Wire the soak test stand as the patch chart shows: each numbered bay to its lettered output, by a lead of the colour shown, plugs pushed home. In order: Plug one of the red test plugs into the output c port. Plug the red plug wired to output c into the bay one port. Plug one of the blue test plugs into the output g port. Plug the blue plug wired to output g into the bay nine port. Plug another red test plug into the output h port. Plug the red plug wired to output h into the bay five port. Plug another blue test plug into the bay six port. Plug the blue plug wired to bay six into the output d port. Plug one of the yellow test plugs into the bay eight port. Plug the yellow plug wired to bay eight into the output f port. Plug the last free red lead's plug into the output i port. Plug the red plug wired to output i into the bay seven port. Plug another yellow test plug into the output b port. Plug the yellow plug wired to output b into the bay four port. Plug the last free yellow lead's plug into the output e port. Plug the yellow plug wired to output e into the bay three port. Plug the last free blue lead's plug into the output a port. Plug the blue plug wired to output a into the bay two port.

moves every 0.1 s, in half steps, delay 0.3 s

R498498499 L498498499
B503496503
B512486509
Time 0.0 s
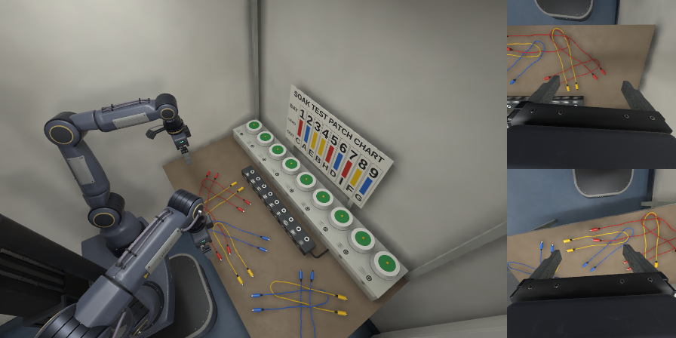C551 R457688328500600500453500588110e421622258 L426680416500600500453500588110e352623393

L502500496 B522474517
B530465523
R504502495 B533462525
B531464524
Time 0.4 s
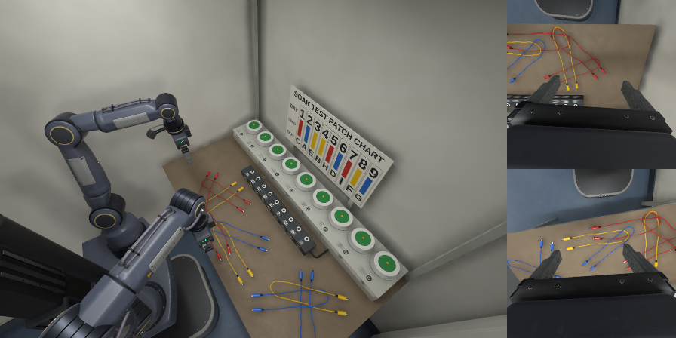C551 R458688328500600500452500588110e425622258 L427680416500600500452501588110e354623391

B523474517
B513485510
hold
hold
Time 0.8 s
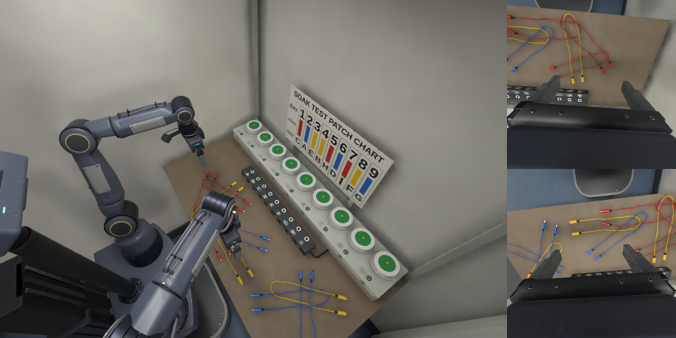C551 R477688327500600500446500584110e447622255 L440680412500600500446500584110e367623384

hold
hold
hold
hold
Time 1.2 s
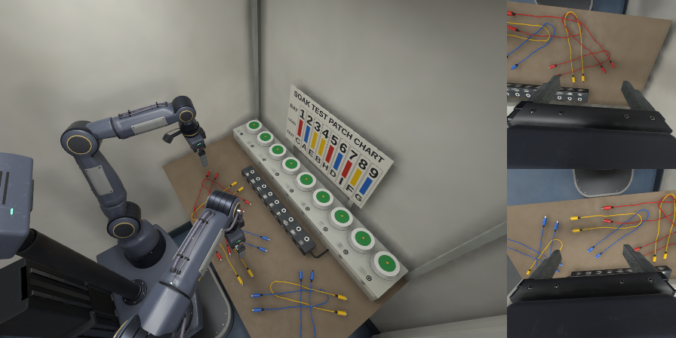C551 R480688327500600500445500583110e452622254 L441680412500600500445500583110e369623382

hold
L495510504503510499460
L494522511507522499460
L490534519513536498460
L488542523515550497500
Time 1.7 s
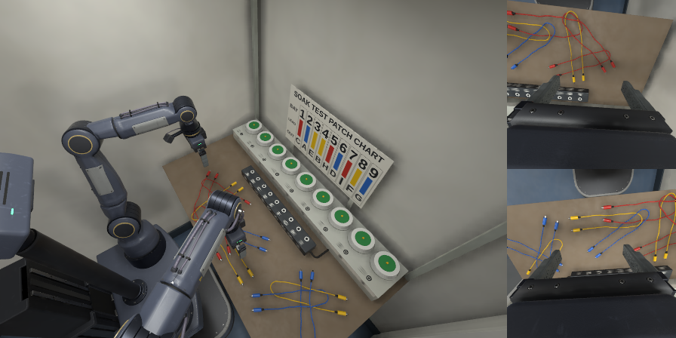C551 R481688327500600500445500583110e452622255 L442680412500600500445500583110e370623382

L486546526519558499460
L488544526522562501460
L488544526524564502460
L489540524523564503462
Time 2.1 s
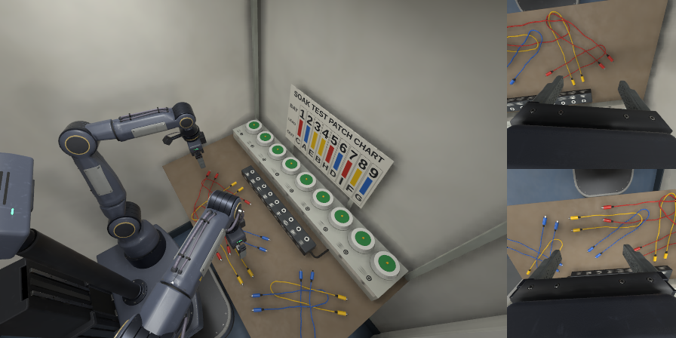C551 R481688327500600500445500583110e452622255 L440687416502600507468494594090e367623381

L490538522523562508500
L492538523526562512500
L492536523527562513500
L491534520527560513500
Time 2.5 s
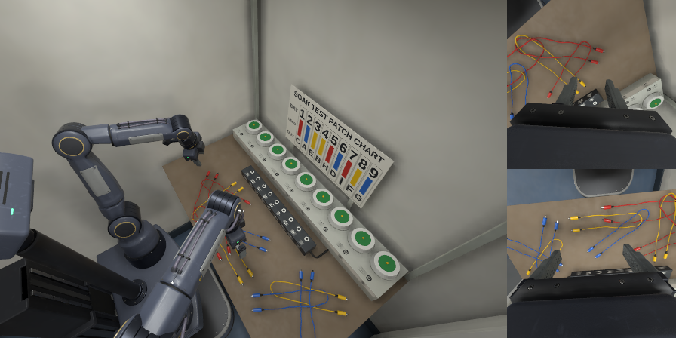C551 R481688327500600500445500583110e452622255 L438697422507597521513478597042e363623380

L492536519528560515500
L492536519528560520500
L493536517527558521500
L493538517529556522500
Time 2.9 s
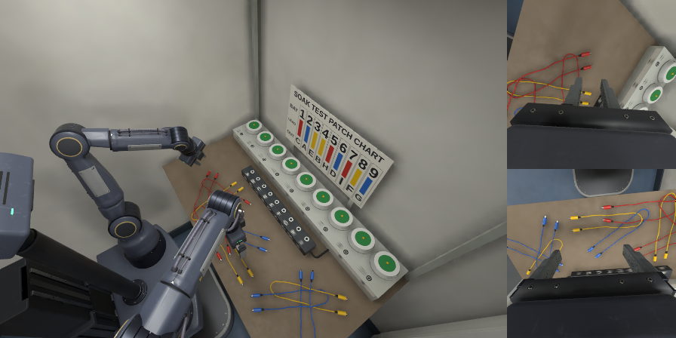C551 R481688327500600500445500583110e452622255 L437705427512593535556464575032e362623379

L493540517532556524500
L494540515531554526500
L495544513530552528500
L496546512532550529500
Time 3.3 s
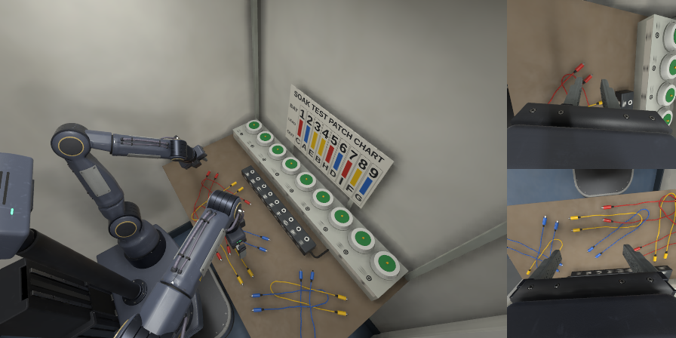C551 R481688327500600500445500583110e452622255 L436714431516586548586464535032e363623380

L497552510531548531500
L498552508529542530500
L500546504521530520500
L500534500512516511500
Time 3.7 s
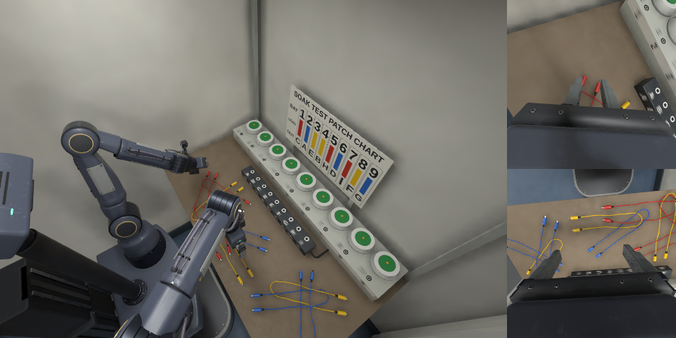C551 R481688327500600500445500583110e452622255 L435723434520577560598481492032e369624383

L499518497507508504500
hold
L498498499500500500500
hold
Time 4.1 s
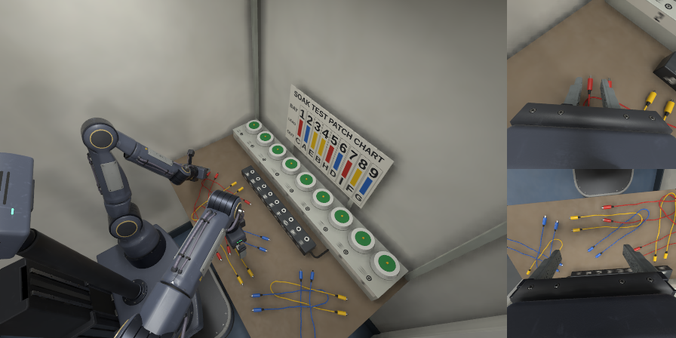C551 R481688327500600500445500583110e452622255 L435733436522571566595499469032e378626389

hold
hold
hold
hold
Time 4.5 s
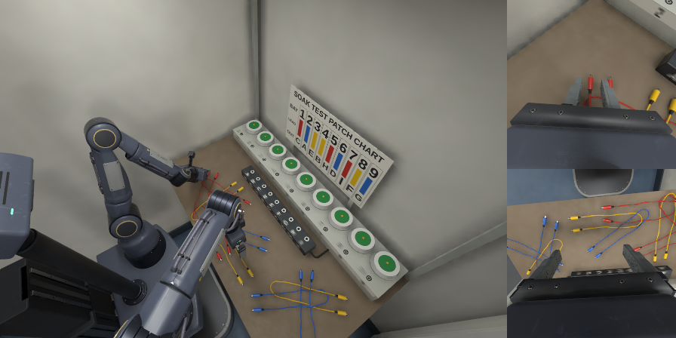C551 R481688327500600500445500583110e452622255 L435734435523571567595500468032e379627390

L498498499
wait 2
L499508502
L501520507
L501536512500498500500
L502544513
L502538508
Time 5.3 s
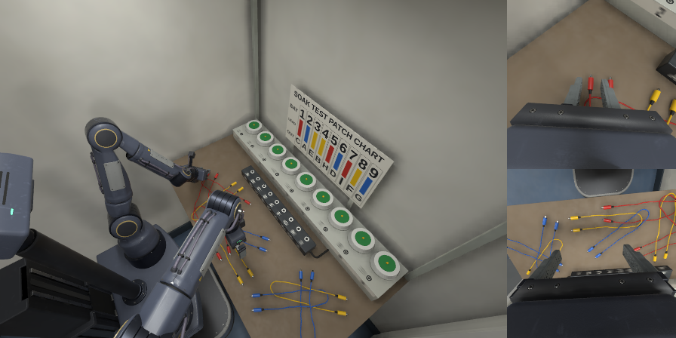C551 R481688327500600500445500583110e452622255 L435735436523571567595500468032e380627390

L501528503
L498516499
L498508499500500500468
hold
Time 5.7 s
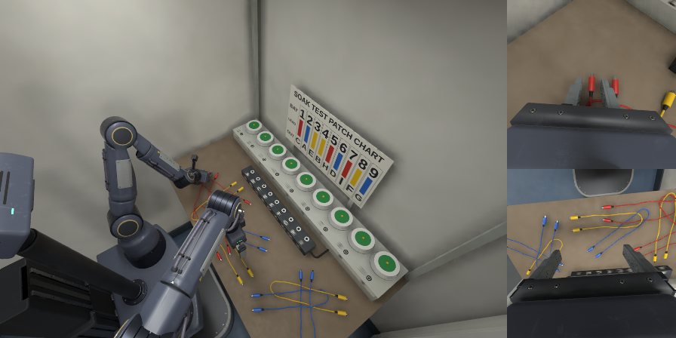C551 R481688327500600500445500583110e452622255 L435744438522571567595500469032e387631396

hold
L499500497
hold
hold
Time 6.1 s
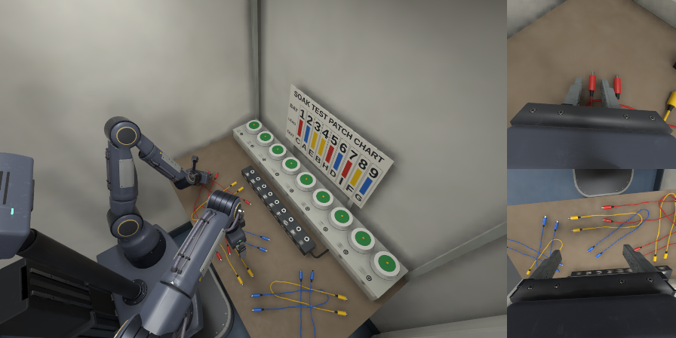C551 R481688327500600500445500583110e452622255 L435746439522571567595500469032e389633398

L498496499
L499478497
L499456497499498497500
L502436492497496489500
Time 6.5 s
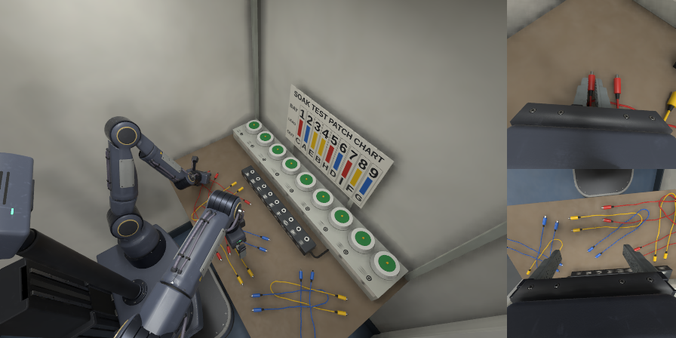C551 R481688327500600500445500583110e452622255 L435746438522571567595500469012e390633398

L504424484493492480500
L506420476490490476500
L508418473489490474500
L508420468488490471500
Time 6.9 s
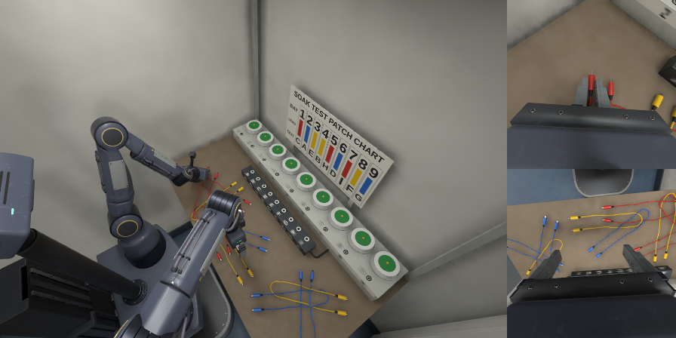C551 R481688327500600500445500583110e452622255 L436736437524571566595495471011e383629393

L509422466487488470500
L511424463485488469500
L511424463483486468500
L513422459481486464500
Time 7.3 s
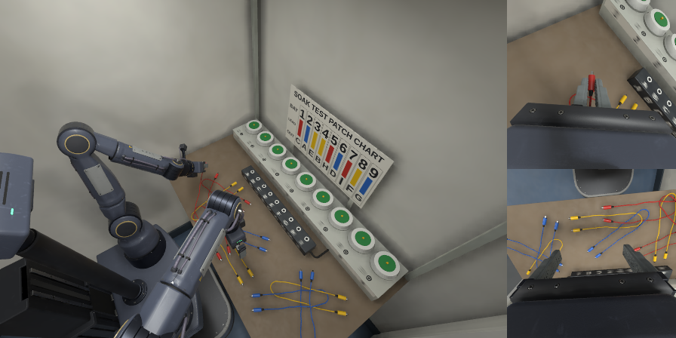C551 R481688327500600500445500583110e452622255 L437719431534570563594473480011e365623381

L511424458478486465500
L512424457476486464500
L513426459476486464500
L514426457473486465500
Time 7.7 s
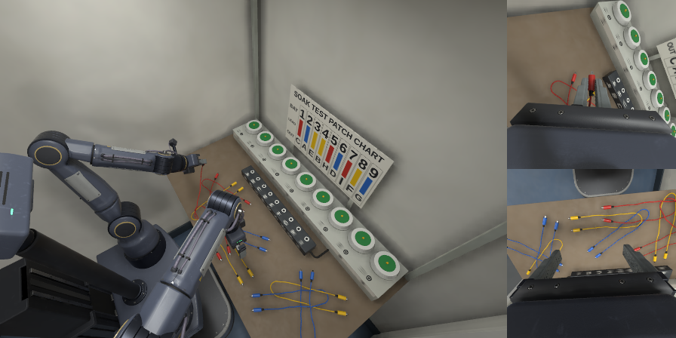C551 R481688327500600500445500583110e452622255 L440703423545569557586449494011e350624372

L514426457472486464500
L512424457469486465500
L513424459469488465500
L512424461468488467500
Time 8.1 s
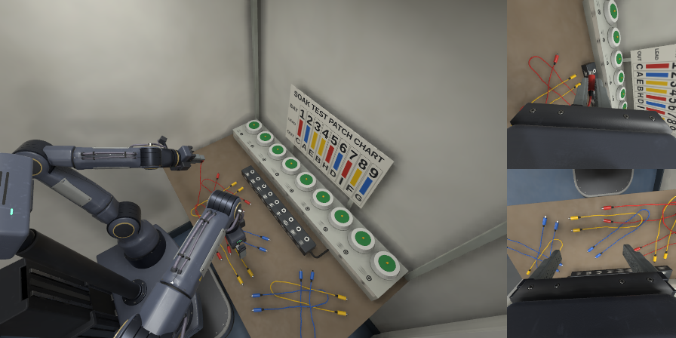C551 R481688327500600500445500583110e452622255 L443689416555566551572432511011e338627366

L511422463465488468500
L510420465463488468500
L510418469463490468500
L510420473463490471500
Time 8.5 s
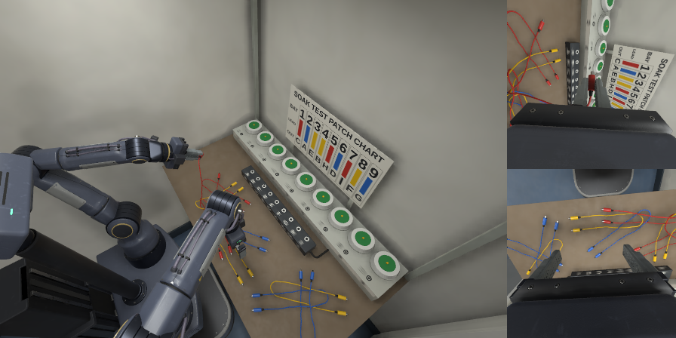C551 R481688327500600500445500583110e452622255 L446671406568560541548421537011e330631364

L509418475463490471500
L508414477461492472500
L504414480461494475500
L504414484460494476500
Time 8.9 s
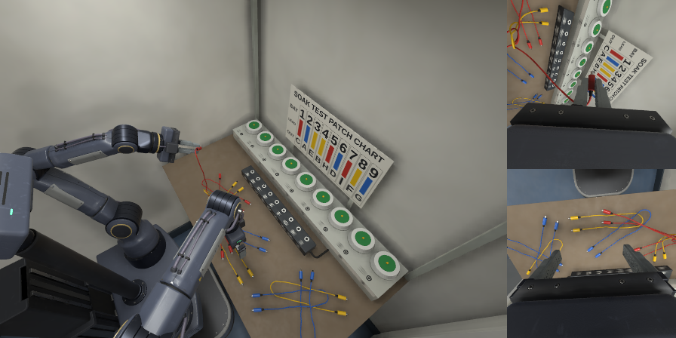C551 R481688327500600500445500583110e452622255 L448654400578554531526426562011e327634364

L505414487462494477500
L503414490461496479500
L502414492462496482500
L500412496464496483500
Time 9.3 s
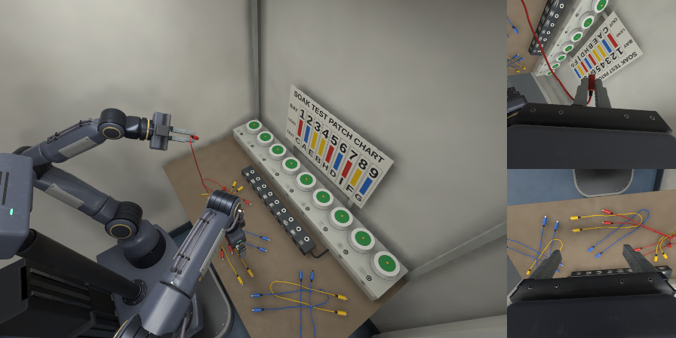C551 R481688327500600500445500583110e452622255 L449635396586546521510444582011e327634366

L500414496466498484500
L499414497467500485500
L499412497468500487500
L499414497470500488500
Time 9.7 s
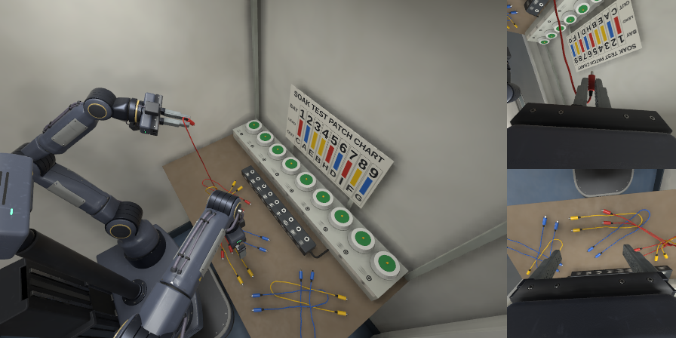C551 R481688327500600500445500583110e452622255 L450617395591539512502467595011e330632367

L500418496472500489500
L499430497480500491500
L499448497485500494500
L499472497
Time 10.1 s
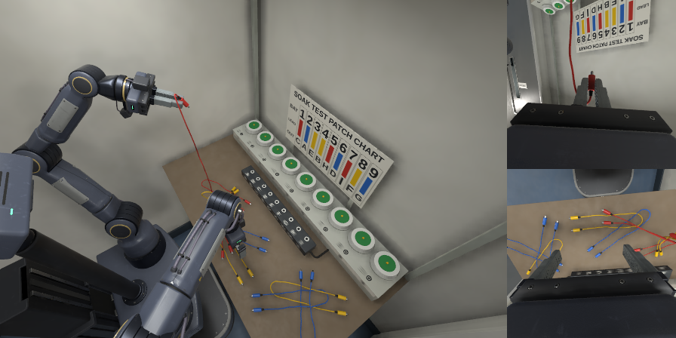C551 R481688327500600500445500583110e452622255 L450601395594533504500488599011e336629370

hold
hold
hold
hold
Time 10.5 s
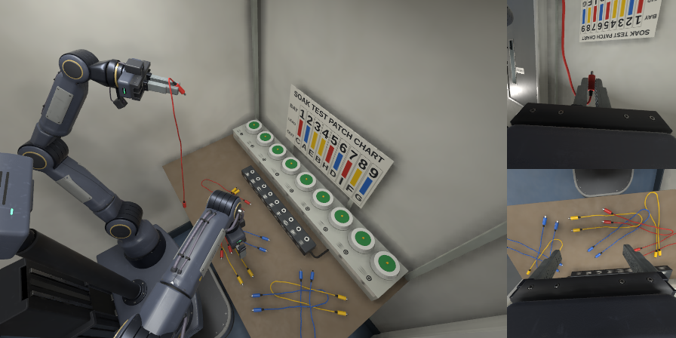C551 R481688327500600500445500583110e452622255 L450590394595530500500500600011e342627372

hold
L499498497
hold
hold
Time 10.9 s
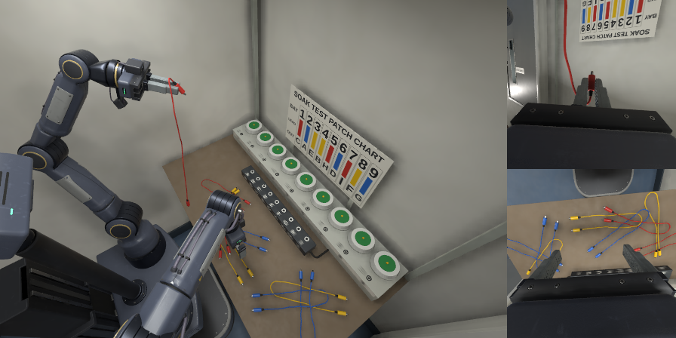C551 R481688327500600500445500583110e452622255 L450590394596530501500500600011e342627372

hold
hold
hold
hold
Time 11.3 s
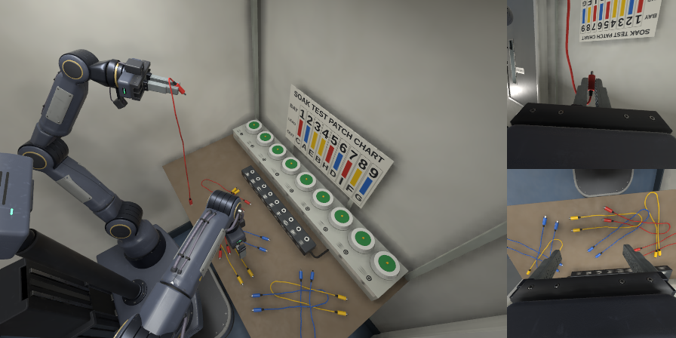C551 R481688327500600500445500583110e452622255 L450590394596530501500500600011e342627372

hold
hold
hold
hold
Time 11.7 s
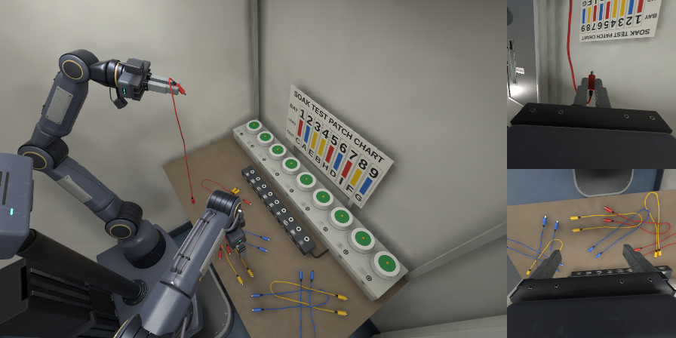C551 R481688327500600500445500583110e452622255 L450590394596530501500500600011e342627372

hold
hold
hold
hold
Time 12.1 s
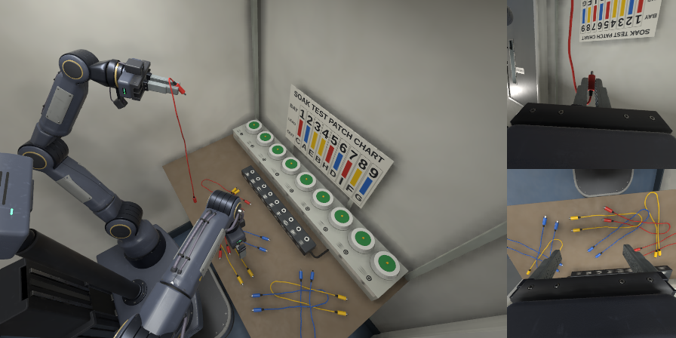C551 R481688327500600500445500583110e452622255 L450590394596530501500500600011e342627372

hold
hold
hold
hold
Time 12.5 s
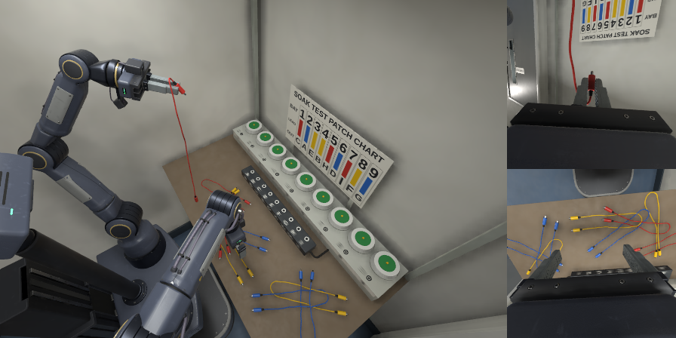C551 R481688327500600500445500583110e452622255 L450590394596530501500500600011e342627372

hold
hold
hold
hold
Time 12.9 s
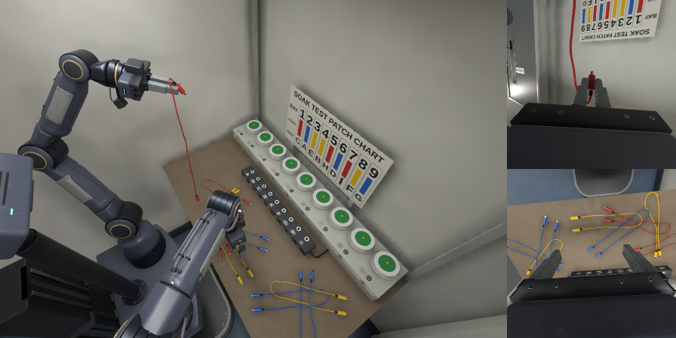C551 R481688327500600500445500583110e452622255 L450590394596530501500500600011e342627372

hold
hold
hold
hold
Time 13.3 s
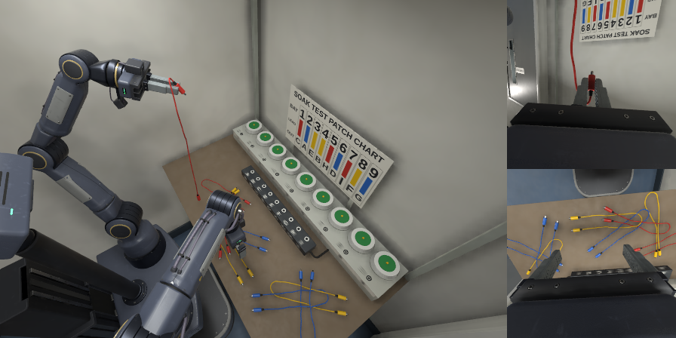C551 R481688327500600500445500583110e452622255 L450590394596530501500500600011e342627372

hold
hold
hold
hold
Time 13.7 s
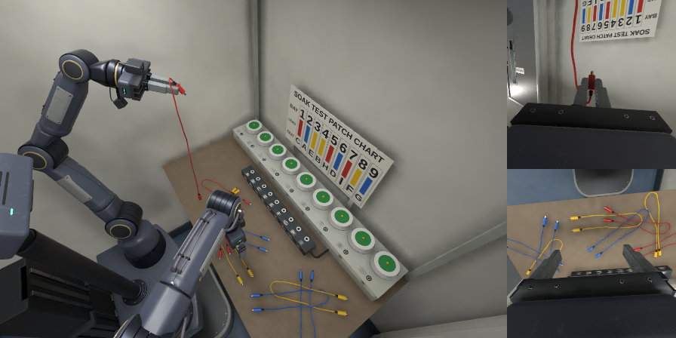C551 R481688327500600500445500583110e452622255 L450590394596530501500500600011e342627372

hold
hold
hold
hold
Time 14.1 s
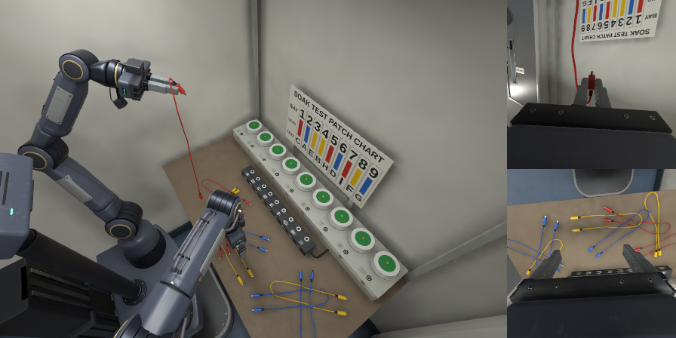C551 R481688327500600500445500583110e452622255 L450590394596530501500500600011e342627372

hold
hold
hold
hold
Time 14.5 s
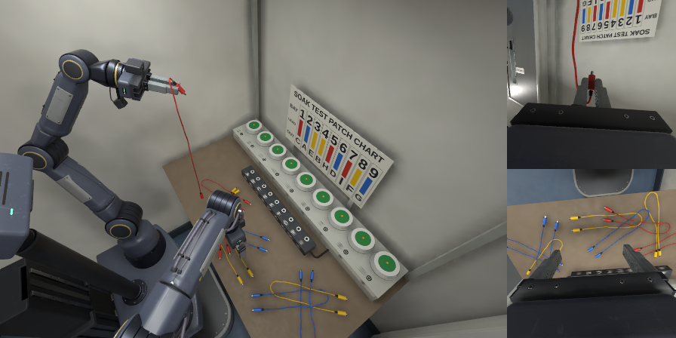C551 R481688327500600500445500583110e452622255 L450590394596530501500500600011e342627372

hold
hold
hold
hold
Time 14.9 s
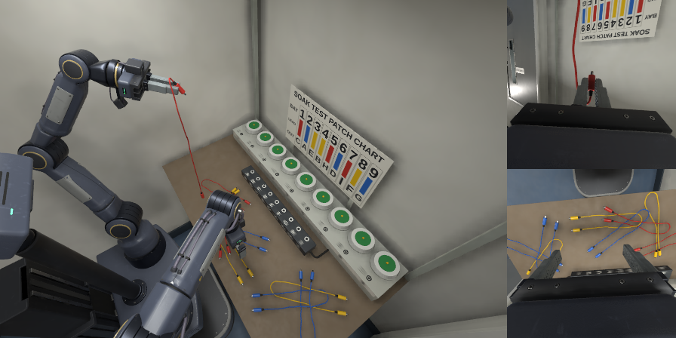C551 R481688327500600500445500583110e452622255 L450590394596530501500500600011e342627372

hold
hold
hold
hold
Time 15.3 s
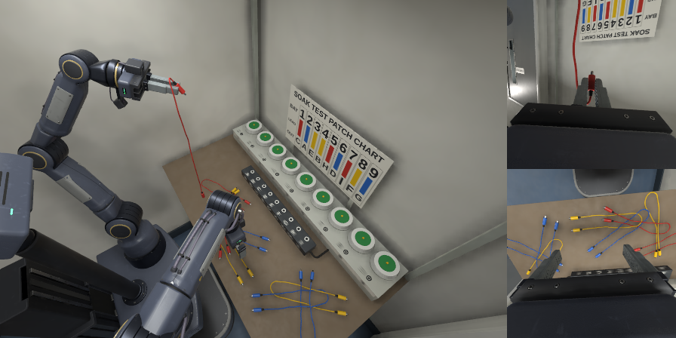C551 R481688327500600500445500583110e452622255 L450590394596530501500500600011e342627372

hold
hold
hold
hold
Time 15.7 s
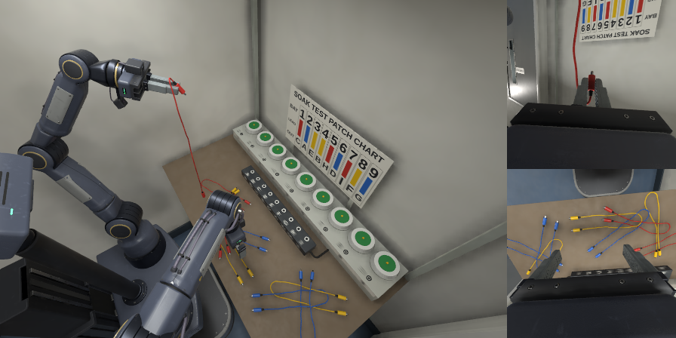C551 R481688327500600500445500583110e452622255 L450590394596530501500500600011e342627372

L497504510
L495512527
L494522549
L493530567
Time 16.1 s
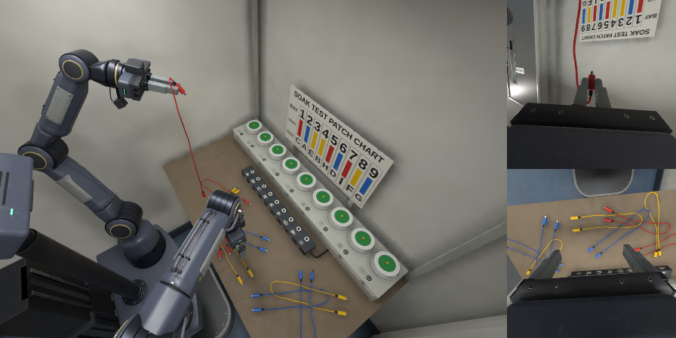C551 R481688327500600500445500583110e452622255 L450590394596530501500500600011e342627372

L491536584
L489540592
L488544598500498500500
L490544599
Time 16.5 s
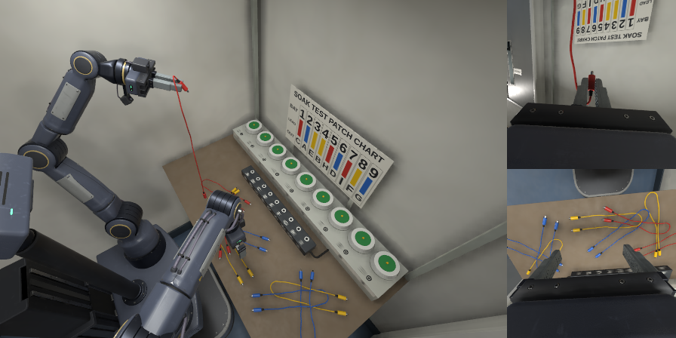C551 R481688327500600500445500583110e452622255 L449595406596529500500500600011e342627372

L490542599
L492542595
L491538588
L491532575
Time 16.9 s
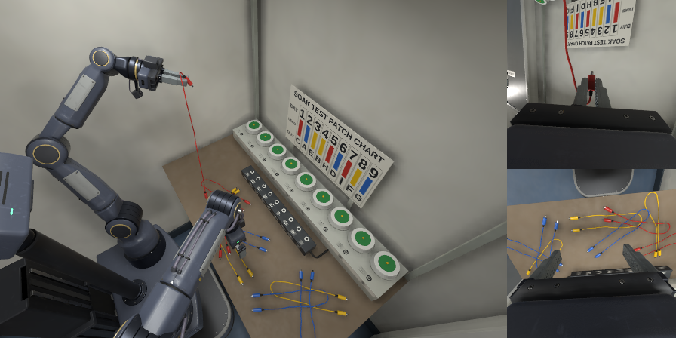C551 R481688327500600500445500583110e452622255 L447605427596530501499500600011e346626373

L492524557
L497518535
L505524512
L514538491
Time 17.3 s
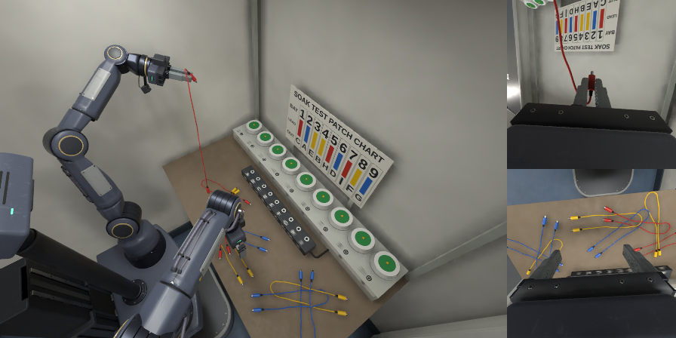C551 R481688327500600500445500583110e452622255 L445613445595530501499500600011e359623377

L527568476
L538592468
L548610462499494506500
L551614460496490512500
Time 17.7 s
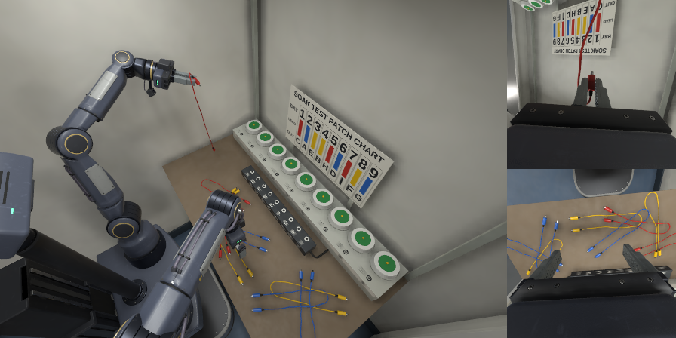C551 R481688327500600500445500583110e452622255 L446618448596529501499500600011e361623378

L554616454496486516500
L557614454495484518500
L560612453494482519500
L560610453494480519500
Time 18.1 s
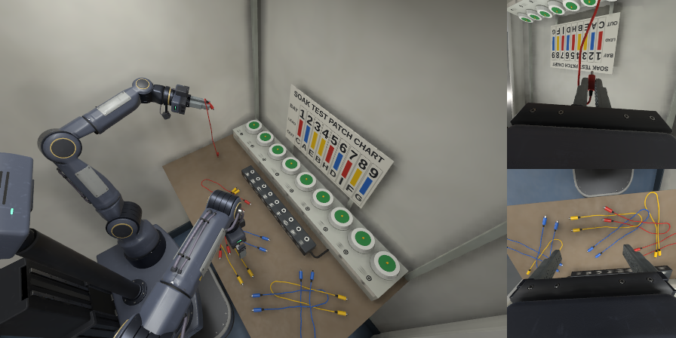C551 R481688327500600500445500583110e452622255 L458643440594534505494501600011e355624375

L560608453494478519500
L560606453494478519500
L561610454494478519500
L561610454494476519500e601490491
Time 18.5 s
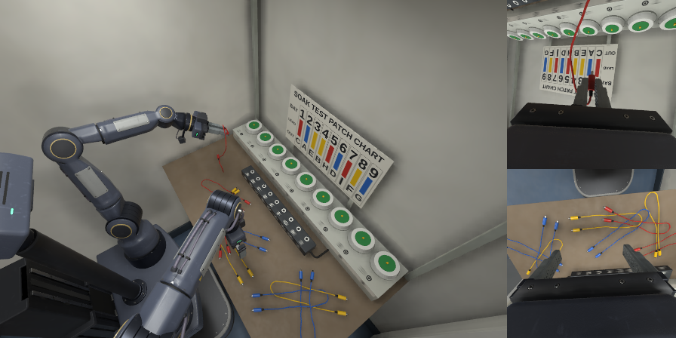C551 R481688327500600500445500583110e452622255 L469665432588546514482504598011e356623376

L560606453495476518500e626488461
L563606450498478517500e644494435
L560608455497478514500e654508422
L560606460497480514500e650528420
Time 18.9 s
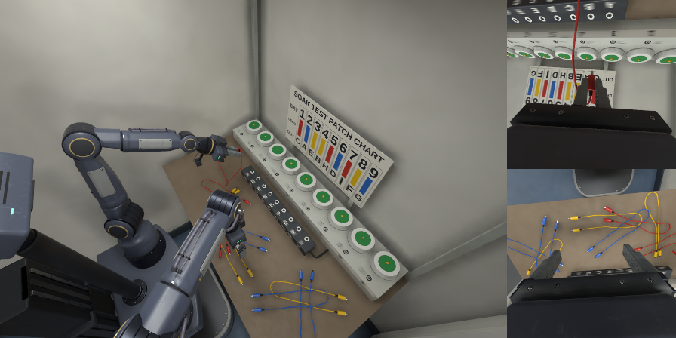C551 R481688327500600500445500583110e452622255 L484691421576560527464504593011e372622378

L560598473498482512500
L560594485499484511500
L550572500
L534546509499496502500
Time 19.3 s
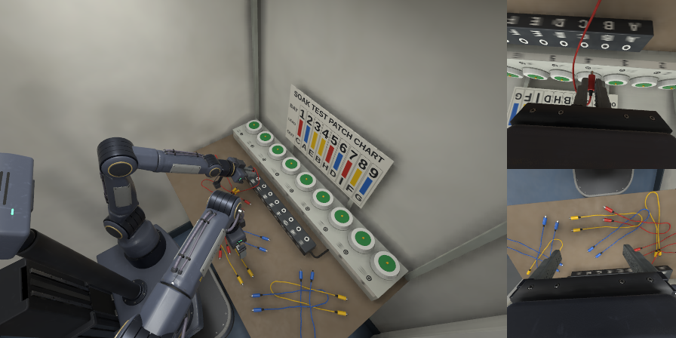C551 R481688327500600500445500583110e452622255 L498714412564568536450501587011e403623363

L515520510
hold
hold
hold
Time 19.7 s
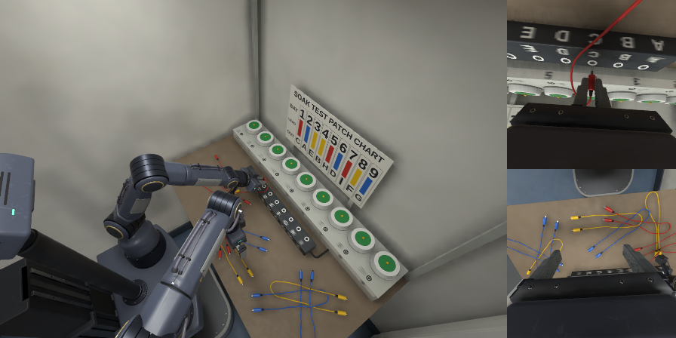C551 R481688327500600500445500583110e452622254 L507727412559571540444500583011e423634356

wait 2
L497498501
L499496502
hold
L497498501
hold
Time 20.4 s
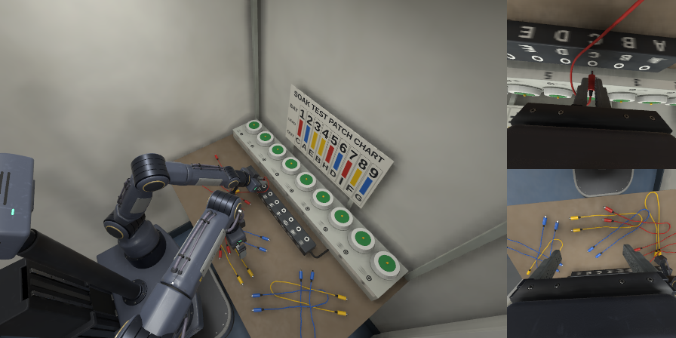C551 R481688327500600500445500583110e452622254 L507728413559571539445500583011e424634357

hold
hold
L498510499
L499522497
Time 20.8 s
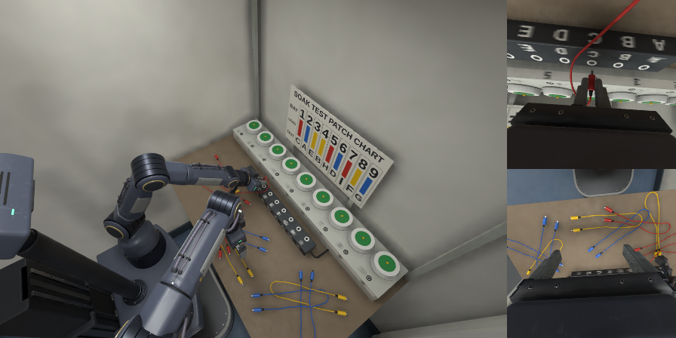C551 R481688327500600500445500583110e452622255 L507727413559571539445500583011e424634357

L499524497
L498516499
L498516499
L497518501
L497520501
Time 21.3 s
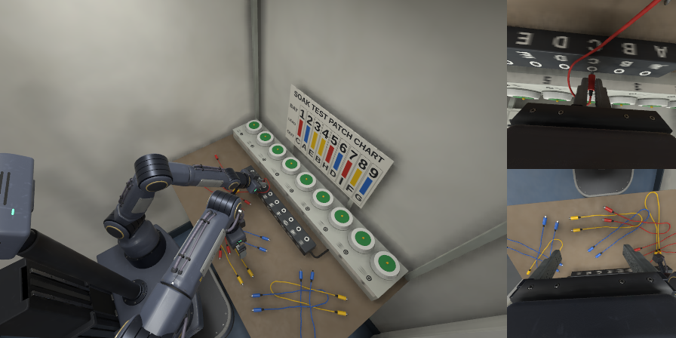C551 R481688327500600500445500583110e452622255 L508731413559571539445500583011e426635358

L497524501
L497522501
L496514500
L496506500
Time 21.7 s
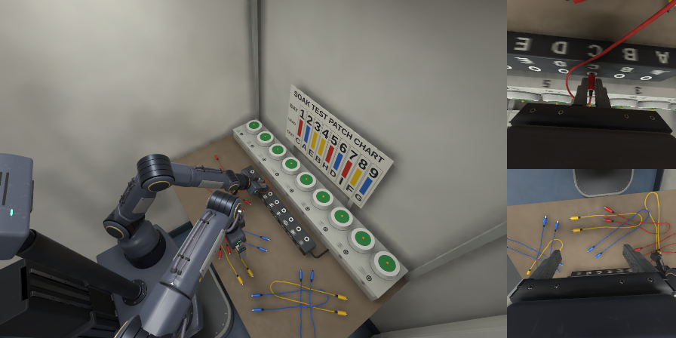C551 R481688327500600500445500583110e452622255 L508733412559570540445500583011e427636359

L496498500
L496496500
hold
hold
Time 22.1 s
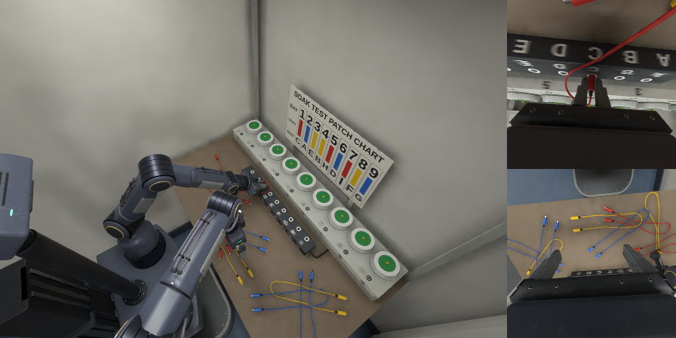C551 R481688327500600500445500583110e452622255 L508734413560570540445500583011e427637359

hold
L496496500500500500516
hold
hold
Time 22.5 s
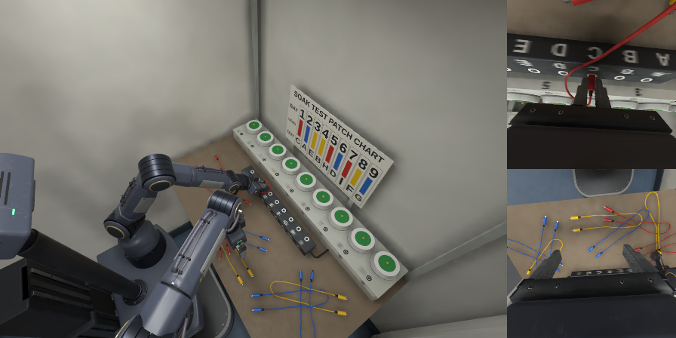C551 R481688327500600500445500583110e452622254 L508734413559571539445500583011e427637359

hold
hold
hold
L498496499500500500504
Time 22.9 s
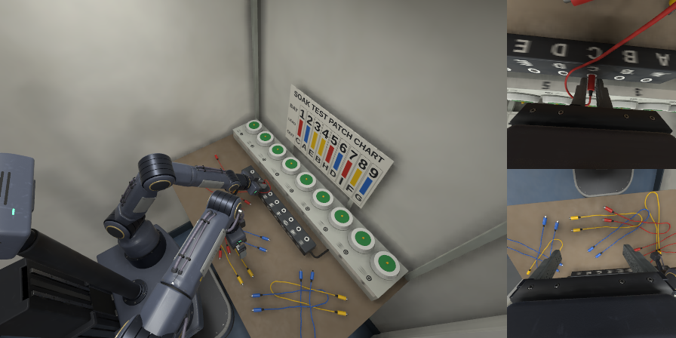C551 R481688327500600500445500583110e452622254 L507734413559571539445500583022e427637359

L489486492
L475470484
L456448472
L442432464
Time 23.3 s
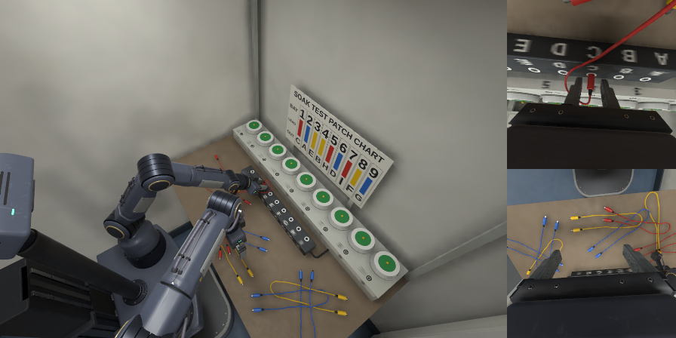C551 R481688327500600500445500583110e452622254 L507733413559571539445500583031e427636359

L431418460504504505500
L421416466511508513500
L413430501521514528500
L412452541531520539500
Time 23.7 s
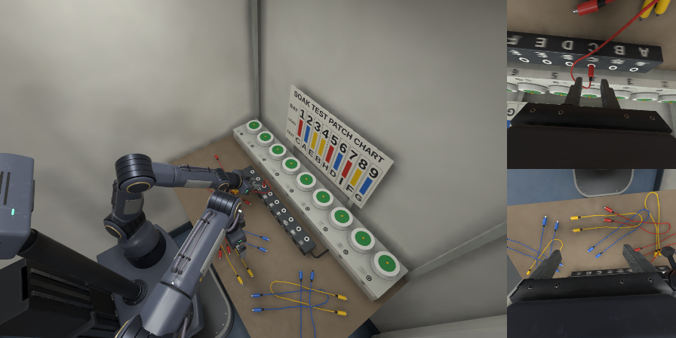C551 R481688327500600500445500583110e452622254 L497722406559571539445500584031e416629353

L422478569533526548500
L434494580534528550500
L443500585532528554500
L447502581528528554500
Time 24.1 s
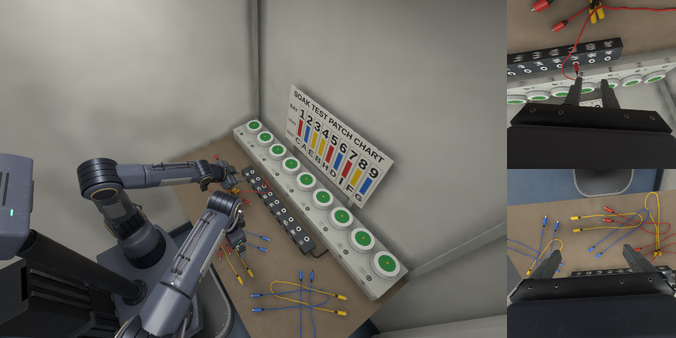C551 R481688327500600500445500583110e452622255 L480709409548575545459475588031e399622344

L450502575524530552500
L448502574522530555500
L451500574520530556500
L452500572517530557500
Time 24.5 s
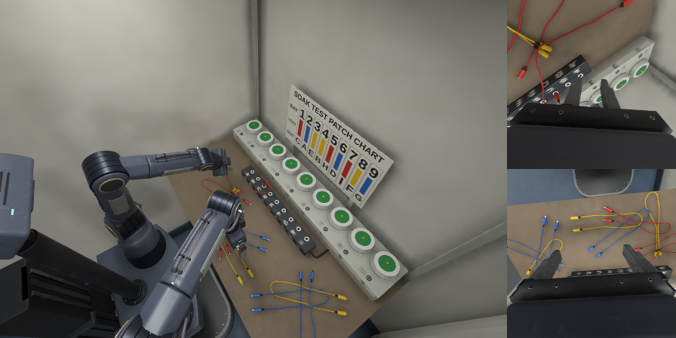C551 R481688327500600500445500583110e452622255 L468709426529580553494446584031e400622349

L452500572512530557500
L452502572510530558500
L452506576507530558500
L453512575503528558500
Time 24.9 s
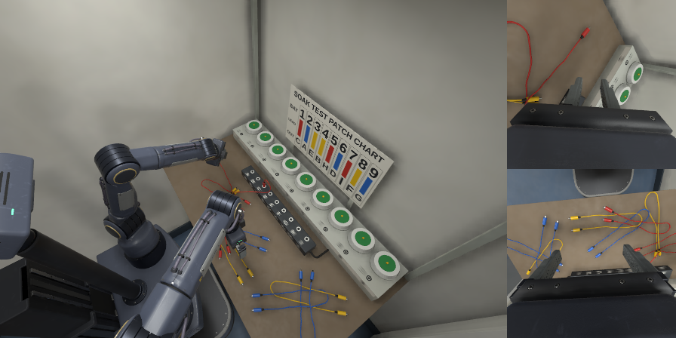C551 R481688327500600500445500583110e452622255 L458710441508580559536442573031e405624357

L456532569500528559500
L462558557498528558500e568546539
L476582537496526554500e580558529
L490590515495522547500
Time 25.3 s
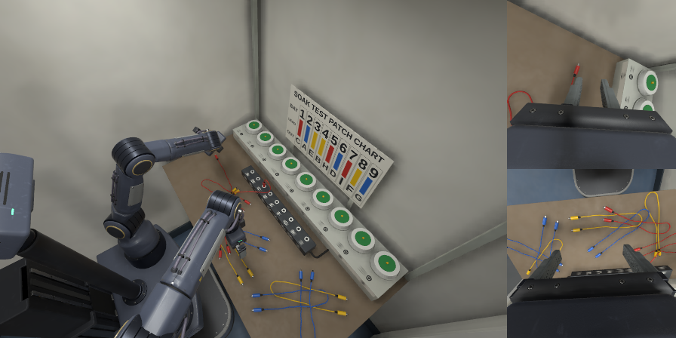C551 R481688327500600500445500583110e452622254 L448712458487577563571463560031e411628367

L496576503496514532500
L498552499498508517500
L498526499
hold
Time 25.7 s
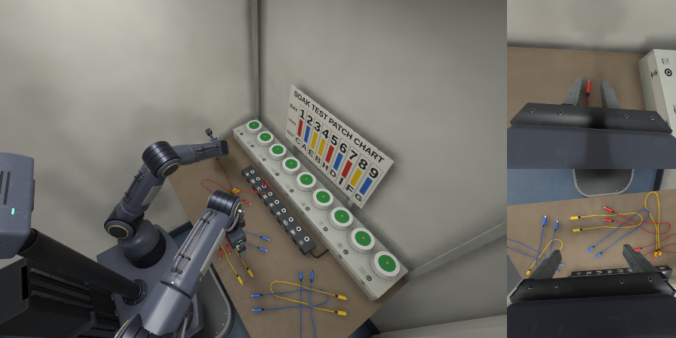C551 R481688327500600500445500583110e452622254 L444730464470571564589496546031e426639374

hold
hold
hold
hold
L499498497
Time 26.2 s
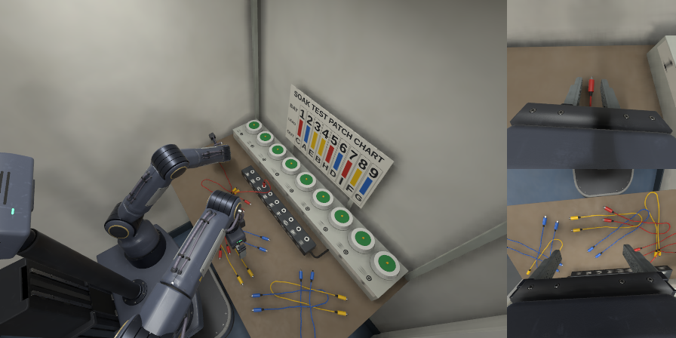C551 R481688327500600500445500583110e452622254 L444735464468570564590501544031e431644375

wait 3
L498510504
L497522505
L495536509498500499500
L493542508
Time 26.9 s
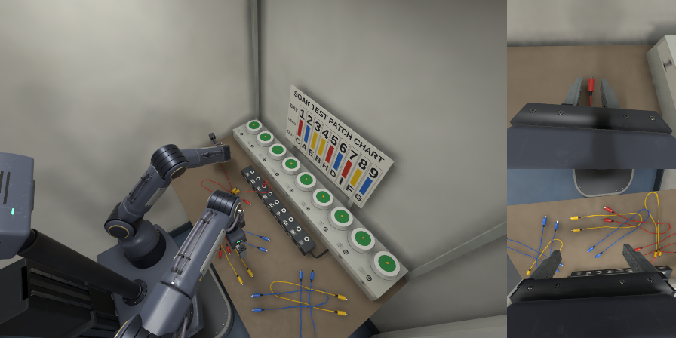C551 R481688327500600500445500583110e452622254 L444734464468570564590501544031e431644375

L494540506
L496530503
L500516500
L498508499499500497468
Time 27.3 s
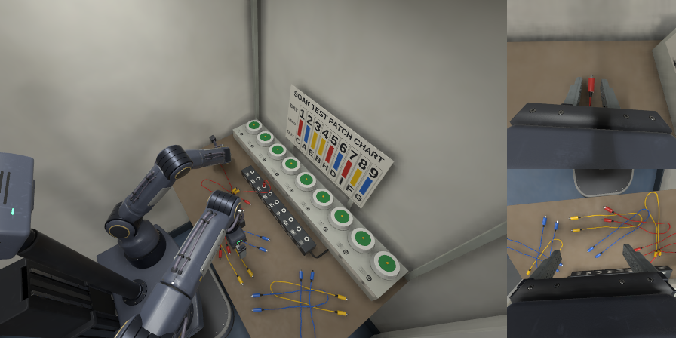C551 R481688327500600500445500583110e452622254 L444741466468571563590501544031e434648377

L498502499
L498500499500500500500
hold
hold
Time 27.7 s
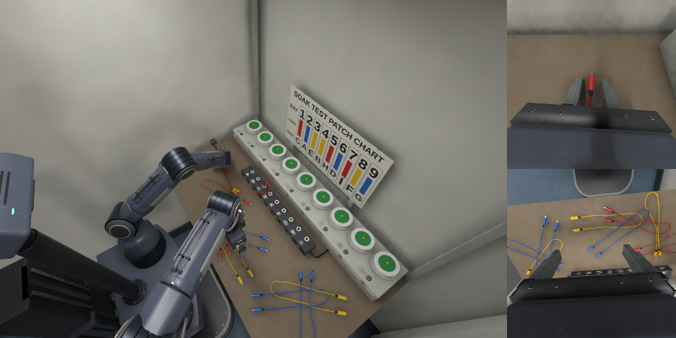C551 R481688327500600500445500583110e452622254 L444746466469571563590500544032e436650378

hold
L497498501
L497480501
L498458499500496496500
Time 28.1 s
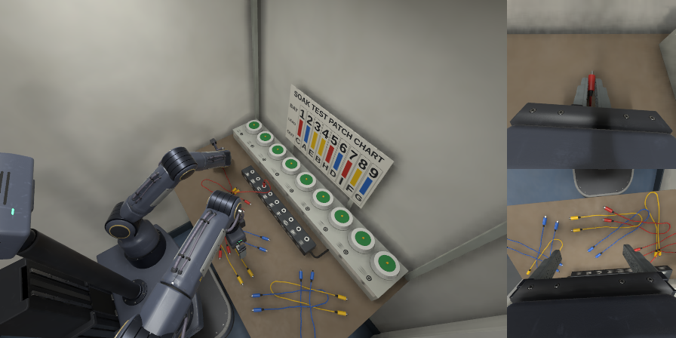C551 R481688327500600500445500583110e452622254 L444746466469571563590500544012e436651378

L500440500504488475500
L504434505508482456500
L508436511506476447500
L515442515505472441500e447458501
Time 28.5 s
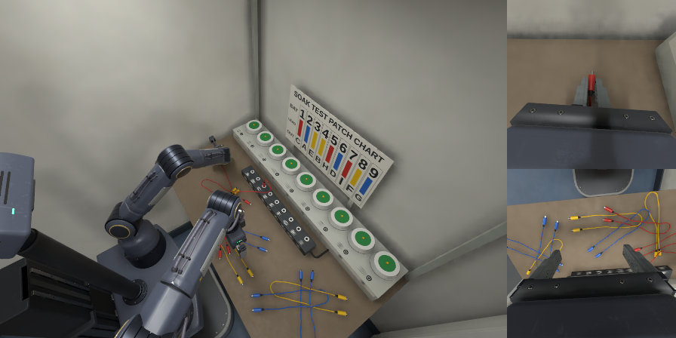C551 R481688327500600500445500583110e452622254 L443742467469571563589499545011e434648378

L521452520501470439500e452470508
L524458522498470440500
L526466528496470441500
L529472530493470442500
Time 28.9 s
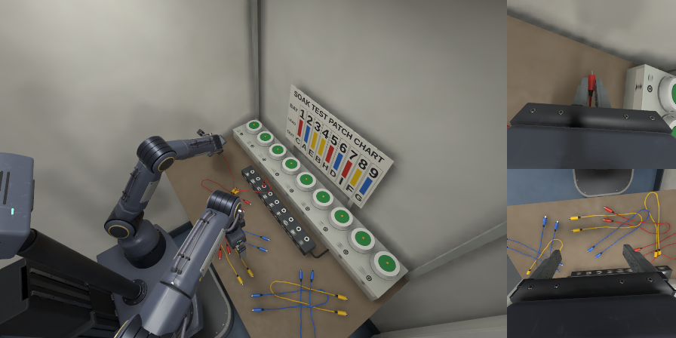C551 R481688327500600500445500583110e452622254 L446728469489577562570462560011e422637377

L531476531488468439500
L534480530485468440500
L536482531482468440500
L536484531480468444500
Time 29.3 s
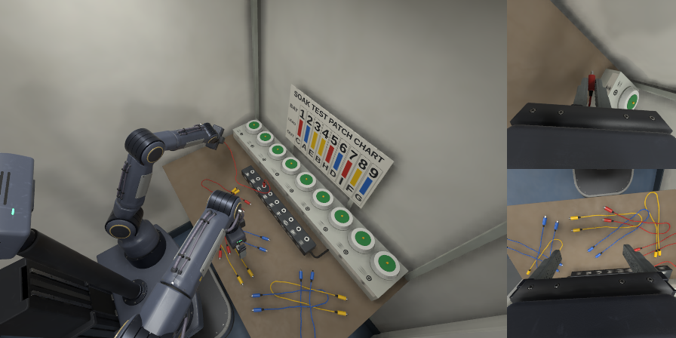C551 R481688327500600500445500583110e452622254 L452721475510580559533442574011e413633382

L537486533476468444500
L539488533472470446500
L542490536469472447500
L548496537468472446500
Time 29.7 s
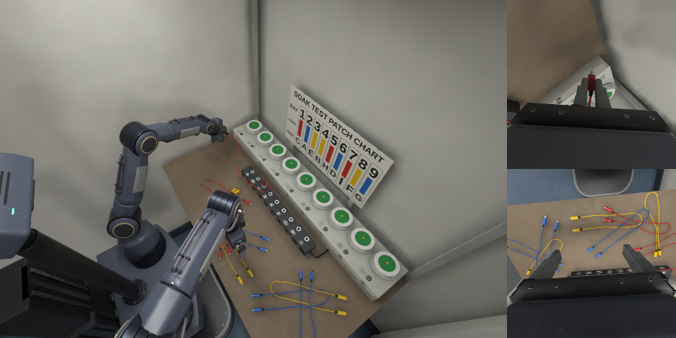C551 R481688327500600500445500583110e452622254 L460718482531579552488448585011e405634392

L550508538468474451500
L547520535468478458500
L539528525479484472500
L528528515489494487500
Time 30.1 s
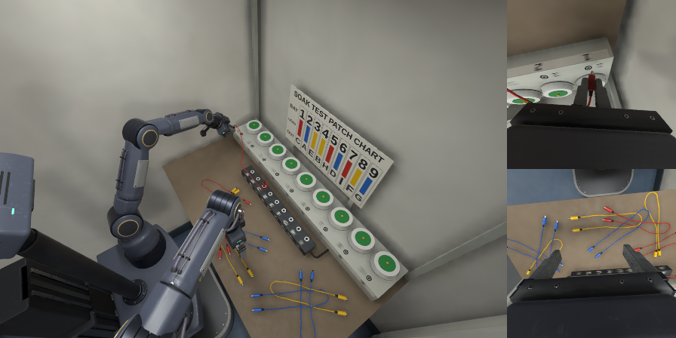C551 R481688327500600500445500583110e452622254 L470717490550575544455480587011e400640403

L515518506
hold
hold
hold
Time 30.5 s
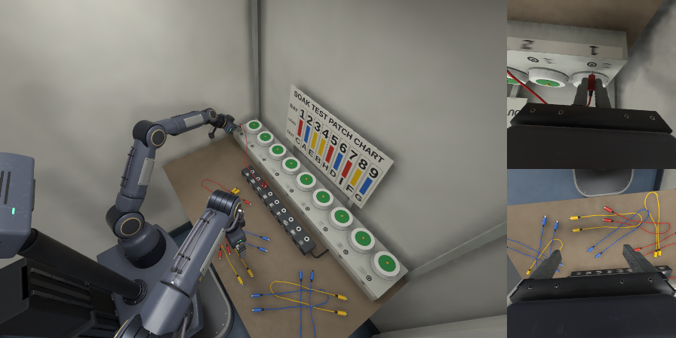C551 R481688327500600500445500583110e452622254 L477722496559571538445500584011e402650413

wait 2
L499498497500498500500
L501502498
L502508496
L502514496
L502516496
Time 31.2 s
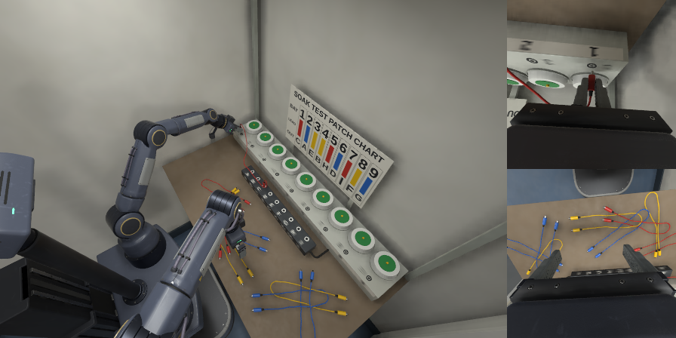C551 R481688327500600500445500583110e452622254 L477723496559571539445500584011e402651413

L499516497
L498516499
L497520496
L499524497
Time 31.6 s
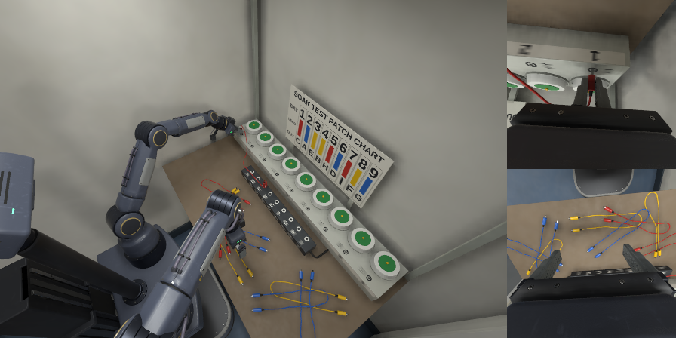C551 R481688327500600500445500583110e452622254 L478725496559571539445500583011e403652414

L499524497
L499518497
L499512497
L497502496
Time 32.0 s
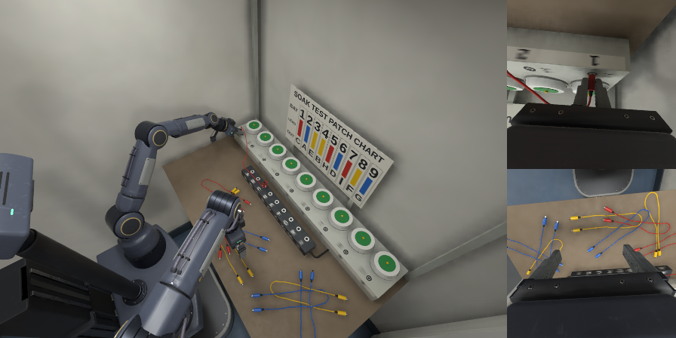C551 R481688327500600500445500583110e452622255 L478727496559570540445500583011e402653415

L497498496
L497496496
hold
hold
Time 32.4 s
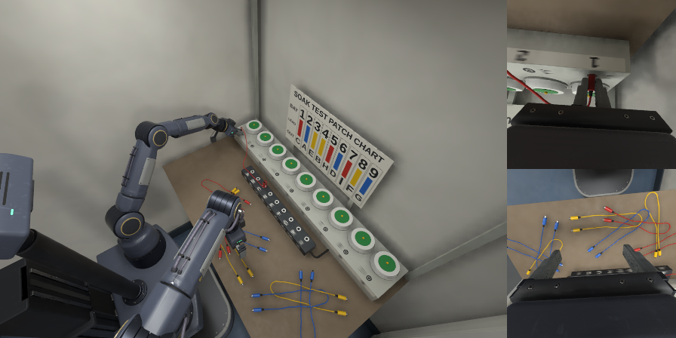C551 R481688327500600500445500583110e452622255 L478728496559570539445500583011e402653415

hold
L497496496500502500516
hold
hold
hold
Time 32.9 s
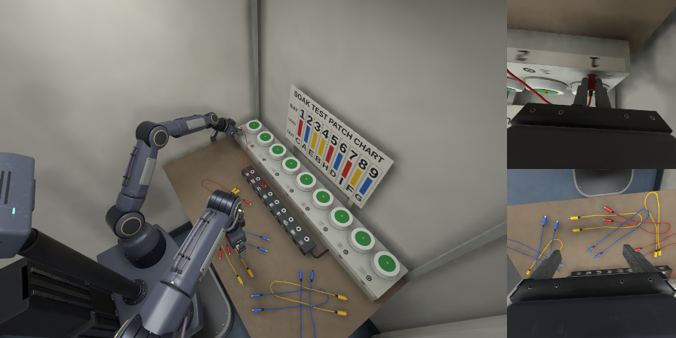C551 R481688327500600500445500583110e452622254 L478728496559571539445500583011e403653415

hold
hold
R509504496503506499460 L496492495500500500504
R523510492505514498460 L486480488
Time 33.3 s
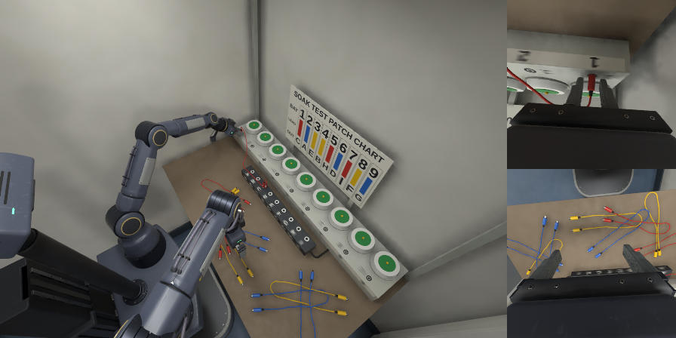C551 R481688327500600500445500583110e452622254 L478728496559571539445500584027e402653415

R541520488508528498460 L468460478
R557528483513542498500 L452442467
R567534482518554501460 L439426458
R571534482522560501460 L430418449499500502500
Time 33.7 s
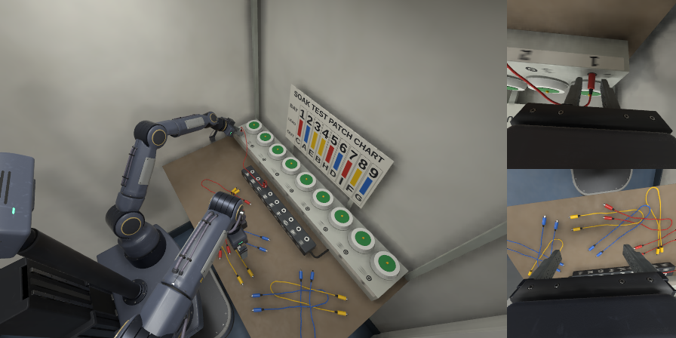C551 R483689327500600501449499586110e452622254 L477726495559571538445500584031e401651414

R571534482522564501460 L429420439496500507500e454432430
R566532483523564503472 L433430427491500513500e461440424
R565530485524562506500 L437442411487500520500
R562528486525562509500 L440458397485500524500
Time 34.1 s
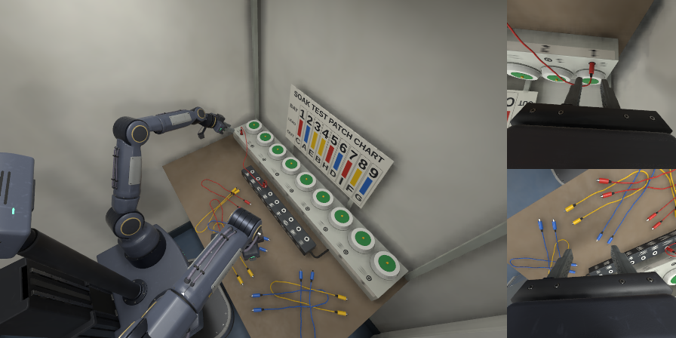C551 R497696324503599513483488598060e452623252 L464712487559571539445500584031e390638405

R560526485526562512500 L444468388484498525500
R559526484525560513500 L445474386482498524500
R560526485526560514500 L450476391483500523500
R559526487527558517500 L453478397486500522500
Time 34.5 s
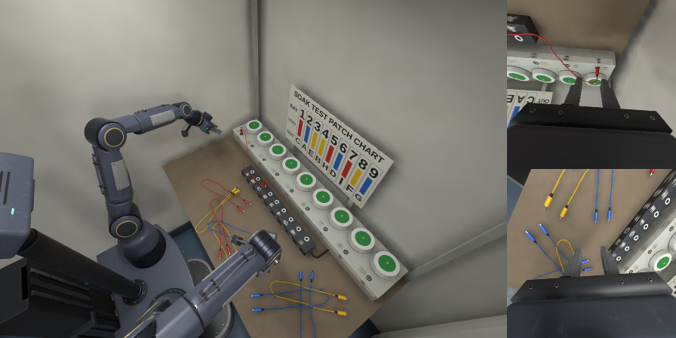C551 R511703321507596527530472591032e454623252 L451700469550580533445500584031e380626389

R560526485528558520500 L459482412490500518500
R561526483527558521500 L471488436494500511500
R563528484528558524500 L482492461494500506500
R564532482530556525500
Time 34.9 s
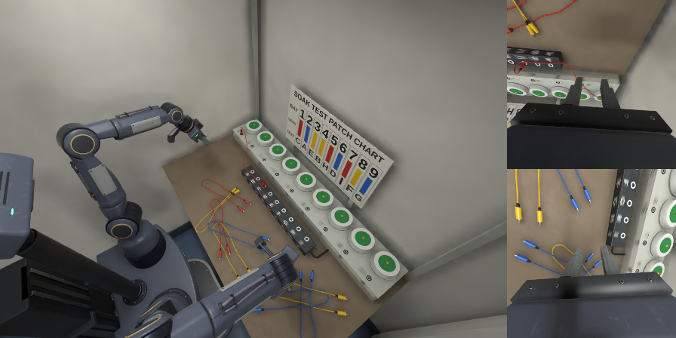C551 R524709318511591541569463563032e458624254 L441695446536590524445500583031e365623379

R564536482530552528500 L498498495499500502500
R562542481532550529500
R557552483531550531500
R549564485528546529500
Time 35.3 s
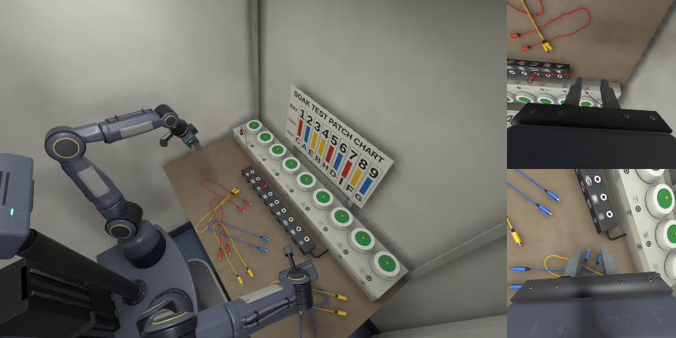C551 R537715315515583553593470521032e466627257 L437693437531593521445500583031e358623377

R535568489523536524500
R516554495515522515500
R503536499507510508500
R496514500504504502500
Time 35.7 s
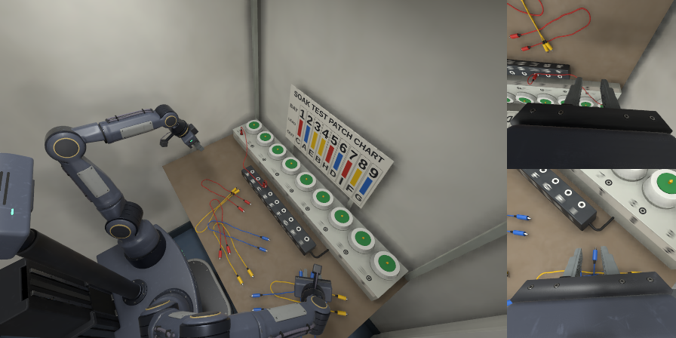C551 R550727311519574564598492481032e479635258 L437693437531593521445500583031e358623377

R496502498
hold
hold
hold
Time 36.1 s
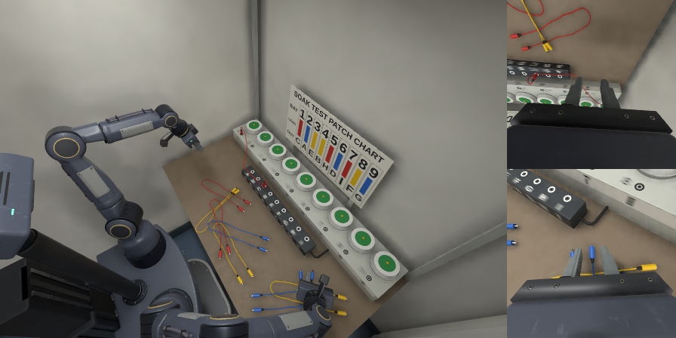C551 R552735311520571568596501470032e485639257 L437693437531593521445500583031e358623377

hold
R497496501
hold
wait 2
R500508504
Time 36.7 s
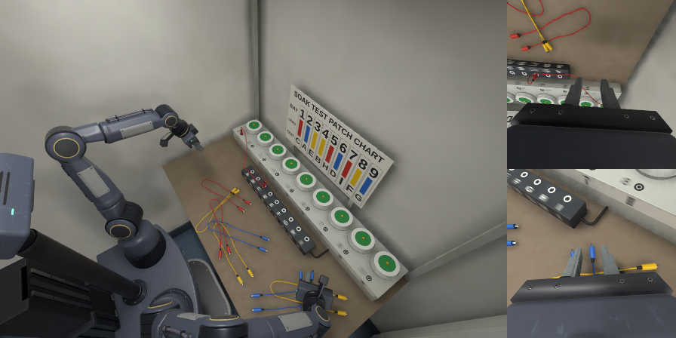C551 R552735311521571568596501470032e485639257 L437693437531593521445500583031e358623377

R500520509
R502534513498498499500
R502542513
R501538510
R500528504
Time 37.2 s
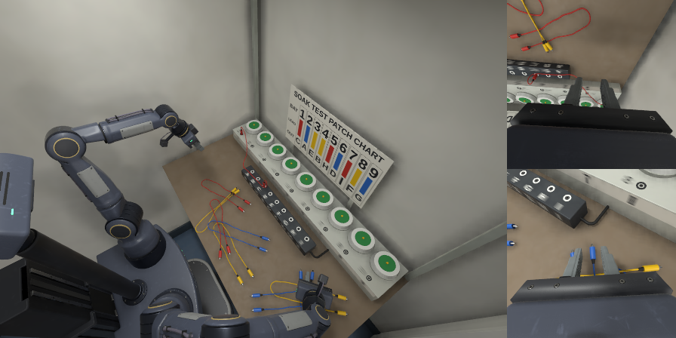C551 R552737312520571568596501471032e486640258 L437693437531593521445500583031e358623377

R498516499
R498508499500500500468
hold
hold
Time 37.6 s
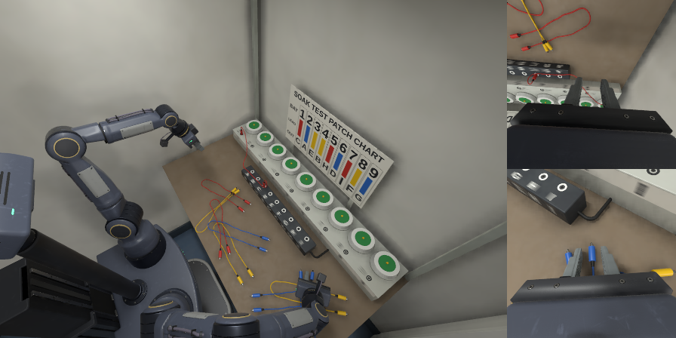C551 R553745314520571567596500471032e491645259 L437693437531593521445500583031e358623377

hold
hold
hold
R498496499
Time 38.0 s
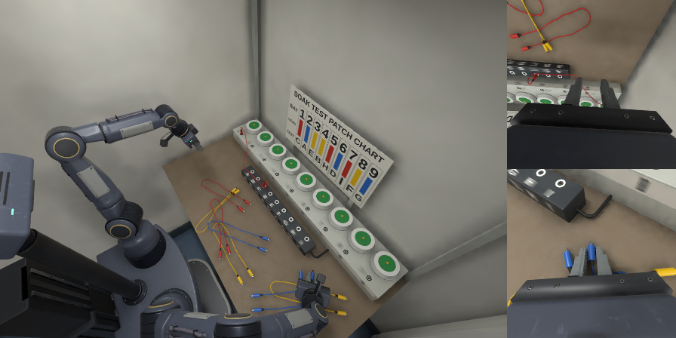C551 R553746314520571567596500471013e492645259 L437693437531593521445500583031e358623377

R498478499
R496454498499500497500
R494430494496496486500
R491418488494490478500
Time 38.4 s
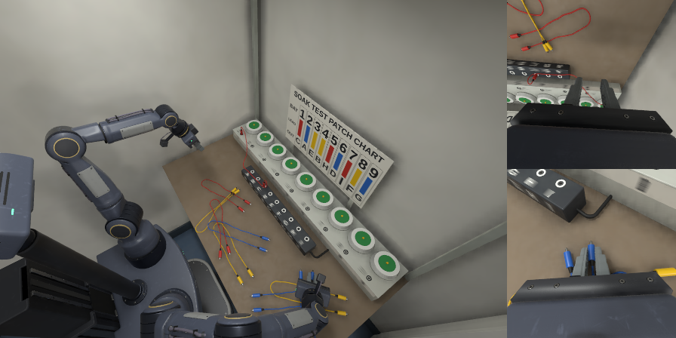C551 R553746314520571567596500471012e491645259 L437693437531593521445500583031e358623377

R490414481492488473500
R487416477490488472500
R486416476489486469500
R485416474486486467500
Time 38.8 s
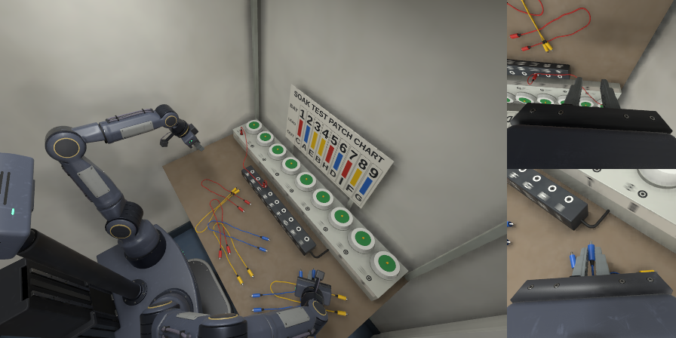C551 R552733313524571566596491474012e483638257 L437693437531593521445500583031e358623377

R484418471484486466500
R482418470483484464500
R483420468482484463500
R483418468479484464500
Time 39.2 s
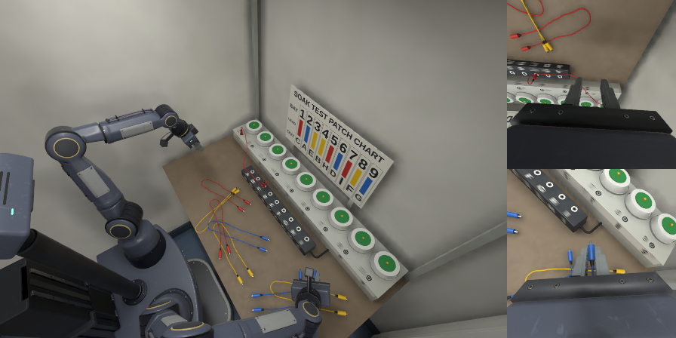C551 R549716308534570563594468485012e468629253 L437693437531593521445500583031e358623377

R483418468477484463500
R483420468477484463500
R481420467475484462500
R481418467471484461500
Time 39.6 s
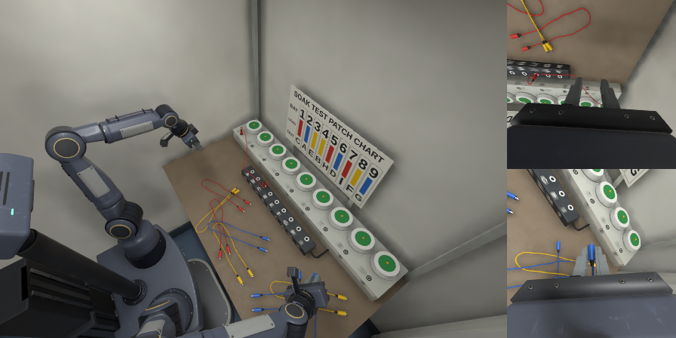C551 R546698301546568558582443502012e452624247 L437693437531593521445500583031e358623377

R483418468469484461500
R485418469468484462500
R487414470465486463500
R486414475465488463500
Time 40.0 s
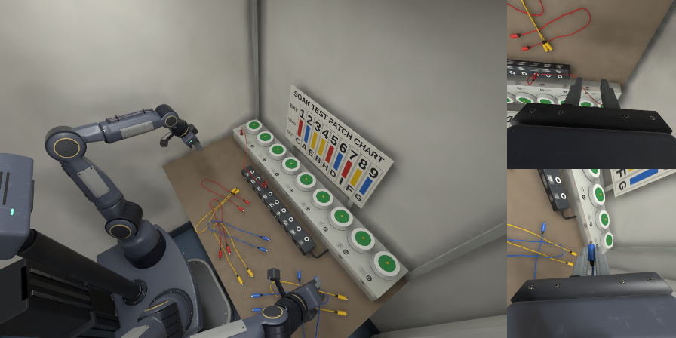C551 R542681294558563552561425524012e437623241 L437693437531593521445500583031e359623377

R489414478464488465500
R491412479462488466500
R493410480461488467500
R493412483461490467500
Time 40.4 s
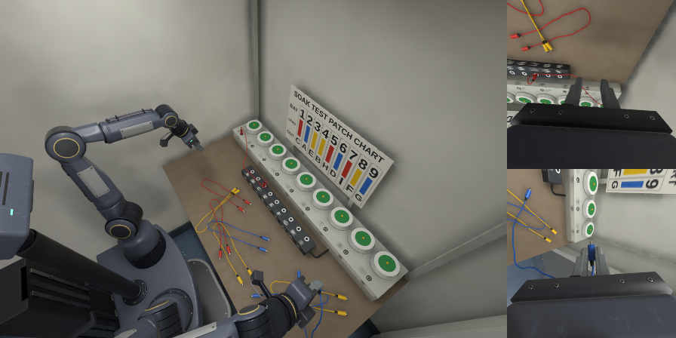C551 R540666289568558544539420546012e425624237 L437693437531593521445500583031e359623377

R494412485462492470500
R495408488461492472500
R497408489460492474500
R499410493461494475500
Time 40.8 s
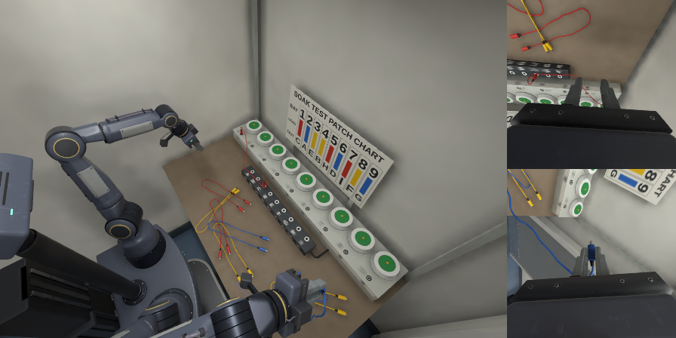C551 R538645284579550534512432572012e419625237 L437693437531593521445500583031e359623377

R500410496463496476500
R499408497464496478500
R499412497465498481500
R500412496467498482500
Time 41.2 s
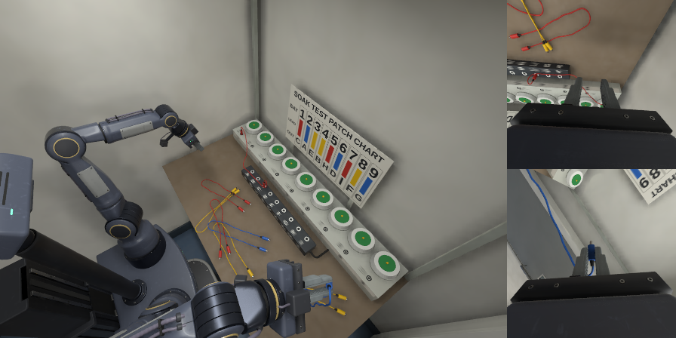C551 R538626282587543526496455589012e419625237 L437693437531593521445500583031e358623377

R502412496470498484500
R501412498471500487500
R499426497476500489500
R499444497484500491500
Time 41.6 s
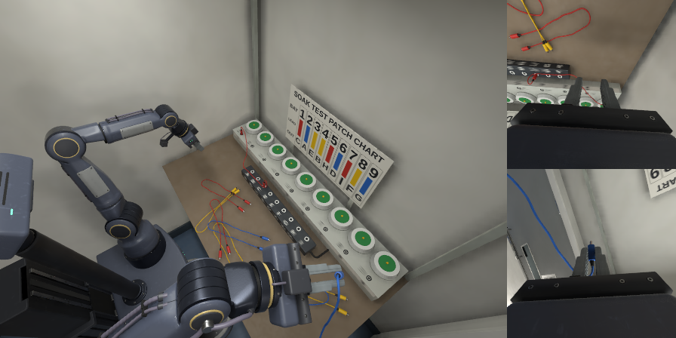C551 R538607282592535517489481598012e424624239 L437693437531593521445500583031e358623377

R498468499492500493500
R498488499
hold
R498498499500500500500
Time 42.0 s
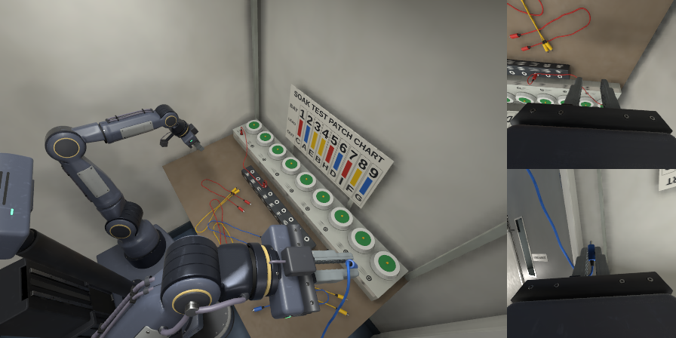C551 R538591282594530512488499599012e432623241 L437693437531593521445500583031e358623377

R498500499
hold
hold
R497500496
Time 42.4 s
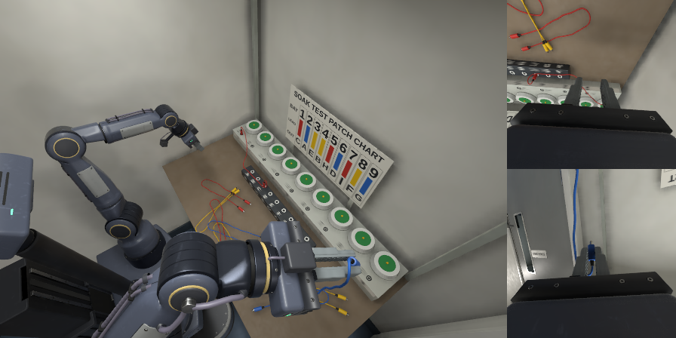C551 R538590282595529512488500599012e433623241 L437693437531593521445500583031e358623377

hold
R497500496
hold
hold
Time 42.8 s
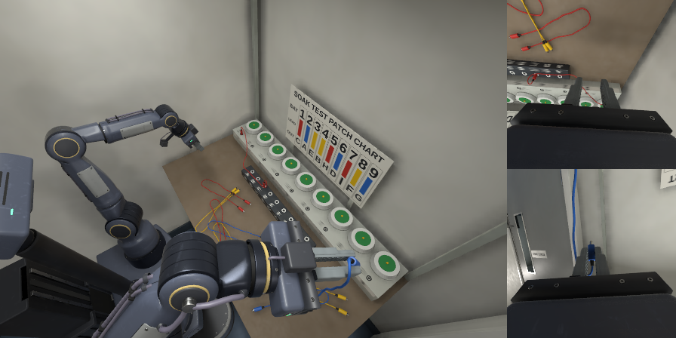C551 R538590282595530512488500599012e433623241 L437693437531593521445500583031e358623377

hold
hold
hold
hold
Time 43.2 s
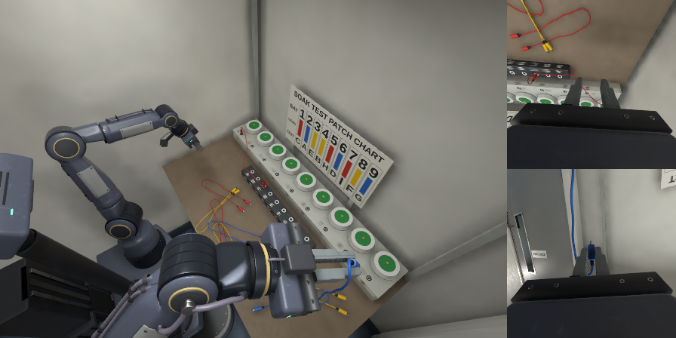C551 R538590281595530512488500599012e432623241 L437693437531593521445500583031e358623377

hold
hold
hold
hold
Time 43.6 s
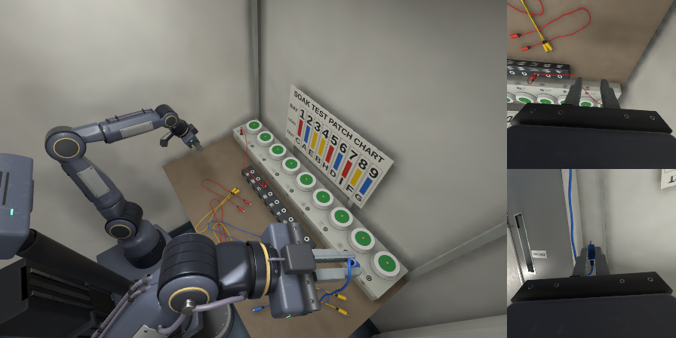C551 R538590281595530512488500599012e432623241 L437693437531593521445500583031e358623377

hold
hold
hold
hold
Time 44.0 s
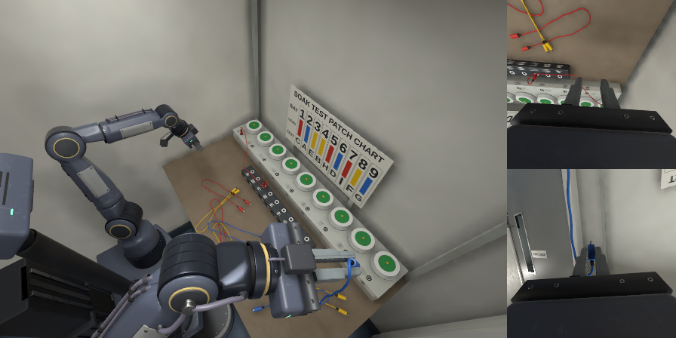C551 R538590281595530512488500599012e432623241 L437693437531593521445500583031e358623377

hold
hold
hold
hold
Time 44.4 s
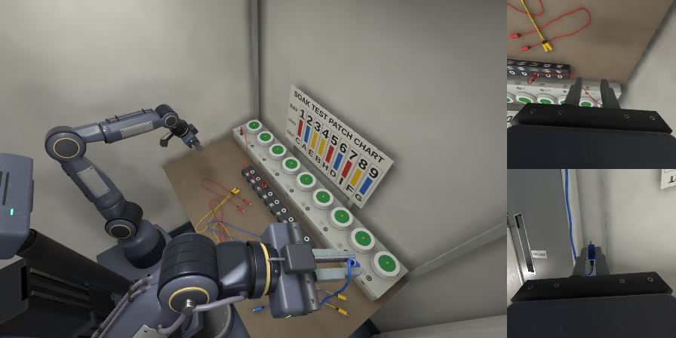C551 R538590281595530512488500599012e432623241 L437693437531593521445500583031e358623377

hold
hold
hold
hold
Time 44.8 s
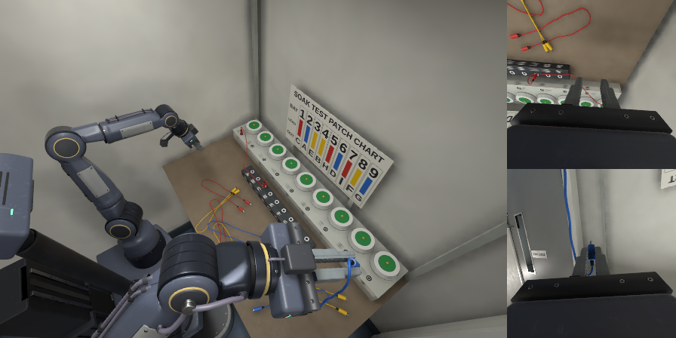C551 R538590281595530512488500599012e432623241 L437693437531593521445500583031e358623377

hold
hold
hold
hold
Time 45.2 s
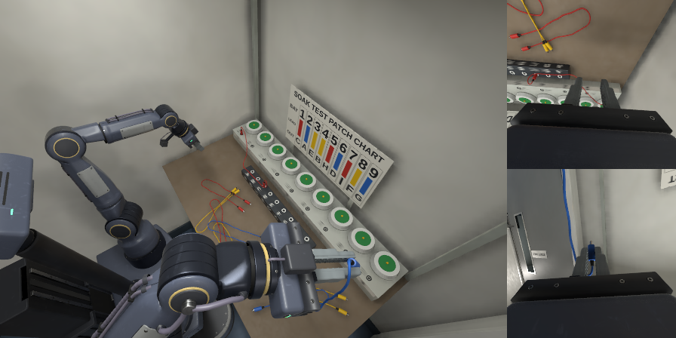C551 R538590281595530512488500599012e432623241 L437693437531593521445500583031e358623377

hold
hold
hold
hold
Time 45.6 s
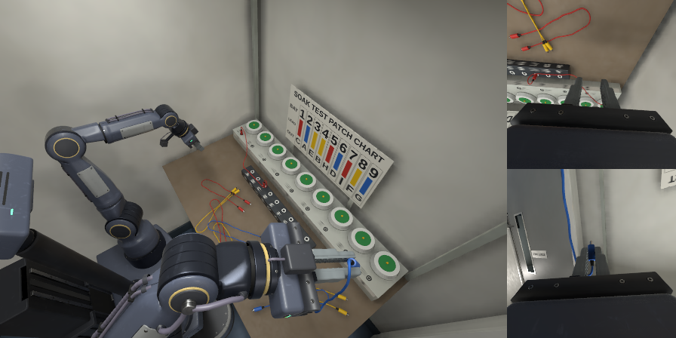C551 R538590281595530512488500599012e432623241 L437693437531593521445500583031e358623377

hold
hold
hold
hold
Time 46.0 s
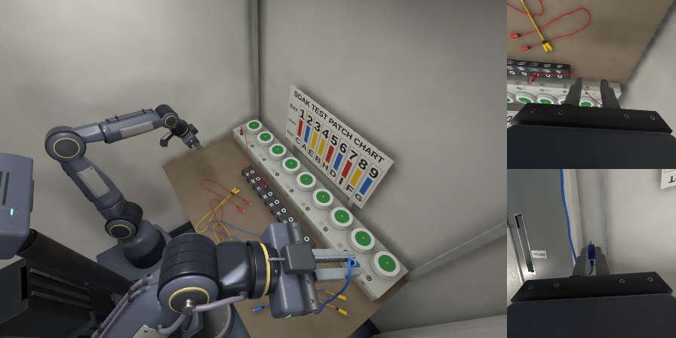C551 R538590281595530512488500599012e432623241 L437693437531593521445500583031e358623377

hold
hold
hold
hold
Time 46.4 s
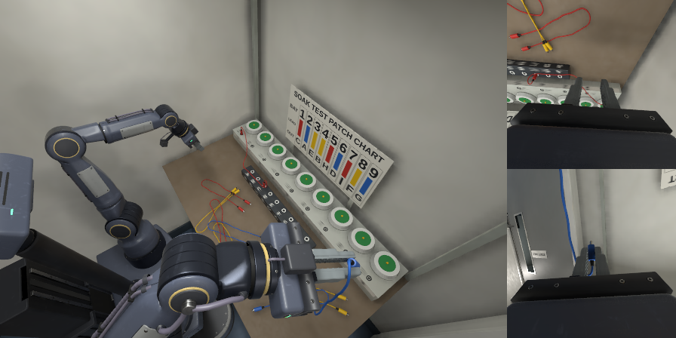C551 R538590281595530512488500599012e432623241 L437693437531593521445500583031e358623377

hold
hold
hold
hold
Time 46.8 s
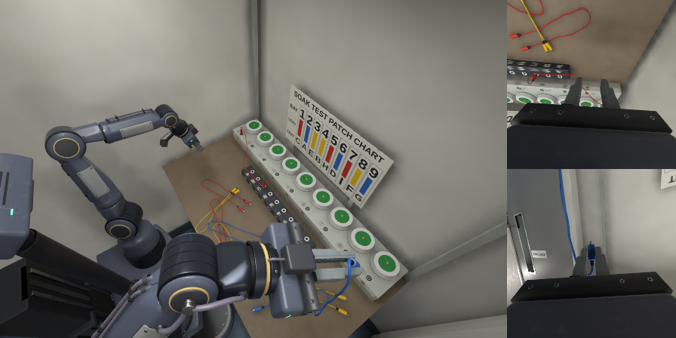C551 R538590281595530512488500599012e432623241 L437693437531593521445500583031e358623377

hold
hold
hold
hold
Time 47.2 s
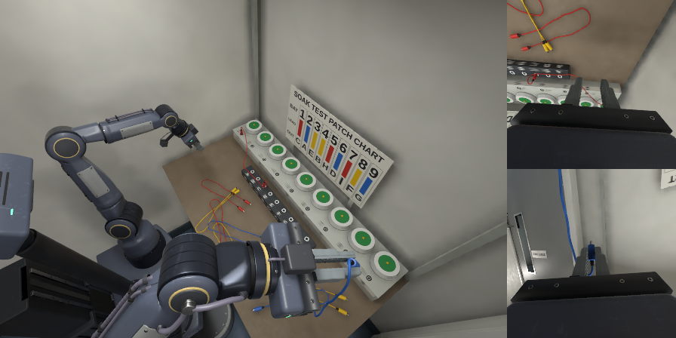C551 R538590281595530512488500599012e432623241 L437693437531593521445500583031e358623377

hold
hold
hold
hold
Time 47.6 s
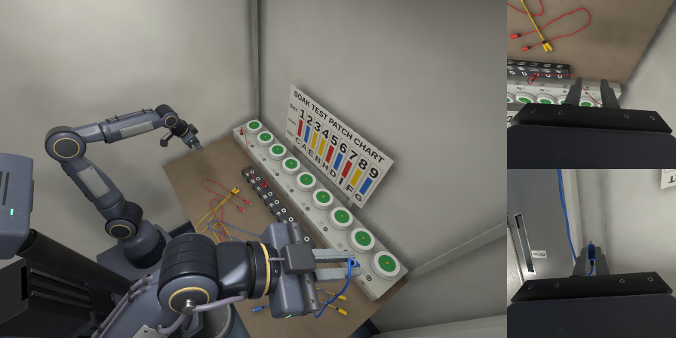C551 R538590281595530512488500599012e432623241 L437693437531593521445500583031e358623377

hold
hold
hold
hold
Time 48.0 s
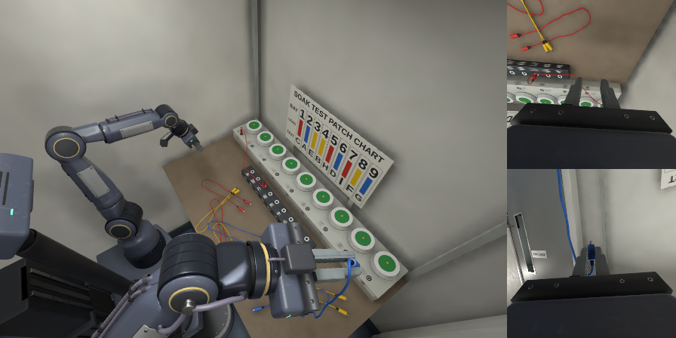C551 R538590281595530512488500599012e432623241 L437693437531593521445500583031e358623377

hold
hold
hold
hold
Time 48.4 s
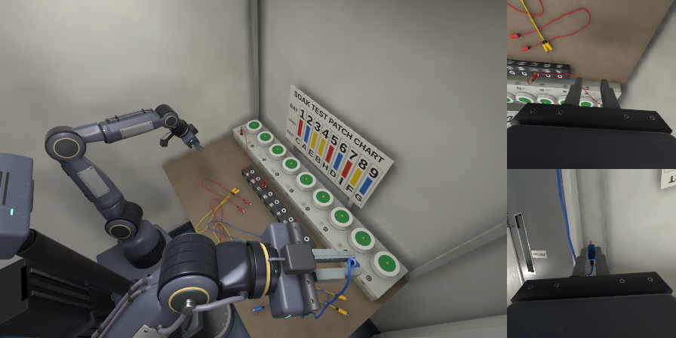C551 R538590281595530512488500599012e432623241 L437693437531593521445500583031e358623377

hold
hold
hold
hold
hold
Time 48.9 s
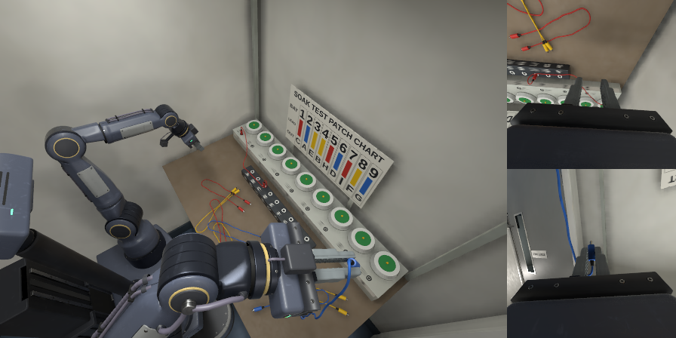C551 R538590281595530512488500599012e432623241 L437693437531593521445500583031e358623377

hold
R496514495
R495530493
R495540488
R493546487
R493548487
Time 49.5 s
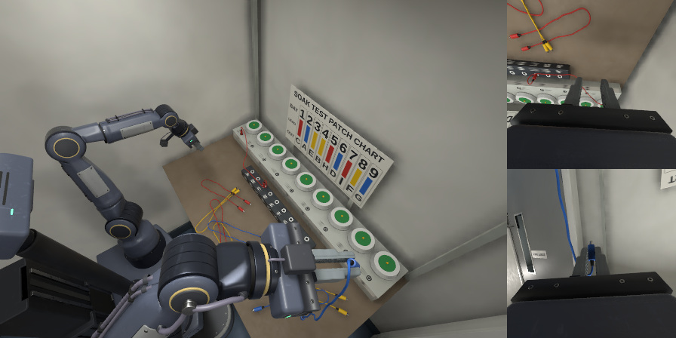C551 R538592281595530512488500599012e431623241 L437693437531593521445500583031e358623377

R493550487
R495548488
R494548490
R494544490
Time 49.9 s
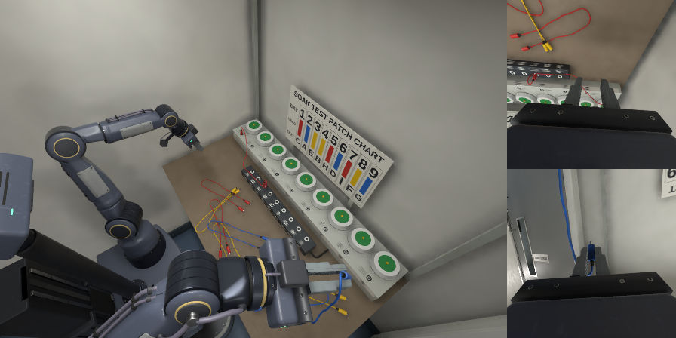C551 R537600279595529512488500599012e423624239 L437693437531593521445500583031e359623377

R496540491
R496538503
R496544516
R496566532
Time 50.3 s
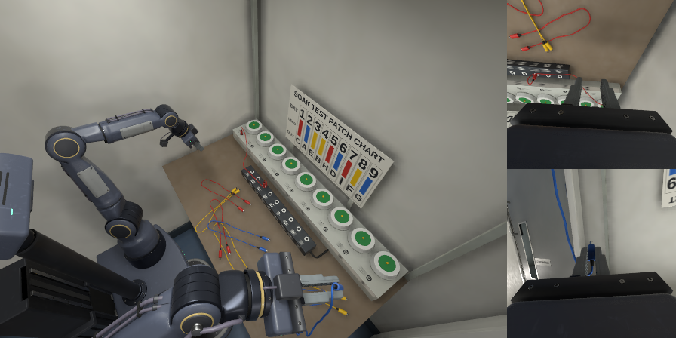C551 R536612277595529512488500599012e416625238 L437693437531593521445500583031e359623377

R496590546499500502500
R496606557497496505500
R494608565497492510500
R492608573496490512500
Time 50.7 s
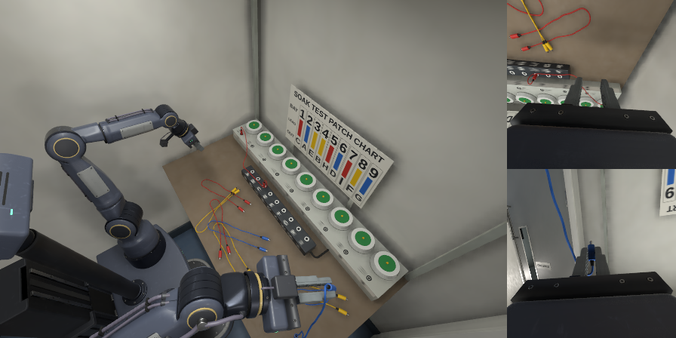C551 R536622280595529511488500599012e413625239 L437693437531593521445500583031e359623377

R492604578495488513500
R493600585494488515500
R492600591494486515500
R492598591493484517500
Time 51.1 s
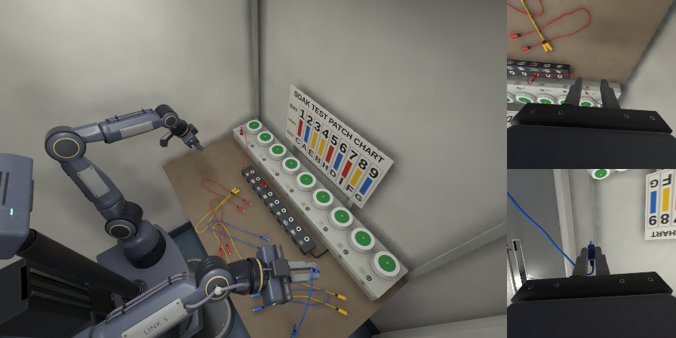C551 R535645294593535515484502599012e414623244 L437693437531593521445500583031e358623377

R493596589495484518500
R493596589495484518500
R493596589496484516500
R492596591496482516500
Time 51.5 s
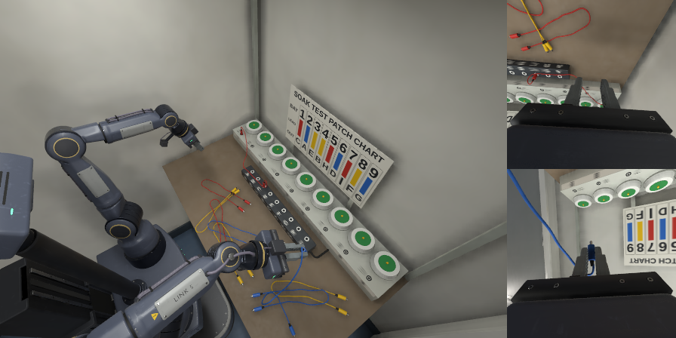C551 R533667313586546521474504596012e430621246 L437693437531593521445500583031e358623377

R491596593496482516500
R492594591494484515500
R491594588495484513500e616566563
R492596591497484514500e603570570
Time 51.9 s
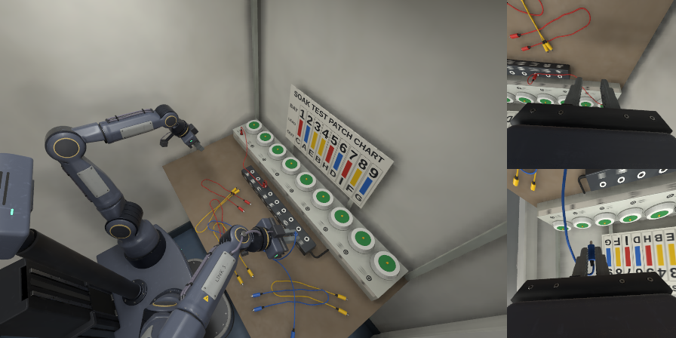C551 R532688333577557529462503592012e463628245 L437693437531593521445500583031e358623377

R496594587498486512500e584570575
R506592581497488510500e569572574
R517582570498490508500
R523562549
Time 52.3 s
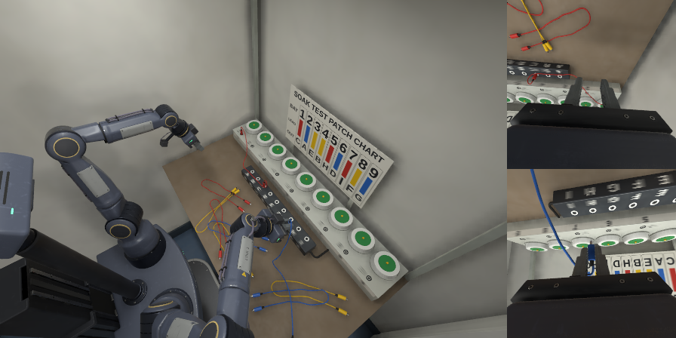C551 R531706350568565535452502588012e488642258 L437693437531593521445500583031e358623377

R524538527501496503500
R515518510
hold
R501498498
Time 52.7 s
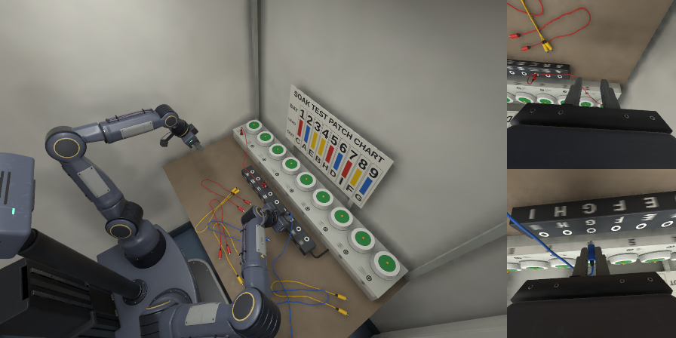C551 R534726367560571538446501584012e500655272 L437693437531593521445500583031e358623377

hold
hold
hold
hold
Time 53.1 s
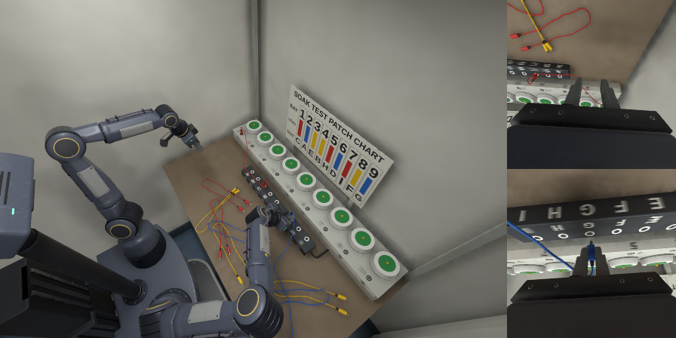C551 R536728369559571539445500583012e501658273 L437693437531593521445500583031e358623377

R501496498
hold
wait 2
R500510500496500503500
R500522500492500507500
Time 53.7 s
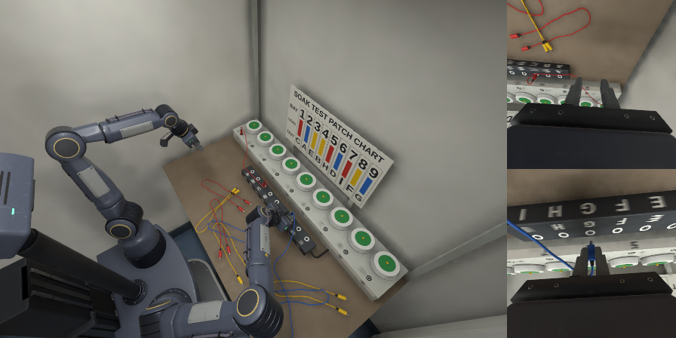C551 R536728369559571539445500583012e501658273 L437693437531593521445500583031e358623377

R500522500493500505500
R499516497
R499516497
R498518499
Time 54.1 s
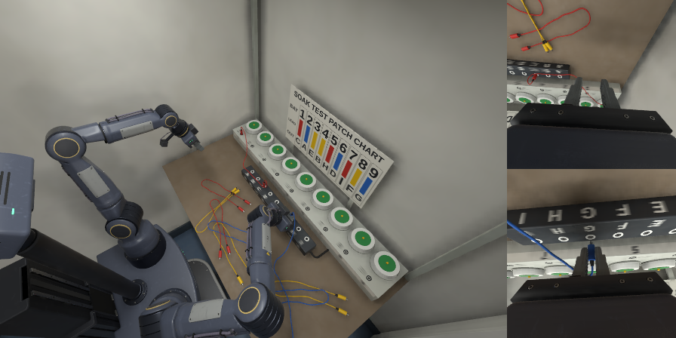C551 R536730369557573537445501583012e502659274 L437693437531593521445500583031e358623377

R498520499
R498522499
R498520499
hold
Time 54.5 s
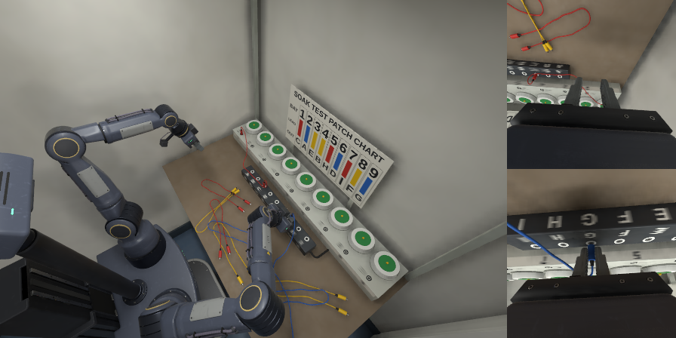C551 R536734369557574536445502583012e503660276 L437693437531593521445500583031e358623377

R498504499
R498496499
R498494499
hold
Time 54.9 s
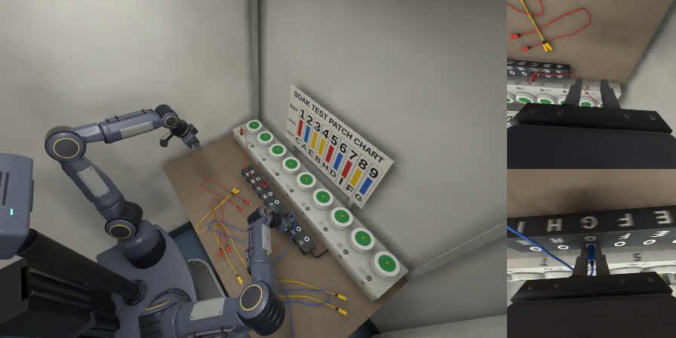C551 R536735369557573536445502583012e503661276 L437693437531593521445500583031e358623377

hold
hold
R498494499500500500516
hold
hold
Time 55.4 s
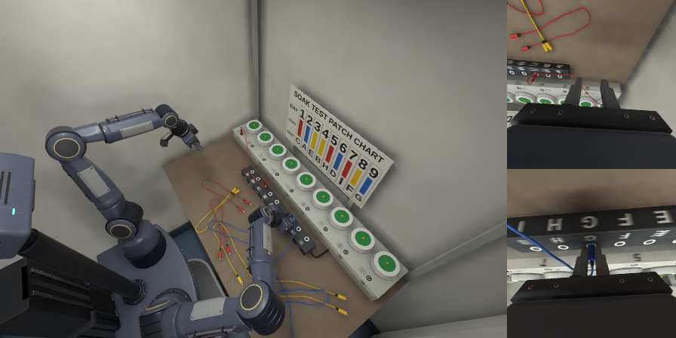C551 R536735369556574536445502583012e503660276 L437693437531593521445500583031e358623377

hold
hold
hold
R497498496500500500504
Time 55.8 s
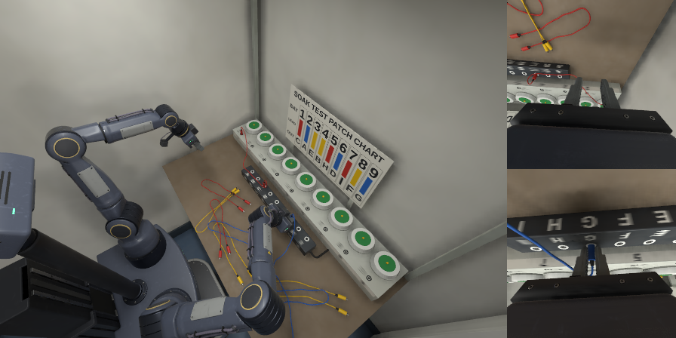C551 R536734369556575536445502583017e503660276 L437693437531593521445500583031e358623377

R487486491
R476468482e492482482
R458446473
R445428463
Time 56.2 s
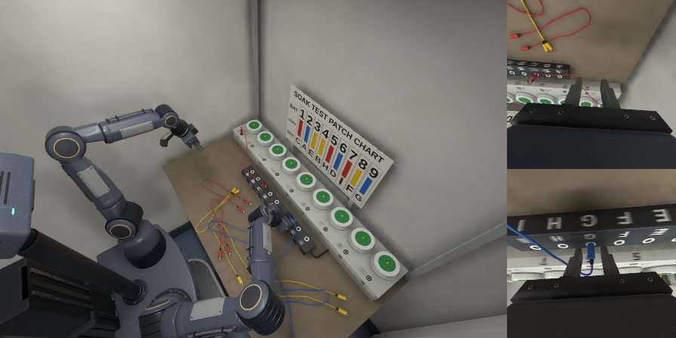C551 R536734369556575536445502583032e503660276 L437693437531593521445500583031e358623377

R433412455497500501500
R434410446493500501500
R444426422478496502500e440444443
R460448397463490505500
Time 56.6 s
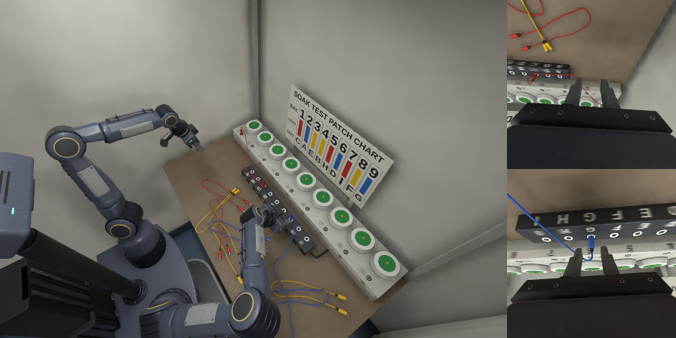C551 R528724364556574536445502583032e498652270 L437693437531593521445500583031e358623377

R487480377451486510500
R506504367445484513500
R516520365441482516500e481494460
R517522368439480520500e494502469
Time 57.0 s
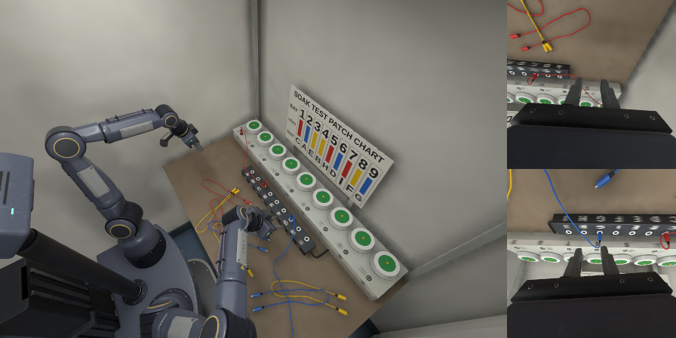C551 R517708348554580527442513580032e485639258 L437693437531593521445500583031e358623377

R519522369438478526500e501506478
R519520372439476528500e504510484
R519520372442476532500e512514486
R518520374445478534500e518518487
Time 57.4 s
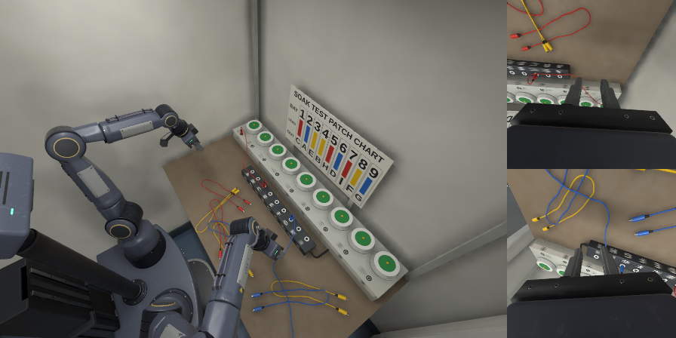C551 R519711321544590498430536562032e479636248 L437693437531593521445500583031e358623377

R519520372448480538500e521520486
R521522368450480541500e524524486
R519526367454480543500e525528484
R519532376460484540500e526532485
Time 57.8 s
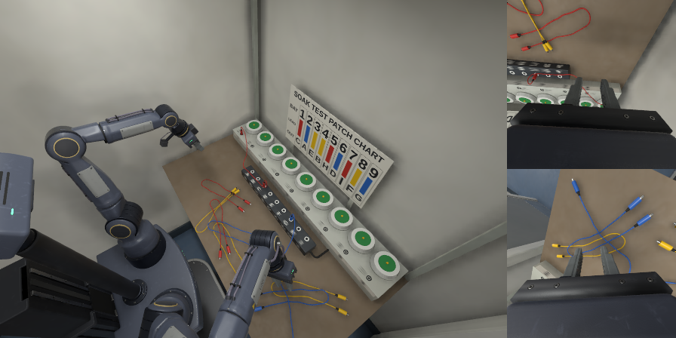C551 R524715295527590467413538532032e480639245 L437693437531593521445500583031e358623377

R514552398467488537500e540544490
R511570429475490530500
R506568460482492520500
R501550485490496510500
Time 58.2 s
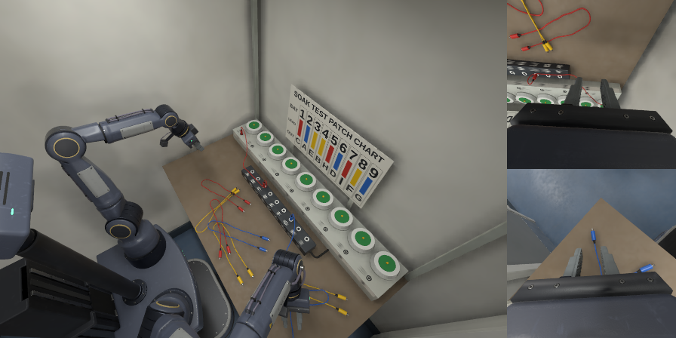C551 R528721268507580441402516510032e485644241 L437693437531593521445500583031e358623377

R498526499
hold
hold
hold
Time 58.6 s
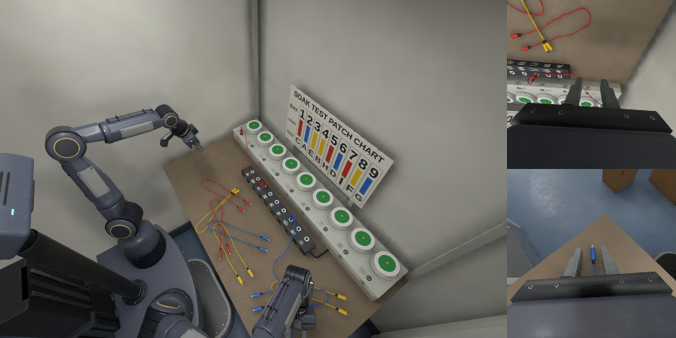C551 R530734258498572430400501503032e493653242 L437693437531593521445500583031e358623377

R497508496
R498520492
R499534488499502502500
R499542488e519530494
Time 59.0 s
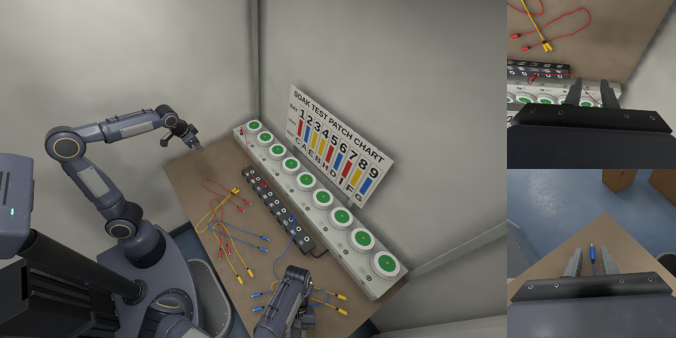C551 R530735258498572430400501503032e494654242 L437693437531593521445500583031e358623377

R498540492
R497528496
R498514499
R498508499500500500468
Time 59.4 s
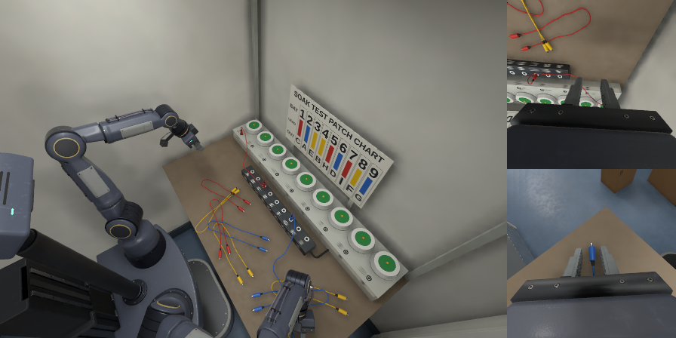C551 R530743256497571430400500504032e496658241 L437693437531593521445500583031e358623377

hold
hold
hold
hold
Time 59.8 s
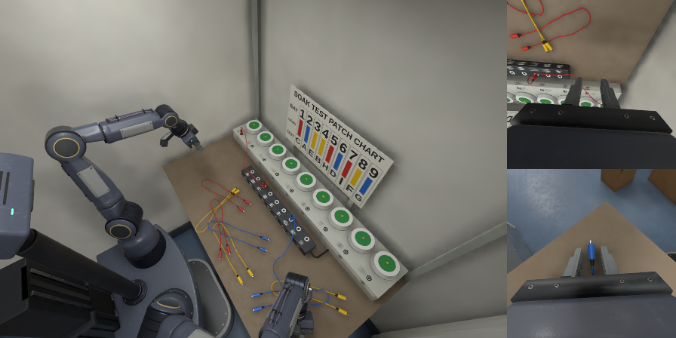C551 R530746256497571430400500504032e498660241 L437693437531593521445500583031e358623377

hold
R498496499
R498480499
R502456501502500496500
R512430511511504483500
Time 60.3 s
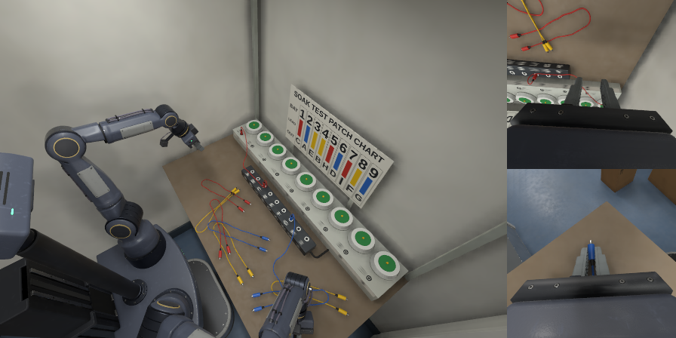C551 R530746256497571430400500504012e498660241 L437693437531593521445500583031e358623377

R529412522522508471500e448442483
R555420541534512459500e454454484
R577440555541516454500e471474491
R586460564544518456500e487490495
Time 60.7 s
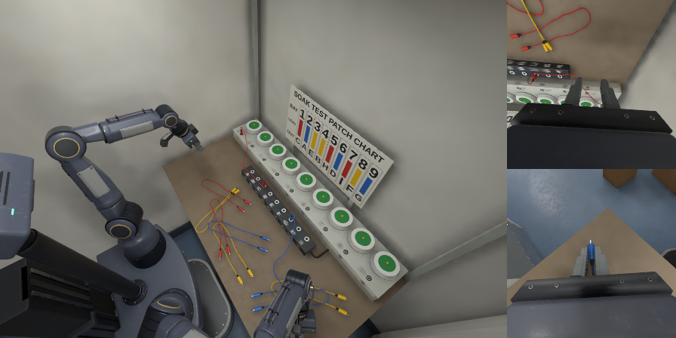C551 R532736257501575434400507506011e494654241 L437693437531593521445500583031e358623377

R587470563549518456500e493498492
R583478561550520459500e498504487
R582480563553522461500e501510485
R579482561555520466500
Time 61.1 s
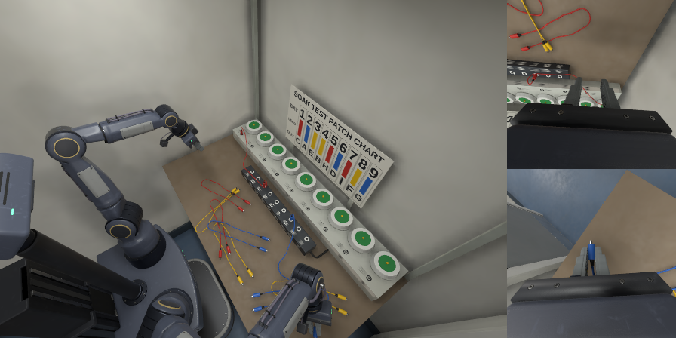C551 R547724269520588457409533524012e487648238 L437693437531593521445500583031e358623377

R580482559557520470500
R580482562559520475500
R584482564562520479500e525540486
R590482569563518480500e535554489
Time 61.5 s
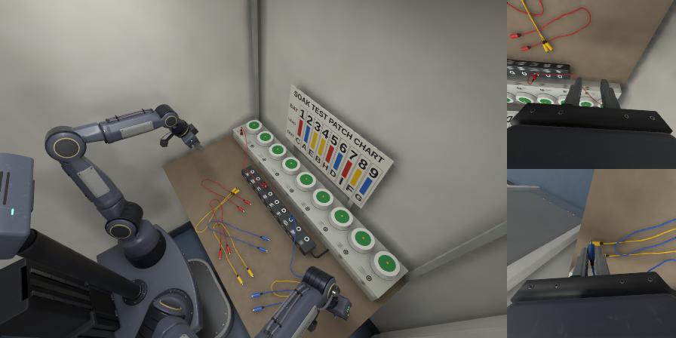C551 R565720282540591487425541552012e487650236 L437693437531593521445500583031e358623377

R595486572563518484500e545566497
R592504570557514488500e552574510
R584522564548510492500e553578520
R561534547532506495500e541566520
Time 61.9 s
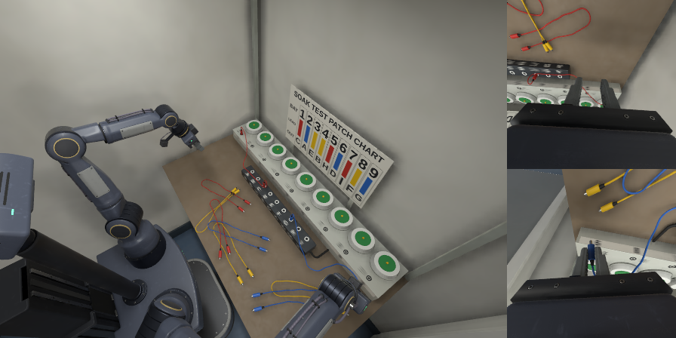C551 R584716296553582519439522576012e492657234 L437693437531593521445500583031e358623377

R534532525e527544517
R512522511e513524509
R502508505502500501500e506510506
hold
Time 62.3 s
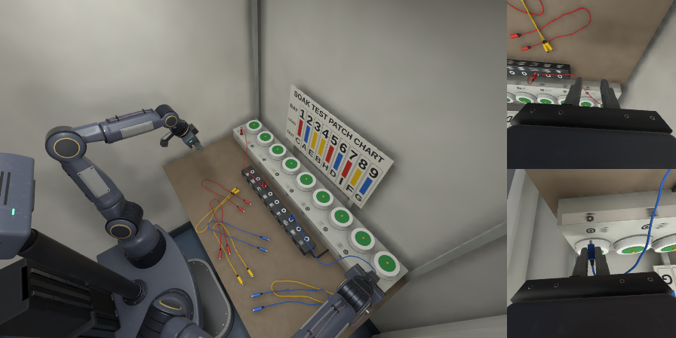C551 R599720307559571538445501584012e502672237 L437693437531593521445500583031e358623377

R498500499500500500500
R498502499
R498508499504500493500
R498516499506500489500
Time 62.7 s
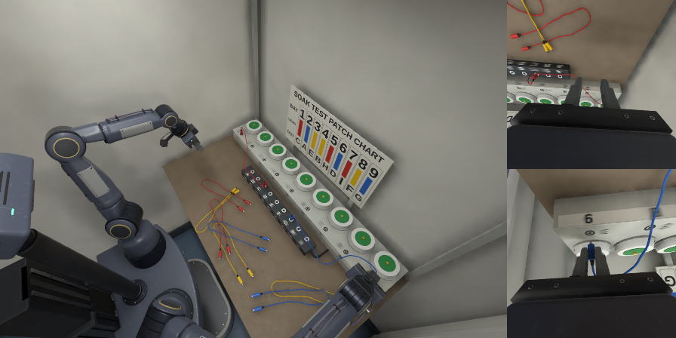C551 R600722309559571539445500584012e504675238 L437693437531593521445500583031e358623377

R496518498505500491500
R497514501
R498514499
R498516499
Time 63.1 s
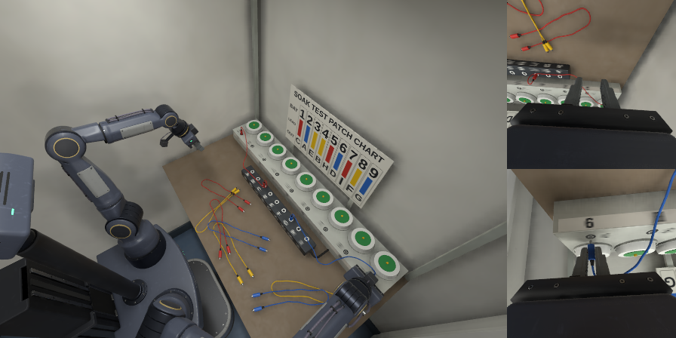C551 R601725308562567541445500584012e503675236 L437693437531593521445500583031e358623377

R498522499
R500524500
R500522500
hold
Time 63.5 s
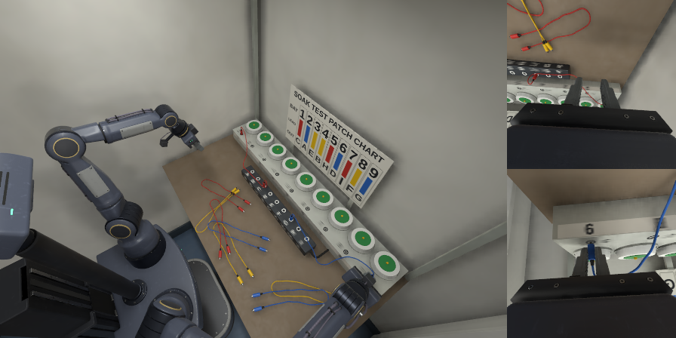C551 R600727308563565541445500584012e503676236 L437693437531593521445500583031e358623377

R498506499
R498498499
R498496499
hold
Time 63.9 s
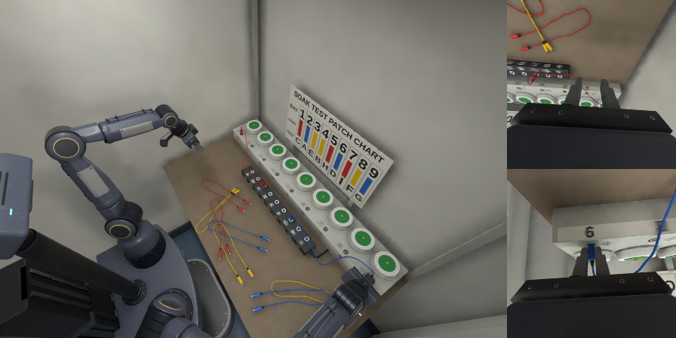C551 R600728308564565541445500584012e503676236 L437693437531593521445500583031e359623377

hold
hold
hold
hold
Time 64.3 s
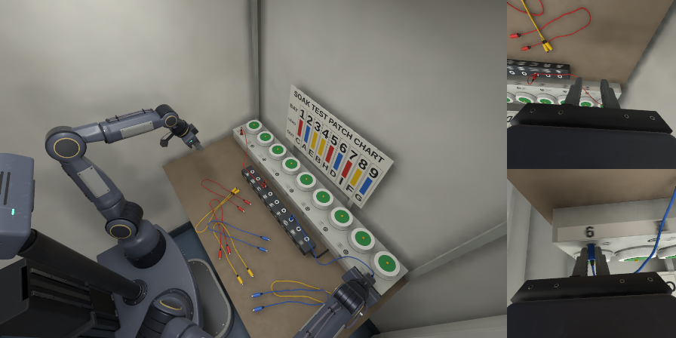C551 R601728308563566541445500583012e503676236 L437693437531593521445500583031e358623377

R497494501
hold
hold
R496494500500500500516
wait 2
R496494500501500498500
hold
R498500499
R493494496500500500504 L504504493496496498500
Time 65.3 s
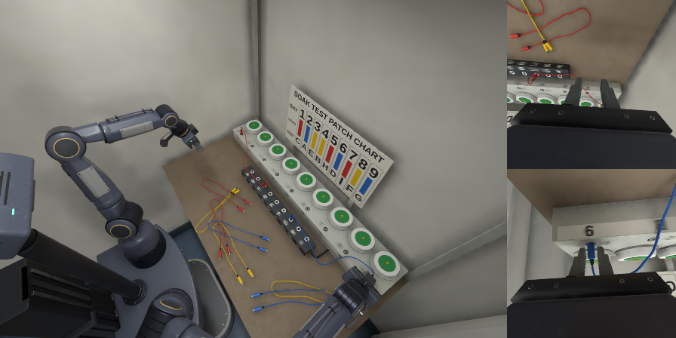C551 R600727309563566541445500584027e503676236 L437693437531593521445500583031e358623377

R482482490 L516510479491488495500
R466464479 L530520462482478490500
R449446468e460456460 L542530443471466487500
R436432459e446448453 L548536437463456485500
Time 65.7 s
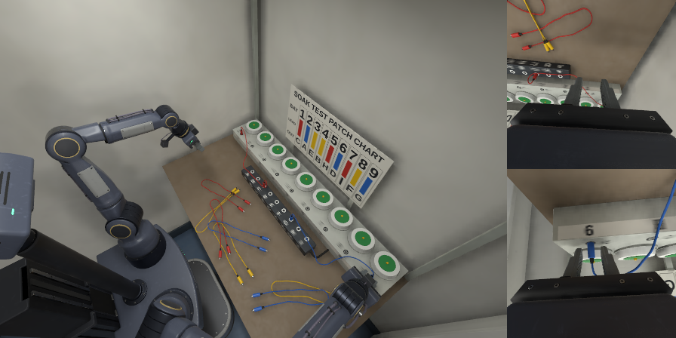C551 R600727308563566541445500584032e503675235 L437693436531593520444501583031e358623377

R429424455 L549536435458452484500
R419424456497500505500 L547532439456450485500
R410430460491500513500 L545530442454450489500
R400440471486498522500e432440486 L545530447453450490500
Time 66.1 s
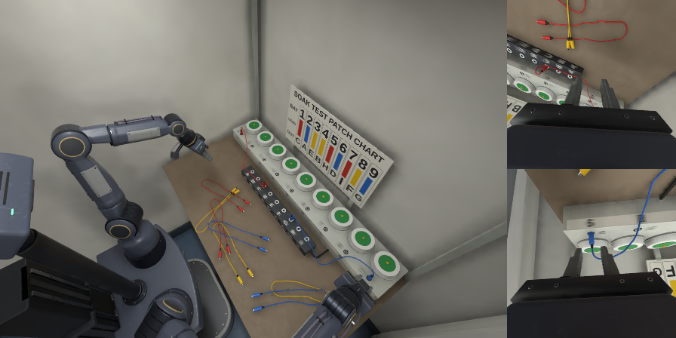C551 R590717302563566541445501584032e494666228 L446699426536593510427521565031e363623378

R389450483483498527500e436444497 L543530446451450494500
R379460492482498529500e436442509 L543528446452450497500
R378468498481500531500e440444518 L541526449451454498500
R381474502482500529500e445450522 L542528448449454502500
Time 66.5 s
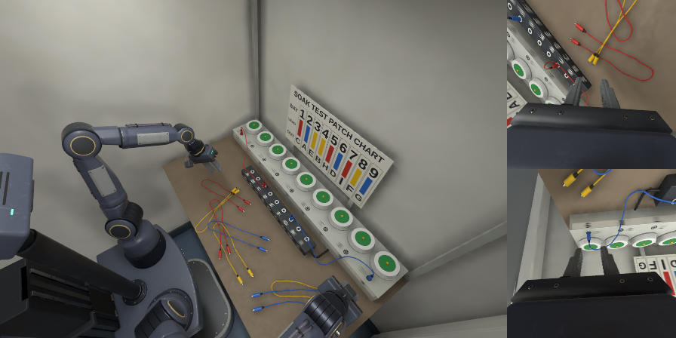C551 R572703294558573537445501584032e479651222 L456706413543590494413543524031e370622379

R387476503484500525500e445456522 L544530449450456505500
R404480501489500521500e449464518 L545536447449456506500
R432484500492498514500 L544542449447456510500
R459490500495498509500 L540554451446458512500
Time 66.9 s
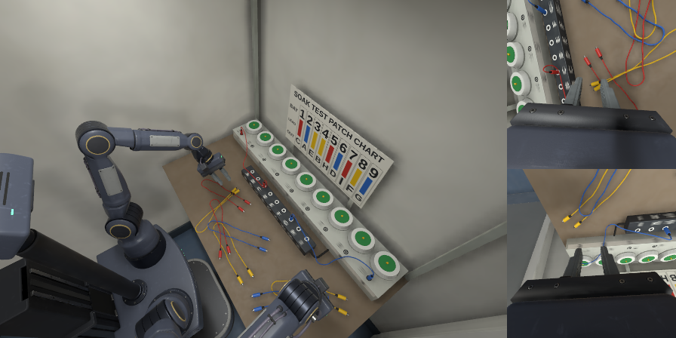C551 R547696293541587526445501584032e465639225 L466713402548585478413543475031e379623381

L536566458450462512500
R494498499 L522568471460470510500
L510558485476482507500
L500536496487492502500
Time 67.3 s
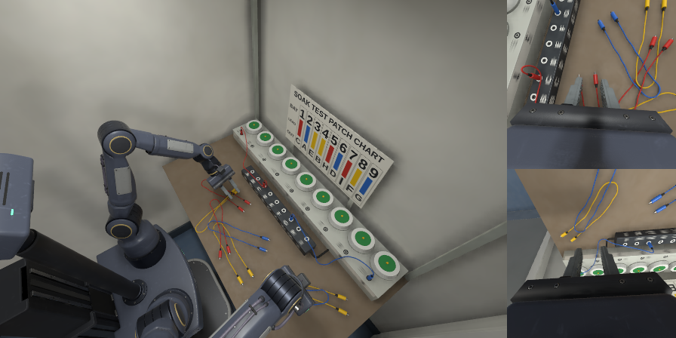C551 R532693293531593520445500583032e457633228 L477724390552576460427515433031e393627385

L498516499
hold
hold
hold
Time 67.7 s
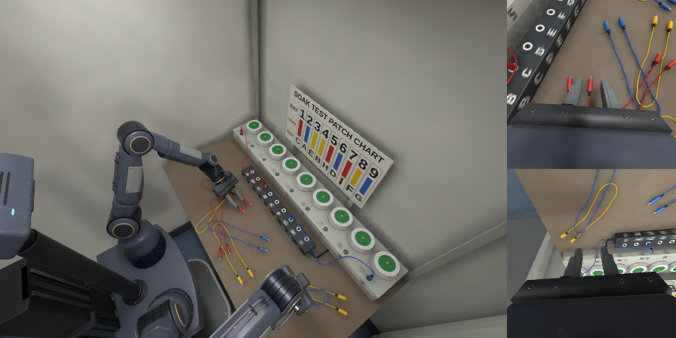C551 R532693293531593520445500583032e456633228 L479735387554571454436499423031e403633391

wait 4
L499510497
L502522496
L503536495500502500500
L506542494
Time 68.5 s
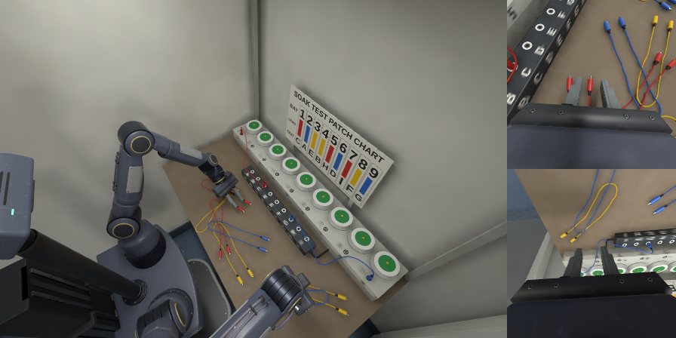C551 R532693293531593520445500583032e456633228 L479735387554571455436500423031e403633391

L503538495
L501528498
L498516499
L497508501500500500468
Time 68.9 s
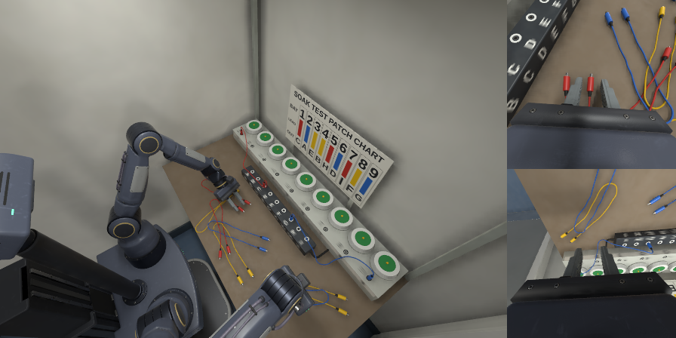C551 R532693293531593520445500583032e456633228 L480743386553571454435500424031e408637394

hold
hold
R497500501
hold
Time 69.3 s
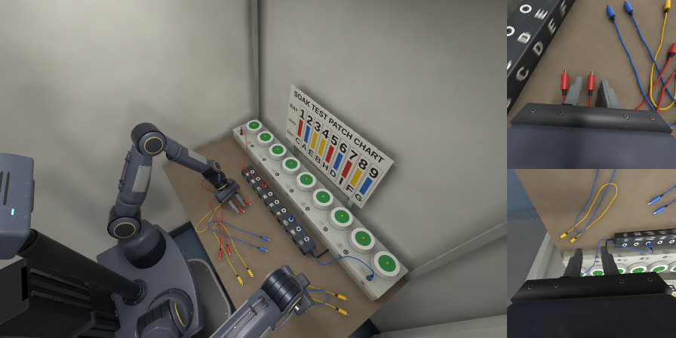C551 R532693293531593520445500583032e456633228 L481746386553571454435500424031e410639396

hold
L496498498
L498480499
L498456499504502497500
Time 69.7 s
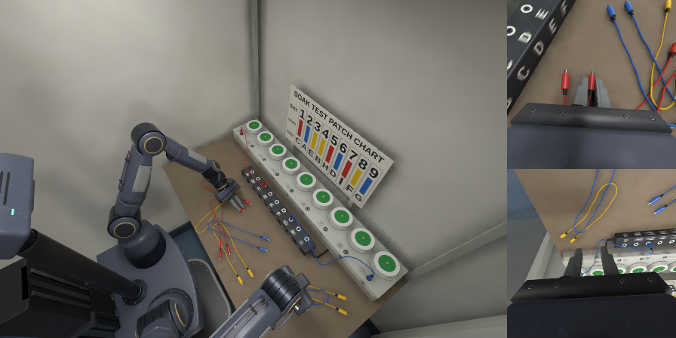C551 R532693293531593520445500583032e456633228 L481746387554571454435500424011e410639396

L498432499514504491500
L496420498522506485500
L496414500530508482500
L495414502533510481500
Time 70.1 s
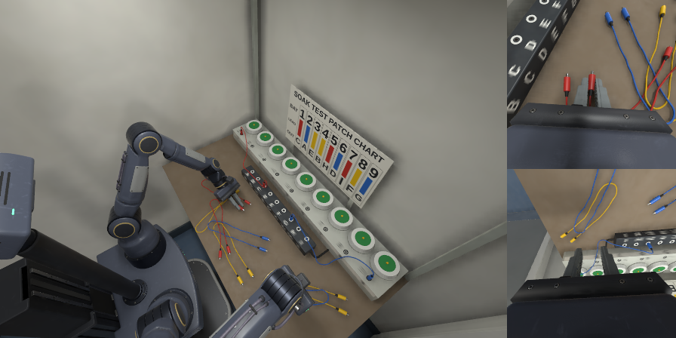C551 R532693293531593520445500583032e456633228 L480740386554571455434502425011e407636394

L495412502537512482500
L495414502540512481500
L495412502544512481500
L492412502548514483500
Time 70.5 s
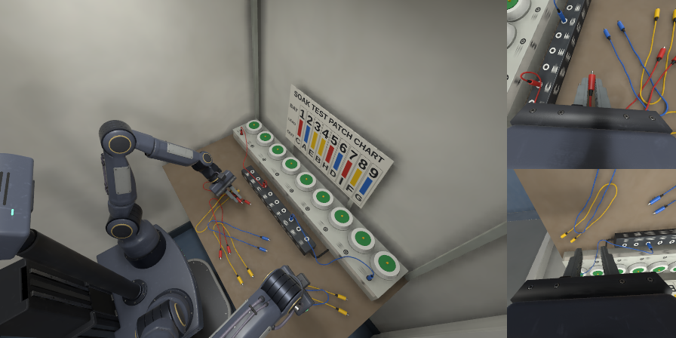C551 R532693293531593520445500583032e456633228 L480722386561572468432527432011e393627386

L492412502549514485500
L493414501551512486500
L495414502554512488500
L495418502555514491500
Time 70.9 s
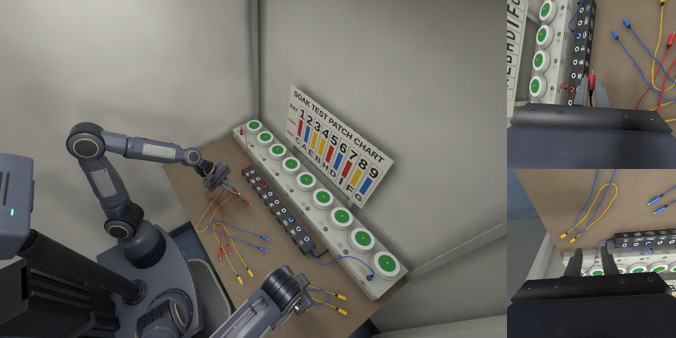C551 R532693293531593520445500583032e457633228 L479704387568572485431556453011e375622378

L495416504556514494500
L495412504559512496500
L495410504563510498500
L494410506562510499500
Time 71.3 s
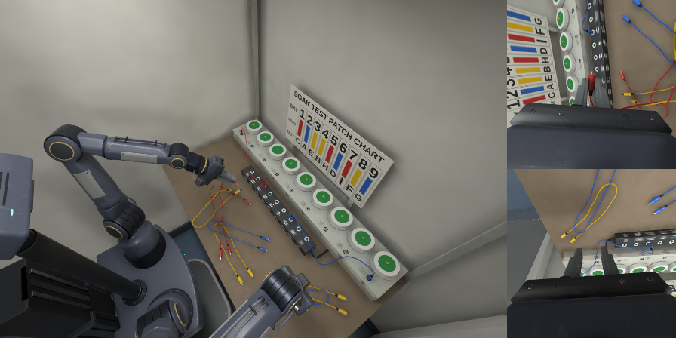C551 R532693293531593520445500583032e457633228 L478686387573568505433573485011e362622376

L495406504563508502500
L495410504561506506500
L498408504561506510500
L498410504557506513500
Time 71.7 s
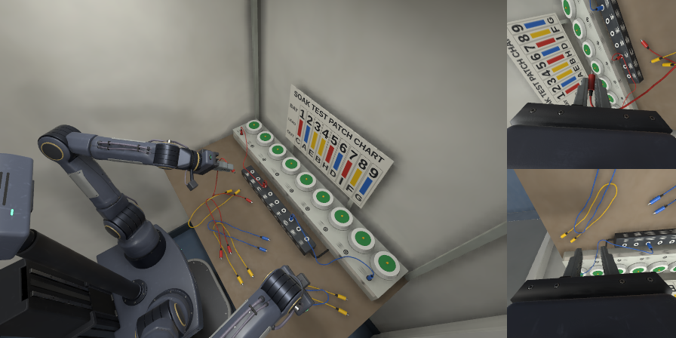C551 R532693293531593520445500583032e457633228 L477667388575560528434572523011e355624378

L496410503554502513500
L496408503551502514500
L497410501549500515500
L496408503546498516500
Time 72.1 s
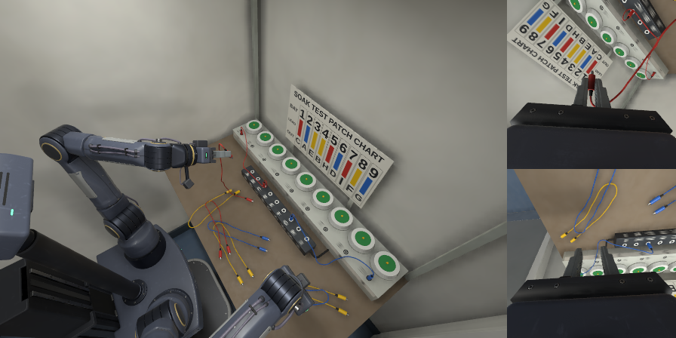C551 R532693293531593520445500583032e457633228 L477650389573550546432553550011e357624377

L497408501542498516500
L496412503537498516500e527490476
L496422503532498513500
L497438501523498508500
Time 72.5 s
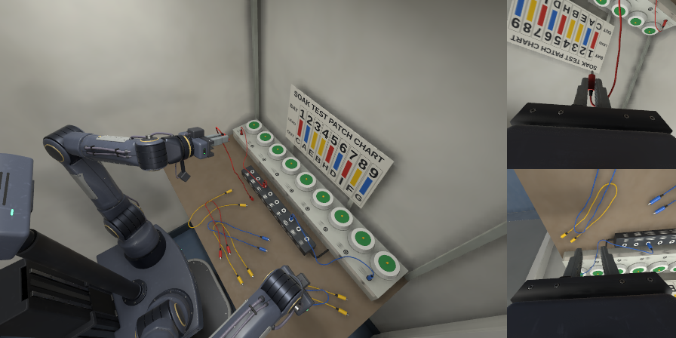C551 R532693293531593520445500583032e457633228 L476629389567538563427520565011e363622375

L496462503512498504500
L497486501504498502500
hold
L497500501
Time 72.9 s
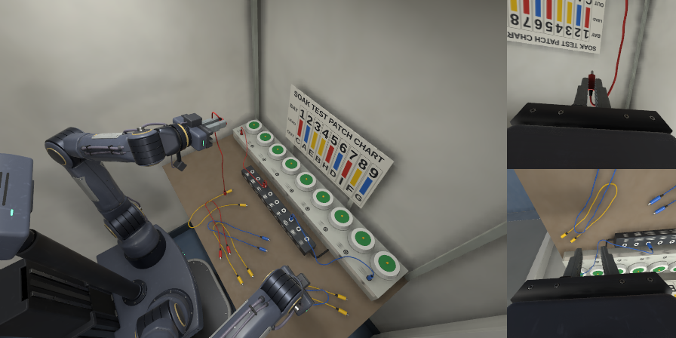C551 R532693293531593520445500583032e457633228 L476615389564530571425502567011e368620371

hold
hold
hold
L495500502
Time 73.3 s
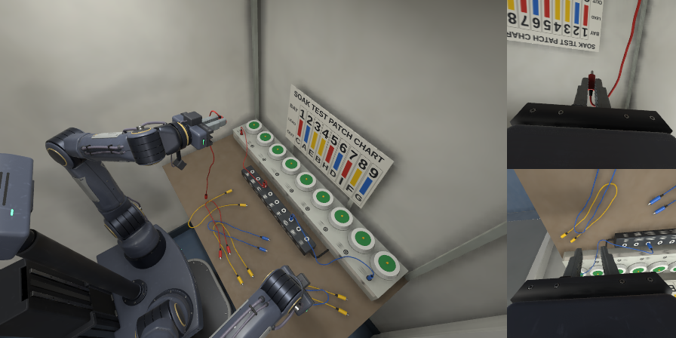C551 R532693293531593520445500583032e457633228 L476613389563530572425500566011e368620370

hold
hold
hold
hold
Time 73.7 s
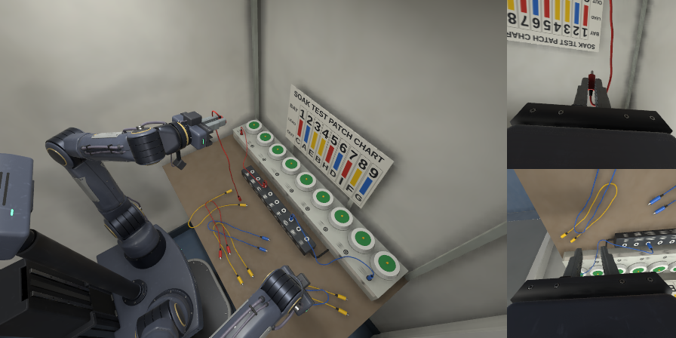C551 R532693293531593520445500583032e457633228 L476613390563530572425500566011e368620370

hold
hold
hold
hold
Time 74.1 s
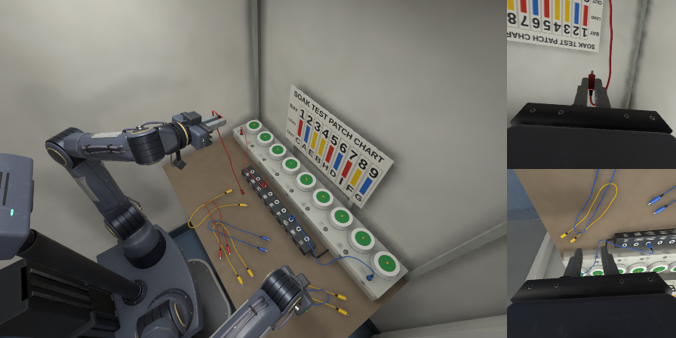C551 R532693293531593520445500583032e457633228 L476613390563530572425500566011e368620370

hold
hold
hold
hold
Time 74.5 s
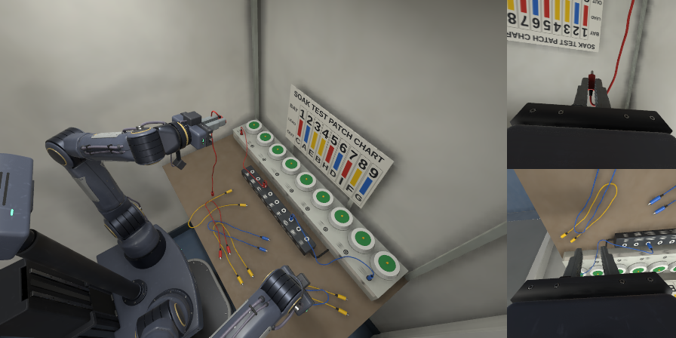C551 R532693293531593520445500583032e457633228 L476613390563530572425500566011e368620370

hold
hold
hold
hold
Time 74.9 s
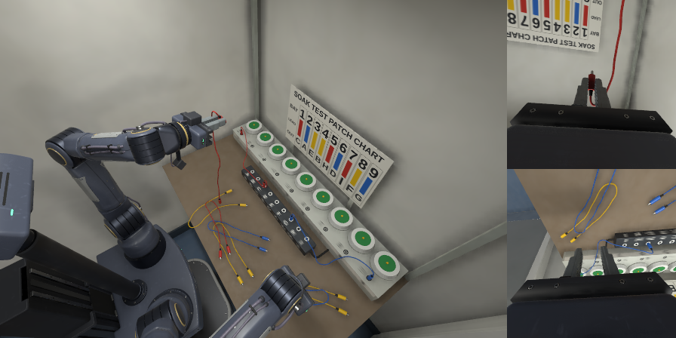C551 R532693293531593520445500583032e457633228 L476613390563530572425500566011e368620370

hold
hold
hold
hold
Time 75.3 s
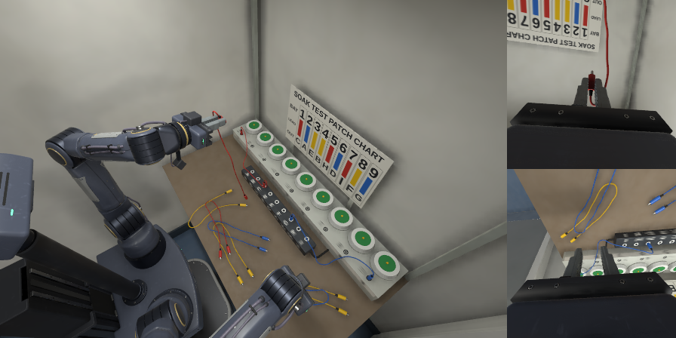C551 R532693293531593520445500583032e457633228 L476613390563530572425500566011e368620370

hold
hold
hold
hold
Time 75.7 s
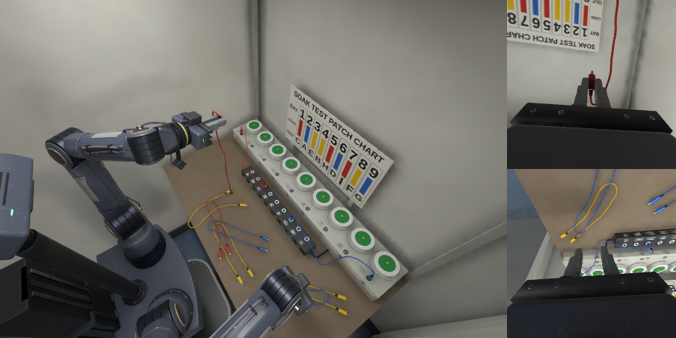C551 R532693293531593520445500583032e457633228 L476613390563530572425500566011e368620370

hold
hold
hold
hold
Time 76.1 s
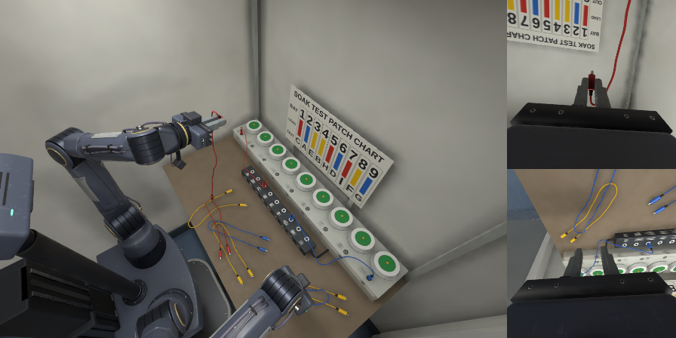C551 R532693293531593520445500583032e457633228 L476613390563530572425500566011e368620370

hold
hold
hold
hold
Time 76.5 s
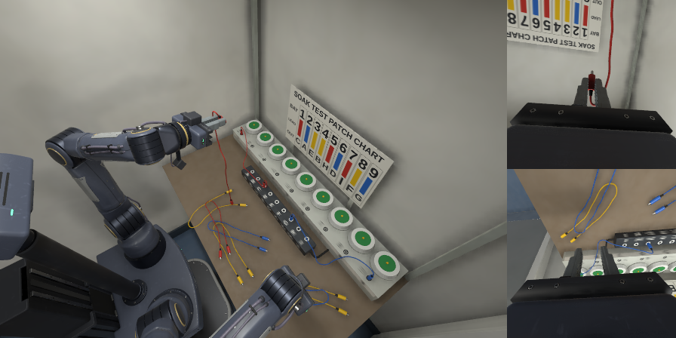C551 R532693293531593520445500583032e457633228 L476613390563530572425500566011e368620370

hold
hold
hold
hold
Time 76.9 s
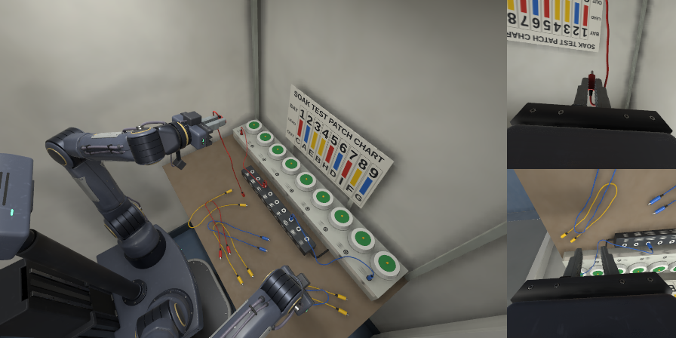C551 R532693293531593520445500583032e457633228 L476613390563530572425500566011e368620370

hold
hold
hold
hold
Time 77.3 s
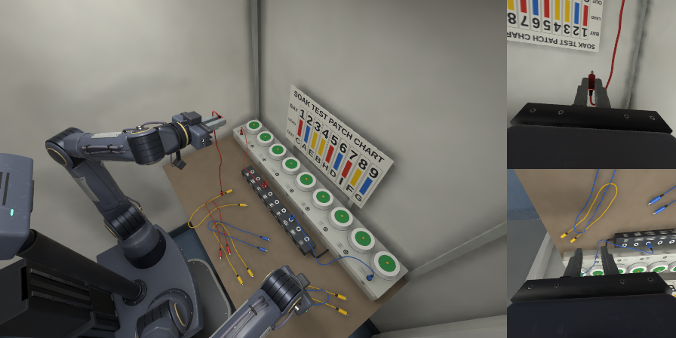C551 R532693293531593520445500583032e457633228 L476613390563530572425500566011e368620370

hold
hold
hold
hold
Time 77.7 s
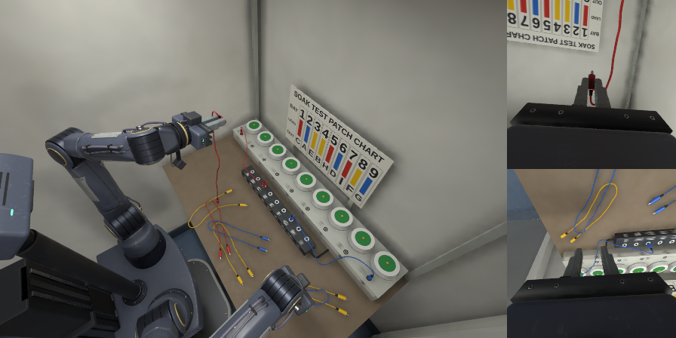C551 R532693293531593520445500583032e457633228 L476613390563530572425500566011e368620370

hold
hold
hold
hold
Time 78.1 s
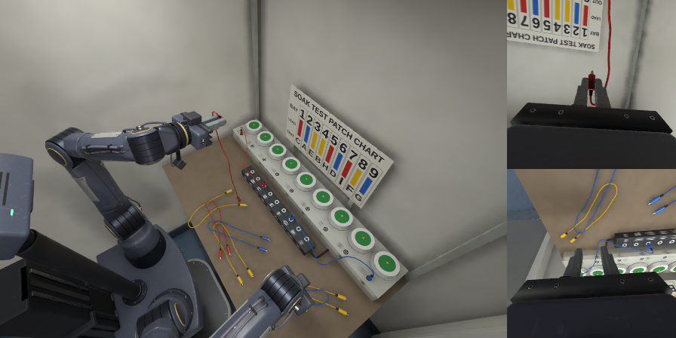C551 R532693293531593520445500583032e457633228 L476613390563530572425500566011e368620370

hold
hold
hold
hold
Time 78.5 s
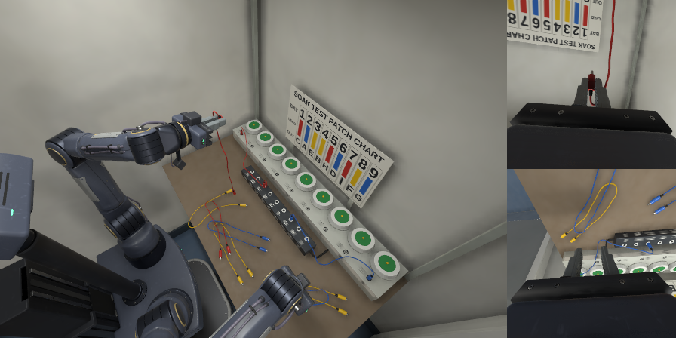C551 R532693293531593520445500583032e457633228 L476613390563530572425500566011e368620370

hold
hold
hold
hold
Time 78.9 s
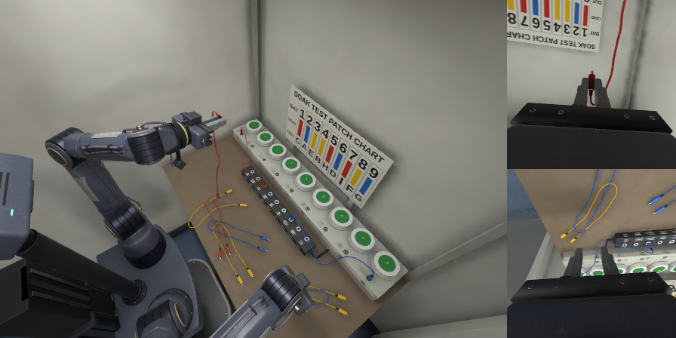C551 R532693293531593520445500583032e457633228 L476613390563530572425500566011e368620370

hold
hold
hold
hold
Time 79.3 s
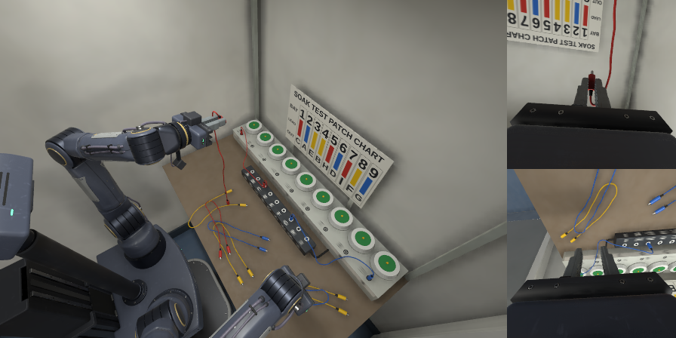C551 R532693293531593520445500583032e457633228 L476613390563530572425500566011e368620370

hold
hold
hold
hold
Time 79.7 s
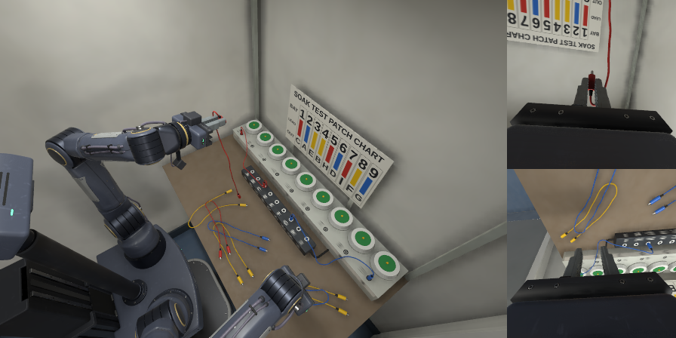C551 R532693293531593520445500583032e457633228 L476613390563530572425500566011e368620370

hold
hold
hold
hold
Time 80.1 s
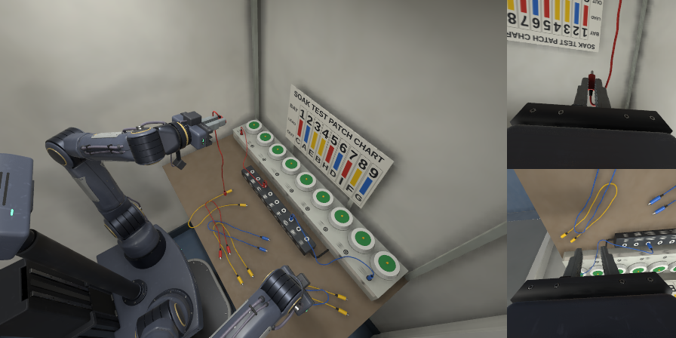C551 R532693293531593520445500583032e457633228 L476613390563530572425500566011e368620370

hold
hold
hold
hold
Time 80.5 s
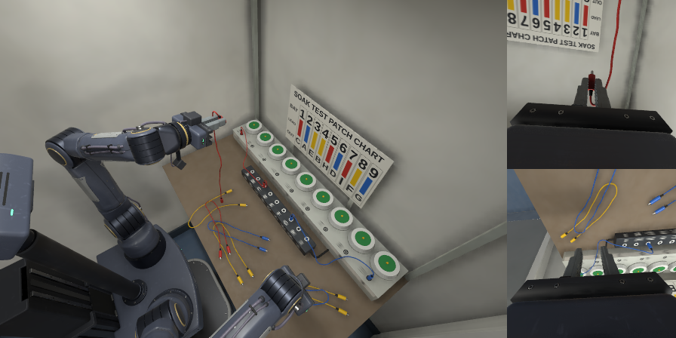C551 R532693293531593520445500583032e457633228 L476613390563530572425500566011e368620370

hold
hold
hold
hold
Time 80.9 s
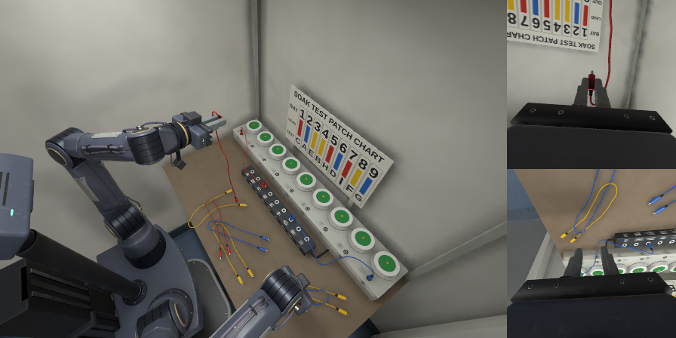C551 R532693293531593520445500583032e457633228 L476613390563530572425500566011e368620370

hold
hold
hold
hold
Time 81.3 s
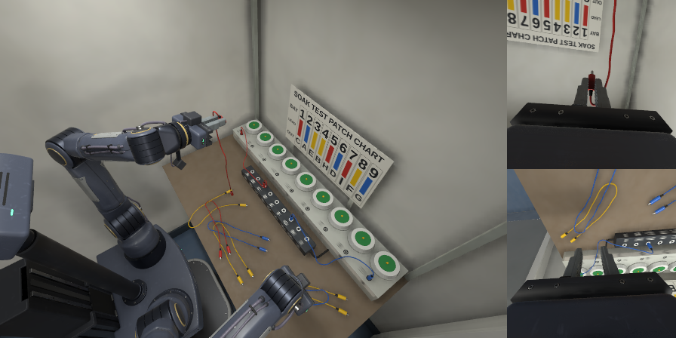C551 R532693293531593520445500583032e457633228 L476613390563530572425500566011e368620370

hold
hold
hold
hold
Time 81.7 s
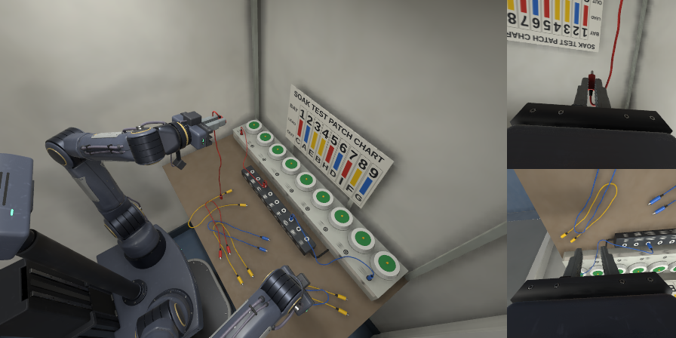C551 R532693293531593520445500583032e457633228 L476613390563530572425500566011e368620370

hold
hold
hold
hold
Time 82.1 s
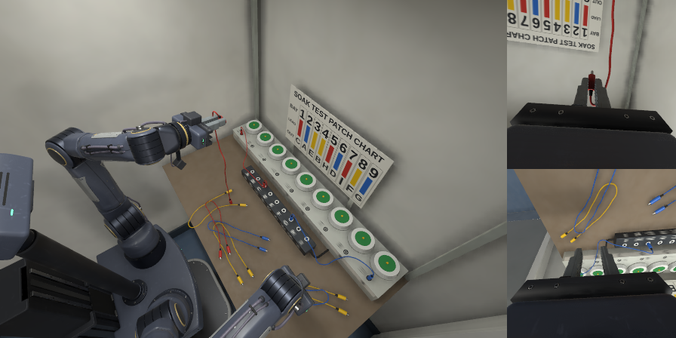C551 R532693293531593520445500583032e457633228 L476613390563530572425500566011e368620370

hold
hold
hold
hold
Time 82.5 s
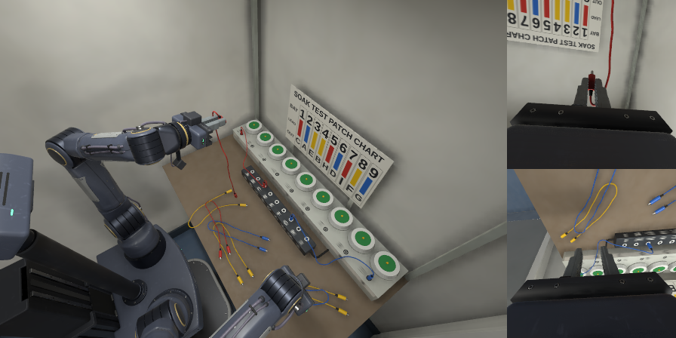C551 R532693293531593520445500583032e457633228 L476613390563530572425500566011e368620370

hold
hold
hold
hold
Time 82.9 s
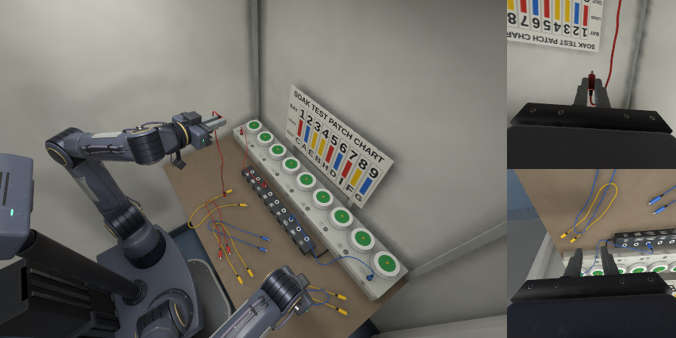C551 R532693293531593520445500583032e457633228 L476613390563530572425500566011e368620370

hold
hold
hold
hold
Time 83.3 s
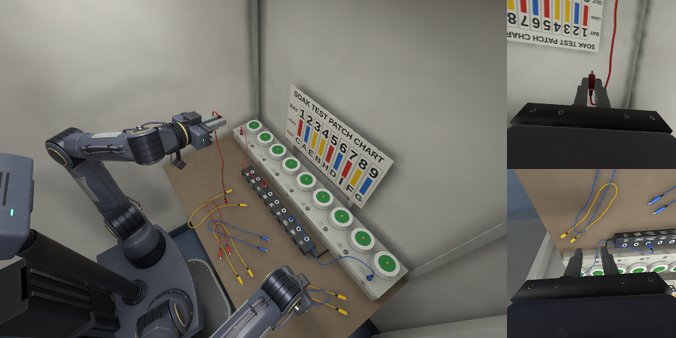C551 R532693293531593520445500583032e457633228 L476613390563530572425500566011e368620370

hold
hold
hold
hold
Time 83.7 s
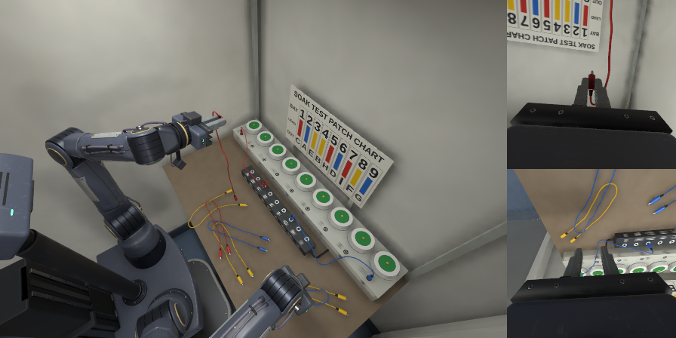C551 R532693293531593520445500583032e457633228 L476613390563530572425500566011e368620370

hold
hold
hold
hold
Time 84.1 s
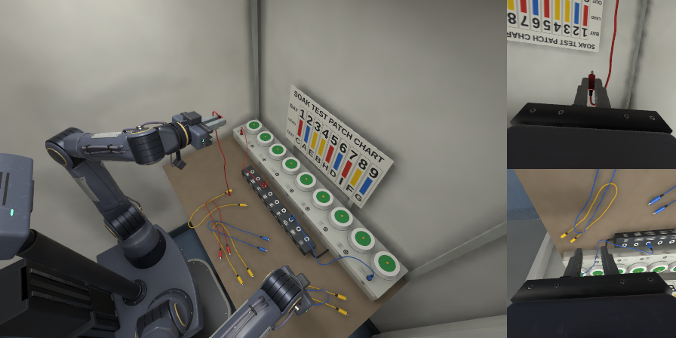C551 R532693293531593520445500583032e457633228 L476613390563530572425500566011e368620370

hold
hold
hold
hold
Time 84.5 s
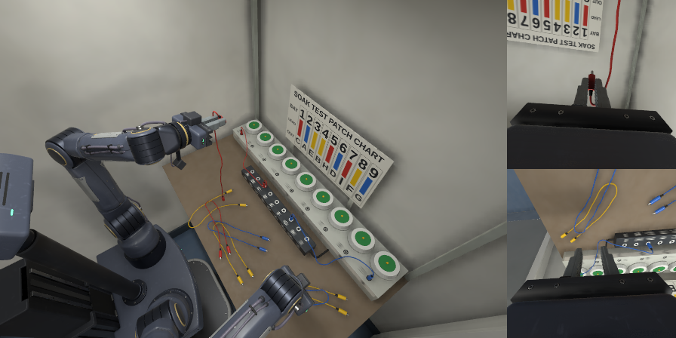C551 R532693293531593520445500583032e457633228 L476613390563530572425500566011e368620370

hold
hold
hold
hold
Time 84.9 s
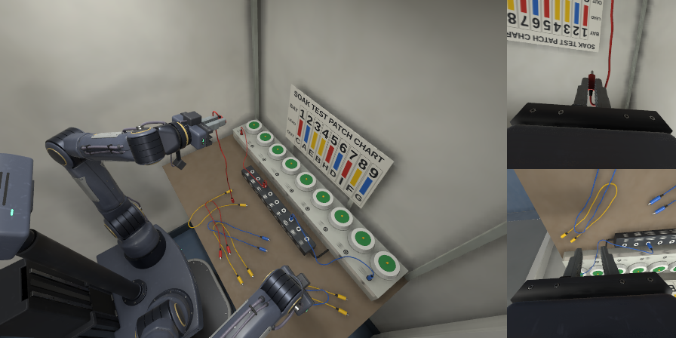C551 R532693293531593520445500583032e457633228 L476613390563530572425500566011e368620370

hold
hold
hold
hold
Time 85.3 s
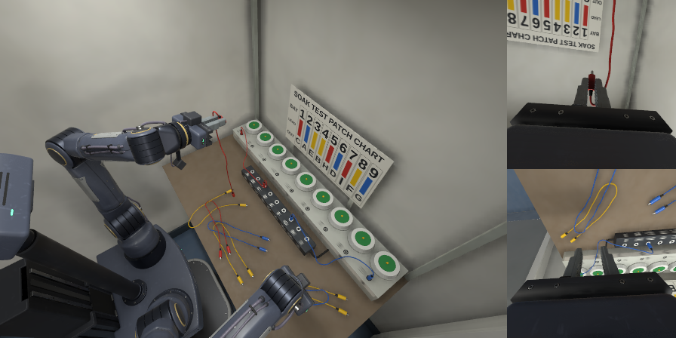C551 R532693293531593520445500583032e457633228 L476613390563530572425500566011e368620370

hold
hold
hold
hold
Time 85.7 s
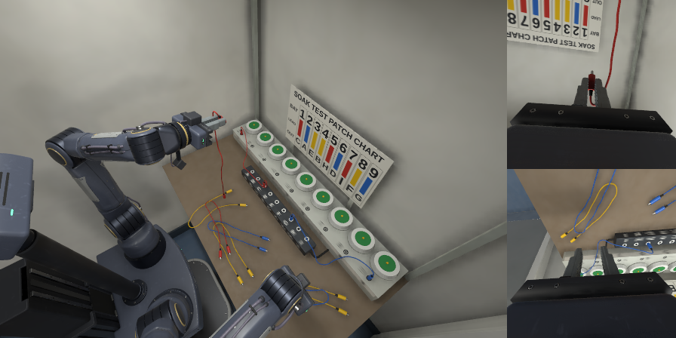C551 R532693293531593520445500583032e457633228 L476613390563530572425500566011e368620370

hold
hold
hold
hold
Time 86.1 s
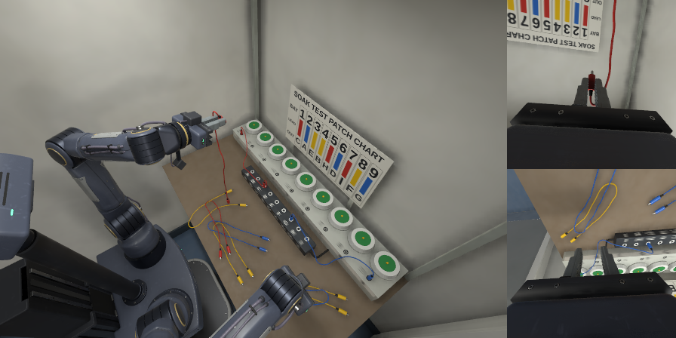C551 R532693293531593520445500583032e457633228 L476613390563530572425500566011e368620370

hold
hold
hold
hold
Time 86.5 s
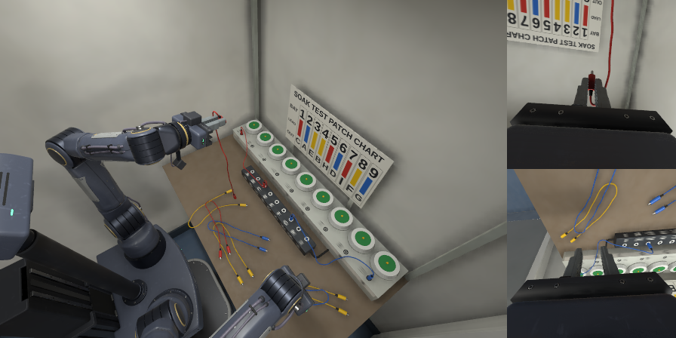C551 R532693293531593520445500583032e457633228 L476613390563530572425500566011e368620370

hold
hold
hold
hold
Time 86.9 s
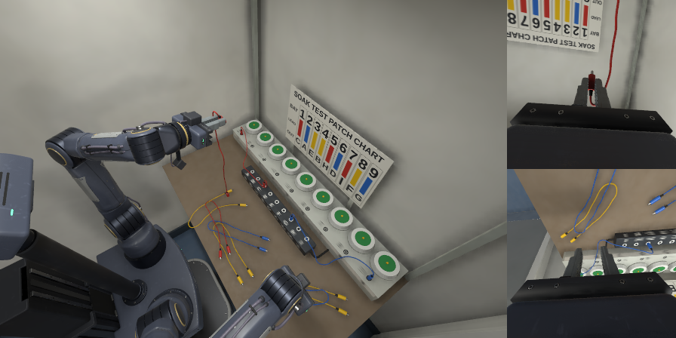C551 R532693293531593520445500583032e457633228 L476613390563530572425500566011e368620370

hold
hold
hold
hold
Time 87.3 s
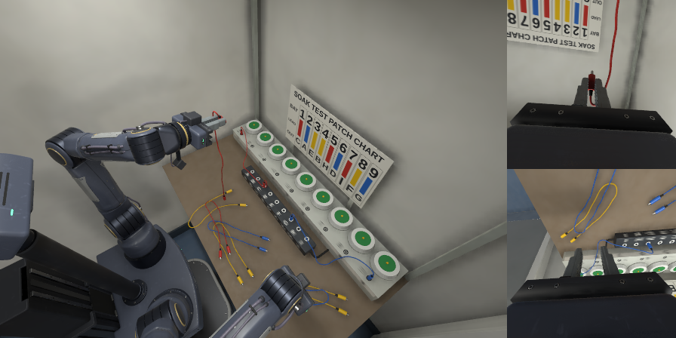C551 R532693293531593520445500583032e457633228 L476613390563530572425500566011e368620370

hold
hold
hold
hold
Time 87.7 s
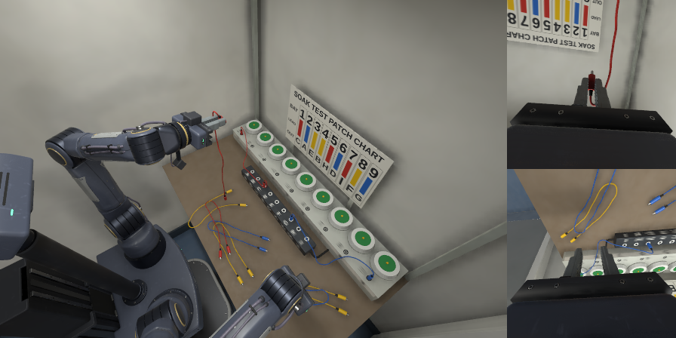C551 R532693293531593520445500583032e457633228 L476613390563530572425500566011e368620370

hold
hold
hold
hold
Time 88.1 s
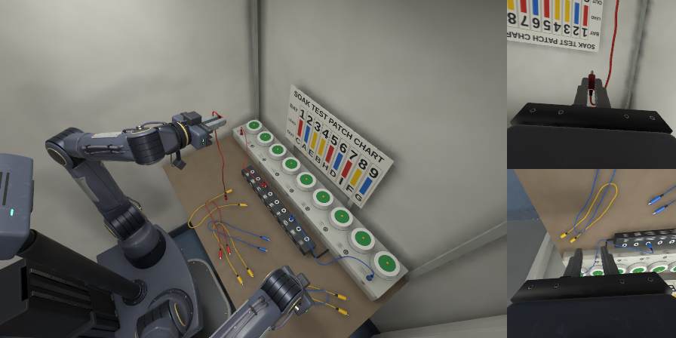C551 R532693293531593520445500583032e457633228 L476613390563530572425500566011e368620370

hold
hold
hold
hold
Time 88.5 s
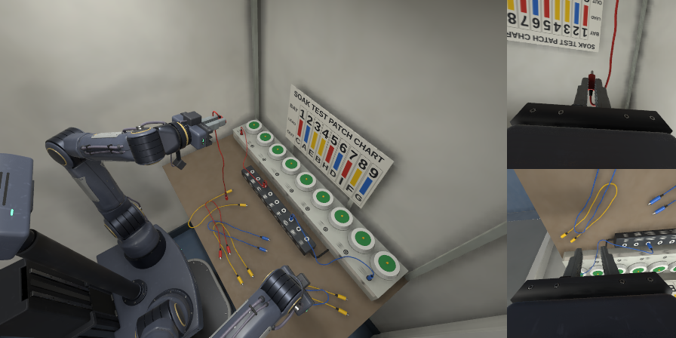C551 R532693293531593520445500583032e457633228 L476613390563530572425500566011e368620370

hold
hold
hold
L498498499
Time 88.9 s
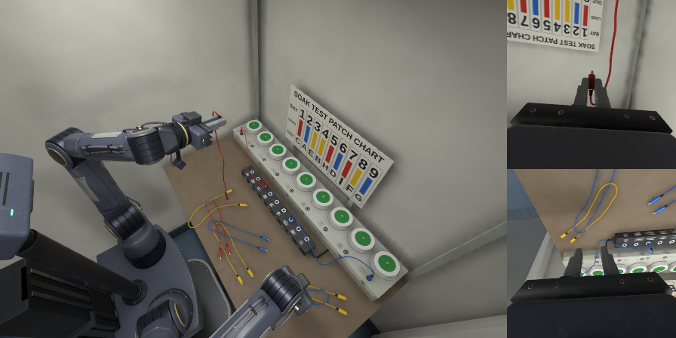C551 R532693293531593520445500583032e457633228 L476613390563530572425500566011e368620370

L503500495
L510502490
L517502486
L518502484
L518500484
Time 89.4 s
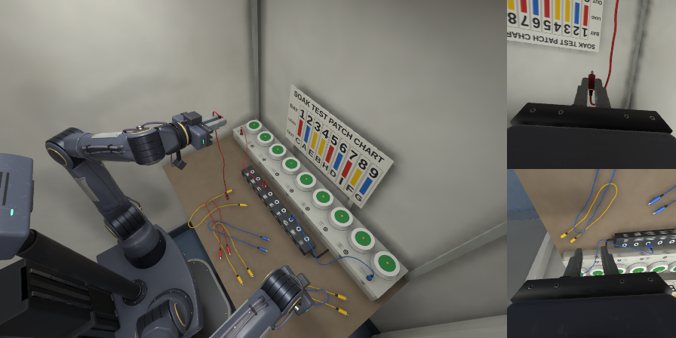C551 R532693293531593520445500583032e457633228 L477614389563530572425500566011e369620370

L517500486
L517502486
L514504487
L513516489
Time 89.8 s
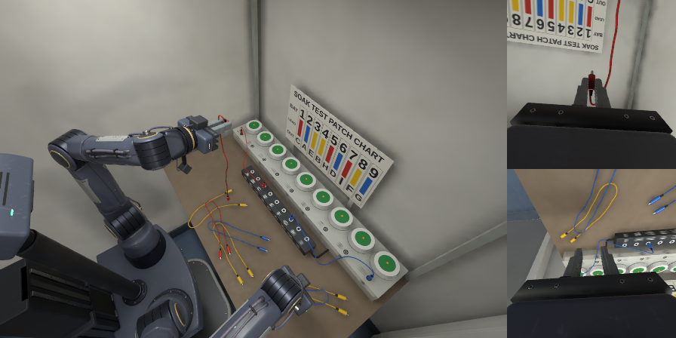C551 R532693293531593520445500583032e457633228 L481614386563530572425500566011e373619367

L516534491
L525562486
L536586481500502500500
L546606475498506504500
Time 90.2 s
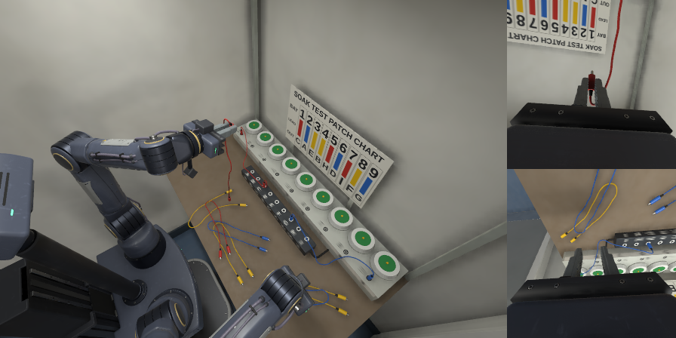C551 R532693293531593520445500583032e457633228 L484615384563530572425500566011e376619365

L551608473495510509500
L556612471492514514500
L560610469490516515500
L563606468489518517500
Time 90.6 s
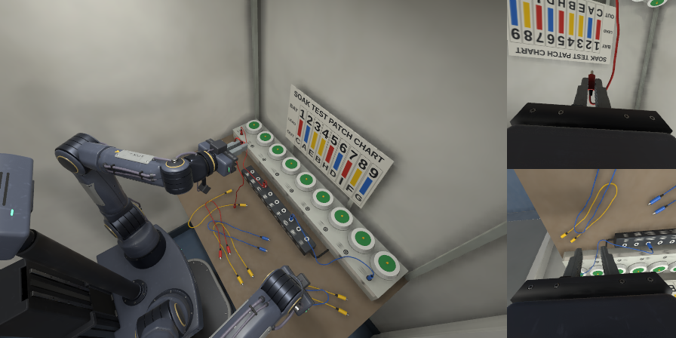C551 R532693293531593520445500583032e457633228 L493633380564530571426499567011e381619362

L564606466489522517500
L564604466489524517500
L566608465489524517500
L567604464489524517500
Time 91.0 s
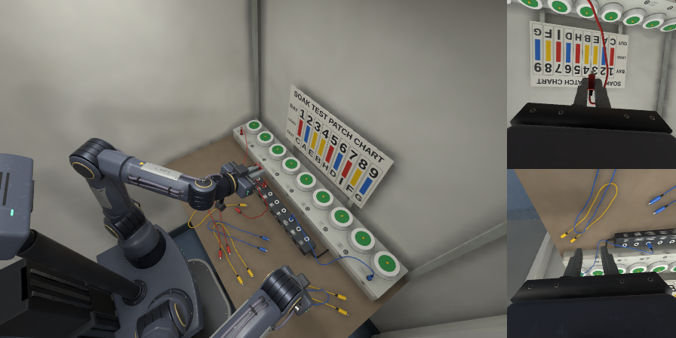C551 R532693293531593520445500583032e457633228 L506657373567542561434496575011e393620358

L569606465489526517500
L566604465489526517500
L565606469490524515500
L557608474491522513500
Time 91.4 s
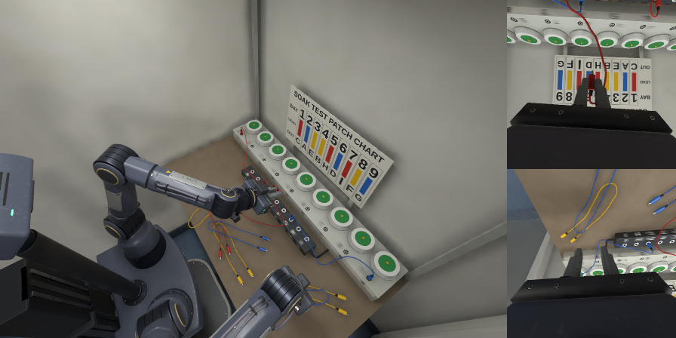C551 R532693293531593520445500583032e456633228 L521680366570555546448495585011e407625357

L548610483490520510500
L539610491491518509500
L529600497494516506500
L519578499496510503500
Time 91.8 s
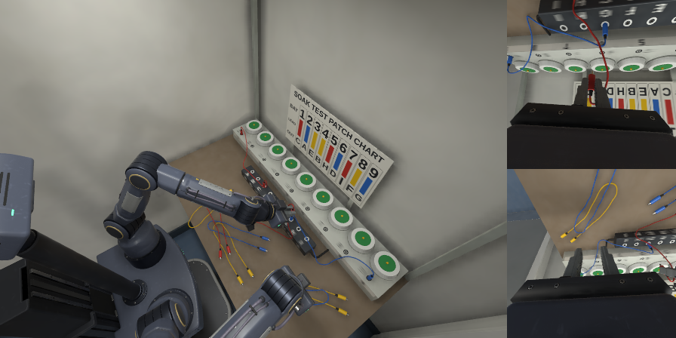C551 R532693293531593520445500583032e456633228 L533700360569565532461496592011e424634358

L511552501
L504524502500502500500
hold
hold
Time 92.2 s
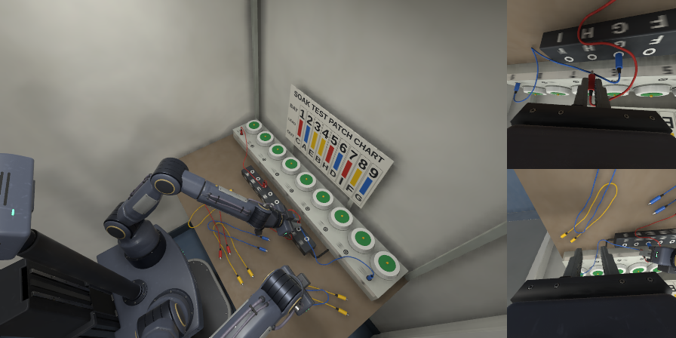C551 R532693293531593520445500583032e456633228 L542725358568571519473500596011e435644360

hold
hold
hold
hold
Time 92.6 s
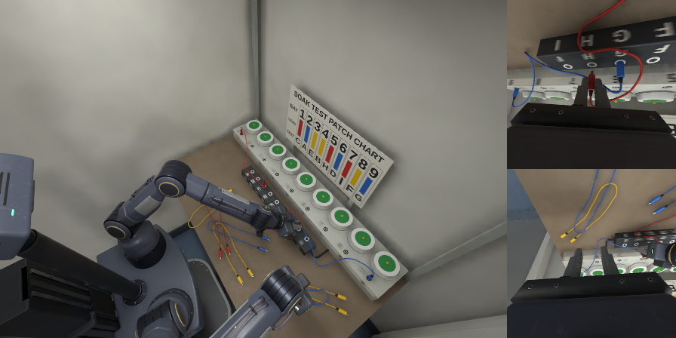C551 R532693293531593520445500583032e456633228 L543728358568571519474499597011e437646360

L497496501
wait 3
L500508500
L503518499
L500520500
L498514499
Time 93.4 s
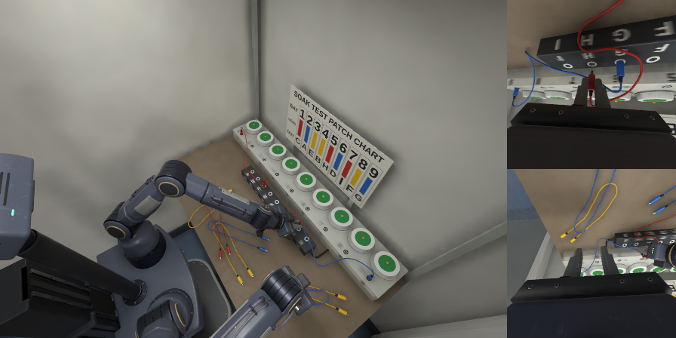C551 R532693293531593520445500583032e456633228 L543728358568571519474499597011e437646360

L497514501
L497518501
L497522501
L497524501
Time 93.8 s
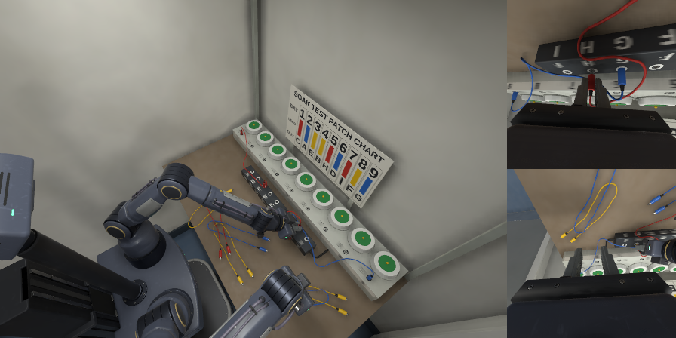C551 R532693293531593520445500583032e456633228 L543732358568571519474499597011e438647359

L497522501
L497514501
L497506501
L497498501
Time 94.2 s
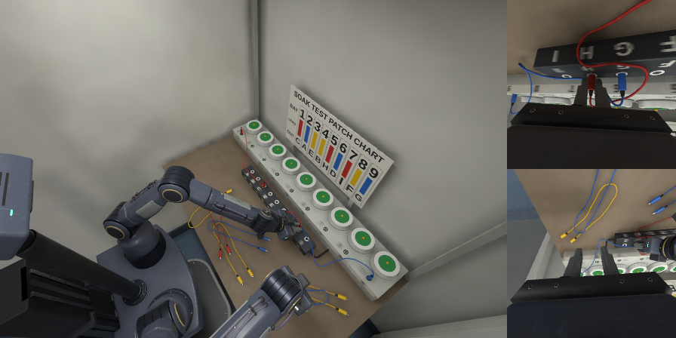C551 R532693293531593520445500583032e457633228 L543734358569570519474500597011e439648357

L497496501
R496496500
hold
hold
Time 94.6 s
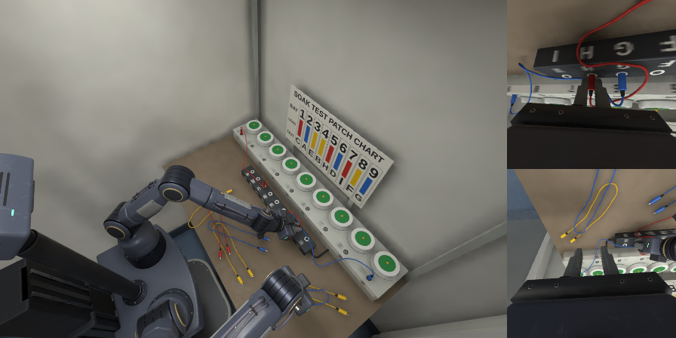C551 R532693293531593520445500583032e457633228 L543734358568571519474499597011e439648357

L496496500500500500517
hold
hold
hold
L497498501
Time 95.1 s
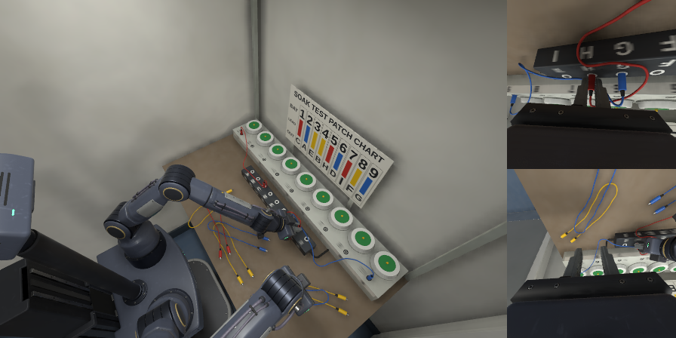C551 R532693293531593520445500583032e456633228 L543734358568571519474499597011e439648358

hold
L497496501500500500504
L485486499
L472470494
L450448487
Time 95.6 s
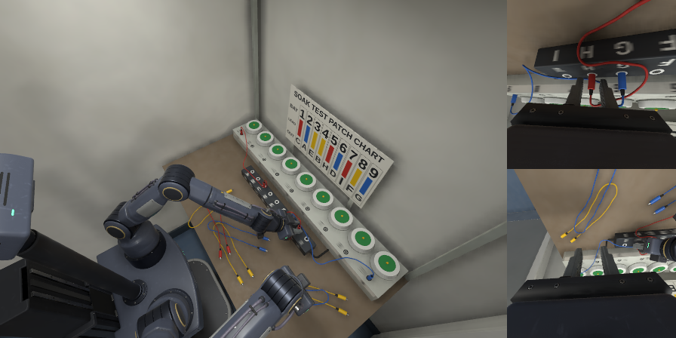C551 R532693293531593520445500583032e456633228 L543734358568571519474499597028e439648358

R495498502 L433430482
R487502516504504502500 L419420481
R477510535505508507500 L412416486499498502500
R460520562509514516500 L404420505498496504500
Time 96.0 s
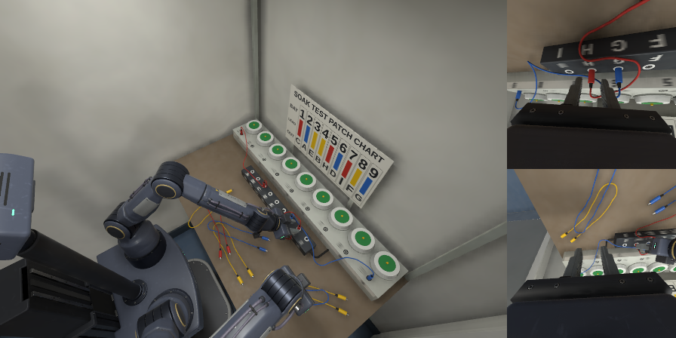C551 R532693293531593520445500583032e456633228 L538728357568571519474499597032e434642357

R446526587514522524500e537502524 L401432528496494507500
R438530603517530532500e561516522 L402450556494492511500
R435532608518534537500e576528523 L406464577494492511500
R433532611518536542500e583534531 L410474590493492512500
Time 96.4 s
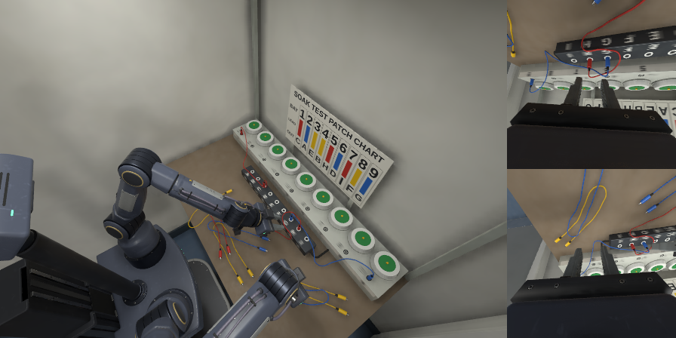C551 R528695300526594522450494586032e458632231 L520711354567571519473500596032e415629360

R432532613516538545500e585536541 L412478591493490512500
R433532612515540549500e582538551 L412480591495490513500
R432532613510542553500e580540559 L410480595495490513500
R434530610507540554500e571542566 L411482593494490515500
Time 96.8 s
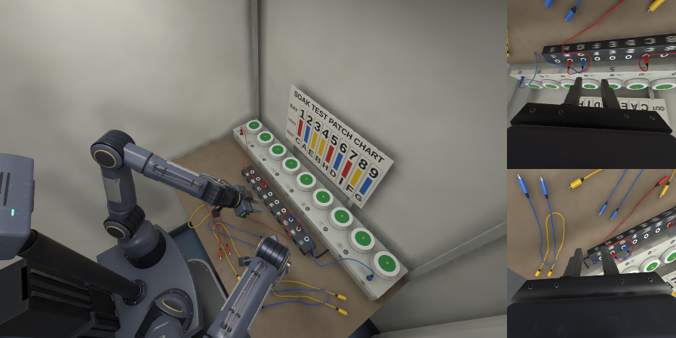C551 R515703322507595530477472593032e473637237 L500702369561577519468502595032e395623372

R434530610505540553500e566544572 L412482591494488515500
R437530609501538553500e558548577 L413484589495488513500
R437532609497536553500e554550586 L411486593495488513500
R438538610496532550500e546556591 L409490596495488513500
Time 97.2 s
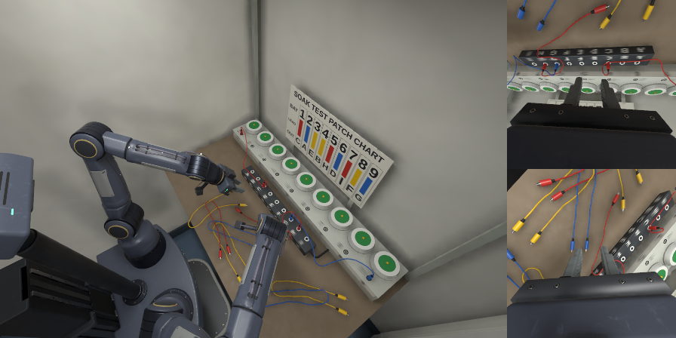C551 R502709343485592537512464593032e489645250 L484699386554582520462503592032e378622378

R442546603495528547500e541562588 L413490594496490512500
R452562585493524542500e535566578 L411490593496490512500
R464570562494520533500e528564561 L413490589496490512500
R481564535498514521500e522556535 L418490585497490510500
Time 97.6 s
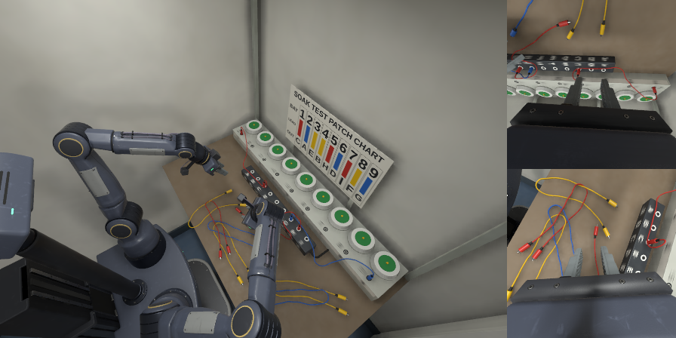C551 R487717369460581543551480584032e500655267 L464695408543588521453502588032e365623379

R494546511499506511500e516538513 L427492576498492508500
R501524498 L444492558499494506500
R501508498 L462494536
R501500498 L479498518
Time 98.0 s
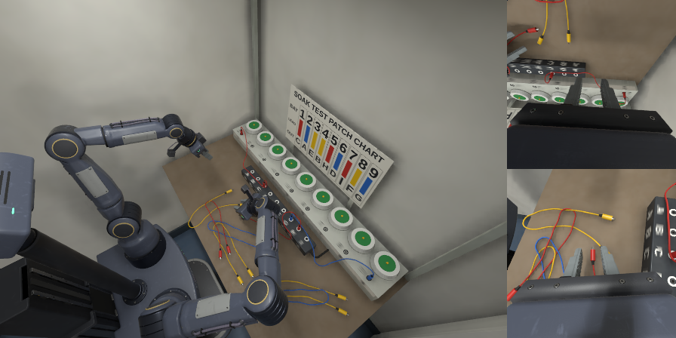C551 R479730383447572545564499576032e506668281 L448694425536591520448501585032e359623377

hold
hold
hold
hold
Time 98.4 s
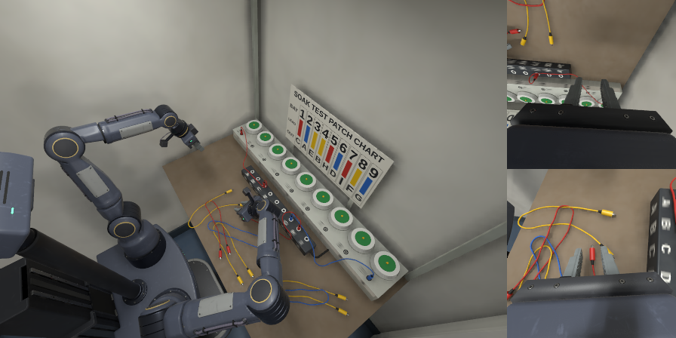C551 R479735384446571546566501575032e507671282 L437693436532592521445500583032e358623376

hold
L500500496
R501498498
hold
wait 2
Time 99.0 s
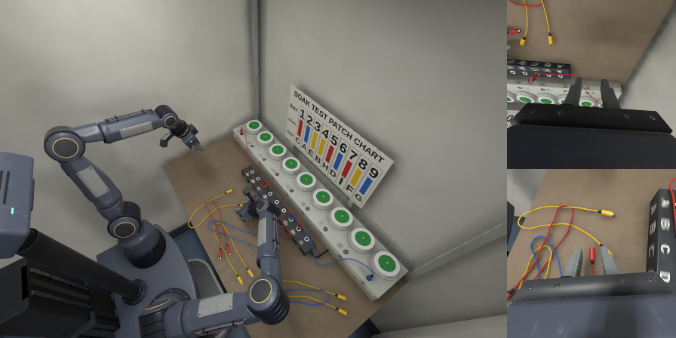C551 R479735384446571546566501575032e507671282 L437693436532593521445500583032e358623376

R499500497500500500496
hold
R495508502500502500500
R488522505501506498506
R485534506501506498500
R489538503500506500500
R495534502 L501498498
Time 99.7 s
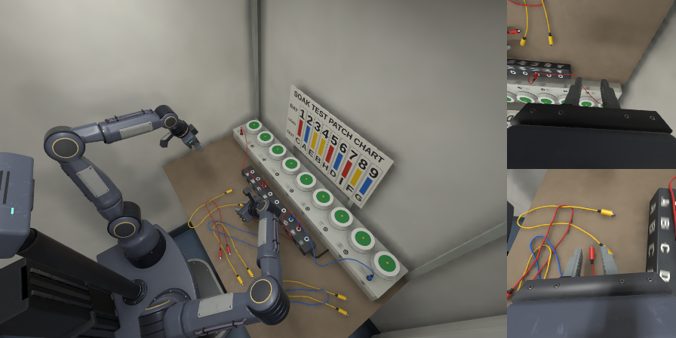C551 R479736384446571546566501575032e507671282 L437693436532592521445500583032e358623376

R498528499
R499522497
R498512499
R498504499501500498472
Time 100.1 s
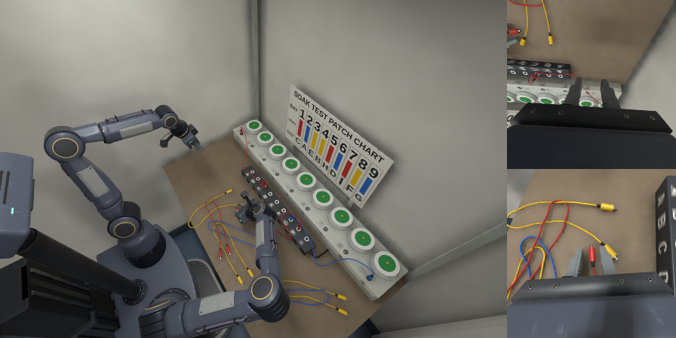C551 R477743385448571548569501573028e508673283 L437693436532593521445500583032e358623376

hold
R498502499500500500500
hold
hold
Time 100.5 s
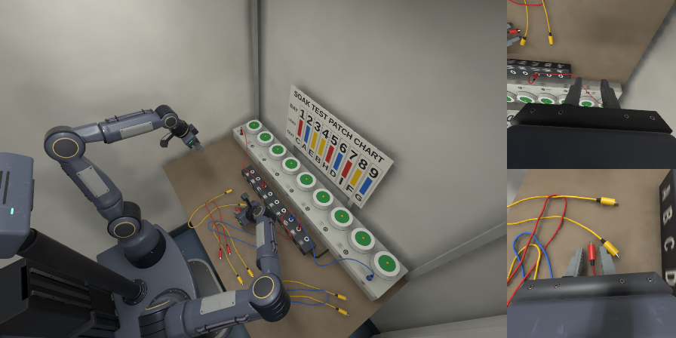C551 R477746385449571548569500572028e509675284 L437693436532592521445500583032e358623376

hold
hold
hold
hold
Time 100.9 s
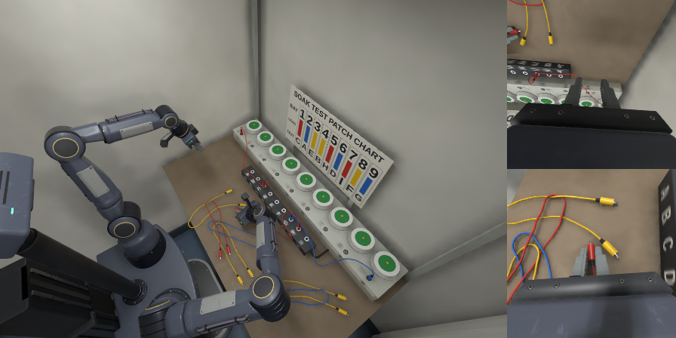C551 R478746385449571549569500572012e509675284 L437693436532593521445500583032e358623376

hold
R496482498
R496460498501498498500e493480492
R500426500507494483500e483452486
R505408498512488465500
R520398504515482451500
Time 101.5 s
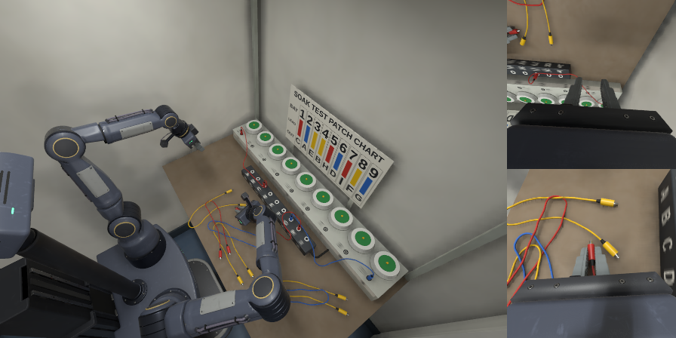C551 R477744385449571549569500572012e508674284 L437693436532593521445500583032e358623376

R536406508516480445500
R556420514514478441500
R568438517512476440500e471462503
R575454518507476440500e480476512
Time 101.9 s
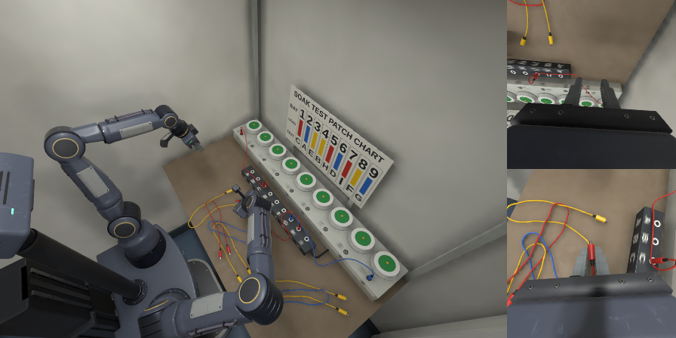C551 R479728385461577551561480577012e502660281 L437693436532592521445500583032e358623376

R576464519503476440500e482482517
R579468518499474438500
R579470518496474441500
R581470519493474442500
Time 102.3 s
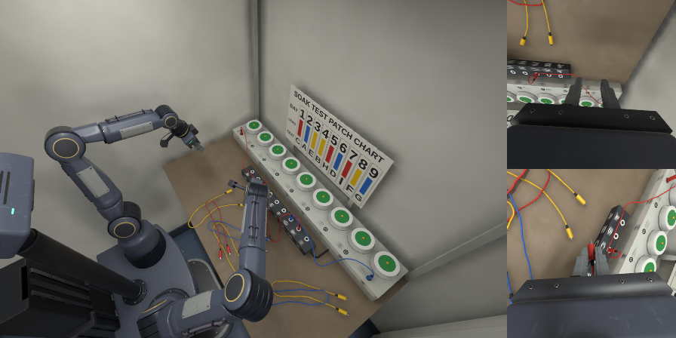C551 R495713390491584553527451583012e495650281 L437693436532593521445500583032e358623376

R581470519490476442500
R584472521487476441500
R584478521482476440500
R588504522479478443500e498520549
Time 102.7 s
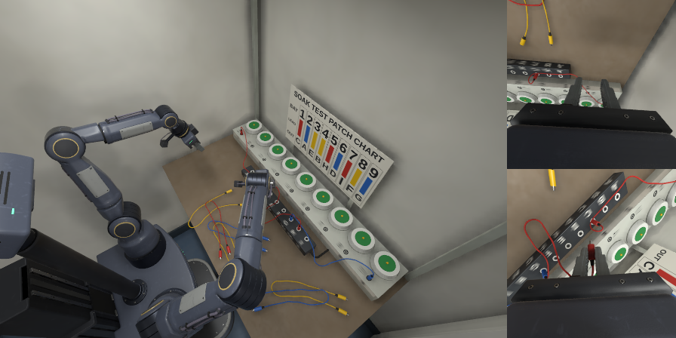C551 R512707394517585550488451586012e492648286 L437693436532592521445500583032e358623376

R583534522477480446500e505530555
R565568519475482450500e502532556
R538584514477484458500e497530551
R519576508485490474500
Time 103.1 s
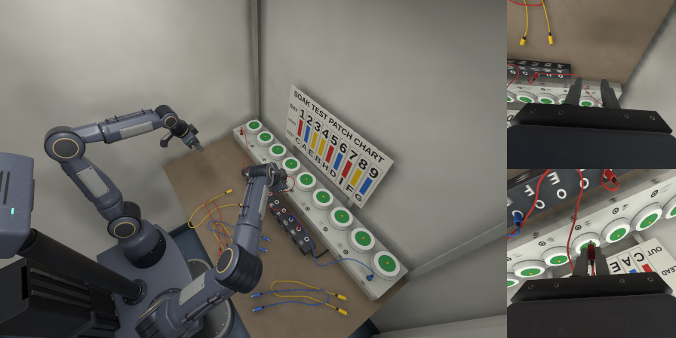C551 R531705399544578544457475587012e490649295 L437693436532592521445500583032e358623376

R508552502495496488500
R503526499
R499510497500500500500
hold
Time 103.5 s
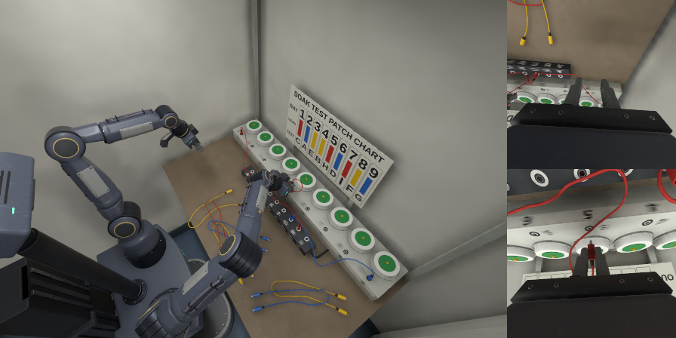C551 R539720402559571538445500584012e490655305 L437693436532593521445500583032e358623376

hold
R499508497
R499516497
R497520496
R497516496
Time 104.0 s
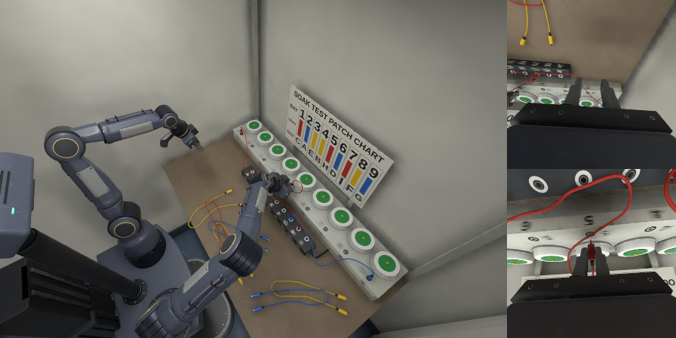C551 R539723402559571539445500584012e490656306 L437693436532592521445500583032e358623376

R499514497
R499518497
R499522497
R499526497
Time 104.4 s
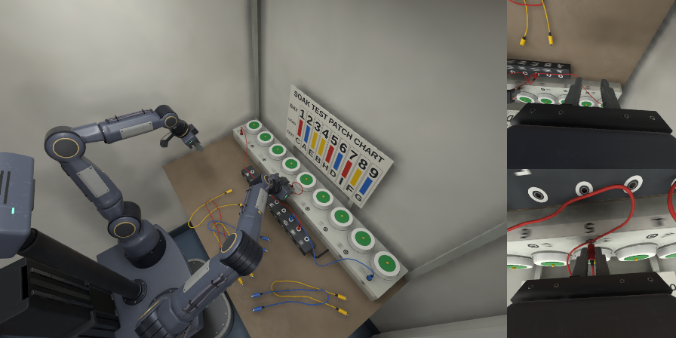C551 R539726402559570539445500584012e490657307 L437693436532593521445500583032e358623376

R499524497
R499518497
R499508497
R499500497
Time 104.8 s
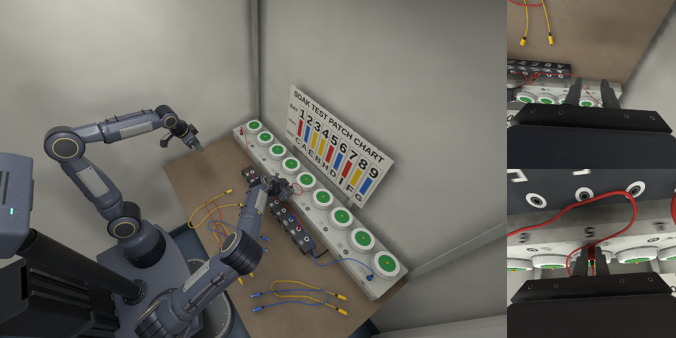C551 R539728402560570539445500584012e490658308 L437693436532592521445500583032e358623377

R497498496
hold
hold
hold
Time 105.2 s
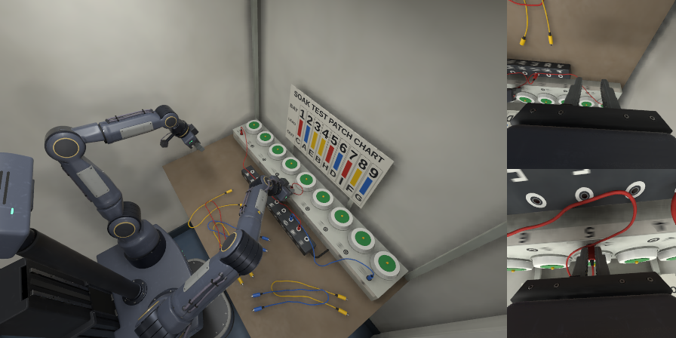C551 R539728402560570539445500584012e490658308 L437693437532593521445500583032e358623377

R497498496500500500516
hold
hold
hold
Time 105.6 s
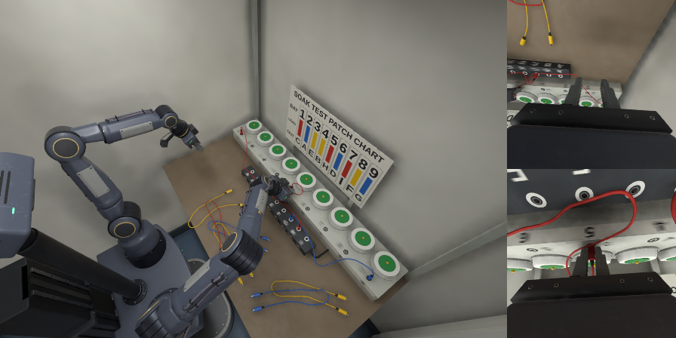C551 R539728402559570539445500584012e490658308 L437693436532593521445500583032e358623376

hold
hold
R497496496500500500504
R489484492
R474468481
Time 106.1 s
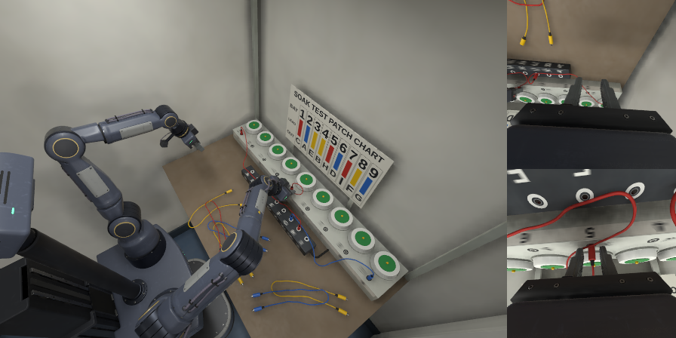C551 R539728402559571539445500584028e490657307 L437693436532592521445500583032e358623376

R454444468
R437424457499500502500e477442449
R427414447499500506500
R425420432497502514500
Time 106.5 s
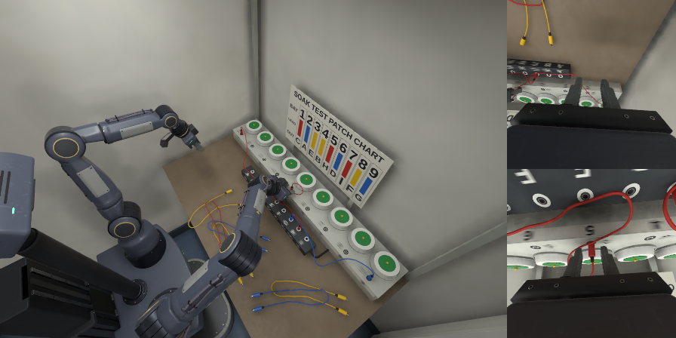C551 R536725400559571539445500584032e489655306 L437693436532593521445500583032e358623376

R432444411494502528500
R445470388491504543500
R458500371487506554500e506486396 L499498497
R469520365484506559500e514500403
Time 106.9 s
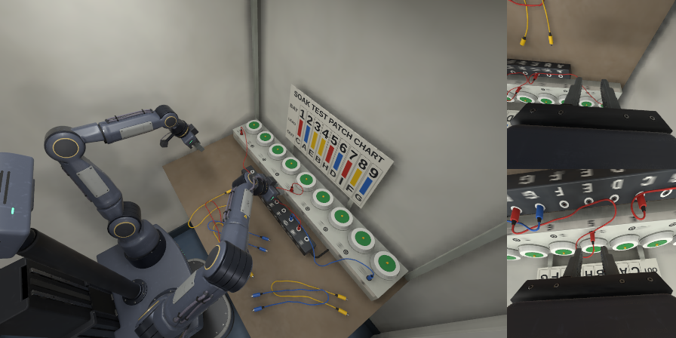C551 R522709389556573538446498584032e483641293 L437693436532593521445500583032e358623376

R474530363482508563500e515508417
R473528365478508566500e515514431
R472526367476508566500
R473526365473510567500
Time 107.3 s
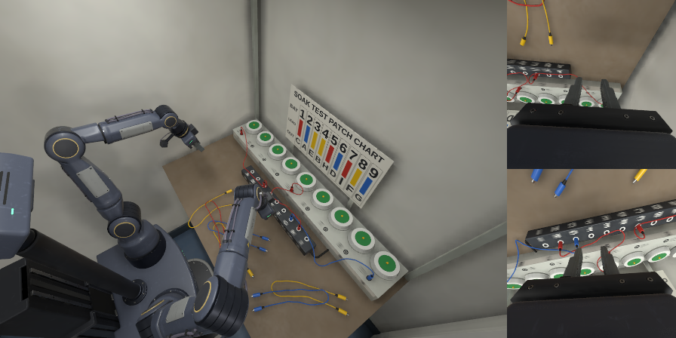C551 R513707364528591529452487587032e483637271 L437693436532593521445500583032e358623376

R475526366470510563500
R476528364468508563500
R475530361468508560500
R477536367469506554500e530538471
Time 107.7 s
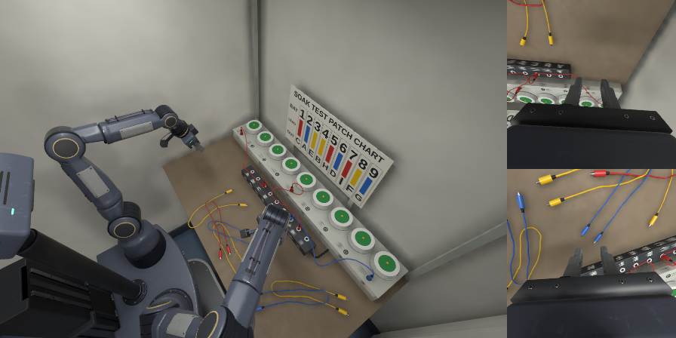C551 R507713336484598512465483592032e485639258 L437693436532593521445500583032e358623376

R479556391471504546500e541550479
R487574423476504537500
R493570458483502523500
R495552484492500511500
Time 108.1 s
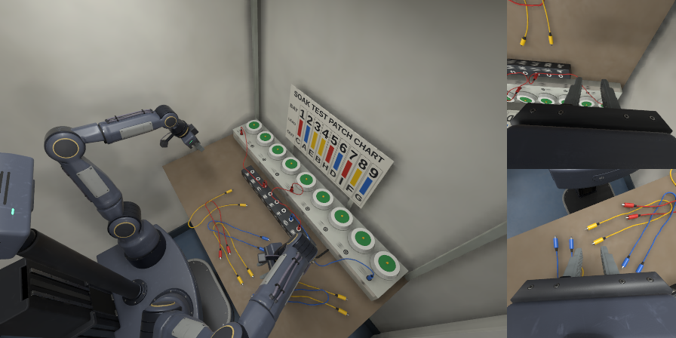C551 R502720308446584494476492597032e490645252 L437693436532592521445500583032e358623376

R496526498
R498510499
hold
hold
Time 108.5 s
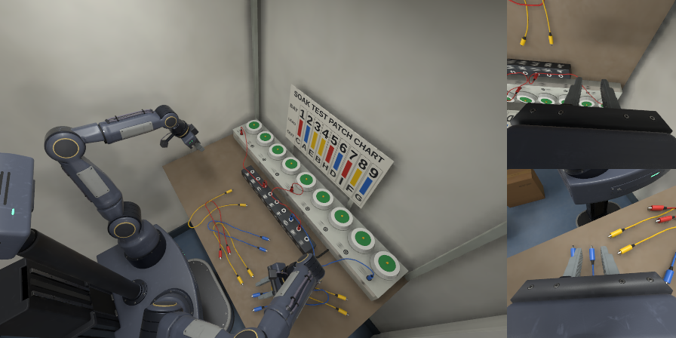C551 R501733297431571485479499598032e498655251 L437693436532593521445500583032e358623376

R496508498
R492520498
R488536496
R487544495
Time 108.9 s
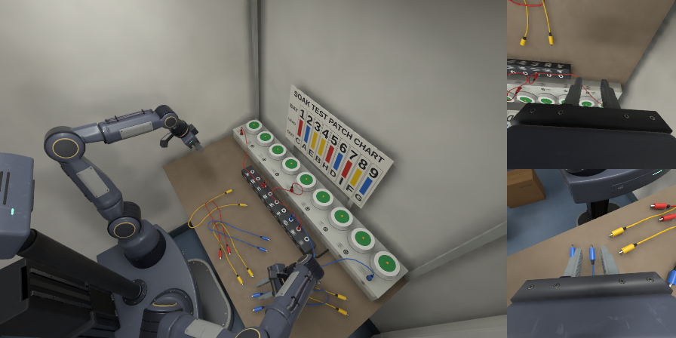C551 R501735297431571485478500598032e499656252 L437693436532592521445500583032e358623376

R490540497
R496528500
R498516499
R498508499499502497468
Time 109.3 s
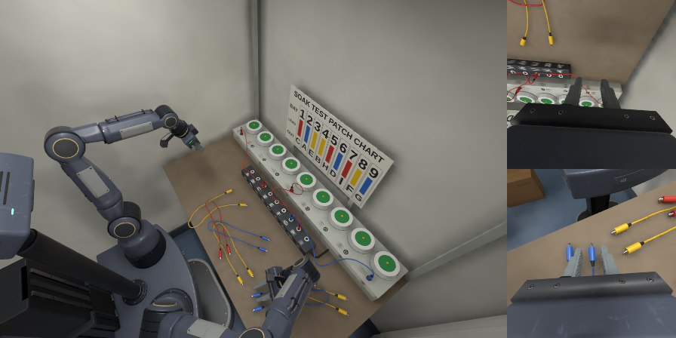C551 R499743297431571485478500598032e500659252 L437693436532593521445500583032e358623376

R498502499
R498500499500500500500
hold
hold
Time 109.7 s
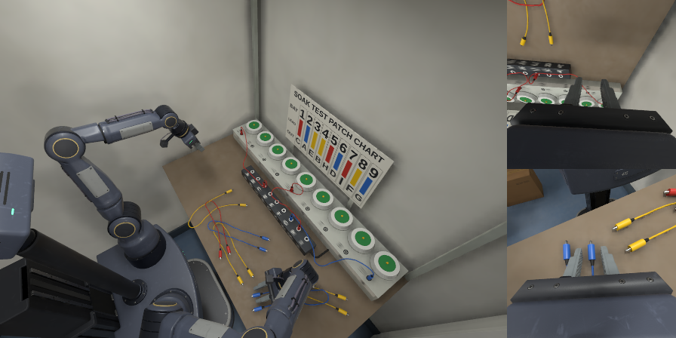C551 R498746297432571485479500598032e501660252 L437693436532593521445500583032e358623376

hold
R498498499
R498482499e497496494
R499458502501500498500
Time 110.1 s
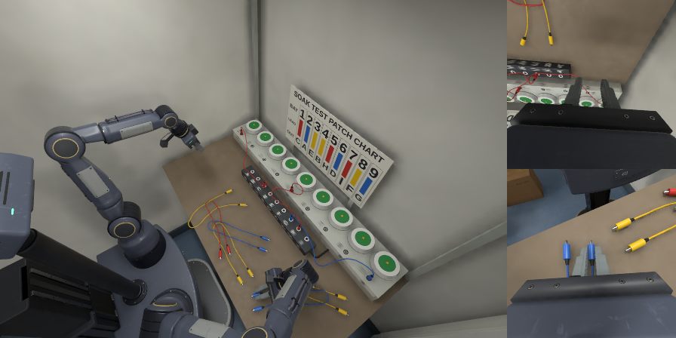C551 R499746297431571485479500598012e502660252 L437693436532593521445500583032e358623376

R505432512506500489500
R515414526513498480500
R533412552520496472500
R548424576523496467500
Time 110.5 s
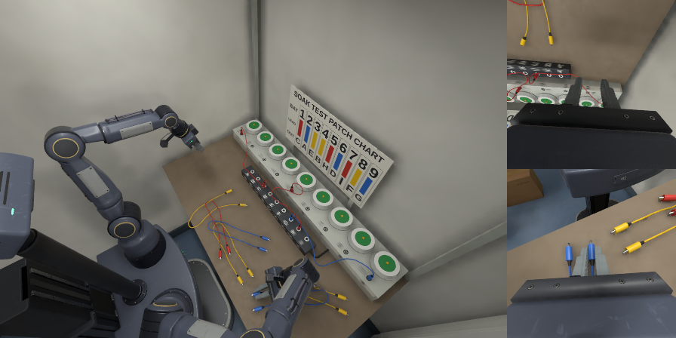C551 R499741297432572486479500598012e500659251 L437693436532593521445500583032e358623376

R559444593524496460500e489482521
R566454604526494455500
R568458605528492452500
R571458609529492447500
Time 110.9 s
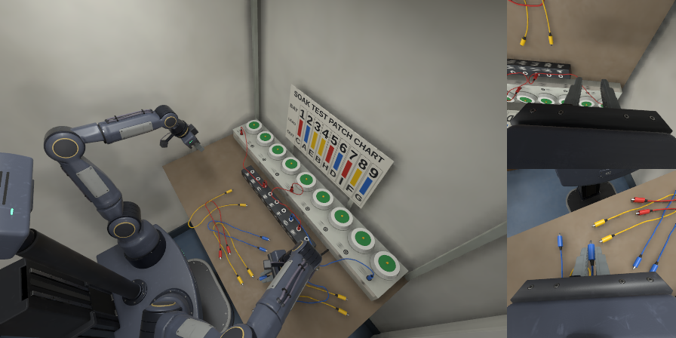C551 R507724310450586495475491596012e493648252 L437693436532593521445500583032e358623376

R570460606526492444500
R571458609525492441500
R573458610525492441500e498494538
R572458607522492442500e502500542
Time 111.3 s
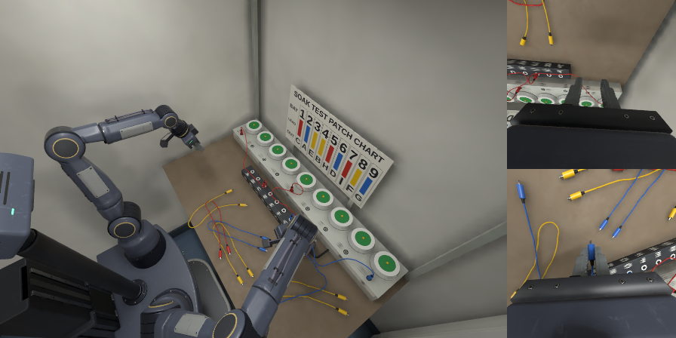C551 R522715332483598511465483592012e491645259 L437693436532592521445500583032e358623376

R574460608519492444500
R573468605516494445500
R570498597513494450500
R566532588511496454500
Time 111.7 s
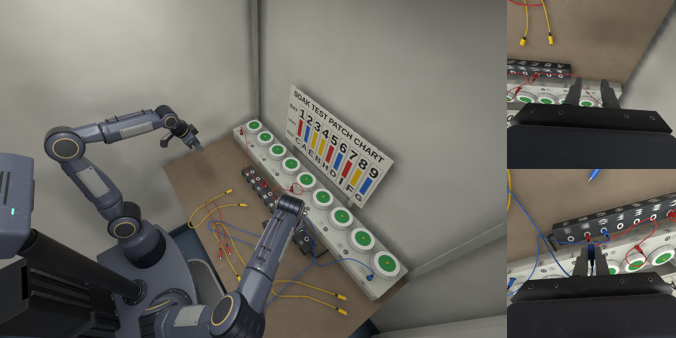C551 R535707352517595526454485588012e491644267 L437693436532592521445500583032e358623376

R549568561508498459500e514526553
R531586535506496467500
R516578513504496480500
R507554504
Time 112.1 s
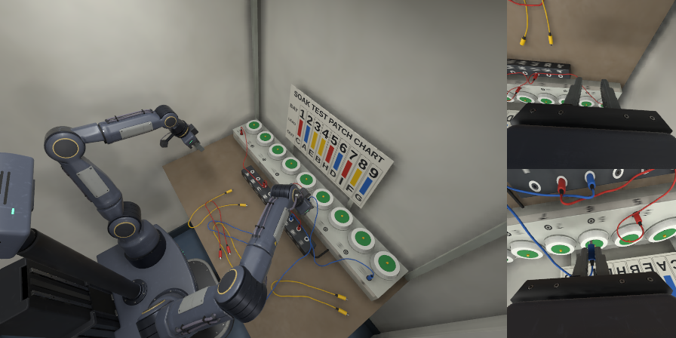C551 R551708375550579536447496584012e492646281 L437693436532592521445500583032e358623376

R503530499501500498500
hold
hold
hold
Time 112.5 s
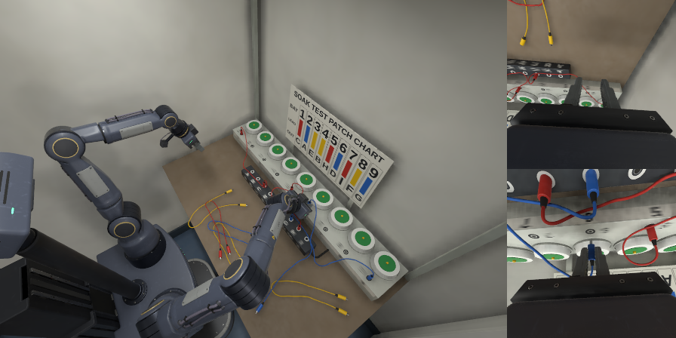C551 R554722379559571539445500583012e494650288 L437693436532592521445500583032e358623376

hold
R496508498
R496516498
R496518498
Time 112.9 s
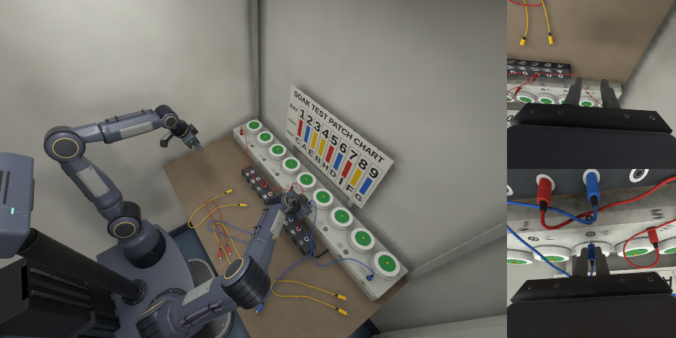C551 R555723379559571539445500583012e494651288 L437693436532592521445500583032e358623376

R499514497
R499514497
R499518497
R499522497
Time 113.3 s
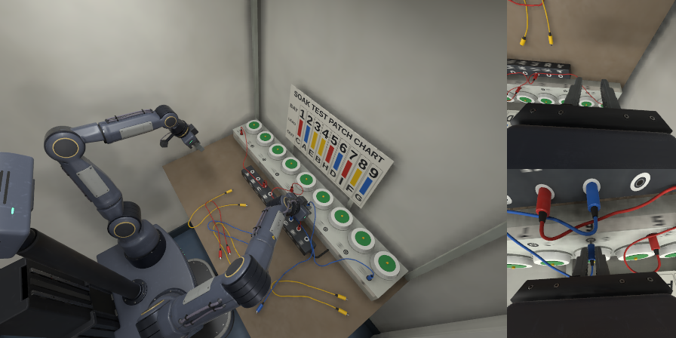C551 R554726379559571539445500583012e495651289 L437693436532593521445500583032e358623376

R499526497
R499524497
R499516497
R499508497
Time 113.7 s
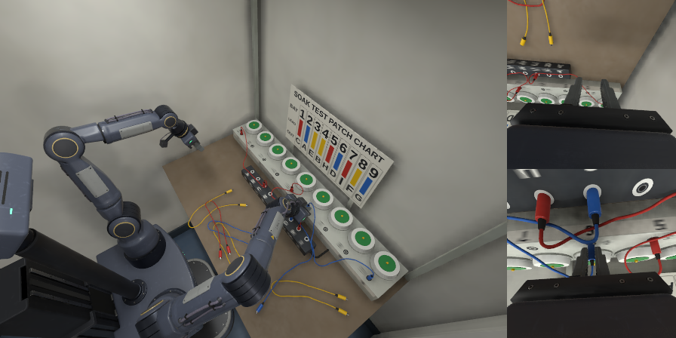C551 R554728379560570539445500583012e495652289 L437693436532592521445500583032e358623376

R499500497
R497498496
hold
hold
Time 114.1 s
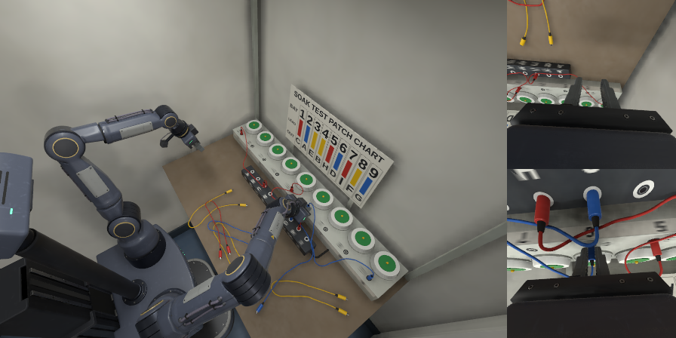C551 R554728379560570539445500583012e495652290 L437693436532593521445500583032e358623377

hold
R497498496500500500516
hold
hold
hold
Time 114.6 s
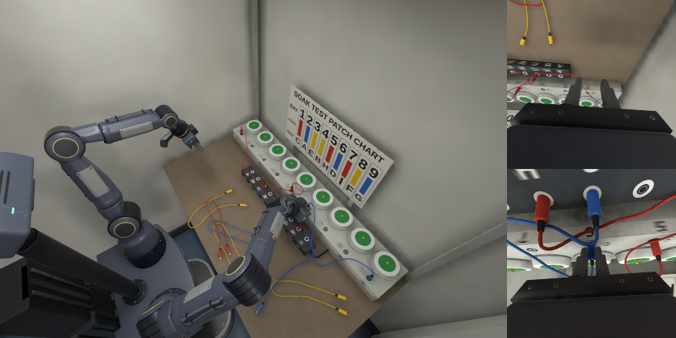C551 R554728379559571539445500583012e495652290 L437693436532593521445500583032e358623376

hold
hold
R498496499500500500504
R489484492
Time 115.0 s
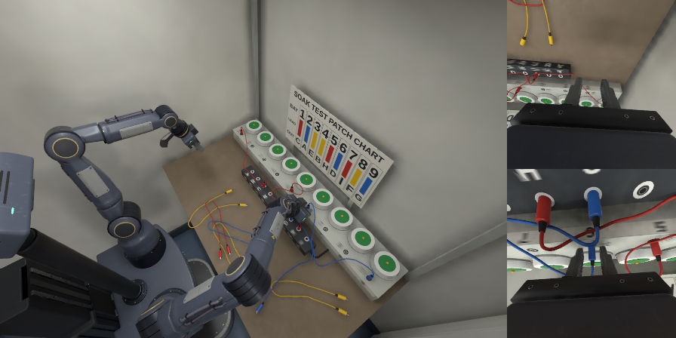C551 R554728378559571539445500583028e495652289 L437693436532592521445500583032e358623376

R476468485
R456448472
R442432460
R432420449496500503500
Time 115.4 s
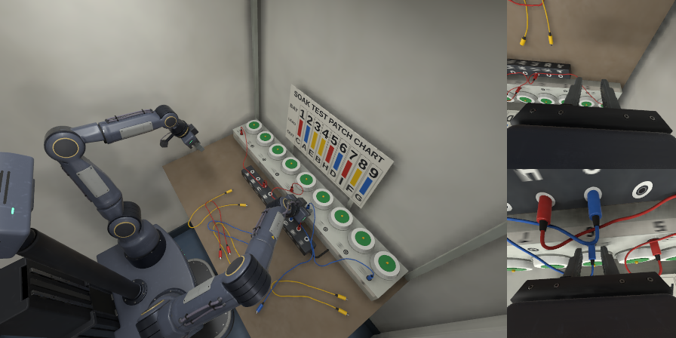C551 R553727378559571539445500583032e494651289 L437693436532593521445500583032e358623376

R427420442489500508500
R425440423477500517500e460462435
R430464403467498528500e471476436
R436494383457496538500
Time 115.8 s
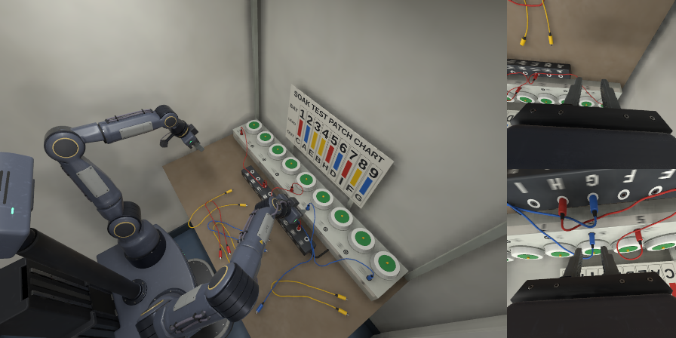C551 R542714370559571538445500583032e486640279 L437693436532593521445500583032e358623376

R445518379452494542500
R450530378449492548500
R453528386453492549500
R453528386454492552500
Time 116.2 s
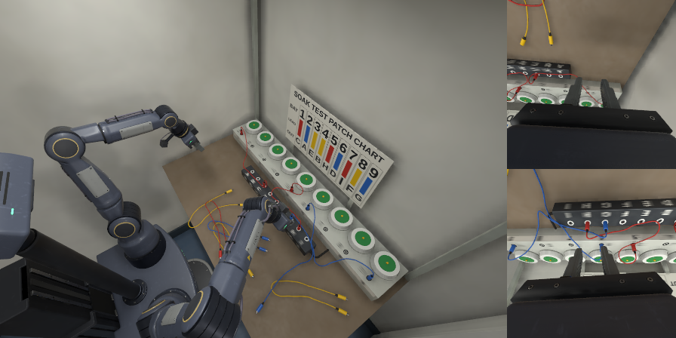C551 R528706351545587522443509582032e479633267 L437693436532593521445500583032e358623376

R454528387455492550500
R454528384455492553500e531524497
R455528385458494552500
R456532383461494552500
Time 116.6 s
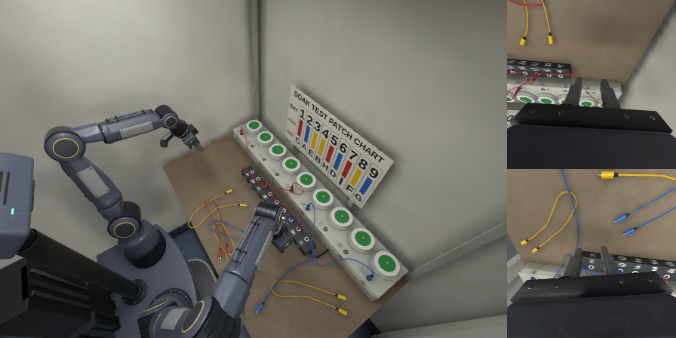C551 R518712327512599491434515574032e479634263 L437693436532593521445500583032e358623376

R455542382463494552500
R464560408468496546500
R474574434475498539500
R487566466485498524500
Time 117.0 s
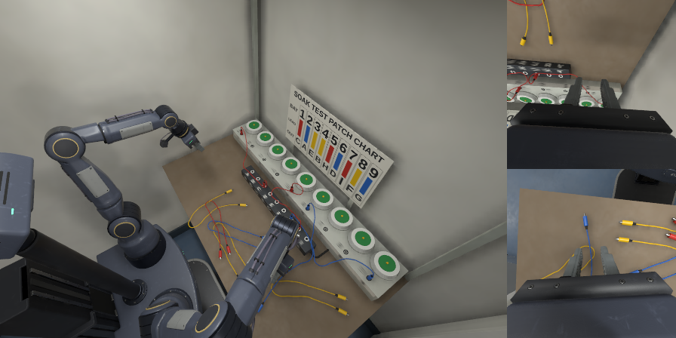C551 R510717306482592465427511567032e485639261 L437693436532592521445500583032e358623376

R494550485492498511500
R496526498e520524504
R498510499499500502500e512514499
hold
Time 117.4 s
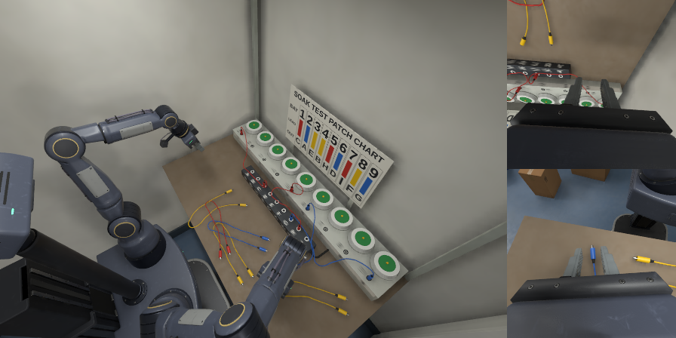C551 R504730289458573447423501564032e494648263 L437693436532593521445500583032e358623376

hold
R499498502
hold
R496504498
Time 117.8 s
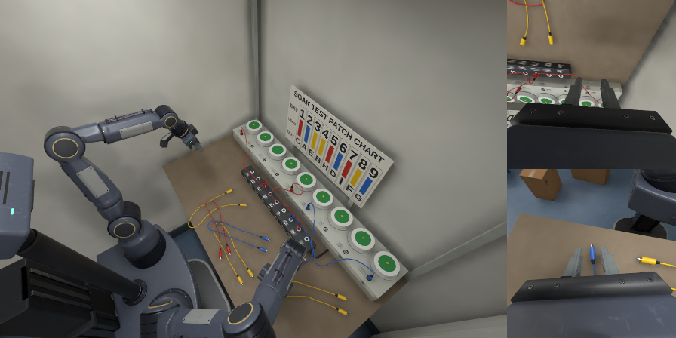C551 R503735288455571445423500563032e497651263 L437693436532592521445500583032e358623376

R494514494
R493528492
R491540491
R491542491
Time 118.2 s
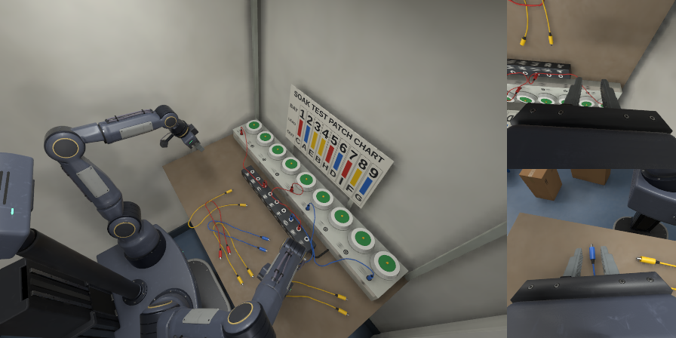C551 R503736288456571445422500563032e497651263 L437693436532593521445500583032e358623376

R494534494
R496522498
R498512499
R499506497501502498468
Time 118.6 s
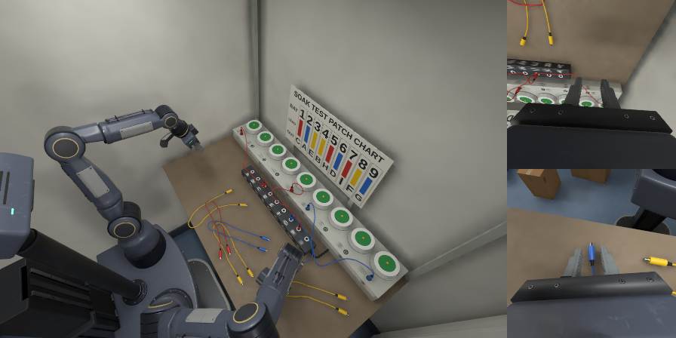C551 R502744286455571445423500563032e499653264 L437693436532593521445500583032e358623376

hold
hold
hold
hold
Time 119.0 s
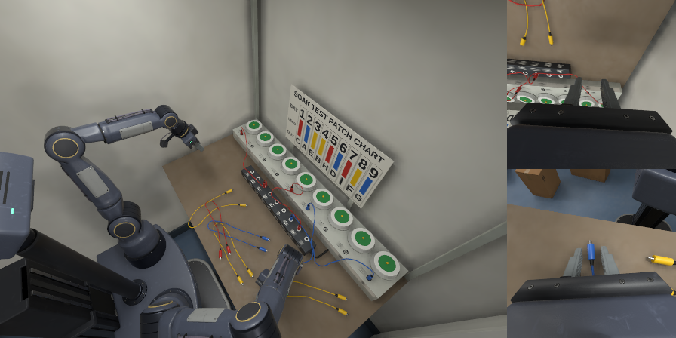C551 R502746286455571446423500564032e500655264 L437693436532592521445500583032e358623376

hold
R499490497
R499472497
R498446508505498496500
R501422523512498491500
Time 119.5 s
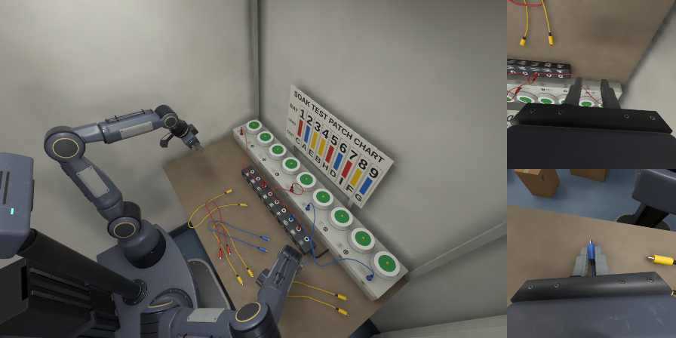C551 R502746287455571446423500564012e500655264 L437693436532593521445500583032e358623376

R503416549519500485500
R505428583524500481500e469466499
R508446607528500477500
R510460624532500474500
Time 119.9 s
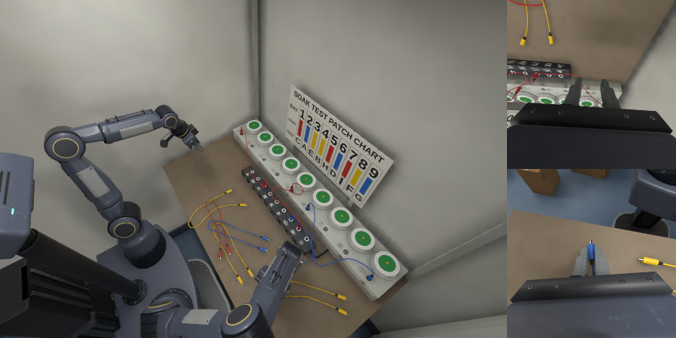C551 R502736289458575448423500563012e494648262 L437693436532593521445500583032e358623376

R509472626536500472500
R509474630539500469500
R512474629542500468500
R514474630543500466500
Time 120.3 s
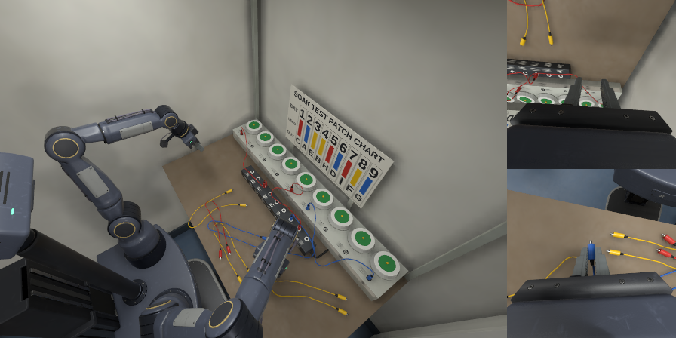C551 R503724306470587462423500563012e489642264 L437693436532593521445500583032e358623376

R515472633544500465500e494494524
R513472632542500464500e495496527
R511474631541500466500
R512474634543498466500
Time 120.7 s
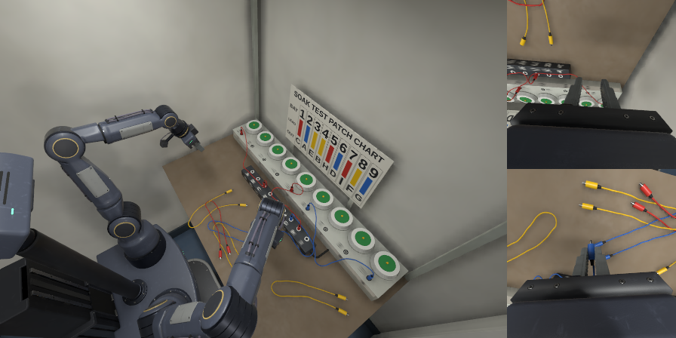C551 R506718337493599492423500563012e486639270 L437693436532593521445500583032e358623376

R513472632540498467500
R514474630539500469500
R515492624537500470500
R519522617533500472500e502524572
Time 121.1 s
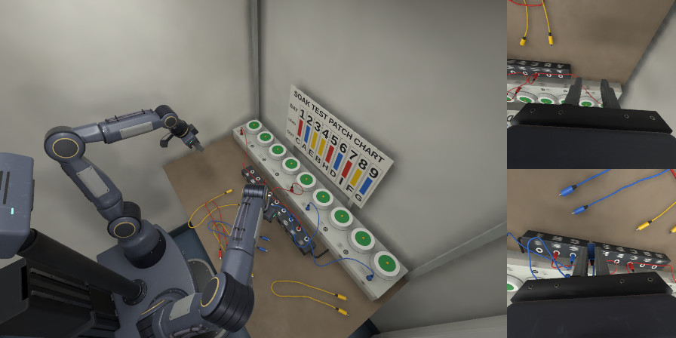C551 R508713362515597518422500563012e485639277 L437693436532593521445500583032e358623376

R519554595529500475500
R517580561525500479500
R511582531518498484500
R507566513508498493500
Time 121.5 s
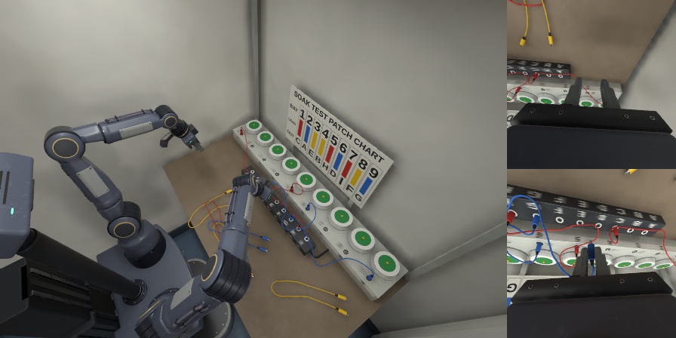C551 R512711392536582545422500563012e484641291 L437693436532592521445500583032e358623376

R505540503
R503516499
hold
hold
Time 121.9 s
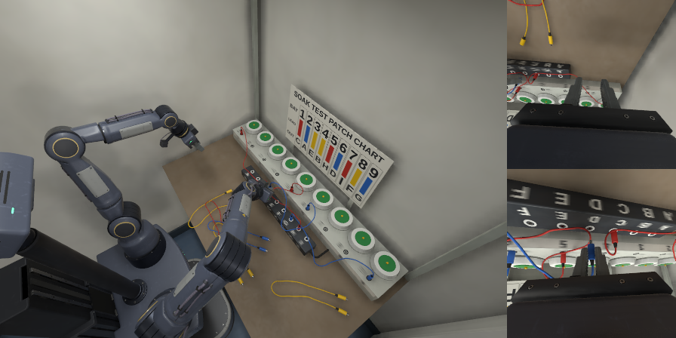C551 R514727401544571555422500563012e483646301 L437693436532592521445500583032e358623376

hold
hold
R499506497501500498500
R499514497
R497516496
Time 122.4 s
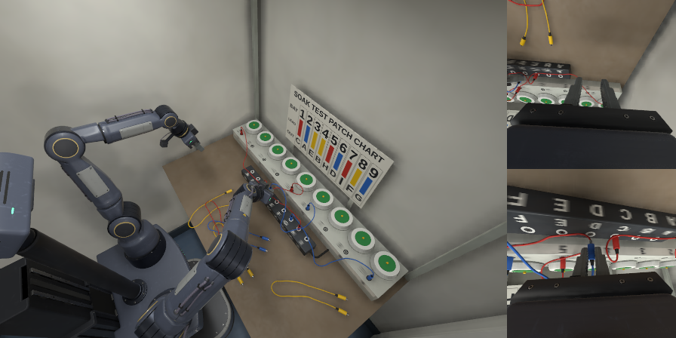C551 R515729402544571555422500562012e484647302 L437693436532592521445500583032e358623376

R499514497
R499514497
R499518497
R499522497
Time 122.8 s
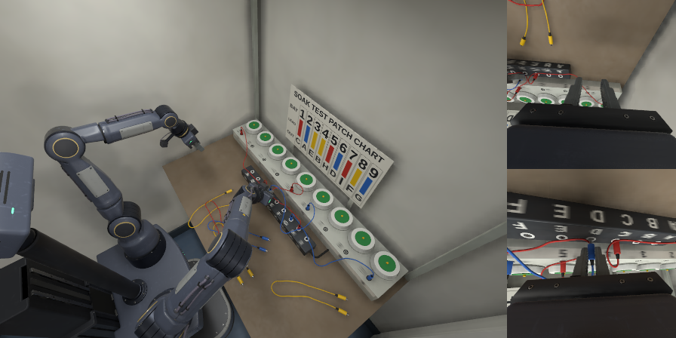C551 R515732401544571555422501562012e484647304 L437693436532593521445500583032e358623376

R499524497499500502500
R499522497
hold
R499506497
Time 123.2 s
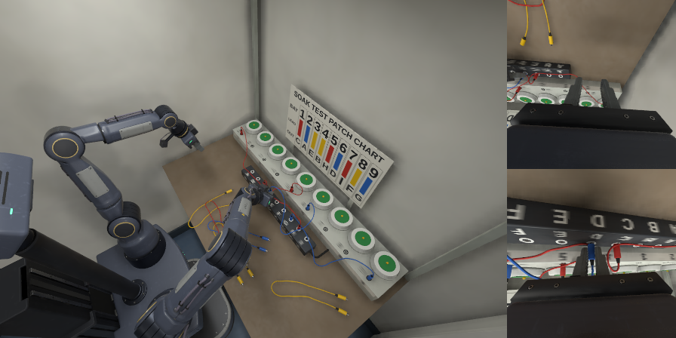C551 R515734402545570556422501562011e484648305 L437693436532592521445500583032e358623376

R499498497
R499496497
hold
hold
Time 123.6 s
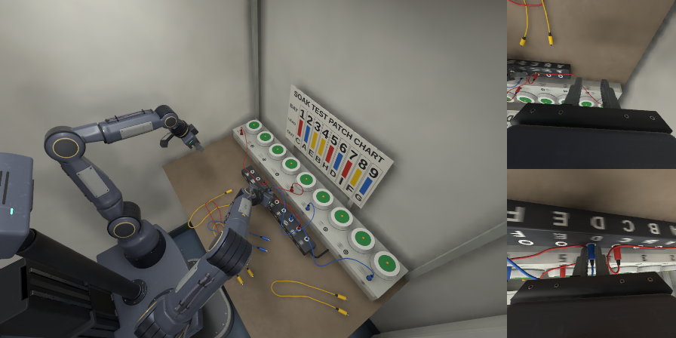C551 R515734402545570555422500562011e484648305 L437693436532593521445500583032e358623377

hold
R497496496500500500517
hold
hold
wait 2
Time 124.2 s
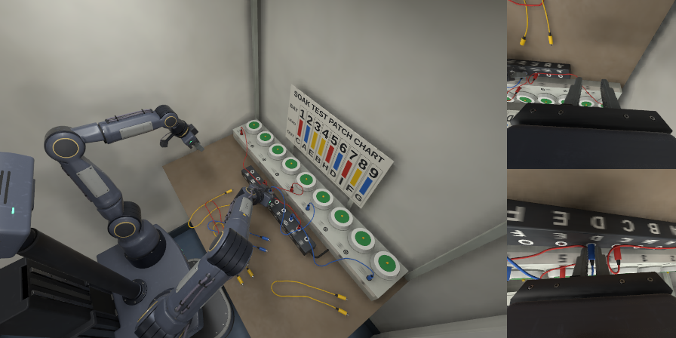C551 R515734402544571555422500562011e484648305 L437693436532593521445500583032e358623376

hold
R500496496500500500504
R493484487
R482468474
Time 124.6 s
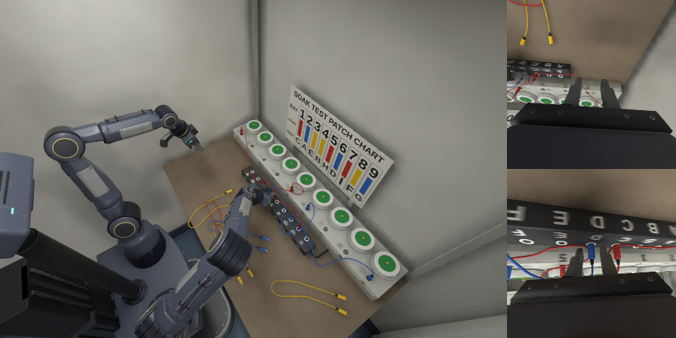C551 R515734401544571555422500562028e484648305 L437693436532592521445500583032e358623376

R466444457e483460452
R454428441e474448434
R449416429497498496500e465440422
R452412420492496493500
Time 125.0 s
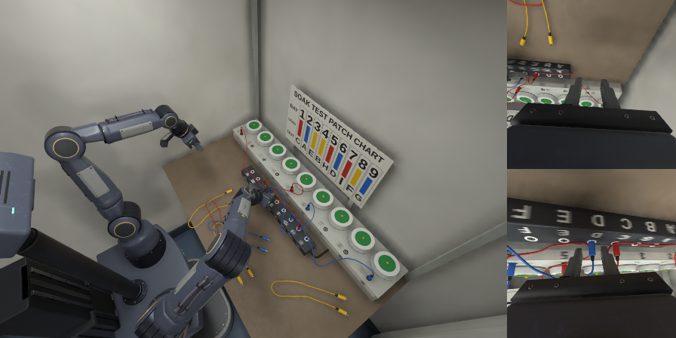C551 R513731399544571555422500562032e483645302 L437693436532593521445500583032e358623376

R481428405482490488500
R515448392472484480500
R551474384461478475500
R572494389457476474500
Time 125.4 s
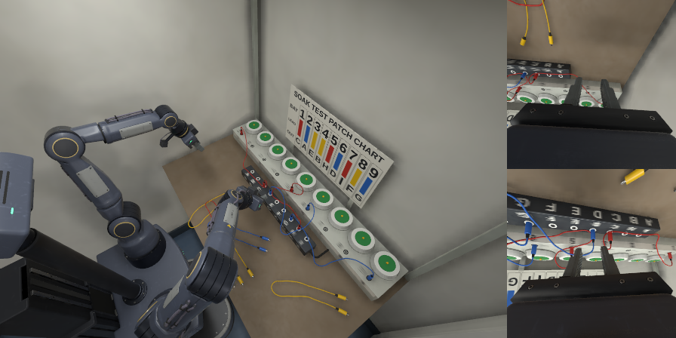C551 R503714385545571554421504561032e475633286 L437693436532592521445500583032e358623376

R582504390452474474500
R584504391448472474500
R582504390445468475500
R580502393444468477500
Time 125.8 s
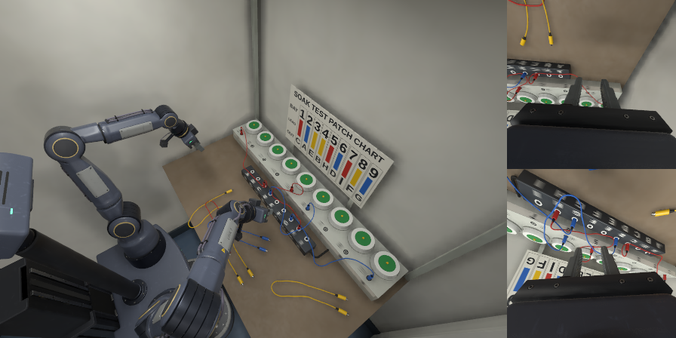C551 R512708362550575543416531544032e470628268 L437693436532593521445500583032e358623377

R578502397443468479500
R580502398440466481500
R576502402441466486500
R578502399440468488500e517512486
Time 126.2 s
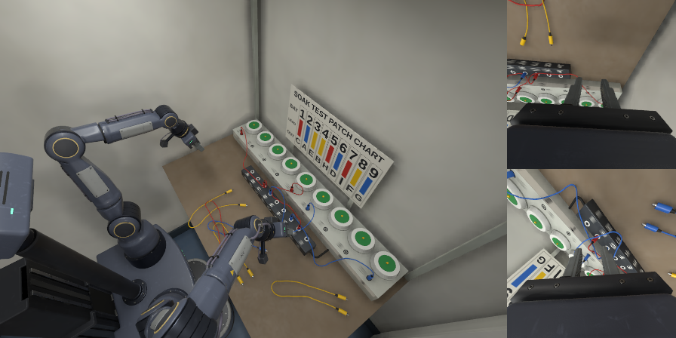C551 R527709343556578528417554514032e469628260 L437693436532593521445500583032e358623377

R578502397439468492500
R580502398439468494500
R581502396440468497500
R578508397443470501500
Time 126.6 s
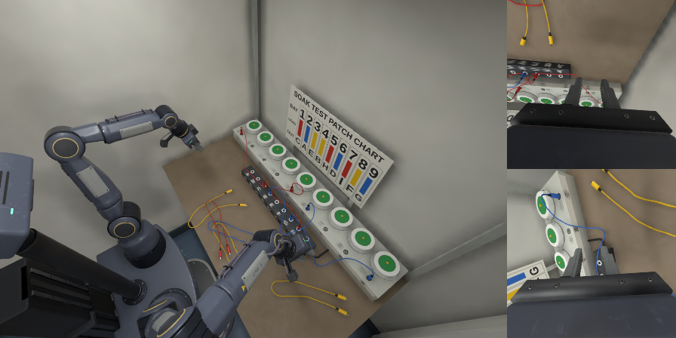C551 R546709319562579506428559464032e470629257 L437693436532592521445500583032e358623376

R575530404445472505500
R566556415449474506500
R542584448456478506500
R517596477464482503500
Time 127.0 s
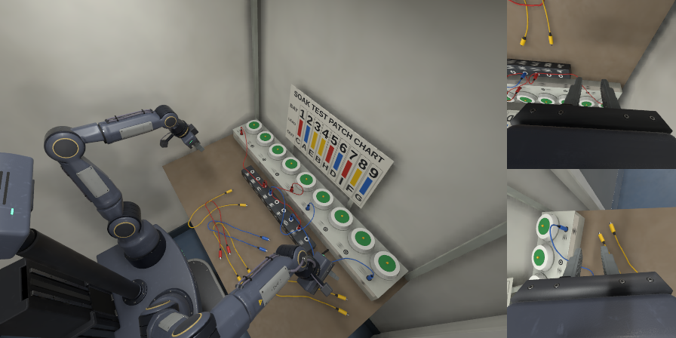C551 R564711297564576486442536427032e475632256 L437693436532592521445500583032e358623376

R502584496476488503500
R497554501487494502500e531528514
R496528503
hold
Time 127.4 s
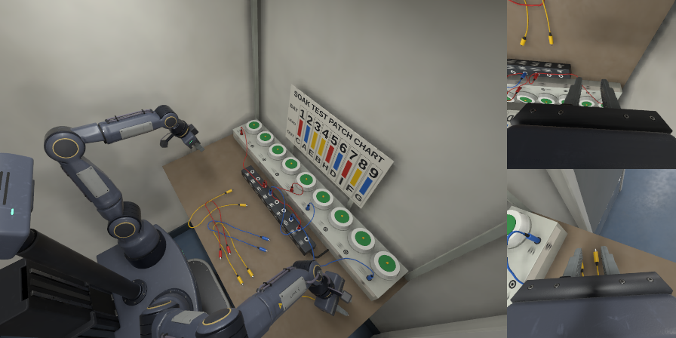C551 R574724285563573473453509412032e486640260 L437693436532592521445500583032e358623376

hold
hold
hold
R501508498
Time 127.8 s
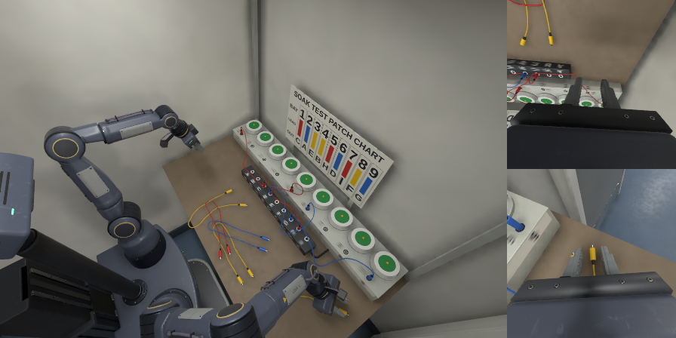C551 R574735285564571470456501410032e491644262 L437693436532592521445500583032e358623376

R505520496
R507536495
R509544496
R506540497
R502530496
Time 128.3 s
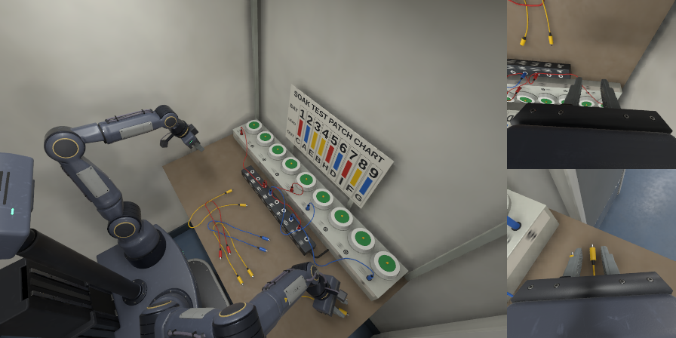C551 R574738285564571470456501410032e492645263 L437693436532593521445500583032e358623376

R498516499
R497508501498500499468
hold
R498500499
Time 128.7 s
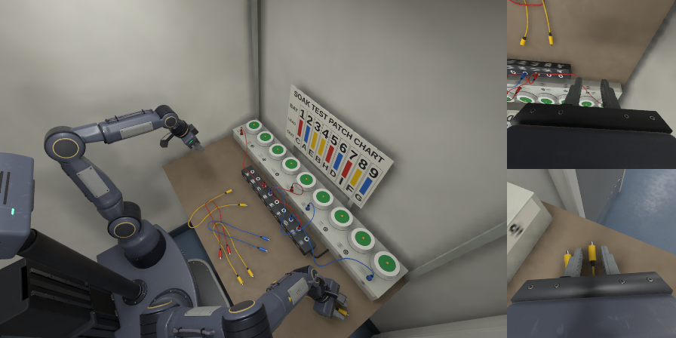C551 R576746284563571470456501410032e496649264 L437693436532592521445500583032e358623376

hold
hold
hold
hold
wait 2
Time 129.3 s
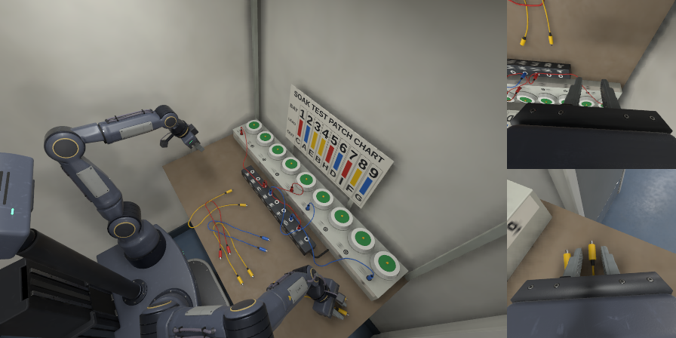C551 R576746284564570469456500410032e496650265 L437693436532592521445500583032e358623376

hold
R500496500
R500478500
R498454499505504498500
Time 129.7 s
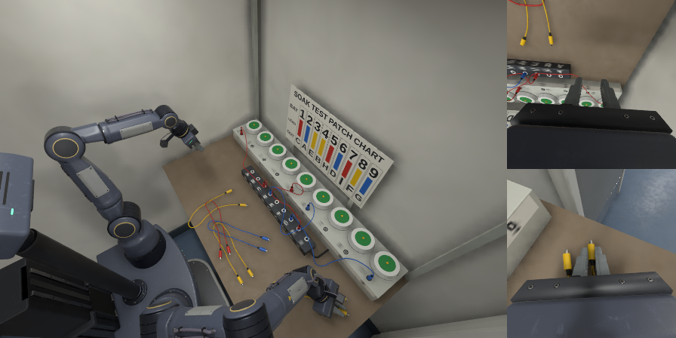C551 R576746284564571469456500410012e496650265 L437693436532593521445500583032e358623376

R496424498522514494500
R497406496540524490500
R497400496551530486500
R498402499555532487500
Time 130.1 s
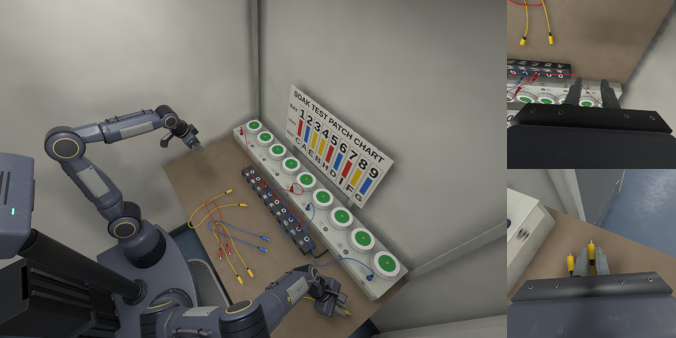C551 R576742284564571469455501411012e494648264 L437693436532593521445500583032e358623376

R499412502556534489500
R501416507558536490500
R500426521557536492500
R502434535557536495500
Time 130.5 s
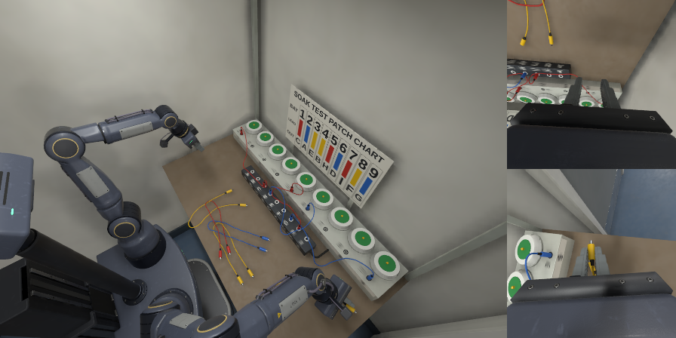C551 R575719284565574483438538431012e483638256 L437693436532593521445500583032e358623376

R505448550558536497500
R508462561556534501500
R509476568557536504500e517510507
R508486573556536505500e522512510
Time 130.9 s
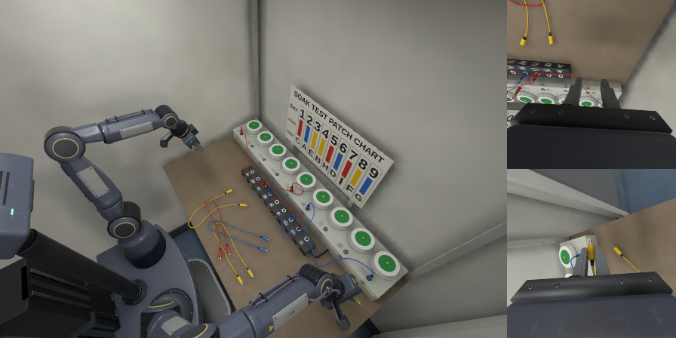C551 R576704289566575497427563472012e475633252 L437693436532593521445500583032e358623376

R508492573555536507500
R510492578557534508500
R510498578556534510500
R512508579556536514500
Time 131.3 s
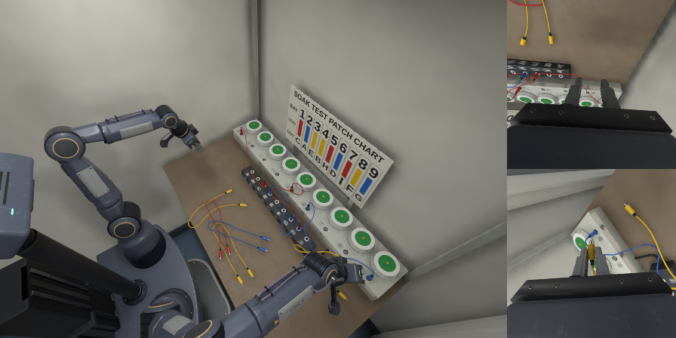C551 R578700304565575511424562519012e478635253 L437693436532592521445500583032e358623376

R514530578557536517500
R516552568554534518500
R515574551553532520500
R514584533547528518500
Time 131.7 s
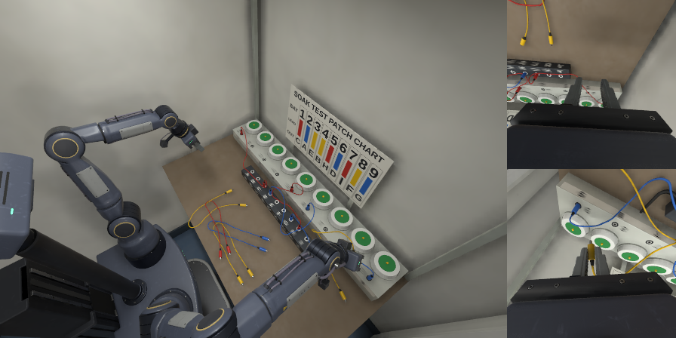C551 R581701321562574525430538560012e484638259 L437693436532592521445500583032e358623376

R511576513532520513500
R506552506515508506500
R501526503504502502500
hold
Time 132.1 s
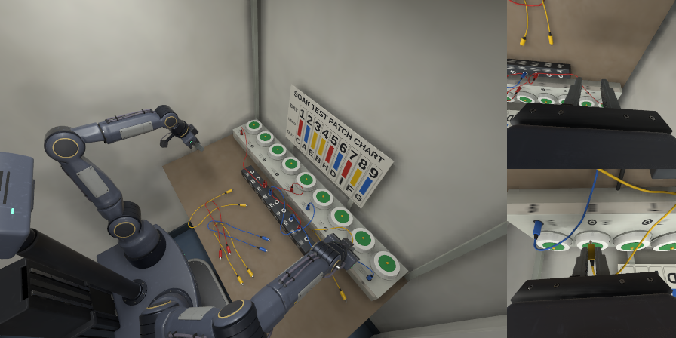C551 R584717331559571537443504582012e492645264 L437693436532592521445500583032e358623376

hold
hold
hold
hold
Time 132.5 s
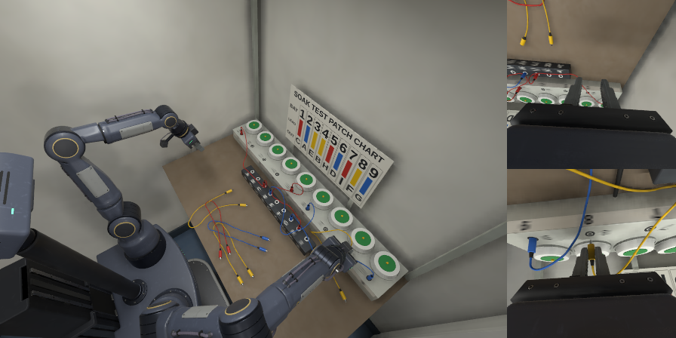C551 R585723332559571539445500584012e495648265 L437693436532592521445500583032e358623376

hold
hold
hold
hold
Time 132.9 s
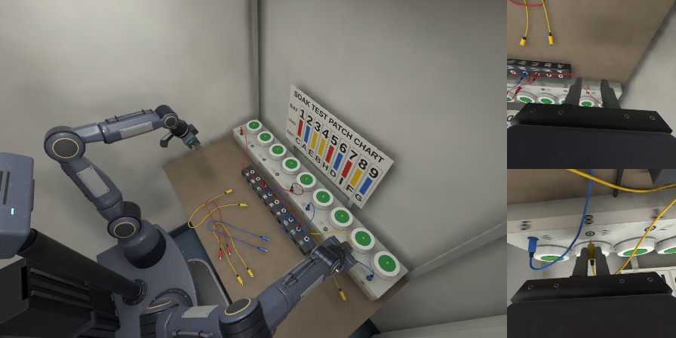C551 R585722332559571539445500584012e495648265 L437693436532593521445500583032e358623376

hold
hold
hold
hold
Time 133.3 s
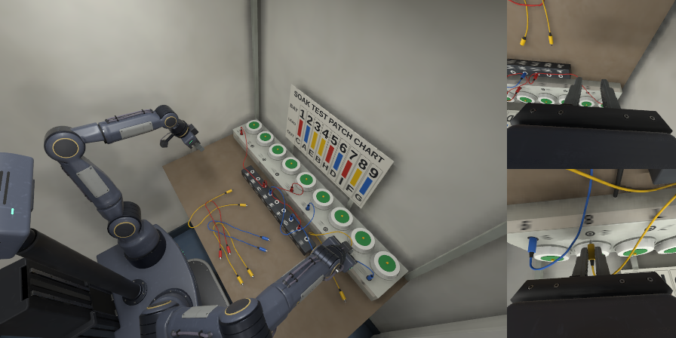C551 R585722332559571539445500584012e495648265 L437693436532593521445500583032e358623376

hold
hold
hold
hold
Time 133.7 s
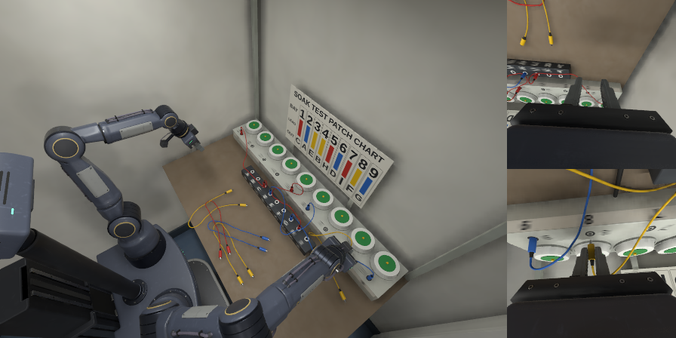C551 R585722332559571539445500584012e495648265 L437693436532593521445500583032e358623376

hold
hold
hold
R499506497
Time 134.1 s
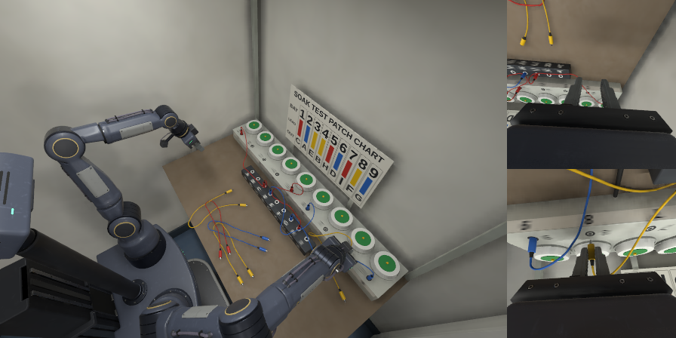C551 R585722332559571539445500584012e495648265 L437693436532593521445500583032e358623376

R499514497
R498518499
R498516499
R498514499
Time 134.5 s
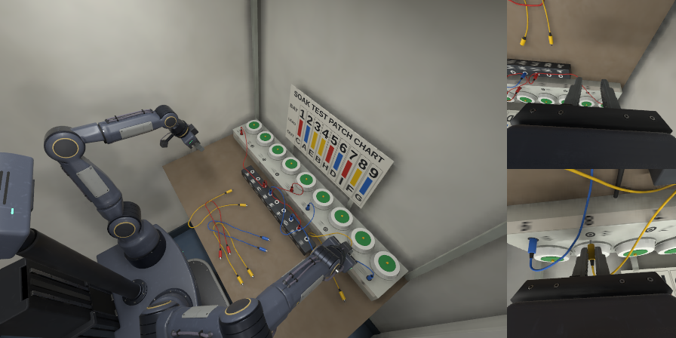C551 R585723332559571539445500584012e495648265 L437693436532592521445500583032e358623376

R498516499
R498520499
R498524499
R498522499
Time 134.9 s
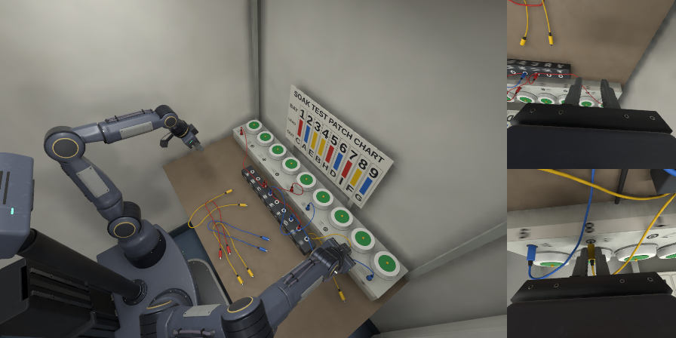C551 R585727332559570539445500584012e496649266 L437693436532592521445500583032e358623376

R498514499
R496504498
R496496498
R496494498
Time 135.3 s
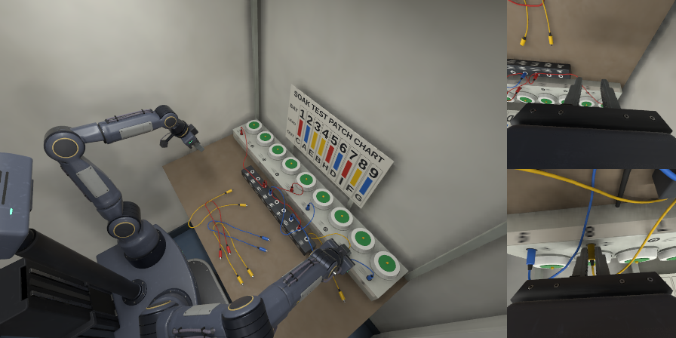C551 R585728332560570539445500584012e496649267 L437693436532592521445500583032e358623377

hold
hold
hold
R496494498500500500516
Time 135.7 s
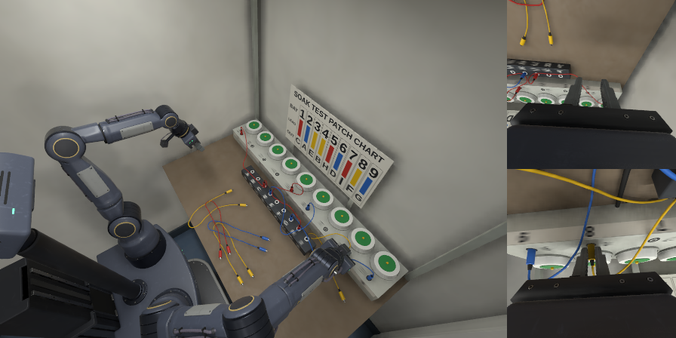C551 R585728332559571539445500584012e496649266 L437693436532593521445500583032e358623376

hold
hold
hold
hold
R500498500
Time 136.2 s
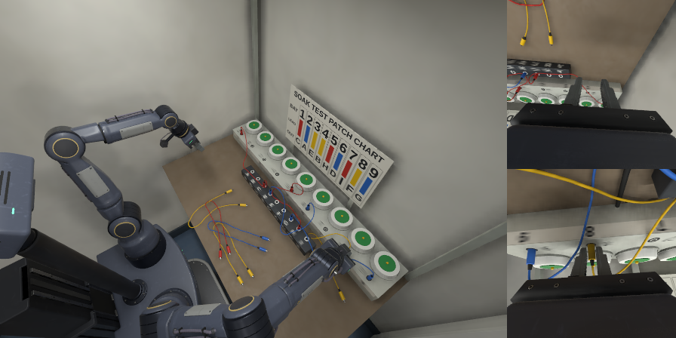C551 R585728332559571539445500584023e496649266 L437693436532592521445500583032e358623376

R498496499500500500504
R489484492
R473468483
R453444470
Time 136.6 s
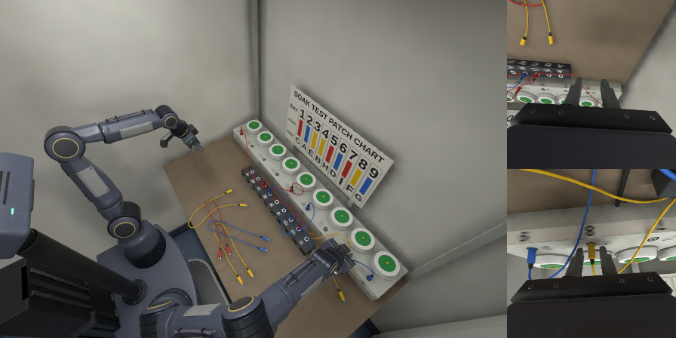C551 R585728332559571539445500584032e496649266 L437693436532593521445500583032e358623376

R438426460
R434422450489496499500e432448449
R438428446476490498500
R459452446459484500500
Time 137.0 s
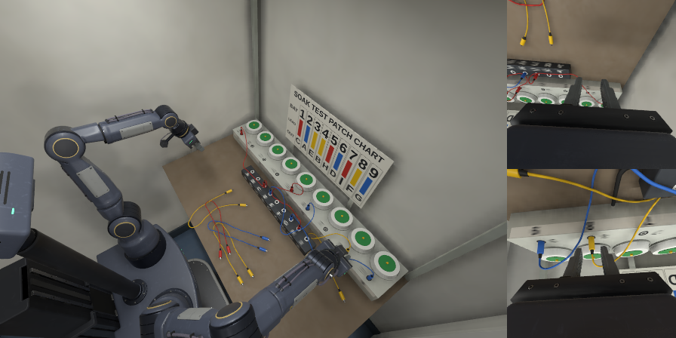C551 R578719327559571539445500584032e490643262 L437693436532593521445500583032e358623376

R480478444444478502500
R503504449437472502500
R515516451438470505500
R520524459438468510500
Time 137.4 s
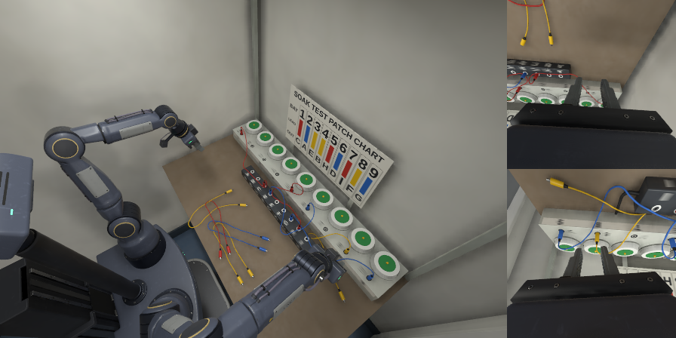C551 R567707316557577528438518577032e477634254 L437693436532592521445500583032e358623376

R519526465439468512500
R519530469440466518500
R519530474444468520500
R515534476446468523500
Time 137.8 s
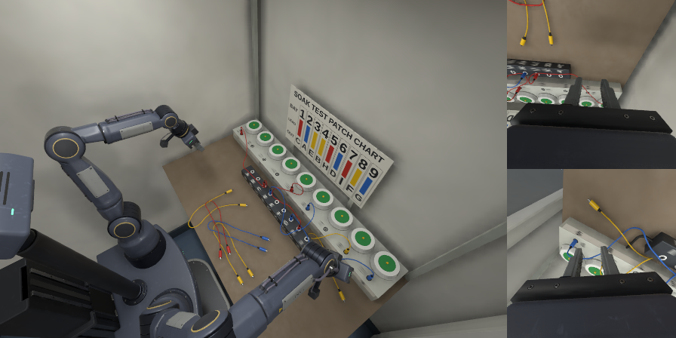C551 R570710308551586506425541551032e481636258 L437693436532592521445500583032e358623376

R513538480447466526500
R511542483450466530500
R509546487451468532500
R507550492456470535500
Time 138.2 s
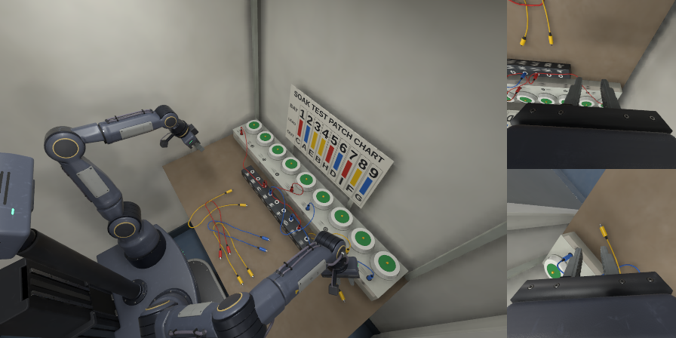C551 R575718301538590476409540507032e491644267 L437693436532592521445500583032e358623376

R503550495461474534500
R499546497472480526500
R498538499484488516500
R499520497
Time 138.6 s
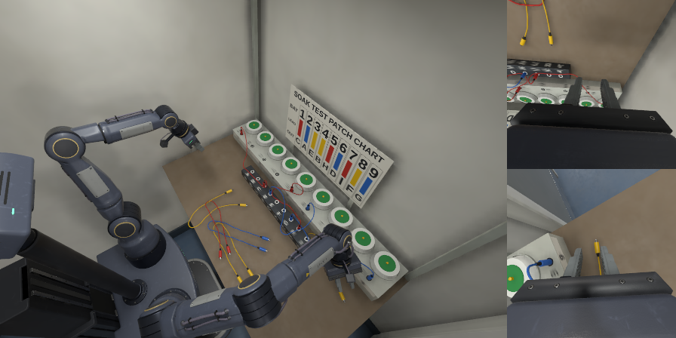C551 R577728299524585453404513475032e501657279 L437693436532592521445500583032e358623376

hold
hold
hold
R500510496500502500500
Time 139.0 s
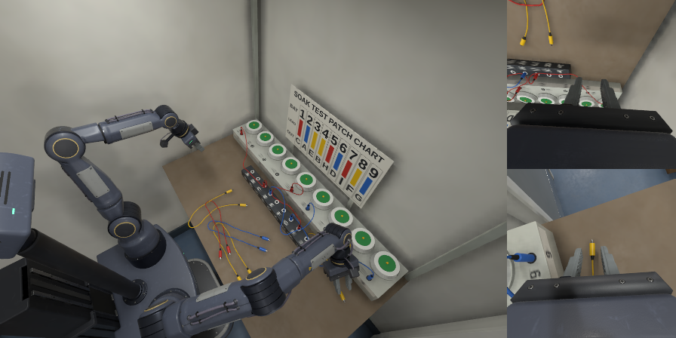C551 R577735299519582446406500467032e504666286 L437693436532592521445500583032e358623376

R500522491500504500500
R502536488500506500500
R502544488500508500500
R500540491500506500500
R500528496
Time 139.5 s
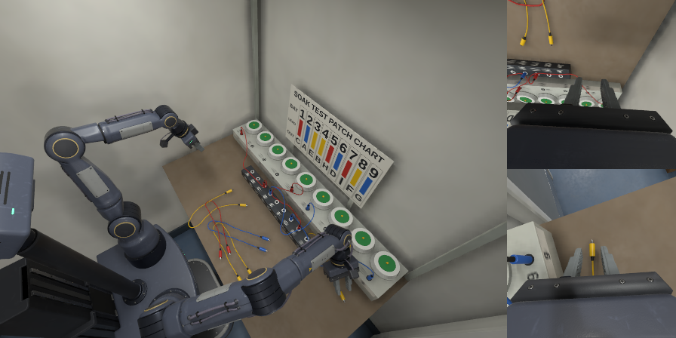C551 R577737298518582446405500468032e505667286 L437693436532593521445500583032e358623376

R499516497
R498508499500500500468
hold
hold
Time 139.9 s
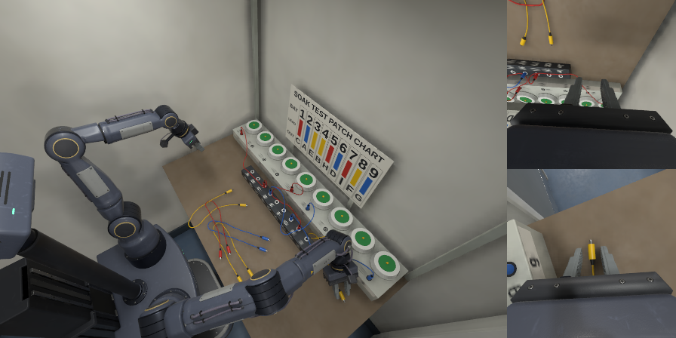C551 R578745297516582445404500472032e507672287 L437693436532593521445500583032e358623376

hold
hold
hold
hold
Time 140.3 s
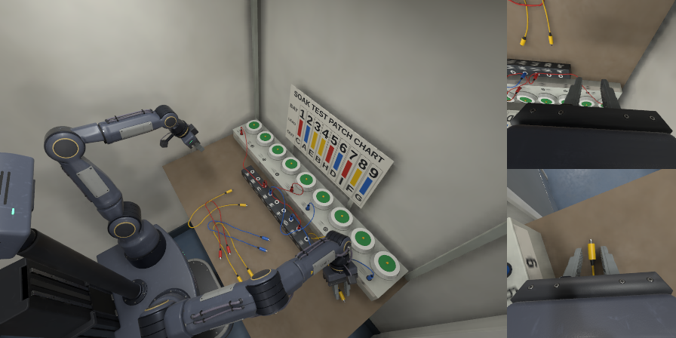C551 R578746297516582445404500472031e507673287 L437693436532592521445500583032e358623376

hold
R499496497
R499480497
R498456499504502497500
R497426501510506490500e486456476
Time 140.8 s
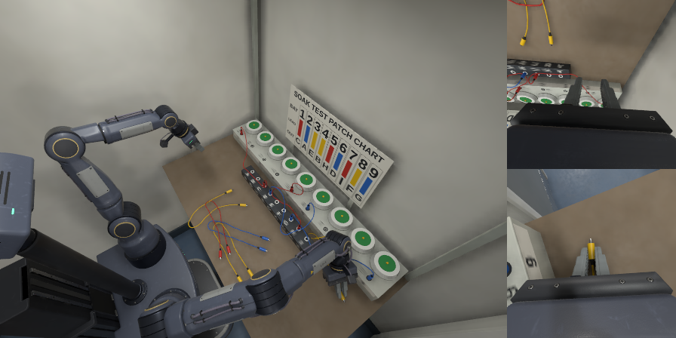C551 R578746297516582445404500472012e507673287 L437693436532593521445500583032e358623376

R497402501517510482500e476436464
R494386503523514474500e464420458
R487384516528518470500e455418457
R468394542534522466500e448420463
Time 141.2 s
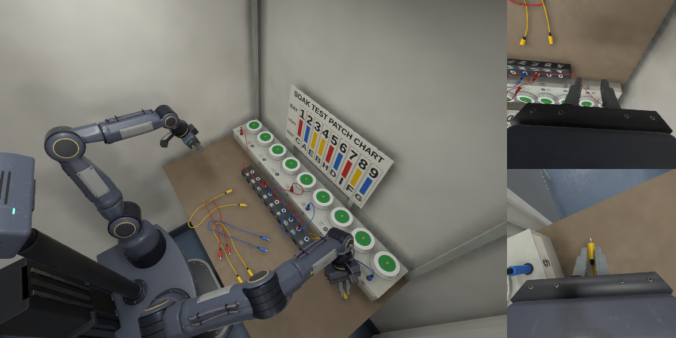C551 R578735297519584449403506475012e505667284 L437693436532593521445500583032e358623376

R450418571539524466500
R439454592542524468500
R432476604548526467500
R428492609553526469500
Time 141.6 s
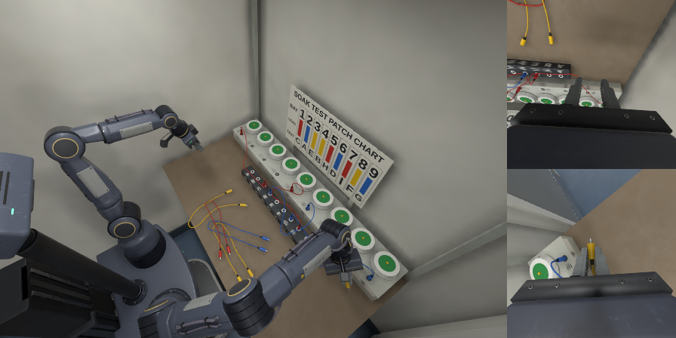C551 R573713303532588464406532493012e496650275 L437693436532593521445500583032e358623376

R427494610555526473500
R427494610558526477500
R428496609559526480500e471478507
R428494609560524482500e475484512
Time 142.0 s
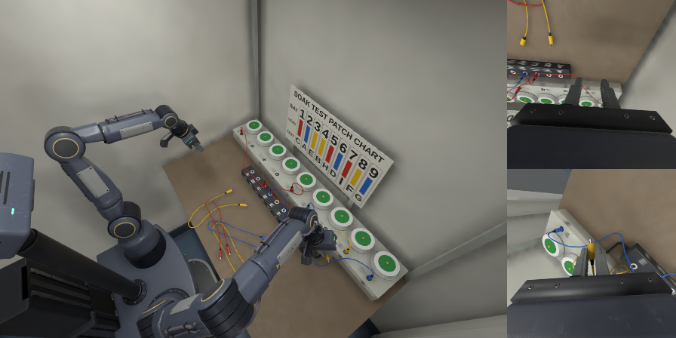C551 R559708325548587488417550524012e485638273 L437693436532593521445500583032e358623376

R430494608559522487500
R428494611560520489500
R432500609558518493500
R439522604552516496500
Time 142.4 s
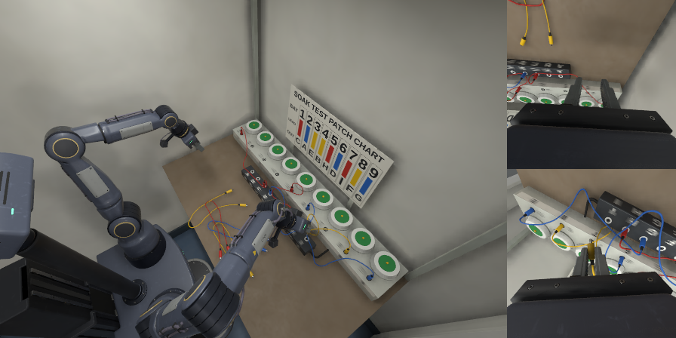C551 R544707348561578513431543558012e478633274 L437693436532593521445500583032e358623376

R451548594548512499500
R475574568544510499500e521532566
R494586540536506501500e538544552
R506578519524504502500
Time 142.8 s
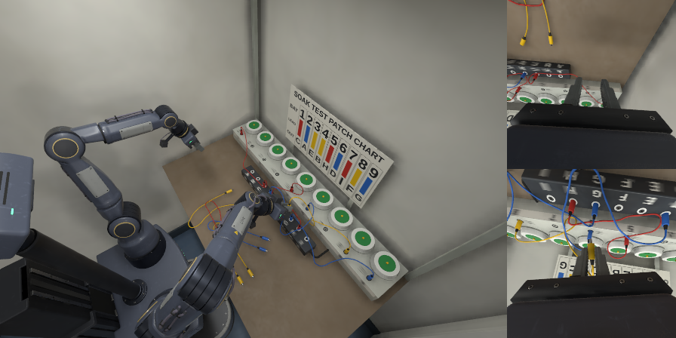C551 R532709369567567532441522578012e474632283 L437693436532592521445500583032e358623376

R508552507
R503526499
hold
hold
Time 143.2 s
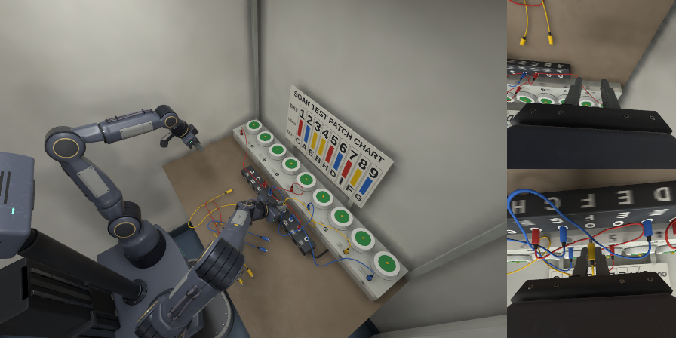C551 R529727380568558545445501583012e480640295 L437693436532593521445500583032e358623376

R502498496
hold
hold
hold
R501498498
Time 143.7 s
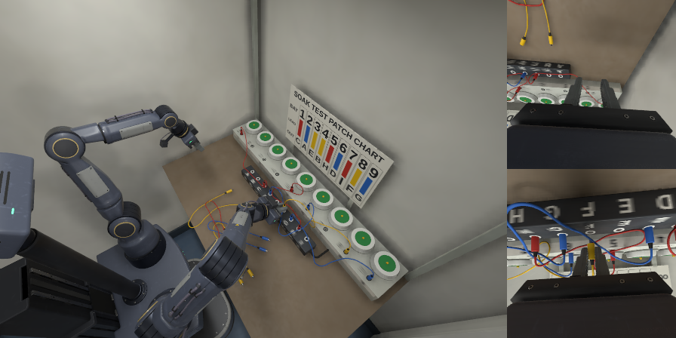C551 R529729380568558545445500584012e481642297 L437693436532592521445500583032e358623376

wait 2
R499500497
hold
R499504497
R496510498
R496514500
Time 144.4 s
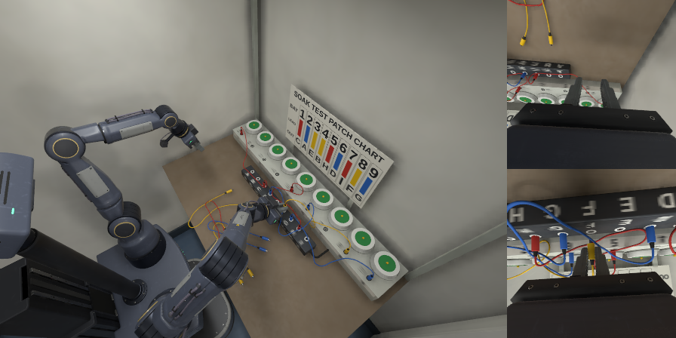C551 R530729380568558545445500584012e482642296 L437693436532593521445500583032e358623376

R496514500
R498514499
R499516497
R499520497
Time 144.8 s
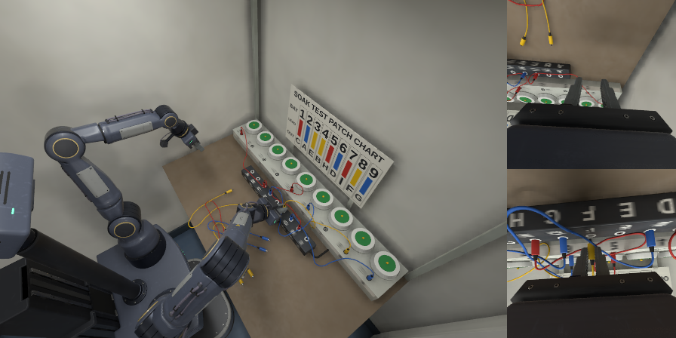C551 R529731380568558545445500584012e482643297 L437693436532593521445500583032e358623376

R501524498
R501524498
hold
R499512497498500504500
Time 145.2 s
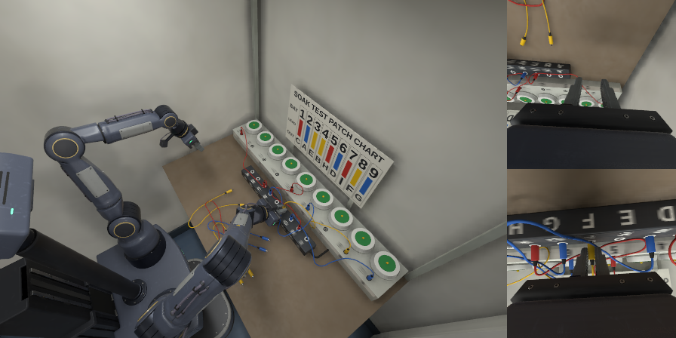C551 R529733380569557545445500584012e484644299 L437693436532592521445500583032e358623376

R499502497
R499496497
hold
hold
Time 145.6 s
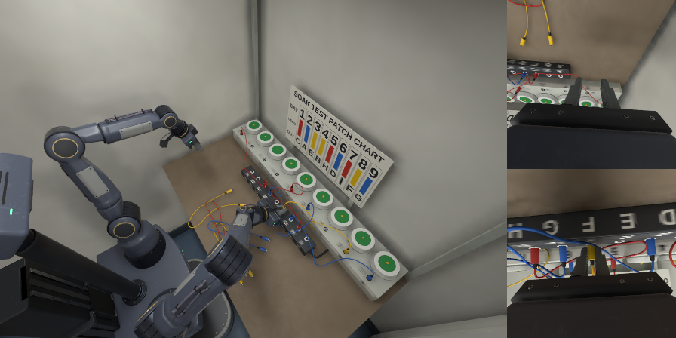C551 R529734380569556545445500584012e484645299 L437693436532592521445500583032e358623377

hold
hold
R497496496500500500517
hold
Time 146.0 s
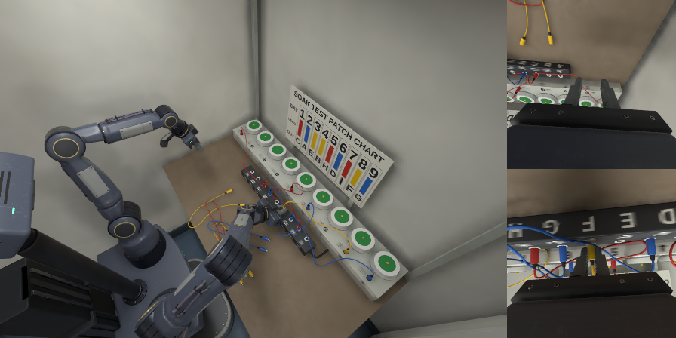C551 R529734380568558545445500584012e484645299 L437693436532593521445500583032e358623376

hold
hold
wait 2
R494494494500500500504 L501502489497498501500
R483484486 L506506472495496502500
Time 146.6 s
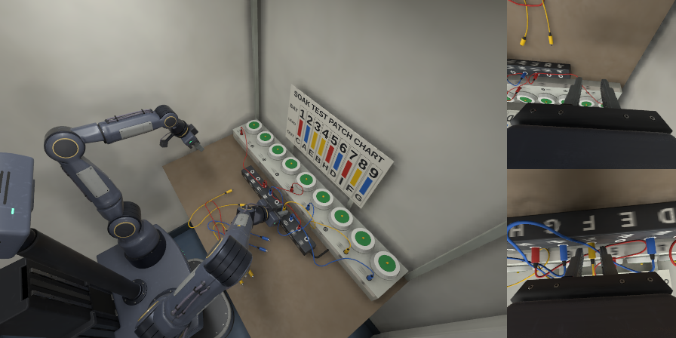C551 R529734380568558545445500584029e484644298 L437693436532592521445500583032e358623376

R463468476 L512514445487492500500
R443452462 L518520416478486499500
R433440448 L520528395470480500500
R432432436497500505500 L526532380462474502500
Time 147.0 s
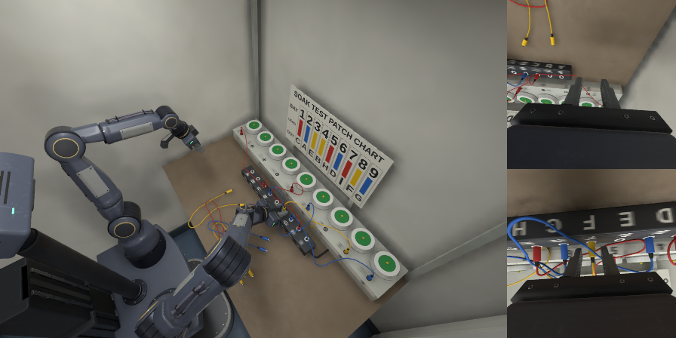C551 R528733379568558545445500584033e483643297 L437693435531593520444501583032e358623376

R449428422493500510500 L529534375457470504500
R473430406490500515500 L530534373454468509500
R499434397488500518500 L528534372450466512500
R520442395487502520500 L529532375451466515500
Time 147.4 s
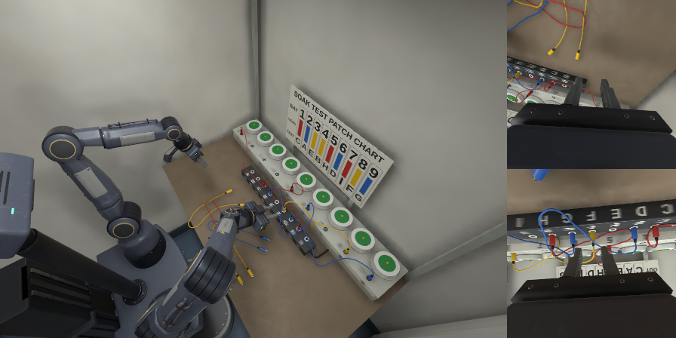C551 R516723371568558545445500583033e474633286 L441699417529595507435515574032e358623376

R533446393486502522500 L530532373449464518500
R536450392485500524500 L529532375452466522500
R537452390485500524500 L529532375453466524500
R535462389486498522500 L530532377456468526500
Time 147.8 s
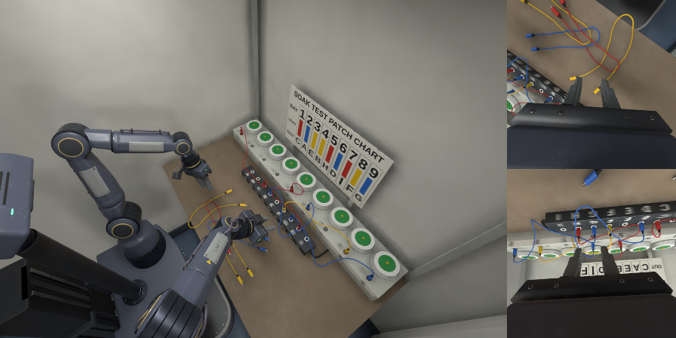C551 R513707348560570539445500584033e461624261 L449707387523595477416531544032e365623379

R537470386486498522500 L529536379458472527500
R540476380486500522500 L528546381460476528500
R536484387487500520500 L525556400466478525500
R534486391489500517500 L520570420472482521500
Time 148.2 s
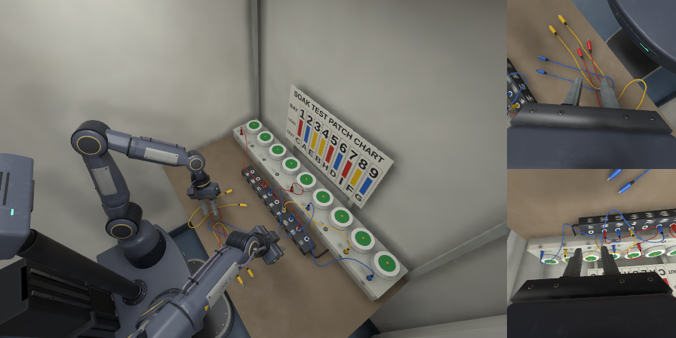C551 R521698326548582531445500583033e450623247 L455714361516586452404524511032e379624382

R527488412492500511500 L513568450480488516500
R519492435493502508500 L505558478488492509500
R512496461 L500538496
L497516501
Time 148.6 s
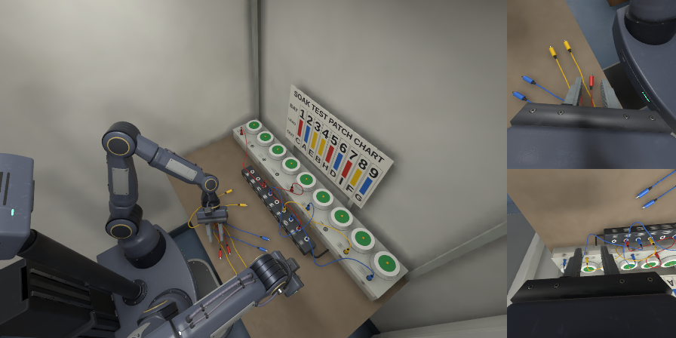C551 R528694304536590524444500583033e446623244 L460724341510575435400507493032e399629385

L497502501500500500500
hold
hold
R498498499
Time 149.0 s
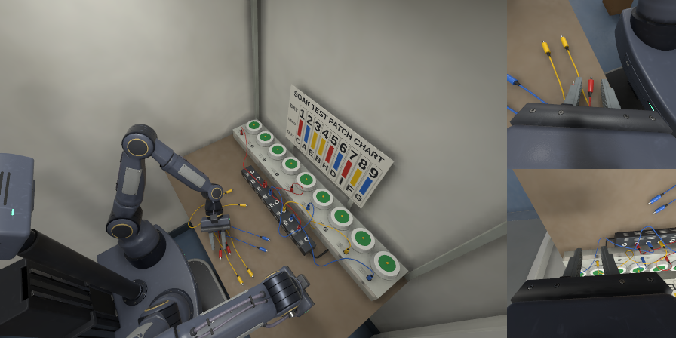C551 R532693292531593521445500583033e446623244 L461735336508571430401500488032e407633388

hold
L499500502
L498500504
hold
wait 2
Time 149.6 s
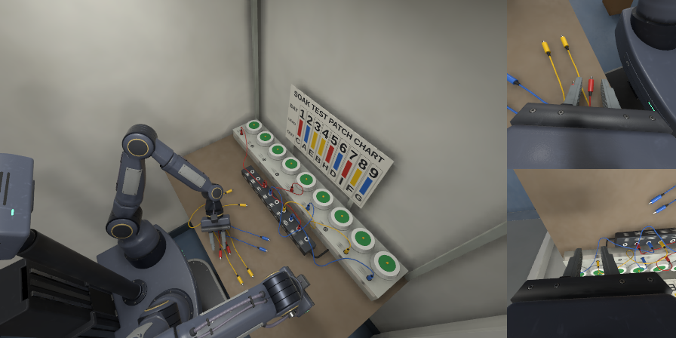C551 R532693292532593521445500584033e446623244 L462735336508571430401499488032e408633388

L498498499500500500495
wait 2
L498500499498500499506
L497508496
L496524491500502500500
L495534488
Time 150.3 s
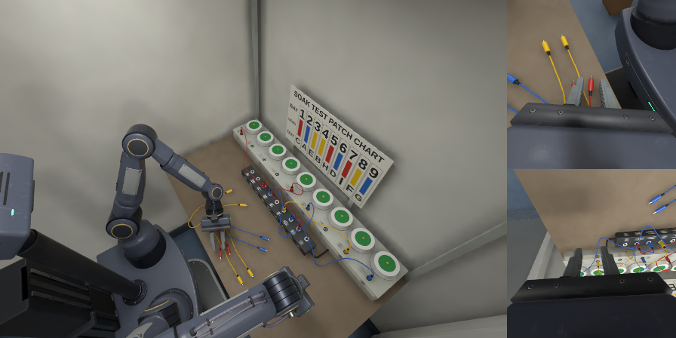C551 R532693292532593521445500584033e446623244 L461735337508571430401499488027e407633388

L496538491501500498500
L497532496
L498528499
L497520501
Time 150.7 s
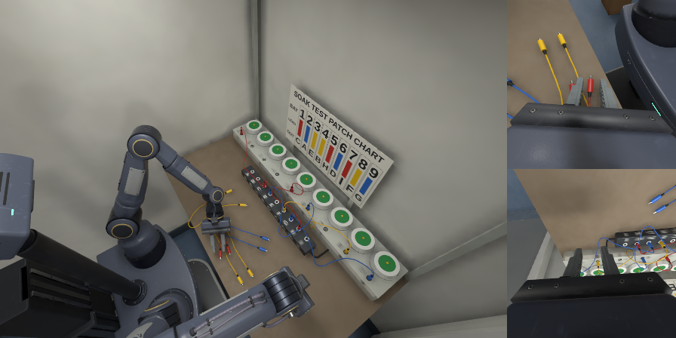C551 R532693292532593521445500584033e446623244 L461739335507570429401499489027e411636389

L497512501
L497504501500500500472
L497504501
hold
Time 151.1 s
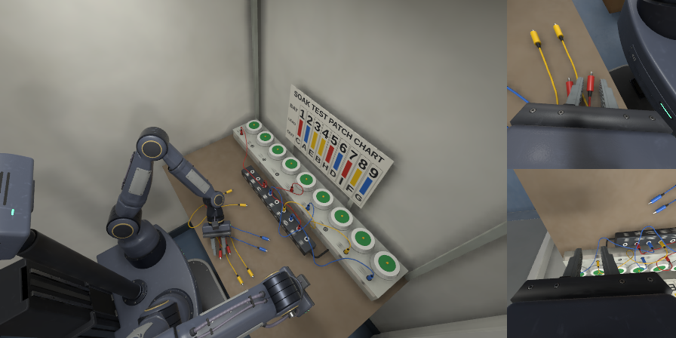C551 R532693292532593521445500584033e446623244 L461746334508571430401500489027e415639391

hold
R497498501
hold
hold
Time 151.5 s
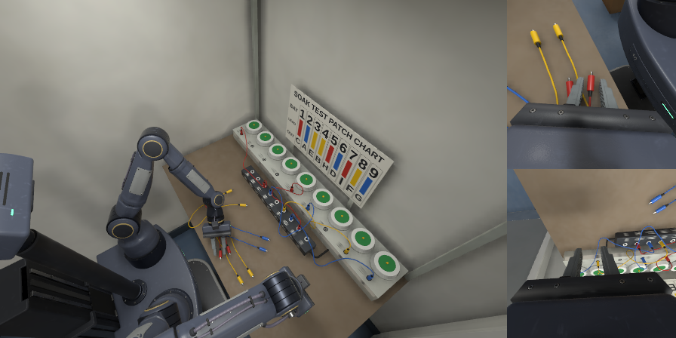C551 R532693292532593521445500584033e446623244 L462746335509570429401501489021e415640392

hold
L489484499
L488460501501502503500
L493436508504502493500
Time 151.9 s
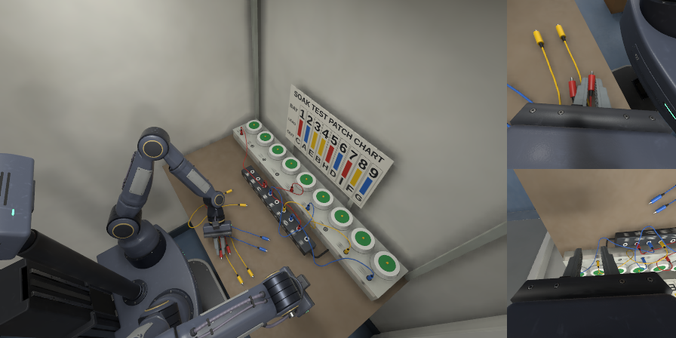C551 R532693292532593521445500584033e446623244 L462746335509570429401501488012e415640392

L496422516503502486500
L497418523503502481500
L498420529502502479500
L497420535503502477500
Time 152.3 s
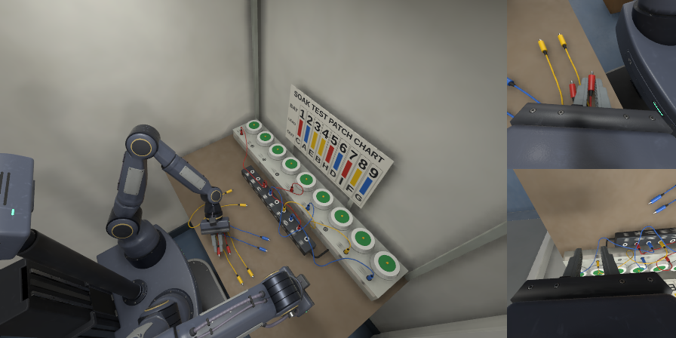C551 R532693292532593521445500584033e445623244 L461736336510571431401504490011e409635389

L496422537503502477500
L495424538506504476500
L495426538507504474500
L496426541508502473500
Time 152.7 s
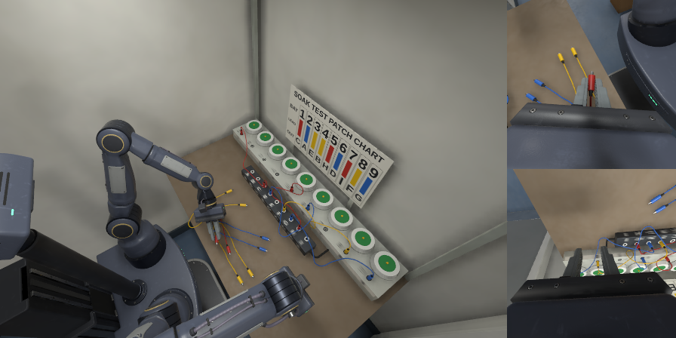C551 R532693292531593521445500584033e446623244 L460721341519571432402517491011e392627387

L496426541508502473500
L495426543511502472500
L497426544512502470500
L497424544512502470500
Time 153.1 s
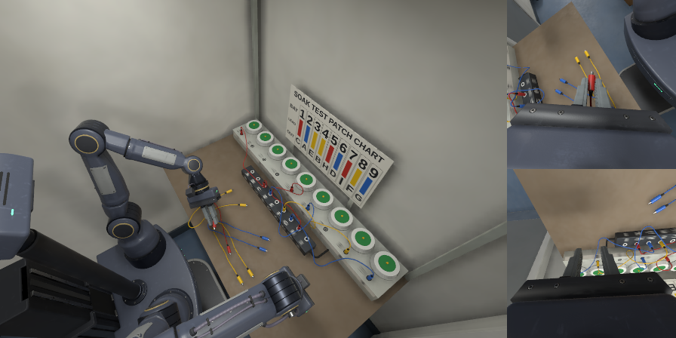C551 R532693293532593521445500584033e446623244 L460705350531569435407536494011e375624383

L495426543513502473500
L496424546514502469500
L496426541516502470500
L495424538516502470500
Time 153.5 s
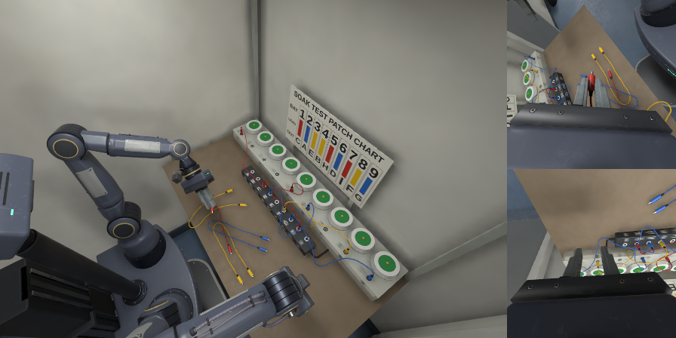C551 R532693293532593521445500584033e446623244 L459688360546566441418557500011e362623378

L496422537518500471500
L497418535519500469500
L496418532520500472500
L496418528520500472500
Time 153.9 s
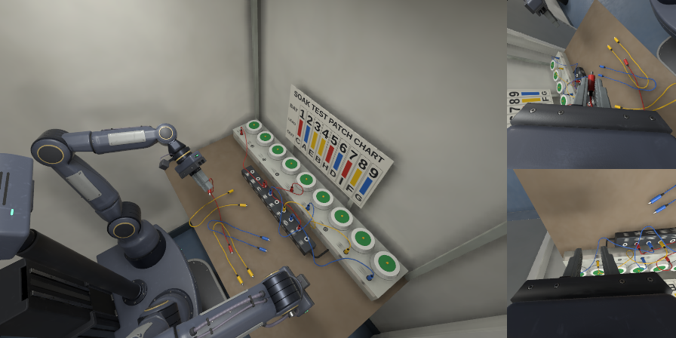C551 R532693293532593521445500584033e446623244 L459672369559561448433573509011e352624373

L496416525521500473500
L498414521521498473500
L498412517521498473500
L498414512520498475500
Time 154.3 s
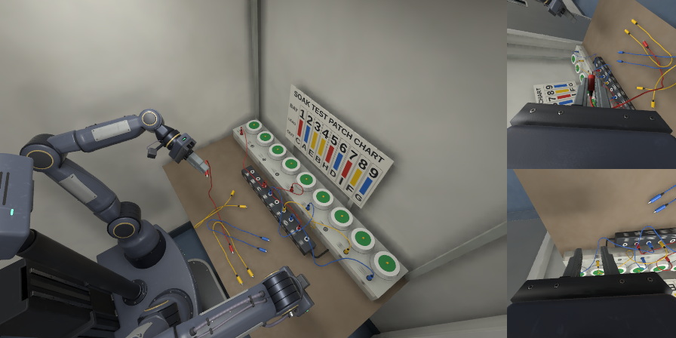C551 R532693293532593521445500584033e446623244 L458655376571555456449583520011e345625370

L499412511521498477500
L500412509521496477500
L499414506520496479500
L497412501520496479500
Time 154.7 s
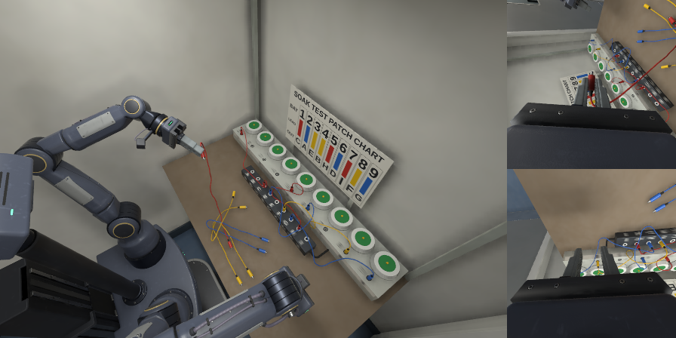C551 R532693293532593521445500584033e446623244 L458636380581547465464587534011e341627368

L497412501521496482500
L498414499520496484500
L500414500518496484500
L500414500518496484500
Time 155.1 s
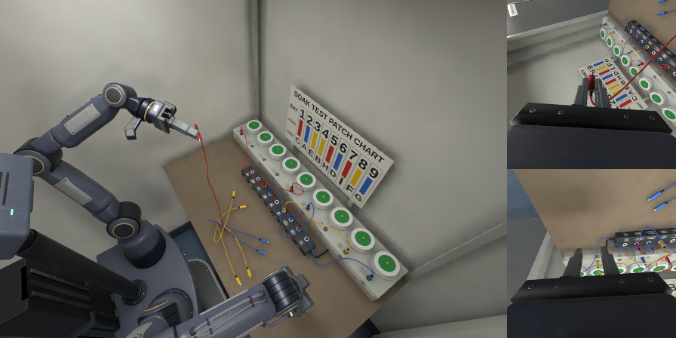C551 R532693293532593521445500584033e446623244 L458620381588540473475586545011e340627368

L497416501517496486500
L497428501513496489500
L497446501508496493500
L498472499505498496500
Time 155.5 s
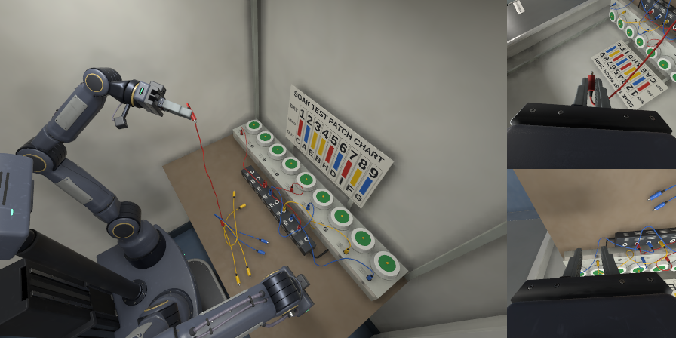C551 R532693293532593521445500584033e446623244 L458602381592533481483581556011e343626369

L498490499
L498498499
hold
hold
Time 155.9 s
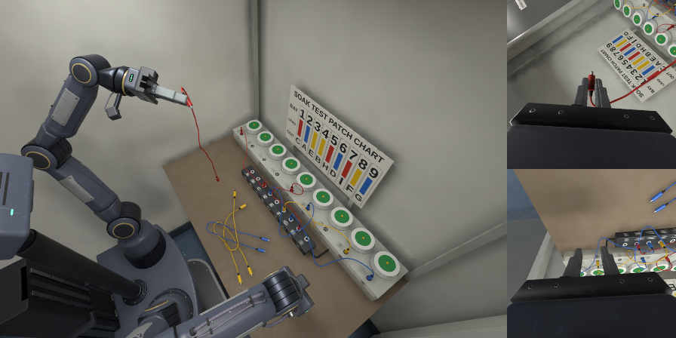C551 R532693293532593521445500584033e446623244 L458590381595529485486578561011e347625371

hold
hold
hold
hold
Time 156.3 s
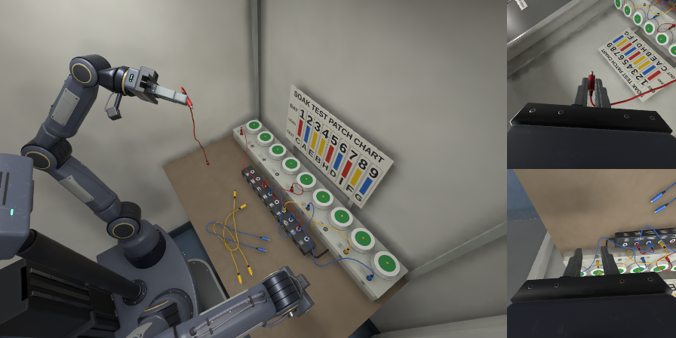C551 R532693293532593521445500584033e446623244 L458590381595529485486578561011e347625371

hold
hold
hold
hold
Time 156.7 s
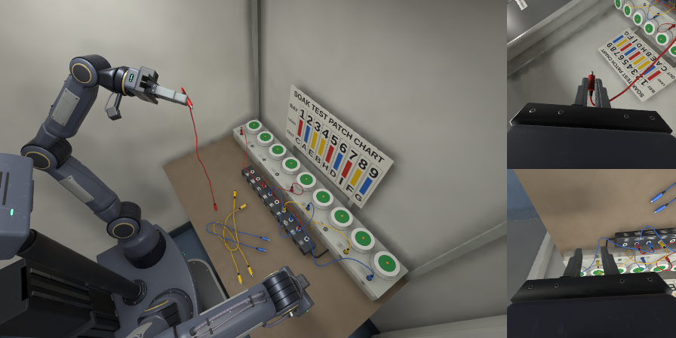C551 R532693293532593521445500584033e446623244 L458590381595529485486578561011e347625371

hold
hold
hold
hold
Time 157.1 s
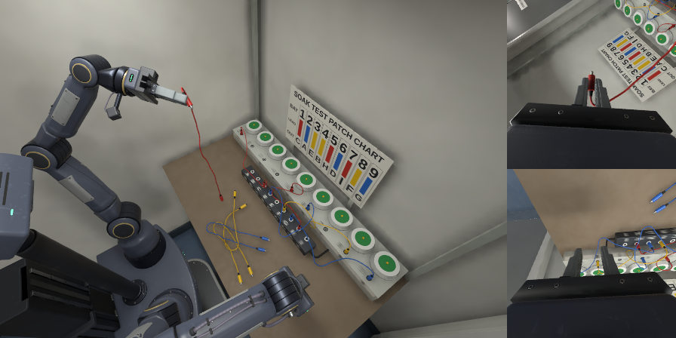C551 R532693293532593521445500584033e446623244 L458590381595529485486578561011e347625371

hold
hold
hold
hold
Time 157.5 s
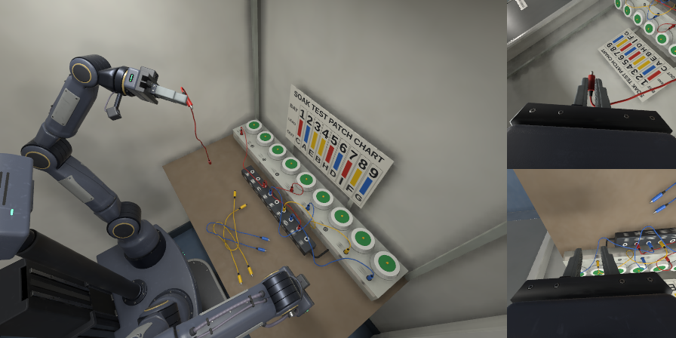C551 R532693293532593521445500584033e446623244 L458590381595529485486578561011e347625371

hold
hold
hold
hold
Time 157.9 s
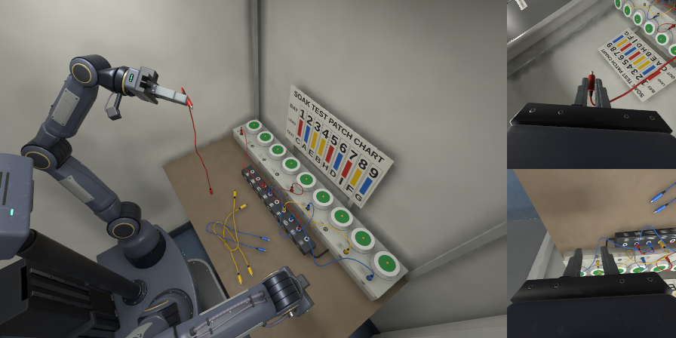C551 R532693293532593521445500584033e446623244 L458590381595529485486578561011e347625371

hold
hold
hold
hold
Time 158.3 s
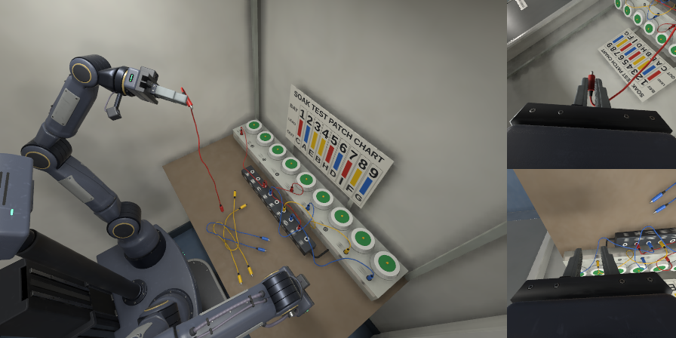C551 R532693293532593521445500584033e446623244 L458590381595529485486578561011e347625371

hold
hold
hold
hold
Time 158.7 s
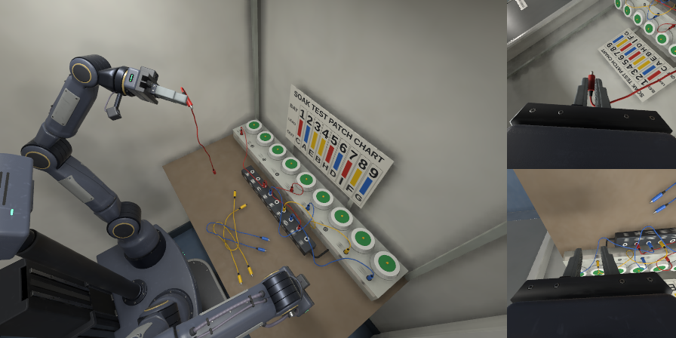C551 R532693293532593521445500584033e446623244 L458590381595529485486578561011e347625371

hold
hold
hold
hold
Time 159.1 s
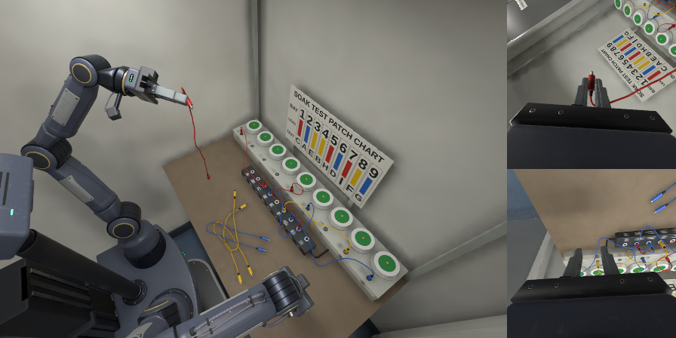C551 R532693293532593521445500584033e446623244 L458590381595529485486578561011e347625371

hold
hold
hold
hold
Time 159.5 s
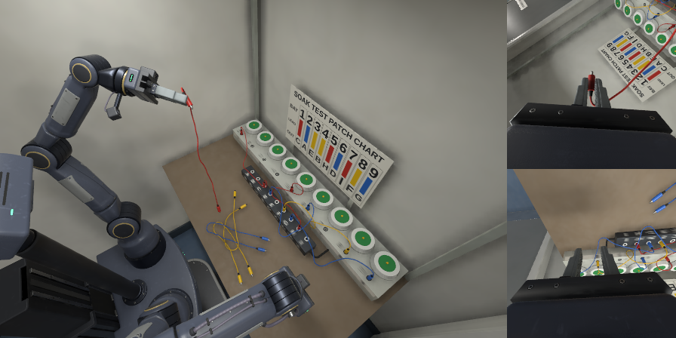C551 R532693293532593521445500584033e446623244 L458590381595529485486578561011e347625371

hold
hold
hold
hold
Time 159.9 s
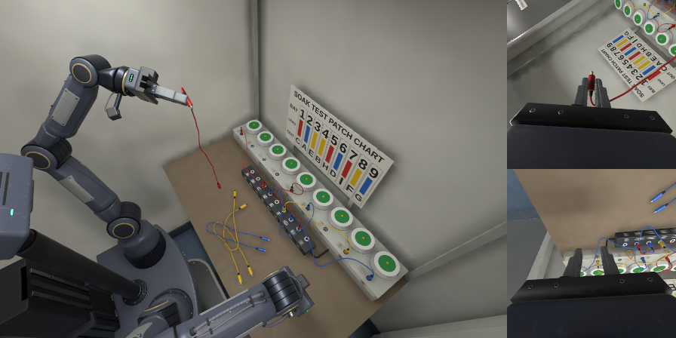C551 R532693293532593521445500584033e446623244 L458590381595529485486578561011e347625371

hold
hold
hold
hold
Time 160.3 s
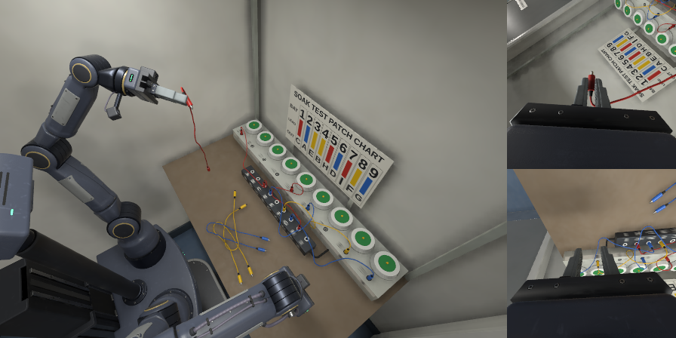C551 R532693293532593521445500584033e446623244 L458590381595529485486578561011e347625371

hold
hold
hold
hold
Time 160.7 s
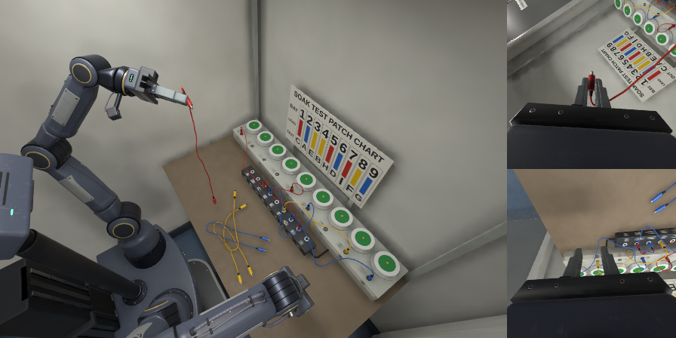C551 R532693293532593521445500584033e446623244 L458590381595529485486578561011e347625371

hold
hold
hold
hold
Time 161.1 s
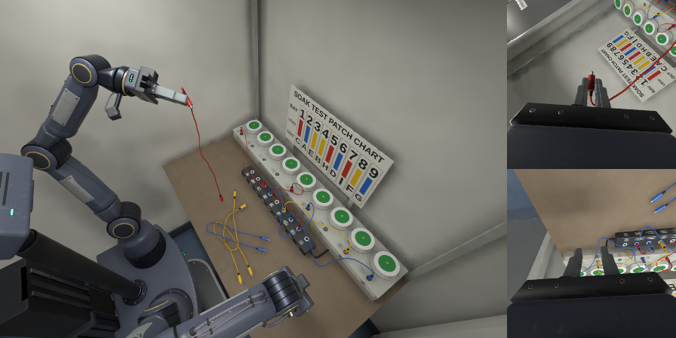C551 R532693293532593521445500584033e446623244 L458590381595529485486578561011e347625371

hold
hold
hold
hold
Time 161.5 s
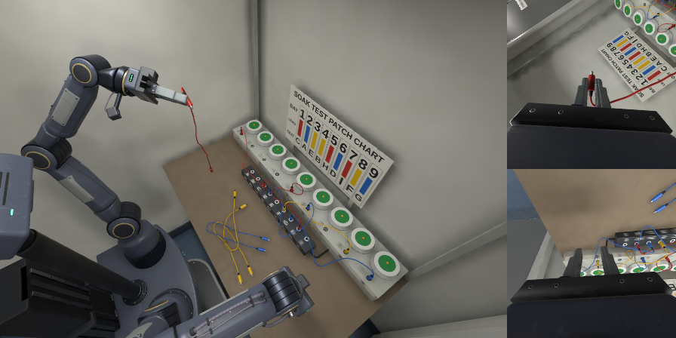C551 R532693293532593521445500584033e446623244 L458590381595529485486578561011e347625371

hold
hold
hold
hold
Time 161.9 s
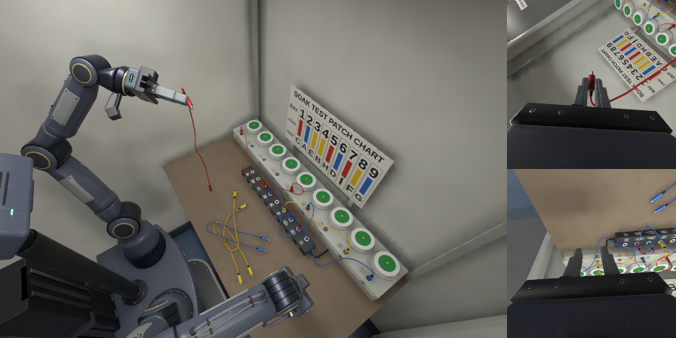C551 R532693293532593521445500584033e446623244 L458590381595529485486578561011e347625371

hold
hold
hold
hold
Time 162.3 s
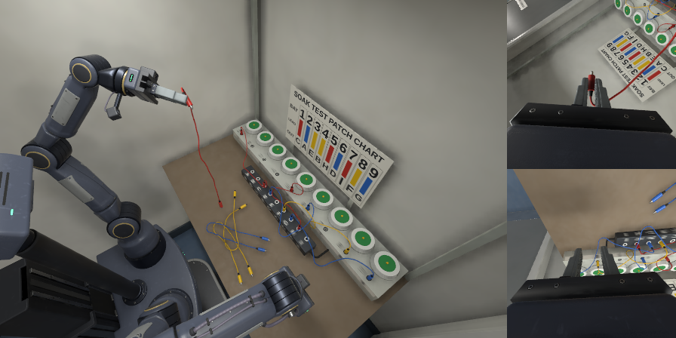C551 R532693293532593521445500584033e446623244 L458590381595529485486578561011e347625371

hold
hold
hold
hold
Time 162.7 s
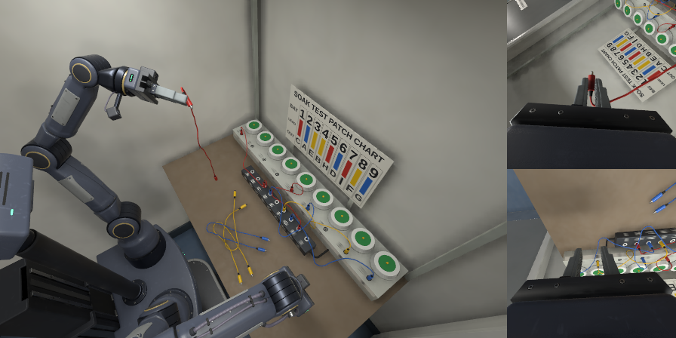C551 R532693293532593521445500584033e446623244 L458590381595529485486578561011e347625371

hold
hold
hold
hold
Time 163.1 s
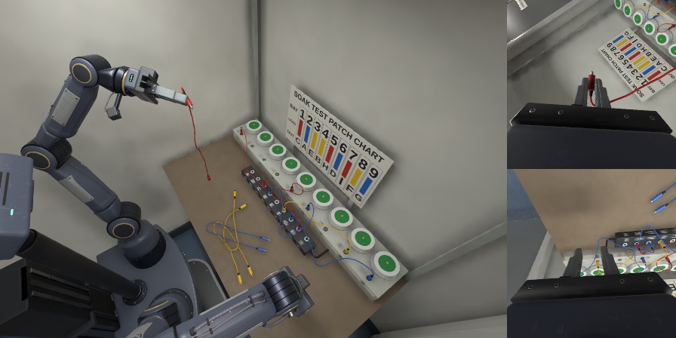C551 R532693293532593521445500584033e446623244 L458590381595529485486578561011e347625371

hold
hold
hold
hold
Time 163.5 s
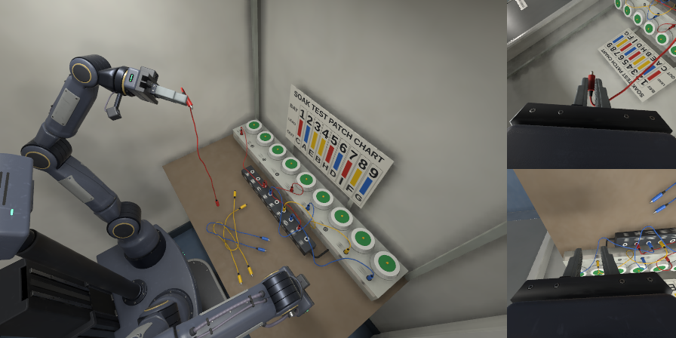C551 R532693293532593521445500584033e446623244 L458590381595529485486578561011e347625371

hold
hold
hold
hold
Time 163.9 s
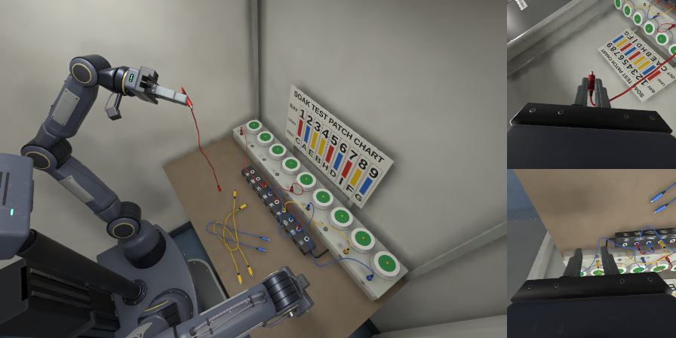C551 R532693293532593521445500584033e446623244 L458590381595529485486578561011e347625371

hold
hold
hold
hold
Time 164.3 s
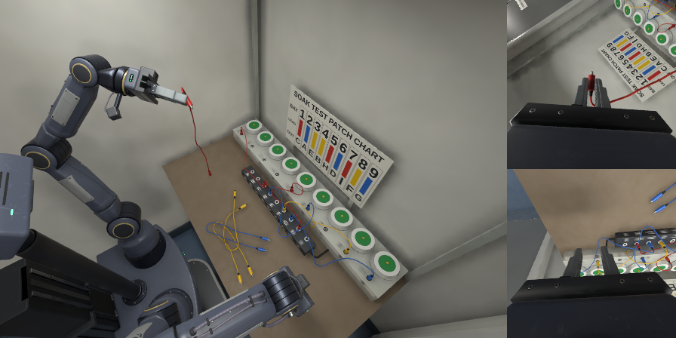C551 R532693293532593521445500584033e446623244 L458590381595529485486578561011e347625371

hold
hold
hold
hold
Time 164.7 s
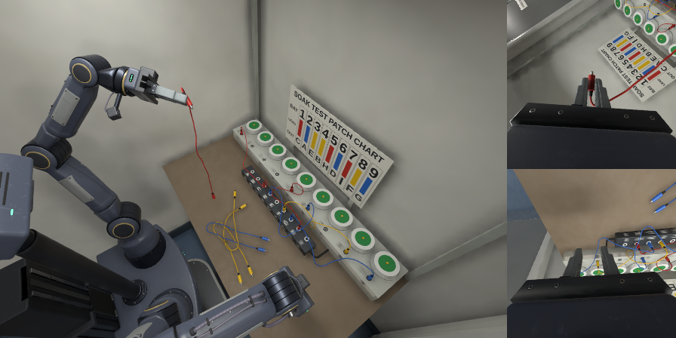C551 R532693293532593521445500584033e446623244 L458590381595529485486578561011e347625371

hold
hold
hold
hold
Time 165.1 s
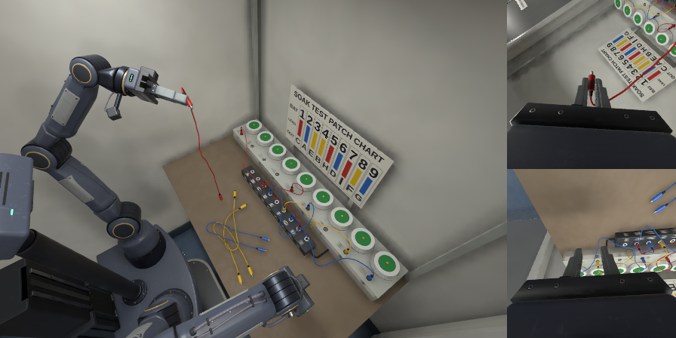C551 R532693293532593521445500584033e446623244 L458590381595529485486578561011e347625371

hold
hold
hold
hold
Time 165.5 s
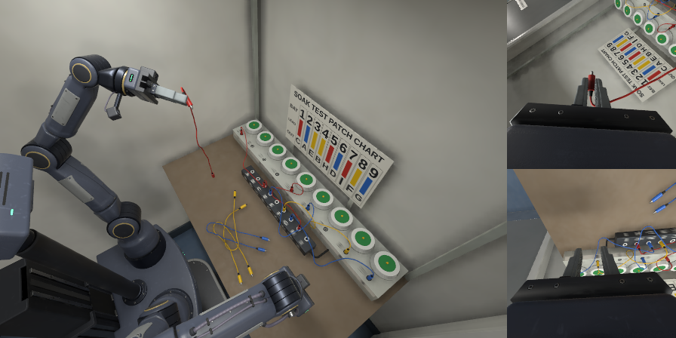C551 R532693293532593521445500584033e446623244 L458590381595529485486578561011e347625371

hold
hold
hold
hold
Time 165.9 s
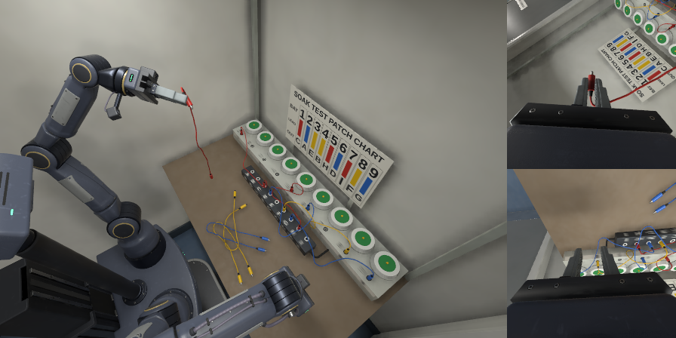C551 R532693293532593521445500584033e446623244 L458590381595529485486578561011e347625371

hold
hold
hold
hold
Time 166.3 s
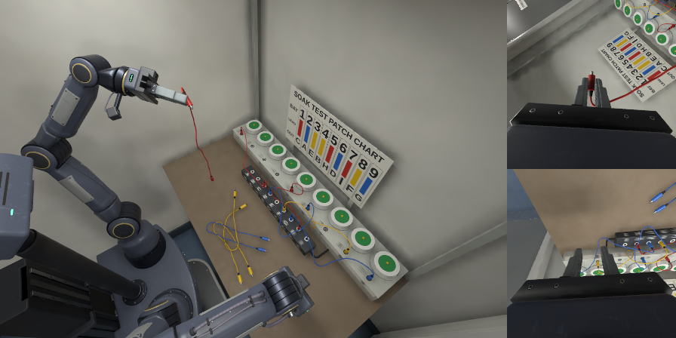C551 R532693293532593521445500584033e446623244 L458590381595529485486578561011e347625371

hold
hold
hold
hold
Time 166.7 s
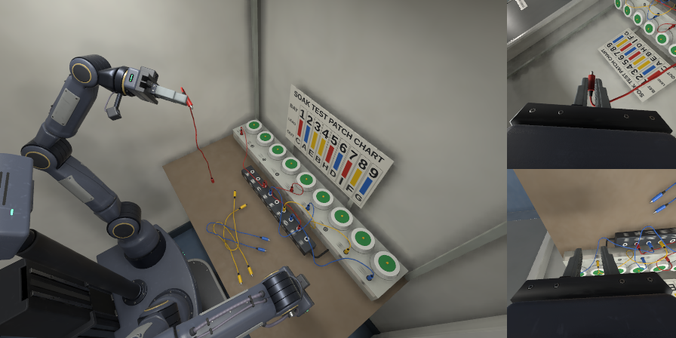C551 R532693293532593521445500584033e446623244 L458590381595529485486578561011e347625371

hold
hold
hold
hold
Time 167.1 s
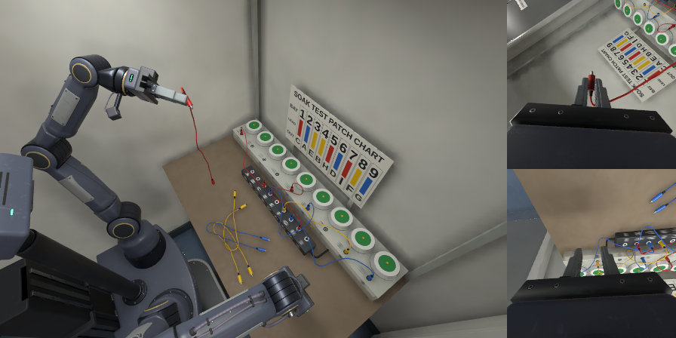C551 R532693293532593521445500584033e446623244 L458590381595529485486578561011e347625371

hold
hold
hold
hold
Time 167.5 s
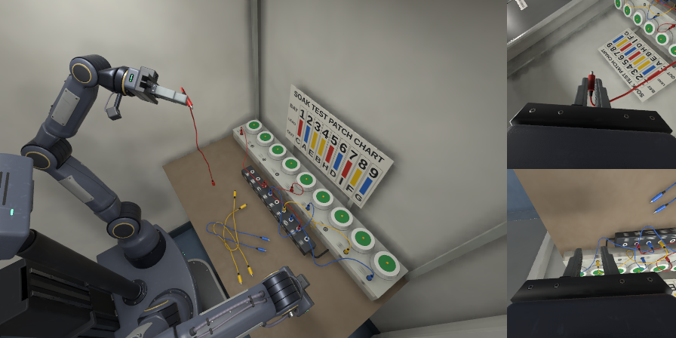C551 R532693293532593521445500584033e446623244 L458590381595529485486578561011e347625371

hold
hold
hold
hold
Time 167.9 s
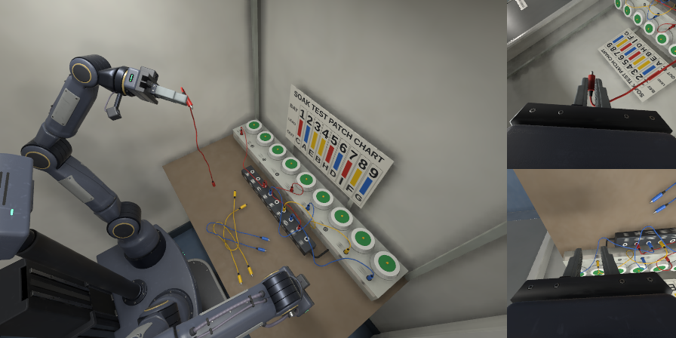C551 R532693293532593521445500584033e446623244 L458590381595529485486578561011e347625371

hold
hold
hold
hold
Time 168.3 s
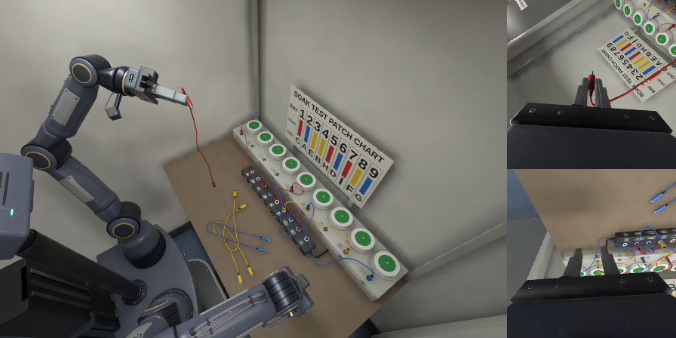C551 R532693293532593521445500584033e446623244 L458590381595529485486578561011e347625371

hold
hold
hold
hold
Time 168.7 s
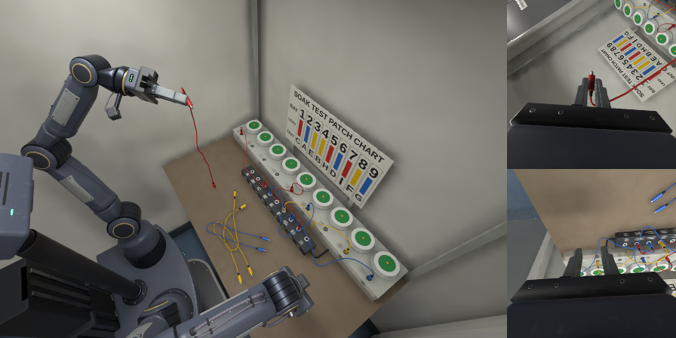C551 R532693293532593521445500584033e446623244 L458590381595529485486578561011e347625371

hold
hold
hold
hold
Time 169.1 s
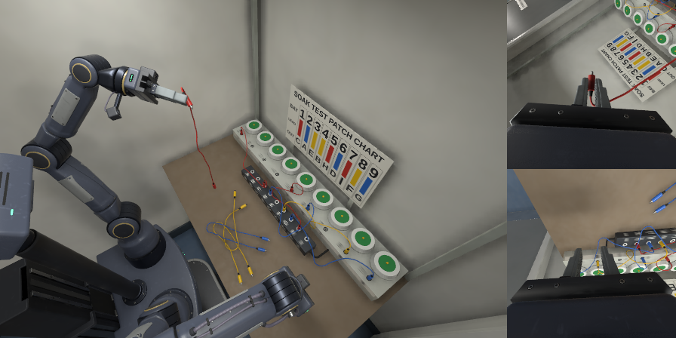C551 R532693293532593521445500584033e446623244 L458590381595529485486578561011e347625371

hold
hold
hold
hold
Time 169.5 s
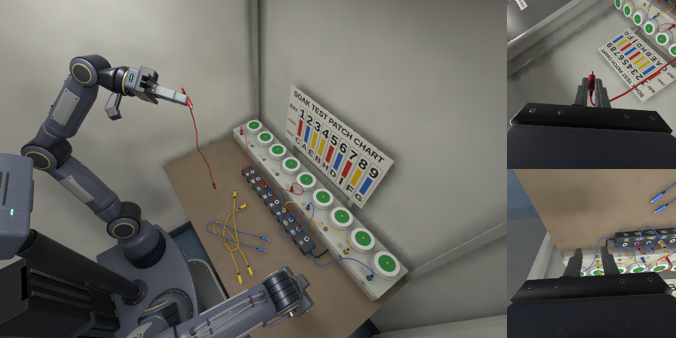C551 R532693293532593521445500584033e446623244 L458590381595529485486578561011e347625371

hold
hold
L499514497
L502530496
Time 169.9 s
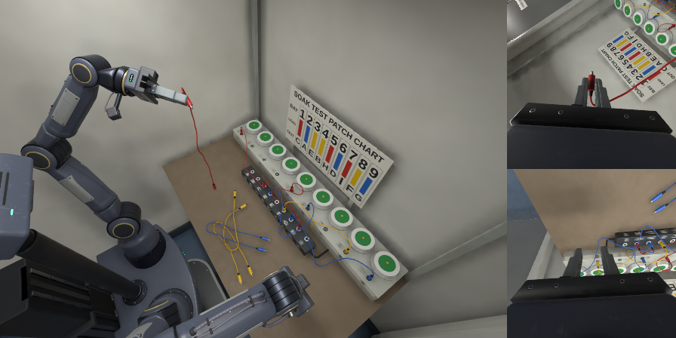C551 R532693293532593521445500584033e446623244 L458590381595529485486578561011e347625371

L502542496
L502546496
L502548496
L502548496
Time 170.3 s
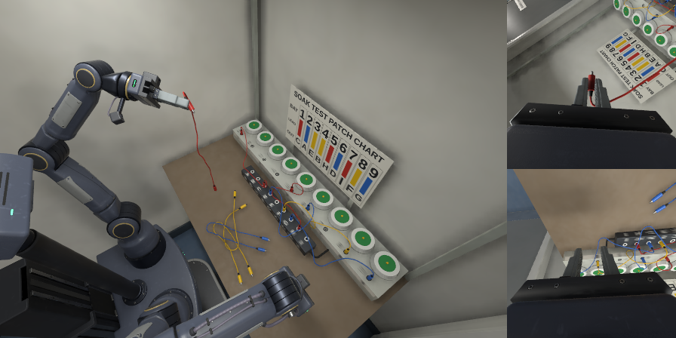C551 R532693293532593521445500584033e446623244 L458594381595529485486578561011e345625370

L502548496
L502546496
L502542496
L502538496
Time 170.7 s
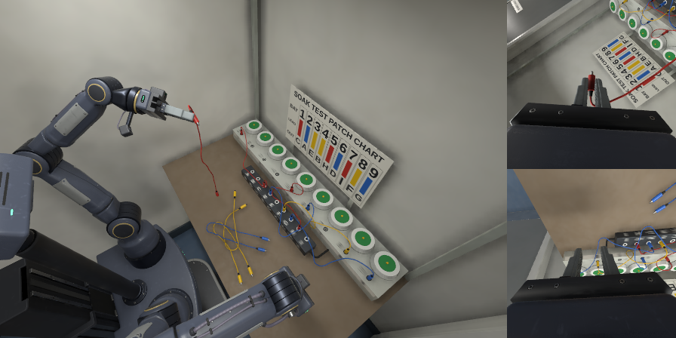C551 R532693293532593521445500584033e446623244 L459604380595529485486578561011e340627368

L507538495
L515542492
L527560487
L539584482502500501500
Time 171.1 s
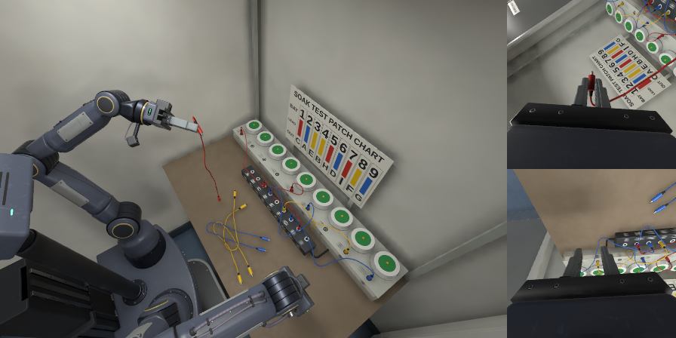C551 R532693293532593521445500584033e446623244 L460614379595528485486578561011e337628366

L551600477505500503500
L559604475512500507500
L568598471518498510500
L571590470519498510500
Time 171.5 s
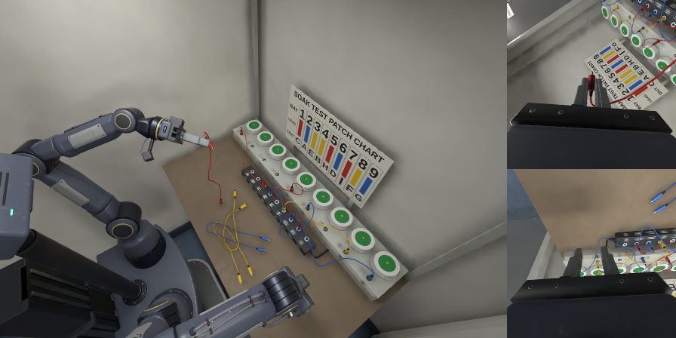C551 R532693292532593521445500584033e446623244 L467629377595529485486577562011e337628367

L567574473518500510500
L562564474516500509500
L558554477517498507500
L558550477517500507500
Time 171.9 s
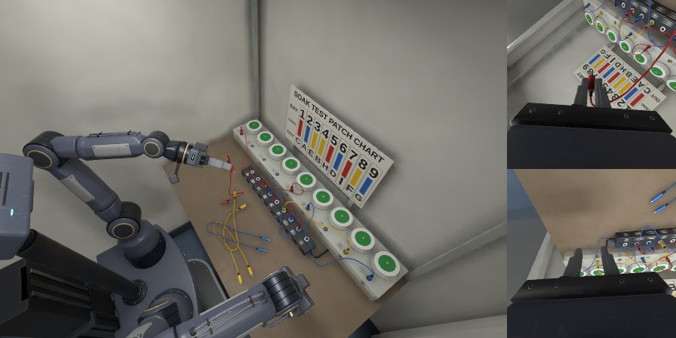C551 R532693292532593521445500584033e446623244 L482649371592537490480568571011e348625372

L560550473518500510500e584496521
L564556473519500510500
L573564469523500512500
L585576469525502516500
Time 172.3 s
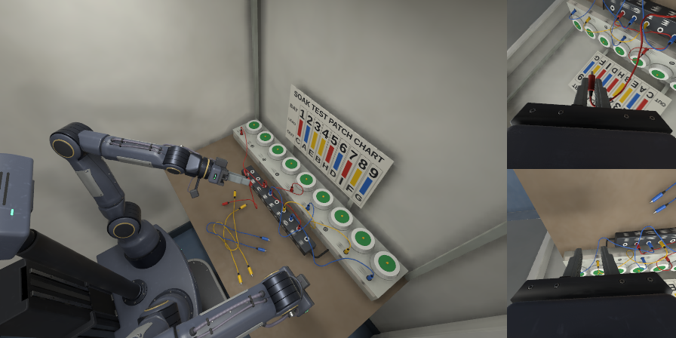C551 R532693293532593521445500584033e446623244 L496662366590544495476558578011e364623379

L586576467525502516500
L586576467525502516500
L584576466525504516500
L586580467525504516500
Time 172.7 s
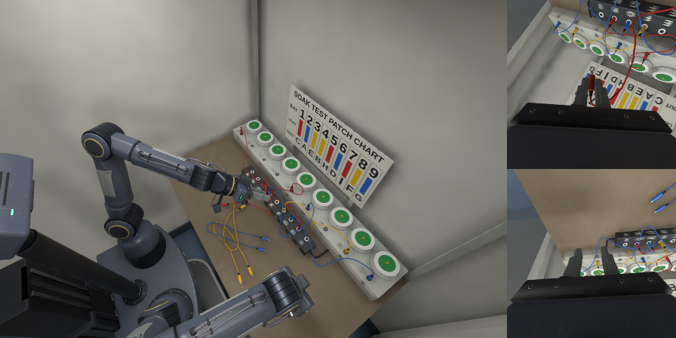C551 R532693292532593521445500584033e446623244 L513677359584554502472541587011e387623379

L585578469521504516500
L581582471521504516500
L571592477519504515500
L559598484517504514500
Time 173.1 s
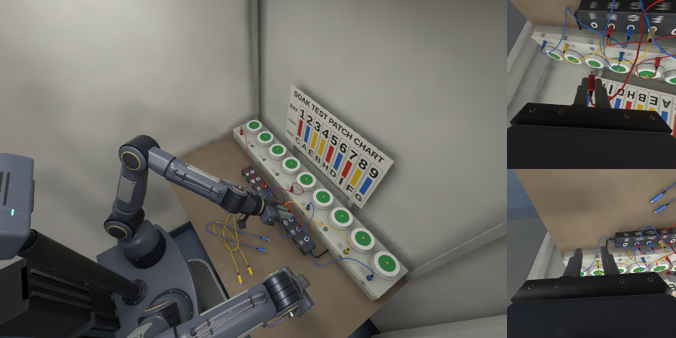C551 R532693292532593521445500584033e446623244 L532694351577563510471521593011e413630372

L544602494516504513500
L531594501511504508500
L518570505506502506500
L507542504e521528500
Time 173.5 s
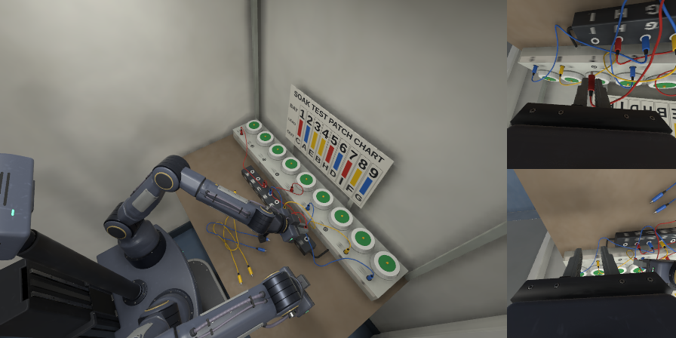C551 R532693292532593521445500584033e445623244 L545711347571569516472507596011e434644364

L501520503
hold
hold
hold
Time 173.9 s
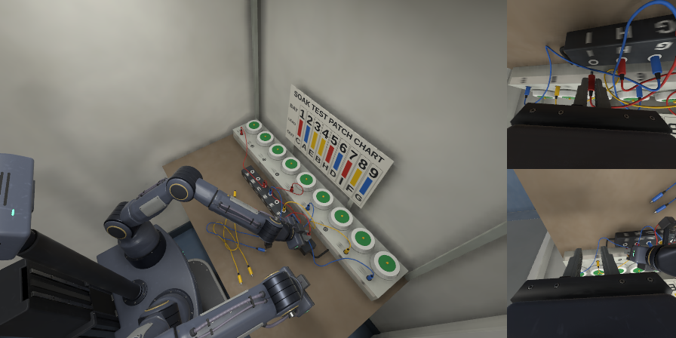C551 R532693292532593521445500584033e445623244 L550727347567571519473500596011e443654361

hold
L496498503
hold
hold
hold
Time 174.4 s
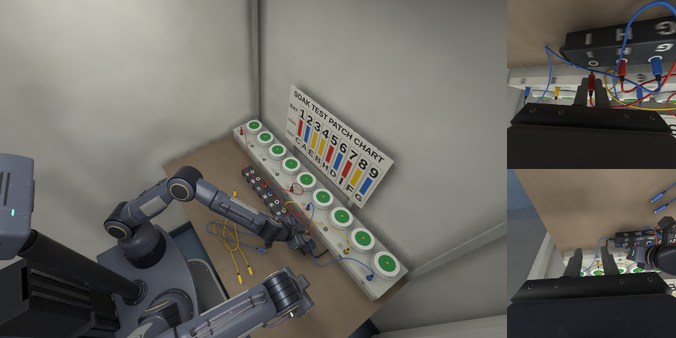C551 R532693292532593521445500584033e445623244 L550728347568571519473500596011e443654361

L496508500
L495520502
L496522500
L496518500
L497516501
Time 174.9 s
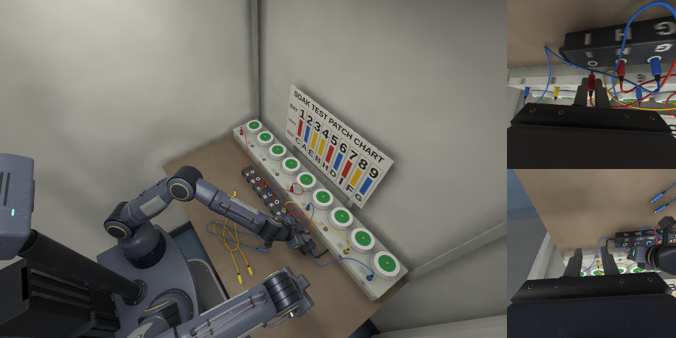C551 R532693292532593521445500584033e445623244 L550728347568571519473500596011e443654361

L497520501
L497522501
L497524501
L497522501
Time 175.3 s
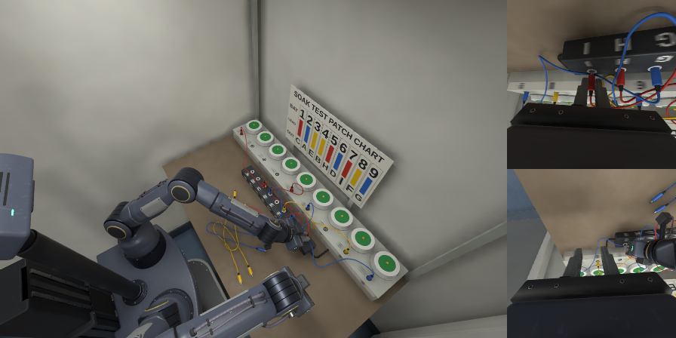C551 R532693292532593521445500584033e445623244 L550732347568571519473500596011e444655360

L497518501
L497508501
L496500503
L496498503
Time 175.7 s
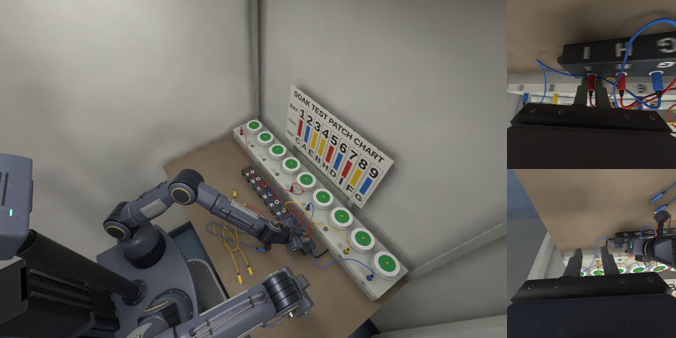C551 R532693292532593521445500584033e446623244 L550734347569570519473500596011e445656359

hold
hold
hold
L497488501
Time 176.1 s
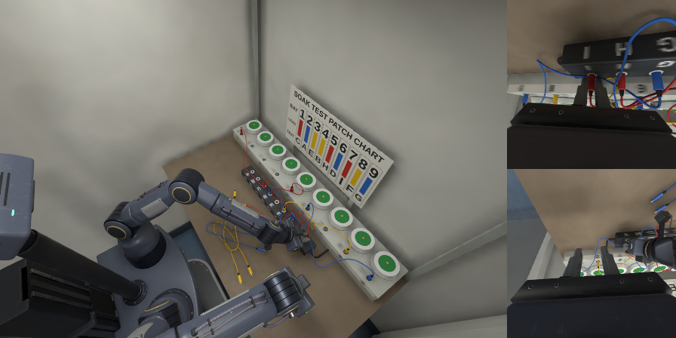C551 R532693292531593521445500584033e446623244 L550734347568571519473500596011e445656360

L497480501
L497482501
L495488504
L489498517501496498500
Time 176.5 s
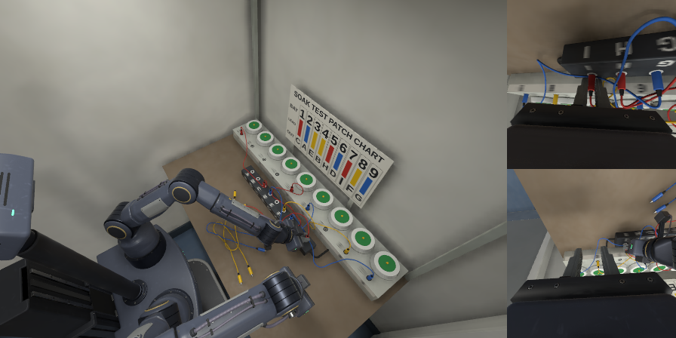C551 R532693292532593521445500584033e445623244 L550734347568571519473500596011e444655360

L487500529501488498500
L504498522500482500500
L521498507500476500500
L527500487500478500500
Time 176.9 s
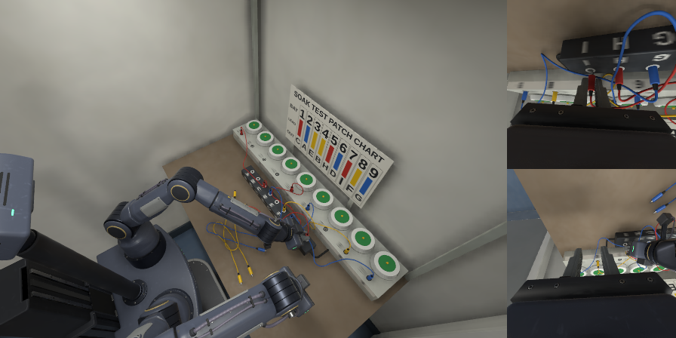C551 R532693292532593521445500584033e445623244 L549731349567571520472500596011e443654360

L522498476501484498500
L511498467500486500500
L496498466500486500500
L481498472501488498500
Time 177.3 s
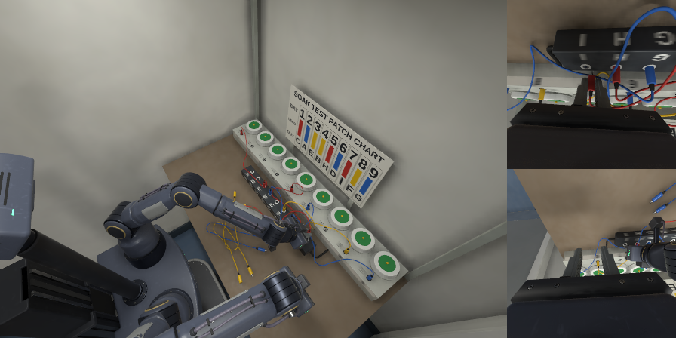C551 R532693292532593521445500584033e445623244 L553731351564571530458500591011e447658356

L469498481501488498500
L464496494500486500500
L464498508500486500500e491486500
L472498521500486500500e493490508
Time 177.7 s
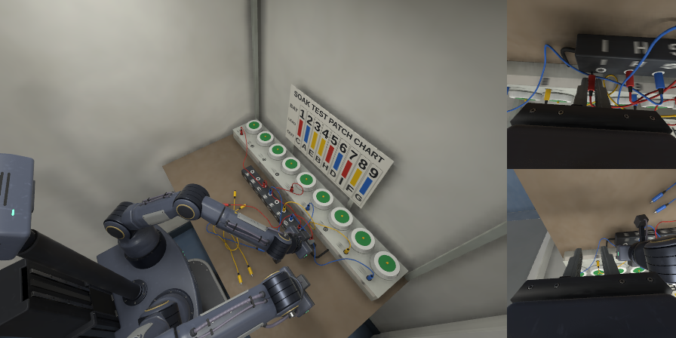C551 R532693292532593521445500584033e445623244 L553732344561571536449500586011e448662348

L480498532500486500500
L495498531499486502500
L506498526500486500500
L519488503500486500500
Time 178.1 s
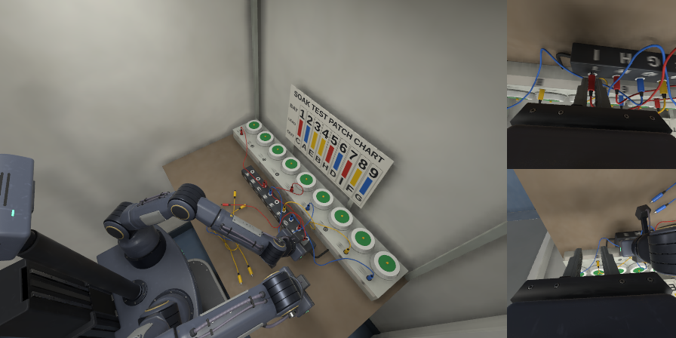C551 R532693292532593521445500584033e445623244 L546731345557571542441500581011e446658347

L525480484500488500500
L515484481500494500500
L504492493501498498500
hold
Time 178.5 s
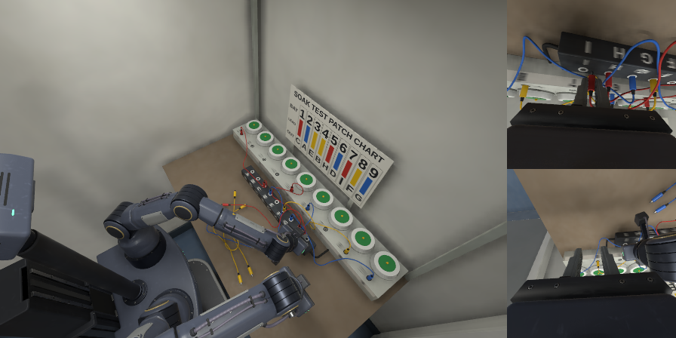C551 R532693292532593521445500584033e445623244 L548730350552571547433500574011e448661347

hold
L497506501
L498514499
L497516501
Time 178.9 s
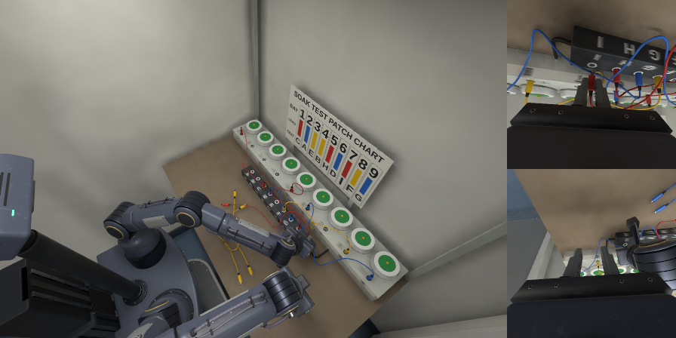C551 R532693292532593521445500584033e445623244 L550729347551571549431500572011e449664344

L497514501
L497514501
L497516501
L496522503
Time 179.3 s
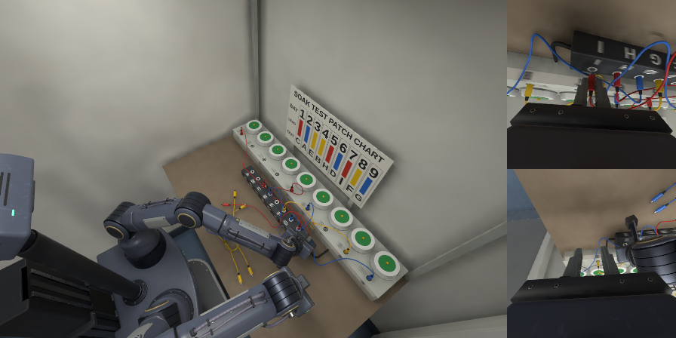C551 R532693292532593521445500584033e445623244 L550731347551571549431500572011e450665344

L496526503
L496524503
L497514501
L497506501
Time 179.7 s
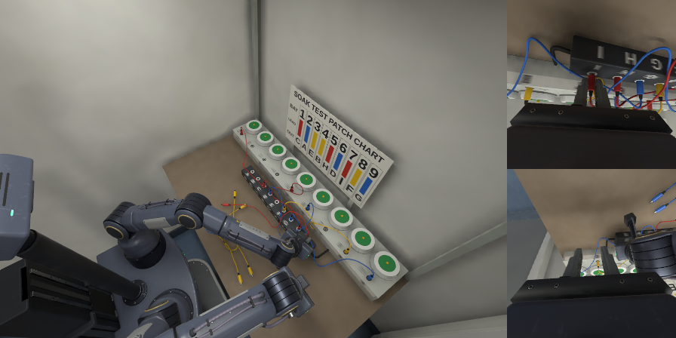C551 R532693292532593521445500584033e446623244 L550733347552570549431500572011e450666343

L496496503
L496494503
hold
hold
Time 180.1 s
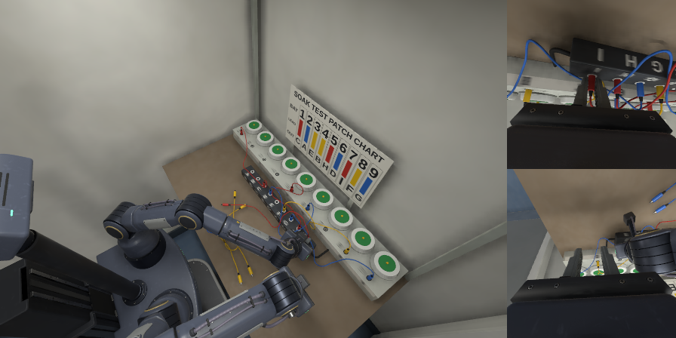C551 R532693292532593521445500584033e446623244 L550734347551570550431500572011e450667343

hold
L497494501500498500516
hold
hold
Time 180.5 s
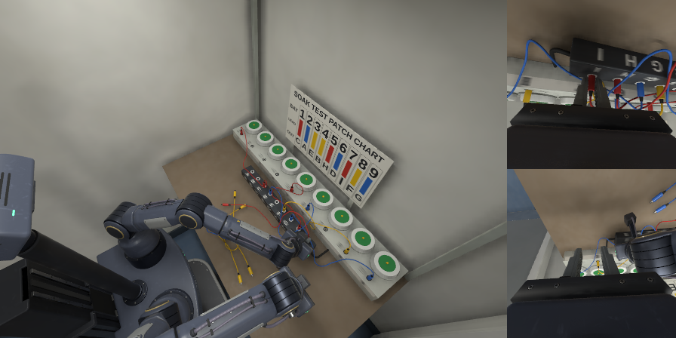C551 R532693292532593521445500584033e445623244 L550734347551571549431500572011e450666343

hold
L496498500
hold
L496496498500500500504
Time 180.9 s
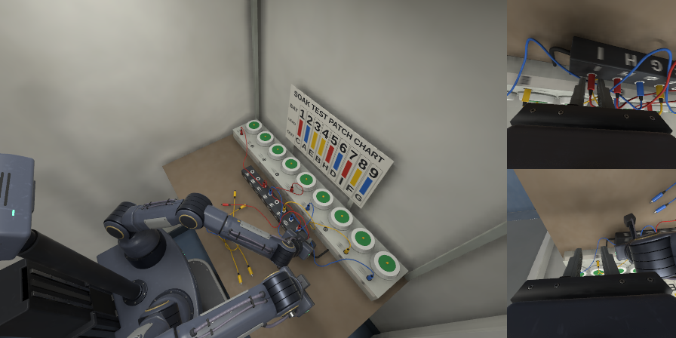C551 R532693292532593521445500584033e445623244 L550734347550571549430500572026e451667343

L487484491
L475468480
L458444464
L445424450
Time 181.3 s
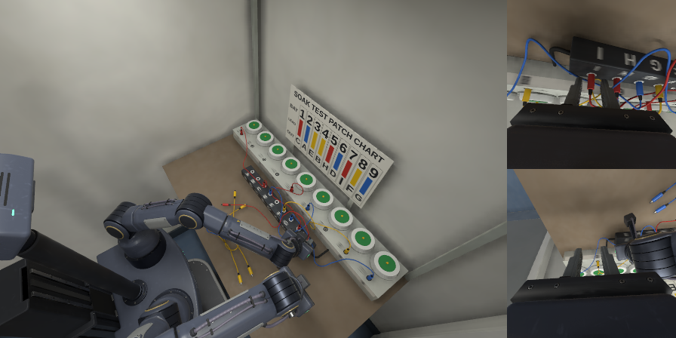C551 R532693292532593521445500584033e445623244 L550733347550571549430500572031e450667343

L433410448
L422410460499502502500
L411422497497502505500e436420534
L402438538496502507500
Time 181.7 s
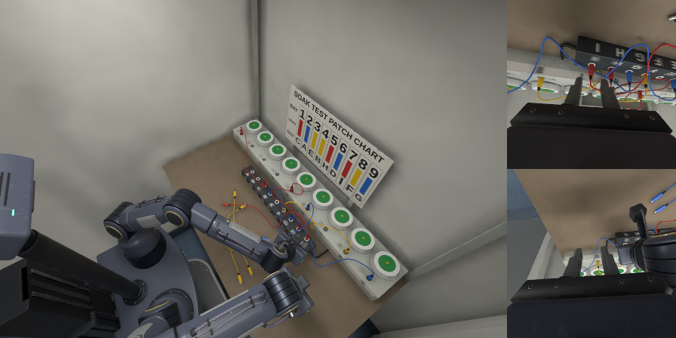C551 R532693292532593521445500584033e445623244 L542723340551571549430500572031e444656341

L405458576495502509500
R495500504 L408472594493504510500
R487502516500500504500 L409478601493504510500
R475508534498502508500 L411480597493504510500
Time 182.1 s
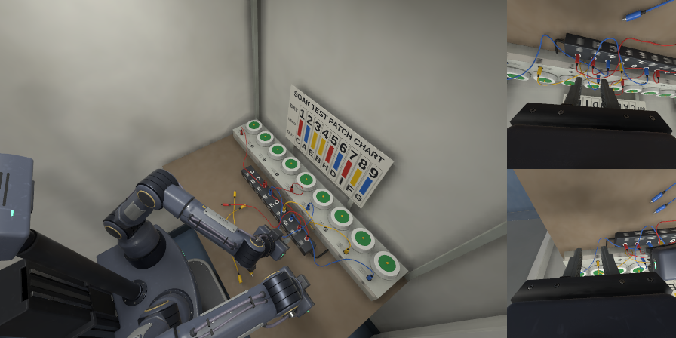C551 R532693292531593521445500584033e446623244 L522706340549573547432499573031e430639347

R456516560497504514500 L412480600493504510500
R440524586498506521500 L410480604493504510500
R430526601496508528500 L412480600494504511500
R427528606495510531500 L411480597493504512500
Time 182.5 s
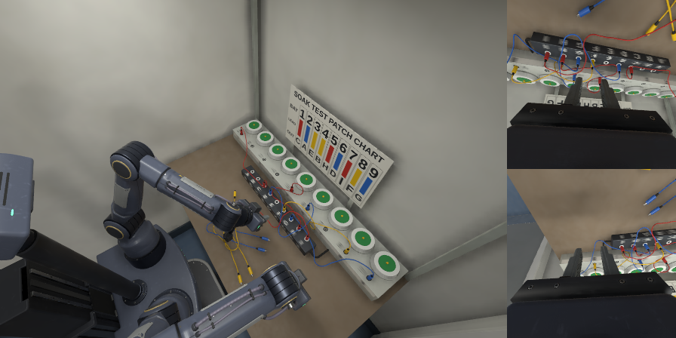C551 R529695297528594520446498584033e447623245 L504701360546579541435499576031e412627363

R425530609493512535500 L410484599492504511500
R425530609493512537500 L411486602493504510500
R426530608492514539500 L412490600493504510500
R424530607490514540500 L410490599493506510500
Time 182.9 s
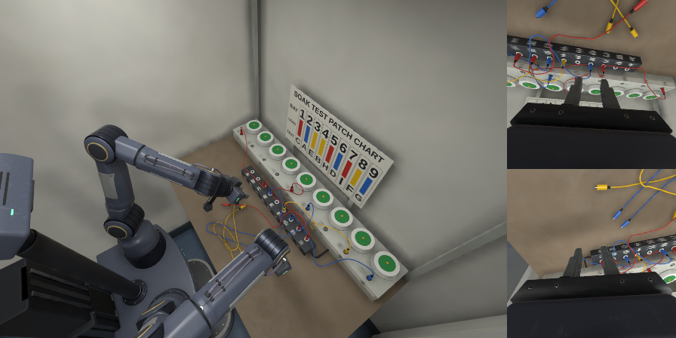C551 R514701319509598515453491588033e457624251 L485697382542584535437498578031e391623376

R424528607488512539500 L411490597493506510500
R427528606488512539500 L412490596495504509500
R427528606486512538500 L414492597495504509500
R427530606484512537500 L413492598493504508500
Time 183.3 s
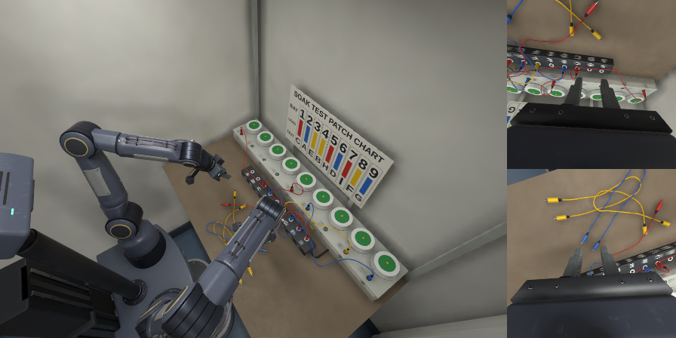C551 R499707342482598508466486593033e471629268 L467695403538588528441499581031e371623380

R426530608484512537500 L415492595493504508500
R430530603486512534500 L423492583496504507500
R430534603486510531500 L440492565
R433542598485508528500 L459494542499502502500
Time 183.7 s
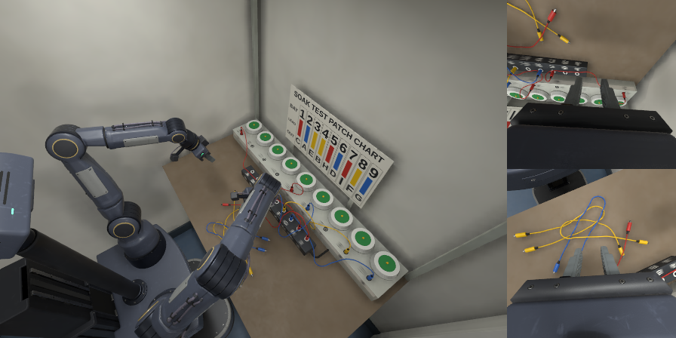C551 R485713362459591501476488596033e481639291 L450694421534591524443500582031e360623377

R442560582487508525500 L481498519
R457574563490506522500
R477568533494504515500 L499498497
R492552511496502507500
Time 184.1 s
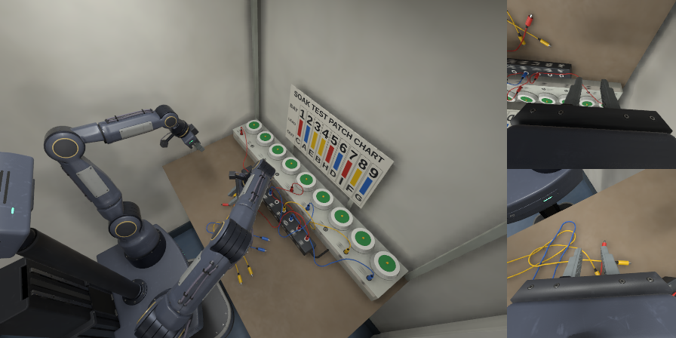C551 R469722386437577494486497599033e483655315 L437692436532593521445500583031e358623376

R498524499
hold
hold
hold
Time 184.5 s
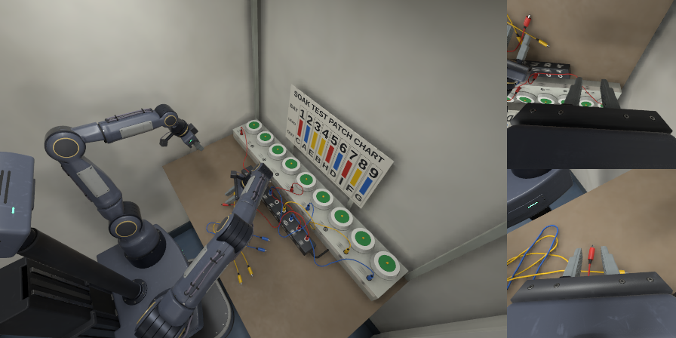C551 R464735393430571491488501599033e483670326 L437693437531593521445500583031e358623376

hold
L502498496
L503498495
hold
L500498496
L500498496
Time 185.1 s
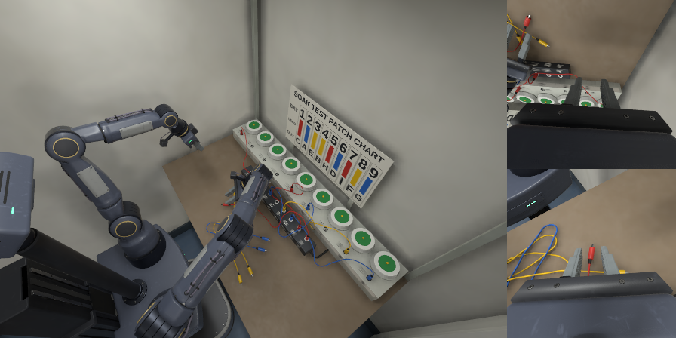C551 R464735393430571491489501599033e483671326 L437693437531593521445500583031e358623376

hold
hold
R497506496502506501500
R494516494500514500500
R490526493500526500500
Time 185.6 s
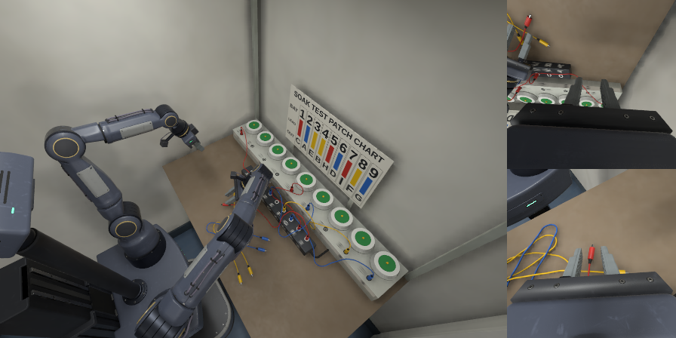C551 R464735393430571491489501599033e483671326 L437693436531593521445500583031e358623376

R488534493501534498500
R491536495501526498500
R495534497500514500500
R497524496
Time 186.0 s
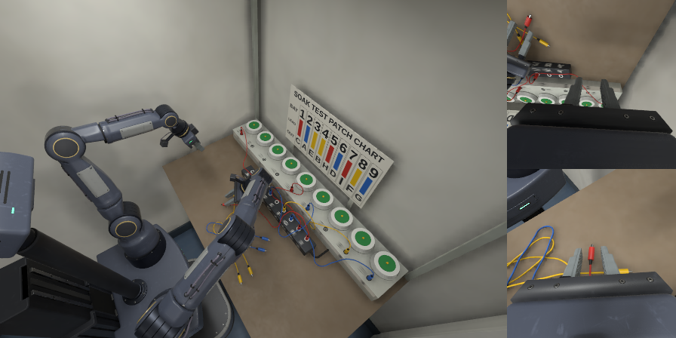C551 R464738393430571496496501600033e485668323 L437693436531593521445500583031e358623376

R499514497500502500468
hold
hold
hold
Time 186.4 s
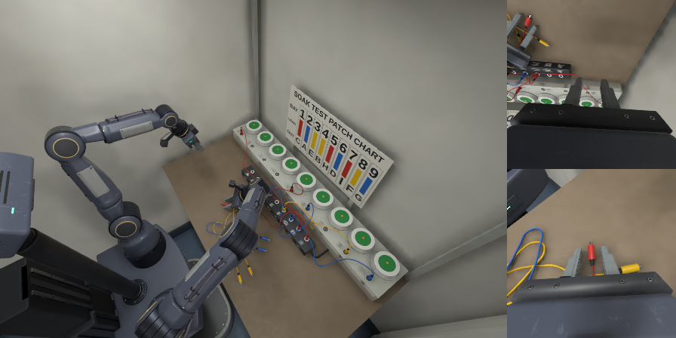C551 R462746392430571508512501599033e487667320 L437693436531593521445500583031e358623376

hold
hold
R498500495
R498484495
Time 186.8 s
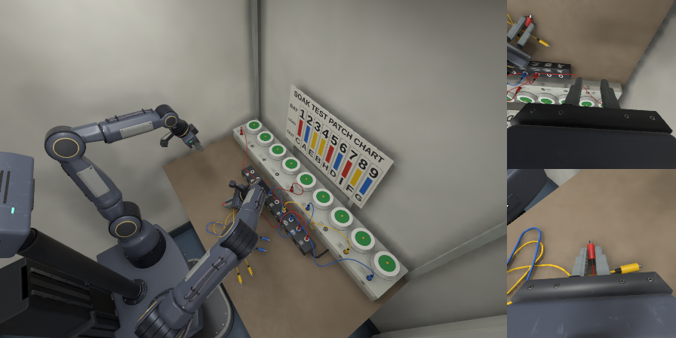C551 R462746393430571508512500599012e487667320 L437693436531593521445500583031e358623376

R500462496501500498500
R505430496507498492500
R514406491511496483500e484436462
R540400481516494475500e485430449
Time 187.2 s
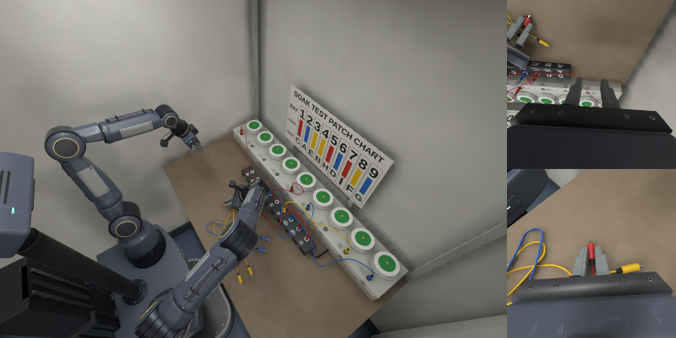C551 R462745392430571508512501599012e487667320 L437693436531593521445500583031e358623376

R569410469519494469500
R594432460520492463500
R614452453520490459500
R620468451519488456500
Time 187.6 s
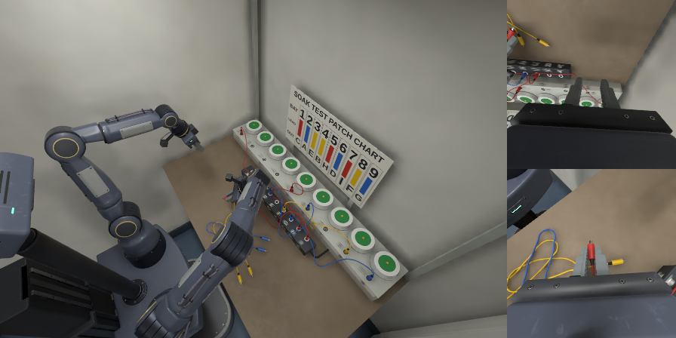C551 R468726390441579514509489599012e484654312 L437693436531593521445500583031e358623376

R622470450521488452500
R626468448520488447500
R623470448515486447500
R624470451513486446500
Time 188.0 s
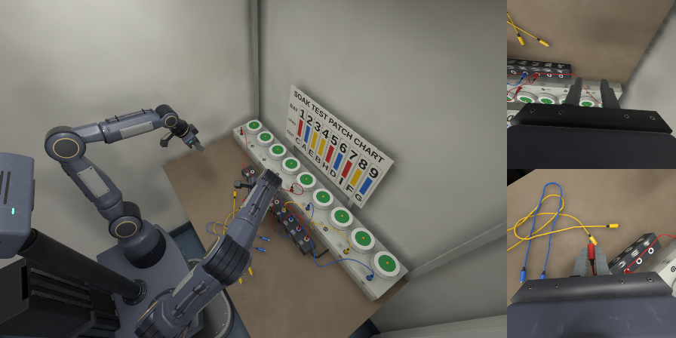C551 R492716380466591523495474596012e483644299 L437693436531593521445500583031e358623376

R628468449513486443500
R628468449510486444500
R627468450506488447500
R627468450503488447500
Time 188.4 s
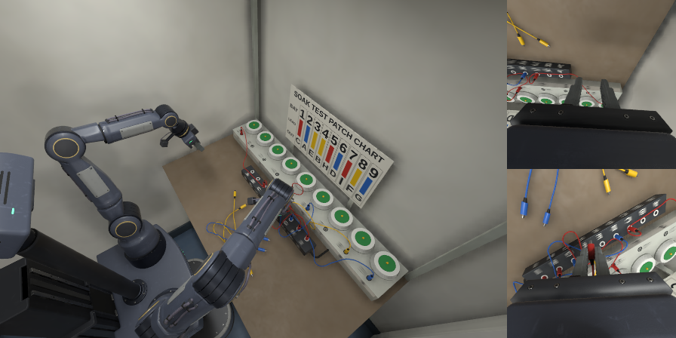C551 R519710370500594533474468591012e480637287 L437693436531593521445500583031e358623376

R627470450502490446500
R620496458499492452500
R612528465499494456500
R586564480498494462500
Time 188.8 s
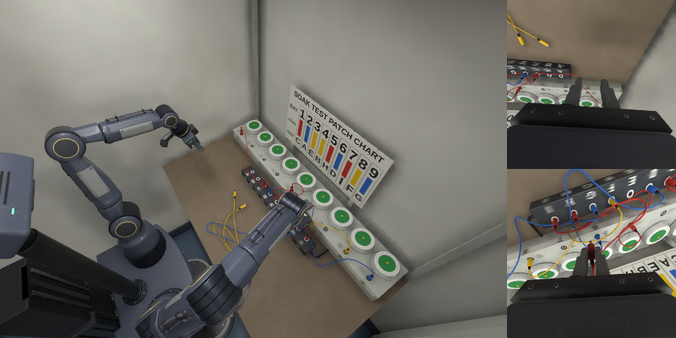C551 R546703360532587538454479586012e479634279 L437692436531593521445500583031e358623376

R553588495497496469500
R522582505497498480500
R508558507500498491500
R501532503
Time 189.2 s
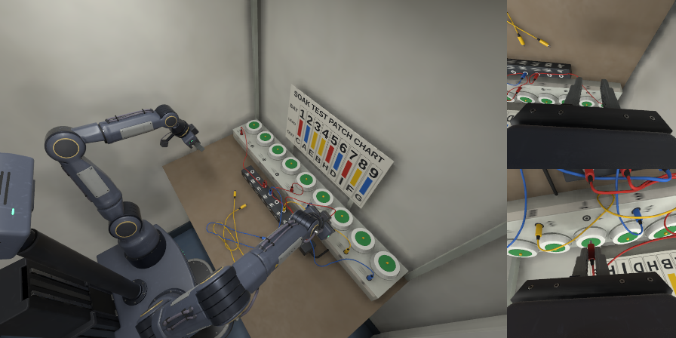C551 R568712354555574539446496584012e483638279 L438692436531593521445500583031e358623377

hold
hold
hold
R498500499
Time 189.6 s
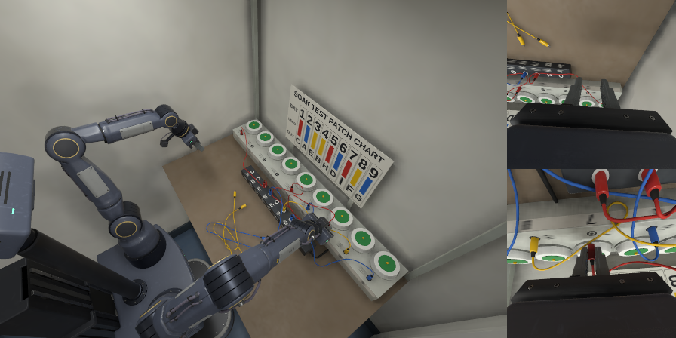C551 R570723355559571539445500583012e485641286 L437692436531593521445500583031e358623376

hold
R499506502496502503500
R498512504493502510500e520516497
R496516503494500511500e522518494
R499516497
R498516499
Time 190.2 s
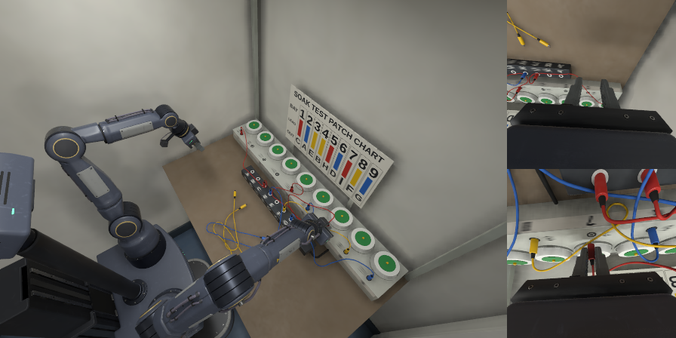C551 R570723355559571538445500584012e485641287 L437692436531593521445500583031e358623376

R496516498
R496520498
R496524498
R496524498
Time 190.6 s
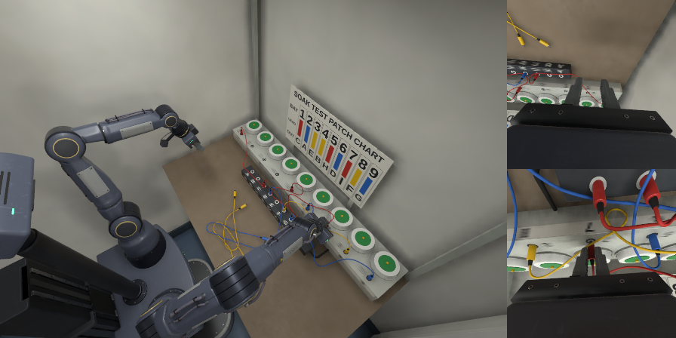C551 R570726355555575536445500584012e488644286 L437692436531593521445500583031e358623376

hold
R496508498
R496498498
R496496498
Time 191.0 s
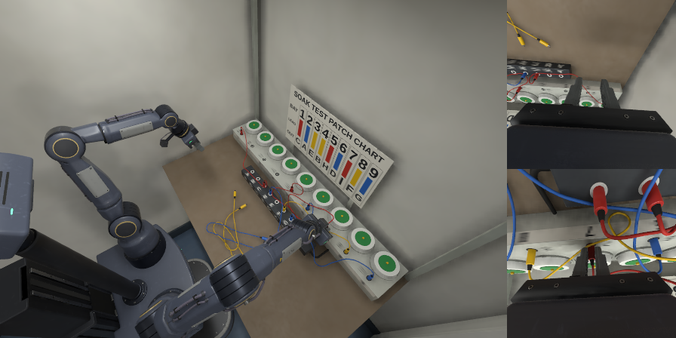C551 R570728355556574537445500584012e488644288 L437693436531593521445500583031e358623377

hold
hold
hold
R496496498500500500516
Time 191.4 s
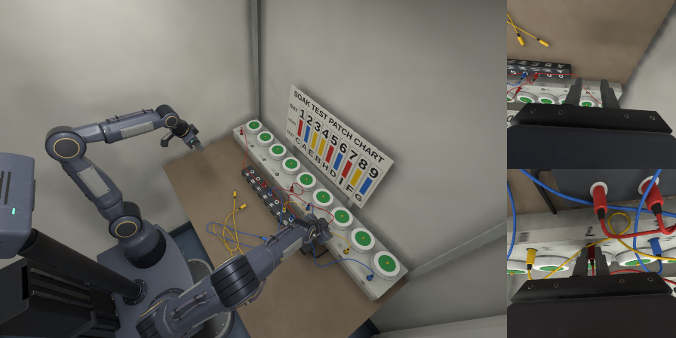C551 R570728355555575536445500584012e488644287 L438693436531593521445500583031e358623377

hold
hold
hold
hold
hold
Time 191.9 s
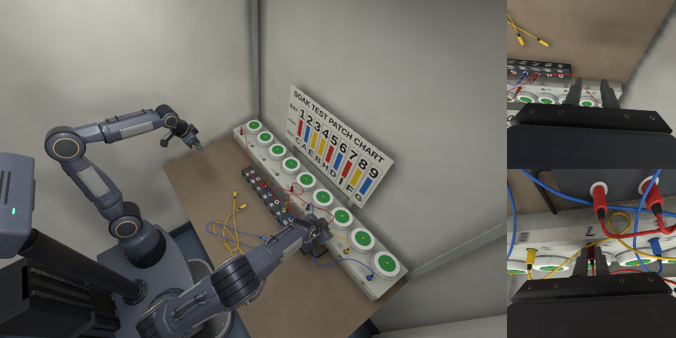C551 R570728355555575536445500584014e488644287 L437692436531593521445500583031e358623376

R498498499500500500504
R492488493 L505506491505506503500
R480472487 L514514483511514506500
R463450476 L527522471518528512500
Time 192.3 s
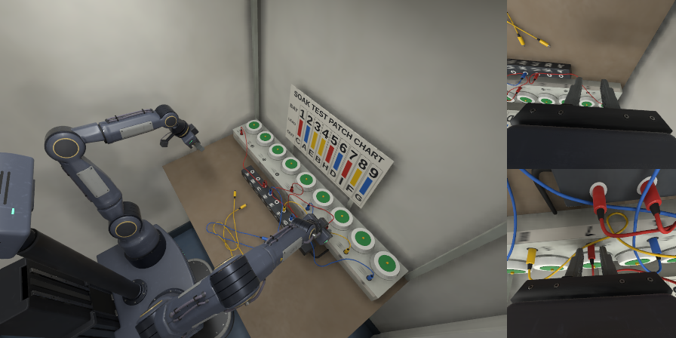C551 R570728355555575536445500584032e488644287 L437692436531593521445500583031e358623376

R450432466 L532528465524540518500
R440418456499500502500 L537532461531548523500
R434414446497500505500 L537534461531552526500
R433424430493500508500 L536530463530552528500
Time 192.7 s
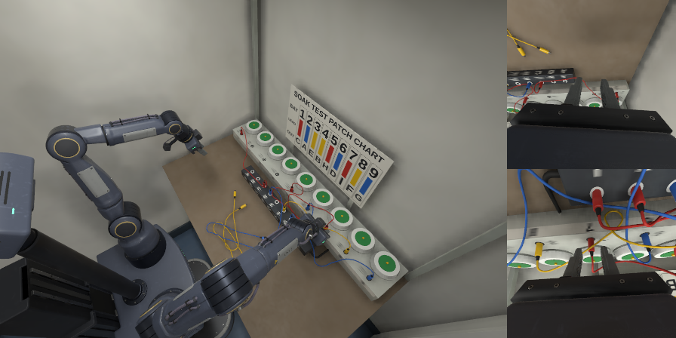C551 R564721352555575536445500584032e484640284 L442696432529592525458488590031e359623377

R437436411491500513500 L535530464531554531500
R444456397489500517500 L534526466531552531500
R449468388487498520500 L533526468529550534500
R452474383487498520500 L533526468528550536500
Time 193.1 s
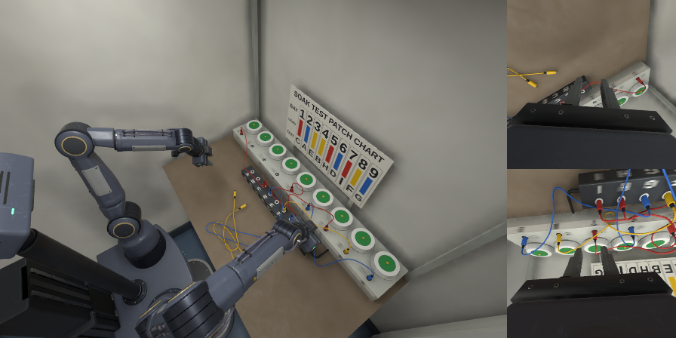C551 R551704339553578534446500584032e471629269 L450703424522590537499463593031e366623380

R455478382487500520500 L532526470526550537500
R456480388488500518500 L531526469525550538500
R459480391490500518500 L533528468525548543500
R468486417493500512500 L533530468523546542500
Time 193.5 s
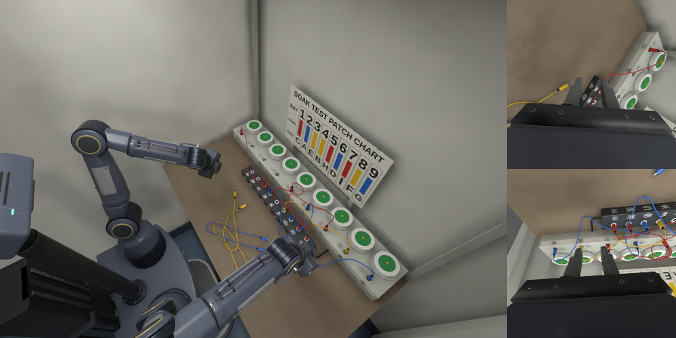C551 R542698318543586528445500583032e459625254 L456709419516587547538450578031e377624382

R477490442495500509500 L533534468522546544500
R487494470 L531540471521546545500
L531546471520544547500
R497498496 L526554473517542548500
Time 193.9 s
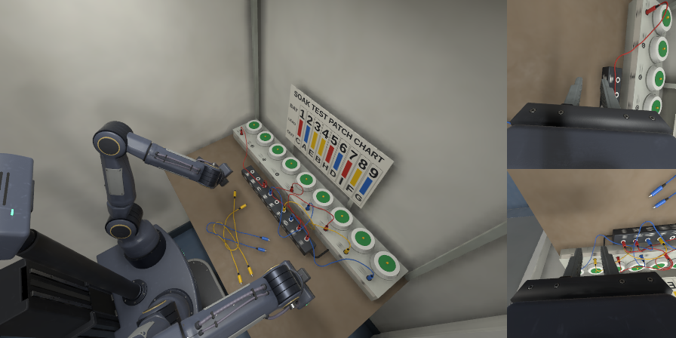C551 R533694296532592522445500583032e448623245 L464716411508580559580459545031e392626383

L522558476515538544500
L512556486511528533500
L506546494507516520500
L498528499502506508500
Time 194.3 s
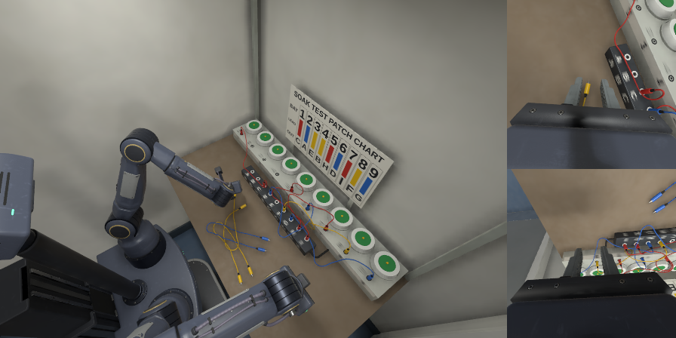C551 R532694293531593521445499583032e446623244 L470725406502574567597483516031e410631381

L497508501499502502500
hold
hold
hold
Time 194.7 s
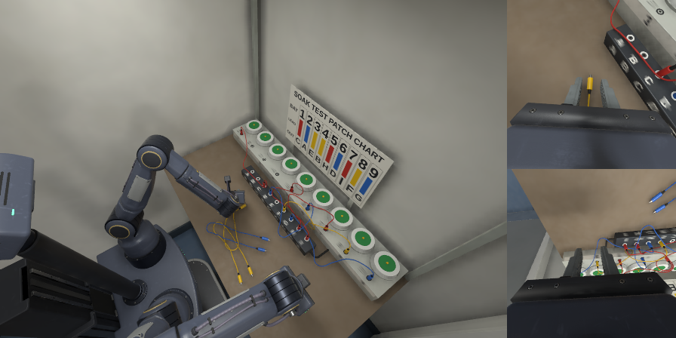C551 R532694293531593521445499584032e446623244 L472735404499570571600500501031e421637379

hold
R497498501 L497500501
R494498503 L496500503
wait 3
L498510504
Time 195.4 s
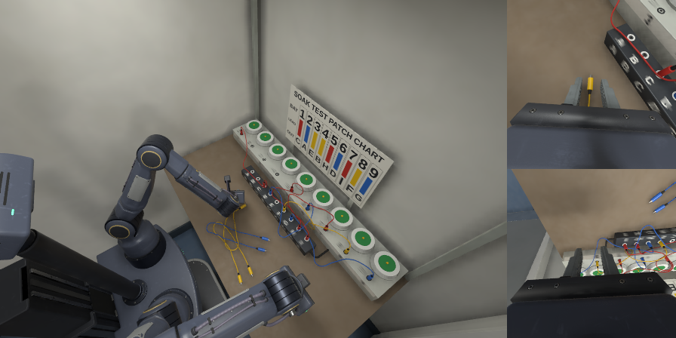C551 R532693293531593521445499584032e446623244 L472735404499571571600500501031e421637379

L498522508
L496536512
L496542512
L498538508
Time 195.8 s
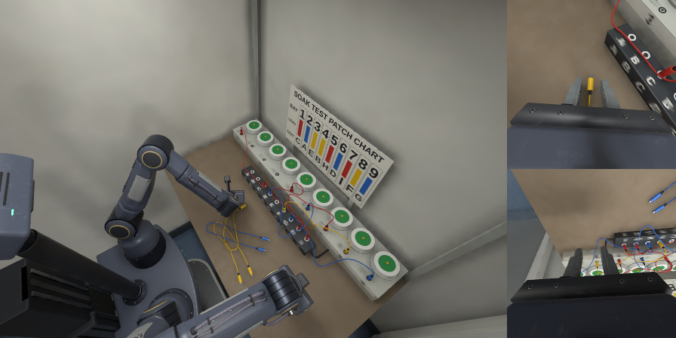C551 R532693293531593521445499584032e446623244 L472736405499571571600500501031e421637380

L497528505
L499516502
L497508501500500500468
L498502499
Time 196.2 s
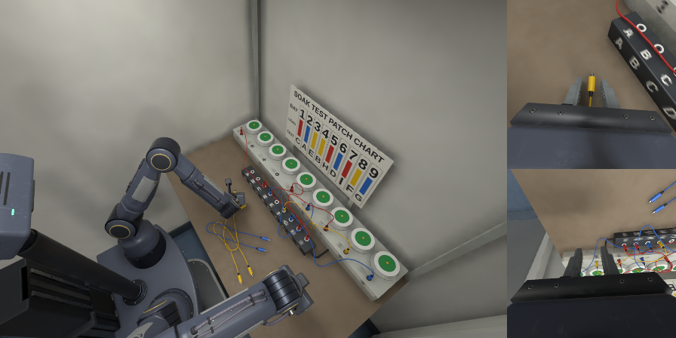C551 R532693293531593521445499584032e446623244 L472744407499571571600500501031e426641380

hold
hold
hold
hold
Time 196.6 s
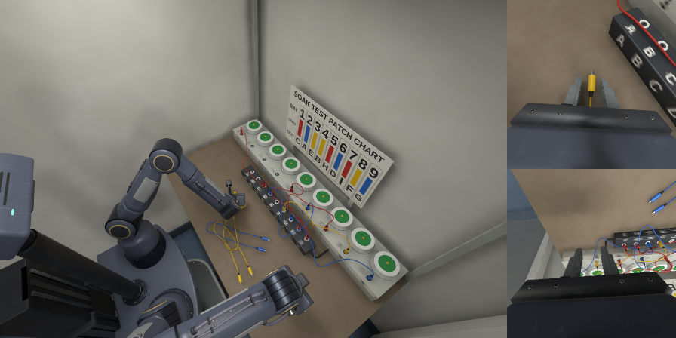C551 R532693293531593521445499584032e446623244 L472746407499571571600500501031e427642380

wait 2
L497498501
L497480501
L498456499499500497500
L499434490498500492500
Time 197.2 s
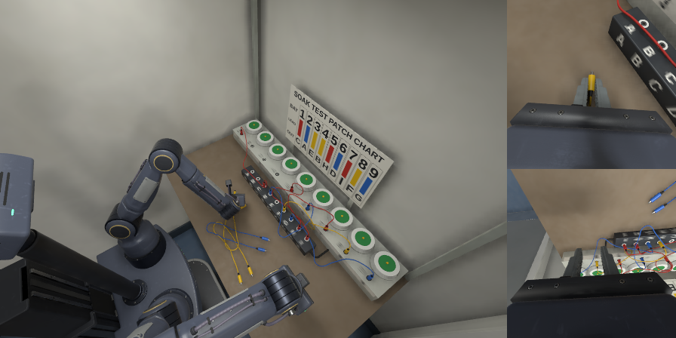C551 R532693293531593521445499584032e446623244 L472746407499571571600500501011e427642380

L499422481497500485500
L498420474497500480500
L502420467496500478500
L501424464495498479500
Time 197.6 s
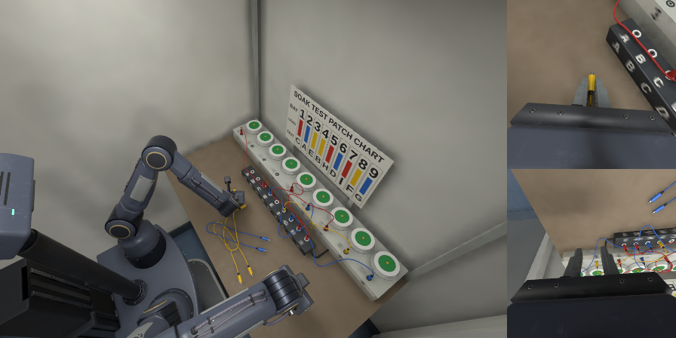C551 R532693293531593521445499584032e446623244 L472738406501571570600498501011e421638380

L503424461494498477500
L502426458493500476500
L501424455492500473500
L502426454492500473500
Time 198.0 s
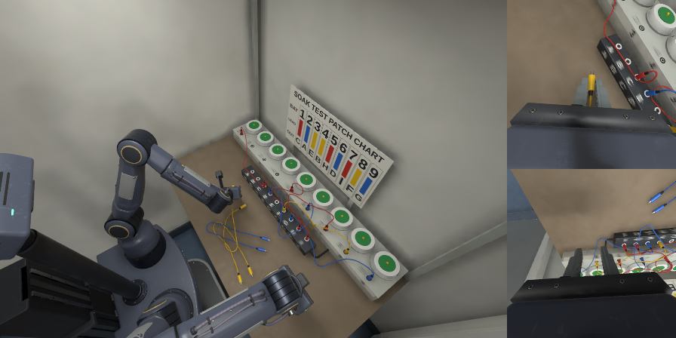C551 R532693293531593521445499584032e446623244 L473721399512572568598483501011e408629378

L502428454492500473500
L503426452488500471500
L502426451487500470500
L503428452486500472500
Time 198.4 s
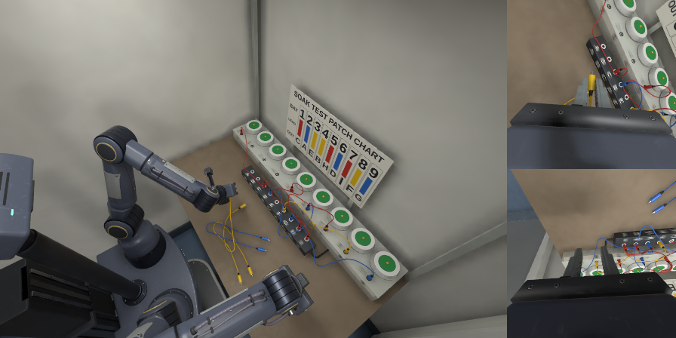C551 R532693293531593521445499584032e446623244 L473708391524573565594466503011e395624376

L503428452486500472500
L503428452484500471500
L503426452485502469500
L502422454482502470500
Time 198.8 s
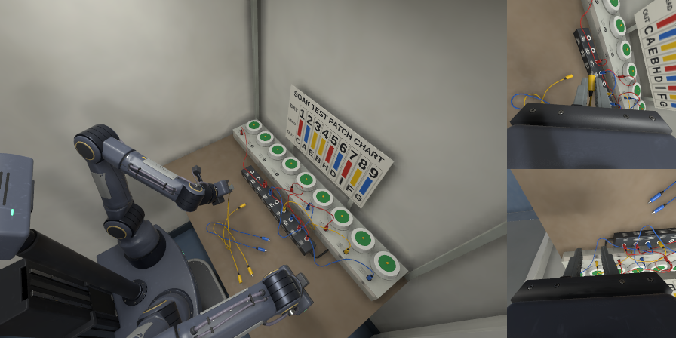C551 R532693293531593521445499584032e446623244 L474692381539571558585448506011e383622375

L501422455479502471500
L501418460479502471500
L502420462479502471500
L502416467479502472500
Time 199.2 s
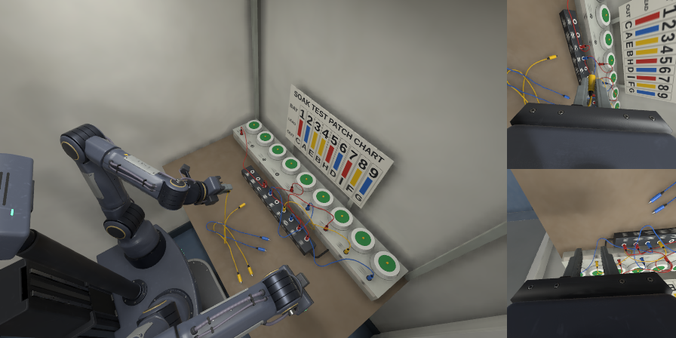C551 R532693293531593521445499584032e446623244 L476675369556567549570430514011e374621375

L501414469478502474500
L501412473478504474500
L501414478478504474500
L500412484477504476500
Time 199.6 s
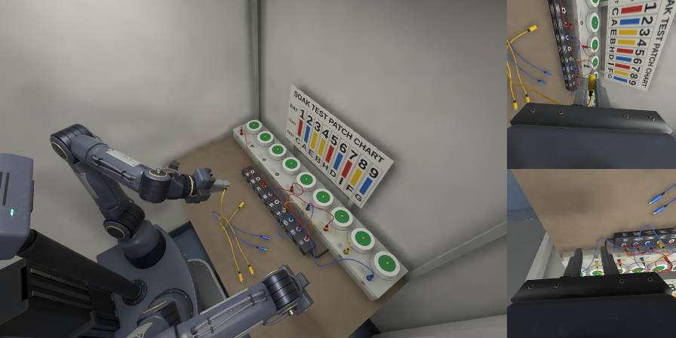C551 R532693293531593521445499584032e446623244 L476658361570560538555420525011e366622376

L500412487478504477500
L501410489477506479500
L499412493476506480500
L499412497478506481500
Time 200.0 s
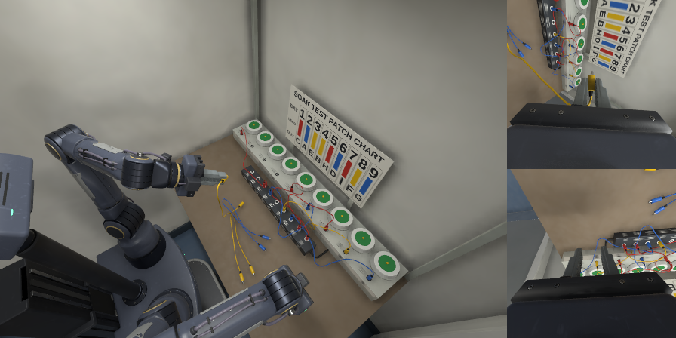C551 R532693293531593521445499584032e446623244 L477642357580553528542417536011e361623377

L499408497478506481500
L498412499482506483500
L498410499481506485500
L498410499481506485500
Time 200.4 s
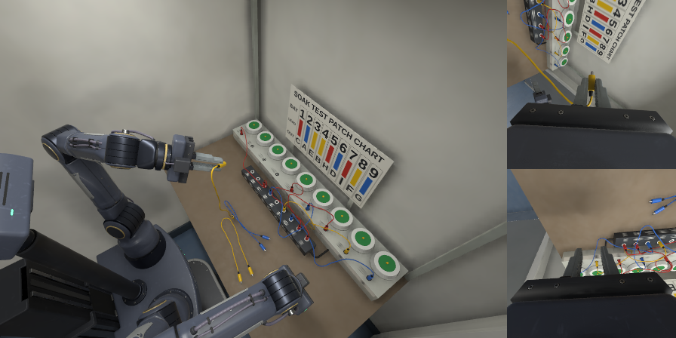C551 R532693293531593521445499584032e446623244 L478620355589543515531419550011e359623377

L499416497483504489500
L498428499487504491500
L498448499490504493500
L498468499
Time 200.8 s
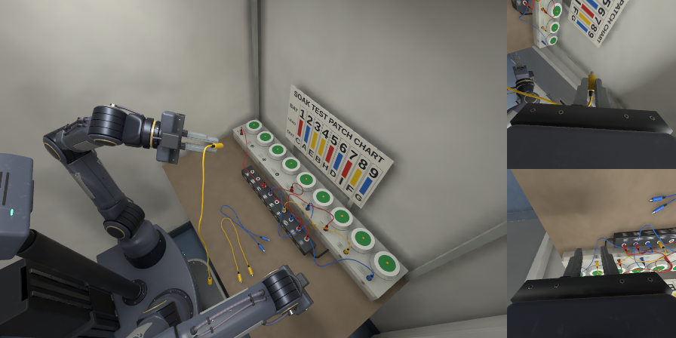C551 R532693293531593521445499584032e446623244 L478604355593536507525423559011e361623377

hold
hold
hold
hold
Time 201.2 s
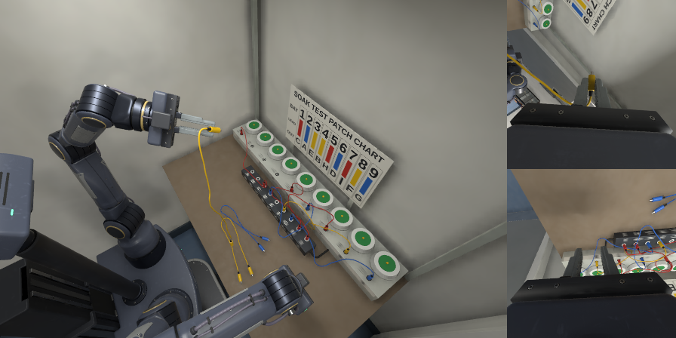C551 R532693294531593521445500584032e446623244 L478590355595530501522427565011e365622376

hold
hold
hold
hold
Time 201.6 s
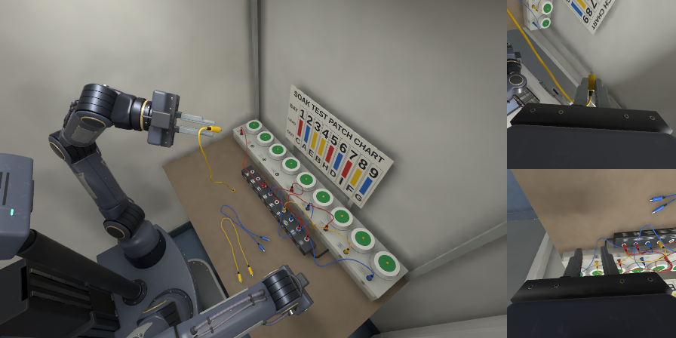C551 R532693294531593521445499584032e446623244 L478590355595530501522427565011e366622376

hold
hold
hold
hold
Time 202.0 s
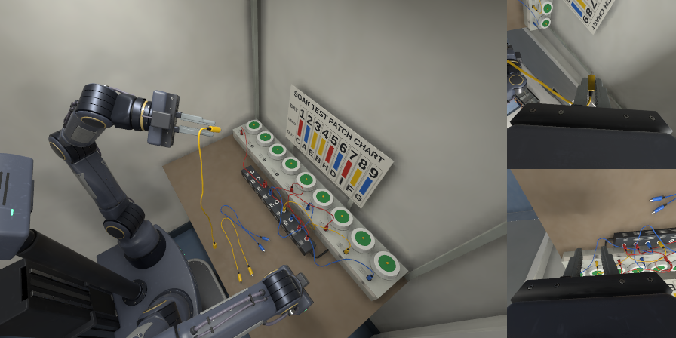C551 R532693294531593521445499584032e446623244 L478590355595530501522427565011e366622376

hold
hold
hold
hold
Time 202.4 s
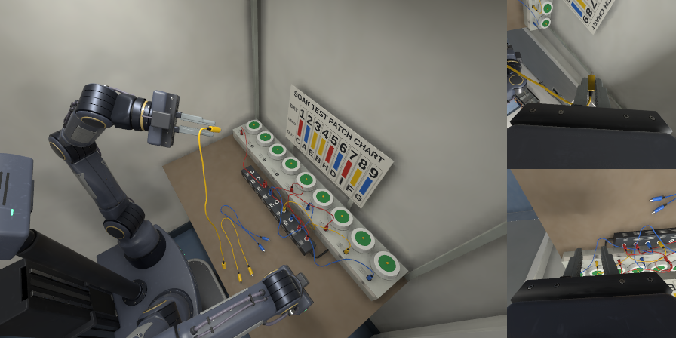C551 R532693293531593521445499584032e446623244 L478590355595530501522427565011e366622376

hold
hold
hold
hold
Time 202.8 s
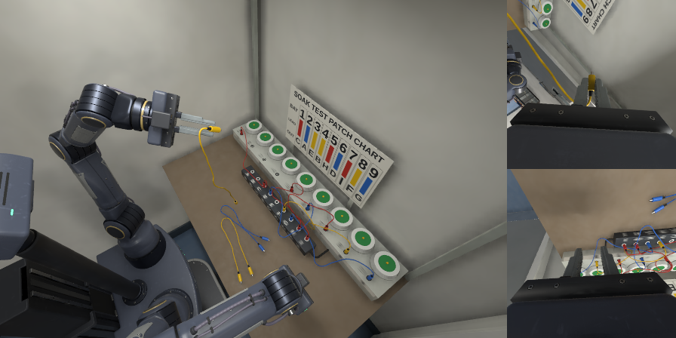C551 R532693294531593521445499584032e446623244 L478590355595530501522427565011e366622376

hold
hold
hold
hold
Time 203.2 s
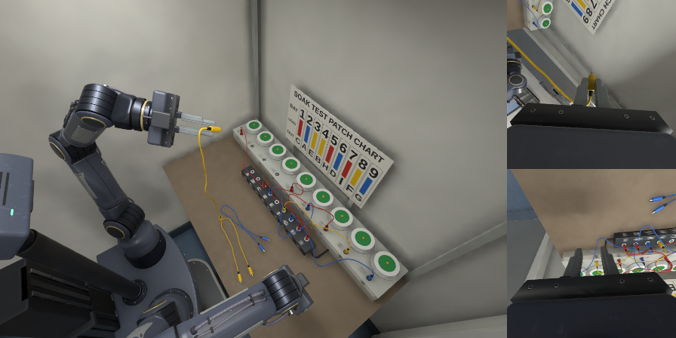C551 R532693294531593521445499584032e446623244 L478590355595530501522427565011e366622376

hold
hold
hold
hold
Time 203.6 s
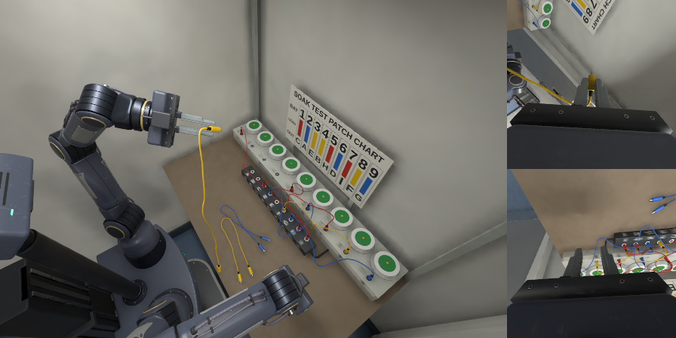C551 R532693293531593521445499584032e446623244 L478590355595530501522427565011e366622376

hold
hold
hold
hold
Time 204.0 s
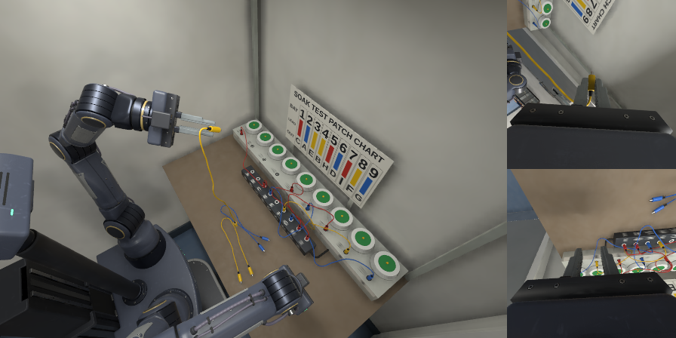C551 R532693294531593521445499584032e446623244 L478590355595530501522427565011e366622376

hold
hold
hold
hold
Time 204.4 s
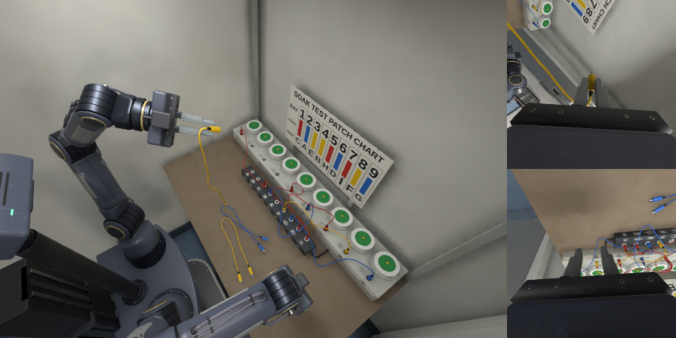C551 R532693294531593521445499584032e446623244 L478590355595530501522427565011e366622376

hold
hold
hold
hold
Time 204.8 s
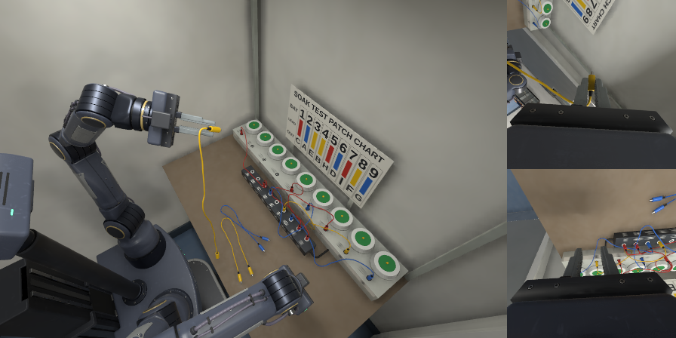C551 R532693294531593521445499584032e446623244 L478590355595530501522427565011e366622376

hold
hold
hold
hold
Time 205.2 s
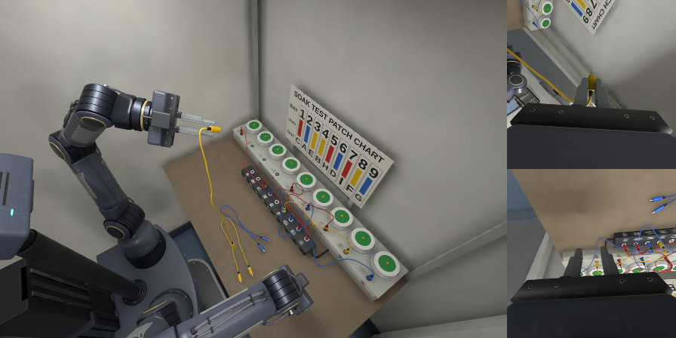C551 R532693294531593521445499584032e446623244 L478590355595530501522427565011e366622376

hold
hold
hold
hold
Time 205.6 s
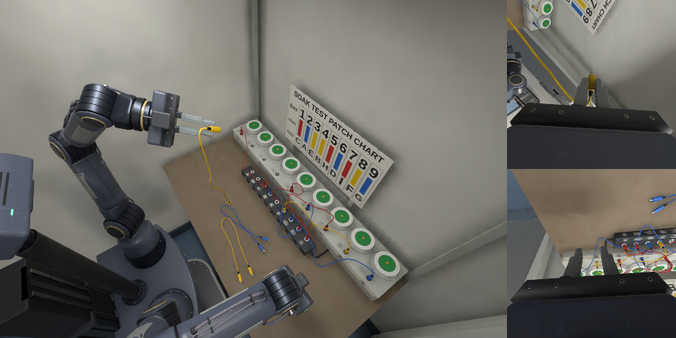C551 R532693294531593521445499584032e446623244 L478590355595530501522427565011e366622376

hold
hold
hold
hold
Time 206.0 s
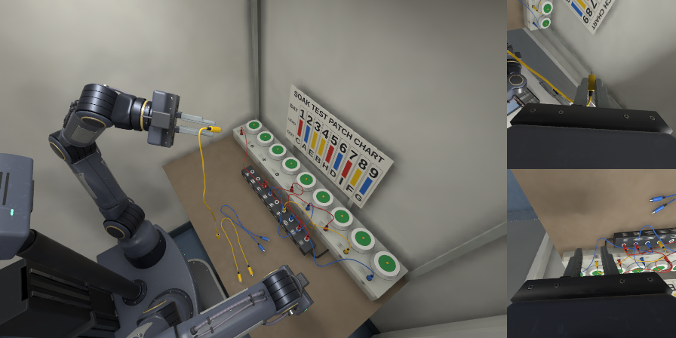C551 R532693294531593521445499584032e446623244 L478590355595530501522427565011e366622376

hold
hold
hold
hold
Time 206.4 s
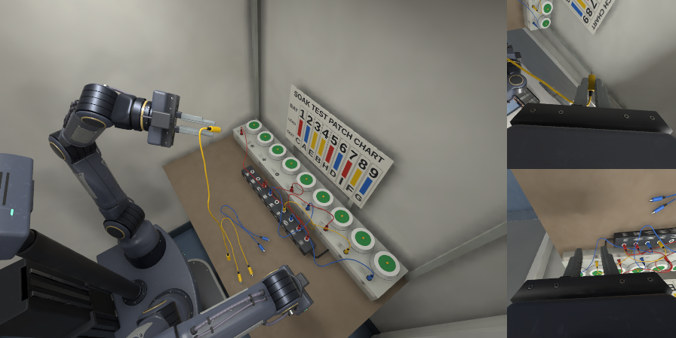C551 R532693293531593521445499584032e446623244 L478590355595530501522427565011e366622376

hold
hold
hold
hold
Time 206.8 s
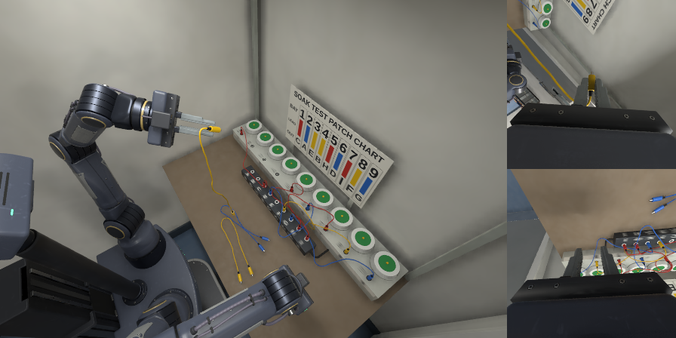C551 R532693294531593521445499584032e446623244 L478590355595530501522427565011e366622376

hold
hold
hold
hold
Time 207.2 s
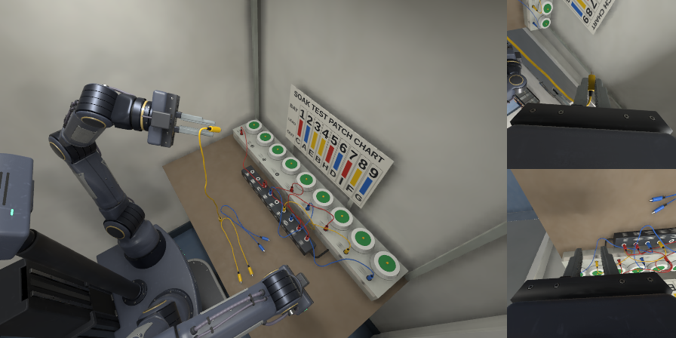C551 R532693294531593521445499584032e446623244 L478590355595530501522427565011e366622376

hold
hold
hold
hold
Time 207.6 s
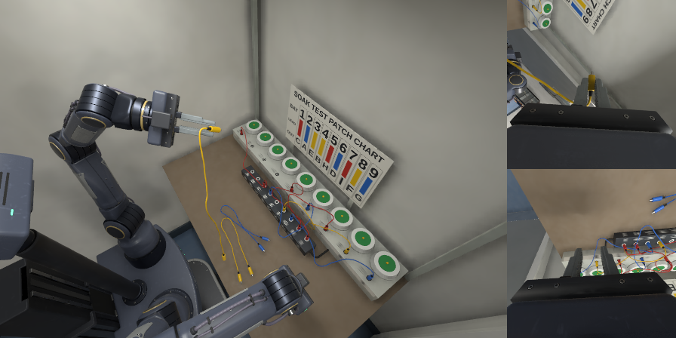C551 R532693294531593521445499584032e446623244 L478590355595530501522427565011e366622376

hold
hold
hold
hold
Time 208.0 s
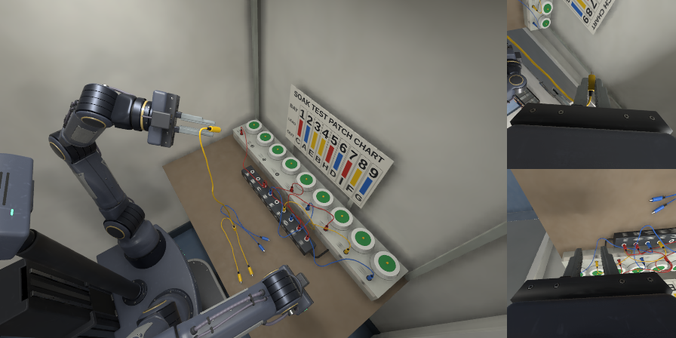C551 R532693294531593521445499584032e446623244 L478590355595530501522427565011e366622376

hold
hold
hold
hold
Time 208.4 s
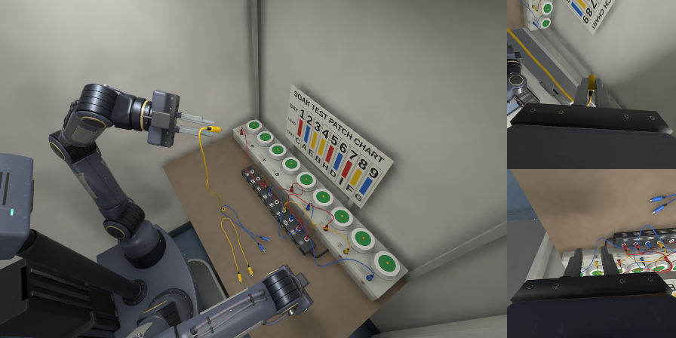C551 R532693294531593521445499584032e446623244 L478590355595530501522427565011e366622376

hold
hold
hold
hold
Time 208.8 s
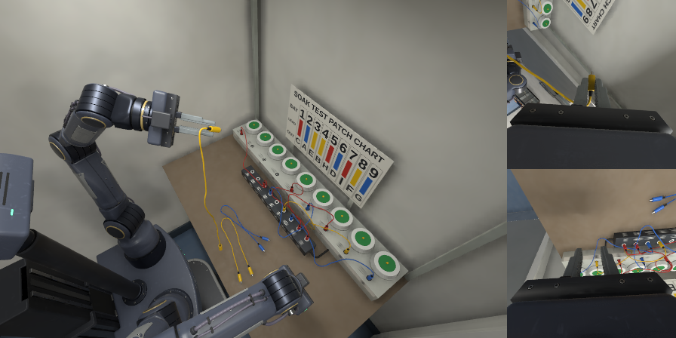C551 R532693294531593521445499584032e446623244 L478590355595530501522427565011e366622376

hold
hold
hold
hold
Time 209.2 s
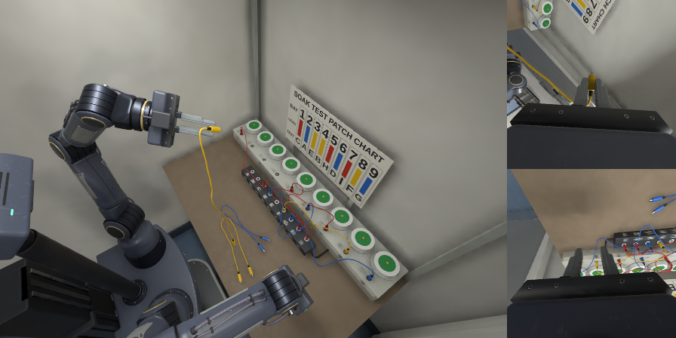C551 R532693293531593521445499584032e446623244 L478590355595530501522427565011e366622376

hold
hold
hold
hold
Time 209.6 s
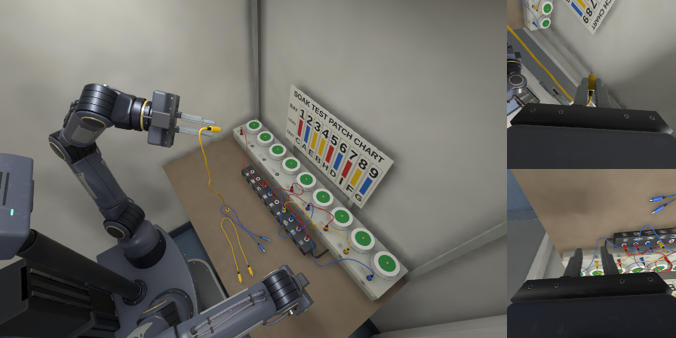C551 R532693294531593521445499584032e446623244 L478590355595530501522427565011e366622376

hold
hold
hold
hold
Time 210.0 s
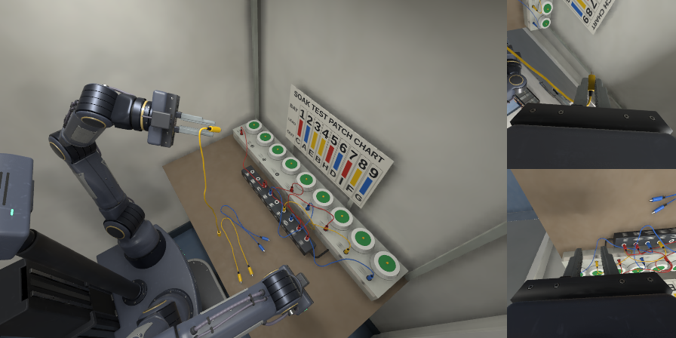C551 R532693294531593521445499584032e446623244 L478590355595530501522427565011e366622376

hold
hold
hold
hold
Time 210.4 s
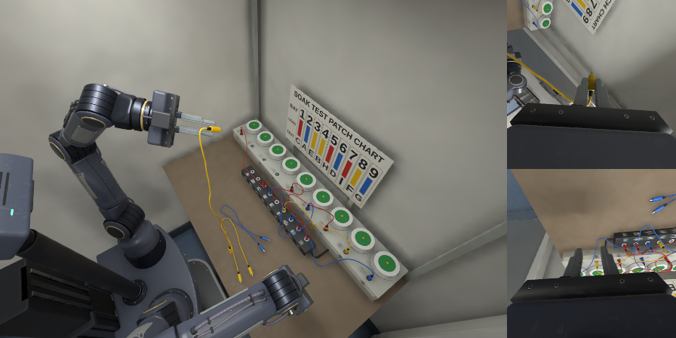C551 R532693293531593521445499584032e446623244 L478590355595530501522427565011e366622376

hold
hold
hold
hold
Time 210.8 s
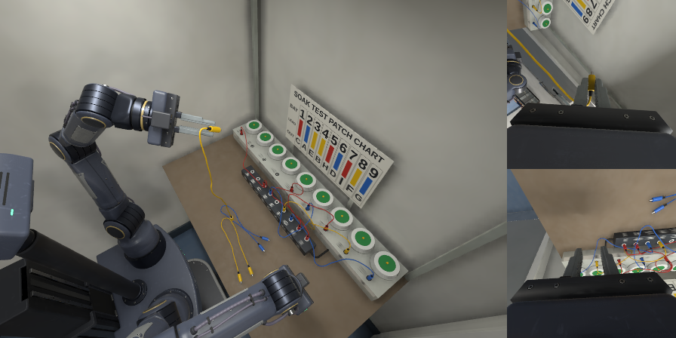C551 R532693294531593521445499584032e446623244 L478590355595530501522427565011e366622376

hold
hold
hold
hold
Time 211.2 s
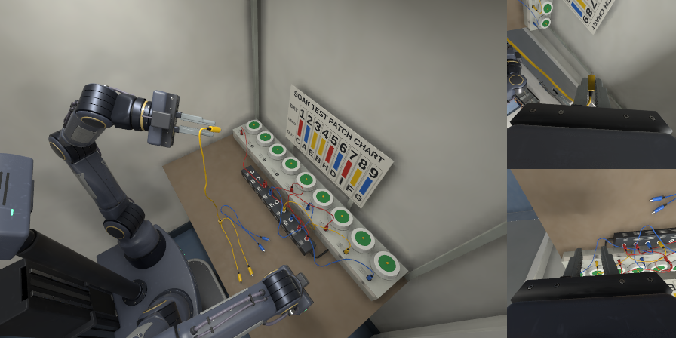C551 R532693294531593521445499584032e446623244 L478590355595530501522427565011e366622376

hold
hold
hold
hold
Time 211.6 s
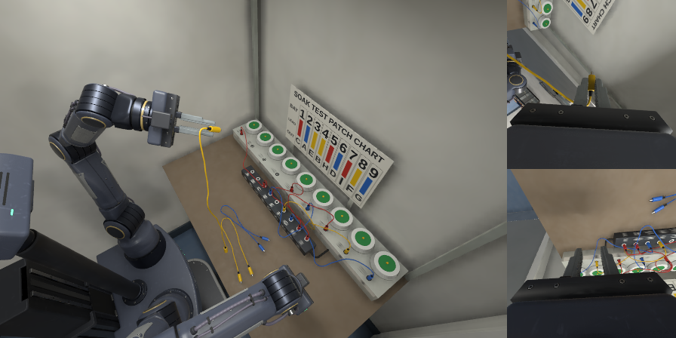C551 R532693294531593521445499584032e446623244 L478590355595530501522427565011e366622376

hold
hold
hold
hold
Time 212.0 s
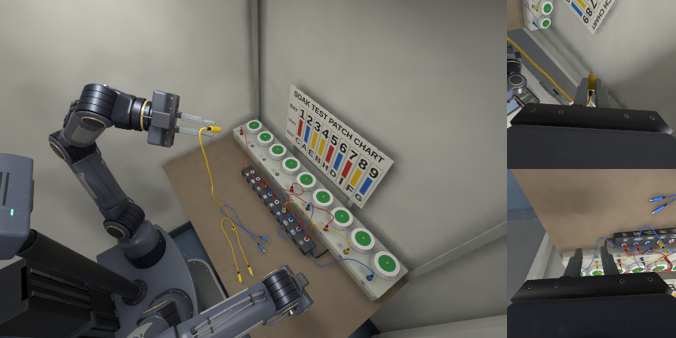C551 R532693293531593521445499584032e446623244 L478590355595530501522427565011e366622376

hold
hold
hold
hold
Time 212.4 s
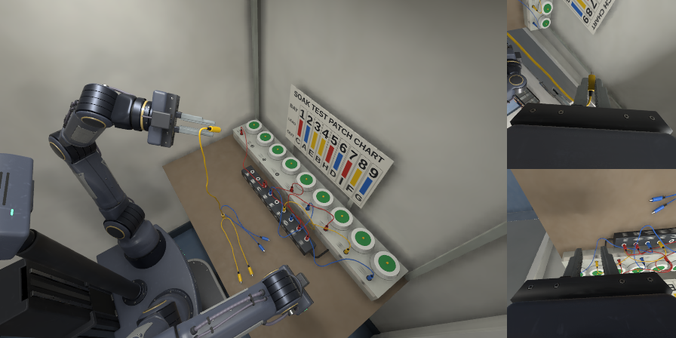C551 R532693294531593521445499584032e446623244 L478590355595530501522427565011e366622376

hold
hold
hold
hold
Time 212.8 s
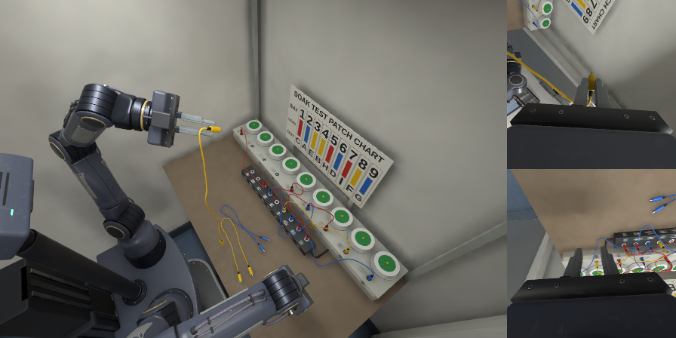C551 R532693294531593521445499584032e446623244 L478590355595530501522427565011e366622376

hold
hold
hold
hold
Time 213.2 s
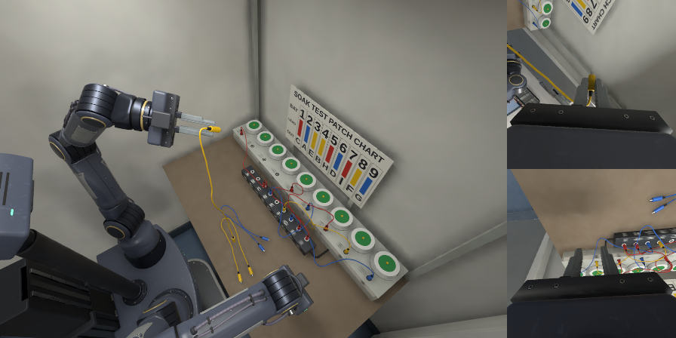C551 R532693293531593521445499584032e446623244 L478590355595530501522427565011e366622376

hold
hold
hold
hold
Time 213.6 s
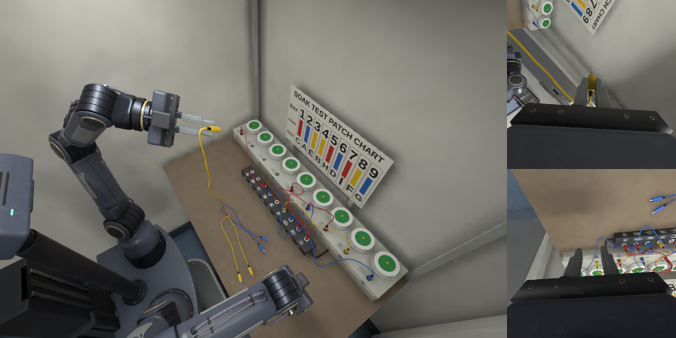C551 R532693294531593521445499584032e446623244 L478590355595530501522427565011e366622376

hold
hold
hold
hold
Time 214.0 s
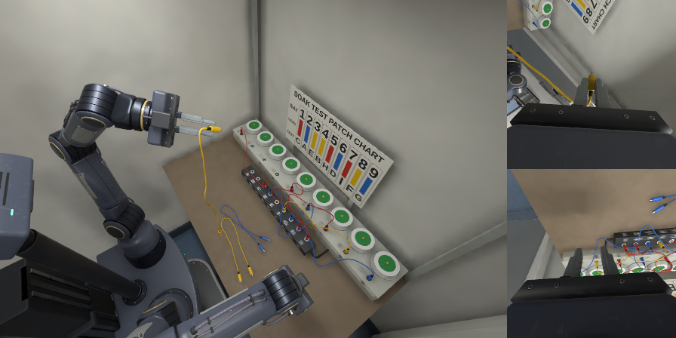C551 R532693294531593521445499584032e446623244 L478590355595530501522427565011e366622376

hold
hold
hold
hold
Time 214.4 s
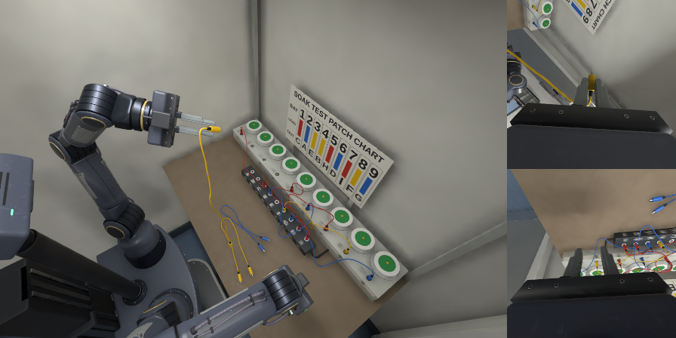C551 R532693294531593521445499584032e446623244 L478590355595530501522427565011e366622376

hold
hold
hold
hold
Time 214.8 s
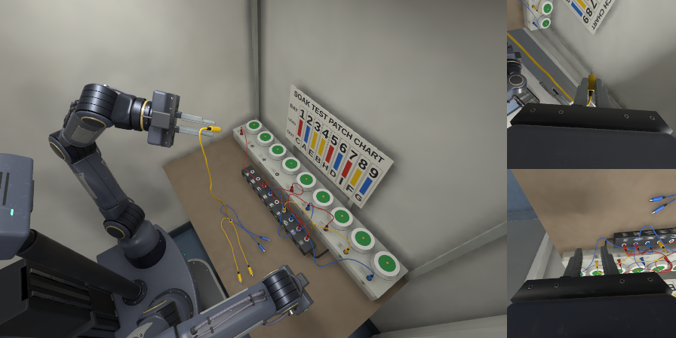C551 R532693294531593521445499584032e446623244 L478590355595530501522427565011e366622376

hold
hold
hold
hold
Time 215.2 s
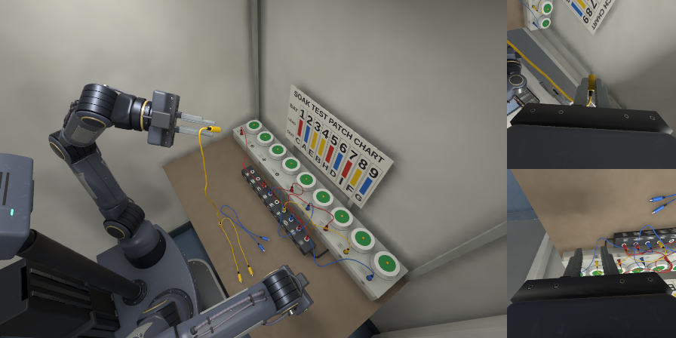C551 R532693294531593521445499584032e446623244 L478590355595530501522427565011e366622376

hold
hold
hold
hold
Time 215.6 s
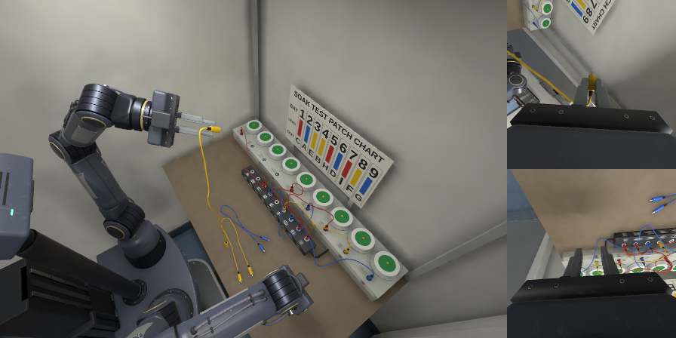C551 R532693294531593521445499584032e446623244 L478590355595530501522427565011e366622376

hold
hold
hold
hold
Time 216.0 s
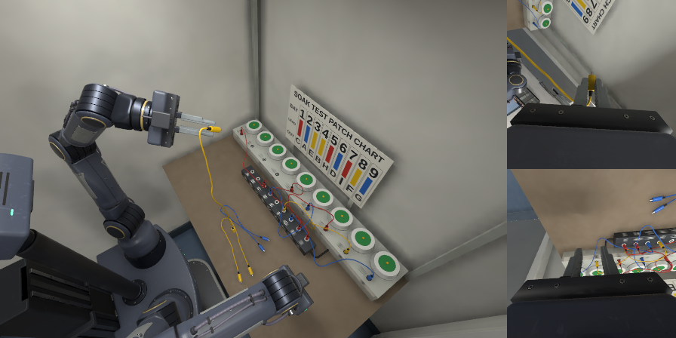C551 R532693294531593521445499584032e446623244 L478590355595530501522427565011e366622376

hold
hold
hold
hold
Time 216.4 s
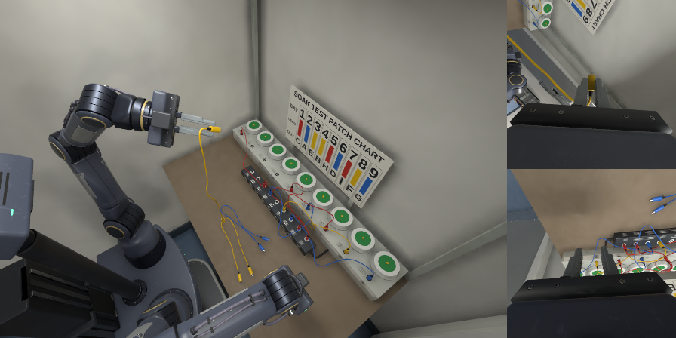C551 R532693294531593521445499584032e446623244 L478590355595530501522427565011e366622376

hold
hold
hold
hold
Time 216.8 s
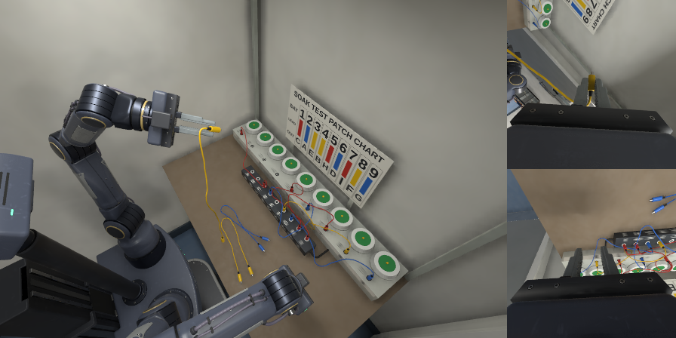C551 R532693294531593521445499584032e446623244 L478590355595530501522427565011e366622376

hold
hold
hold
hold
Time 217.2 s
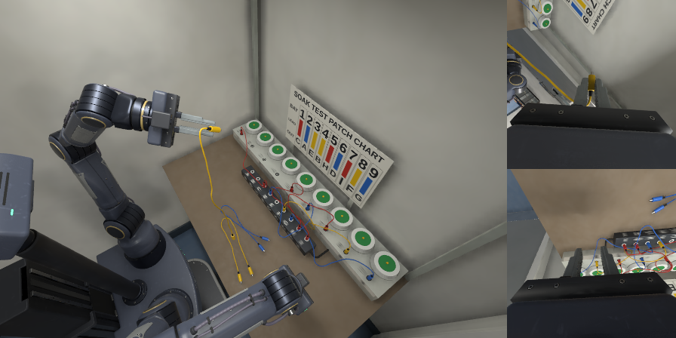C551 R532693294531593521445499584032e446623244 L478590355595530501522427565011e366622376

hold
hold
hold
hold
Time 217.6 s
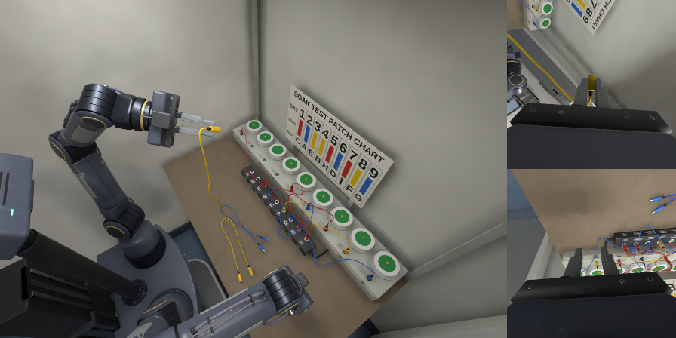C551 R532693294531593521445499584032e446623244 L478590355595530501522427565011e366622376

hold
hold
hold
hold
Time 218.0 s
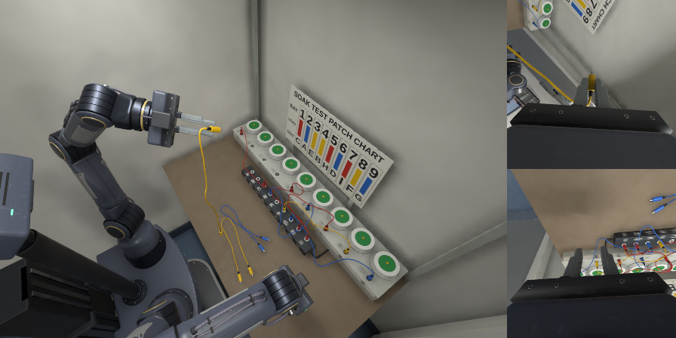C551 R532693294531593521445499584032e446623244 L478590355595530501522427565011e366622376

hold
hold
hold
hold
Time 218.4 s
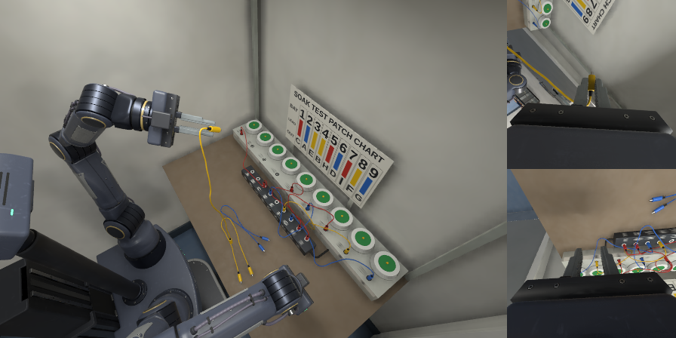C551 R532693293531593521445499584032e446623244 L478590355595530501522427565011e366622376

hold
hold
hold
hold
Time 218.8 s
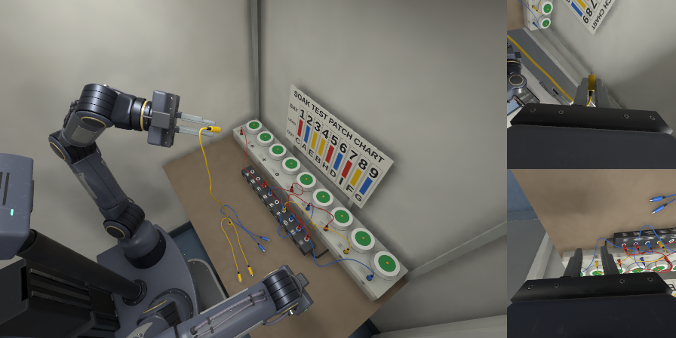C551 R532693294531593521445499584032e446623244 L478590355595530501522427565011e366622376

hold
hold
hold
hold
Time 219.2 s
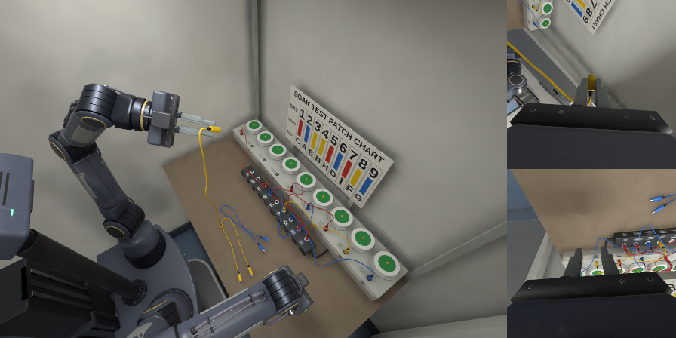C551 R532693294531593521445499584032e446623244 L478590355595530501522427565011e366622376

hold
hold
hold
hold
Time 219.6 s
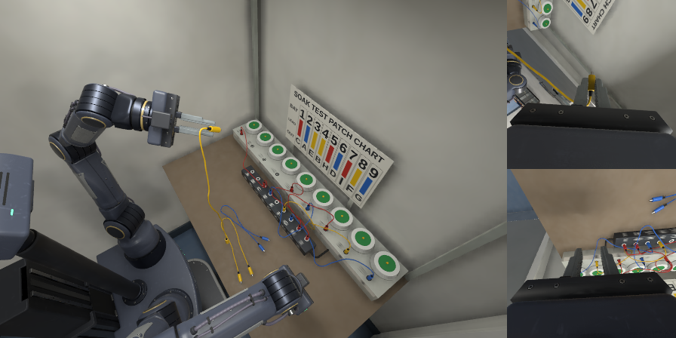C551 R532693293531593521445499584032e446623244 L478590355595530501522427565011e366622376

hold
hold
hold
hold
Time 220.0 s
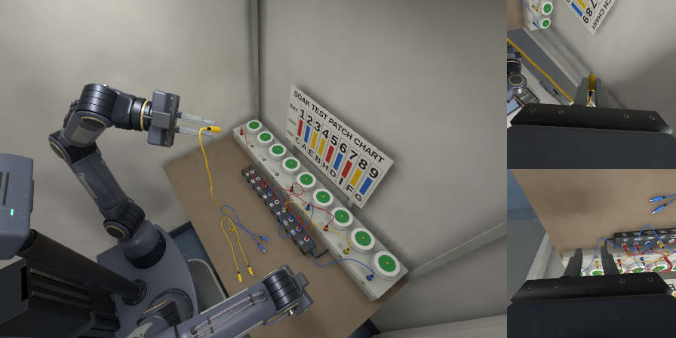C551 R532693293531593521445499584032e446623244 L478590355595530501522427565011e366622376

hold
hold
hold
hold
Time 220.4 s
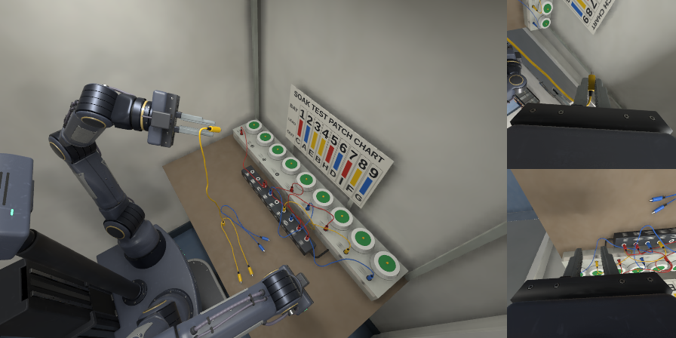C551 R532693294531593521445499584032e446623244 L478590355595530501522427565011e366622376

hold
hold
hold
hold
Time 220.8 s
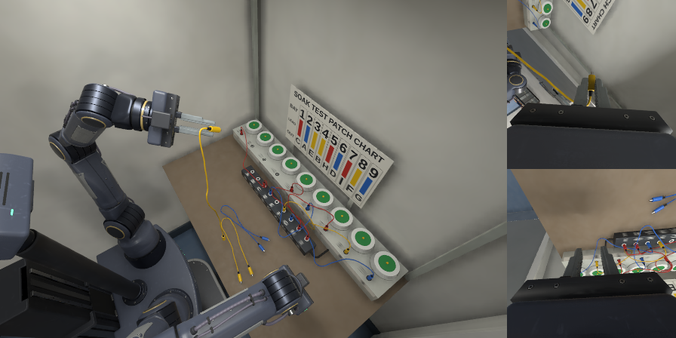C551 R532693294531593521445499584032e446623244 L478590355595530501522427565011e366622376

hold
hold
hold
hold
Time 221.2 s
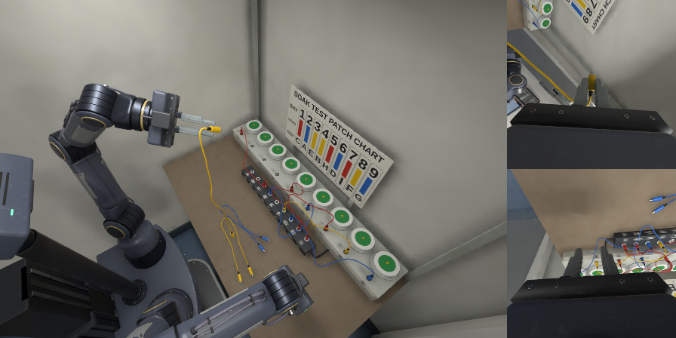C551 R532693294531593521445499584032e446623244 L478590355595530501522427565011e366622376

hold
hold
hold
hold
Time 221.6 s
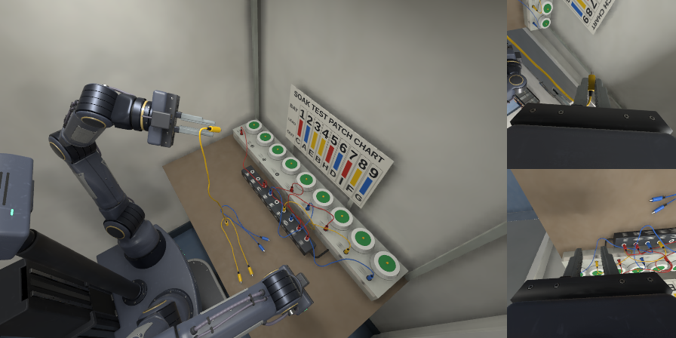C551 R532693294531593521445499584032e446623244 L478590355595530501522427565011e366622376

hold
hold
hold
hold
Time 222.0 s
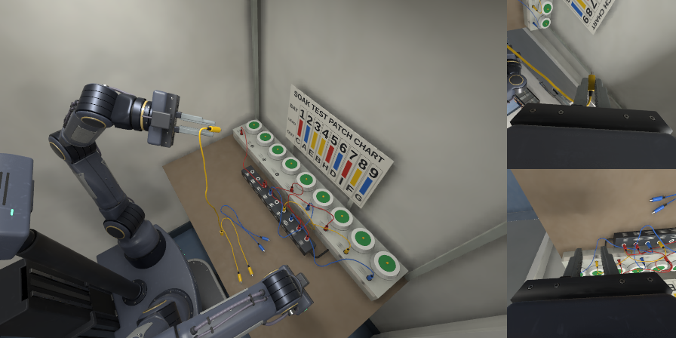C551 R532693294531593521445499584032e446623244 L478590355595530501522427565011e366622376

hold
hold
hold
hold
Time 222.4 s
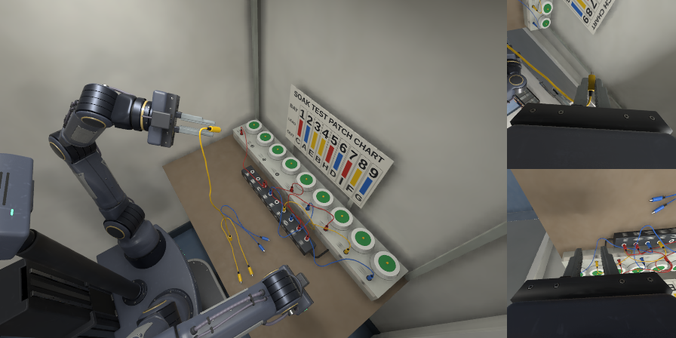C551 R532693294531593521445499584032e446623244 L478590355595530501522427565011e366622376

hold
hold
hold
hold
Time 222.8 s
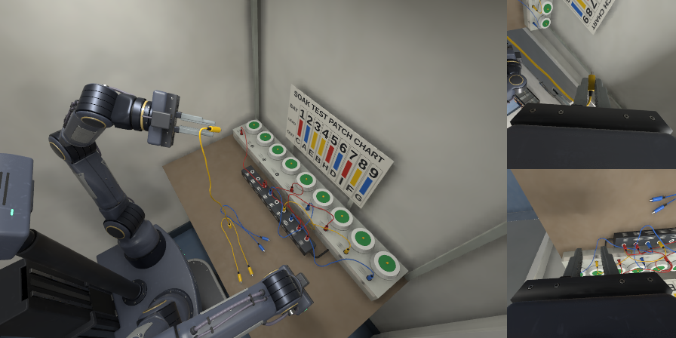C551 R532693294531593521445499584032e446623244 L478590355595530501522427565011e366622376

hold
hold
hold
hold
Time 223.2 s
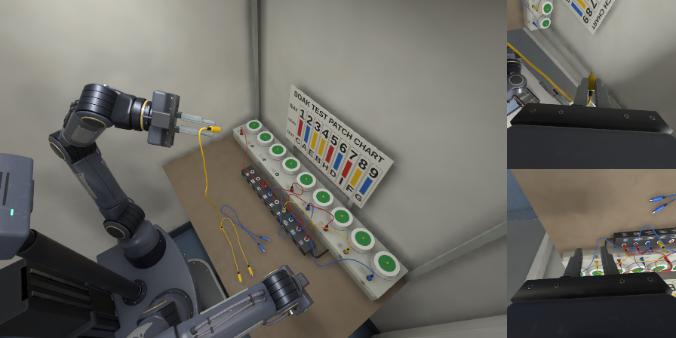C551 R532693294531593521445499584032e446623244 L478590355595530501522427565011e366622376

hold
hold
hold
hold
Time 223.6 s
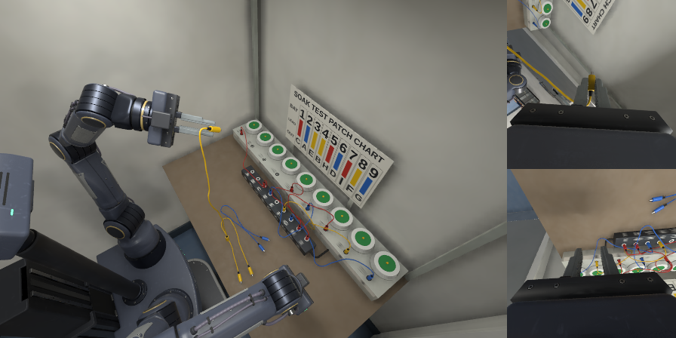C551 R532693293531593521445499584032e446623244 L478590355595530501522427565011e366622376

hold
hold
hold
hold
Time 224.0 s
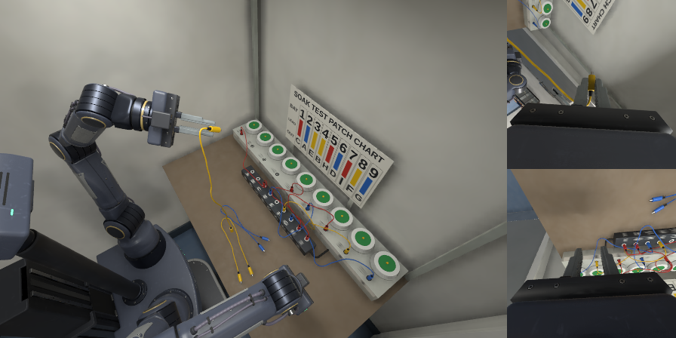C551 R532693294531593521445499584032e446623244 L478590355595530501522427565011e366622376

hold
hold
hold
hold
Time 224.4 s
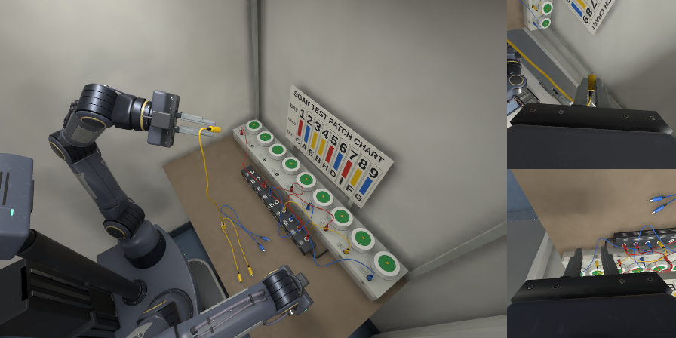C551 R532693294531593521445499584032e446623244 L478590355595530501522427565011e366622376

hold
hold
hold
hold
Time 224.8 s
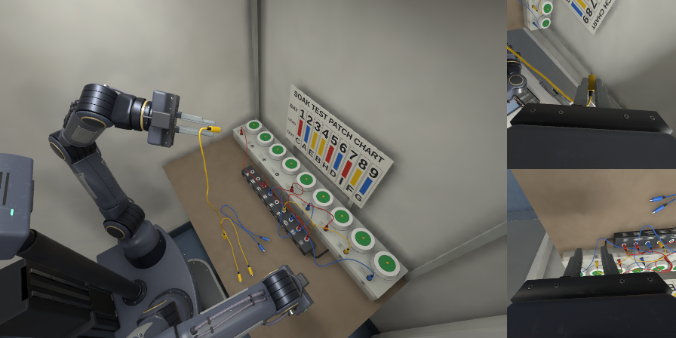C551 R532693294531593521445499584032e446623244 L478590355595530501522427565011e366622376

hold
hold
hold
hold
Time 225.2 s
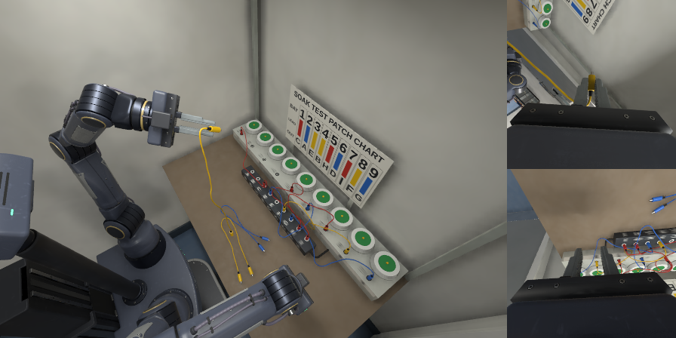C551 R532693294531593521445499584032e446623244 L478590355595530501522427565011e366622376

hold
hold
hold
hold
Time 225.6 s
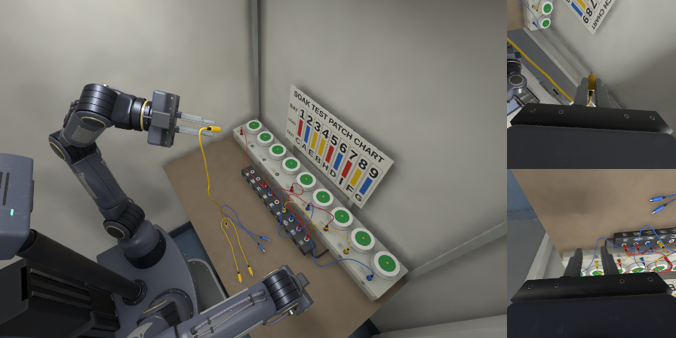C551 R532693294531593521445499584032e446623244 L478590355595530501522427565011e366622376

hold
hold
hold
hold
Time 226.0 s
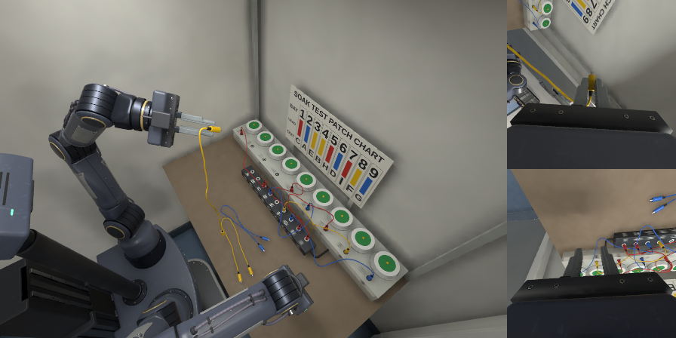C551 R532693294531593521445499584032e446623244 L478590355595530501522427565011e366622376

hold
hold
hold
hold
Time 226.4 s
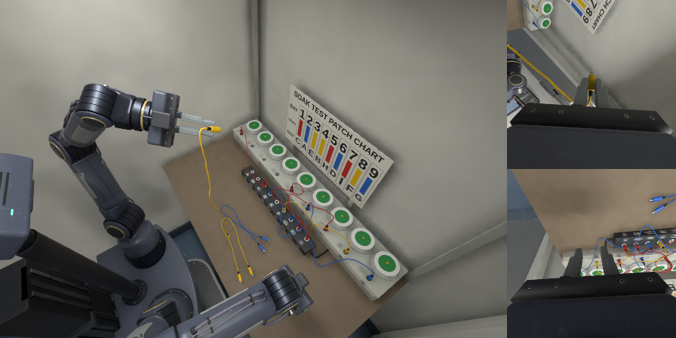C551 R532693294531593521445499584032e446623244 L478590355595530501522427565011e366622376

hold
L491504513
L484510530
L474518552
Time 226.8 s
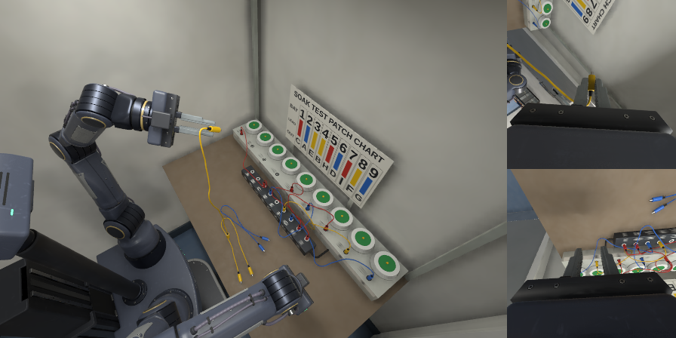C551 R532693293531593521445499584032e446623244 L478590355595530501522427565011e366622376

L465528572
L459536592
L453540604
L450542609
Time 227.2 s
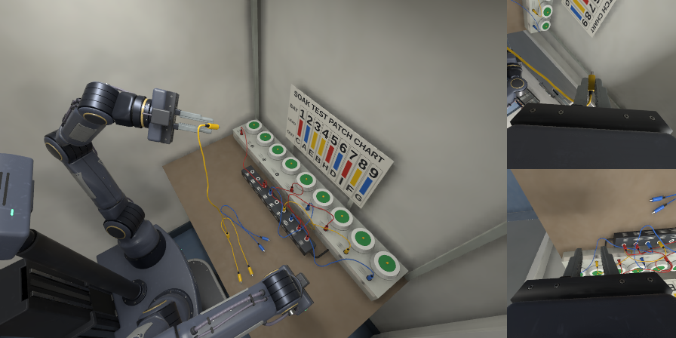C551 R532693293531593521445499584032e446623244 L476593360595530501522427565011e360623377

L451544612
L452544610
L452544610
L458538595
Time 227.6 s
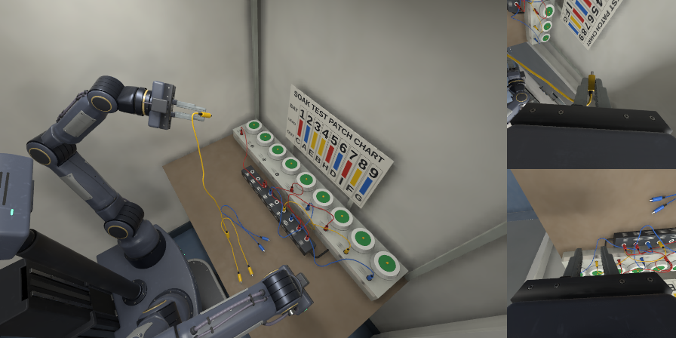C551 R532693294531593521445499584032e446623244 L466601382595530501522427565011e345627375

L465532581
L473522558
L482518538
L498522520
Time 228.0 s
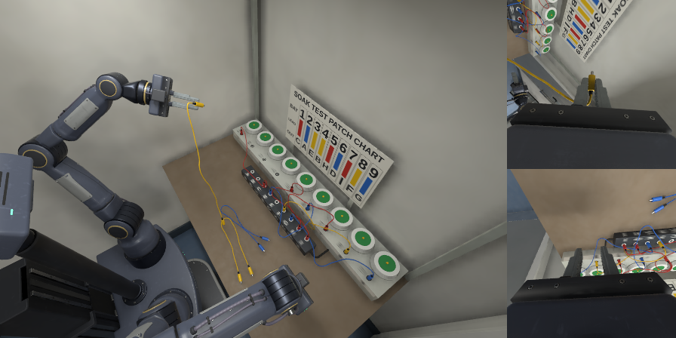C551 R532693294531593521445499584032e446623244 L457610405595530501522427565011e338629375

L514534508
L529558505
L538580505497498501500
L546600507491494504500
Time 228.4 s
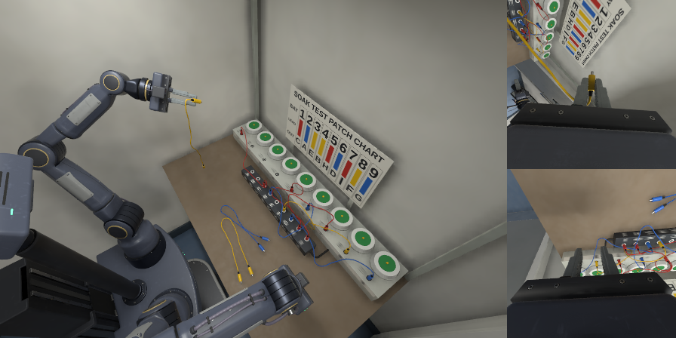C551 R532693294531593521445500584032e446623244 L453614414595530501522427565011e338630375

L548606508484486509500
L550610509477480513500
L551612507470474513500
L551614507466468516500
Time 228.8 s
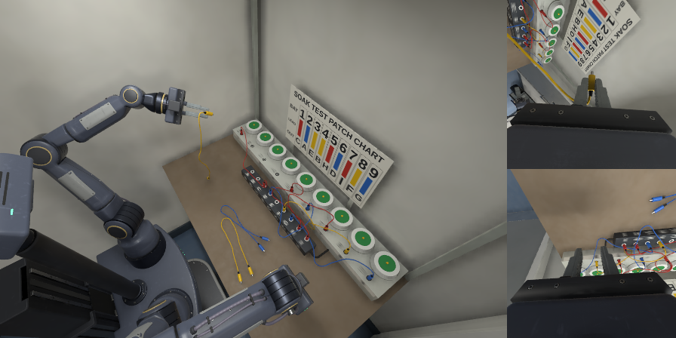C551 R532693294531593521445500584032e446623244 L462631416595531502522430568011e340629376

L551612507465466515500
L550614509465462515500
L550612509465460515500
L551612507464458512500
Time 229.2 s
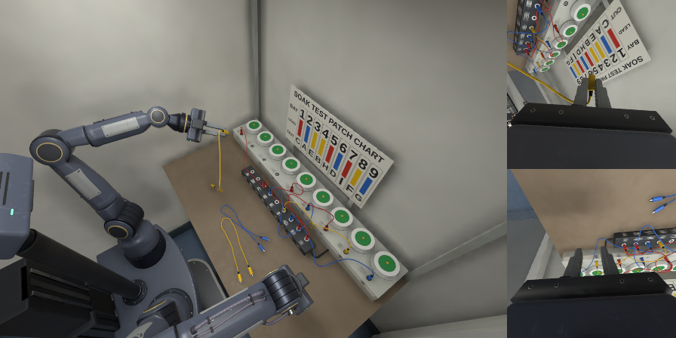C551 R532693294531593521445500584032e446623244 L473655417590542511514447584011e350625376

L549610506466456509500e613490488
L547612505468456508500e628494469
L547610505471456507500
L540610510474458506500
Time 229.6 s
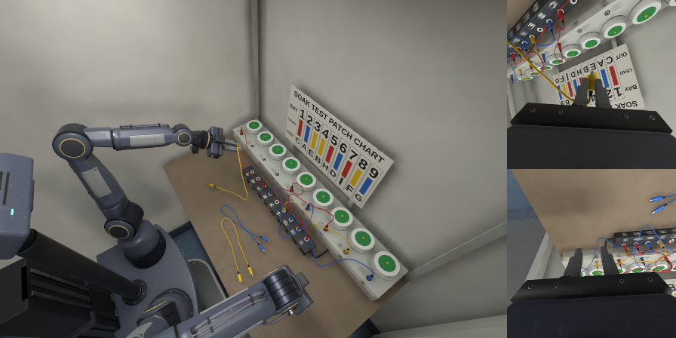C551 R532693294531593521445500584032e446623244 L484679419580555523493471596011e368622378

L535612510477460506500
L528610511480464503500
L522598510486472501500
L512574507493484501500
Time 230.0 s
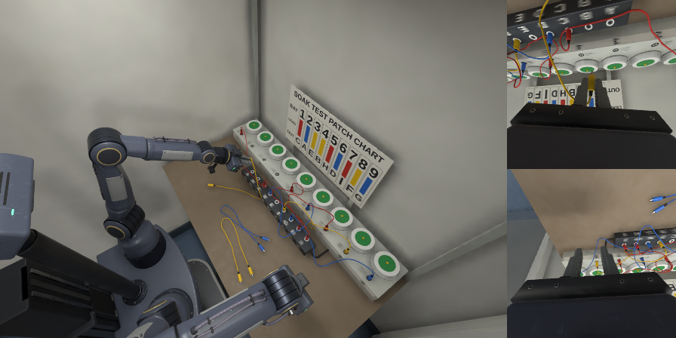C551 R532693293531593521445500584032e446623244 L494704421568566533464491593011e396623371

L505548503497494501500
L501524503498498499500
hold
hold
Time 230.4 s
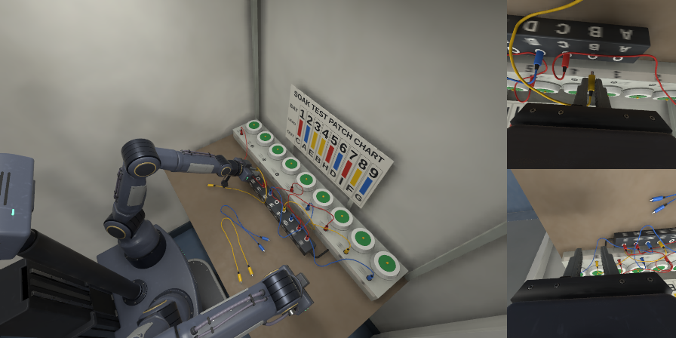C551 R532694294531593521445500584032e446623244 L500725423559571539445500584011e416631368

hold
hold
L498508499
L499518497
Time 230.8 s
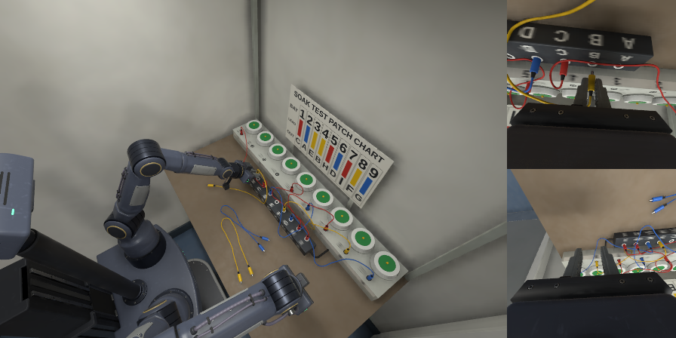C551 R532693293531593521445499584032e446623244 L500728423559571539445500583011e418632369

L501522498
L498518499
L497514501
L496516498
L498520499
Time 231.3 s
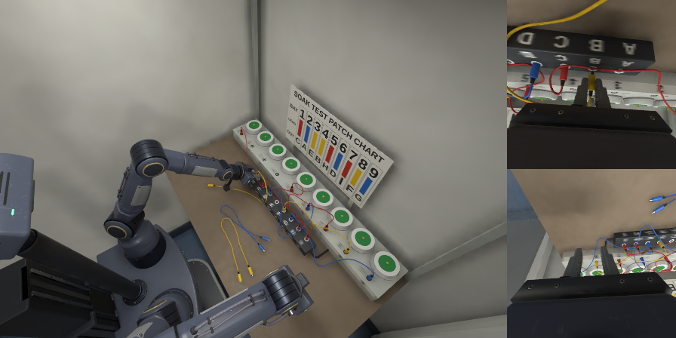C551 R532693293531593521445499584032e446623244 L501731423559571539445500583011e420633370

L498524499
hold
hold
L496504498
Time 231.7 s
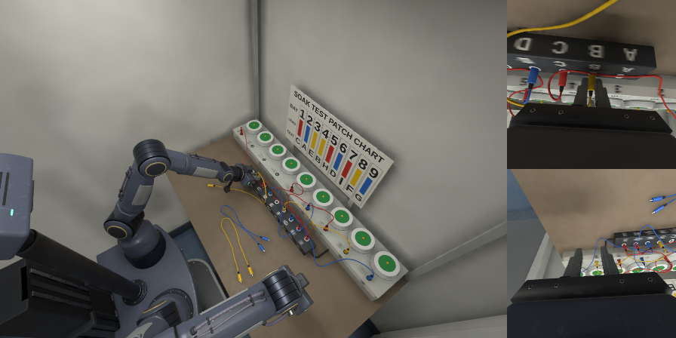C551 R532693293531593521445499584032e446623244 L501733423560570539444500583011e421635372

L496496498
L496494498
hold
hold
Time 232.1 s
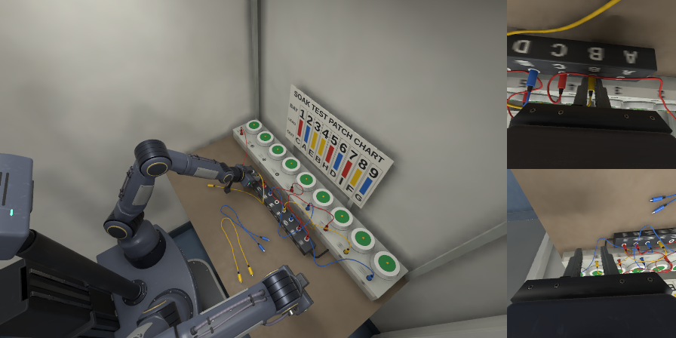C551 R532694294531593521445499584032e446623244 L501734423560570540444500583011e422635372

hold
hold
hold
hold
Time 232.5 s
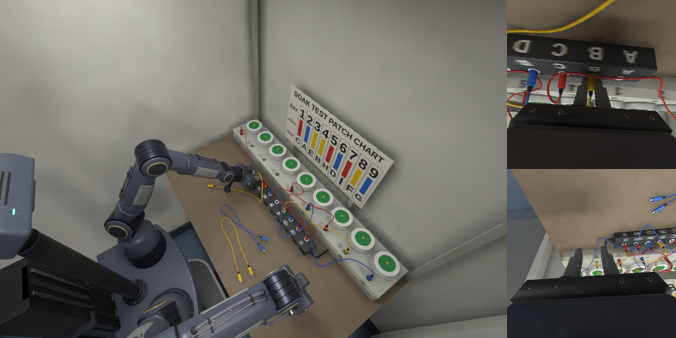C551 R532693294531593521445499584032e446623244 L501734423559571539445500583011e421635371

hold
hold
hold
hold
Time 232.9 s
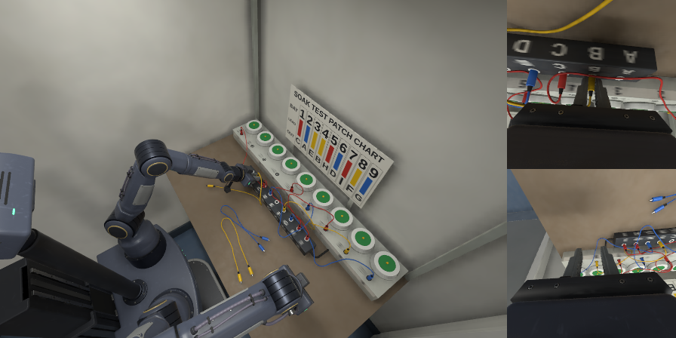C551 R532693294531593521445499584032e446623244 L501734423559571539445500583011e421635371

hold
hold
hold
hold
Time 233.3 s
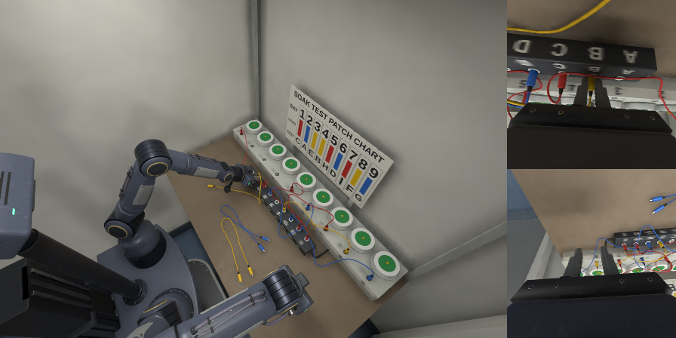C551 R532693294531593521445499584032e446623244 L501734423559571539445500583011e421635371

hold
hold
L496494498500500500516
hold
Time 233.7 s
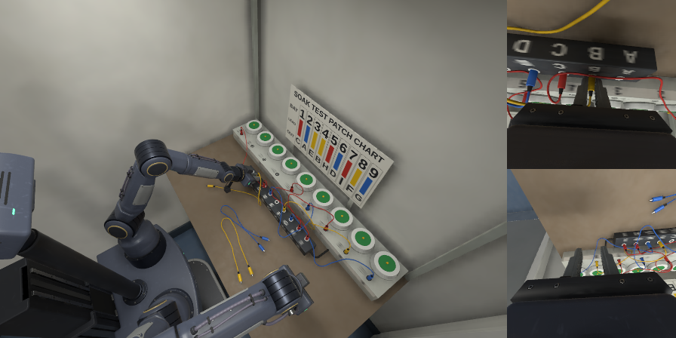C551 R532693294531593521445499584032e446623244 L501734423559571539445500583011e421635371

hold
hold
R497500501 L496498498500500500504
R491502513499500502500 L489488494
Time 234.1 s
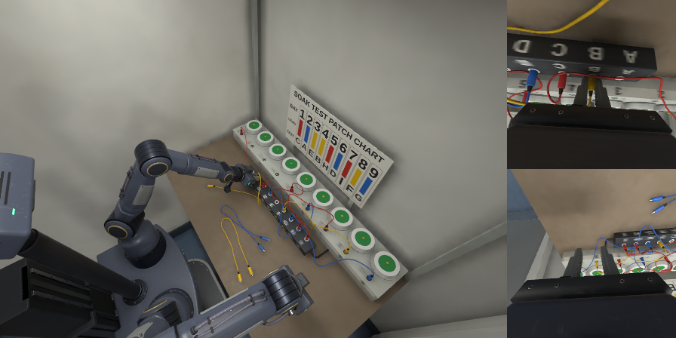C551 R532693294531593521445499584032e446623244 L501734423559571539444500583015e421635371

R477506531500502504500 L480474487
R456512556501504510500 L460452476
R440518581500506516500 L444434465
R427520597500510521500 L431420460499500502500
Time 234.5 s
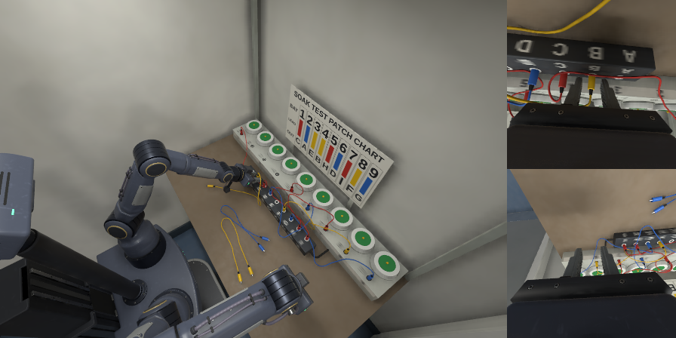C551 R531694294531593521445499584032e446623244 L500733423559571539444500583032e420634371

R422522606500512525500 L423416461498500504500
R419524611500512530500 L411416479495500509500
R421524608500512530500 L403426502490500515500
R419524611499514531500 L397440531487500520500
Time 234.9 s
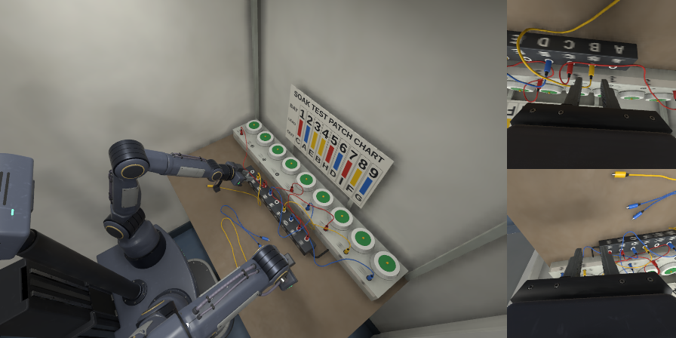C551 R520697310522596520450493586032e450623247 L489720416559571539445500583032e407625362

R420522609499516531500 L395452552485498524500
R423522609498516533500 L395460564487498525500e437498532
R422522606497514535500 L398462567487500525500e450502534
R421524608494514536500 L401464565486500522500e456504535
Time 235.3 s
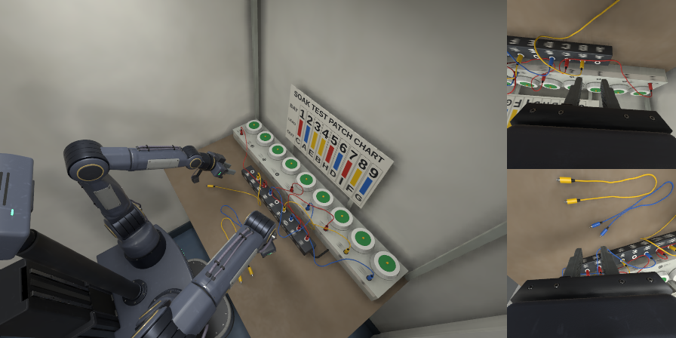C551 R503703333502598518461484591032e461625259 L470705415552578534445501584032e384619357

R421524608493516535500 L406466561488498518500
R420522609493516535500 L424472548492498514500
R420522609491516534500 L446478532497500510500
R425522605490514531500 L471488516499500506500
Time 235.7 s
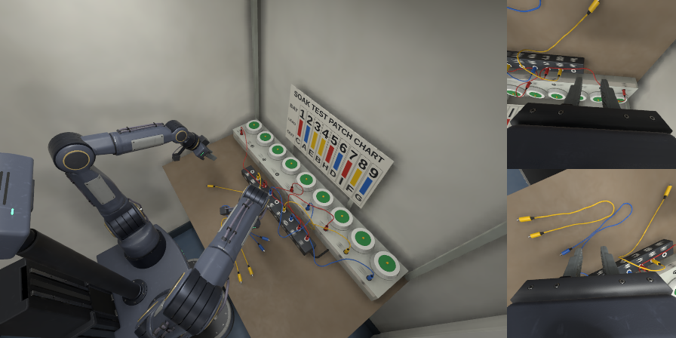C551 R489707354482597516474480594032e471629278 L451698427540588526445500584032e371619365

R425522605490514531500e516564600 L488494505
R425522605490512531500
R424524607489512528500
R422528606490510527500
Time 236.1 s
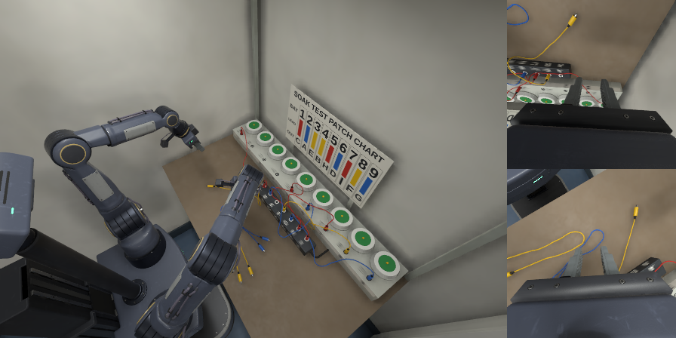C551 R470713380458590511492484598032e476639300 L437693437532593521445500583032e367620369

R427534601491510525500
R436552588490508522500
R450568571492508519500
R470566543495506513500
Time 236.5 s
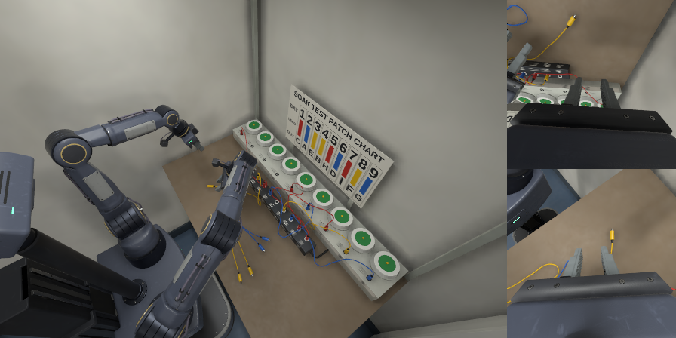C551 R454718403441580508503492600032e475655322 L437693437531593521445500583032e367620369

R489554517498504508500
R499530502
hold
R502500496
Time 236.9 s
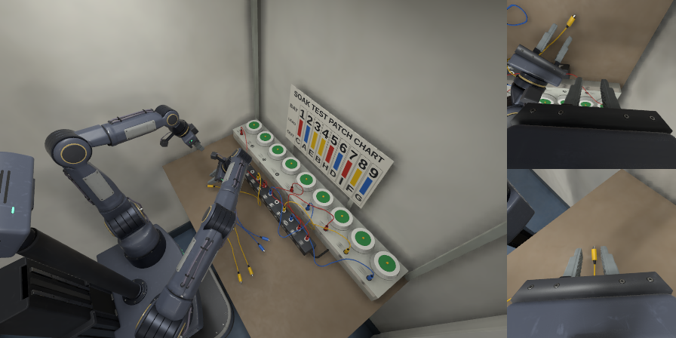C551 R443732418430572506508500600032e469676339 L437693437531593521445500583032e367620368

hold
hold
hold
L498496495
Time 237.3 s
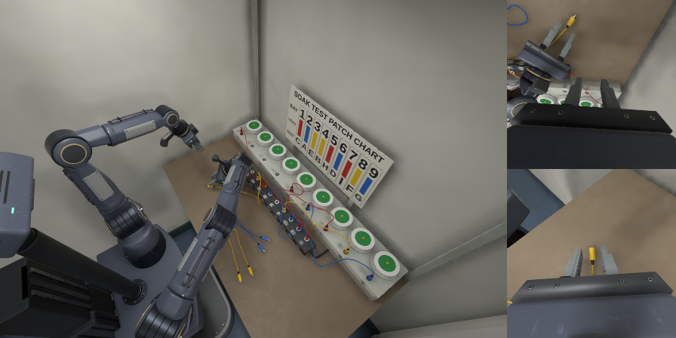C551 R443736419429571506509500600032e470679339 L437693437531593521445500583032e367620368

R500498496 L499496493
hold
R502498496
hold
hold
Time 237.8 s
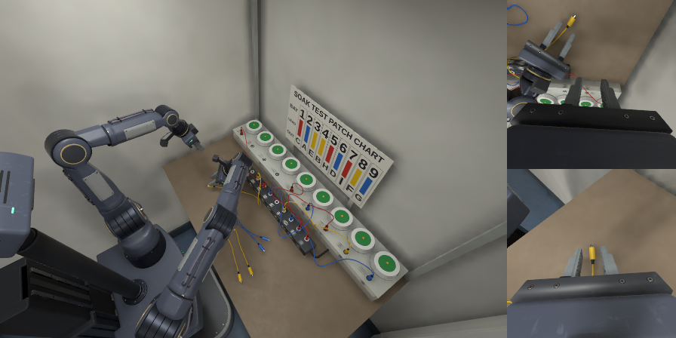C551 R443736419429571506509500600032e470679339 L437693437531593521445500583032e367620368

R495508497
R492518498
R489532499
R488538501
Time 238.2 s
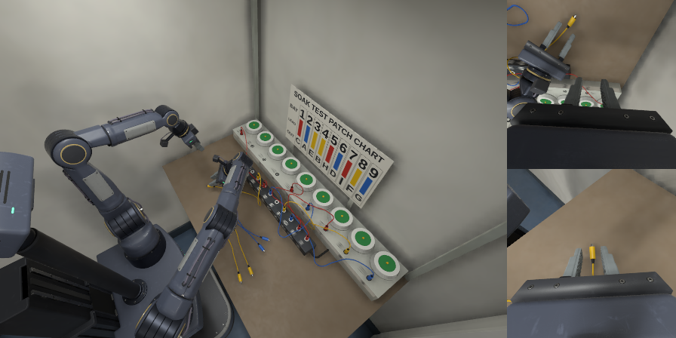C551 R443736419429571506509500600032e470679339 L437693437531593521445500583032e367620368

R489536499
R495526497
R499516497
R499508497501500498468
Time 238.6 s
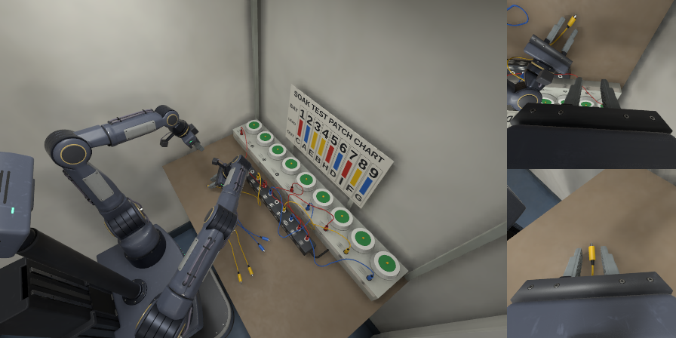C551 R441742419429571506509500600032e470681340 L437693437531593521445500583032e367620368

hold
R499500497
L497498496
hold
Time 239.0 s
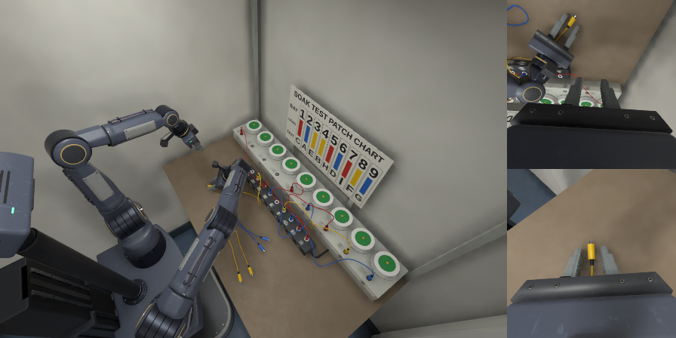C551 R441746419430571506509500600032e470683341 L437693437531593521445500583032e367620368

hold
R499496497
R499480497
R501456498502500496500
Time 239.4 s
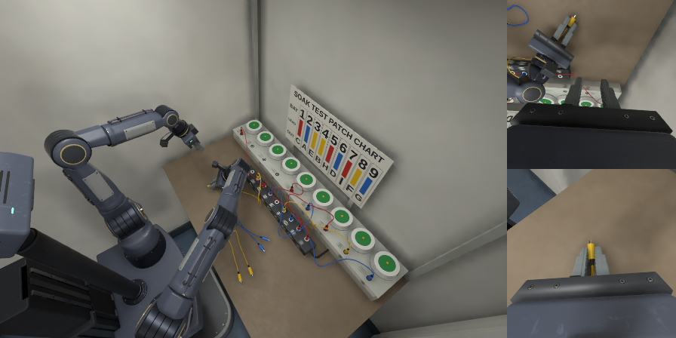C551 R441746419430571506509500600012e470683341 L437693437531593521445500583032e367620368

R508424498509498487500
R522404498516496475500
R550400500523494462500
R577410501525490454500
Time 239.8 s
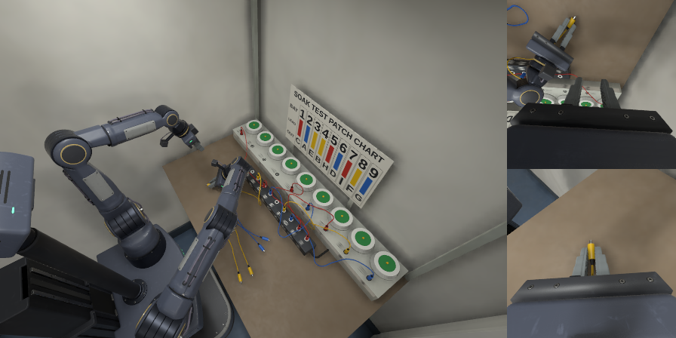C551 R441742419431572507509500600012e470680340 L437693437531593521445500583032e367620368

R604428502526488448500
R619446503527486442500
R625456504525484436500
R622460505521484436500
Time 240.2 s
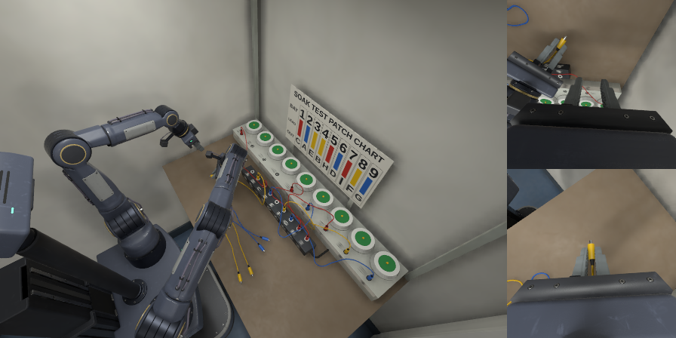C551 R451723419450585516502483599012e467663333 L437693437531593521445500583032e367620368

R618460505516484436500
R622460505513484434500
R627460505509484432500
R627464505507484433500
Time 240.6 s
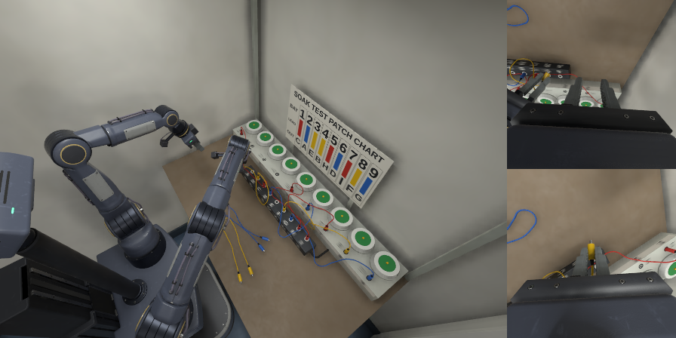C551 R476713421487595528481469593012e465653328 L437693437531593521445500583032e367620368

R624490506505486437500
R621522508501488439500
R586562510498492449500
R552586510497494460500e487532532
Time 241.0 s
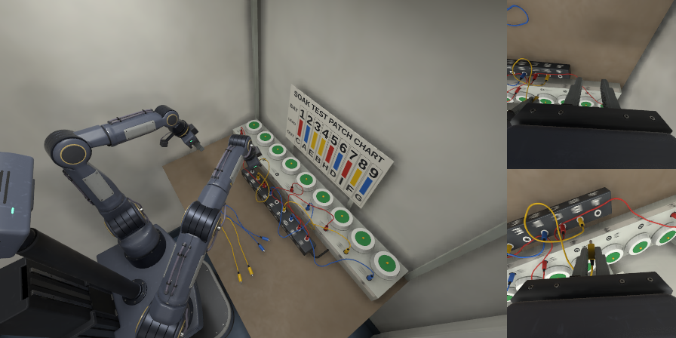C551 R503705422528589536456478587012e462650326 L437693437531593521445500583032e367620368

R521582507498496474500
R510558503
R503530499
R501510498500500500500
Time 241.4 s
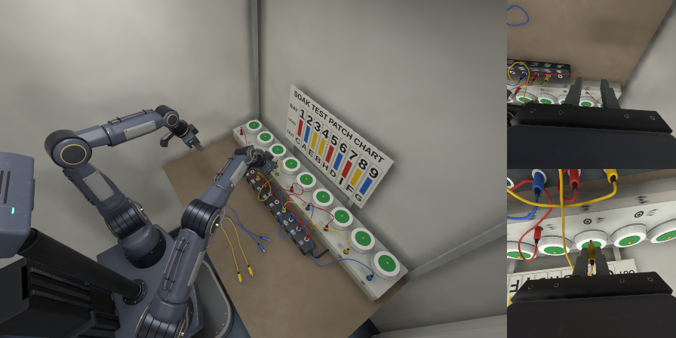C551 R522715425556574538446497584012e460654331 L437693437531593521445500583032e367620368

hold
hold
hold
hold
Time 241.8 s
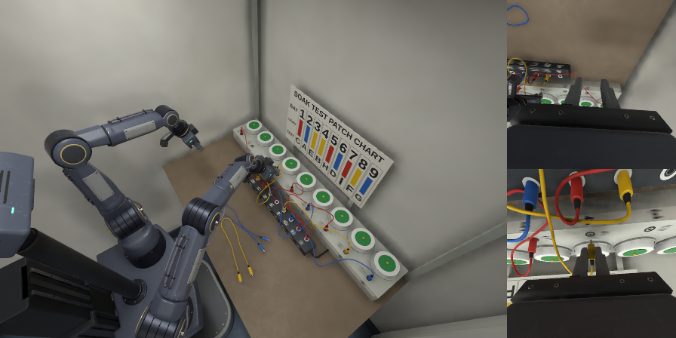C551 R523723425559571539445500583012e460657334 L437693437531593521445500583032e367620368

hold
R499506497
R502514496
R502516496
R502514496
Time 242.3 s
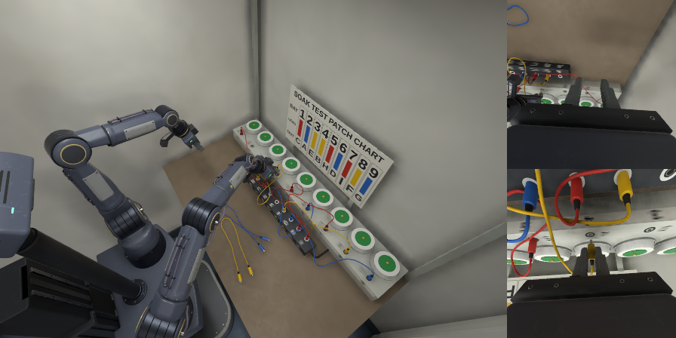C551 R523723425559571539445500583012e460657334 L437693437531593521445500583032e367620368

R499514497
R499516497
R499522497500500500500
R499526497
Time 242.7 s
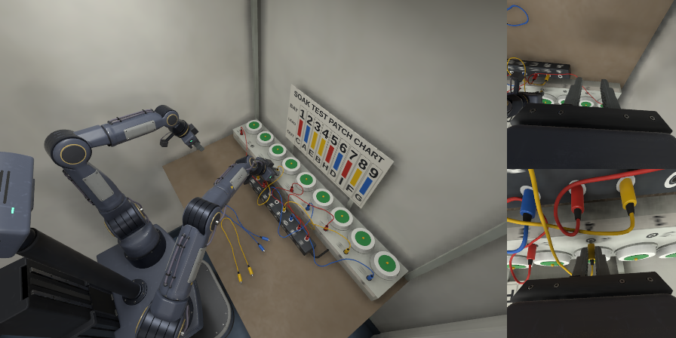C551 R524726425559571539445500583012e460658334 L437693437531593521445500583032e367620368

R499524497
R499514497
R499506497
R499498497
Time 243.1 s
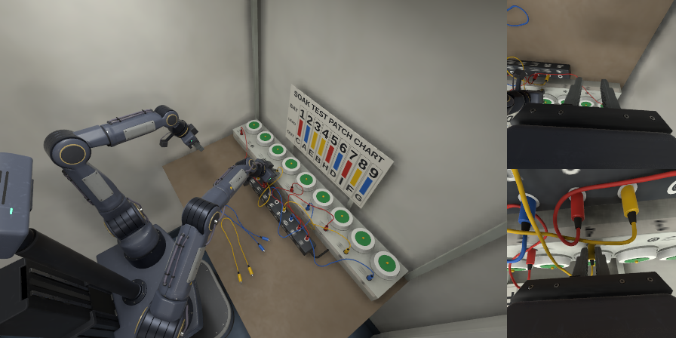C551 R524728425560570539445500584012e459659335 L437693436531593521445500583032e367620368

R499496497
hold
hold
hold
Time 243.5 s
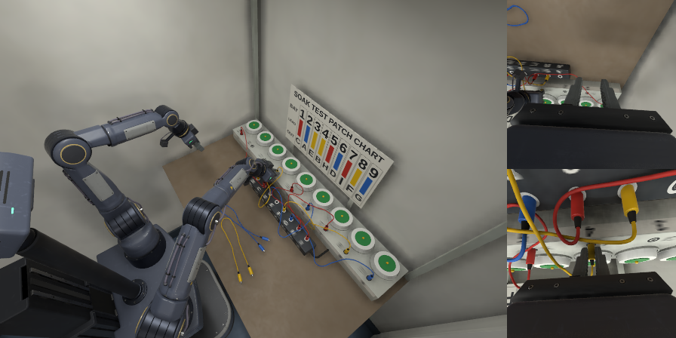C551 R524728425559571539445500584012e459659335 L437693437531593521445500583032e367620368

R499496497500500500516
hold
hold
hold
hold
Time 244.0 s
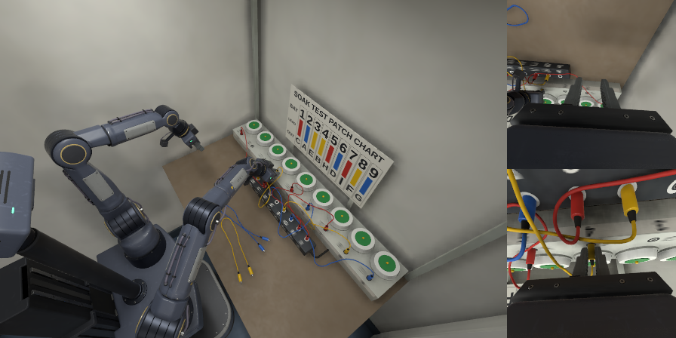C551 R524728426559571539445500584012e460659335 L437693437531593521445500583032e367620368

hold
R496496495500500500504
R488484489
R474468481
R455444469
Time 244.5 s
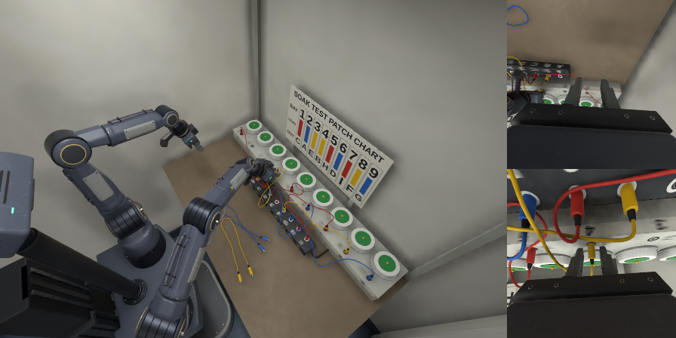C551 R524728425559571539445500584028e460659335 L437693437531593521445500583032e367620368

R439426458
R428416443494498499500
R426420431483496498500
R434444408465490497500
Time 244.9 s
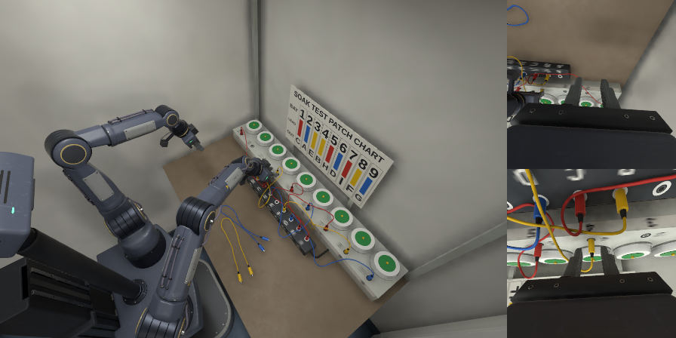C551 R518722422559571539445500583032e455652331 L437693437531593521445500583032e367620368

R444474385451486498500
R458500372441480500500
R466516366436478502500
R471524368434476505500
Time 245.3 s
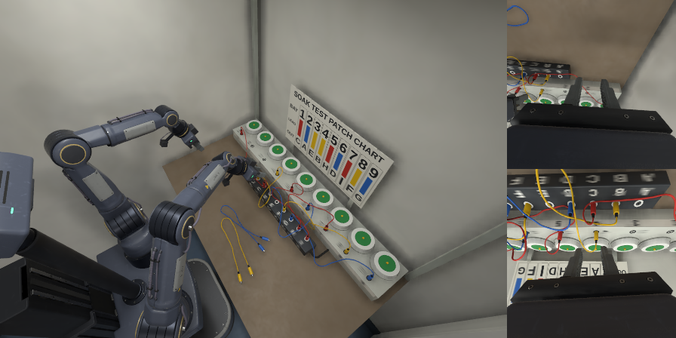C551 R505707410559573535443508582032e447636318 L437693436531593521445500583032e367620368

R471524373433474510500
R474524377433472514500
R475522382436474518500
R474522384438474521500
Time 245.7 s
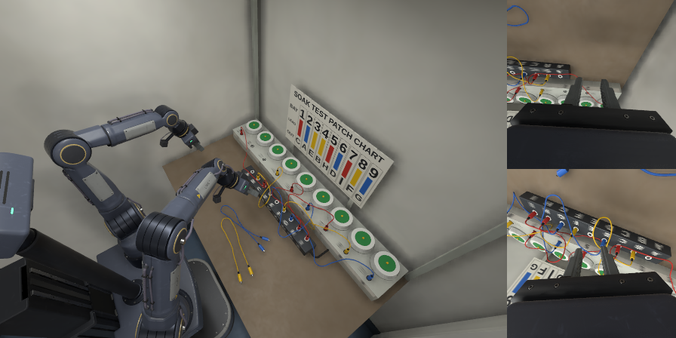C551 R496708381556583507430542558032e446629307 L437693436531593521445500583032e367620368

R473522381438474526500
R474522379440474531500
R473524378443474535500
R472528371445476539500
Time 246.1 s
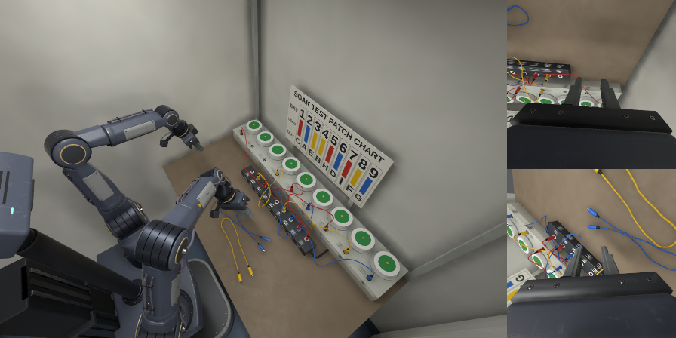C551 R491713357547585478417551521032e449627301 L437693437531593521445500583032e367620368

R471534373450478539500
R477554392457482538500
R482572420467486532500
R489570458477490522500
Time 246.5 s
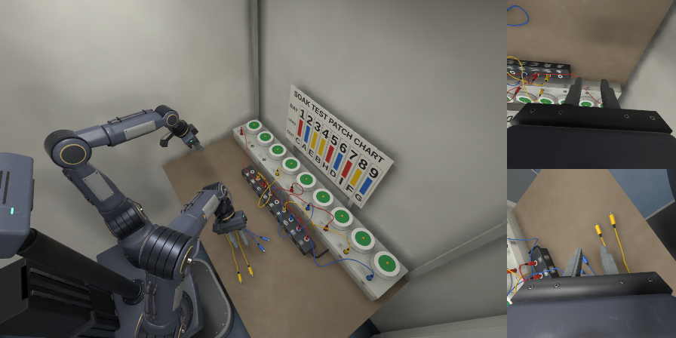C551 R485719331534580451406531485032e453626297 L437693436531593521445500583032e367620368

R495554484486494513500
R499528497
hold
hold
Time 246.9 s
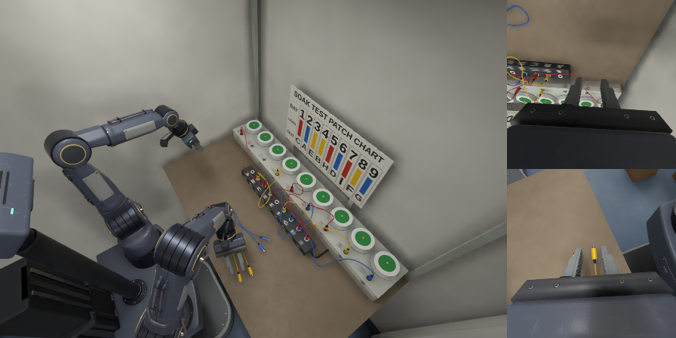C551 R482730314524573436405506471032e459630301 L437693436531593521445500583032e367620368

R500510496
R502520492
R504534488
R504540488499500502500
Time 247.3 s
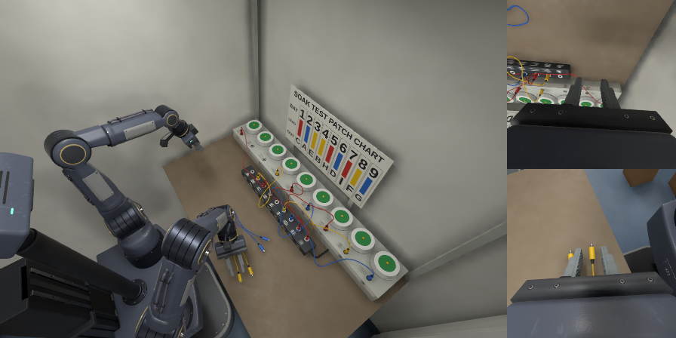C551 R482736314522571434405501469032e461632305 L437693436531593521445500583032e367620368

R503538490
R502528496500500500500
R499516497
R499508497501500498468
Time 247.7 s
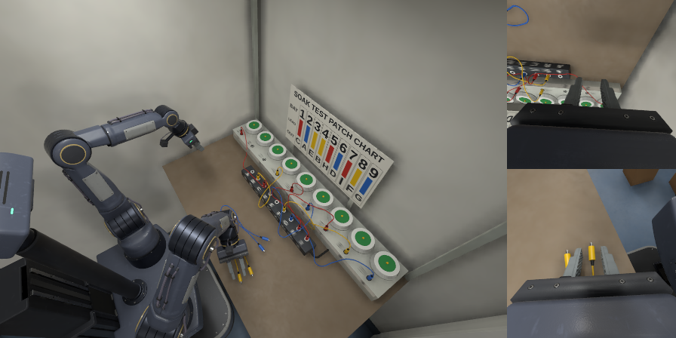C551 R482743312522571433405500469032e463635308 L437693436531593521445500583032e367620368

R499504497
hold
hold
hold
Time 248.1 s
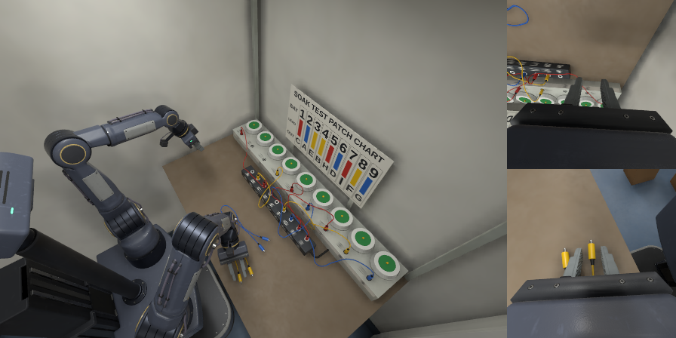C551 R483746312522571433405501469032e464637311 L437693436531593521445500583032e367620368

hold
hold
hold
R504500497
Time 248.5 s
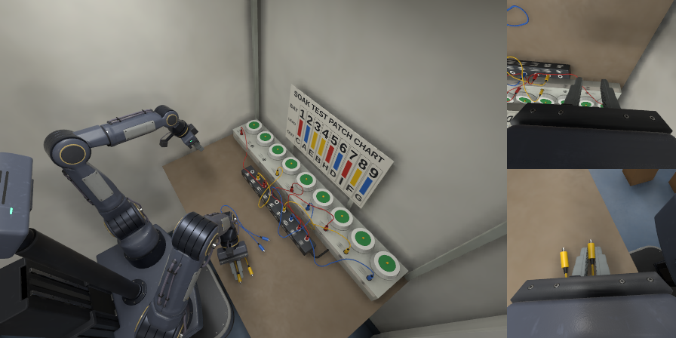C551 R482746312522571433405500469012e464638311 L437693436531593521445500583032e367620368

R504482497
R503458499504502497500
R506426515516504491500
R517410536528508481500
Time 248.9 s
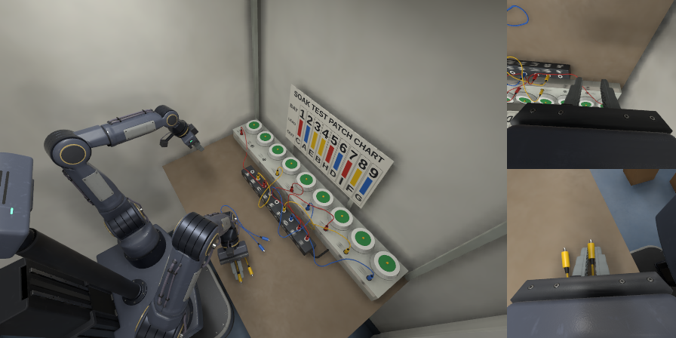C551 R483746312522571433405501469011e464638311 L437693436531593521445500583032e367620368

R533416565542512473500
R548430592553516469500
R553450604556518471500
R555460609560520473500
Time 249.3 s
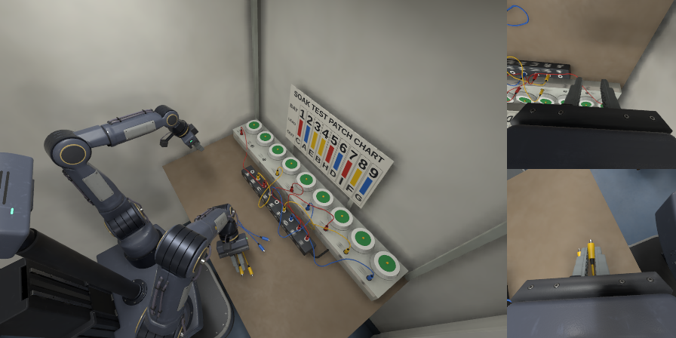C551 R485730318527578443404514475011e460629299 L437693436531593521445500583032e367620368

R551466607564520478500
R550468605567522482500
R551468603567522486500
R550468602567522491500
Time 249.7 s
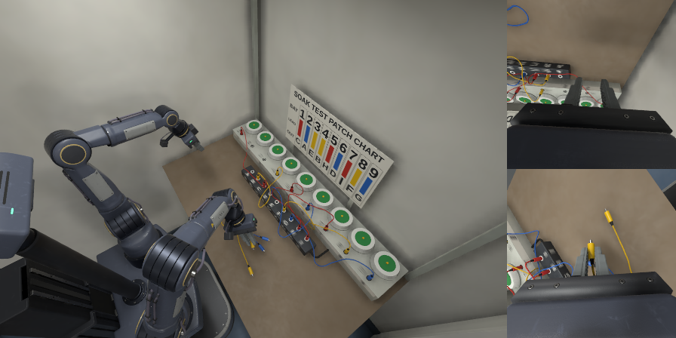C551 R496720340538589474408539499011e456626292 L437693436531593521445500583032e367620368

R551466607569522494500
R551472607566520499500
R555490612566520504500
R554518611565518506500
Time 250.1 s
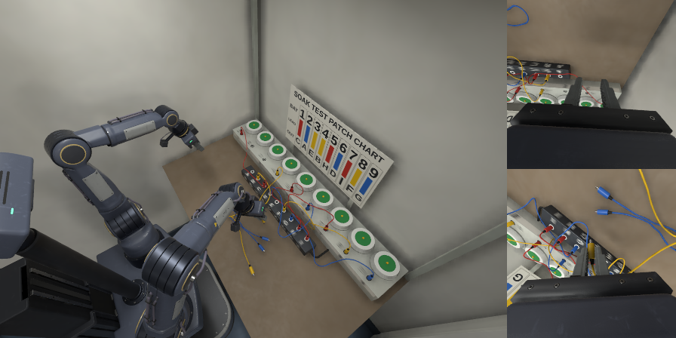C551 R507713362544589510414539534011e457625290 L437693436531593521445500583032e367620368

R543556585557514508500
R528584554545508509500
R516580525528504506500
R506560510514502503500
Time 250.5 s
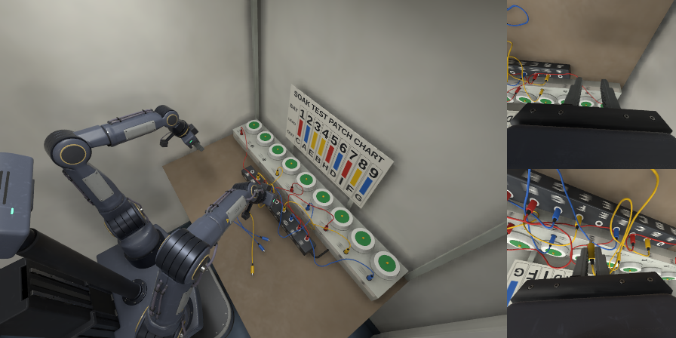C551 R519714385546578543420514559012e461629296 L437693436531593521445500583032e367620368

R499530502
hold
hold
hold
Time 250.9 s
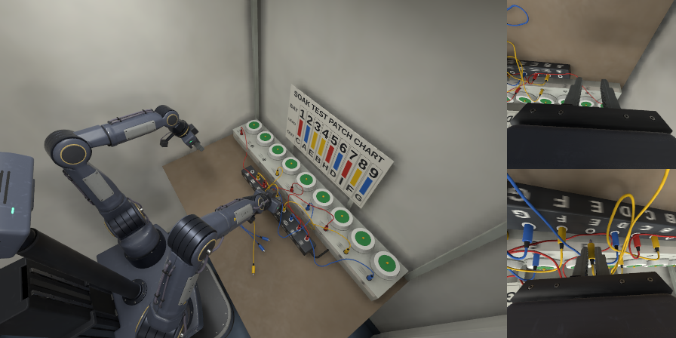C551 R522728391544571555422500562011e463635308 L437693437531593521445500583032e367620368

hold
R499500497
R499502497
hold
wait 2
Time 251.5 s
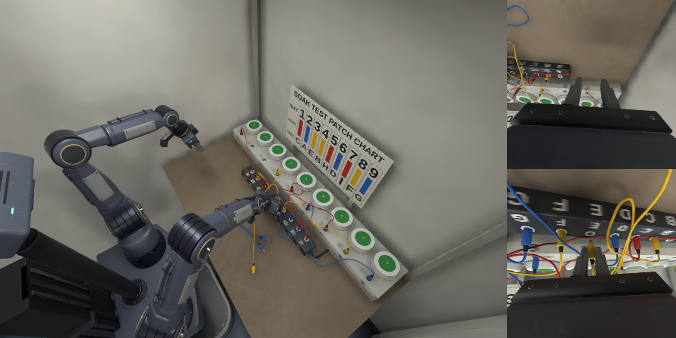C551 R522729391544571555422500562011e462636309 L437693436531593521445500583032e367620368

R501504498
R500510500
R501514498
R498514499
R499516497
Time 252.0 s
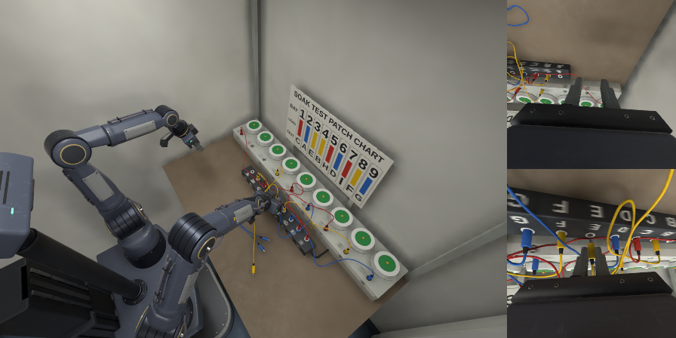C551 R522729391544571555422500562011e462636310 L437693436531593521445500583032e367620368

R499518497
R499520497
R499524497
R499522497
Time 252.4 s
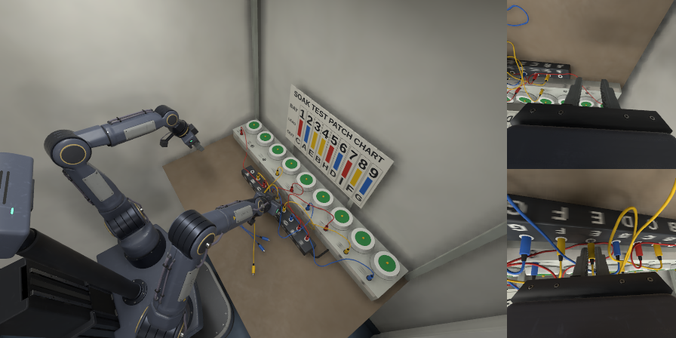C551 R522733391545570555422501562011e461637312 L437693436531593521445500583032e367620368

R499514497
R499506497
R499498497
R497496496
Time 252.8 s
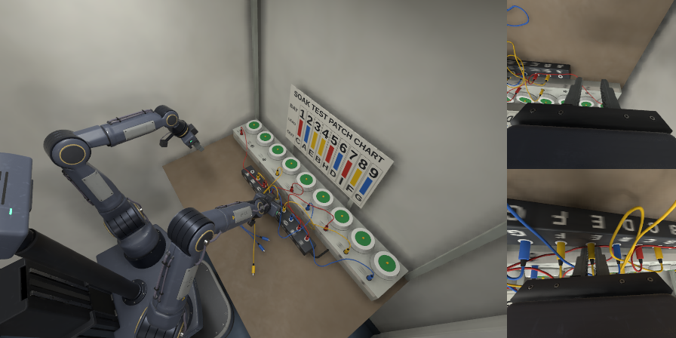C551 R522734391545570556422500562012e460638315 L437693436531593521445500583032e367620368

hold
hold
R497496496500500500517
hold
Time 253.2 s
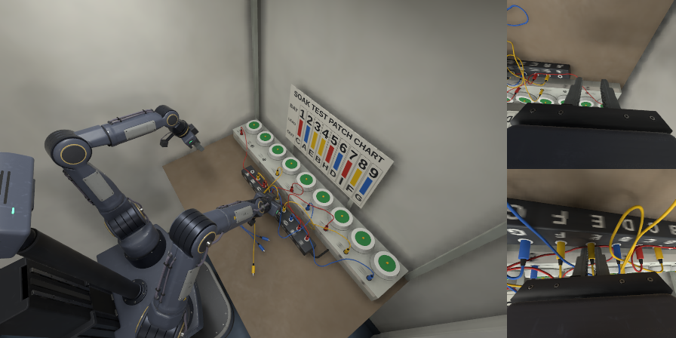C551 R522734391544571555422500562012e461638313 L437693437531593521445500583032e367620368

hold
hold
hold
hold
R497492494502500501504
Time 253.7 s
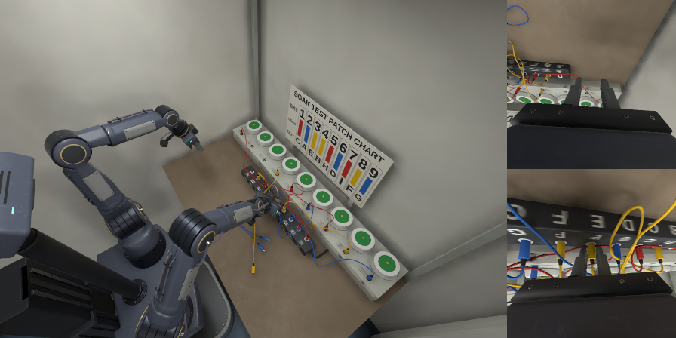C551 R522734391544571555422501562022e461638314 L437693437531593521445500583032e367620368

R488480484
R476460469500500500500
R464440453
R454426439498500499500
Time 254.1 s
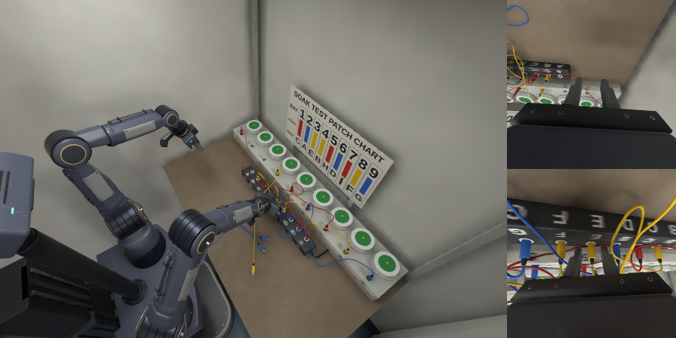C551 R522733390544571555422500562032e461637313 L437693437531593521445500583032e367620368

R448420433496500500500
R450428425481498501500
R455444414458494502500
R463468409441490504500
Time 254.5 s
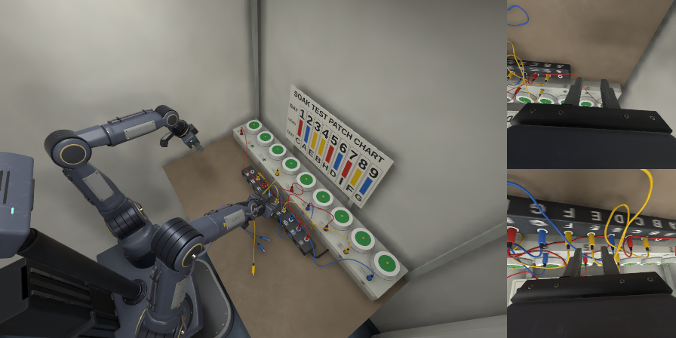C551 R516724383544571555422500562033e455628301 L437693437531593521445500583032e367620368

R468492412434488508500
R476510419435488510500
R479518421433486514500
R483522422436486518500
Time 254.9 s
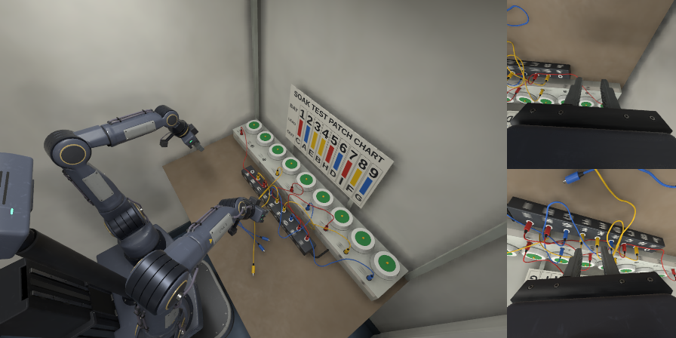C551 R505710365542583537419515557033e453622281 L437693436531593521445500583032e367620368

R485524423437486520500
R485522426439486524500
R484522428440486527500
R484526428443486530500
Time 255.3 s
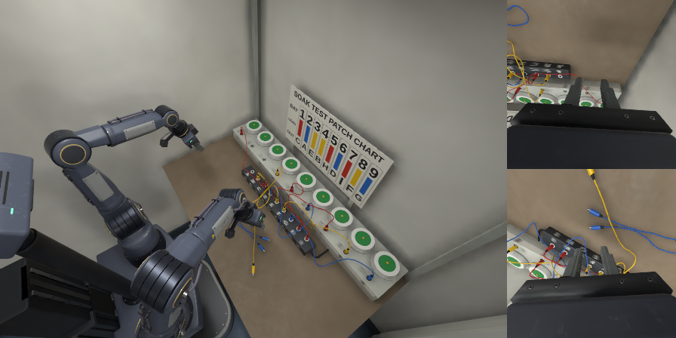C551 R501713348532595499412530538033e456623284 L437693436531593521445500583032e367620368

R485534426443486533500
R488548434447488535500
R490564447451490532500
R493566467462494527500
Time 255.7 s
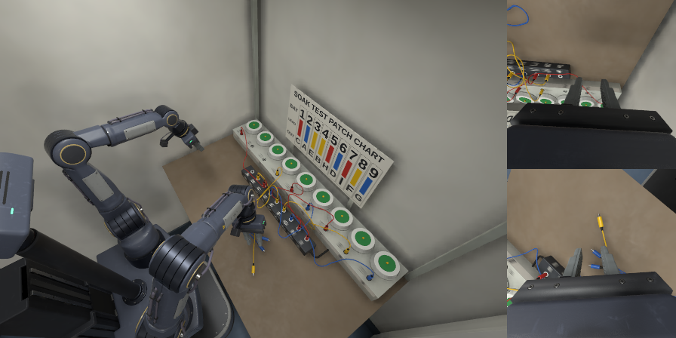C551 R498718335518592465405526519033e460627293 L437693436531593521445500583032e367620368

R495554484477496517500
R498534495491498509500
hold
hold
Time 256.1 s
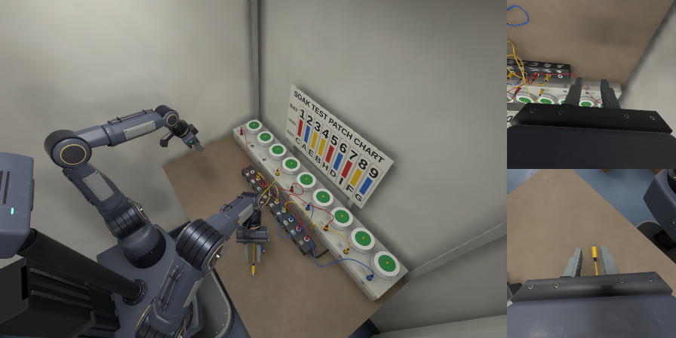C551 R496731322500574433400504504033e468638307 L437693437531593521445500583032e367620368

hold
hold
hold
R498498499
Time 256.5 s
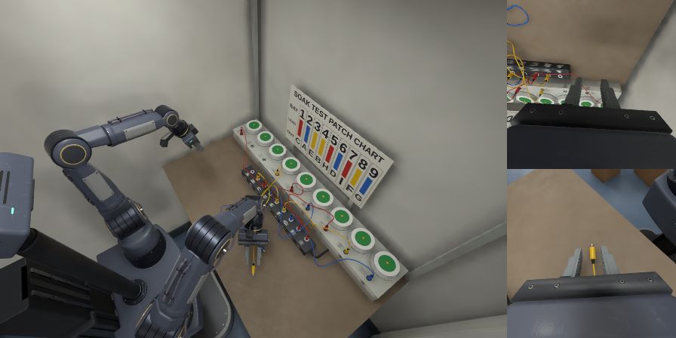C551 R496735322498571429400500503033e471641311 L437693436531593521445500583032e367620368

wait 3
R500510496
R500522491
R499536486
R499542486500502500500
R499538488
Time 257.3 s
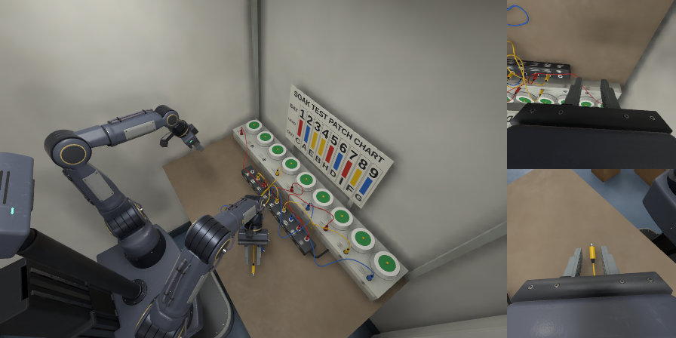C551 R496736322498571430400500503033e471641311 L437693436531593521445500583032e367620368

R499530493
R499518497
R498508499500500500468
R498502499
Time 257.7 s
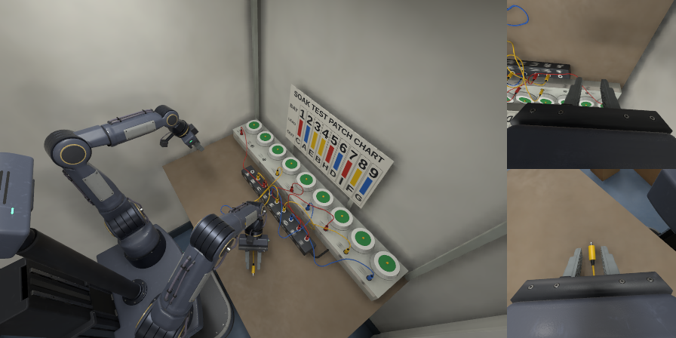C551 R496744320497571429400500504033e473645313 L437693436531593521445500583032e367620368

hold
hold
R501502498
hold
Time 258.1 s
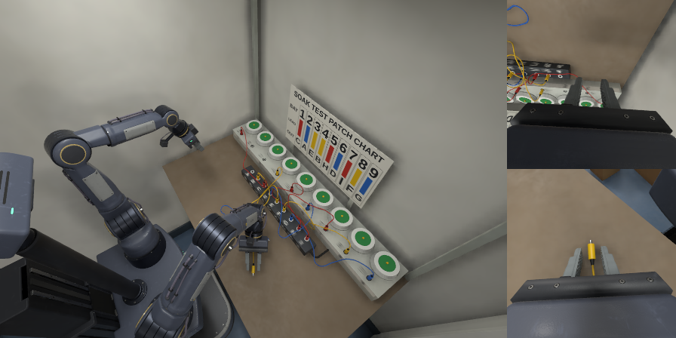C551 R496746319497570429400500504032e473646314 L437693436531593521445500583032e367620368

R502498496
R502482496
R501458498503500499500
R499430511509500496500
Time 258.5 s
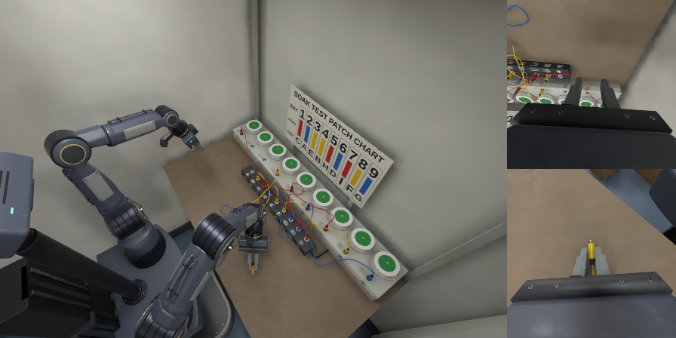C551 R495746320497570429400500504012e473646314 L437693437531593521445500583032e367620368

R501412528517500493500
R504414559524502490500
R508428591529502488500
R510446617534504487500
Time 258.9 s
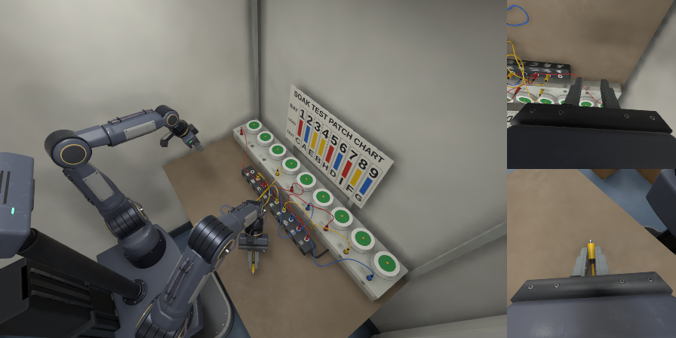C551 R496738320498573431400501504012e471641310 L437693437531593521445500583032e367620368

R511462622537504486500
R512472625541504488500
R511472631543504487500
R512472629546504486500
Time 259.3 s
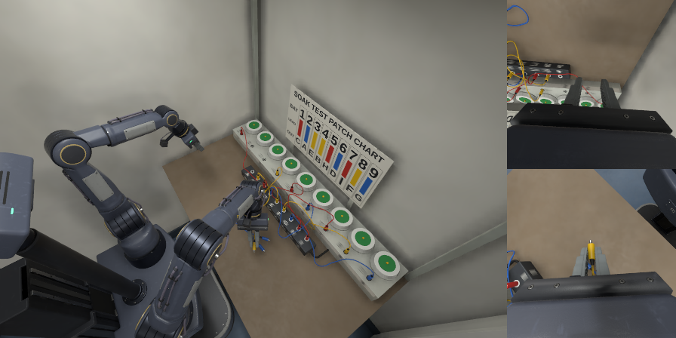C551 R497723339504585448401508507012e466636306 L437693436531593521445500583032e367620368

R512470634548506487500
R514470630550506488500
R513470632550506488500
R511468635550506491500
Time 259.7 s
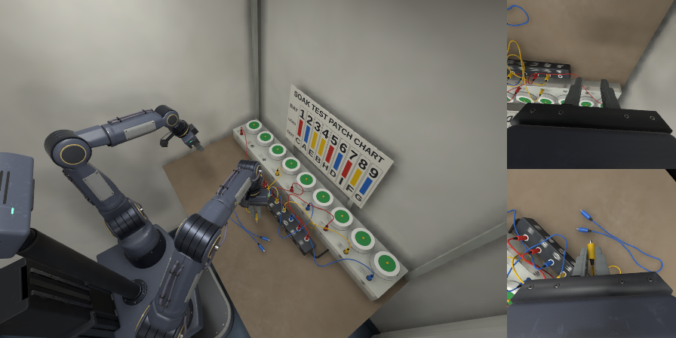C551 R500716366511596476402515513012e465638311 L437693437531593521445500583032e367620368

R512470634549506493500
R514470635549504493500
R514470635549504493500
R513470632548504496500
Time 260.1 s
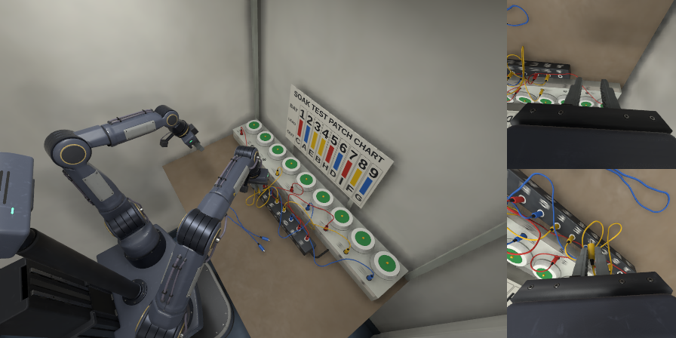C551 R502710394518598509404516523012e464642316 L437693437531593521445500583032e367620368

R514478630545504497500
R514508621540504497500
R513540610538502498500
R512572579532502499500
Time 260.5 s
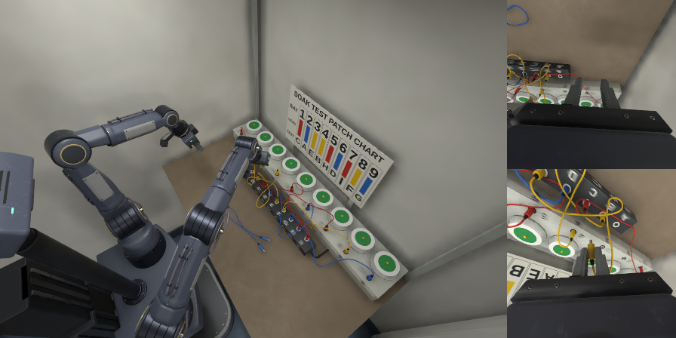C551 R505703423522589540405510531012e465651326 L437693437531593521445500583032e367620368

R511588547526502498500
R507578520516500500500
R503552506507500499500
R500528500
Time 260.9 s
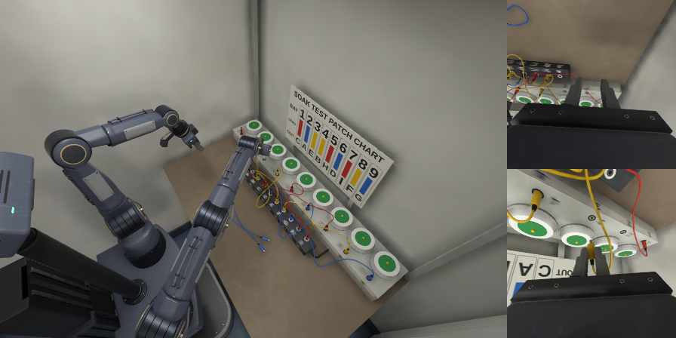C551 R507708444524577559406503534012e466666336 L437693437531593521445500583032e367620368

hold
hold
hold
hold
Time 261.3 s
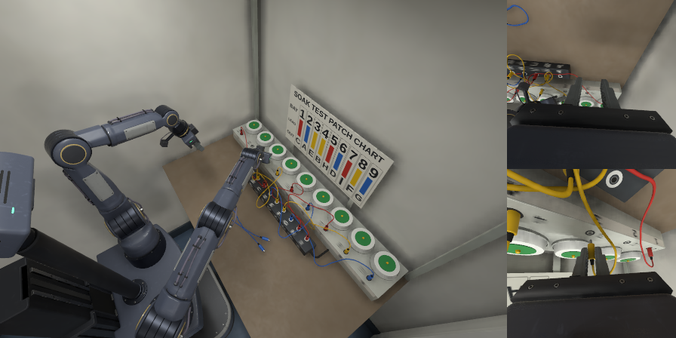C551 R508722449525571566406500535012e467670337 L437693437531593521445500583032e367620368

hold
hold
R500498496
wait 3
R499504497
R498510499
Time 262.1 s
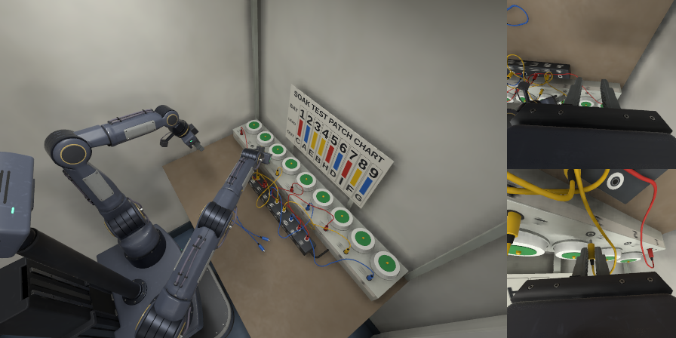C551 R509723449525571566406500535012e468669337 L437693437531593521445500583032e367620368

R499514497
R499514497
R499516497
R499518497
R499520497
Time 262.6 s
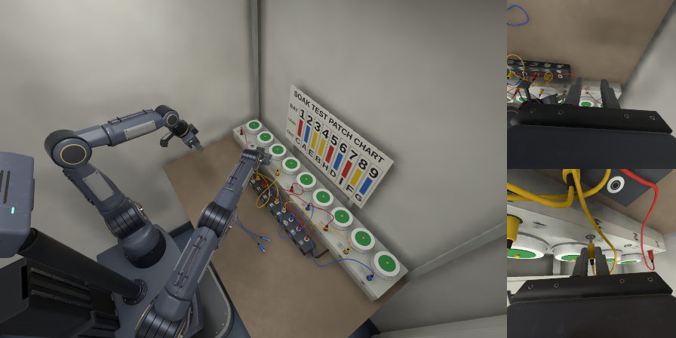C551 R509724449525571566406500535012e468670337 L437693437531593521445500583032e367620368

R499524497
R499524497
R499518497
R499504497
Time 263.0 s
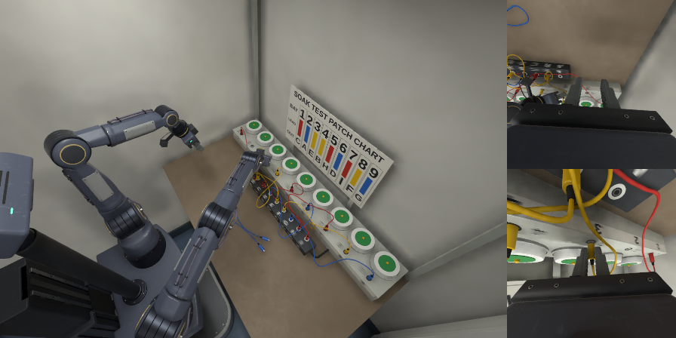C551 R509727449525570567406500535012e468671337 L437693436531593521445500583032e367620368

R499496497
R499494497
hold
hold
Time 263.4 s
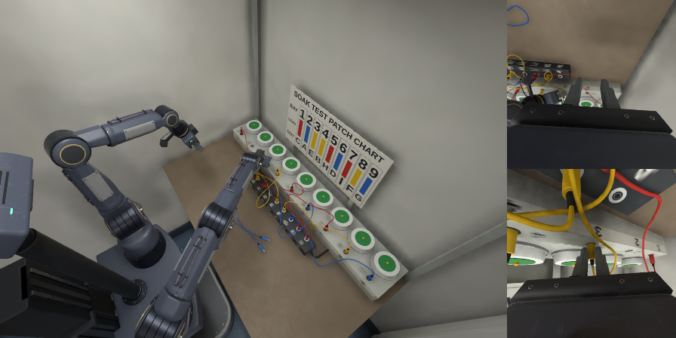C551 R509728449525570567406500535012e468671337 L437693436531593521445500583032e367620368

R499494497502500501516
hold
hold
hold
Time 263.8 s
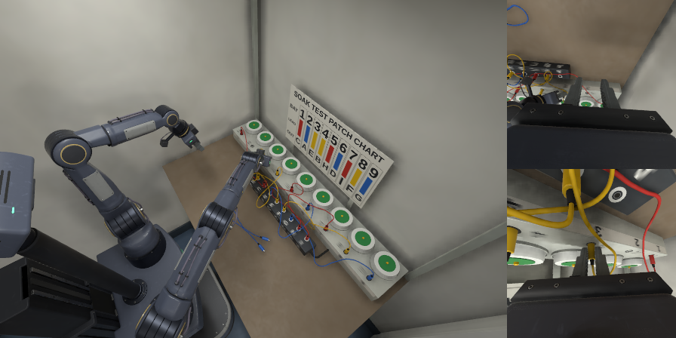C551 R509728449525571566406500535012e468671337 L437693437531593521445500583032e367620368

hold
hold
R499494490500500500504
R494482478
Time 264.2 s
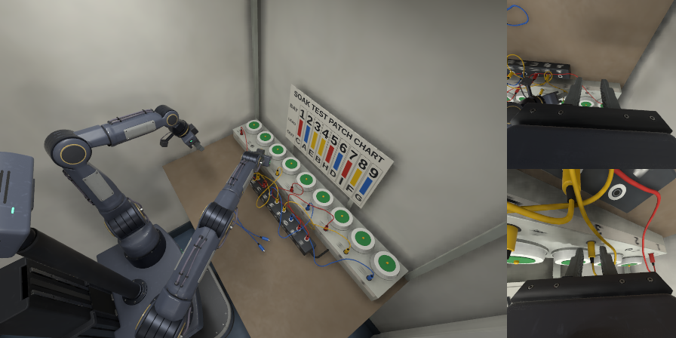C551 R509727449525570567406500535028e468671337 L437693437531593521445500583032e367620368

R487460461
R479440443
R474424427496500498500
R471420419491498495500
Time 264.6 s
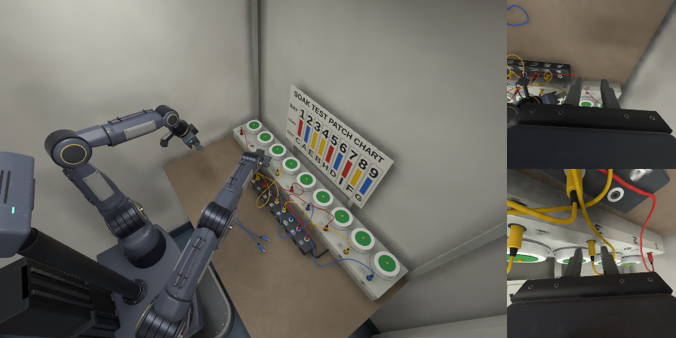C551 R508725447525570567406500535032e468668336 L437693437531593521445500583032e367620368

R474428404482496488500
R479450388468490480500
R488478380454486475500
R498504378446484473500
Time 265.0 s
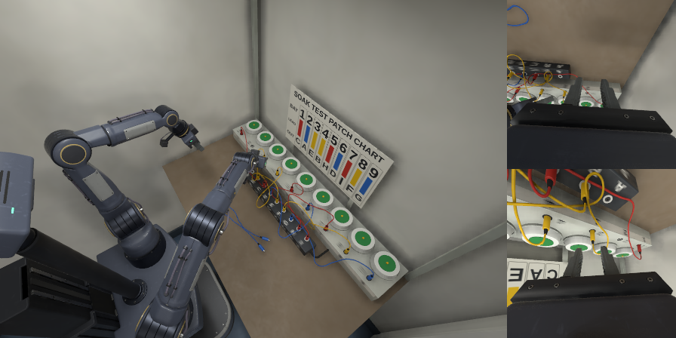C551 R503710431526572564406504534032e465648323 L437693437531593521445500583032e367620368

R503520381442482473500
R505524386438480476500
R503524393438480480500
R505524394439480483500
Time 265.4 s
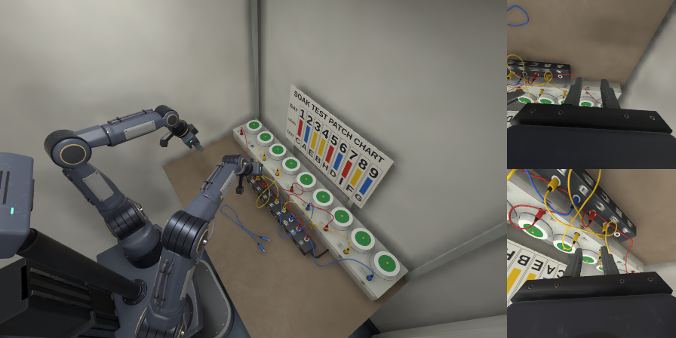C551 R501707406535584542406530519032e458635311 L437693437531593521445500583032e367620368

R502522399439478487500
R503522397437478491500
R505522398437480495500
R502524394435480499500
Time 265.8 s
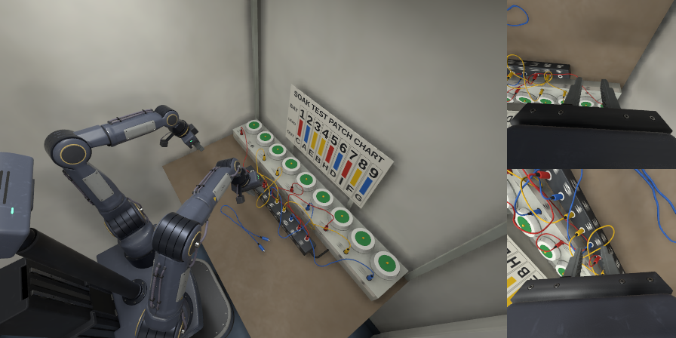C551 R502712384544589510411545488032e454632308 L437693437531593521445500583032e367620368

R502528392436480504500
R504532388437482507500
R503548397440484511500
R502568421449488511500
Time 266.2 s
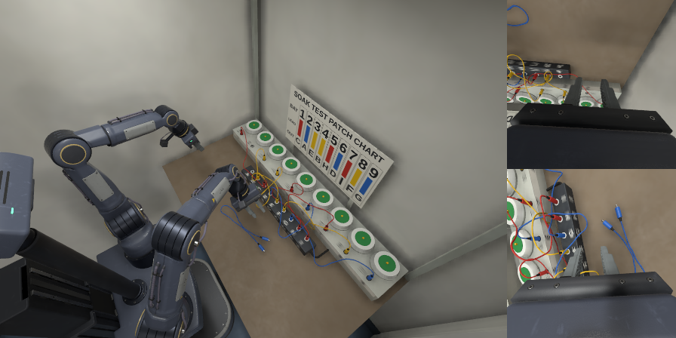C551 R502716366547586481416536459032e454632309 L437693437531593521445500583032e367620368

R502574451461490509500
R501558478478494506500
R499536493491498504500
hold
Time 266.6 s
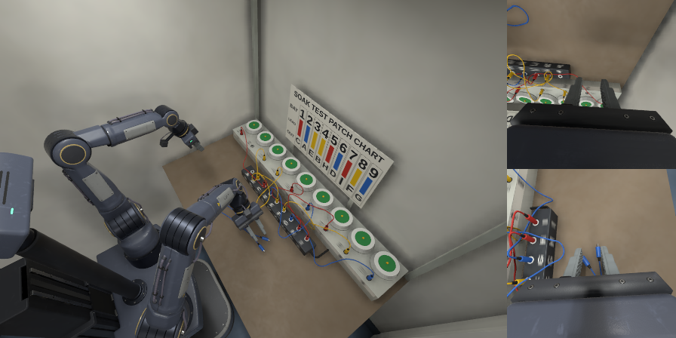C551 R503726346546575452421509440032e456636314 L437693436531593521445500583032e367620368

hold
hold
hold
hold
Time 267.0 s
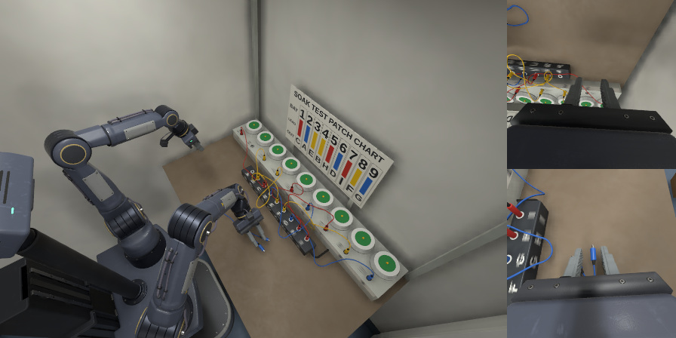C551 R503735343545571445422500437032e458641320 L437693437531593521445500583032e367620368

R500500500
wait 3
R501508494
R502520492
R504536488
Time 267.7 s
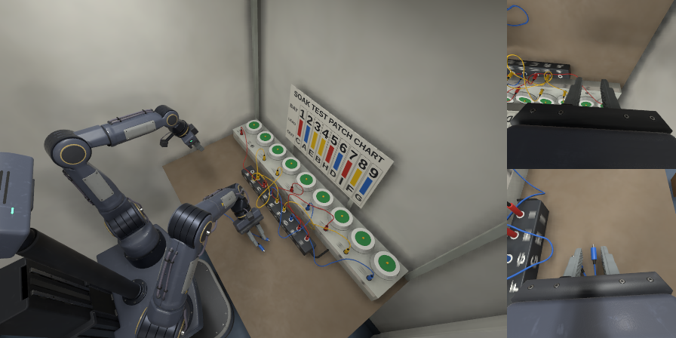C551 R503735343544571446422501437032e458641320 L437693437531593521445500583032e367620368

R506542489500502500500
R503538490
R500528496
R499518497
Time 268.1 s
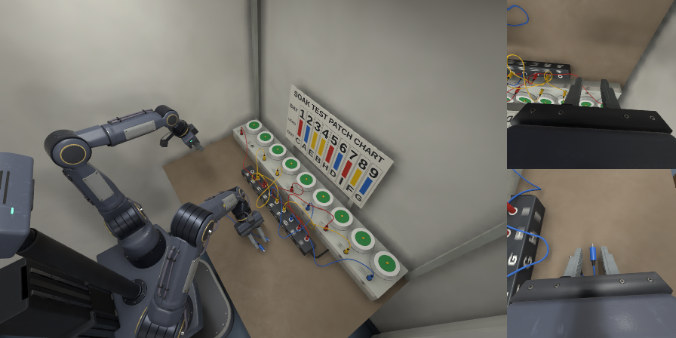C551 R504741342544571445422500437032e459643321 L437693437531593521445500583032e367620368

R501508498500500500468
R499502497
hold
R501502498
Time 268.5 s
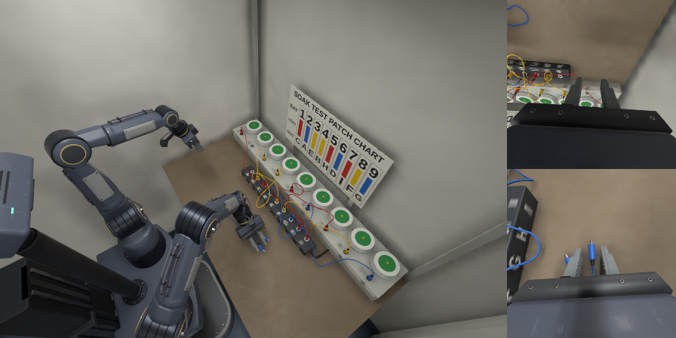C551 R504746341544571445422500438032e460646324 L437693437531593521445500583032e367620368

hold
hold
R502498496
R502482496
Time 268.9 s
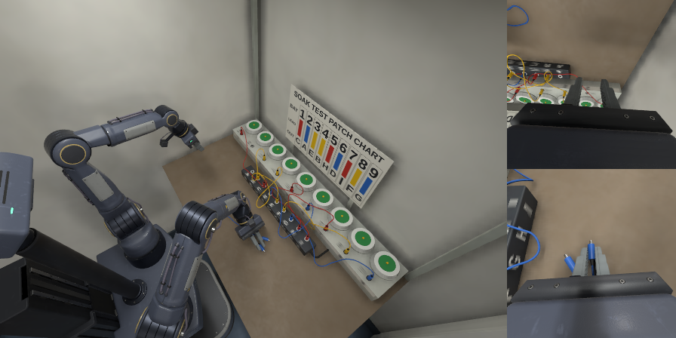C551 R504746341544571445422500438012e460646324 L437693437531593521445500583032e367620368

R500458500504500497500
R496428516515506492500
R492412536530510487500
R488416569543516480500
R486430597553520478500
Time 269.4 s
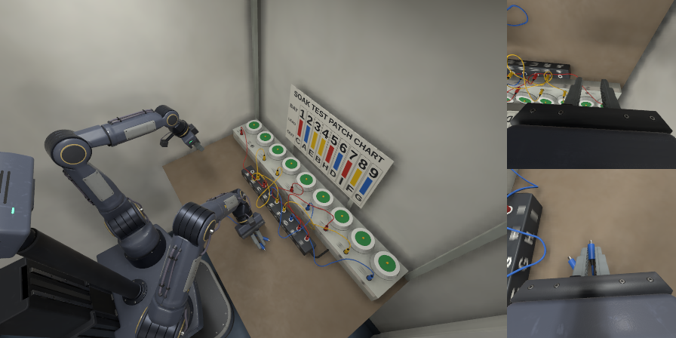C551 R504740342545572446421502438011e460644322 L437693437531593521445500583032e367620368

R484452610556524480500
R482464613561524483500
R482470609562524486500
R483470607562526490500e474500511
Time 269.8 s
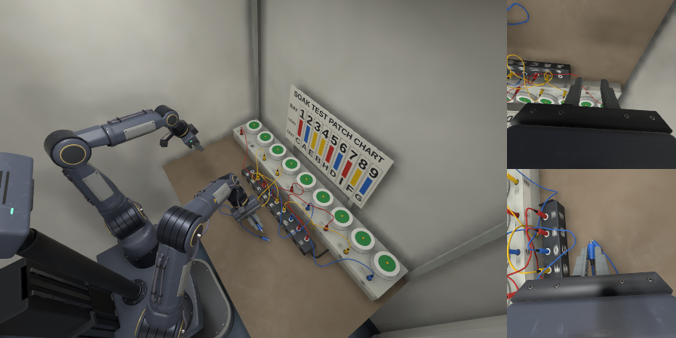C551 R502724358549580465417532454011e454636315 L437693436531593521445500583032e367620368

R486472606562526495500
R485474603563526498500
R486474602563526502500
R483472607564526507500
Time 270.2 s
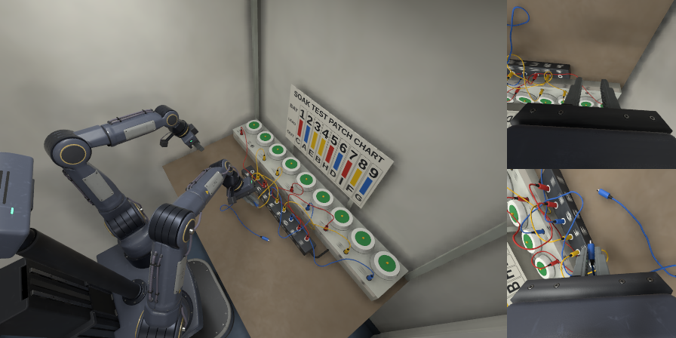C551 R498718382553585493415552490012e448636317 L437693437531593521445500583032e367620368

R484472610562524511500
R485474612561524513500
R486496618561524517500
R489524612558522520500
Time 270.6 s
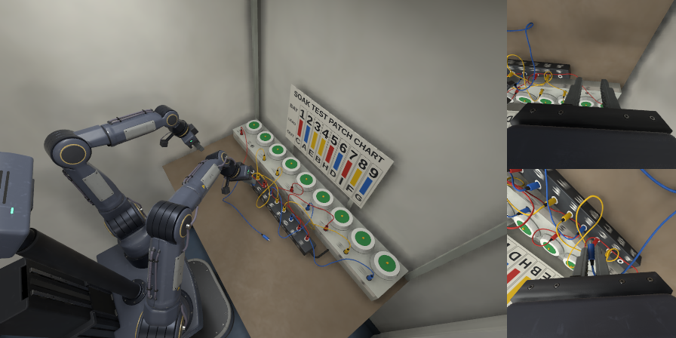C551 R495713402552584517416547526012e445637320 L437693437531593521445500583032e367620368

R499562586550518520500
R505584553541512517500
R508578523526506512500
R507554508512502504500
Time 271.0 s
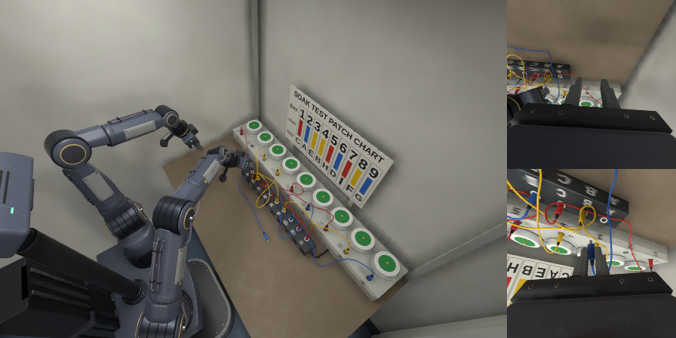C551 R492713426548577543419520555012e444644328 L437693437531593521445500583032e367620368

R504530502
R501510498500500500500
hold
R500498496
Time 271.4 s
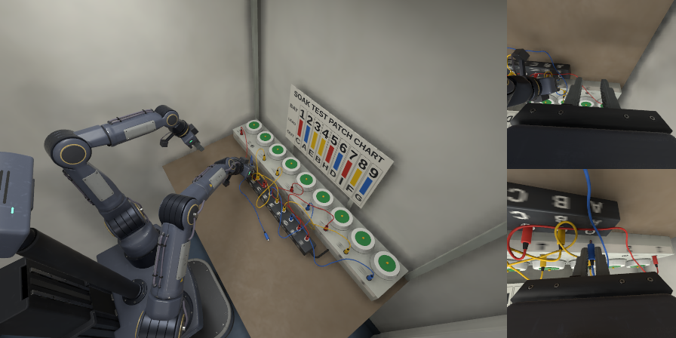C551 R494728435544571555422500562012e444652335 L437693437531593521445500583032e367620368

hold
hold
hold
R500498496
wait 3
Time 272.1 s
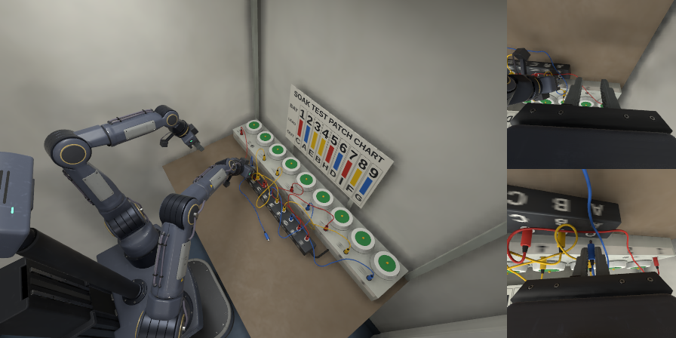C551 R494729434544571555422500562012e445653335 L437693437531593521445500583032e367620368

R496504498
R496512498
R498516499
R498514499
R499514497
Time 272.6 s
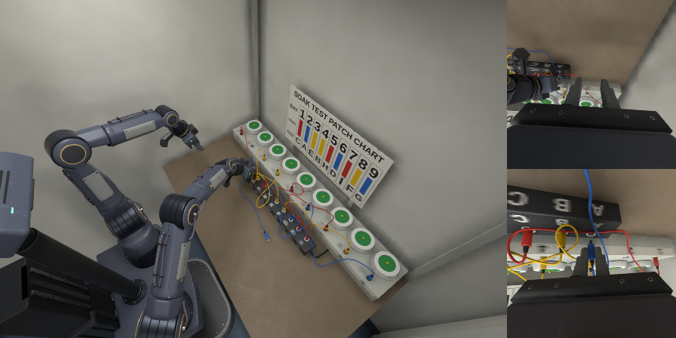C551 R494729434544571555422500562012e444653335 L437693437531593521445500583032e367620368

R499516497
R499520497
R499524497
R499522497
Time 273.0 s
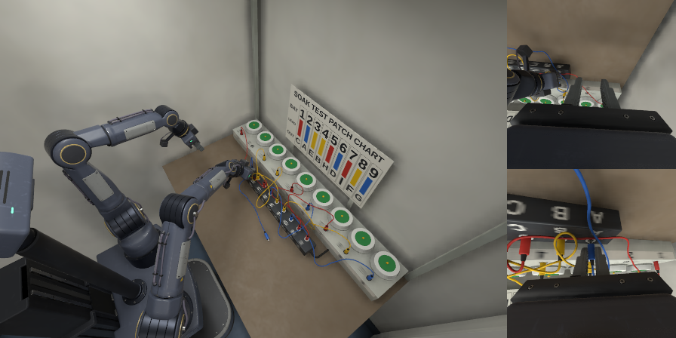C551 R493733434544571555422500562012e444654337 L437693437531593521445500583032e367620368

R499514497499500502500
R499504497
R499496497
R499494497
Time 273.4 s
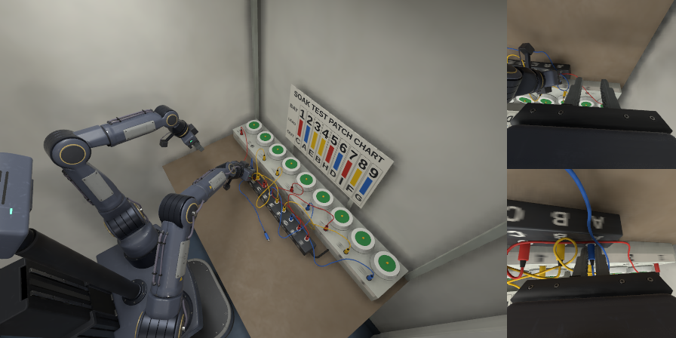C551 R493734434545570556422500562012e443655338 L437693436531593521445500583032e367620368

hold
hold
R499494497500500500517
hold
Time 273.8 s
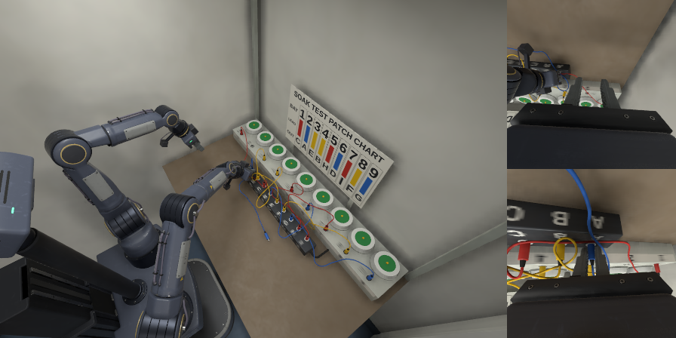C551 R494734434544571555422500562012e444655337 L437693437531593521445500583032e367620368

hold
hold
hold
hold
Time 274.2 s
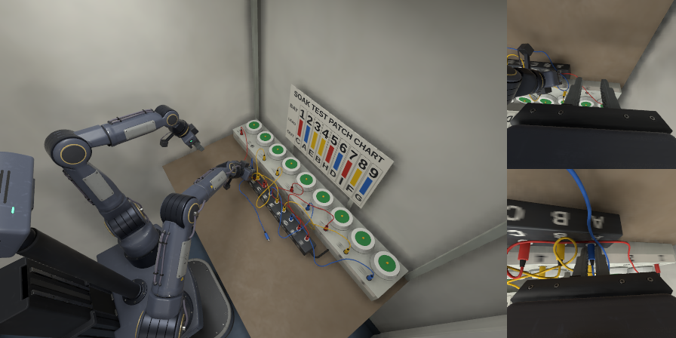C551 R494734434544571555422500562012e444655337 L437693437531593521445500583032e367620368

R496492491500500500504
R487480482
R474460468
R463438450
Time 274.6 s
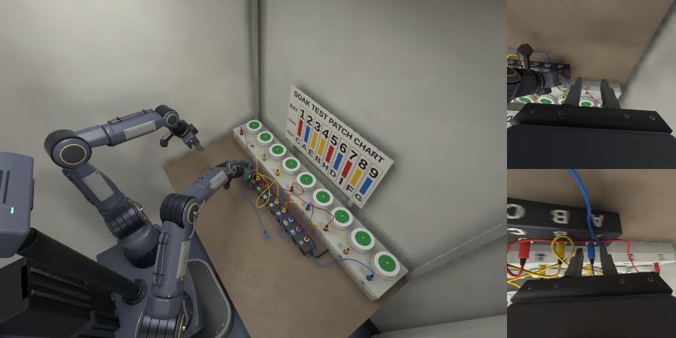C551 R493734434544571555422500562029e444655337 L437693437531593521445500583032e367620368

R452422438
R449414427
R459418416499502502500 L506500489498498499500
R478424402497506505500 L518506476494494499500
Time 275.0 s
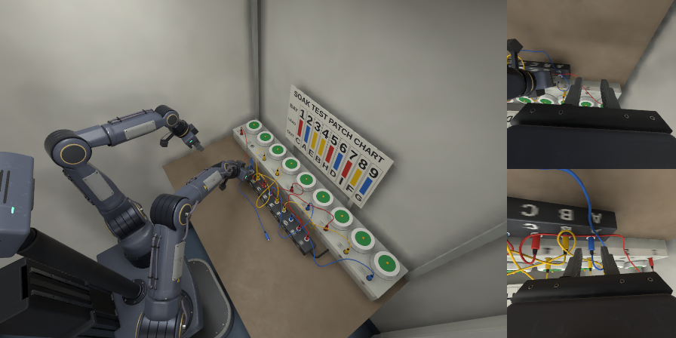C551 R490728430544571555422500562033e439646331 L437693437531593521445500583032e367620368

R503442393493506508500 L537514452486488497500
R529458384493506508500 L559522429478482495500
R546474382492508507500 L573528412469474495500
R553480381491508509500 L582532403462466495500
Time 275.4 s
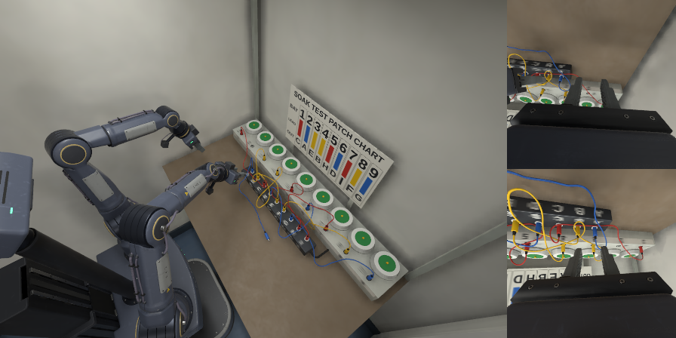C551 R480709411544572554423499563033e433631313 L439693435531593520443502582032e368620368

R555482382493508510500 L584532400456462497500e589506471
R555480382493510510500 L586532396453460499500e591512474
R552480383490510510500 L585530398449458502500e587516481
R554480379490510510500 L586532399447456505500e589522487
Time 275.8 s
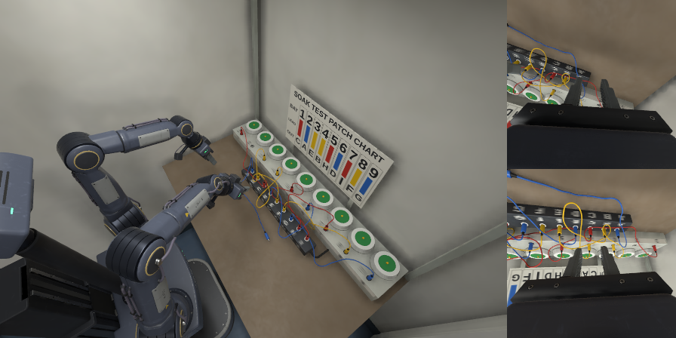C551 R488702387542577549426498567033e440622293 L453700418532595505429520568032e381619363

R555484382490510510500 L586530401447456510500e585528489
R553486381491510509500 L586530399448458513500e585534489
R553486381491510509500 L587530402448458515500e586540492
R554488379491512509500 L588530400448460520500e585544494
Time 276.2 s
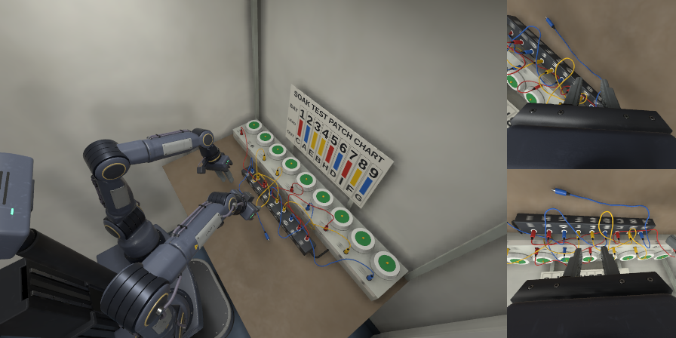C551 R498699366539581543430497571033e446620273 L469706399532593484414536538032e400622358

R555490382489512508500 L586534403452464522500e580550495
R553492381489510508500 L585540405454468523500e580556495
R552492383491508509500 L572552416461472522500e574560497
R552490383492508507500 L559568432467476519500e569562503
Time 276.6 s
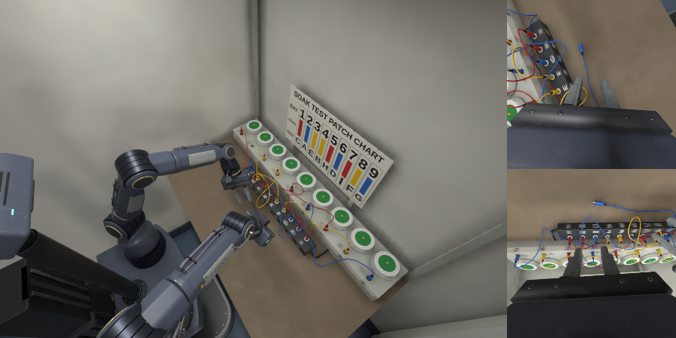C551 R510696341536586535435497576033e448621256 L488713378531586460405532496032e418630356

R551490389493508505500 L540570456475484514500e555556507
R547492396493508505500 L518558480485490508500
R538492414494506503500 L503536495494496503500
R525492436496504503500
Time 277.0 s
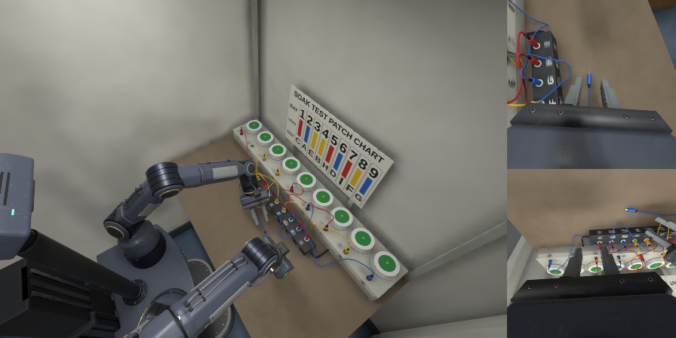C551 R523694313533591526441498581033e447623246 L506726358527574439406506466032e434643356

R513496464 L499500502
R505498487
hold
R497498501
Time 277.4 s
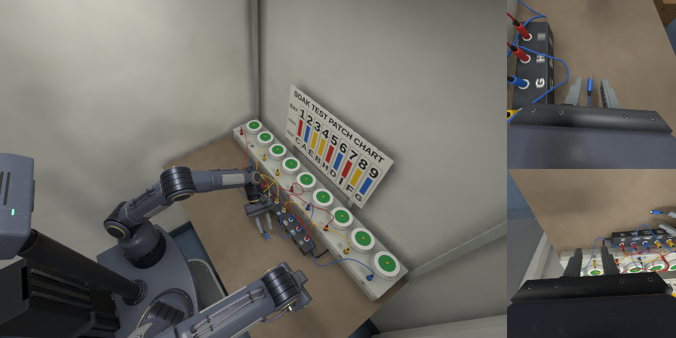C551 R532693294531593522445499583033e446623244 L509735355527571435408500461032e440649357

hold
hold
hold
R495498504 L496500503
R494498506
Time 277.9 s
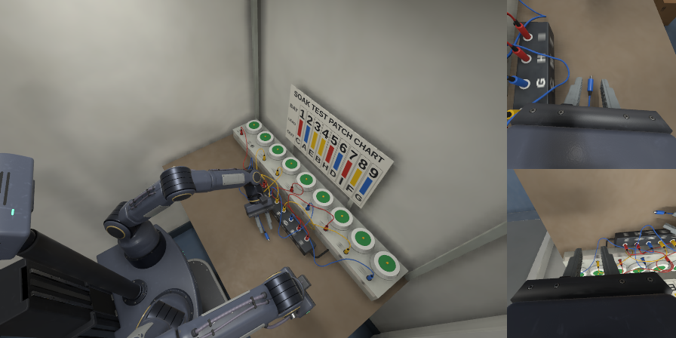C551 R532693292531593521445499583033e446623244 L509735355527571435408500462032e440649357

L496498503
hold
hold
L497500501
L499510497
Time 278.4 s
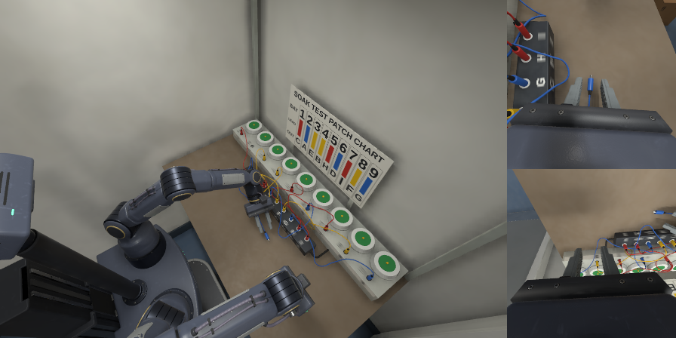C551 R532693293531593521445499583033e446623244 L509735356527571435408500462032e440649358

L501522494
L500534491
L500542491
L499538493
L499528497
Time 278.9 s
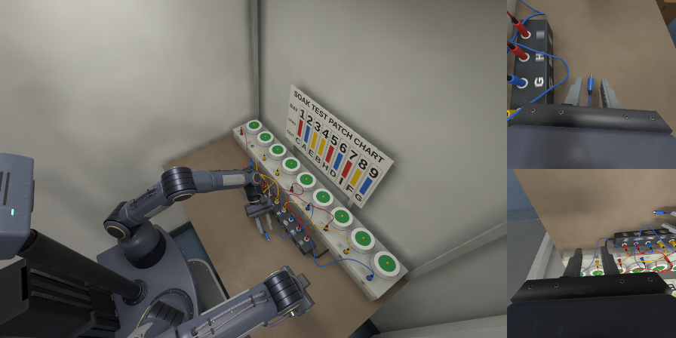C551 R532693293531593521445499583033e446623244 L509737355527571435408500462032e440650358

L498516499
L497508501500500500468
hold
L497502501
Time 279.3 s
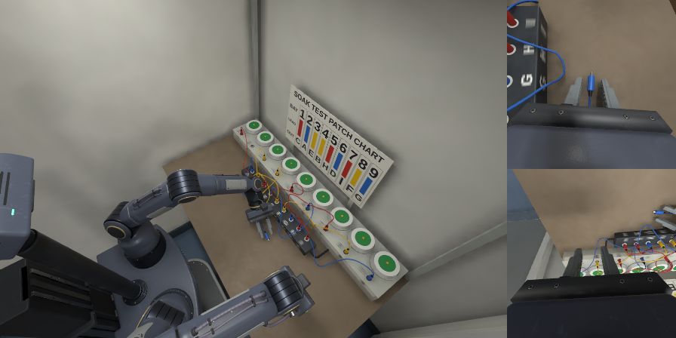C551 R532693293531593521445499583033e446623244 L510744354527571435408500462032e443654358

hold
hold
hold
L496498498
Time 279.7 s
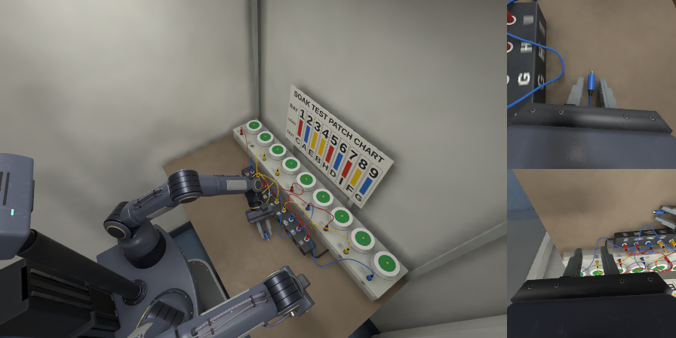C551 R532693293531593521445499583033e446623244 L510746354527571435408500462019e444654358

L496482498
L496456498501500498500e486480488
L497422501509504491500e468458478
L496400503516508483500e452442474
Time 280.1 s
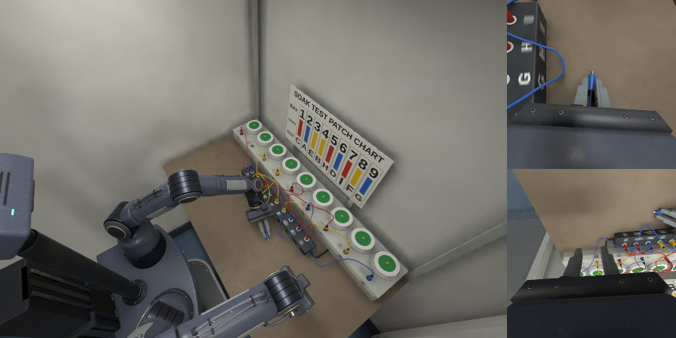C551 R532693293531593521445499583033e446623244 L510746354527571435408500462011e444654358

L494384519523510478500e440434477
L491386543529514475500e437440486
L483410577535516473500e448454504
L479436607539518471500e458466518
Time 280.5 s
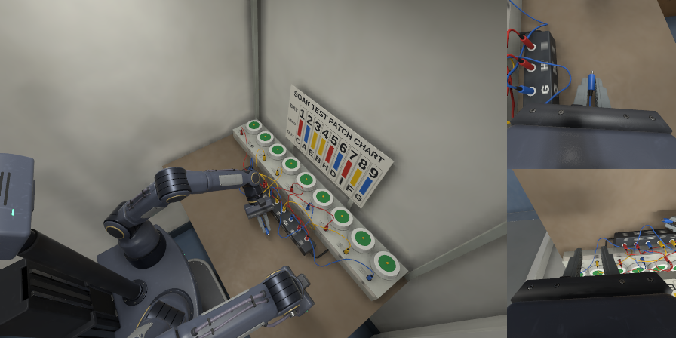C551 R532693293531593521445499583033e446623244 L510732354530573439407508464011e437646354

L475462625542520473500e467476528
L473476633547522473500e474482531
L473480633548524474500e477486531
L472480635552526476500
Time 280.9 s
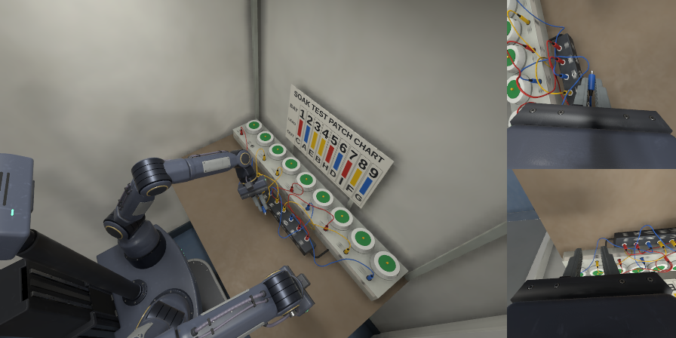C551 R532693293531593521445499583033e446623244 L506712372540580456408536483011e425635354

L474482636554526479500
L474480636556526480500
L473482633556524485500e487498529
L473482633556524489500e493502530
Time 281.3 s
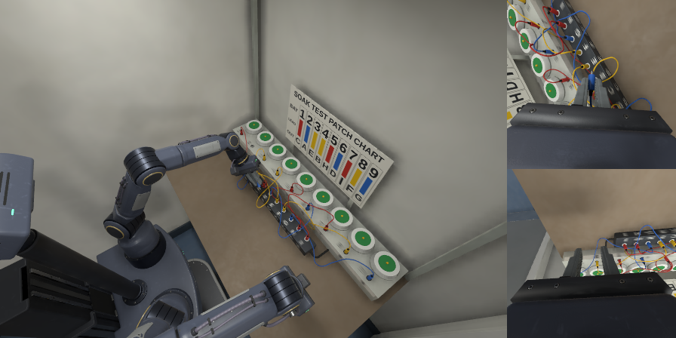C551 R532693293531593521445499583033e446623244 L502708397548584475415552510011e420632361

L475480634557524492500e494504536
L475478634556522494500e495506543
L477482631551520498500e499512545
L477486631550520500500e502518551
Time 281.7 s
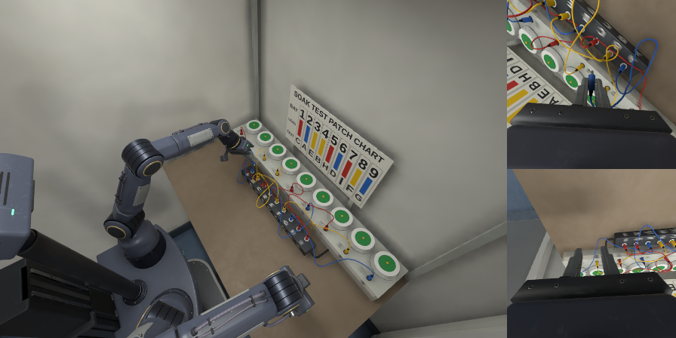C551 R532693293531593521445499583033e446623244 L496704429556583503428547551011e416631368

R498498499 L483512625547518501500e509528555
L489542612544516503500
L500576580538512505500
L508590543530508503500
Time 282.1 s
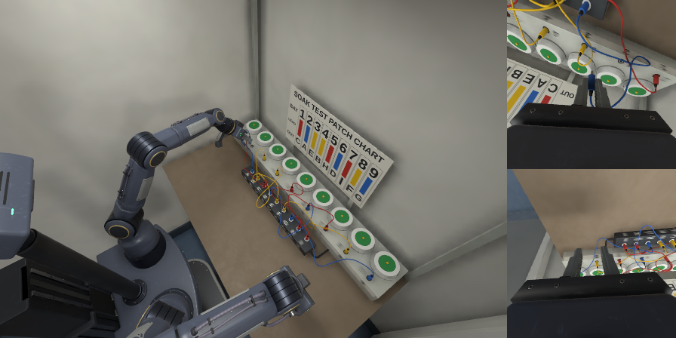C551 R532693293531593521445499583033e446623244 L492701454558578522437527573011e416633378

L509580516520506502500
L506556506
L503528499
L502510496500500500500
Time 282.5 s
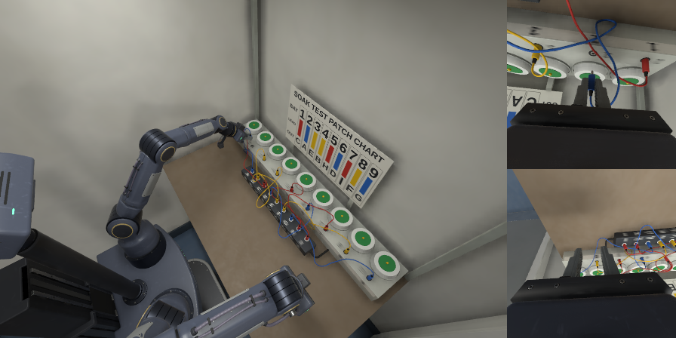C551 R532693293531593521445499583033e446623244 L492717472559571538445501583011e419641389

hold
hold
hold
L498500499
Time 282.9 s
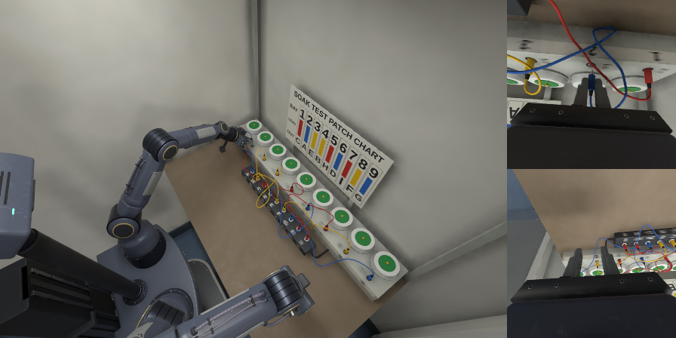C551 R532693293531593521445499583033e446623244 L493722473559571539445500584011e419643393

L498504499
L499510497
L500514496
L499514497
L499514497
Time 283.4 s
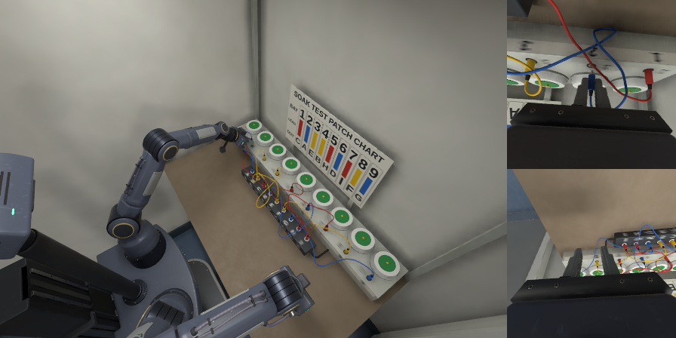C551 R532693293531593521445499583033e446623244 L493723473559571539445500584011e420643393

L498516499
L498520499
L498524499
L496524498
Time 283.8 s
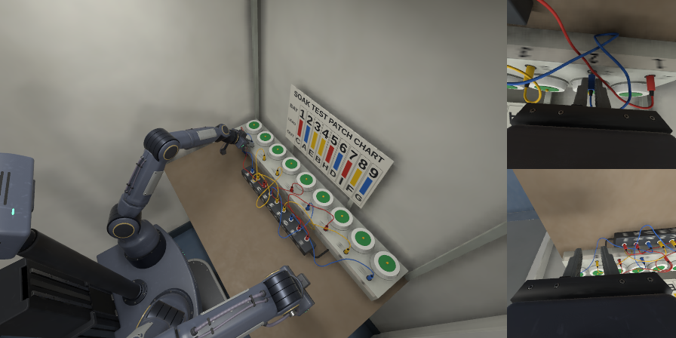C551 R532693293531593521445499583033e446623244 L493726472559570539445500584011e420644394

L496518498
L496512498
L496502498
L496496498
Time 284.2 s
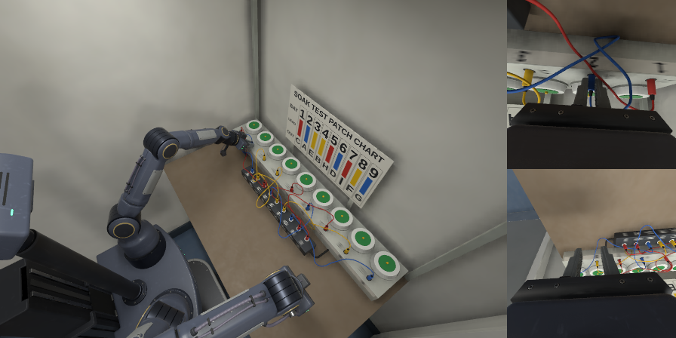C551 R532693293531593521445499583033e446623244 L493728472560569540445499584011e419645396

hold
hold
hold
hold
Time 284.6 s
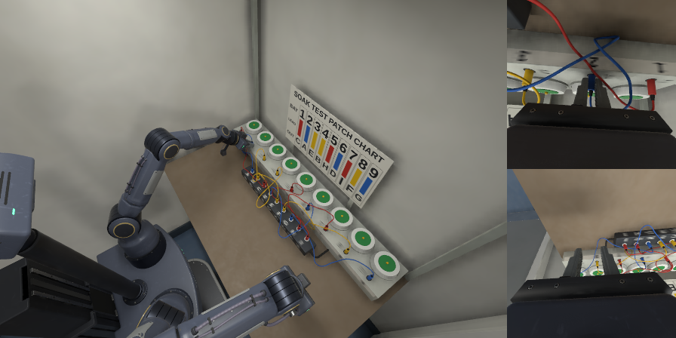C551 R532693293531593521445499583033e446623244 L493728472559571539445500584011e419645395

L496496498500500500517
hold
hold
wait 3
L491492495500500500504
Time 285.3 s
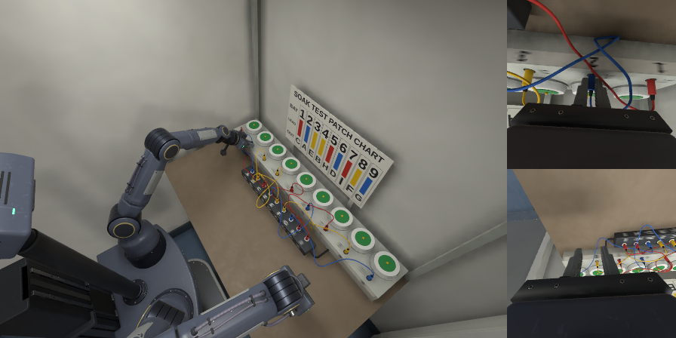C551 R532693293531593521445499583033e446623244 L493728472559571539445500584013e420645395

L482478488e490482485
L465458477e474464472
L448436465e454446459
L431420456499500502500e440436447
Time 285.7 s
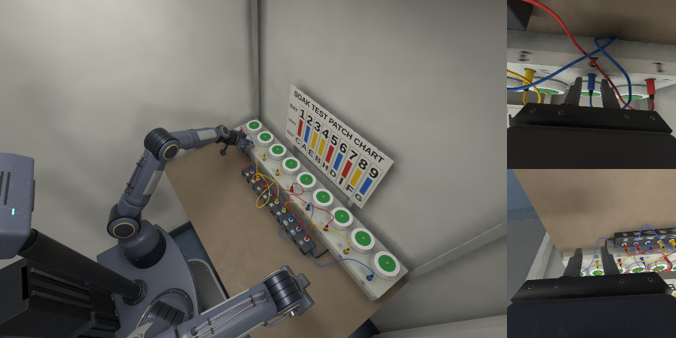C551 R532693293531593521445499583033e446623244 L492727472559571539445500584032e419644395

L421414448497500505500e435436435
L412420443492500511500e440444426
L406432442488500518500e447456426
L396444437484500525500e448464429
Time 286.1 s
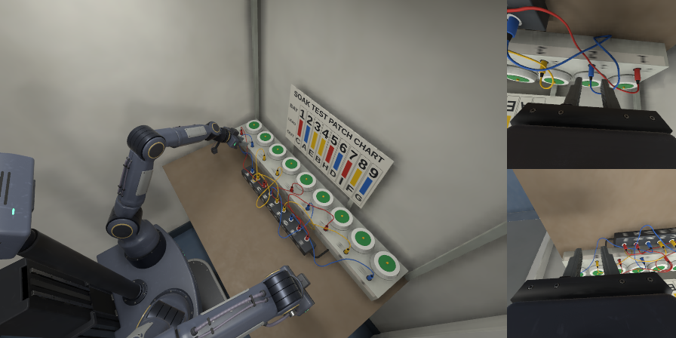C551 R532693293531593521445499583033e446623244 L484717467559570539445500584032e410634387

L390458434479498530500
L388466433479498530500
L391470437483498527500e440480452
L407476445486500522500e451486460
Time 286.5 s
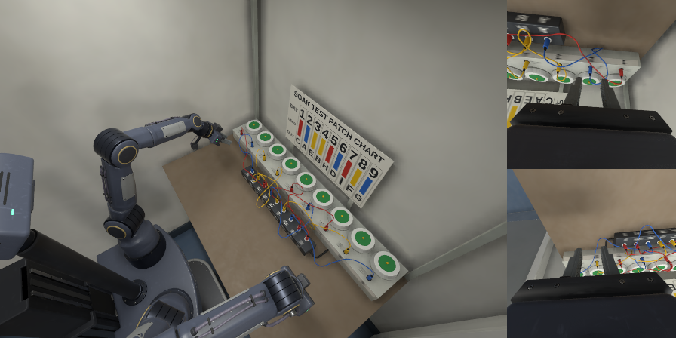C551 R532693293531593521445499583033e446623244 L463700453550580533446500584032e396623371

L435484460490500515500
L460490476495500509500
L482494490
hold
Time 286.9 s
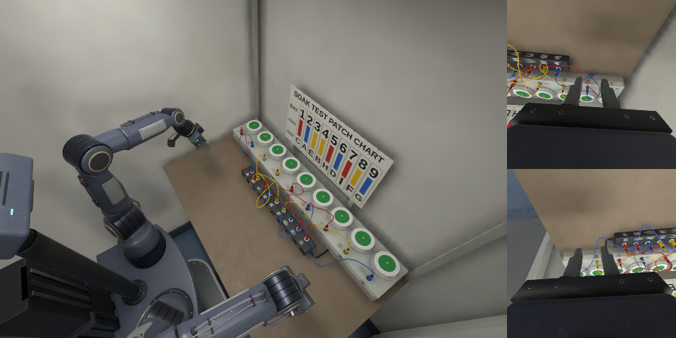C551 R532693293531593521445499583033e446623244 L442694440535591523445500583032e384619361

hold
hold
hold
hold
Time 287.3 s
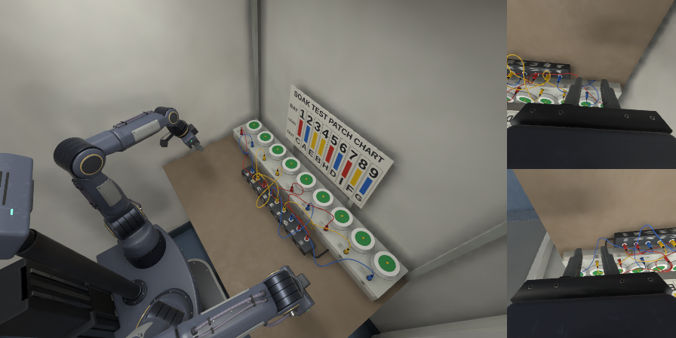C551 R532693293531593521445499583033e446623245 L437693437532593521445500583032e381618359

hold
hold
hold
hold
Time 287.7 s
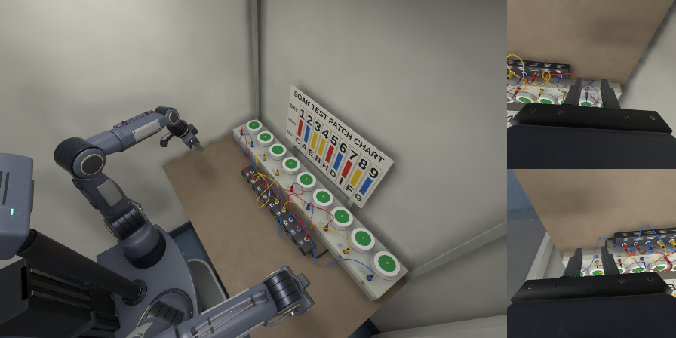C551 R532693293531593521445499583033e446623245 L437693437531593521445500583032e381618359

hold
hold
hold
hold
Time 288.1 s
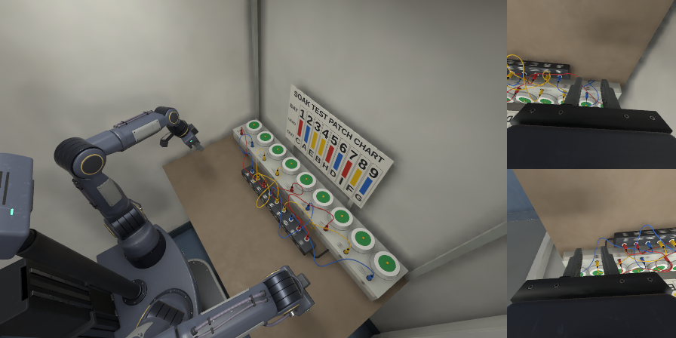C551 R532693293531593521445499583033e446623245 L437693437531593521445500583032e381618359

done
